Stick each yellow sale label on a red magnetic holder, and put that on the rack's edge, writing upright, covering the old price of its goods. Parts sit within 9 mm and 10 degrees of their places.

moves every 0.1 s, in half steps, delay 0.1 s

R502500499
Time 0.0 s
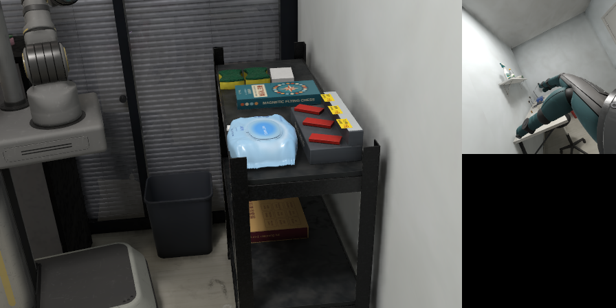C526 R428534523586510450456463418081t513490603i518589604m503590605e362537635

Rm500499500
Ri498500500m500484499
Ri496500500m500463488
Ri496500500m501452468
Ri497500500m502462463
Rm502482471
hold
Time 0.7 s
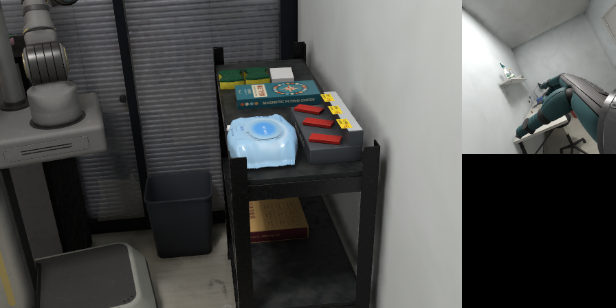C526 R428534523586510450456463418063t513490603i514589604m504542579e361537635

Rm500498494
Rm500500496
R517492504t500506501i499495501
R538482511t500511501i499489501
R546478515t500512501i500488501m500500499
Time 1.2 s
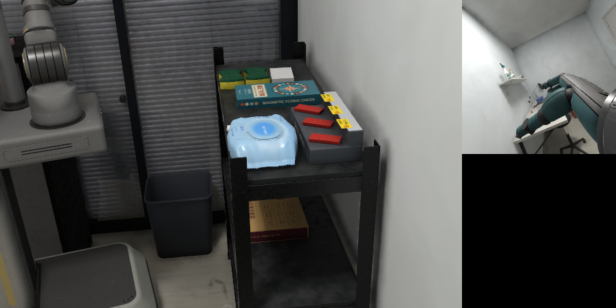C526 R429534523586510450456463418059t513490604i513588604m505537563e362537635

Rt500513500i500487500
Rt500512500i500488500
Rt500512500i500488500
Rt500513500i500488500
Rt500511500i500488500
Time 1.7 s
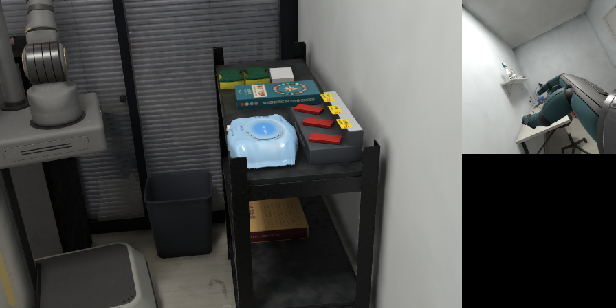C526 R434531525586510450456463418031t513509605i513568605m505537562e366537637

Rt500509500i500490500
Rt500508500i500495500
R504500499t500503500i500496500
Rt500504500i500498500
Rt500504499i500494499
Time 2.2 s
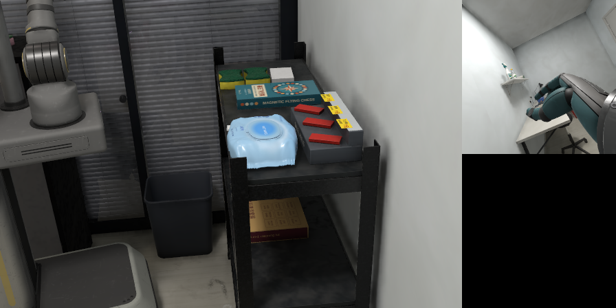C526 R434531525586510450456463418012t513522605i513556605m505537562e366537637

Rt501513496i502486496m500500498
Rt500501500i500501500m500500501
Rm500500501
Rt499494502i499508502m500500501
B501499499
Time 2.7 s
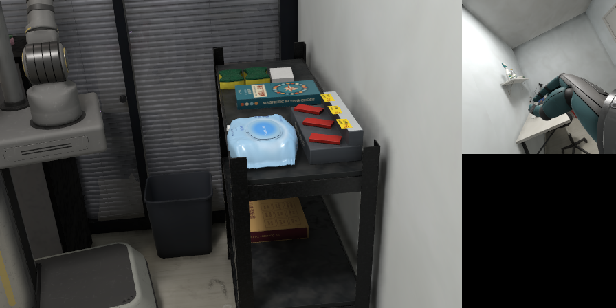C526 R434531525586510450456463418004t513527604i513551605m505537563e366537637

B507493492
B518483480
B529473468
B536465460
B539461455
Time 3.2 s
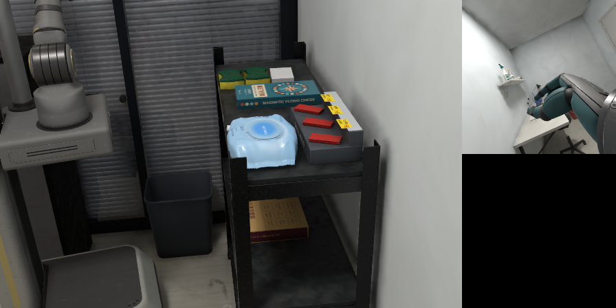C526 R438531516583510445452463421009t513524605i513554605m505537563e377537632

B538462456
B534467462
B526476471
B514486483
hold
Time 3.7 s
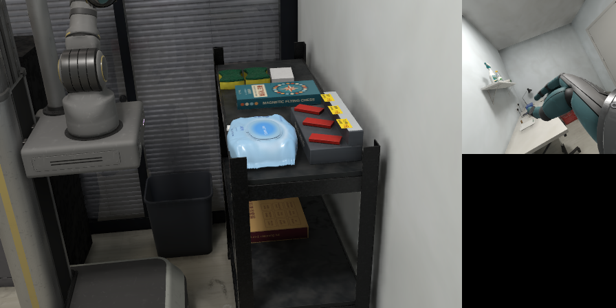C526 R449531491574510434441463428009t513524605i513554605m505537563e403537615

hold
hold
hold
hold
hold
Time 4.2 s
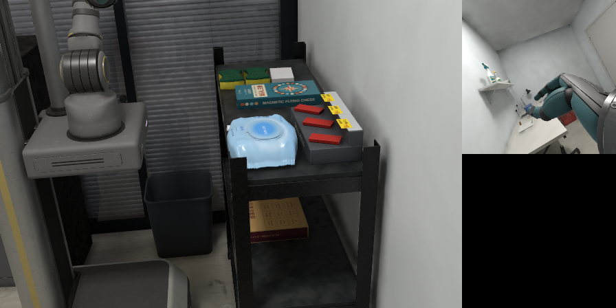C526 R448531490574510433440463429009t513524605i513554605m505537563e405537614

hold
R508504499501498502500
R523512500505494507500
R548528501507486514500
R577546506514478525500e493488477
R602566511517470534500e494482468
R625584522522462543500e495480459
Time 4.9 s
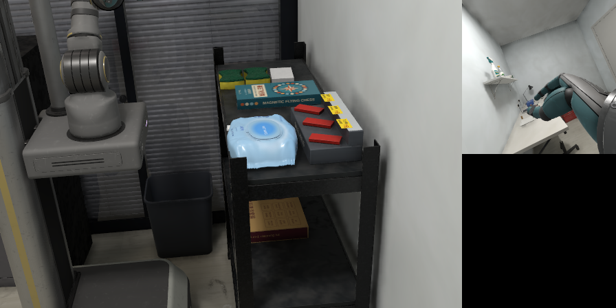C526 R454535490577517438447462424009t513524605i513554605m505537563e404536612

R642604537526456552500e491476448
R648622554526450563500e491474437
R649636573524446570500
R644642589520444576500
R635644603513444581500e506478412
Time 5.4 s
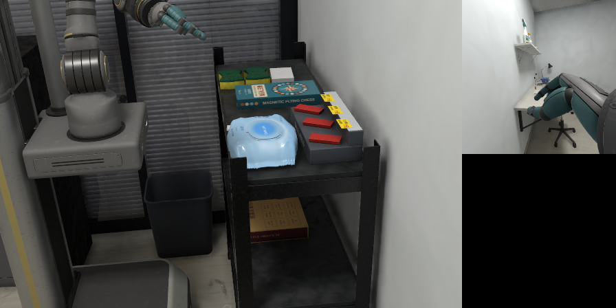C526 R481557499578554467487463408009t513524605i513554605m505537563e403531602

R624638614503442582500e513482408
R612626618491444578500e521486402
R603606617478444572500
R601584616465446562500
R602562613457448550500
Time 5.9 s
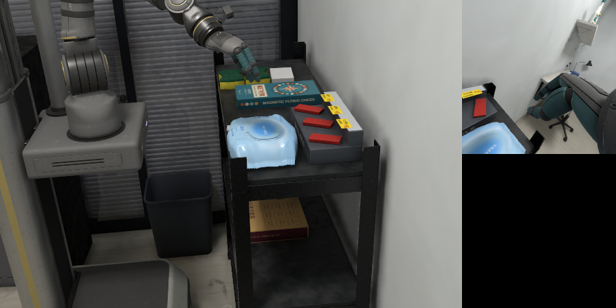C526 R505585522544590492541473413009t513524605i513554605m505537563e406528584

R604540613451452535500
R604522608448458520500
R599510604447466507500e579534426
R588500593451478495500e583544426
R574488579458490484500e582554427
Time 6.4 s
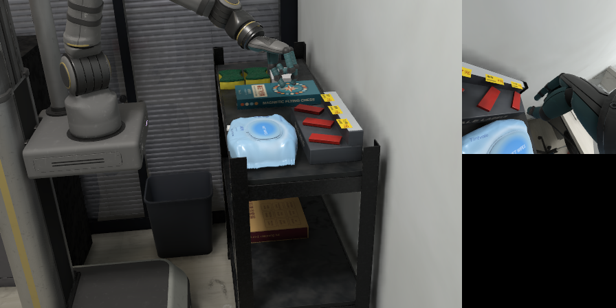C526 R524595544524593472572463442009t513524605i513554605m505537563e419531567

R559474566466500472500e578558435
R546464555474506465500e571560444
R535458547482510462500e564560453
R525456538488512462500e554558463
R515458529493512464500e546552470
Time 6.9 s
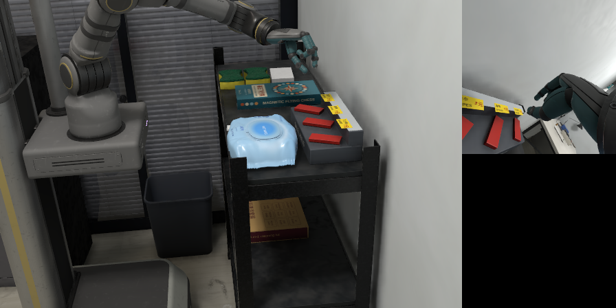C526 R537590558539579452565440454009t513524605i513554605m505537563e435542554

R508464521496512467500e537542478
R502472512497510475500e526532484
R501482508498506484500e518522491
R501490504498504490500
hold
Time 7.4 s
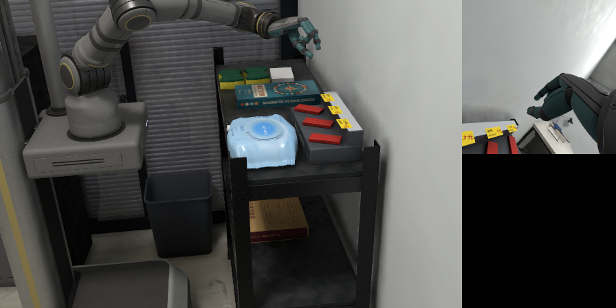C526 R539583562550568447548427452009t513524605i513554605m505537563e442550550

hold
R499500498
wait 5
R498498501
hold
hold
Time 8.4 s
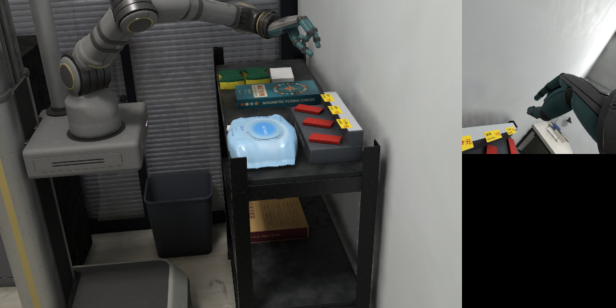C526 R539582562551567446546425452009t513524605i513554605m505537563e442551550

R499500498
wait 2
R502502499
R502514499e502516499
R500532500e502534499
R500550500e502550499
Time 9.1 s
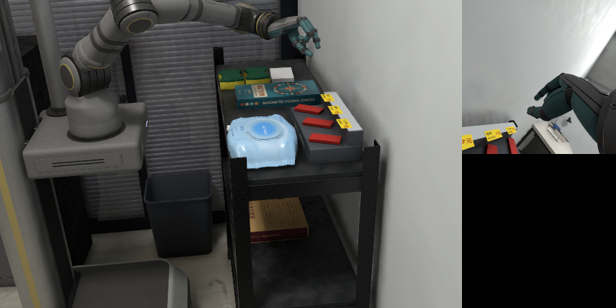C526 R539583562551567446546425452009t513524605i513554605m505537563e442551550

R500562500e502556499
R500564500e502558499
R500560500e500556500
R500554500e500556500
R499542498e496552501
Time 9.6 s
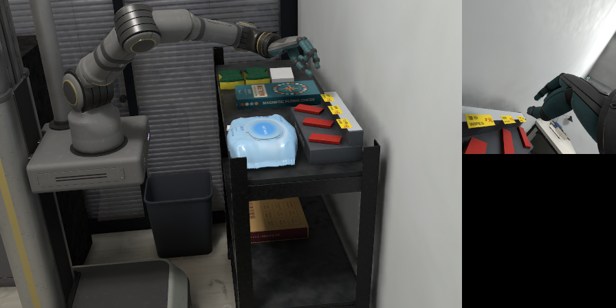C526 R539595562551567446546425452009t513524605i513554605m505537563e443562550

R501526497e496536500
hold
hold
R500502500
hold
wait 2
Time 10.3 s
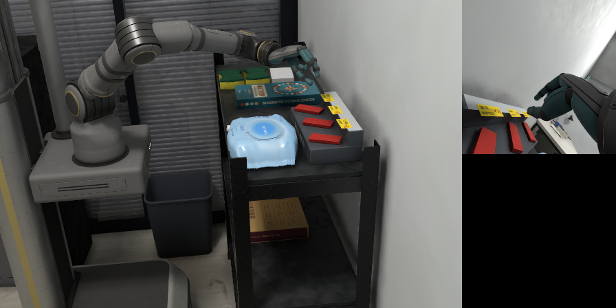C526 R539600562551567446546425452009t513524605i513554605m505537563e442569550

R511530500
R522554502
R522554502
hold
hold
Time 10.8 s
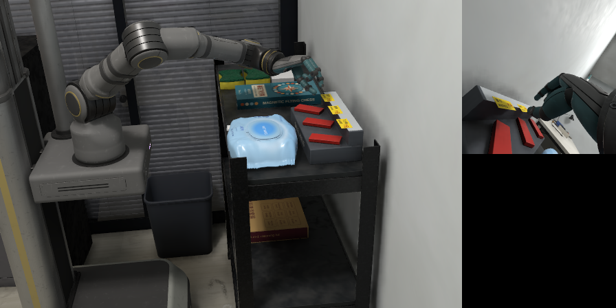C526 R542606562551567446546425452009t513524605i513554605m505537563e445572550

hold
hold
hold
R497514475503500501500
R495528453
R504538447e494516472
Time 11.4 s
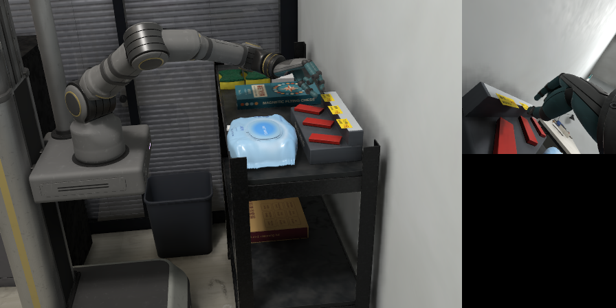C526 R542608561551567446546426451009t513524605i513554605m505537563e446572550

R517536460
R525528476
R526520484
R523510487
R520504490
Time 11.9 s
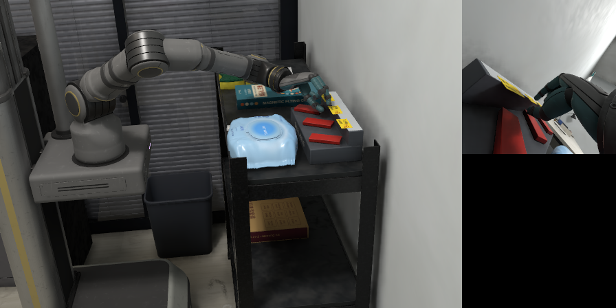C526 R545614554551567446546426451009t513524605i513554605m505537563e446576547

R516502492
R512500493
hold
hold
hold
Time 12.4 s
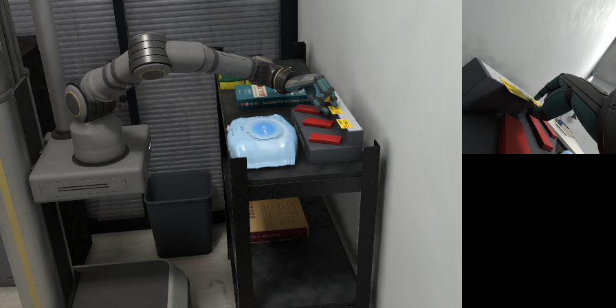C526 R548615553551567447546426451009t513524605i513554605m505537563e448577547

hold
Rt500506500i500495500
hold
Rt500506500i500495500
Rt500506500i501495500
Rt500505500i501495500
Rt500505500
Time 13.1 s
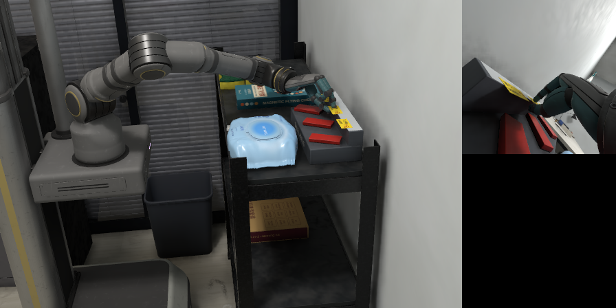C526 R548615553551567447546426451000t513530605i513549606m505537563e448577547

R501500497t500503499i500497499
Rt501506498i501493498m500500498
Ri501493497m500500497
R502500499t500506498i501492497
R502500499i501493498m500500497
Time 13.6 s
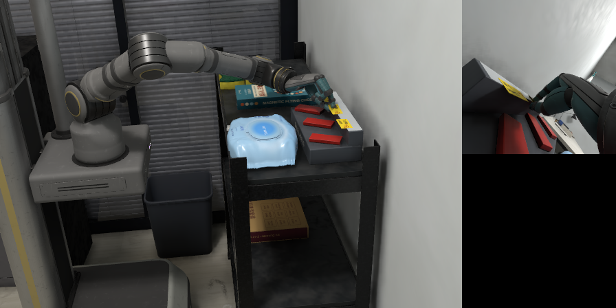C526 R548614552551567446546426451000t513534604i514547606m505537561e448577547

Rt500504499m500500497
hold
R502500499m500500498
R502500499m500500498
hold
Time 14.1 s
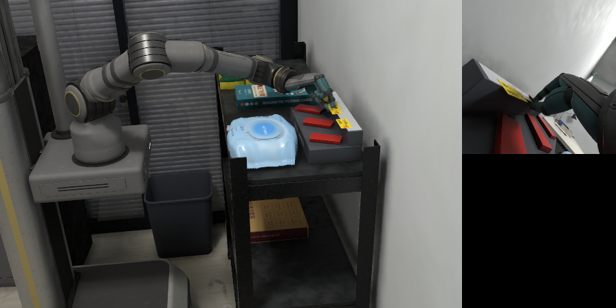C526 R548614552551567446546426451000t512535604i513547606m505537557e448577547

R502500499
hold
hold
R500498500
hold
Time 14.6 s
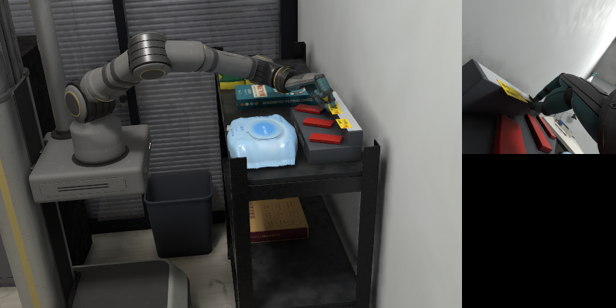C526 R548614552551567446546426451000t512534604i514546606m505537556e448577547

hold
R502496499
R502492499
R502486499
R501482497t501505498
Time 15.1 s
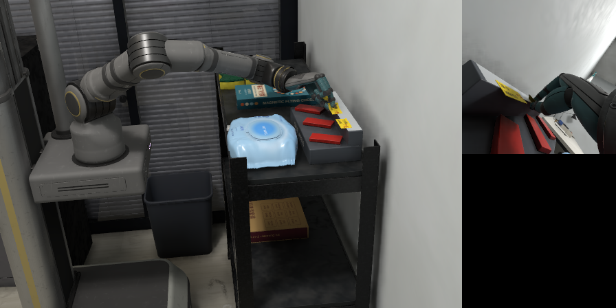C526 R548614552551567447546426451000t512534604i514545605m505537556e448577547

R499478498
R499472496t502508498
R495468493504496499500t501507498i500498499
R492466490512488498500t501504499
R488468490521480499500m500500501e451480465
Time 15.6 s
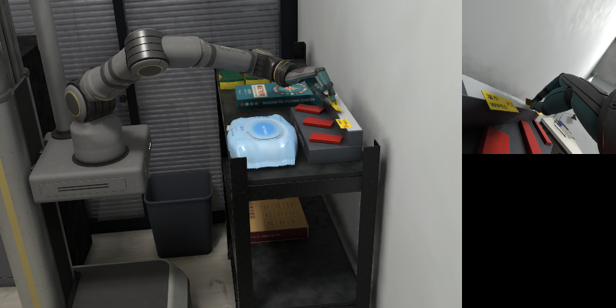C526 R548609552551568447546426451000t512535604i514544605m505537556e446575547

R488474490527474498500
R489480489529472498500
R489486489531470497500
R489490489531470497500
R491496486533470496500
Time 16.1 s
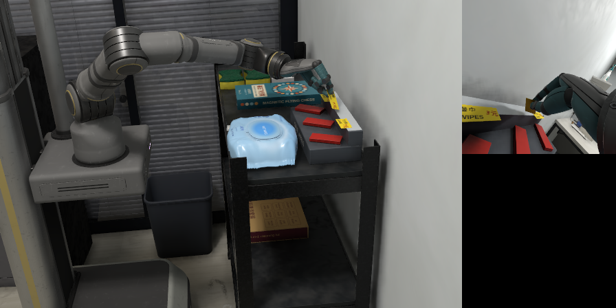C526 R546605550559574468554434447000t512535604i514544605m505537557e435571540

R491500486533470496500
R493506488533470496500
R494508489533470496500
R497512491533470496500
R498514490533470496500
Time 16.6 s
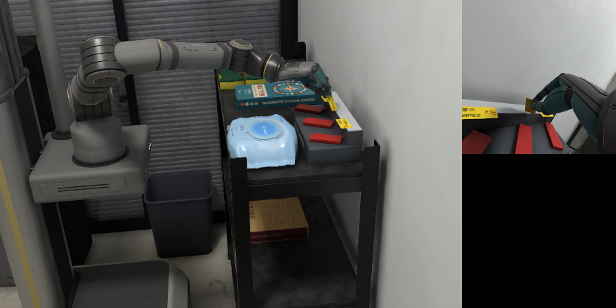C526 R545605549564576498564445446000t512535604i514544605m505537557e425574531

R499516492531470497500
R500514494526476497500
R500508496516484498500
hold
hold
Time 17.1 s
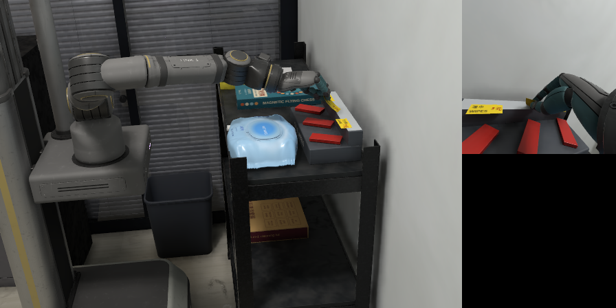C526 R544608549564573525572454448000t512535604i514544605m505537557e420580525

hold
hold
R496492500
R490484497
R484484491
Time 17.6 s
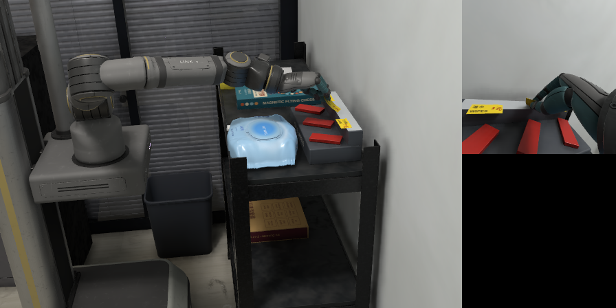C526 R544608548564573527573455449000t512535604i514544605m505537557e420580525

R481490488
R482504485
R486514490
R492516495
hold
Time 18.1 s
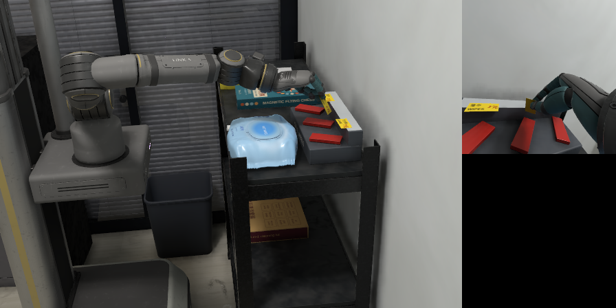C526 R541606546564573526573455449000t512535604i514544605m505537557e416579524

hold
hold
R500500500
hold
R499506498501498497500
R501518497502496495500t502503499
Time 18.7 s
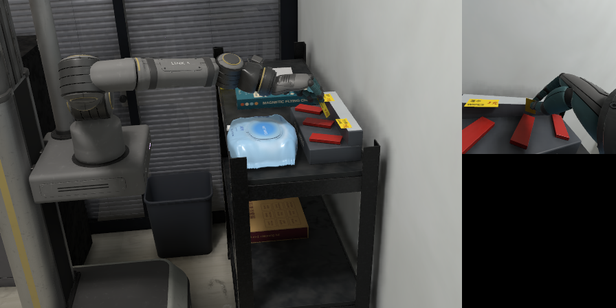C526 R540608546564572526573455449000t512535604i514544605m505537557e415580524

R500526496504494492500
R501526497
R499522498506498504500
R496518501512498521500
R493516503517500534500
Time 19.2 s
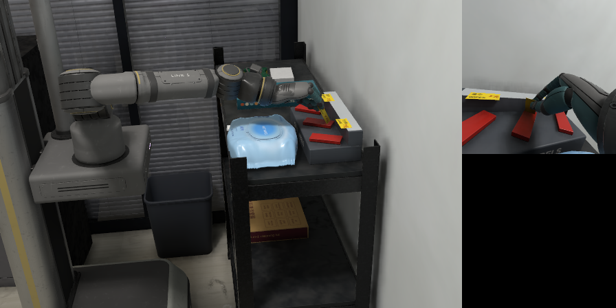C526 R540612546564571530574455450000t513535604i514544605m505537557e415586521

R493514503520500542500
R494510502522502541500
R498510501522502541500
R501516502524500542500t502504499
R501520504526498546500
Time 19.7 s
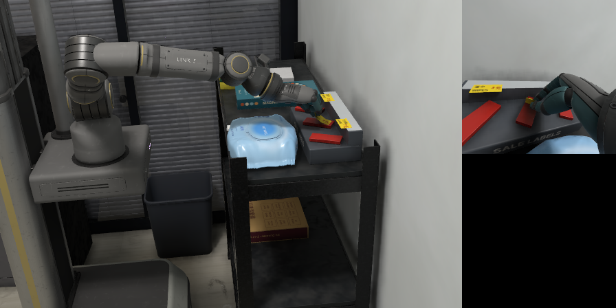C526 R538616546544581540582483445000t513535604i514544605m505537557e418572530

R503520503526498546500
R505514502524498547500
R504508500523498545500
R504506500522500543500
R504506500520500537500
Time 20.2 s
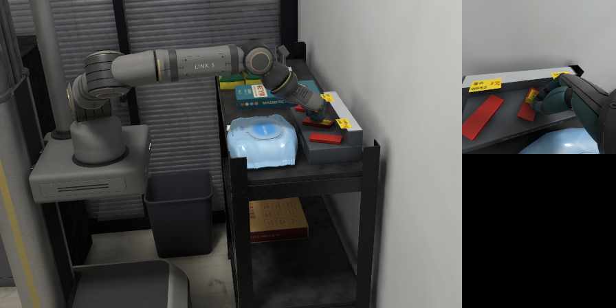C526 R538619546517582554582519446000t513535604i514544605m505537557e428580528

R504506500517500534500
R503508501512500527500i500498500
hold
hold
Rt502506498
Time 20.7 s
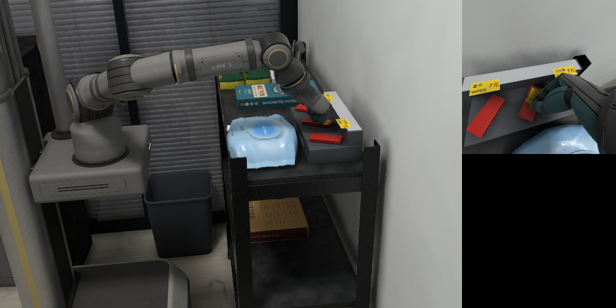C526 R538619546502578562576539448000t513534605i514543605m505537557e438584532

R499506503501500502500t502507498
Rm500500499
hold
Rt502505498
Rt501502500i500499500m500500501
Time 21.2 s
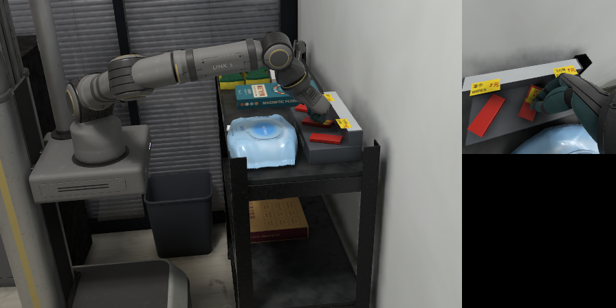C526 R538619546501578563576540449000t513534605i514543605m505537556e439584533

R500508504t500499500i500501500m500500501
R500506504t500499500i500502500
Rt500498500i499503500
R498502505t500498499i499504500
Rt501494499i499508500m500500501
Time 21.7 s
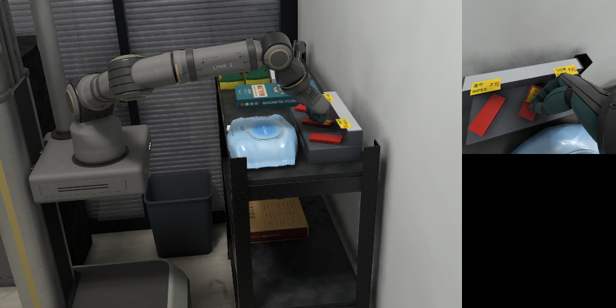C526 R538619547501578563576541449000t512532605i514543604m505537557e439584533

R495500504t501488499i498516501m500499503
R494498502t501481499i498525501
R494496502t502480499i498529501m500499503
R495496504i498528501m500500502
R495502504t501497500i499523500m500500502
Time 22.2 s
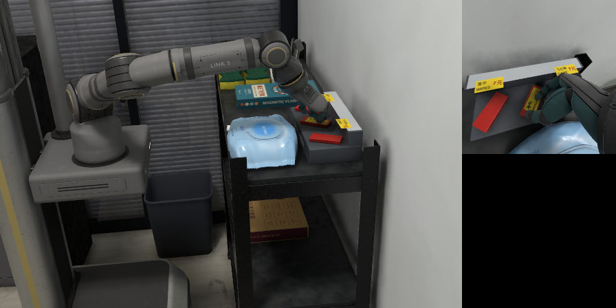C526 R537618548501578563576540449020t513514604i514557603m505536560e437583532

R495504504t500503501i499519501m500501502
R494504502t499505501i498517501
R494506502
Ri497513501
Ri497511501
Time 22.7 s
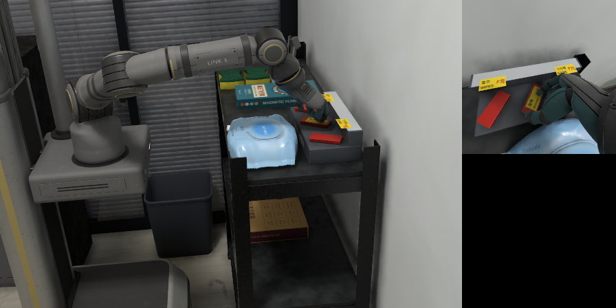C526 R536616548502578563576540449024t513515604i514567604m505537562e436582532

R500510500i497510501
Ri497509501
Ri496508501
Ri496507501
Ri496506500
R501508502499498503500i496506500
R502502506496494500500i496505500
R492498512489486498500
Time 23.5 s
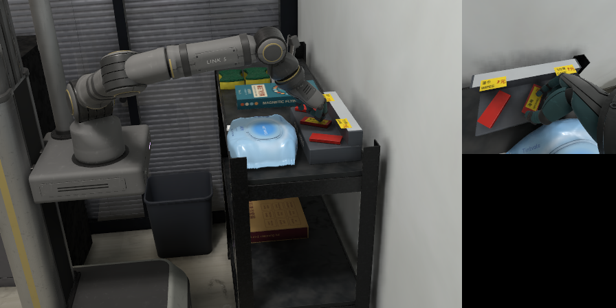C526 R536616548502578562577539449023t513515604i513566606m505537562e435582532

R477500517482478492500i498503500e476492488
R469504520477472489500
R466510519476470488500i500498499
R475512514479474491500i500496499
R486512507485480493500i501495499
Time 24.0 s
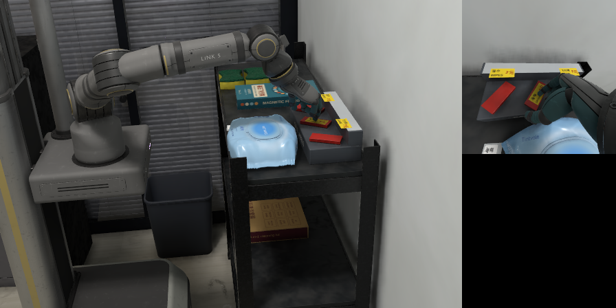C526 R532616551499585553585529456025t513515604i511570606m505537562e431580530

R493510503490486495500i501495499
R496508501492490496500i501496500
R498502501490488497500i501496500
R500496500487484494500
R501492502482476492500
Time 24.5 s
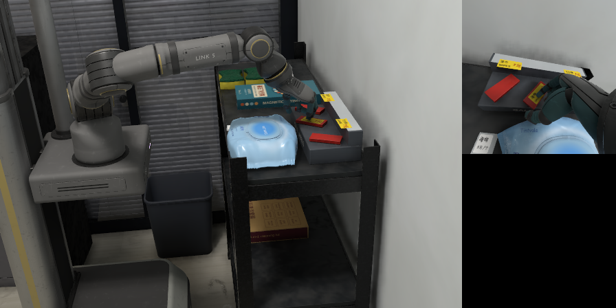C526 R530617551497589545591521464022t513515604i512563605m505537562e429579529

R501490502478470487500
R501492504475468486500i500501500
R503494503473466485500
R503496503471466485500
R503496503470464483500
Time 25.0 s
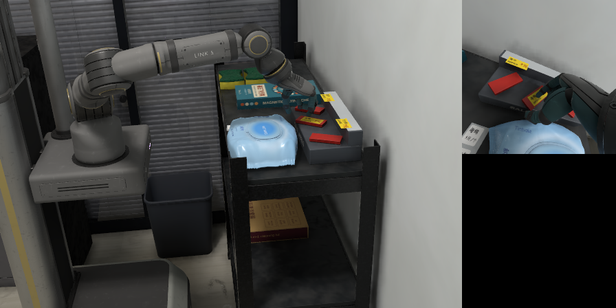C526 R530616551497595531597509480022t513516604i513562605m505537562e428579529

R501496504470464483500e493508492
R502496506473464485500
R502498506473464485500
R502498506473464485500
R501498504473466485500
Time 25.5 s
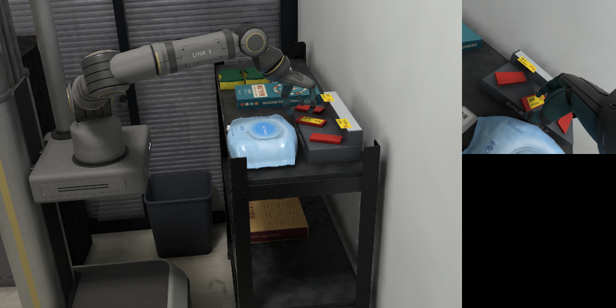C526 R531615552503599511600497504022t513516604i513563605m505537562e427580528

R501498504473466485500
R501498504473464485500
R503498503472464483500
R503500503470464483500
R501500504470464483500
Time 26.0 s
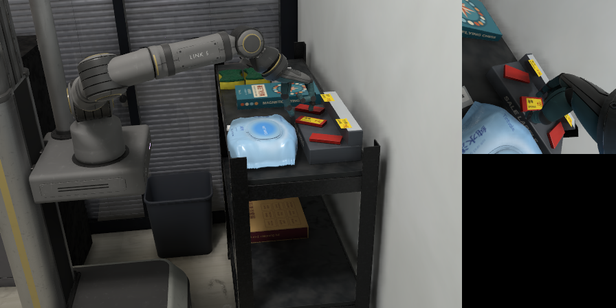C526 R531615552514599494595489530022t513516604i513563605m505537562e425581526

R501502504471464485500e493518488
R501502504473466485500
R501502504473466485500
R501504502473466485500
R501502502473464485500
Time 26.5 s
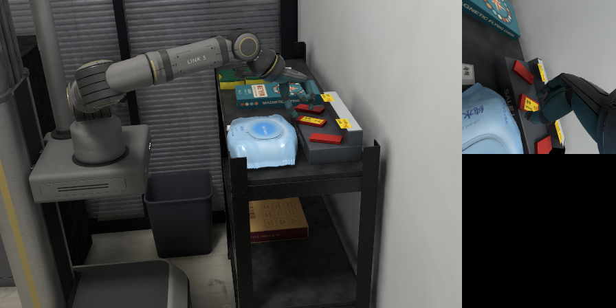C526 R532615552528594479583487555022t513516604i513563605m505537562e424584524

R501504502473464485500
R501504502471464485500
R501504502471464485500
R501504502473464485500
R501504502473466485500
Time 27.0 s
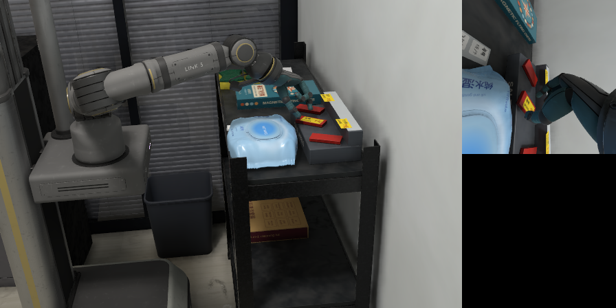C526 R532616552544585471565492575022t513516604i513563605m505537562e422588522

R500504500478474487500e496528489
R500502500486484492500
R500502500
hold
hold
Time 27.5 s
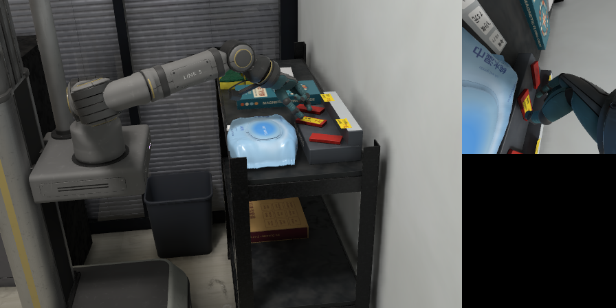C526 R533616552555577468551499586022t513516604i513563605m505537562e422592520

hold
R492500507500502500500
R484502514500506500500
R484510514
R491518510
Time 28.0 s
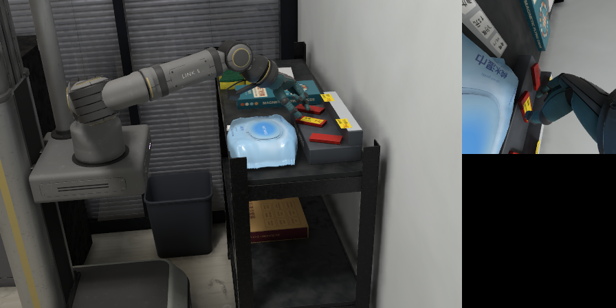C526 R531616553555577467552498585022t513516604i513563605m505537562e421591520

R497522503
R500522500
R500516500
R500512500
hold
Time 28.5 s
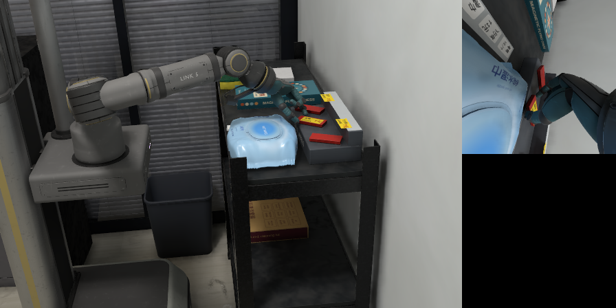C526 R531620554555577467553499585022t513516604i513563605m505537562e420591520

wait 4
R500498500
hold
hold
hold
Rt500502500i500498500
Rt500504500i500496500
Rt500504500i500496500
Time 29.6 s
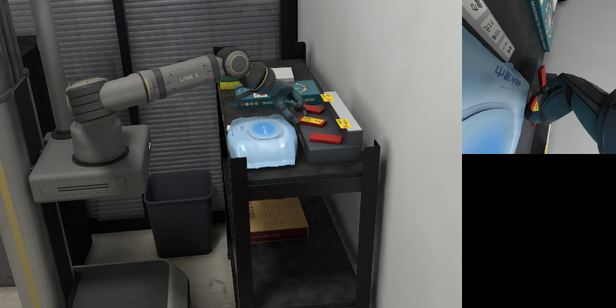C526 R530621554555577467553499585021t513516604i513562605m505537562e420591520

Rt500504500i500496500
Rt500504500i500496500
Rt500499500i500499500
Rt500504499i500496499m500500499
Rt500507498i501492498m500500497
Ri501493498
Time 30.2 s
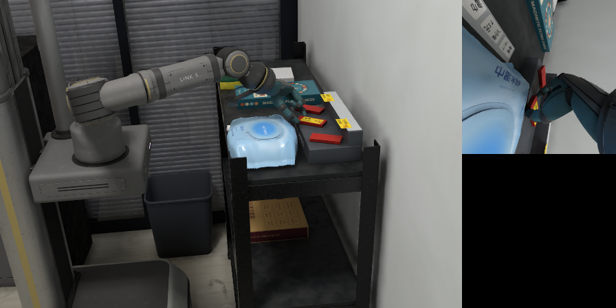C526 R530621554555577467553499585017t513519604i513559605m505537562e420591520

R502498499t500508499i501493499m500500497
R502494499m500500497
R501490502t501508499
R501486502t501507499m500500497
R500480500
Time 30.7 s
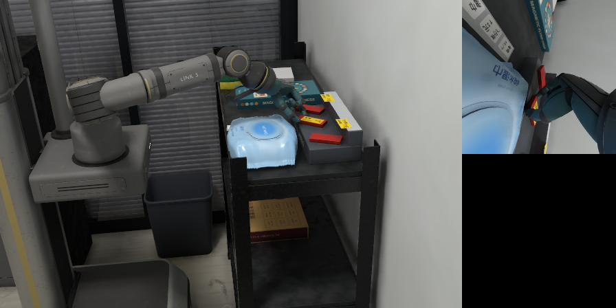C526 R531620554555577467553499585015t513520604i513558605m506537558e420591520

R500478500
Ri501492498m500500498
hold
R502496499
Rm500501498
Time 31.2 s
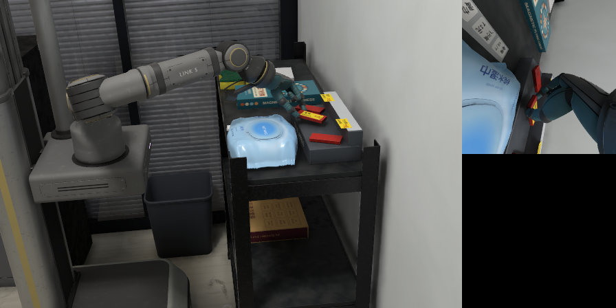C526 R530617554555577467553499585015t513520604i513558605m506537555e420590520

hold
hold
Re503512497
Re510536492
Re515552490
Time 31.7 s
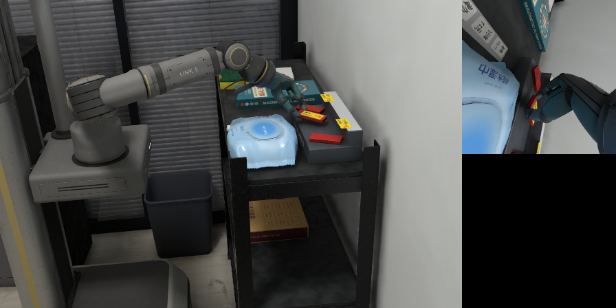C526 R531617554555577467553499585015t513520605i513558605m506538553e420590520

R500500500e517564489
R496486506500504500500e517552494
R489450523500510500500e514506503
R477418543500520500500e509458514
R465402566500530500500e505422524
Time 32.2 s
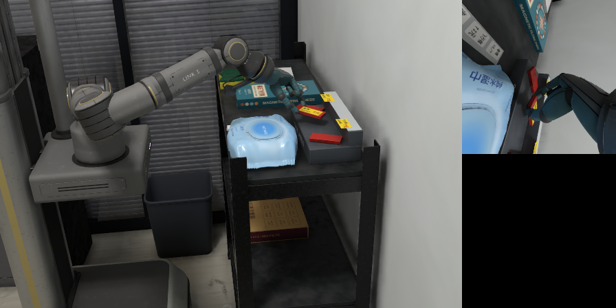C526 R530613556554577465556499583015t513520605i513558605m506538553e423599519

R453408586500536500500e504406533
R445420599500540500500e505400543
R442434607500542500500e509400552
R439446612500542500500e515404563
R439458612500542496500e515412569
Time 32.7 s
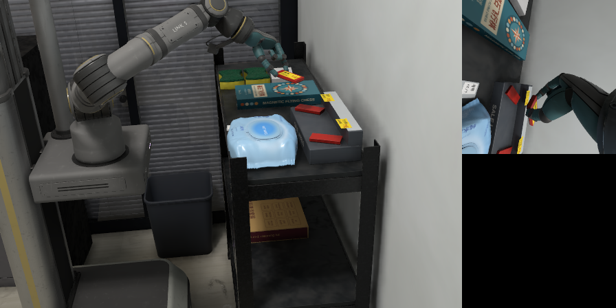C526 R519596573543577453575499566015t513520605i513558605m506538553e424582525

R442472603501538485500
R447480592501534474500
R452490582503532467500
R455494579504530464500
R456498576506528464500
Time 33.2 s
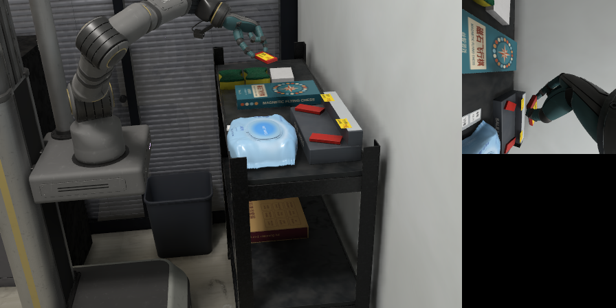C526 R508591592540572443588487545015t513520605i513558605m506538553e425566538

R457502574506528464500
R457504574508528463500
R457508574508528463500
R457510574509528462500
R459514573510526464500e480454625
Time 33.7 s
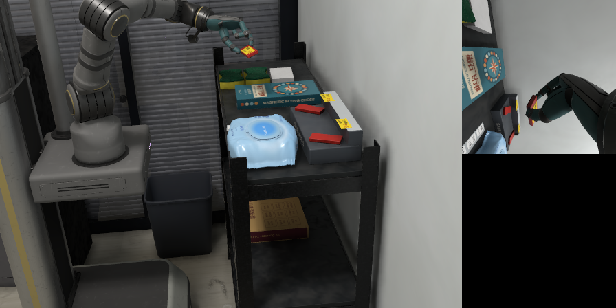C526 R499591607545563437589463526015t513520605i513558605m506538553e425555555

R461514568512524464500e478464624
R464514563513522465500e483478615
R465514560515522465500e517500596
R464516563515520465500e561524578
R461524566511516466500
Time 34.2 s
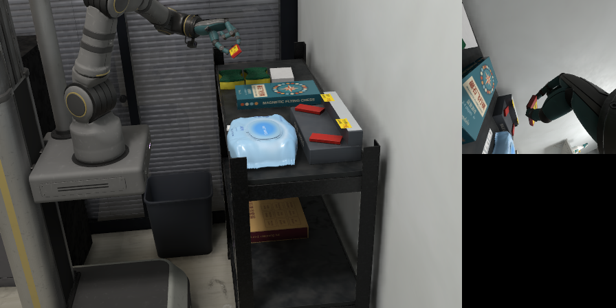C526 R492594621549557434580440508015t513520605i513558605m506538553e422549578

R458534571506512464500e561538590
R457542574501508463500e513528615
R458542571499504462500e471520628
R459542569499502462500e444520630
R461544566499502462500e430532633
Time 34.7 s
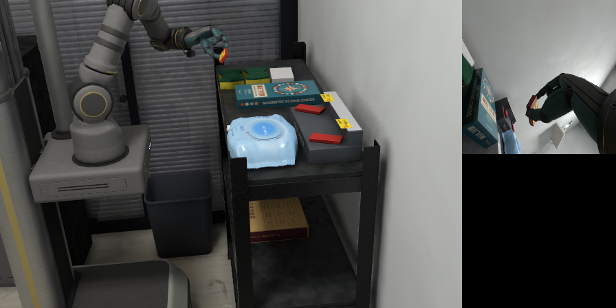C526 R484601635557546432563422500015t513520605i513558605m506538553e431555597

R461550568500502460500e421548636
R459556569499504458500e417568638
R460560570500502453500e414590635
R461566568500502453500e414612624
R466572564500502453500e415632611
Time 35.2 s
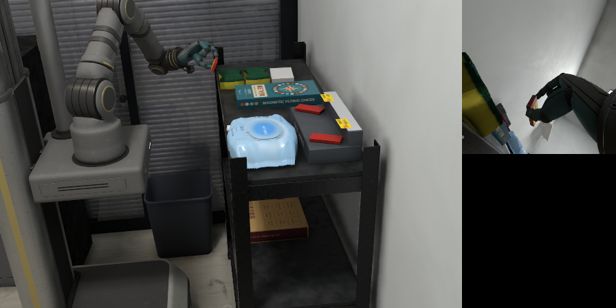C526 R477612648565528429539408499015t513520605i513558605m506538553e417565625

R470578558500502453500e422652595
R475584554498502454500e431670577
R484594549499502458500e451684557
R494600541500500466500
R500582528500500477500
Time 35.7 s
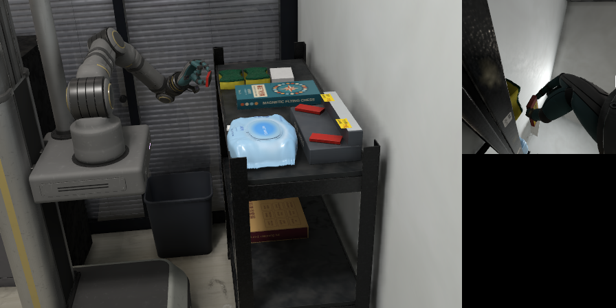C526 R472628660569506427508400500015t513520605i513558605m506538553e402596644

R503552514e493592503
hold
hold
hold
hold
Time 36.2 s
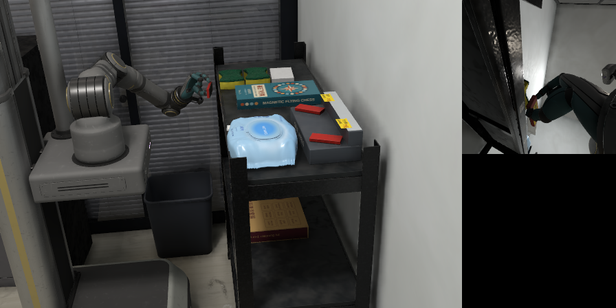C526 R472637663569500428500400500015t513520605i513558605m506538553e400614645

R508500499500494500500i501494499
R516502498500490500500t500506498i501496499m500500501e494504500
R521502499500488500500t500505499e489508500
R521500499500490500500t500504499i500497499m500499502e487510499
R515500499501492502500t500503500m500499503e487510500
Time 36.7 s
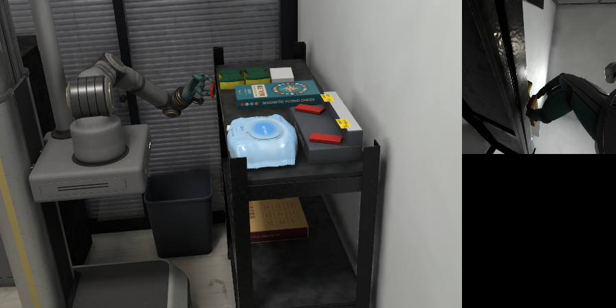C526 R474637663572500431500400500016t513520604i513558605m506538554e400615645

R510498498i500497500e489506500
R506498498500496500500t500503500m500500502
R504500499t500503499i500498500m500500502
hold
hold
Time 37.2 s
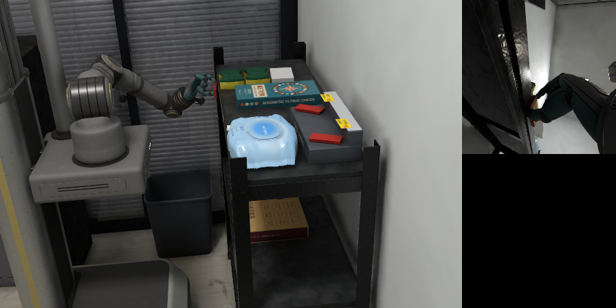C526 R476637663574500433500400500016t513520604i513559605m506537557e397616645

Rt500502500m500500501
hold
hold
R501500497497500499500
R504500499495502498500m500500501e499516498
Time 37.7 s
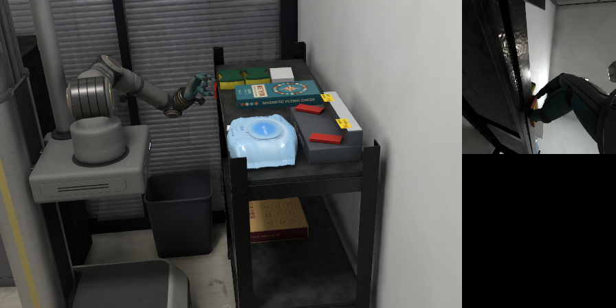C526 R476637663575500433500400500016t513519605i513559605m506537558e398616645

Re495520498
hold
hold
hold
hold
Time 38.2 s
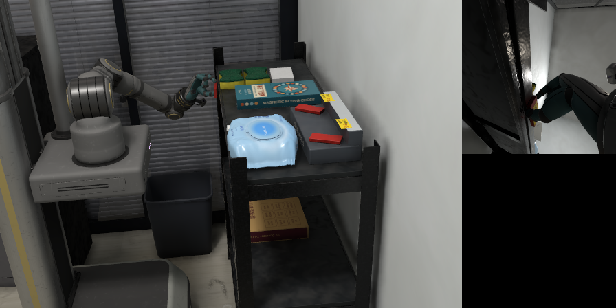C526 R476637663574498433499400502016t513519605i513559605m506537559e397619645

R501500497500496500500
R500500496501492502500
R500500496501488502500
R500498496501488502500
hold
hold
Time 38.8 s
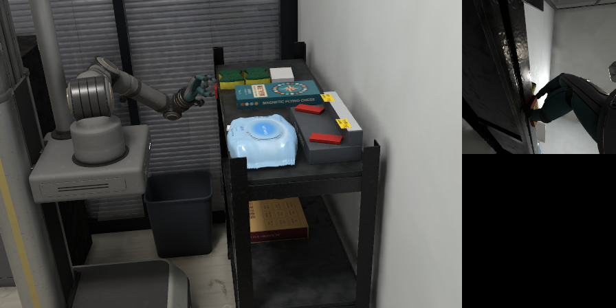C526 R476638662577498437499400502016t513519605i513559605m506537559e394617645

hold
R502500499
hold
hold
R500500500499504498500
R500498500499508498500
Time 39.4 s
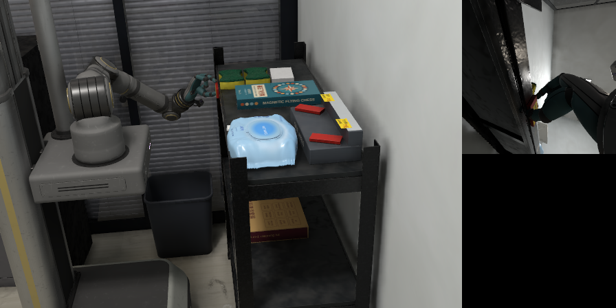C526 R476638663578498438499400502016t513519605i513559605m506537559e394617645

R501498502500512500500
R500498500500512500500
R502500499
hold
R502500499500502500500
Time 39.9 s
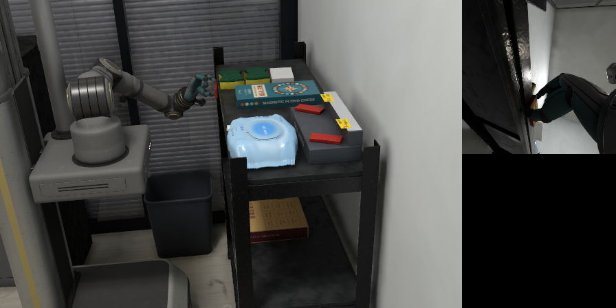C526 R476637663574498433499400502016t513519605i513559605m506537559e396618645

hold
hold
hold
R497498499e493504498
R495498498500502500500e491512499
R487498499500504500500e486512497
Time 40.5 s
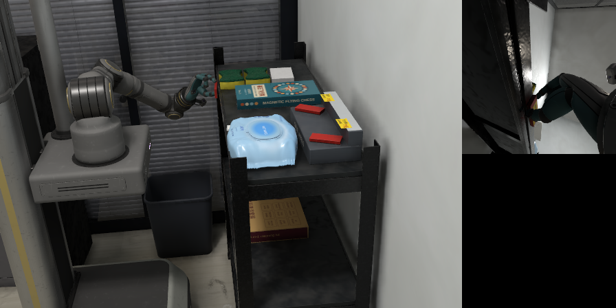C526 R476638663574498432499400502016t513519605i513559605m506537559e397619645

R480500499500508500500e488512496
R476500498500508500500e489512498
R476500498500510500500e487508494
R482498498e490508497
hold
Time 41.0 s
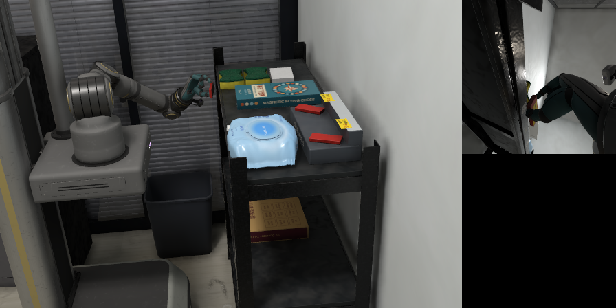C526 R472638663571498429499400502016t513519605i513559605m506537559e394621644

hold
hold
hold
R512500498499494503500
R522502496497490503500
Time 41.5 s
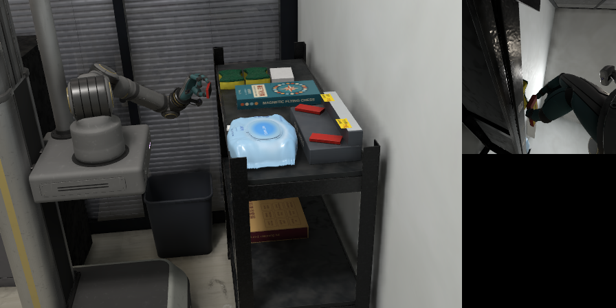C526 R471637663569497428499400503016t513519605i513559605m506537559e393622644

R526500497497488503500
R525500497498490501500
R519498499500494500500
R515500499
hold
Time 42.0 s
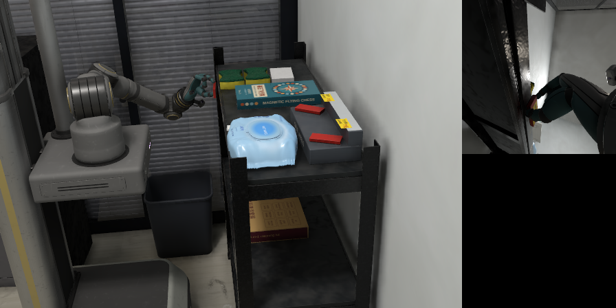C526 R475638663574497433500400504016t513519605i513559605m506537559e393621644

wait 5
R501498497
hold
hold
R502498499
hold
hold
hold
hold
R503500497
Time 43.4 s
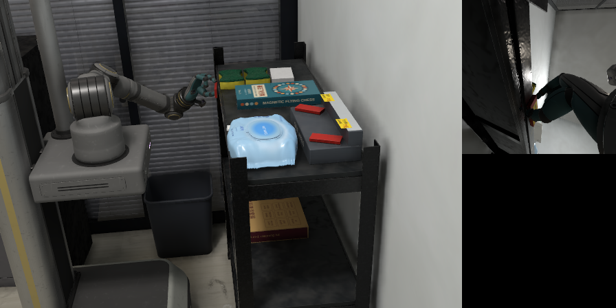C526 R476638663574497433500400504016t513519605i513559605m506537559e394621644

hold
R504500499
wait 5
R499498498
hold
hold
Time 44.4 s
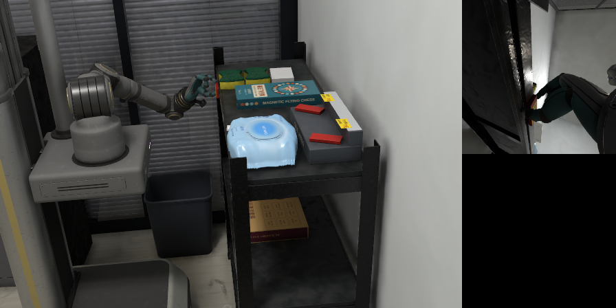C526 R476638663574497433500400504016t513519605i513559605m506537559e394622644

hold
Rt499504499i501496499
Rt499507498i501492498m500500498e507490502
Rt499508498m500500497e512486504
R499498498t500509498e515480505
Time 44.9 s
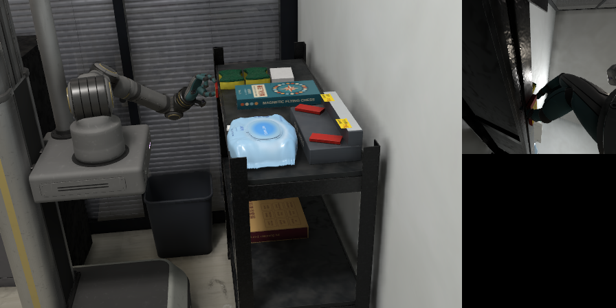C526 R476637663574497433500400504015t512520604i513558605m506537559e394621644

R490492495i501492499m500500497e496478501
R480482492501500502500t501508499e478472499
R470466483500500511500m500500498
R469452475499500522500
R475446469499500532500
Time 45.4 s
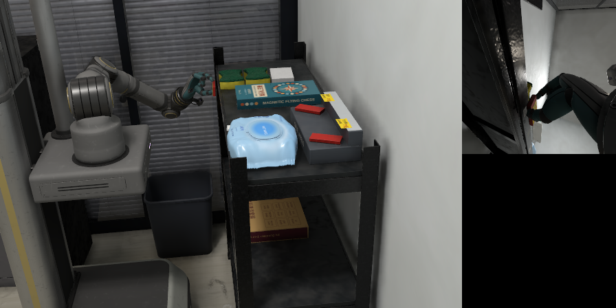C526 R474635662574499433501400504015t512520604i513558606m506537554e392616645

R487446464498500541500t502508498m500501499
R499450462499500548500
R507454461497500550500e485376465
R513458461497500550500e506374459
R518460461497500550500e525372452
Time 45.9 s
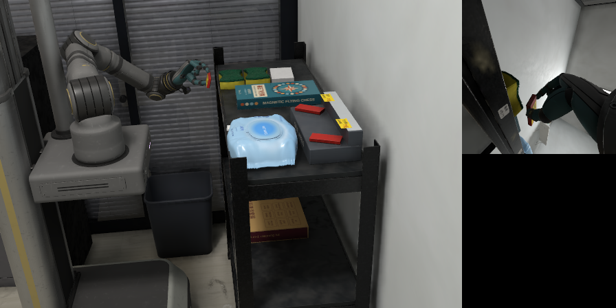C526 R471626655572518433528404505015t513520604i513558606m506538553e383594640

R523462459499500548500e539378445
R525464459499498548500e545386438
R530468459499498548500e545398432
R531470458499498549500e541412431
R536472459499500549500t500507499i501494498
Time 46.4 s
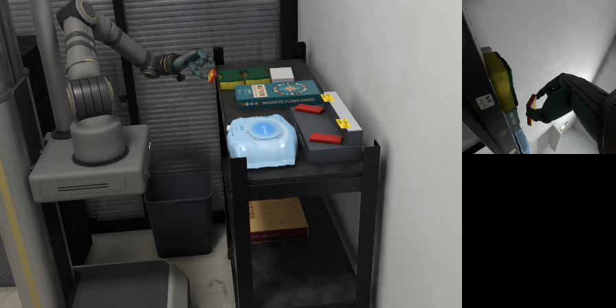C526 R475619647562540433559419507015t513520604i513558606m506538553e389569629

R538474458497500550500t500506499
R538478458497500548500t500504499i500497499m500500502
R540482459497498548500
R542484459499498548500m500499503
R543486461499498549500
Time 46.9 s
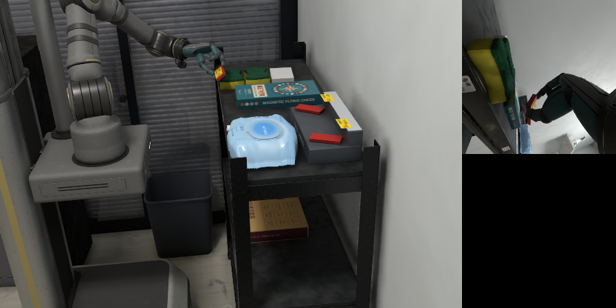C526 R481615639546557432583444508016t513520604i513558605m506538554e397556616

R545490460499500549500
R545494460499500549500
R547498459497500548500
R547502461499498548500
R551510460498498546500
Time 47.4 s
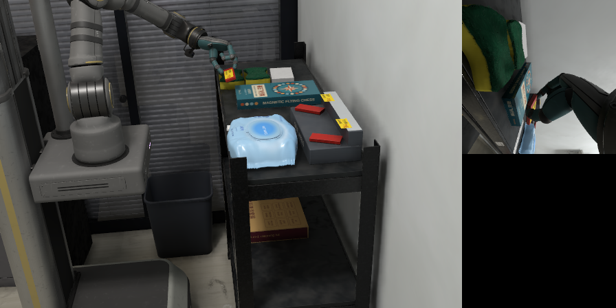C526 R489614631524569431597475509015t513520604i512559605m506537556e405551607

R553522459500498540500
R549536460500498528500
R541544468
R526540478
R515532488
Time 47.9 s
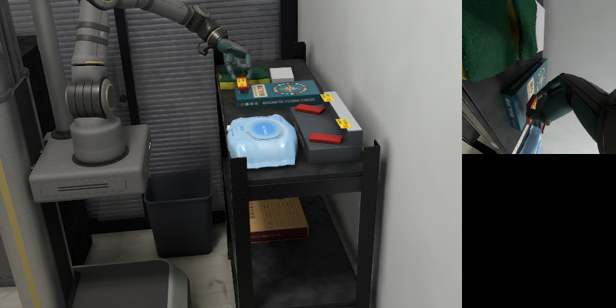C526 R498619624507572431600500510015t513520604i512559605m506537556e411553609

hold
hold
hold
hold
Rt500503500i501497500m500500501
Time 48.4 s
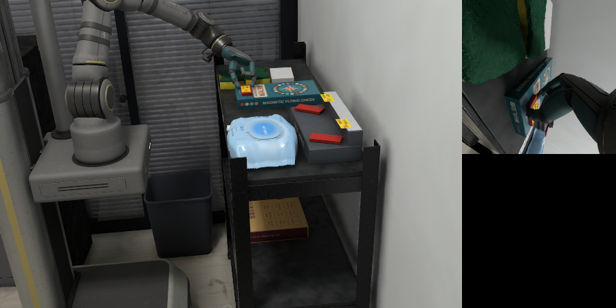C526 R500623623507572431599500510017t513519604i512560605m506537556e412554610

Rt500501500i500499500m500500501
Rt500499500i500501500m500500499
Rt500499500i500501500m500500499
Rt500498500i500502500
Rt500498500i500502500
R501500497
Rm500500503
Rt500499500i500501500m500500504
Rm500500505
R500500496
R501498485504502500500m500500503
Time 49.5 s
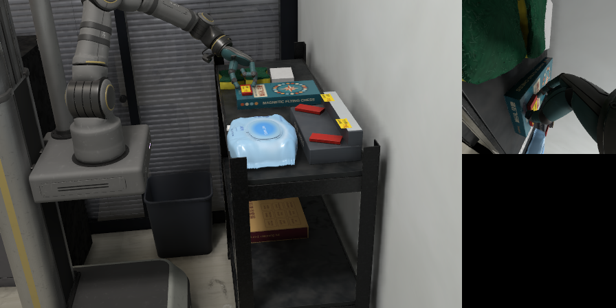C526 R500623622507572431599500510020t513517604i512562605m506536560e412554610

R502496471510504498500
R504496464513506500500
R504498464513506500500
R502500476508504499500
hold
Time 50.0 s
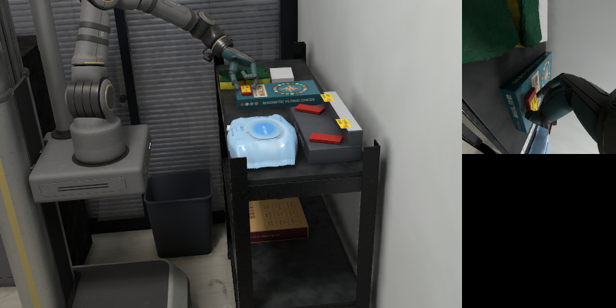C526 R500623617505576435600500507020t513517604i512562605m506536562e412552607

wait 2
R501500497i500499500
Rt500505500i500495500
R500502496
Ri500494500
Rt501500500i500498500
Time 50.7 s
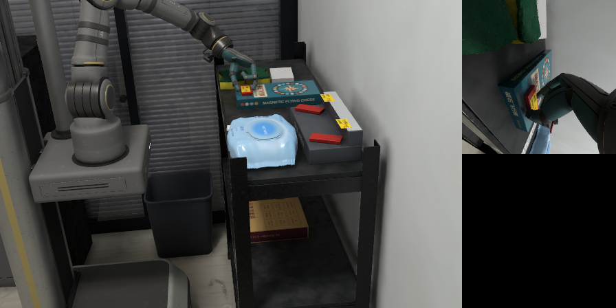C526 R500623616505577436600499507016t513519604i512560606m506536562e412551605

Rt501501500i501497499m500500499
Rm500500498
Rt500504499i501496499
R502500499m500500498
hold
Rt500503500
hold
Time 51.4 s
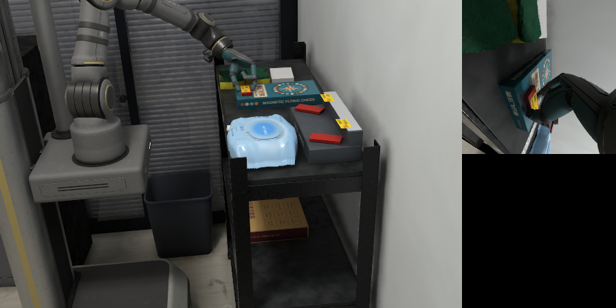C526 R500623616505577436600499507016t513519604i513558605m506536560e412551605

hold
R499492498
R498484501
R489470506
R480458514501500497500
R470458522501500485500
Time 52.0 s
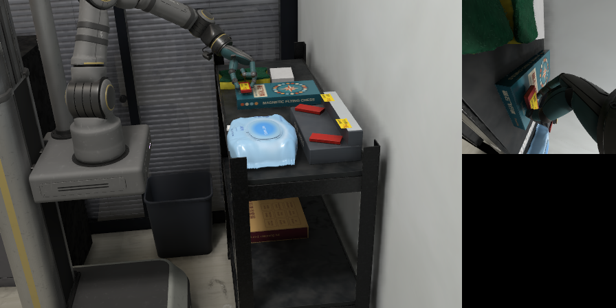C526 R499620617505577436600499507016t513519605i513558605m506536560e411551604

R463466527502500471500
R460476530502500461500
R458484531503500456500
R458490531504502454500
R459496532504502454500
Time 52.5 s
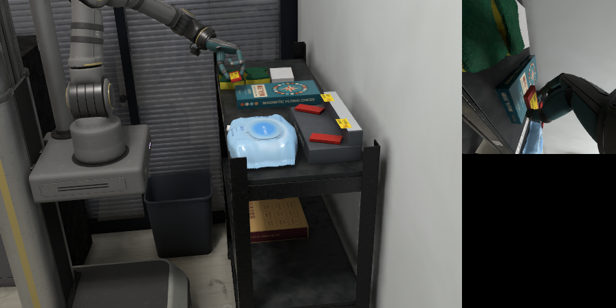C526 R492614623522575437597477506016t513519605i513558605m506536560e407548599

R461500532504500454500
R461502534504500454500e473512536
R461506534504500454500e468516546
R463508533504500454500e465524556
R463512533502500454500
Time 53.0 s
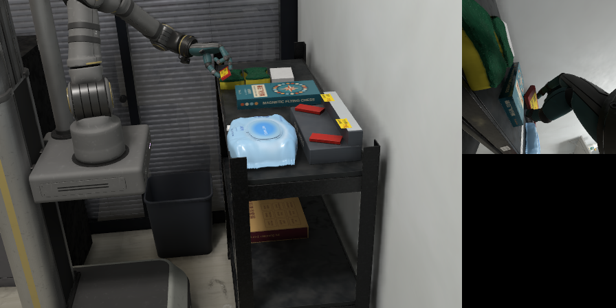C526 R485614630544566439585447505016t513519605i513558605m506536560e403549603

R465514532502500454500
R465516532502500454500
R468518533504500454500
R470522533504502454500
R470524535504502454500
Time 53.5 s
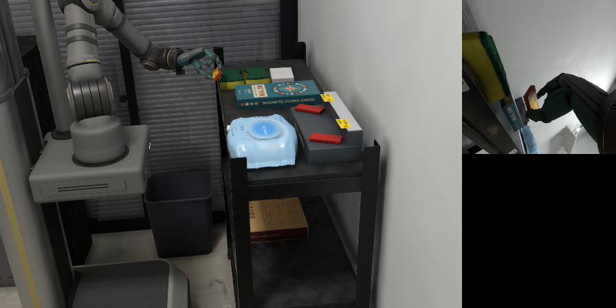C526 R478617637563549440564423504016t513519605i513558605m506536560e396557616

R472528534502500454500
R474528533503500456500
R478532532503500456500
R480534533505500456500
R484536532504500454500
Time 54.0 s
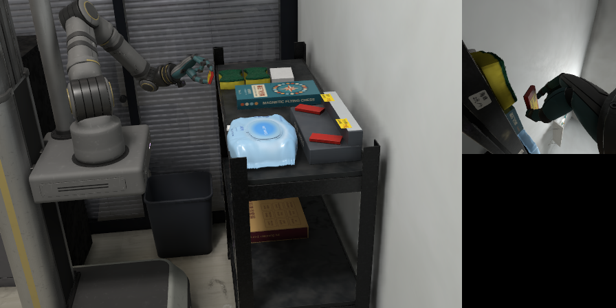C526 R473622644575528441536407501016t513519605i513558605m506536560e390572631

R486538531504500454500
R492540531502500454500e494616547
R497544531503500456500e493626539
R509554535503500467500e496630529
R520562537501500480500e512620521
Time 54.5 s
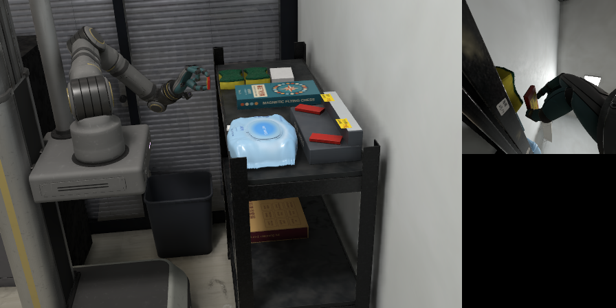C526 R471629651580505441505400499016t513519605i513558605m506536560e388594642

R526552531
R528536517
R520516508
R511506502
hold
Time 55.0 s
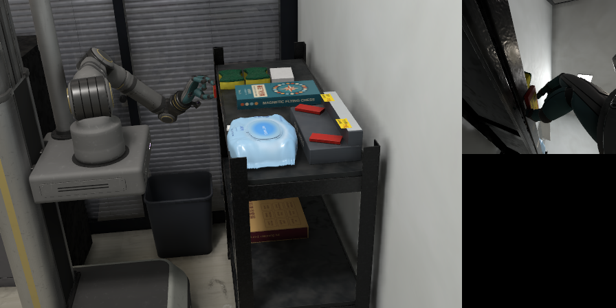C526 R475637655580500441499400499016t513519605i513558605m506536560e391610645

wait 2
R504498499t501503499i500497500
R506498498503500501500
Ri500498500
R504500499
Rt500502500
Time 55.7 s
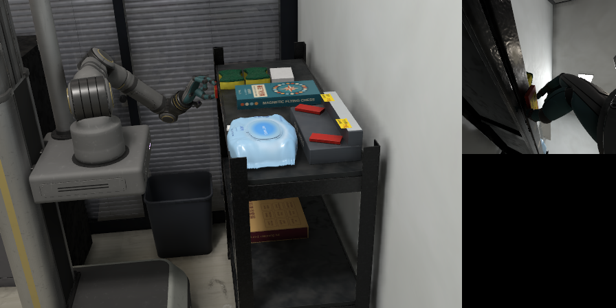C526 R476637656580501441499400498016t513519604i513558606m506536560e392610645

R502500499
hold
Rm500500501
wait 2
R502500499497500499500
R502500499495502498500
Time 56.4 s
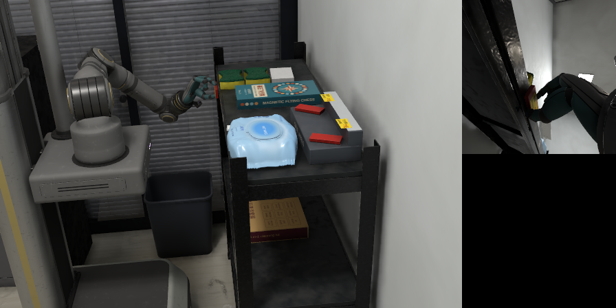C526 R476637656580501441500400498016t513519605i513558606m506536560e392610645

R502500499495502498500
hold
R501498497497500499500
hold
hold
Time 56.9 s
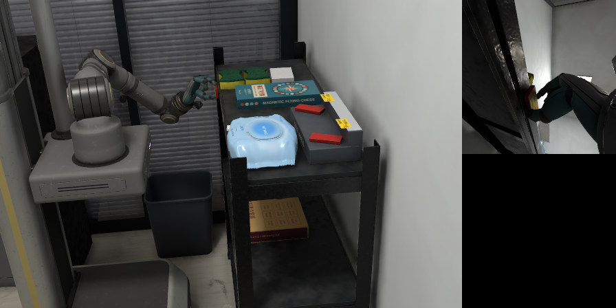C526 R476637656580498440498400501016t513519605i513558606m506536560e392612645

hold
Rt500501500i500499500
Rt500501500i500499500
Rt500499500i500501500
Rt500498500i500502500
Rt500497500i500503500
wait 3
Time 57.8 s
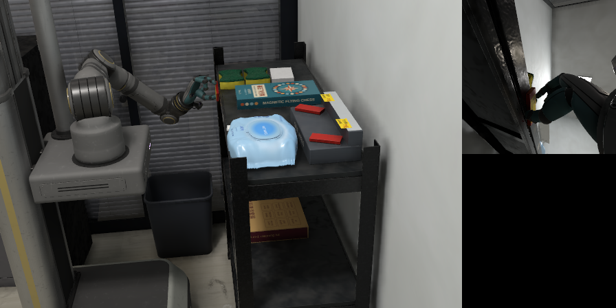C526 R476637656580498440498400501020t513516605i513561606m506536561e392612645

hold
R504500499
hold
hold
R504498499
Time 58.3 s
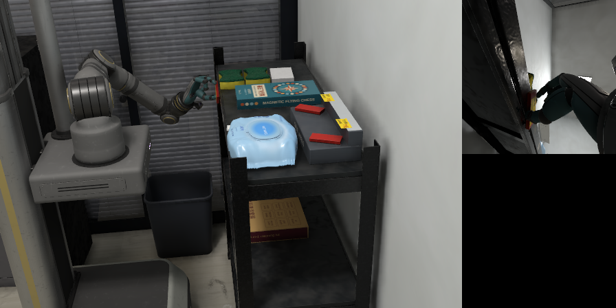C526 R476637656580498440498400501021t513515605i513562606m506536561e392612645

hold
hold
hold
R501498502497500499500
R501498504494500500500
R500498506489500500500
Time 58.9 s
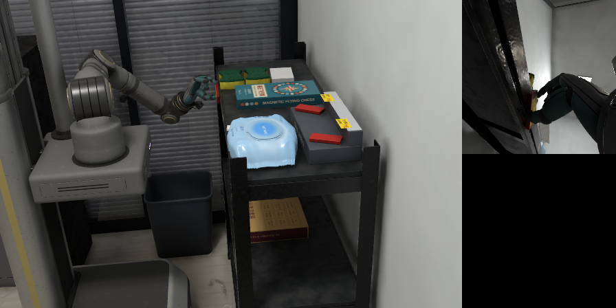C526 R477637656580498440498400501021t513515605i513562606m506536561e393612645

R501498508487500499500
R501498508485500499500
R501498508483500500500
R500500506480500499500
R501502504480500499500
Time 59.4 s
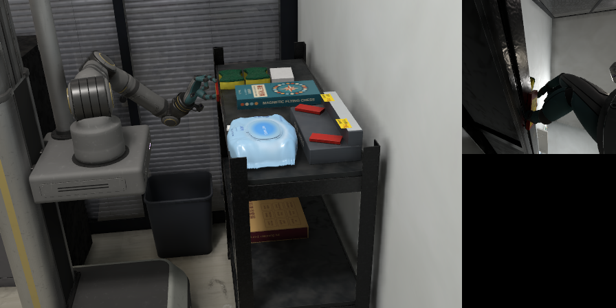C526 R477637658580492441498401510021t513515605i513562606m506536561e392613645

R500504500478500499500
R502504499478500499500
R501504497480500499500
R502502499482500498500
hold
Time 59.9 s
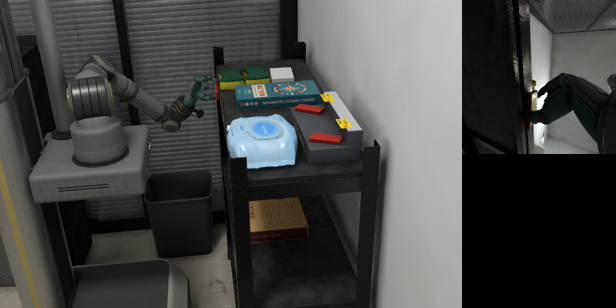C526 R477637658580483442497403525021t513515605i513562606m506536561e391616645

hold
hold
hold
R501500497t500507500i500493500m499500502
hold
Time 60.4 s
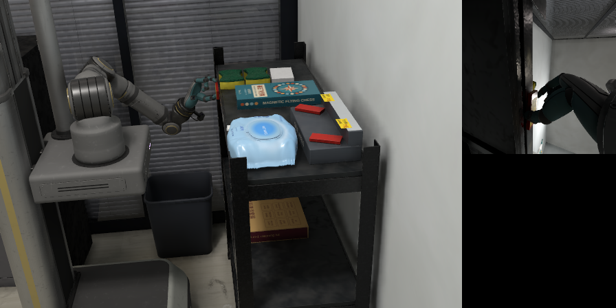C526 R477637658580479443496405530021t513515605i513562606m506536561e391617644

Rt500504500i500493500
Rt500503499i500496499
R504498499i500495498m500500499
Ri500496499m500500498
hold
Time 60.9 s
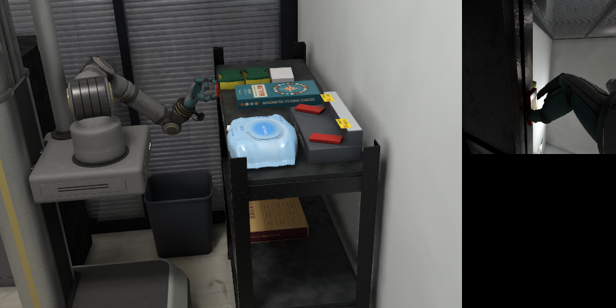C526 R477637658580479443496405530017t513517605i512557605m505536562e391617644

Rm500500498
hold
hold
R497500499
R495500498
R486500497
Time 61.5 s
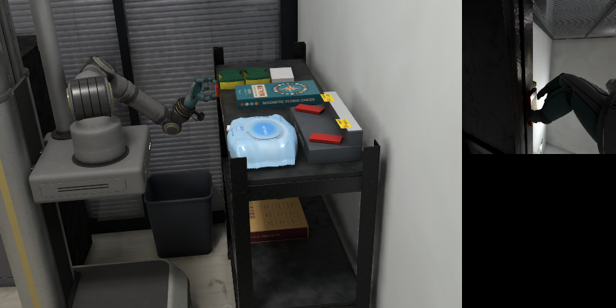C526 R477637658580479443496405529017t512517604i512557606m505536560e391617644

R479500495e474504495
R473500495e469502492
R471498496e465508492
R478498498e476502494
R490500497
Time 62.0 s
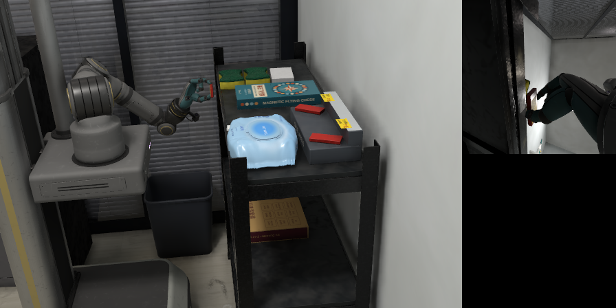C526 R472637658580479443496405530017t512517604i512557606m505536560e387617644

R507498497
R523500498
R527498498
R523500500
R517500500
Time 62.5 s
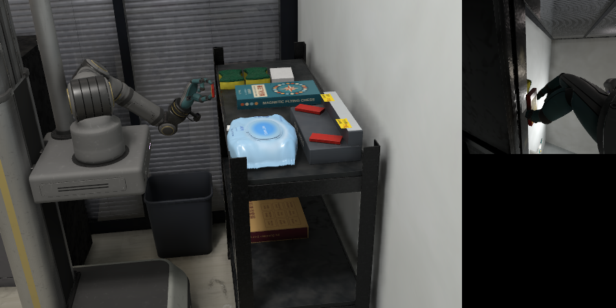C526 R474637658580479443496405529017t512517604i512557606m505536560e387618644

R513500500
hold
hold
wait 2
Rt500502500i500499500
Rt501500500i500499500
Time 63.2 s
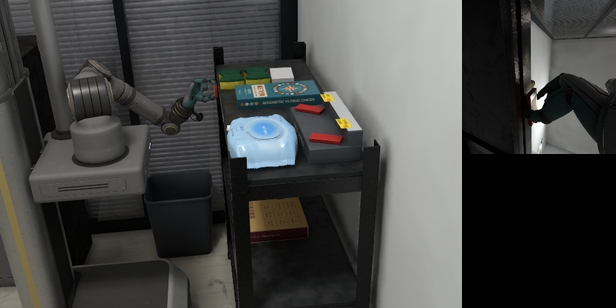C526 R476637658580479443496405530017t512517604i512557606m505536560e389619644

Rt500499500i500501500
Rt500498500i500502500
Rt500498500i500503500
Rt500497500
Rt500498500
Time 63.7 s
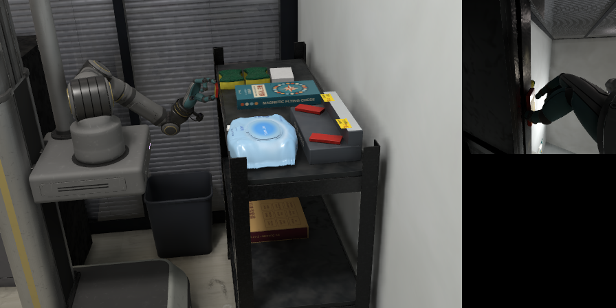C526 R476637658580479443496405530021t513515605i512560606m505536560e389619644

hold
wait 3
R504498499
hold
R506498498
Ri500501500
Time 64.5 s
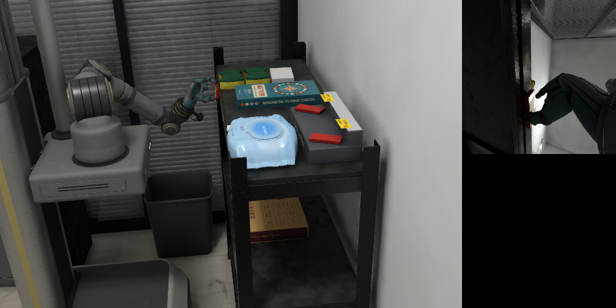C526 R476637658580479443496405529023t513513605i512561606m505536560e389619644

R504500499
hold
hold
hold
hold
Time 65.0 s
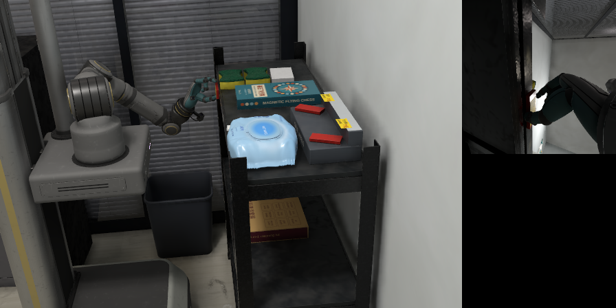C526 R476637658580479443496405530024t513513605i512562606m505536560e389619644

hold
R501502497
hold
hold
hold
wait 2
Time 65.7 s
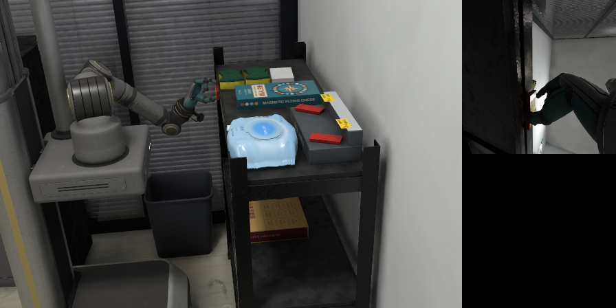C526 R476637658580479443496405530024t513513605i512562606m505536560e389619644

hold
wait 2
R502498499
hold
R504498499
R504498499
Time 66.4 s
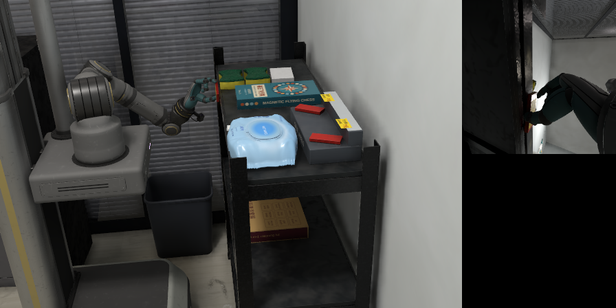C526 R476637658580479443496405530024t513513605i512562606m505536560e389619644

hold
hold
hold
Rt500506500i500491499m500500503
hold
Rt500506500
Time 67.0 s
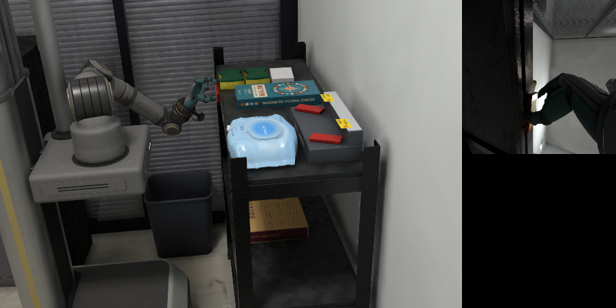C526 R477637658580479443496405529022t513514605i512561606m505536560e389619644

Rt500502500i500497500
Rt501503499i501497499m500500499
Rm500500498
Rt500504499
Rt500503500m500500498
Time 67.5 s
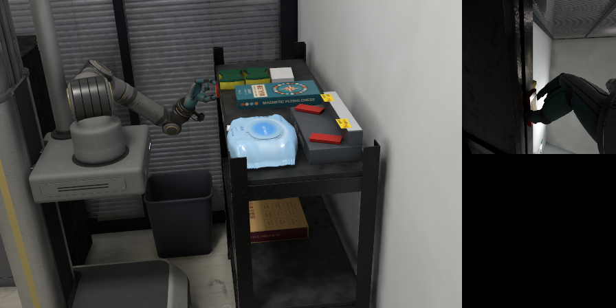C526 R477637658580479443496405530018t513516605i513556605m505536561e389619644

hold
hold
R497498499
R491498499
R478496498509500501500
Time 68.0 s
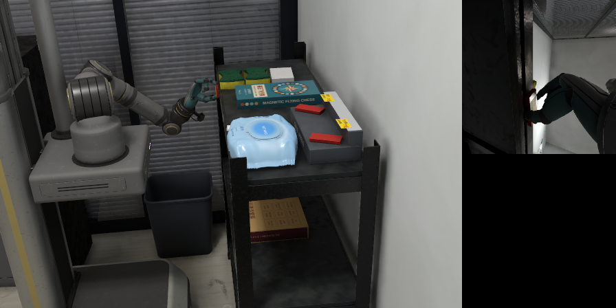C526 R477637658580479443496405530018t513516605i513555605m505536560e389619644

R468494495518500502500
R471494496524500502500
R484494497526500501500
R506496498522500502500
R523496498518500502500
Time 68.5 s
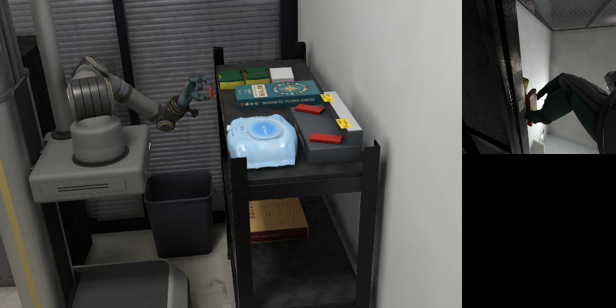C526 R472637657580486442497402519018t513516605i513555605m505536560e387616644

R528496500
R523498500
hold
hold
hold
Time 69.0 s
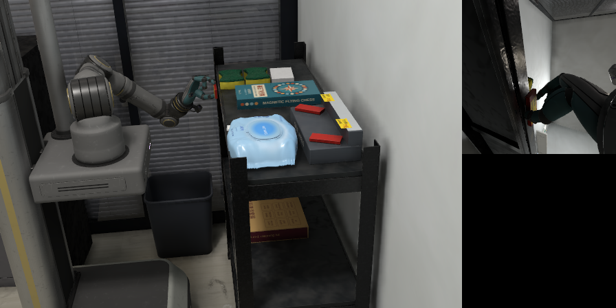C526 R476636658580491441498401511018t513516605i513555605m505536560e390615644

hold
R504498499500502500500
R504498500i500498500
hold
hold
Rt501502500
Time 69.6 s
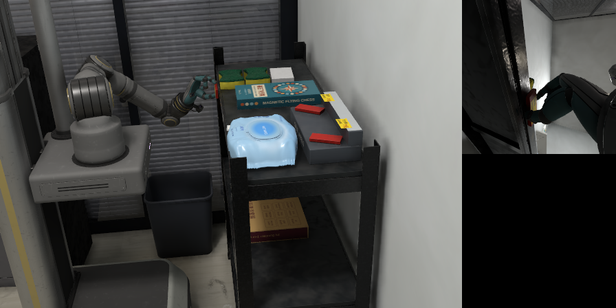C526 R476636658580491440498401511018t513516605i513556606m505536560e390615644

hold
Rm500500501
hold
Rt500502499
hold
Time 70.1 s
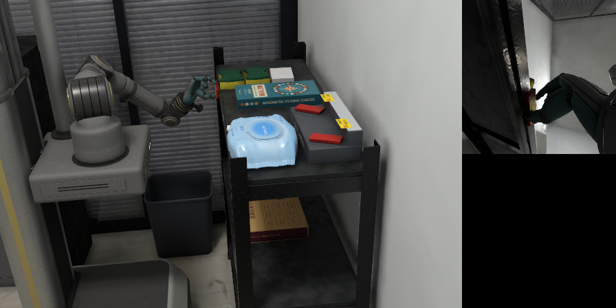C526 R476636658580491440498401511018t513515605i513556606m505536560e390615644

hold
hold
R497500499
R495500498
R488500496499502498500
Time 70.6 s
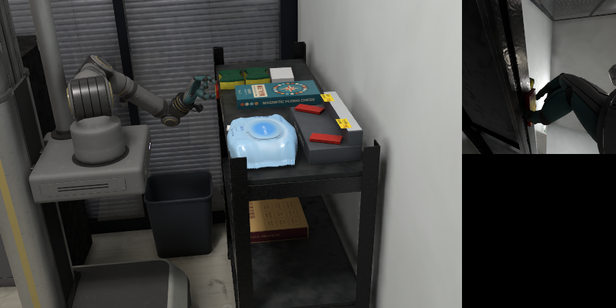C526 R476636658580491440498401511018t513515604i513556606m505536560e390615644

R482502496497502497500
R475502496493502498500
R473502497491502499500
R480500497491502499500
R490500497493500498500
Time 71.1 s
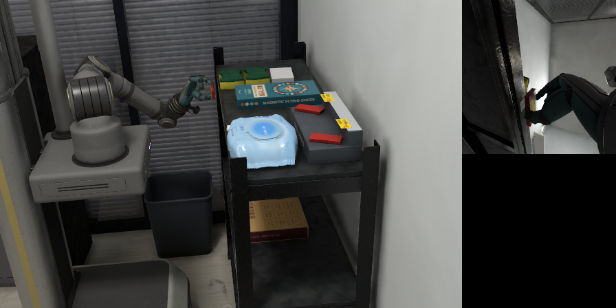C526 R472637657579488439497401515018t513515604i513556606m505536560e388616644

R507500497
R521500499
R528500500
R526500501
R519498499
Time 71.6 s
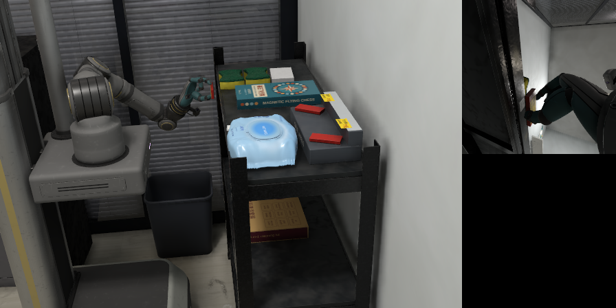C526 R473637657579486440496402518018t513515604i513556606m505536560e388617644

R513498500
hold
hold
hold
R502500499498500501500
R502500499496500500500
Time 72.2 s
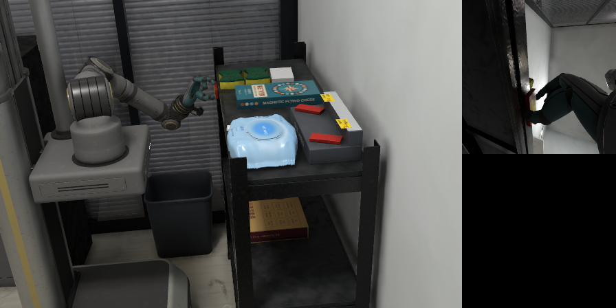C526 R476637658579486440496402518018t513515604i513556606m505536560e390617644

hold
hold
hold
R503500497
hold
R504500499
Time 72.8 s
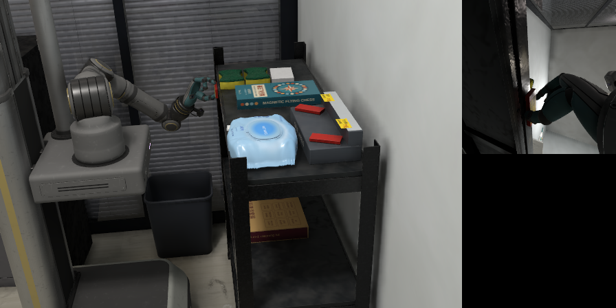C526 R476637658579484440496402520018t513515604i513556606m505536560e390618644

hold
hold
hold
Rt499502500
Ri500499500
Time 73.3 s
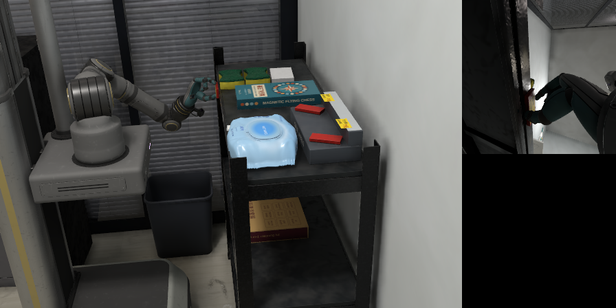C526 R476637658579484440496402520018t513515604i513555606m505536560e390618644

Rt500501500
R504498499t501499500i500501500
hold
hold
hold
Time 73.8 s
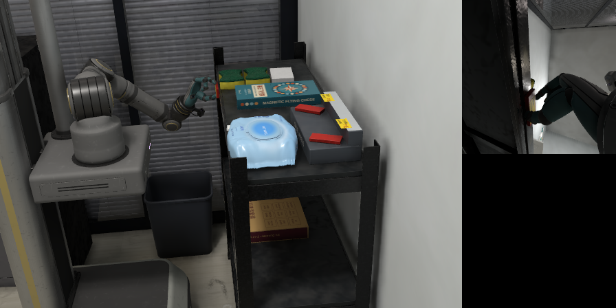C526 R476637658579484440496402520019t513514604i513556606m505536560e390618644

hold
R501500497t500498500i500502500
hold
hold
hold
hold
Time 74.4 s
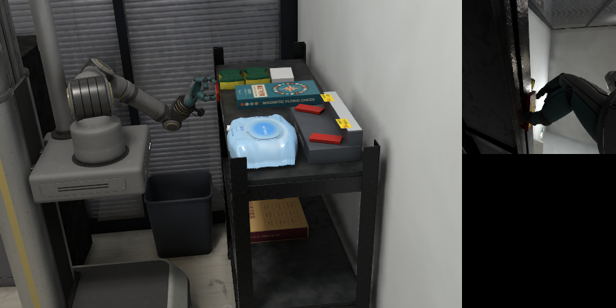C526 R476637658579485440496402520022t513513604i513558606m505536560e390618644

hold
R504498499500500506500t500506500i500494500m500500502
R504496499499500513500
R504496499499500513500t499501500i500494499
Rt499503500i500496499
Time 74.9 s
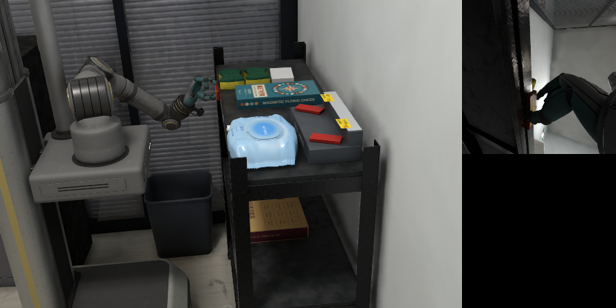C526 R477637658579487440499402520019t513515604i513556606m505536562e390617644

Rt500503500i500497499m500500498
R502498499501500502500
hold
hold
hold
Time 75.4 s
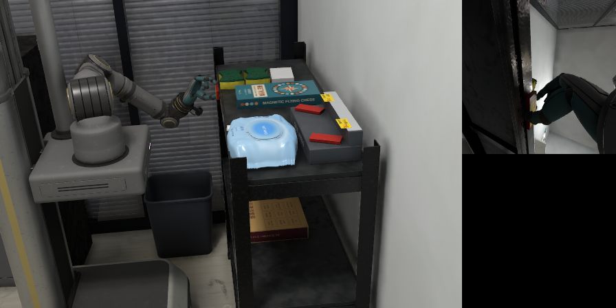C526 R477636658579489440502402520019t513514605i513555606m505536560e389615644

R497500499
R493500498
R485498499495500498500
R477498502488500496500m500501499
R475498503483500496500
R475500503482500496500
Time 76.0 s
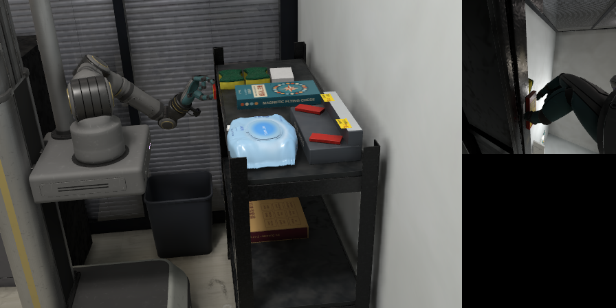C526 R474636658579486441501403524019t513514605i513555606m505537560e388615644

R484500502
R493500503491500499500
R509498501
R522498501
R528498500
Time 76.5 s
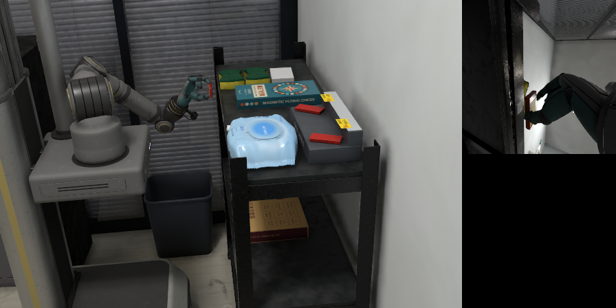C526 R472636659579481442500405531020t513514605i513555606m505537559e385616643

R526500501
R519500499
hold
hold
hold
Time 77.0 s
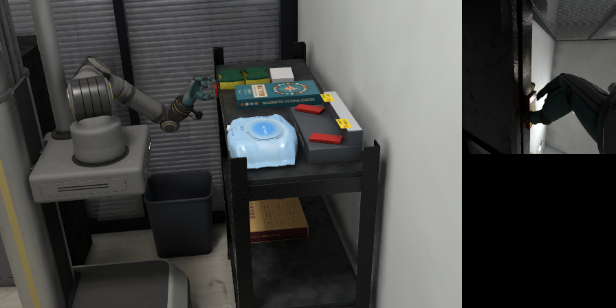C526 R476636659579481442500405531020t513514605i513555606m505537559e388617644

hold
Rt500502500i500499500
Rt501500500i500499500
Rt500499500i500501500
Rt500498500i500502500
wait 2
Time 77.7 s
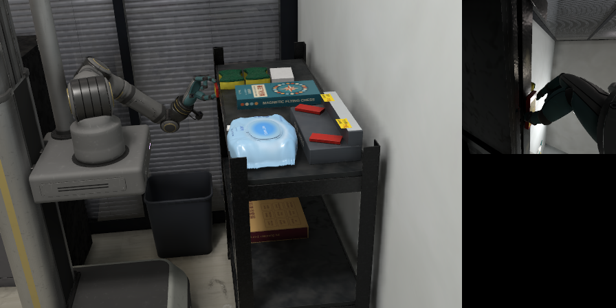C526 R476636659579481442500405531022t513512605i513556606m505537559e388617644

Rt500499500
hold
hold
hold
hold
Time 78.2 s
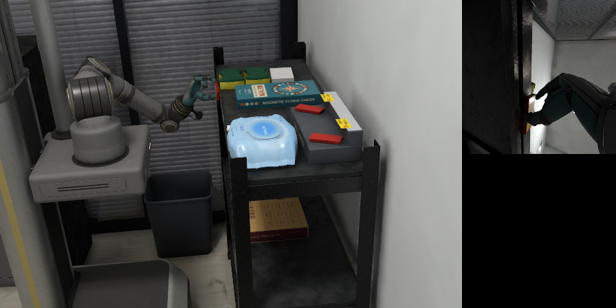C526 R476636659579481442500405531024t513511605i513557606m505537559e388617644

R504500500501500497500t500507500i501493500m500499503
R508500499500500494500
Rt500502500i500495500
Rt501504499i500496498
Ri500497498m500501498
Rm500500498
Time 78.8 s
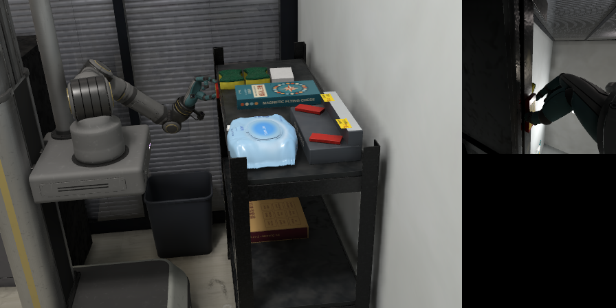C526 R476636659579478442497405531020t512513605i513554606m505536562e389619644

Rm500500498
hold
hold
R504500499501500497500
hold
R504500499501500497500
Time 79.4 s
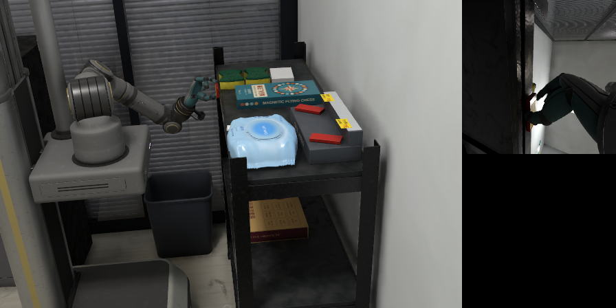C526 R477636659578478442496405531019t512514604i513554605m505536560e390619644

R502498499501500497500
R497498499
R488498502502500499500
R475500507503500501500
R464500511503500503500
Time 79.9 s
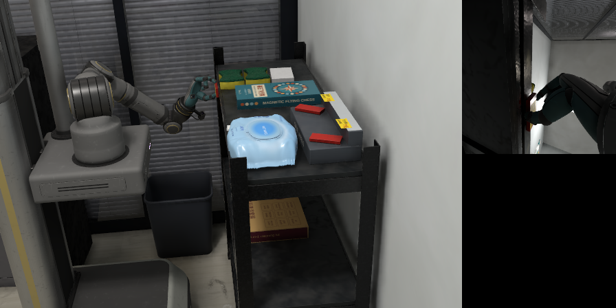C526 R476636659578477442495405530019t513514604i513554605m505536560e390619644

R470498516
R482498520
R504498518
R520500514
R528500507
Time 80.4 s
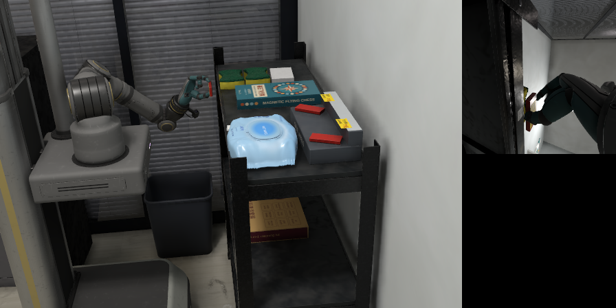C526 R472636663578479441496404529019t513514604i513554605m505536560e388618644

R527498503
R519498499
hold
R506500498
R504500499
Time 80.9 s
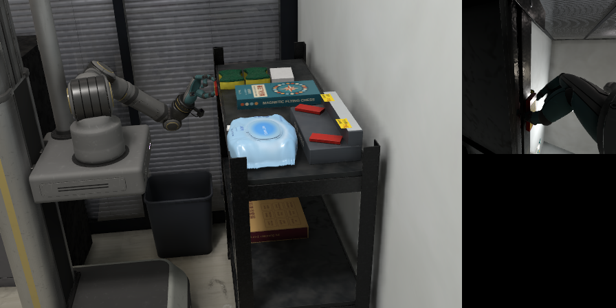C526 R476636664578479441496404529019t513514604i513554605m505536560e391620644

hold
hold
hold
R502500499
R504498499
R505498496
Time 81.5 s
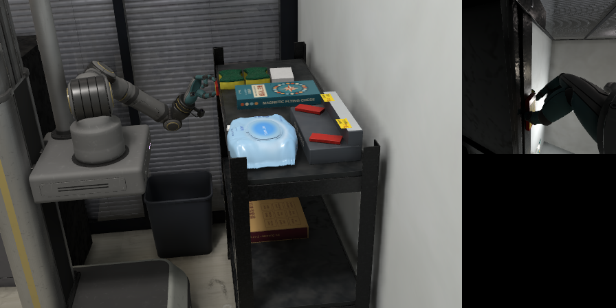C526 R476636664578479442496404529019t513514604i513554605m505536560e391620644

R505498492
R504500488
R504500483
R504500482
R503500480
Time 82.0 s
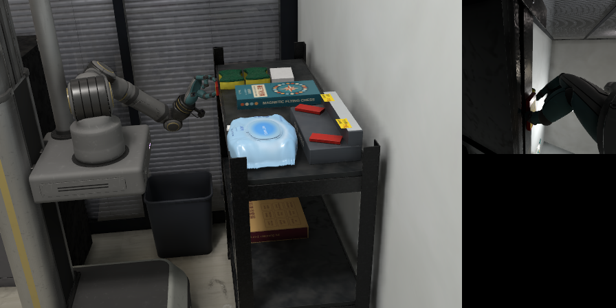C526 R476636662578479442496404529019t513514604i513554605m505536560e391620644

hold
hold
hold
hold
R502498495506500500500
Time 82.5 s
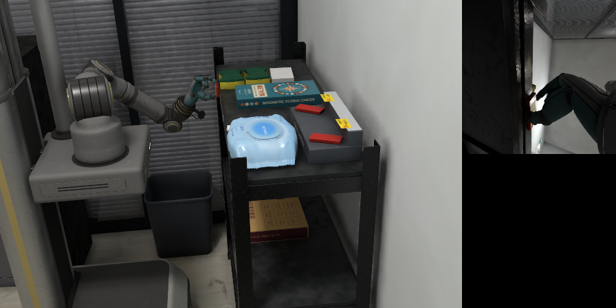C526 R477636660578479442496404529019t513514604i513554605m505536560e390619644

R504496492511500500500
R504496492511500500500
hold
hold
hold
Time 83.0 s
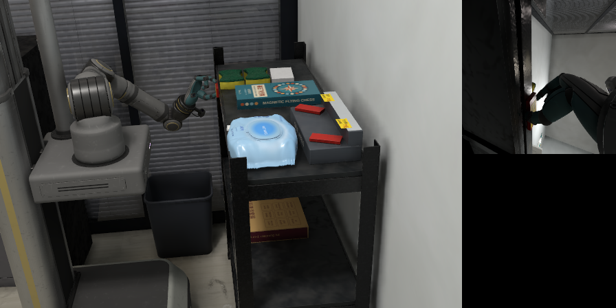C526 R477636659578482441496403525019t513514604i513554605m505536560e391618644

R502500495502500499500
R503500490
R503500490503500501500
hold
hold
hold
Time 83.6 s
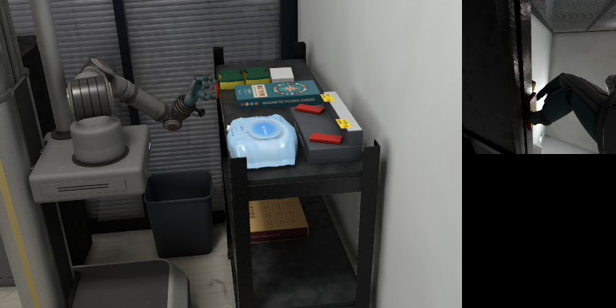C526 R477636658578483440497403523019t513514604i513554605m505536560e390618644

hold
Re517486504
Re540466509
Re555452509
Re565452508
R499498498
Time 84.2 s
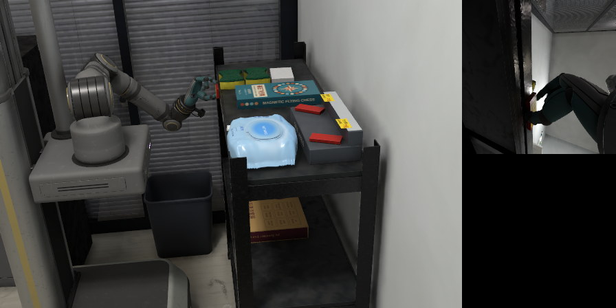C526 R477636658578483440497403523019t513514604i513554605m505536560e395613645

R493498498
R486488497500500504500
R479464495500500517500e478432493
R478440491500502530500e458400484
R482428485500502540500e450384474
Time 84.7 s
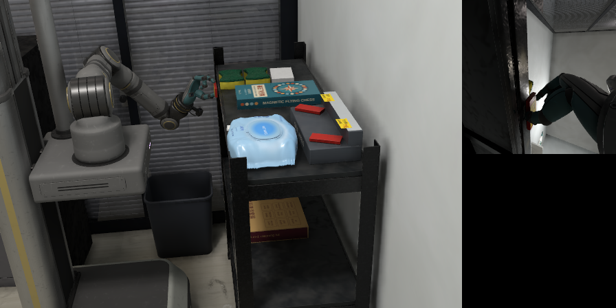C526 R475635658579485440499403523019t513514604i513554605m505536560e396608645

R490428480500502545500
R501430474499502548500
R512436468499504548500
R521440464499504548500
R528446460500504547500
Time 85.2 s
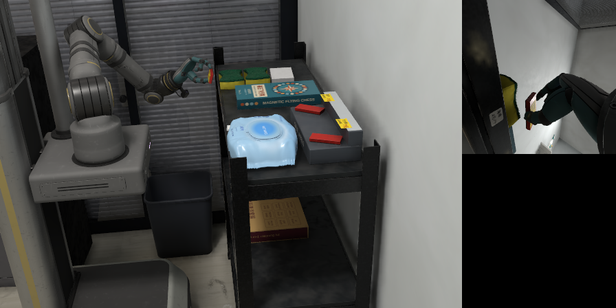C526 R473621654579509439528407524019t513514604i513554605m505536560e388583638

R533450458500502547500
R538458454501502549500
R542464452499502549500
R545470449499502548500
R547476448499502548500
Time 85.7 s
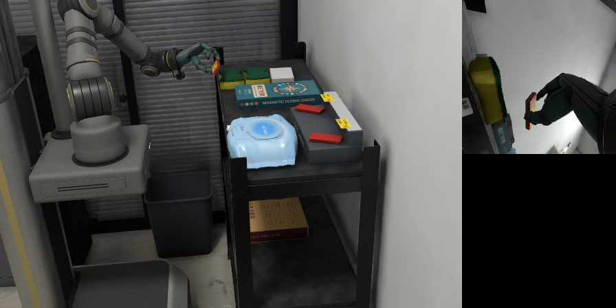C526 R479612646570534438558422523019t513514604i513554605m505536560e393562623

R549482448500502547500
R551488447500502547500
R551494449500502547500
R551500449499502549500
R551506449499502549500
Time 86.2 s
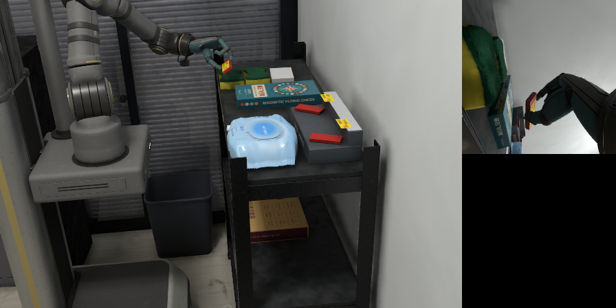C526 R488610636555554436581445522019t513514604i513554605m505536560e401551608

R549512450499502549500
R548520452500502547500
R546530457500502547500
R540538464500502545500
R533546473502502544500
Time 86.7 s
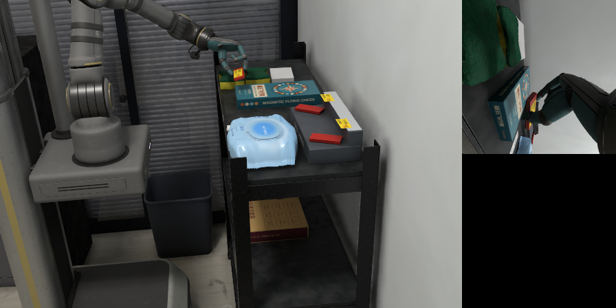C526 R497613626532569435595476521019t513514604i513554605m505536560e407549602

R525546480501500536500
R515538488500500523500
R508528493
hold
R501508497
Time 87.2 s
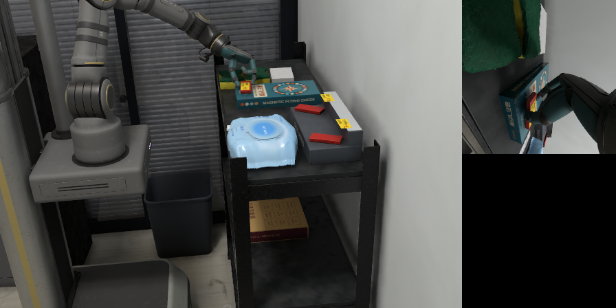C526 R502622622516574434598497520019t513514604i513554605m505536560e411551606

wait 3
Rt500502500i500499500m500500499
R501498497t500501500i500499500m500500499
Rt500499500i500501500m500500501
Rt500498500i500502500m500500501
Rt500497500i500503500
Rt500497500i500503500
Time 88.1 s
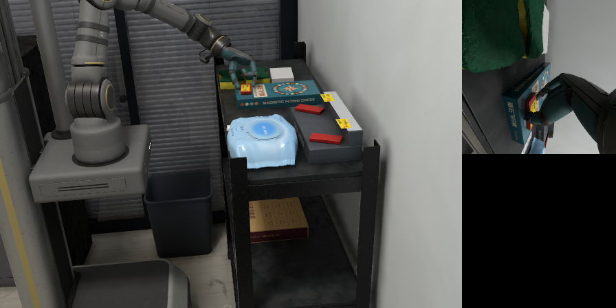C526 R502623622515574434598498520021t513513604i513556605m505536560e411551606

Rt500498500i500506500
Rt500501500i500506500m500500501
Rt500503500i500505500
Rt500504500m500500502
hold
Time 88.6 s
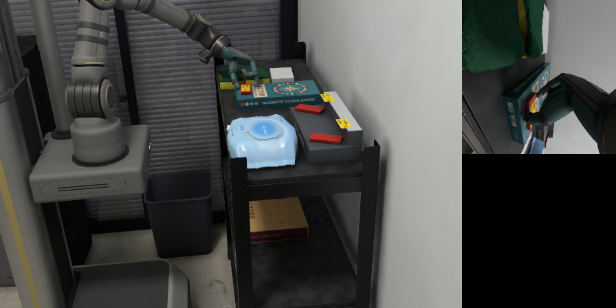C526 R502623622515574434598498520025t513512604i513563605m505536561e411551606

hold
hold
hold
R501496491503514503500
R500494483506528504500
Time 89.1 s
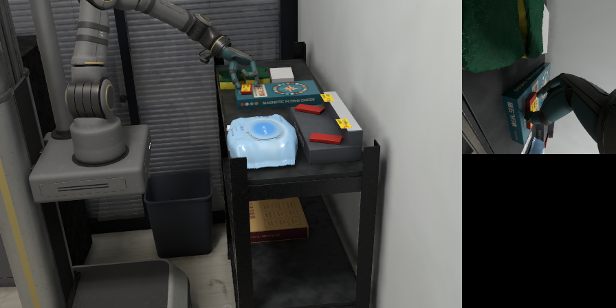C526 R502623622515574434598498520023t513514604i513563605m505536562e411551606

R501496478506538504500
R500500477506538504500
R500502483503528503500
R500502489
R500502496
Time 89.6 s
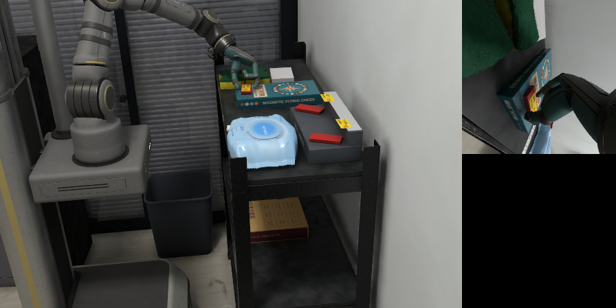C526 R501622619499576435600500498023t513514604i513563605m505536562e414553609

hold
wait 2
Rt500503500i500497500
Rt500505500i500495500
Ri500495500
Rt500504500i500495500
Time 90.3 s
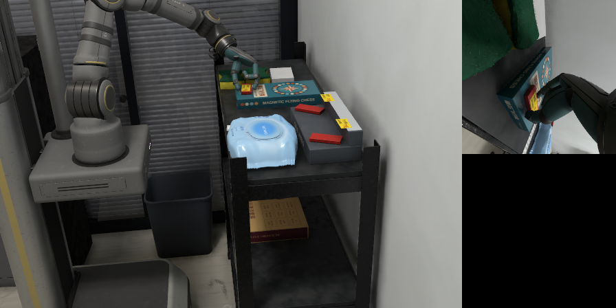C526 R501623618498576436600500497019t513517604i513560605m505536562e414554610

Rt500504500i500495500
Rt500501500i500498500
Rt500502499i500497499m500500498
hold
Rt500504499i500495499m500500498
Rm500500498
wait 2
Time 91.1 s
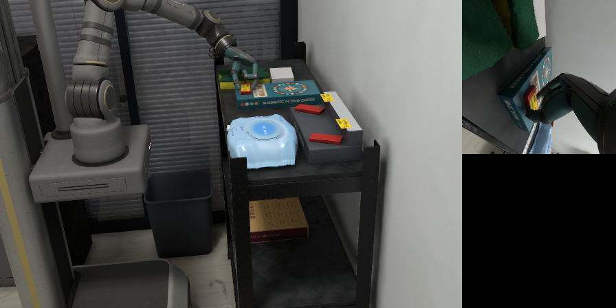C526 R501623618498576436600500497016t513519604i512557605m506536560e414554610

R499492498
R500484500501500497500
R493470505501500487500
R487458511501498474500
R478454517501498461500e461486481
R471456526501498457500
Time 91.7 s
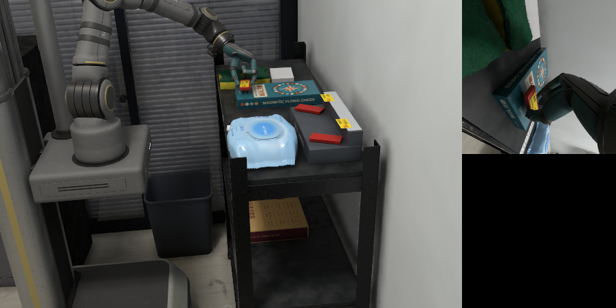C526 R500619619502577436600494497016t513518604i512557605m506536559e412552608

R465462532500498453500
R461470538500498453500
R460478541500498453500
R457484544500496453500
R457492544500496453500
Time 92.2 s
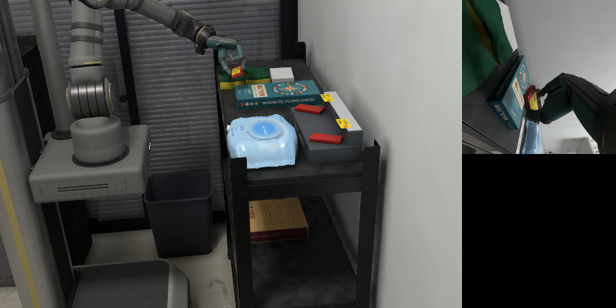C526 R494612626527572436593464498016t513518604i512557605m506536559e405551606

R455498545501498452500
R455504545501498452500
R457510544500498453500
R457516544500498453500
R458520543500498453500
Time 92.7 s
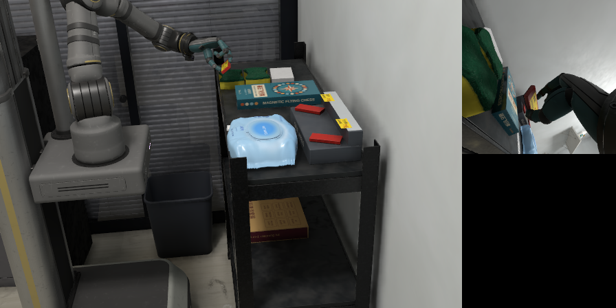C526 R486611635550560437576435500016t513518604i512557605m506536559e398555613

R460524543500498453500
R462528542500498453500
R464534541500498455500
R467538538500498455500
R471542536500496455500
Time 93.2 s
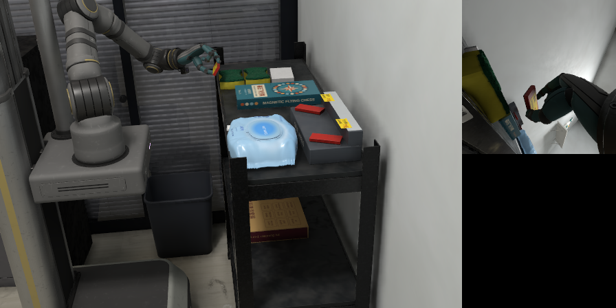C526 R478615644568540438551414501016t513518604i512557605m506536559e391567627

R472548534500496453500
R478552532500498453500
R481556529501498452500
R488558526501498452500
R493562522500496455500
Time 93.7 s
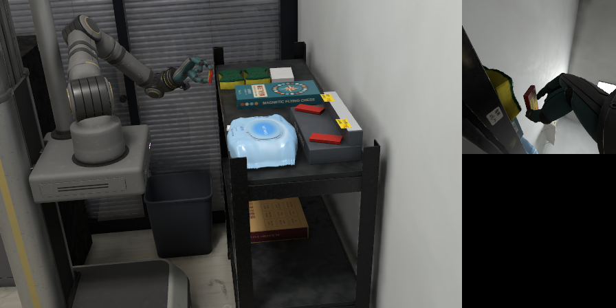C526 R473624652578516439521402501016t513518604i512557605m506536559e387587639

R506566517501498457500e519636527
R516566513501498461500
R515550507500498472500e520602508
Re509558501
hold
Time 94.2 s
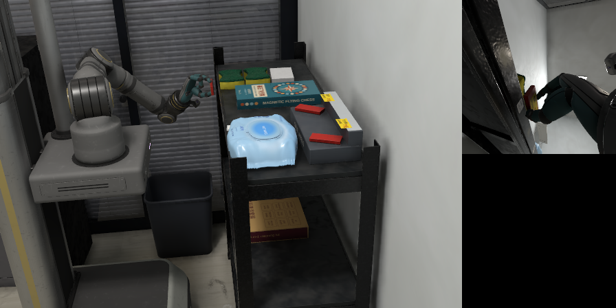C526 R473635655580493440492400501016t513518604i512557605m506536559e391612645

R502502499
hold
hold
R509500501499500498500
R513502501499500496500e506522500
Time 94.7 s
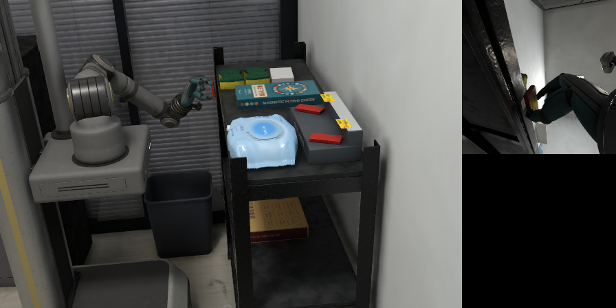C526 R474637656580491441489401501016t513518604i512557605m506536559e391615645

R515502501e504526499
R513500500e497520497
hold
R506500500
hold
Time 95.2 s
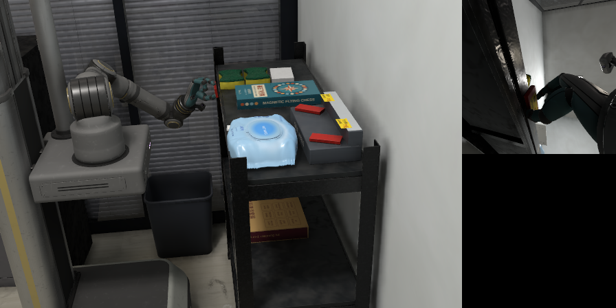C526 R476637656580489441488401502016t513518604i512557605m506536559e392619644

hold
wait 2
Rt500502500i501498500
Rt501500500i500499500
Rt500499500i500501500
Rt500498500i500501500
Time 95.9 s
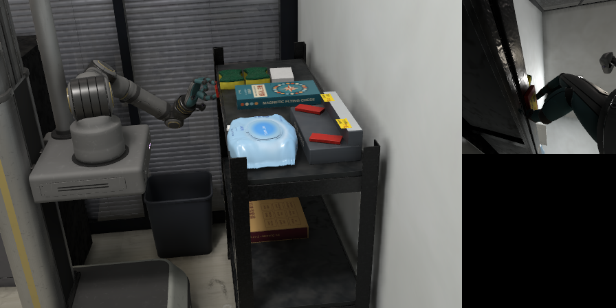C526 R476637656580489441488401502016t513518604i513558606m506536559e392619644

hold
hold
hold
hold
R501498497498500507500
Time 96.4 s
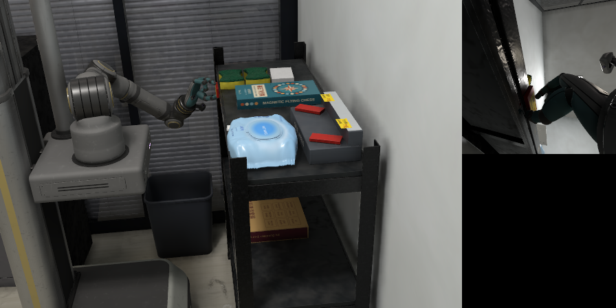C526 R476637656580489441488401502019t513516604i513559606m506536559e392619644

R501496497498500511500
R502496499498500511500
R502498499
hold
R502500499501500502500
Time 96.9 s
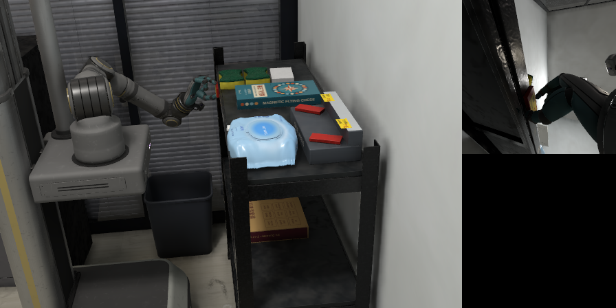C526 R476637656580492441493400503019t513516604i513559606m506536559e391617644

hold
hold
Rt500499500i500502500
hold
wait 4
R501498497501500508500t500505500i500493499m500500503
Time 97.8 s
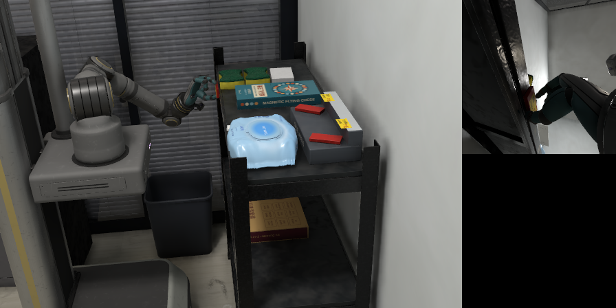C526 R477637656580493441493400503021t512515604i513561606m506536559e391617644

R504496499499500515500
R504496499499500515500t500505500i500494500
Rt500502500i500499500
Rt501503499i501498499m500500499
Rm500500498
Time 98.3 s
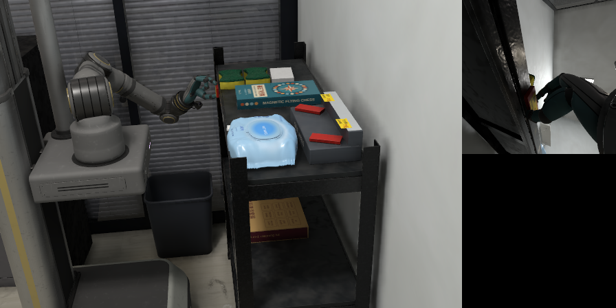C526 R477637656581499441500400503017t512517605i512557606m506536562e389613644

hold
Rt500503500m500500498
hold
hold
R499500498
R495500498
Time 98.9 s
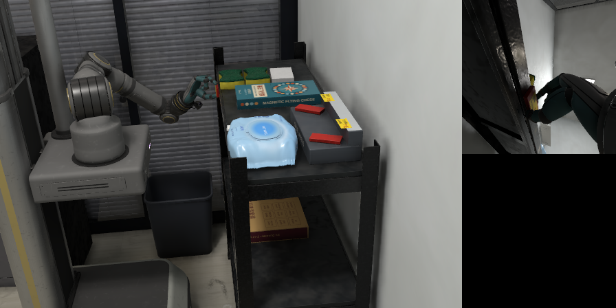C526 R477637656581499441501400503017t513518604i513557605m506536559e389613644

R485500495502500495500
R478498493504500492500
R474500493506500487500
R474500495505500485500
R482502498506500481500
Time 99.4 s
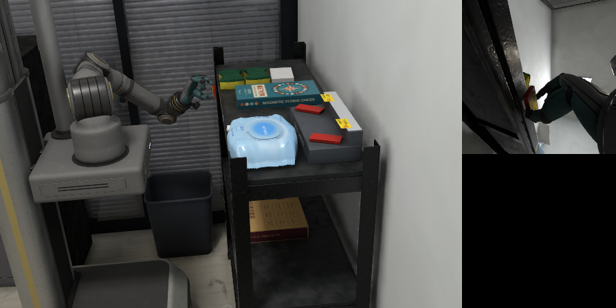C526 R474637655581497441497400502017t513518605i513557605m506536559e388614644

R493502498503500480500e503536497
R508502499503500484500
R521500499e510534498
R526498501
R525500499
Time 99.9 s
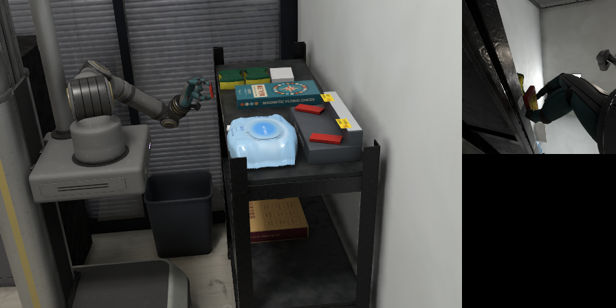C526 R473637655580489441486401499017t513518605i513557605m506536559e389619644

R519500499
R513500500
hold
hold
hold
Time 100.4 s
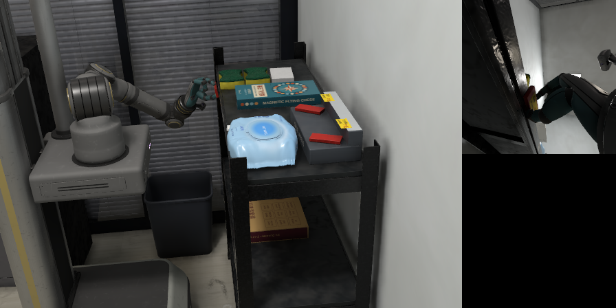C526 R476637656580489441485401499017t513518605i513557605m506536559e391621644

R501498497502500499500
R501498497504502500500
hold
hold
hold
Rt501502500i500498500
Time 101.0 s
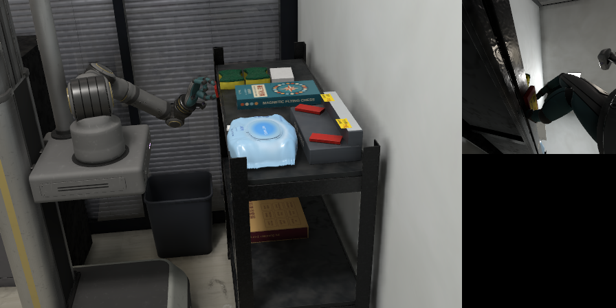C526 R476637656579490440485401497017t513518605i513557605m506536559e391621644

Rt500501500i500499500
Rt500499500i500501500
Rt500499500i500501500
Rt500498500i500502500
Rt500497500i500503500
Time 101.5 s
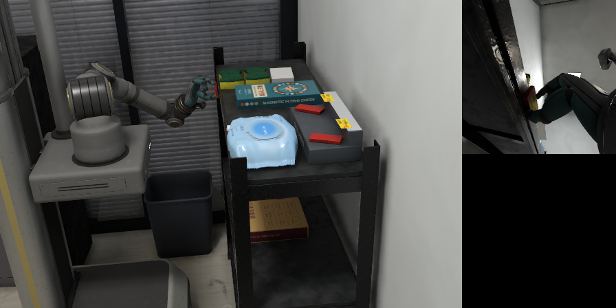C526 R476637656579490440486401497018t513516605i513558605m506536559e391621644

hold
hold
hold
hold
hold
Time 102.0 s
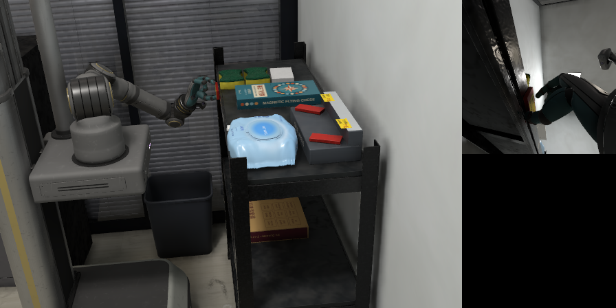C526 R476637656579490440486401497023t513514605i513561605m506536559e391621644

hold
R505498496499500515500t500504500i500499500m500500503
R507496495498500529500t500505500i500498500m500500502
R506496493498500529500m500500501
Rt500502500i500501500m500500501
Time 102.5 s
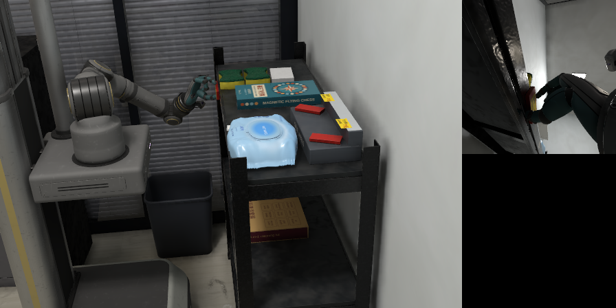C526 R477637655580496440494400498019t513517605i513560605m506536561e390618644

hold
hold
hold
hold
hold
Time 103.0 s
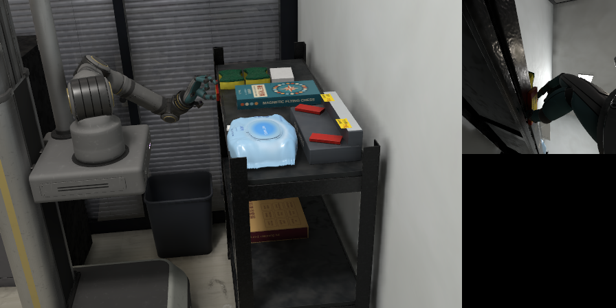C526 R477637655580500440499400499019t513517605i513561605m506536562e388615644

R501500504489500500500
R500502506478500499500
R502504510468500499500
R501504508467500497500
R502504506476500498500
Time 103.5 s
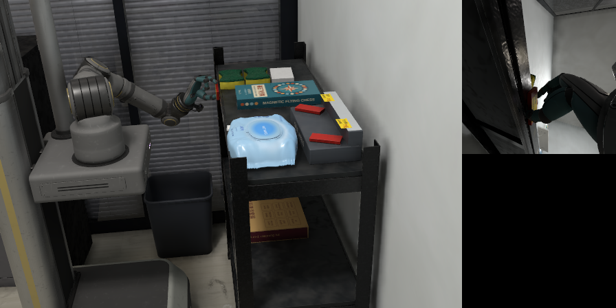C526 R477637656580493440499401510019t513517605i513561605m506536562e388617644

R501502502
R500500500494500500500
hold
hold
hold
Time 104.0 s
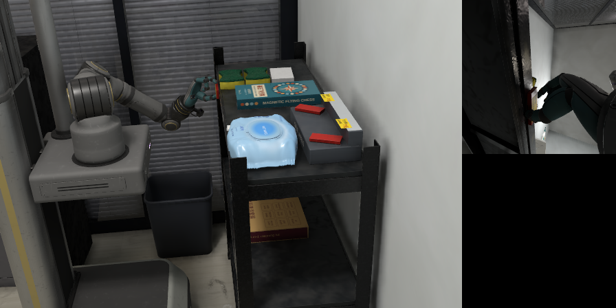C526 R477637657580487441498402519019t513517605i513561605m506536562e387619643

Rt500506500i500496500
R504498499
Rt500501500
Rt501509497i501492498
Rt502519494i502482495m500500498
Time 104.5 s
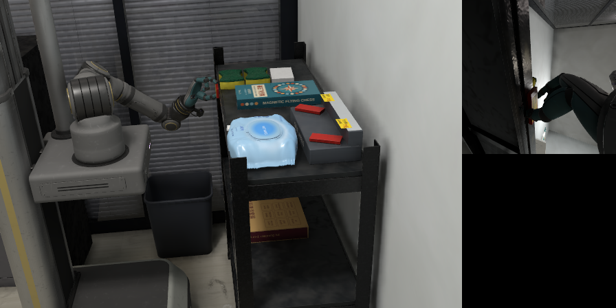C526 R477637657580487441498402519017t512519605i513560605m506536562e387619643

Rt503528490i503475491m500500497
hold
Ri505475491m500500497
Rm500500497
hold
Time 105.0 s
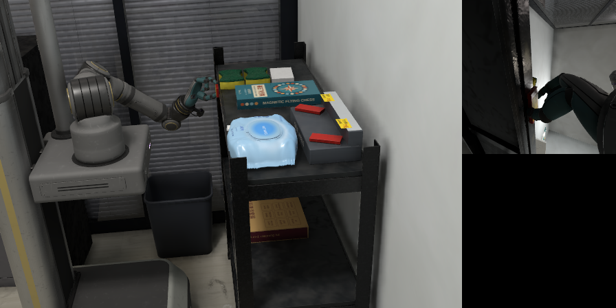C526 R477637657580487441498402519013t512522604i518558605m506536558e387619643

Rt506526491i495476490m500500497
Rt510524492i491476490
Rt513523491i490476489m500500497
Rt515523491i490476489
hold
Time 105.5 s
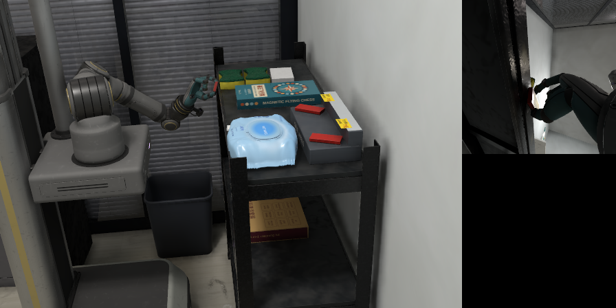C526 R477637657580487441498402519010t506524603i521557605m506536554e387619643

Rt514526490i498475490m500501499
R500500500502498499500i503477491
R502500499515498494500
R504500499527496488500t504527490i499475490
R506500498537498484500
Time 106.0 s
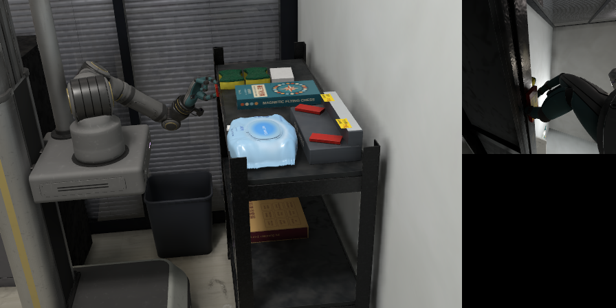C526 R477637657580488441497401515013t517521604i515557605m506537553e388619643

R506500498541498483500i502476491
R507500497531498486500
hold
hold
Ri499474489
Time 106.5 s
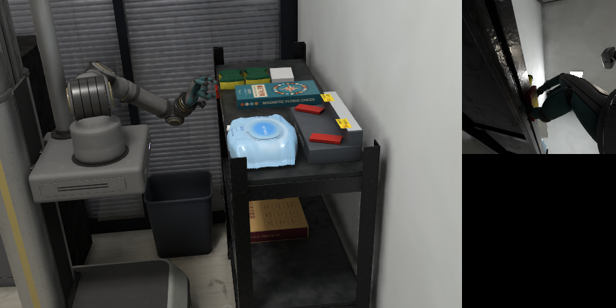C526 R477637657580493440488401495013t515522604i518558606m506537553e392621644

hold
hold
R502500499t506520494i497480493
R499500498t506515496i496484495
R495500498t504512497i496488496
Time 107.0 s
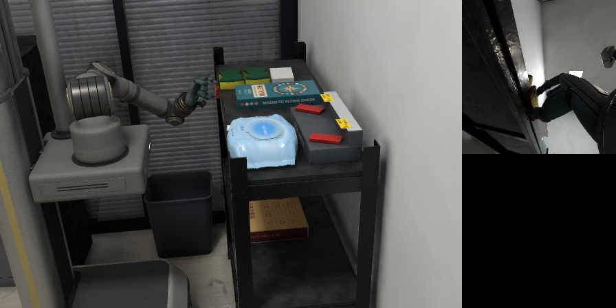C526 R477637657580493440487401494013t515522604i516558605m506537553e392621644

R490500497t502510498i499491498
R487500499t499508498i500493498
R484498497t497507499i500494499
Rt497506499i501495499
Rt498505499i501495499m500500501
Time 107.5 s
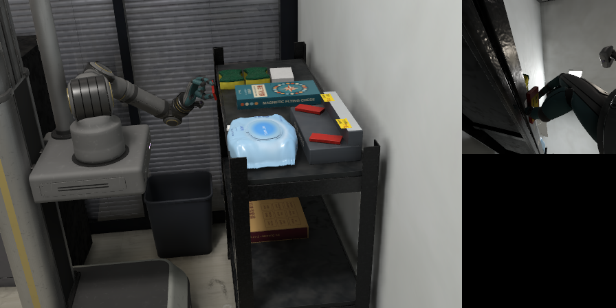C526 R475637657580493441487401494015t516521605i512559605m506537553e390620644

hold
Ri500496499m500500502
Rt499505499
Rm500500502
Rt499504499e507490502
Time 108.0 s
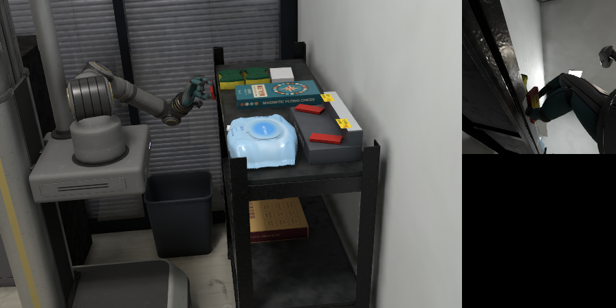C526 R474637656580493441487401494015t514521605i512559605m506537555e390620644

Re519476506
Rm500500501e531462508
R499498498501500502500e538456509
R497484497500500511500e510446505
R492468496498498524500e478434498
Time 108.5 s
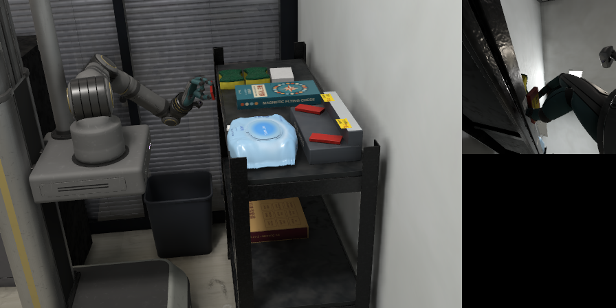C526 R474637656580494440488401494015t513520605i512559605m506537556e394615645

R490460495496496536500e453422490
R492464495495496543500e455410483
R493468494494496547500
R497472493495496549500
R498472494495496549500
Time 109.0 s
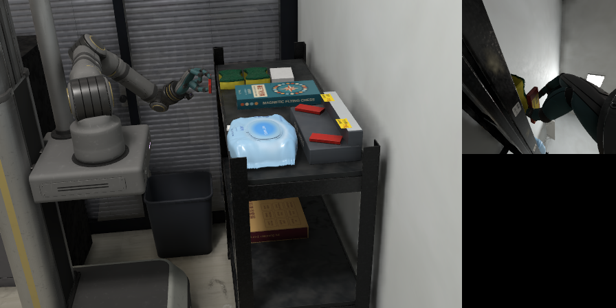C526 R472631656581512442513401498015t513520605i512559605m506537556e388600643

R501472491495496549500
R502474493494496547500
R503474490494496547500t498504499i501496499m500500501
R504474492494496547500
R505474490495496549500e531408446
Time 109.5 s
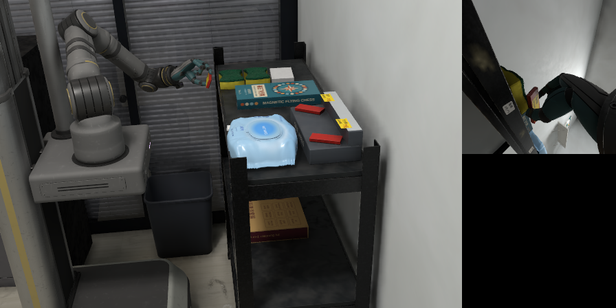C526 R472627655574536443545411502015t513520604i512559605m506537557e386581636

R507474489495496549500e540412442
R508474488495496549500
R508474488495496549500
R511476489494496547500t502504500i501496500
R510476488494496547500
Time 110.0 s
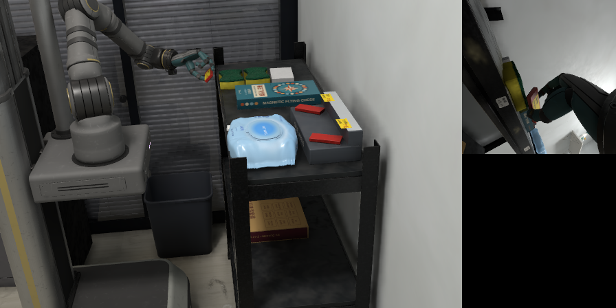C526 R473622653559557443573432507015t511520604i513559605m506537557e392564625

R513478489494496547500
R512478487495496549500
R514478486497496548500
R514480486497494548500
R514480486497494548500
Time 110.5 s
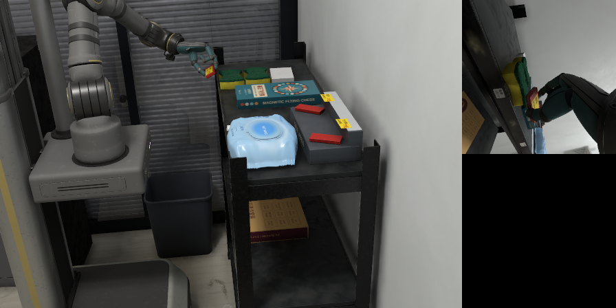C526 R474619650539571442591460511016t513520605i513559605m506537557e399555614

R516482486494496547500
R516482486494496547500
R519484482495496549500
R521482477494496547500
R536474459495496538500
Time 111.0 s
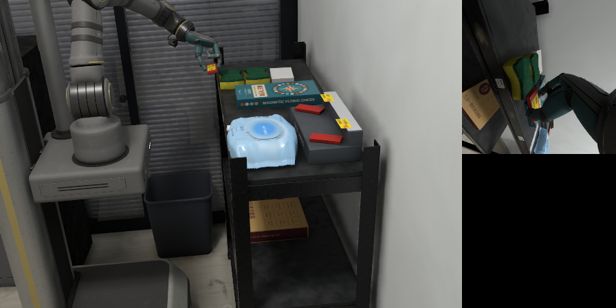C526 R477616648515578440599492515016t513520605i513559605m506537557e404551607

R553464435498498524500
R572468411
R582480399500500504500
R586504393
R585530396
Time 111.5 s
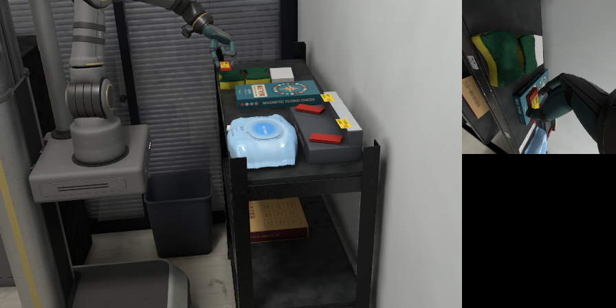C526 R488611633505579439598506516016t513520605i513559605m506537557e409549601

R570550414
R552562438
R531556463
R516544479
R507526491
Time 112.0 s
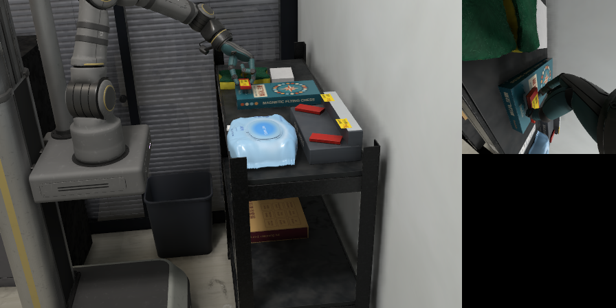C526 R500620619505579438598507516016t513520605i513559605m506537557e412549600

hold
hold
hold
Rt499504499i500497499
Rt500502500i500499500
Rt500499500i500501500
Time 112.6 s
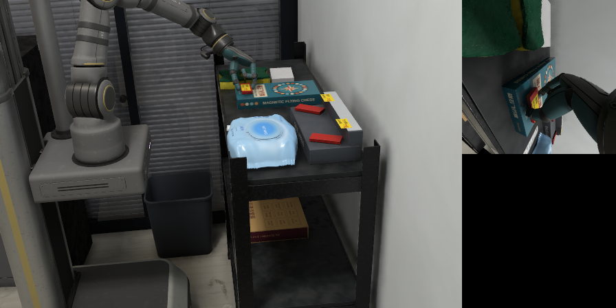C526 R500623619505579439598506516016t513520605i513559605m506537557e413550602

hold
Rt500498500i500502500
Rt500498500i500503500
Rt500496499i500506500
Rt500497500
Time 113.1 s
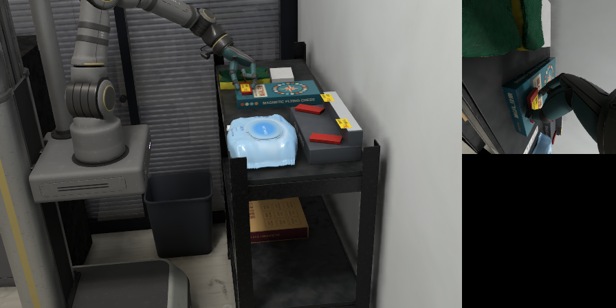C526 R500623619505579438598506516018t512518605i513560605m506537557e413550602

Ri501506501
hold
hold
Ri501503500
Ri501503500
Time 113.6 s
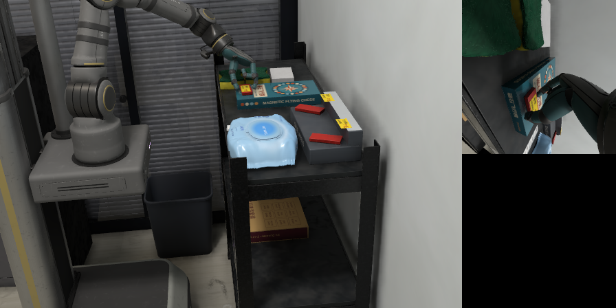C526 R500623619505579438598506516024t512514605i513564606m506537557e413550602

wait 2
R500500496499502498500
R501498491498506494500
R502500489495510493500
R502502489495510493500
R501502491t500499500i499498500m500500501
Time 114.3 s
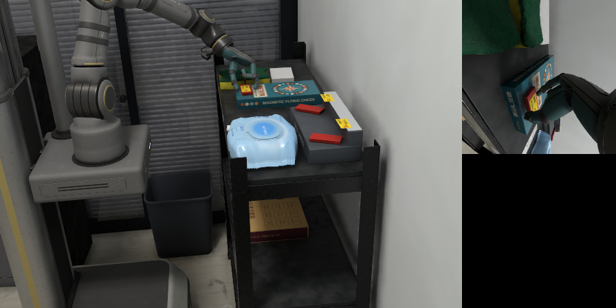C526 R500623618505578437599504513025t512514605i514567606m506537557e413550602

Ri499497500
hold
Ri500498500m500500502
Rt501501500i500499500m500499503
hold
Rt501507500i500495500m500500503
hold
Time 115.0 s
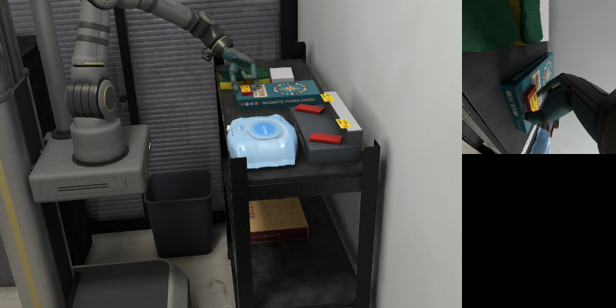C526 R500623617505577436599502511023t513514605i513564606m506536561e413550603

Rt500506500i500494500
Rt500507499i500494500
Rt500503499i500498499
Rt500504499i500497499m500500499
Rm500500498
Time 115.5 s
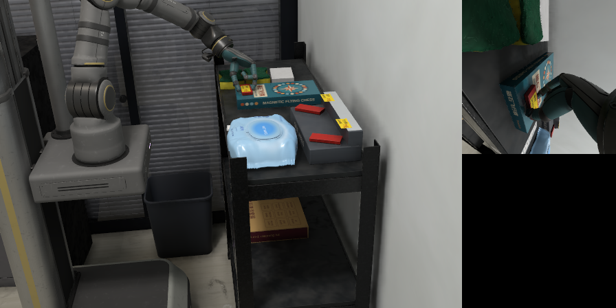C526 R500623617505577436599502511015t513520605i513559606m506537562e413550603

Rm500500497
hold
hold
R502492499
R500482500499502498500
R494468507501502487500
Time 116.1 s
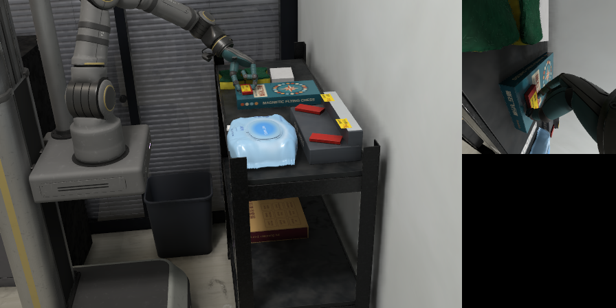C526 R500622617505577436599502511015t513520605i513559605m506537559e413550603

R487456511503500473500
R478452521503500463500
R468454529503500456500
R463462537502500454500
R458470543504500454500e475498501
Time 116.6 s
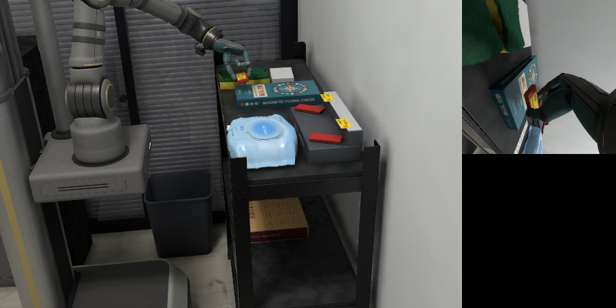C526 R497614621521575437598482510015t513520605i513559605m506537559e409548598

R456480548504500454500e476504515
R454488549503500452500
R452494550503500452500
R453500552503500452500
R453508552504500454500
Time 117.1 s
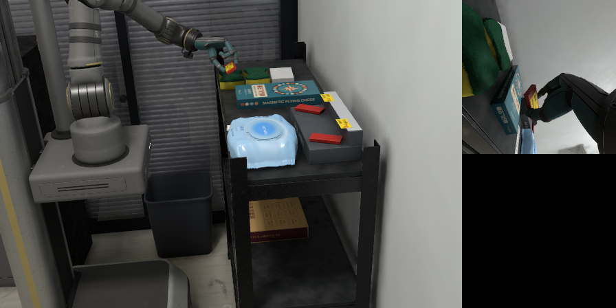C526 R489610631544566439586451509015t513520605i513559605m506537559e405549600

R455516551504500454500
R456522548504500454500
R458526548504502454500
R462532546504502454500
R464536546504500454500
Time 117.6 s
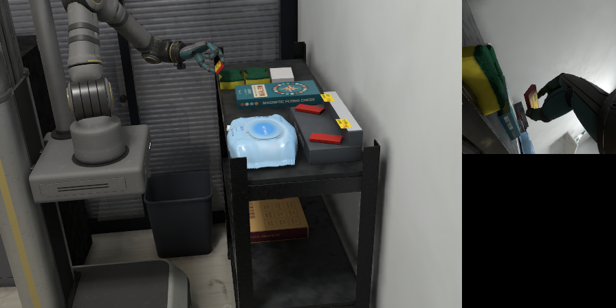C526 R480613641563550440566425507015t513520605i513559605m506537559e399555615

R467542542504500454500
R468548540504500454500
R473554538504500454500
R477558536504500454500
R484562532504500454500
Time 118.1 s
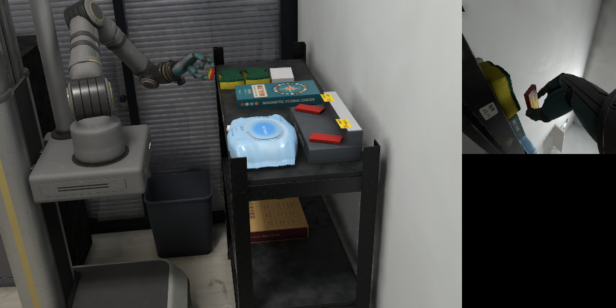C526 R474622650576528441538408505015t513520605i513559605m506537559e393572632

R493566526502500454500e496630559
R503572520503500456500e497640548
R514570516502500461500e499646537
R514552510503500473500e504608522
Re499562509
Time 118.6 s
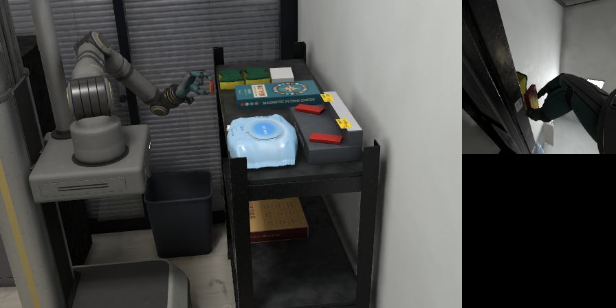C526 R473634655581505441508400503015t513520605i513559605m506537559e392598644

R504510500500498496500
hold
hold
R501500497500500500500
hold
R504500499499500498500
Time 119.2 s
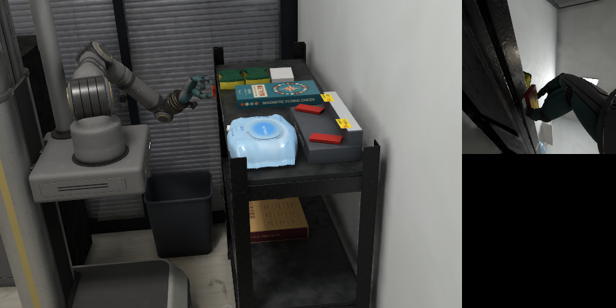C526 R474637656581502442504400502015t513520605i513559605m506537559e391606645

R511500500499502496500
R513500500e501522502
R513500500499502496500e496522500
R508500499
R506500500
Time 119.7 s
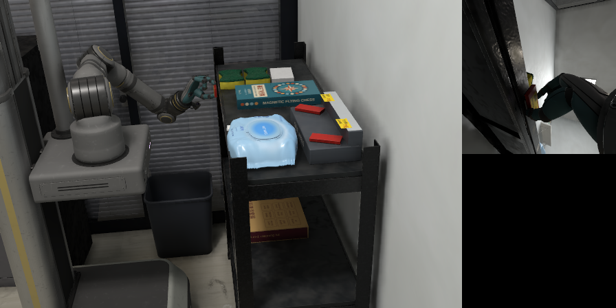C526 R476637656581500441502400503015t513520605i513559605m506537559e392608645

hold
hold
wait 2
R501500497503498501500
hold
hold
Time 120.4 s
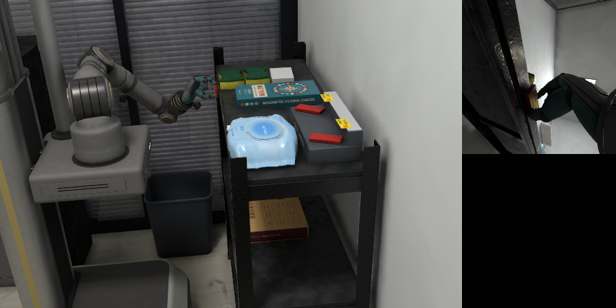C526 R476637656581500441502400503015t513520605i513559605m506537559e392609645

R502498499
Rt499503499
hold
hold
Rt500501500i500498500
Rt501500500i500501500
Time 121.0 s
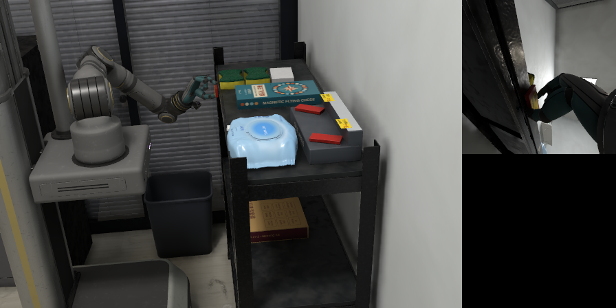C526 R476637656581500442502400502015t512520604i513559605m506537559e392609645

Rt501499500
Rt501498500i500502500
Rt500498500i500502500
Rt500497500i500503500
Ri500502500
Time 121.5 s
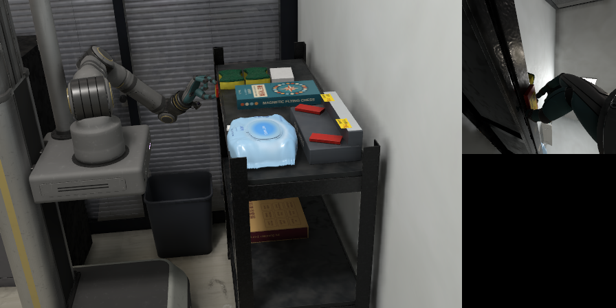C526 R476637656581500442502400502019t513518605i513561605m506537559e392609645

hold
hold
hold
R502498495511500502500
R504496494524500502500
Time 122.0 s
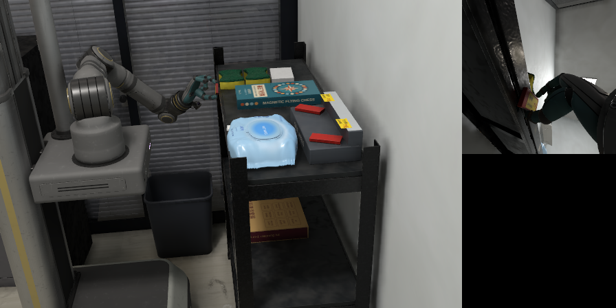C526 R476637656581500442502400502022t513516605i512563605m506537559e392609645

R505496492535500502500
R505496490537500503500
R503496490537500503500
R503496490535500502500
R502496493529502502500
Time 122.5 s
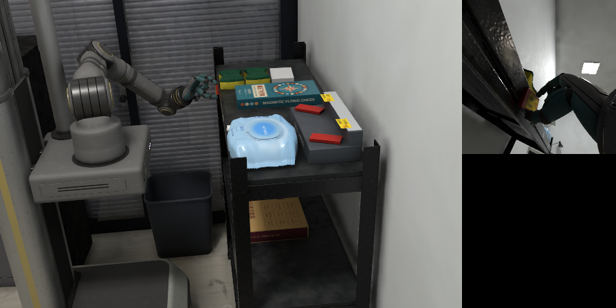C526 R477637655581514443504402482022t513516605i512563605m506537559e392605645

R502498493522502502500
R500498496513500501500
hold
hold
hold
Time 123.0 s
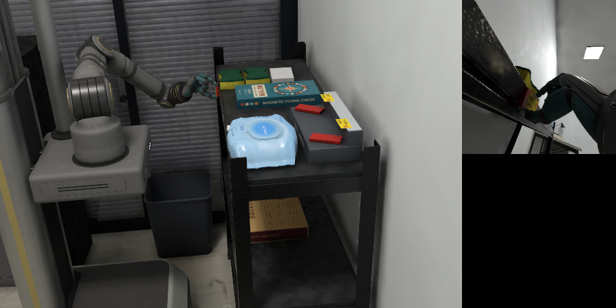C526 R477637654581522445505405468022t513516605i512563605m506537559e393601644

Rt500504500i500497500m499500503
Rt500506500i500494500
R502500499
Rt500500499i500494500m500500501
Rt500501499i500498499
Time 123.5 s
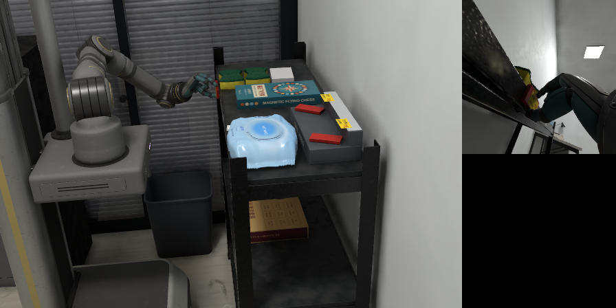C526 R477637654581523446505405468017t513519605i512560606m505537562e393601644

Rm500500499
R501500497
Rt500502500
hold
hold
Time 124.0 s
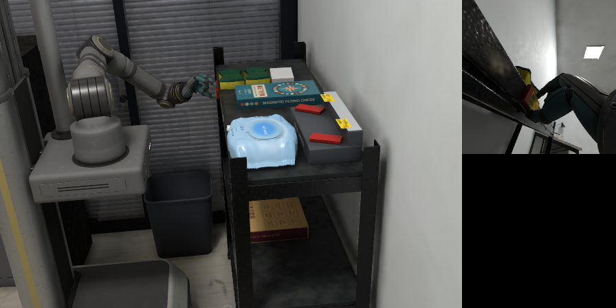C526 R477637654581523446505405468017t513518604i512559605m505537561e393601644

R504500499501500497500t500504500m500500499
Ri500498500
R499500498m500500498
R493498498499500498500
R484498497490500497500i501497500
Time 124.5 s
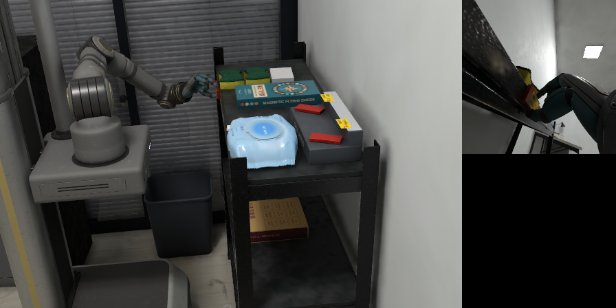C526 R477637654581522446504406467017t512519605i512560605m505537560e393602644

R476500498482498496500
R472500500473498497500
R472500500471500498500e471524498
R483500500471500498500e471526496
R491500499478500498500e475526496
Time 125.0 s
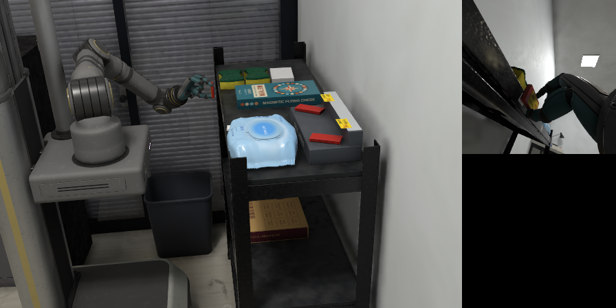C526 R473637654582514444502402479016t513519605i513560606m505537559e389604644

R497500499485500499500e484518497
hold
hold
hold
hold
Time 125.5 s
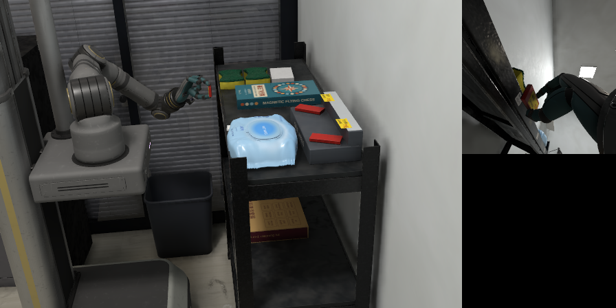C526 R471637654582507443501401490016t513519605i513560606m505537559e386607644

Rt501506499i500493499m500500499
Rt501508498i500492498m500500497
Rt502509498i501491498
Rt501509498i501491498
Rm500500498
Rm500500498
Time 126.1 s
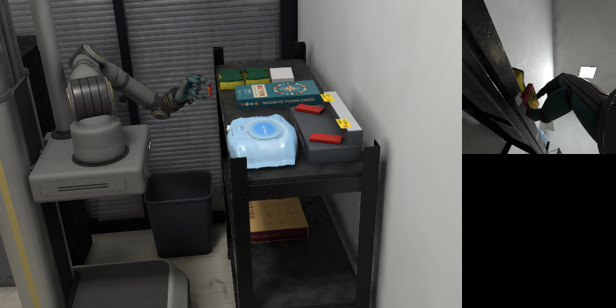C526 R471637654582507443501401490015t513520604i513559605m505537556e386607644

Rm500500498
hold
R504500499504500500500m500501498
R506500500509502501500
R513500500511502502500
R521500499
R529500498
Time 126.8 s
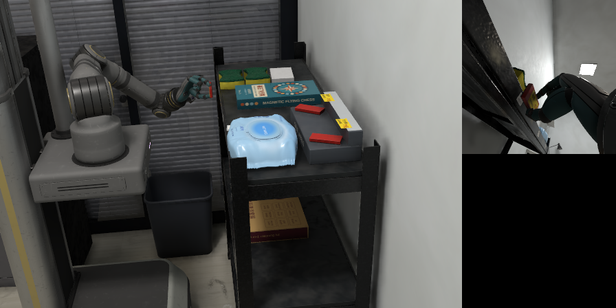C526 R472637654581510443502401486015t513520604i513559605m505538553e387607644

R534500500
R530500501
R521500499
hold
R506498498
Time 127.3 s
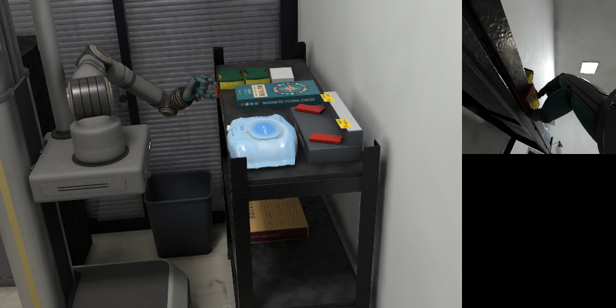C526 R477637654581511443502401484015t513520604i512559605m505538553e391608645

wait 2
R504500499t501504499i501496499
R502500499t501500500i500501500
Rt500499500
Rt500499500i500502500
Rt500498500i500502500
hold
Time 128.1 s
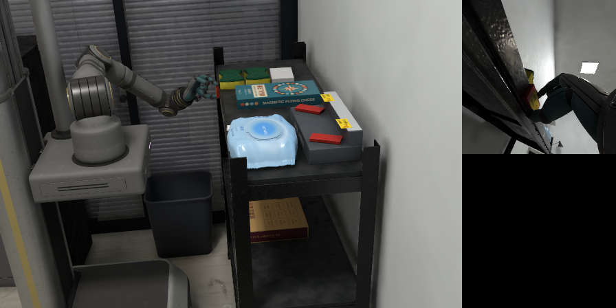C526 R477637654581511443502401484018t512519604i512560605m505538553e391608645

hold
hold
R501498497t500502500i500498500m500499507
Rt500505500i500495500m500499510
hold
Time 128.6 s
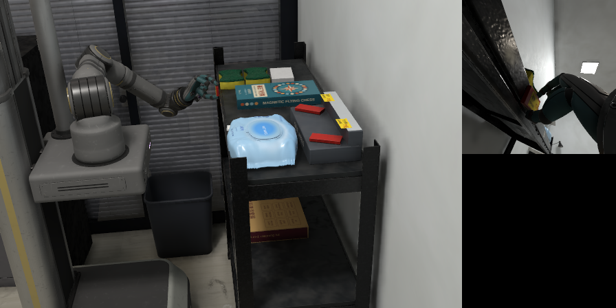C526 R477637654581511443502401484020t512517604i512562605m505537554e391608645

R499500498t501501500i501498500
Rt501502499i501497499m500501500
Rm500500498
Rt500504499i500496499
Rt500504500m500500498
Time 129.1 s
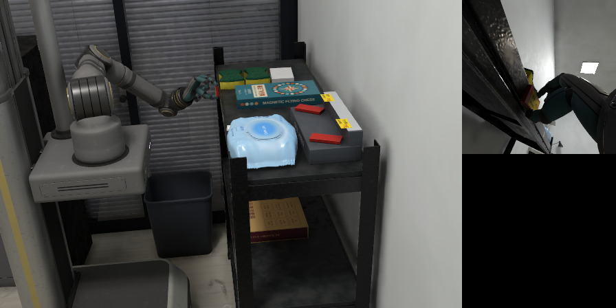C526 R477637654581511443502401484018t513518604i513560605m505537561e390608645

hold
hold
hold
R496498500
R490494497501500502500
R483468496500502513500
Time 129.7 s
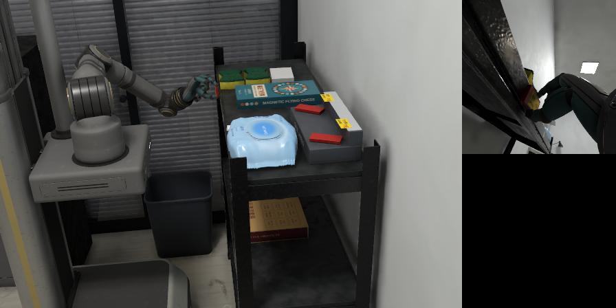C526 R477637654581511443502401484017t513519605i513560605m505537559e390608645

R482438492501502525500
R487418488501504538500
R494414483502504544500
R504418477500504547500
R510422471501504549500
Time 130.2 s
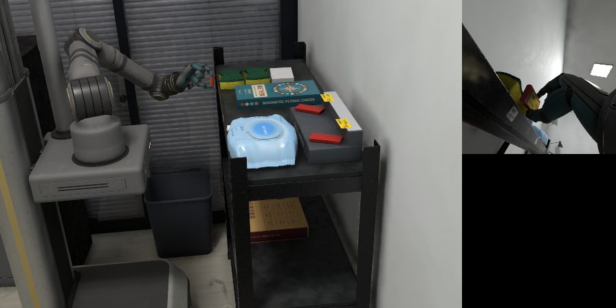C526 R474627653577525442519403484017t513519605i513560605m505537559e385592641

R517426466501506549500e527376435
R524428461501506549500e547378425
R531432458503506548500e554390420
R536436454503504548500
R539444449503504548500
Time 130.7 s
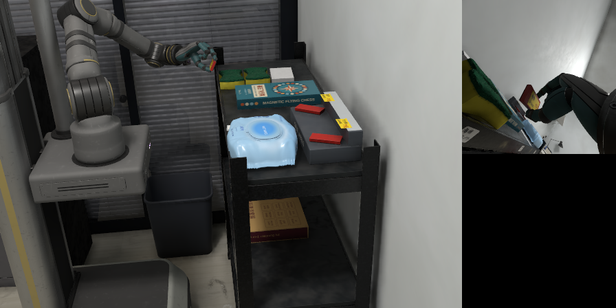C526 R477612646562550439550415482017t513519605i513560605m505537559e391567628

R544452445500504547500
R547462442500504547500
R552472438501504549500
R553484435503506548500
R555496435503506548500
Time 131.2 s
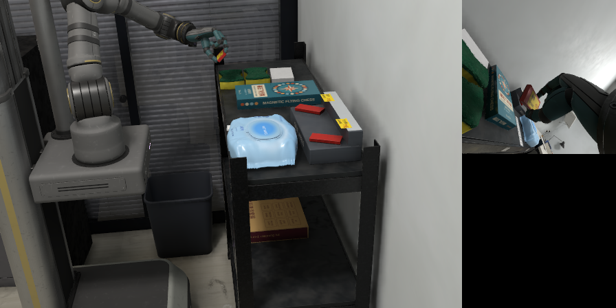C526 R485604636541568438574436479017t513519605i513560605m505537559e399554613

R553508437503504548500
R552520440501504549500
R549532443501504549500
R547542448503504548500
R541552455503504548500
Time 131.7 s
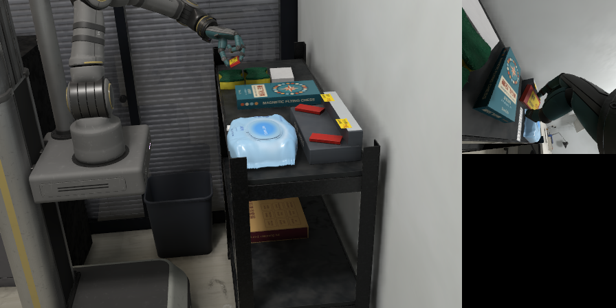C526 R494606623513577438590465475017t513519605i513560605m505537559e407552608

R537560461503504548500
R529564470502504544500
R524562478502504540500
R514552486502502527500
R507538491
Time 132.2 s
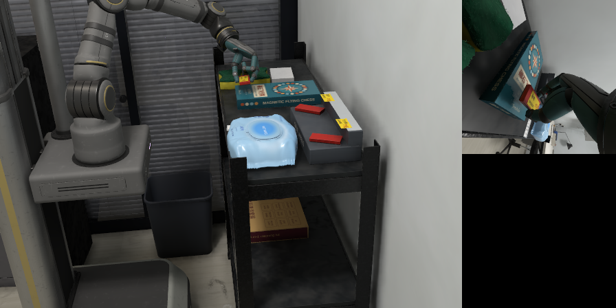C526 R500618616486578439596495472017t513519605i513560605m505537559e416556613

R502522495
hold
hold
hold
hold
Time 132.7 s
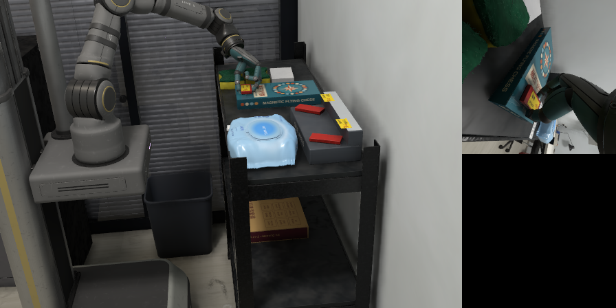C526 R501623615481577439596502472017t513519605i513560605m505537559e419558615

Rt499503500i500497500
Rt500501500i500499500
Rt500499500i500501500
Rt500498500i500501500
Rt500498500i500502500
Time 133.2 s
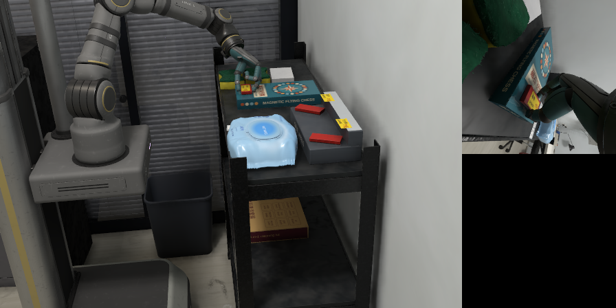C526 R501623615481577439596502472018t513518605i512560605m505537559e419558615

Rt500497500i500502500
Rm500500501
Rm500500502
Ri500501500
Rm500500502
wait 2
R499498503500490500500
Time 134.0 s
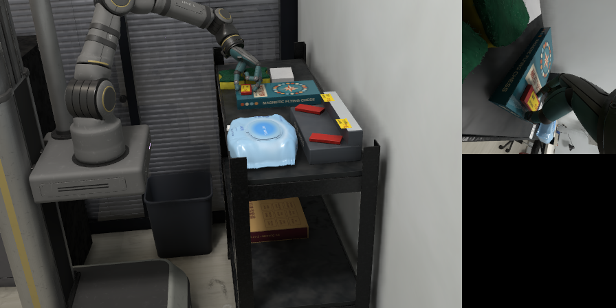C526 R501623615481577439596502472023t512515605i512564605m505537562e419558615

R498498505499480498500
R496496506499470498500
R496496508499466496500
R496496508499466496500
R498498507499468496500
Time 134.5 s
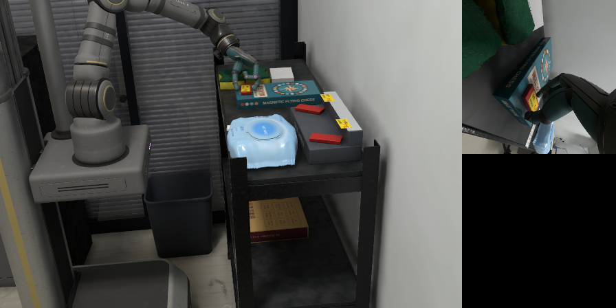C526 R501622617492577437599500487023t512515605i512564605m505537562e416555612

R498498505501476497500
hold
hold
hold
hold
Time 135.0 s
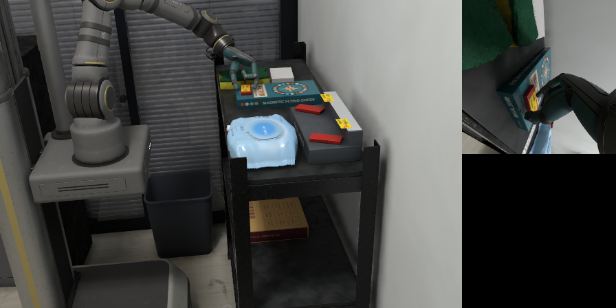C526 R500622618501577436600499500023t512515605i512564605m505537562e413552608

R503500497499500503500t500504500i500497500
Rt500506500i500495500
Ri500495500
R502498499501500502500t500506500i500494500
Rt500501500i500497500
Rt500501499i500498499
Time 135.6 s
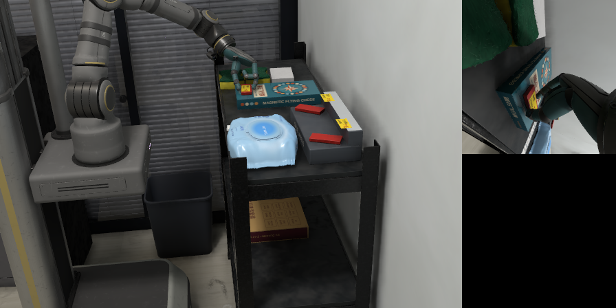C526 R501622618500577436600500500016t512520605i512559606m505537562e413553608

Rm500500499
Rt500502499
Ri500499500
hold
hold
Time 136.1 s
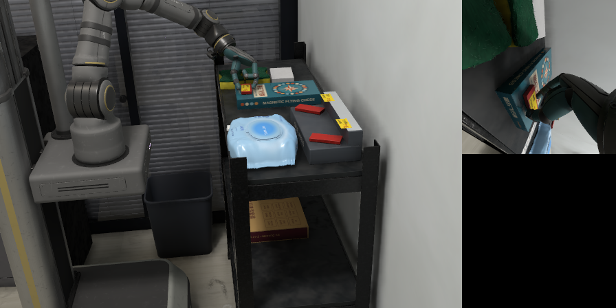C526 R501622618500577436600500500016t512519604i512559605m505537561e413553608

R501498497
R501496497
hold
hold
hold
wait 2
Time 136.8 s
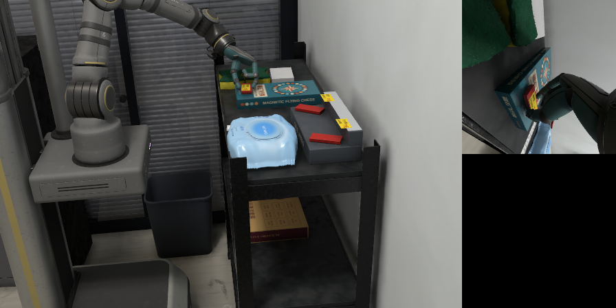C526 R501622618500577436600500500016t512519604i512559605m505537561e413553607

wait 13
R499492498
R498482501499500498500
R491466505500500487500
R485454512501500474500
R474450521501498463500
R464452530501498457500
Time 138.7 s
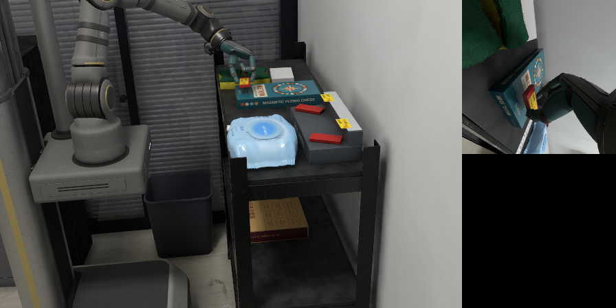C526 R499616619506577436600492500016t512519604i512559605m505537561e411551605

R456462538500498453500
R452470543501498452500
R449480547501498452500e469500509
R448488549501498452500
R448494549501496451500
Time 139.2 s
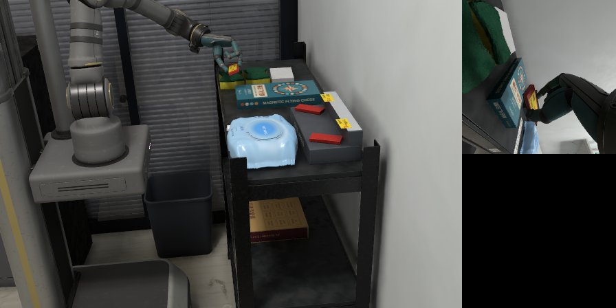C526 R491610627531571437592461501016t512519604i512559605m505537561e406549601

R449500551501496451500
R448508549501496452500
R449514551501498452500
R450522549501498452500
R452526550501498452500
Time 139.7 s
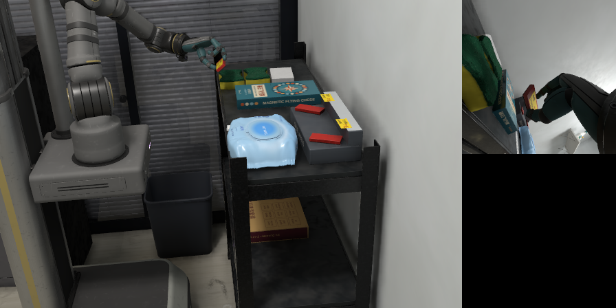C526 R481610637554557438574432503016t512519604i512559605m505537561e399553610

R455534547501498452500
R459540545501498452500
R463548544501498452500
R469552542501498452500
R475558537502498454500
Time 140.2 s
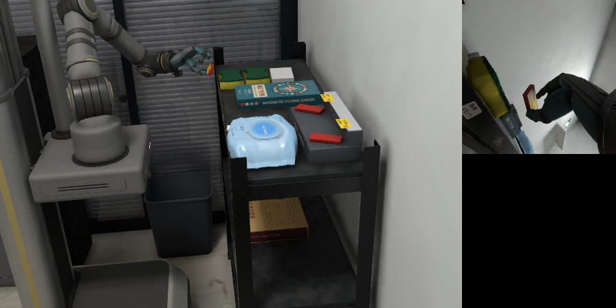C526 R473617647571536440547412503016t512519604i512559605m505537561e391566627

R484564532502496454500
R493568528500496453500
R504572522500498453500
R519574516500498455500e517644547
R530574512502498459500e518644532
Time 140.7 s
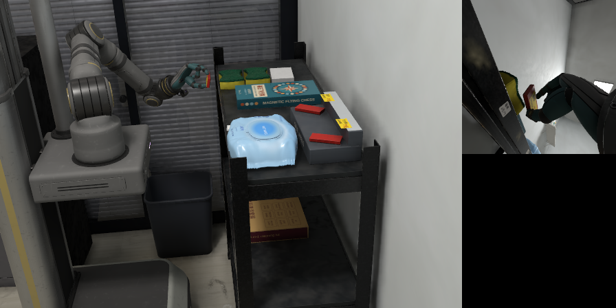C526 R471629654580511441516401503016t512519604i512559605m505537561e389589640

R528554507e513610519
R518530502501498485500
hold
hold
hold
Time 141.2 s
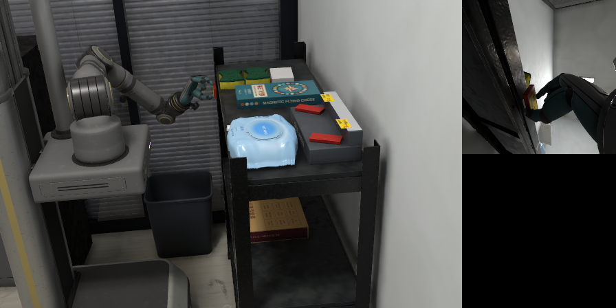C526 R474637655581499442500400502016t512519604i512559605m505537561e391609645

hold
R506500500499500498500
R511502500499500496500e503518501
Re503518501
hold
hold
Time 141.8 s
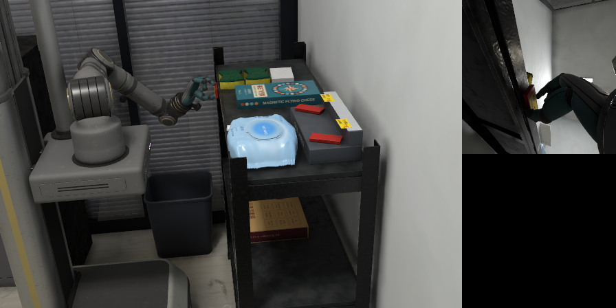C526 R476637655581497442498400503016t512519604i512559605m505537561e391611645

hold
R504498499
hold
hold
R504500499
hold
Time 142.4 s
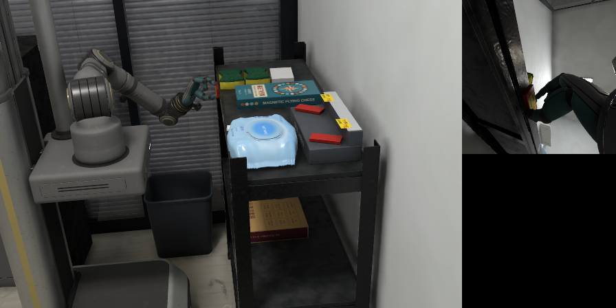C526 R476637655581497442498400503016t512520604i512559605m505537561e391611645

hold
hold
hold
Rt501500500i500499500
Rt500499500i500501500
Rt500498500i500502500
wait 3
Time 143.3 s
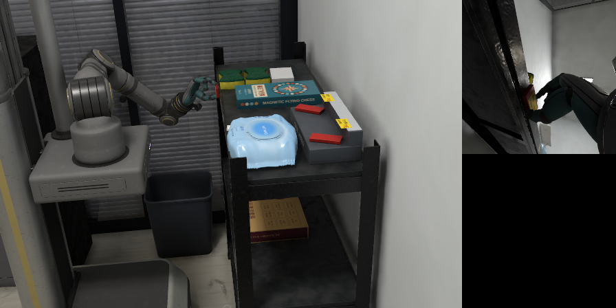C526 R476637655581497442498400503018t512518604i513560605m505537561e392611645

hold
hold
R502500499500500496500t501503500i500497500m500500501
R504500499502500493500t501505500i500495500e500522500
Rt501502500i500495500e497520499
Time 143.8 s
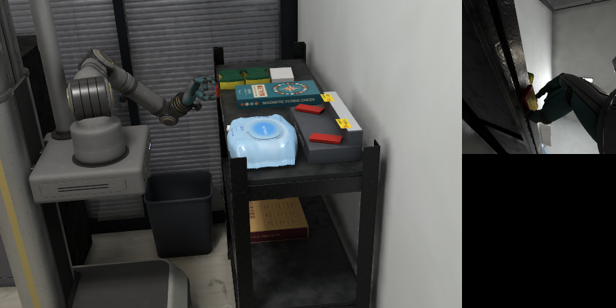C526 R476637656581497442498400503018t512518604i513560605m505537561e392612645

R504500499500500496500i500499500
hold
Rm500500499
hold
hold
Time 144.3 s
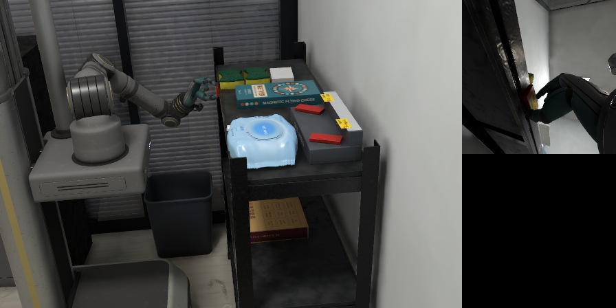C526 R477638656581494442495400502016t512519604i512559606m505537561e392614645

hold
Rm500500501
hold
hold
hold
Rm500500501
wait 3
Rm499501503
hold
Rm500501503
Rm500500503
hold
Rm500500502
hold
hold
Rm500498500
Rm500499502
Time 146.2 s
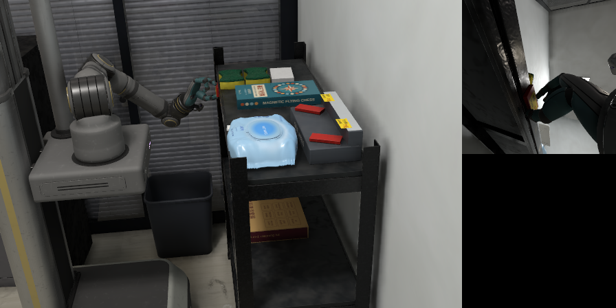C526 R477638656581494442495400502016t512519604i513559606m505536568e392614645

hold
Rm500500502
Rm500500502
hold
Rm500500502
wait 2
Rm500499506
hold
Rm499499506
Rm499500506
Rm500500506
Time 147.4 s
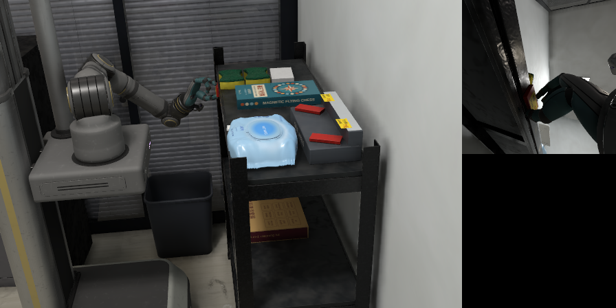C526 R477638656581494442495400502015t512519604i512559606m505534578e392614645

Rm500500506
hold
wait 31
Rm500504507
hold
Rm500504507
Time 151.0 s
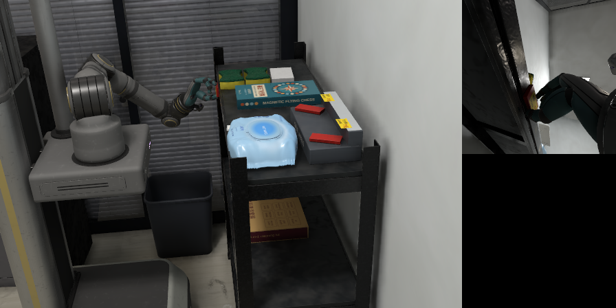C526 R477638656581494442495400502016t512519604i513559606m504536588e392614645

Rm500503506
Rm500503506
Rm500503506
Rm500504506
hold
hold
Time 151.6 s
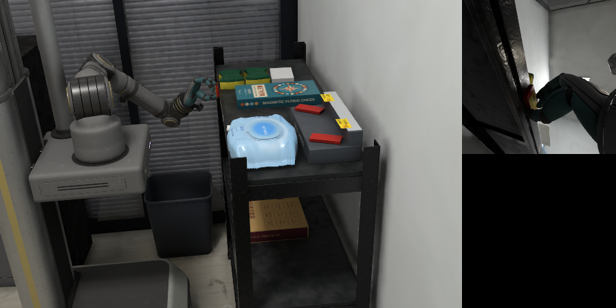C526 R477638656581494442495400502019t512519604i513560606m504542600e392614645

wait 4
R502498499
R504498499
hold
hold
hold
Rm499508505
Rm499510505
Rm499511504
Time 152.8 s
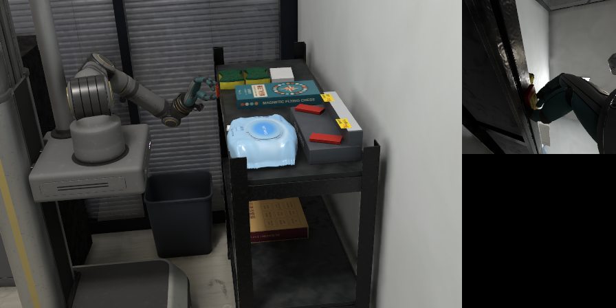C526 R477637656581494442495400502020t512519604i513560606m504544602e392614645

Rm500517505
Rm500518505
Rm501519505
Rm502517504
Rm502509503
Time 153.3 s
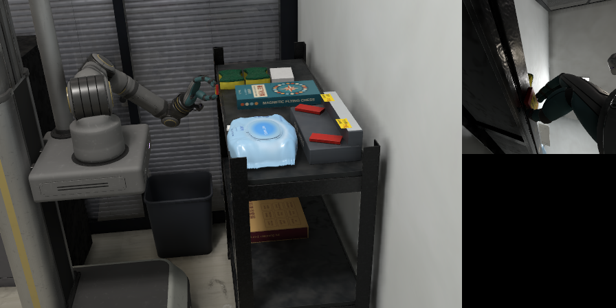C526 R476637656581494442494400502029t513519604i513561606m503562608e392614645

Rm501492499
Rt500502500m499486497
Ri500499500m499486496
Ri499501500
Ri500499500
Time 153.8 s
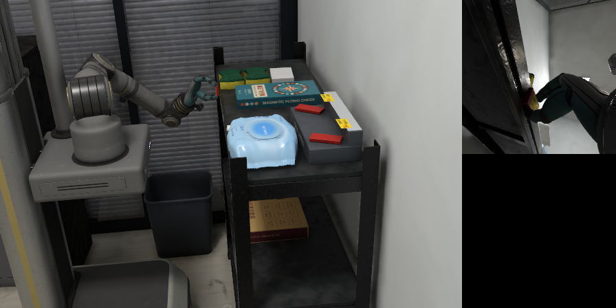C526 R477637656581494442495400503028t513518605i513559606m503558607e392614645

Rm501494498
Rm500499499
Rt500503499m501510498
Ri499501500m501509497
Rm501512499
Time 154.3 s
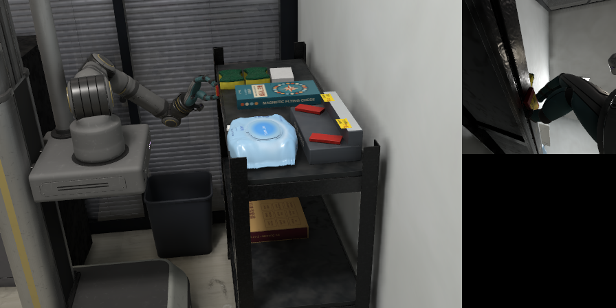C526 R477637656581494442495400502029t513518604i513559606m503560605e392614645

Rt500502500i500499500m500506500
Rm500503501
Rm500500501
hold
Rm500499500
hold
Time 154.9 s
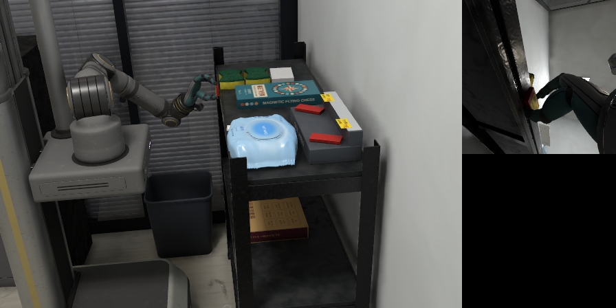C526 R477637656581494442495400502032t513519605i513559606m504568605e392614645

hold
hold
hold
hold
Rt500504500i501497500
hold
hold
Ri501497499
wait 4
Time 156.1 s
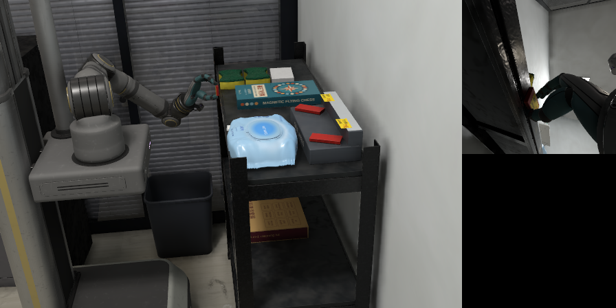C526 R477637656581494442495400502032t513519605i514559606m504568605e392614645

hold
hold
R499500498
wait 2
R499498498
hold
Re510492503
Re521484505
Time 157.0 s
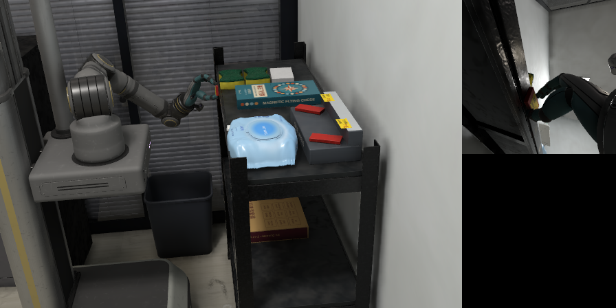C526 R477637656581494442495400502032t513519605i514559606m504568605e391614645

Re526476505
R495500498
R489490498500500504500e487486499
R483462496501502515500e457464493
R482434492502504527500e445422484
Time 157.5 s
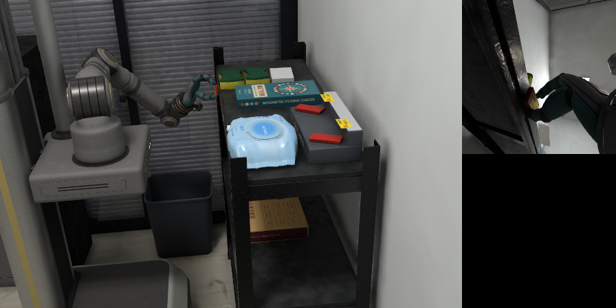C526 R476637655581494442495400503032t513519605i514559606m504568605e394611645

R487416488503506537500e450390476
R496414482504508545500
R502418478505508547500
R511420472505508547500
R518424468505508547500e513376442
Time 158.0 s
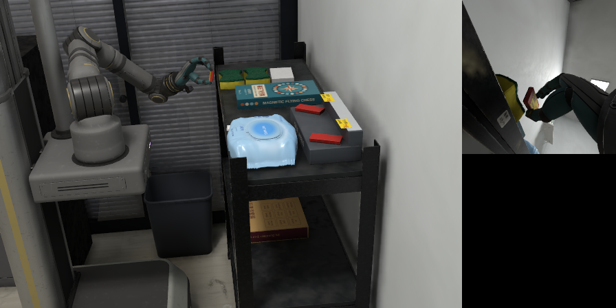C526 R473623653578515439519402500032t513519605i514559606m504568605e385591640

R525428463503508548500e536374431
R530432459503508548500e549380424
R536436454505506547500
R539444451505506547500
R544452445504506545500
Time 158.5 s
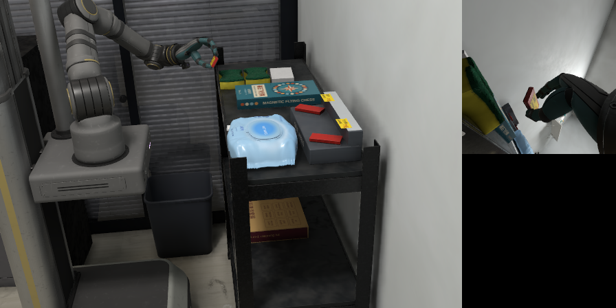C526 R478610646565541436551414496032t513519605i514559606m504568605e391566627

R549462443502508546500
R552472440503508548500
R553484437505508547500
R553496437505506547500
R554510439505506547500
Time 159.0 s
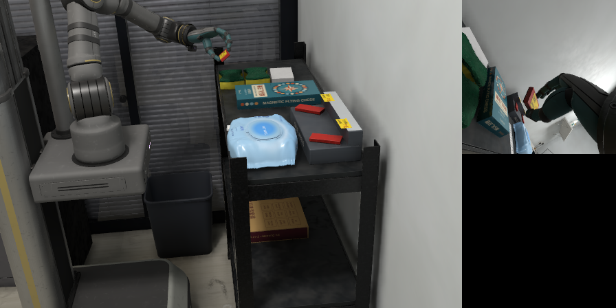C526 R486603635544561434576435491032t513519605i514559606m504568605e400554613

R553522442505506547500
R550532445505506547500
R548542450505508547500
R542552457505508547500
R536560465504506545500
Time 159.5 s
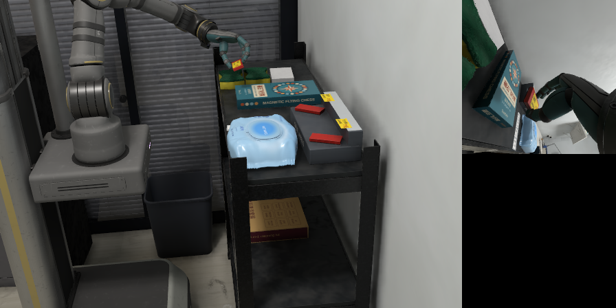C526 R496608624518573434592464485032t513519605i514559606m504568605e407552609

R528564472505506543500
R520560480505504537500
R512550487503504525500
R506534493
R503518497
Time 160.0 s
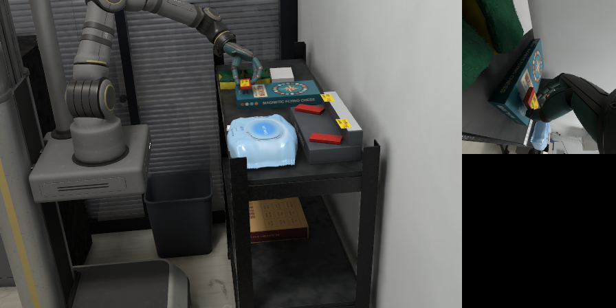C526 R500620618494577436598491480032t513519605i514559606m504568605e414556613

R501508497
hold
hold
hold
Rt500501500i500499500
R501502497t500499500i500501500
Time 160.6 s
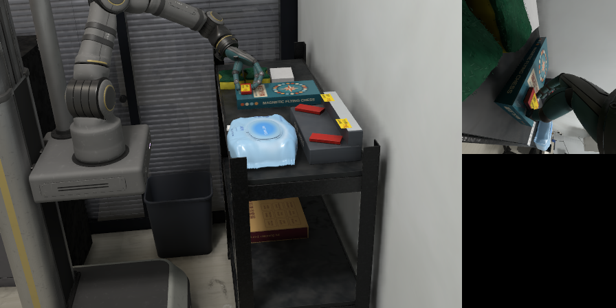C526 R500623618493577436598493480032t512519605i514559606m504568605e415556614

hold
Rt500498500i500502500
Rt500497500i500502500
Rt501495500i500503500m500490495
Rm501473479
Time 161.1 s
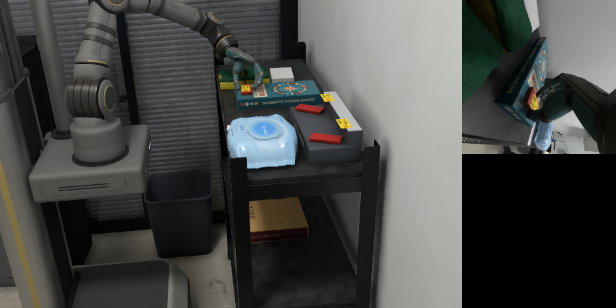C526 R501623618493577436598493480034t511518605i514562606m504568605e415557614

Ri499502500m501471471
Rt502496500m501480474
Rm501493486
R500496500t503497500
R500494500m500499498
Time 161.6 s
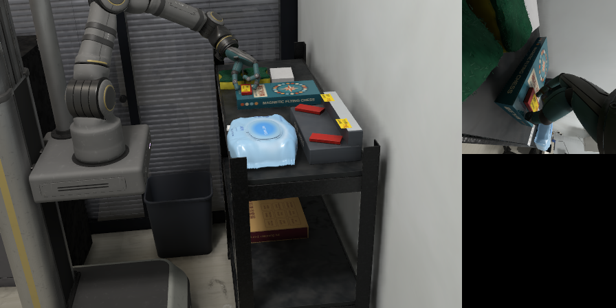C526 R501623618493576436598493480024t511514605i513564606m505538574e415557614

R499488498501490502500
R501484497500478506500t501501500m500499498
R499484496502468510500t499502500m500499498
R499488496500464513500m500499495
R499492496502472510500m500501494
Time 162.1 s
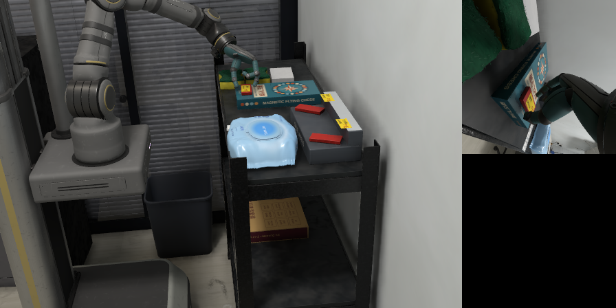C526 R500620618497577436600496491024t513514605i513564606m505537572e414554611

R499496496500482506500m500500495
hold
Rm500499498
hold
Rm500500498
Rm500500498
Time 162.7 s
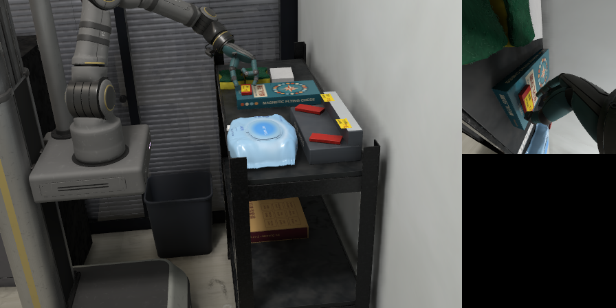C526 R500620618501577436600500502023t513514605i513564606m505536564e413551606

hold
Rm500500498
hold
R502502499
R503510497
R502514495
R502512495
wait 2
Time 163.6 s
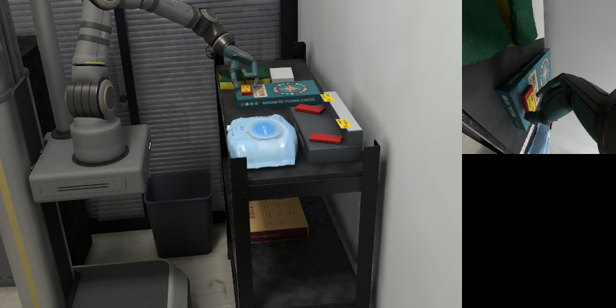C526 R501622617501577436600500502023t513514605i513564606m505536562e413552606

hold
Rt500501500i500497500
Rt500505500i500494500
Ri500494500
Rt500505500i500493500
Rt500505500i500493500
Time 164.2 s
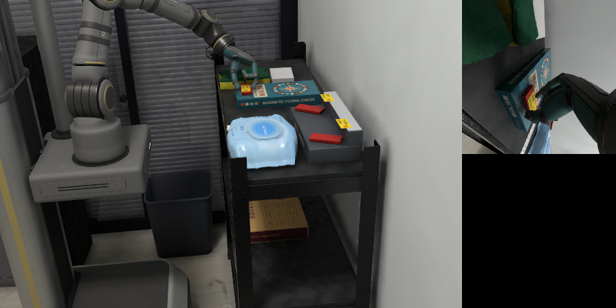C526 R501622617501577436600500502018t513517605i513560606m505536562e413552607

Rt500505500i500497500
Rt500501500i500497499
Rm500500499
Rt500500499
hold
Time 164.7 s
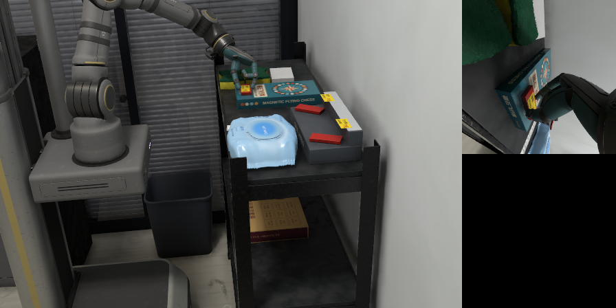C526 R501622617501577436600500502015t513519605i513557606m505536562e413552607

hold
Rm500500499
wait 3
R502498499
hold
hold
Rt501502500
hold
hold
R499502498t500501500
Rt500500499i500499500
Rt500499500i500501500
R501502497t500498500i500502500
Rt500497500i500503500
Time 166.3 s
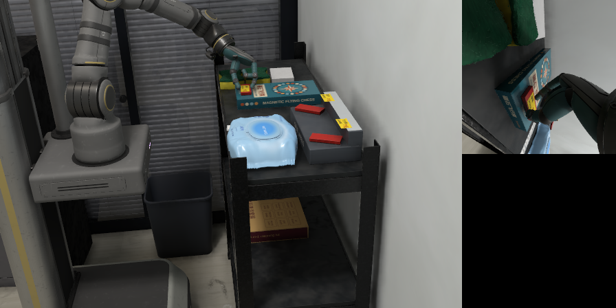C526 R501622617501577436600500502015t512518604i513556605m505536561e413552607

hold
hold
Rt501500500i500503500m500500501
Rt501505501i500495500m500500502
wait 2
Rt500501499i500498499
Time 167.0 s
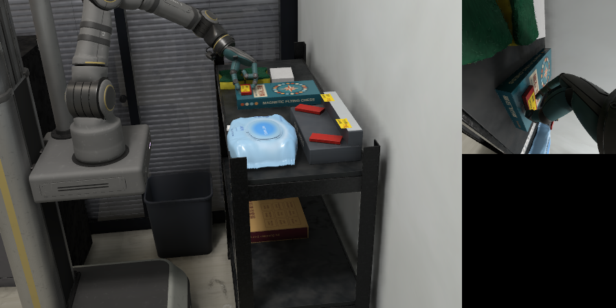C526 R501622617501577436600500502016t513518605i513557606m505536562e413552607

Rt500501499m500500499
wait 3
R500498500
R500496500m500500499
Rt500502500
hold
hold
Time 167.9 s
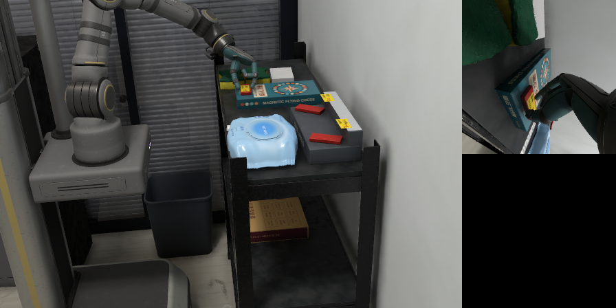C526 R501622617501577436600500502015t513519604i513556605m505536561e413552607

R501502497t500501500
R501504497501500497500t500500499
Rt500499500i500501500
Rt500498500i500502500
Rt500498500i500503500
hold
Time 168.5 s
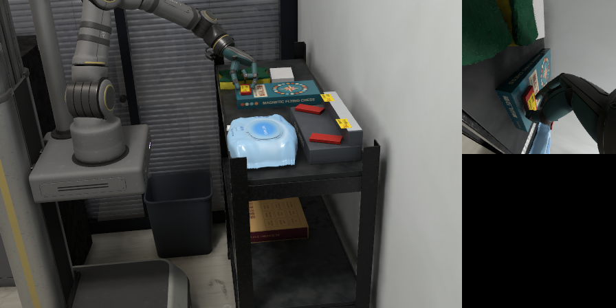C526 R501622617502577436600499502017t512517604i513557605m505536561e413552607

Rt501499500
Ri500502500
Rt501501500i500502500m500500501
Rt500501500
R499500498501500497500
R499502498500500496500i500501500m500500501
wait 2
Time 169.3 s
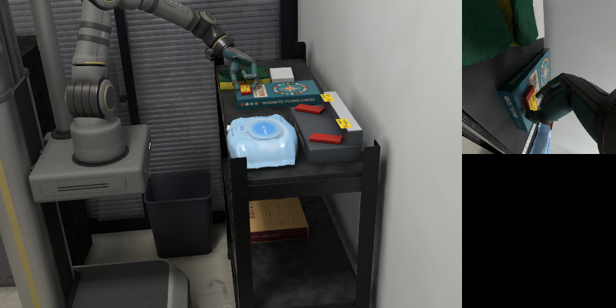C526 R501622617503577436600497502019t513517604i513561605m505536562e413552606

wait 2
Rt500503500i500497500
Rt500504500i500496500
Rt500504500
Rt500499500i500501500
Rt500499500i499500500
Rm500500499
Rt500501500i500498500
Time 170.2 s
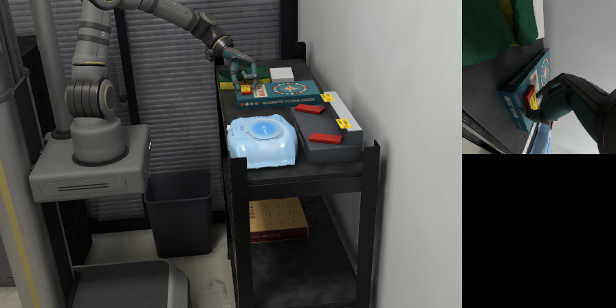C526 R500622617504577436600497502017t513518604i513560605m505536562e413552607

hold
Rm500500499
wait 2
R502498499
R502496499501500502500t500499500i500501500
Rm500500501
Rt500498500i500502500
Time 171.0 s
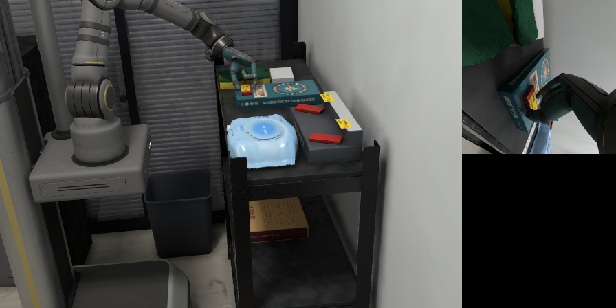C526 R501622617504577436600497502017t513518604i513559605m505536561e413552607

Rt500499500i500502500
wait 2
Rt500501500i500499500m500500501
Rt500505500i500495500
hold
Ri500495500
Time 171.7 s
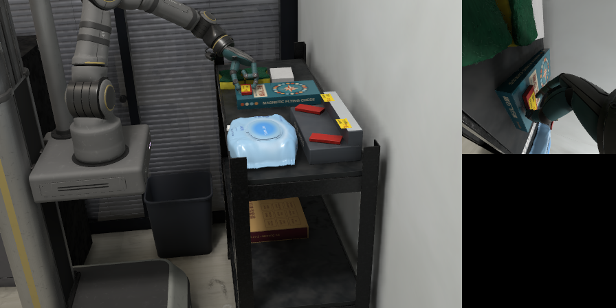C526 R501622617503577436600497502016t513519604i513559605m505536562e413552606

Rt500501500i500498500
Rm500500499
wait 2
R499498498
R499496498m500500499
hold
Rt500503499i500497499
hold
Rt500502500
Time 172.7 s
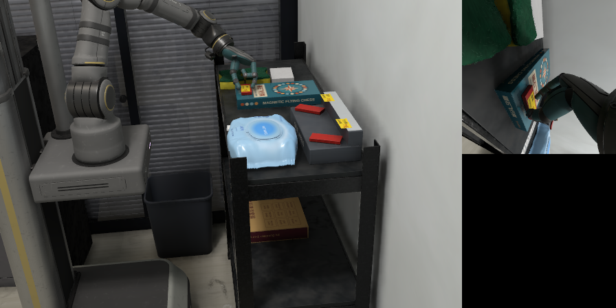C526 R500622617503577436600497502013t512521604i513557605m505536561e413552606

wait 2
R501502497
R501504497t500498500i500502500m500500501
R501506497t500496500i500505500m500500502
R501508497t501495500i500506500
Rt501496500
hold
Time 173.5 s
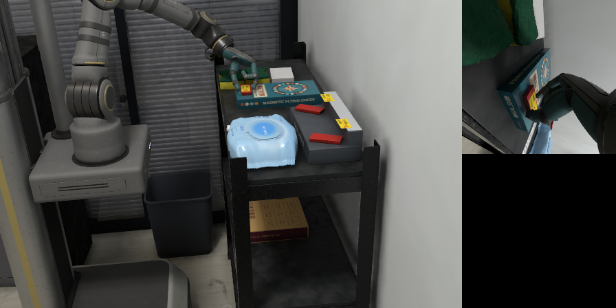C526 R500623617503577436600498502019t513517605i513561605m505536562e413552606

Rt500499500
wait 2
R502500499500500506500t500501500
R502500499500500511500
R502500499500500511500
hold
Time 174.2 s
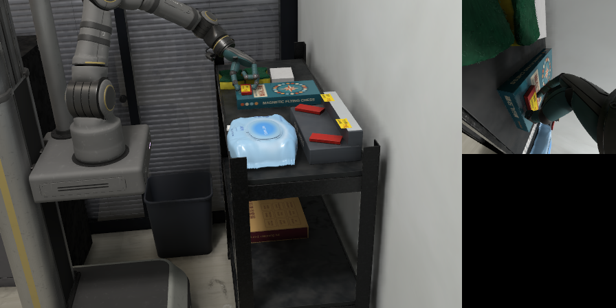C526 R500623617501577436600501502020t513517604i513562605m505536562e413552607

hold
hold
hold
Rt500505500i500496500
hold
Rt500505500
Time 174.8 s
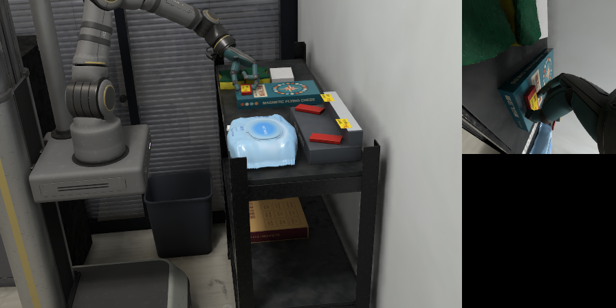C526 R500623617499577436600503502018t513519605i513561605m505536562e414552607

Rt499500500i500501500
Ri500499500m500500499
Ri500499500
Rt500502500
Rm500500499
hold
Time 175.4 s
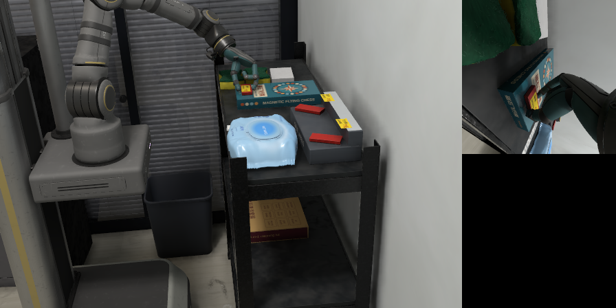C526 R500623617499577436600503502016t512520605i513560605m505536561e414552607

Ri500498500
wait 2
R502490499
R500482500499500498500
R493468505500500487500
R485458510501500474500
R475452518501500463500
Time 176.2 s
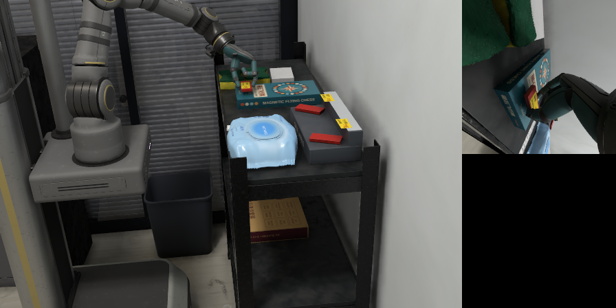C526 R500620618502577436600499502016t512520605i513560605m505536561e413552606

R469454526503500456500
R464462535502500454500
R459470539501500452500
R454478543501500452500
R453484545501498452500
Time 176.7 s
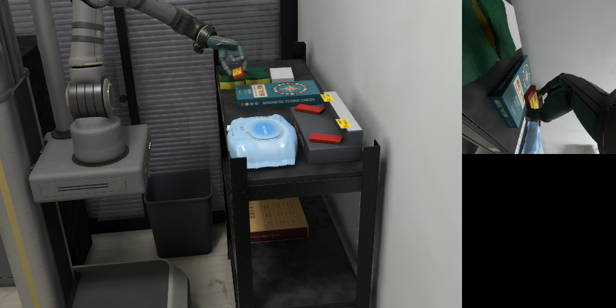C526 R494612624525574437595470502016t512520605i513560605m505536561e407549601

R453490545503498452500e470510528
R452496548503498452500
R452502548503498452500
R454508547503500452500
R455514545501500452500
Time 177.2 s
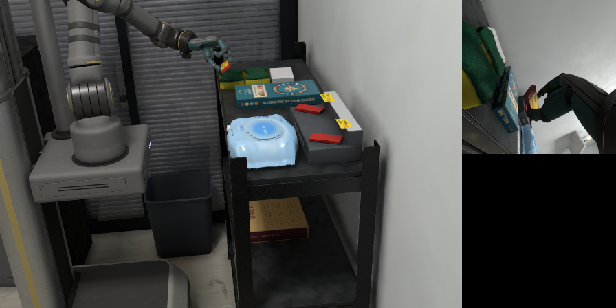C526 R485610634549562439580440502016t512520605i513560605m505536561e402551606

R457520544502500454500
R457524546502500454500
R459530545502500454500
R463534544501500452500
R466540540501498452500
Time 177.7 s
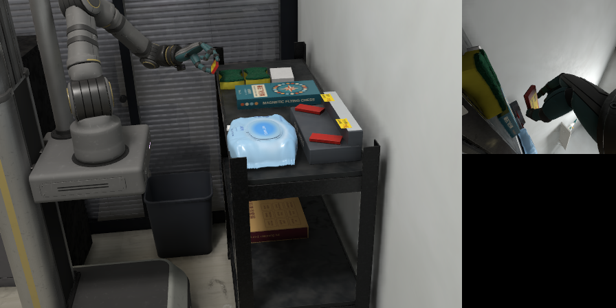C526 R476614644566544440556417501016t512520605i513560605m505536561e395560621

R472546538501498452500
R475552537504498454500
R482556532504500454500
R490560529504500454500
R498564524502500454500e498630552
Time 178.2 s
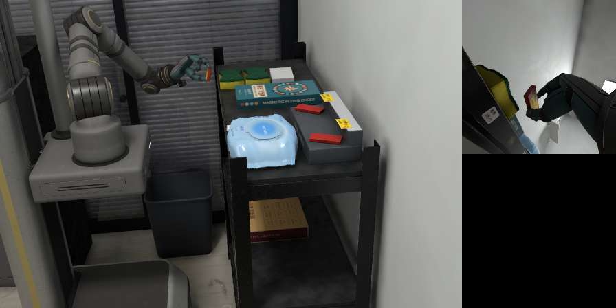C526 R471623651578521441526403499016t512520605i513560605m505536561e390579636

R507566519502498454500e502644544
R521568516502498454500e507652531
R529566510502498459500
R528550507500498472500e518612508
Re507568502
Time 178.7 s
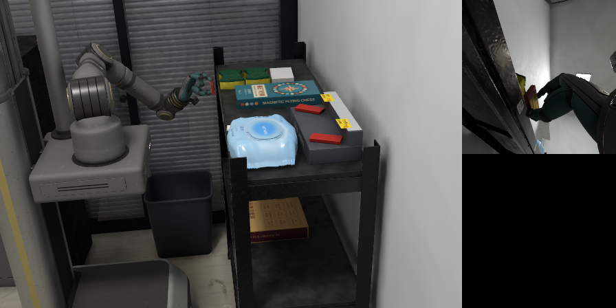C526 R474635655581497441495400498016t512520605i513560605m505536561e391607645

hold
hold
hold
hold
R504500499499500496500
R506502498500500494500e504518499
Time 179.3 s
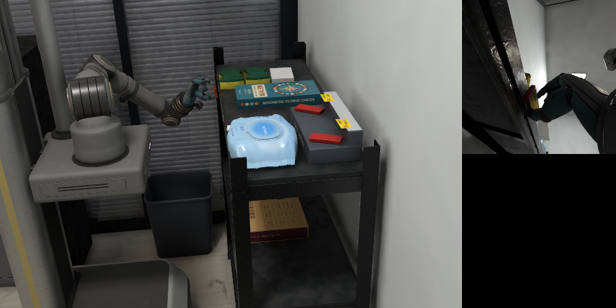C526 R475637656581494442491400498016t512520605i513560605m505536561e392615645

R506502498500500494500e502524499
R504500499499500496500e502512499
Re500506500
hold
hold
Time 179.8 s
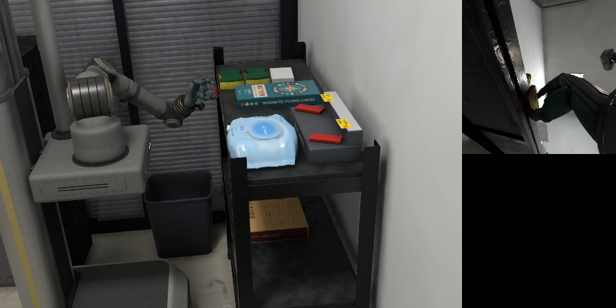C526 R476638656581491442488401499016t512520605i513560605m505536561e392618645

hold
R502500499
Re495508498
R504500499
hold
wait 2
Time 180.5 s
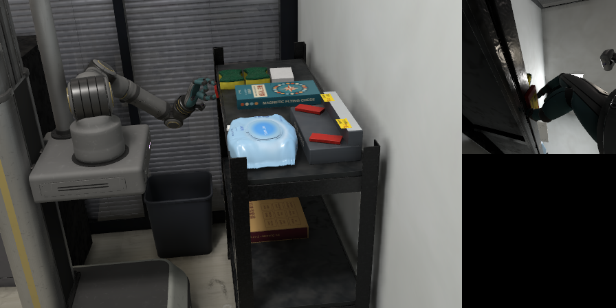C526 R476638656581490442488401499016t512520605i513560605m505536561e392619644

Rt501500500i500501500
Rt501500500
Rt499500500
Rt499500500i500501500
hold
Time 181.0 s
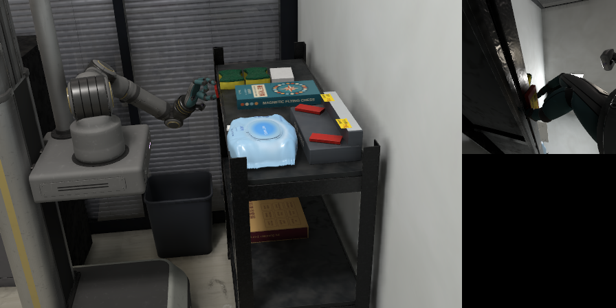C526 R476638656581491442488401499017t513520605i513561605m505536561e392619644

hold
hold
hold
hold
hold
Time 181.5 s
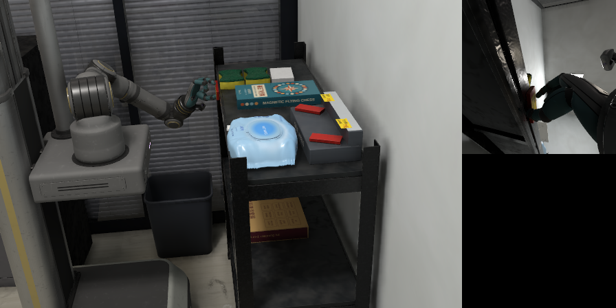C526 R476638656581491442488401499017t512520605i513562606m505536561e392619644

R500500500493500498500
R500500500487500499500
R501502502480500499500
R501502502478500499500
R501502502485500499500
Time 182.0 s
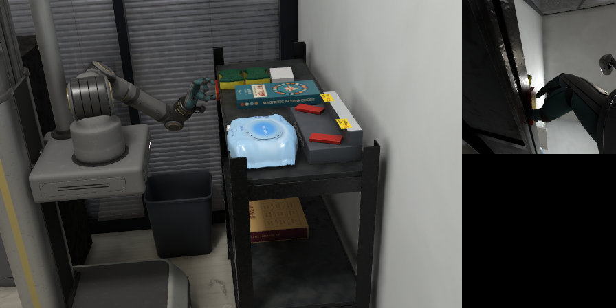C526 R476638656580486442487401506017t512520605i513562606m505536561e392620644

hold
hold
hold
R503498497499500503500
R506498498500500504500
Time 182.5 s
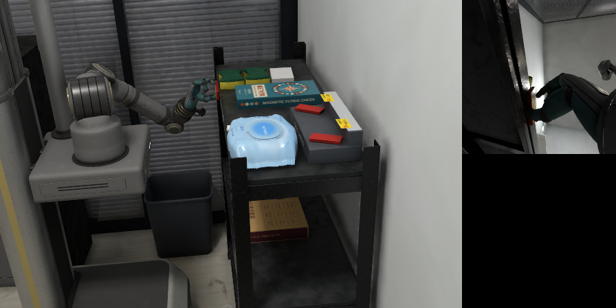C526 R476638657580482443486402511017t512520605i513562606m505536561e391621644

R504498499500500504500
hold
hold
R502500499494500500500
R502500499487500500500
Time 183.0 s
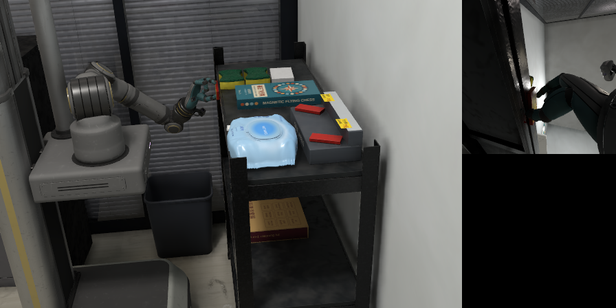C526 R477638657581484443489401512017t512519605i513562606m505536561e391621644

R503502501483500500500
R503502501482500498500
R503502501487500499500
R502500499
hold
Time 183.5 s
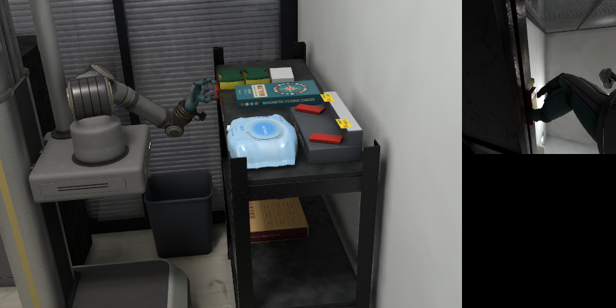C526 R477638657581477445488403522017t512519605i513562606m505536561e390622644

hold
R502500499496500501500
R502500499494500500500
R502500499492500501500
R502500499491500499500
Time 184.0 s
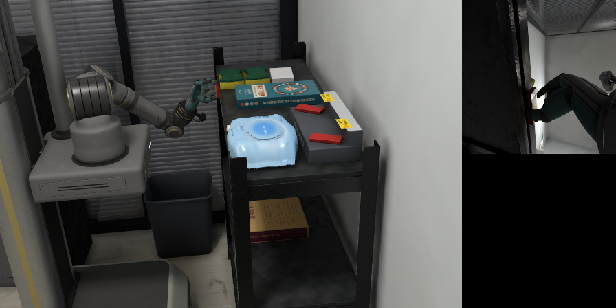C526 R477638657581476446488404525017t512519605i513562606m505536561e390623643

hold
Rt501501500
hold
hold
R501500497503500501500
R501500497504500500500
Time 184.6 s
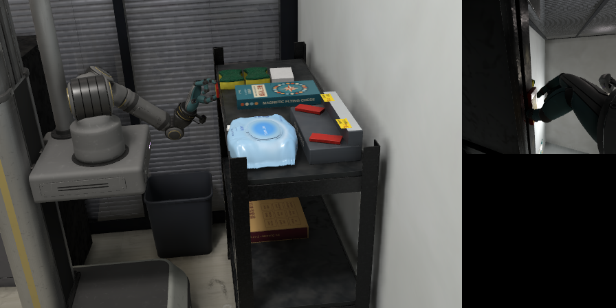C526 R477638657580474447488405528017t512519605i513562606m505536561e390623643

R501500497507500502500
R501498497509500501500
hold
hold
hold
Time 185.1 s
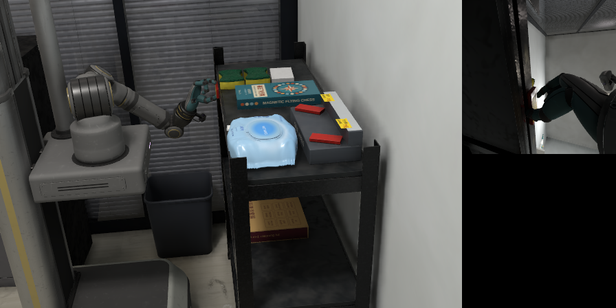C526 R477638657581477446488404524017t512520605i513562606m505536561e390622643

R502498499500500506500t501502500i500496500m500500502
R504498499500500511500i500494500
R504498499500500511500t500503499i500498499m500500501
hold
Rm500501499
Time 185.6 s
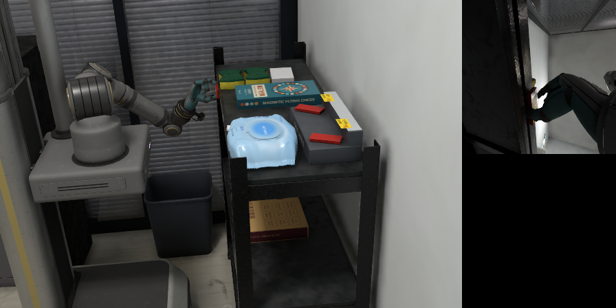C526 R477638657582480446493403524016t512520605i512561605m505536562e389621644

Rt501503500
Rm500500499
hold
hold
R499500498
R497500499
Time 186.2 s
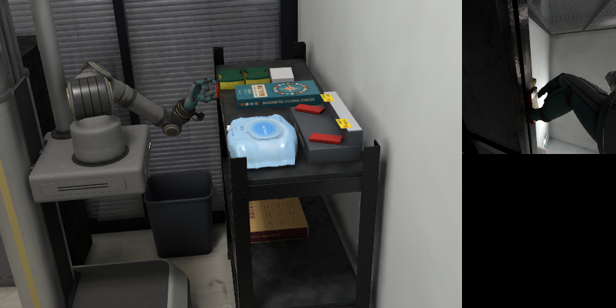C526 R477638657582481446493403524016t512521605i512562605m505536561e389620644

hold
hold
hold
hold
Rt500503499i501497500m500500499e510488503
Re524474508
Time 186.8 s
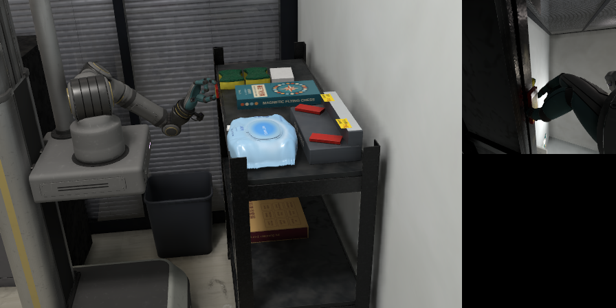C526 R477638657582481446493403524016t513521605i512562605m505536561e388620644

Re547456512
Rm500500499e560448512
R501498497i500497500e561450509
R495498498e538466505
R490494497499500503500e506478500
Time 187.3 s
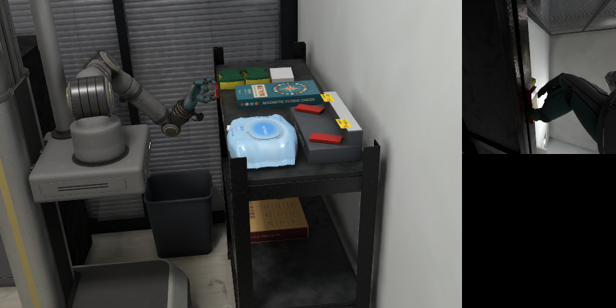C526 R476638657582481445493403524016t512521605i513561605m505536560e397612645

R486476497500500511500e475462496
R483458496498500524500e447438490
R485448493500502534500e440414482
R489448489498502541500e448402475
R496452489498502546500e465396468
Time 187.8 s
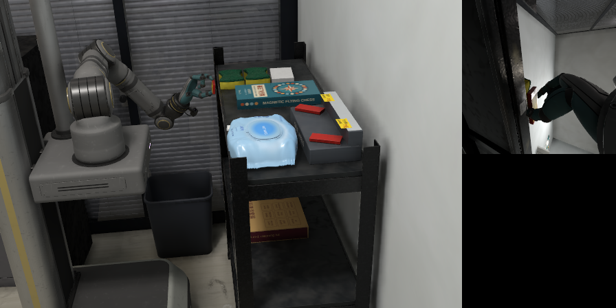C526 R474633657583489446503403524016t512521605i513561605m505536560e392603644

R500454487499502548500
R501456487499502548500
R504458483499502548500
R508460482498502546500
R509462479498502546500e523400436
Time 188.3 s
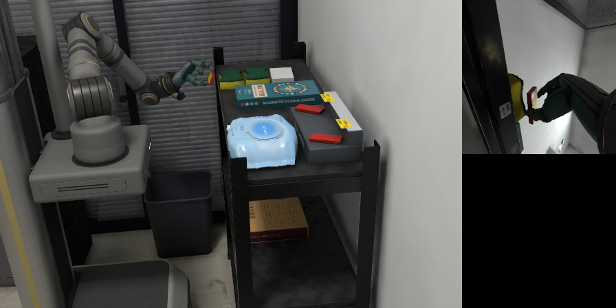C526 R473625654582515444534410526016t512521605i513561605m505536560e388581636

R513462478498502546500
R515464477499502548500
R517464477499502548500
R519466476498502546500
R522468473498502546500
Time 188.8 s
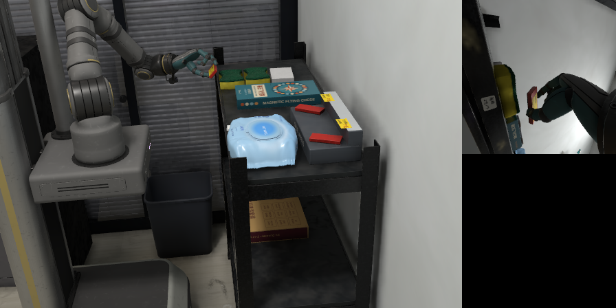C526 R475619650572540443562426526016t512521605i513561605m505536560e393562623

R524470472498502546500
R526472471499502548500
R526474471499502548500
R527478469499502548500
R527480469498502546500
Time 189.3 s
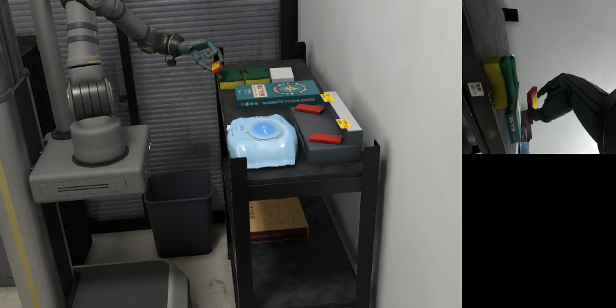C526 R479613645555559441583450526016t512521605i513561605m505536560e400552608

R529482468498502546500
R529484468498502546500
R529486468499502548500
R532488465500502545500
R545494449501500536500
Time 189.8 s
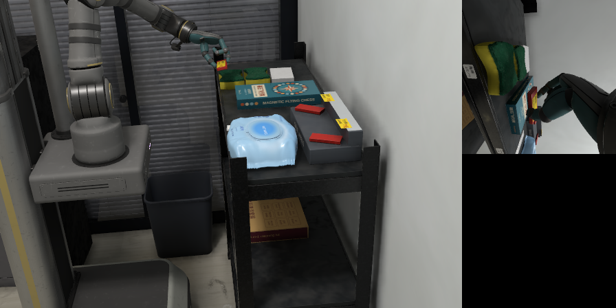C526 R484611639532573439595479525016t512521605i513561605m505536560e405548598

R559500429500500523500
R570520414500500513500
R572540411
R558556427
R540560447
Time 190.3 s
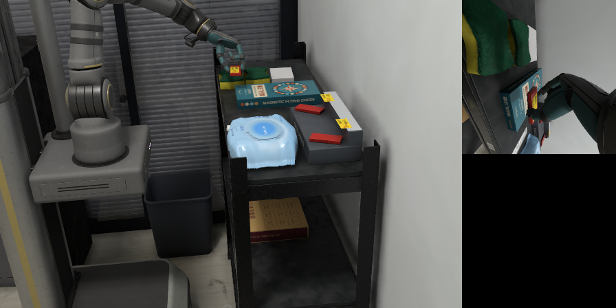C526 R495613626519577439597496525016t512521605i513561605m505536560e408547595

R521552471
R511538485
R504522494
hold
hold
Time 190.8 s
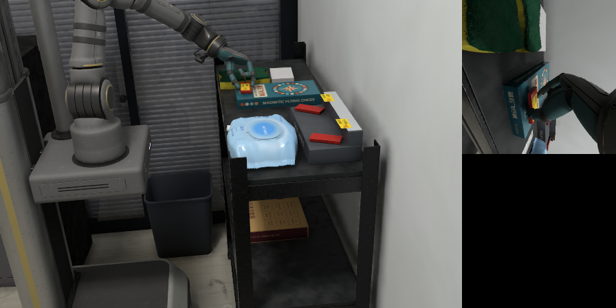C526 R500622619519577439597496525016t512521605i513561605m505536560e410549598

hold
hold
Rt500502500i500499500
Rt501500500i500499500
Rt500499500i500501500
Rt500498500i500502500
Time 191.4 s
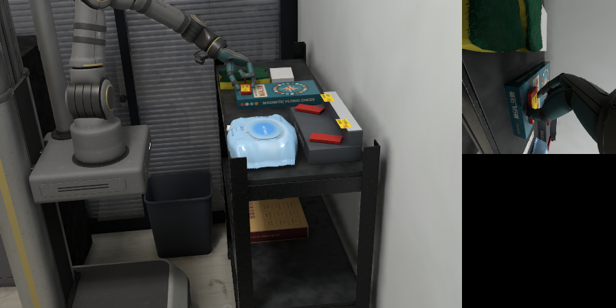C526 R500623619519577439597496525016t513520605i513562606m505536560e410549598

Rt500497500i500503500
hold
Rt500497500i500501500m500500501
Ri500499500m500500502
R503500497499508503500
R504498494500520504500m500500502
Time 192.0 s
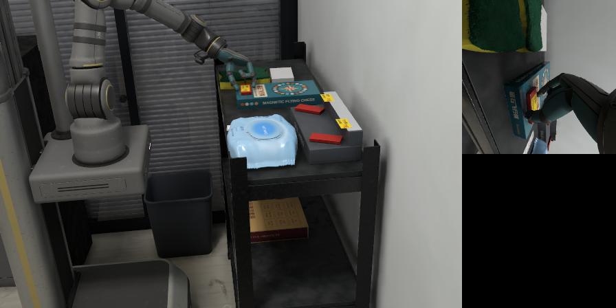C526 R500623619519577439597496525021t513516605i513564606m505536561e410549598

R506498493498532505500
R508496493500538506500e514522555
R506498493500534504500
R504498494500522504500
hold
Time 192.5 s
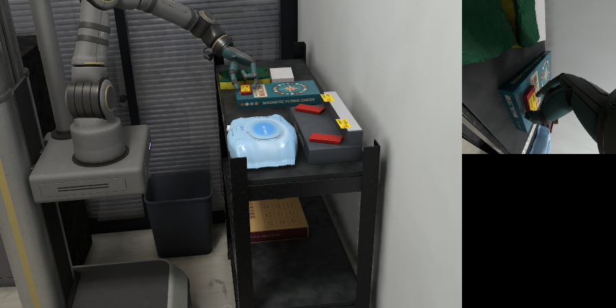C526 R500622618503577436600499504021t513516605i513563606m505536562e412552606

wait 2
R502500499
hold
R502500499500500496500
R499500498502500493500
hold
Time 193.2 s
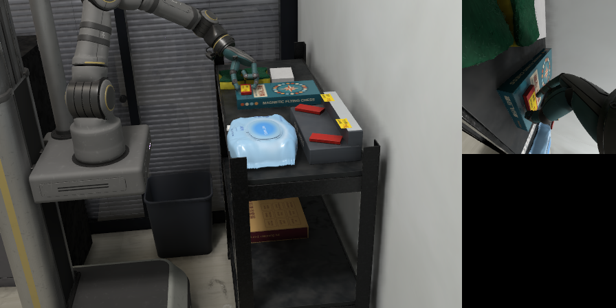C526 R500622618501577436600500501021t513516605i513563606m505536562e412553608

hold
hold
hold
Rt500503500i500497500
R502498499t500506500i500494500
hold
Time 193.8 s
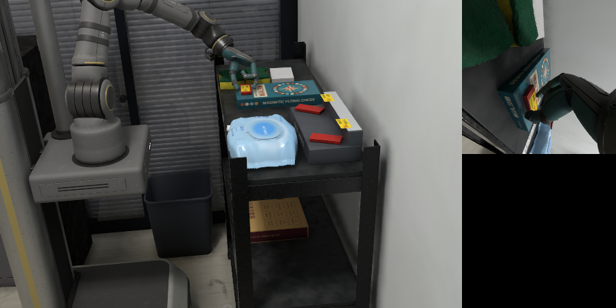C526 R500622618503577436600497501021t513516605i513563606m505536562e412552607

Rt500505500i500494500
Rt500501499i500498499
Rm500500499
hold
Ri500499500
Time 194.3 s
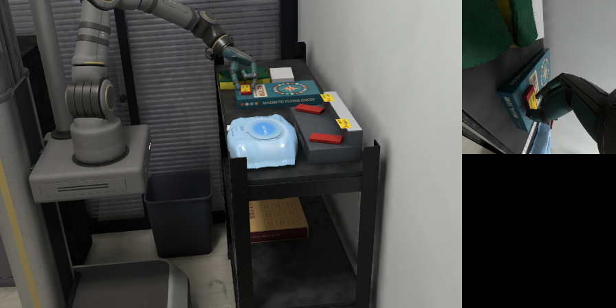C526 R500622618503577436600497501016t513519604i513559605m505536562e412552608

Rt500502500
hold
hold
hold
R499498498
hold
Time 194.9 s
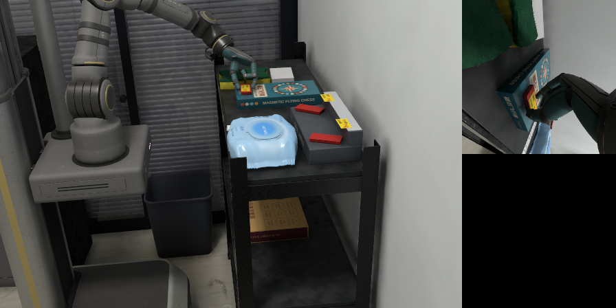C526 R500622618503577436600497501016t513520604i513559605m506536561e412552608

R501496497
hold
hold
Ri500498500
hold
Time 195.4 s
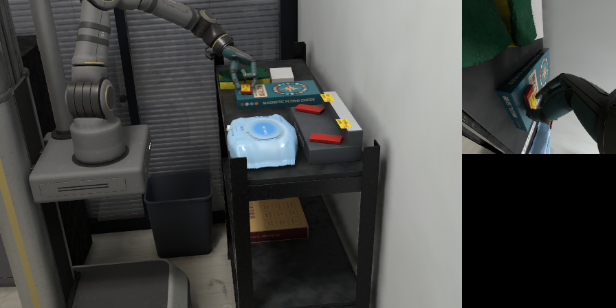C526 R500622618503577436600497501015t513520604i513559605m506536561e412552607

hold
R499502498t500501500i500499500
R499504498t500501500i500501500
Rt500499500
Rt500498500i500502500
Rt500497500i500502500
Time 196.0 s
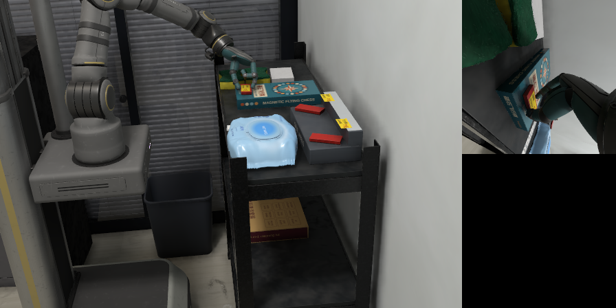C526 R500622618503577436600497501015t513520604i513559606m506536561e412552607

Ri500502500
R502500499
Rm500500501
Rt500506500i500494500
Rt500505500
Rt500505500i500493500
Rt500501500i500497499
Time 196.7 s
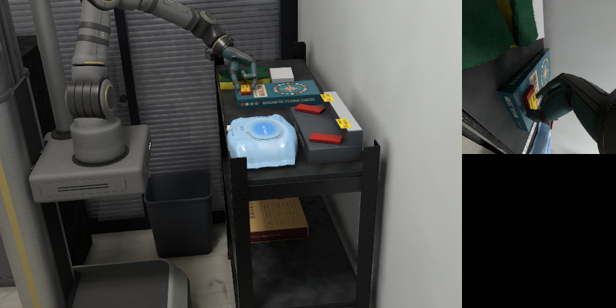C526 R500622618503577436600497501015t512520605i513559606m506536562e412552608

Rm500500499
hold
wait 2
R501498497
hold
R501496497
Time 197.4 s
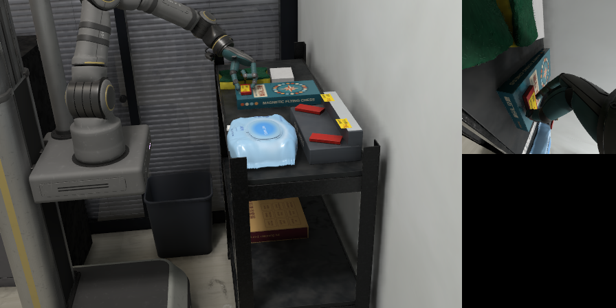C526 R500622618503577436600497501016t512519605i512558605m506536561e412552608

hold
hold
hold
hold
R500502500t500501500i500499500
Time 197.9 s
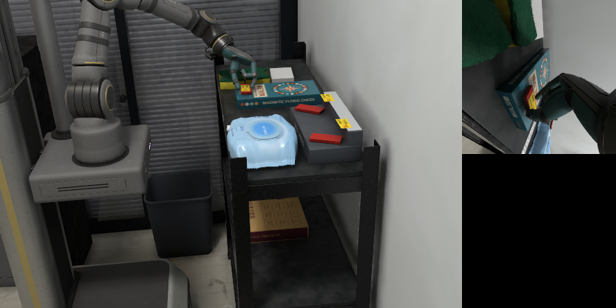C526 R500622618503577436600497501015t512519605i512557605m506536561e412552607

R500504500t500499500i500501500
hold
Rt500498500i500502500
R501502497t500497500i500502500
Ri500503500
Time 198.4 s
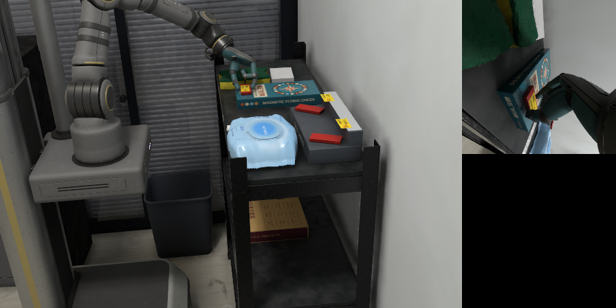C526 R500622618503577436600497501017t512518605i512559605m506536561e412552608

hold
Rm500500501
Rt500507500i500495500
hold
hold
Rt501503499i501498499
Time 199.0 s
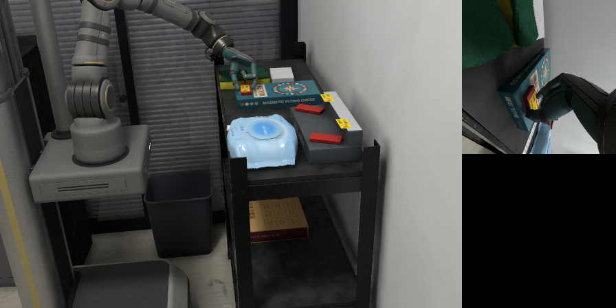C526 R500622618503577436600497501016t512519605i512559605m506536562e412552608

Rt501502499
Rm500501499
Ri500498500
hold
hold
R499498498
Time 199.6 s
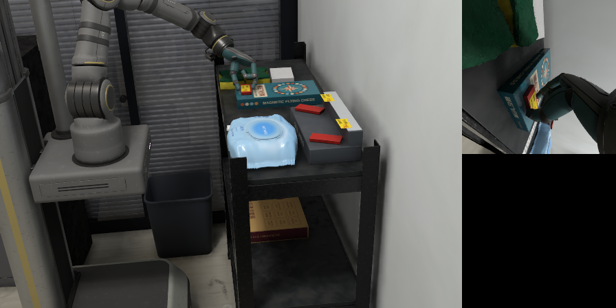C526 R500622618503577436600497501016t513520605i513559605m506537561e412552608

R499494498
R500490500
R497484503499500496500
R489474511501500485500
R477466517500500472500
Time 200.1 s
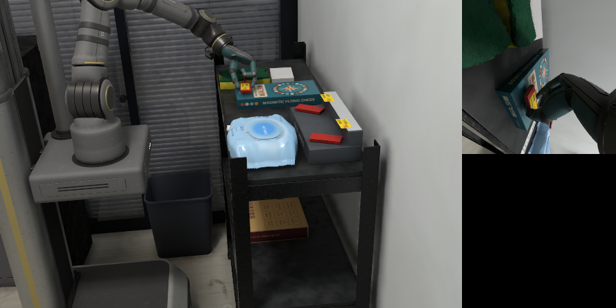C526 R500621618504577436600496501016t513520605i513559605m506537561e412552607

R465464526501500463500
R459468532501500457500
R455476538502500454500
R451482542503498452500
R448488543503498452500
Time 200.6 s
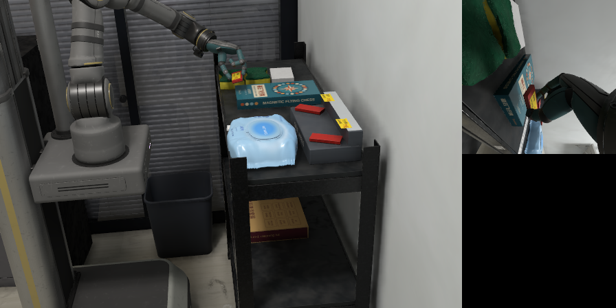C526 R493615624524574437595470501016t513520605i513559605m506537561e406550603

R448492543503498452500
R448500543502498454500
R448504543502498454500
R448510545502500454500
R450514544501500452500
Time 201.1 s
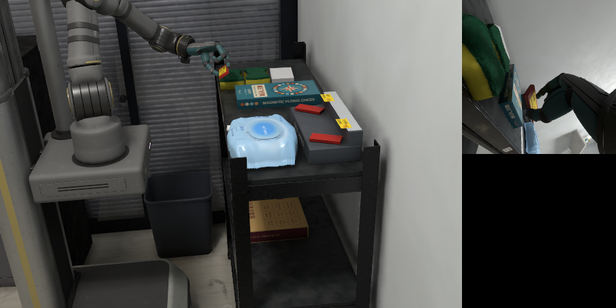C526 R483614633548563439581441502016t513520605i513559605m506537561e400552608

R451520542501500452500
R451522542501498452500
R453526541504500454500e468560569
R455530540504500454500e473568570
R459536539502500454500e473578570
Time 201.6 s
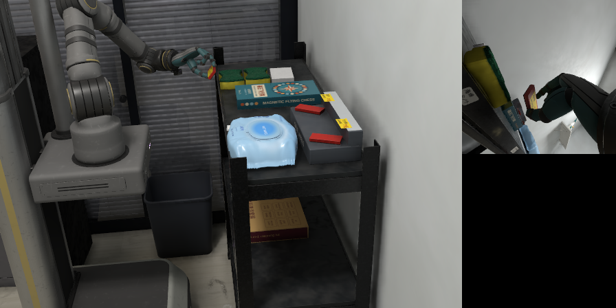C526 R474617642566545440557418500016t513520605i513559605m506537561e392561622

R460542536501500452500e464592569
R462546536501498452500e464602565
R466550534502498454500e471610560
R471554530502498454500
R476558528502500454500e485622546
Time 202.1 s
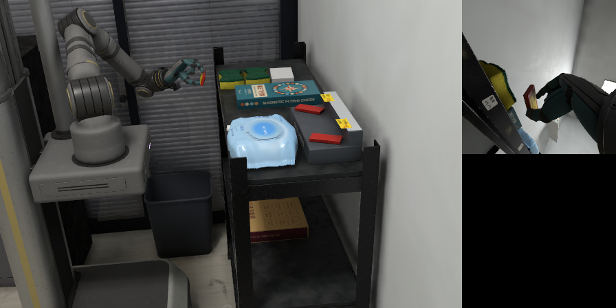C526 R466625650577522441527404499016t513520605i513559605m506537561e386579635

R486566525503500456500e484638538
R496568518502498461500e487646528
R500552513502498471500e493610515
R502530506
hold
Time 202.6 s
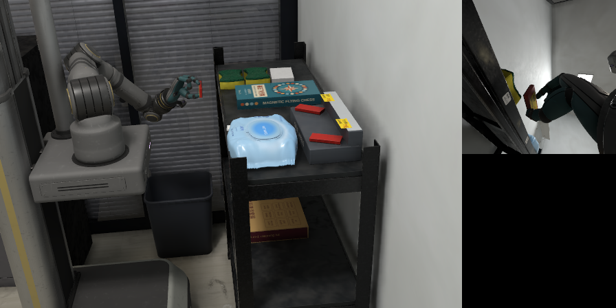C526 R464636655581501441500400498016t513520605i513559605m506537561e383605643

hold
hold
hold
R506502500497500497500
R511504502493502492500
R511504502e503534501
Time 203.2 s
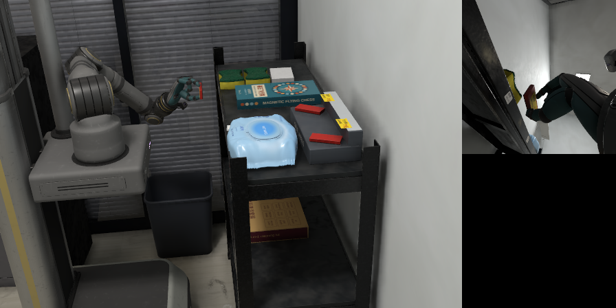C526 R464637655581499441498400499016t513520605i513559605m506537561e384608643

Re500522500
R504500499497500499500
hold
hold
hold
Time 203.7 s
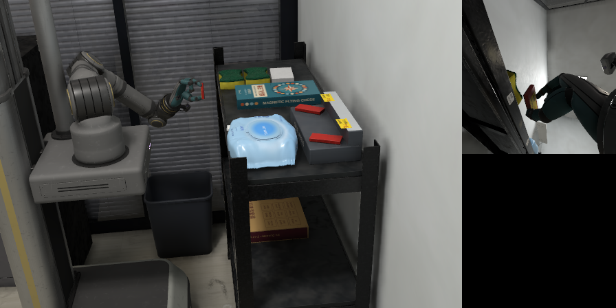C526 R465638655580495441495400502016t513520605i513559605m506537561e384612643

R504500499
R515500499e500516500
R555498503e521532505
R589498505
R584498503
R554500501
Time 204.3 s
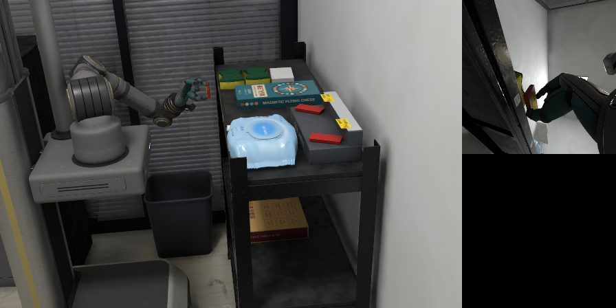C526 R472638656580495441495400502016t513520605i513559605m506537561e387616644

hold
R508500499
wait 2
R503500497
R501500497
R500500496
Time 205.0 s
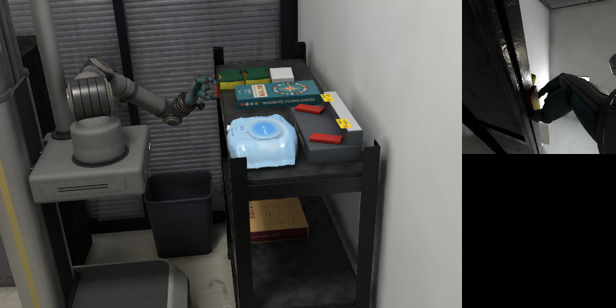C526 R478638656580495441495400502016t510520604i513560605m506537561e390617644

R499500496
R497500497
hold
hold
hold
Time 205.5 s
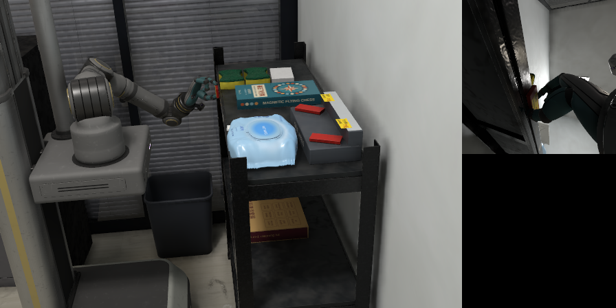C526 R477638656580495441495400502016t512520604i513560605m506537561e390617644

hold
Rt500501500i500499500
Rt499500500i500501500
Rt500499500
hold
hold
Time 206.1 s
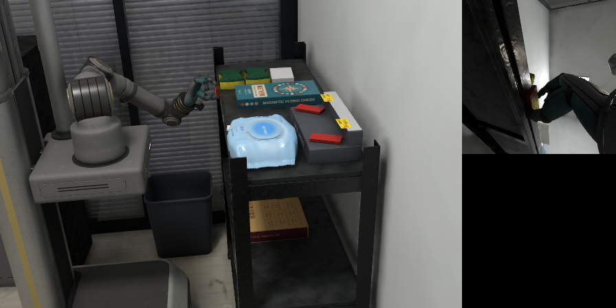C526 R477638656580495441495400502017t512519605i513560606m506537561e390617644

hold
hold
hold
hold
R504498499
hold
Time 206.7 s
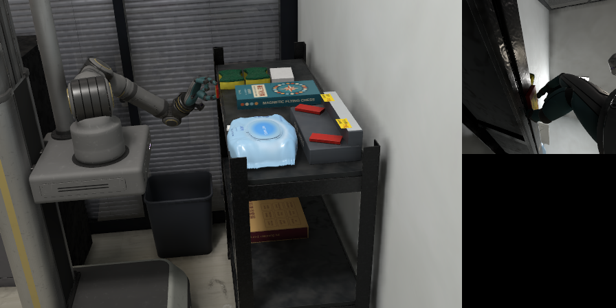C526 R477638656580495441495400502018t512519605i513560605m506537561e390617644

hold
Rt500501500
hold
hold
Rt501506500i500494500m500500502
hold
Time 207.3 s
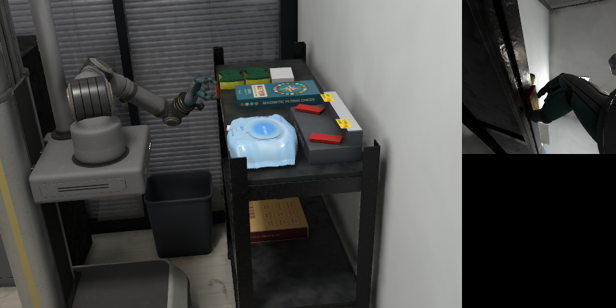C526 R477637656580495441495400502018t512519605i513560605m506537561e390617644

Rt501501500i500496500
Rt501502499i500498499m499500500
Rm500500499
hold
Rt501502500i500499500m500500499
hold
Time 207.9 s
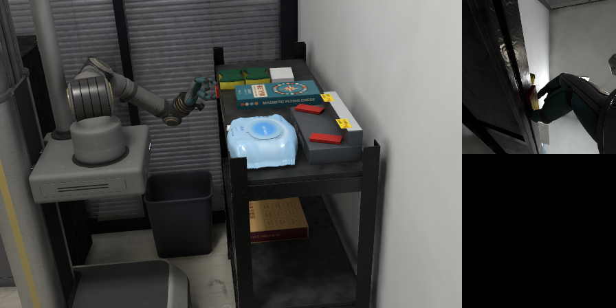C526 R477637656580495441495400502016t512519604i512559605m506537562e390617644

hold
R499500498t500501500i500499500
R497500497t500500499
Rt500499500i500500499
hold
hold
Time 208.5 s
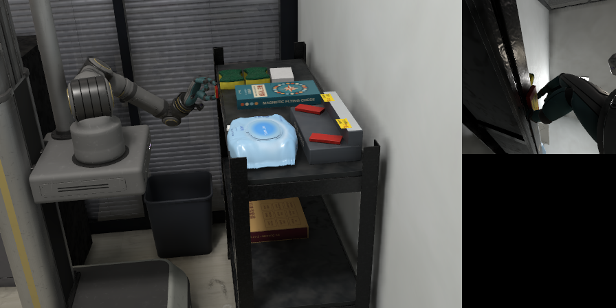C526 R477638656580495441495400502017t512518604i512559605m505537561e390617644

Rt500501500
Rt501502500m500500501
hold
R497498499m500499500
R495498498m500500499
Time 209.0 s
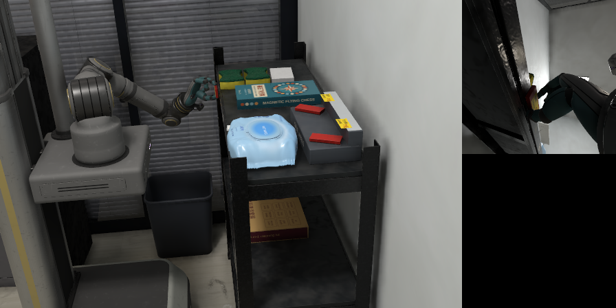C526 R477638656580495441495400502017t512519605i512560605m505537562e390617644

R489498498503500501500
R484496497510502505500
R478494498511502507500
R473494497
R478496498
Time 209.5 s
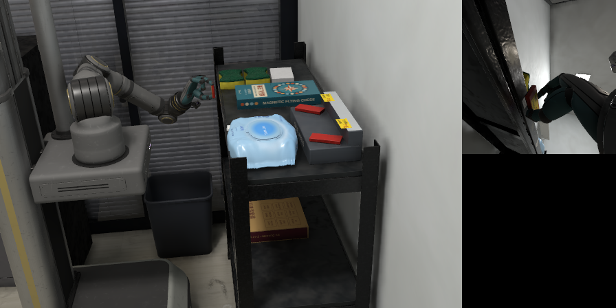C526 R474637656580499440497400498017t512519605i512560605m505537561e388615644

R486498497
R495500498502500499500
hold
hold
hold
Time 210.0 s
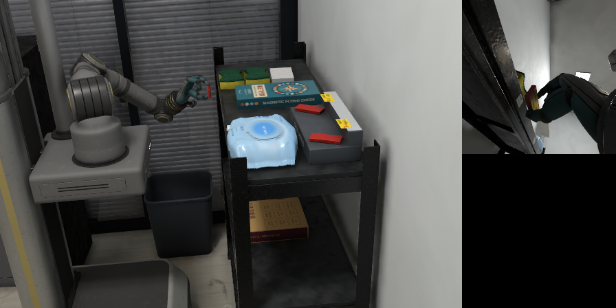C526 R471637655580500440498400496017t512519605i512560605m505537561e386614644

R513500500496502501500
R525500499493502503500
R532502501
R530500500
R522500501
hold
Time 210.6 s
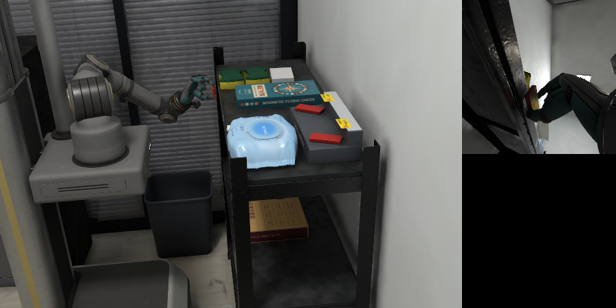C526 R475637656580499439498400499017t512519605i512560605m505537561e388615644

hold
hold
hold
R504498499501498502500
R507498497
hold
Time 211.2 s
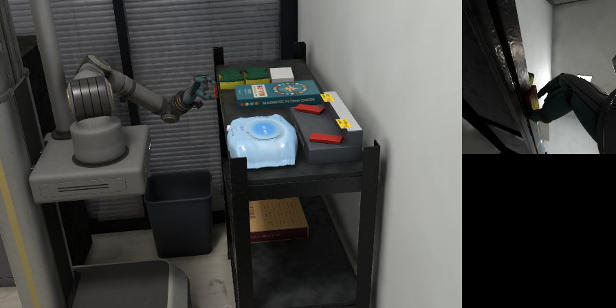C526 R476637656580499440499400499017t512519605i512560605m505537561e389615644

hold
hold
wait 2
Rt501500500i500500501
Rt500499500i500501501m500500501
hold
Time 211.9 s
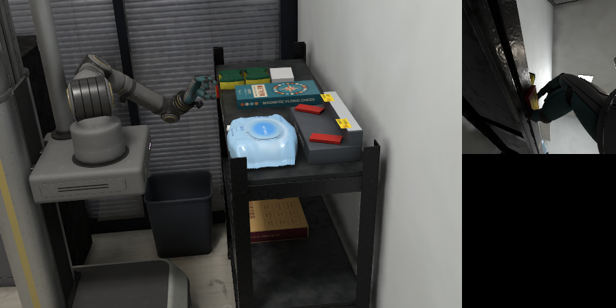C526 R477637656580500440499400499017t512519605i512560605m505537561e389615644

Rt500499500
hold
hold
Rt500498500i500502500
hold
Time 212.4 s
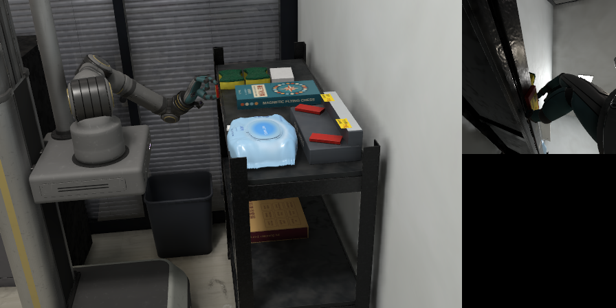C526 R477637656580500440499400499019t512518605i512561606m505537562e389615644

hold
hold
hold
hold
hold
hold
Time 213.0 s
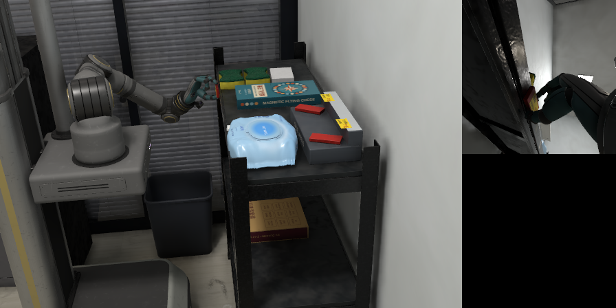C526 R477637656580500440499400499022t512516605i512563606m505537562e389615644

Rt500506500i500493500
hold
Rt500506500i500492500
Rt500502499i500496499
hold
Rm500500499
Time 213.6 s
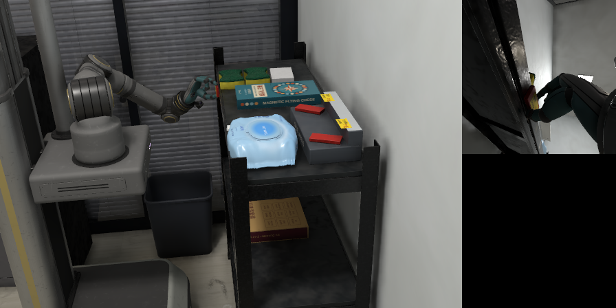C526 R477637656580500440499400499017t512518605i512558606m505537562e389615644

hold
hold
R499498498507500502500
R499498498511500502500
R499496496516500503500
R499496496518500502500
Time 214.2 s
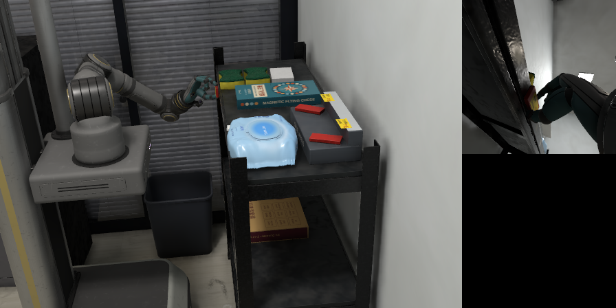C526 R477637656580503440500400496017t512518604i512557606m505537561e389614644

hold
hold
hold
hold
Rt500501500i500499500
Rt501500500i500499500
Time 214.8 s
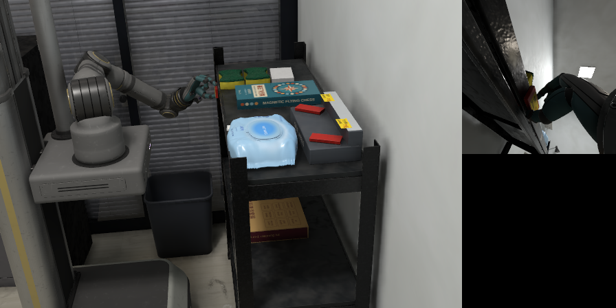C526 R477637655580507441501401489017t512518604i512557606m505537561e389612644

Rt500499500i500501500
hold
hold
hold
hold
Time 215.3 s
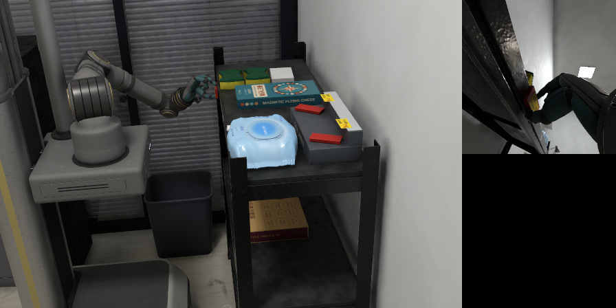C526 R477637655580507441501401489019t512516604i512558606m505537561e389612644

hold
Re512490504
hold
R499498498
R495500498
R488498496
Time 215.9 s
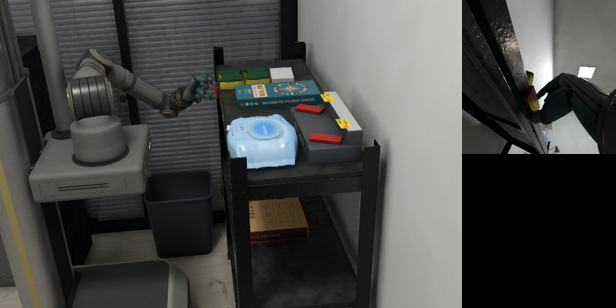C526 R477637655580507441501401489019t512516604i512558606m505537561e390611645

R481498494499496498500
R470498494499494498500e495470498
R457498495e492464496
R440498495
R421498493
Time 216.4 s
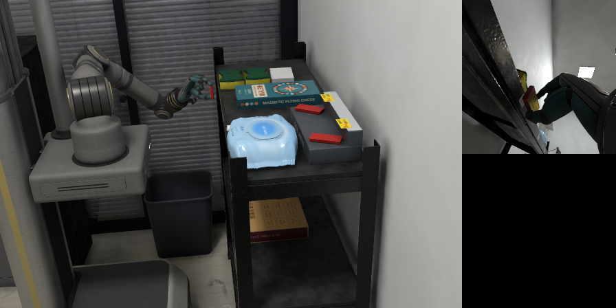C526 R472637655581506442500401489019t512516604i512558606m505537561e389607644

R421498493
R445498495
hold
hold
hold
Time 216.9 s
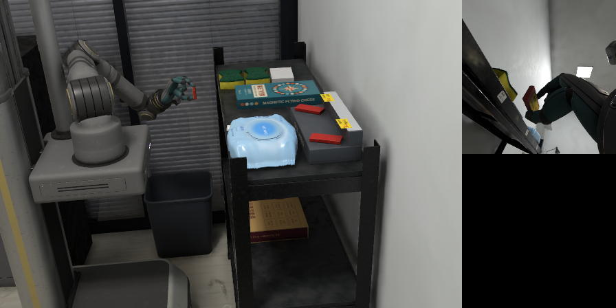C526 R459636654582506443500401489019t512516604i512558606m505537561e382603642

hold
hold
R578500503e519546510
R639500508
R638500508
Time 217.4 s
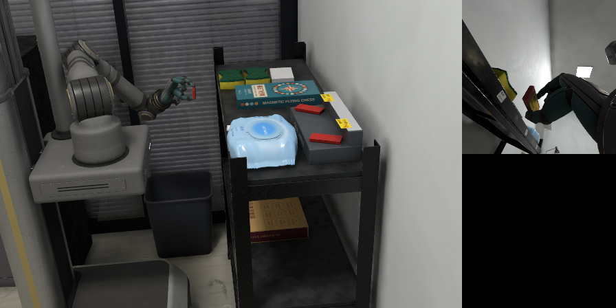C526 R461637654582506442500401489019t512516604i512558606m505537561e383604642

R585498505
R537498501
R513498500t500501500
hold
Rt503502500
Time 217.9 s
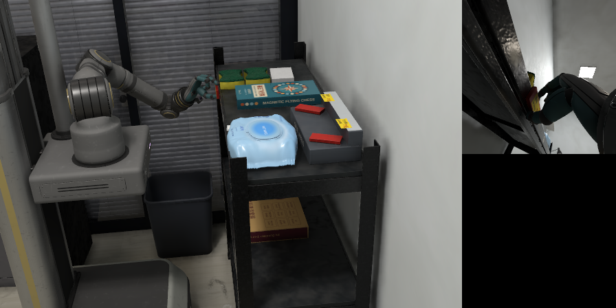C526 R478637655582506442500401489019t510516604i512559606m505537561e390611645

R503500497t504499500i500502500
R500500496
R499500496t505498500i500502500
hold
Rt504498501
hold
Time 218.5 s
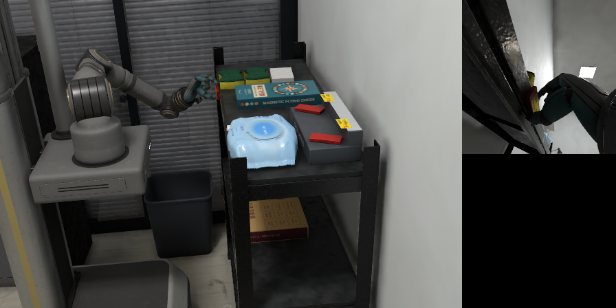C526 R478637655582506443500401489021t511516604i512560606m505537561e390611645

Rt504499501
hold
Rt502502501i500496500m500500501
Rt501505500i500494500
Ri500494500
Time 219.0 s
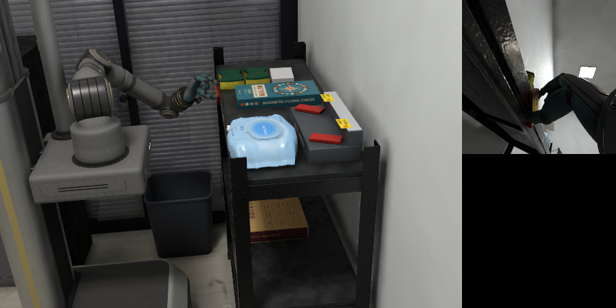C526 R477637655582506443500401490020t512516605i512560606m505537561e390611645

Rt501503499i500497499
Rt502505499i501496499m500500499
Rm500500498
Ri501497499
Rm500500498
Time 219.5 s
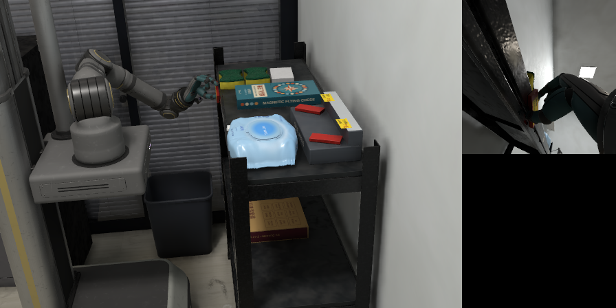C526 R478637655582506443500401489018t511516604i513557605m505537561e390611645

hold
hold
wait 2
Re513488501
R501498497e520480503
R495498498e516480503
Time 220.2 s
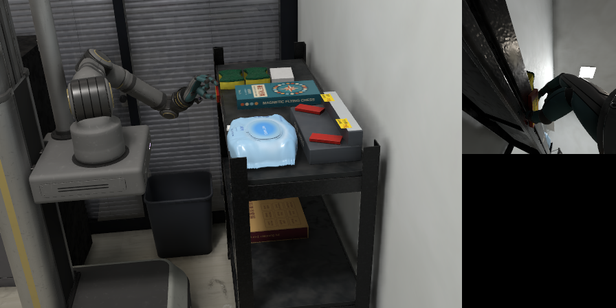C526 R478637655582506443500401490018t512517604i513557605m506537559e390611645

R489490498499500503500e499474498
R483468496497498514500
R482444492495498527500
R487432488495496538500
R496428482493496543500
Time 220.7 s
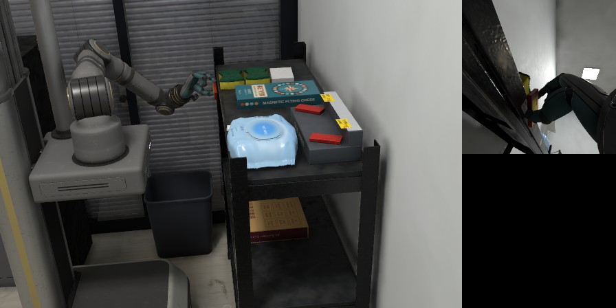C526 R475633655582510443506401491018t513517604i513557605m506537559e389602644

R504432475491496546500
R512436470491496546500e504372441
R519442465491496546500e525372431
R525446463491494546500e540378423
R530450459491494546500
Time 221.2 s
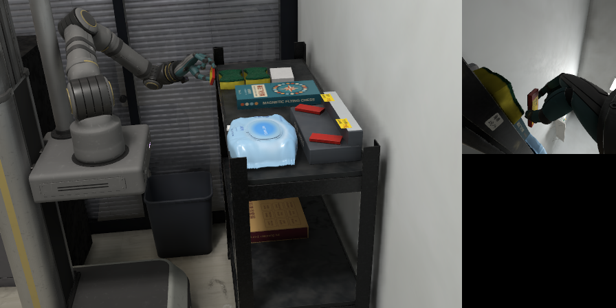C526 R476620650576532444537407497018t513517604i513557605m506537559e387577634

R534456455491494546500
R538464452492496548500
R541470450492496548500
R543476450491494546500
R545480449491494546500
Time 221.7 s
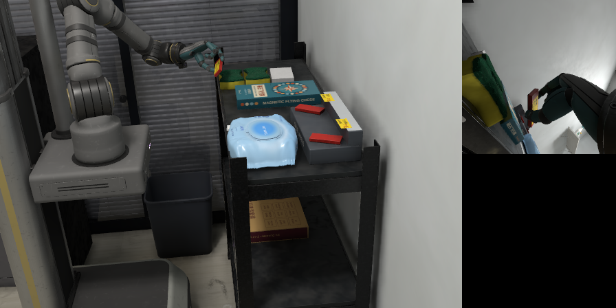C526 R482612642564552444565424504018t513517604i513557605m506537559e395557617

R546486446491494546500
R546492446491494546500
R547498448492494548500
R548506450492496548500
R548514450492496548500
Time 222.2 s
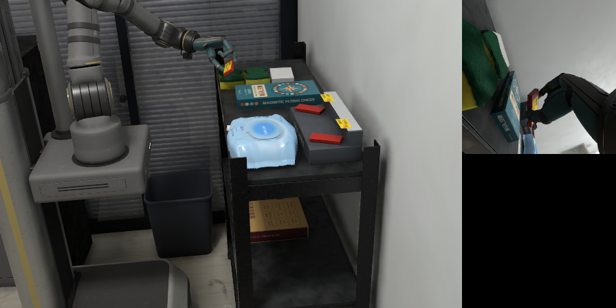C526 R490610632547567443585449511018t513517604i513557605m506537559e403549602

R546522451491496546500
R542530457491494546500
R537536463491494546500
R532544471493494543500
R524546478495494538500
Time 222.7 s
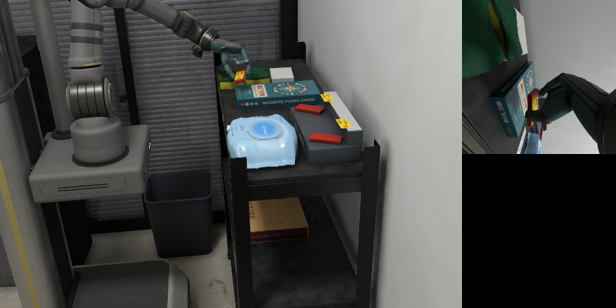C526 R498615623525575439597480516018t513517604i513557605m506537559e407548599

R514540486496496525500
R508528493499498513500
R502516495
R501508497
Rt499504500
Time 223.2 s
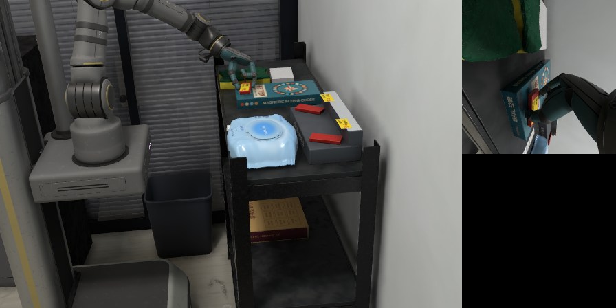C526 R501623620514577437598497518018t513517604i513557605m506537559e410550604

hold
hold
R501500497t501503500i500497500
Rt501502500i500499500
Rt501500500i500500499
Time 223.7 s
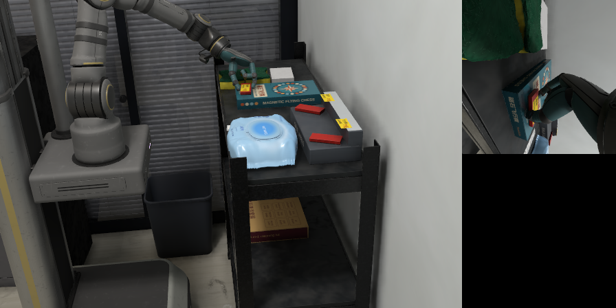C526 R501623620513577437598498518018t511517605i513558605m506537559e410550604

Rt500499500i500501500
Rt500498500i500502500
Rt500498500
hold
Rt501498500
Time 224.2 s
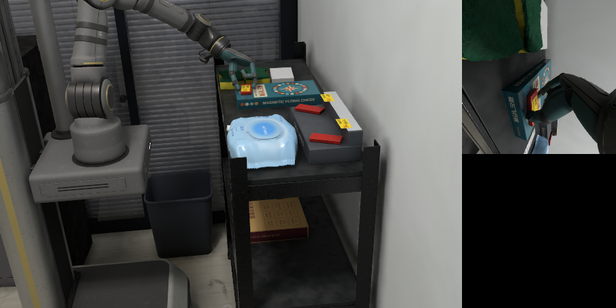C526 R501623620513577437598498518020t511516605i513560605m506537559e410550604

Rt501498500
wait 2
R500498496500510500500
R502498493501524502500
R503498490501536502500
R503498490501542502500i500501500
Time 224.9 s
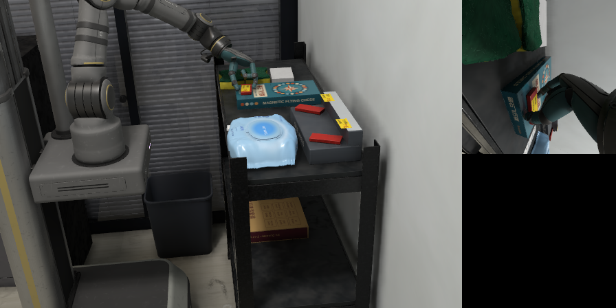C526 R501623619509577437599498511022t512514605i513560605m505537559e411551605

R502498493500534500500t500502500m500500502
R500498496500522500500t501502500
Ri500501500m500500502
Rm500500502
R499500498t500501500
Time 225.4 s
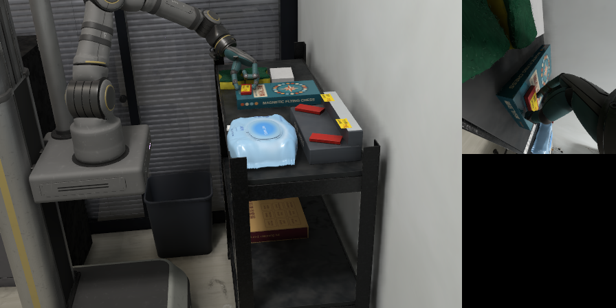C526 R500623618497577436600498493021t512515605i513562605m505537561e413554611

hold
Rt500505500i500496500
R501500497t500506500i500495500
R503502497501500502500t500506500i500495500
Rt500501500i500499500
Rt500502499i500498499m500500499
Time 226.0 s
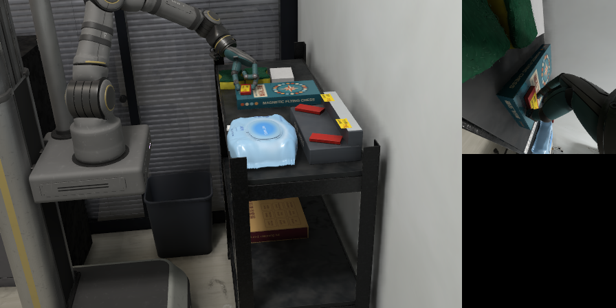C526 R500623618496577436600499492016t512520605i513559606m506537562e413554611

hold
Rm500500498
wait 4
Re506496493
R500498500e510494488
R500490500e509494484
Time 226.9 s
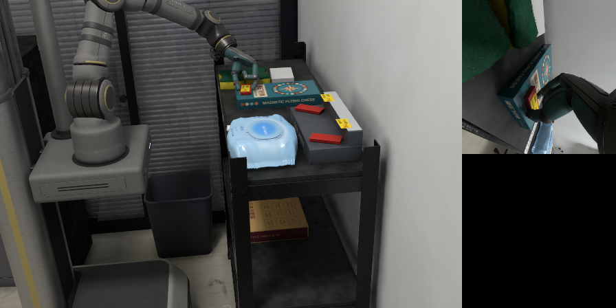C526 R501623618496577436600499492016t512519604i513559605m506537560e414554611

R498480501499500496500
R491466505499498485500
R483454513500498472500
R474452522501498461500
R466454530501498457500
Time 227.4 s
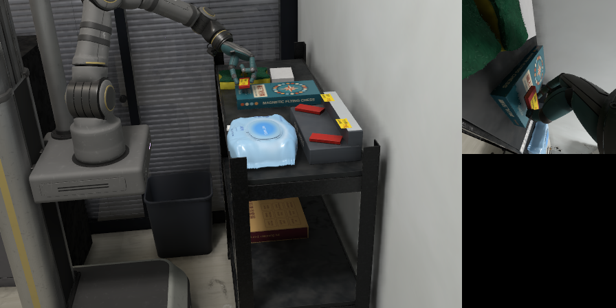C526 R499618619503577436599490493016t512519604i513559605m506537560e413552607

R459462539500496455500
R454470543500496453500
R451478546500496453500
R450486549500498453500
R449494551500496453500
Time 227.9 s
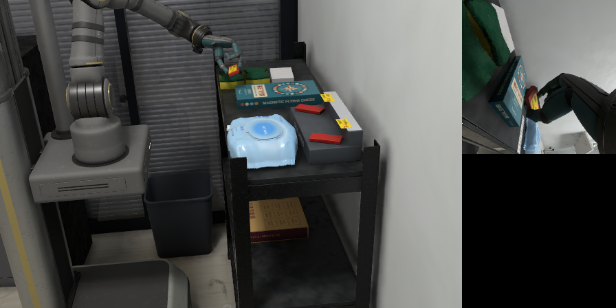C526 R491611628529572437591459495016t512519604i513559605m506537560e406550604

R449500551500496453500
R449506551501496452500e459528556
R450512549501498452500
R452520548501498452500
R455526547500498453500
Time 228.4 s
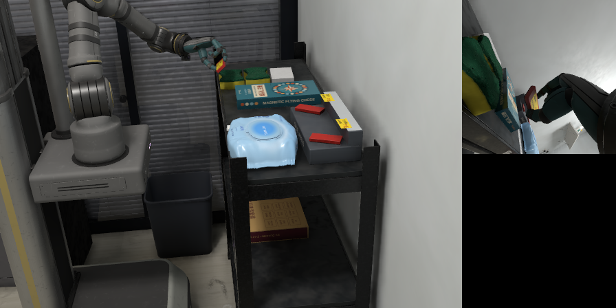C526 R481611638552558438573432497016t512519604i513559605m506537560e400554613

R458532548500498453500
R460536547500498453500
R466544545500496453500
R470550541500496453500
R477556536500496453500
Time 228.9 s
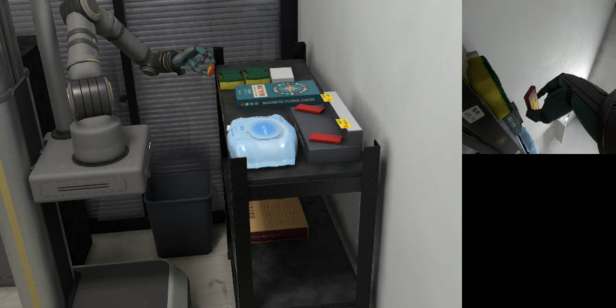C526 R474617648569538439547412498016t512519604i513559605m506537560e392567628

R485562533500496453500
R495566527500496453500
R507570523500496455500
R521572516501498457500e512642543
R530570512501498461500e511646530
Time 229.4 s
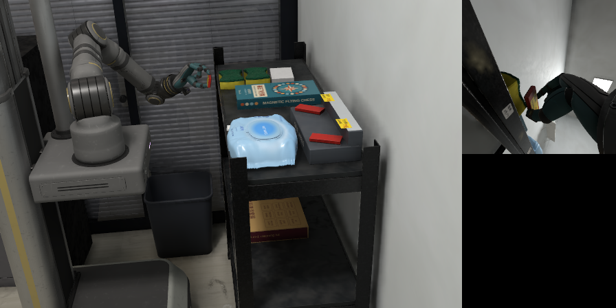C526 R472629655579513440516401499016t512519604i513559605m506537560e390590641

R526550505500498472500
R516528503
hold
hold
hold
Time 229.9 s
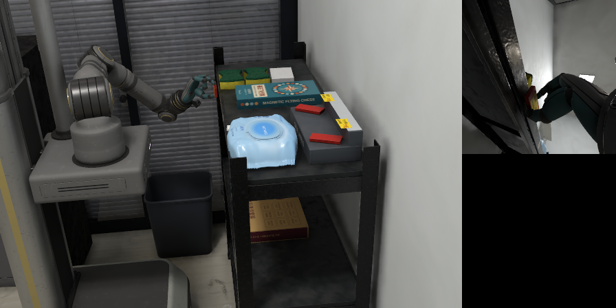C526 R476637656581501441500400499016t512519604i513559605m506537560e392609645

R501500497498498501500
R501500497491498499500
R502502499486500497500
R502502499486500497500
hold
hold
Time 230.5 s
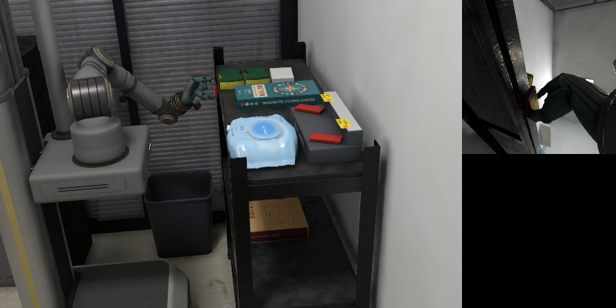C526 R476637656581497442499400505016t512519604i513559605m506537560e392610645

hold
Rt501502500
Rt500501500i500499500
Rt500499500i500501500
Rt500499500i500502500
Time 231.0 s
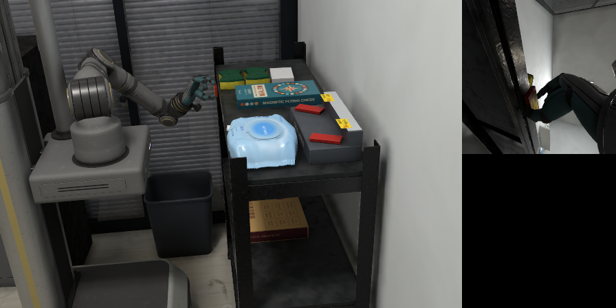C526 R476637656581495442499400506016t513519604i513559605m506537560e392611645

Rt500498500
hold
hold
hold
hold
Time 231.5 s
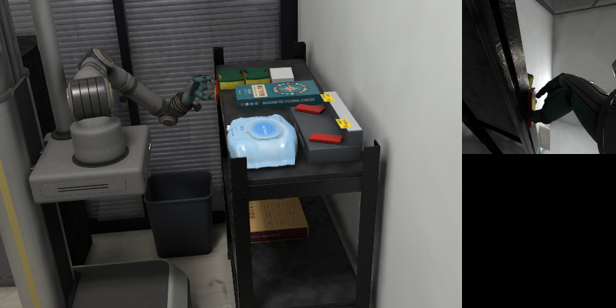C526 R476637656581495442499400506019t512517604i513561605m506537560e392611645

hold
R504500499
R506500500
R508500499
R508500499
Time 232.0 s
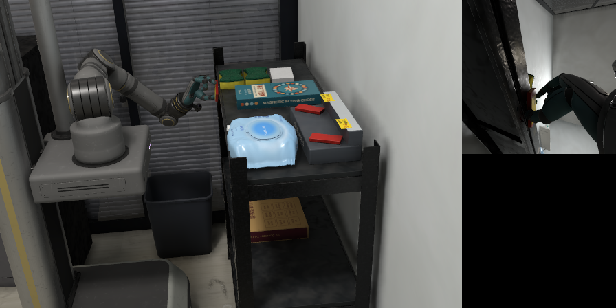C526 R476637656581495442499400506020t512517604i513561605m506537560e392611645

hold
hold
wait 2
R502500495
R502502493
R502502493
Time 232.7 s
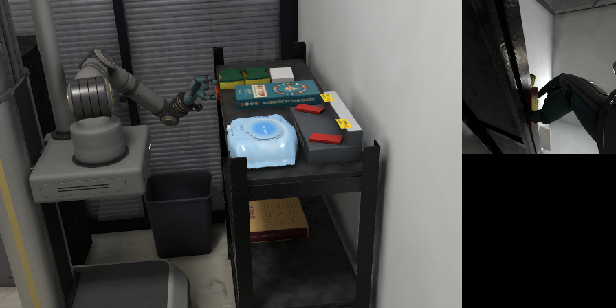C526 R477637656581495442499400506020t512517604i513561605m506537560e393611645

hold
hold
hold
R503498501496500500500
R501498504489500500500
R502498506482500498500
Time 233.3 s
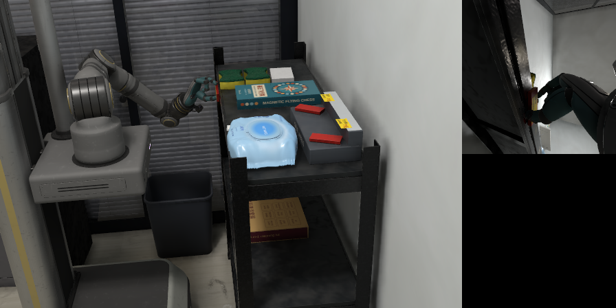C526 R477638655581495442499400507020t512517604i513561605m506537560e392611645

R500500504478500499500
R501502504476500498500
R501502502478500498500
R501502502482500498500
R500500500
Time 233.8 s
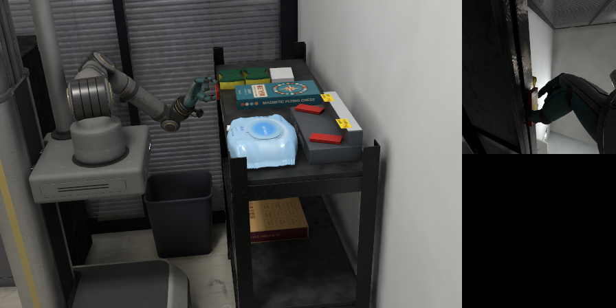C526 R477637657581486443498402521020t512517604i513561605m506537560e392614645

hold
hold
R501498497513500501500
R502496495528500500500
R502494493538500499500e502488499
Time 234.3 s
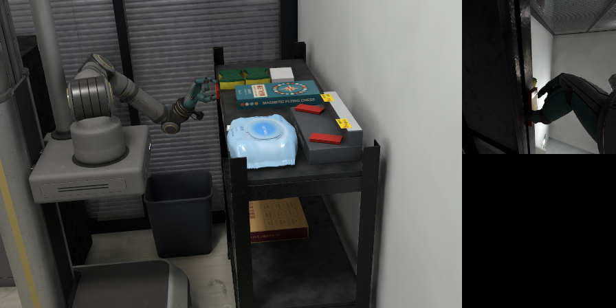C526 R477637657581484444497403524020t512517604i513561605m506537560e391615645

R501494491540500500500e496494500
R501494491539500501500e496492500
R501496491534500500500
R500496494523500500500
hold
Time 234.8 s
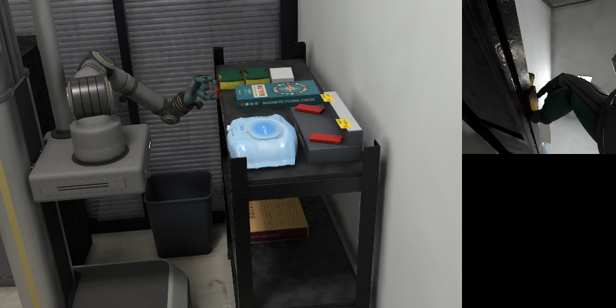C526 R477637655581499441497400498020t512517604i513561605m506537560e391612645

R501498497
hold
hold
hold
hold
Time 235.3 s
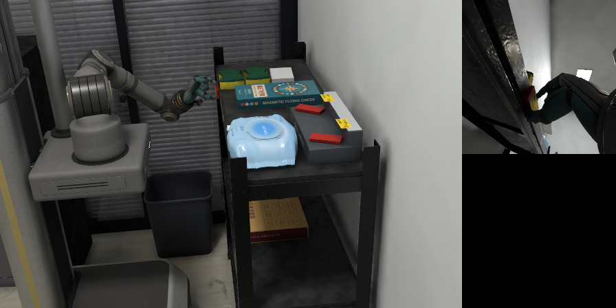C526 R477637655581502441497400493020t512517604i513561605m506537560e392612645

Rt500506500i500496500m500500502
hold
Ri500496500
Rt500501500i500499500
Rm500500499
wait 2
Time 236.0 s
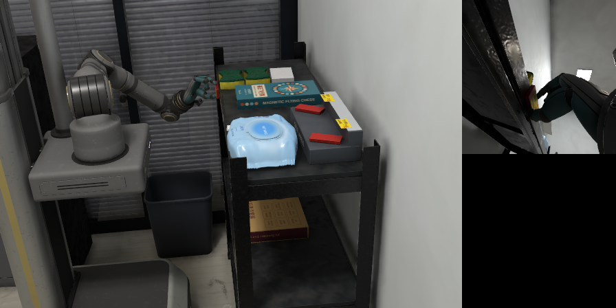C526 R477637655581502441497400493016t512519605i513560605m506537561e392612645

R495500498
R489500498499500498500
R477502500493500492500e482524496
R468504501486500484500e474546493
R468506501486500480500e478556491
R475504501492500479500e486552492
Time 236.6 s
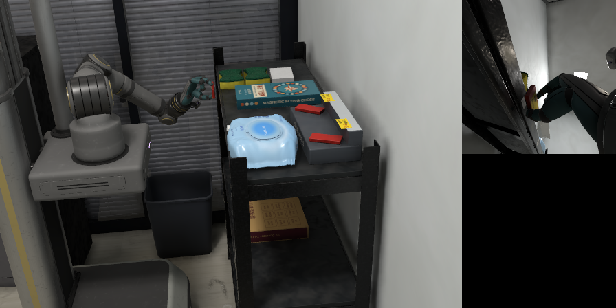C526 R473637655581495441492400498016t512519605i513560605m506537561e389614644

R485502499497500486500
R496502500
R513500500e503518497
R528500500
R534498500
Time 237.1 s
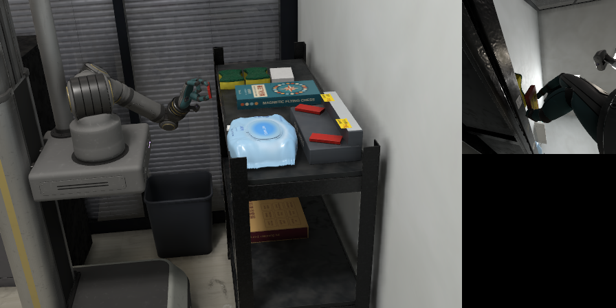C526 R471637655580487442484401500016t512519605i513560605m506537561e387621643

R532500499500500500500
R522498501
hold
hold
hold
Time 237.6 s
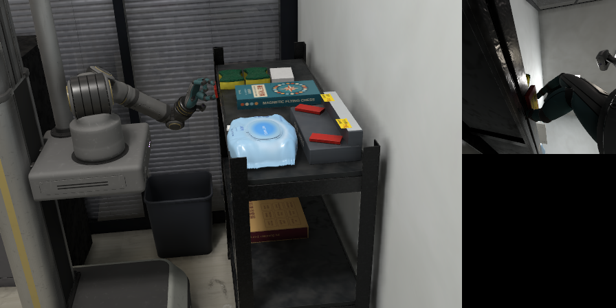C526 R476637656580487442484401500016t512519605i513560605m506537561e391623643

R501500497
hold
hold
R501500497499500498500
R504500499
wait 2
R501498497
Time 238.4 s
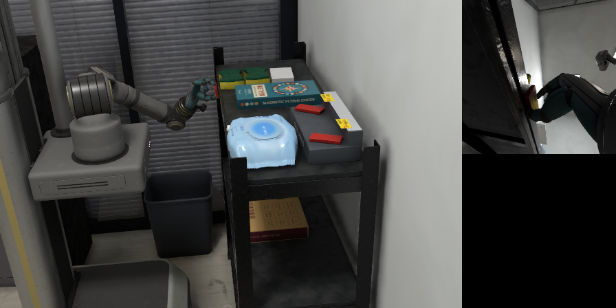C526 R476638656580486442483401501016t512519605i513560605m506537561e391624643

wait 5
Ri500499500
R500500500t500499500i500499500
Ri500501500
Rt500498500i500502500
Rt500498500i500503500
Ri500502500
R501498497
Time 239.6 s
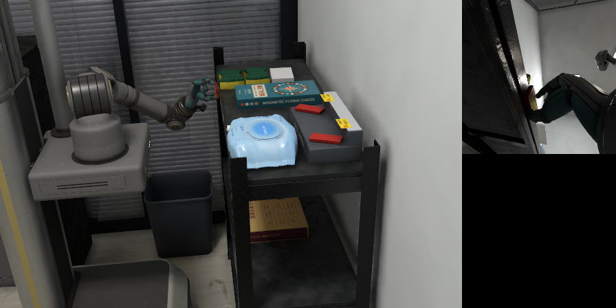C526 R476638656580486442483401501019t512517605i513561605m506537561e391624643

hold
hold
hold
R502500499
R502502499
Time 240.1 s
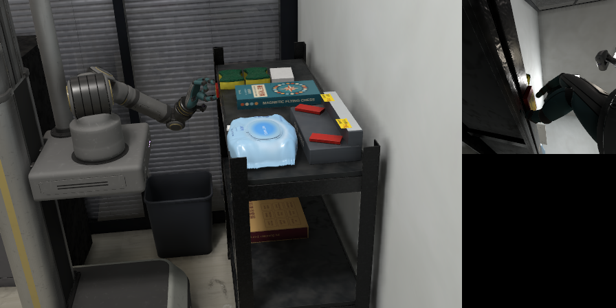C526 R476637656580486442483401501021t512516605i513562605m506537561e391623643

hold
hold
hold
hold
R502498499494500507500
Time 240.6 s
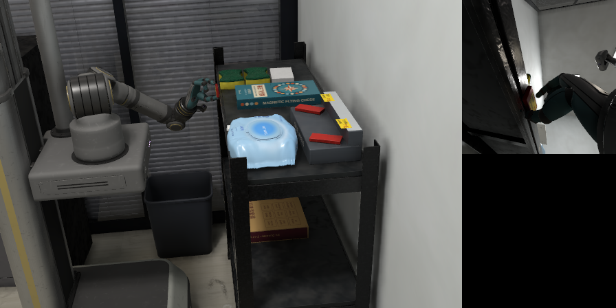C526 R476638656580486442483401501021t512516605i513562605m506537561e391624643

R502498499488500513500
R503498501483500517500
R504500500482500520500
hold
hold
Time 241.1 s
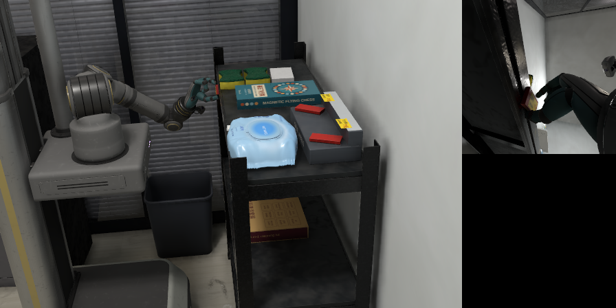C526 R477638656581488443491401508021t512516605i513562605m506537561e388622643

R502498499497500503500
hold
hold
hold
R501498497511500502500
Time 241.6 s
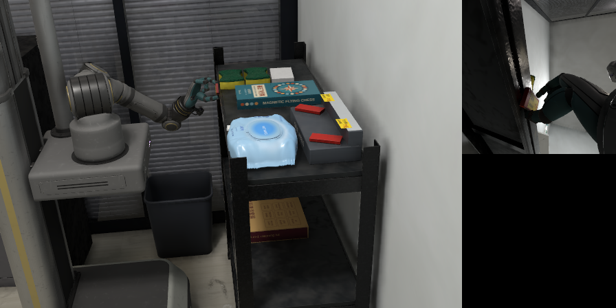C526 R477638656581489443495401512021t512516605i513562605m506537561e387621643

R502498495520500503500
R502496493530500506500
R504496492534500506500
R504494492536500506500
R504496492534500506500
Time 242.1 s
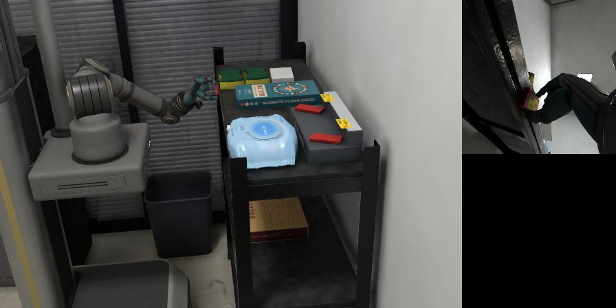C526 R477638655582500442497400496021t512516605i513562605m506537561e388617644

R502496493526500505500
hold
hold
hold
hold
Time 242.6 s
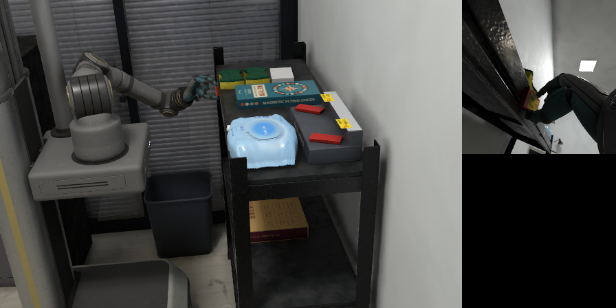C526 R477637655582510443500402482021t512516605i513562605m506537561e388613644

Rt501507500i500495500m500500501
hold
Rt501502500i500494500
Rt500502499i500498499
hold
Ri501500499m500500499
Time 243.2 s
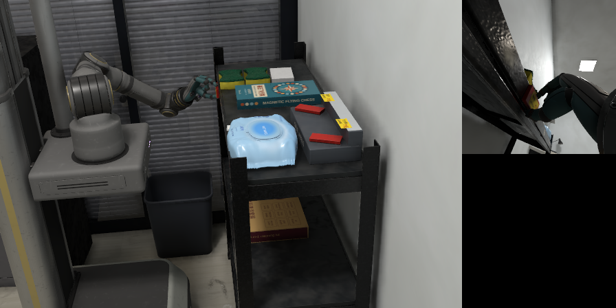C526 R477637655582510443500402482017t513518605i512559606m506536562e388613644

hold
hold
hold
R503498490506500500500i500498500
R502498482510500498500
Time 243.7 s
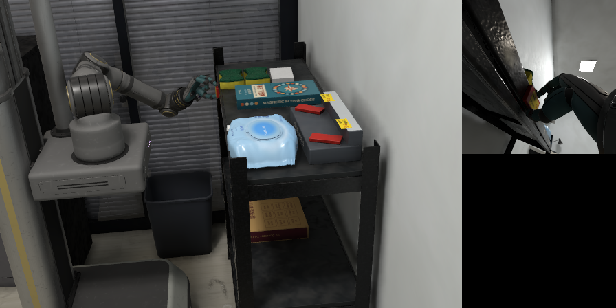C526 R477637655582510443500402482017t512520604i513561605m506537561e388613644

R502498476
R504498475
R504498475
R502498478
R502498478
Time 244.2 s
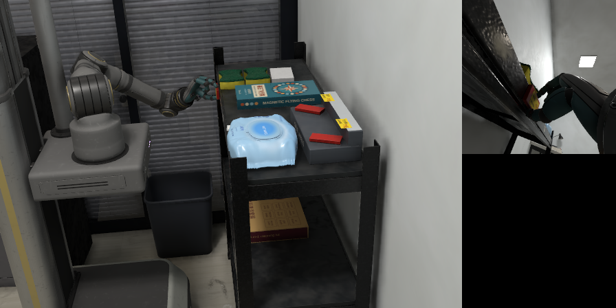C526 R477637651582512444499402478016t512520604i513560605m506536561e387611644

R502500482
R501500487
hold
hold
hold
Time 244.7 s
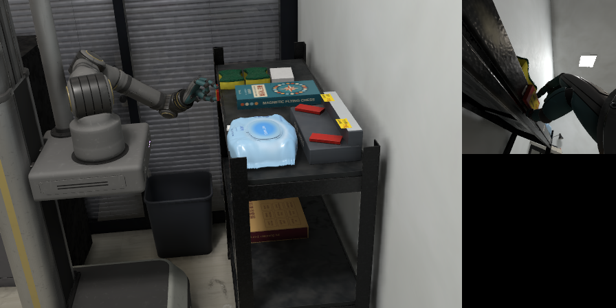C526 R478637648582512444499402478016t512520604i513560605m506536561e385611643

hold
R497498499502502499500
R489498500
R477494507
R464490513
R465486521
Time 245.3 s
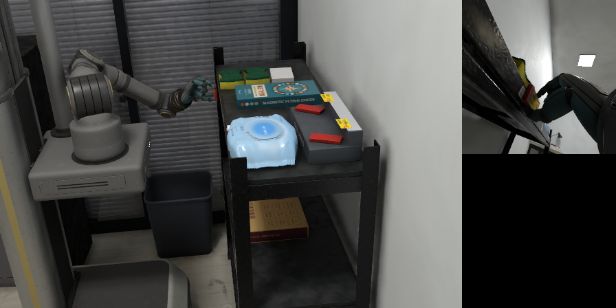C526 R475637648581512443499403477016t512520604i513560605m506536561e385610643

R473484525
R494488524
R510490522499500498500
R525496516
R531498510
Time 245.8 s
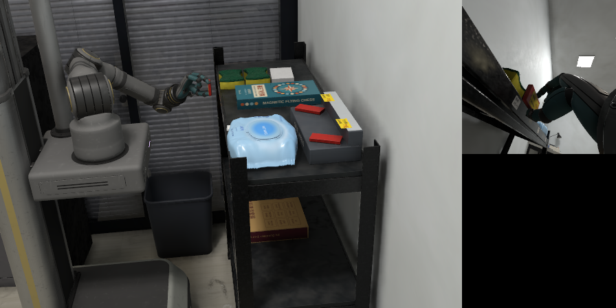C526 R472634653581512443498403477016t512520604i513560605m506536561e383609643

R527498505
R520498501
hold
R506500500
hold
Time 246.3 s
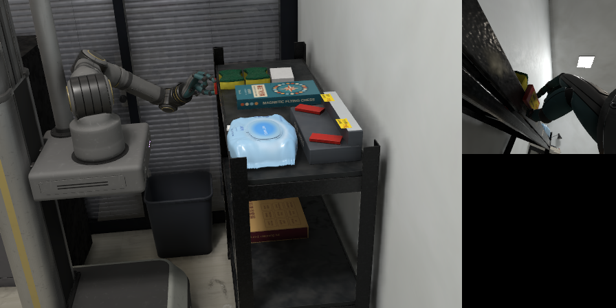C526 R476634654581511443498403478016t512520604i513560605m506536561e387611644

hold
hold
R504498499
hold
R506498498
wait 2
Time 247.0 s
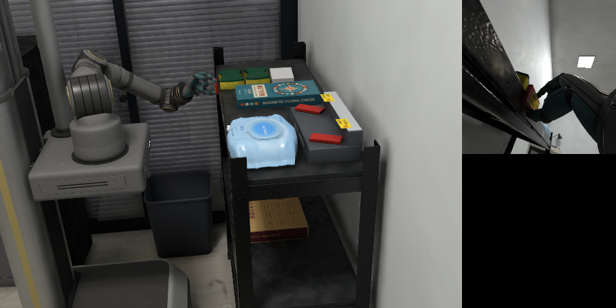C526 R477634654581511443498403478016t512520604i513560605m506536561e387611644

R501500497
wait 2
R499500498
hold
R497500499
R497498499
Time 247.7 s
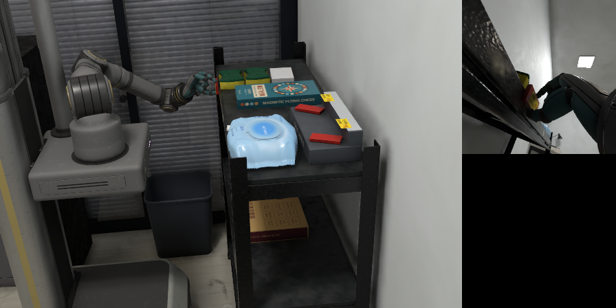C526 R477634654581511443498403478016t512520604i513560605m506536561e387611644

R497498499
hold
hold
hold
R489498500498498501500
R478496499496498500500
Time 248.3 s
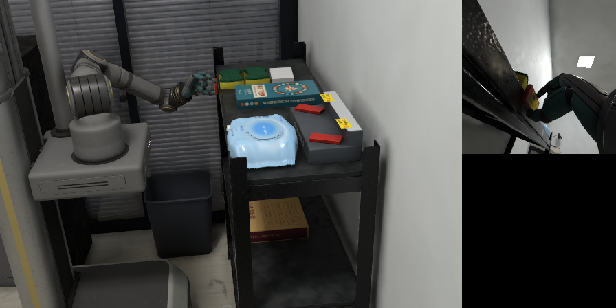C526 R476634654581511443498403478016t512520604i513560605m506536561e387611644

R467492504
R465490504
R478488508
R496490508
R517492506
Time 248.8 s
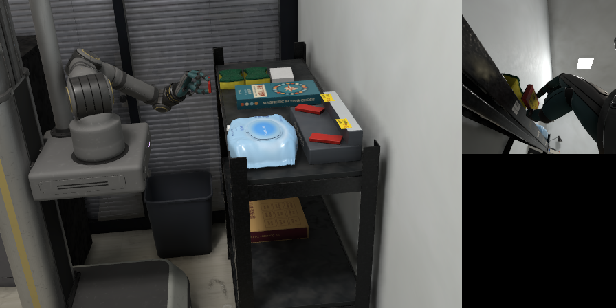C526 R471633655582510444498402480016t512520604i513560605m506536561e383609643

R530496506
R531498503
R526500501
hold
hold
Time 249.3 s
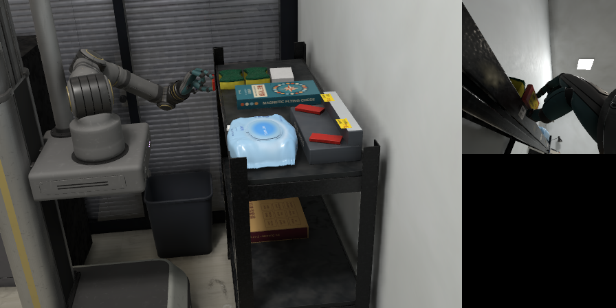C526 R475632656582510443498402480016t512520604i513560605m506536561e386610644

R504498499
hold
hold
R506498500
R508498499
hold
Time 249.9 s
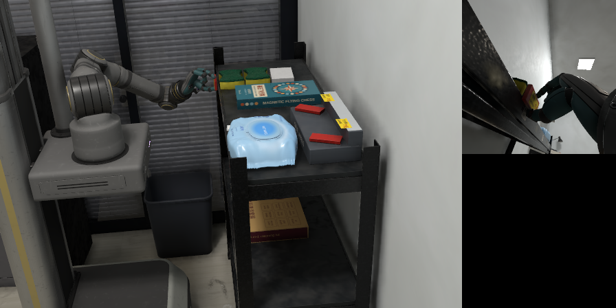C526 R476632657582510443498402480016t512520604i513560605m506536561e387610644

hold
R504500499
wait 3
R500500496
R501502491
R500504489
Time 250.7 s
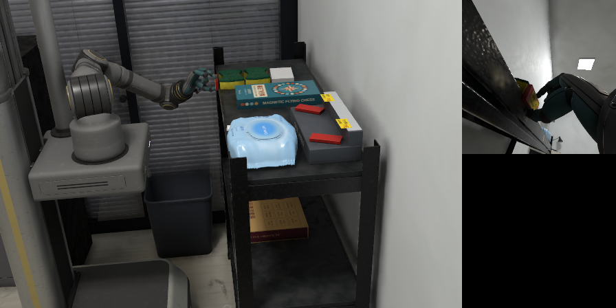C526 R477632657582510443498402480016t512520604i513560605m506536561e387611644

R502504489
R502504489
R502504489
R500506489
R502506489
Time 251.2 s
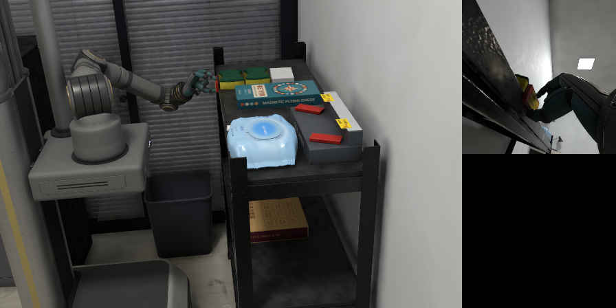C526 R477633655582510443498402480016t512520604i513560605m506536561e387611644

R502506489
R502504489
R502504489
R502504489
hold
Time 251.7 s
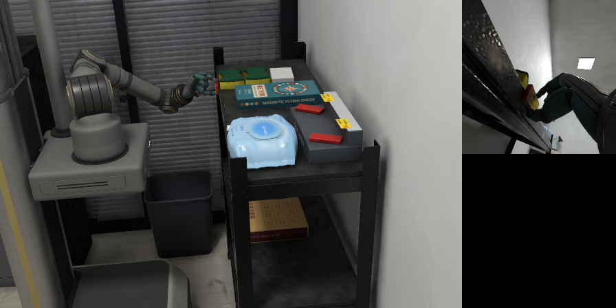C526 R477634653582510443498402480016t512520604i513560605m506536561e386611644

hold
hold
R501500497
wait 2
R495500498t501503500i500497500m500500499
R489492498
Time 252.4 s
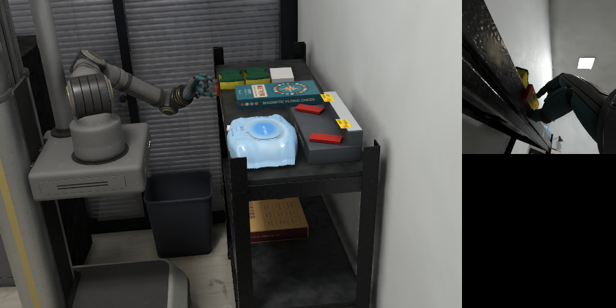C526 R477635652582510443498402480016t512520604i513560605m506536561e386611644

R482458492
R482416485m500500499e476420488
R492388473t500503499e485388482
R507378461e495374474
R527382445e503392473
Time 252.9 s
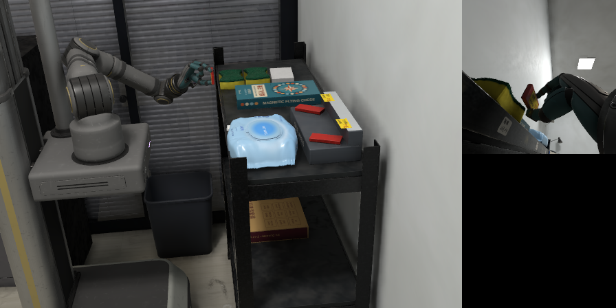C526 R474622649582510444498402479016t513520604i513560605m506537560e383601642

R543394433e510404471
R561416417500500500500e519428478
R569440410501500502500
R564464421499500513500
R550482439497500527500
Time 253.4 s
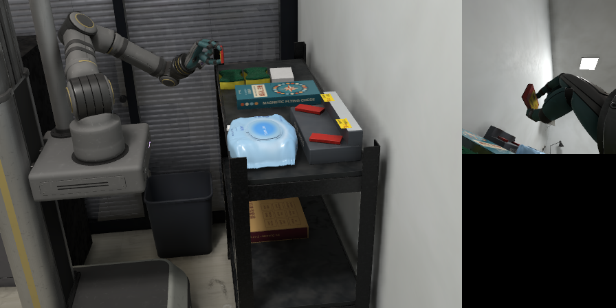C526 R484604635582511444499402479016t513520604i513560605m506537560e385583637

R535494457498500539500
R527500469497498544500
R523502475496500546500e518426451
R521504477496500546500e530424444
R520506480496500546500e533428441
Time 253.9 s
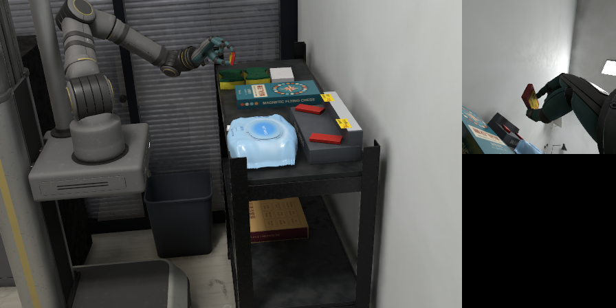C526 R491603627576531443525405482016t513520604i513560605m506537560e387571631

R520508480498498546500e530438444
R520510480498498546500
R520512480498500546500
R520512480496500546500
R521514482497500548500
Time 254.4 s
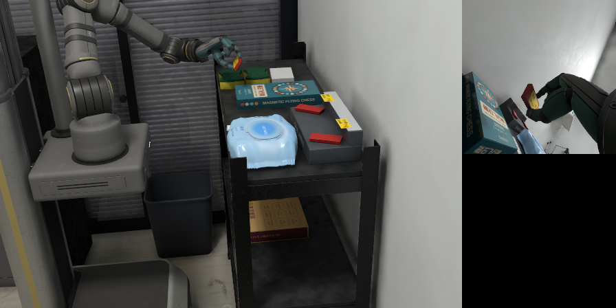C526 R494606623563552442554417484016t513520604i513560605m506537560e394558620

R519516482497500548500
R519518482499500548500
R518518485498498546500
R518518485498498546500
R517520487496498546500
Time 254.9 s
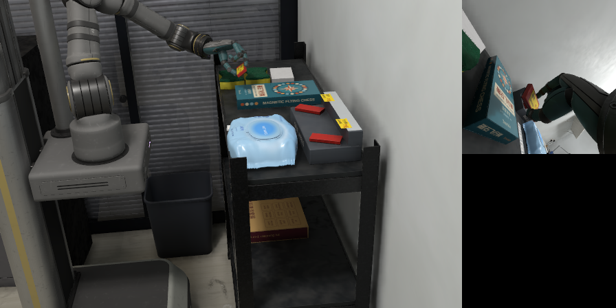C526 R497610620543568441578439486016t513520604i513560606m506537560e400552612

R517522487496500546500
R515524488496500546500
R514524491498500546500
R514524491498500546500
R512526491499500548500
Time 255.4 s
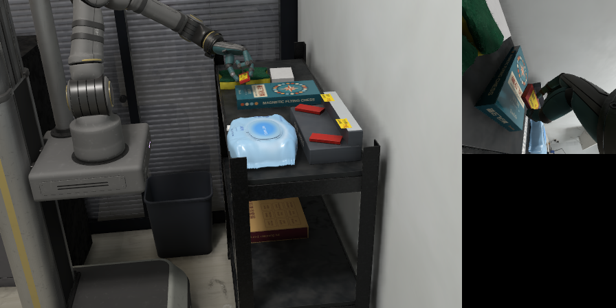C526 R499615618519577439593466487016t513520604i513560606m506537560e405551609

R511528494498498546500
R511528494496498542500
R507528495499498530500
R505524496
R501516497
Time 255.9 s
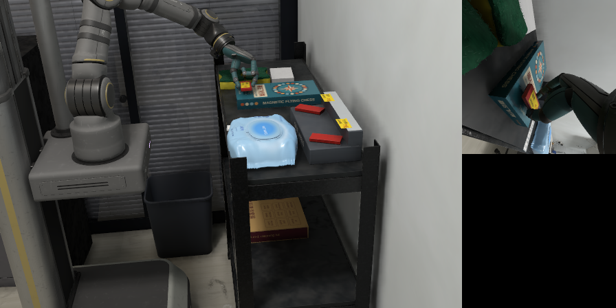C526 R500621617498578437599493488016t513520604i513560606m506537560e412553611

R501508497
hold
R501500497500502500500
hold
hold
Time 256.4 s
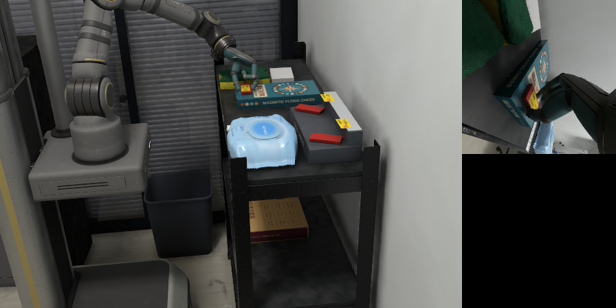C526 R500623617496578437599495488016t513520604i513560606m506537560e413554612

hold
Rt499501500i500498500
Rt499500500i500499500
Rt500499500i500501500
Rt500498500i500502500
Ri500502500
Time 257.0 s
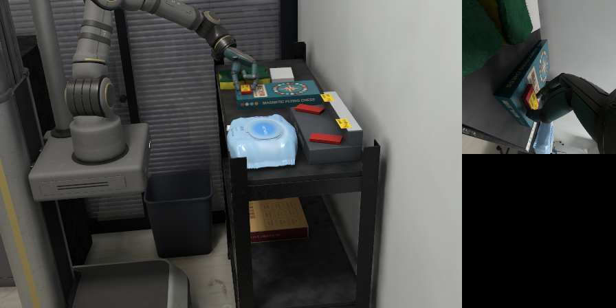C526 R500622617496578437599495487017t512519604i513560606m506536560e413554612

hold
Rm500500501
Rt501499500m500500502
hold
Rm500500502
R500500500500494504500t500499500
R501500504500486511500
R502500506498478518500
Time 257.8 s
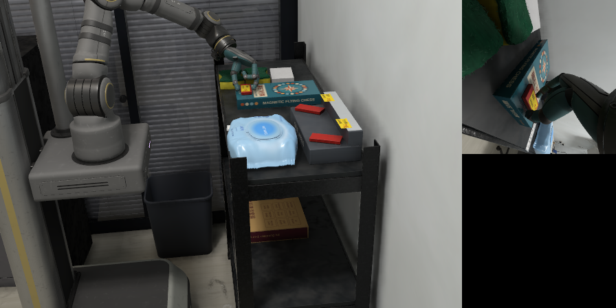C526 R500623617496578437599495488020t513517604i513562606m506536562e413554612

R502498506499474522500
R502498506499478520500
hold
hold
hold
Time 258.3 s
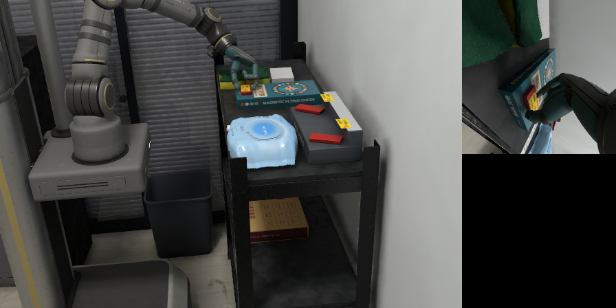C526 R500622618496577436600507502020t513517604i513562606m506536562e414552609

R501500497500498500500
hold
hold
Rt500502500i500496499
Rt500505500i500493499
Ri500494500
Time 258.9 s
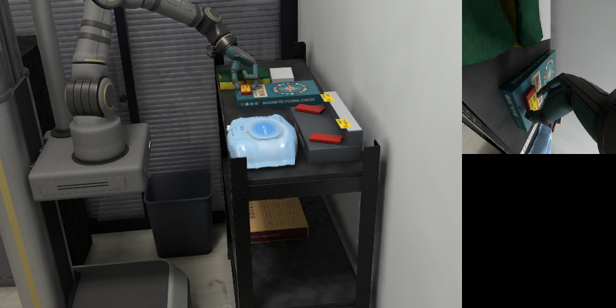C526 R501622618496576436600508504020t513517604i513562606m506536562e414552609

Rt500504500i500496500
Rt500502500i500498500
Rt501503499i501497499m500500498
Rt501505499i501495499m500500497
hold
Rt500505499m500500497
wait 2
R500498500
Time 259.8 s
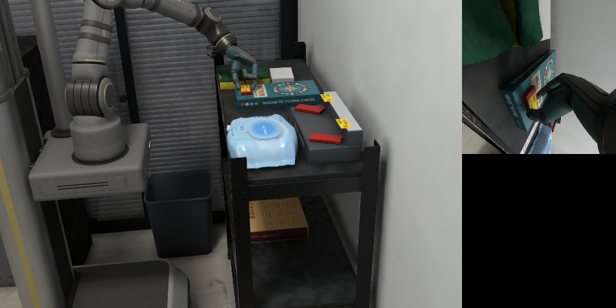C526 R501622618496576436600508504015t513520604i513558605m506537558e414552609

R500496500
R500494500
R501494497
R501496497
Rt501502500
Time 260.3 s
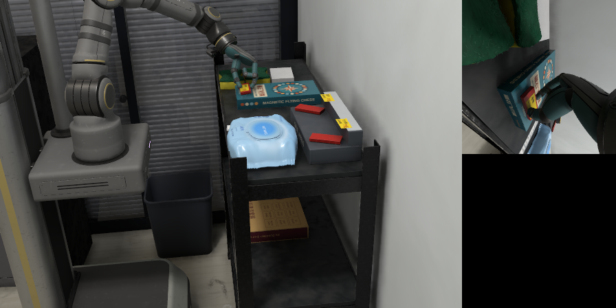C526 R500622618496576436600508504010t512523604i513555605m506536558e414552609

hold
hold
Rt500501500i500499500
Rt500500499i500501500
Rt500499500
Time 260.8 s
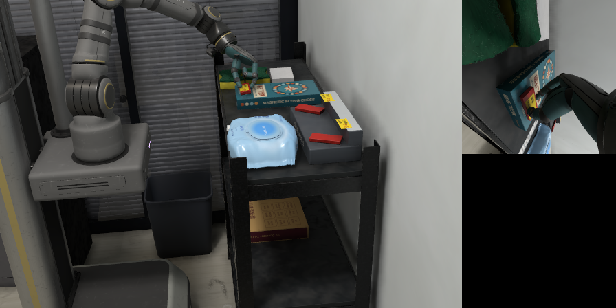C526 R500621618496576436600508504010t513523604i513555605m506536558e414552608

Rt500498500i500502500
Rt500497500i500503500
Rt500496500i500503500
Rt500496500i500503500
Ri500503500m500500502
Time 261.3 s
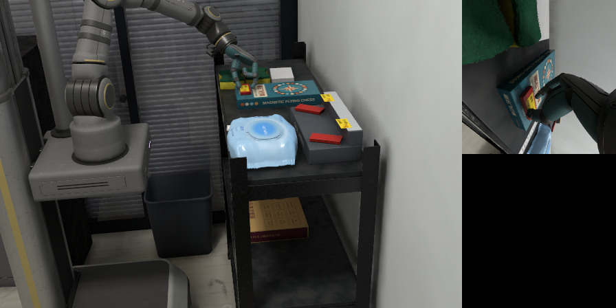C526 R500622618496576436600508504015t512520604i513559605m506536558e414552608

Rt500497501i499503500m500500503
Rm500500504
hold
Ri500501500
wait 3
R497502499501498502500
R497504499501496502500
R496506500500494500500
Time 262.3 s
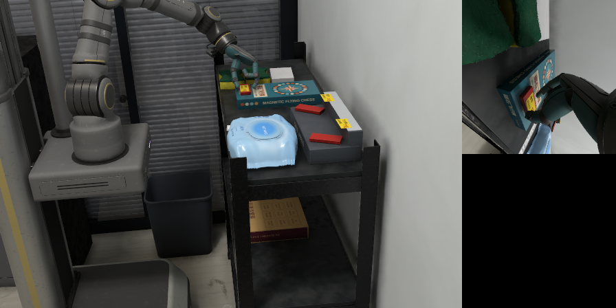C526 R500622618496576436600508504021t512516605i513562605m506536562e414552608

R497506499
hold
hold
hold
R499500498
hold
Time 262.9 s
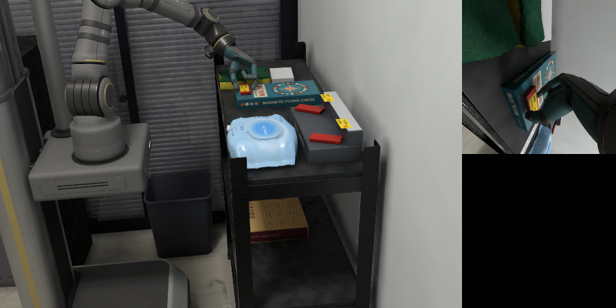C526 R500623618498576435599508506021t512516605i513563605m506536562e413551608

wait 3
Rt500506500i500496500
hold
Ri500496500
hold
hold
Rt501502499m499500499
Rt501503499i501497499m500500498
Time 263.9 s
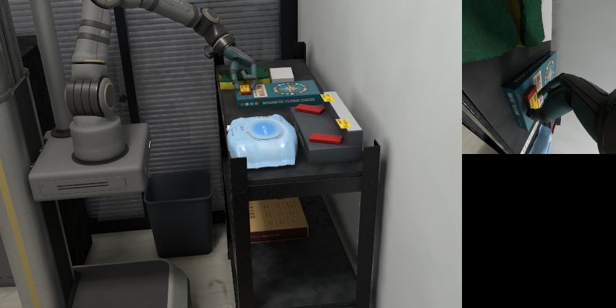C526 R500623618498576435599508506016t512520605i512560605m506536562e413551608

hold
hold
hold
hold
R500496500
R500494500
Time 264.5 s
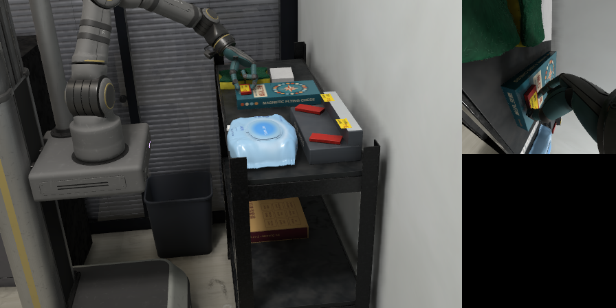C526 R500623618498576435599508506015t513521604i513560605m506536560e413551608

R501492497
R501494497
hold
hold
hold
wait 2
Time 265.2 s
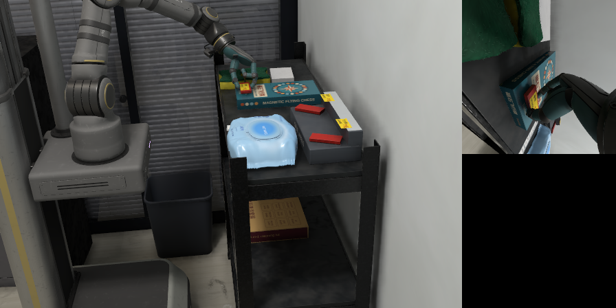C526 R500622618498576435599508506015t513521604i513560605m506536560e413551607

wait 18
R499496498
R500492500
R500488500501500497500
R500484500500500496500
R493472505501500485500
R487460511502500471500
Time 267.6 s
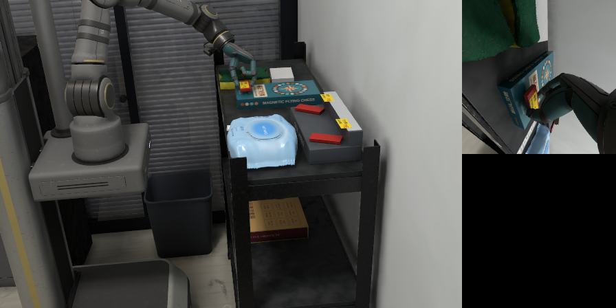C526 R499620618499577436600506506015t513521604i513560605m506536560e412551606

R475454520502500461500
R467456527503500456500
R461462534502500454500
R459470539503500452500
R456478542503500452500
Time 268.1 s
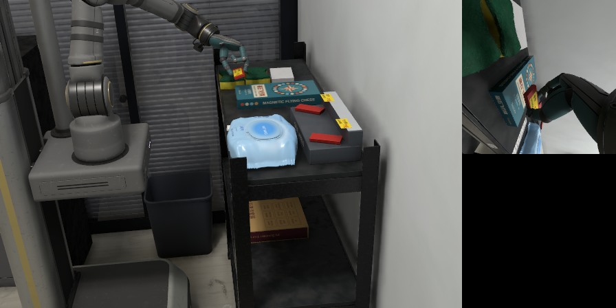C526 R494612623520575437598479506015t513521604i513560605m506536560e407548601

R455484545503500450500e470506518
R453492545503500452500e466512534
R451498546503500450500e464518546
R453504545503500452500e461524555
R453510545503500452500
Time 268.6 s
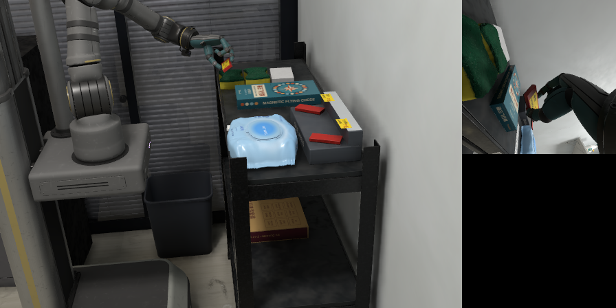C526 R486609632544565438585447505015t513521604i513560605m506536560e401549604

R455516545503500452500
R457520546503500452500
R459526545503500452500e465560579
R461532544503500452500e476566577
R464538541501502452500
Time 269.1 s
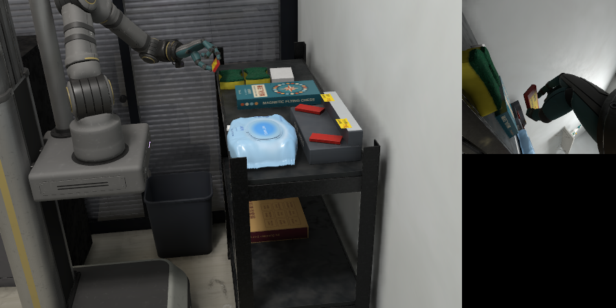C526 R477612642564548440562422504015t513521604i513560605m506536560e393557618

R468544540501500452500
R473548536503500452500e471602577
R478552534503500452500
R484556532503500452500
R492560529503500452500
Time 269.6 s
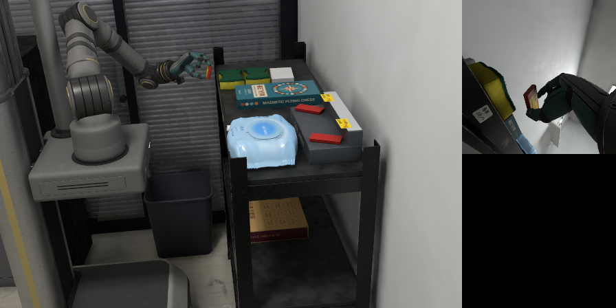C526 R471620650576525440532405502015t513521604i513560605m506536560e388575634

R500564523503500452500
R509566518502500454500e515638541
R522570513502500454500e522650530
R529568510502500459500
R526550505502498471500e522612507
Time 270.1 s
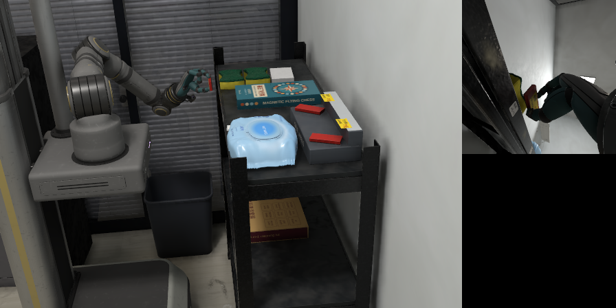C526 R473632655580500440500400500015t513521604i513560605m506536560e390601644

hold
R506510500
hold
R502500499500500500500
hold
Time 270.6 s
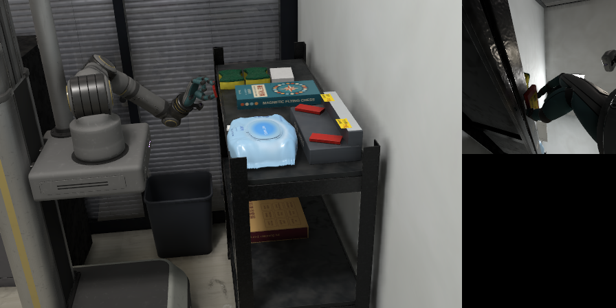C526 R475637656580493440490400499015t513521604i513560605m506536560e392615645

hold
R504500499499500498500
R504500499499500496500e499514498
R506502498500500494500e497526497
Re495528498
R504500499500500496500
hold
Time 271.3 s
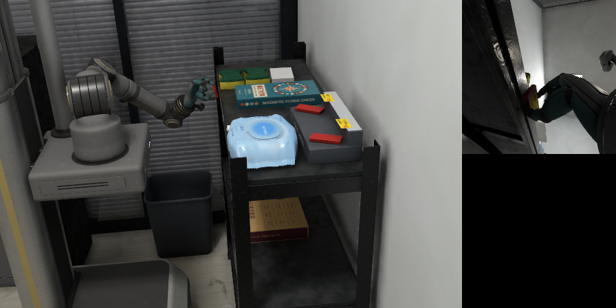C526 R476638655580490440487401500015t513521604i513560605m506536560e392619644

hold
hold
R499500498
Re495508498
hold
hold
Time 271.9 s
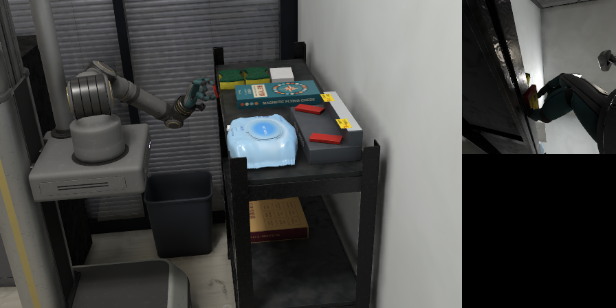C526 R476638655579489440486401500015t513521604i513560605m506536560e392620644

hold
hold
Ri500498500m500500499
Rt500501500i500499500
Rt500499500i500501500m500500501
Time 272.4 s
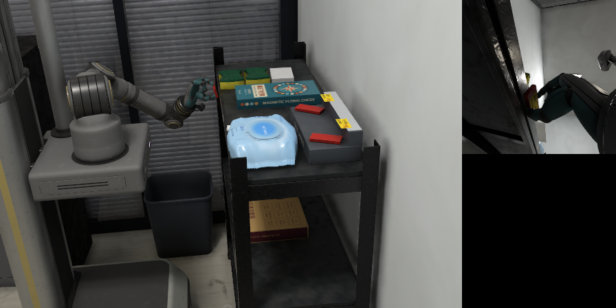C526 R475638655579489440486401500015t513521604i513560605m506536560e391621644

Ri500501500m500500501
R502498499499500503500t500499500
R502498499500500511500
R504498499499500522500
R506496498498500529500i500499500
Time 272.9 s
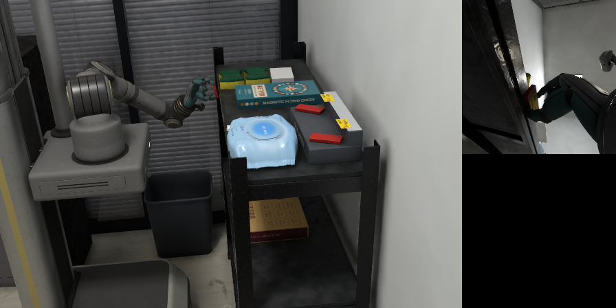C526 R476638655580491440489401500017t513519604i513561605m506536560e391620644

R506496498497500531500t500499500
R506498498498500524500t500499500
hold
hold
hold
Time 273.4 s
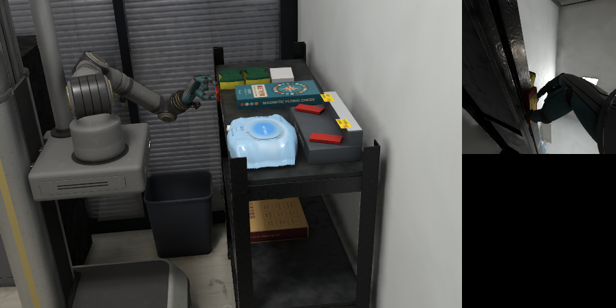C526 R476638655580503440505400501018t512518604i513560605m506536560e388613644

hold
R502500499500500496500
R502500499501500491500
R504500499501500487500
R504500499501500487500
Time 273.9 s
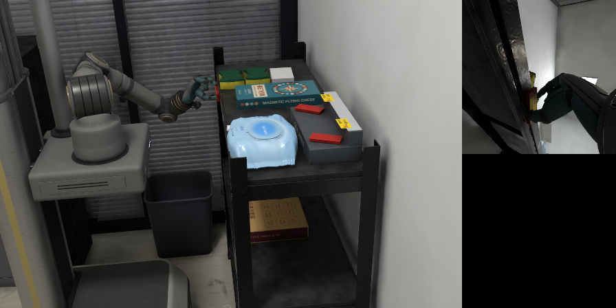C526 R477638656580502440503400501018t512518604i513560605m506536560e388613644

R504500499500500489500
hold
Rt501500500
hold
hold
R501500497506500500500
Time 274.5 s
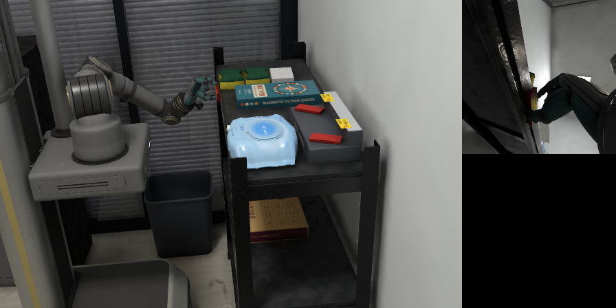C526 R477638656580497440497400501018t513517605i513560605m506536560e390616644

R500500496511500500500
R500500496511500500500
R501500497
hold
hold
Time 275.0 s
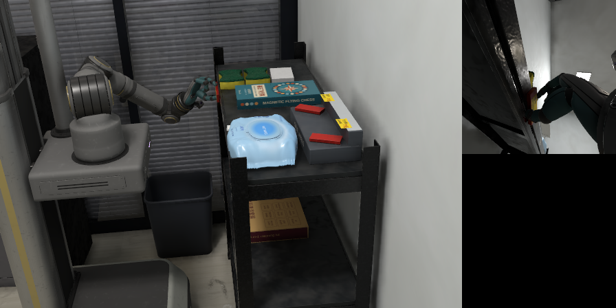C526 R477638655580500440497400496018t513517605i513560605m506536560e390616644

hold
Rt500503500i500499500m499500502
Rt500505500i500496500
hold
Rt500502500i500500501
Rt500504499i500498499m500500499
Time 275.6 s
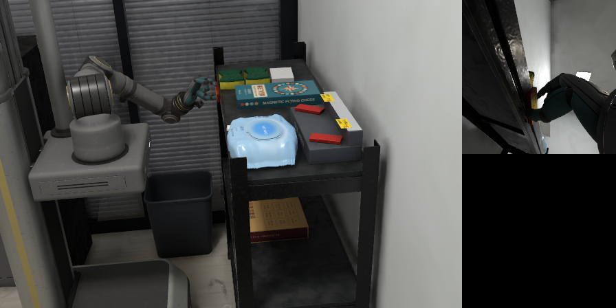C526 R477638655580500440497400496016t513519605i513559605m505536562e390616644

Rm500500498
Rt500505499i500494499m500500497
hold
Rm500500498
Rt500505499m500501498
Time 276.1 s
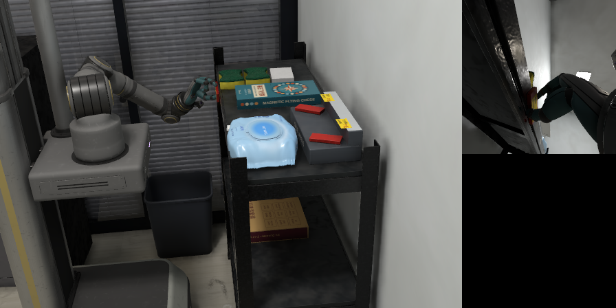C526 R477638655580500440497400496015t513520605i512559605m505536559e390616644

hold
Rt501514497i502487497
Rt502527491i504474491
Rt505538482i507464481m500500498
Rt505538482i507464481
Rt505538481i507464480m500500498
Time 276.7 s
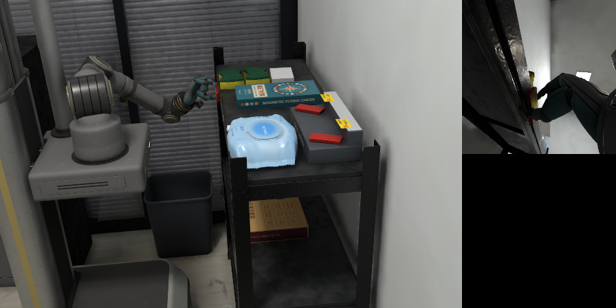C526 R477638655580500440497400496013t513522604i512557605m505537556e390616644

Ri507464481m500500498
Rm500500498
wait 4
R499498498
R497498497
hold
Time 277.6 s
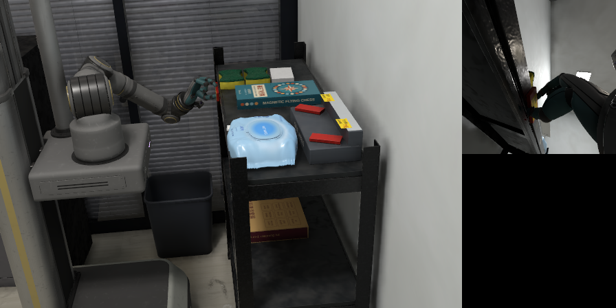C526 R477638655580500440497400496013t513522604i513557605m505537554e390616644

R499500498
hold
hold
hold
R491500499492500501500
R481500501481500501500
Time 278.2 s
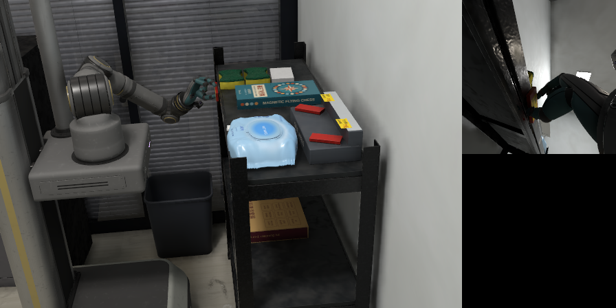C526 R476638655580500440497400496013t513522604i513557605m505537554e390616644

R469498503472500500500
R464498507470500499500
R472498504476500498500
hold
R494498500
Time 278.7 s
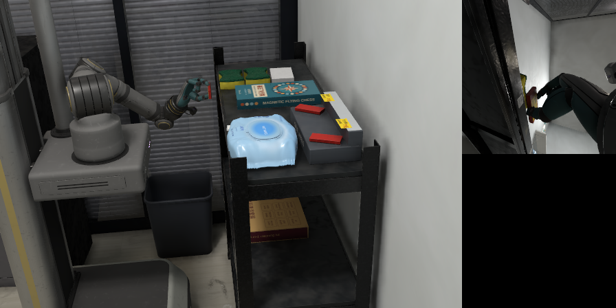C526 R471638656580490441497401513013t513522604i513557605m505537554e385617643

hold
hold
hold
R537500501500498500500
R565500503
R565500503498498501500
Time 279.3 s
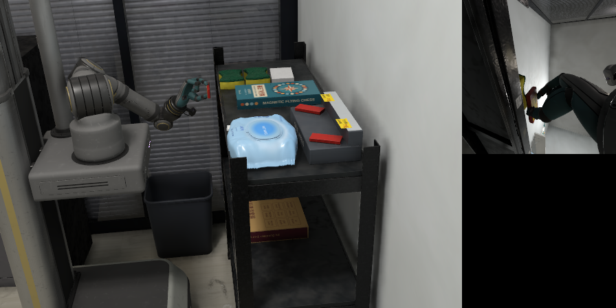C526 R471637657580489441496401514013t513522604i513557605m505537554e385617643

hold
hold
hold
R512498498500500500500
hold
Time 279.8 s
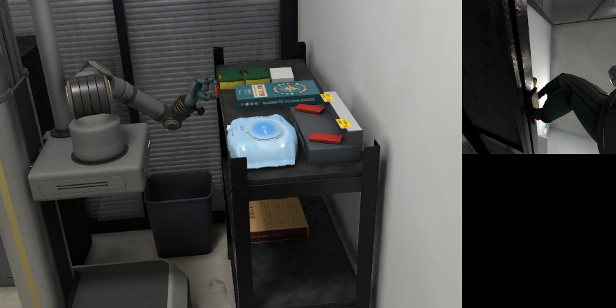C526 R478637657581488442496401515013t510522604i512557605m505537554e389619644

Rt509538481m500501499
hold
R509498497
R505498496
R503498497
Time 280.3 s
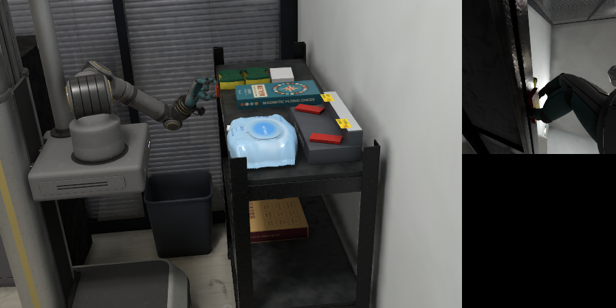C526 R478637657580488442496401515013t509522604i512557605m505538553e390619644

R503498497
hold
Rt510538481
hold
hold
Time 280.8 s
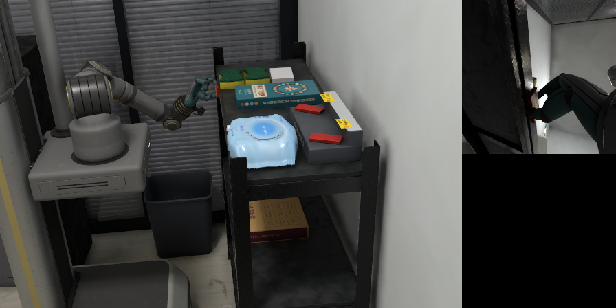C526 R477637657580488442496401515013t511522604i513557605m505538553e389619644

Rt505521493i503480493
R504500499t499500500i500499500
Rt499499500i500501500
Rt500499500i500502500
Rt500499500i500501500
Rt501498500i500502500
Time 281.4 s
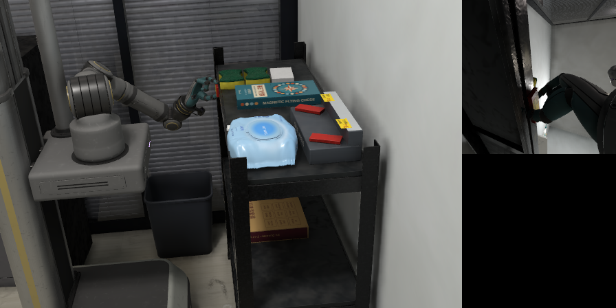C526 R478637657580488442496401515017t510520604i513560605m505538553e389619644

Rt501497500i500503500
Rt501497500
Rt501497500i501500500
Ri500498500
Ri500497500
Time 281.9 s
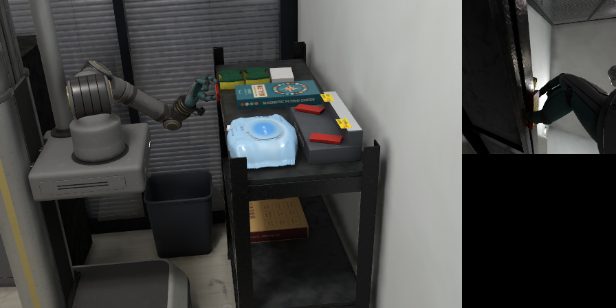C526 R478637657580488442496401515021t510517604i513562605m505538553e389619644

Rt503501500i500499500m500498510
Rt503507499i500495499m500498509
Ri501496499m500499505
R502498499498500501500m500501499
R502500499492500501500t502504500i500498500m500500498
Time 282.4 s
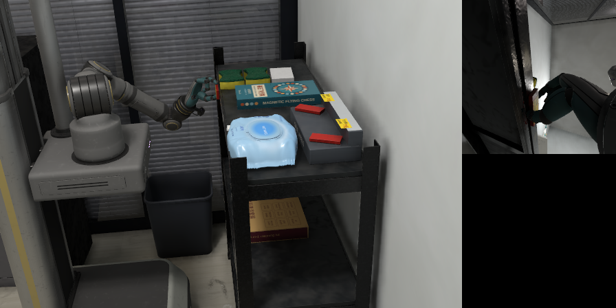C526 R478638657580488442496401515017t511519604i513559605m505536560e389619644

R500500500487500499500m500500498
R500502500487500499500
Ri500497500
R502500499
hold
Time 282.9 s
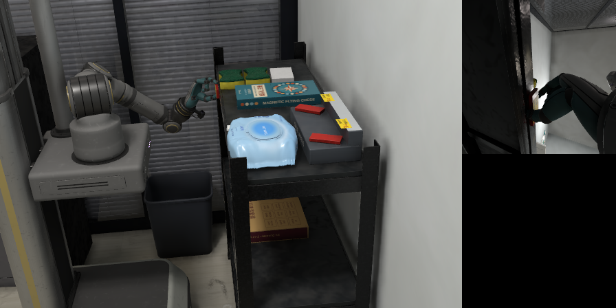C526 R477638657580484443496402522017t512519604i513560605m505536558e389620643

Rt501505499i501496499
hold
hold
R494498496
R486498490
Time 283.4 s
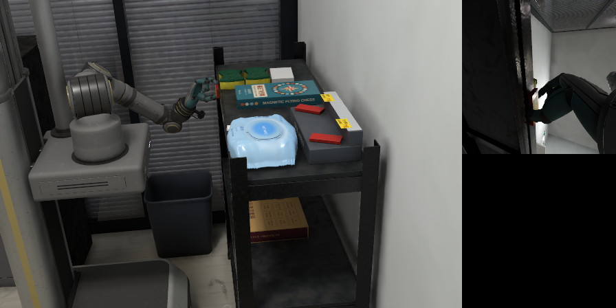C526 R477638658580484443496403522016t512519604i513559605m505536558e389620643

R473500480496500500500
R467500468493502498500t500503500i500497500
R474500454i500498500
R488500445m500500501
R508500446t500503500
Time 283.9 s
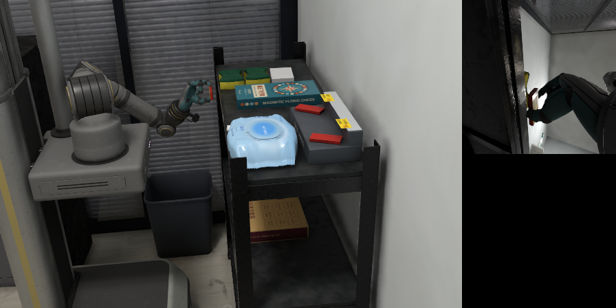C526 R472638652580481443495403525016t512519604i513560605m505536558e384619642

R524500450t500502500m500500502
R532500467i500498500
R533500479
hold
Rm500500501
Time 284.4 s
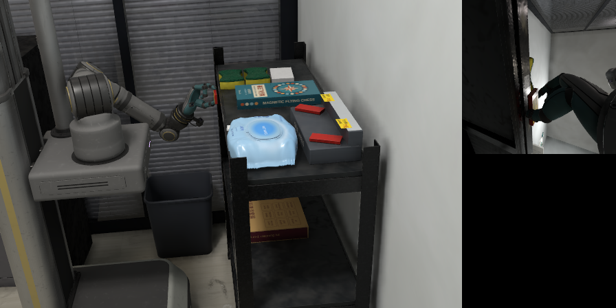C526 R477638645580481443495403525017t512519605i513560606m505536559e384619642

hold
hold
R504500499
R506500498i500499499
hold
R504498499
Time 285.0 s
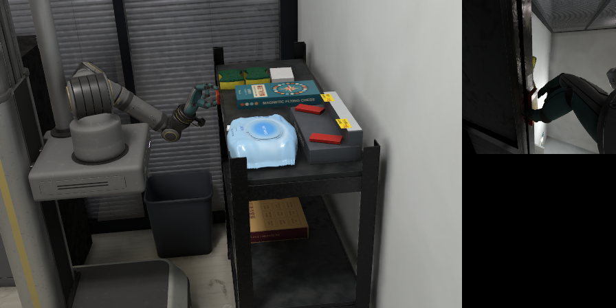C526 R478638644580481443495403525017t512519605i513560605m505536560e385620643

hold
hold
hold
R499500498
hold
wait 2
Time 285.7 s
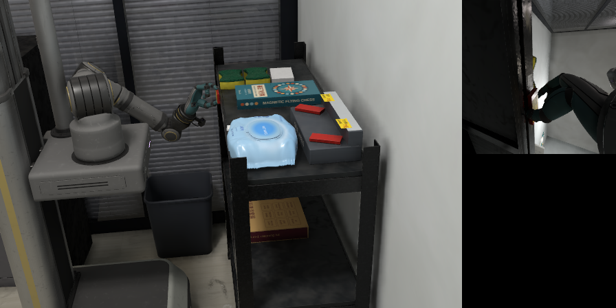C526 R478638644580481443495403525017t512519605i513560605m505536560e385619643

R496498500505502502500
R491494503510502505500
R480490510510502505500
R475486518
R469482526
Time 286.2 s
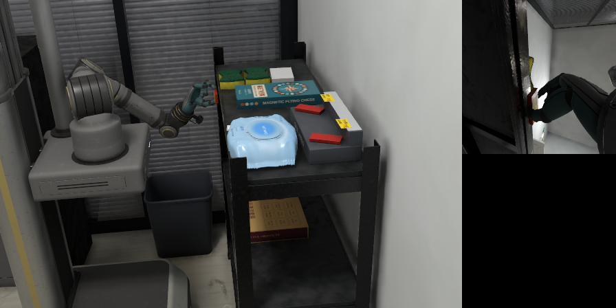C526 R476637645580485441497402521017t512519605i513560605m505536560e384617643

R470480535e491474499
R479478542
R491480546
R511484541
R526488535
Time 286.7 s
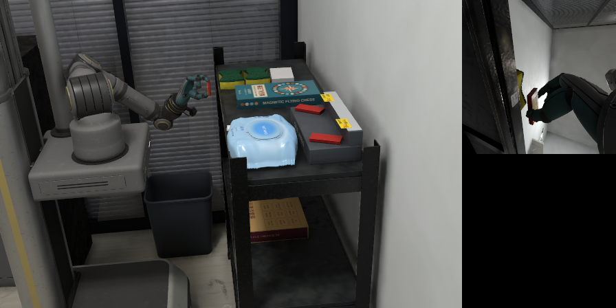C526 R471633653579486441498402520017t512519605i513560605m505536560e383613643

R532492522
R528496513
R519498506
hold
hold
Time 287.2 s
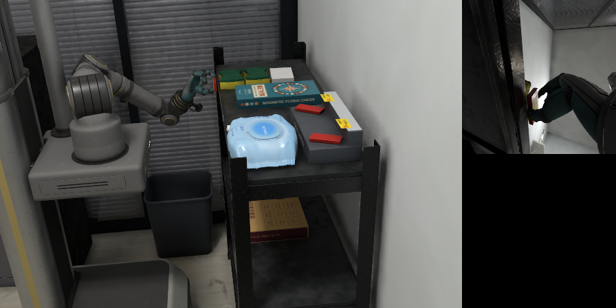C526 R476632657579486441498402520017t512519605i513560605m505536560e387614644

hold
hold
R504500499
R506500498
R508500499502502499500
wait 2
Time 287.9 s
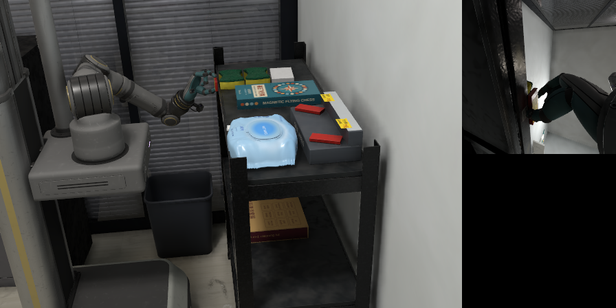C526 R477632657579486441498402520017t512519605i513560605m505536560e388615644

R502500499500500500500
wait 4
R502500499
hold
hold
R501502497
hold
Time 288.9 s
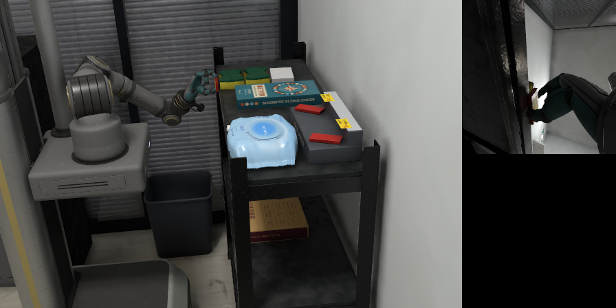C526 R477633658579486440497402520016t511519605i513560605m505536560e388615644

hold
hold
R502502499
hold
hold
hold
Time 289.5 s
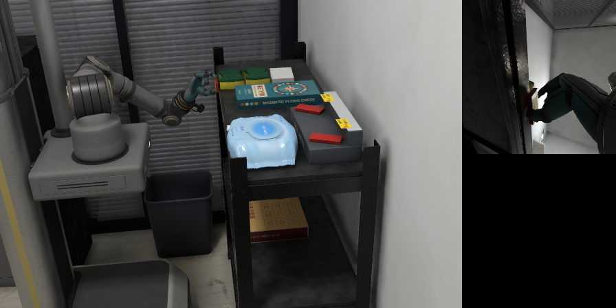C526 R477633658579486440497402520016t511519605i513560605m505536560e389616644

hold
R501500497
R501502497
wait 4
R502502499
hold
hold
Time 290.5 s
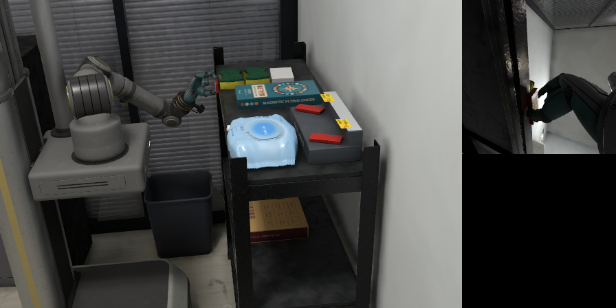C526 R477634658579486440497402520016t511519605i513560605m505536560e389616644

Rt502502499
hold
hold
Rt501502500
hold
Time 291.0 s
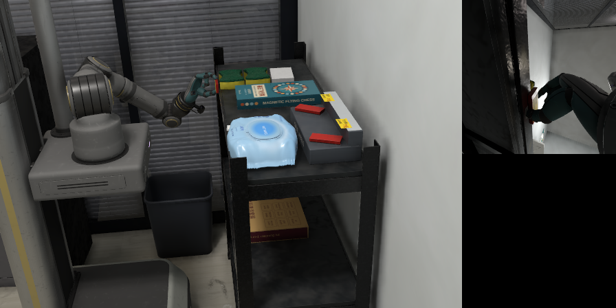C526 R477634658579486440497402520016t512519604i513560605m505536560e389616644

R501500497
hold
hold
R502502499
hold
R502502499
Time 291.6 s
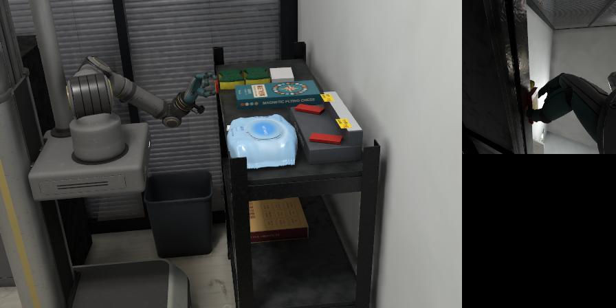C526 R477634658579486440497402520016t512520604i513560605m505536560e389616644

hold
hold
R503500497
hold
R504500499
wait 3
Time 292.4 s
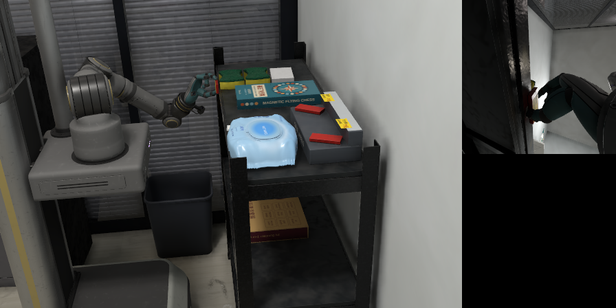C526 R477635658579486440497402520016t511520604i513560605m505536560e389617644

R499498498
R494498496
R485496495503500497500
R476496494505500496500
R471494496500500496500
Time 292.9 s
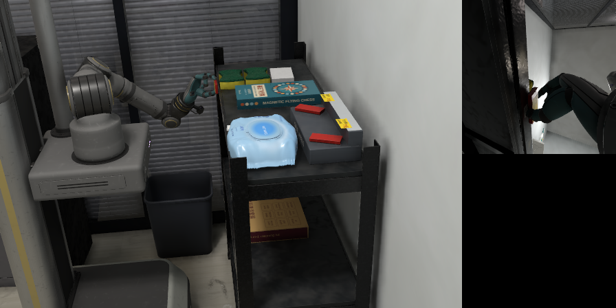C526 R476634657579485440497402519016t512520604i513560605m505536560e389616644

R471494496495500498500
R480494497491500499500
R493496498489500500500
R512498498491500499500
R528500500
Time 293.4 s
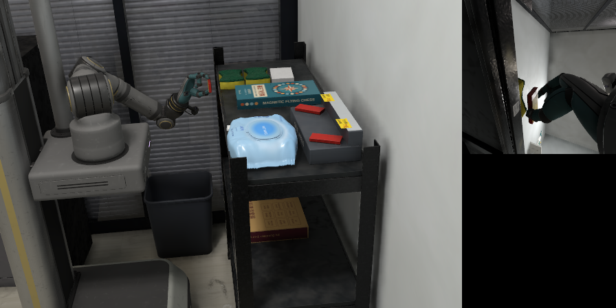C526 R472633657579482441495403523016t512520604i513560605m505536560e385616643

R534500500
R530500501
R521500499
hold
hold
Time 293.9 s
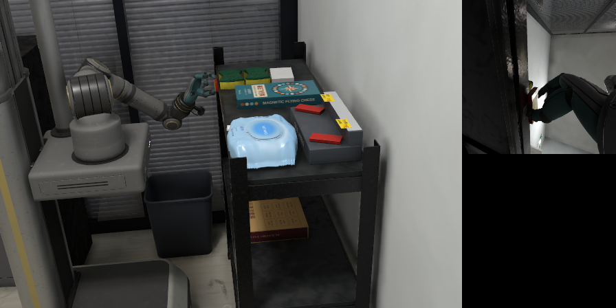C526 R477633657579481441495403525016t512520604i513560605m505536560e388617644

R502498499
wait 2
R502500499501502502500i500498500
R502500499499504503500
R502500499499504503500
hold
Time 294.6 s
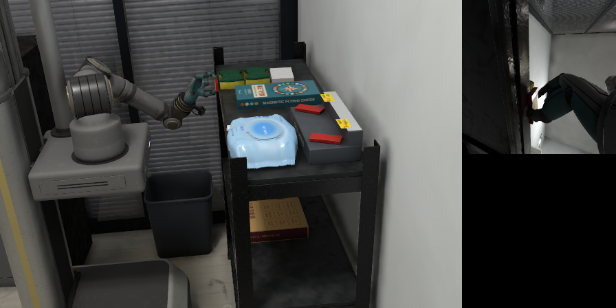C526 R477633657578481441496403525016t512519604i513560605m505536560e389617644

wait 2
Rt500501500i500499500
Rt499500500i500499500
Rt500499500i500501500
Rt500499500
Ri500501500
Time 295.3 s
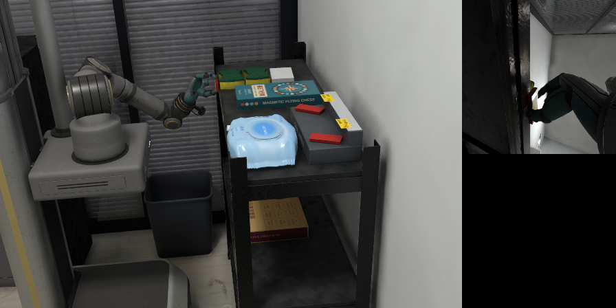C526 R477633657578481440497403526017t512519605i513561605m505536560e389617644

hold
Ri500499500
hold
Rt500498500
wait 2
Rt500499500
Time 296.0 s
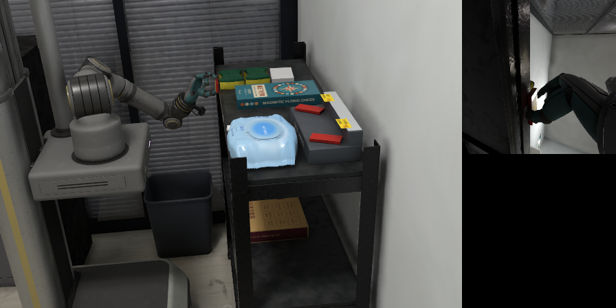C526 R477633657578481440497403526019t512517605i513560605m505536560e389617644

Rt500499500
hold
hold
hold
hold
hold
Rt500498500
hold
hold
hold
Rt500499500
hold
hold
hold
hold
Rt501502500i501499500
hold
hold
Rt500501500i500499500
Ri501499500
hold
Ri501499500
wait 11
Ri501499500
hold
hold
Ri501499500
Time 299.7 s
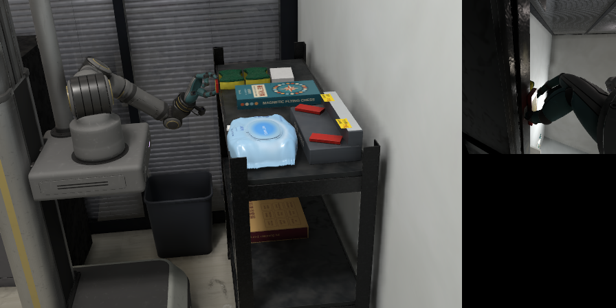C526 R477633657578481440496403526020t512515605i516559605m505536560e389617644

hold
hold
Ri501499500
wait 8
R504498499500500504500t501506500i496502500m500500502
R504498499500500506500
Rt501506500i496502500
Rt501502500i498499500
Rt501503499i499497499m500500499
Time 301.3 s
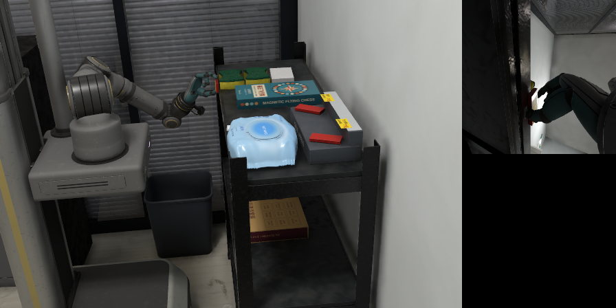C526 R477633657578483440499403526018t512518605i513561606m505536562e388616644

Rm500500498
hold
Rm500500498
hold
hold
hold
R499500498
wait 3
Rt500505500i500497500
Rm500501499
hold
R502500499m500500498
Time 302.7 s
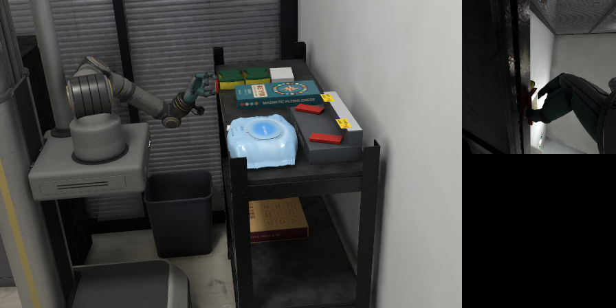C526 R477633657578483440499403526017t512519605i513559605m505537558e388616644

Rm500500499
hold
Rt500504499i501496499
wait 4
R499502498
hold
hold
R502502499
hold
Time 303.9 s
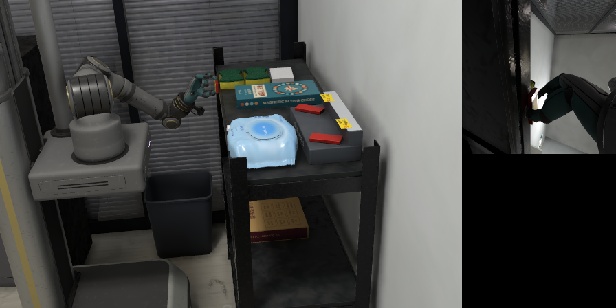C526 R477634657578483440499403526016t512519604i513558605m505537557e388616644

hold
hold
R495500498504500499500
R487502499507502495500
R478506498511502494500
R473508497512502491500
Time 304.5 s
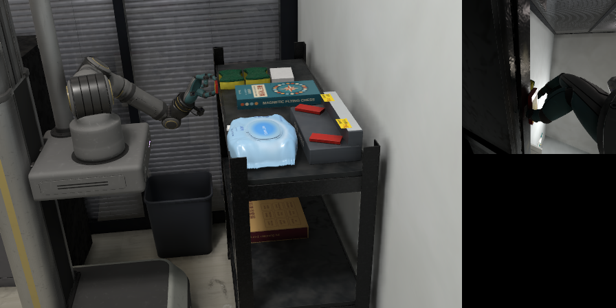C526 R476634657578484440498403524016t512519604i513558605m505537557e388617644

R473508495509500495500i500498500
R475508496t500503500
R484504497m500500501
Rt500502500
R506500498
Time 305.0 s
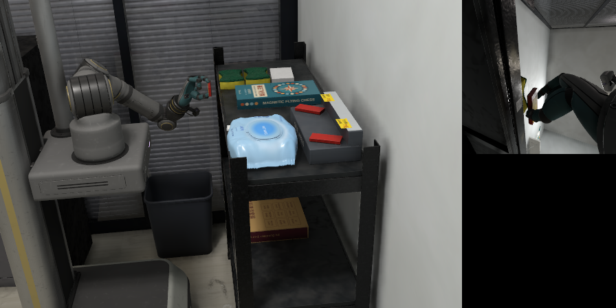C526 R471636657577484439495402519017t512519605i513559605m505537558e387617643

R517500500m500500501
R523500500
R523500500i500498499
R521498499m500500501
R517498500
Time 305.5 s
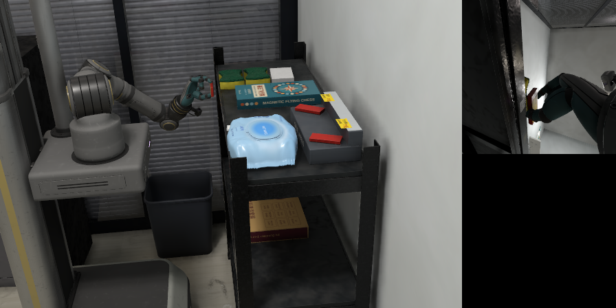C526 R474636657577484438495402519017t512519605i513559605m505537559e389618644

hold
Ri500498500
hold
hold
hold
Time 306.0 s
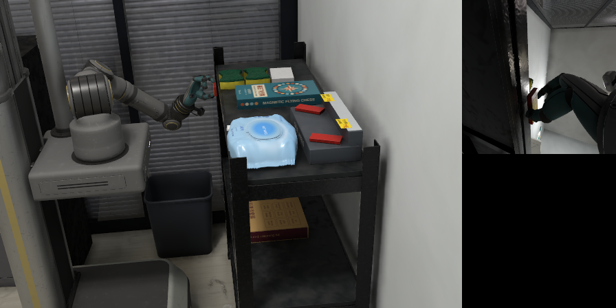C526 R476636657577484438495402519017t512519605i513559605m505537559e390619644

R504500499
R504500499501500502500
R506500498
hold
R504500499
hold
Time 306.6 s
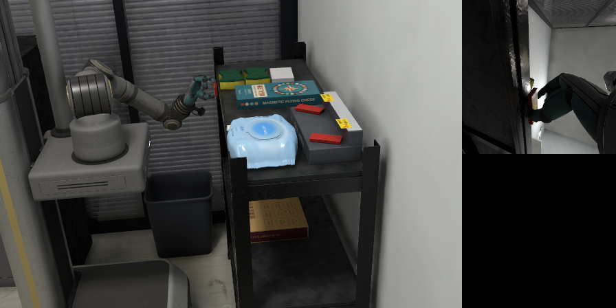C526 R476636657577485438496402519017t512519605i513559605m505537559e390619644

hold
hold
R502498499502498499500
R504498499
hold
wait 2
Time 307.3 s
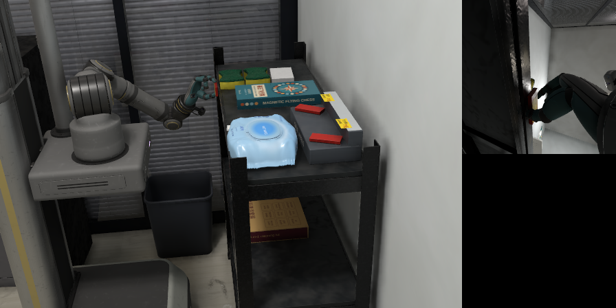C526 R477636657578485439495402518017t512519605i513559605m505537559e390619644

hold
R504500499
hold
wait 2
R499498498
hold
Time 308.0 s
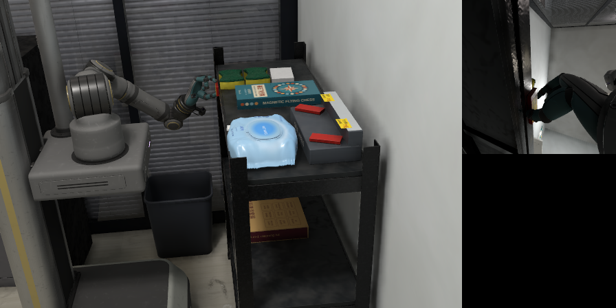C526 R477636657578485439495402518017t512519605i513559605m505537559e391619644

hold
R499500498
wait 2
R493500498501502502500i500499500
R485500499t500502499
R470500499
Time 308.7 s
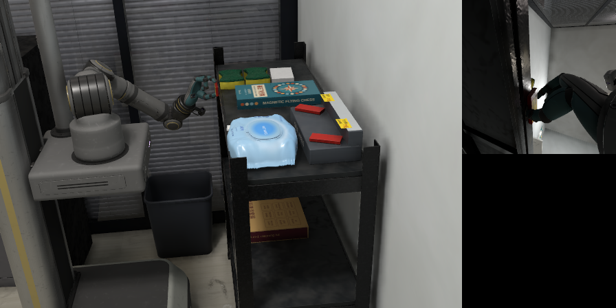C526 R476636657578485439496402518017t512519605i513559605m505537559e390619644

R463500497m500500501
R469500497t500501500
R484498497
R506498498
R521498499
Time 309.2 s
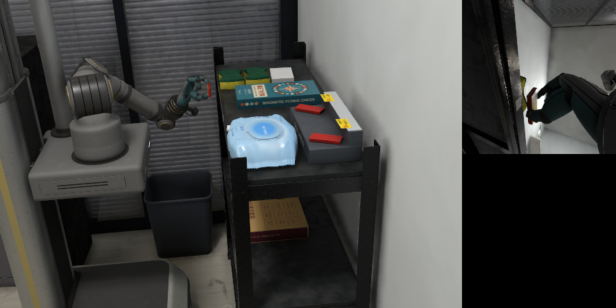C526 R471636657577486438496402518017t512519604i513560605m505536560e386617643

R528500500
R528500500
R522500501
R516500498
R510500498
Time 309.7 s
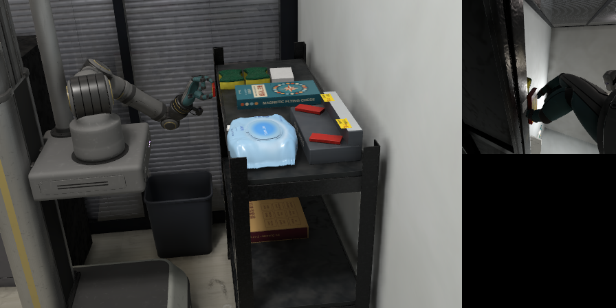C526 R475636657577486438496402518017t512519604i513560605m505536560e389618644

hold
hold
R502498499
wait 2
R504500499501500497500
R506500498500500496500
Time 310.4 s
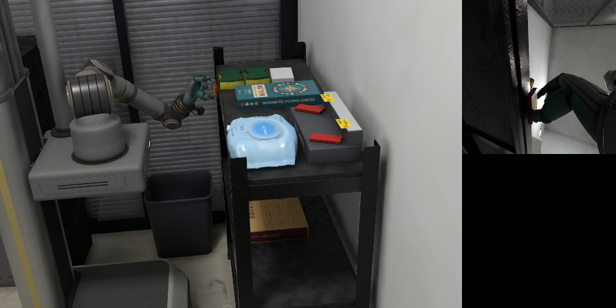C526 R476636658577486438496402518017t512519604i513560605m505536560e390618644

hold
hold
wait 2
R504500499501502497500
hold
hold
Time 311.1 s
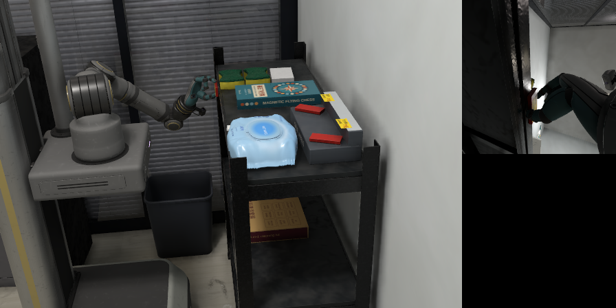C526 R476636657577484438494402518017t512519604i513560605m505536560e391620644

R502498499500500500500
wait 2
R501500497
hold
R499500498
hold
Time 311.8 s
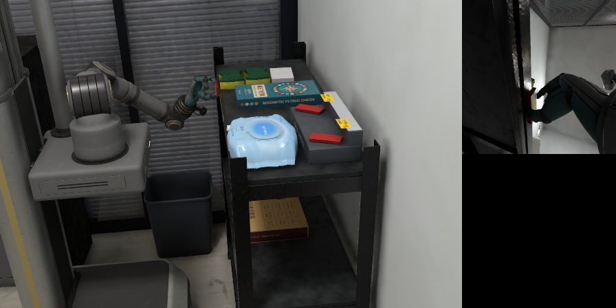C526 R477636657577484438493402518017t512519604i513560605m505536560e392620644

hold
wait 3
R501498497500502504500
R502498499500502506500
hold
hold
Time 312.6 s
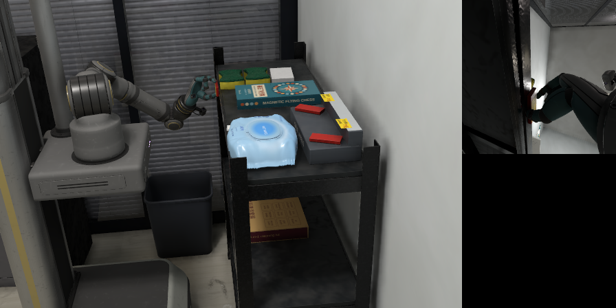C526 R476636657576485437495402518017t512519604i513560605m505536560e391619644

hold
R504500499
hold
hold
R503498497
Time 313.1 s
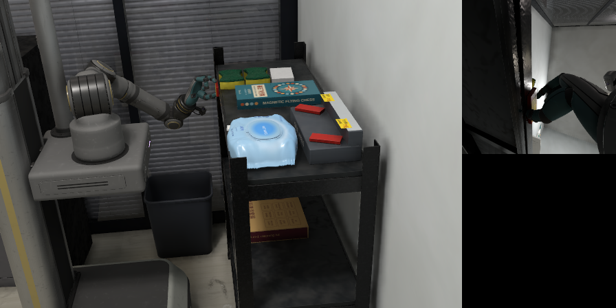C526 R477636658576486437496402518017t512519604i513560605m505536560e391619644

hold
hold
hold
R493498498
R482498498503500501500
R469498497
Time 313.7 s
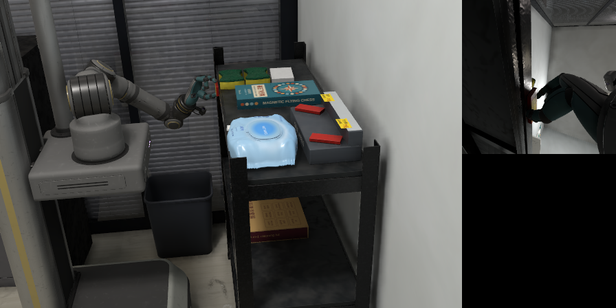C526 R476636657576486437496402518017t512519604i513560605m505536560e391619644

R462500495
R468500495
R484500497
R504498499
R522498501
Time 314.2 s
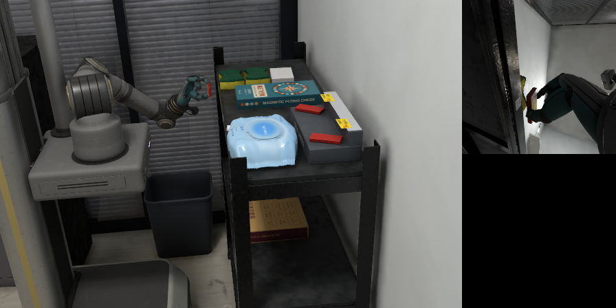C526 R471636657577487437497401517017t512519604i513560605m505536560e387617643

R528498500
R528500500
R522500501t501501500
R517500500
hold
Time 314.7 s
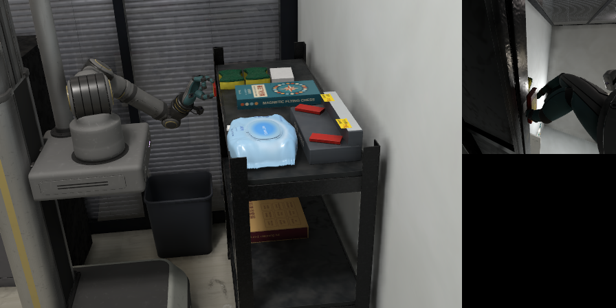C526 R475636657576487437497401517017t512519605i513560605m505536560e390618644

R506498498
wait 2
R502500499
R502500499
hold
R502498499500502500500
R502498499499504503500
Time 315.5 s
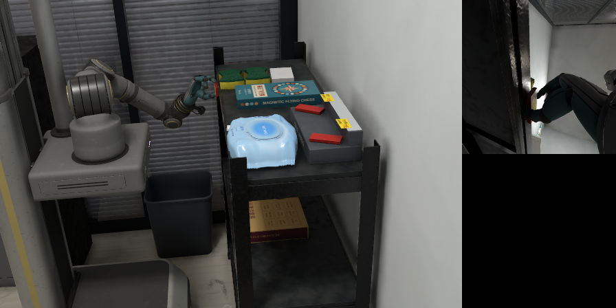C526 R476636657576487437497401517017t512518605i513559605m505536560e391618644

hold
hold
hold
hold
R504500499
hold
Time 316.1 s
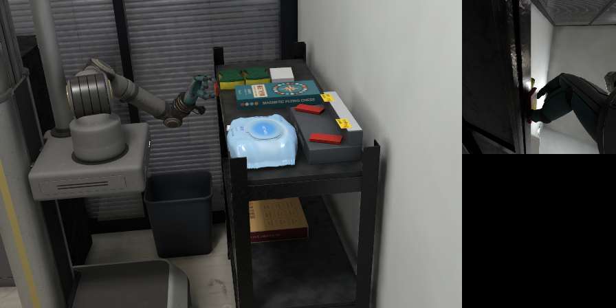C526 R476636657576487436498402517017t512518605i513559605m505536560e391618644

R504500499500502500500
hold
Rt500502500
hold
hold
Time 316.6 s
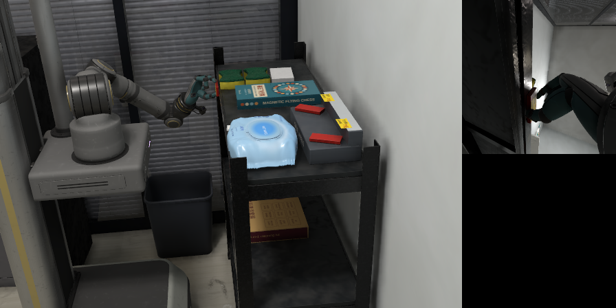C526 R476636658575487435498402518017t513519605i513560605m505536560e392618644

R500498496
R502498495
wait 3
R499500498
R497500497
hold
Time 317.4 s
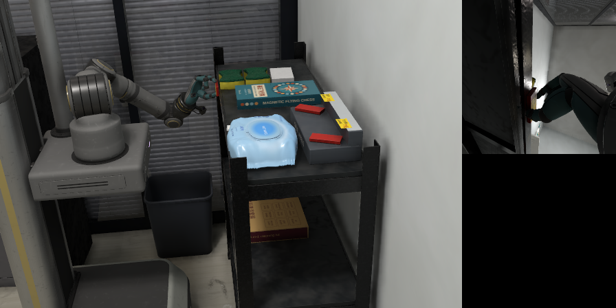C526 R476636657575487435498402517016t512519605i513560605m505536560e392618644

hold
hold
hold
R498500501
R494500502
R488500502
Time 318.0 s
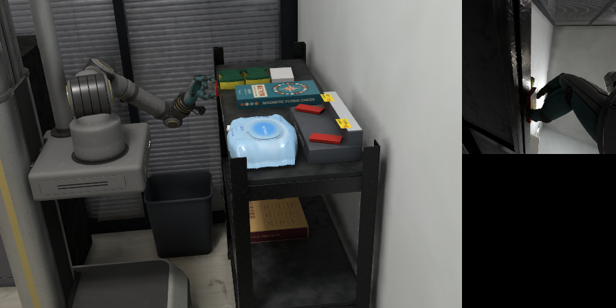C526 R476636657575487435498402517016t512519605i513560605m505536560e391618644

R485500499
R480500499
R478500498
R480500497
R484498497e484504497
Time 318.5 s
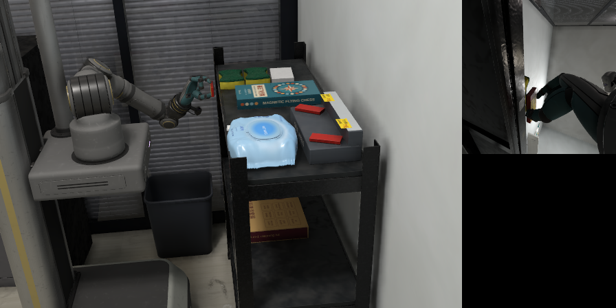C526 R472637657575487435498402518016t512519605i513560605m505536560e389617644

R489498498
R496498500
R506500498
R513500500e504516500
R519500499
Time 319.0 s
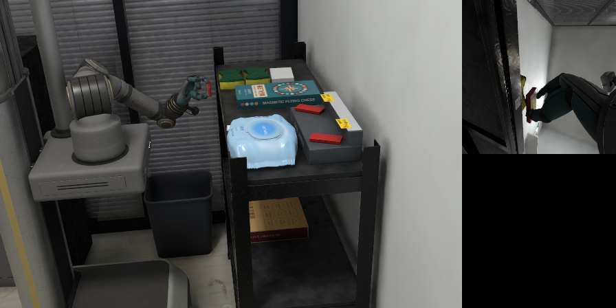C526 R471636657575487435498402518016t512519605i513560605m505536560e387618643

R522498501
R521498499
R521498499
R517500500t501501500
R513500500
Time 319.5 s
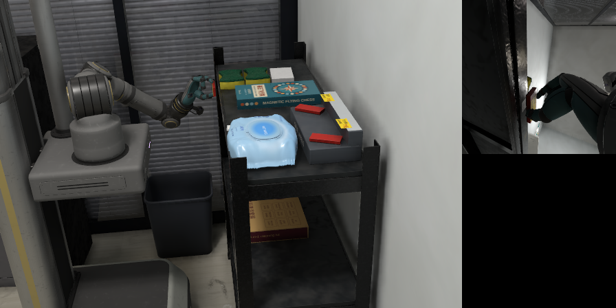C526 R474636657575487435498402517016t512519605i513560605m505536560e389620643

hold
hold
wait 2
R504498499501502502500
R504498499501504502500
hold
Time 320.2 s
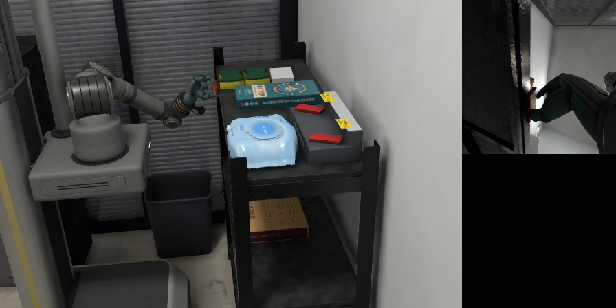C526 R476636657575487435498402517017t513519605i513560605m505536560e390620644

Rt499502499
hold
hold
R502500499t500501500
R504500499501500502500
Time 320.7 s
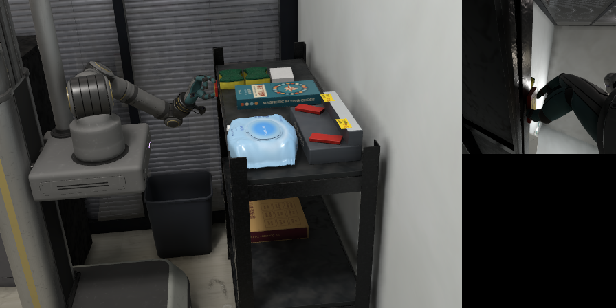C526 R476636657574488434499402517016t512519604i513560605m505536560e390620644

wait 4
Ri500499500
Rt500501500i500499500
Rt500501500i500499500
Rt500501500i500499500
Rt500501500i500499500
Rt500501500
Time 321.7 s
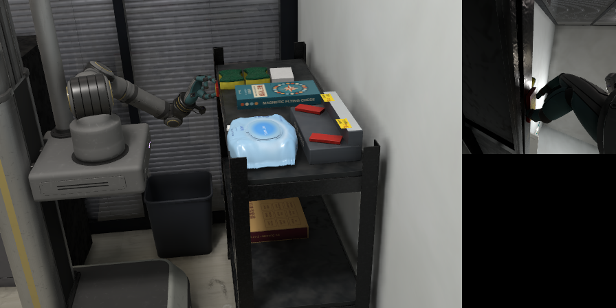C526 R476636657574488434500401517016t512519605i513559605m505536560e390620644

Rt500500499
Rt500500499
Rt500498500i500501500
Ri500502500
hold
Ri500501500
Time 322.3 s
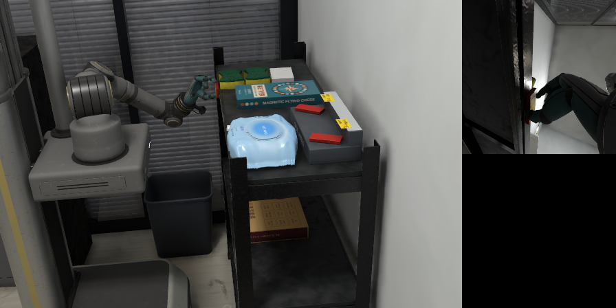C526 R476636657574488434500401517019t512517604i513561605m505536560e390620644

Rt500501500
Ri500499500
hold
hold
Rt501505500i500494500m500500502
R502498499
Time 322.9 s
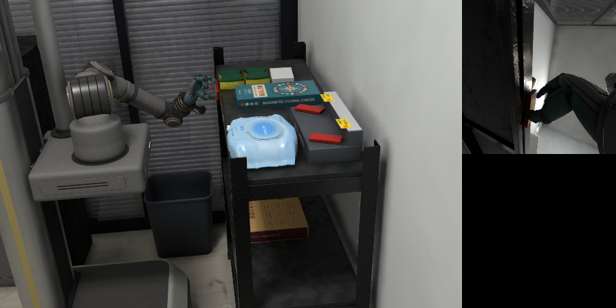C526 R476636657574488434500401517019t512517604i513561606m505537560e390620644

Rt500501500i500498500
Rt500502499i500498499m500501500
R504500499m500500499
R504500499m500500498
R504500499
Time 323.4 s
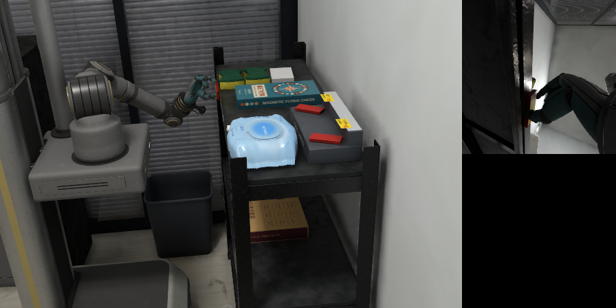C526 R476636657574488434500401517017t512518604i512559605m505537561e390620644

hold
R504498499
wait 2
R504500499
Rt502502500i501499500
R506500498
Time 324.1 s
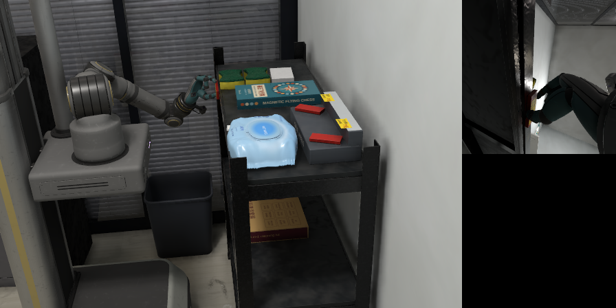C526 R477636658574488434500401517017t511518604i512559605m505537560e391620644

hold
Ri500499500
hold
hold
R494498500492500501500t500501500
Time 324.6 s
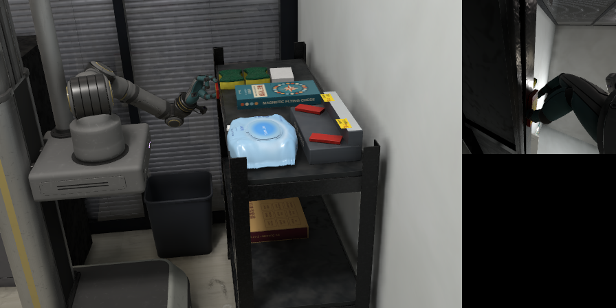C526 R477636658574488434500401517018t513518604i513560605m505537560e391620644

R486496503484500502500
R475494503478500504500
R472492500478500504500t500502500
R471488498
R477488496492500501500
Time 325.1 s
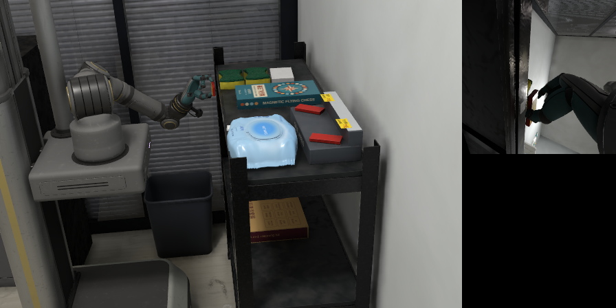C526 R473635658574482435501404528018t513518604i513560605m505537560e387619643

R484490497
R495494498
R511498500
R523498500
R528500500
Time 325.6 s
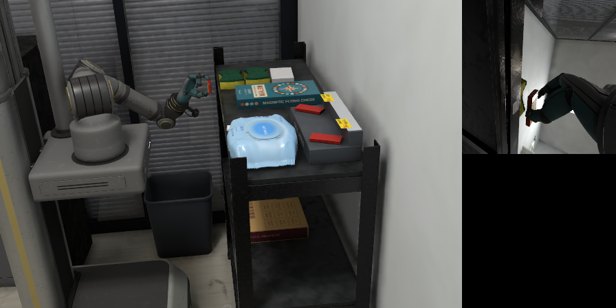C526 R472634658574481436502405530017t513518604i513560605m505537560e384618643

R526498501t499501500
R521500499
R515500499
R510500498
hold
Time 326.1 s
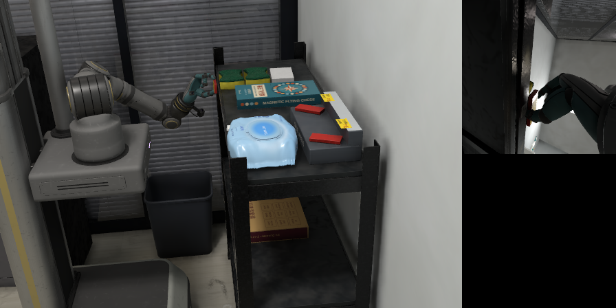C526 R476634658574481436501405530018t512518605i513560605m505537560e387619643

hold
hold
Rt501502500
hold
hold
R502500499499504498500
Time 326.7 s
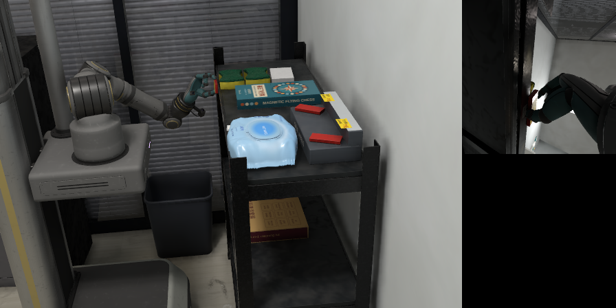C526 R476634658574481436501405530018t512518605i513560605m505537560e388619643

hold
R504500499t500501500
hold
hold
hold
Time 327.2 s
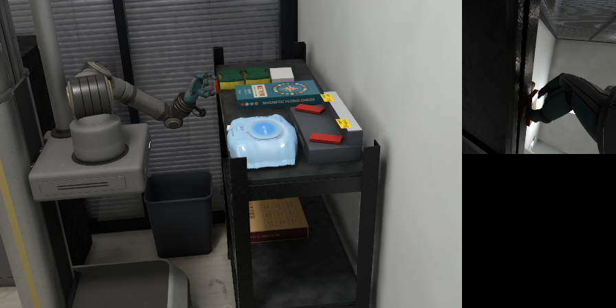C526 R476634658573480435501405531018t513518605i513560605m505537560e389620644

R502498499500502500500
hold
hold
hold
hold
R502500499
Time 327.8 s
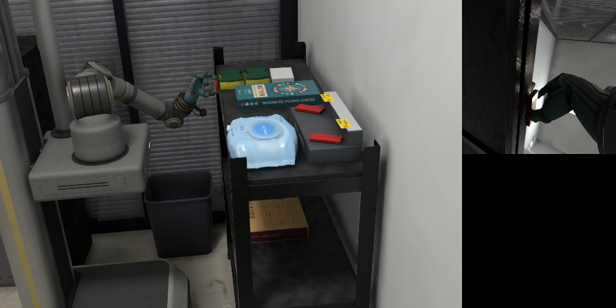C526 R476634658572480434501405531018t513518605i513560605m505537560e389620644

hold
Rt499503500i500498500
hold
hold
Rt500502499
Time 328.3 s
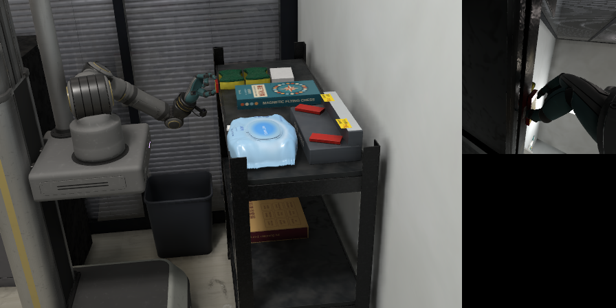C526 R476634658572480434501405531017t512519605i513559606m505536560e389620644

hold
R499498498504502500500t501502499
R493496498511502500500
R485494499513502500500
R476492498
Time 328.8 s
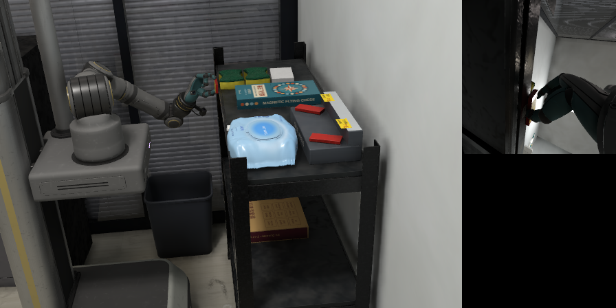C526 R476634658572482433502404528017t512519604i513559606m505536560e390620644

R471494498
R471496496
R480498497
hold
R502498499
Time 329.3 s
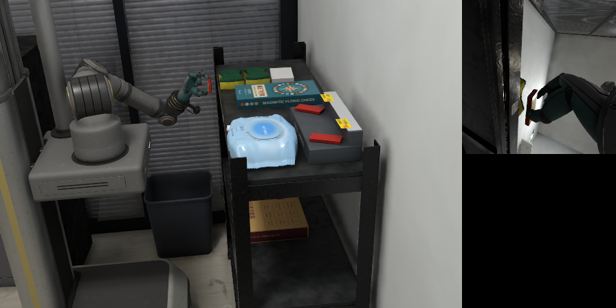C526 R471633658572484432501403525017t512519604i513559606m505536560e386618643

R517498500
R525498499
R530500500
R526500501
R522500501
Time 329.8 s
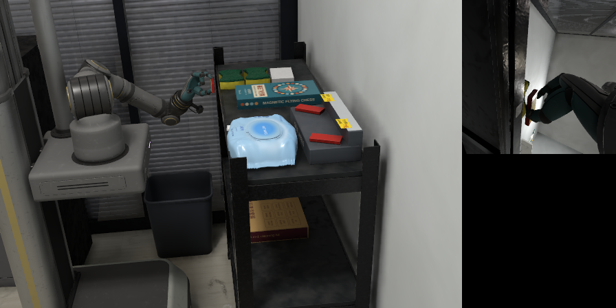C526 R474633658572483432501403525017t512519604i513559606m505536560e388618644

R515500499
hold
hold
hold
R502498499
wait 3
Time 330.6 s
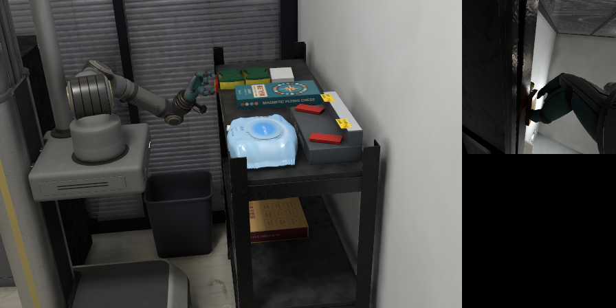C526 R476633659572483432501403525017t512519604i513559606m505536560e390619644

R502500499500502500500
R504500499
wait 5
R501500497
hold
hold
R500502500
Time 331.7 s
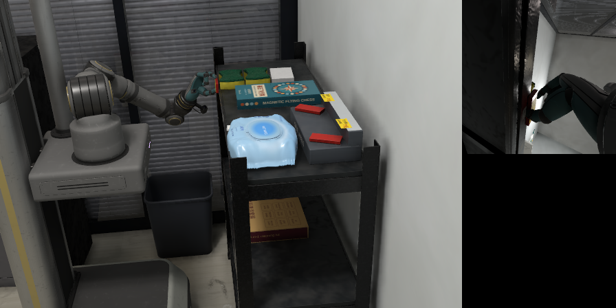C526 R477633658571483432502403525017t512519604i513559606m505536560e391619644

hold
hold
Ri500497499
Rt500501500
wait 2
R500498496
hold
R500498496
hold
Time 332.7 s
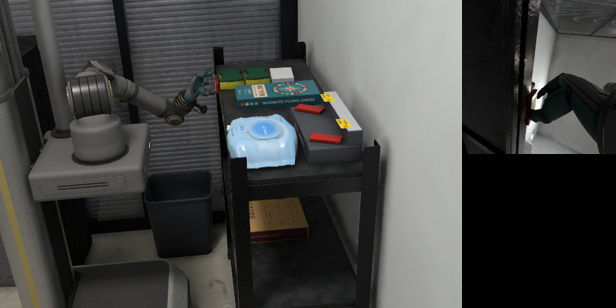C526 R476633658571483432502403525017t513519604i513559605m505536560e391619644

hold
Ri500498500
Rt500501500i500499500
Rt500499500i500501500
Rt500498500i500502500
Rt500497500i500502500
Ri500502500
Ri500502500m500500501
hold
R501498497502500499500m500500502
R500498496508502499500
R502498493515502501500
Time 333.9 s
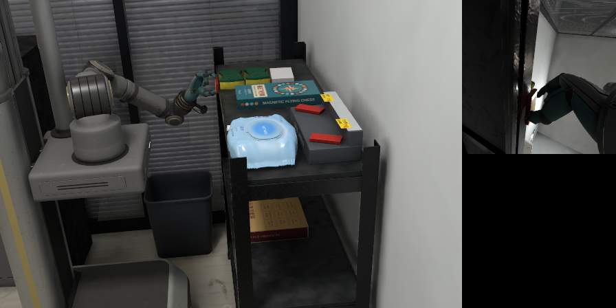C526 R476633658571483432501403525021t513516604i513563605m505536561e390619644

R501496491522502502500
R503496490525500504500
R504496488527500503500
R507496489525500504500
R505498492518502502500
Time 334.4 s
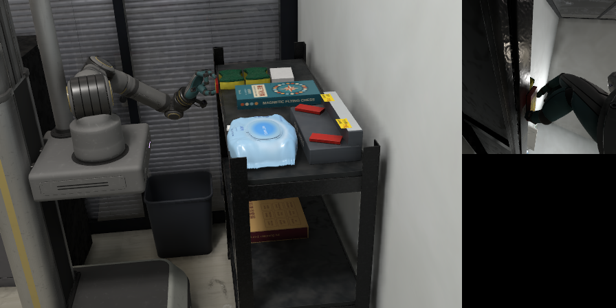C526 R477633656571495429503401510022t513516604i513563605m505536562e391616644

hold
hold
R501498497502500499500
hold
hold
hold
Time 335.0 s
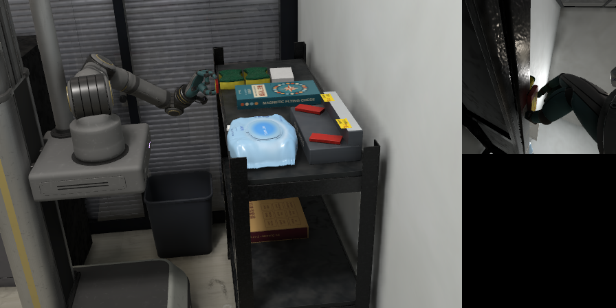C526 R477633656570500429503400504022t513516604i513563605m505536562e392615645

R502500499501500502500
hold
hold
R502500499
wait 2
Rt500503500i500497500
Rt500505500i500495500
Rt500505500i500495500
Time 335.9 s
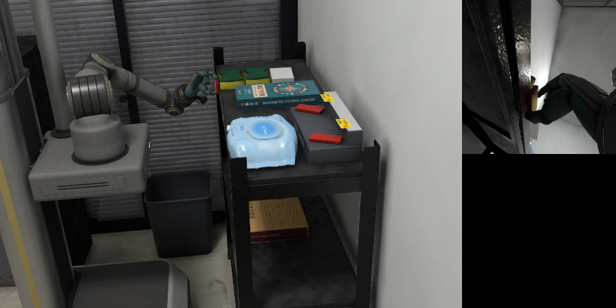C526 R477633656570500429504400503020t513517604i513562605m505536562e392614645

Rt500505500i500495500
Rt500501500i500498500
Rt500507498i501492498m500500499
Rt501514496i502485495m500500497
Rt502519495i503481494
Rm500500497
Rt502518495m500500497
hold
Rm500500497
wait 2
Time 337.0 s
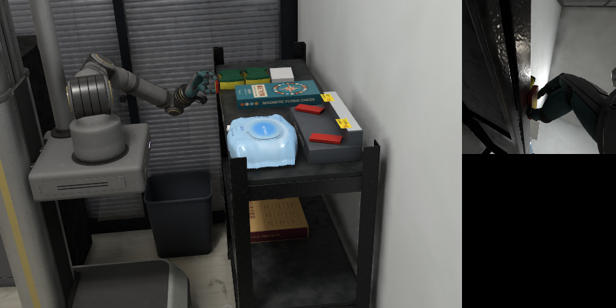C526 R477633656570500429504400503014t513521604i513557605m505537556e392614645

Rm500500498
R500500500
hold
Rm500501499
hold
hold
R499498498
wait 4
R497500499
hold
hold
hold
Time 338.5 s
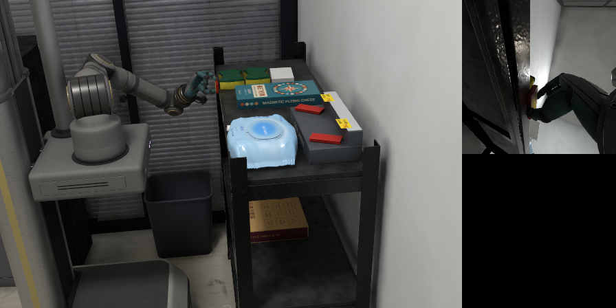C526 R477633656570500429504400503014t514521604i513557605m505537553e392614645

hold
hold
Rt500513497i501487497m500500499
Rt500510498i501490498
Rt500507498i500493498
Rt500505499i500494499
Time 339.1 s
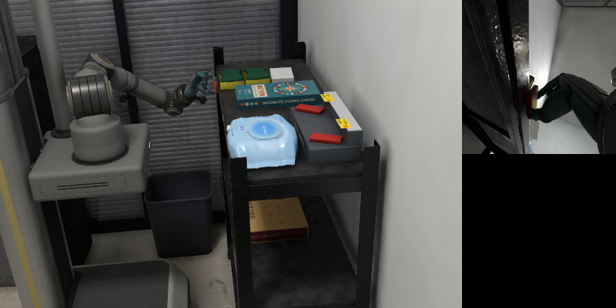C526 R476633656570500429504400503015t513521604i513558605m505537553e392614645

Rt500504499i500495499m500500502
Rt500503499i500497499m500500503
Rt500503500m500499504
Rt500502500i501498500m500499503
R480498497m500500503
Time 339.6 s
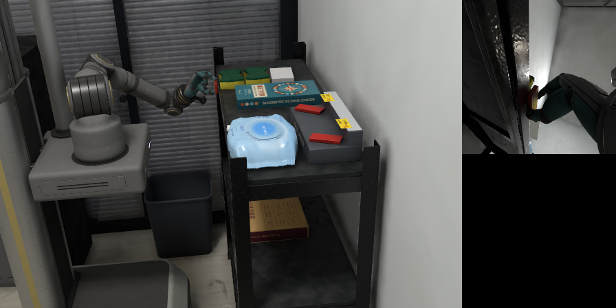C526 R476633656570500429504400503016t513519604i512558605m505537556e392614645

R440498495m500500503
R425498494i500498500
R440498495t500502500m500500502
hold
hold
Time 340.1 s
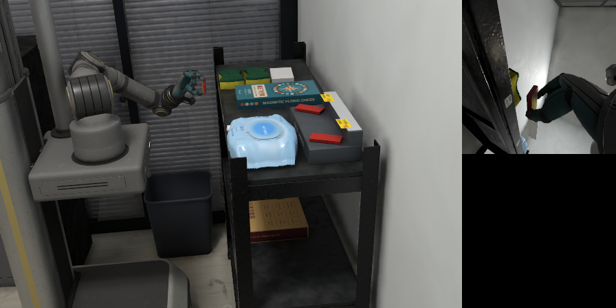C526 R467633655570500429504400503016t513519605i513559606m506537559e385612643

Rm500500501
hold
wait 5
R504512500500500496500t500501500i500499500
R507520502499500492500
R506522500t500499500i500501500
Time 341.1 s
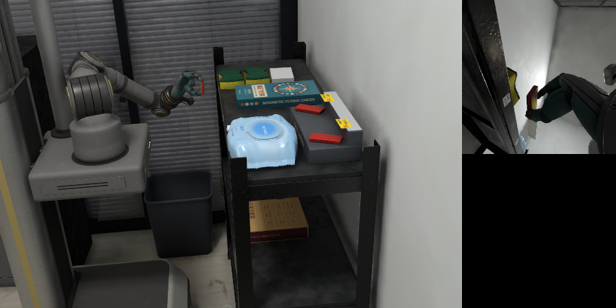C526 R466634655570500429503400503017t513519605i513559606m506536560e384612643

Rt500499500i500501500
hold
Rt500499500i500501500
hold
Rt500501500m500500501
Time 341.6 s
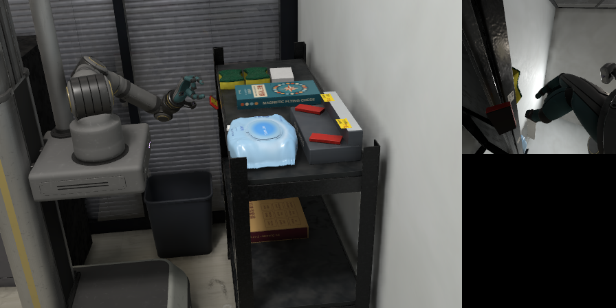C526 R467636655570497429500400504018t512518605i513560606m506537560e386616643

hold
Ri500499500m500500502
hold
hold
R503510497501500508500
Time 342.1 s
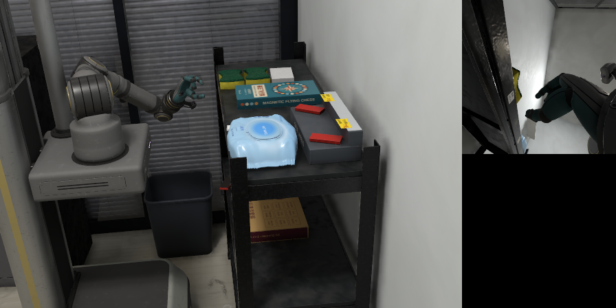C526 R467636655570497429500400504017t513519605i513560606m506536562e386616643

R505524496503500518500t500495500i500505500
R508534493503500526500t500492500i500508500
R508538493505500530500
R509544490504502533500i500504499
R509550490505502537500
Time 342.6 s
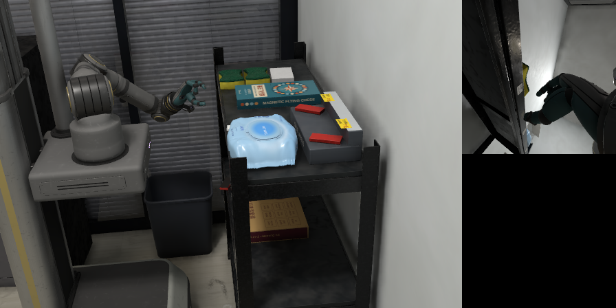C526 R468642655570508429514401502027t512512605i513567606m506537562e386614644

R511556489506500540500
R511556489507500542500
R511558489507498542500
R511558489506498540500
R510562488508498544500
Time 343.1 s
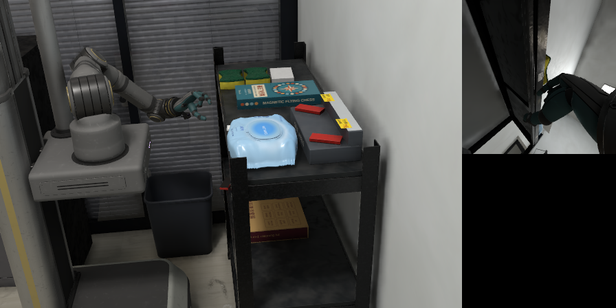C526 R469654653564530429540409499029t512511605i513567605m506537562e387609644

R508566488509498546500
R508564488509498546500
R507562491510496543500
R507560491510496543500
R507562491512494543500
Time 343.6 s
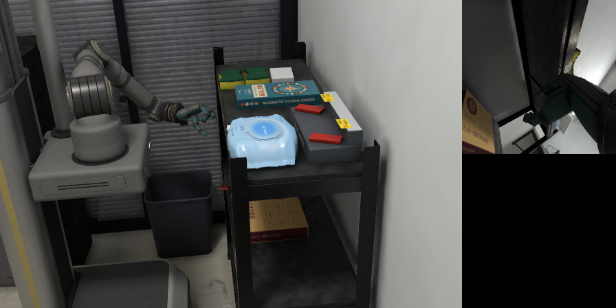C526 R471668651553551432566425495029t512511605i513567605m506537562e390604644

R507560491513494540500
R506556493512494538500
R506554493514494537500
R506556493515494539500
R506556493517494541500
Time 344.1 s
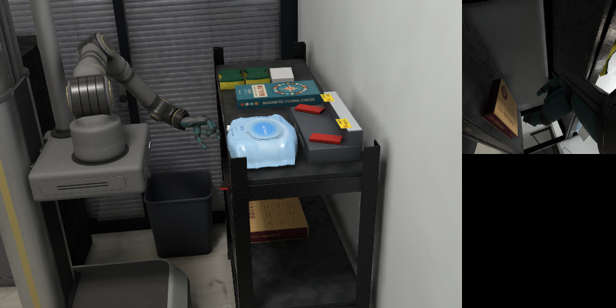C526 R471680650539569439584446493029t512511605i513567605m506537562e394599644

R506556493519492540500
R506554493521492539500
R505552496523492538500
R505552496525492538500
R506550498527490539500
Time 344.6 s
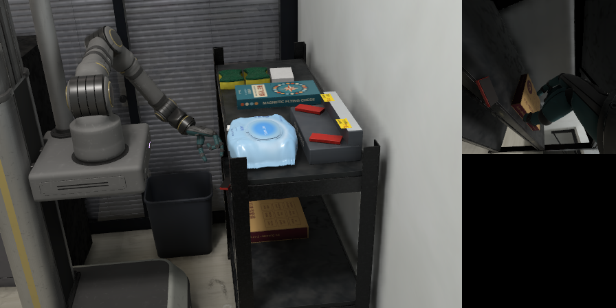C526 R472692649521585451596472492029t512511605i513567605m506537562e400594644

R507546497527490537500
R507542497527490533500
R507538497528490530500
R507538497533490530500
R507534497535490530500
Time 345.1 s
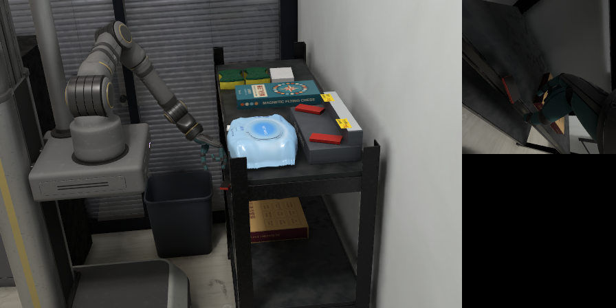C526 R473702649502595469600497496029t512511605i513567605m506537562e408591642

R507532497536490527500
R509526495537490525500
R509524495538492522500
R509520495539492519500
R509518495540494517500
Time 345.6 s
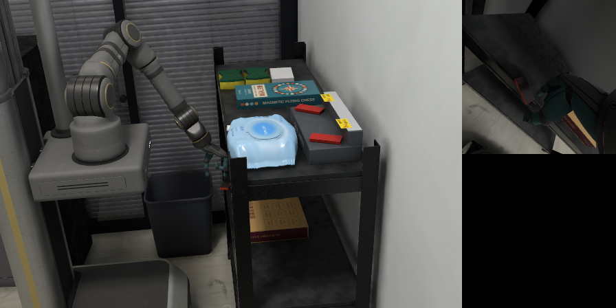C526 R473708650486599493599515505029t512511605i513567605m506537562e415590641

R508514493542494514500
R508510493540494511500
R506506493535496508500e503536507
R506504493532496505500
R504504492527498505500
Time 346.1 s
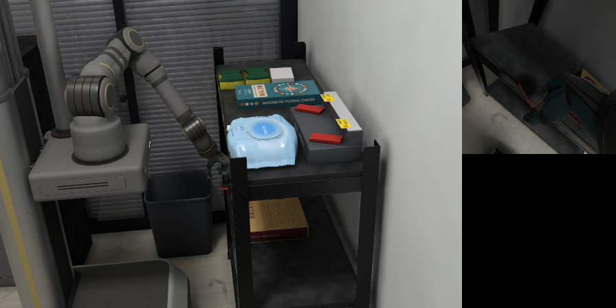C526 R475711649477596518597521513029t512511605i513567605m506537562e416596642

R504504492527498503500
R505502492530500501500
R505504490535502502500
R505502490534502500500e523532498
R503502490530504500500e520534497
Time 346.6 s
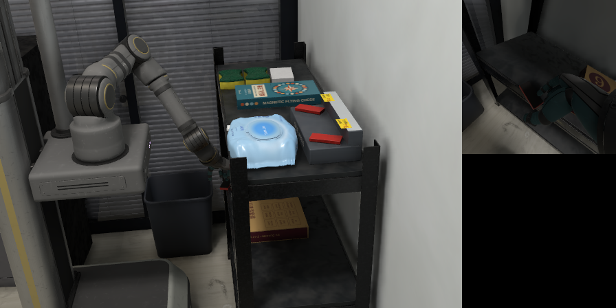C526 R475711648475589537596519518029t512511605i513567605m506537562e419602643

R502500493527504498500
R502502493527504498500
R501502491529506498500
R502502489533510496500
R500502489532510494500
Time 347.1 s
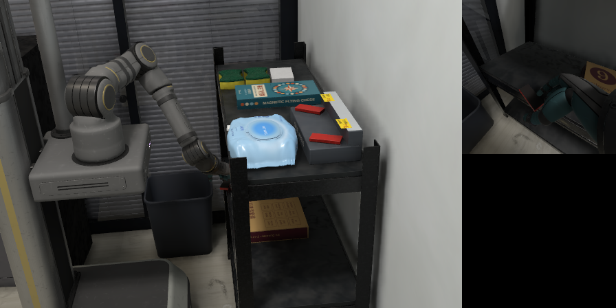C526 R476711648478580555597515518029t512511605i513567605m506537562e424608642

R500502489528510494500
R499502492524510495500e516530492
R500502494522510496500e511528494
R499504492524514495500
R501504491526516495500
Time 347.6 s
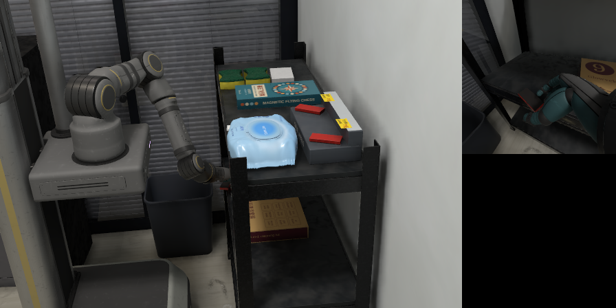C526 R476712647485570570599508513029t512511605i513567605m506537562e428613640

R498504490526518495500
R499502492523518493500
R500504494519518495500
R500502494519518495500
R500504494518518496500
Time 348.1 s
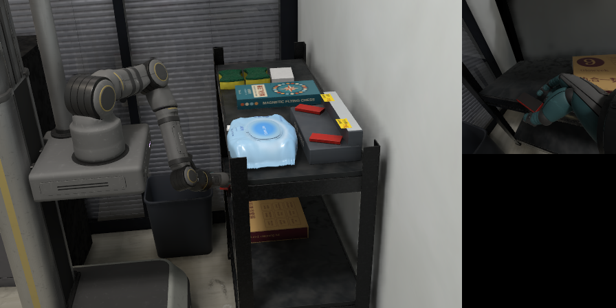C526 R476712646497558582600503502029t512511605i513567605m506537562e431618638

R500504494516518496500
R502504495514518497500
R502502495514518497500
R502504493516522496500
R502506493518526496500e505522492
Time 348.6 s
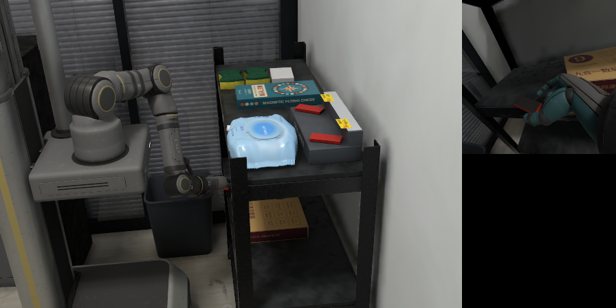C526 R477713645509549587599501489029t512511605i513567605m506537562e434621636

R504506492519530495500
R504506492518532496500
R504504492514524497500
hold
hold
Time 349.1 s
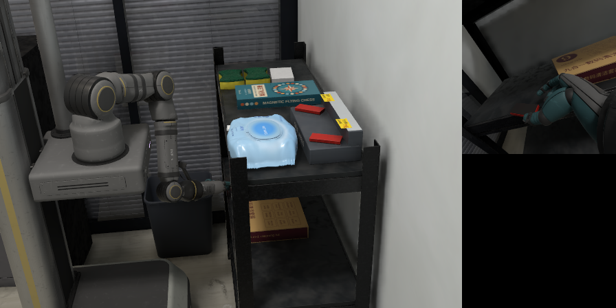C526 R478714643527538589596500471029t512511605i513567605m506537562e435625634

R501500497500502500500
hold
hold
R501510508
R504522516
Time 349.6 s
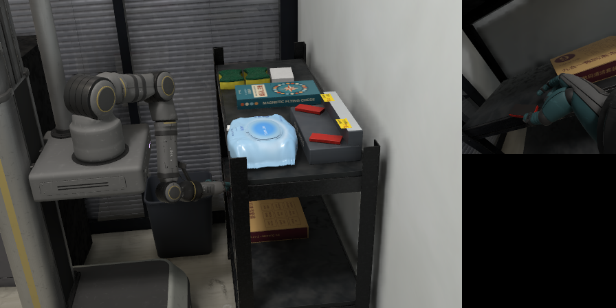C526 R478714643528538588595500470029t512511605i513567605m506537562e436625634

R505528519
R507526519
R505518513
R503512507
R501506504
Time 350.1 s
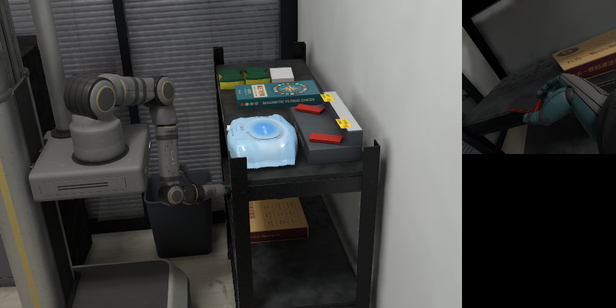C526 R479718647528537588595500470029t512511605i513567605m506537562e435628633

hold
hold
R500500500
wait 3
R502500499t500504499i500497500
R504500499t500506499i500495500
Rt500506500
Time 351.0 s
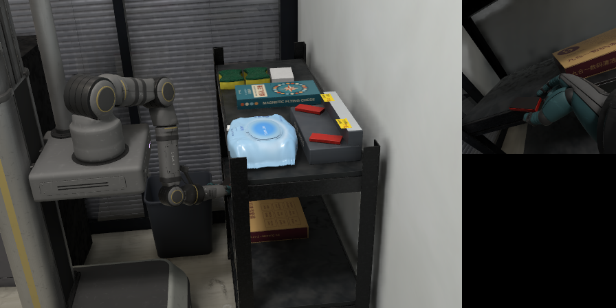C526 R479719647528538588595500470026t513512605i513566605m506537562e435629633

Rt500504500i500495500
Rt500504500i500496500
Rt500504500i500496500
Rt500504500i500496500
Rt500504500i500496500
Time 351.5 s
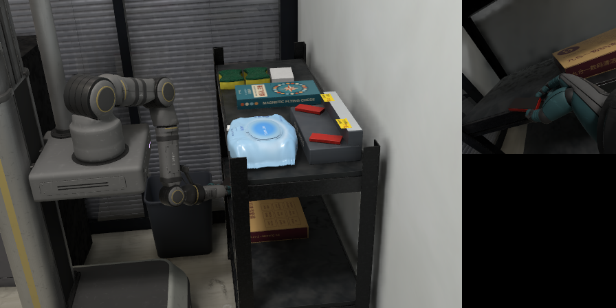C526 R479719647528538588595500470017t513519604i513560605m506537562e436629633

Rt500501500i500499500
Rt500504499i500495499m500500499
R500498500t500505499m500500497
R502494499t500506499i500494499
R501486497t500505499m500500497
R503476497t501504499i501496499m500500497
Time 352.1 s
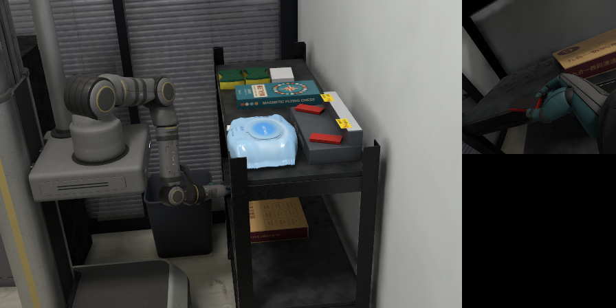C526 R479719647528538588595500470015t513520604i512559605m506537560e436629633

R504476499t500504499
hold
R502490499
hold
hold
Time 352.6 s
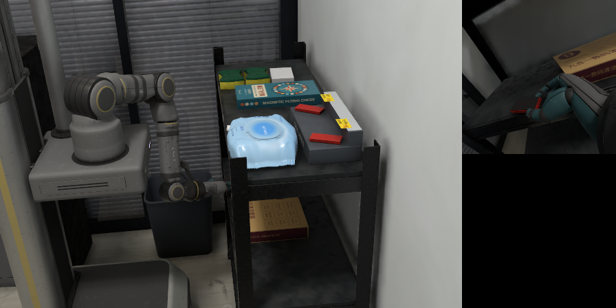C526 R480716647528538588595500470015t512520604i513559605m506537557e436626634

hold
R499478492e496488506
R495460491e492464514
R486450531489494504500
R476454579477490507500
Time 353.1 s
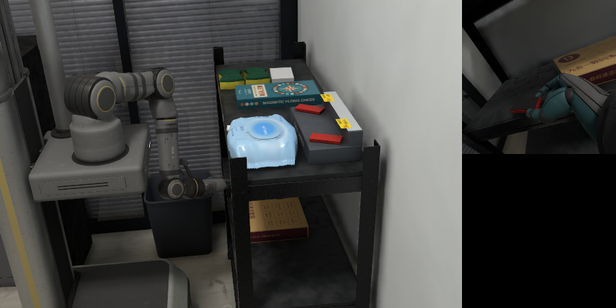C526 R479712646528538588595500470015t512520604i513559605m506537557e436624635

R468458610469484509500
R462458617467480508500e452398524
R460454609469474507500e451404516
R458448605470470505500e448408511
R458442599471468502500e452410503
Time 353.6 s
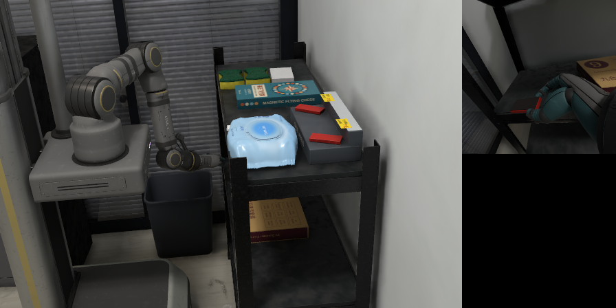C526 R472704667515557581598500482015t512520604i513559605m506537557e428605640

R458436594473466502500e454412496
R458432588474464499500
R458426582475462496500
R460422575476460494500
R462420570478460493500
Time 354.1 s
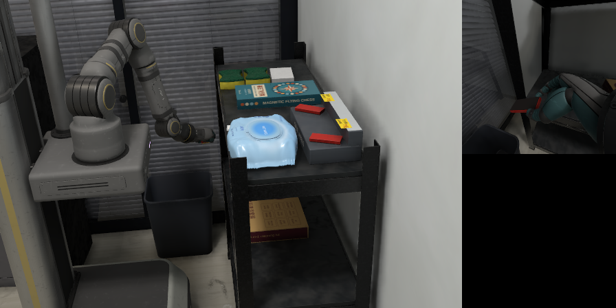C526 R463691685497571570600499506015t512520604i513559605m506537557e419587639

R467422559480460492500
R471426549481462490500
R474424544482462487500
R475420541482460485500t501504500i500496500
R477420536484460485500
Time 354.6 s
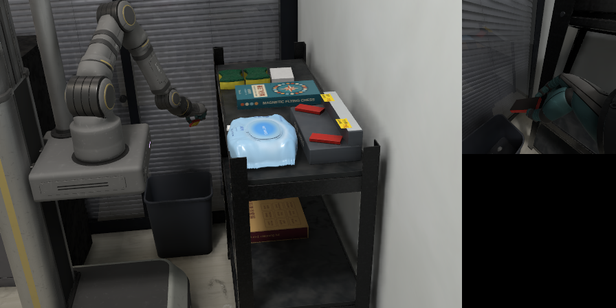C526 R456677696484581557594495533015t512520604i513559605m506537557e414574633

R481424529486464486500
R485428523486466486500
R485430518488466485500
R489426515487462483500
R490422512487460481500
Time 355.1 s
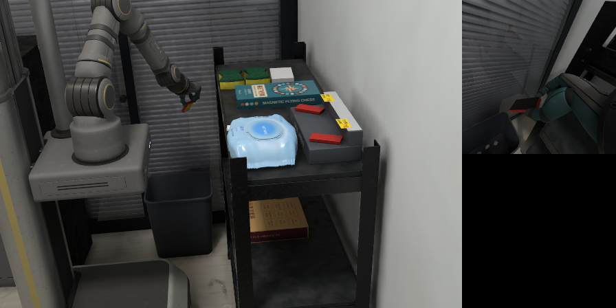C526 R452662701481588543582490557015t513520605i513559606m506537557e414564625

R493422509486462480500
R495426504488464479500
R497432499489466481500
R499436496489466481500
R502436495490466480500
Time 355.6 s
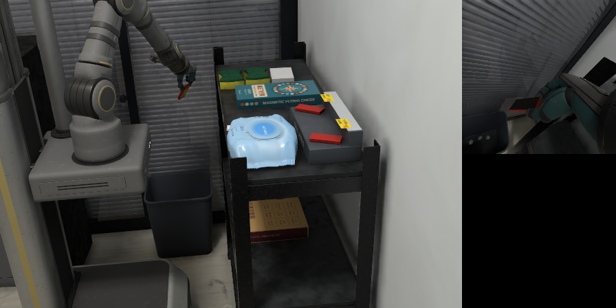C526 R450648702483594530563486577015t513520605i513559606m506537557e419557614

R506434493490464478500
R507434491492464479500
R509432490492466479500
R510430486492466479500
R510428481492462478500
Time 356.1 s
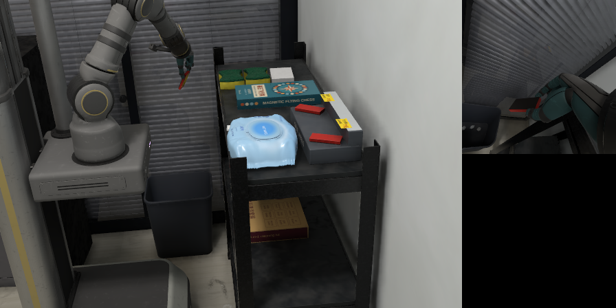C526 R451636701492598520540485590015t513520605i513559606m506537557e433556600

R515428477492460478500
R516430475492458478500
R518434474492460478500
R517442472492464479500
R521446471492466479500
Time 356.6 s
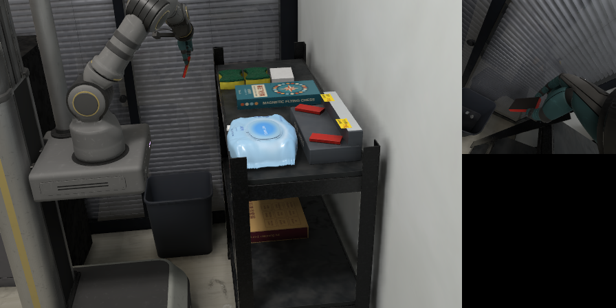C526 R455623696503599513512487598015t513520605i513559606m506537557e443560589

R522448468492464479500
R527446464494462479500
R530448461494460479500
R533448458495460481500
R534452455495460481500e527532471
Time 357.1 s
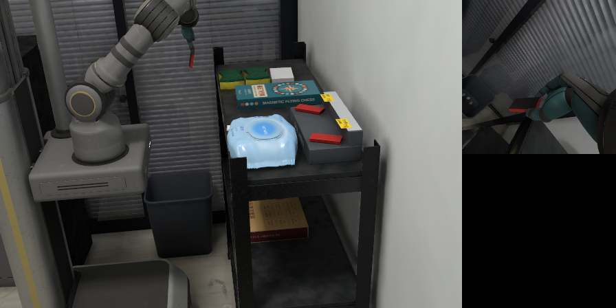C526 R460612689515598511485492599015t513520605i513559606m506537557e449564582

R536456454495462481500e526532473
R539458451495462481500
R541462449497462482500
R542464448498462484500
R541470449499466485500
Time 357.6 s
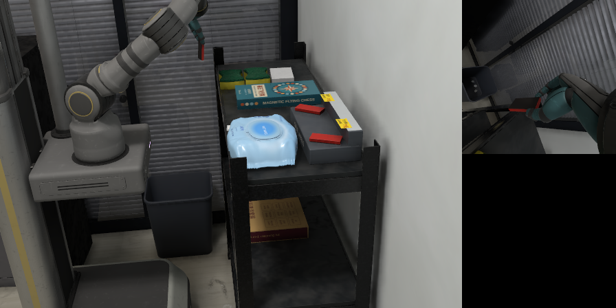C526 R468604680525596513459498591015t513520605i513559606m506537557e454571576

R536476454500472487500
R533482458500476489500
R532484460501476491500
R539484449501472491500
R550482434502468489500
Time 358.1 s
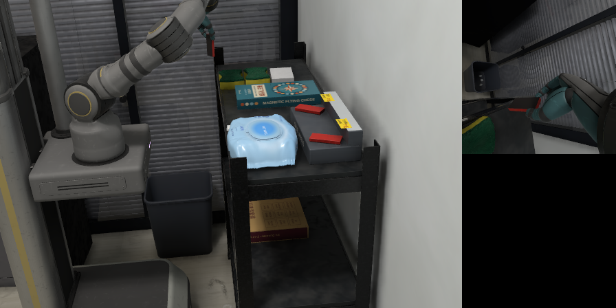C526 R475599671530594519441502581015t513520605i513559606m506537557e457575571

R560484420504464488500
R565488410508460486500
R566496403508460488500e512546459
R566502396511462489500t499504499e512550457
R558508404512468491500t499505499i501495499
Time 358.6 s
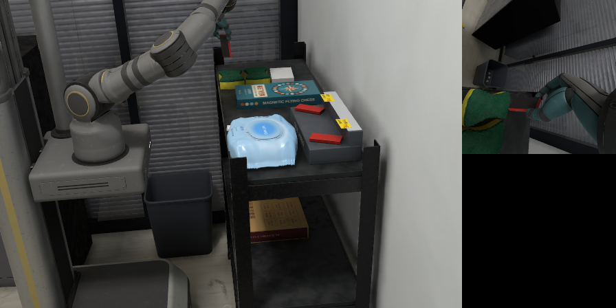C526 R487597655531590531423505564015t513520605i513559606m506537557e459582565

R548510416511474494500t499507499i501493499
R537512428509478497500i501492498m500500499
R531512435507482497500t500505499i500494499
R533518428510482498500t501505499
R536524414512480498500i501495499
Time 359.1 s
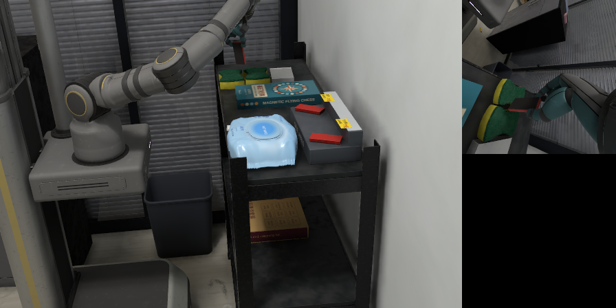C526 R496599640528586543413503549015t512520605i513558605m506537556e460589558

R538534401516478498500i501495499m500500501
R535540393518478497500e492552456
R525534414515484499500e494546466
R514522446508490499500
hold
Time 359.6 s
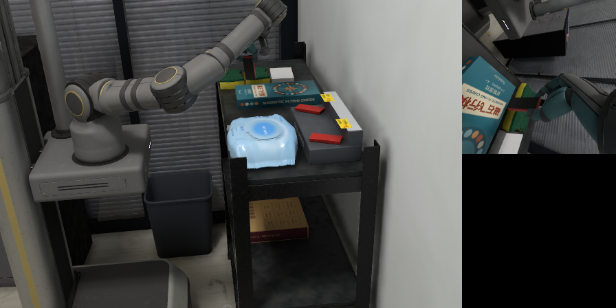C526 R503605622522580555407500538015t512520605i513558605m506537557e459598550

hold
hold
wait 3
R501498502
hold
hold
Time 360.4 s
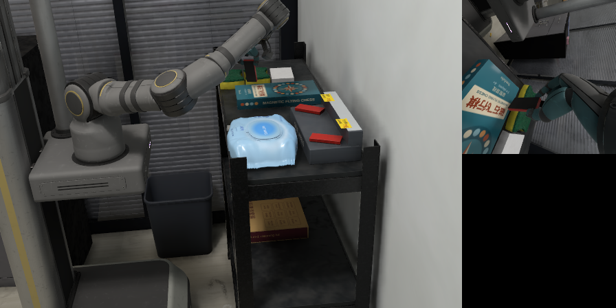C526 R503606620522580556407500536015t512520605i513558605m506537557e459600549

hold
R500510500
R500518500
R501522497
R502520495
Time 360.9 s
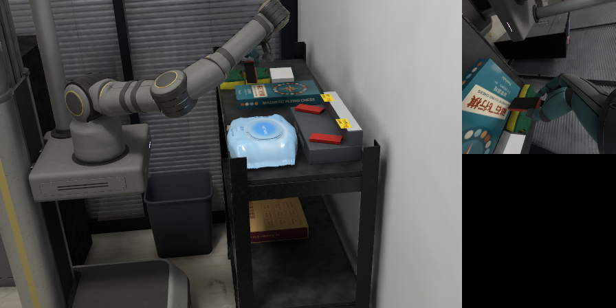C526 R503608620522580556407500536015t512520605i513558605m506537557e459600549

R501516491
R500512487
R496510484
R494510479
R493512475
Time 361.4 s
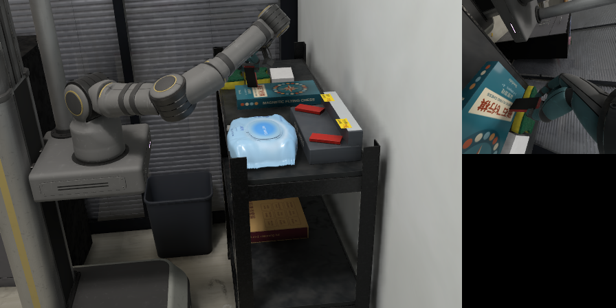C526 R503611618522580556407500536015t512520605i513558605m506537557e458602547

R491514471
R494512479
Rt501506499
hold
hold
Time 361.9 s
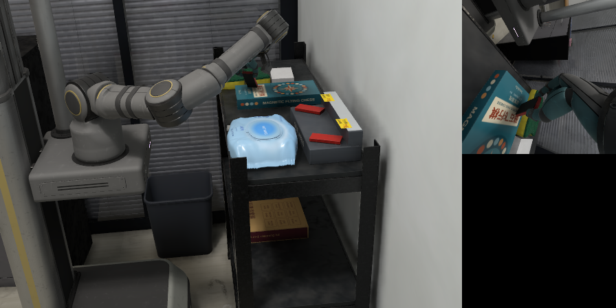C526 R502613614522580556407500536015t512520605i513558605m506537557e456604543

hold
R497510491
R493518481
R492528473
R492532473
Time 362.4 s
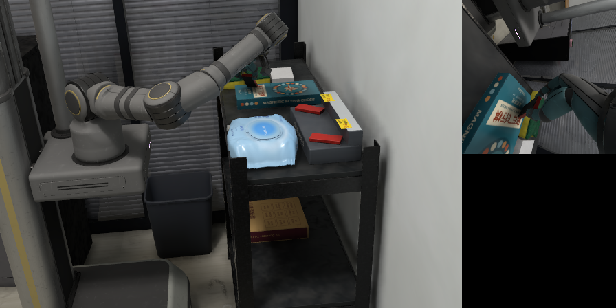C526 R501615612522580556407500536015t512520605i513558605m506537557e455604542

R493534477
R496534482
R496530489
R499524492
R498518494
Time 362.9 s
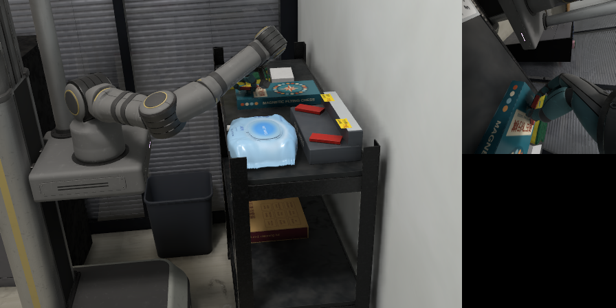C526 R500621609522580556407500536015t512520605i513558605m506537557e452608538

R499512496
R499506498
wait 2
Rt501503500i500498500
R500504500t501500500i501500500
Rt500499500i500501500e503508501
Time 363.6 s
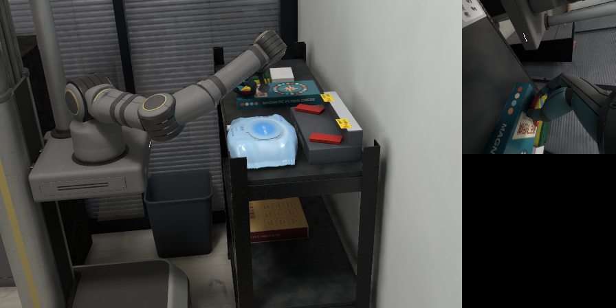C526 R500623608522580556407500536015t512520605i512559605m506537557e452609537

R500502500t500498500i500502500
R502496499t500497500i500503500
R503486501t501497500i501504500
R501468502t501496500i501505500
R501452502498502501500i500502500m500500502
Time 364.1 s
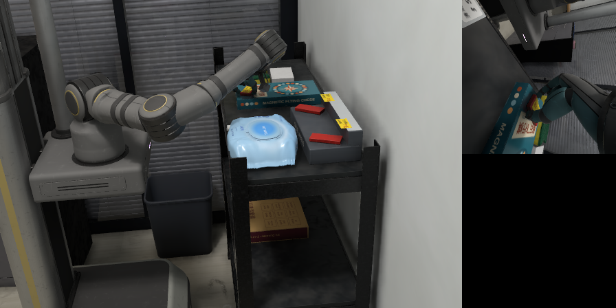C526 R500622608522580556407500536020t512517605i513562605m506537557e452610537

R501456504484506504500t501499500m500500504
R503468509470512507500
R502480512463516510500m500500503
R503488514462518508500
R502490512464520507500
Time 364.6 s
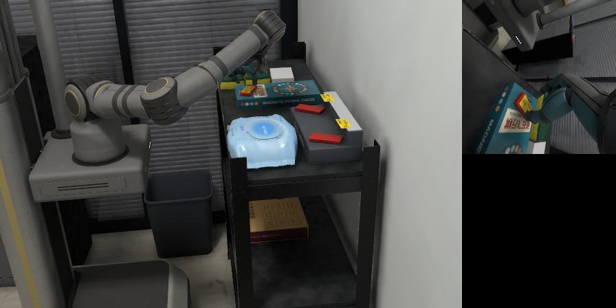C526 R500616609522588542409502542022t513515605i513563605m506536561e454601541

R502492512465520504500m500500501
R502492512463522505500e509462529
R501492515461524504500
R501494515463526503500
R500494513464524501500
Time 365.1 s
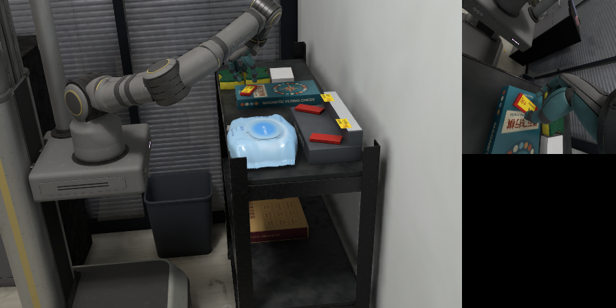C526 R501614611522596514416511553022t513515605i513563605m506536562e456592547

R500494513466526500500
R500494513466528500500
R500496513465528498500
R500496511469528497500
R500496511469528497500
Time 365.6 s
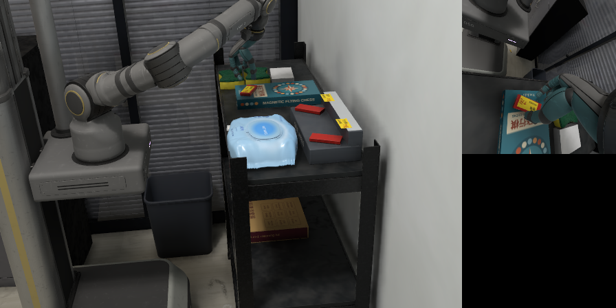C526 R501614613522597486427526564022t513515605i513563605m506536562e456585553

R500496511468532495500
R500496511470530494500
R501496508472530493500
R501496508473530491500e499482530
R501496508472532489500
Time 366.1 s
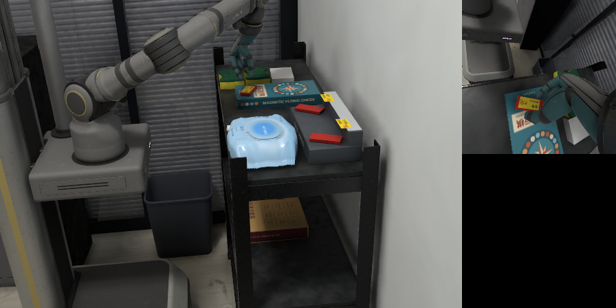C526 R501613614520590462443542570022t513515605i513563605m506536562e456578560

R501496508472534489500
R500496506472536487500
R500496506476534488500
R500498504478532487500
R500498506480532486500
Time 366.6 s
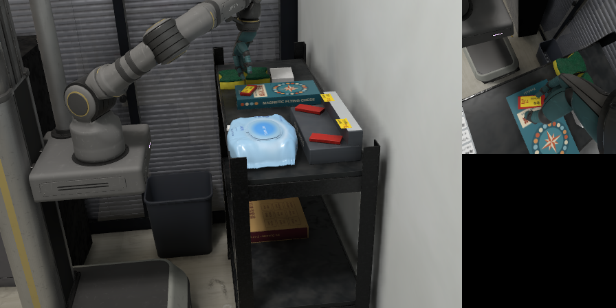C526 R501612615516580442464560572022t513515605i513563605m506536562e455574566

R501498504479532484500
R501498504478534482500
R501496504478536481500
R501498504480536480500
R501496504482536479500e497490520
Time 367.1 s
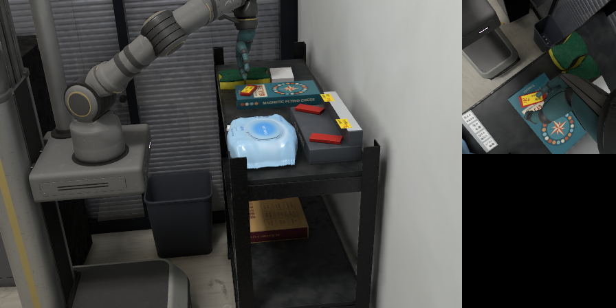C526 R501611615509568427488573567022t513515605i513563605m506536562e454571572

R503498501483536478500
R503498501485534478500
R503500501485534478500
R503498501486534475500
R503500501488534474500
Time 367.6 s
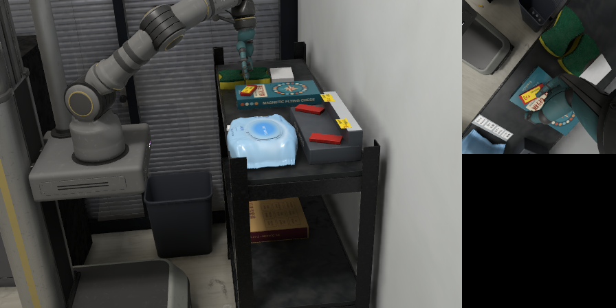C526 R501611616499559419515580558022t513515605i513563605m506536562e453569576

R504498499488534474500
R504500499490534474500
R504500499491532476500
R504500499492532473500
R504502499492532473500
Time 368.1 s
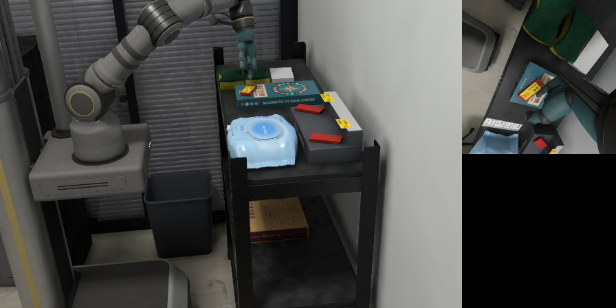C526 R501611616489553416542579545022t513515605i513563605m506536562e451567579

R503502497494532472500e496498508
R503502497494530472500
R503502497497530474500
R503502497497528474500
R503502497497526475500
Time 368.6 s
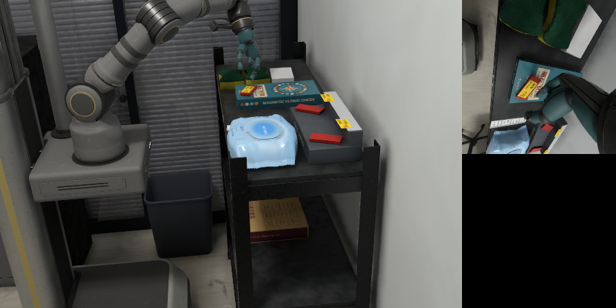C526 R501611615481553417565570530022t513515605i513563605m506536562e450566581

R504502499499522479500
R504502499499518481500
R504502499499518481500
R501504497499520479500
R503504497500522477500
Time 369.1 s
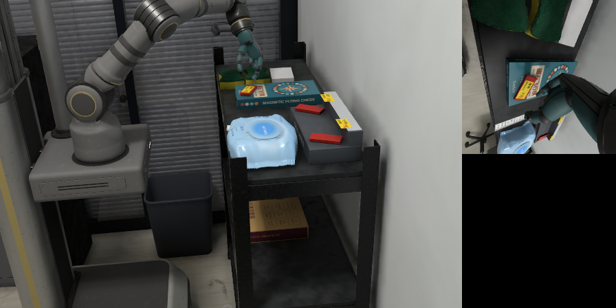C526 R502612615477555420578560518022t513515605i513563605m506536562e449565582

R503504497500522477500
R503502497501520478500
R501502497501518480500
R501502497501516480500
R501504497501518478500
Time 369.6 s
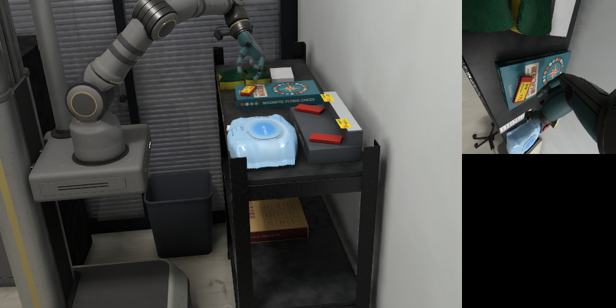C526 R502613615474559423588547506022t513515605i513563605m506536562e448564583

R501506497502520476500
R501506497502520476500
R501504497502518478500
R501502497503516480500e502500499
R501502497502514482500
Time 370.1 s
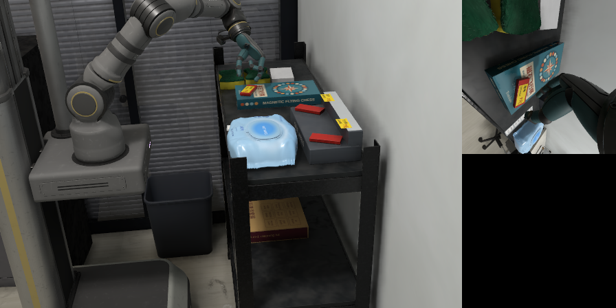C526 R502614615474563427594533495022t513515605i513563605m506536562e447562584

R501504497503514484500
R499504498504514482500
R499504498504514482500
R499502498504514482500
R500502500504514482500
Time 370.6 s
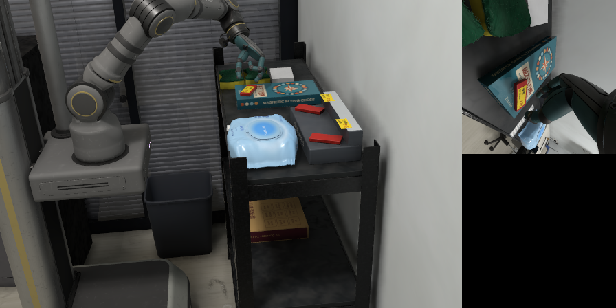C526 R502615615475568431597521486022t513515605i513563605m506536562e447562584

R500502500504514483500
R500502500504512483500
R499502498504512482500
R497504499505514479500
R498504501506516476500
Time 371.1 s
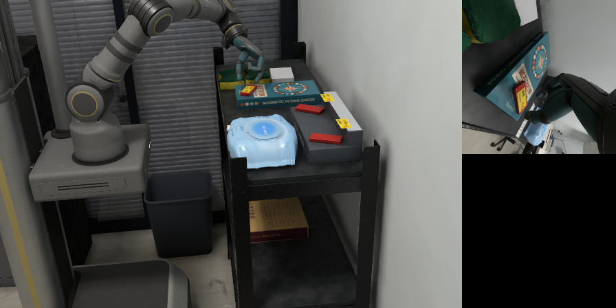C526 R502616615478573435597509477022t513515605i513563605m506536562e446561585

R498502501506512481500
hold
hold
hold
hold
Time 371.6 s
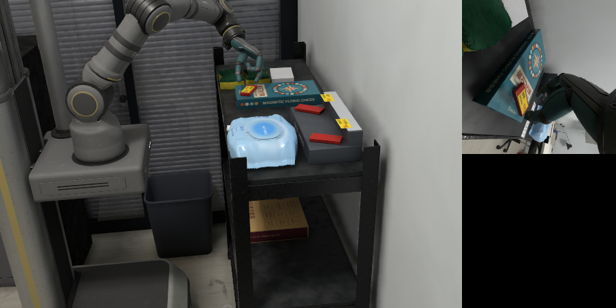C526 R502616616482577439596500471022t513515605i513563605m506536562e444560585

R503514497500506500500
R505526496500510500500
R505534496500510500500
R501530497
R499522498
R499514498
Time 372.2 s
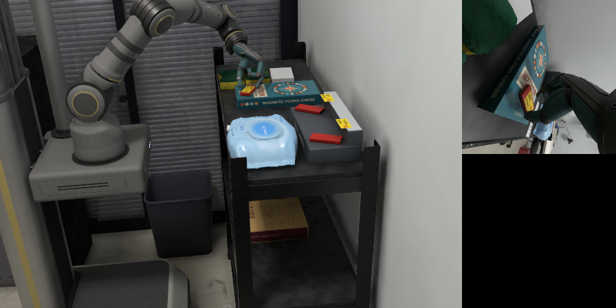C526 R503621615479577439594500467022t513515605i513563605m506536562e447563586

hold
hold
hold
hold
Rt500506500i500495500
hold
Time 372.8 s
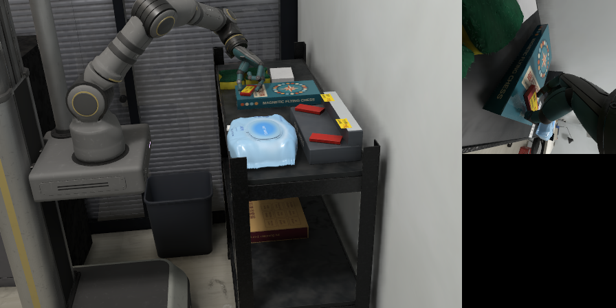C526 R503623615479577440594500467022t513515605i513563605m506536562e447563586

Rt500506500i500495500
Rt500506500i500495500
Rt500502499i500498499
Rt500501499m500500499
hold
hold
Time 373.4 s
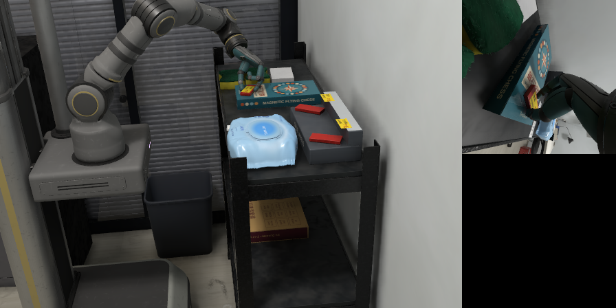C526 R503623615479577440594500467016t513520605i512559605m506536562e447563586

Ri500499500
hold
hold
R500492500
R497484503499500498500
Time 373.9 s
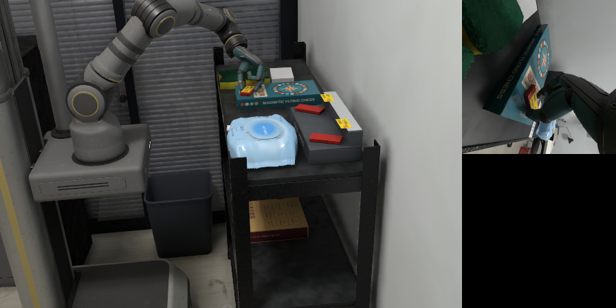C526 R503623615479577440594500467016t513520604i512560605m506536561e447563586

R487472511499496485500e485486501
R476464522496494472500e474478503
R466462530494492462500
R458466537494490455500
R454472543493490453500
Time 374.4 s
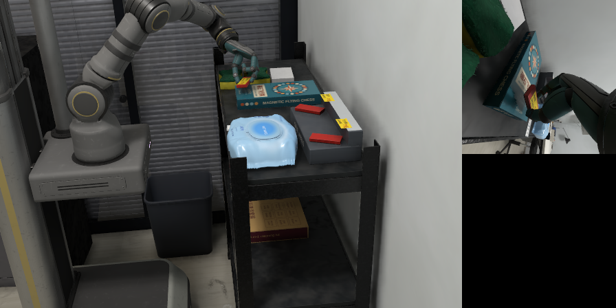C526 R499617619492578437594485470016t513520604i512560605m506536561e444560587

R451480546493490453500e460478536
R451488546493490453500e462482546
R451492546493490453500e465488549
R451498546493490453500e473498553
R451504546494492455500e480506556
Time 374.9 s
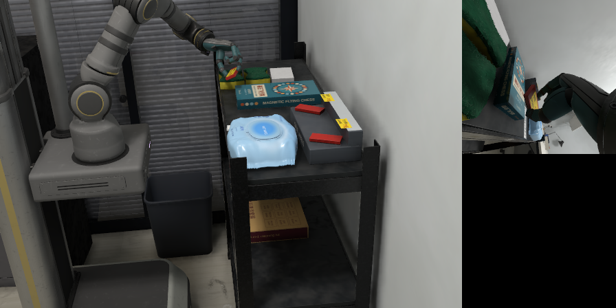C526 R490614628522572434586454478016t513520604i512560605m506536561e436556594

R452508548494490455500e484514561
R451512546493490453500e486520565
R451518546493490453500e480524573
R453522545493490453500e463526584
R455526545493490453500e443528594
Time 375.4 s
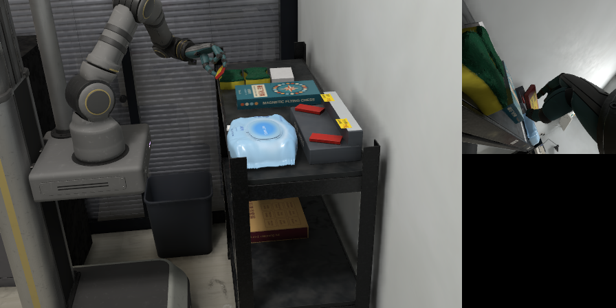C526 R481615638547558433568428486016t513520604i512560605m506536561e433559606

R456530542493490453500e427536597
R456532542493490453500e417546597
R458534541493490453500e412558595
R461538538495490453500e412570590
R465542537495488453500e413584586
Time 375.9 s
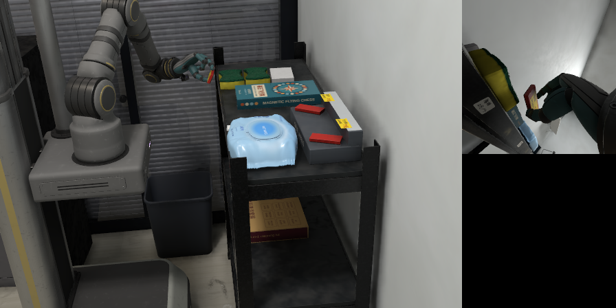C526 R473622646567536435542410494016t513520604i512560605m506536561e419566626

R468548533494488451500e416600578
R471552532493488453500e421612568
R478560527494490455500e432626557
R487564522494490460500e444628544
R493550515496492472500e461598527
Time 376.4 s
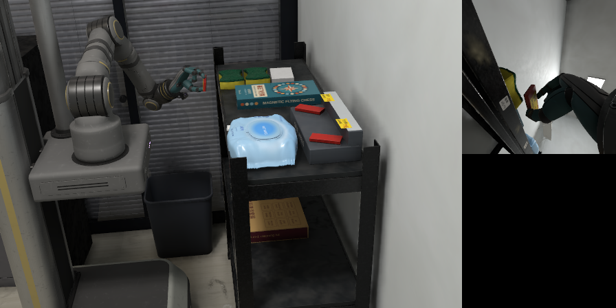C526 R468631653579509439511401500016t513520604i512560605m506536561e403586641

hold
hold
hold
hold
hold
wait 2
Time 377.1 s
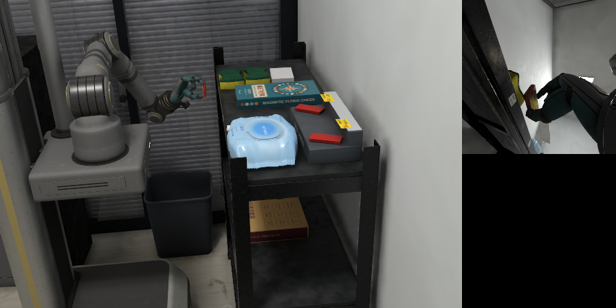C526 R467636655581500441501400501016t513520604i512560605m506536561e398598644

R503500497
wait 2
Re487508500
R501500497e466518500
Re442534498
Re428546495
Re426554491
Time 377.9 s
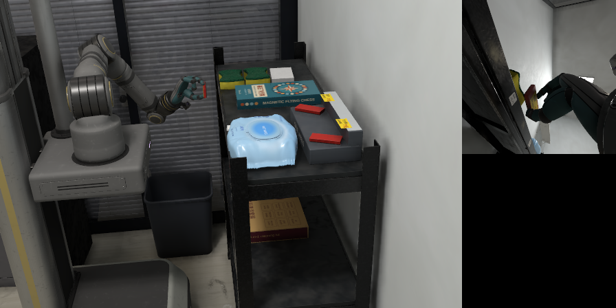C526 R467636655581500441501400502016t513520604i512560605m506536561e394601644

Re429560488
Re450546491
hold
hold
R502498499
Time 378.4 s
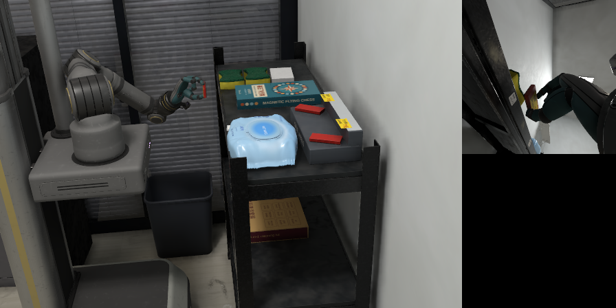C526 R467636655581500441501400501016t513520604i512560605m506536561e382610643

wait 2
R502500499501502497500
R511500500500502496500
R551500505
R581500506499500496500
R539498501
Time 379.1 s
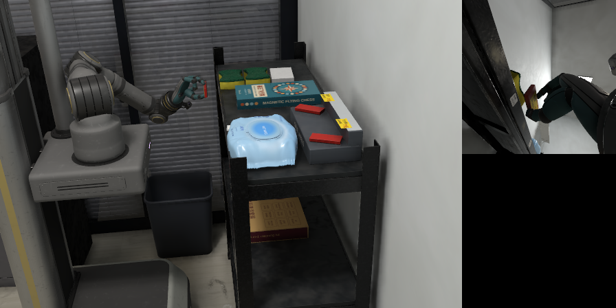C526 R469636655581499441500400501016t513520604i512560605m506536561e384612643

R468498495
R438498493
hold
hold
hold
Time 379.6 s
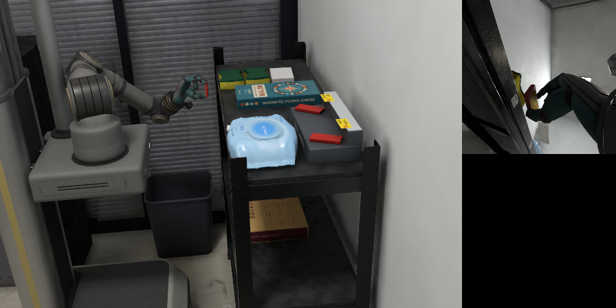C526 R468636655581498441499400502016t513520604i512560605m506536561e383612643

hold
hold
R504498499
R515498501501502502500
R556498502
R585500505
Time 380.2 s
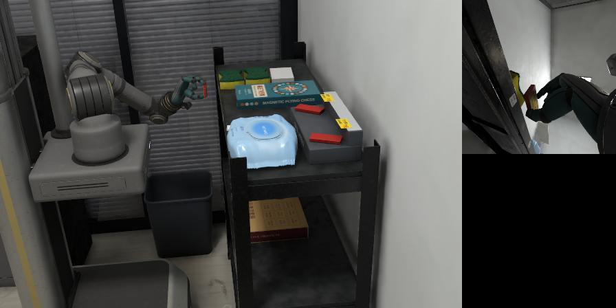C526 R468636655581498441499400502016t513520604i512560605m506536561e383612643

R539500501
R468500495
R438498493500498500500
hold
R482500496
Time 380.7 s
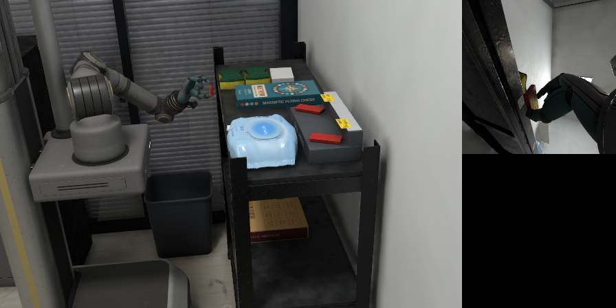C526 R471636655580499440499400501016t513520604i512560605m506536561e385612643

hold
hold
hold
R504500500
R515500501
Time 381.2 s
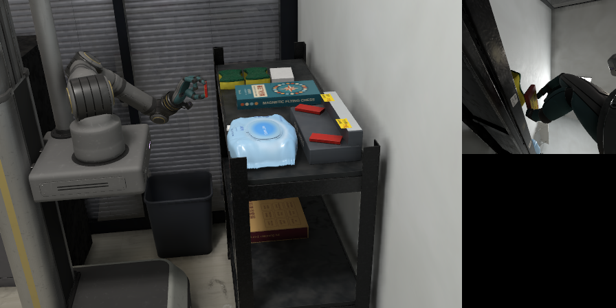C526 R468636655580498441499400502016t513519604i512560605m506536561e383612643

R556500502
R585500505
R539500502
R469498497
R438498495
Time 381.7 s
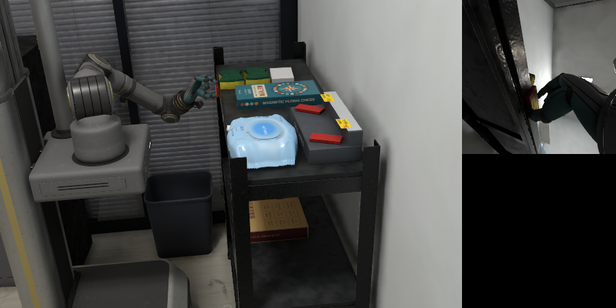C526 R477636656580498440499400502016t513520604i512560605m506536561e389614644

hold
R482500496
hold
hold
hold
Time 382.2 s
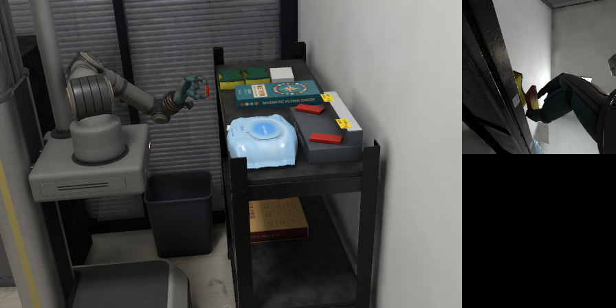C526 R469636655580498441499400502016t513520604i512560605m506536561e384612643

Re507492502
Re520480508
hold
R497500499
R447500496
R388500493e472446489
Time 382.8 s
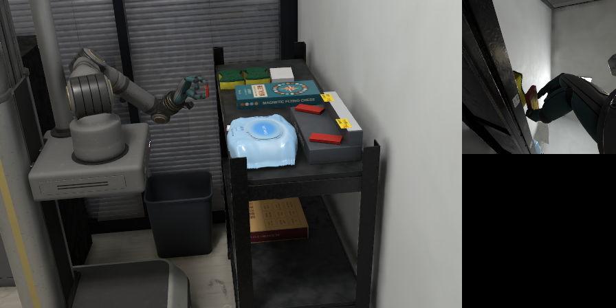C526 R469636655580498441499400502016t513520604i512560605m506536561e386610644

R382500493e477444489
R419498496
hold
hold
hold
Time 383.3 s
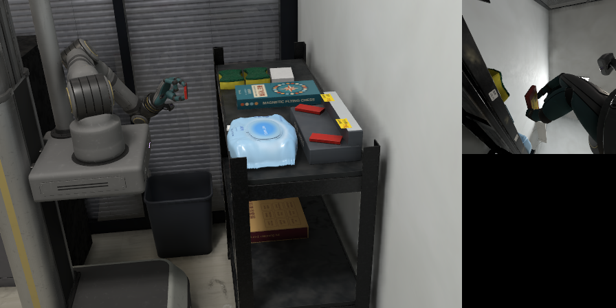C526 R453636654581499441499400502016t513520604i512560605m506536561e382602642

hold
hold
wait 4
R628504506e531564514
R729504513
R703502512498498501500e577588518
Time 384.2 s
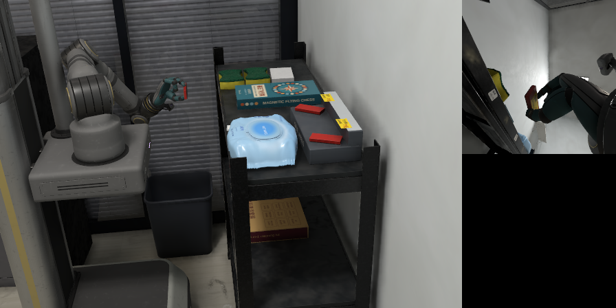C526 R456637655580499440499400501016t513520604i512560605m506536561e383604642

R594498506e534540506
R510498498498496501500e490510497
R494498496e489498498
Re493500498
hold
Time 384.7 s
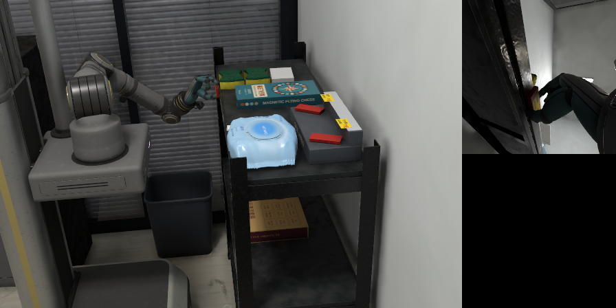C526 R478637656580498441499400502016t511519604i512560605m506536561e391614645

hold
hold
R496496500496500501500
R491494499493500505500
R480490499493500509500
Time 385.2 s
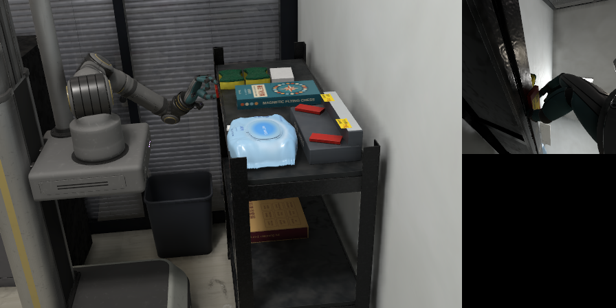C526 R477637656581498441499400503016t512519604i512560605m506536561e390614644

R474484499497500514500
R471480498497502516500
R473480497498502518500
R482484498499500513500
R495488498499500509500
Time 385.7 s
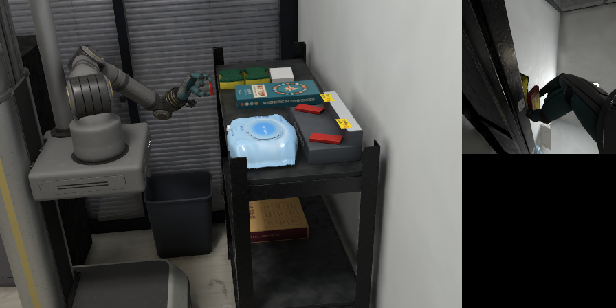C526 R473634656580503440508401506016t513519604i512560605m506536561e385607643

R510492498
R523496498
R528498500
R526500501
R522498501
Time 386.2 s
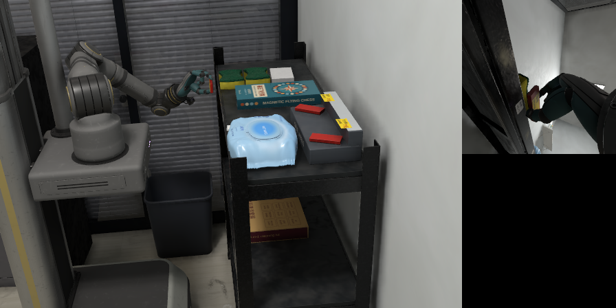C526 R474633656580505440512401507016t513519604i512560605m506536561e385605643

R515498499
R510498498
hold
hold
hold
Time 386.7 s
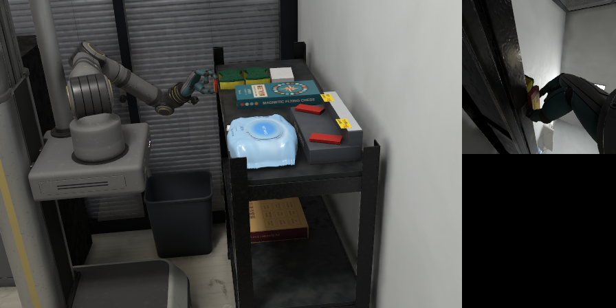C526 R477633656580506440512401507016t513519604i512560605m506536561e387605644

hold
R504500499501502502500
R506502500501504502500
hold
R506500500500504500500
R504500499
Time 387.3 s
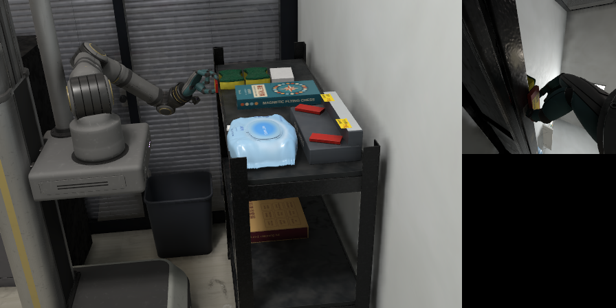C526 R477633656579506439513401506016t513519604i512560605m506536561e388606644

hold
hold
R499500498
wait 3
R502502499
hold
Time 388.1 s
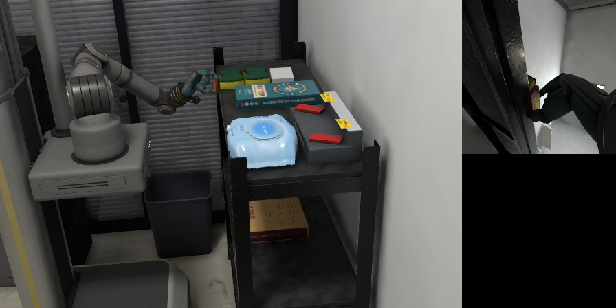C526 R477633656579506438512401506016t513519604i512560605m506536561e388606644

hold
hold
hold
R499500498
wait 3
R499500498
R497500499
hold
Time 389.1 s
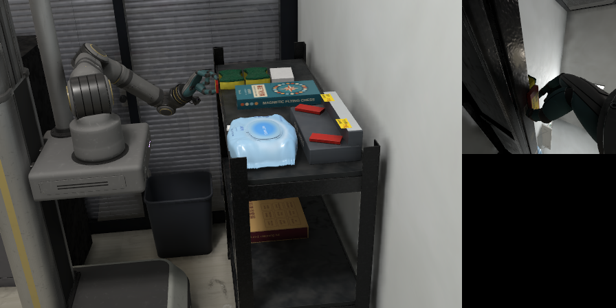C526 R477634656579506438512401506016t513520604i512560605m506536561e388606644

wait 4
Rt500499500i501500500
Rt500497500i501501500m499500501
Rt500496500i500502500
hold
hold
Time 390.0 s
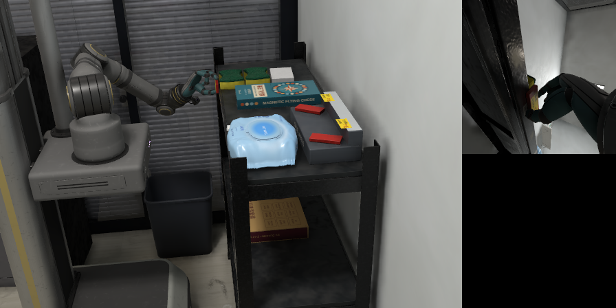C526 R477634656579506438512401506019t513517604i513562605m505536562e388606644

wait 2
R501498497505500490500
R502498495508500482500
hold
R502498495505500490500
R501500497
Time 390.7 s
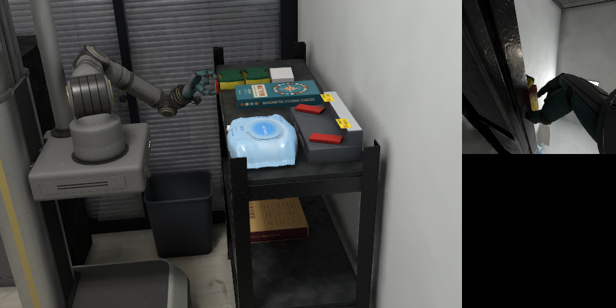C526 R477633656579503439506400503021t513516604i513563605m505536562e389609644

hold
hold
hold
Rt500505500i500495500
hold
R501498497t500505500i500495500
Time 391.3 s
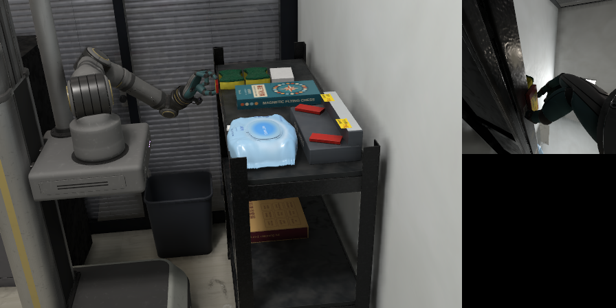C526 R477633656579501438504400503020t513517604i513562605m505536562e389610644

Rt500504500i500500499
Rt499500500i500498500
Rt500500499m500500499
hold
Rt500501500
hold
Ri500499499
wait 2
Ri500499500
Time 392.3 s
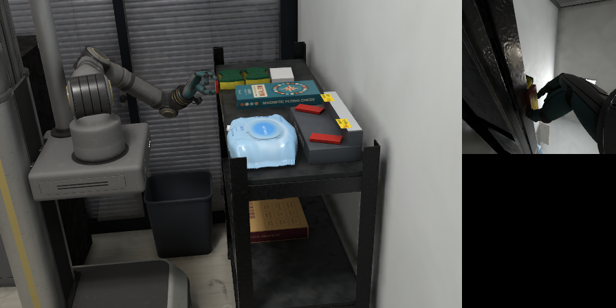C526 R477633656579501438504400503016t513519605i513560605m505536561e389609644

R499500498
hold
hold
hold
R499502498
R499504498
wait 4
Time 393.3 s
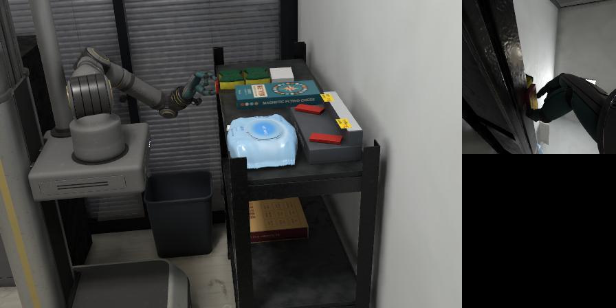C526 R477634656579501438504400503016t513520605i513560605m505536561e389610644

R502504499
R502506499
hold
hold
Ri500498500
hold
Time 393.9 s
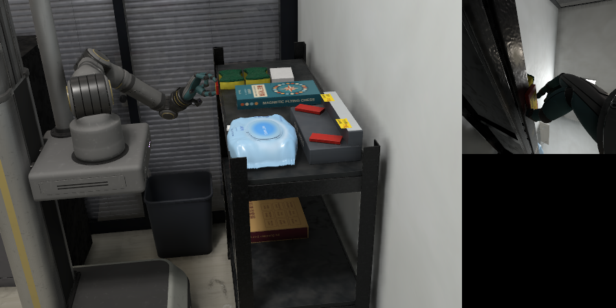C526 R477635656579501438504400503016t513519605i513560605m505536561e389610644

hold
R499498498
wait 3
R474506495499500496500
R455512493498500494500
R455512493498500494500
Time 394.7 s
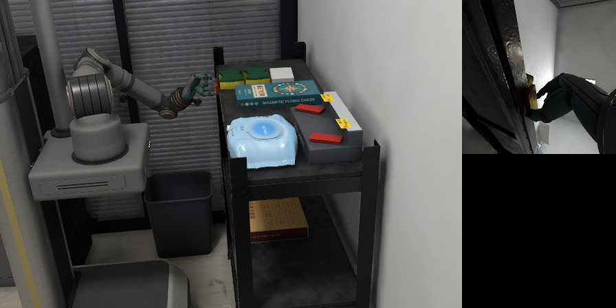C526 R476635656579501438503400503016t513519605i513560606m505536561e389610644

hold
hold
R497500497
R499500498
hold
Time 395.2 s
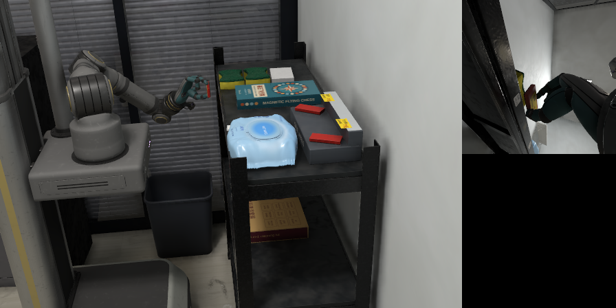C526 R470636655579498439501400504016t513519605i513560606m505536561e385611643

R520500501
R555500503
R563500502
R537500501
R508500499
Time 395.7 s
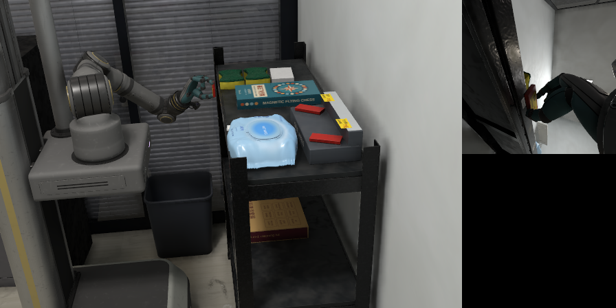C526 R475637655579499438501400504016t513519605i513560606m505536561e389613644

R495500498500498500500
hold
Rt500502500i500498500
hold
hold
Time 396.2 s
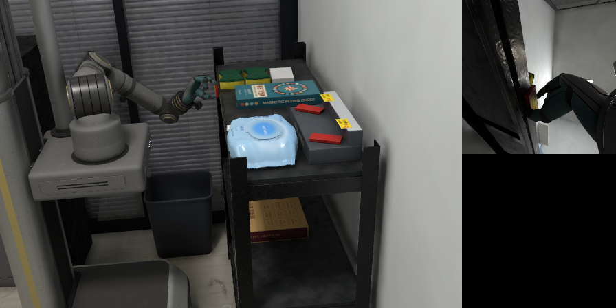C526 R476637655579498439501400504016t513519605i513560606m505536561e390613644

R502496499502502499500
R504494500504502500500
R506492500505502507500
R506494500503500514500
R506496500501500515500
hold
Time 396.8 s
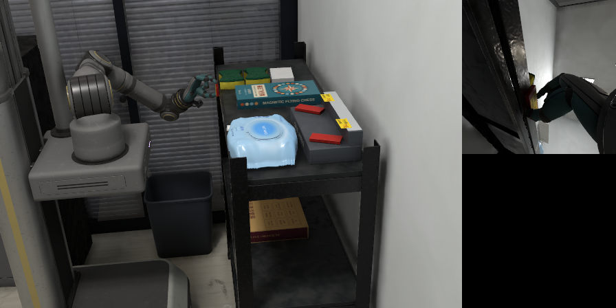C526 R477636656579502438504400502016t513519605i513559606m505536561e390611644

hold
hold
hold
R475490496499500498500
R456484495
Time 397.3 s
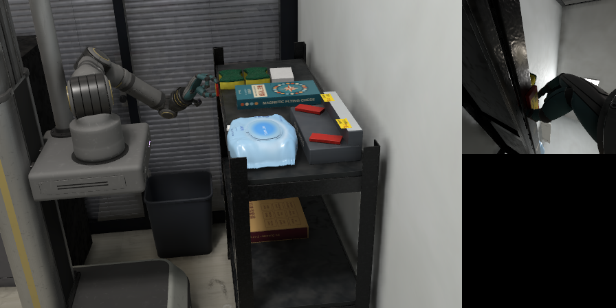C526 R477636656578505438508400502016t512519605i513559606m505536561e389609644

R456484495
hold
hold
R497498499
hold
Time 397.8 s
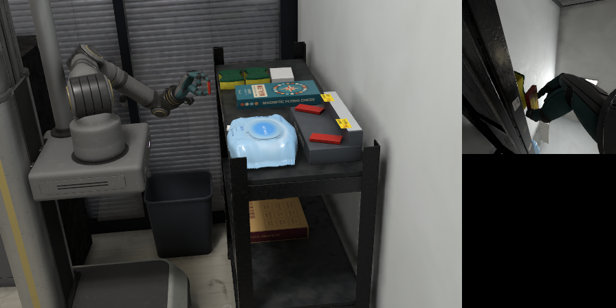C526 R471634655579504438507400502016t512519605i513560606m505536561e385607643

hold
hold
R522496501499500498500
R539494502499498498500
R541494502
R530496501
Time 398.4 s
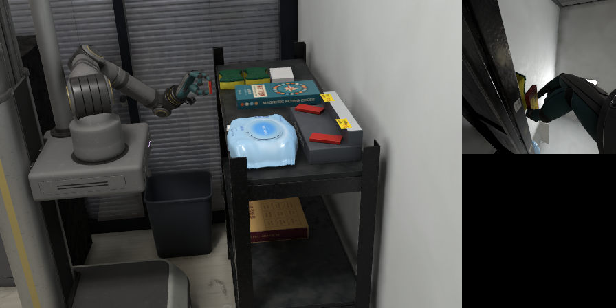C526 R473633656579503438506400502016t512519605i513560606m505536561e386607644

hold
hold
hold
hold
R504500499t501502499
hold
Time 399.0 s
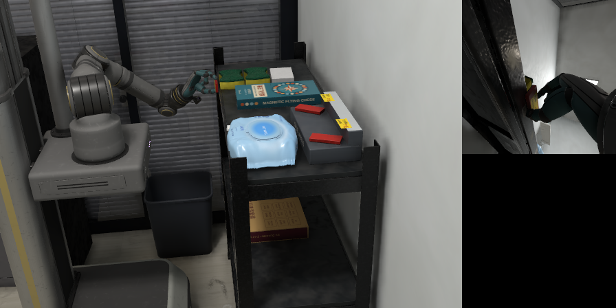C526 R477633656579503439506400502016t512519605i513560606m505536561e388608644

R504500499500502500500
hold
Rt500501500
hold
hold
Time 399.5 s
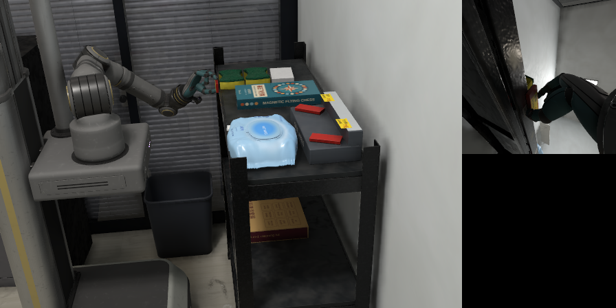C526 R477633656579503438506400503016t513520604i513560606m505536561e389609644

hold
R499502498
hold
hold
hold
hold
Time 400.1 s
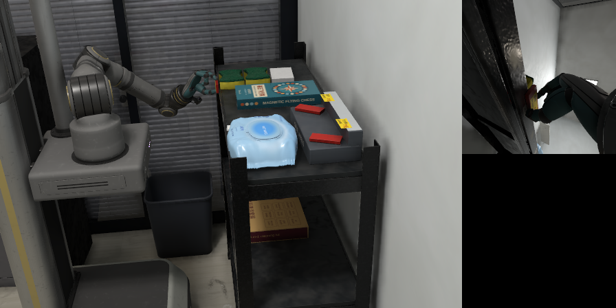C526 R477633656579503438506400503016t513519604i513559606m505536561e389609644

R502500499
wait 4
R499500498
hold
hold
R501498497
R501500497
R501506497499500498500
R501514497499500496500
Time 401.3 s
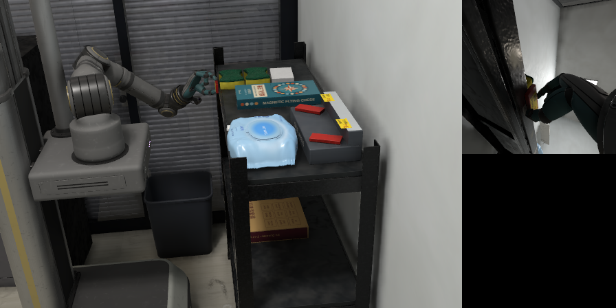C526 R477634656579503438506400503016t513519604i513559606m505536561e389609644

R503514497
hold
R504504499499500498500
hold
hold
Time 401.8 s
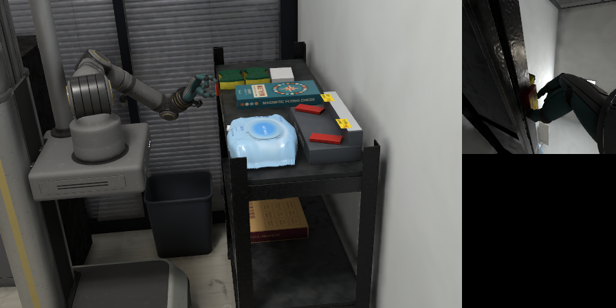C526 R477636656579501438504400503016t513519604i513559606m505536561e390611644

hold
R494496496503500501500
R483492494
R469488492501500504500
R461484493500500504500
R468486495500500506500
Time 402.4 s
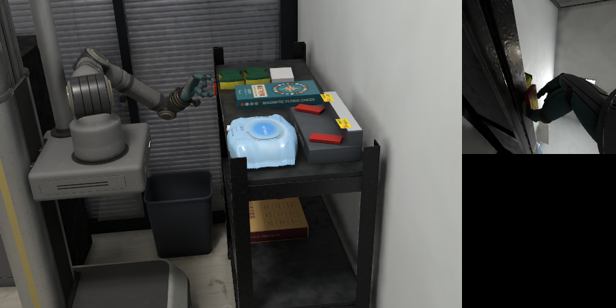C526 R475635655579502438504400503016t513519604i513559606m505536561e388610644

R482488498
R504492499
R522496501
R532498501
R532498501
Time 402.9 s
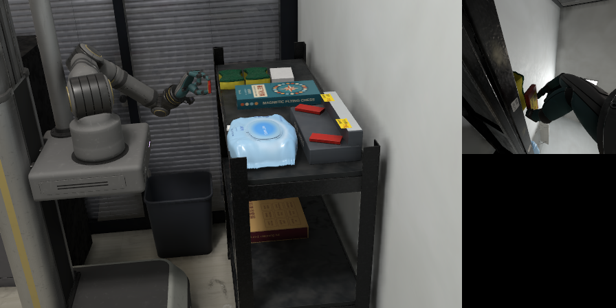C526 R472633655579504438507400503016t513519604i513559606m505536561e385606643

R526498501
R519498499
hold
R506500498
hold
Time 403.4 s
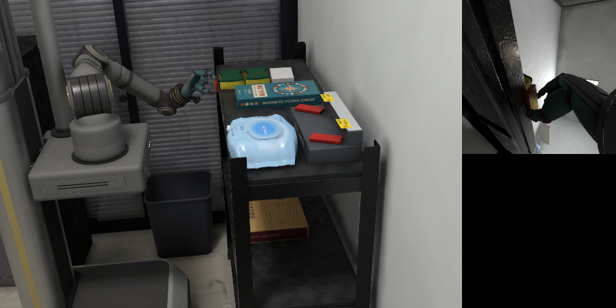C526 R476633655578504438507400503016t513519604i513559606m505536561e388608644

hold
R502500499
R502502499
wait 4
R501500497500498500500
hold
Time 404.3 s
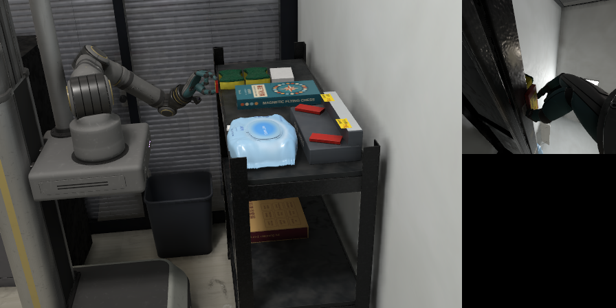C526 R477633655579504438507400503016t513519604i513559606m505536561e388608644

hold
R502500499
hold
hold
hold
R501502497
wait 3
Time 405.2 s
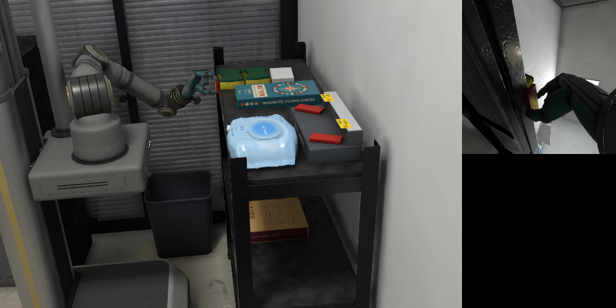C526 R477634655579504439507400503016t513520604i513560606m505536561e388608644

Ri500497499
R502502499
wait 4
R499500498
hold
hold
hold
R502502499
hold
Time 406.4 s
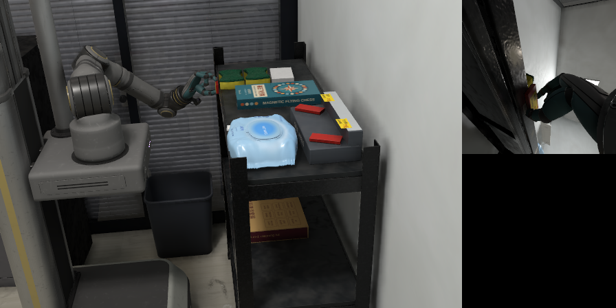C526 R477634655579504439507400503016t513520604i513560605m505536561e388608644

hold
hold
hold
R501502497
hold
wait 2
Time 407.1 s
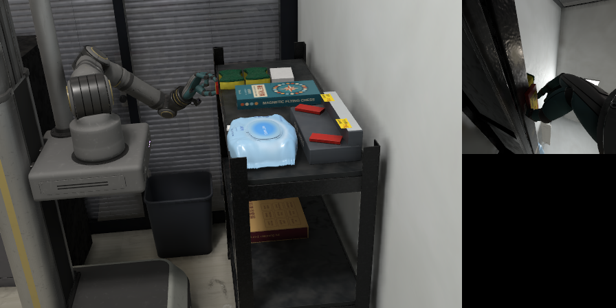C526 R477635655579504439507400503016t513520604i513560605m505536561e388609644

hold
R502502499
hold
hold
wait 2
Ri500498500
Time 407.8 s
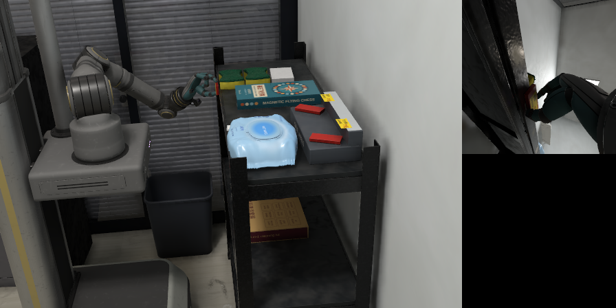C526 R477635655579504439507400503016t513519604i513559605m505536561e389609644

R501500497
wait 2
R493502498
R482504498501500497500
R469508497
R460510496
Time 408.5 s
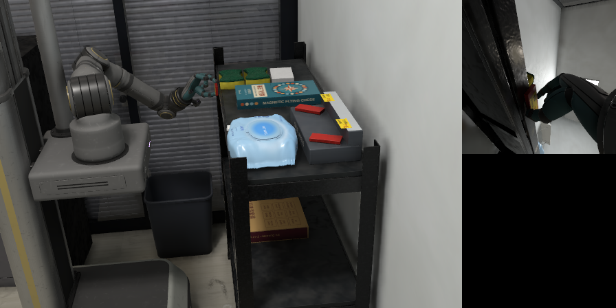C526 R476635655579504439507400503016t513519604i513559605m505536561e388609644

R467508497
R482506498
R504504499500502500500
R523502498
R530500500
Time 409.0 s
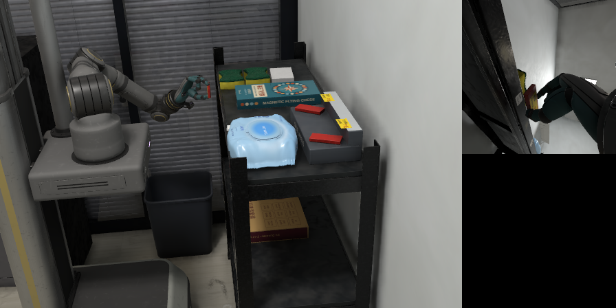C526 R471637655579503439506400502016t513519604i513559605m505536561e385609643

R530500500
R523500500
R517500500
hold
hold
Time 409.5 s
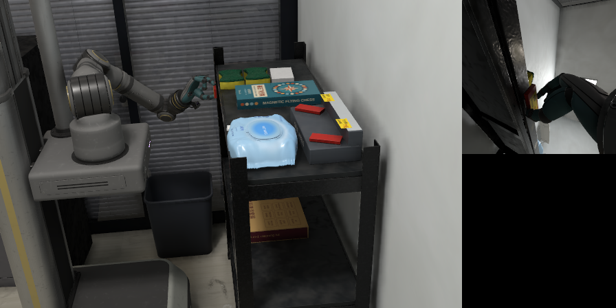C526 R475637655579503438506400502016t513519604i513559605m505536561e389611644

R504498499
hold
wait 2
R501500497500498500500
R503498497
R503498497497498499500
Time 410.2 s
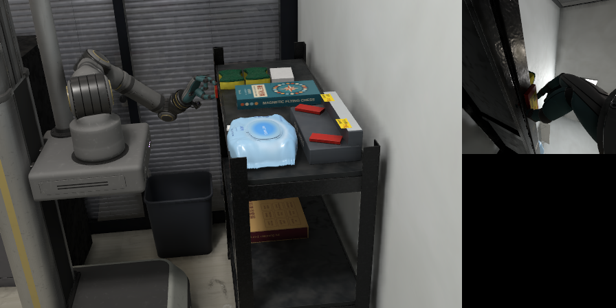C526 R476637655579503439506400503016t513519604i513559605m505536561e389611644

hold
hold
hold
R502500499
hold
hold
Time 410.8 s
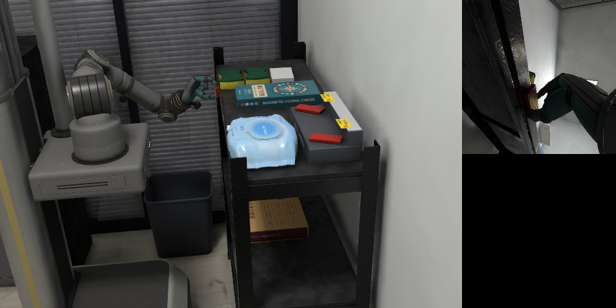C526 R476637655579502439505400504016t513519604i513559605m505536561e389611644

hold
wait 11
R502500499
R501500502
hold
hold
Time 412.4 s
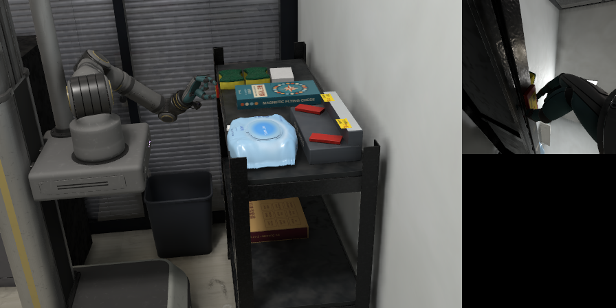C526 R476637655579502439505400504016t513520604i513559606m505536561e389611644

R502498499
hold
hold
R504500499501500497500
R504500499502500495500
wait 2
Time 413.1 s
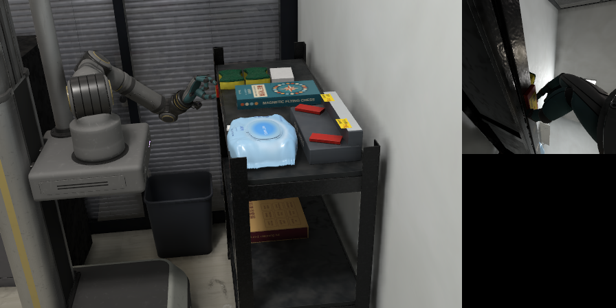C526 R477637656579501439503400503016t513519604i513559605m505536561e389612644

hold
R504498499499500498500
R506498498
hold
hold
hold
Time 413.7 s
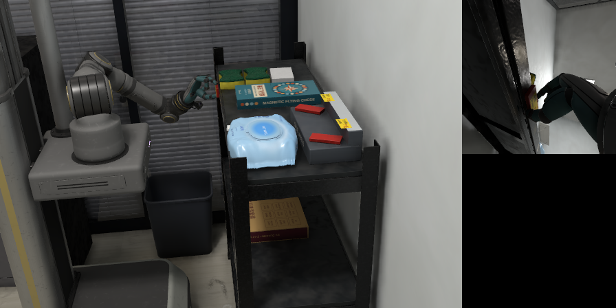C526 R477637656579500439502400503016t512519604i513559605m505536561e390613644

hold
Rt501502500
R497498499
hold
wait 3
R494496496501500502500
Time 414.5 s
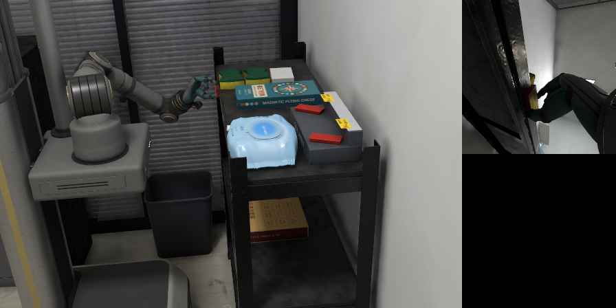C526 R477637656579500439502400503016t513519605i513559605m505536561e390613644

R485492495501500504500
R470486494502500506500
R462480495500500506500
R466478495500500506500
R482482496
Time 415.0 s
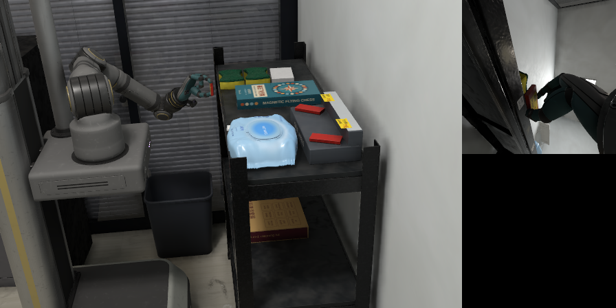C526 R472635655579502439505400503016t513519605i513559605m505536561e386609644

R506490498
R523494500
R532498501
R532498501
R526498501
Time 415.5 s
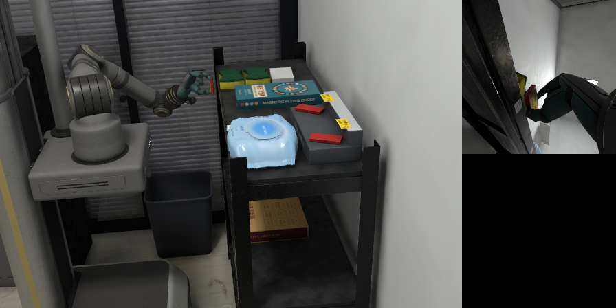C526 R474633655579503439506400503016t513519605i513559605m505536561e385607643

R519500499
hold
R506500498
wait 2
R502500499501500502500
R504500500
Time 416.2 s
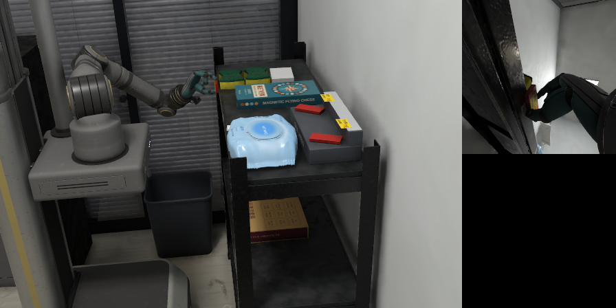C526 R476633655579503439506400503016t513519605i513559605m505536561e388608644

hold
hold
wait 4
R500502500
hold
hold
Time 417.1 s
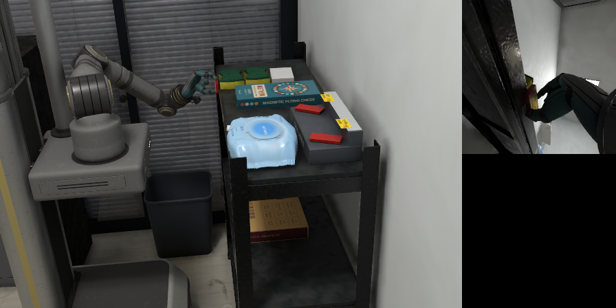C526 R477633656579504439507400503016t513519605i513559605m505536561e388608644

R501500497t500502500
hold
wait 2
R493500498500502500500
R484498497
R469498497499502498500
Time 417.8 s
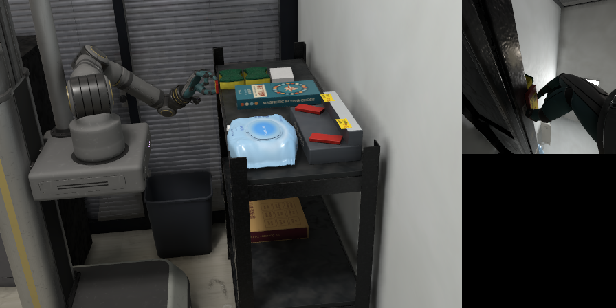C526 R477633655579504439507400503016t513519605i513559606m505536561e388608644

R460496496499500496500
R466496495500500496500
R482496498
R506496500
R523498500
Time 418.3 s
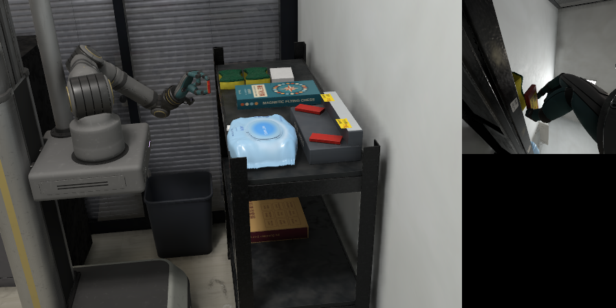C526 R470633655579502439505400503016t513519605i513559606m505536561e384607643

R532498501
R532498501
R526500501
R519500499
R512500498
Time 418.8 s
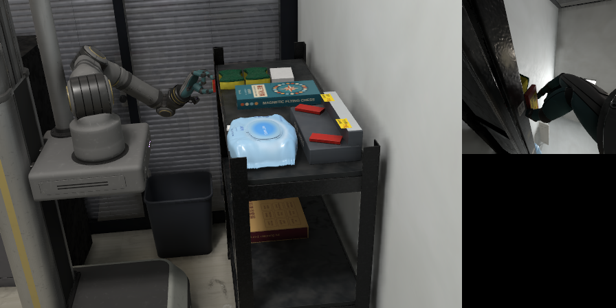C526 R475633656579502438505400503016t513519605i513559606m505536561e387608644

hold
hold
hold
R504500499
R504500499499500498500
hold
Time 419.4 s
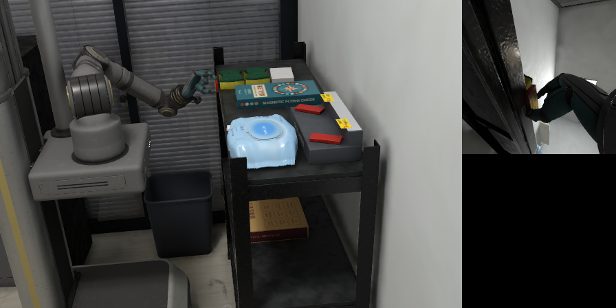C526 R477633656579502439505400503016t513519605i513559606m505536561e388609644

R504500499
hold
hold
hold
hold
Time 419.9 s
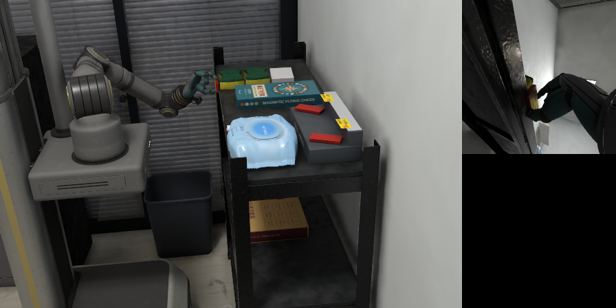C526 R477633656579501439504400503016t513519605i513559606m505536561e389609644

R502502499
hold
R501504497
hold
R501502497
hold
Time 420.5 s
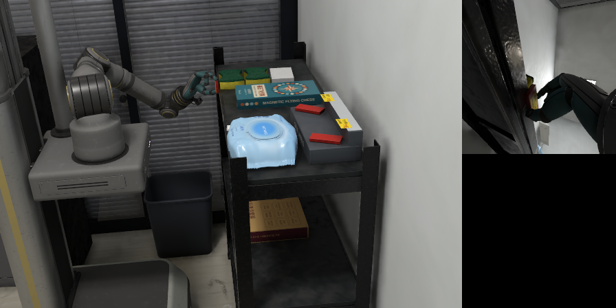C526 R477634656579501439504400503016t513519605i513559605m505536561e389610644

hold
R500500500
R497500499
hold
R499500498
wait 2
R495502498504500499500
R485506495507500495500
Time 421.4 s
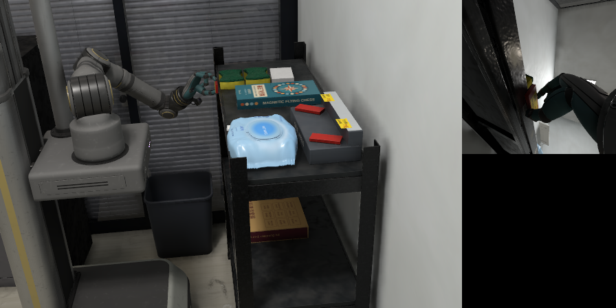C526 R477634656579501439504400503016t513519605i513559605m505536561e389610644

R473512495
R464516494
R469514497
R482510496
R504506499
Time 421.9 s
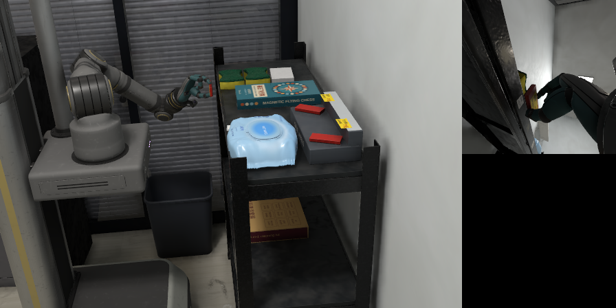C526 R472636655579501439502400500016t513519605i513559605m505536561e386611644

R522502501
R530500501
R530500500
R523500500
R517500500
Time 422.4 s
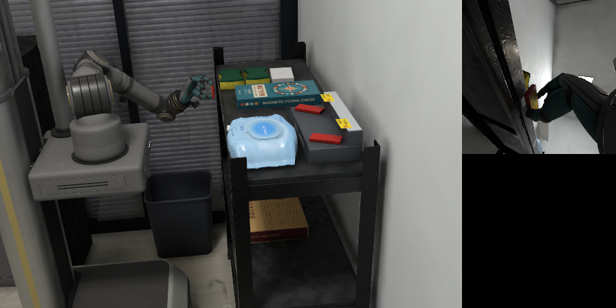C526 R474637655579501438502400500016t513519605i513559605m505536561e389612644

hold
R506498498
hold
hold
hold
R504500499
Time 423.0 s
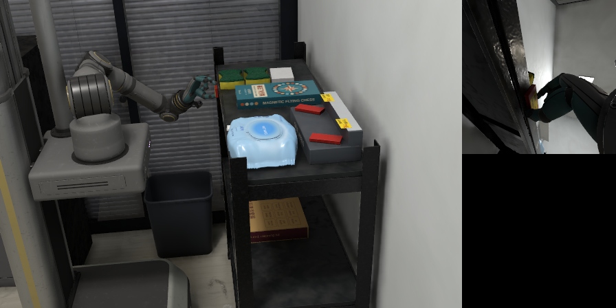C526 R476637655579501439502400500016t513519605i513559605m505536561e390612644

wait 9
R501498497
hold
hold
R502498499
hold
hold
R493496498
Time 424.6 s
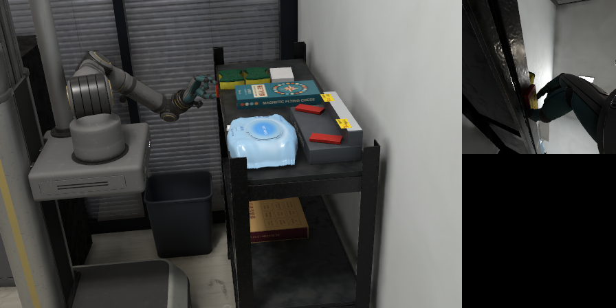C526 R477637655579501439502400500016t513519605i513559605m505536561e390612644

R483492496498498501500
R468486495499498503500
R462480495500500504500
R469480497500500506500
hold
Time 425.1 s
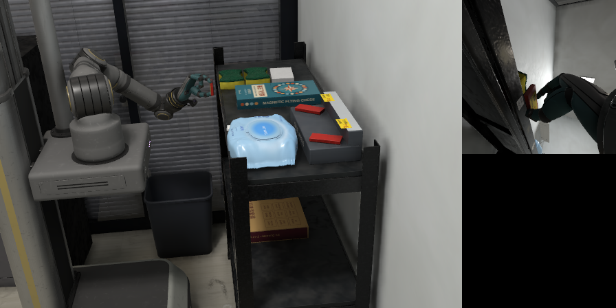C526 R472635655579502439503400501016t513519605i513559605m505536561e386610644

R504492499
R522496501
R530496501
R530498500
R523498500
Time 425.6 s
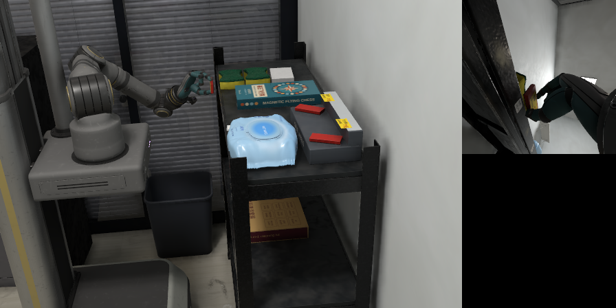C526 R474633655579503439505400501016t513519605i513559605m505536561e386608644

R517500500
hold
hold
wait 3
R504500499500502500500
hold
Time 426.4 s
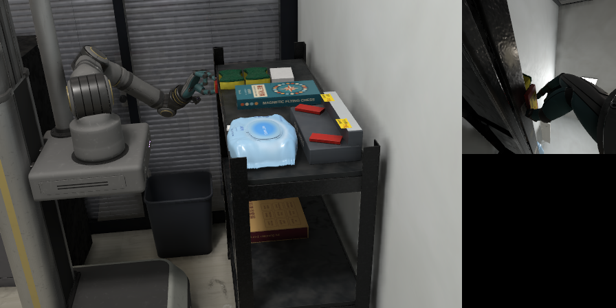C526 R476633655579503439505400501016t513519605i513559605m505536561e388608644

hold
R501498497
Rt499502500
hold
hold
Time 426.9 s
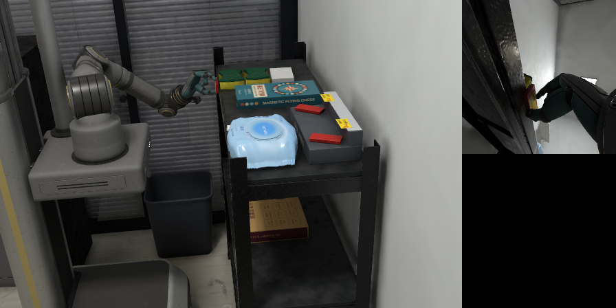C526 R476633655579503438505400501016t513519605i513559605m505536561e388609644

R501510497501498497500t500502499
R501518497500498496500
R504518499501498502500
R506510500499500509500
R506502500
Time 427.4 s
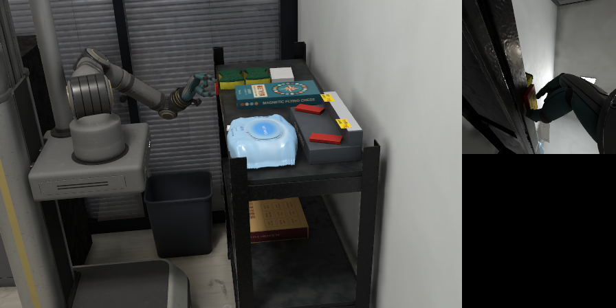C526 R476635655579502439503400501016t512519604i513559605m505536561e389610644

hold
hold
hold
hold
R504500499501500497500
R504500499500500496500t501502500
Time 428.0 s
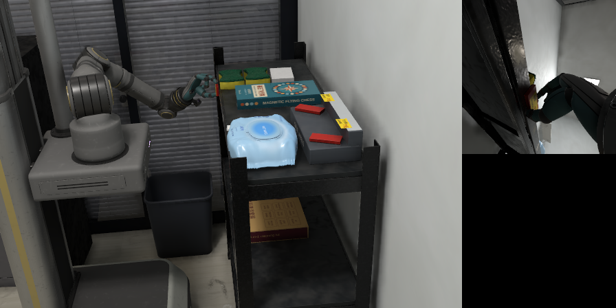C526 R477636655579505439507400501016t512519604i513559605m505536561e389609644

hold
hold
hold
hold
R500500496
R501500491
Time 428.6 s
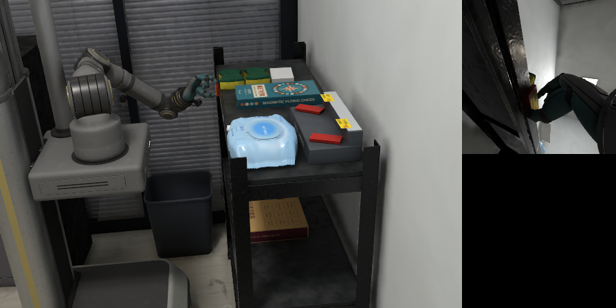C526 R477636655579504439505400501016t512519604i513559605m505536561e389610644

R501500485
R501500480
R502502478
R503500480
R503500484
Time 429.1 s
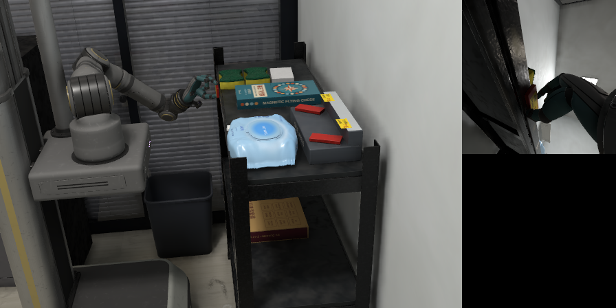C526 R477636652579503439505400501016t513519605i513559605m505536561e388610644

hold
R502500495501500497500
hold
hold
R501498497500500500500
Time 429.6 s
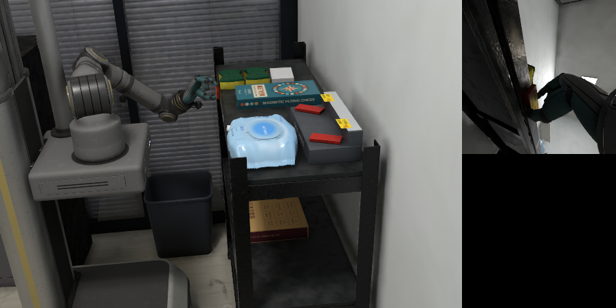C526 R477636651579503439504400501016t513519605i513559605m505536561e388610644

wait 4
R499500498
hold
hold
hold
R502500495
R503500490
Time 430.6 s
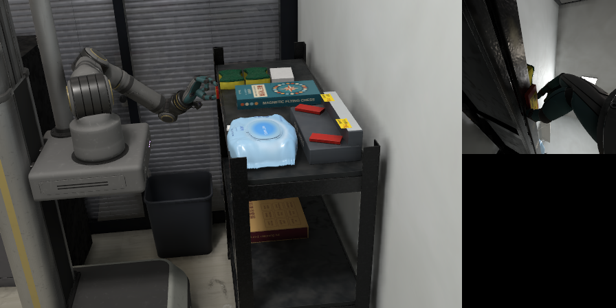C526 R477636651579503439504400501016t513519605i513559605m505536561e388610644

R502500489
R502498489
R501498491
R501498491
hold
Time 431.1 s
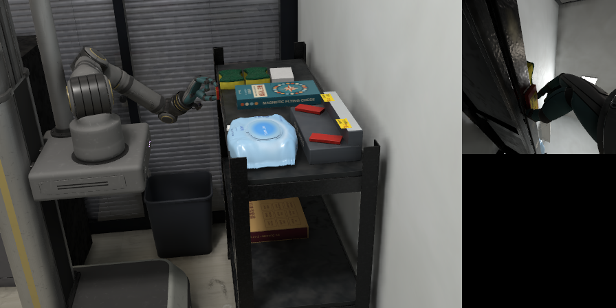C526 R477636649579503439504400501016t513519605i513559605m505536561e387609644

hold
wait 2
R494498500
R487496505498500501500
R473490512499500503500
R464486518
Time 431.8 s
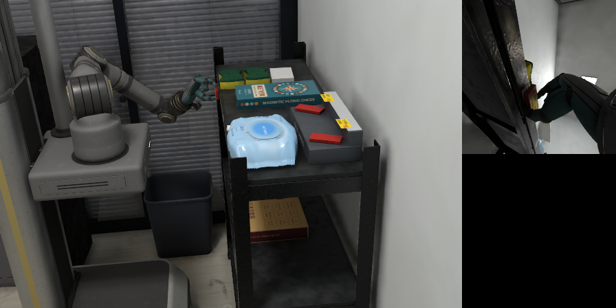C526 R476636649579503439504400501016t513519605i513559605m505536561e387609644

R466484523500500504500
R479484523
R500488523
R518492519
R530496512
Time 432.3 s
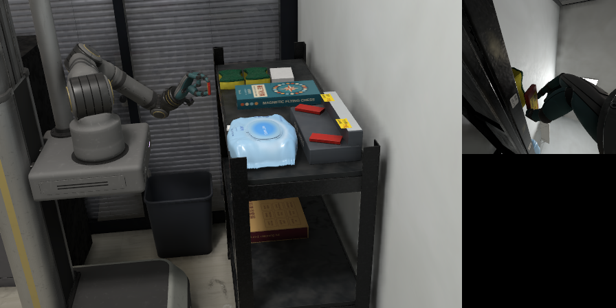C526 R471633653579504439507400502016t513519605i513559605m505536561e384606643

R531498508
R527498503
R520500501
hold
R506500498
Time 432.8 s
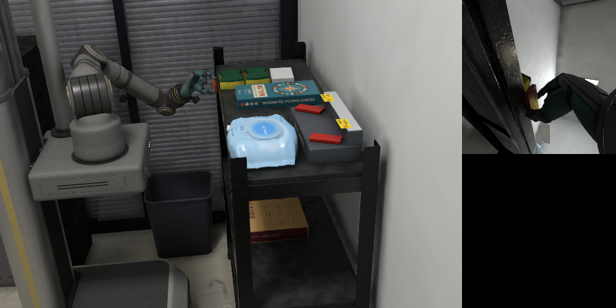C526 R476633655579504439507400502016t513519605i513559605m505536561e387607644

hold
hold
R502500499501500502500
R504500500
hold
hold
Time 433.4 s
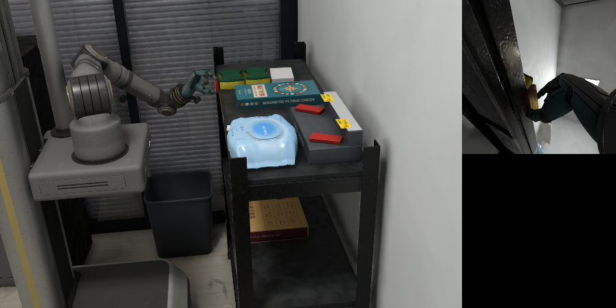C526 R477633655579505439507400502016t513519605i513559605m505536561e388607644

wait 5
R499500498
hold
hold
R502500499
hold
R502502499
hold
hold
hold
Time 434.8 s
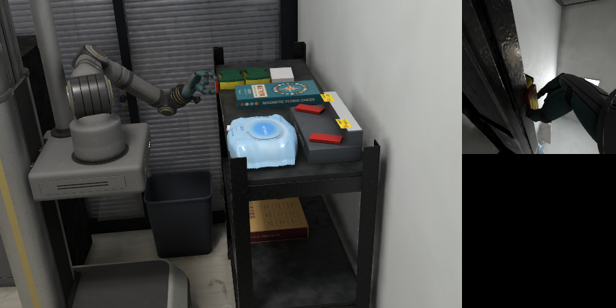C526 R477633656579505439507400502016t513519605i513559605m505536561e388608644

hold
hold
hold
R499500498
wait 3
R500502504
R498506511499500498500
R499510520499500496500
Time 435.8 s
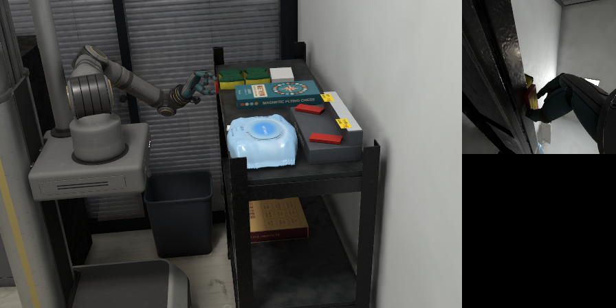C526 R476634656579505439507400502016t513519605i513559605m505536561e388608644

R498512524
R499510522500500496500
R502508516
R502504510
hold
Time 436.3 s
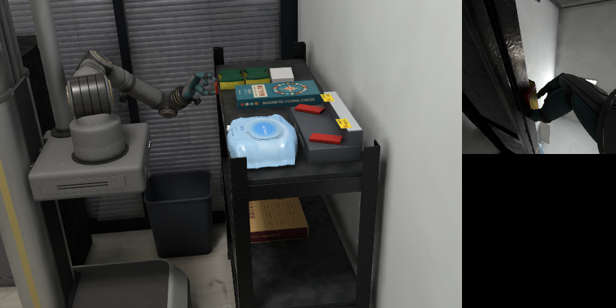C526 R476636660579502439505400502016t513519605i513559605m505536561e390612645

hold
R502500499
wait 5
R504500499
hold
hold
hold
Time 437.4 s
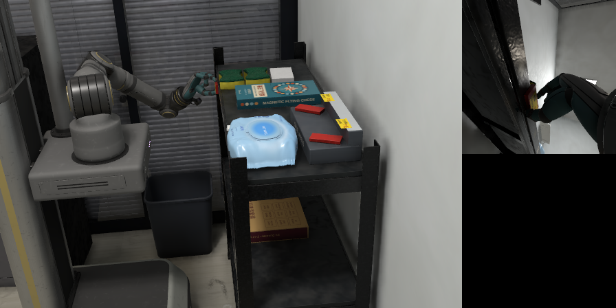C526 R476636661579502439504400502016t513519605i513559605m505536561e391613645

hold
hold
hold
hold
R504498499
hold
hold
Rt500502500
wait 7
R503500497
hold
hold
hold
hold
R499498498
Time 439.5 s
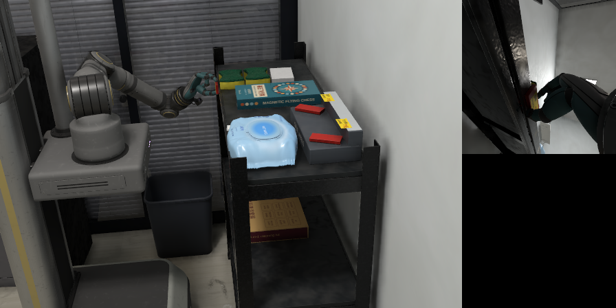C526 R477636661579502439504400502016t513519605i513559605m505536561e391613645

R499496492
R498494484
R500492477503500501500
R502490471
R504490475
R503492480501500502500
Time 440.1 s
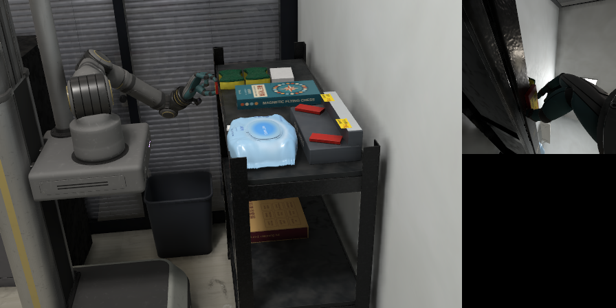C526 R477635658579503439505400501016t513519605i513559605m505536561e390611644

hold
hold
R501498497
hold
hold
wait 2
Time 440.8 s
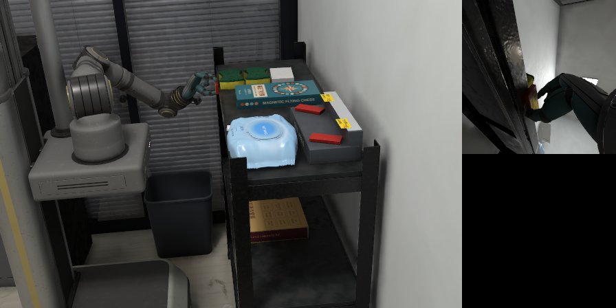C526 R477634655579504439506400501016t513519605i513559605m505536561e389609644

R504500499
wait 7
R504498499
hold
hold
hold
hold
hold
hold
R497502497502500499500
R488504492
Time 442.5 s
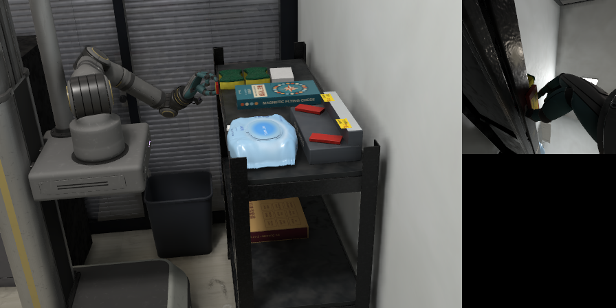C526 R477634655579504439506400501016t512519605i513559605m505536561e389609644

R475508477501500497500
R464510460501500497500
R469512445
R481510439501500497500
R505508445
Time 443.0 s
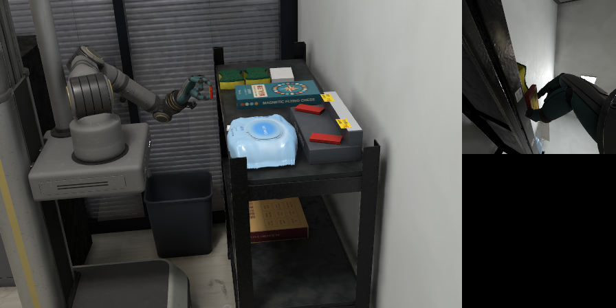C526 R472636649579503439504400500016t513519605i513559605m505536561e385608643

R523504459
R531502475
R530500489
R522500496
R516500498
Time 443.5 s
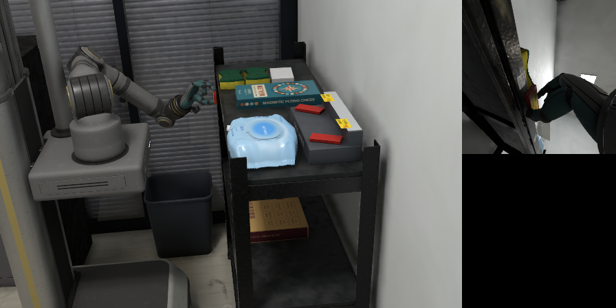C526 R476637643579503439503400500016t513519605i513559605m505536561e385608643

hold
hold
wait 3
R502498499
hold
hold
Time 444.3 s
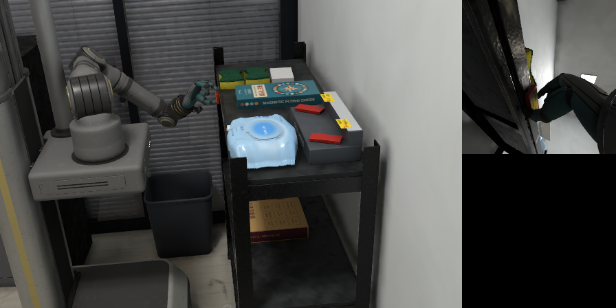C526 R478637643579503439503400500016t513519605i513559605m505536561e386609644

hold
hold
hold
R504500499
hold
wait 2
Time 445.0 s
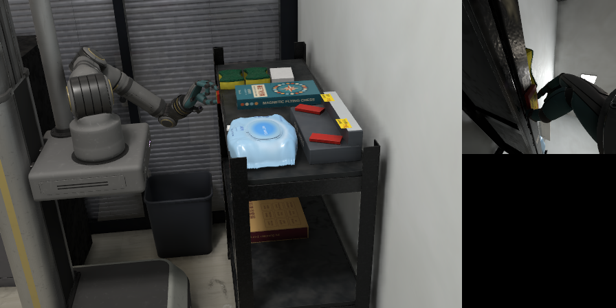C526 R478637643579503439503400500016t513519605i513559605m505536561e386609644

hold
hold
hold
hold
R499498498
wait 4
R499500498
hold
hold
hold
R496496500
R487494505498500501500
R473488519
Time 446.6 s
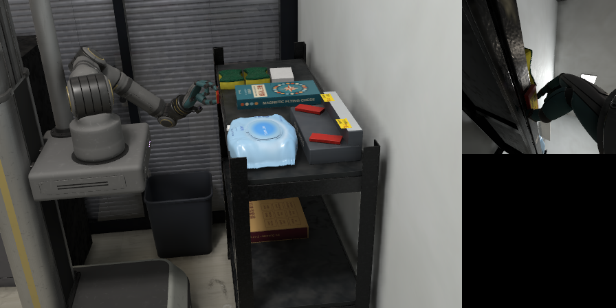C526 R477637643579503439503400500016t513519605i513559605m505536561e386609644

R463484533499500503500
R464480546
R477480551500500504500
R499484548
R518490538
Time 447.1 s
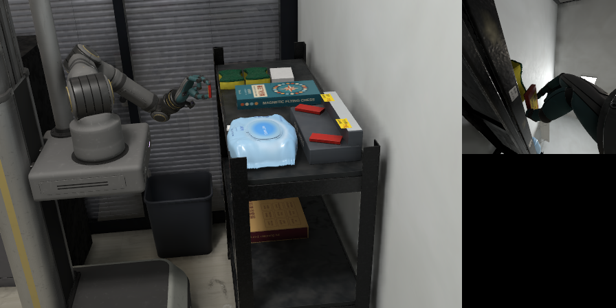C526 R471634650579503439505400501016t513519605i513559605m505536561e383606643

R528494524
R530496512
R525498504
R520500501
hold
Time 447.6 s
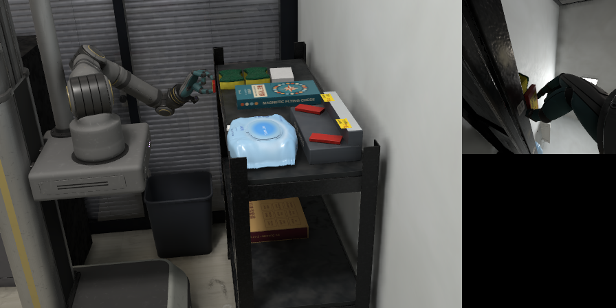C526 R475633655579504439506400501016t513519605i513559605m505536561e387607644

hold
hold
hold
R504500499501500502500
hold
hold
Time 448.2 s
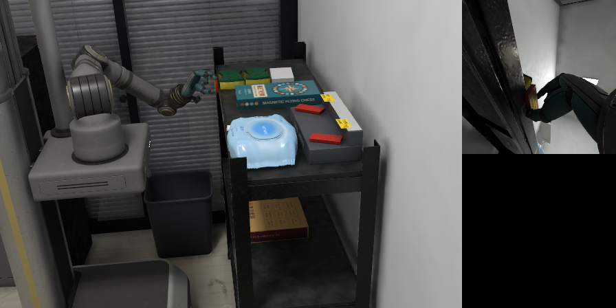C526 R477633655579504439506400501016t513519605i513559605m505536561e388608644

R502500499501500502500
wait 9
R501500497
hold
hold
R502500499
hold
hold
R501500497
hold
hold
hold
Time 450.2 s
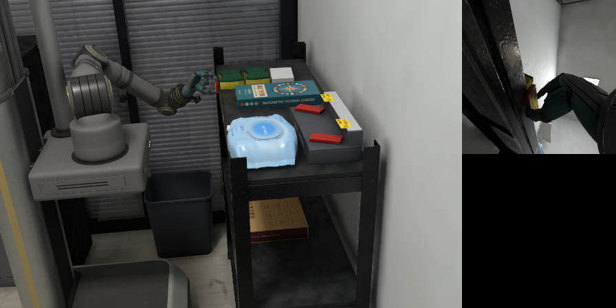C526 R477633655579505439507400501016t513519605i513559605m505536561e388608644

R502500499
hold
hold
R499500498
hold
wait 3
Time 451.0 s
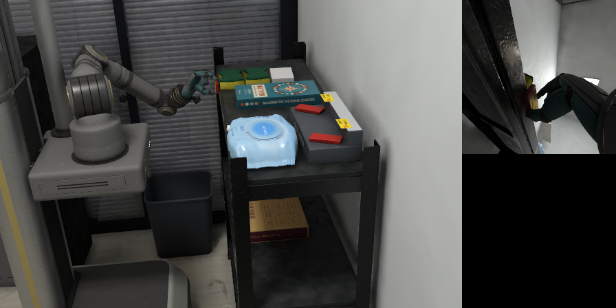C526 R477633655579505439507400501016t513519605i513559605m505536561e388608644

R493498498498500501500
R484498497
R471496496497500499500
R462494495
R467494497
hold
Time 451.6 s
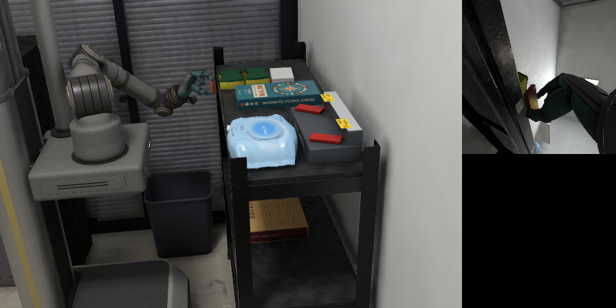C526 R473633655579504439507400502016t513519605i513559605m505536561e385607643

R504498499
R523500500
R532500501
R532500501
R525498499
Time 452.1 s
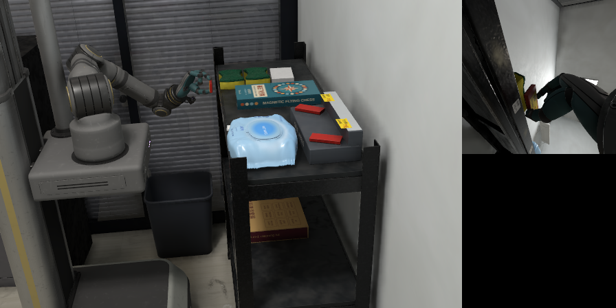C526 R473633655579504439506400502016t513519605i513559605m505536561e385607643

R519500499
R513500500
hold
R506500498
hold
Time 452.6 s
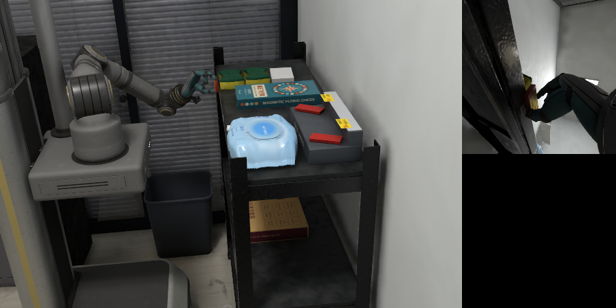C526 R476633655579504439506400502016t513519605i513559605m505536561e388608644

hold
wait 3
R500502500
hold
hold
R501500497
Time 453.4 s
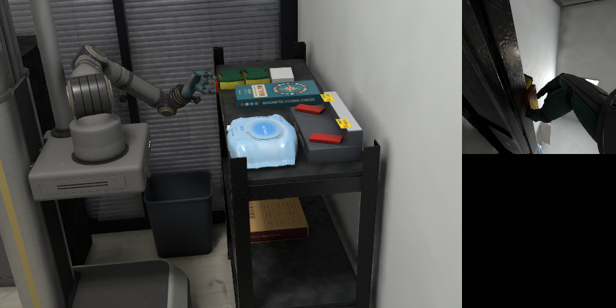C526 R477633655579504439506400502016t513519605i513559605m505536561e388608644

hold
hold
R502498499501498497500
hold
hold
R501498497500500500500
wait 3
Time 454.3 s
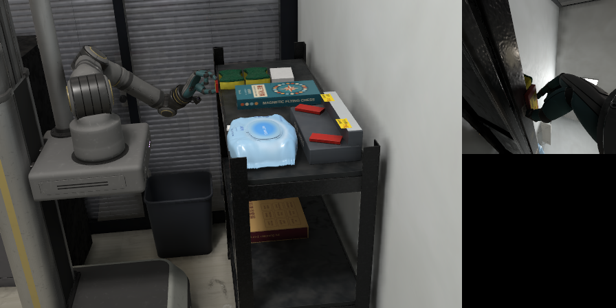C526 R477633655580503440505400502016t513519605i513559605m505536561e388608644

hold
R502500499501502502500
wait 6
R501500497
hold
hold
R502502499
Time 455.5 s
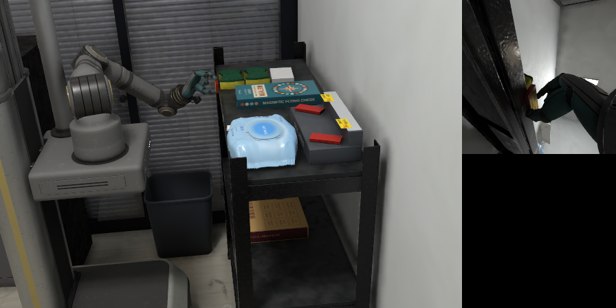C526 R477633655579504439506400502016t513519605i513559605m505536561e388608644

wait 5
R499500498
hold
hold
R502500499
hold
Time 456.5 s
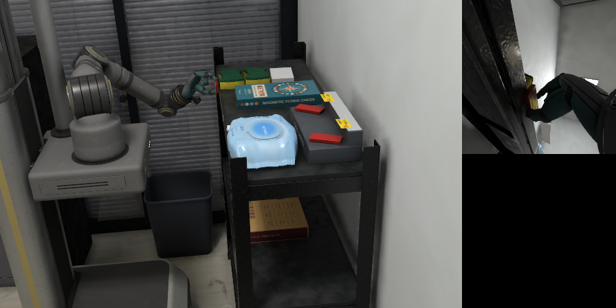C526 R477634655579504439506400502016t513519605i513559605m505536561e388608644

hold
hold
R501500497
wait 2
R495502498499498498500
R486504497
R471510496499498496500
R460514496500500494500
R464516496
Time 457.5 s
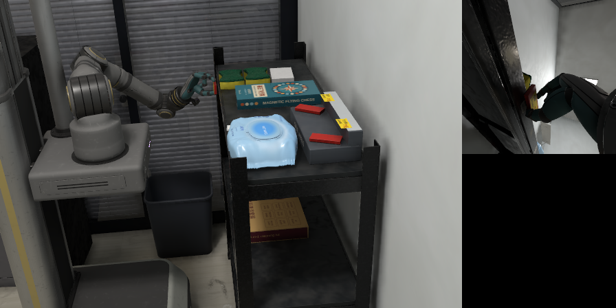C526 R475634655580503440505400502016t513519605i513559605m505536561e387609644

R478512498
R501508497501500497500
R522504501
R532502501
R532500501
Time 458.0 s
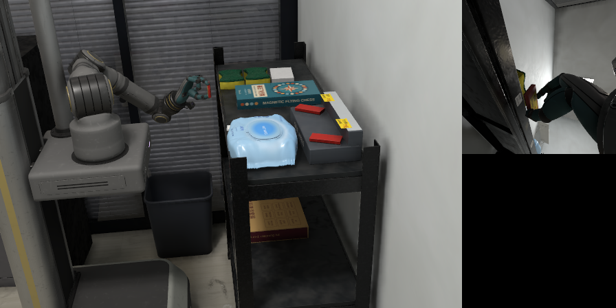C526 R471637655580500440502400502016t513519605i513559605m505536561e386611643

R525500499
R516498498
R510498498
hold
hold
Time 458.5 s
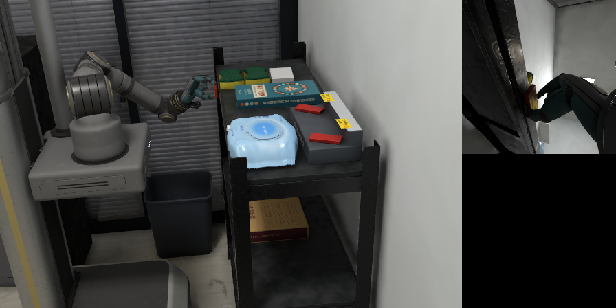C526 R476637655580500440502400502016t513519605i513559605m505536561e389612644

hold
R502500499
R502500499500502500500
hold
hold
hold
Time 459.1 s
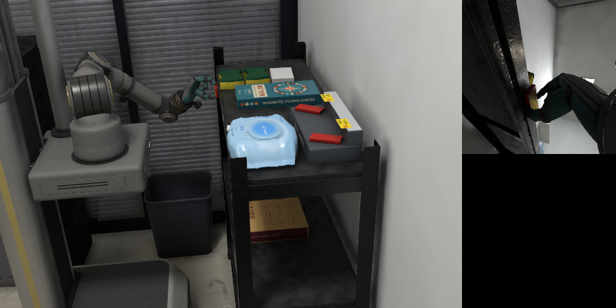C526 R476637655579500439502400502016t513519605i513559605m505536561e389613644

R504500499
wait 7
Rt500501500i500499500
Rt500499500i500499500
Ri500501500
Rt500498500i500502500
hold
Ri500501500
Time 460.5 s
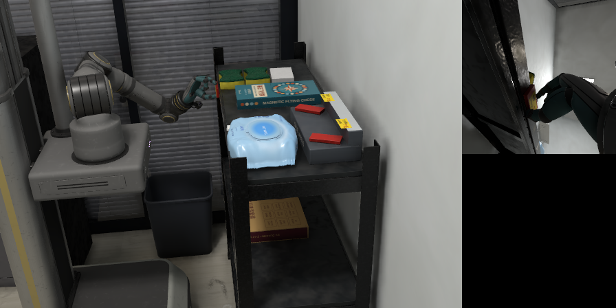C526 R476637655579500439502400502018t513518605i513560606m505536561e389613644

Rt500500499m500500501
Rt500501500
Ri500499500
hold
hold
hold
Rt500498500i500502500
Rt500497500i500503500
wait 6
R497498499
R492498496
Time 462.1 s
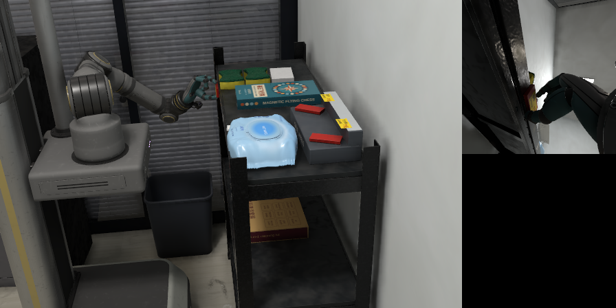C526 R476637655579500439502400502022t512515605i513563606m505536562e389613644

R482500496
R477500496
R480500497
hold
hold
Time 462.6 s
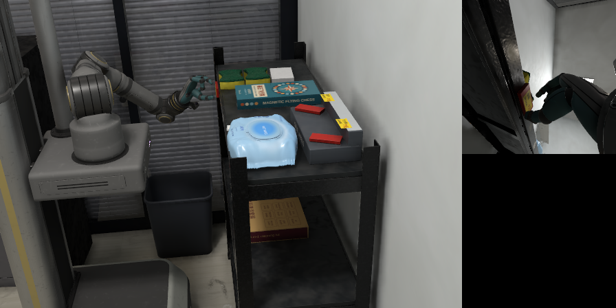C526 R473637655579500439502400502022t512515605i513563606m505536562e387612644

hold
hold
R494460489501500502500t500507500i500494500
R488422479
R495392463507502508500i500494500e470392481
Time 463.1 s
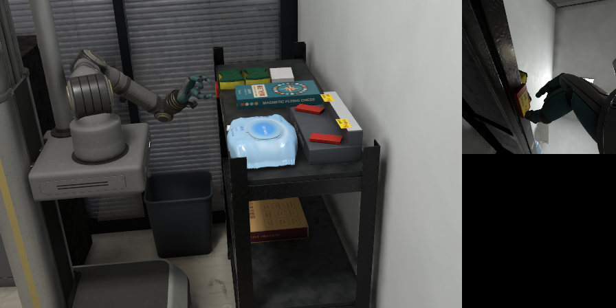C526 R472634654579501439502400502018t513518605i513561606m505536562e386611644

R511386449513504512500t500504499i500495499e490368474
R531392435517506517500t501516495i502484495m500500499e507364467
R547400427518506521500t500503499i500495499m500501500
R558410421518506521500t501512496i501487496m500500499
R567416417520506520500t500494502i499507502m500500501
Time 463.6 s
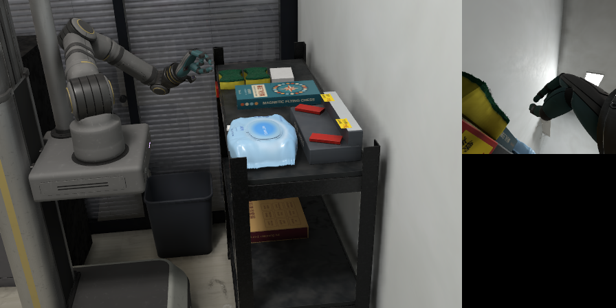C526 R476613644577514438512401492000t513530603i514549603m505537561e383587638

R573424415520506520500i499506502
R579428415520506520500
R584432415520506520500
R586436415520506520500
R587440414520506520500
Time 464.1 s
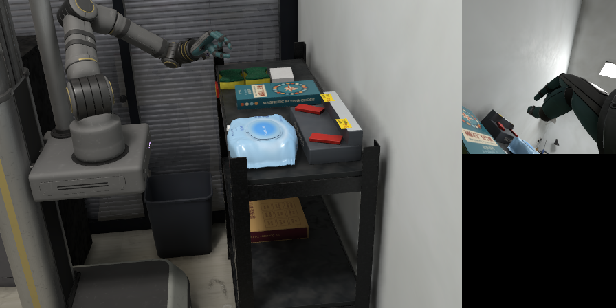C526 R491599627571534438525406478008t513525604i513554605m505536562e389568629

R587442412520506520500
R589444413520506520500
R589446413520506520500
R591446413520506520500
R593448412520504520500
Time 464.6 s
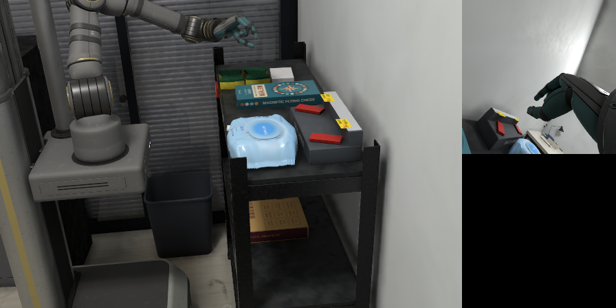C526 R508588610562552441537415463008t513524604i513554605m505536562e399557619

R593450412520504520500
R591454417518504519500
R565466439514502514500
R537480467
R514492486503500503500
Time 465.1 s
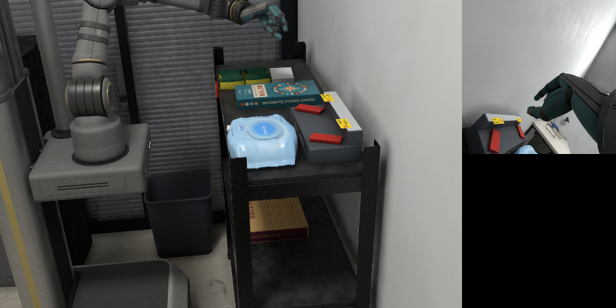C526 R525580595552566446546425452008t513524604i513554605m505536562e411553612

hold
hold
hold
B499497500
B498486500
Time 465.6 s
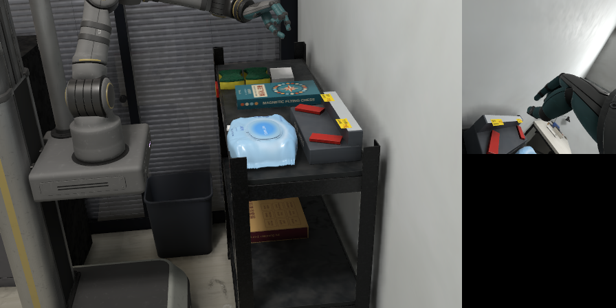C526 R526579594551567447547426452008t513524604i513554605m505536562e412553611

B497472500
B496458500
B494448500
B493442500
B493441500
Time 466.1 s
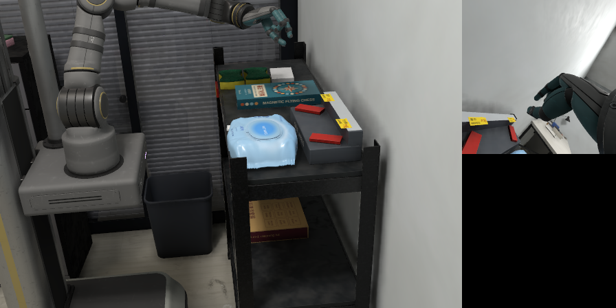C526 R525579574551567447547426452008t513524604i513554605m505536562e411553594

B494443500
B495450500
B496460500
B497473500
B498488500
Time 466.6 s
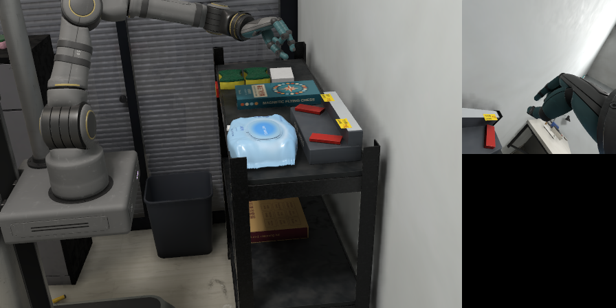C526 R523579547551567447547426452008t513524604i513554605m505536562e410553566

hold
hold
hold
hold
hold
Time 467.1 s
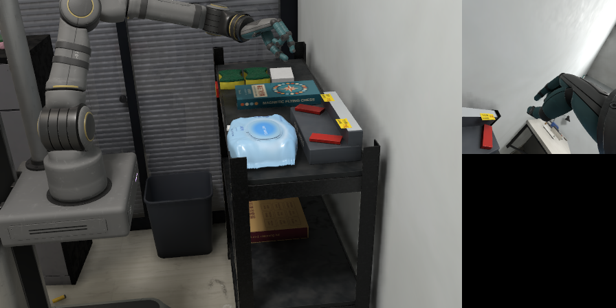C526 R523579546551567447547426452008t513524604i513554605m505536562e410553563

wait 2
Re508492480
Re513486467
Re516482458
hold
Re509492478
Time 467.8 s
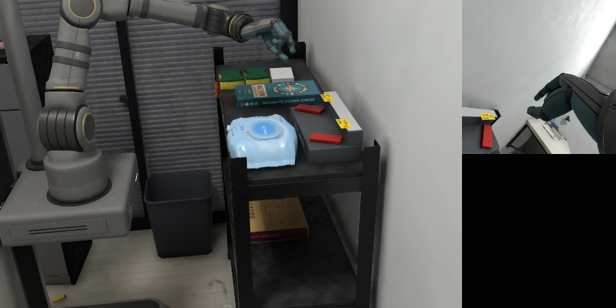C526 R523579546551567447547426452008t513524604i513554605m505536562e411552560

hold
hold
hold
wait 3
R504504499
R507510497497500503500e513500495
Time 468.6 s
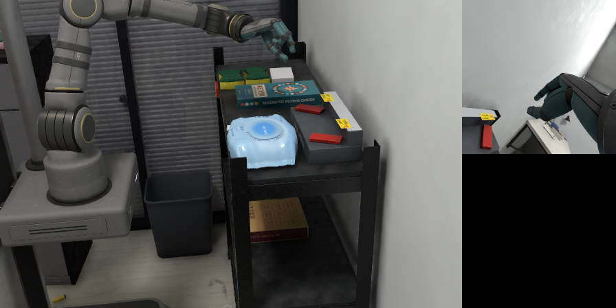C526 R523579546551567447547426452008t513524604i513554605m505536562e412551557

R512516498e520500490
R516522496496500506500e528500483
R518524497496500506500e532502482
R520522497496500506500e536502476
R521518494498500505500e536502472
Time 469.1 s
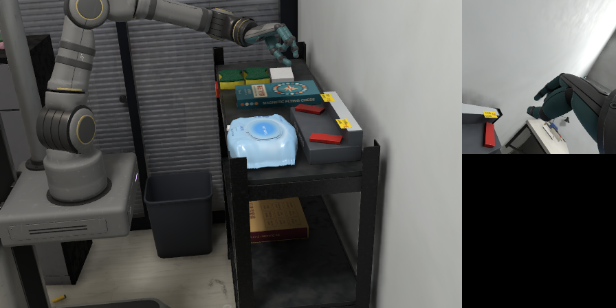C526 R525583546549567445548426453008t513524604i513554605m505536562e416551555

R521512492e534500466
R520504490501498502500e531500463
R517494489502498499500e526498460
R515484488503498497500e521498460
R512478487504500494500e516498462
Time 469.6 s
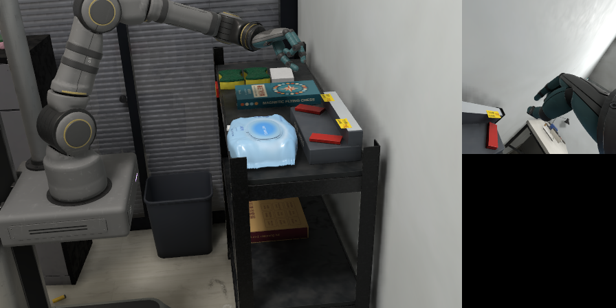C526 R529585545548568444550427454008t513524604i513554605m505536562e423551549

R508474488505500492500e513498465
R507474489e508498471
R504476492504500494500e505498479
R502484493e503498486
R500492496501500497500
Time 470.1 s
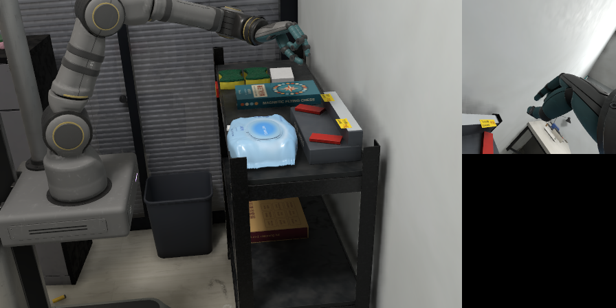C526 R531580543551567446547426452008t513524604i513554605m505536562e426551542

R501496497
hold
hold
hold
R502504499
R506516500496500501500
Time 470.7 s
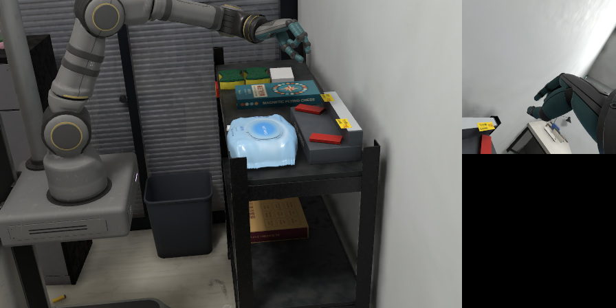C526 R531579543552567446546426452008t513524604i513554605m505536562e426550541

R512538504491500505500e528514496
R521566505486498507500e549524488
R526590505485498510500e568536477
R529604502486496509500e580546464
R527604498e583554448
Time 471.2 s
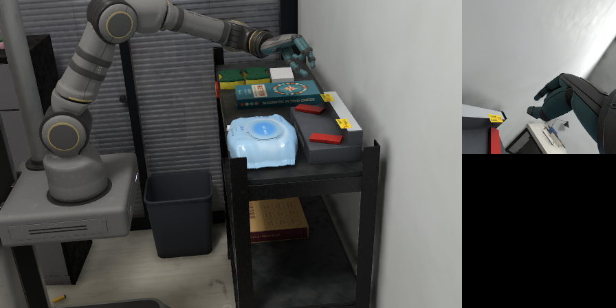C526 R534590544549565442550424458008t513524604i513554605m505536562e432554540

R524592491501498502500e577560433
R519570482509500497500e566560424
R514544474516502492500e550556422
R508522471517504489500e535546429
R506508476515504490500e521534447
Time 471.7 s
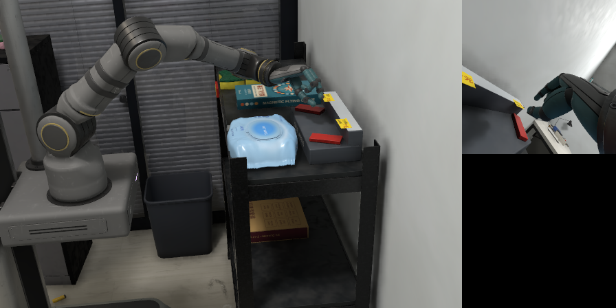C526 R538606541550566444550425456008t513524604i513554605m505536562e447565527

R504502483e512520468
hold
hold
hold
hold
hold
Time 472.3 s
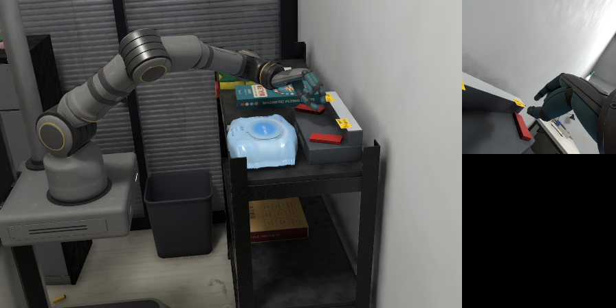C526 R539606539551567446547426452008t513524604i513554605m505536562e450569521

hold
R498498501
hold
hold
R500500500
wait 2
R513516489499500498500
R525532480499498498500
R533542475
R536538476
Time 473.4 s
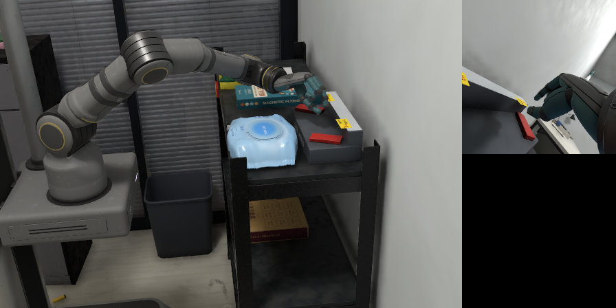C526 R541609537552567446546425452008t513524604i513554605m505536562e451570521

R532528482
R529518485
R524510489
R521504488
R516502492
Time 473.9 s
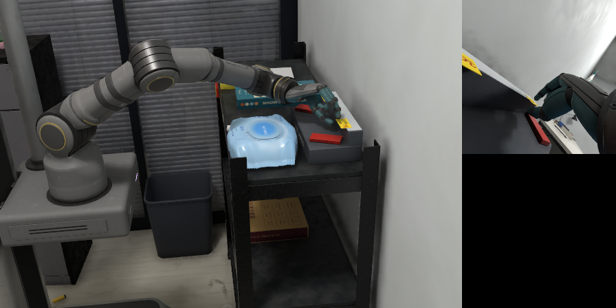C526 R547614534552567447546425452008t513524604i513554605m505536562e454575521

R512500491
hold
hold
R501498497
hold
hold
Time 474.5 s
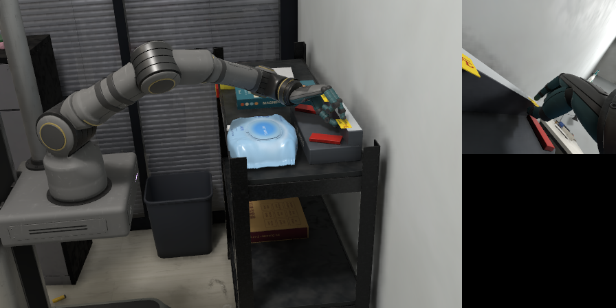C526 R549614533552567447546425452008t513524604i513554605m505536562e454576521

Rt500505500i501495500
hold
Ri500495500
Rt499504500i500495500
Rt499504500i500495500
Rt500504500i501494500
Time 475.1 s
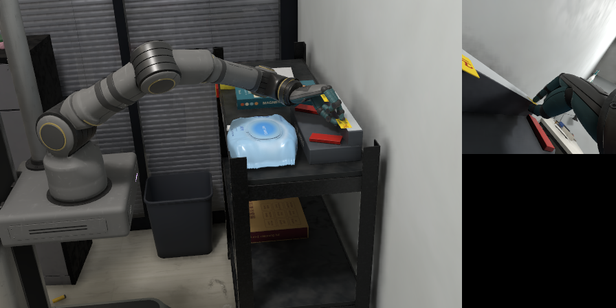C526 R549614533552567447546425452000t513530604i513548606m505536562e454576521

Rt500505500
Rt500505500i500499499
Rt501503499i501495498
Rt501506498i501491497m500500498
Rm500500497
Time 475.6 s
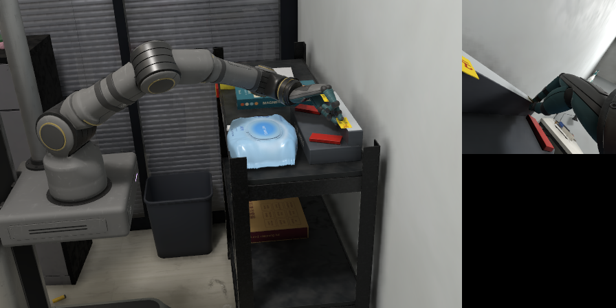C526 R549614533552566447546425452000t513532605i514545606m505536562e454576521

R502500499i501494498
Rm500500497
hold
Rm500500497
hold
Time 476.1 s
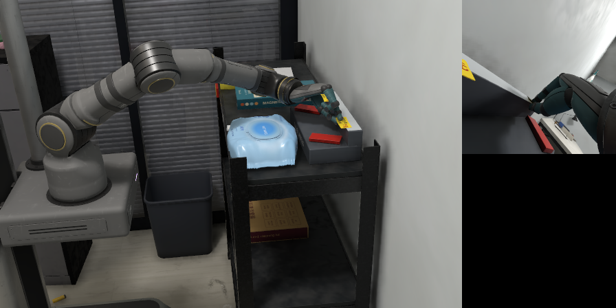C526 R549614533552566446546425452000t513532605i514543605m505537558e454576521

R502500499
hold
hold
hold
R500500500
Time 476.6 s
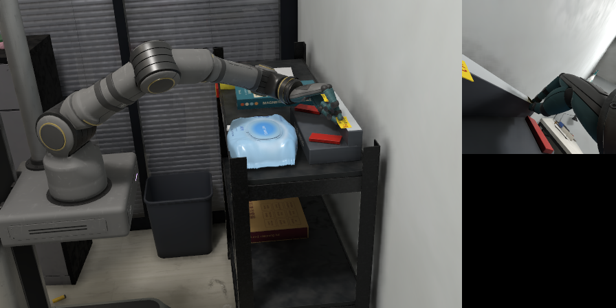C526 R549613533552566446546425452000t513532605i514543605m505536556e454575521

hold
hold
hold
R502496499
R502492499
R502486499
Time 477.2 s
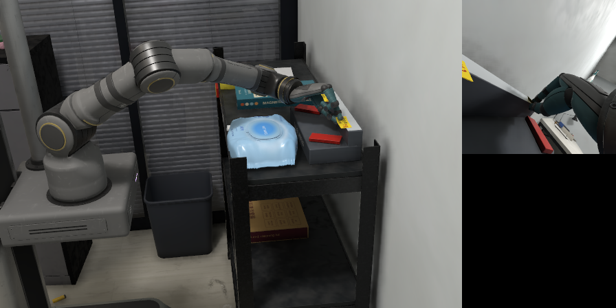C526 R549613533552566447546425452000t513532605i514543605m505536556e454575521

R499484498i500497499m500501499
R499480496
R497474493e493492492
R494468489504496500500
R486460484513488500500
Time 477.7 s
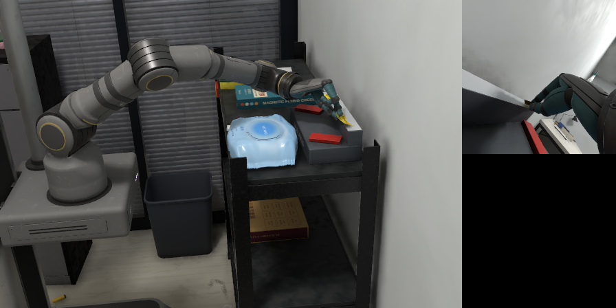C526 R549610533552567447546425452000t513532605i514541605m505537556e453574520

R482462481519480499500
R480470480525472499500
R482482479530468500500
R483490478532466499500
R483494478533464498500e433474440
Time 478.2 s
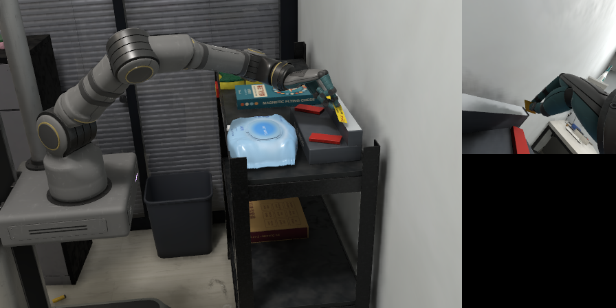C526 R546604530559572463553431450000t513532605i514541605m505537556e444566512

R484496480533464498500t501506498i500499500e435482439
R483500478533464498500
R486502480532464501500
R488506479532464501500
R488510479532464501500i501496498
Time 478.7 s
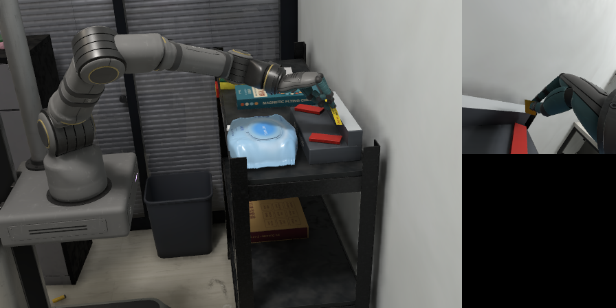C526 R543604527565576496565442450000t513534604i514543605m505537556e431562500

R490514480533466498500
R494520483533466498500
R495520487527472498500
hold
hold
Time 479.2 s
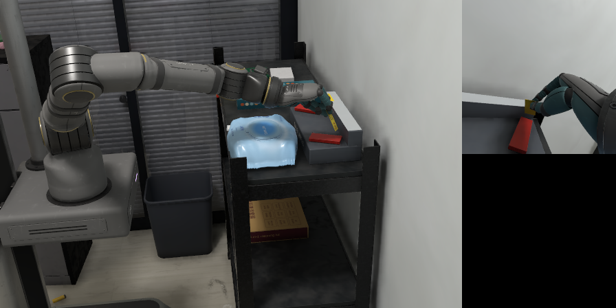C526 R541607524562573528576453455000t513534604i514543605m505537556e423568488

R500502500502496499500
hold
hold
hold
R500514496509504490500
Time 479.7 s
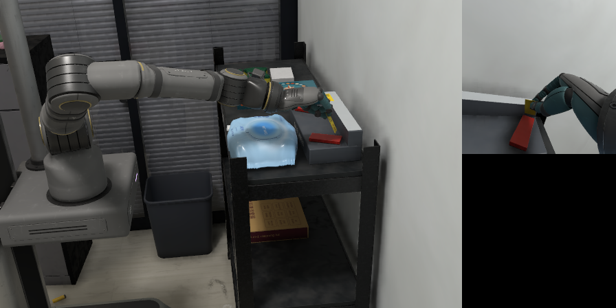C526 R541607524561572532577454457000t513534604i514543605m505537556e422570486

R500526494516506481500
R498528494518506478500
R499522498513502489500
R496516501509502507500
R493516503512500527500
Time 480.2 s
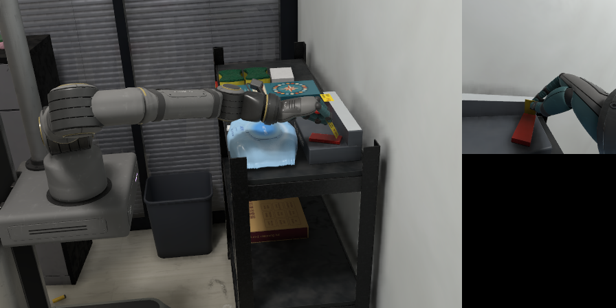C526 R541611523568564536572451451000t513534604i514543605m505537556e423581478

R491516503515500539500
R491518503517500545500
R494516502517500547500
R498514501517502545500
R504510499519502544500
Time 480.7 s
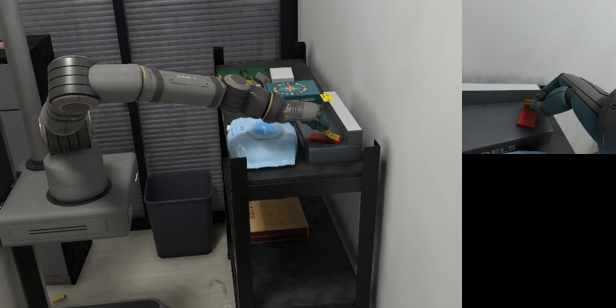C526 R539616524551575542581475447000t513534604i514543605m505537556e423568487

R506510500519502544500
R504512500519500546500
R503510503520498548500
R503508501519498546500
R503506501519498544500
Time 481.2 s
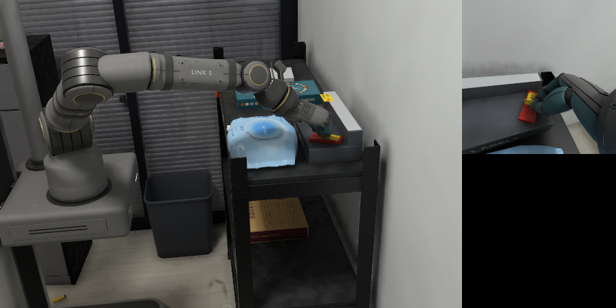C526 R539618524527581551583507445000t513534604i514543605m505537556e429570490

R503506501515498539500
R503504501513498534500
R503504501508498522500t501502499i500497499
Rm500499501
Rt502503499
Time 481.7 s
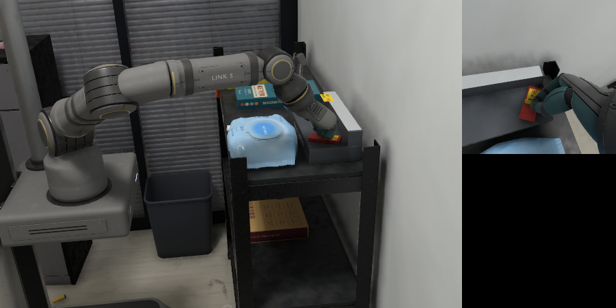C526 R539619524506580560578534448000t513534604i514543605m505537556e438577490

Rt502505498i500497499
hold
Rm500501499
Rt501502500i500498500
R499502503t500500501i500499500m500499500
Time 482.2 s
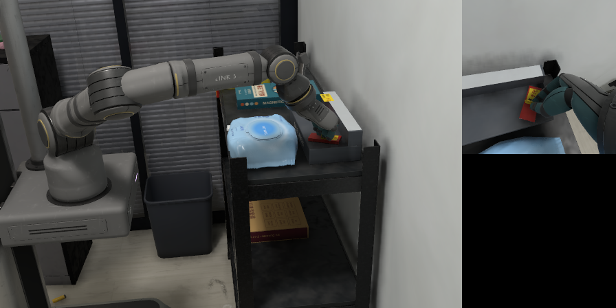C526 R539619524504579561578536449000t512534604i514543605m505537556e439577491

Rt500499500i500501500m500499501
R499502503t501499500i500503500
R500500504t501498499i500505500
R497498503t501498500i499508501
R497496503t501491499i498518500m500500502
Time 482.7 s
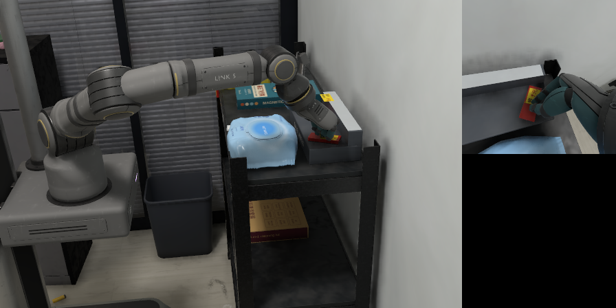C526 R539619524504579561578536449000t512531604i514541605m505536557e438577491

R494496502t501483500i498526498m500500504
R495496504t502480500i498530496m500500504
R493496505t503480500i498531497m500501503
R493498505t504483499i498526499m500500502
R493498503t501497500i498516501
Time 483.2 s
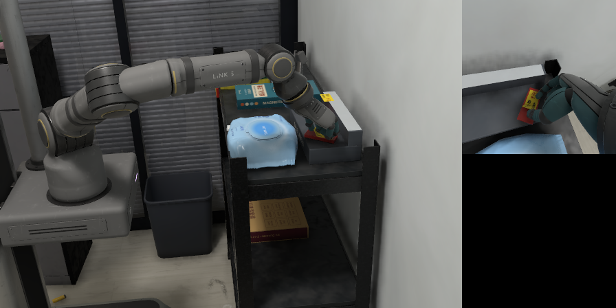C526 R538618525504579561578536449021t512515604i514561601m505536561e437576491

R494502502t499506501i498510502m500500501
R494502502i498506503
Ri498504503
Rt500503500i498502503
Ri498500503
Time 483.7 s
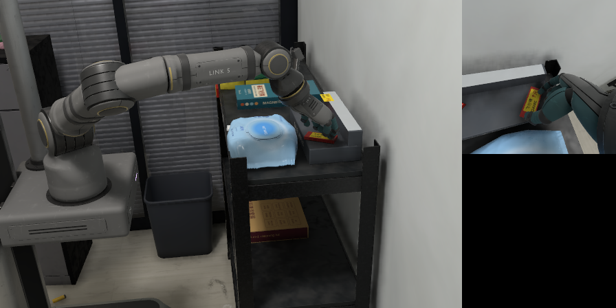C526 R537616526505579561578535448027t513514605i513571603m505536562e436575491

Ri498498502
Ri498497501
R500510504i499497500
Ri499496500
Ri499495500
Ri499496499
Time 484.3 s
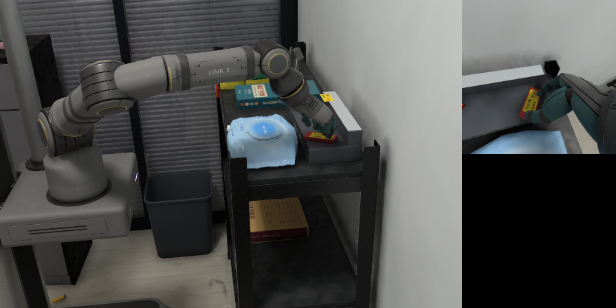C526 R537616526505580560578534448023t513516605i513567606m505537562e436575491

hold
Ri499499499
hold
R500500500
R500494500
R496490508
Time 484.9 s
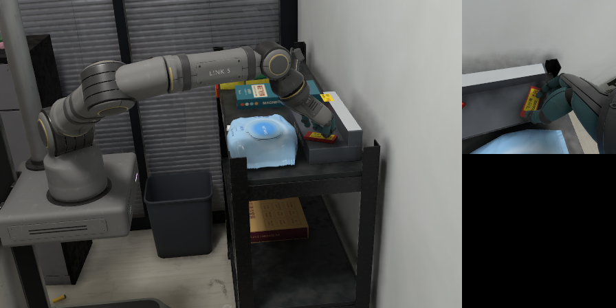C526 R536617526504579561578535448021t513516605i512562605m505537562e436575491

R492490514
R482494520
R472498521i501500500
R469504520
R473508514
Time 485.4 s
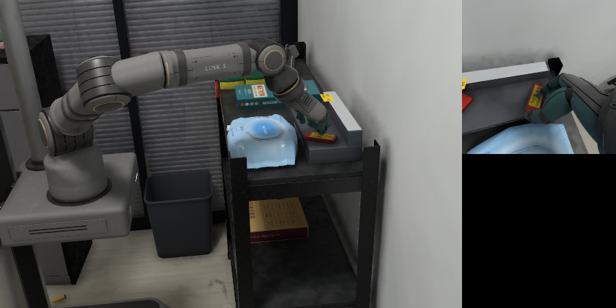C526 R533616529504579561578536448021t513516605i513562605m505537562e434573491

R482510509
R491508503
hold
hold
R500498500497496499500i499501501
R500490500492490496500e501504497
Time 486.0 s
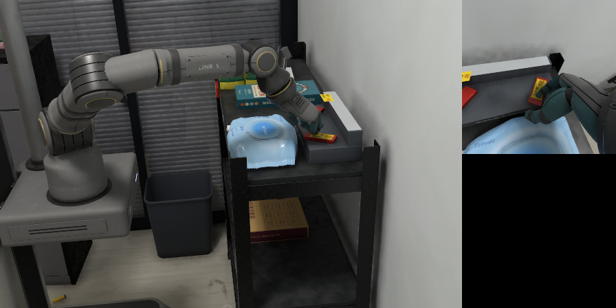C526 R530617531504579561578535448021t513516605i513562605m505537562e431571490

R500488500485482493500
R503488501479474489500
R504492500475468486500
R507492502473464485500
R507494502473464485500i500499499
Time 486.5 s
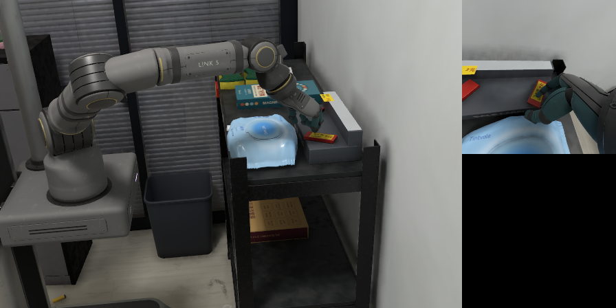C526 R531615530501585553586526456021t513516605i512563606m505537562e432571490

R507494502472464483500
R507494502472464483500
R506496500472464483500
R506496500473466485500e502508495
R506496500473466485500
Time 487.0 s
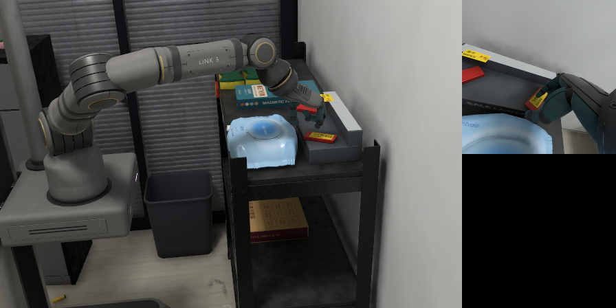C526 R532614530501594535597509476021t513516605i513562605m505537562e432571490

R507496502473466485500
R507496502471464485500
R506498500471464485500
R504500500473464485500
R504500500473464485500
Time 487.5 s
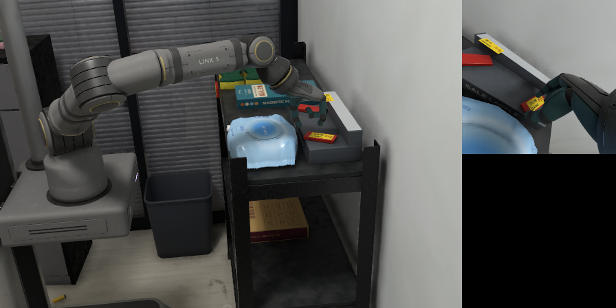C526 R533614530504598517600496500021t513516605i513562605m505537562e432572490

R504500500472464483500
R504500500473464485500
R506500500473466485500
R506500500473466485500e500514489
R504502500472466483500
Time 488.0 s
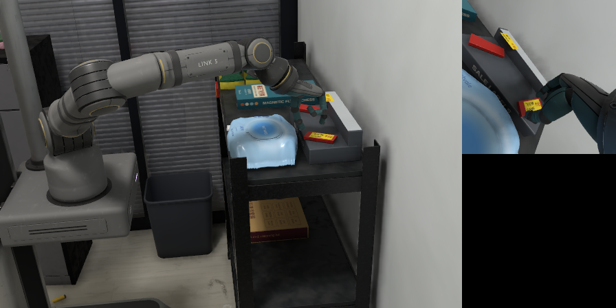C526 R534614529513599500596487526021t513516605i513562605m505537562e432574488

R504502500472464483500
R504502499473464485500
R504502499473464485500
R504504499473464485500
R504506500471464485500
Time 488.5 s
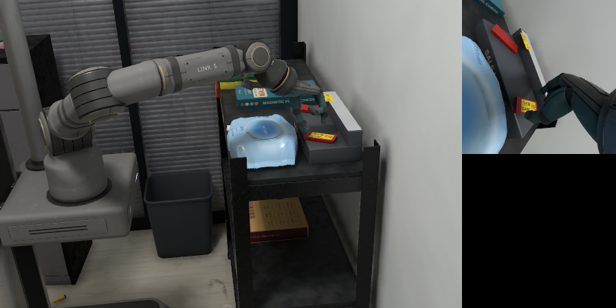C526 R536614529526595486584484551021t513516605i513562605m505537562e432576486

R504504500471464485500
R504504499473464485500
R502504499472466483500
R501506497472466483500e498524484
R502506499473464485500
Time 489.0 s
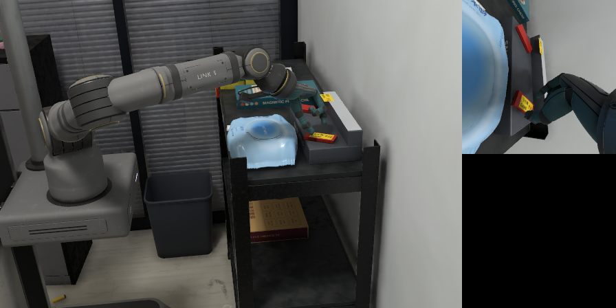C526 R537615528541588476567488573021t513516605i513562605m505537562e432579484

R504506499473464485500
R504506499473466485500
R502504499479474489500
hold
hold
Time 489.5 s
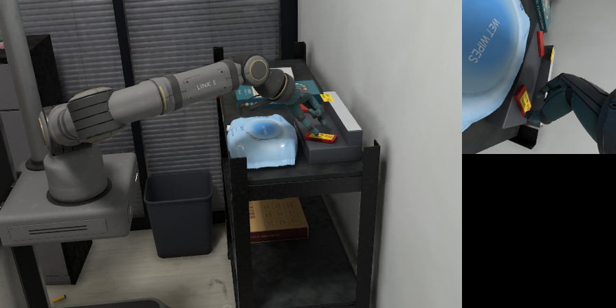C526 R538616528557578472547497588021t513516605i513562605m505537562e432584481

R500500500499498498500
hold
hold
hold
R502510499495500504500
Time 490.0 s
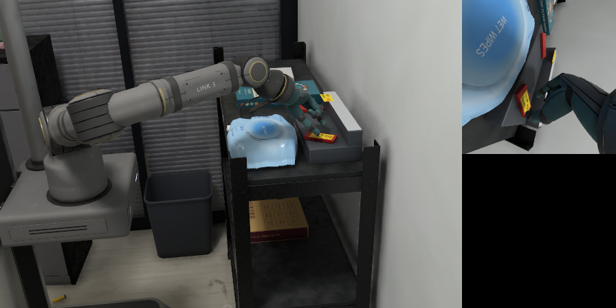C526 R538616528559576472544499590021t513516605i513562605m505537562e431584481

R502518499491500505500
R501522502
R501520502
R501516502
R500512500
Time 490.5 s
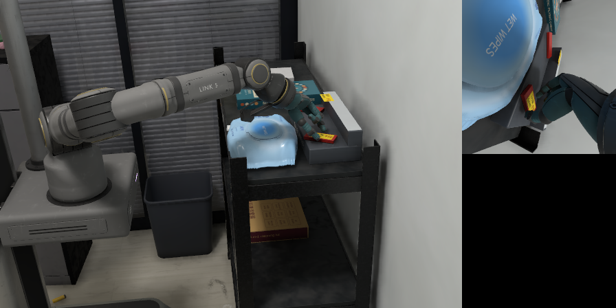C526 R538620528557576469544503590021t513516605i513562605m505537562e432584482

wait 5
R500500500
hold
hold
Rt500505500i500496500
hold
Rt500505500
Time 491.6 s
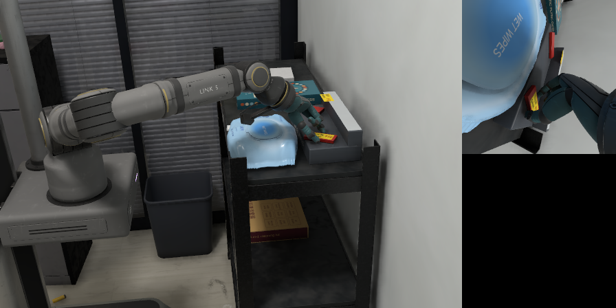C526 R538621528557576469544503590020t513517605i513562605m505537562e432584482

Rt500505500i500496500
Rt500502500i500498500
Rt500502499m500500498
hold
Rt500504499i500496499m500500498
hold
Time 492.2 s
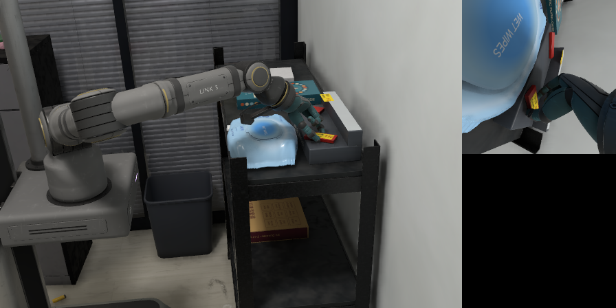C526 R538621528557576469544503590016t513520604i513560605m505537560e432584482

hold
R500490500
R501478502
R498458505500508500500
R495442508500518500500e494462519
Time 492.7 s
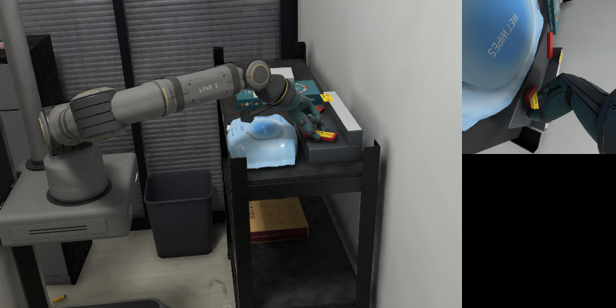C526 R538619528557576469544503590015t513520604i512559605m505536560e432584482

R490432514500530500500
R485430518500540500500
R482430526500544500500
R477434530500548500500
R471440536500548500500
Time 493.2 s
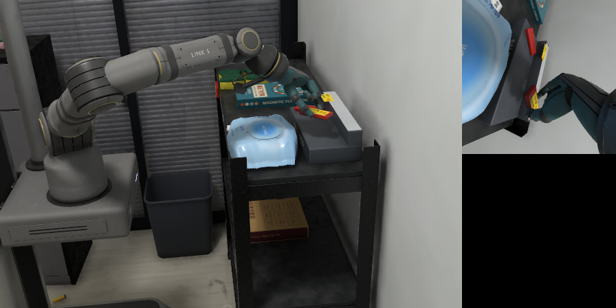C526 R535606531548577457564503577015t513520604i512559605m505536560e431573488

R468446540499548498500e490438566
R466454540501546491500e484446559
R467462538502540482500
R468472533505536473500
R469478531506532466500
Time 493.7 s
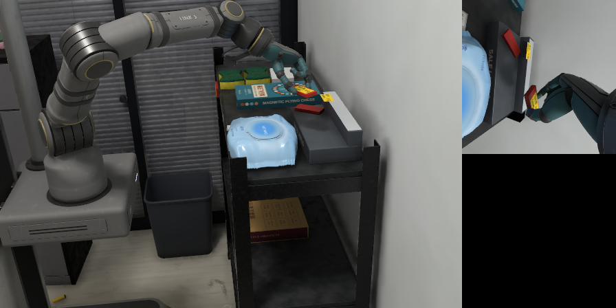C526 R528596538537575444584499554015t513520604i512559605m505536560e428560501

R469484531508530463500
R469486531509528462500
R469488531509528462500
R469488531511526462500
R469492531514526463500
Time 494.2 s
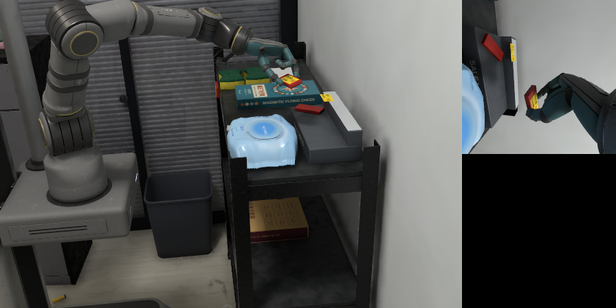C526 R522593544543567440590474534015t513520604i512559605m505536560e420552510

R469492531516526462500e491484544
R471494530516526462500
R469494531518524461500
R468496533518522461500
R466498534517518460500
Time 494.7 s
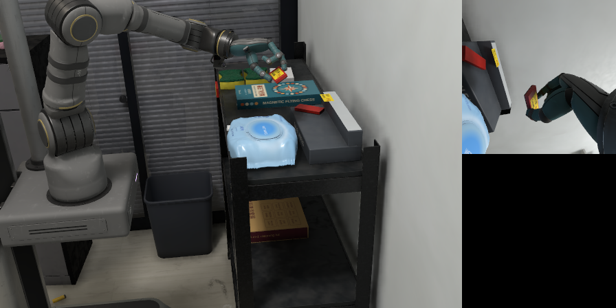C526 R516591551549562439584448515015t513520604i512559605m505536560e418548520

R464500535512512457500
R462502536509506456500
R462504536507502455500
R462506536504500454500
R462510536504500454500
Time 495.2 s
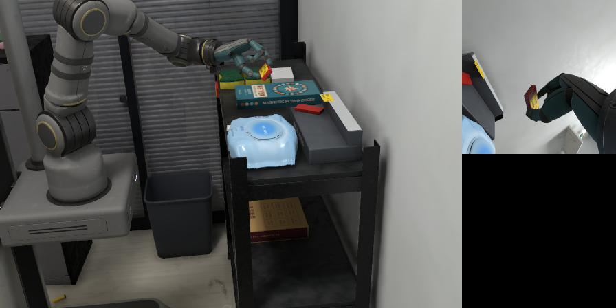C526 R509591558562550440565424505015t513520604i512559605m505536560e420548527

R462512536502500454500
R463516537502500454500e565530536
R463518537502500454500e554530553
R466520534502500459500e522518581
R469520531501500463500e490506604
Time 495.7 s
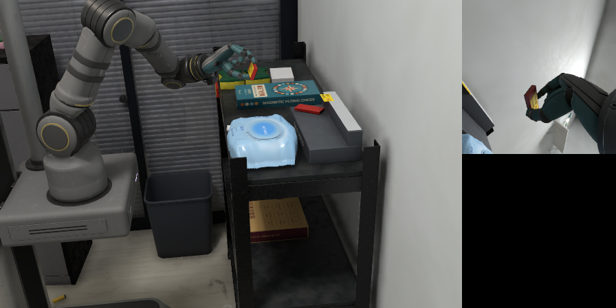C526 R502593565575529440538408503015t513520604i512559605m505536560e432553533

R472516528502500465500e463502618
R472514528504500464500e450508623
R473512525504500464500e444518623
R464516535503500467500e439530623
R451526550502500471500e435544623
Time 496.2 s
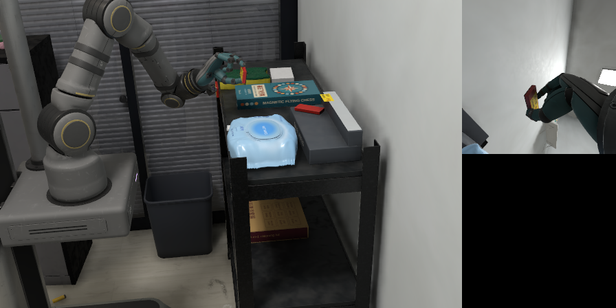C526 R496597571580511441515401502015t513520604i512559605m505536560e427555555

R437542566502500478500e433556619
R428560576e432566611
R425576579e437574600
R429590578e442584590
R437604571e444596585
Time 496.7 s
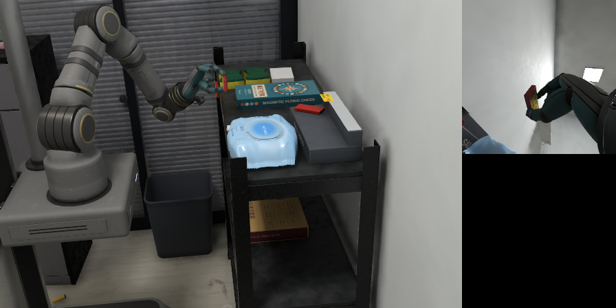C526 R483608585581502441503400501015t513520604i512559605m505536560e414566578

R447614563e442612579
R460624553e441626571
R477628543e445638559
R492606529e460618541
R497568516e476576522
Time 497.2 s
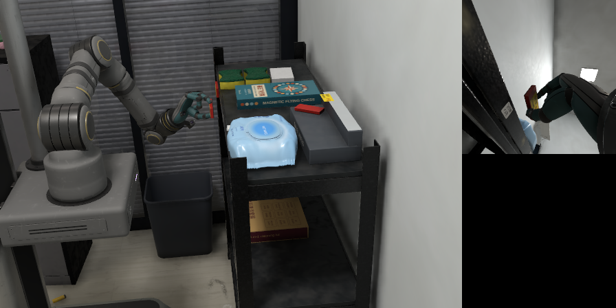C526 R474631597580501441502400501015t513520604i512559605m505536560e403588594

R500530506
hold
hold
hold
R513496501
R523494504497500499500t499503500i501497500m500500499e501512502
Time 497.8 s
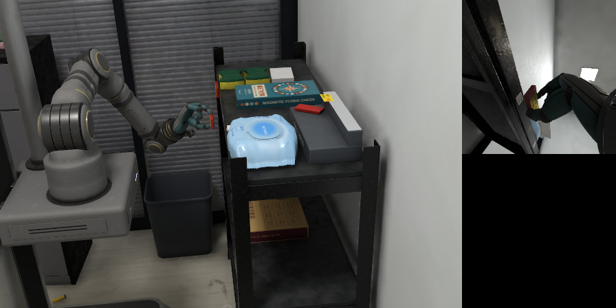C526 R474637598581502441503400501015t513520604i512559605m505536560e400598597

R529494504e499516503
R527496503e495522504
R522498501t500503500i500498500m500500501e493518503
R515500501t501503499e494514502
Re494506500
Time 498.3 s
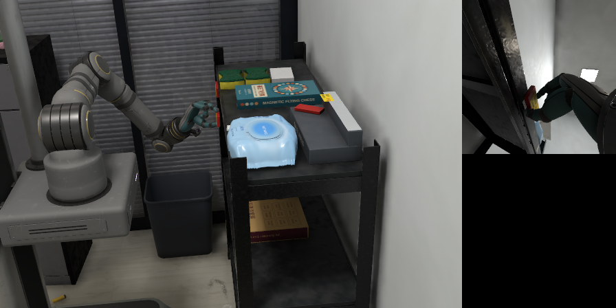C526 R479637599581501441502400502015t512520605i513559606m505536559e399601597

R506498498t501502499
hold
hold
hold
R499500498500500496500
R499502498502500493500e493522503
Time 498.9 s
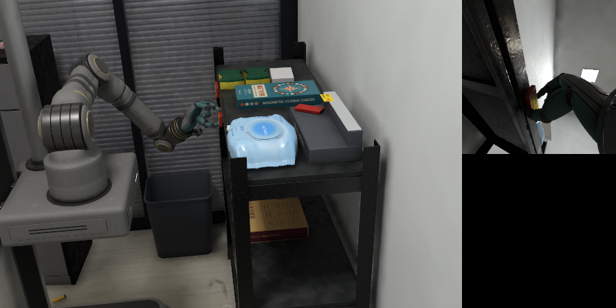C526 R480637599581501441502400502016t512520604i513560606m505536560e399601597

hold
R500500500500500496500
hold
hold
hold
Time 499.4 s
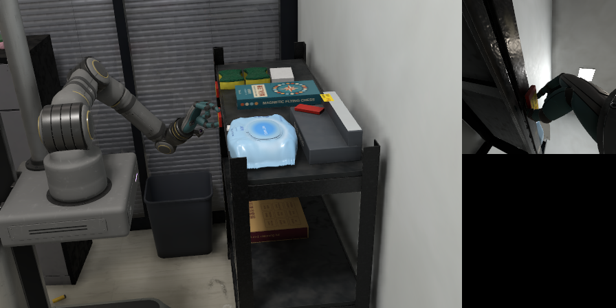C526 R480637599581498441498400501016t512520604i513560606m505536560e398604597

hold
R504500499e494506500
Re492510501
hold
hold
hold
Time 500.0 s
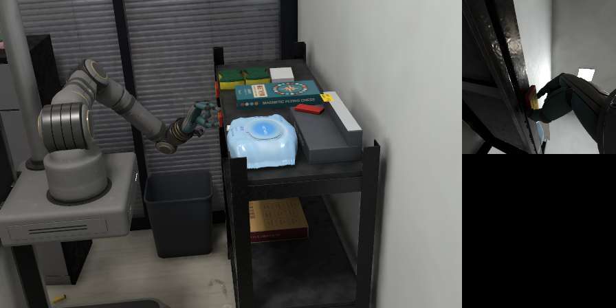C526 R480637599581498441498400501016t512520604i513560606m505536560e397605597

hold
hold
R501498497e494506500
Re489506500
hold
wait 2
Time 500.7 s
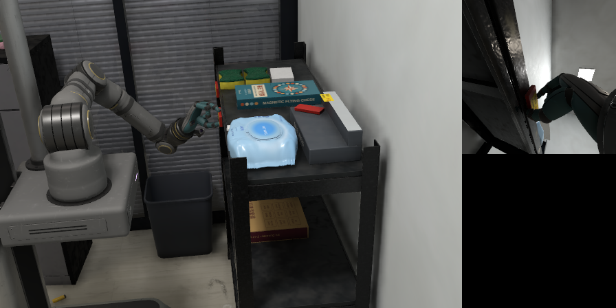C526 R480637599581498441498400501016t512520604i513560606m505536560e396606597

hold
hold
Re494508500
hold
hold
hold
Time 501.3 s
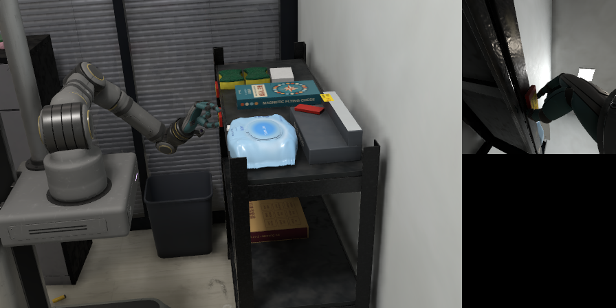C526 R480637599581498441498400501016t512520604i513560606m505536560e395607597

hold
hold
R502500499e494510500
hold
hold
hold
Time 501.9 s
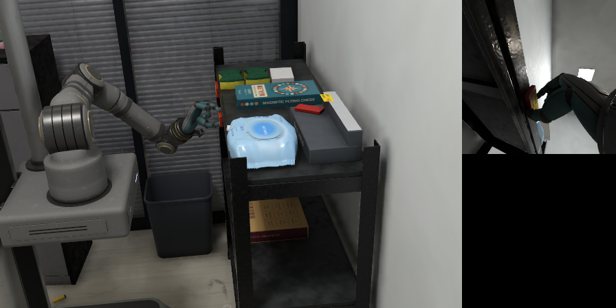C526 R480637599581498441498400501016t512520604i513560606m505536560e394608597

hold
hold
hold
hold
R504498499
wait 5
R503500497
hold
hold
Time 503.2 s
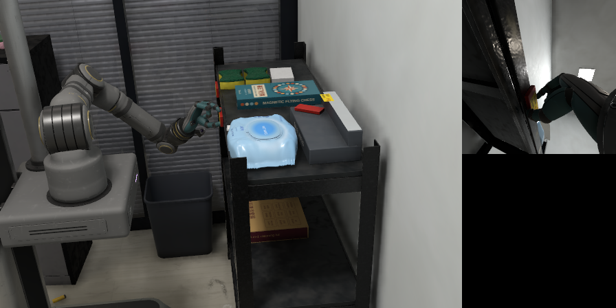C526 R480637599581498441498400501016t512520604i513559606m505536560e394608597

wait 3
R497498497
R486498497
R470500494e469502497
R459500494e457502495
R464500496e459504494
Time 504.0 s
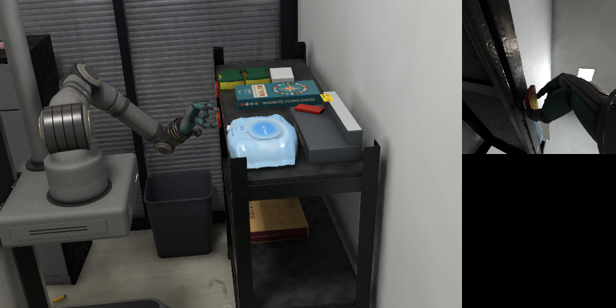C526 R478637599581498441498400501016t512520604i513559606m505536560e392608597

hold
R502500499
R522498501
R530498501
R530498500
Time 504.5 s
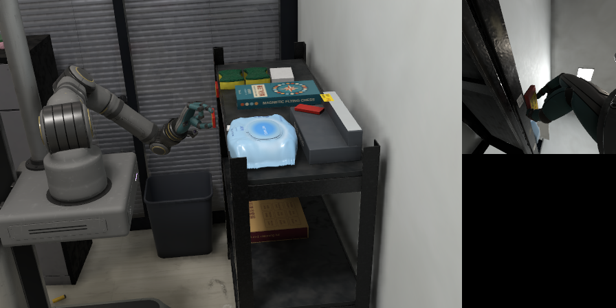C526 R476637599581498441498400501016t512520604i513559606m505536560e388609597

R523500500
R516500498
R510500498
hold
hold
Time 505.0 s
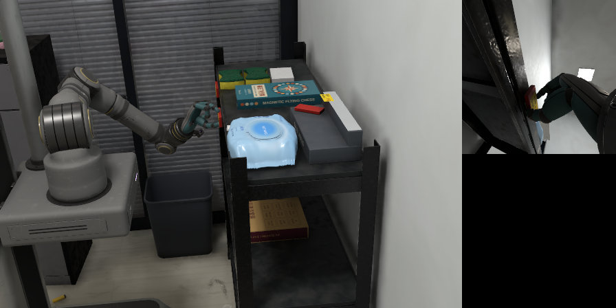C526 R480637599581498441498400501016t512520604i513559606m505536560e391610597

hold
R502498499
hold
hold
R504500499
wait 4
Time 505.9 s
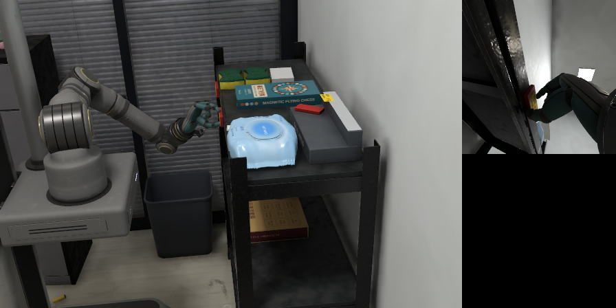C526 R480637599581498441498400501015t513520604i513560606m505536560e391610597

hold
hold
Rt500501500i500499500
Rt500501500i500499500
Rt500499500i500501500
Rt500499500i500501500
Ri500501500
Rt500499500
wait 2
Rt500498500i500502500
hold
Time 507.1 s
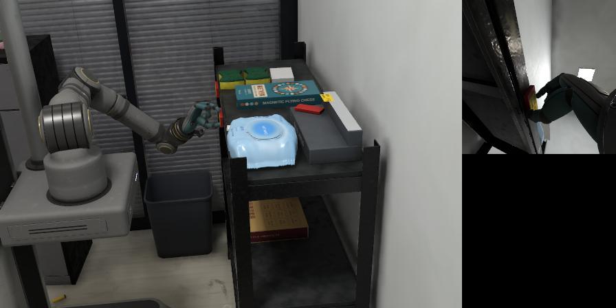C526 R480637599581498441498400501018t512518604i513561606m505536560e391610597

hold
hold
hold
hold
Rt501505500i500493499m500500502
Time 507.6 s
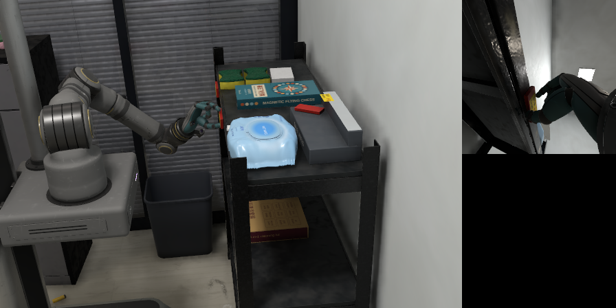C526 R480637599581498441498400501021t512517604i513563606m505536560e391610597

R502500499
Rm500500502
Rt500501500i500499500
hold
R504500499m500500499
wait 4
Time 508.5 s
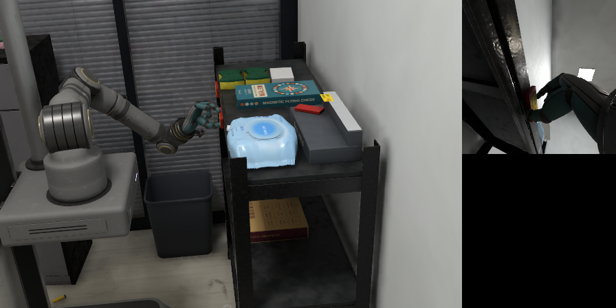C526 R480637599581498441498400501016t512519605i513559605m505536561e391610597

R503498497
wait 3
R496500500498500501500
R485500499496500500500
R470500499491500499500
R461500498491500499500
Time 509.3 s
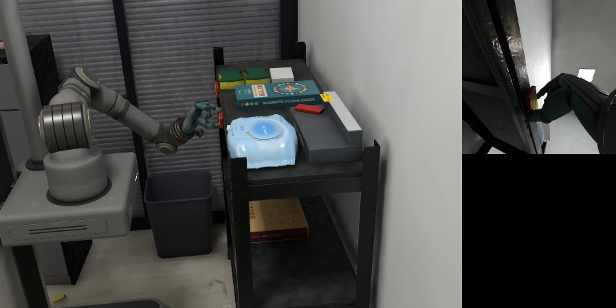C526 R480637599581497441498400502017t512519605i513559605m505536561e391610597

R465500498489500500500
R478498499491500499500
R503498501
R522500501
R530500501
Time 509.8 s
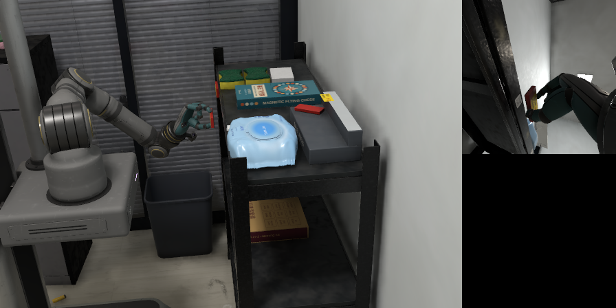C526 R474637599581493441498400509017t512519605i513559605m505536561e387610597

R530500500
R523498500
R517498500
Rt501501500
hold
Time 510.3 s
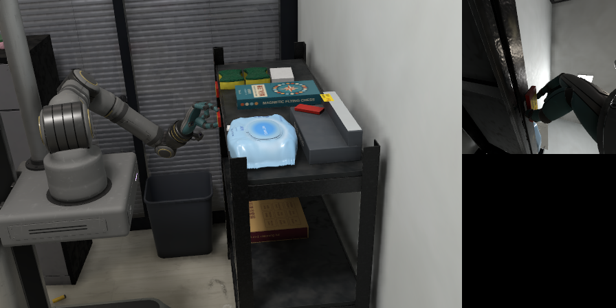C526 R479637599580492441497400509017t512519605i513559605m505536561e390611597

hold
hold
R502500499499502503500
hold
hold
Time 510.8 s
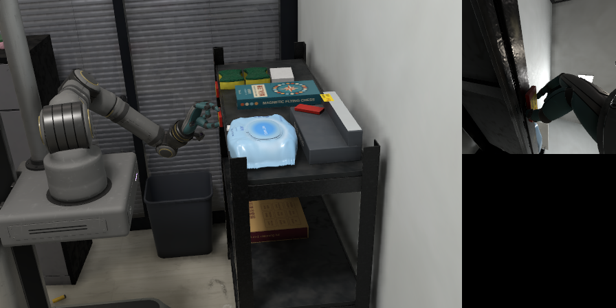C526 R480637599580493441498400509017t513518605i513559605m505536561e391611597

R502500499501502502500t499501500
hold
hold
Rt500503500i500498500
hold
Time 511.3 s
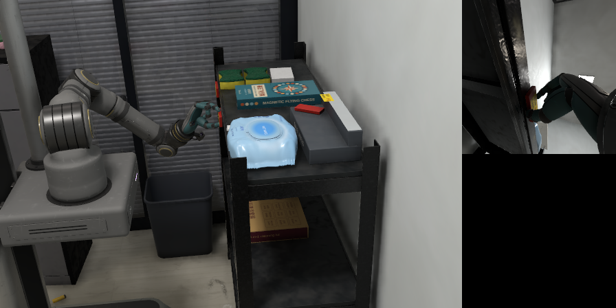C526 R480637600580494440499400509017t512518605i513559605m505536561e391611597

hold
hold
R501498497499498498500
hold
hold
R502500499500500500500
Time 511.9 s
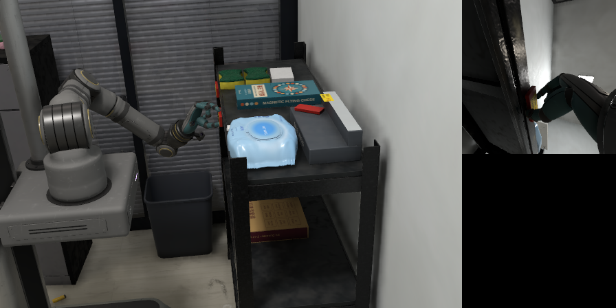C526 R480637599580493440498400510016t512519605i513559606m505536561e391611597

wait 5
Rt500501500i500499500
Rt500501500i500499500
Rt500499500i500501500
Rt500498500i500502500
Rt500497500i500503500
Rt500497500i500503500
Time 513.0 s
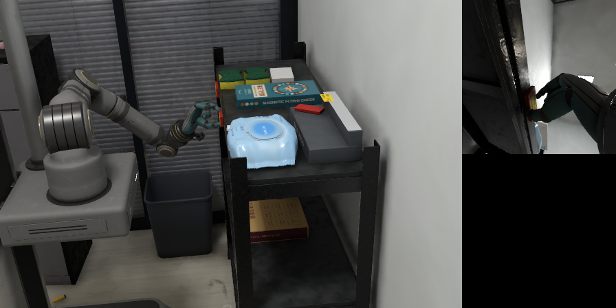C526 R480637600580493440498400510017t512518605i513560606m505536561e391612597

hold
hold
hold
hold
R503498497504500500500
R505498496509500501500
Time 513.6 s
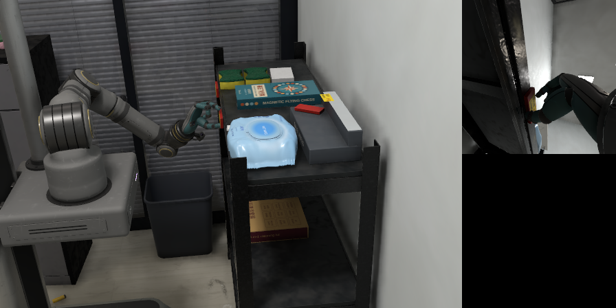C526 R480637600580493440498400510022t512515605i513563606m505536561e391611597

R505498496513500501500
R505498496513500501500
R503498497511500500500
hold
hold
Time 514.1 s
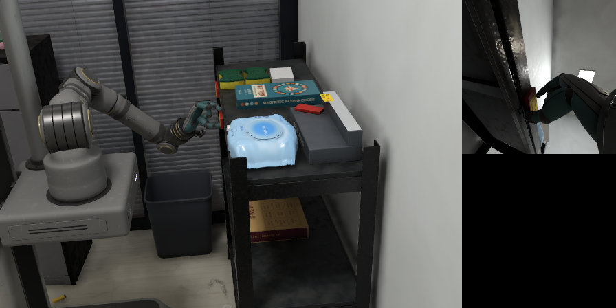C526 R481637599580498440499400503022t512515605i513563606m505536561e392610597

hold
Rt501506499i500495499m500500501
Rt501508499i500493499
hold
Rt501500500i500499500
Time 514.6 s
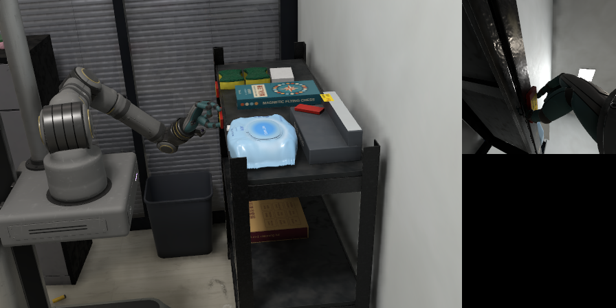C526 R481637599580498440499400501017t512519605i513560605m505536562e392610597

Rt500501500
hold
Rm500500499
hold
Rt500501500
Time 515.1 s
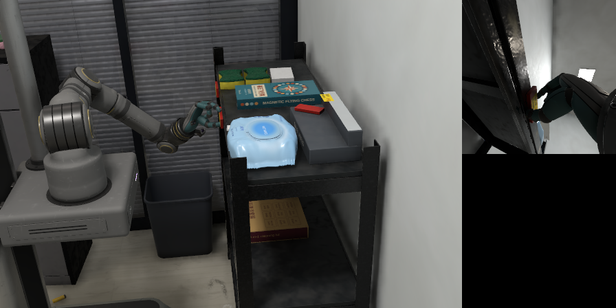C526 R481637599580498440499400502017t513519605i513560605m505536561e392610597

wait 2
R495500498496500500500
R484500497493500498500
R470500499487500499500
R461500498485500499500
R465502498483500500500
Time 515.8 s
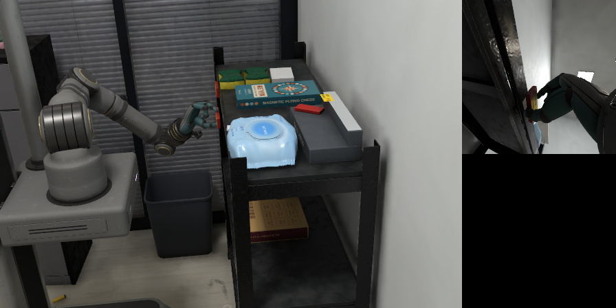C526 R478637599580495440498400506017t513519605i513560605m505536561e390610597

R478500499485500499500
R503500501489500498500
R522500502
R530500501
R530500500
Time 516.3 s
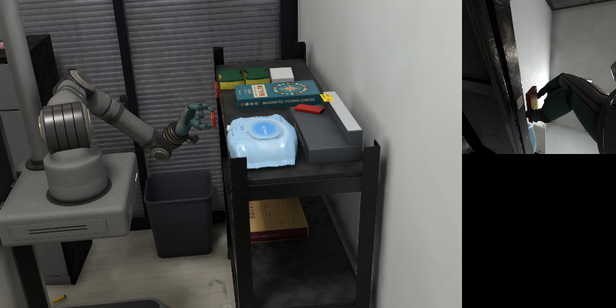C526 R476637599580489441497401515017t513519605i513560605m505536561e388611597

R523498500
R517498500
hold
R506500498
hold
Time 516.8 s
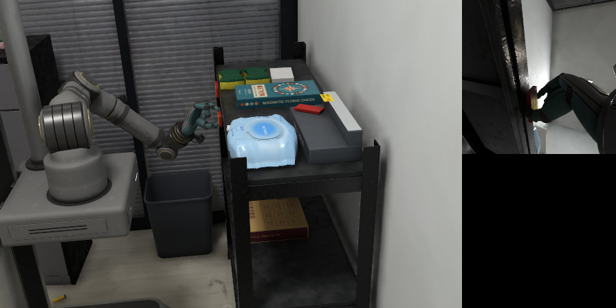C526 R480636600580489441497401515017t513519605i513560605m505536561e390613597

hold
R502500499500502500500
R504500499
hold
hold
hold
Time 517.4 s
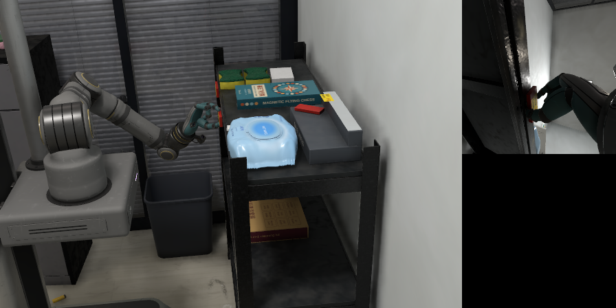C526 R480637600579489440497401515017t513519605i513560605m505536561e391613597

hold
R502498499500502500500
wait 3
R499500498i500498500
Rt500501500i500499500
Rt500499500i500501500
Rt500498500i500502500
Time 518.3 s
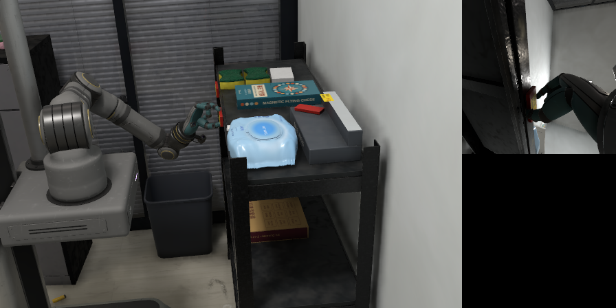C526 R480637600579489440497401515017t513519605i513559606m505536561e391613597

Ri500502500
hold
hold
hold
R503498497506500500500
R505498496511500500500
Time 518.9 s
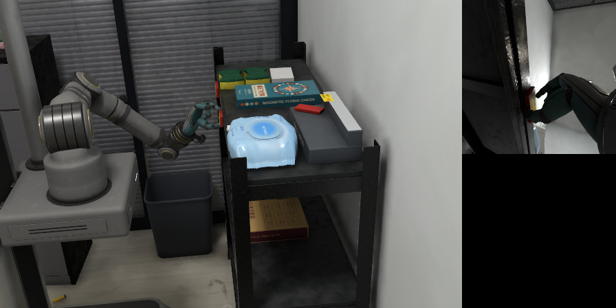C526 R480637600579489440497401515020t512517605i513561606m505536561e391613597

R505496496515500501500
R505496496515500501500
R503496497513500500500
hold
hold
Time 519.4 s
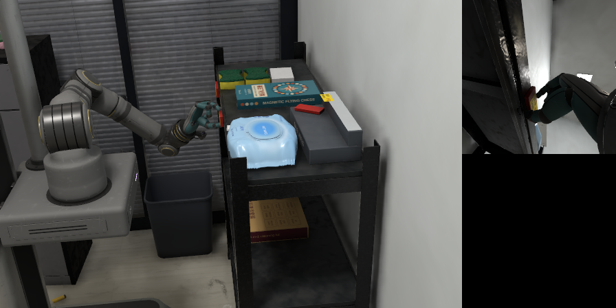C526 R480636599579494439497400507020t512516605i513561606m505536561e392612597

hold
R502500499t500505500i500496500m500501502
Rt500507500i500494500
hold
Rt500502499i500498499
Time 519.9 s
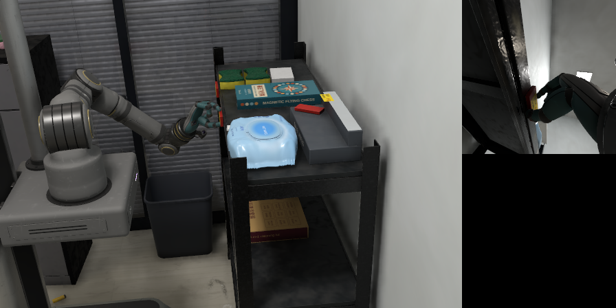C526 R481636599579494439497400505016t512519605i513559606m505537562e392611597

Rm500500499
hold
hold
Ri500498500m500500499
hold
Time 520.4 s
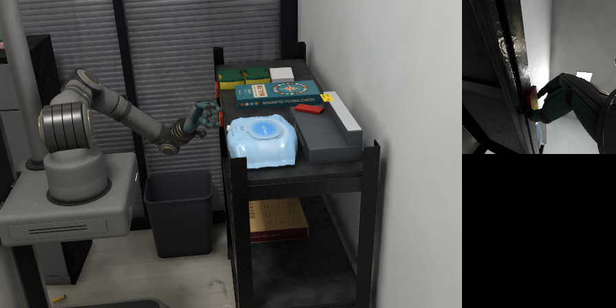C526 R481636599579494439497400505016t512519604i513559605m505537562e392612597

hold
R495500498503500501500
R487500499
R471500498504500499500
R462500495
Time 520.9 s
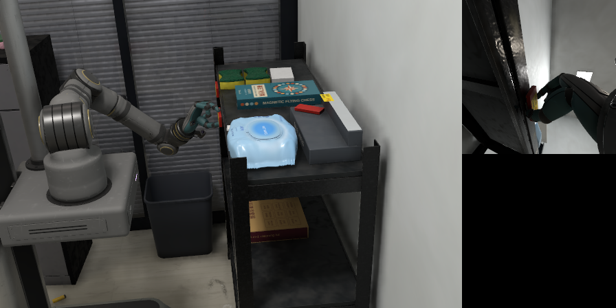C526 R479636599579495439497400504016t512519604i513559605m505537561e392611597

R464500496501500497500
hold
R502498499
R521498499e497524499
R532498499
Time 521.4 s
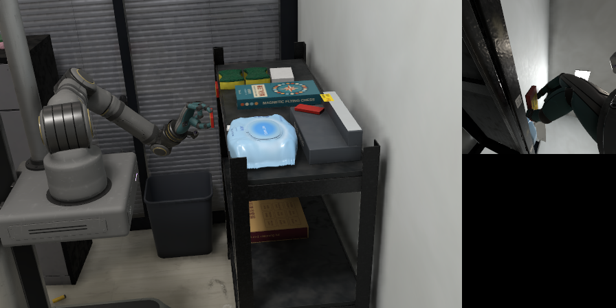C526 R475637599579495439496400504016t512519604i513559605m505537561e388610597

R530500501
R524500502
R517500500
hold
hold
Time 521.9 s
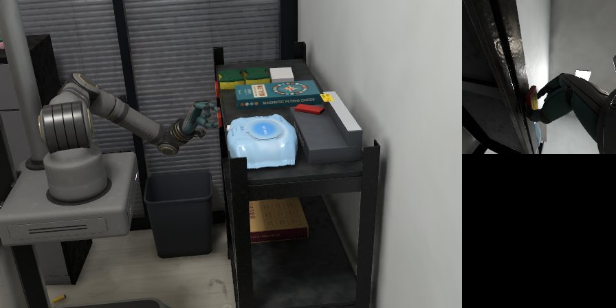C526 R480637599579495439496400504016t512519604i513559605m505537561e390614597

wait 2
R504498499499500498500
R504500499501500497500
hold
R501500497501500497500
hold
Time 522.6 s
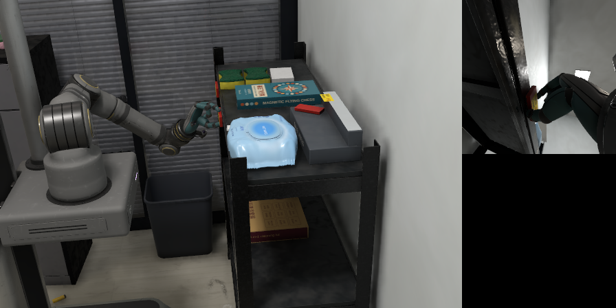C526 R480637599579494439495400503016t512519604i513559605m505537561e391614597

hold
hold
Rt500501500i500499500
Rt499500500i500499500
Rt500499500i500501500
Rt500498500i500502500
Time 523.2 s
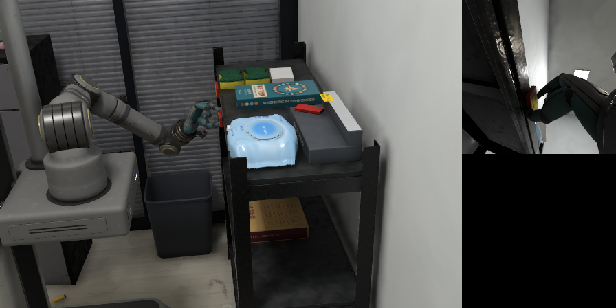C526 R480637599579493439494400503017t512519604i513559605m505537561e391615597

hold
Ri500501500
hold
hold
R502500499
R502502499
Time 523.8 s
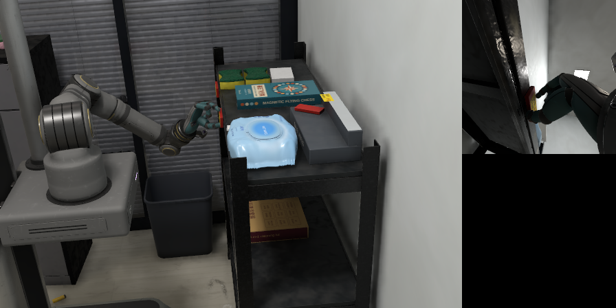C526 R480637599579493439494400503020t512517604i513561605m505537561e391615597

hold
hold
hold
R503498497504500505500
R503498497506500511500
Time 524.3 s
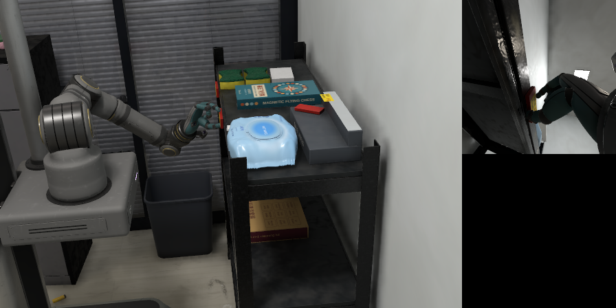C526 R480637599579493439494400503020t512517604i513561605m505537561e391615597

R505496496509502514500
R503496497509502514500
R503496497508500510500
R502498499505500507500
R502498499
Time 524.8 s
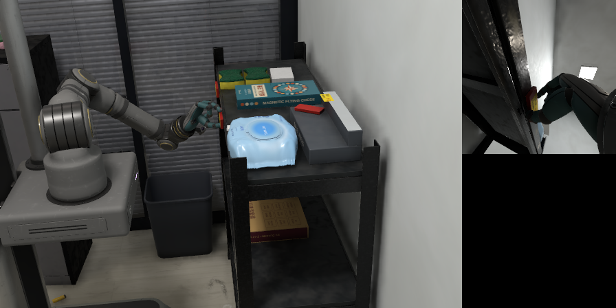C526 R481637599579503438502400498020t512517604i513561605m505537561e390611597

hold
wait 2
Rt501504500i500496500m500500501
Rt501506500i500494500
Rt501501500
Rt500501500i500498500
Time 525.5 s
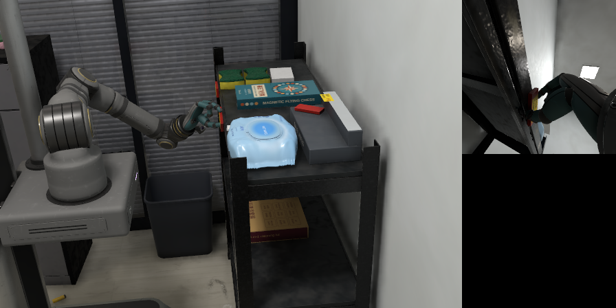C526 R481637599579504438503400497018t512518605i512559606m505537562e390610597

hold
Ri500500499m500500499
hold
hold
hold
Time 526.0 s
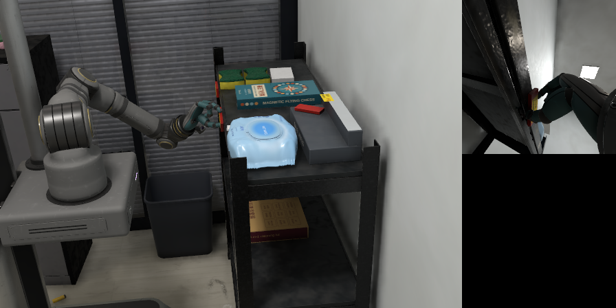C526 R481637599579504438503400497019t512517605i512559605m505537561e390610597

hold
R496500500494500496500
R487502500486502492500
R473504502475502486500
R462506501467504480500
R465506503462504478500
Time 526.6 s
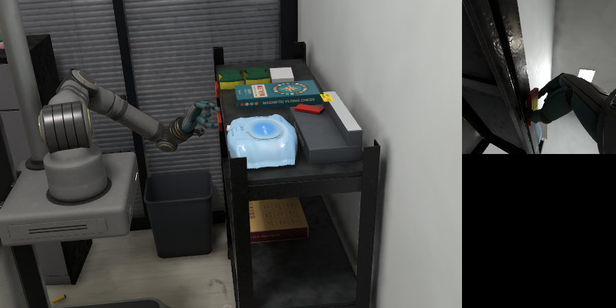C526 R479637599578497438499400504019t512517605i512559605m505537561e389612597

R475506503460504479500e490562491
R497504503468502482500e494562489
R517502504478502487500
R527502503
R530500500
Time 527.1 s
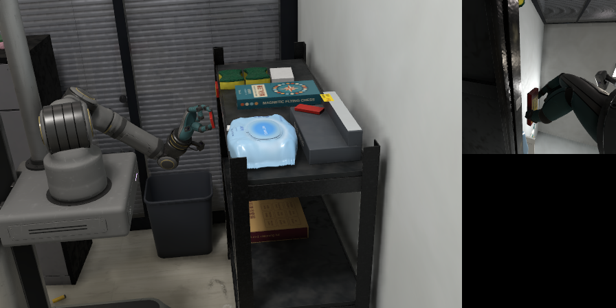C526 R475637600575472440486405527019t512517605i512559605m505537561e388623595

R523500500
R519498499
hold
hold
hold
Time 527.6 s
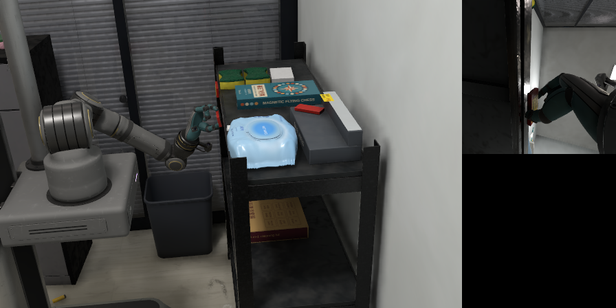C526 R479637601574470440485405529019t512517605i512559605m505537561e391626595

R501500497
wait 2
R502498499504498500500
R504498499506498500500
R504498499506498500500
R504498499504500500500
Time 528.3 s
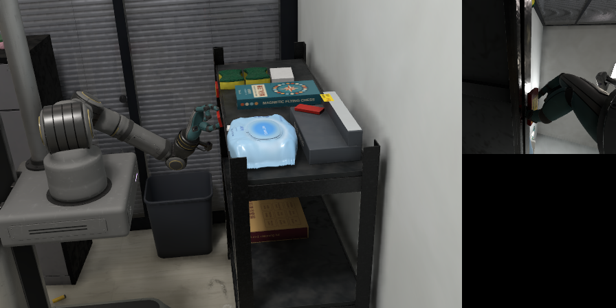C526 R480637601575471440485405527019t512517605i512559605m505537561e391626595

hold
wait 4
Rt500501500
Rt501500500i500499500
Rt500499500i500501500
Rt500498500i500502500
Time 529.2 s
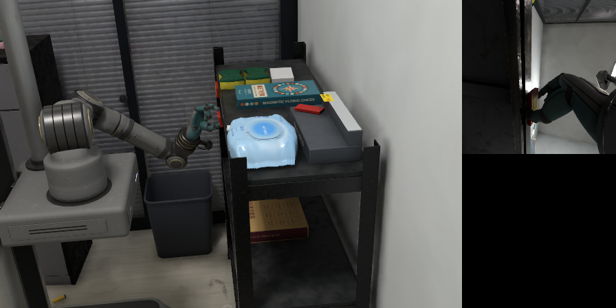C526 R480637601575472440485404526019t512517605i512559605m505537561e392625595

Ri500503500
Ri500502500
hold
hold
hold
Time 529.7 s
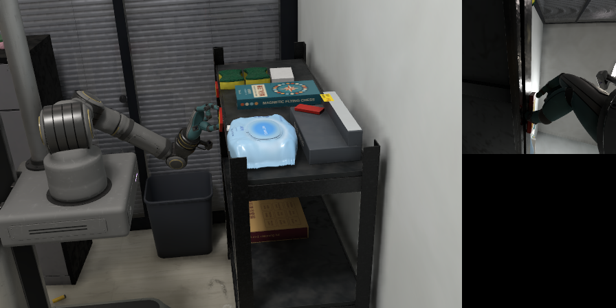C526 R480637601575472440485404526022t512515605i512562605m505537561e391625595

R502502499
R502504499
R504508499
R503508497
R503508497
R502508499
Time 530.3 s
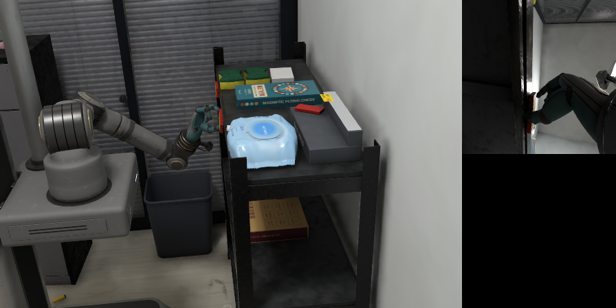C526 R480638601575472439485404526022t512515605i512562605m505537561e392626595

R502506499
hold
hold
hold
R502500499501500504500
R502500499500500506500
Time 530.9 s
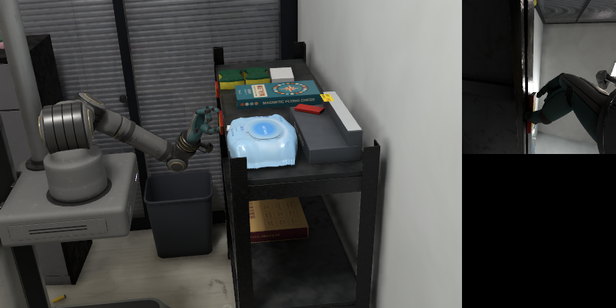C526 R480639601575472439485404526022t512515605i512562605m505537561e392627595

R501500497500500511500
R499498498499500513500
R499498498500500511500
hold
hold
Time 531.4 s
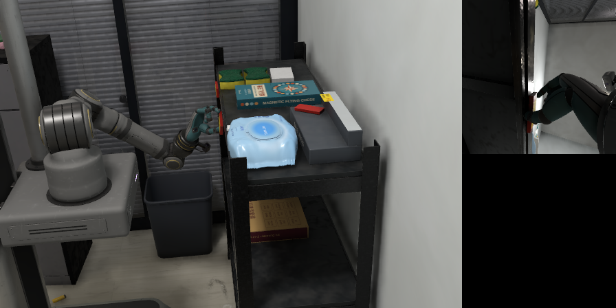C526 R480639601576477440492404526022t512515605i512562605m505537561e390624596

hold
R501498497500500506500
R502498499500500511500
R504498499499500513500
R504498499499500513500
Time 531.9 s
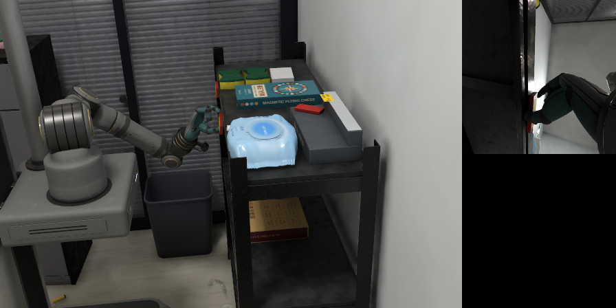C526 R480639601577480440496404526022t512515605i512562605m505537561e389623596

R504498499500500511500
hold
hold
hold
Rt500504500i500497500m500500502
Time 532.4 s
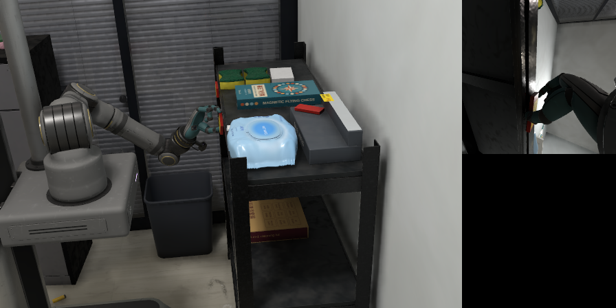C526 R481639601578484440501404526022t512515605i512562605m505537561e388620596

Rt500507500i500495500
Rt500502500
Ri500498500
Rt501502499m500500499
Rt501504499
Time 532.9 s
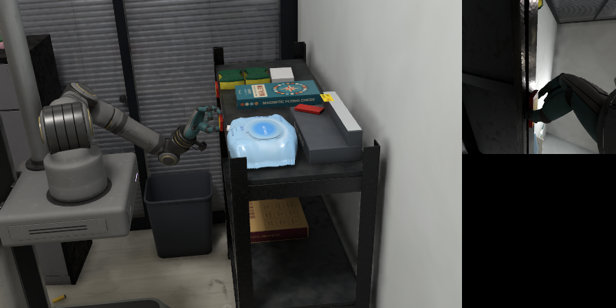C526 R481639601578484440501404526019t512517605i512559605m505537563e388620596

hold
Rm500500499
Rt500502500
hold
hold
R495498498t500503500i501496500m500500499
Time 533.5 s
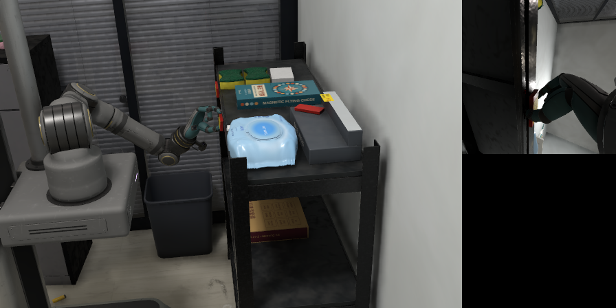C526 R481639601578484440501404526018t513518605i512560605m506537561e388620596

R489492498i501496499
R481458501m500500498
R480418503t500504499
R492392512499500503500
R504388516499500509500i500498500
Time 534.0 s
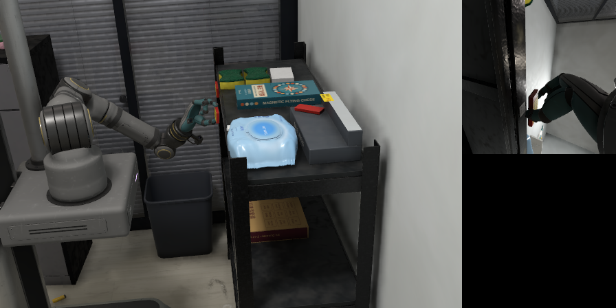C526 R478632601578484440501404526017t512518605i513559605m506537559e385616596

R516408520499500520500
R519432516497500531500
R520454514496500540500
R520464514495498544500e498404477
R523470517494498547500e503406473
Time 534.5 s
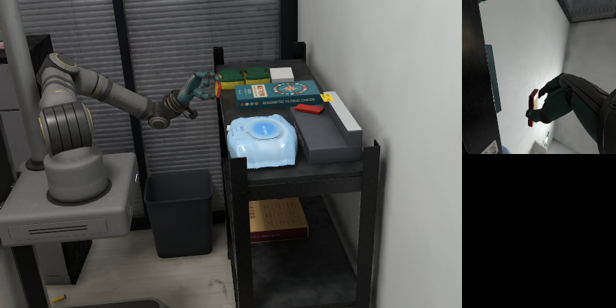C526 R481616605580497440518406528017t512519604i513559605m506537559e380599594

R526472518494498547500
R529474519494498547500
R529476519496498546500
R530480519496498546500
R533486520496498546500
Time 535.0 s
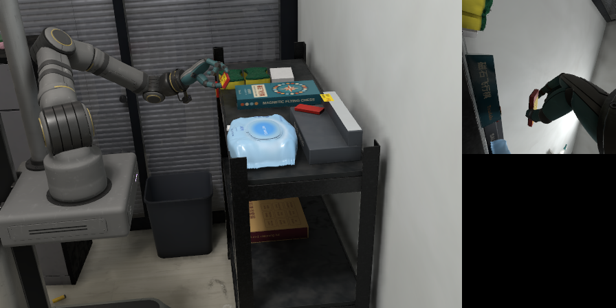C526 R485612609577521440547418532017t512519604i513559605m506537559e382581588

R536490521496498546500
R536494521496498546500
R536498521496498546500
R534502522495498544500
R533508520496498546500
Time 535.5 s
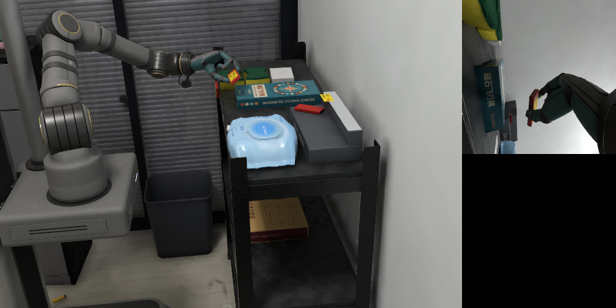C526 R492611613567543440570438535017t512519604i513559605m506537559e390570583

R530512519496498546500
R530518517496498546500
R527522515496498546500
R524526512496498546500
R521528509496498546500
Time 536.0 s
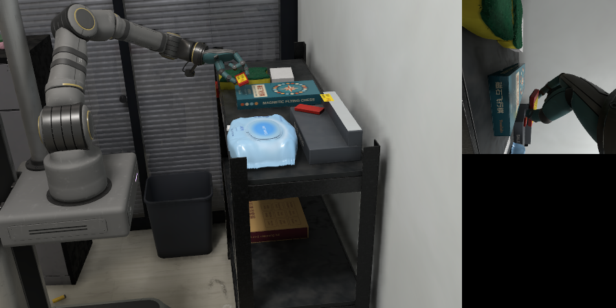C526 R497615617551560438586464537017t512519604i513559605m506537559e400566581

R518530508496498546500
R515530505495498544500
R510528503497498533500
R506522500499500520500
R502514499
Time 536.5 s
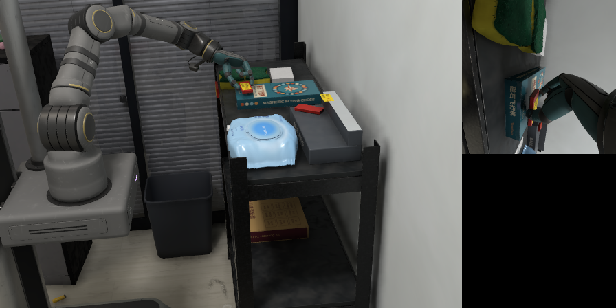C526 R500622619533570437592491538017t512519604i513559605m506537559e410566580

hold
hold
hold
Rt501502500
Rt500501500i500499500
Rt500499500i500501500
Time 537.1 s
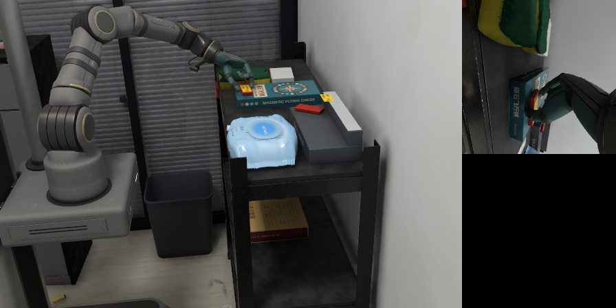C526 R499623619531570436592494538016t511519604i513560605m506537559e412567580

Rt500498500i500502500
Rt501498500i500502500
R501500497t501497500i500502500
Rt501497500
Rt501497500
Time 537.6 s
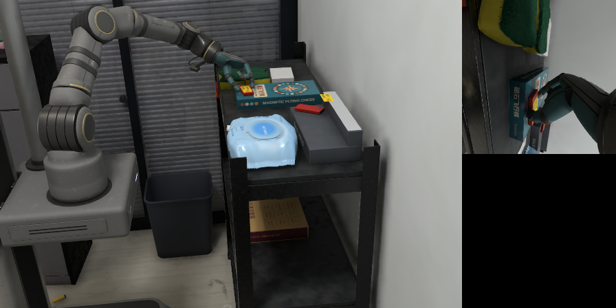C526 R500623619531570436592493538020t511517604i513563606m506537559e412567580

Rt501497500
Rt502497500
hold
R503500497502506506500
R504498494502512510500
R505498492503518514500t502499501
R505498490503520514500
R505498490504522516500
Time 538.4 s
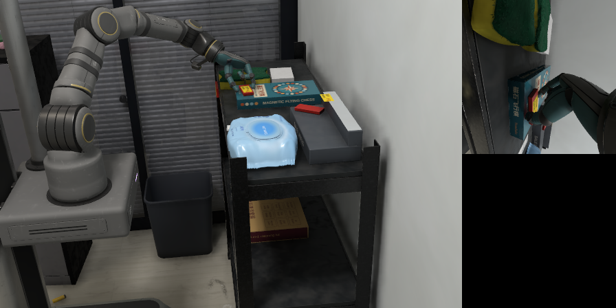C526 R500623618525572435594497533023t512515604i513563606m506537559e414568580

R505498490504522516500t500501500
R507498489504522516500
R505500492505520513500
R504500492504514511500t499501500
hold
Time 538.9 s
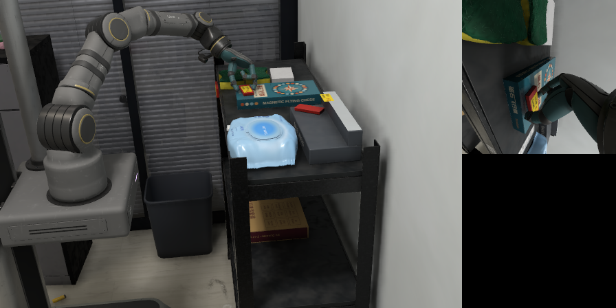C526 R500623617508575435598506519023t512515605i512563605m506537559e420572582

Ri501501500
hold
hold
R502502499499500498500
R502502499500500496500
hold
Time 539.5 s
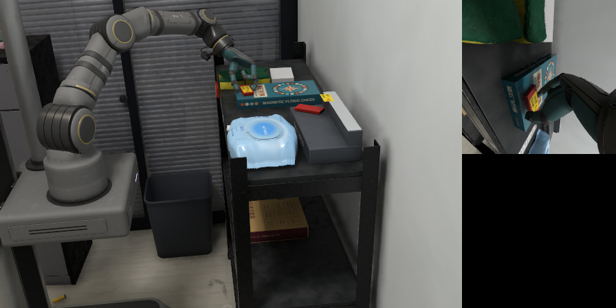C526 R500623616504576435598508516022t511516605i513563605m506537559e421573582

R502502499500500496500
hold
hold
hold
Rt501503500i500498500m500500503
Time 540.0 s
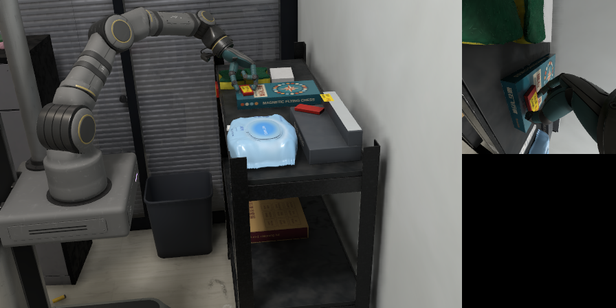C526 R500623616506576435599506515022t511516605i513563605m506537559e421573582

Rt501505500i500496500
Rt501505500i500495500
Rt501505500
Rt500505500i500495500
Rt501502500i501497500
Rm500500499
hold
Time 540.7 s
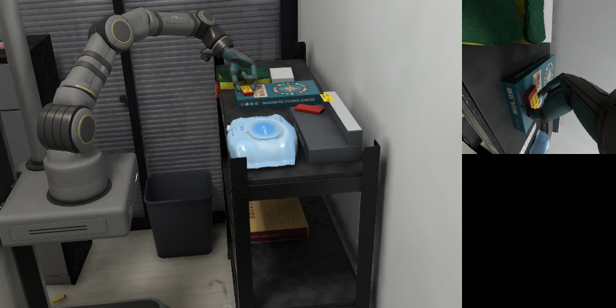C526 R500623616506576435599505515016t513520605i512560606m506537561e421573582

Rt500501499
R501502497m500500499
hold
Rt500503499i501496499
hold
Rt500501500i500498500
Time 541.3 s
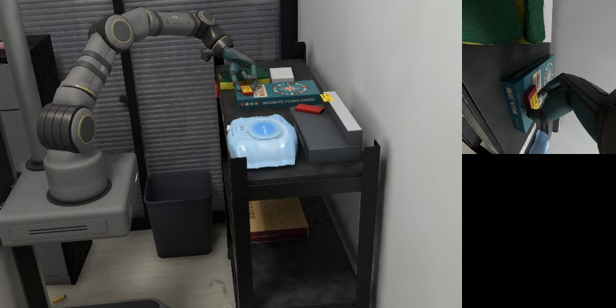C526 R500623616506576435599505515016t513520604i512560605m506537560e421573582

Rt500499500i500500501
R501500497501500502500t500498500i500501500
R501500497500500504500t500498500i500502500
R501500497500500506500
R501500497t500499500i500502500
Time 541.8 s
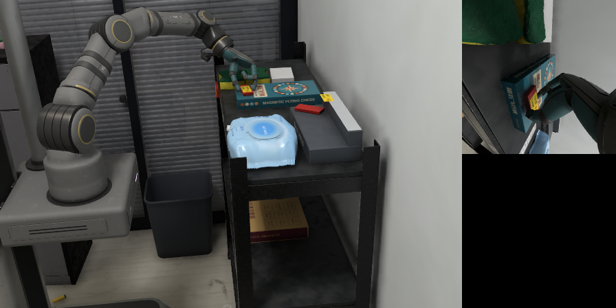C526 R500623616505576435599507516018t513518604i512560605m506537560e421573582

Ri500502500
Ri500503500
hold
Ri501503500
Rt500502500i501498500m500500502
Rt500504500i500495500
Ri500495500
Rt500504500i500495500
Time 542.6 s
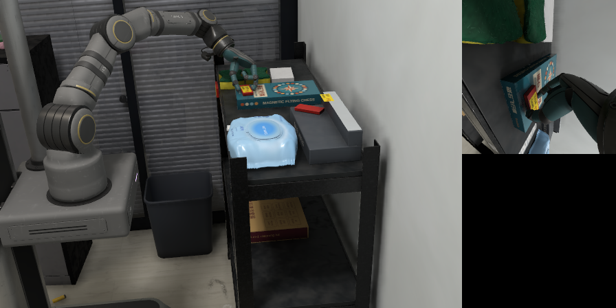C526 R500623616504576436598508515017t513519604i512561605m506537562e422573582

Rt500501500i501498500
Rm500500499
hold
Rt501502499i501496499m500500498
hold
hold
Rt500502500
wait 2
R499498498
R499496498
R499494498
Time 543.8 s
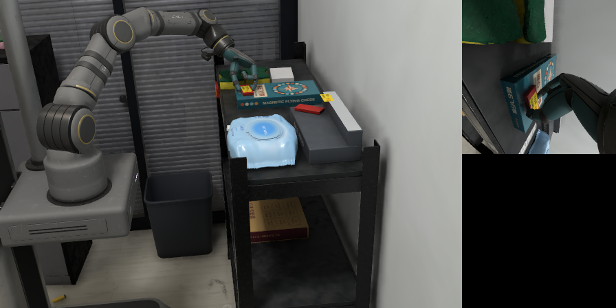C526 R500623616504576436598508515016t513520604i512559605m506537560e422573582

R501492497
R502490499
hold
R502494499
hold
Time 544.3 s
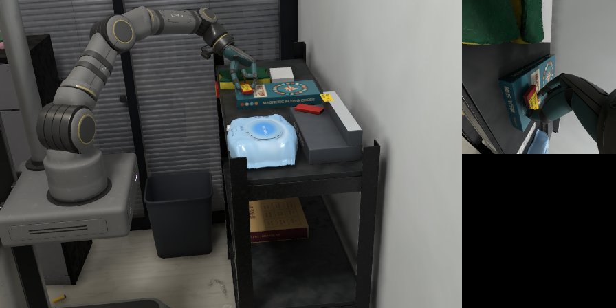C526 R500621616504576436598508516016t513519604i513559605m506537560e422573581

hold
R499498498
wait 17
R499492496501500497500
R493486494501500491500
R486482490501502480500
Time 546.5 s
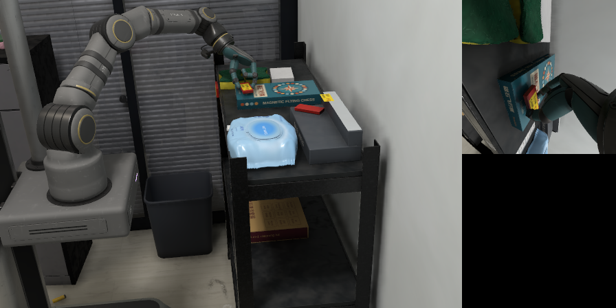C526 R500621616504576436599507515016t513519604i513559605m506537560e421573581

R478482487503502467500
R470488483504502460500
R467494480505502456500
R466498478507502455500
R466502478507502455500
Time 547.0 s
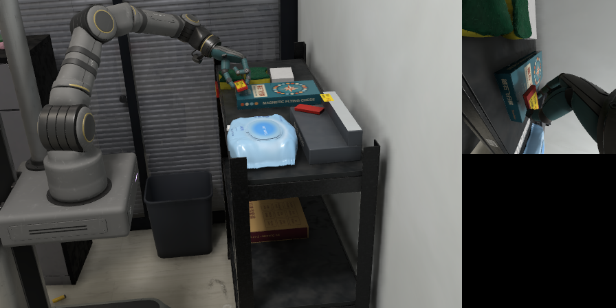C526 R496618613522575437598484514016t513519604i513559605m506537560e411567580

R466506478507502455500
R466508478504502454500
R466510478504502454500
R467512480504502454500
R467514480504502454500
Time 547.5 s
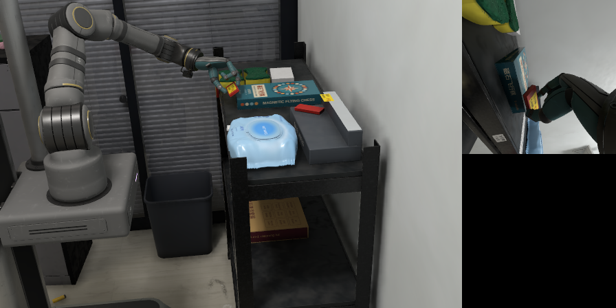C526 R490620609544567440588453512016t513519604i513559605m506537560e399565580

R469514480506502453500e445534525
R469516480507502455500e446542527
R471516479507502455500
R473518480505502456500
R473518480504502454500
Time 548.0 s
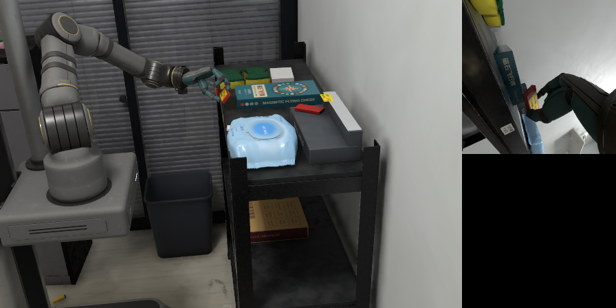C526 R484622606562552441569428508016t513519604i513559605m506537560e388571584

R475520479504502454500
R475522479506502453500
R478526481506502453500
R480528480507502455500
R482530481505502456500
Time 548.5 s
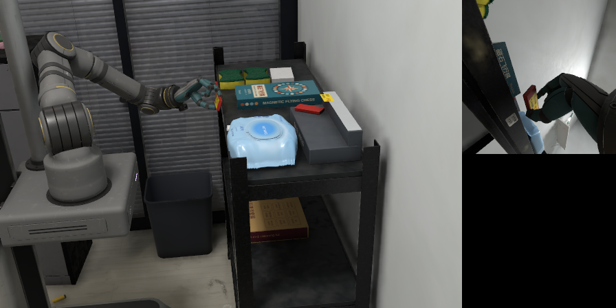C526 R479626602575531442541409505016t513519604i513559605m506537560e381584590

R487532481505502456500
R492534484504502454500
R499538485507502455500
R508540488505502456500
R516540492506502459500
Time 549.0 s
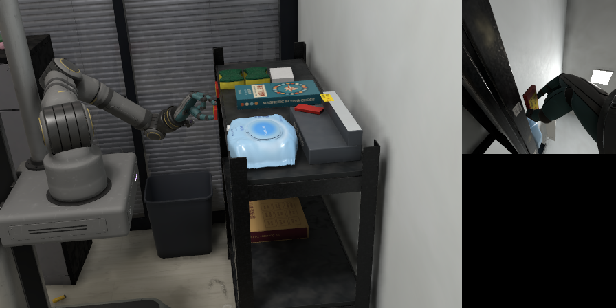C526 R477632599581508442511401501016t513519604i513559605m506537560e381602595

R515530494504502471500
hold
hold
hold
hold
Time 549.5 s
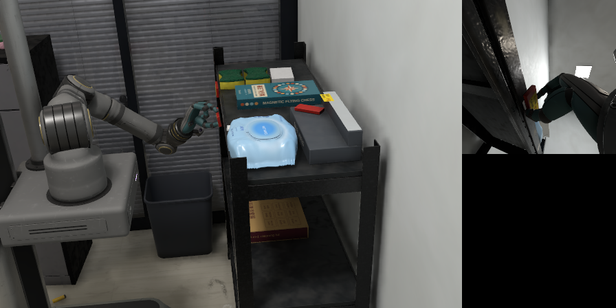C526 R479636598581497441495400498016t513519604i513559605m506537560e387615596

R504500499500500500500
R506500498499500498500
R506500500500502496500
R506498500
hold
hold
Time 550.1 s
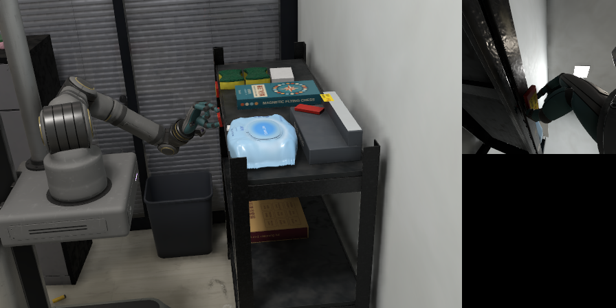C526 R480636598580495440493400498016t513519604i513559605m506537560e388616596

hold
hold
R499500498
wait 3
Rt501502500i500499500
Rt500501500
Rt500499500i500501500
Ri500501500
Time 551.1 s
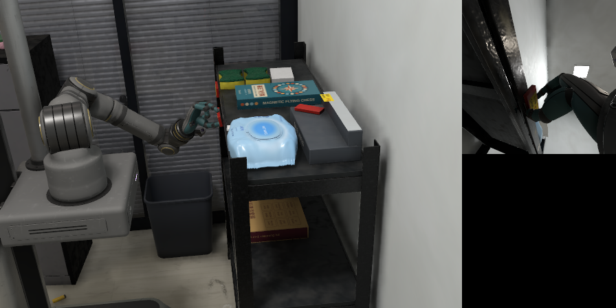C526 R479636598580495440493400498016t513519605i513559605m506537560e388616596

Rt500499500
hold
hold
hold
hold
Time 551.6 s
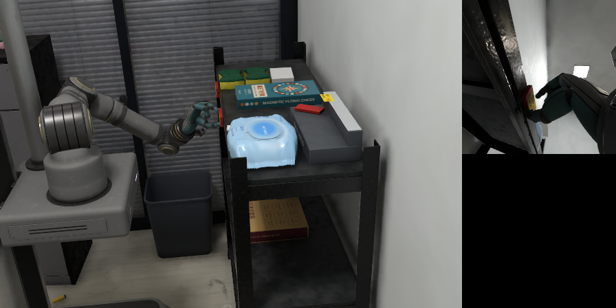C526 R479636598580495440493400498018t513518605i513560605m506537560e388616596

R502502499
hold
hold
hold
hold
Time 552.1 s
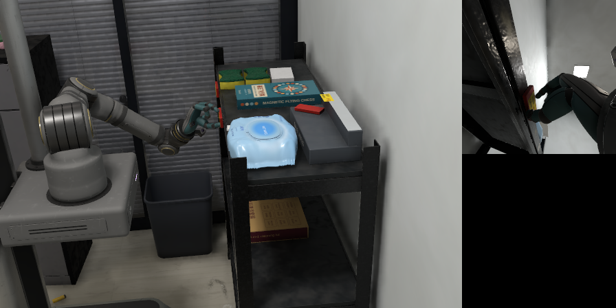C526 R479637599580495440493400498018t513518605i513560605m506537560e388616597

R504498499500500506500
R506496498499500513500
R506494498499500520500
R506494498499500520500
R504496499499500515500
hold
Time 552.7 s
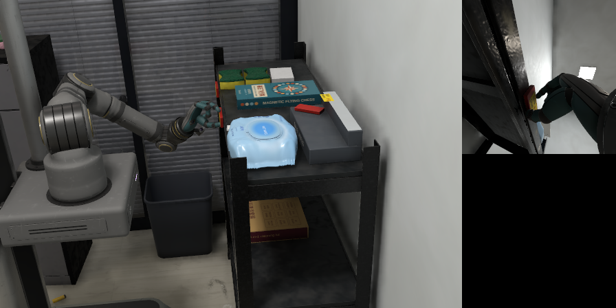C526 R480636599580501440501400499018t513518605i513560605m506537560e387612596

hold
hold
hold
R502500499501500502500t500506500i500495500m499500502
hold
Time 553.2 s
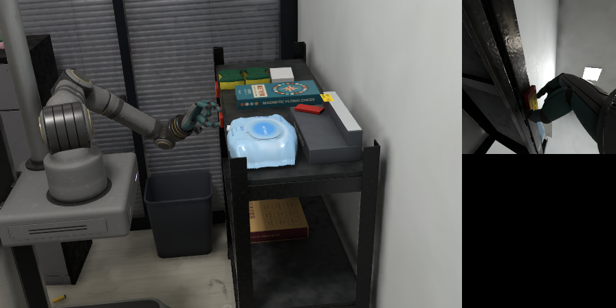C526 R480636599580504440505400499018t513518605i513560605m506537560e386611596

R504498499t500501500i500495500
Rt500501499i500499499
hold
Rm500500499
hold
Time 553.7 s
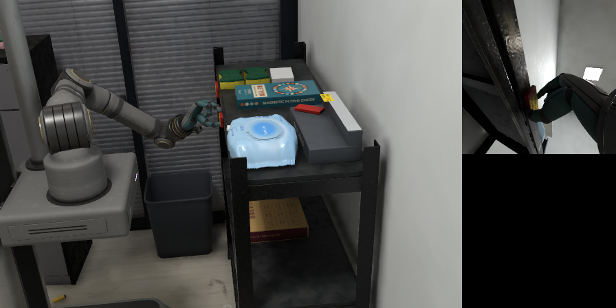C526 R481636599580505440506400499016t512519604i513558605m505536562e386610596

Ri500499500
Rt501502500
hold
R497500499499500498500
R491502499498500494500
R480504497496500489500
R467504497496500482500
R463504497495500481500
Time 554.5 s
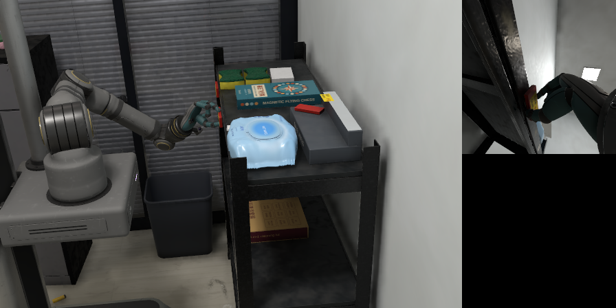C526 R479636599580502440503400500016t513519604i513559605m505536561e386611596

R467504497494500479500
R487504499496502482500
R508502499499502485500
R523500500
R530500500500500496500t500502500
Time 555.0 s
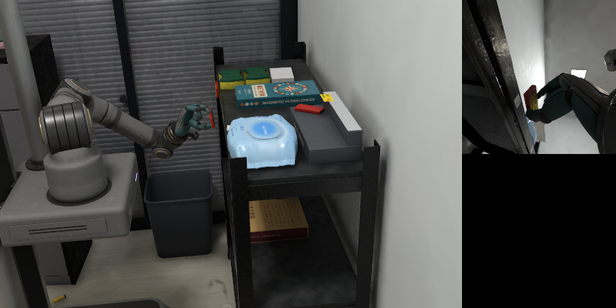C526 R474637599579490440490401503016t513519604i513559605m505536561e385617596

R526500501
R521500499
R513498500
R508498499
hold
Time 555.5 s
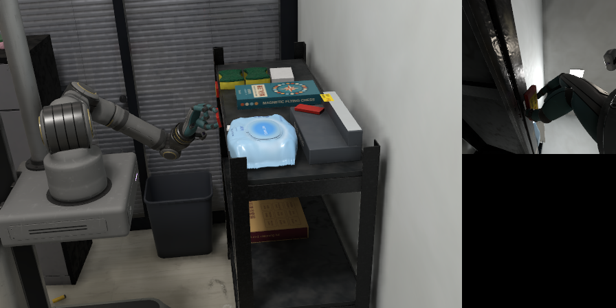C526 R479637599579488440488401503016t513519605i513559605m505536561e389619596

hold
hold
hold
R502500499
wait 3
Rt500501500i500499500
Rt500499500i500501500
Rt500498500i500502500
hold
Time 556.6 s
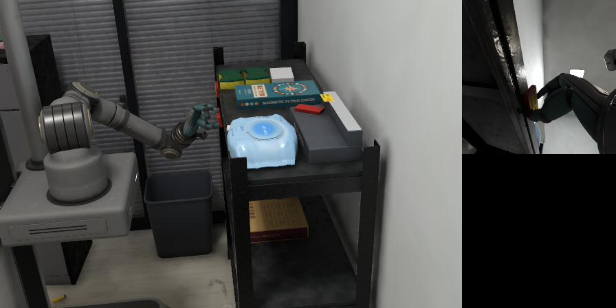C526 R479637599579489440488401503017t513518605i513559605m505536561e389619596

hold
Rt500499500
hold
hold
R504498499499500509500
R506498498499500520500
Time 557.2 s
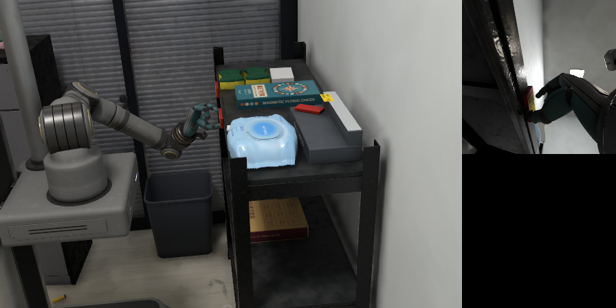C526 R479637599579489440488401503020t512516605i513561605m505536561e389619596

R506496498499500526500
R506498498500500528500
R504500499499500520500
hold
hold
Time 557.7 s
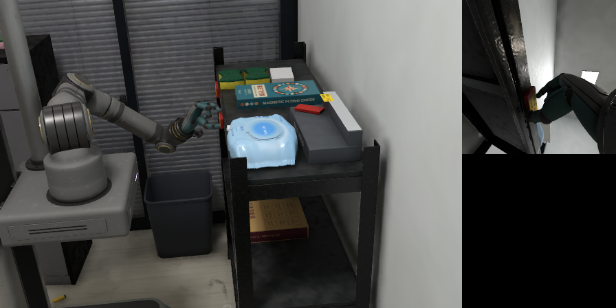C526 R480637599580500440503400504020t512516605i513561605m505536561e387613596

hold
R502498499
hold
hold
hold
hold
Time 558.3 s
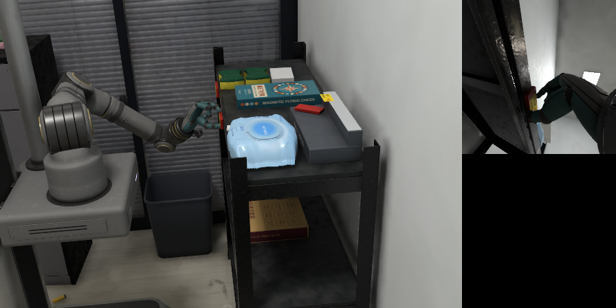C526 R480637599580501440504400504020t512516605i513561605m505536561e386612596

R501498497504500499500t500505500i500497500m500500502
R501498497507500497500t500506500i500496500
R501498497507500497500t500506500i500496500
Rt500502500i500499500
Rm500500499
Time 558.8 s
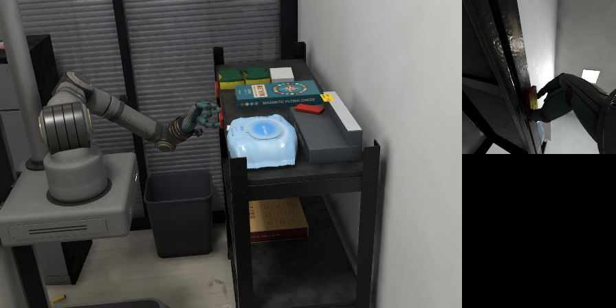C526 R480637599580501440503400502016t512519605i513559605m505536562e387612596

hold
hold
R502500499495500498500
R502500499488500496500
R503500501483500496500
R503500503482502496500m500500499
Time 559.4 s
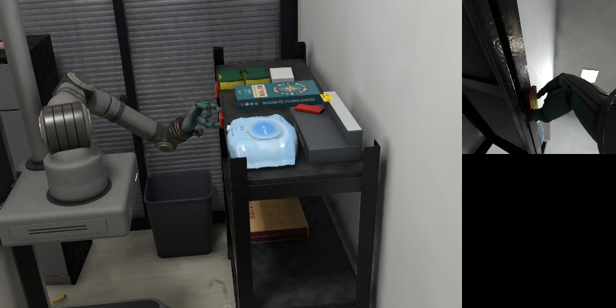C526 R480637599580500440502400503016t512519605i513560605m505536561e387613596

R503500501486500497500
hold
R502500499
hold
hold
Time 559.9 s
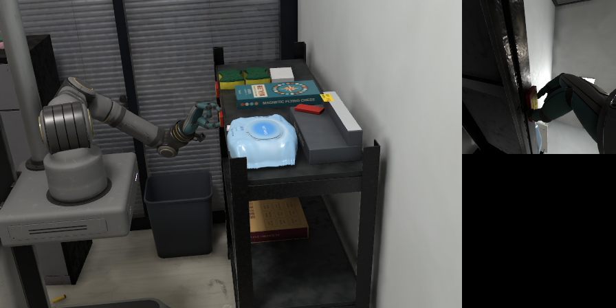C526 R480637599580493440500401512016t512519605i513560605m505536561e387616596

R495500498
R486500497
R471500496t501501499
R460498496
R464498496
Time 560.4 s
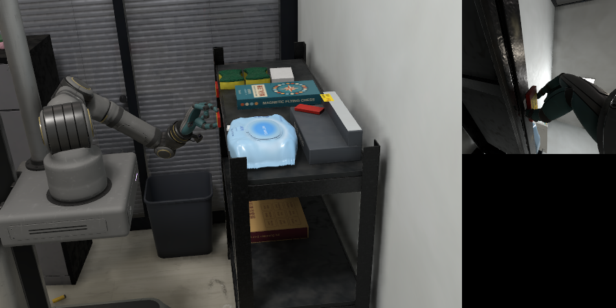C526 R478637599580493440500401512016t512519605i513560605m505536561e386615596

R478498498
R502500499
R522500501
R532500499
R530500500
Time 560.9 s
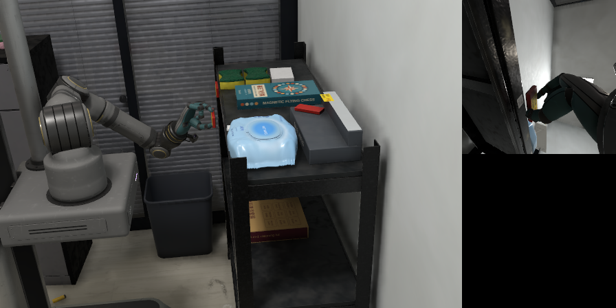C526 R476637599580493440500401512016t513519604i513560605m505536561e383614596

R523498500
R517498500
hold
hold
hold
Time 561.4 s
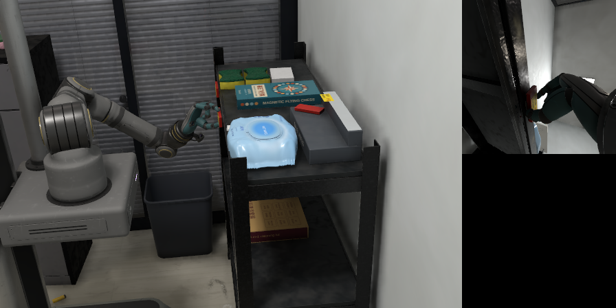C526 R480637599580492440500401512016t513519604i513560605m505536561e386616596

hold
R495500498499504498500
R490500497501506497500
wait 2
R504500499t500502500
R508498499
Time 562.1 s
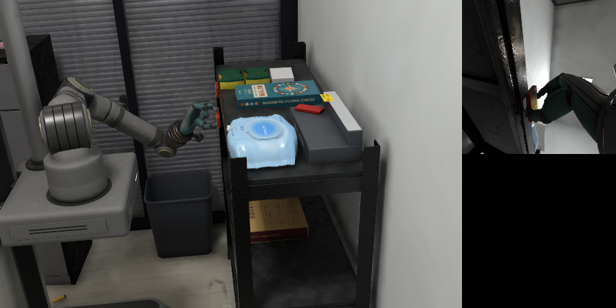C526 R478637599578492438499401512016t513519604i513560605m505536561e386616596

R511498500
R510498498
hold
R504500499
hold
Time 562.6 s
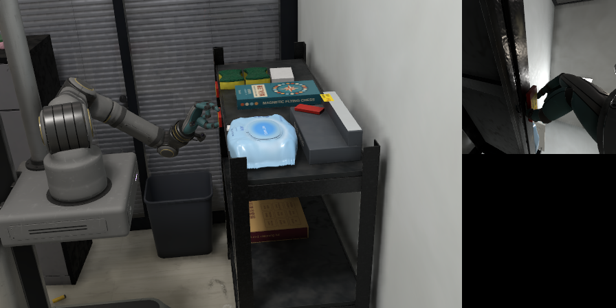C526 R480637599578492438499401512016t513519604i513560605m505536561e388616596

hold
hold
R502500499
R501500502500498500500
hold
R501500502
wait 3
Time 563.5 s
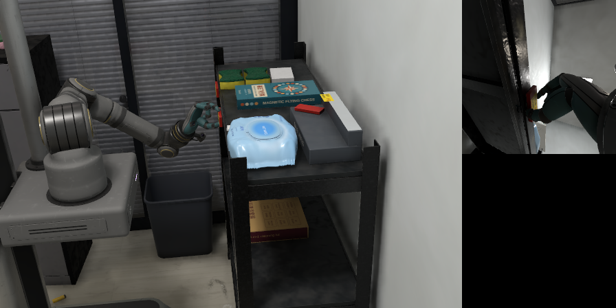C526 R480637600579492439499401512016t513519604i513560605m505536561e388616596

hold
R501498497498502501500
hold
hold
R502500499500500500500
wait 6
R501500502
hold
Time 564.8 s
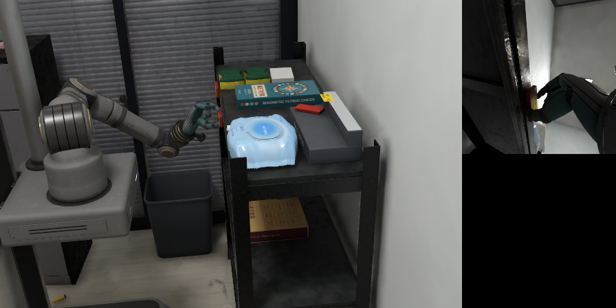C526 R480637600578491438499401512016t513519604i513560605m505536561e388617596

hold
hold
hold
R502498499502498499500
hold
hold
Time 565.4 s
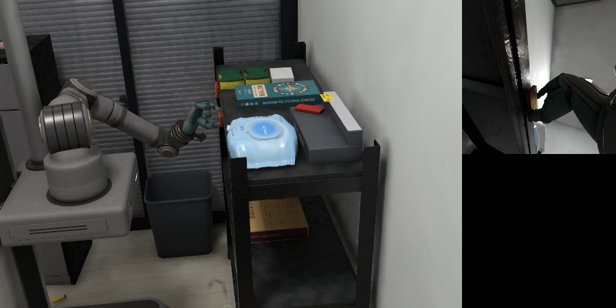C526 R480637600579491439499401512016t513519604i513560605m505536561e388617596

R500500500
hold
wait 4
R499498498
hold
hold
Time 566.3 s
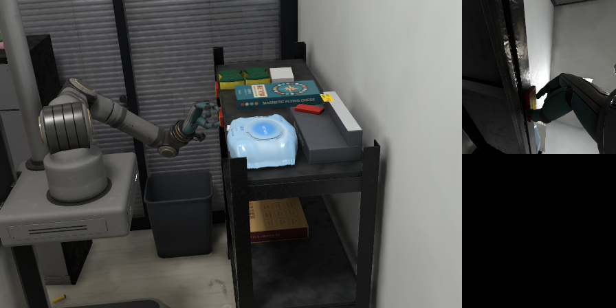C526 R480637600579491439498401512016t513519604i513559605m505536561e388617596

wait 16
R497500497498502501500
R488500496
R474500493498502501500
R463498492
R465498492
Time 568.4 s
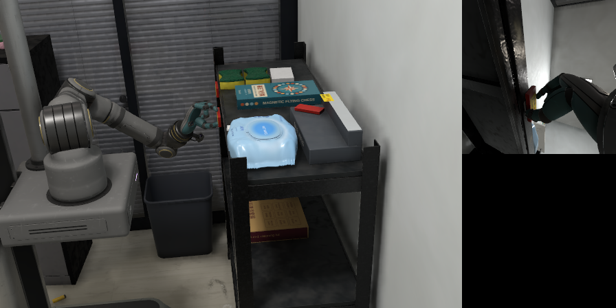C526 R478637600578491439499401513016t513519604i513559605m505536561e386616596

hold
R503500497
R522500501
R532500501
R530498501
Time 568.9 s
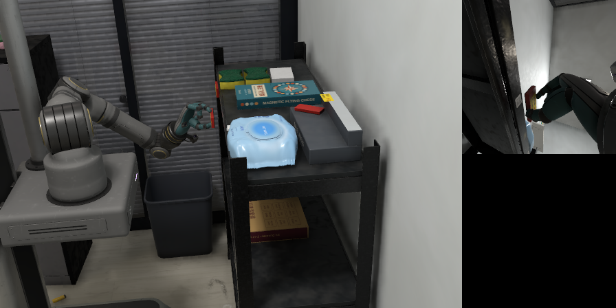C526 R475637599578491438499401513016t513519604i513559605m505536561e384615596

R523498500
R516498498
R510500498
hold
hold
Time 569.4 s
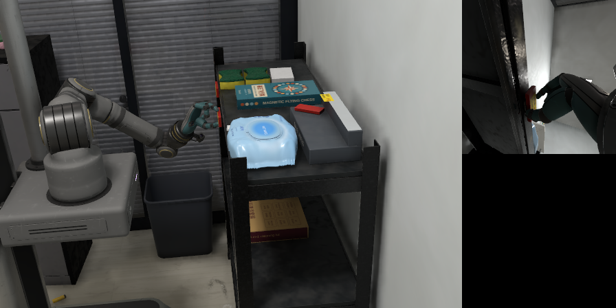C526 R479637600578491438499401513016t513519604i513559605m505536561e387616596

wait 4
R504498499
R506498498
hold
hold
R502500499
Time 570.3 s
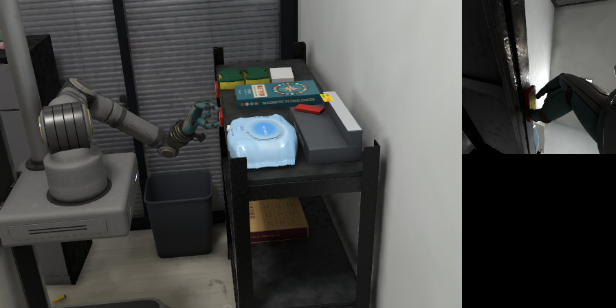C526 R480637600578491438499401513016t513520604i513559605m505536561e388617596

hold
hold
hold
R499500498
hold
Ri500499500
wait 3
Rt500499500i500500499m500500501
Rt500498500i500501500m500500502
Ri500502500
hold
Rt500499500
hold
hold
R496498500
R489498498
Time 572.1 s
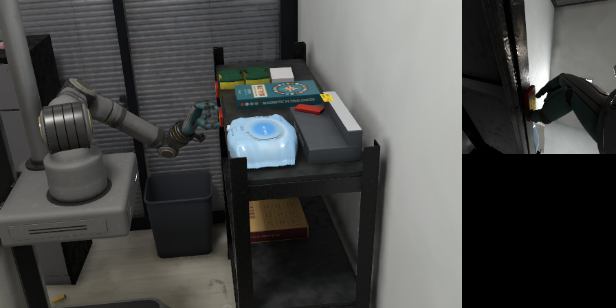C526 R479637600578491438499401513018t512518604i513561605m505536562e387617596

R480500497
R474500495
R480500497
R487498499
hold
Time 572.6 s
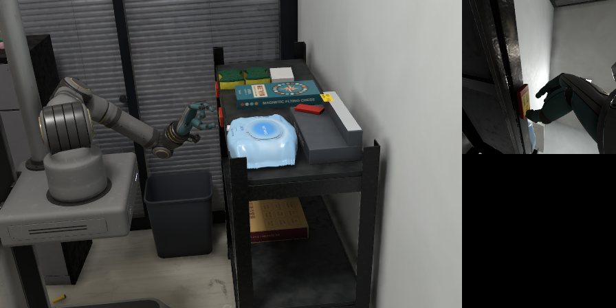C526 R475637599578491438499401513018t512518604i513561605m505536562e385616596

hold
hold
hold
R492458495503502503500t500505500i500495500
R486416490509502507500
R491382482518504515500i500495500e468374484
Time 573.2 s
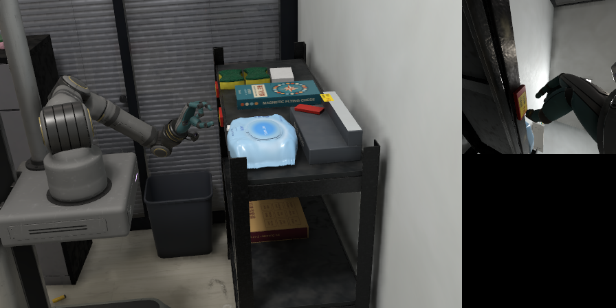C526 R474634599578492438499401512015t513520604i513559605m505536562e384614596

R505372474525506523500t500503499i500496499e488346474
R528374466530508529500t501515496i502485495m500500498e506340464
R545380460533508530500t500502499i500496499m500501500e519350454
R560388454535510530500t501512496i502488496m500501498
R572394452535510530500t500494502i499507503m500500501
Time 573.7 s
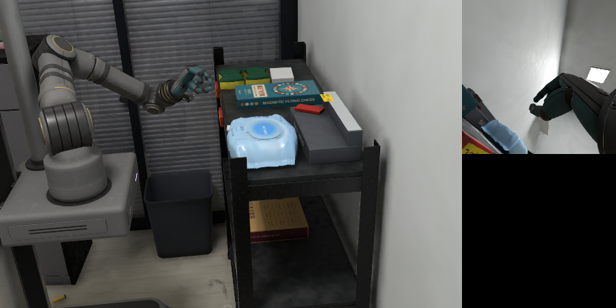C526 R477610594575517435516402493000t513530602i514548603m505536561e381586590

R582402450535510530500t500504500i500497500m500500499
R590408449535508530500t499492503i498509503m500500501
R594412448535508530500i499505501m500500501
R597418447535508530500
R602422447535508530500
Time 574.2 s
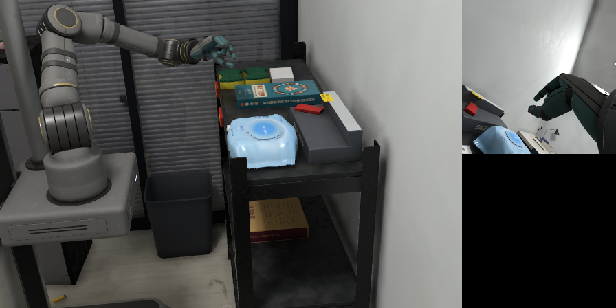C526 R494592584563547438535412468007t512526604i513553605m505537562e391566580

R598428448534506528500
R573446462525504521500
hold
hold
hold
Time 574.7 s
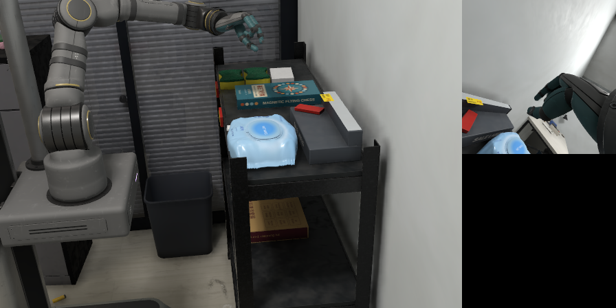C526 R508582577552566446546425452009t512524605i513554605m505537562e403559573

hold
R501500497
hold
R504504500498500501500
R509510507494498500500e510506505
R516520513489498500500e522510507
R522530519484498502500e533512509
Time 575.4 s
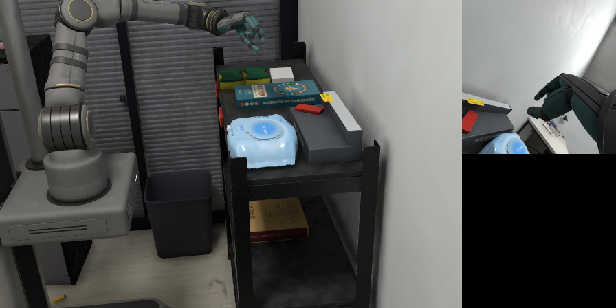C526 R509582578552566445547425454009t512524605i513554605m505537562e404559573

R528540524482498503500e543516512
R534550528480496503500e554520512
R539560530481494505500e563524509
R543568531481494505500e573528502
R547572527485494506500e580530496
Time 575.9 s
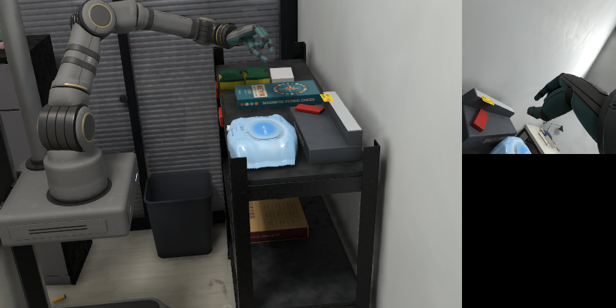C526 R515591583552559438549420465009t512524605i513554605m505537562e413563575

R548572520491494505500e584528486
R550566513500494504500e585528477
R549556505506496504500e584526469
R548546497511498502500e582526461
R547530489517500500500e575522455
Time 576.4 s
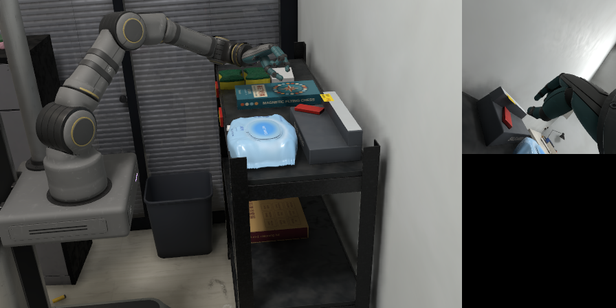C526 R525605587552558437553420470009t512524605i513554605m505537562e430569573

R544518479520504497500e569520451
R541504472521506494500e558516450
R537496467521508494500e551514453
R532490467519508495500e540512457
R527488469515508494500e530510465
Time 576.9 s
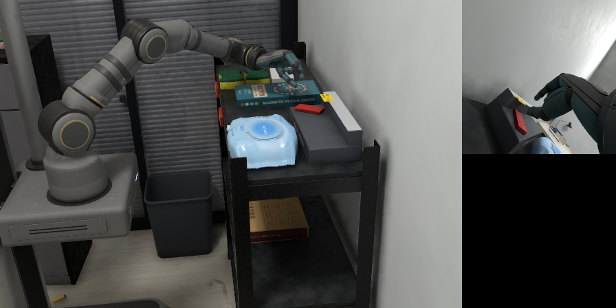C526 R533608583551565443550424458009t512524605i513554605m505537562e443573564

R519488476511506496500e519506476
Re511504485
R505496492504500499500
hold
hold
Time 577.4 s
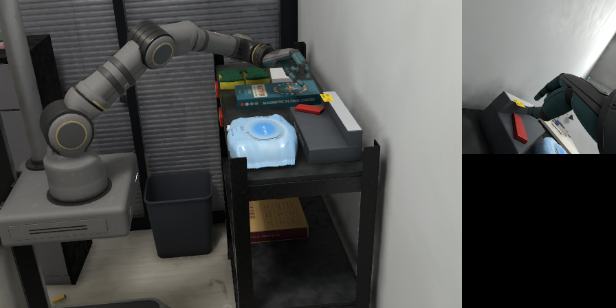C526 R536606579551567446546426452009t512524605i513554605m505537562e447574559

hold
hold
hold
R497500499
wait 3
R503502497
R512516487
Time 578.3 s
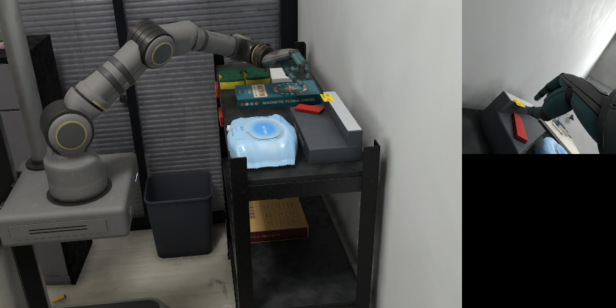C526 R536606579552567446547426452009t512524605i513554605m505537562e447574559

R526530478
R533538473
R535536474
R530528478
R528518483
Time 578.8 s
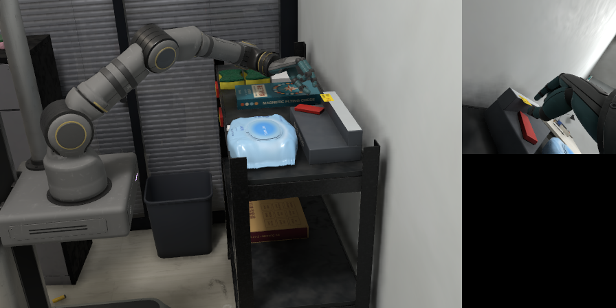C526 R540612576551567446547426452009t512524605i513554605m505537562e450577558

R525510486
R521504488
R515502490
R512500491
hold
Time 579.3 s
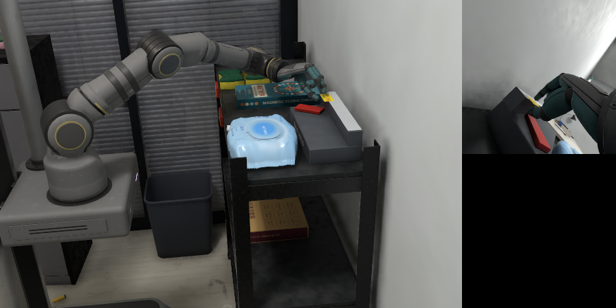C526 R545614573551567446547426452009t512524605i513554605m505537562e452580558

hold
R501498497
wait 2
Rt500506500i500495500
hold
Rt500506500
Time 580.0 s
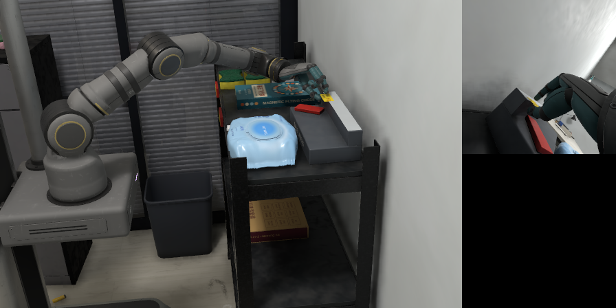C526 R546614573551567446547426452008t512525605i513554605m505537562e452580558

Rt501506500i501495500
Rt501505500i501495500
Rt500505500i500495500
Rt500505500i500496500
Rt500504498i500496498m500500499
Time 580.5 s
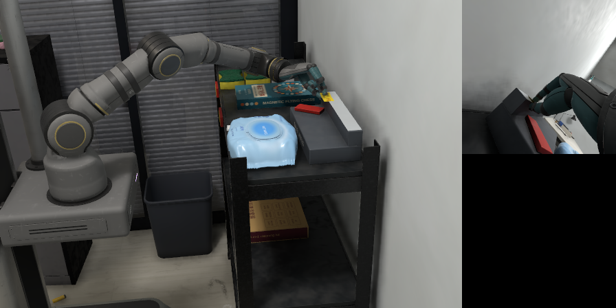C526 R546614573551567446547426452000t513532605i514547606m505537562e452580558

Rt500505497i501494497m500500497
hold
Rt500503499m500500497
Rm500500497
R500498500
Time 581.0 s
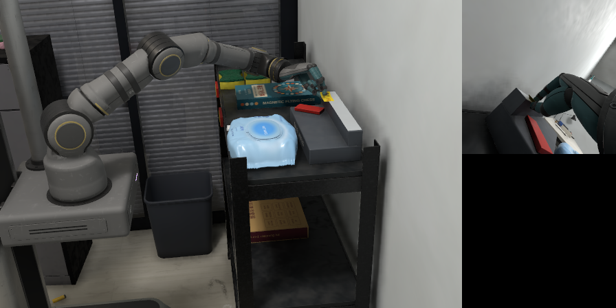C526 R546614573552567446546426452000t513534604i514546605m505537560e452580558

Rm500500497
hold
R499498498
hold
hold
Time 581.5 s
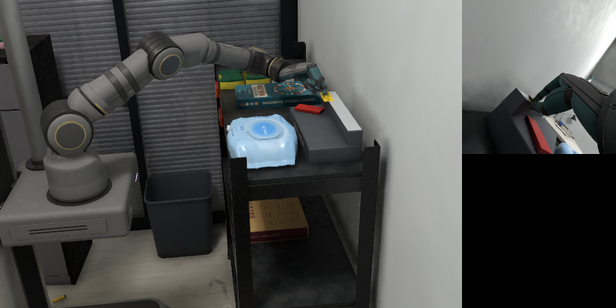C526 R546614573551567446546426452000t513534604i514546605m505537556e452580558

R500496500
hold
hold
hold
hold
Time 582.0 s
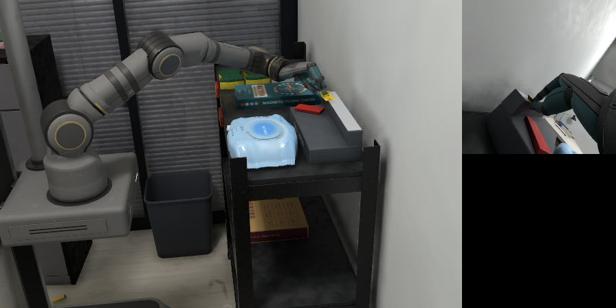C526 R546613573552567446547426452000t513534604i514545605m505537556e452580558

R501498497
R501494497
R500490496
R500486496t501504498
R500484496t501503499i500498500
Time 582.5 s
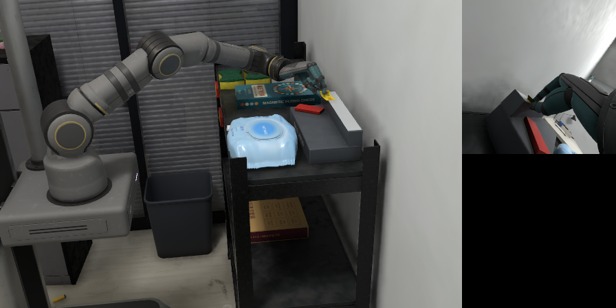C526 R546613573551567446547426452000t512534604i514544605m505537556e452580558

R498480494m500500501
R497474493
R494468489506498498500
R487460488514490497500
R480462486524482495500
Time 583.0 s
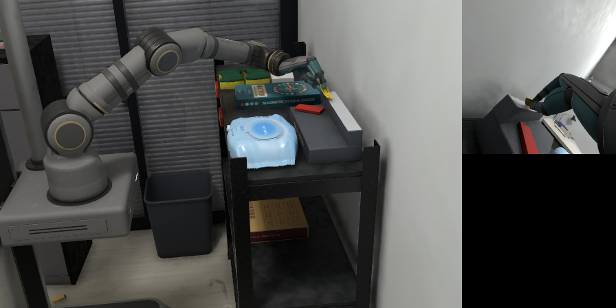C526 R546609572552567447547426452000t513535604i514544605m505537557e451577557

R475470486530476495500
R477480483535474496500
R477488483537472497500
R478494482539472496500
R477498483539470496500
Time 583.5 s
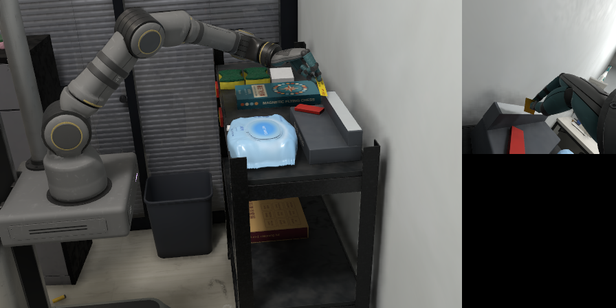C526 R542604570561573469552434446000t513535604i514544605m505537557e443563547

R478504482538472494500t501504499i501496499
R481508484538472494500m500500499
R486516484537472495500
R489522487537472497500t501505498
R492522490531476497500t501504499i500497499
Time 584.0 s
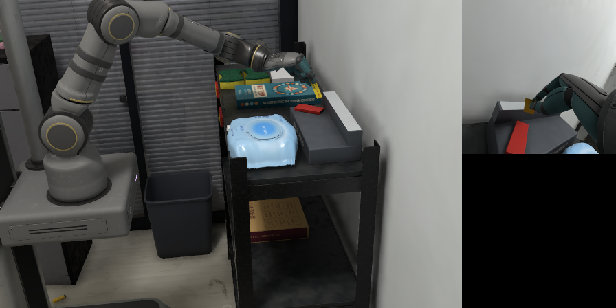C526 R538604568567574502561447441000t513535604i514544605m505537556e432553538

R495516493m500500501
Rt501503499
R499502498
hold
hold
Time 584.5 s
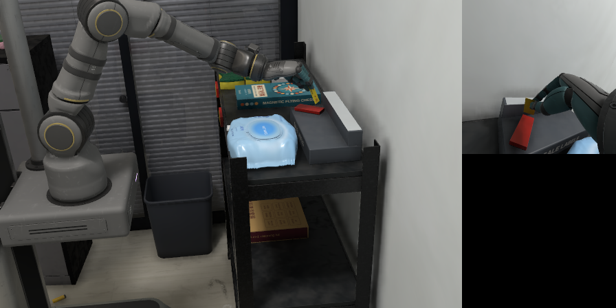C526 R537607568567572519567454441000t513534604i514544605m505537557e428551535

R500512496497502493500
R500524494494502485500
R500528496494502485500
R499524498497500493500
R496518501507500508500
R494514502515500524500
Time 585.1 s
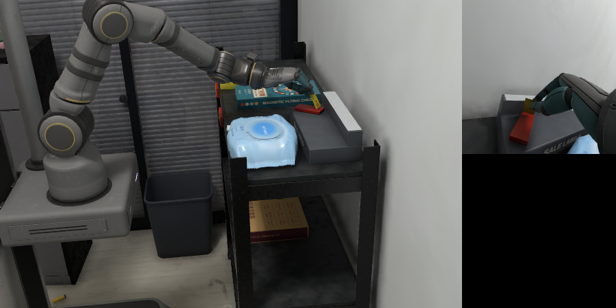C526 R537611567571568517563448442000t513534604i514544605m505537557e431553536

R493514503524500536500
R493514505525500540500
R495516504528500541500
R496518501528500541500e507504478
R500520500529498543500
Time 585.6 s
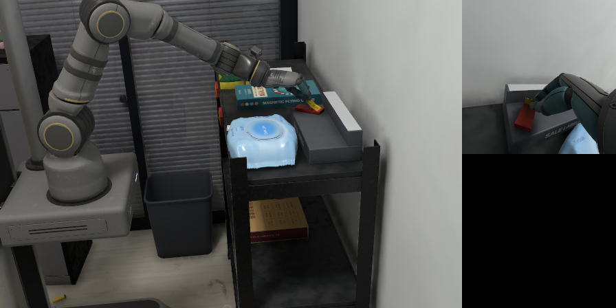C526 R536615568556579527571471436000t513534604i514544605m505537557e429552534

R503520497529498543500
R506514498528498541500
R506508498528500541500
R506504498526500541500
R505502496525498540500
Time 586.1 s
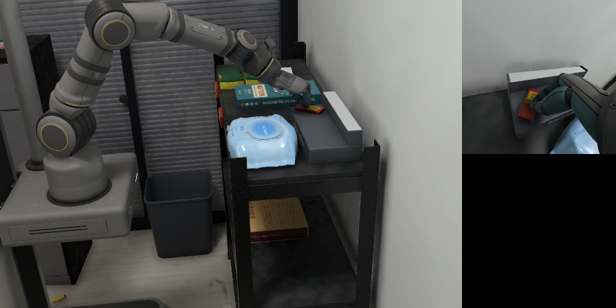C526 R535618568532585543575505434000t513534604i514544605m505537557e434554528

R503502497524498536500
R503504497519498529500
R502504499514498520500
hold
hold
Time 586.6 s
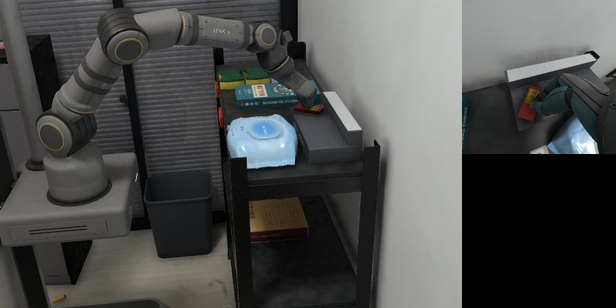C526 R536618568512582555571532437000t513534604i514543605m505537557e440560522

hold
hold
Ri500498499
Rt500501500i500499500
R500502500t500499500i500501500
Rt500498500i500502500
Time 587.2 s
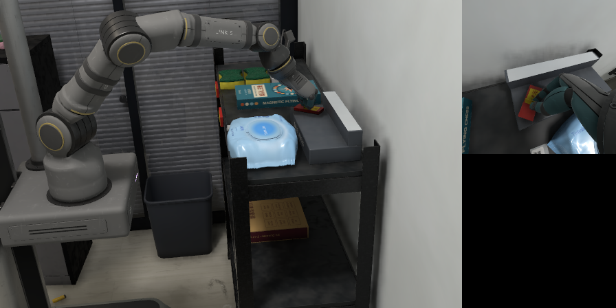C526 R536618568510582557570534438000t513534604i514543605m505537557e441560522

Rt500498500i500503500
Rt500498500i499504500
Rt501494500i499508501m500500501
Rt500487500i498516501m500500502
R502502499t501481499i498524500m500501503
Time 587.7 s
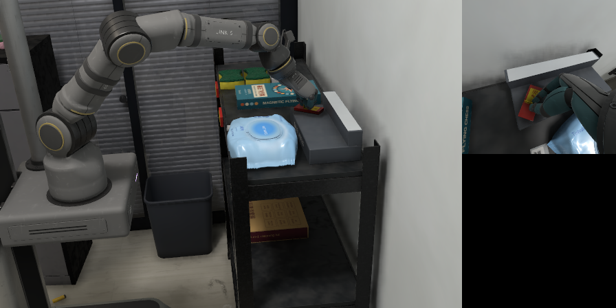C526 R536619568510582557570534438000t512530604i514544604m505537557e441560522

R502500499t502480499i498527500m500500502
Rt502483499i498529501m500500502
Rt500497500i498523501m500500502
Rt499504501i498519501m500500502
R502510499t500506501
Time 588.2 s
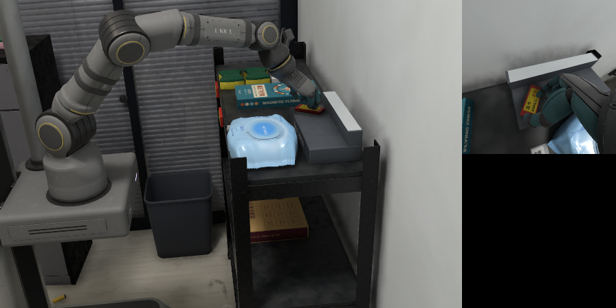C526 R536618568511582557571534438027t513510603i514561603m505537560e441560522

R502508499i498516502
R500508500t500502500
R500508500i497516502
R499508503
R499508503501502502500
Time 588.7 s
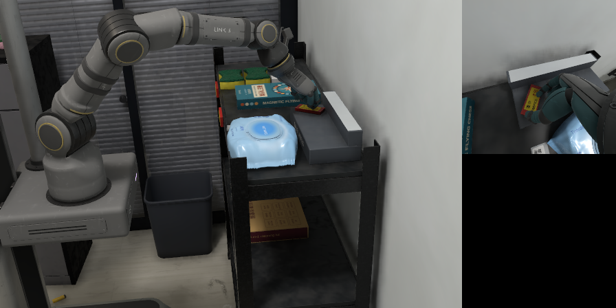C526 R535617569511582556571533438022t513516604i513563604m505537562e440560522

R497510503
R497510503i498513500
R497510503
R495508504i498511500
R495508504i498509500
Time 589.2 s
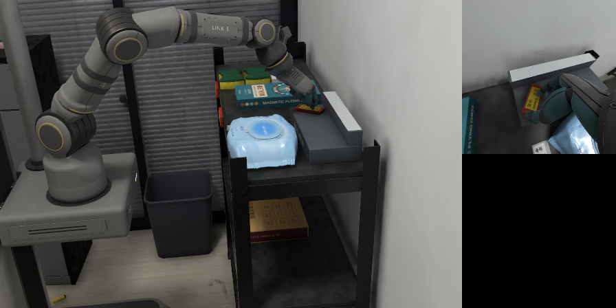C526 R534616569512582556570533437023t513516604i513567606m505537562e440559522

R495508504i498507500
R497510503i498505499
Ri498503499
Ri498501499
Ri498500500
Ri498498500
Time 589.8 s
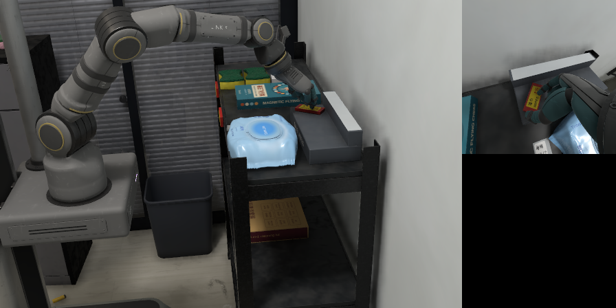C526 R534616570512582556571533437025t513516604i513569606m505537562e439559523

Ri498497500
Ri498496500
Ri498495500
Ri499494500
Ri499493500
Ri499492499
Ri499491499
Ri499494499
Rm500500501
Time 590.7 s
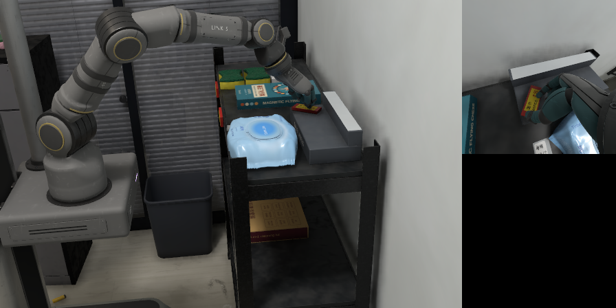C526 R534617570511582556570533437021t513516604i512561605m505537562e439559523

Ri500498500
R498502501i500499500
R498496501
R499492503i500501500
R500490506
R498490511i500502500
R487494518i500502500
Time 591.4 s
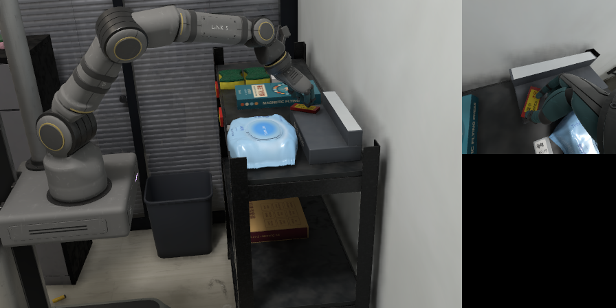C526 R533616570511582556570534437020t513516604i512560605m505537563e439559523

R474498521
R469504520
R474508516
R485510510
R493508505
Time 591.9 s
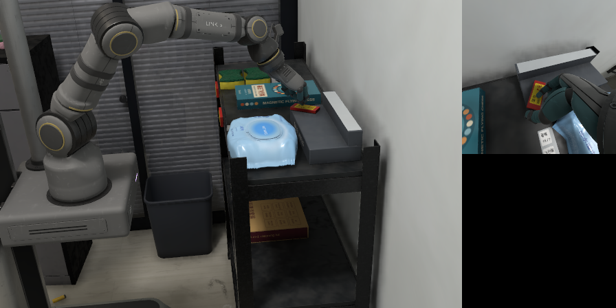C526 R529616574511582557570534437021t513516604i512562605m505537563e437557524

hold
hold
R497498499496494500500
R497490499490488497500i500501501
R500488500485480493500
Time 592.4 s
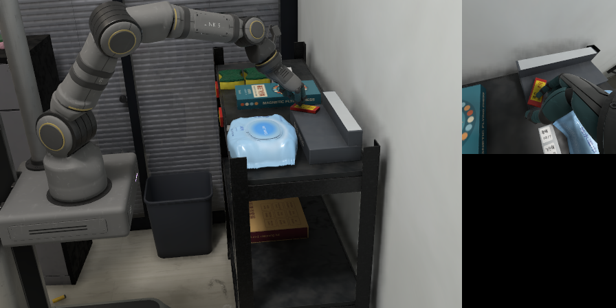C526 R528617575510582556571533438021t513516604i512562605m505537563e436556525

R504488499479472491500
R506492500474466488500
R506492500472464489500
R506494500472464487500
R506494498472464487500e505504496
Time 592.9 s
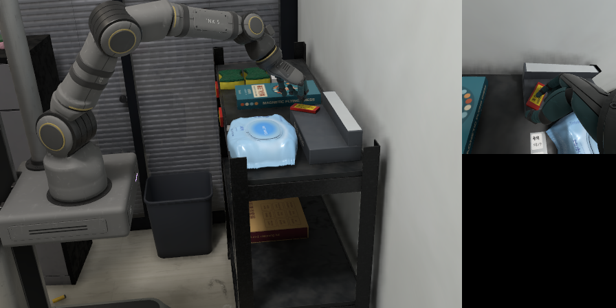C526 R529615574506590544584519450021t513516604i512563606m505537563e436556525

R507494497472464487500
R507494497472464487500
R506496500470464488500
R506496500470464488500
R506498500472464489500
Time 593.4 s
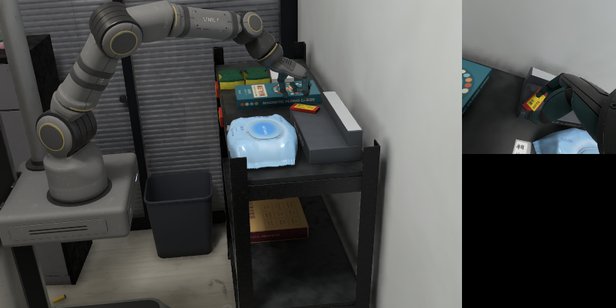C526 R530614574505596526596503471021t513516604i512563606m505537563e436556525

R506498500472464489500
R506498500472464489500
R504498500472464487500
R504498499472464487500
R504498499472464487500
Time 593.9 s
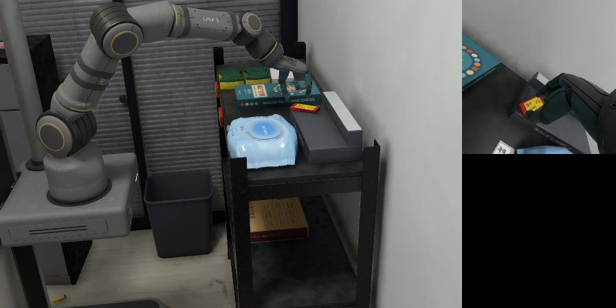C526 R531614573509599508600491496021t513516604i512563606m505537563e437557525

R506500498472464487500
R506500498472464489500
R506502498472464489500
R506502498471464490500
R504502499470464488500
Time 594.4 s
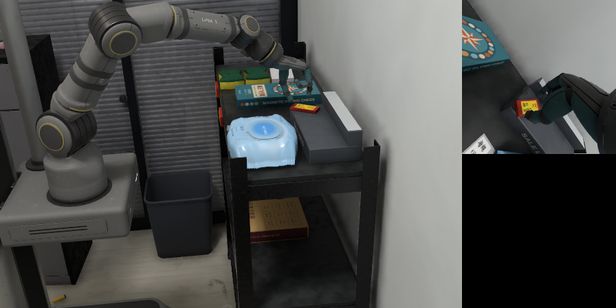C526 R533614573518598492596485524021t513516604i512563606m505537563e436556524

R504502499472464487500e502502489
R504502499472462487500
R504504499472462487500
R503504497472464487500
R504504499472464489500
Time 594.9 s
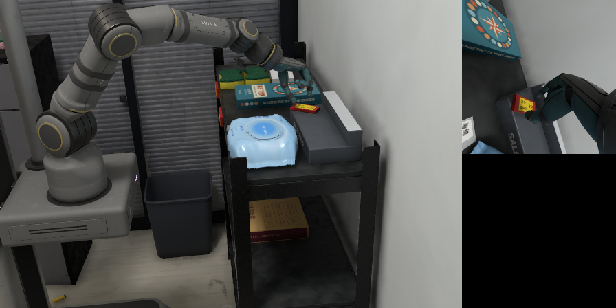C526 R534615572530593478585485551021t513516604i512563606m505537563e436557522

R503504497472464489500
R503506497472464489500
R503506497472464487500
R503506497472464487500
R503506497472464487500
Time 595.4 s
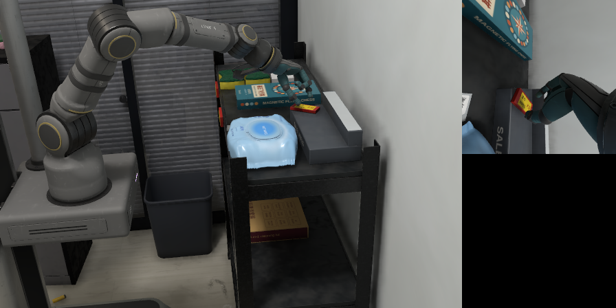C526 R535616571544585470568490573021t513516604i512563606m505537563e436557521

R501506497472464489500
R501504497480474492500
hold
R500500500495494498500
hold
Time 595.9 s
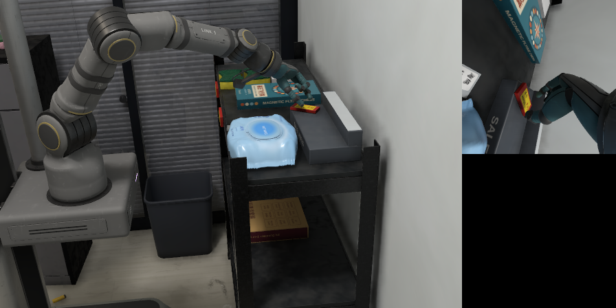C526 R535616571555577467553498585021t513516604i512563606m505537563e436558519

hold
hold
R500508500
R498518501
R498524501
R500522500
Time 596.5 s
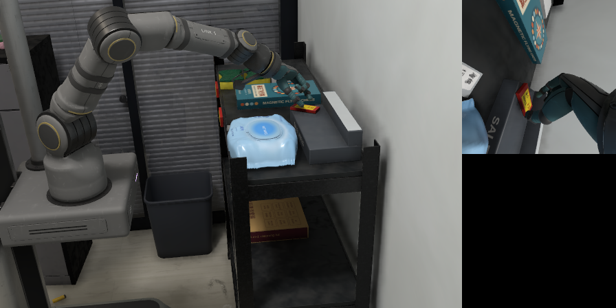C526 R535617571556576467552499585021t513516604i512563606m505537563e437558519

R501516497
R500510500
hold
hold
hold
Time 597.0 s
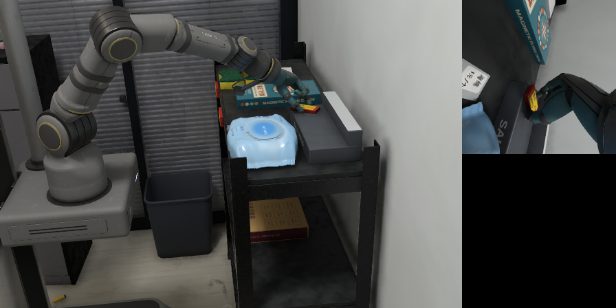C526 R535621571555576467552499585021t513516604i512563606m505537563e437558520

Rt500503500i500495499
R501500497t500505500i500493499
hold
Rt500504500i500495500
Rt500502500i500498500m500500499
Rm500500498
Ri501498499m500500497
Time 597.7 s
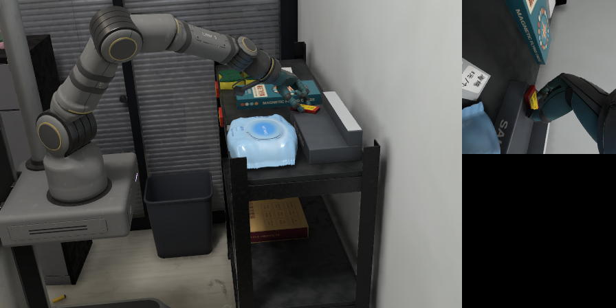C526 R535621571555576467552499585016t513519605i512559606m505537562e437558520

hold
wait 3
R500492500
R498484501
R494468502502506499500
R489458504502514499500
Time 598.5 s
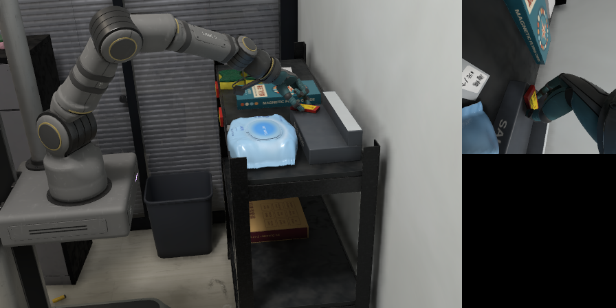C526 R535620571555576467552499585016t513519605i513559605m505537560e437558520

R483450506500526500500e480482520
R480446510500536500500
R476444511500544500500
R470446511500546500500
R466450513500548500500
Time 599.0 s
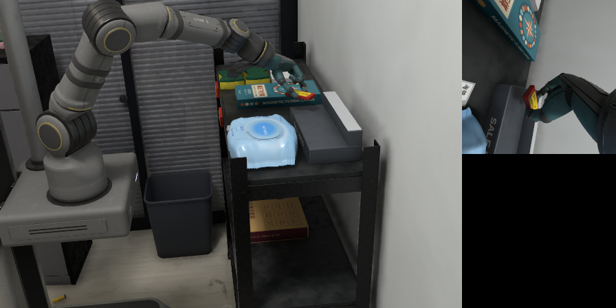C526 R532611572549577458567498575016t513519605i513559605m505537560e433554524

R464454513499546498500
R464462513502542489500
R464468511504538477500t501503499m500500499
R465474509505534466500
R467478510506530464500
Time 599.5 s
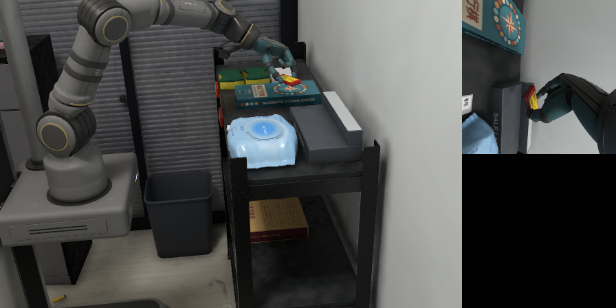C526 R524602575537575446586494551016t513519605i513559605m505537559e429552532

R469482509507528461500
R469484509509526460500
R467486510509526462500
R467486510511526462500
R467488510513526461500
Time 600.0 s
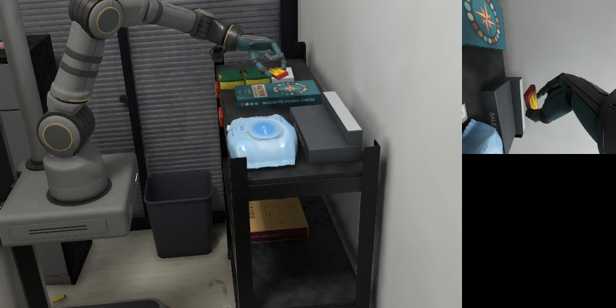C526 R518598577545567441589468532016t513519604i513559605m505537559e425550536

R466490511514524463500
R466492511516522462500
R466492511516522462500
R465496509518520461500
R463498510515518460500
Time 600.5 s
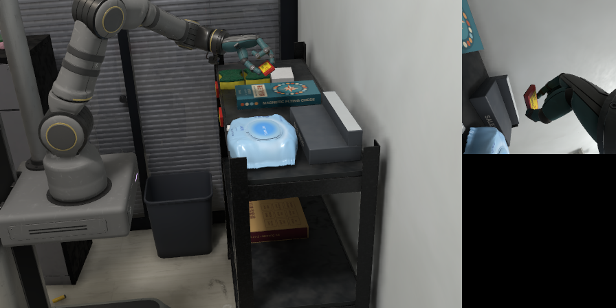C526 R511596579552560439581443513016t513519604i513559605m505537559e426551540

R461500510512512457500
R459502511507506457500
R457504512505502456500
R457508512503502456500
R457510512502500454500
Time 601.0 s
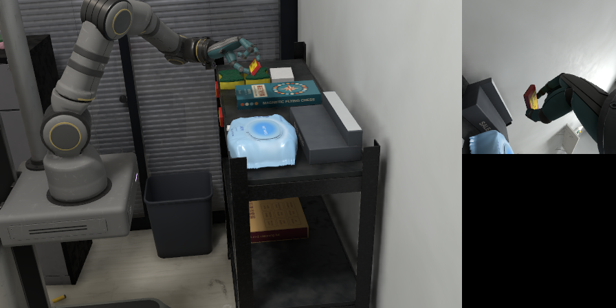C526 R504596581563549439562422502016t513519604i513559605m505537559e429553545

R459514511502500454500e514522544
R459516511502500454500e495518562
R459518511502500454500e467516583
R461520510502500454500e445518599
R461518510502500454500e429526608
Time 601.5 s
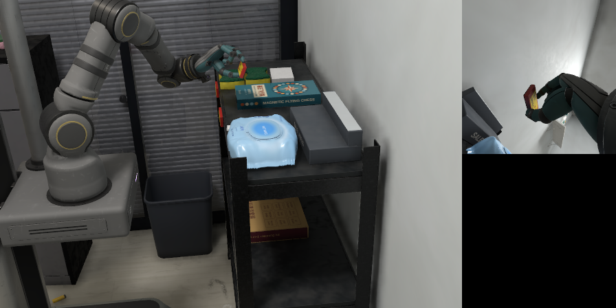C526 R496598584575528440535406500016t513519604i513559605m505537559e430557555

R461518510502502454500e423538610
R459520511503502456500e423550608
R446532516504500464500e423556597
R431548521503500473500e421562587
R420572526e421570579
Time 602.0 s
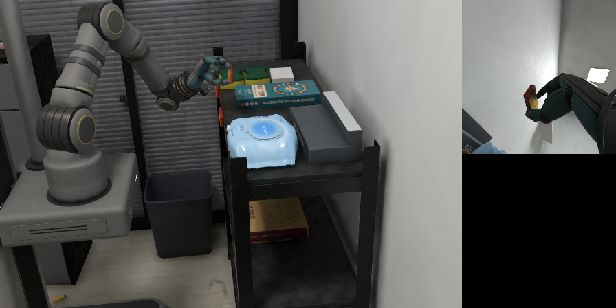C526 R488603586580505440506400499016t513519604i513559605m505537559e416564576

R418590526e419582575
R424606524e419596569
R433616521e421610562
R451626516e428626553
R466624513e438628540
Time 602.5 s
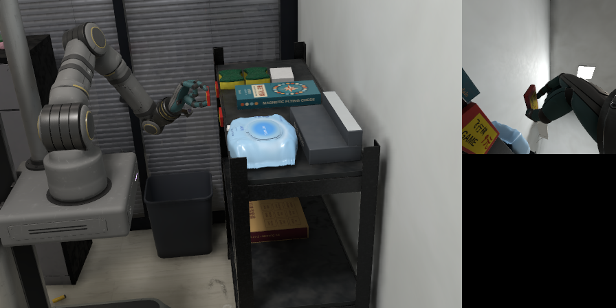C526 R472620591580500440499400498016t513519604i513559605m505537559e400581591

R483592506e456602525
R493552503e476556511
Re491522503
hold
hold
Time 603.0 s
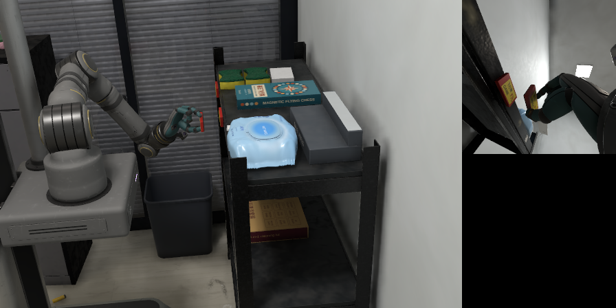C526 R468637593580500440499400498016t513519604i513559605m505537559e392599596

hold
hold
hold
R504498499
hold
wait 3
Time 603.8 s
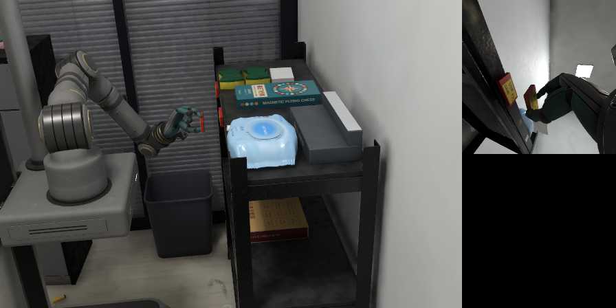C526 R468637593580500440499400498016t513519604i513559605m505537559e392599596

B500497500
B500488500
B500474500
B500460500
B500450500
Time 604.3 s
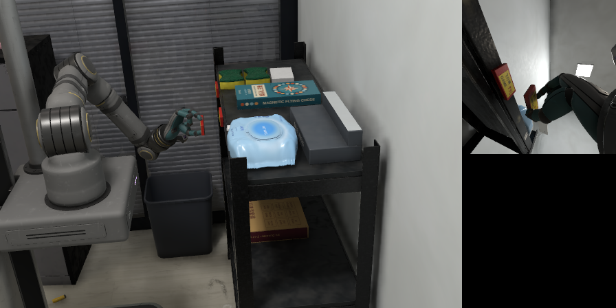C526 R468637586580500440499400498016t513519604i513559605m505537559e392599591

B500443500
B500439500
B500438500
B500441500
B500447500
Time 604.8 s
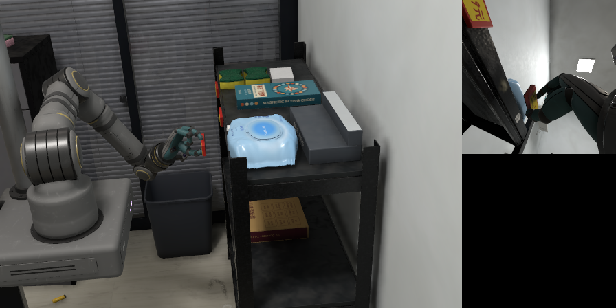C526 R470637555580500440499400498016t513519604i513559605m505537559e394599561

B500456500
B500467500
B500481500
R501500502
hold
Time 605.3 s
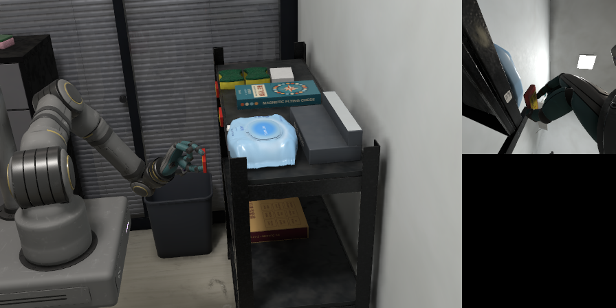C526 R471637536580500440499400498016t513519604i513559605m505537559e395599540

hold
hold
hold
R518498497e501510502
R533498498t500502500i500498500e497522503
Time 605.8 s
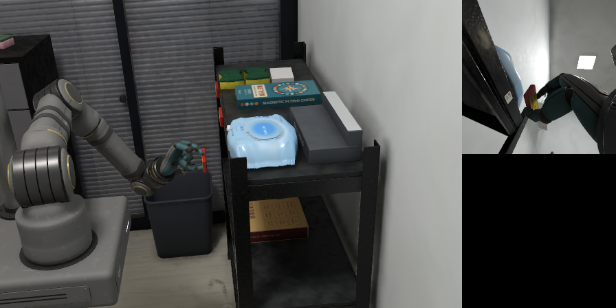C526 R471637537580500440499400498016t513519604i513559605m505537559e395599540

R548496497t500501500m500500501e495530504
R552496498e495536504
R549496499e501532504
R540496500e503526503
R527498498e501520502
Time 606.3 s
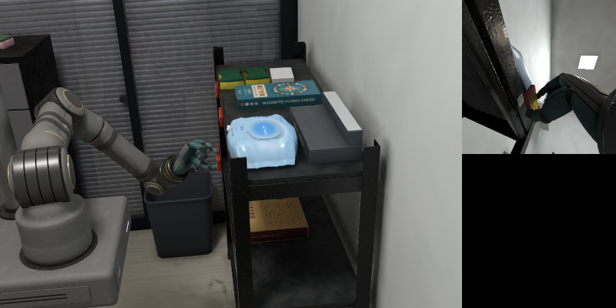C526 R480637537580500440499400498016t513519604i513559605m505537559e395604541

R519498499i500499500m500500501e498514501
Re498512501
hold
hold
hold
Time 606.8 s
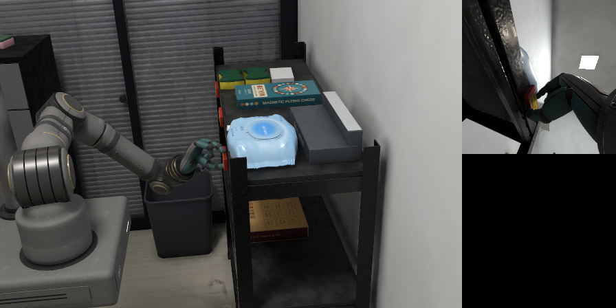C526 R483637537580500440499400498017t513519604i513559605m505537560e395607541

R504498499
hold
R504500499
R504500499499500498500
hold
hold
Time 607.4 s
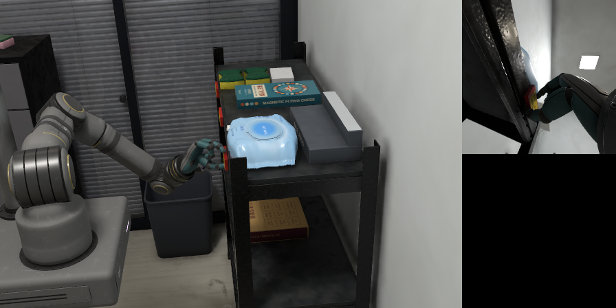C526 R484637537580500440499400498017t513519604i513559605m505537560e395607541

hold
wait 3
Rt499501500
R504500499501498502500
hold
hold
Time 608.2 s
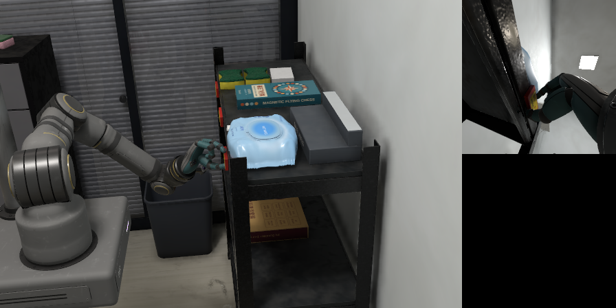C526 R484637537580500440498400498017t513519604i513559605m505537560e395607541

R502498499500500500500t501502500
hold
hold
R501500497
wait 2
R501500497i500498500
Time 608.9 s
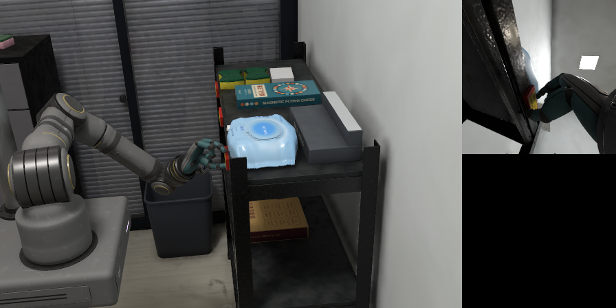C526 R484637537580500440498400498016t513519605i513559605m505537560e395607541

hold
R501500497
hold
hold
R499500498
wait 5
R500498500
Rt500501500
hold
hold
R495500498
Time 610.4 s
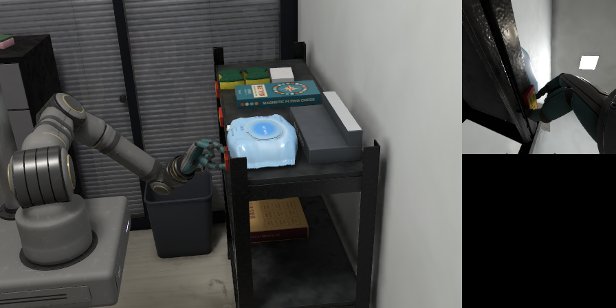C526 R484637537580500440498400498017t513519605i513559606m505537560e395607541

R489500498
R473500497498498501500
R463500497
R465498498
hold
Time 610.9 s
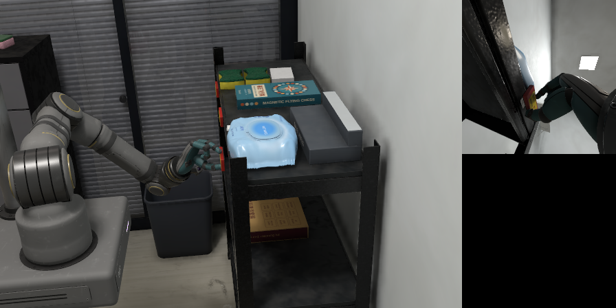C526 R480637537581500441499400499017t513519605i513559606m505537560e392606540

R502498499
R522500501
R530500500
R530500500
R523500500
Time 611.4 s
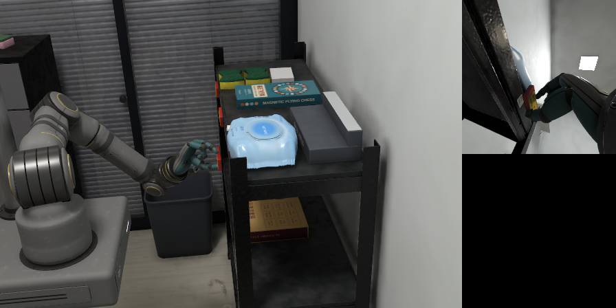C526 R480637537581499441499400499017t513519605i513559606m505537560e392606540

R517500500
hold
hold
hold
hold
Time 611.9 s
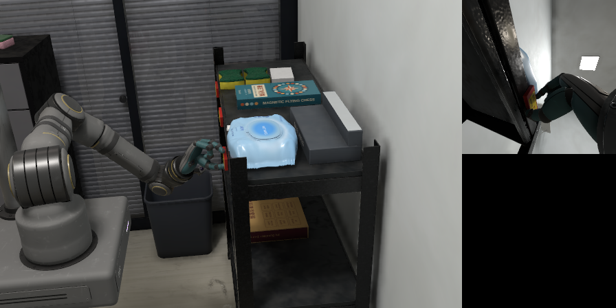C526 R483637537581499441499400499017t513519605i513559606m505537560e394607541

hold
hold
R501498497500502500500
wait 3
R504500499
hold
hold
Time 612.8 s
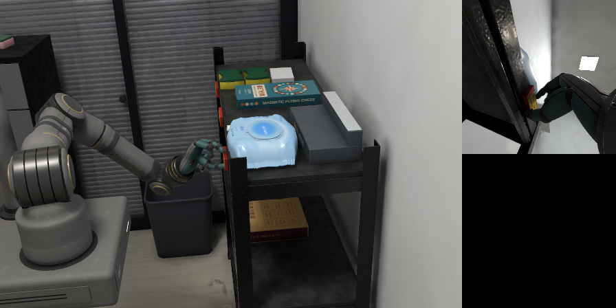C526 R483637537580499440499400499017t513519605i513559606m505537560e394607541

R504500499
hold
hold
Rt500503499i500498499
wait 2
R499498498t500502500i500498500
hold
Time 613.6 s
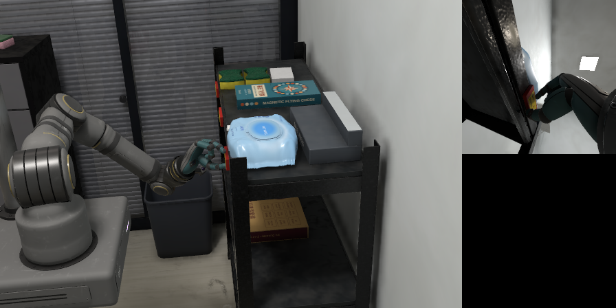C526 R484637537580499440499400499015t513520604i513558605m505537560e395608541

hold
hold
hold
R504500499t500501500i500499500
Rt500499500i500501500
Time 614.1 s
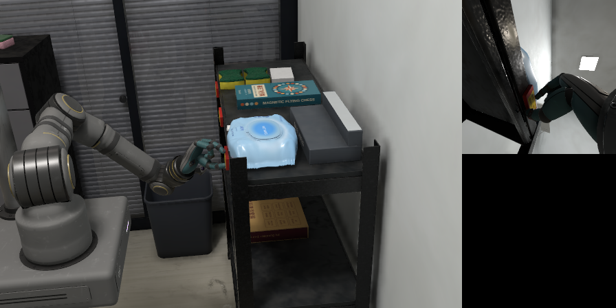C526 R483637537580499440499400499015t513520605i513558605m505537560e394607541

R506500498
Rt500498500i500502500
hold
R502498499
hold
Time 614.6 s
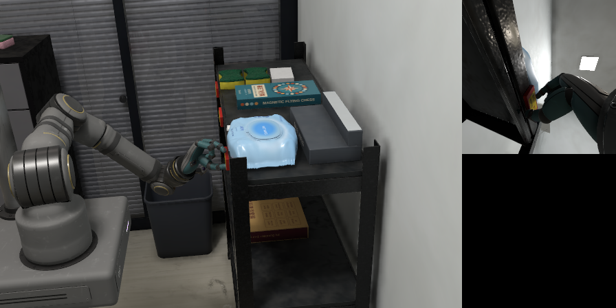C526 R484637537580499440499400499018t513518605i513560605m505537560e395608541

hold
hold
Rt500502500i500499500m500500502
Rt500506500i500495500
hold
Rt500502500i500499500
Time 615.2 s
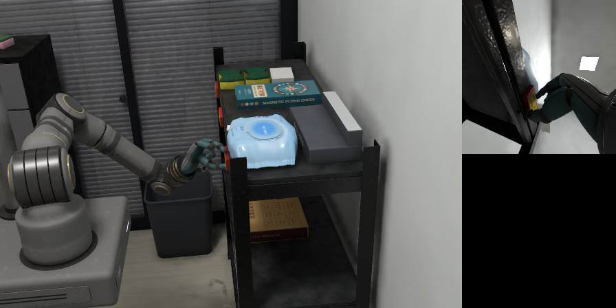C526 R484637537580499440499400499017t513519605i513559605m505537562e395608541

Rt500502499i500499499
Rm500500499
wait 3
R499500498
R497500499
hold
hold
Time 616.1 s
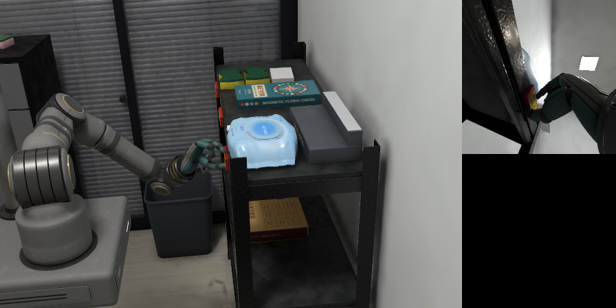C526 R484637537580499440499400499016t513519604i512559605m506537561e395608541

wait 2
R495500498
R486500497
R473500495
R464500496501500497500
R468500495
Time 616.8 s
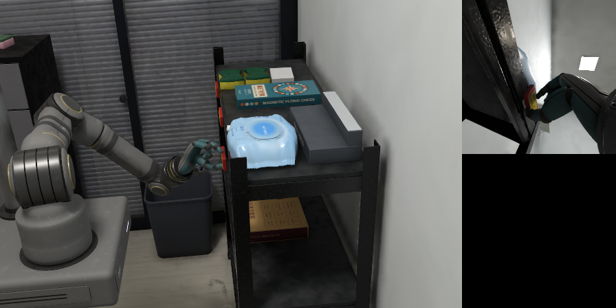C526 R482637537580499440499400499016t513520604i512559605m506537561e393607541

R480500497
R504500499500500500500
R522498501
R530498501
R530498500
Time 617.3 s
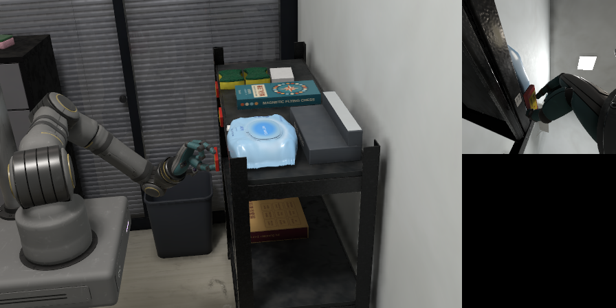C526 R479637537580499440498400499016t513519604i512559605m506537561e391607540

R523500500
R517500500
hold
hold
hold
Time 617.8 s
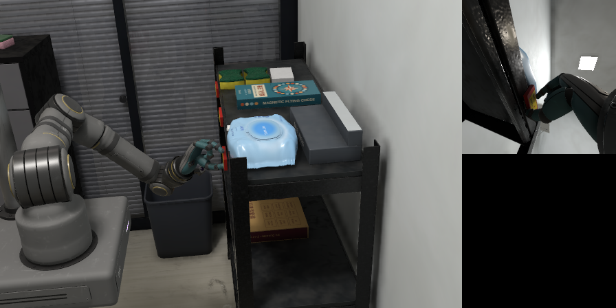C526 R483637537580499440498400499016t513520604i512559605m506537561e394608541

hold
R503500497
hold
hold
R502498499
hold
R502498499
R504500499
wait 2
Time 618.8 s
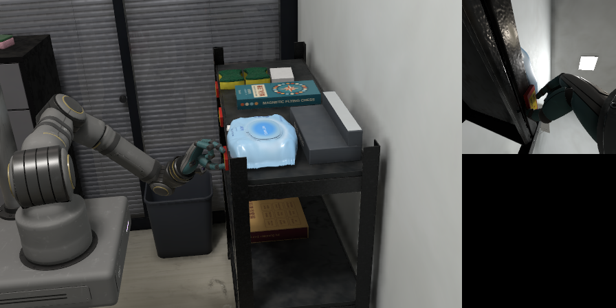C526 R484637537580499441498400499016t513520604i512559605m506537561e395608541

Rm500500499
hold
hold
Rt500501500i500499500
Rt500499500i501500500m500500501
Ri500501500
Rt500498500i500502500
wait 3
R495498498t500497500i500503500
R489498498t500495500i500505500m500500501
R475498496
R463498497
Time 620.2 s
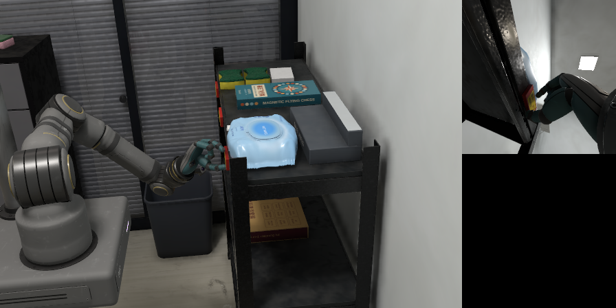C526 R483637537580499441498400499021t512516604i513563605m506537562e394608541

R442494500e449490489
R424488507e430492483
R410478516e437468481
R405470525e461444482
R417470529e489436487
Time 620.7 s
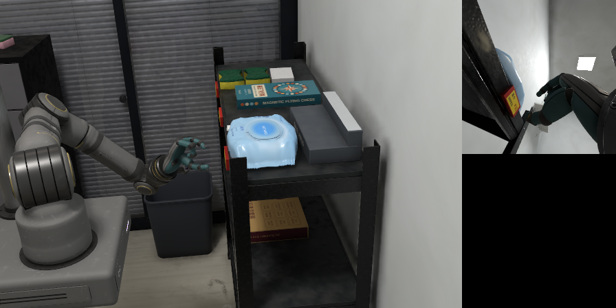C526 R471635538581499441498400499025t512513604i513566605m506537562e385605539

R436470528500500500500e503442490
R462480518
R482488509
hold
hold
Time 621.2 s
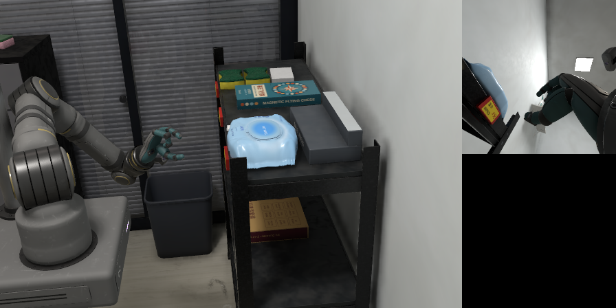C526 R459630543581499441498400499025t512513604i513566605m506537562e383596537

hold
R502500499
hold
hold
hold
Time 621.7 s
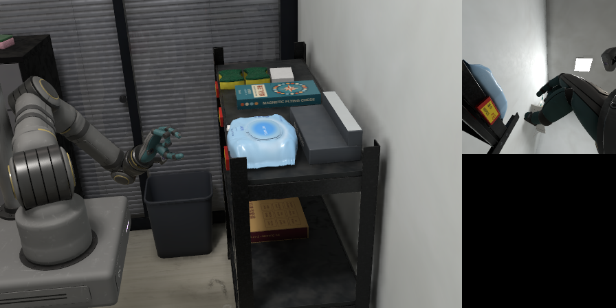C526 R458630543581499441498400499025t512513604i513566605m506537562e383595537

hold
hold
hold
hold
hold
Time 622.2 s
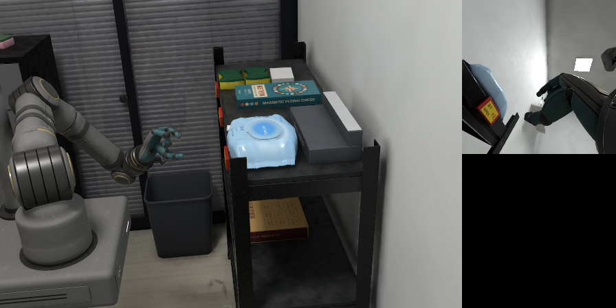C526 R458630543581499441498400499025t512513604i513566605m506537562e383596537

done
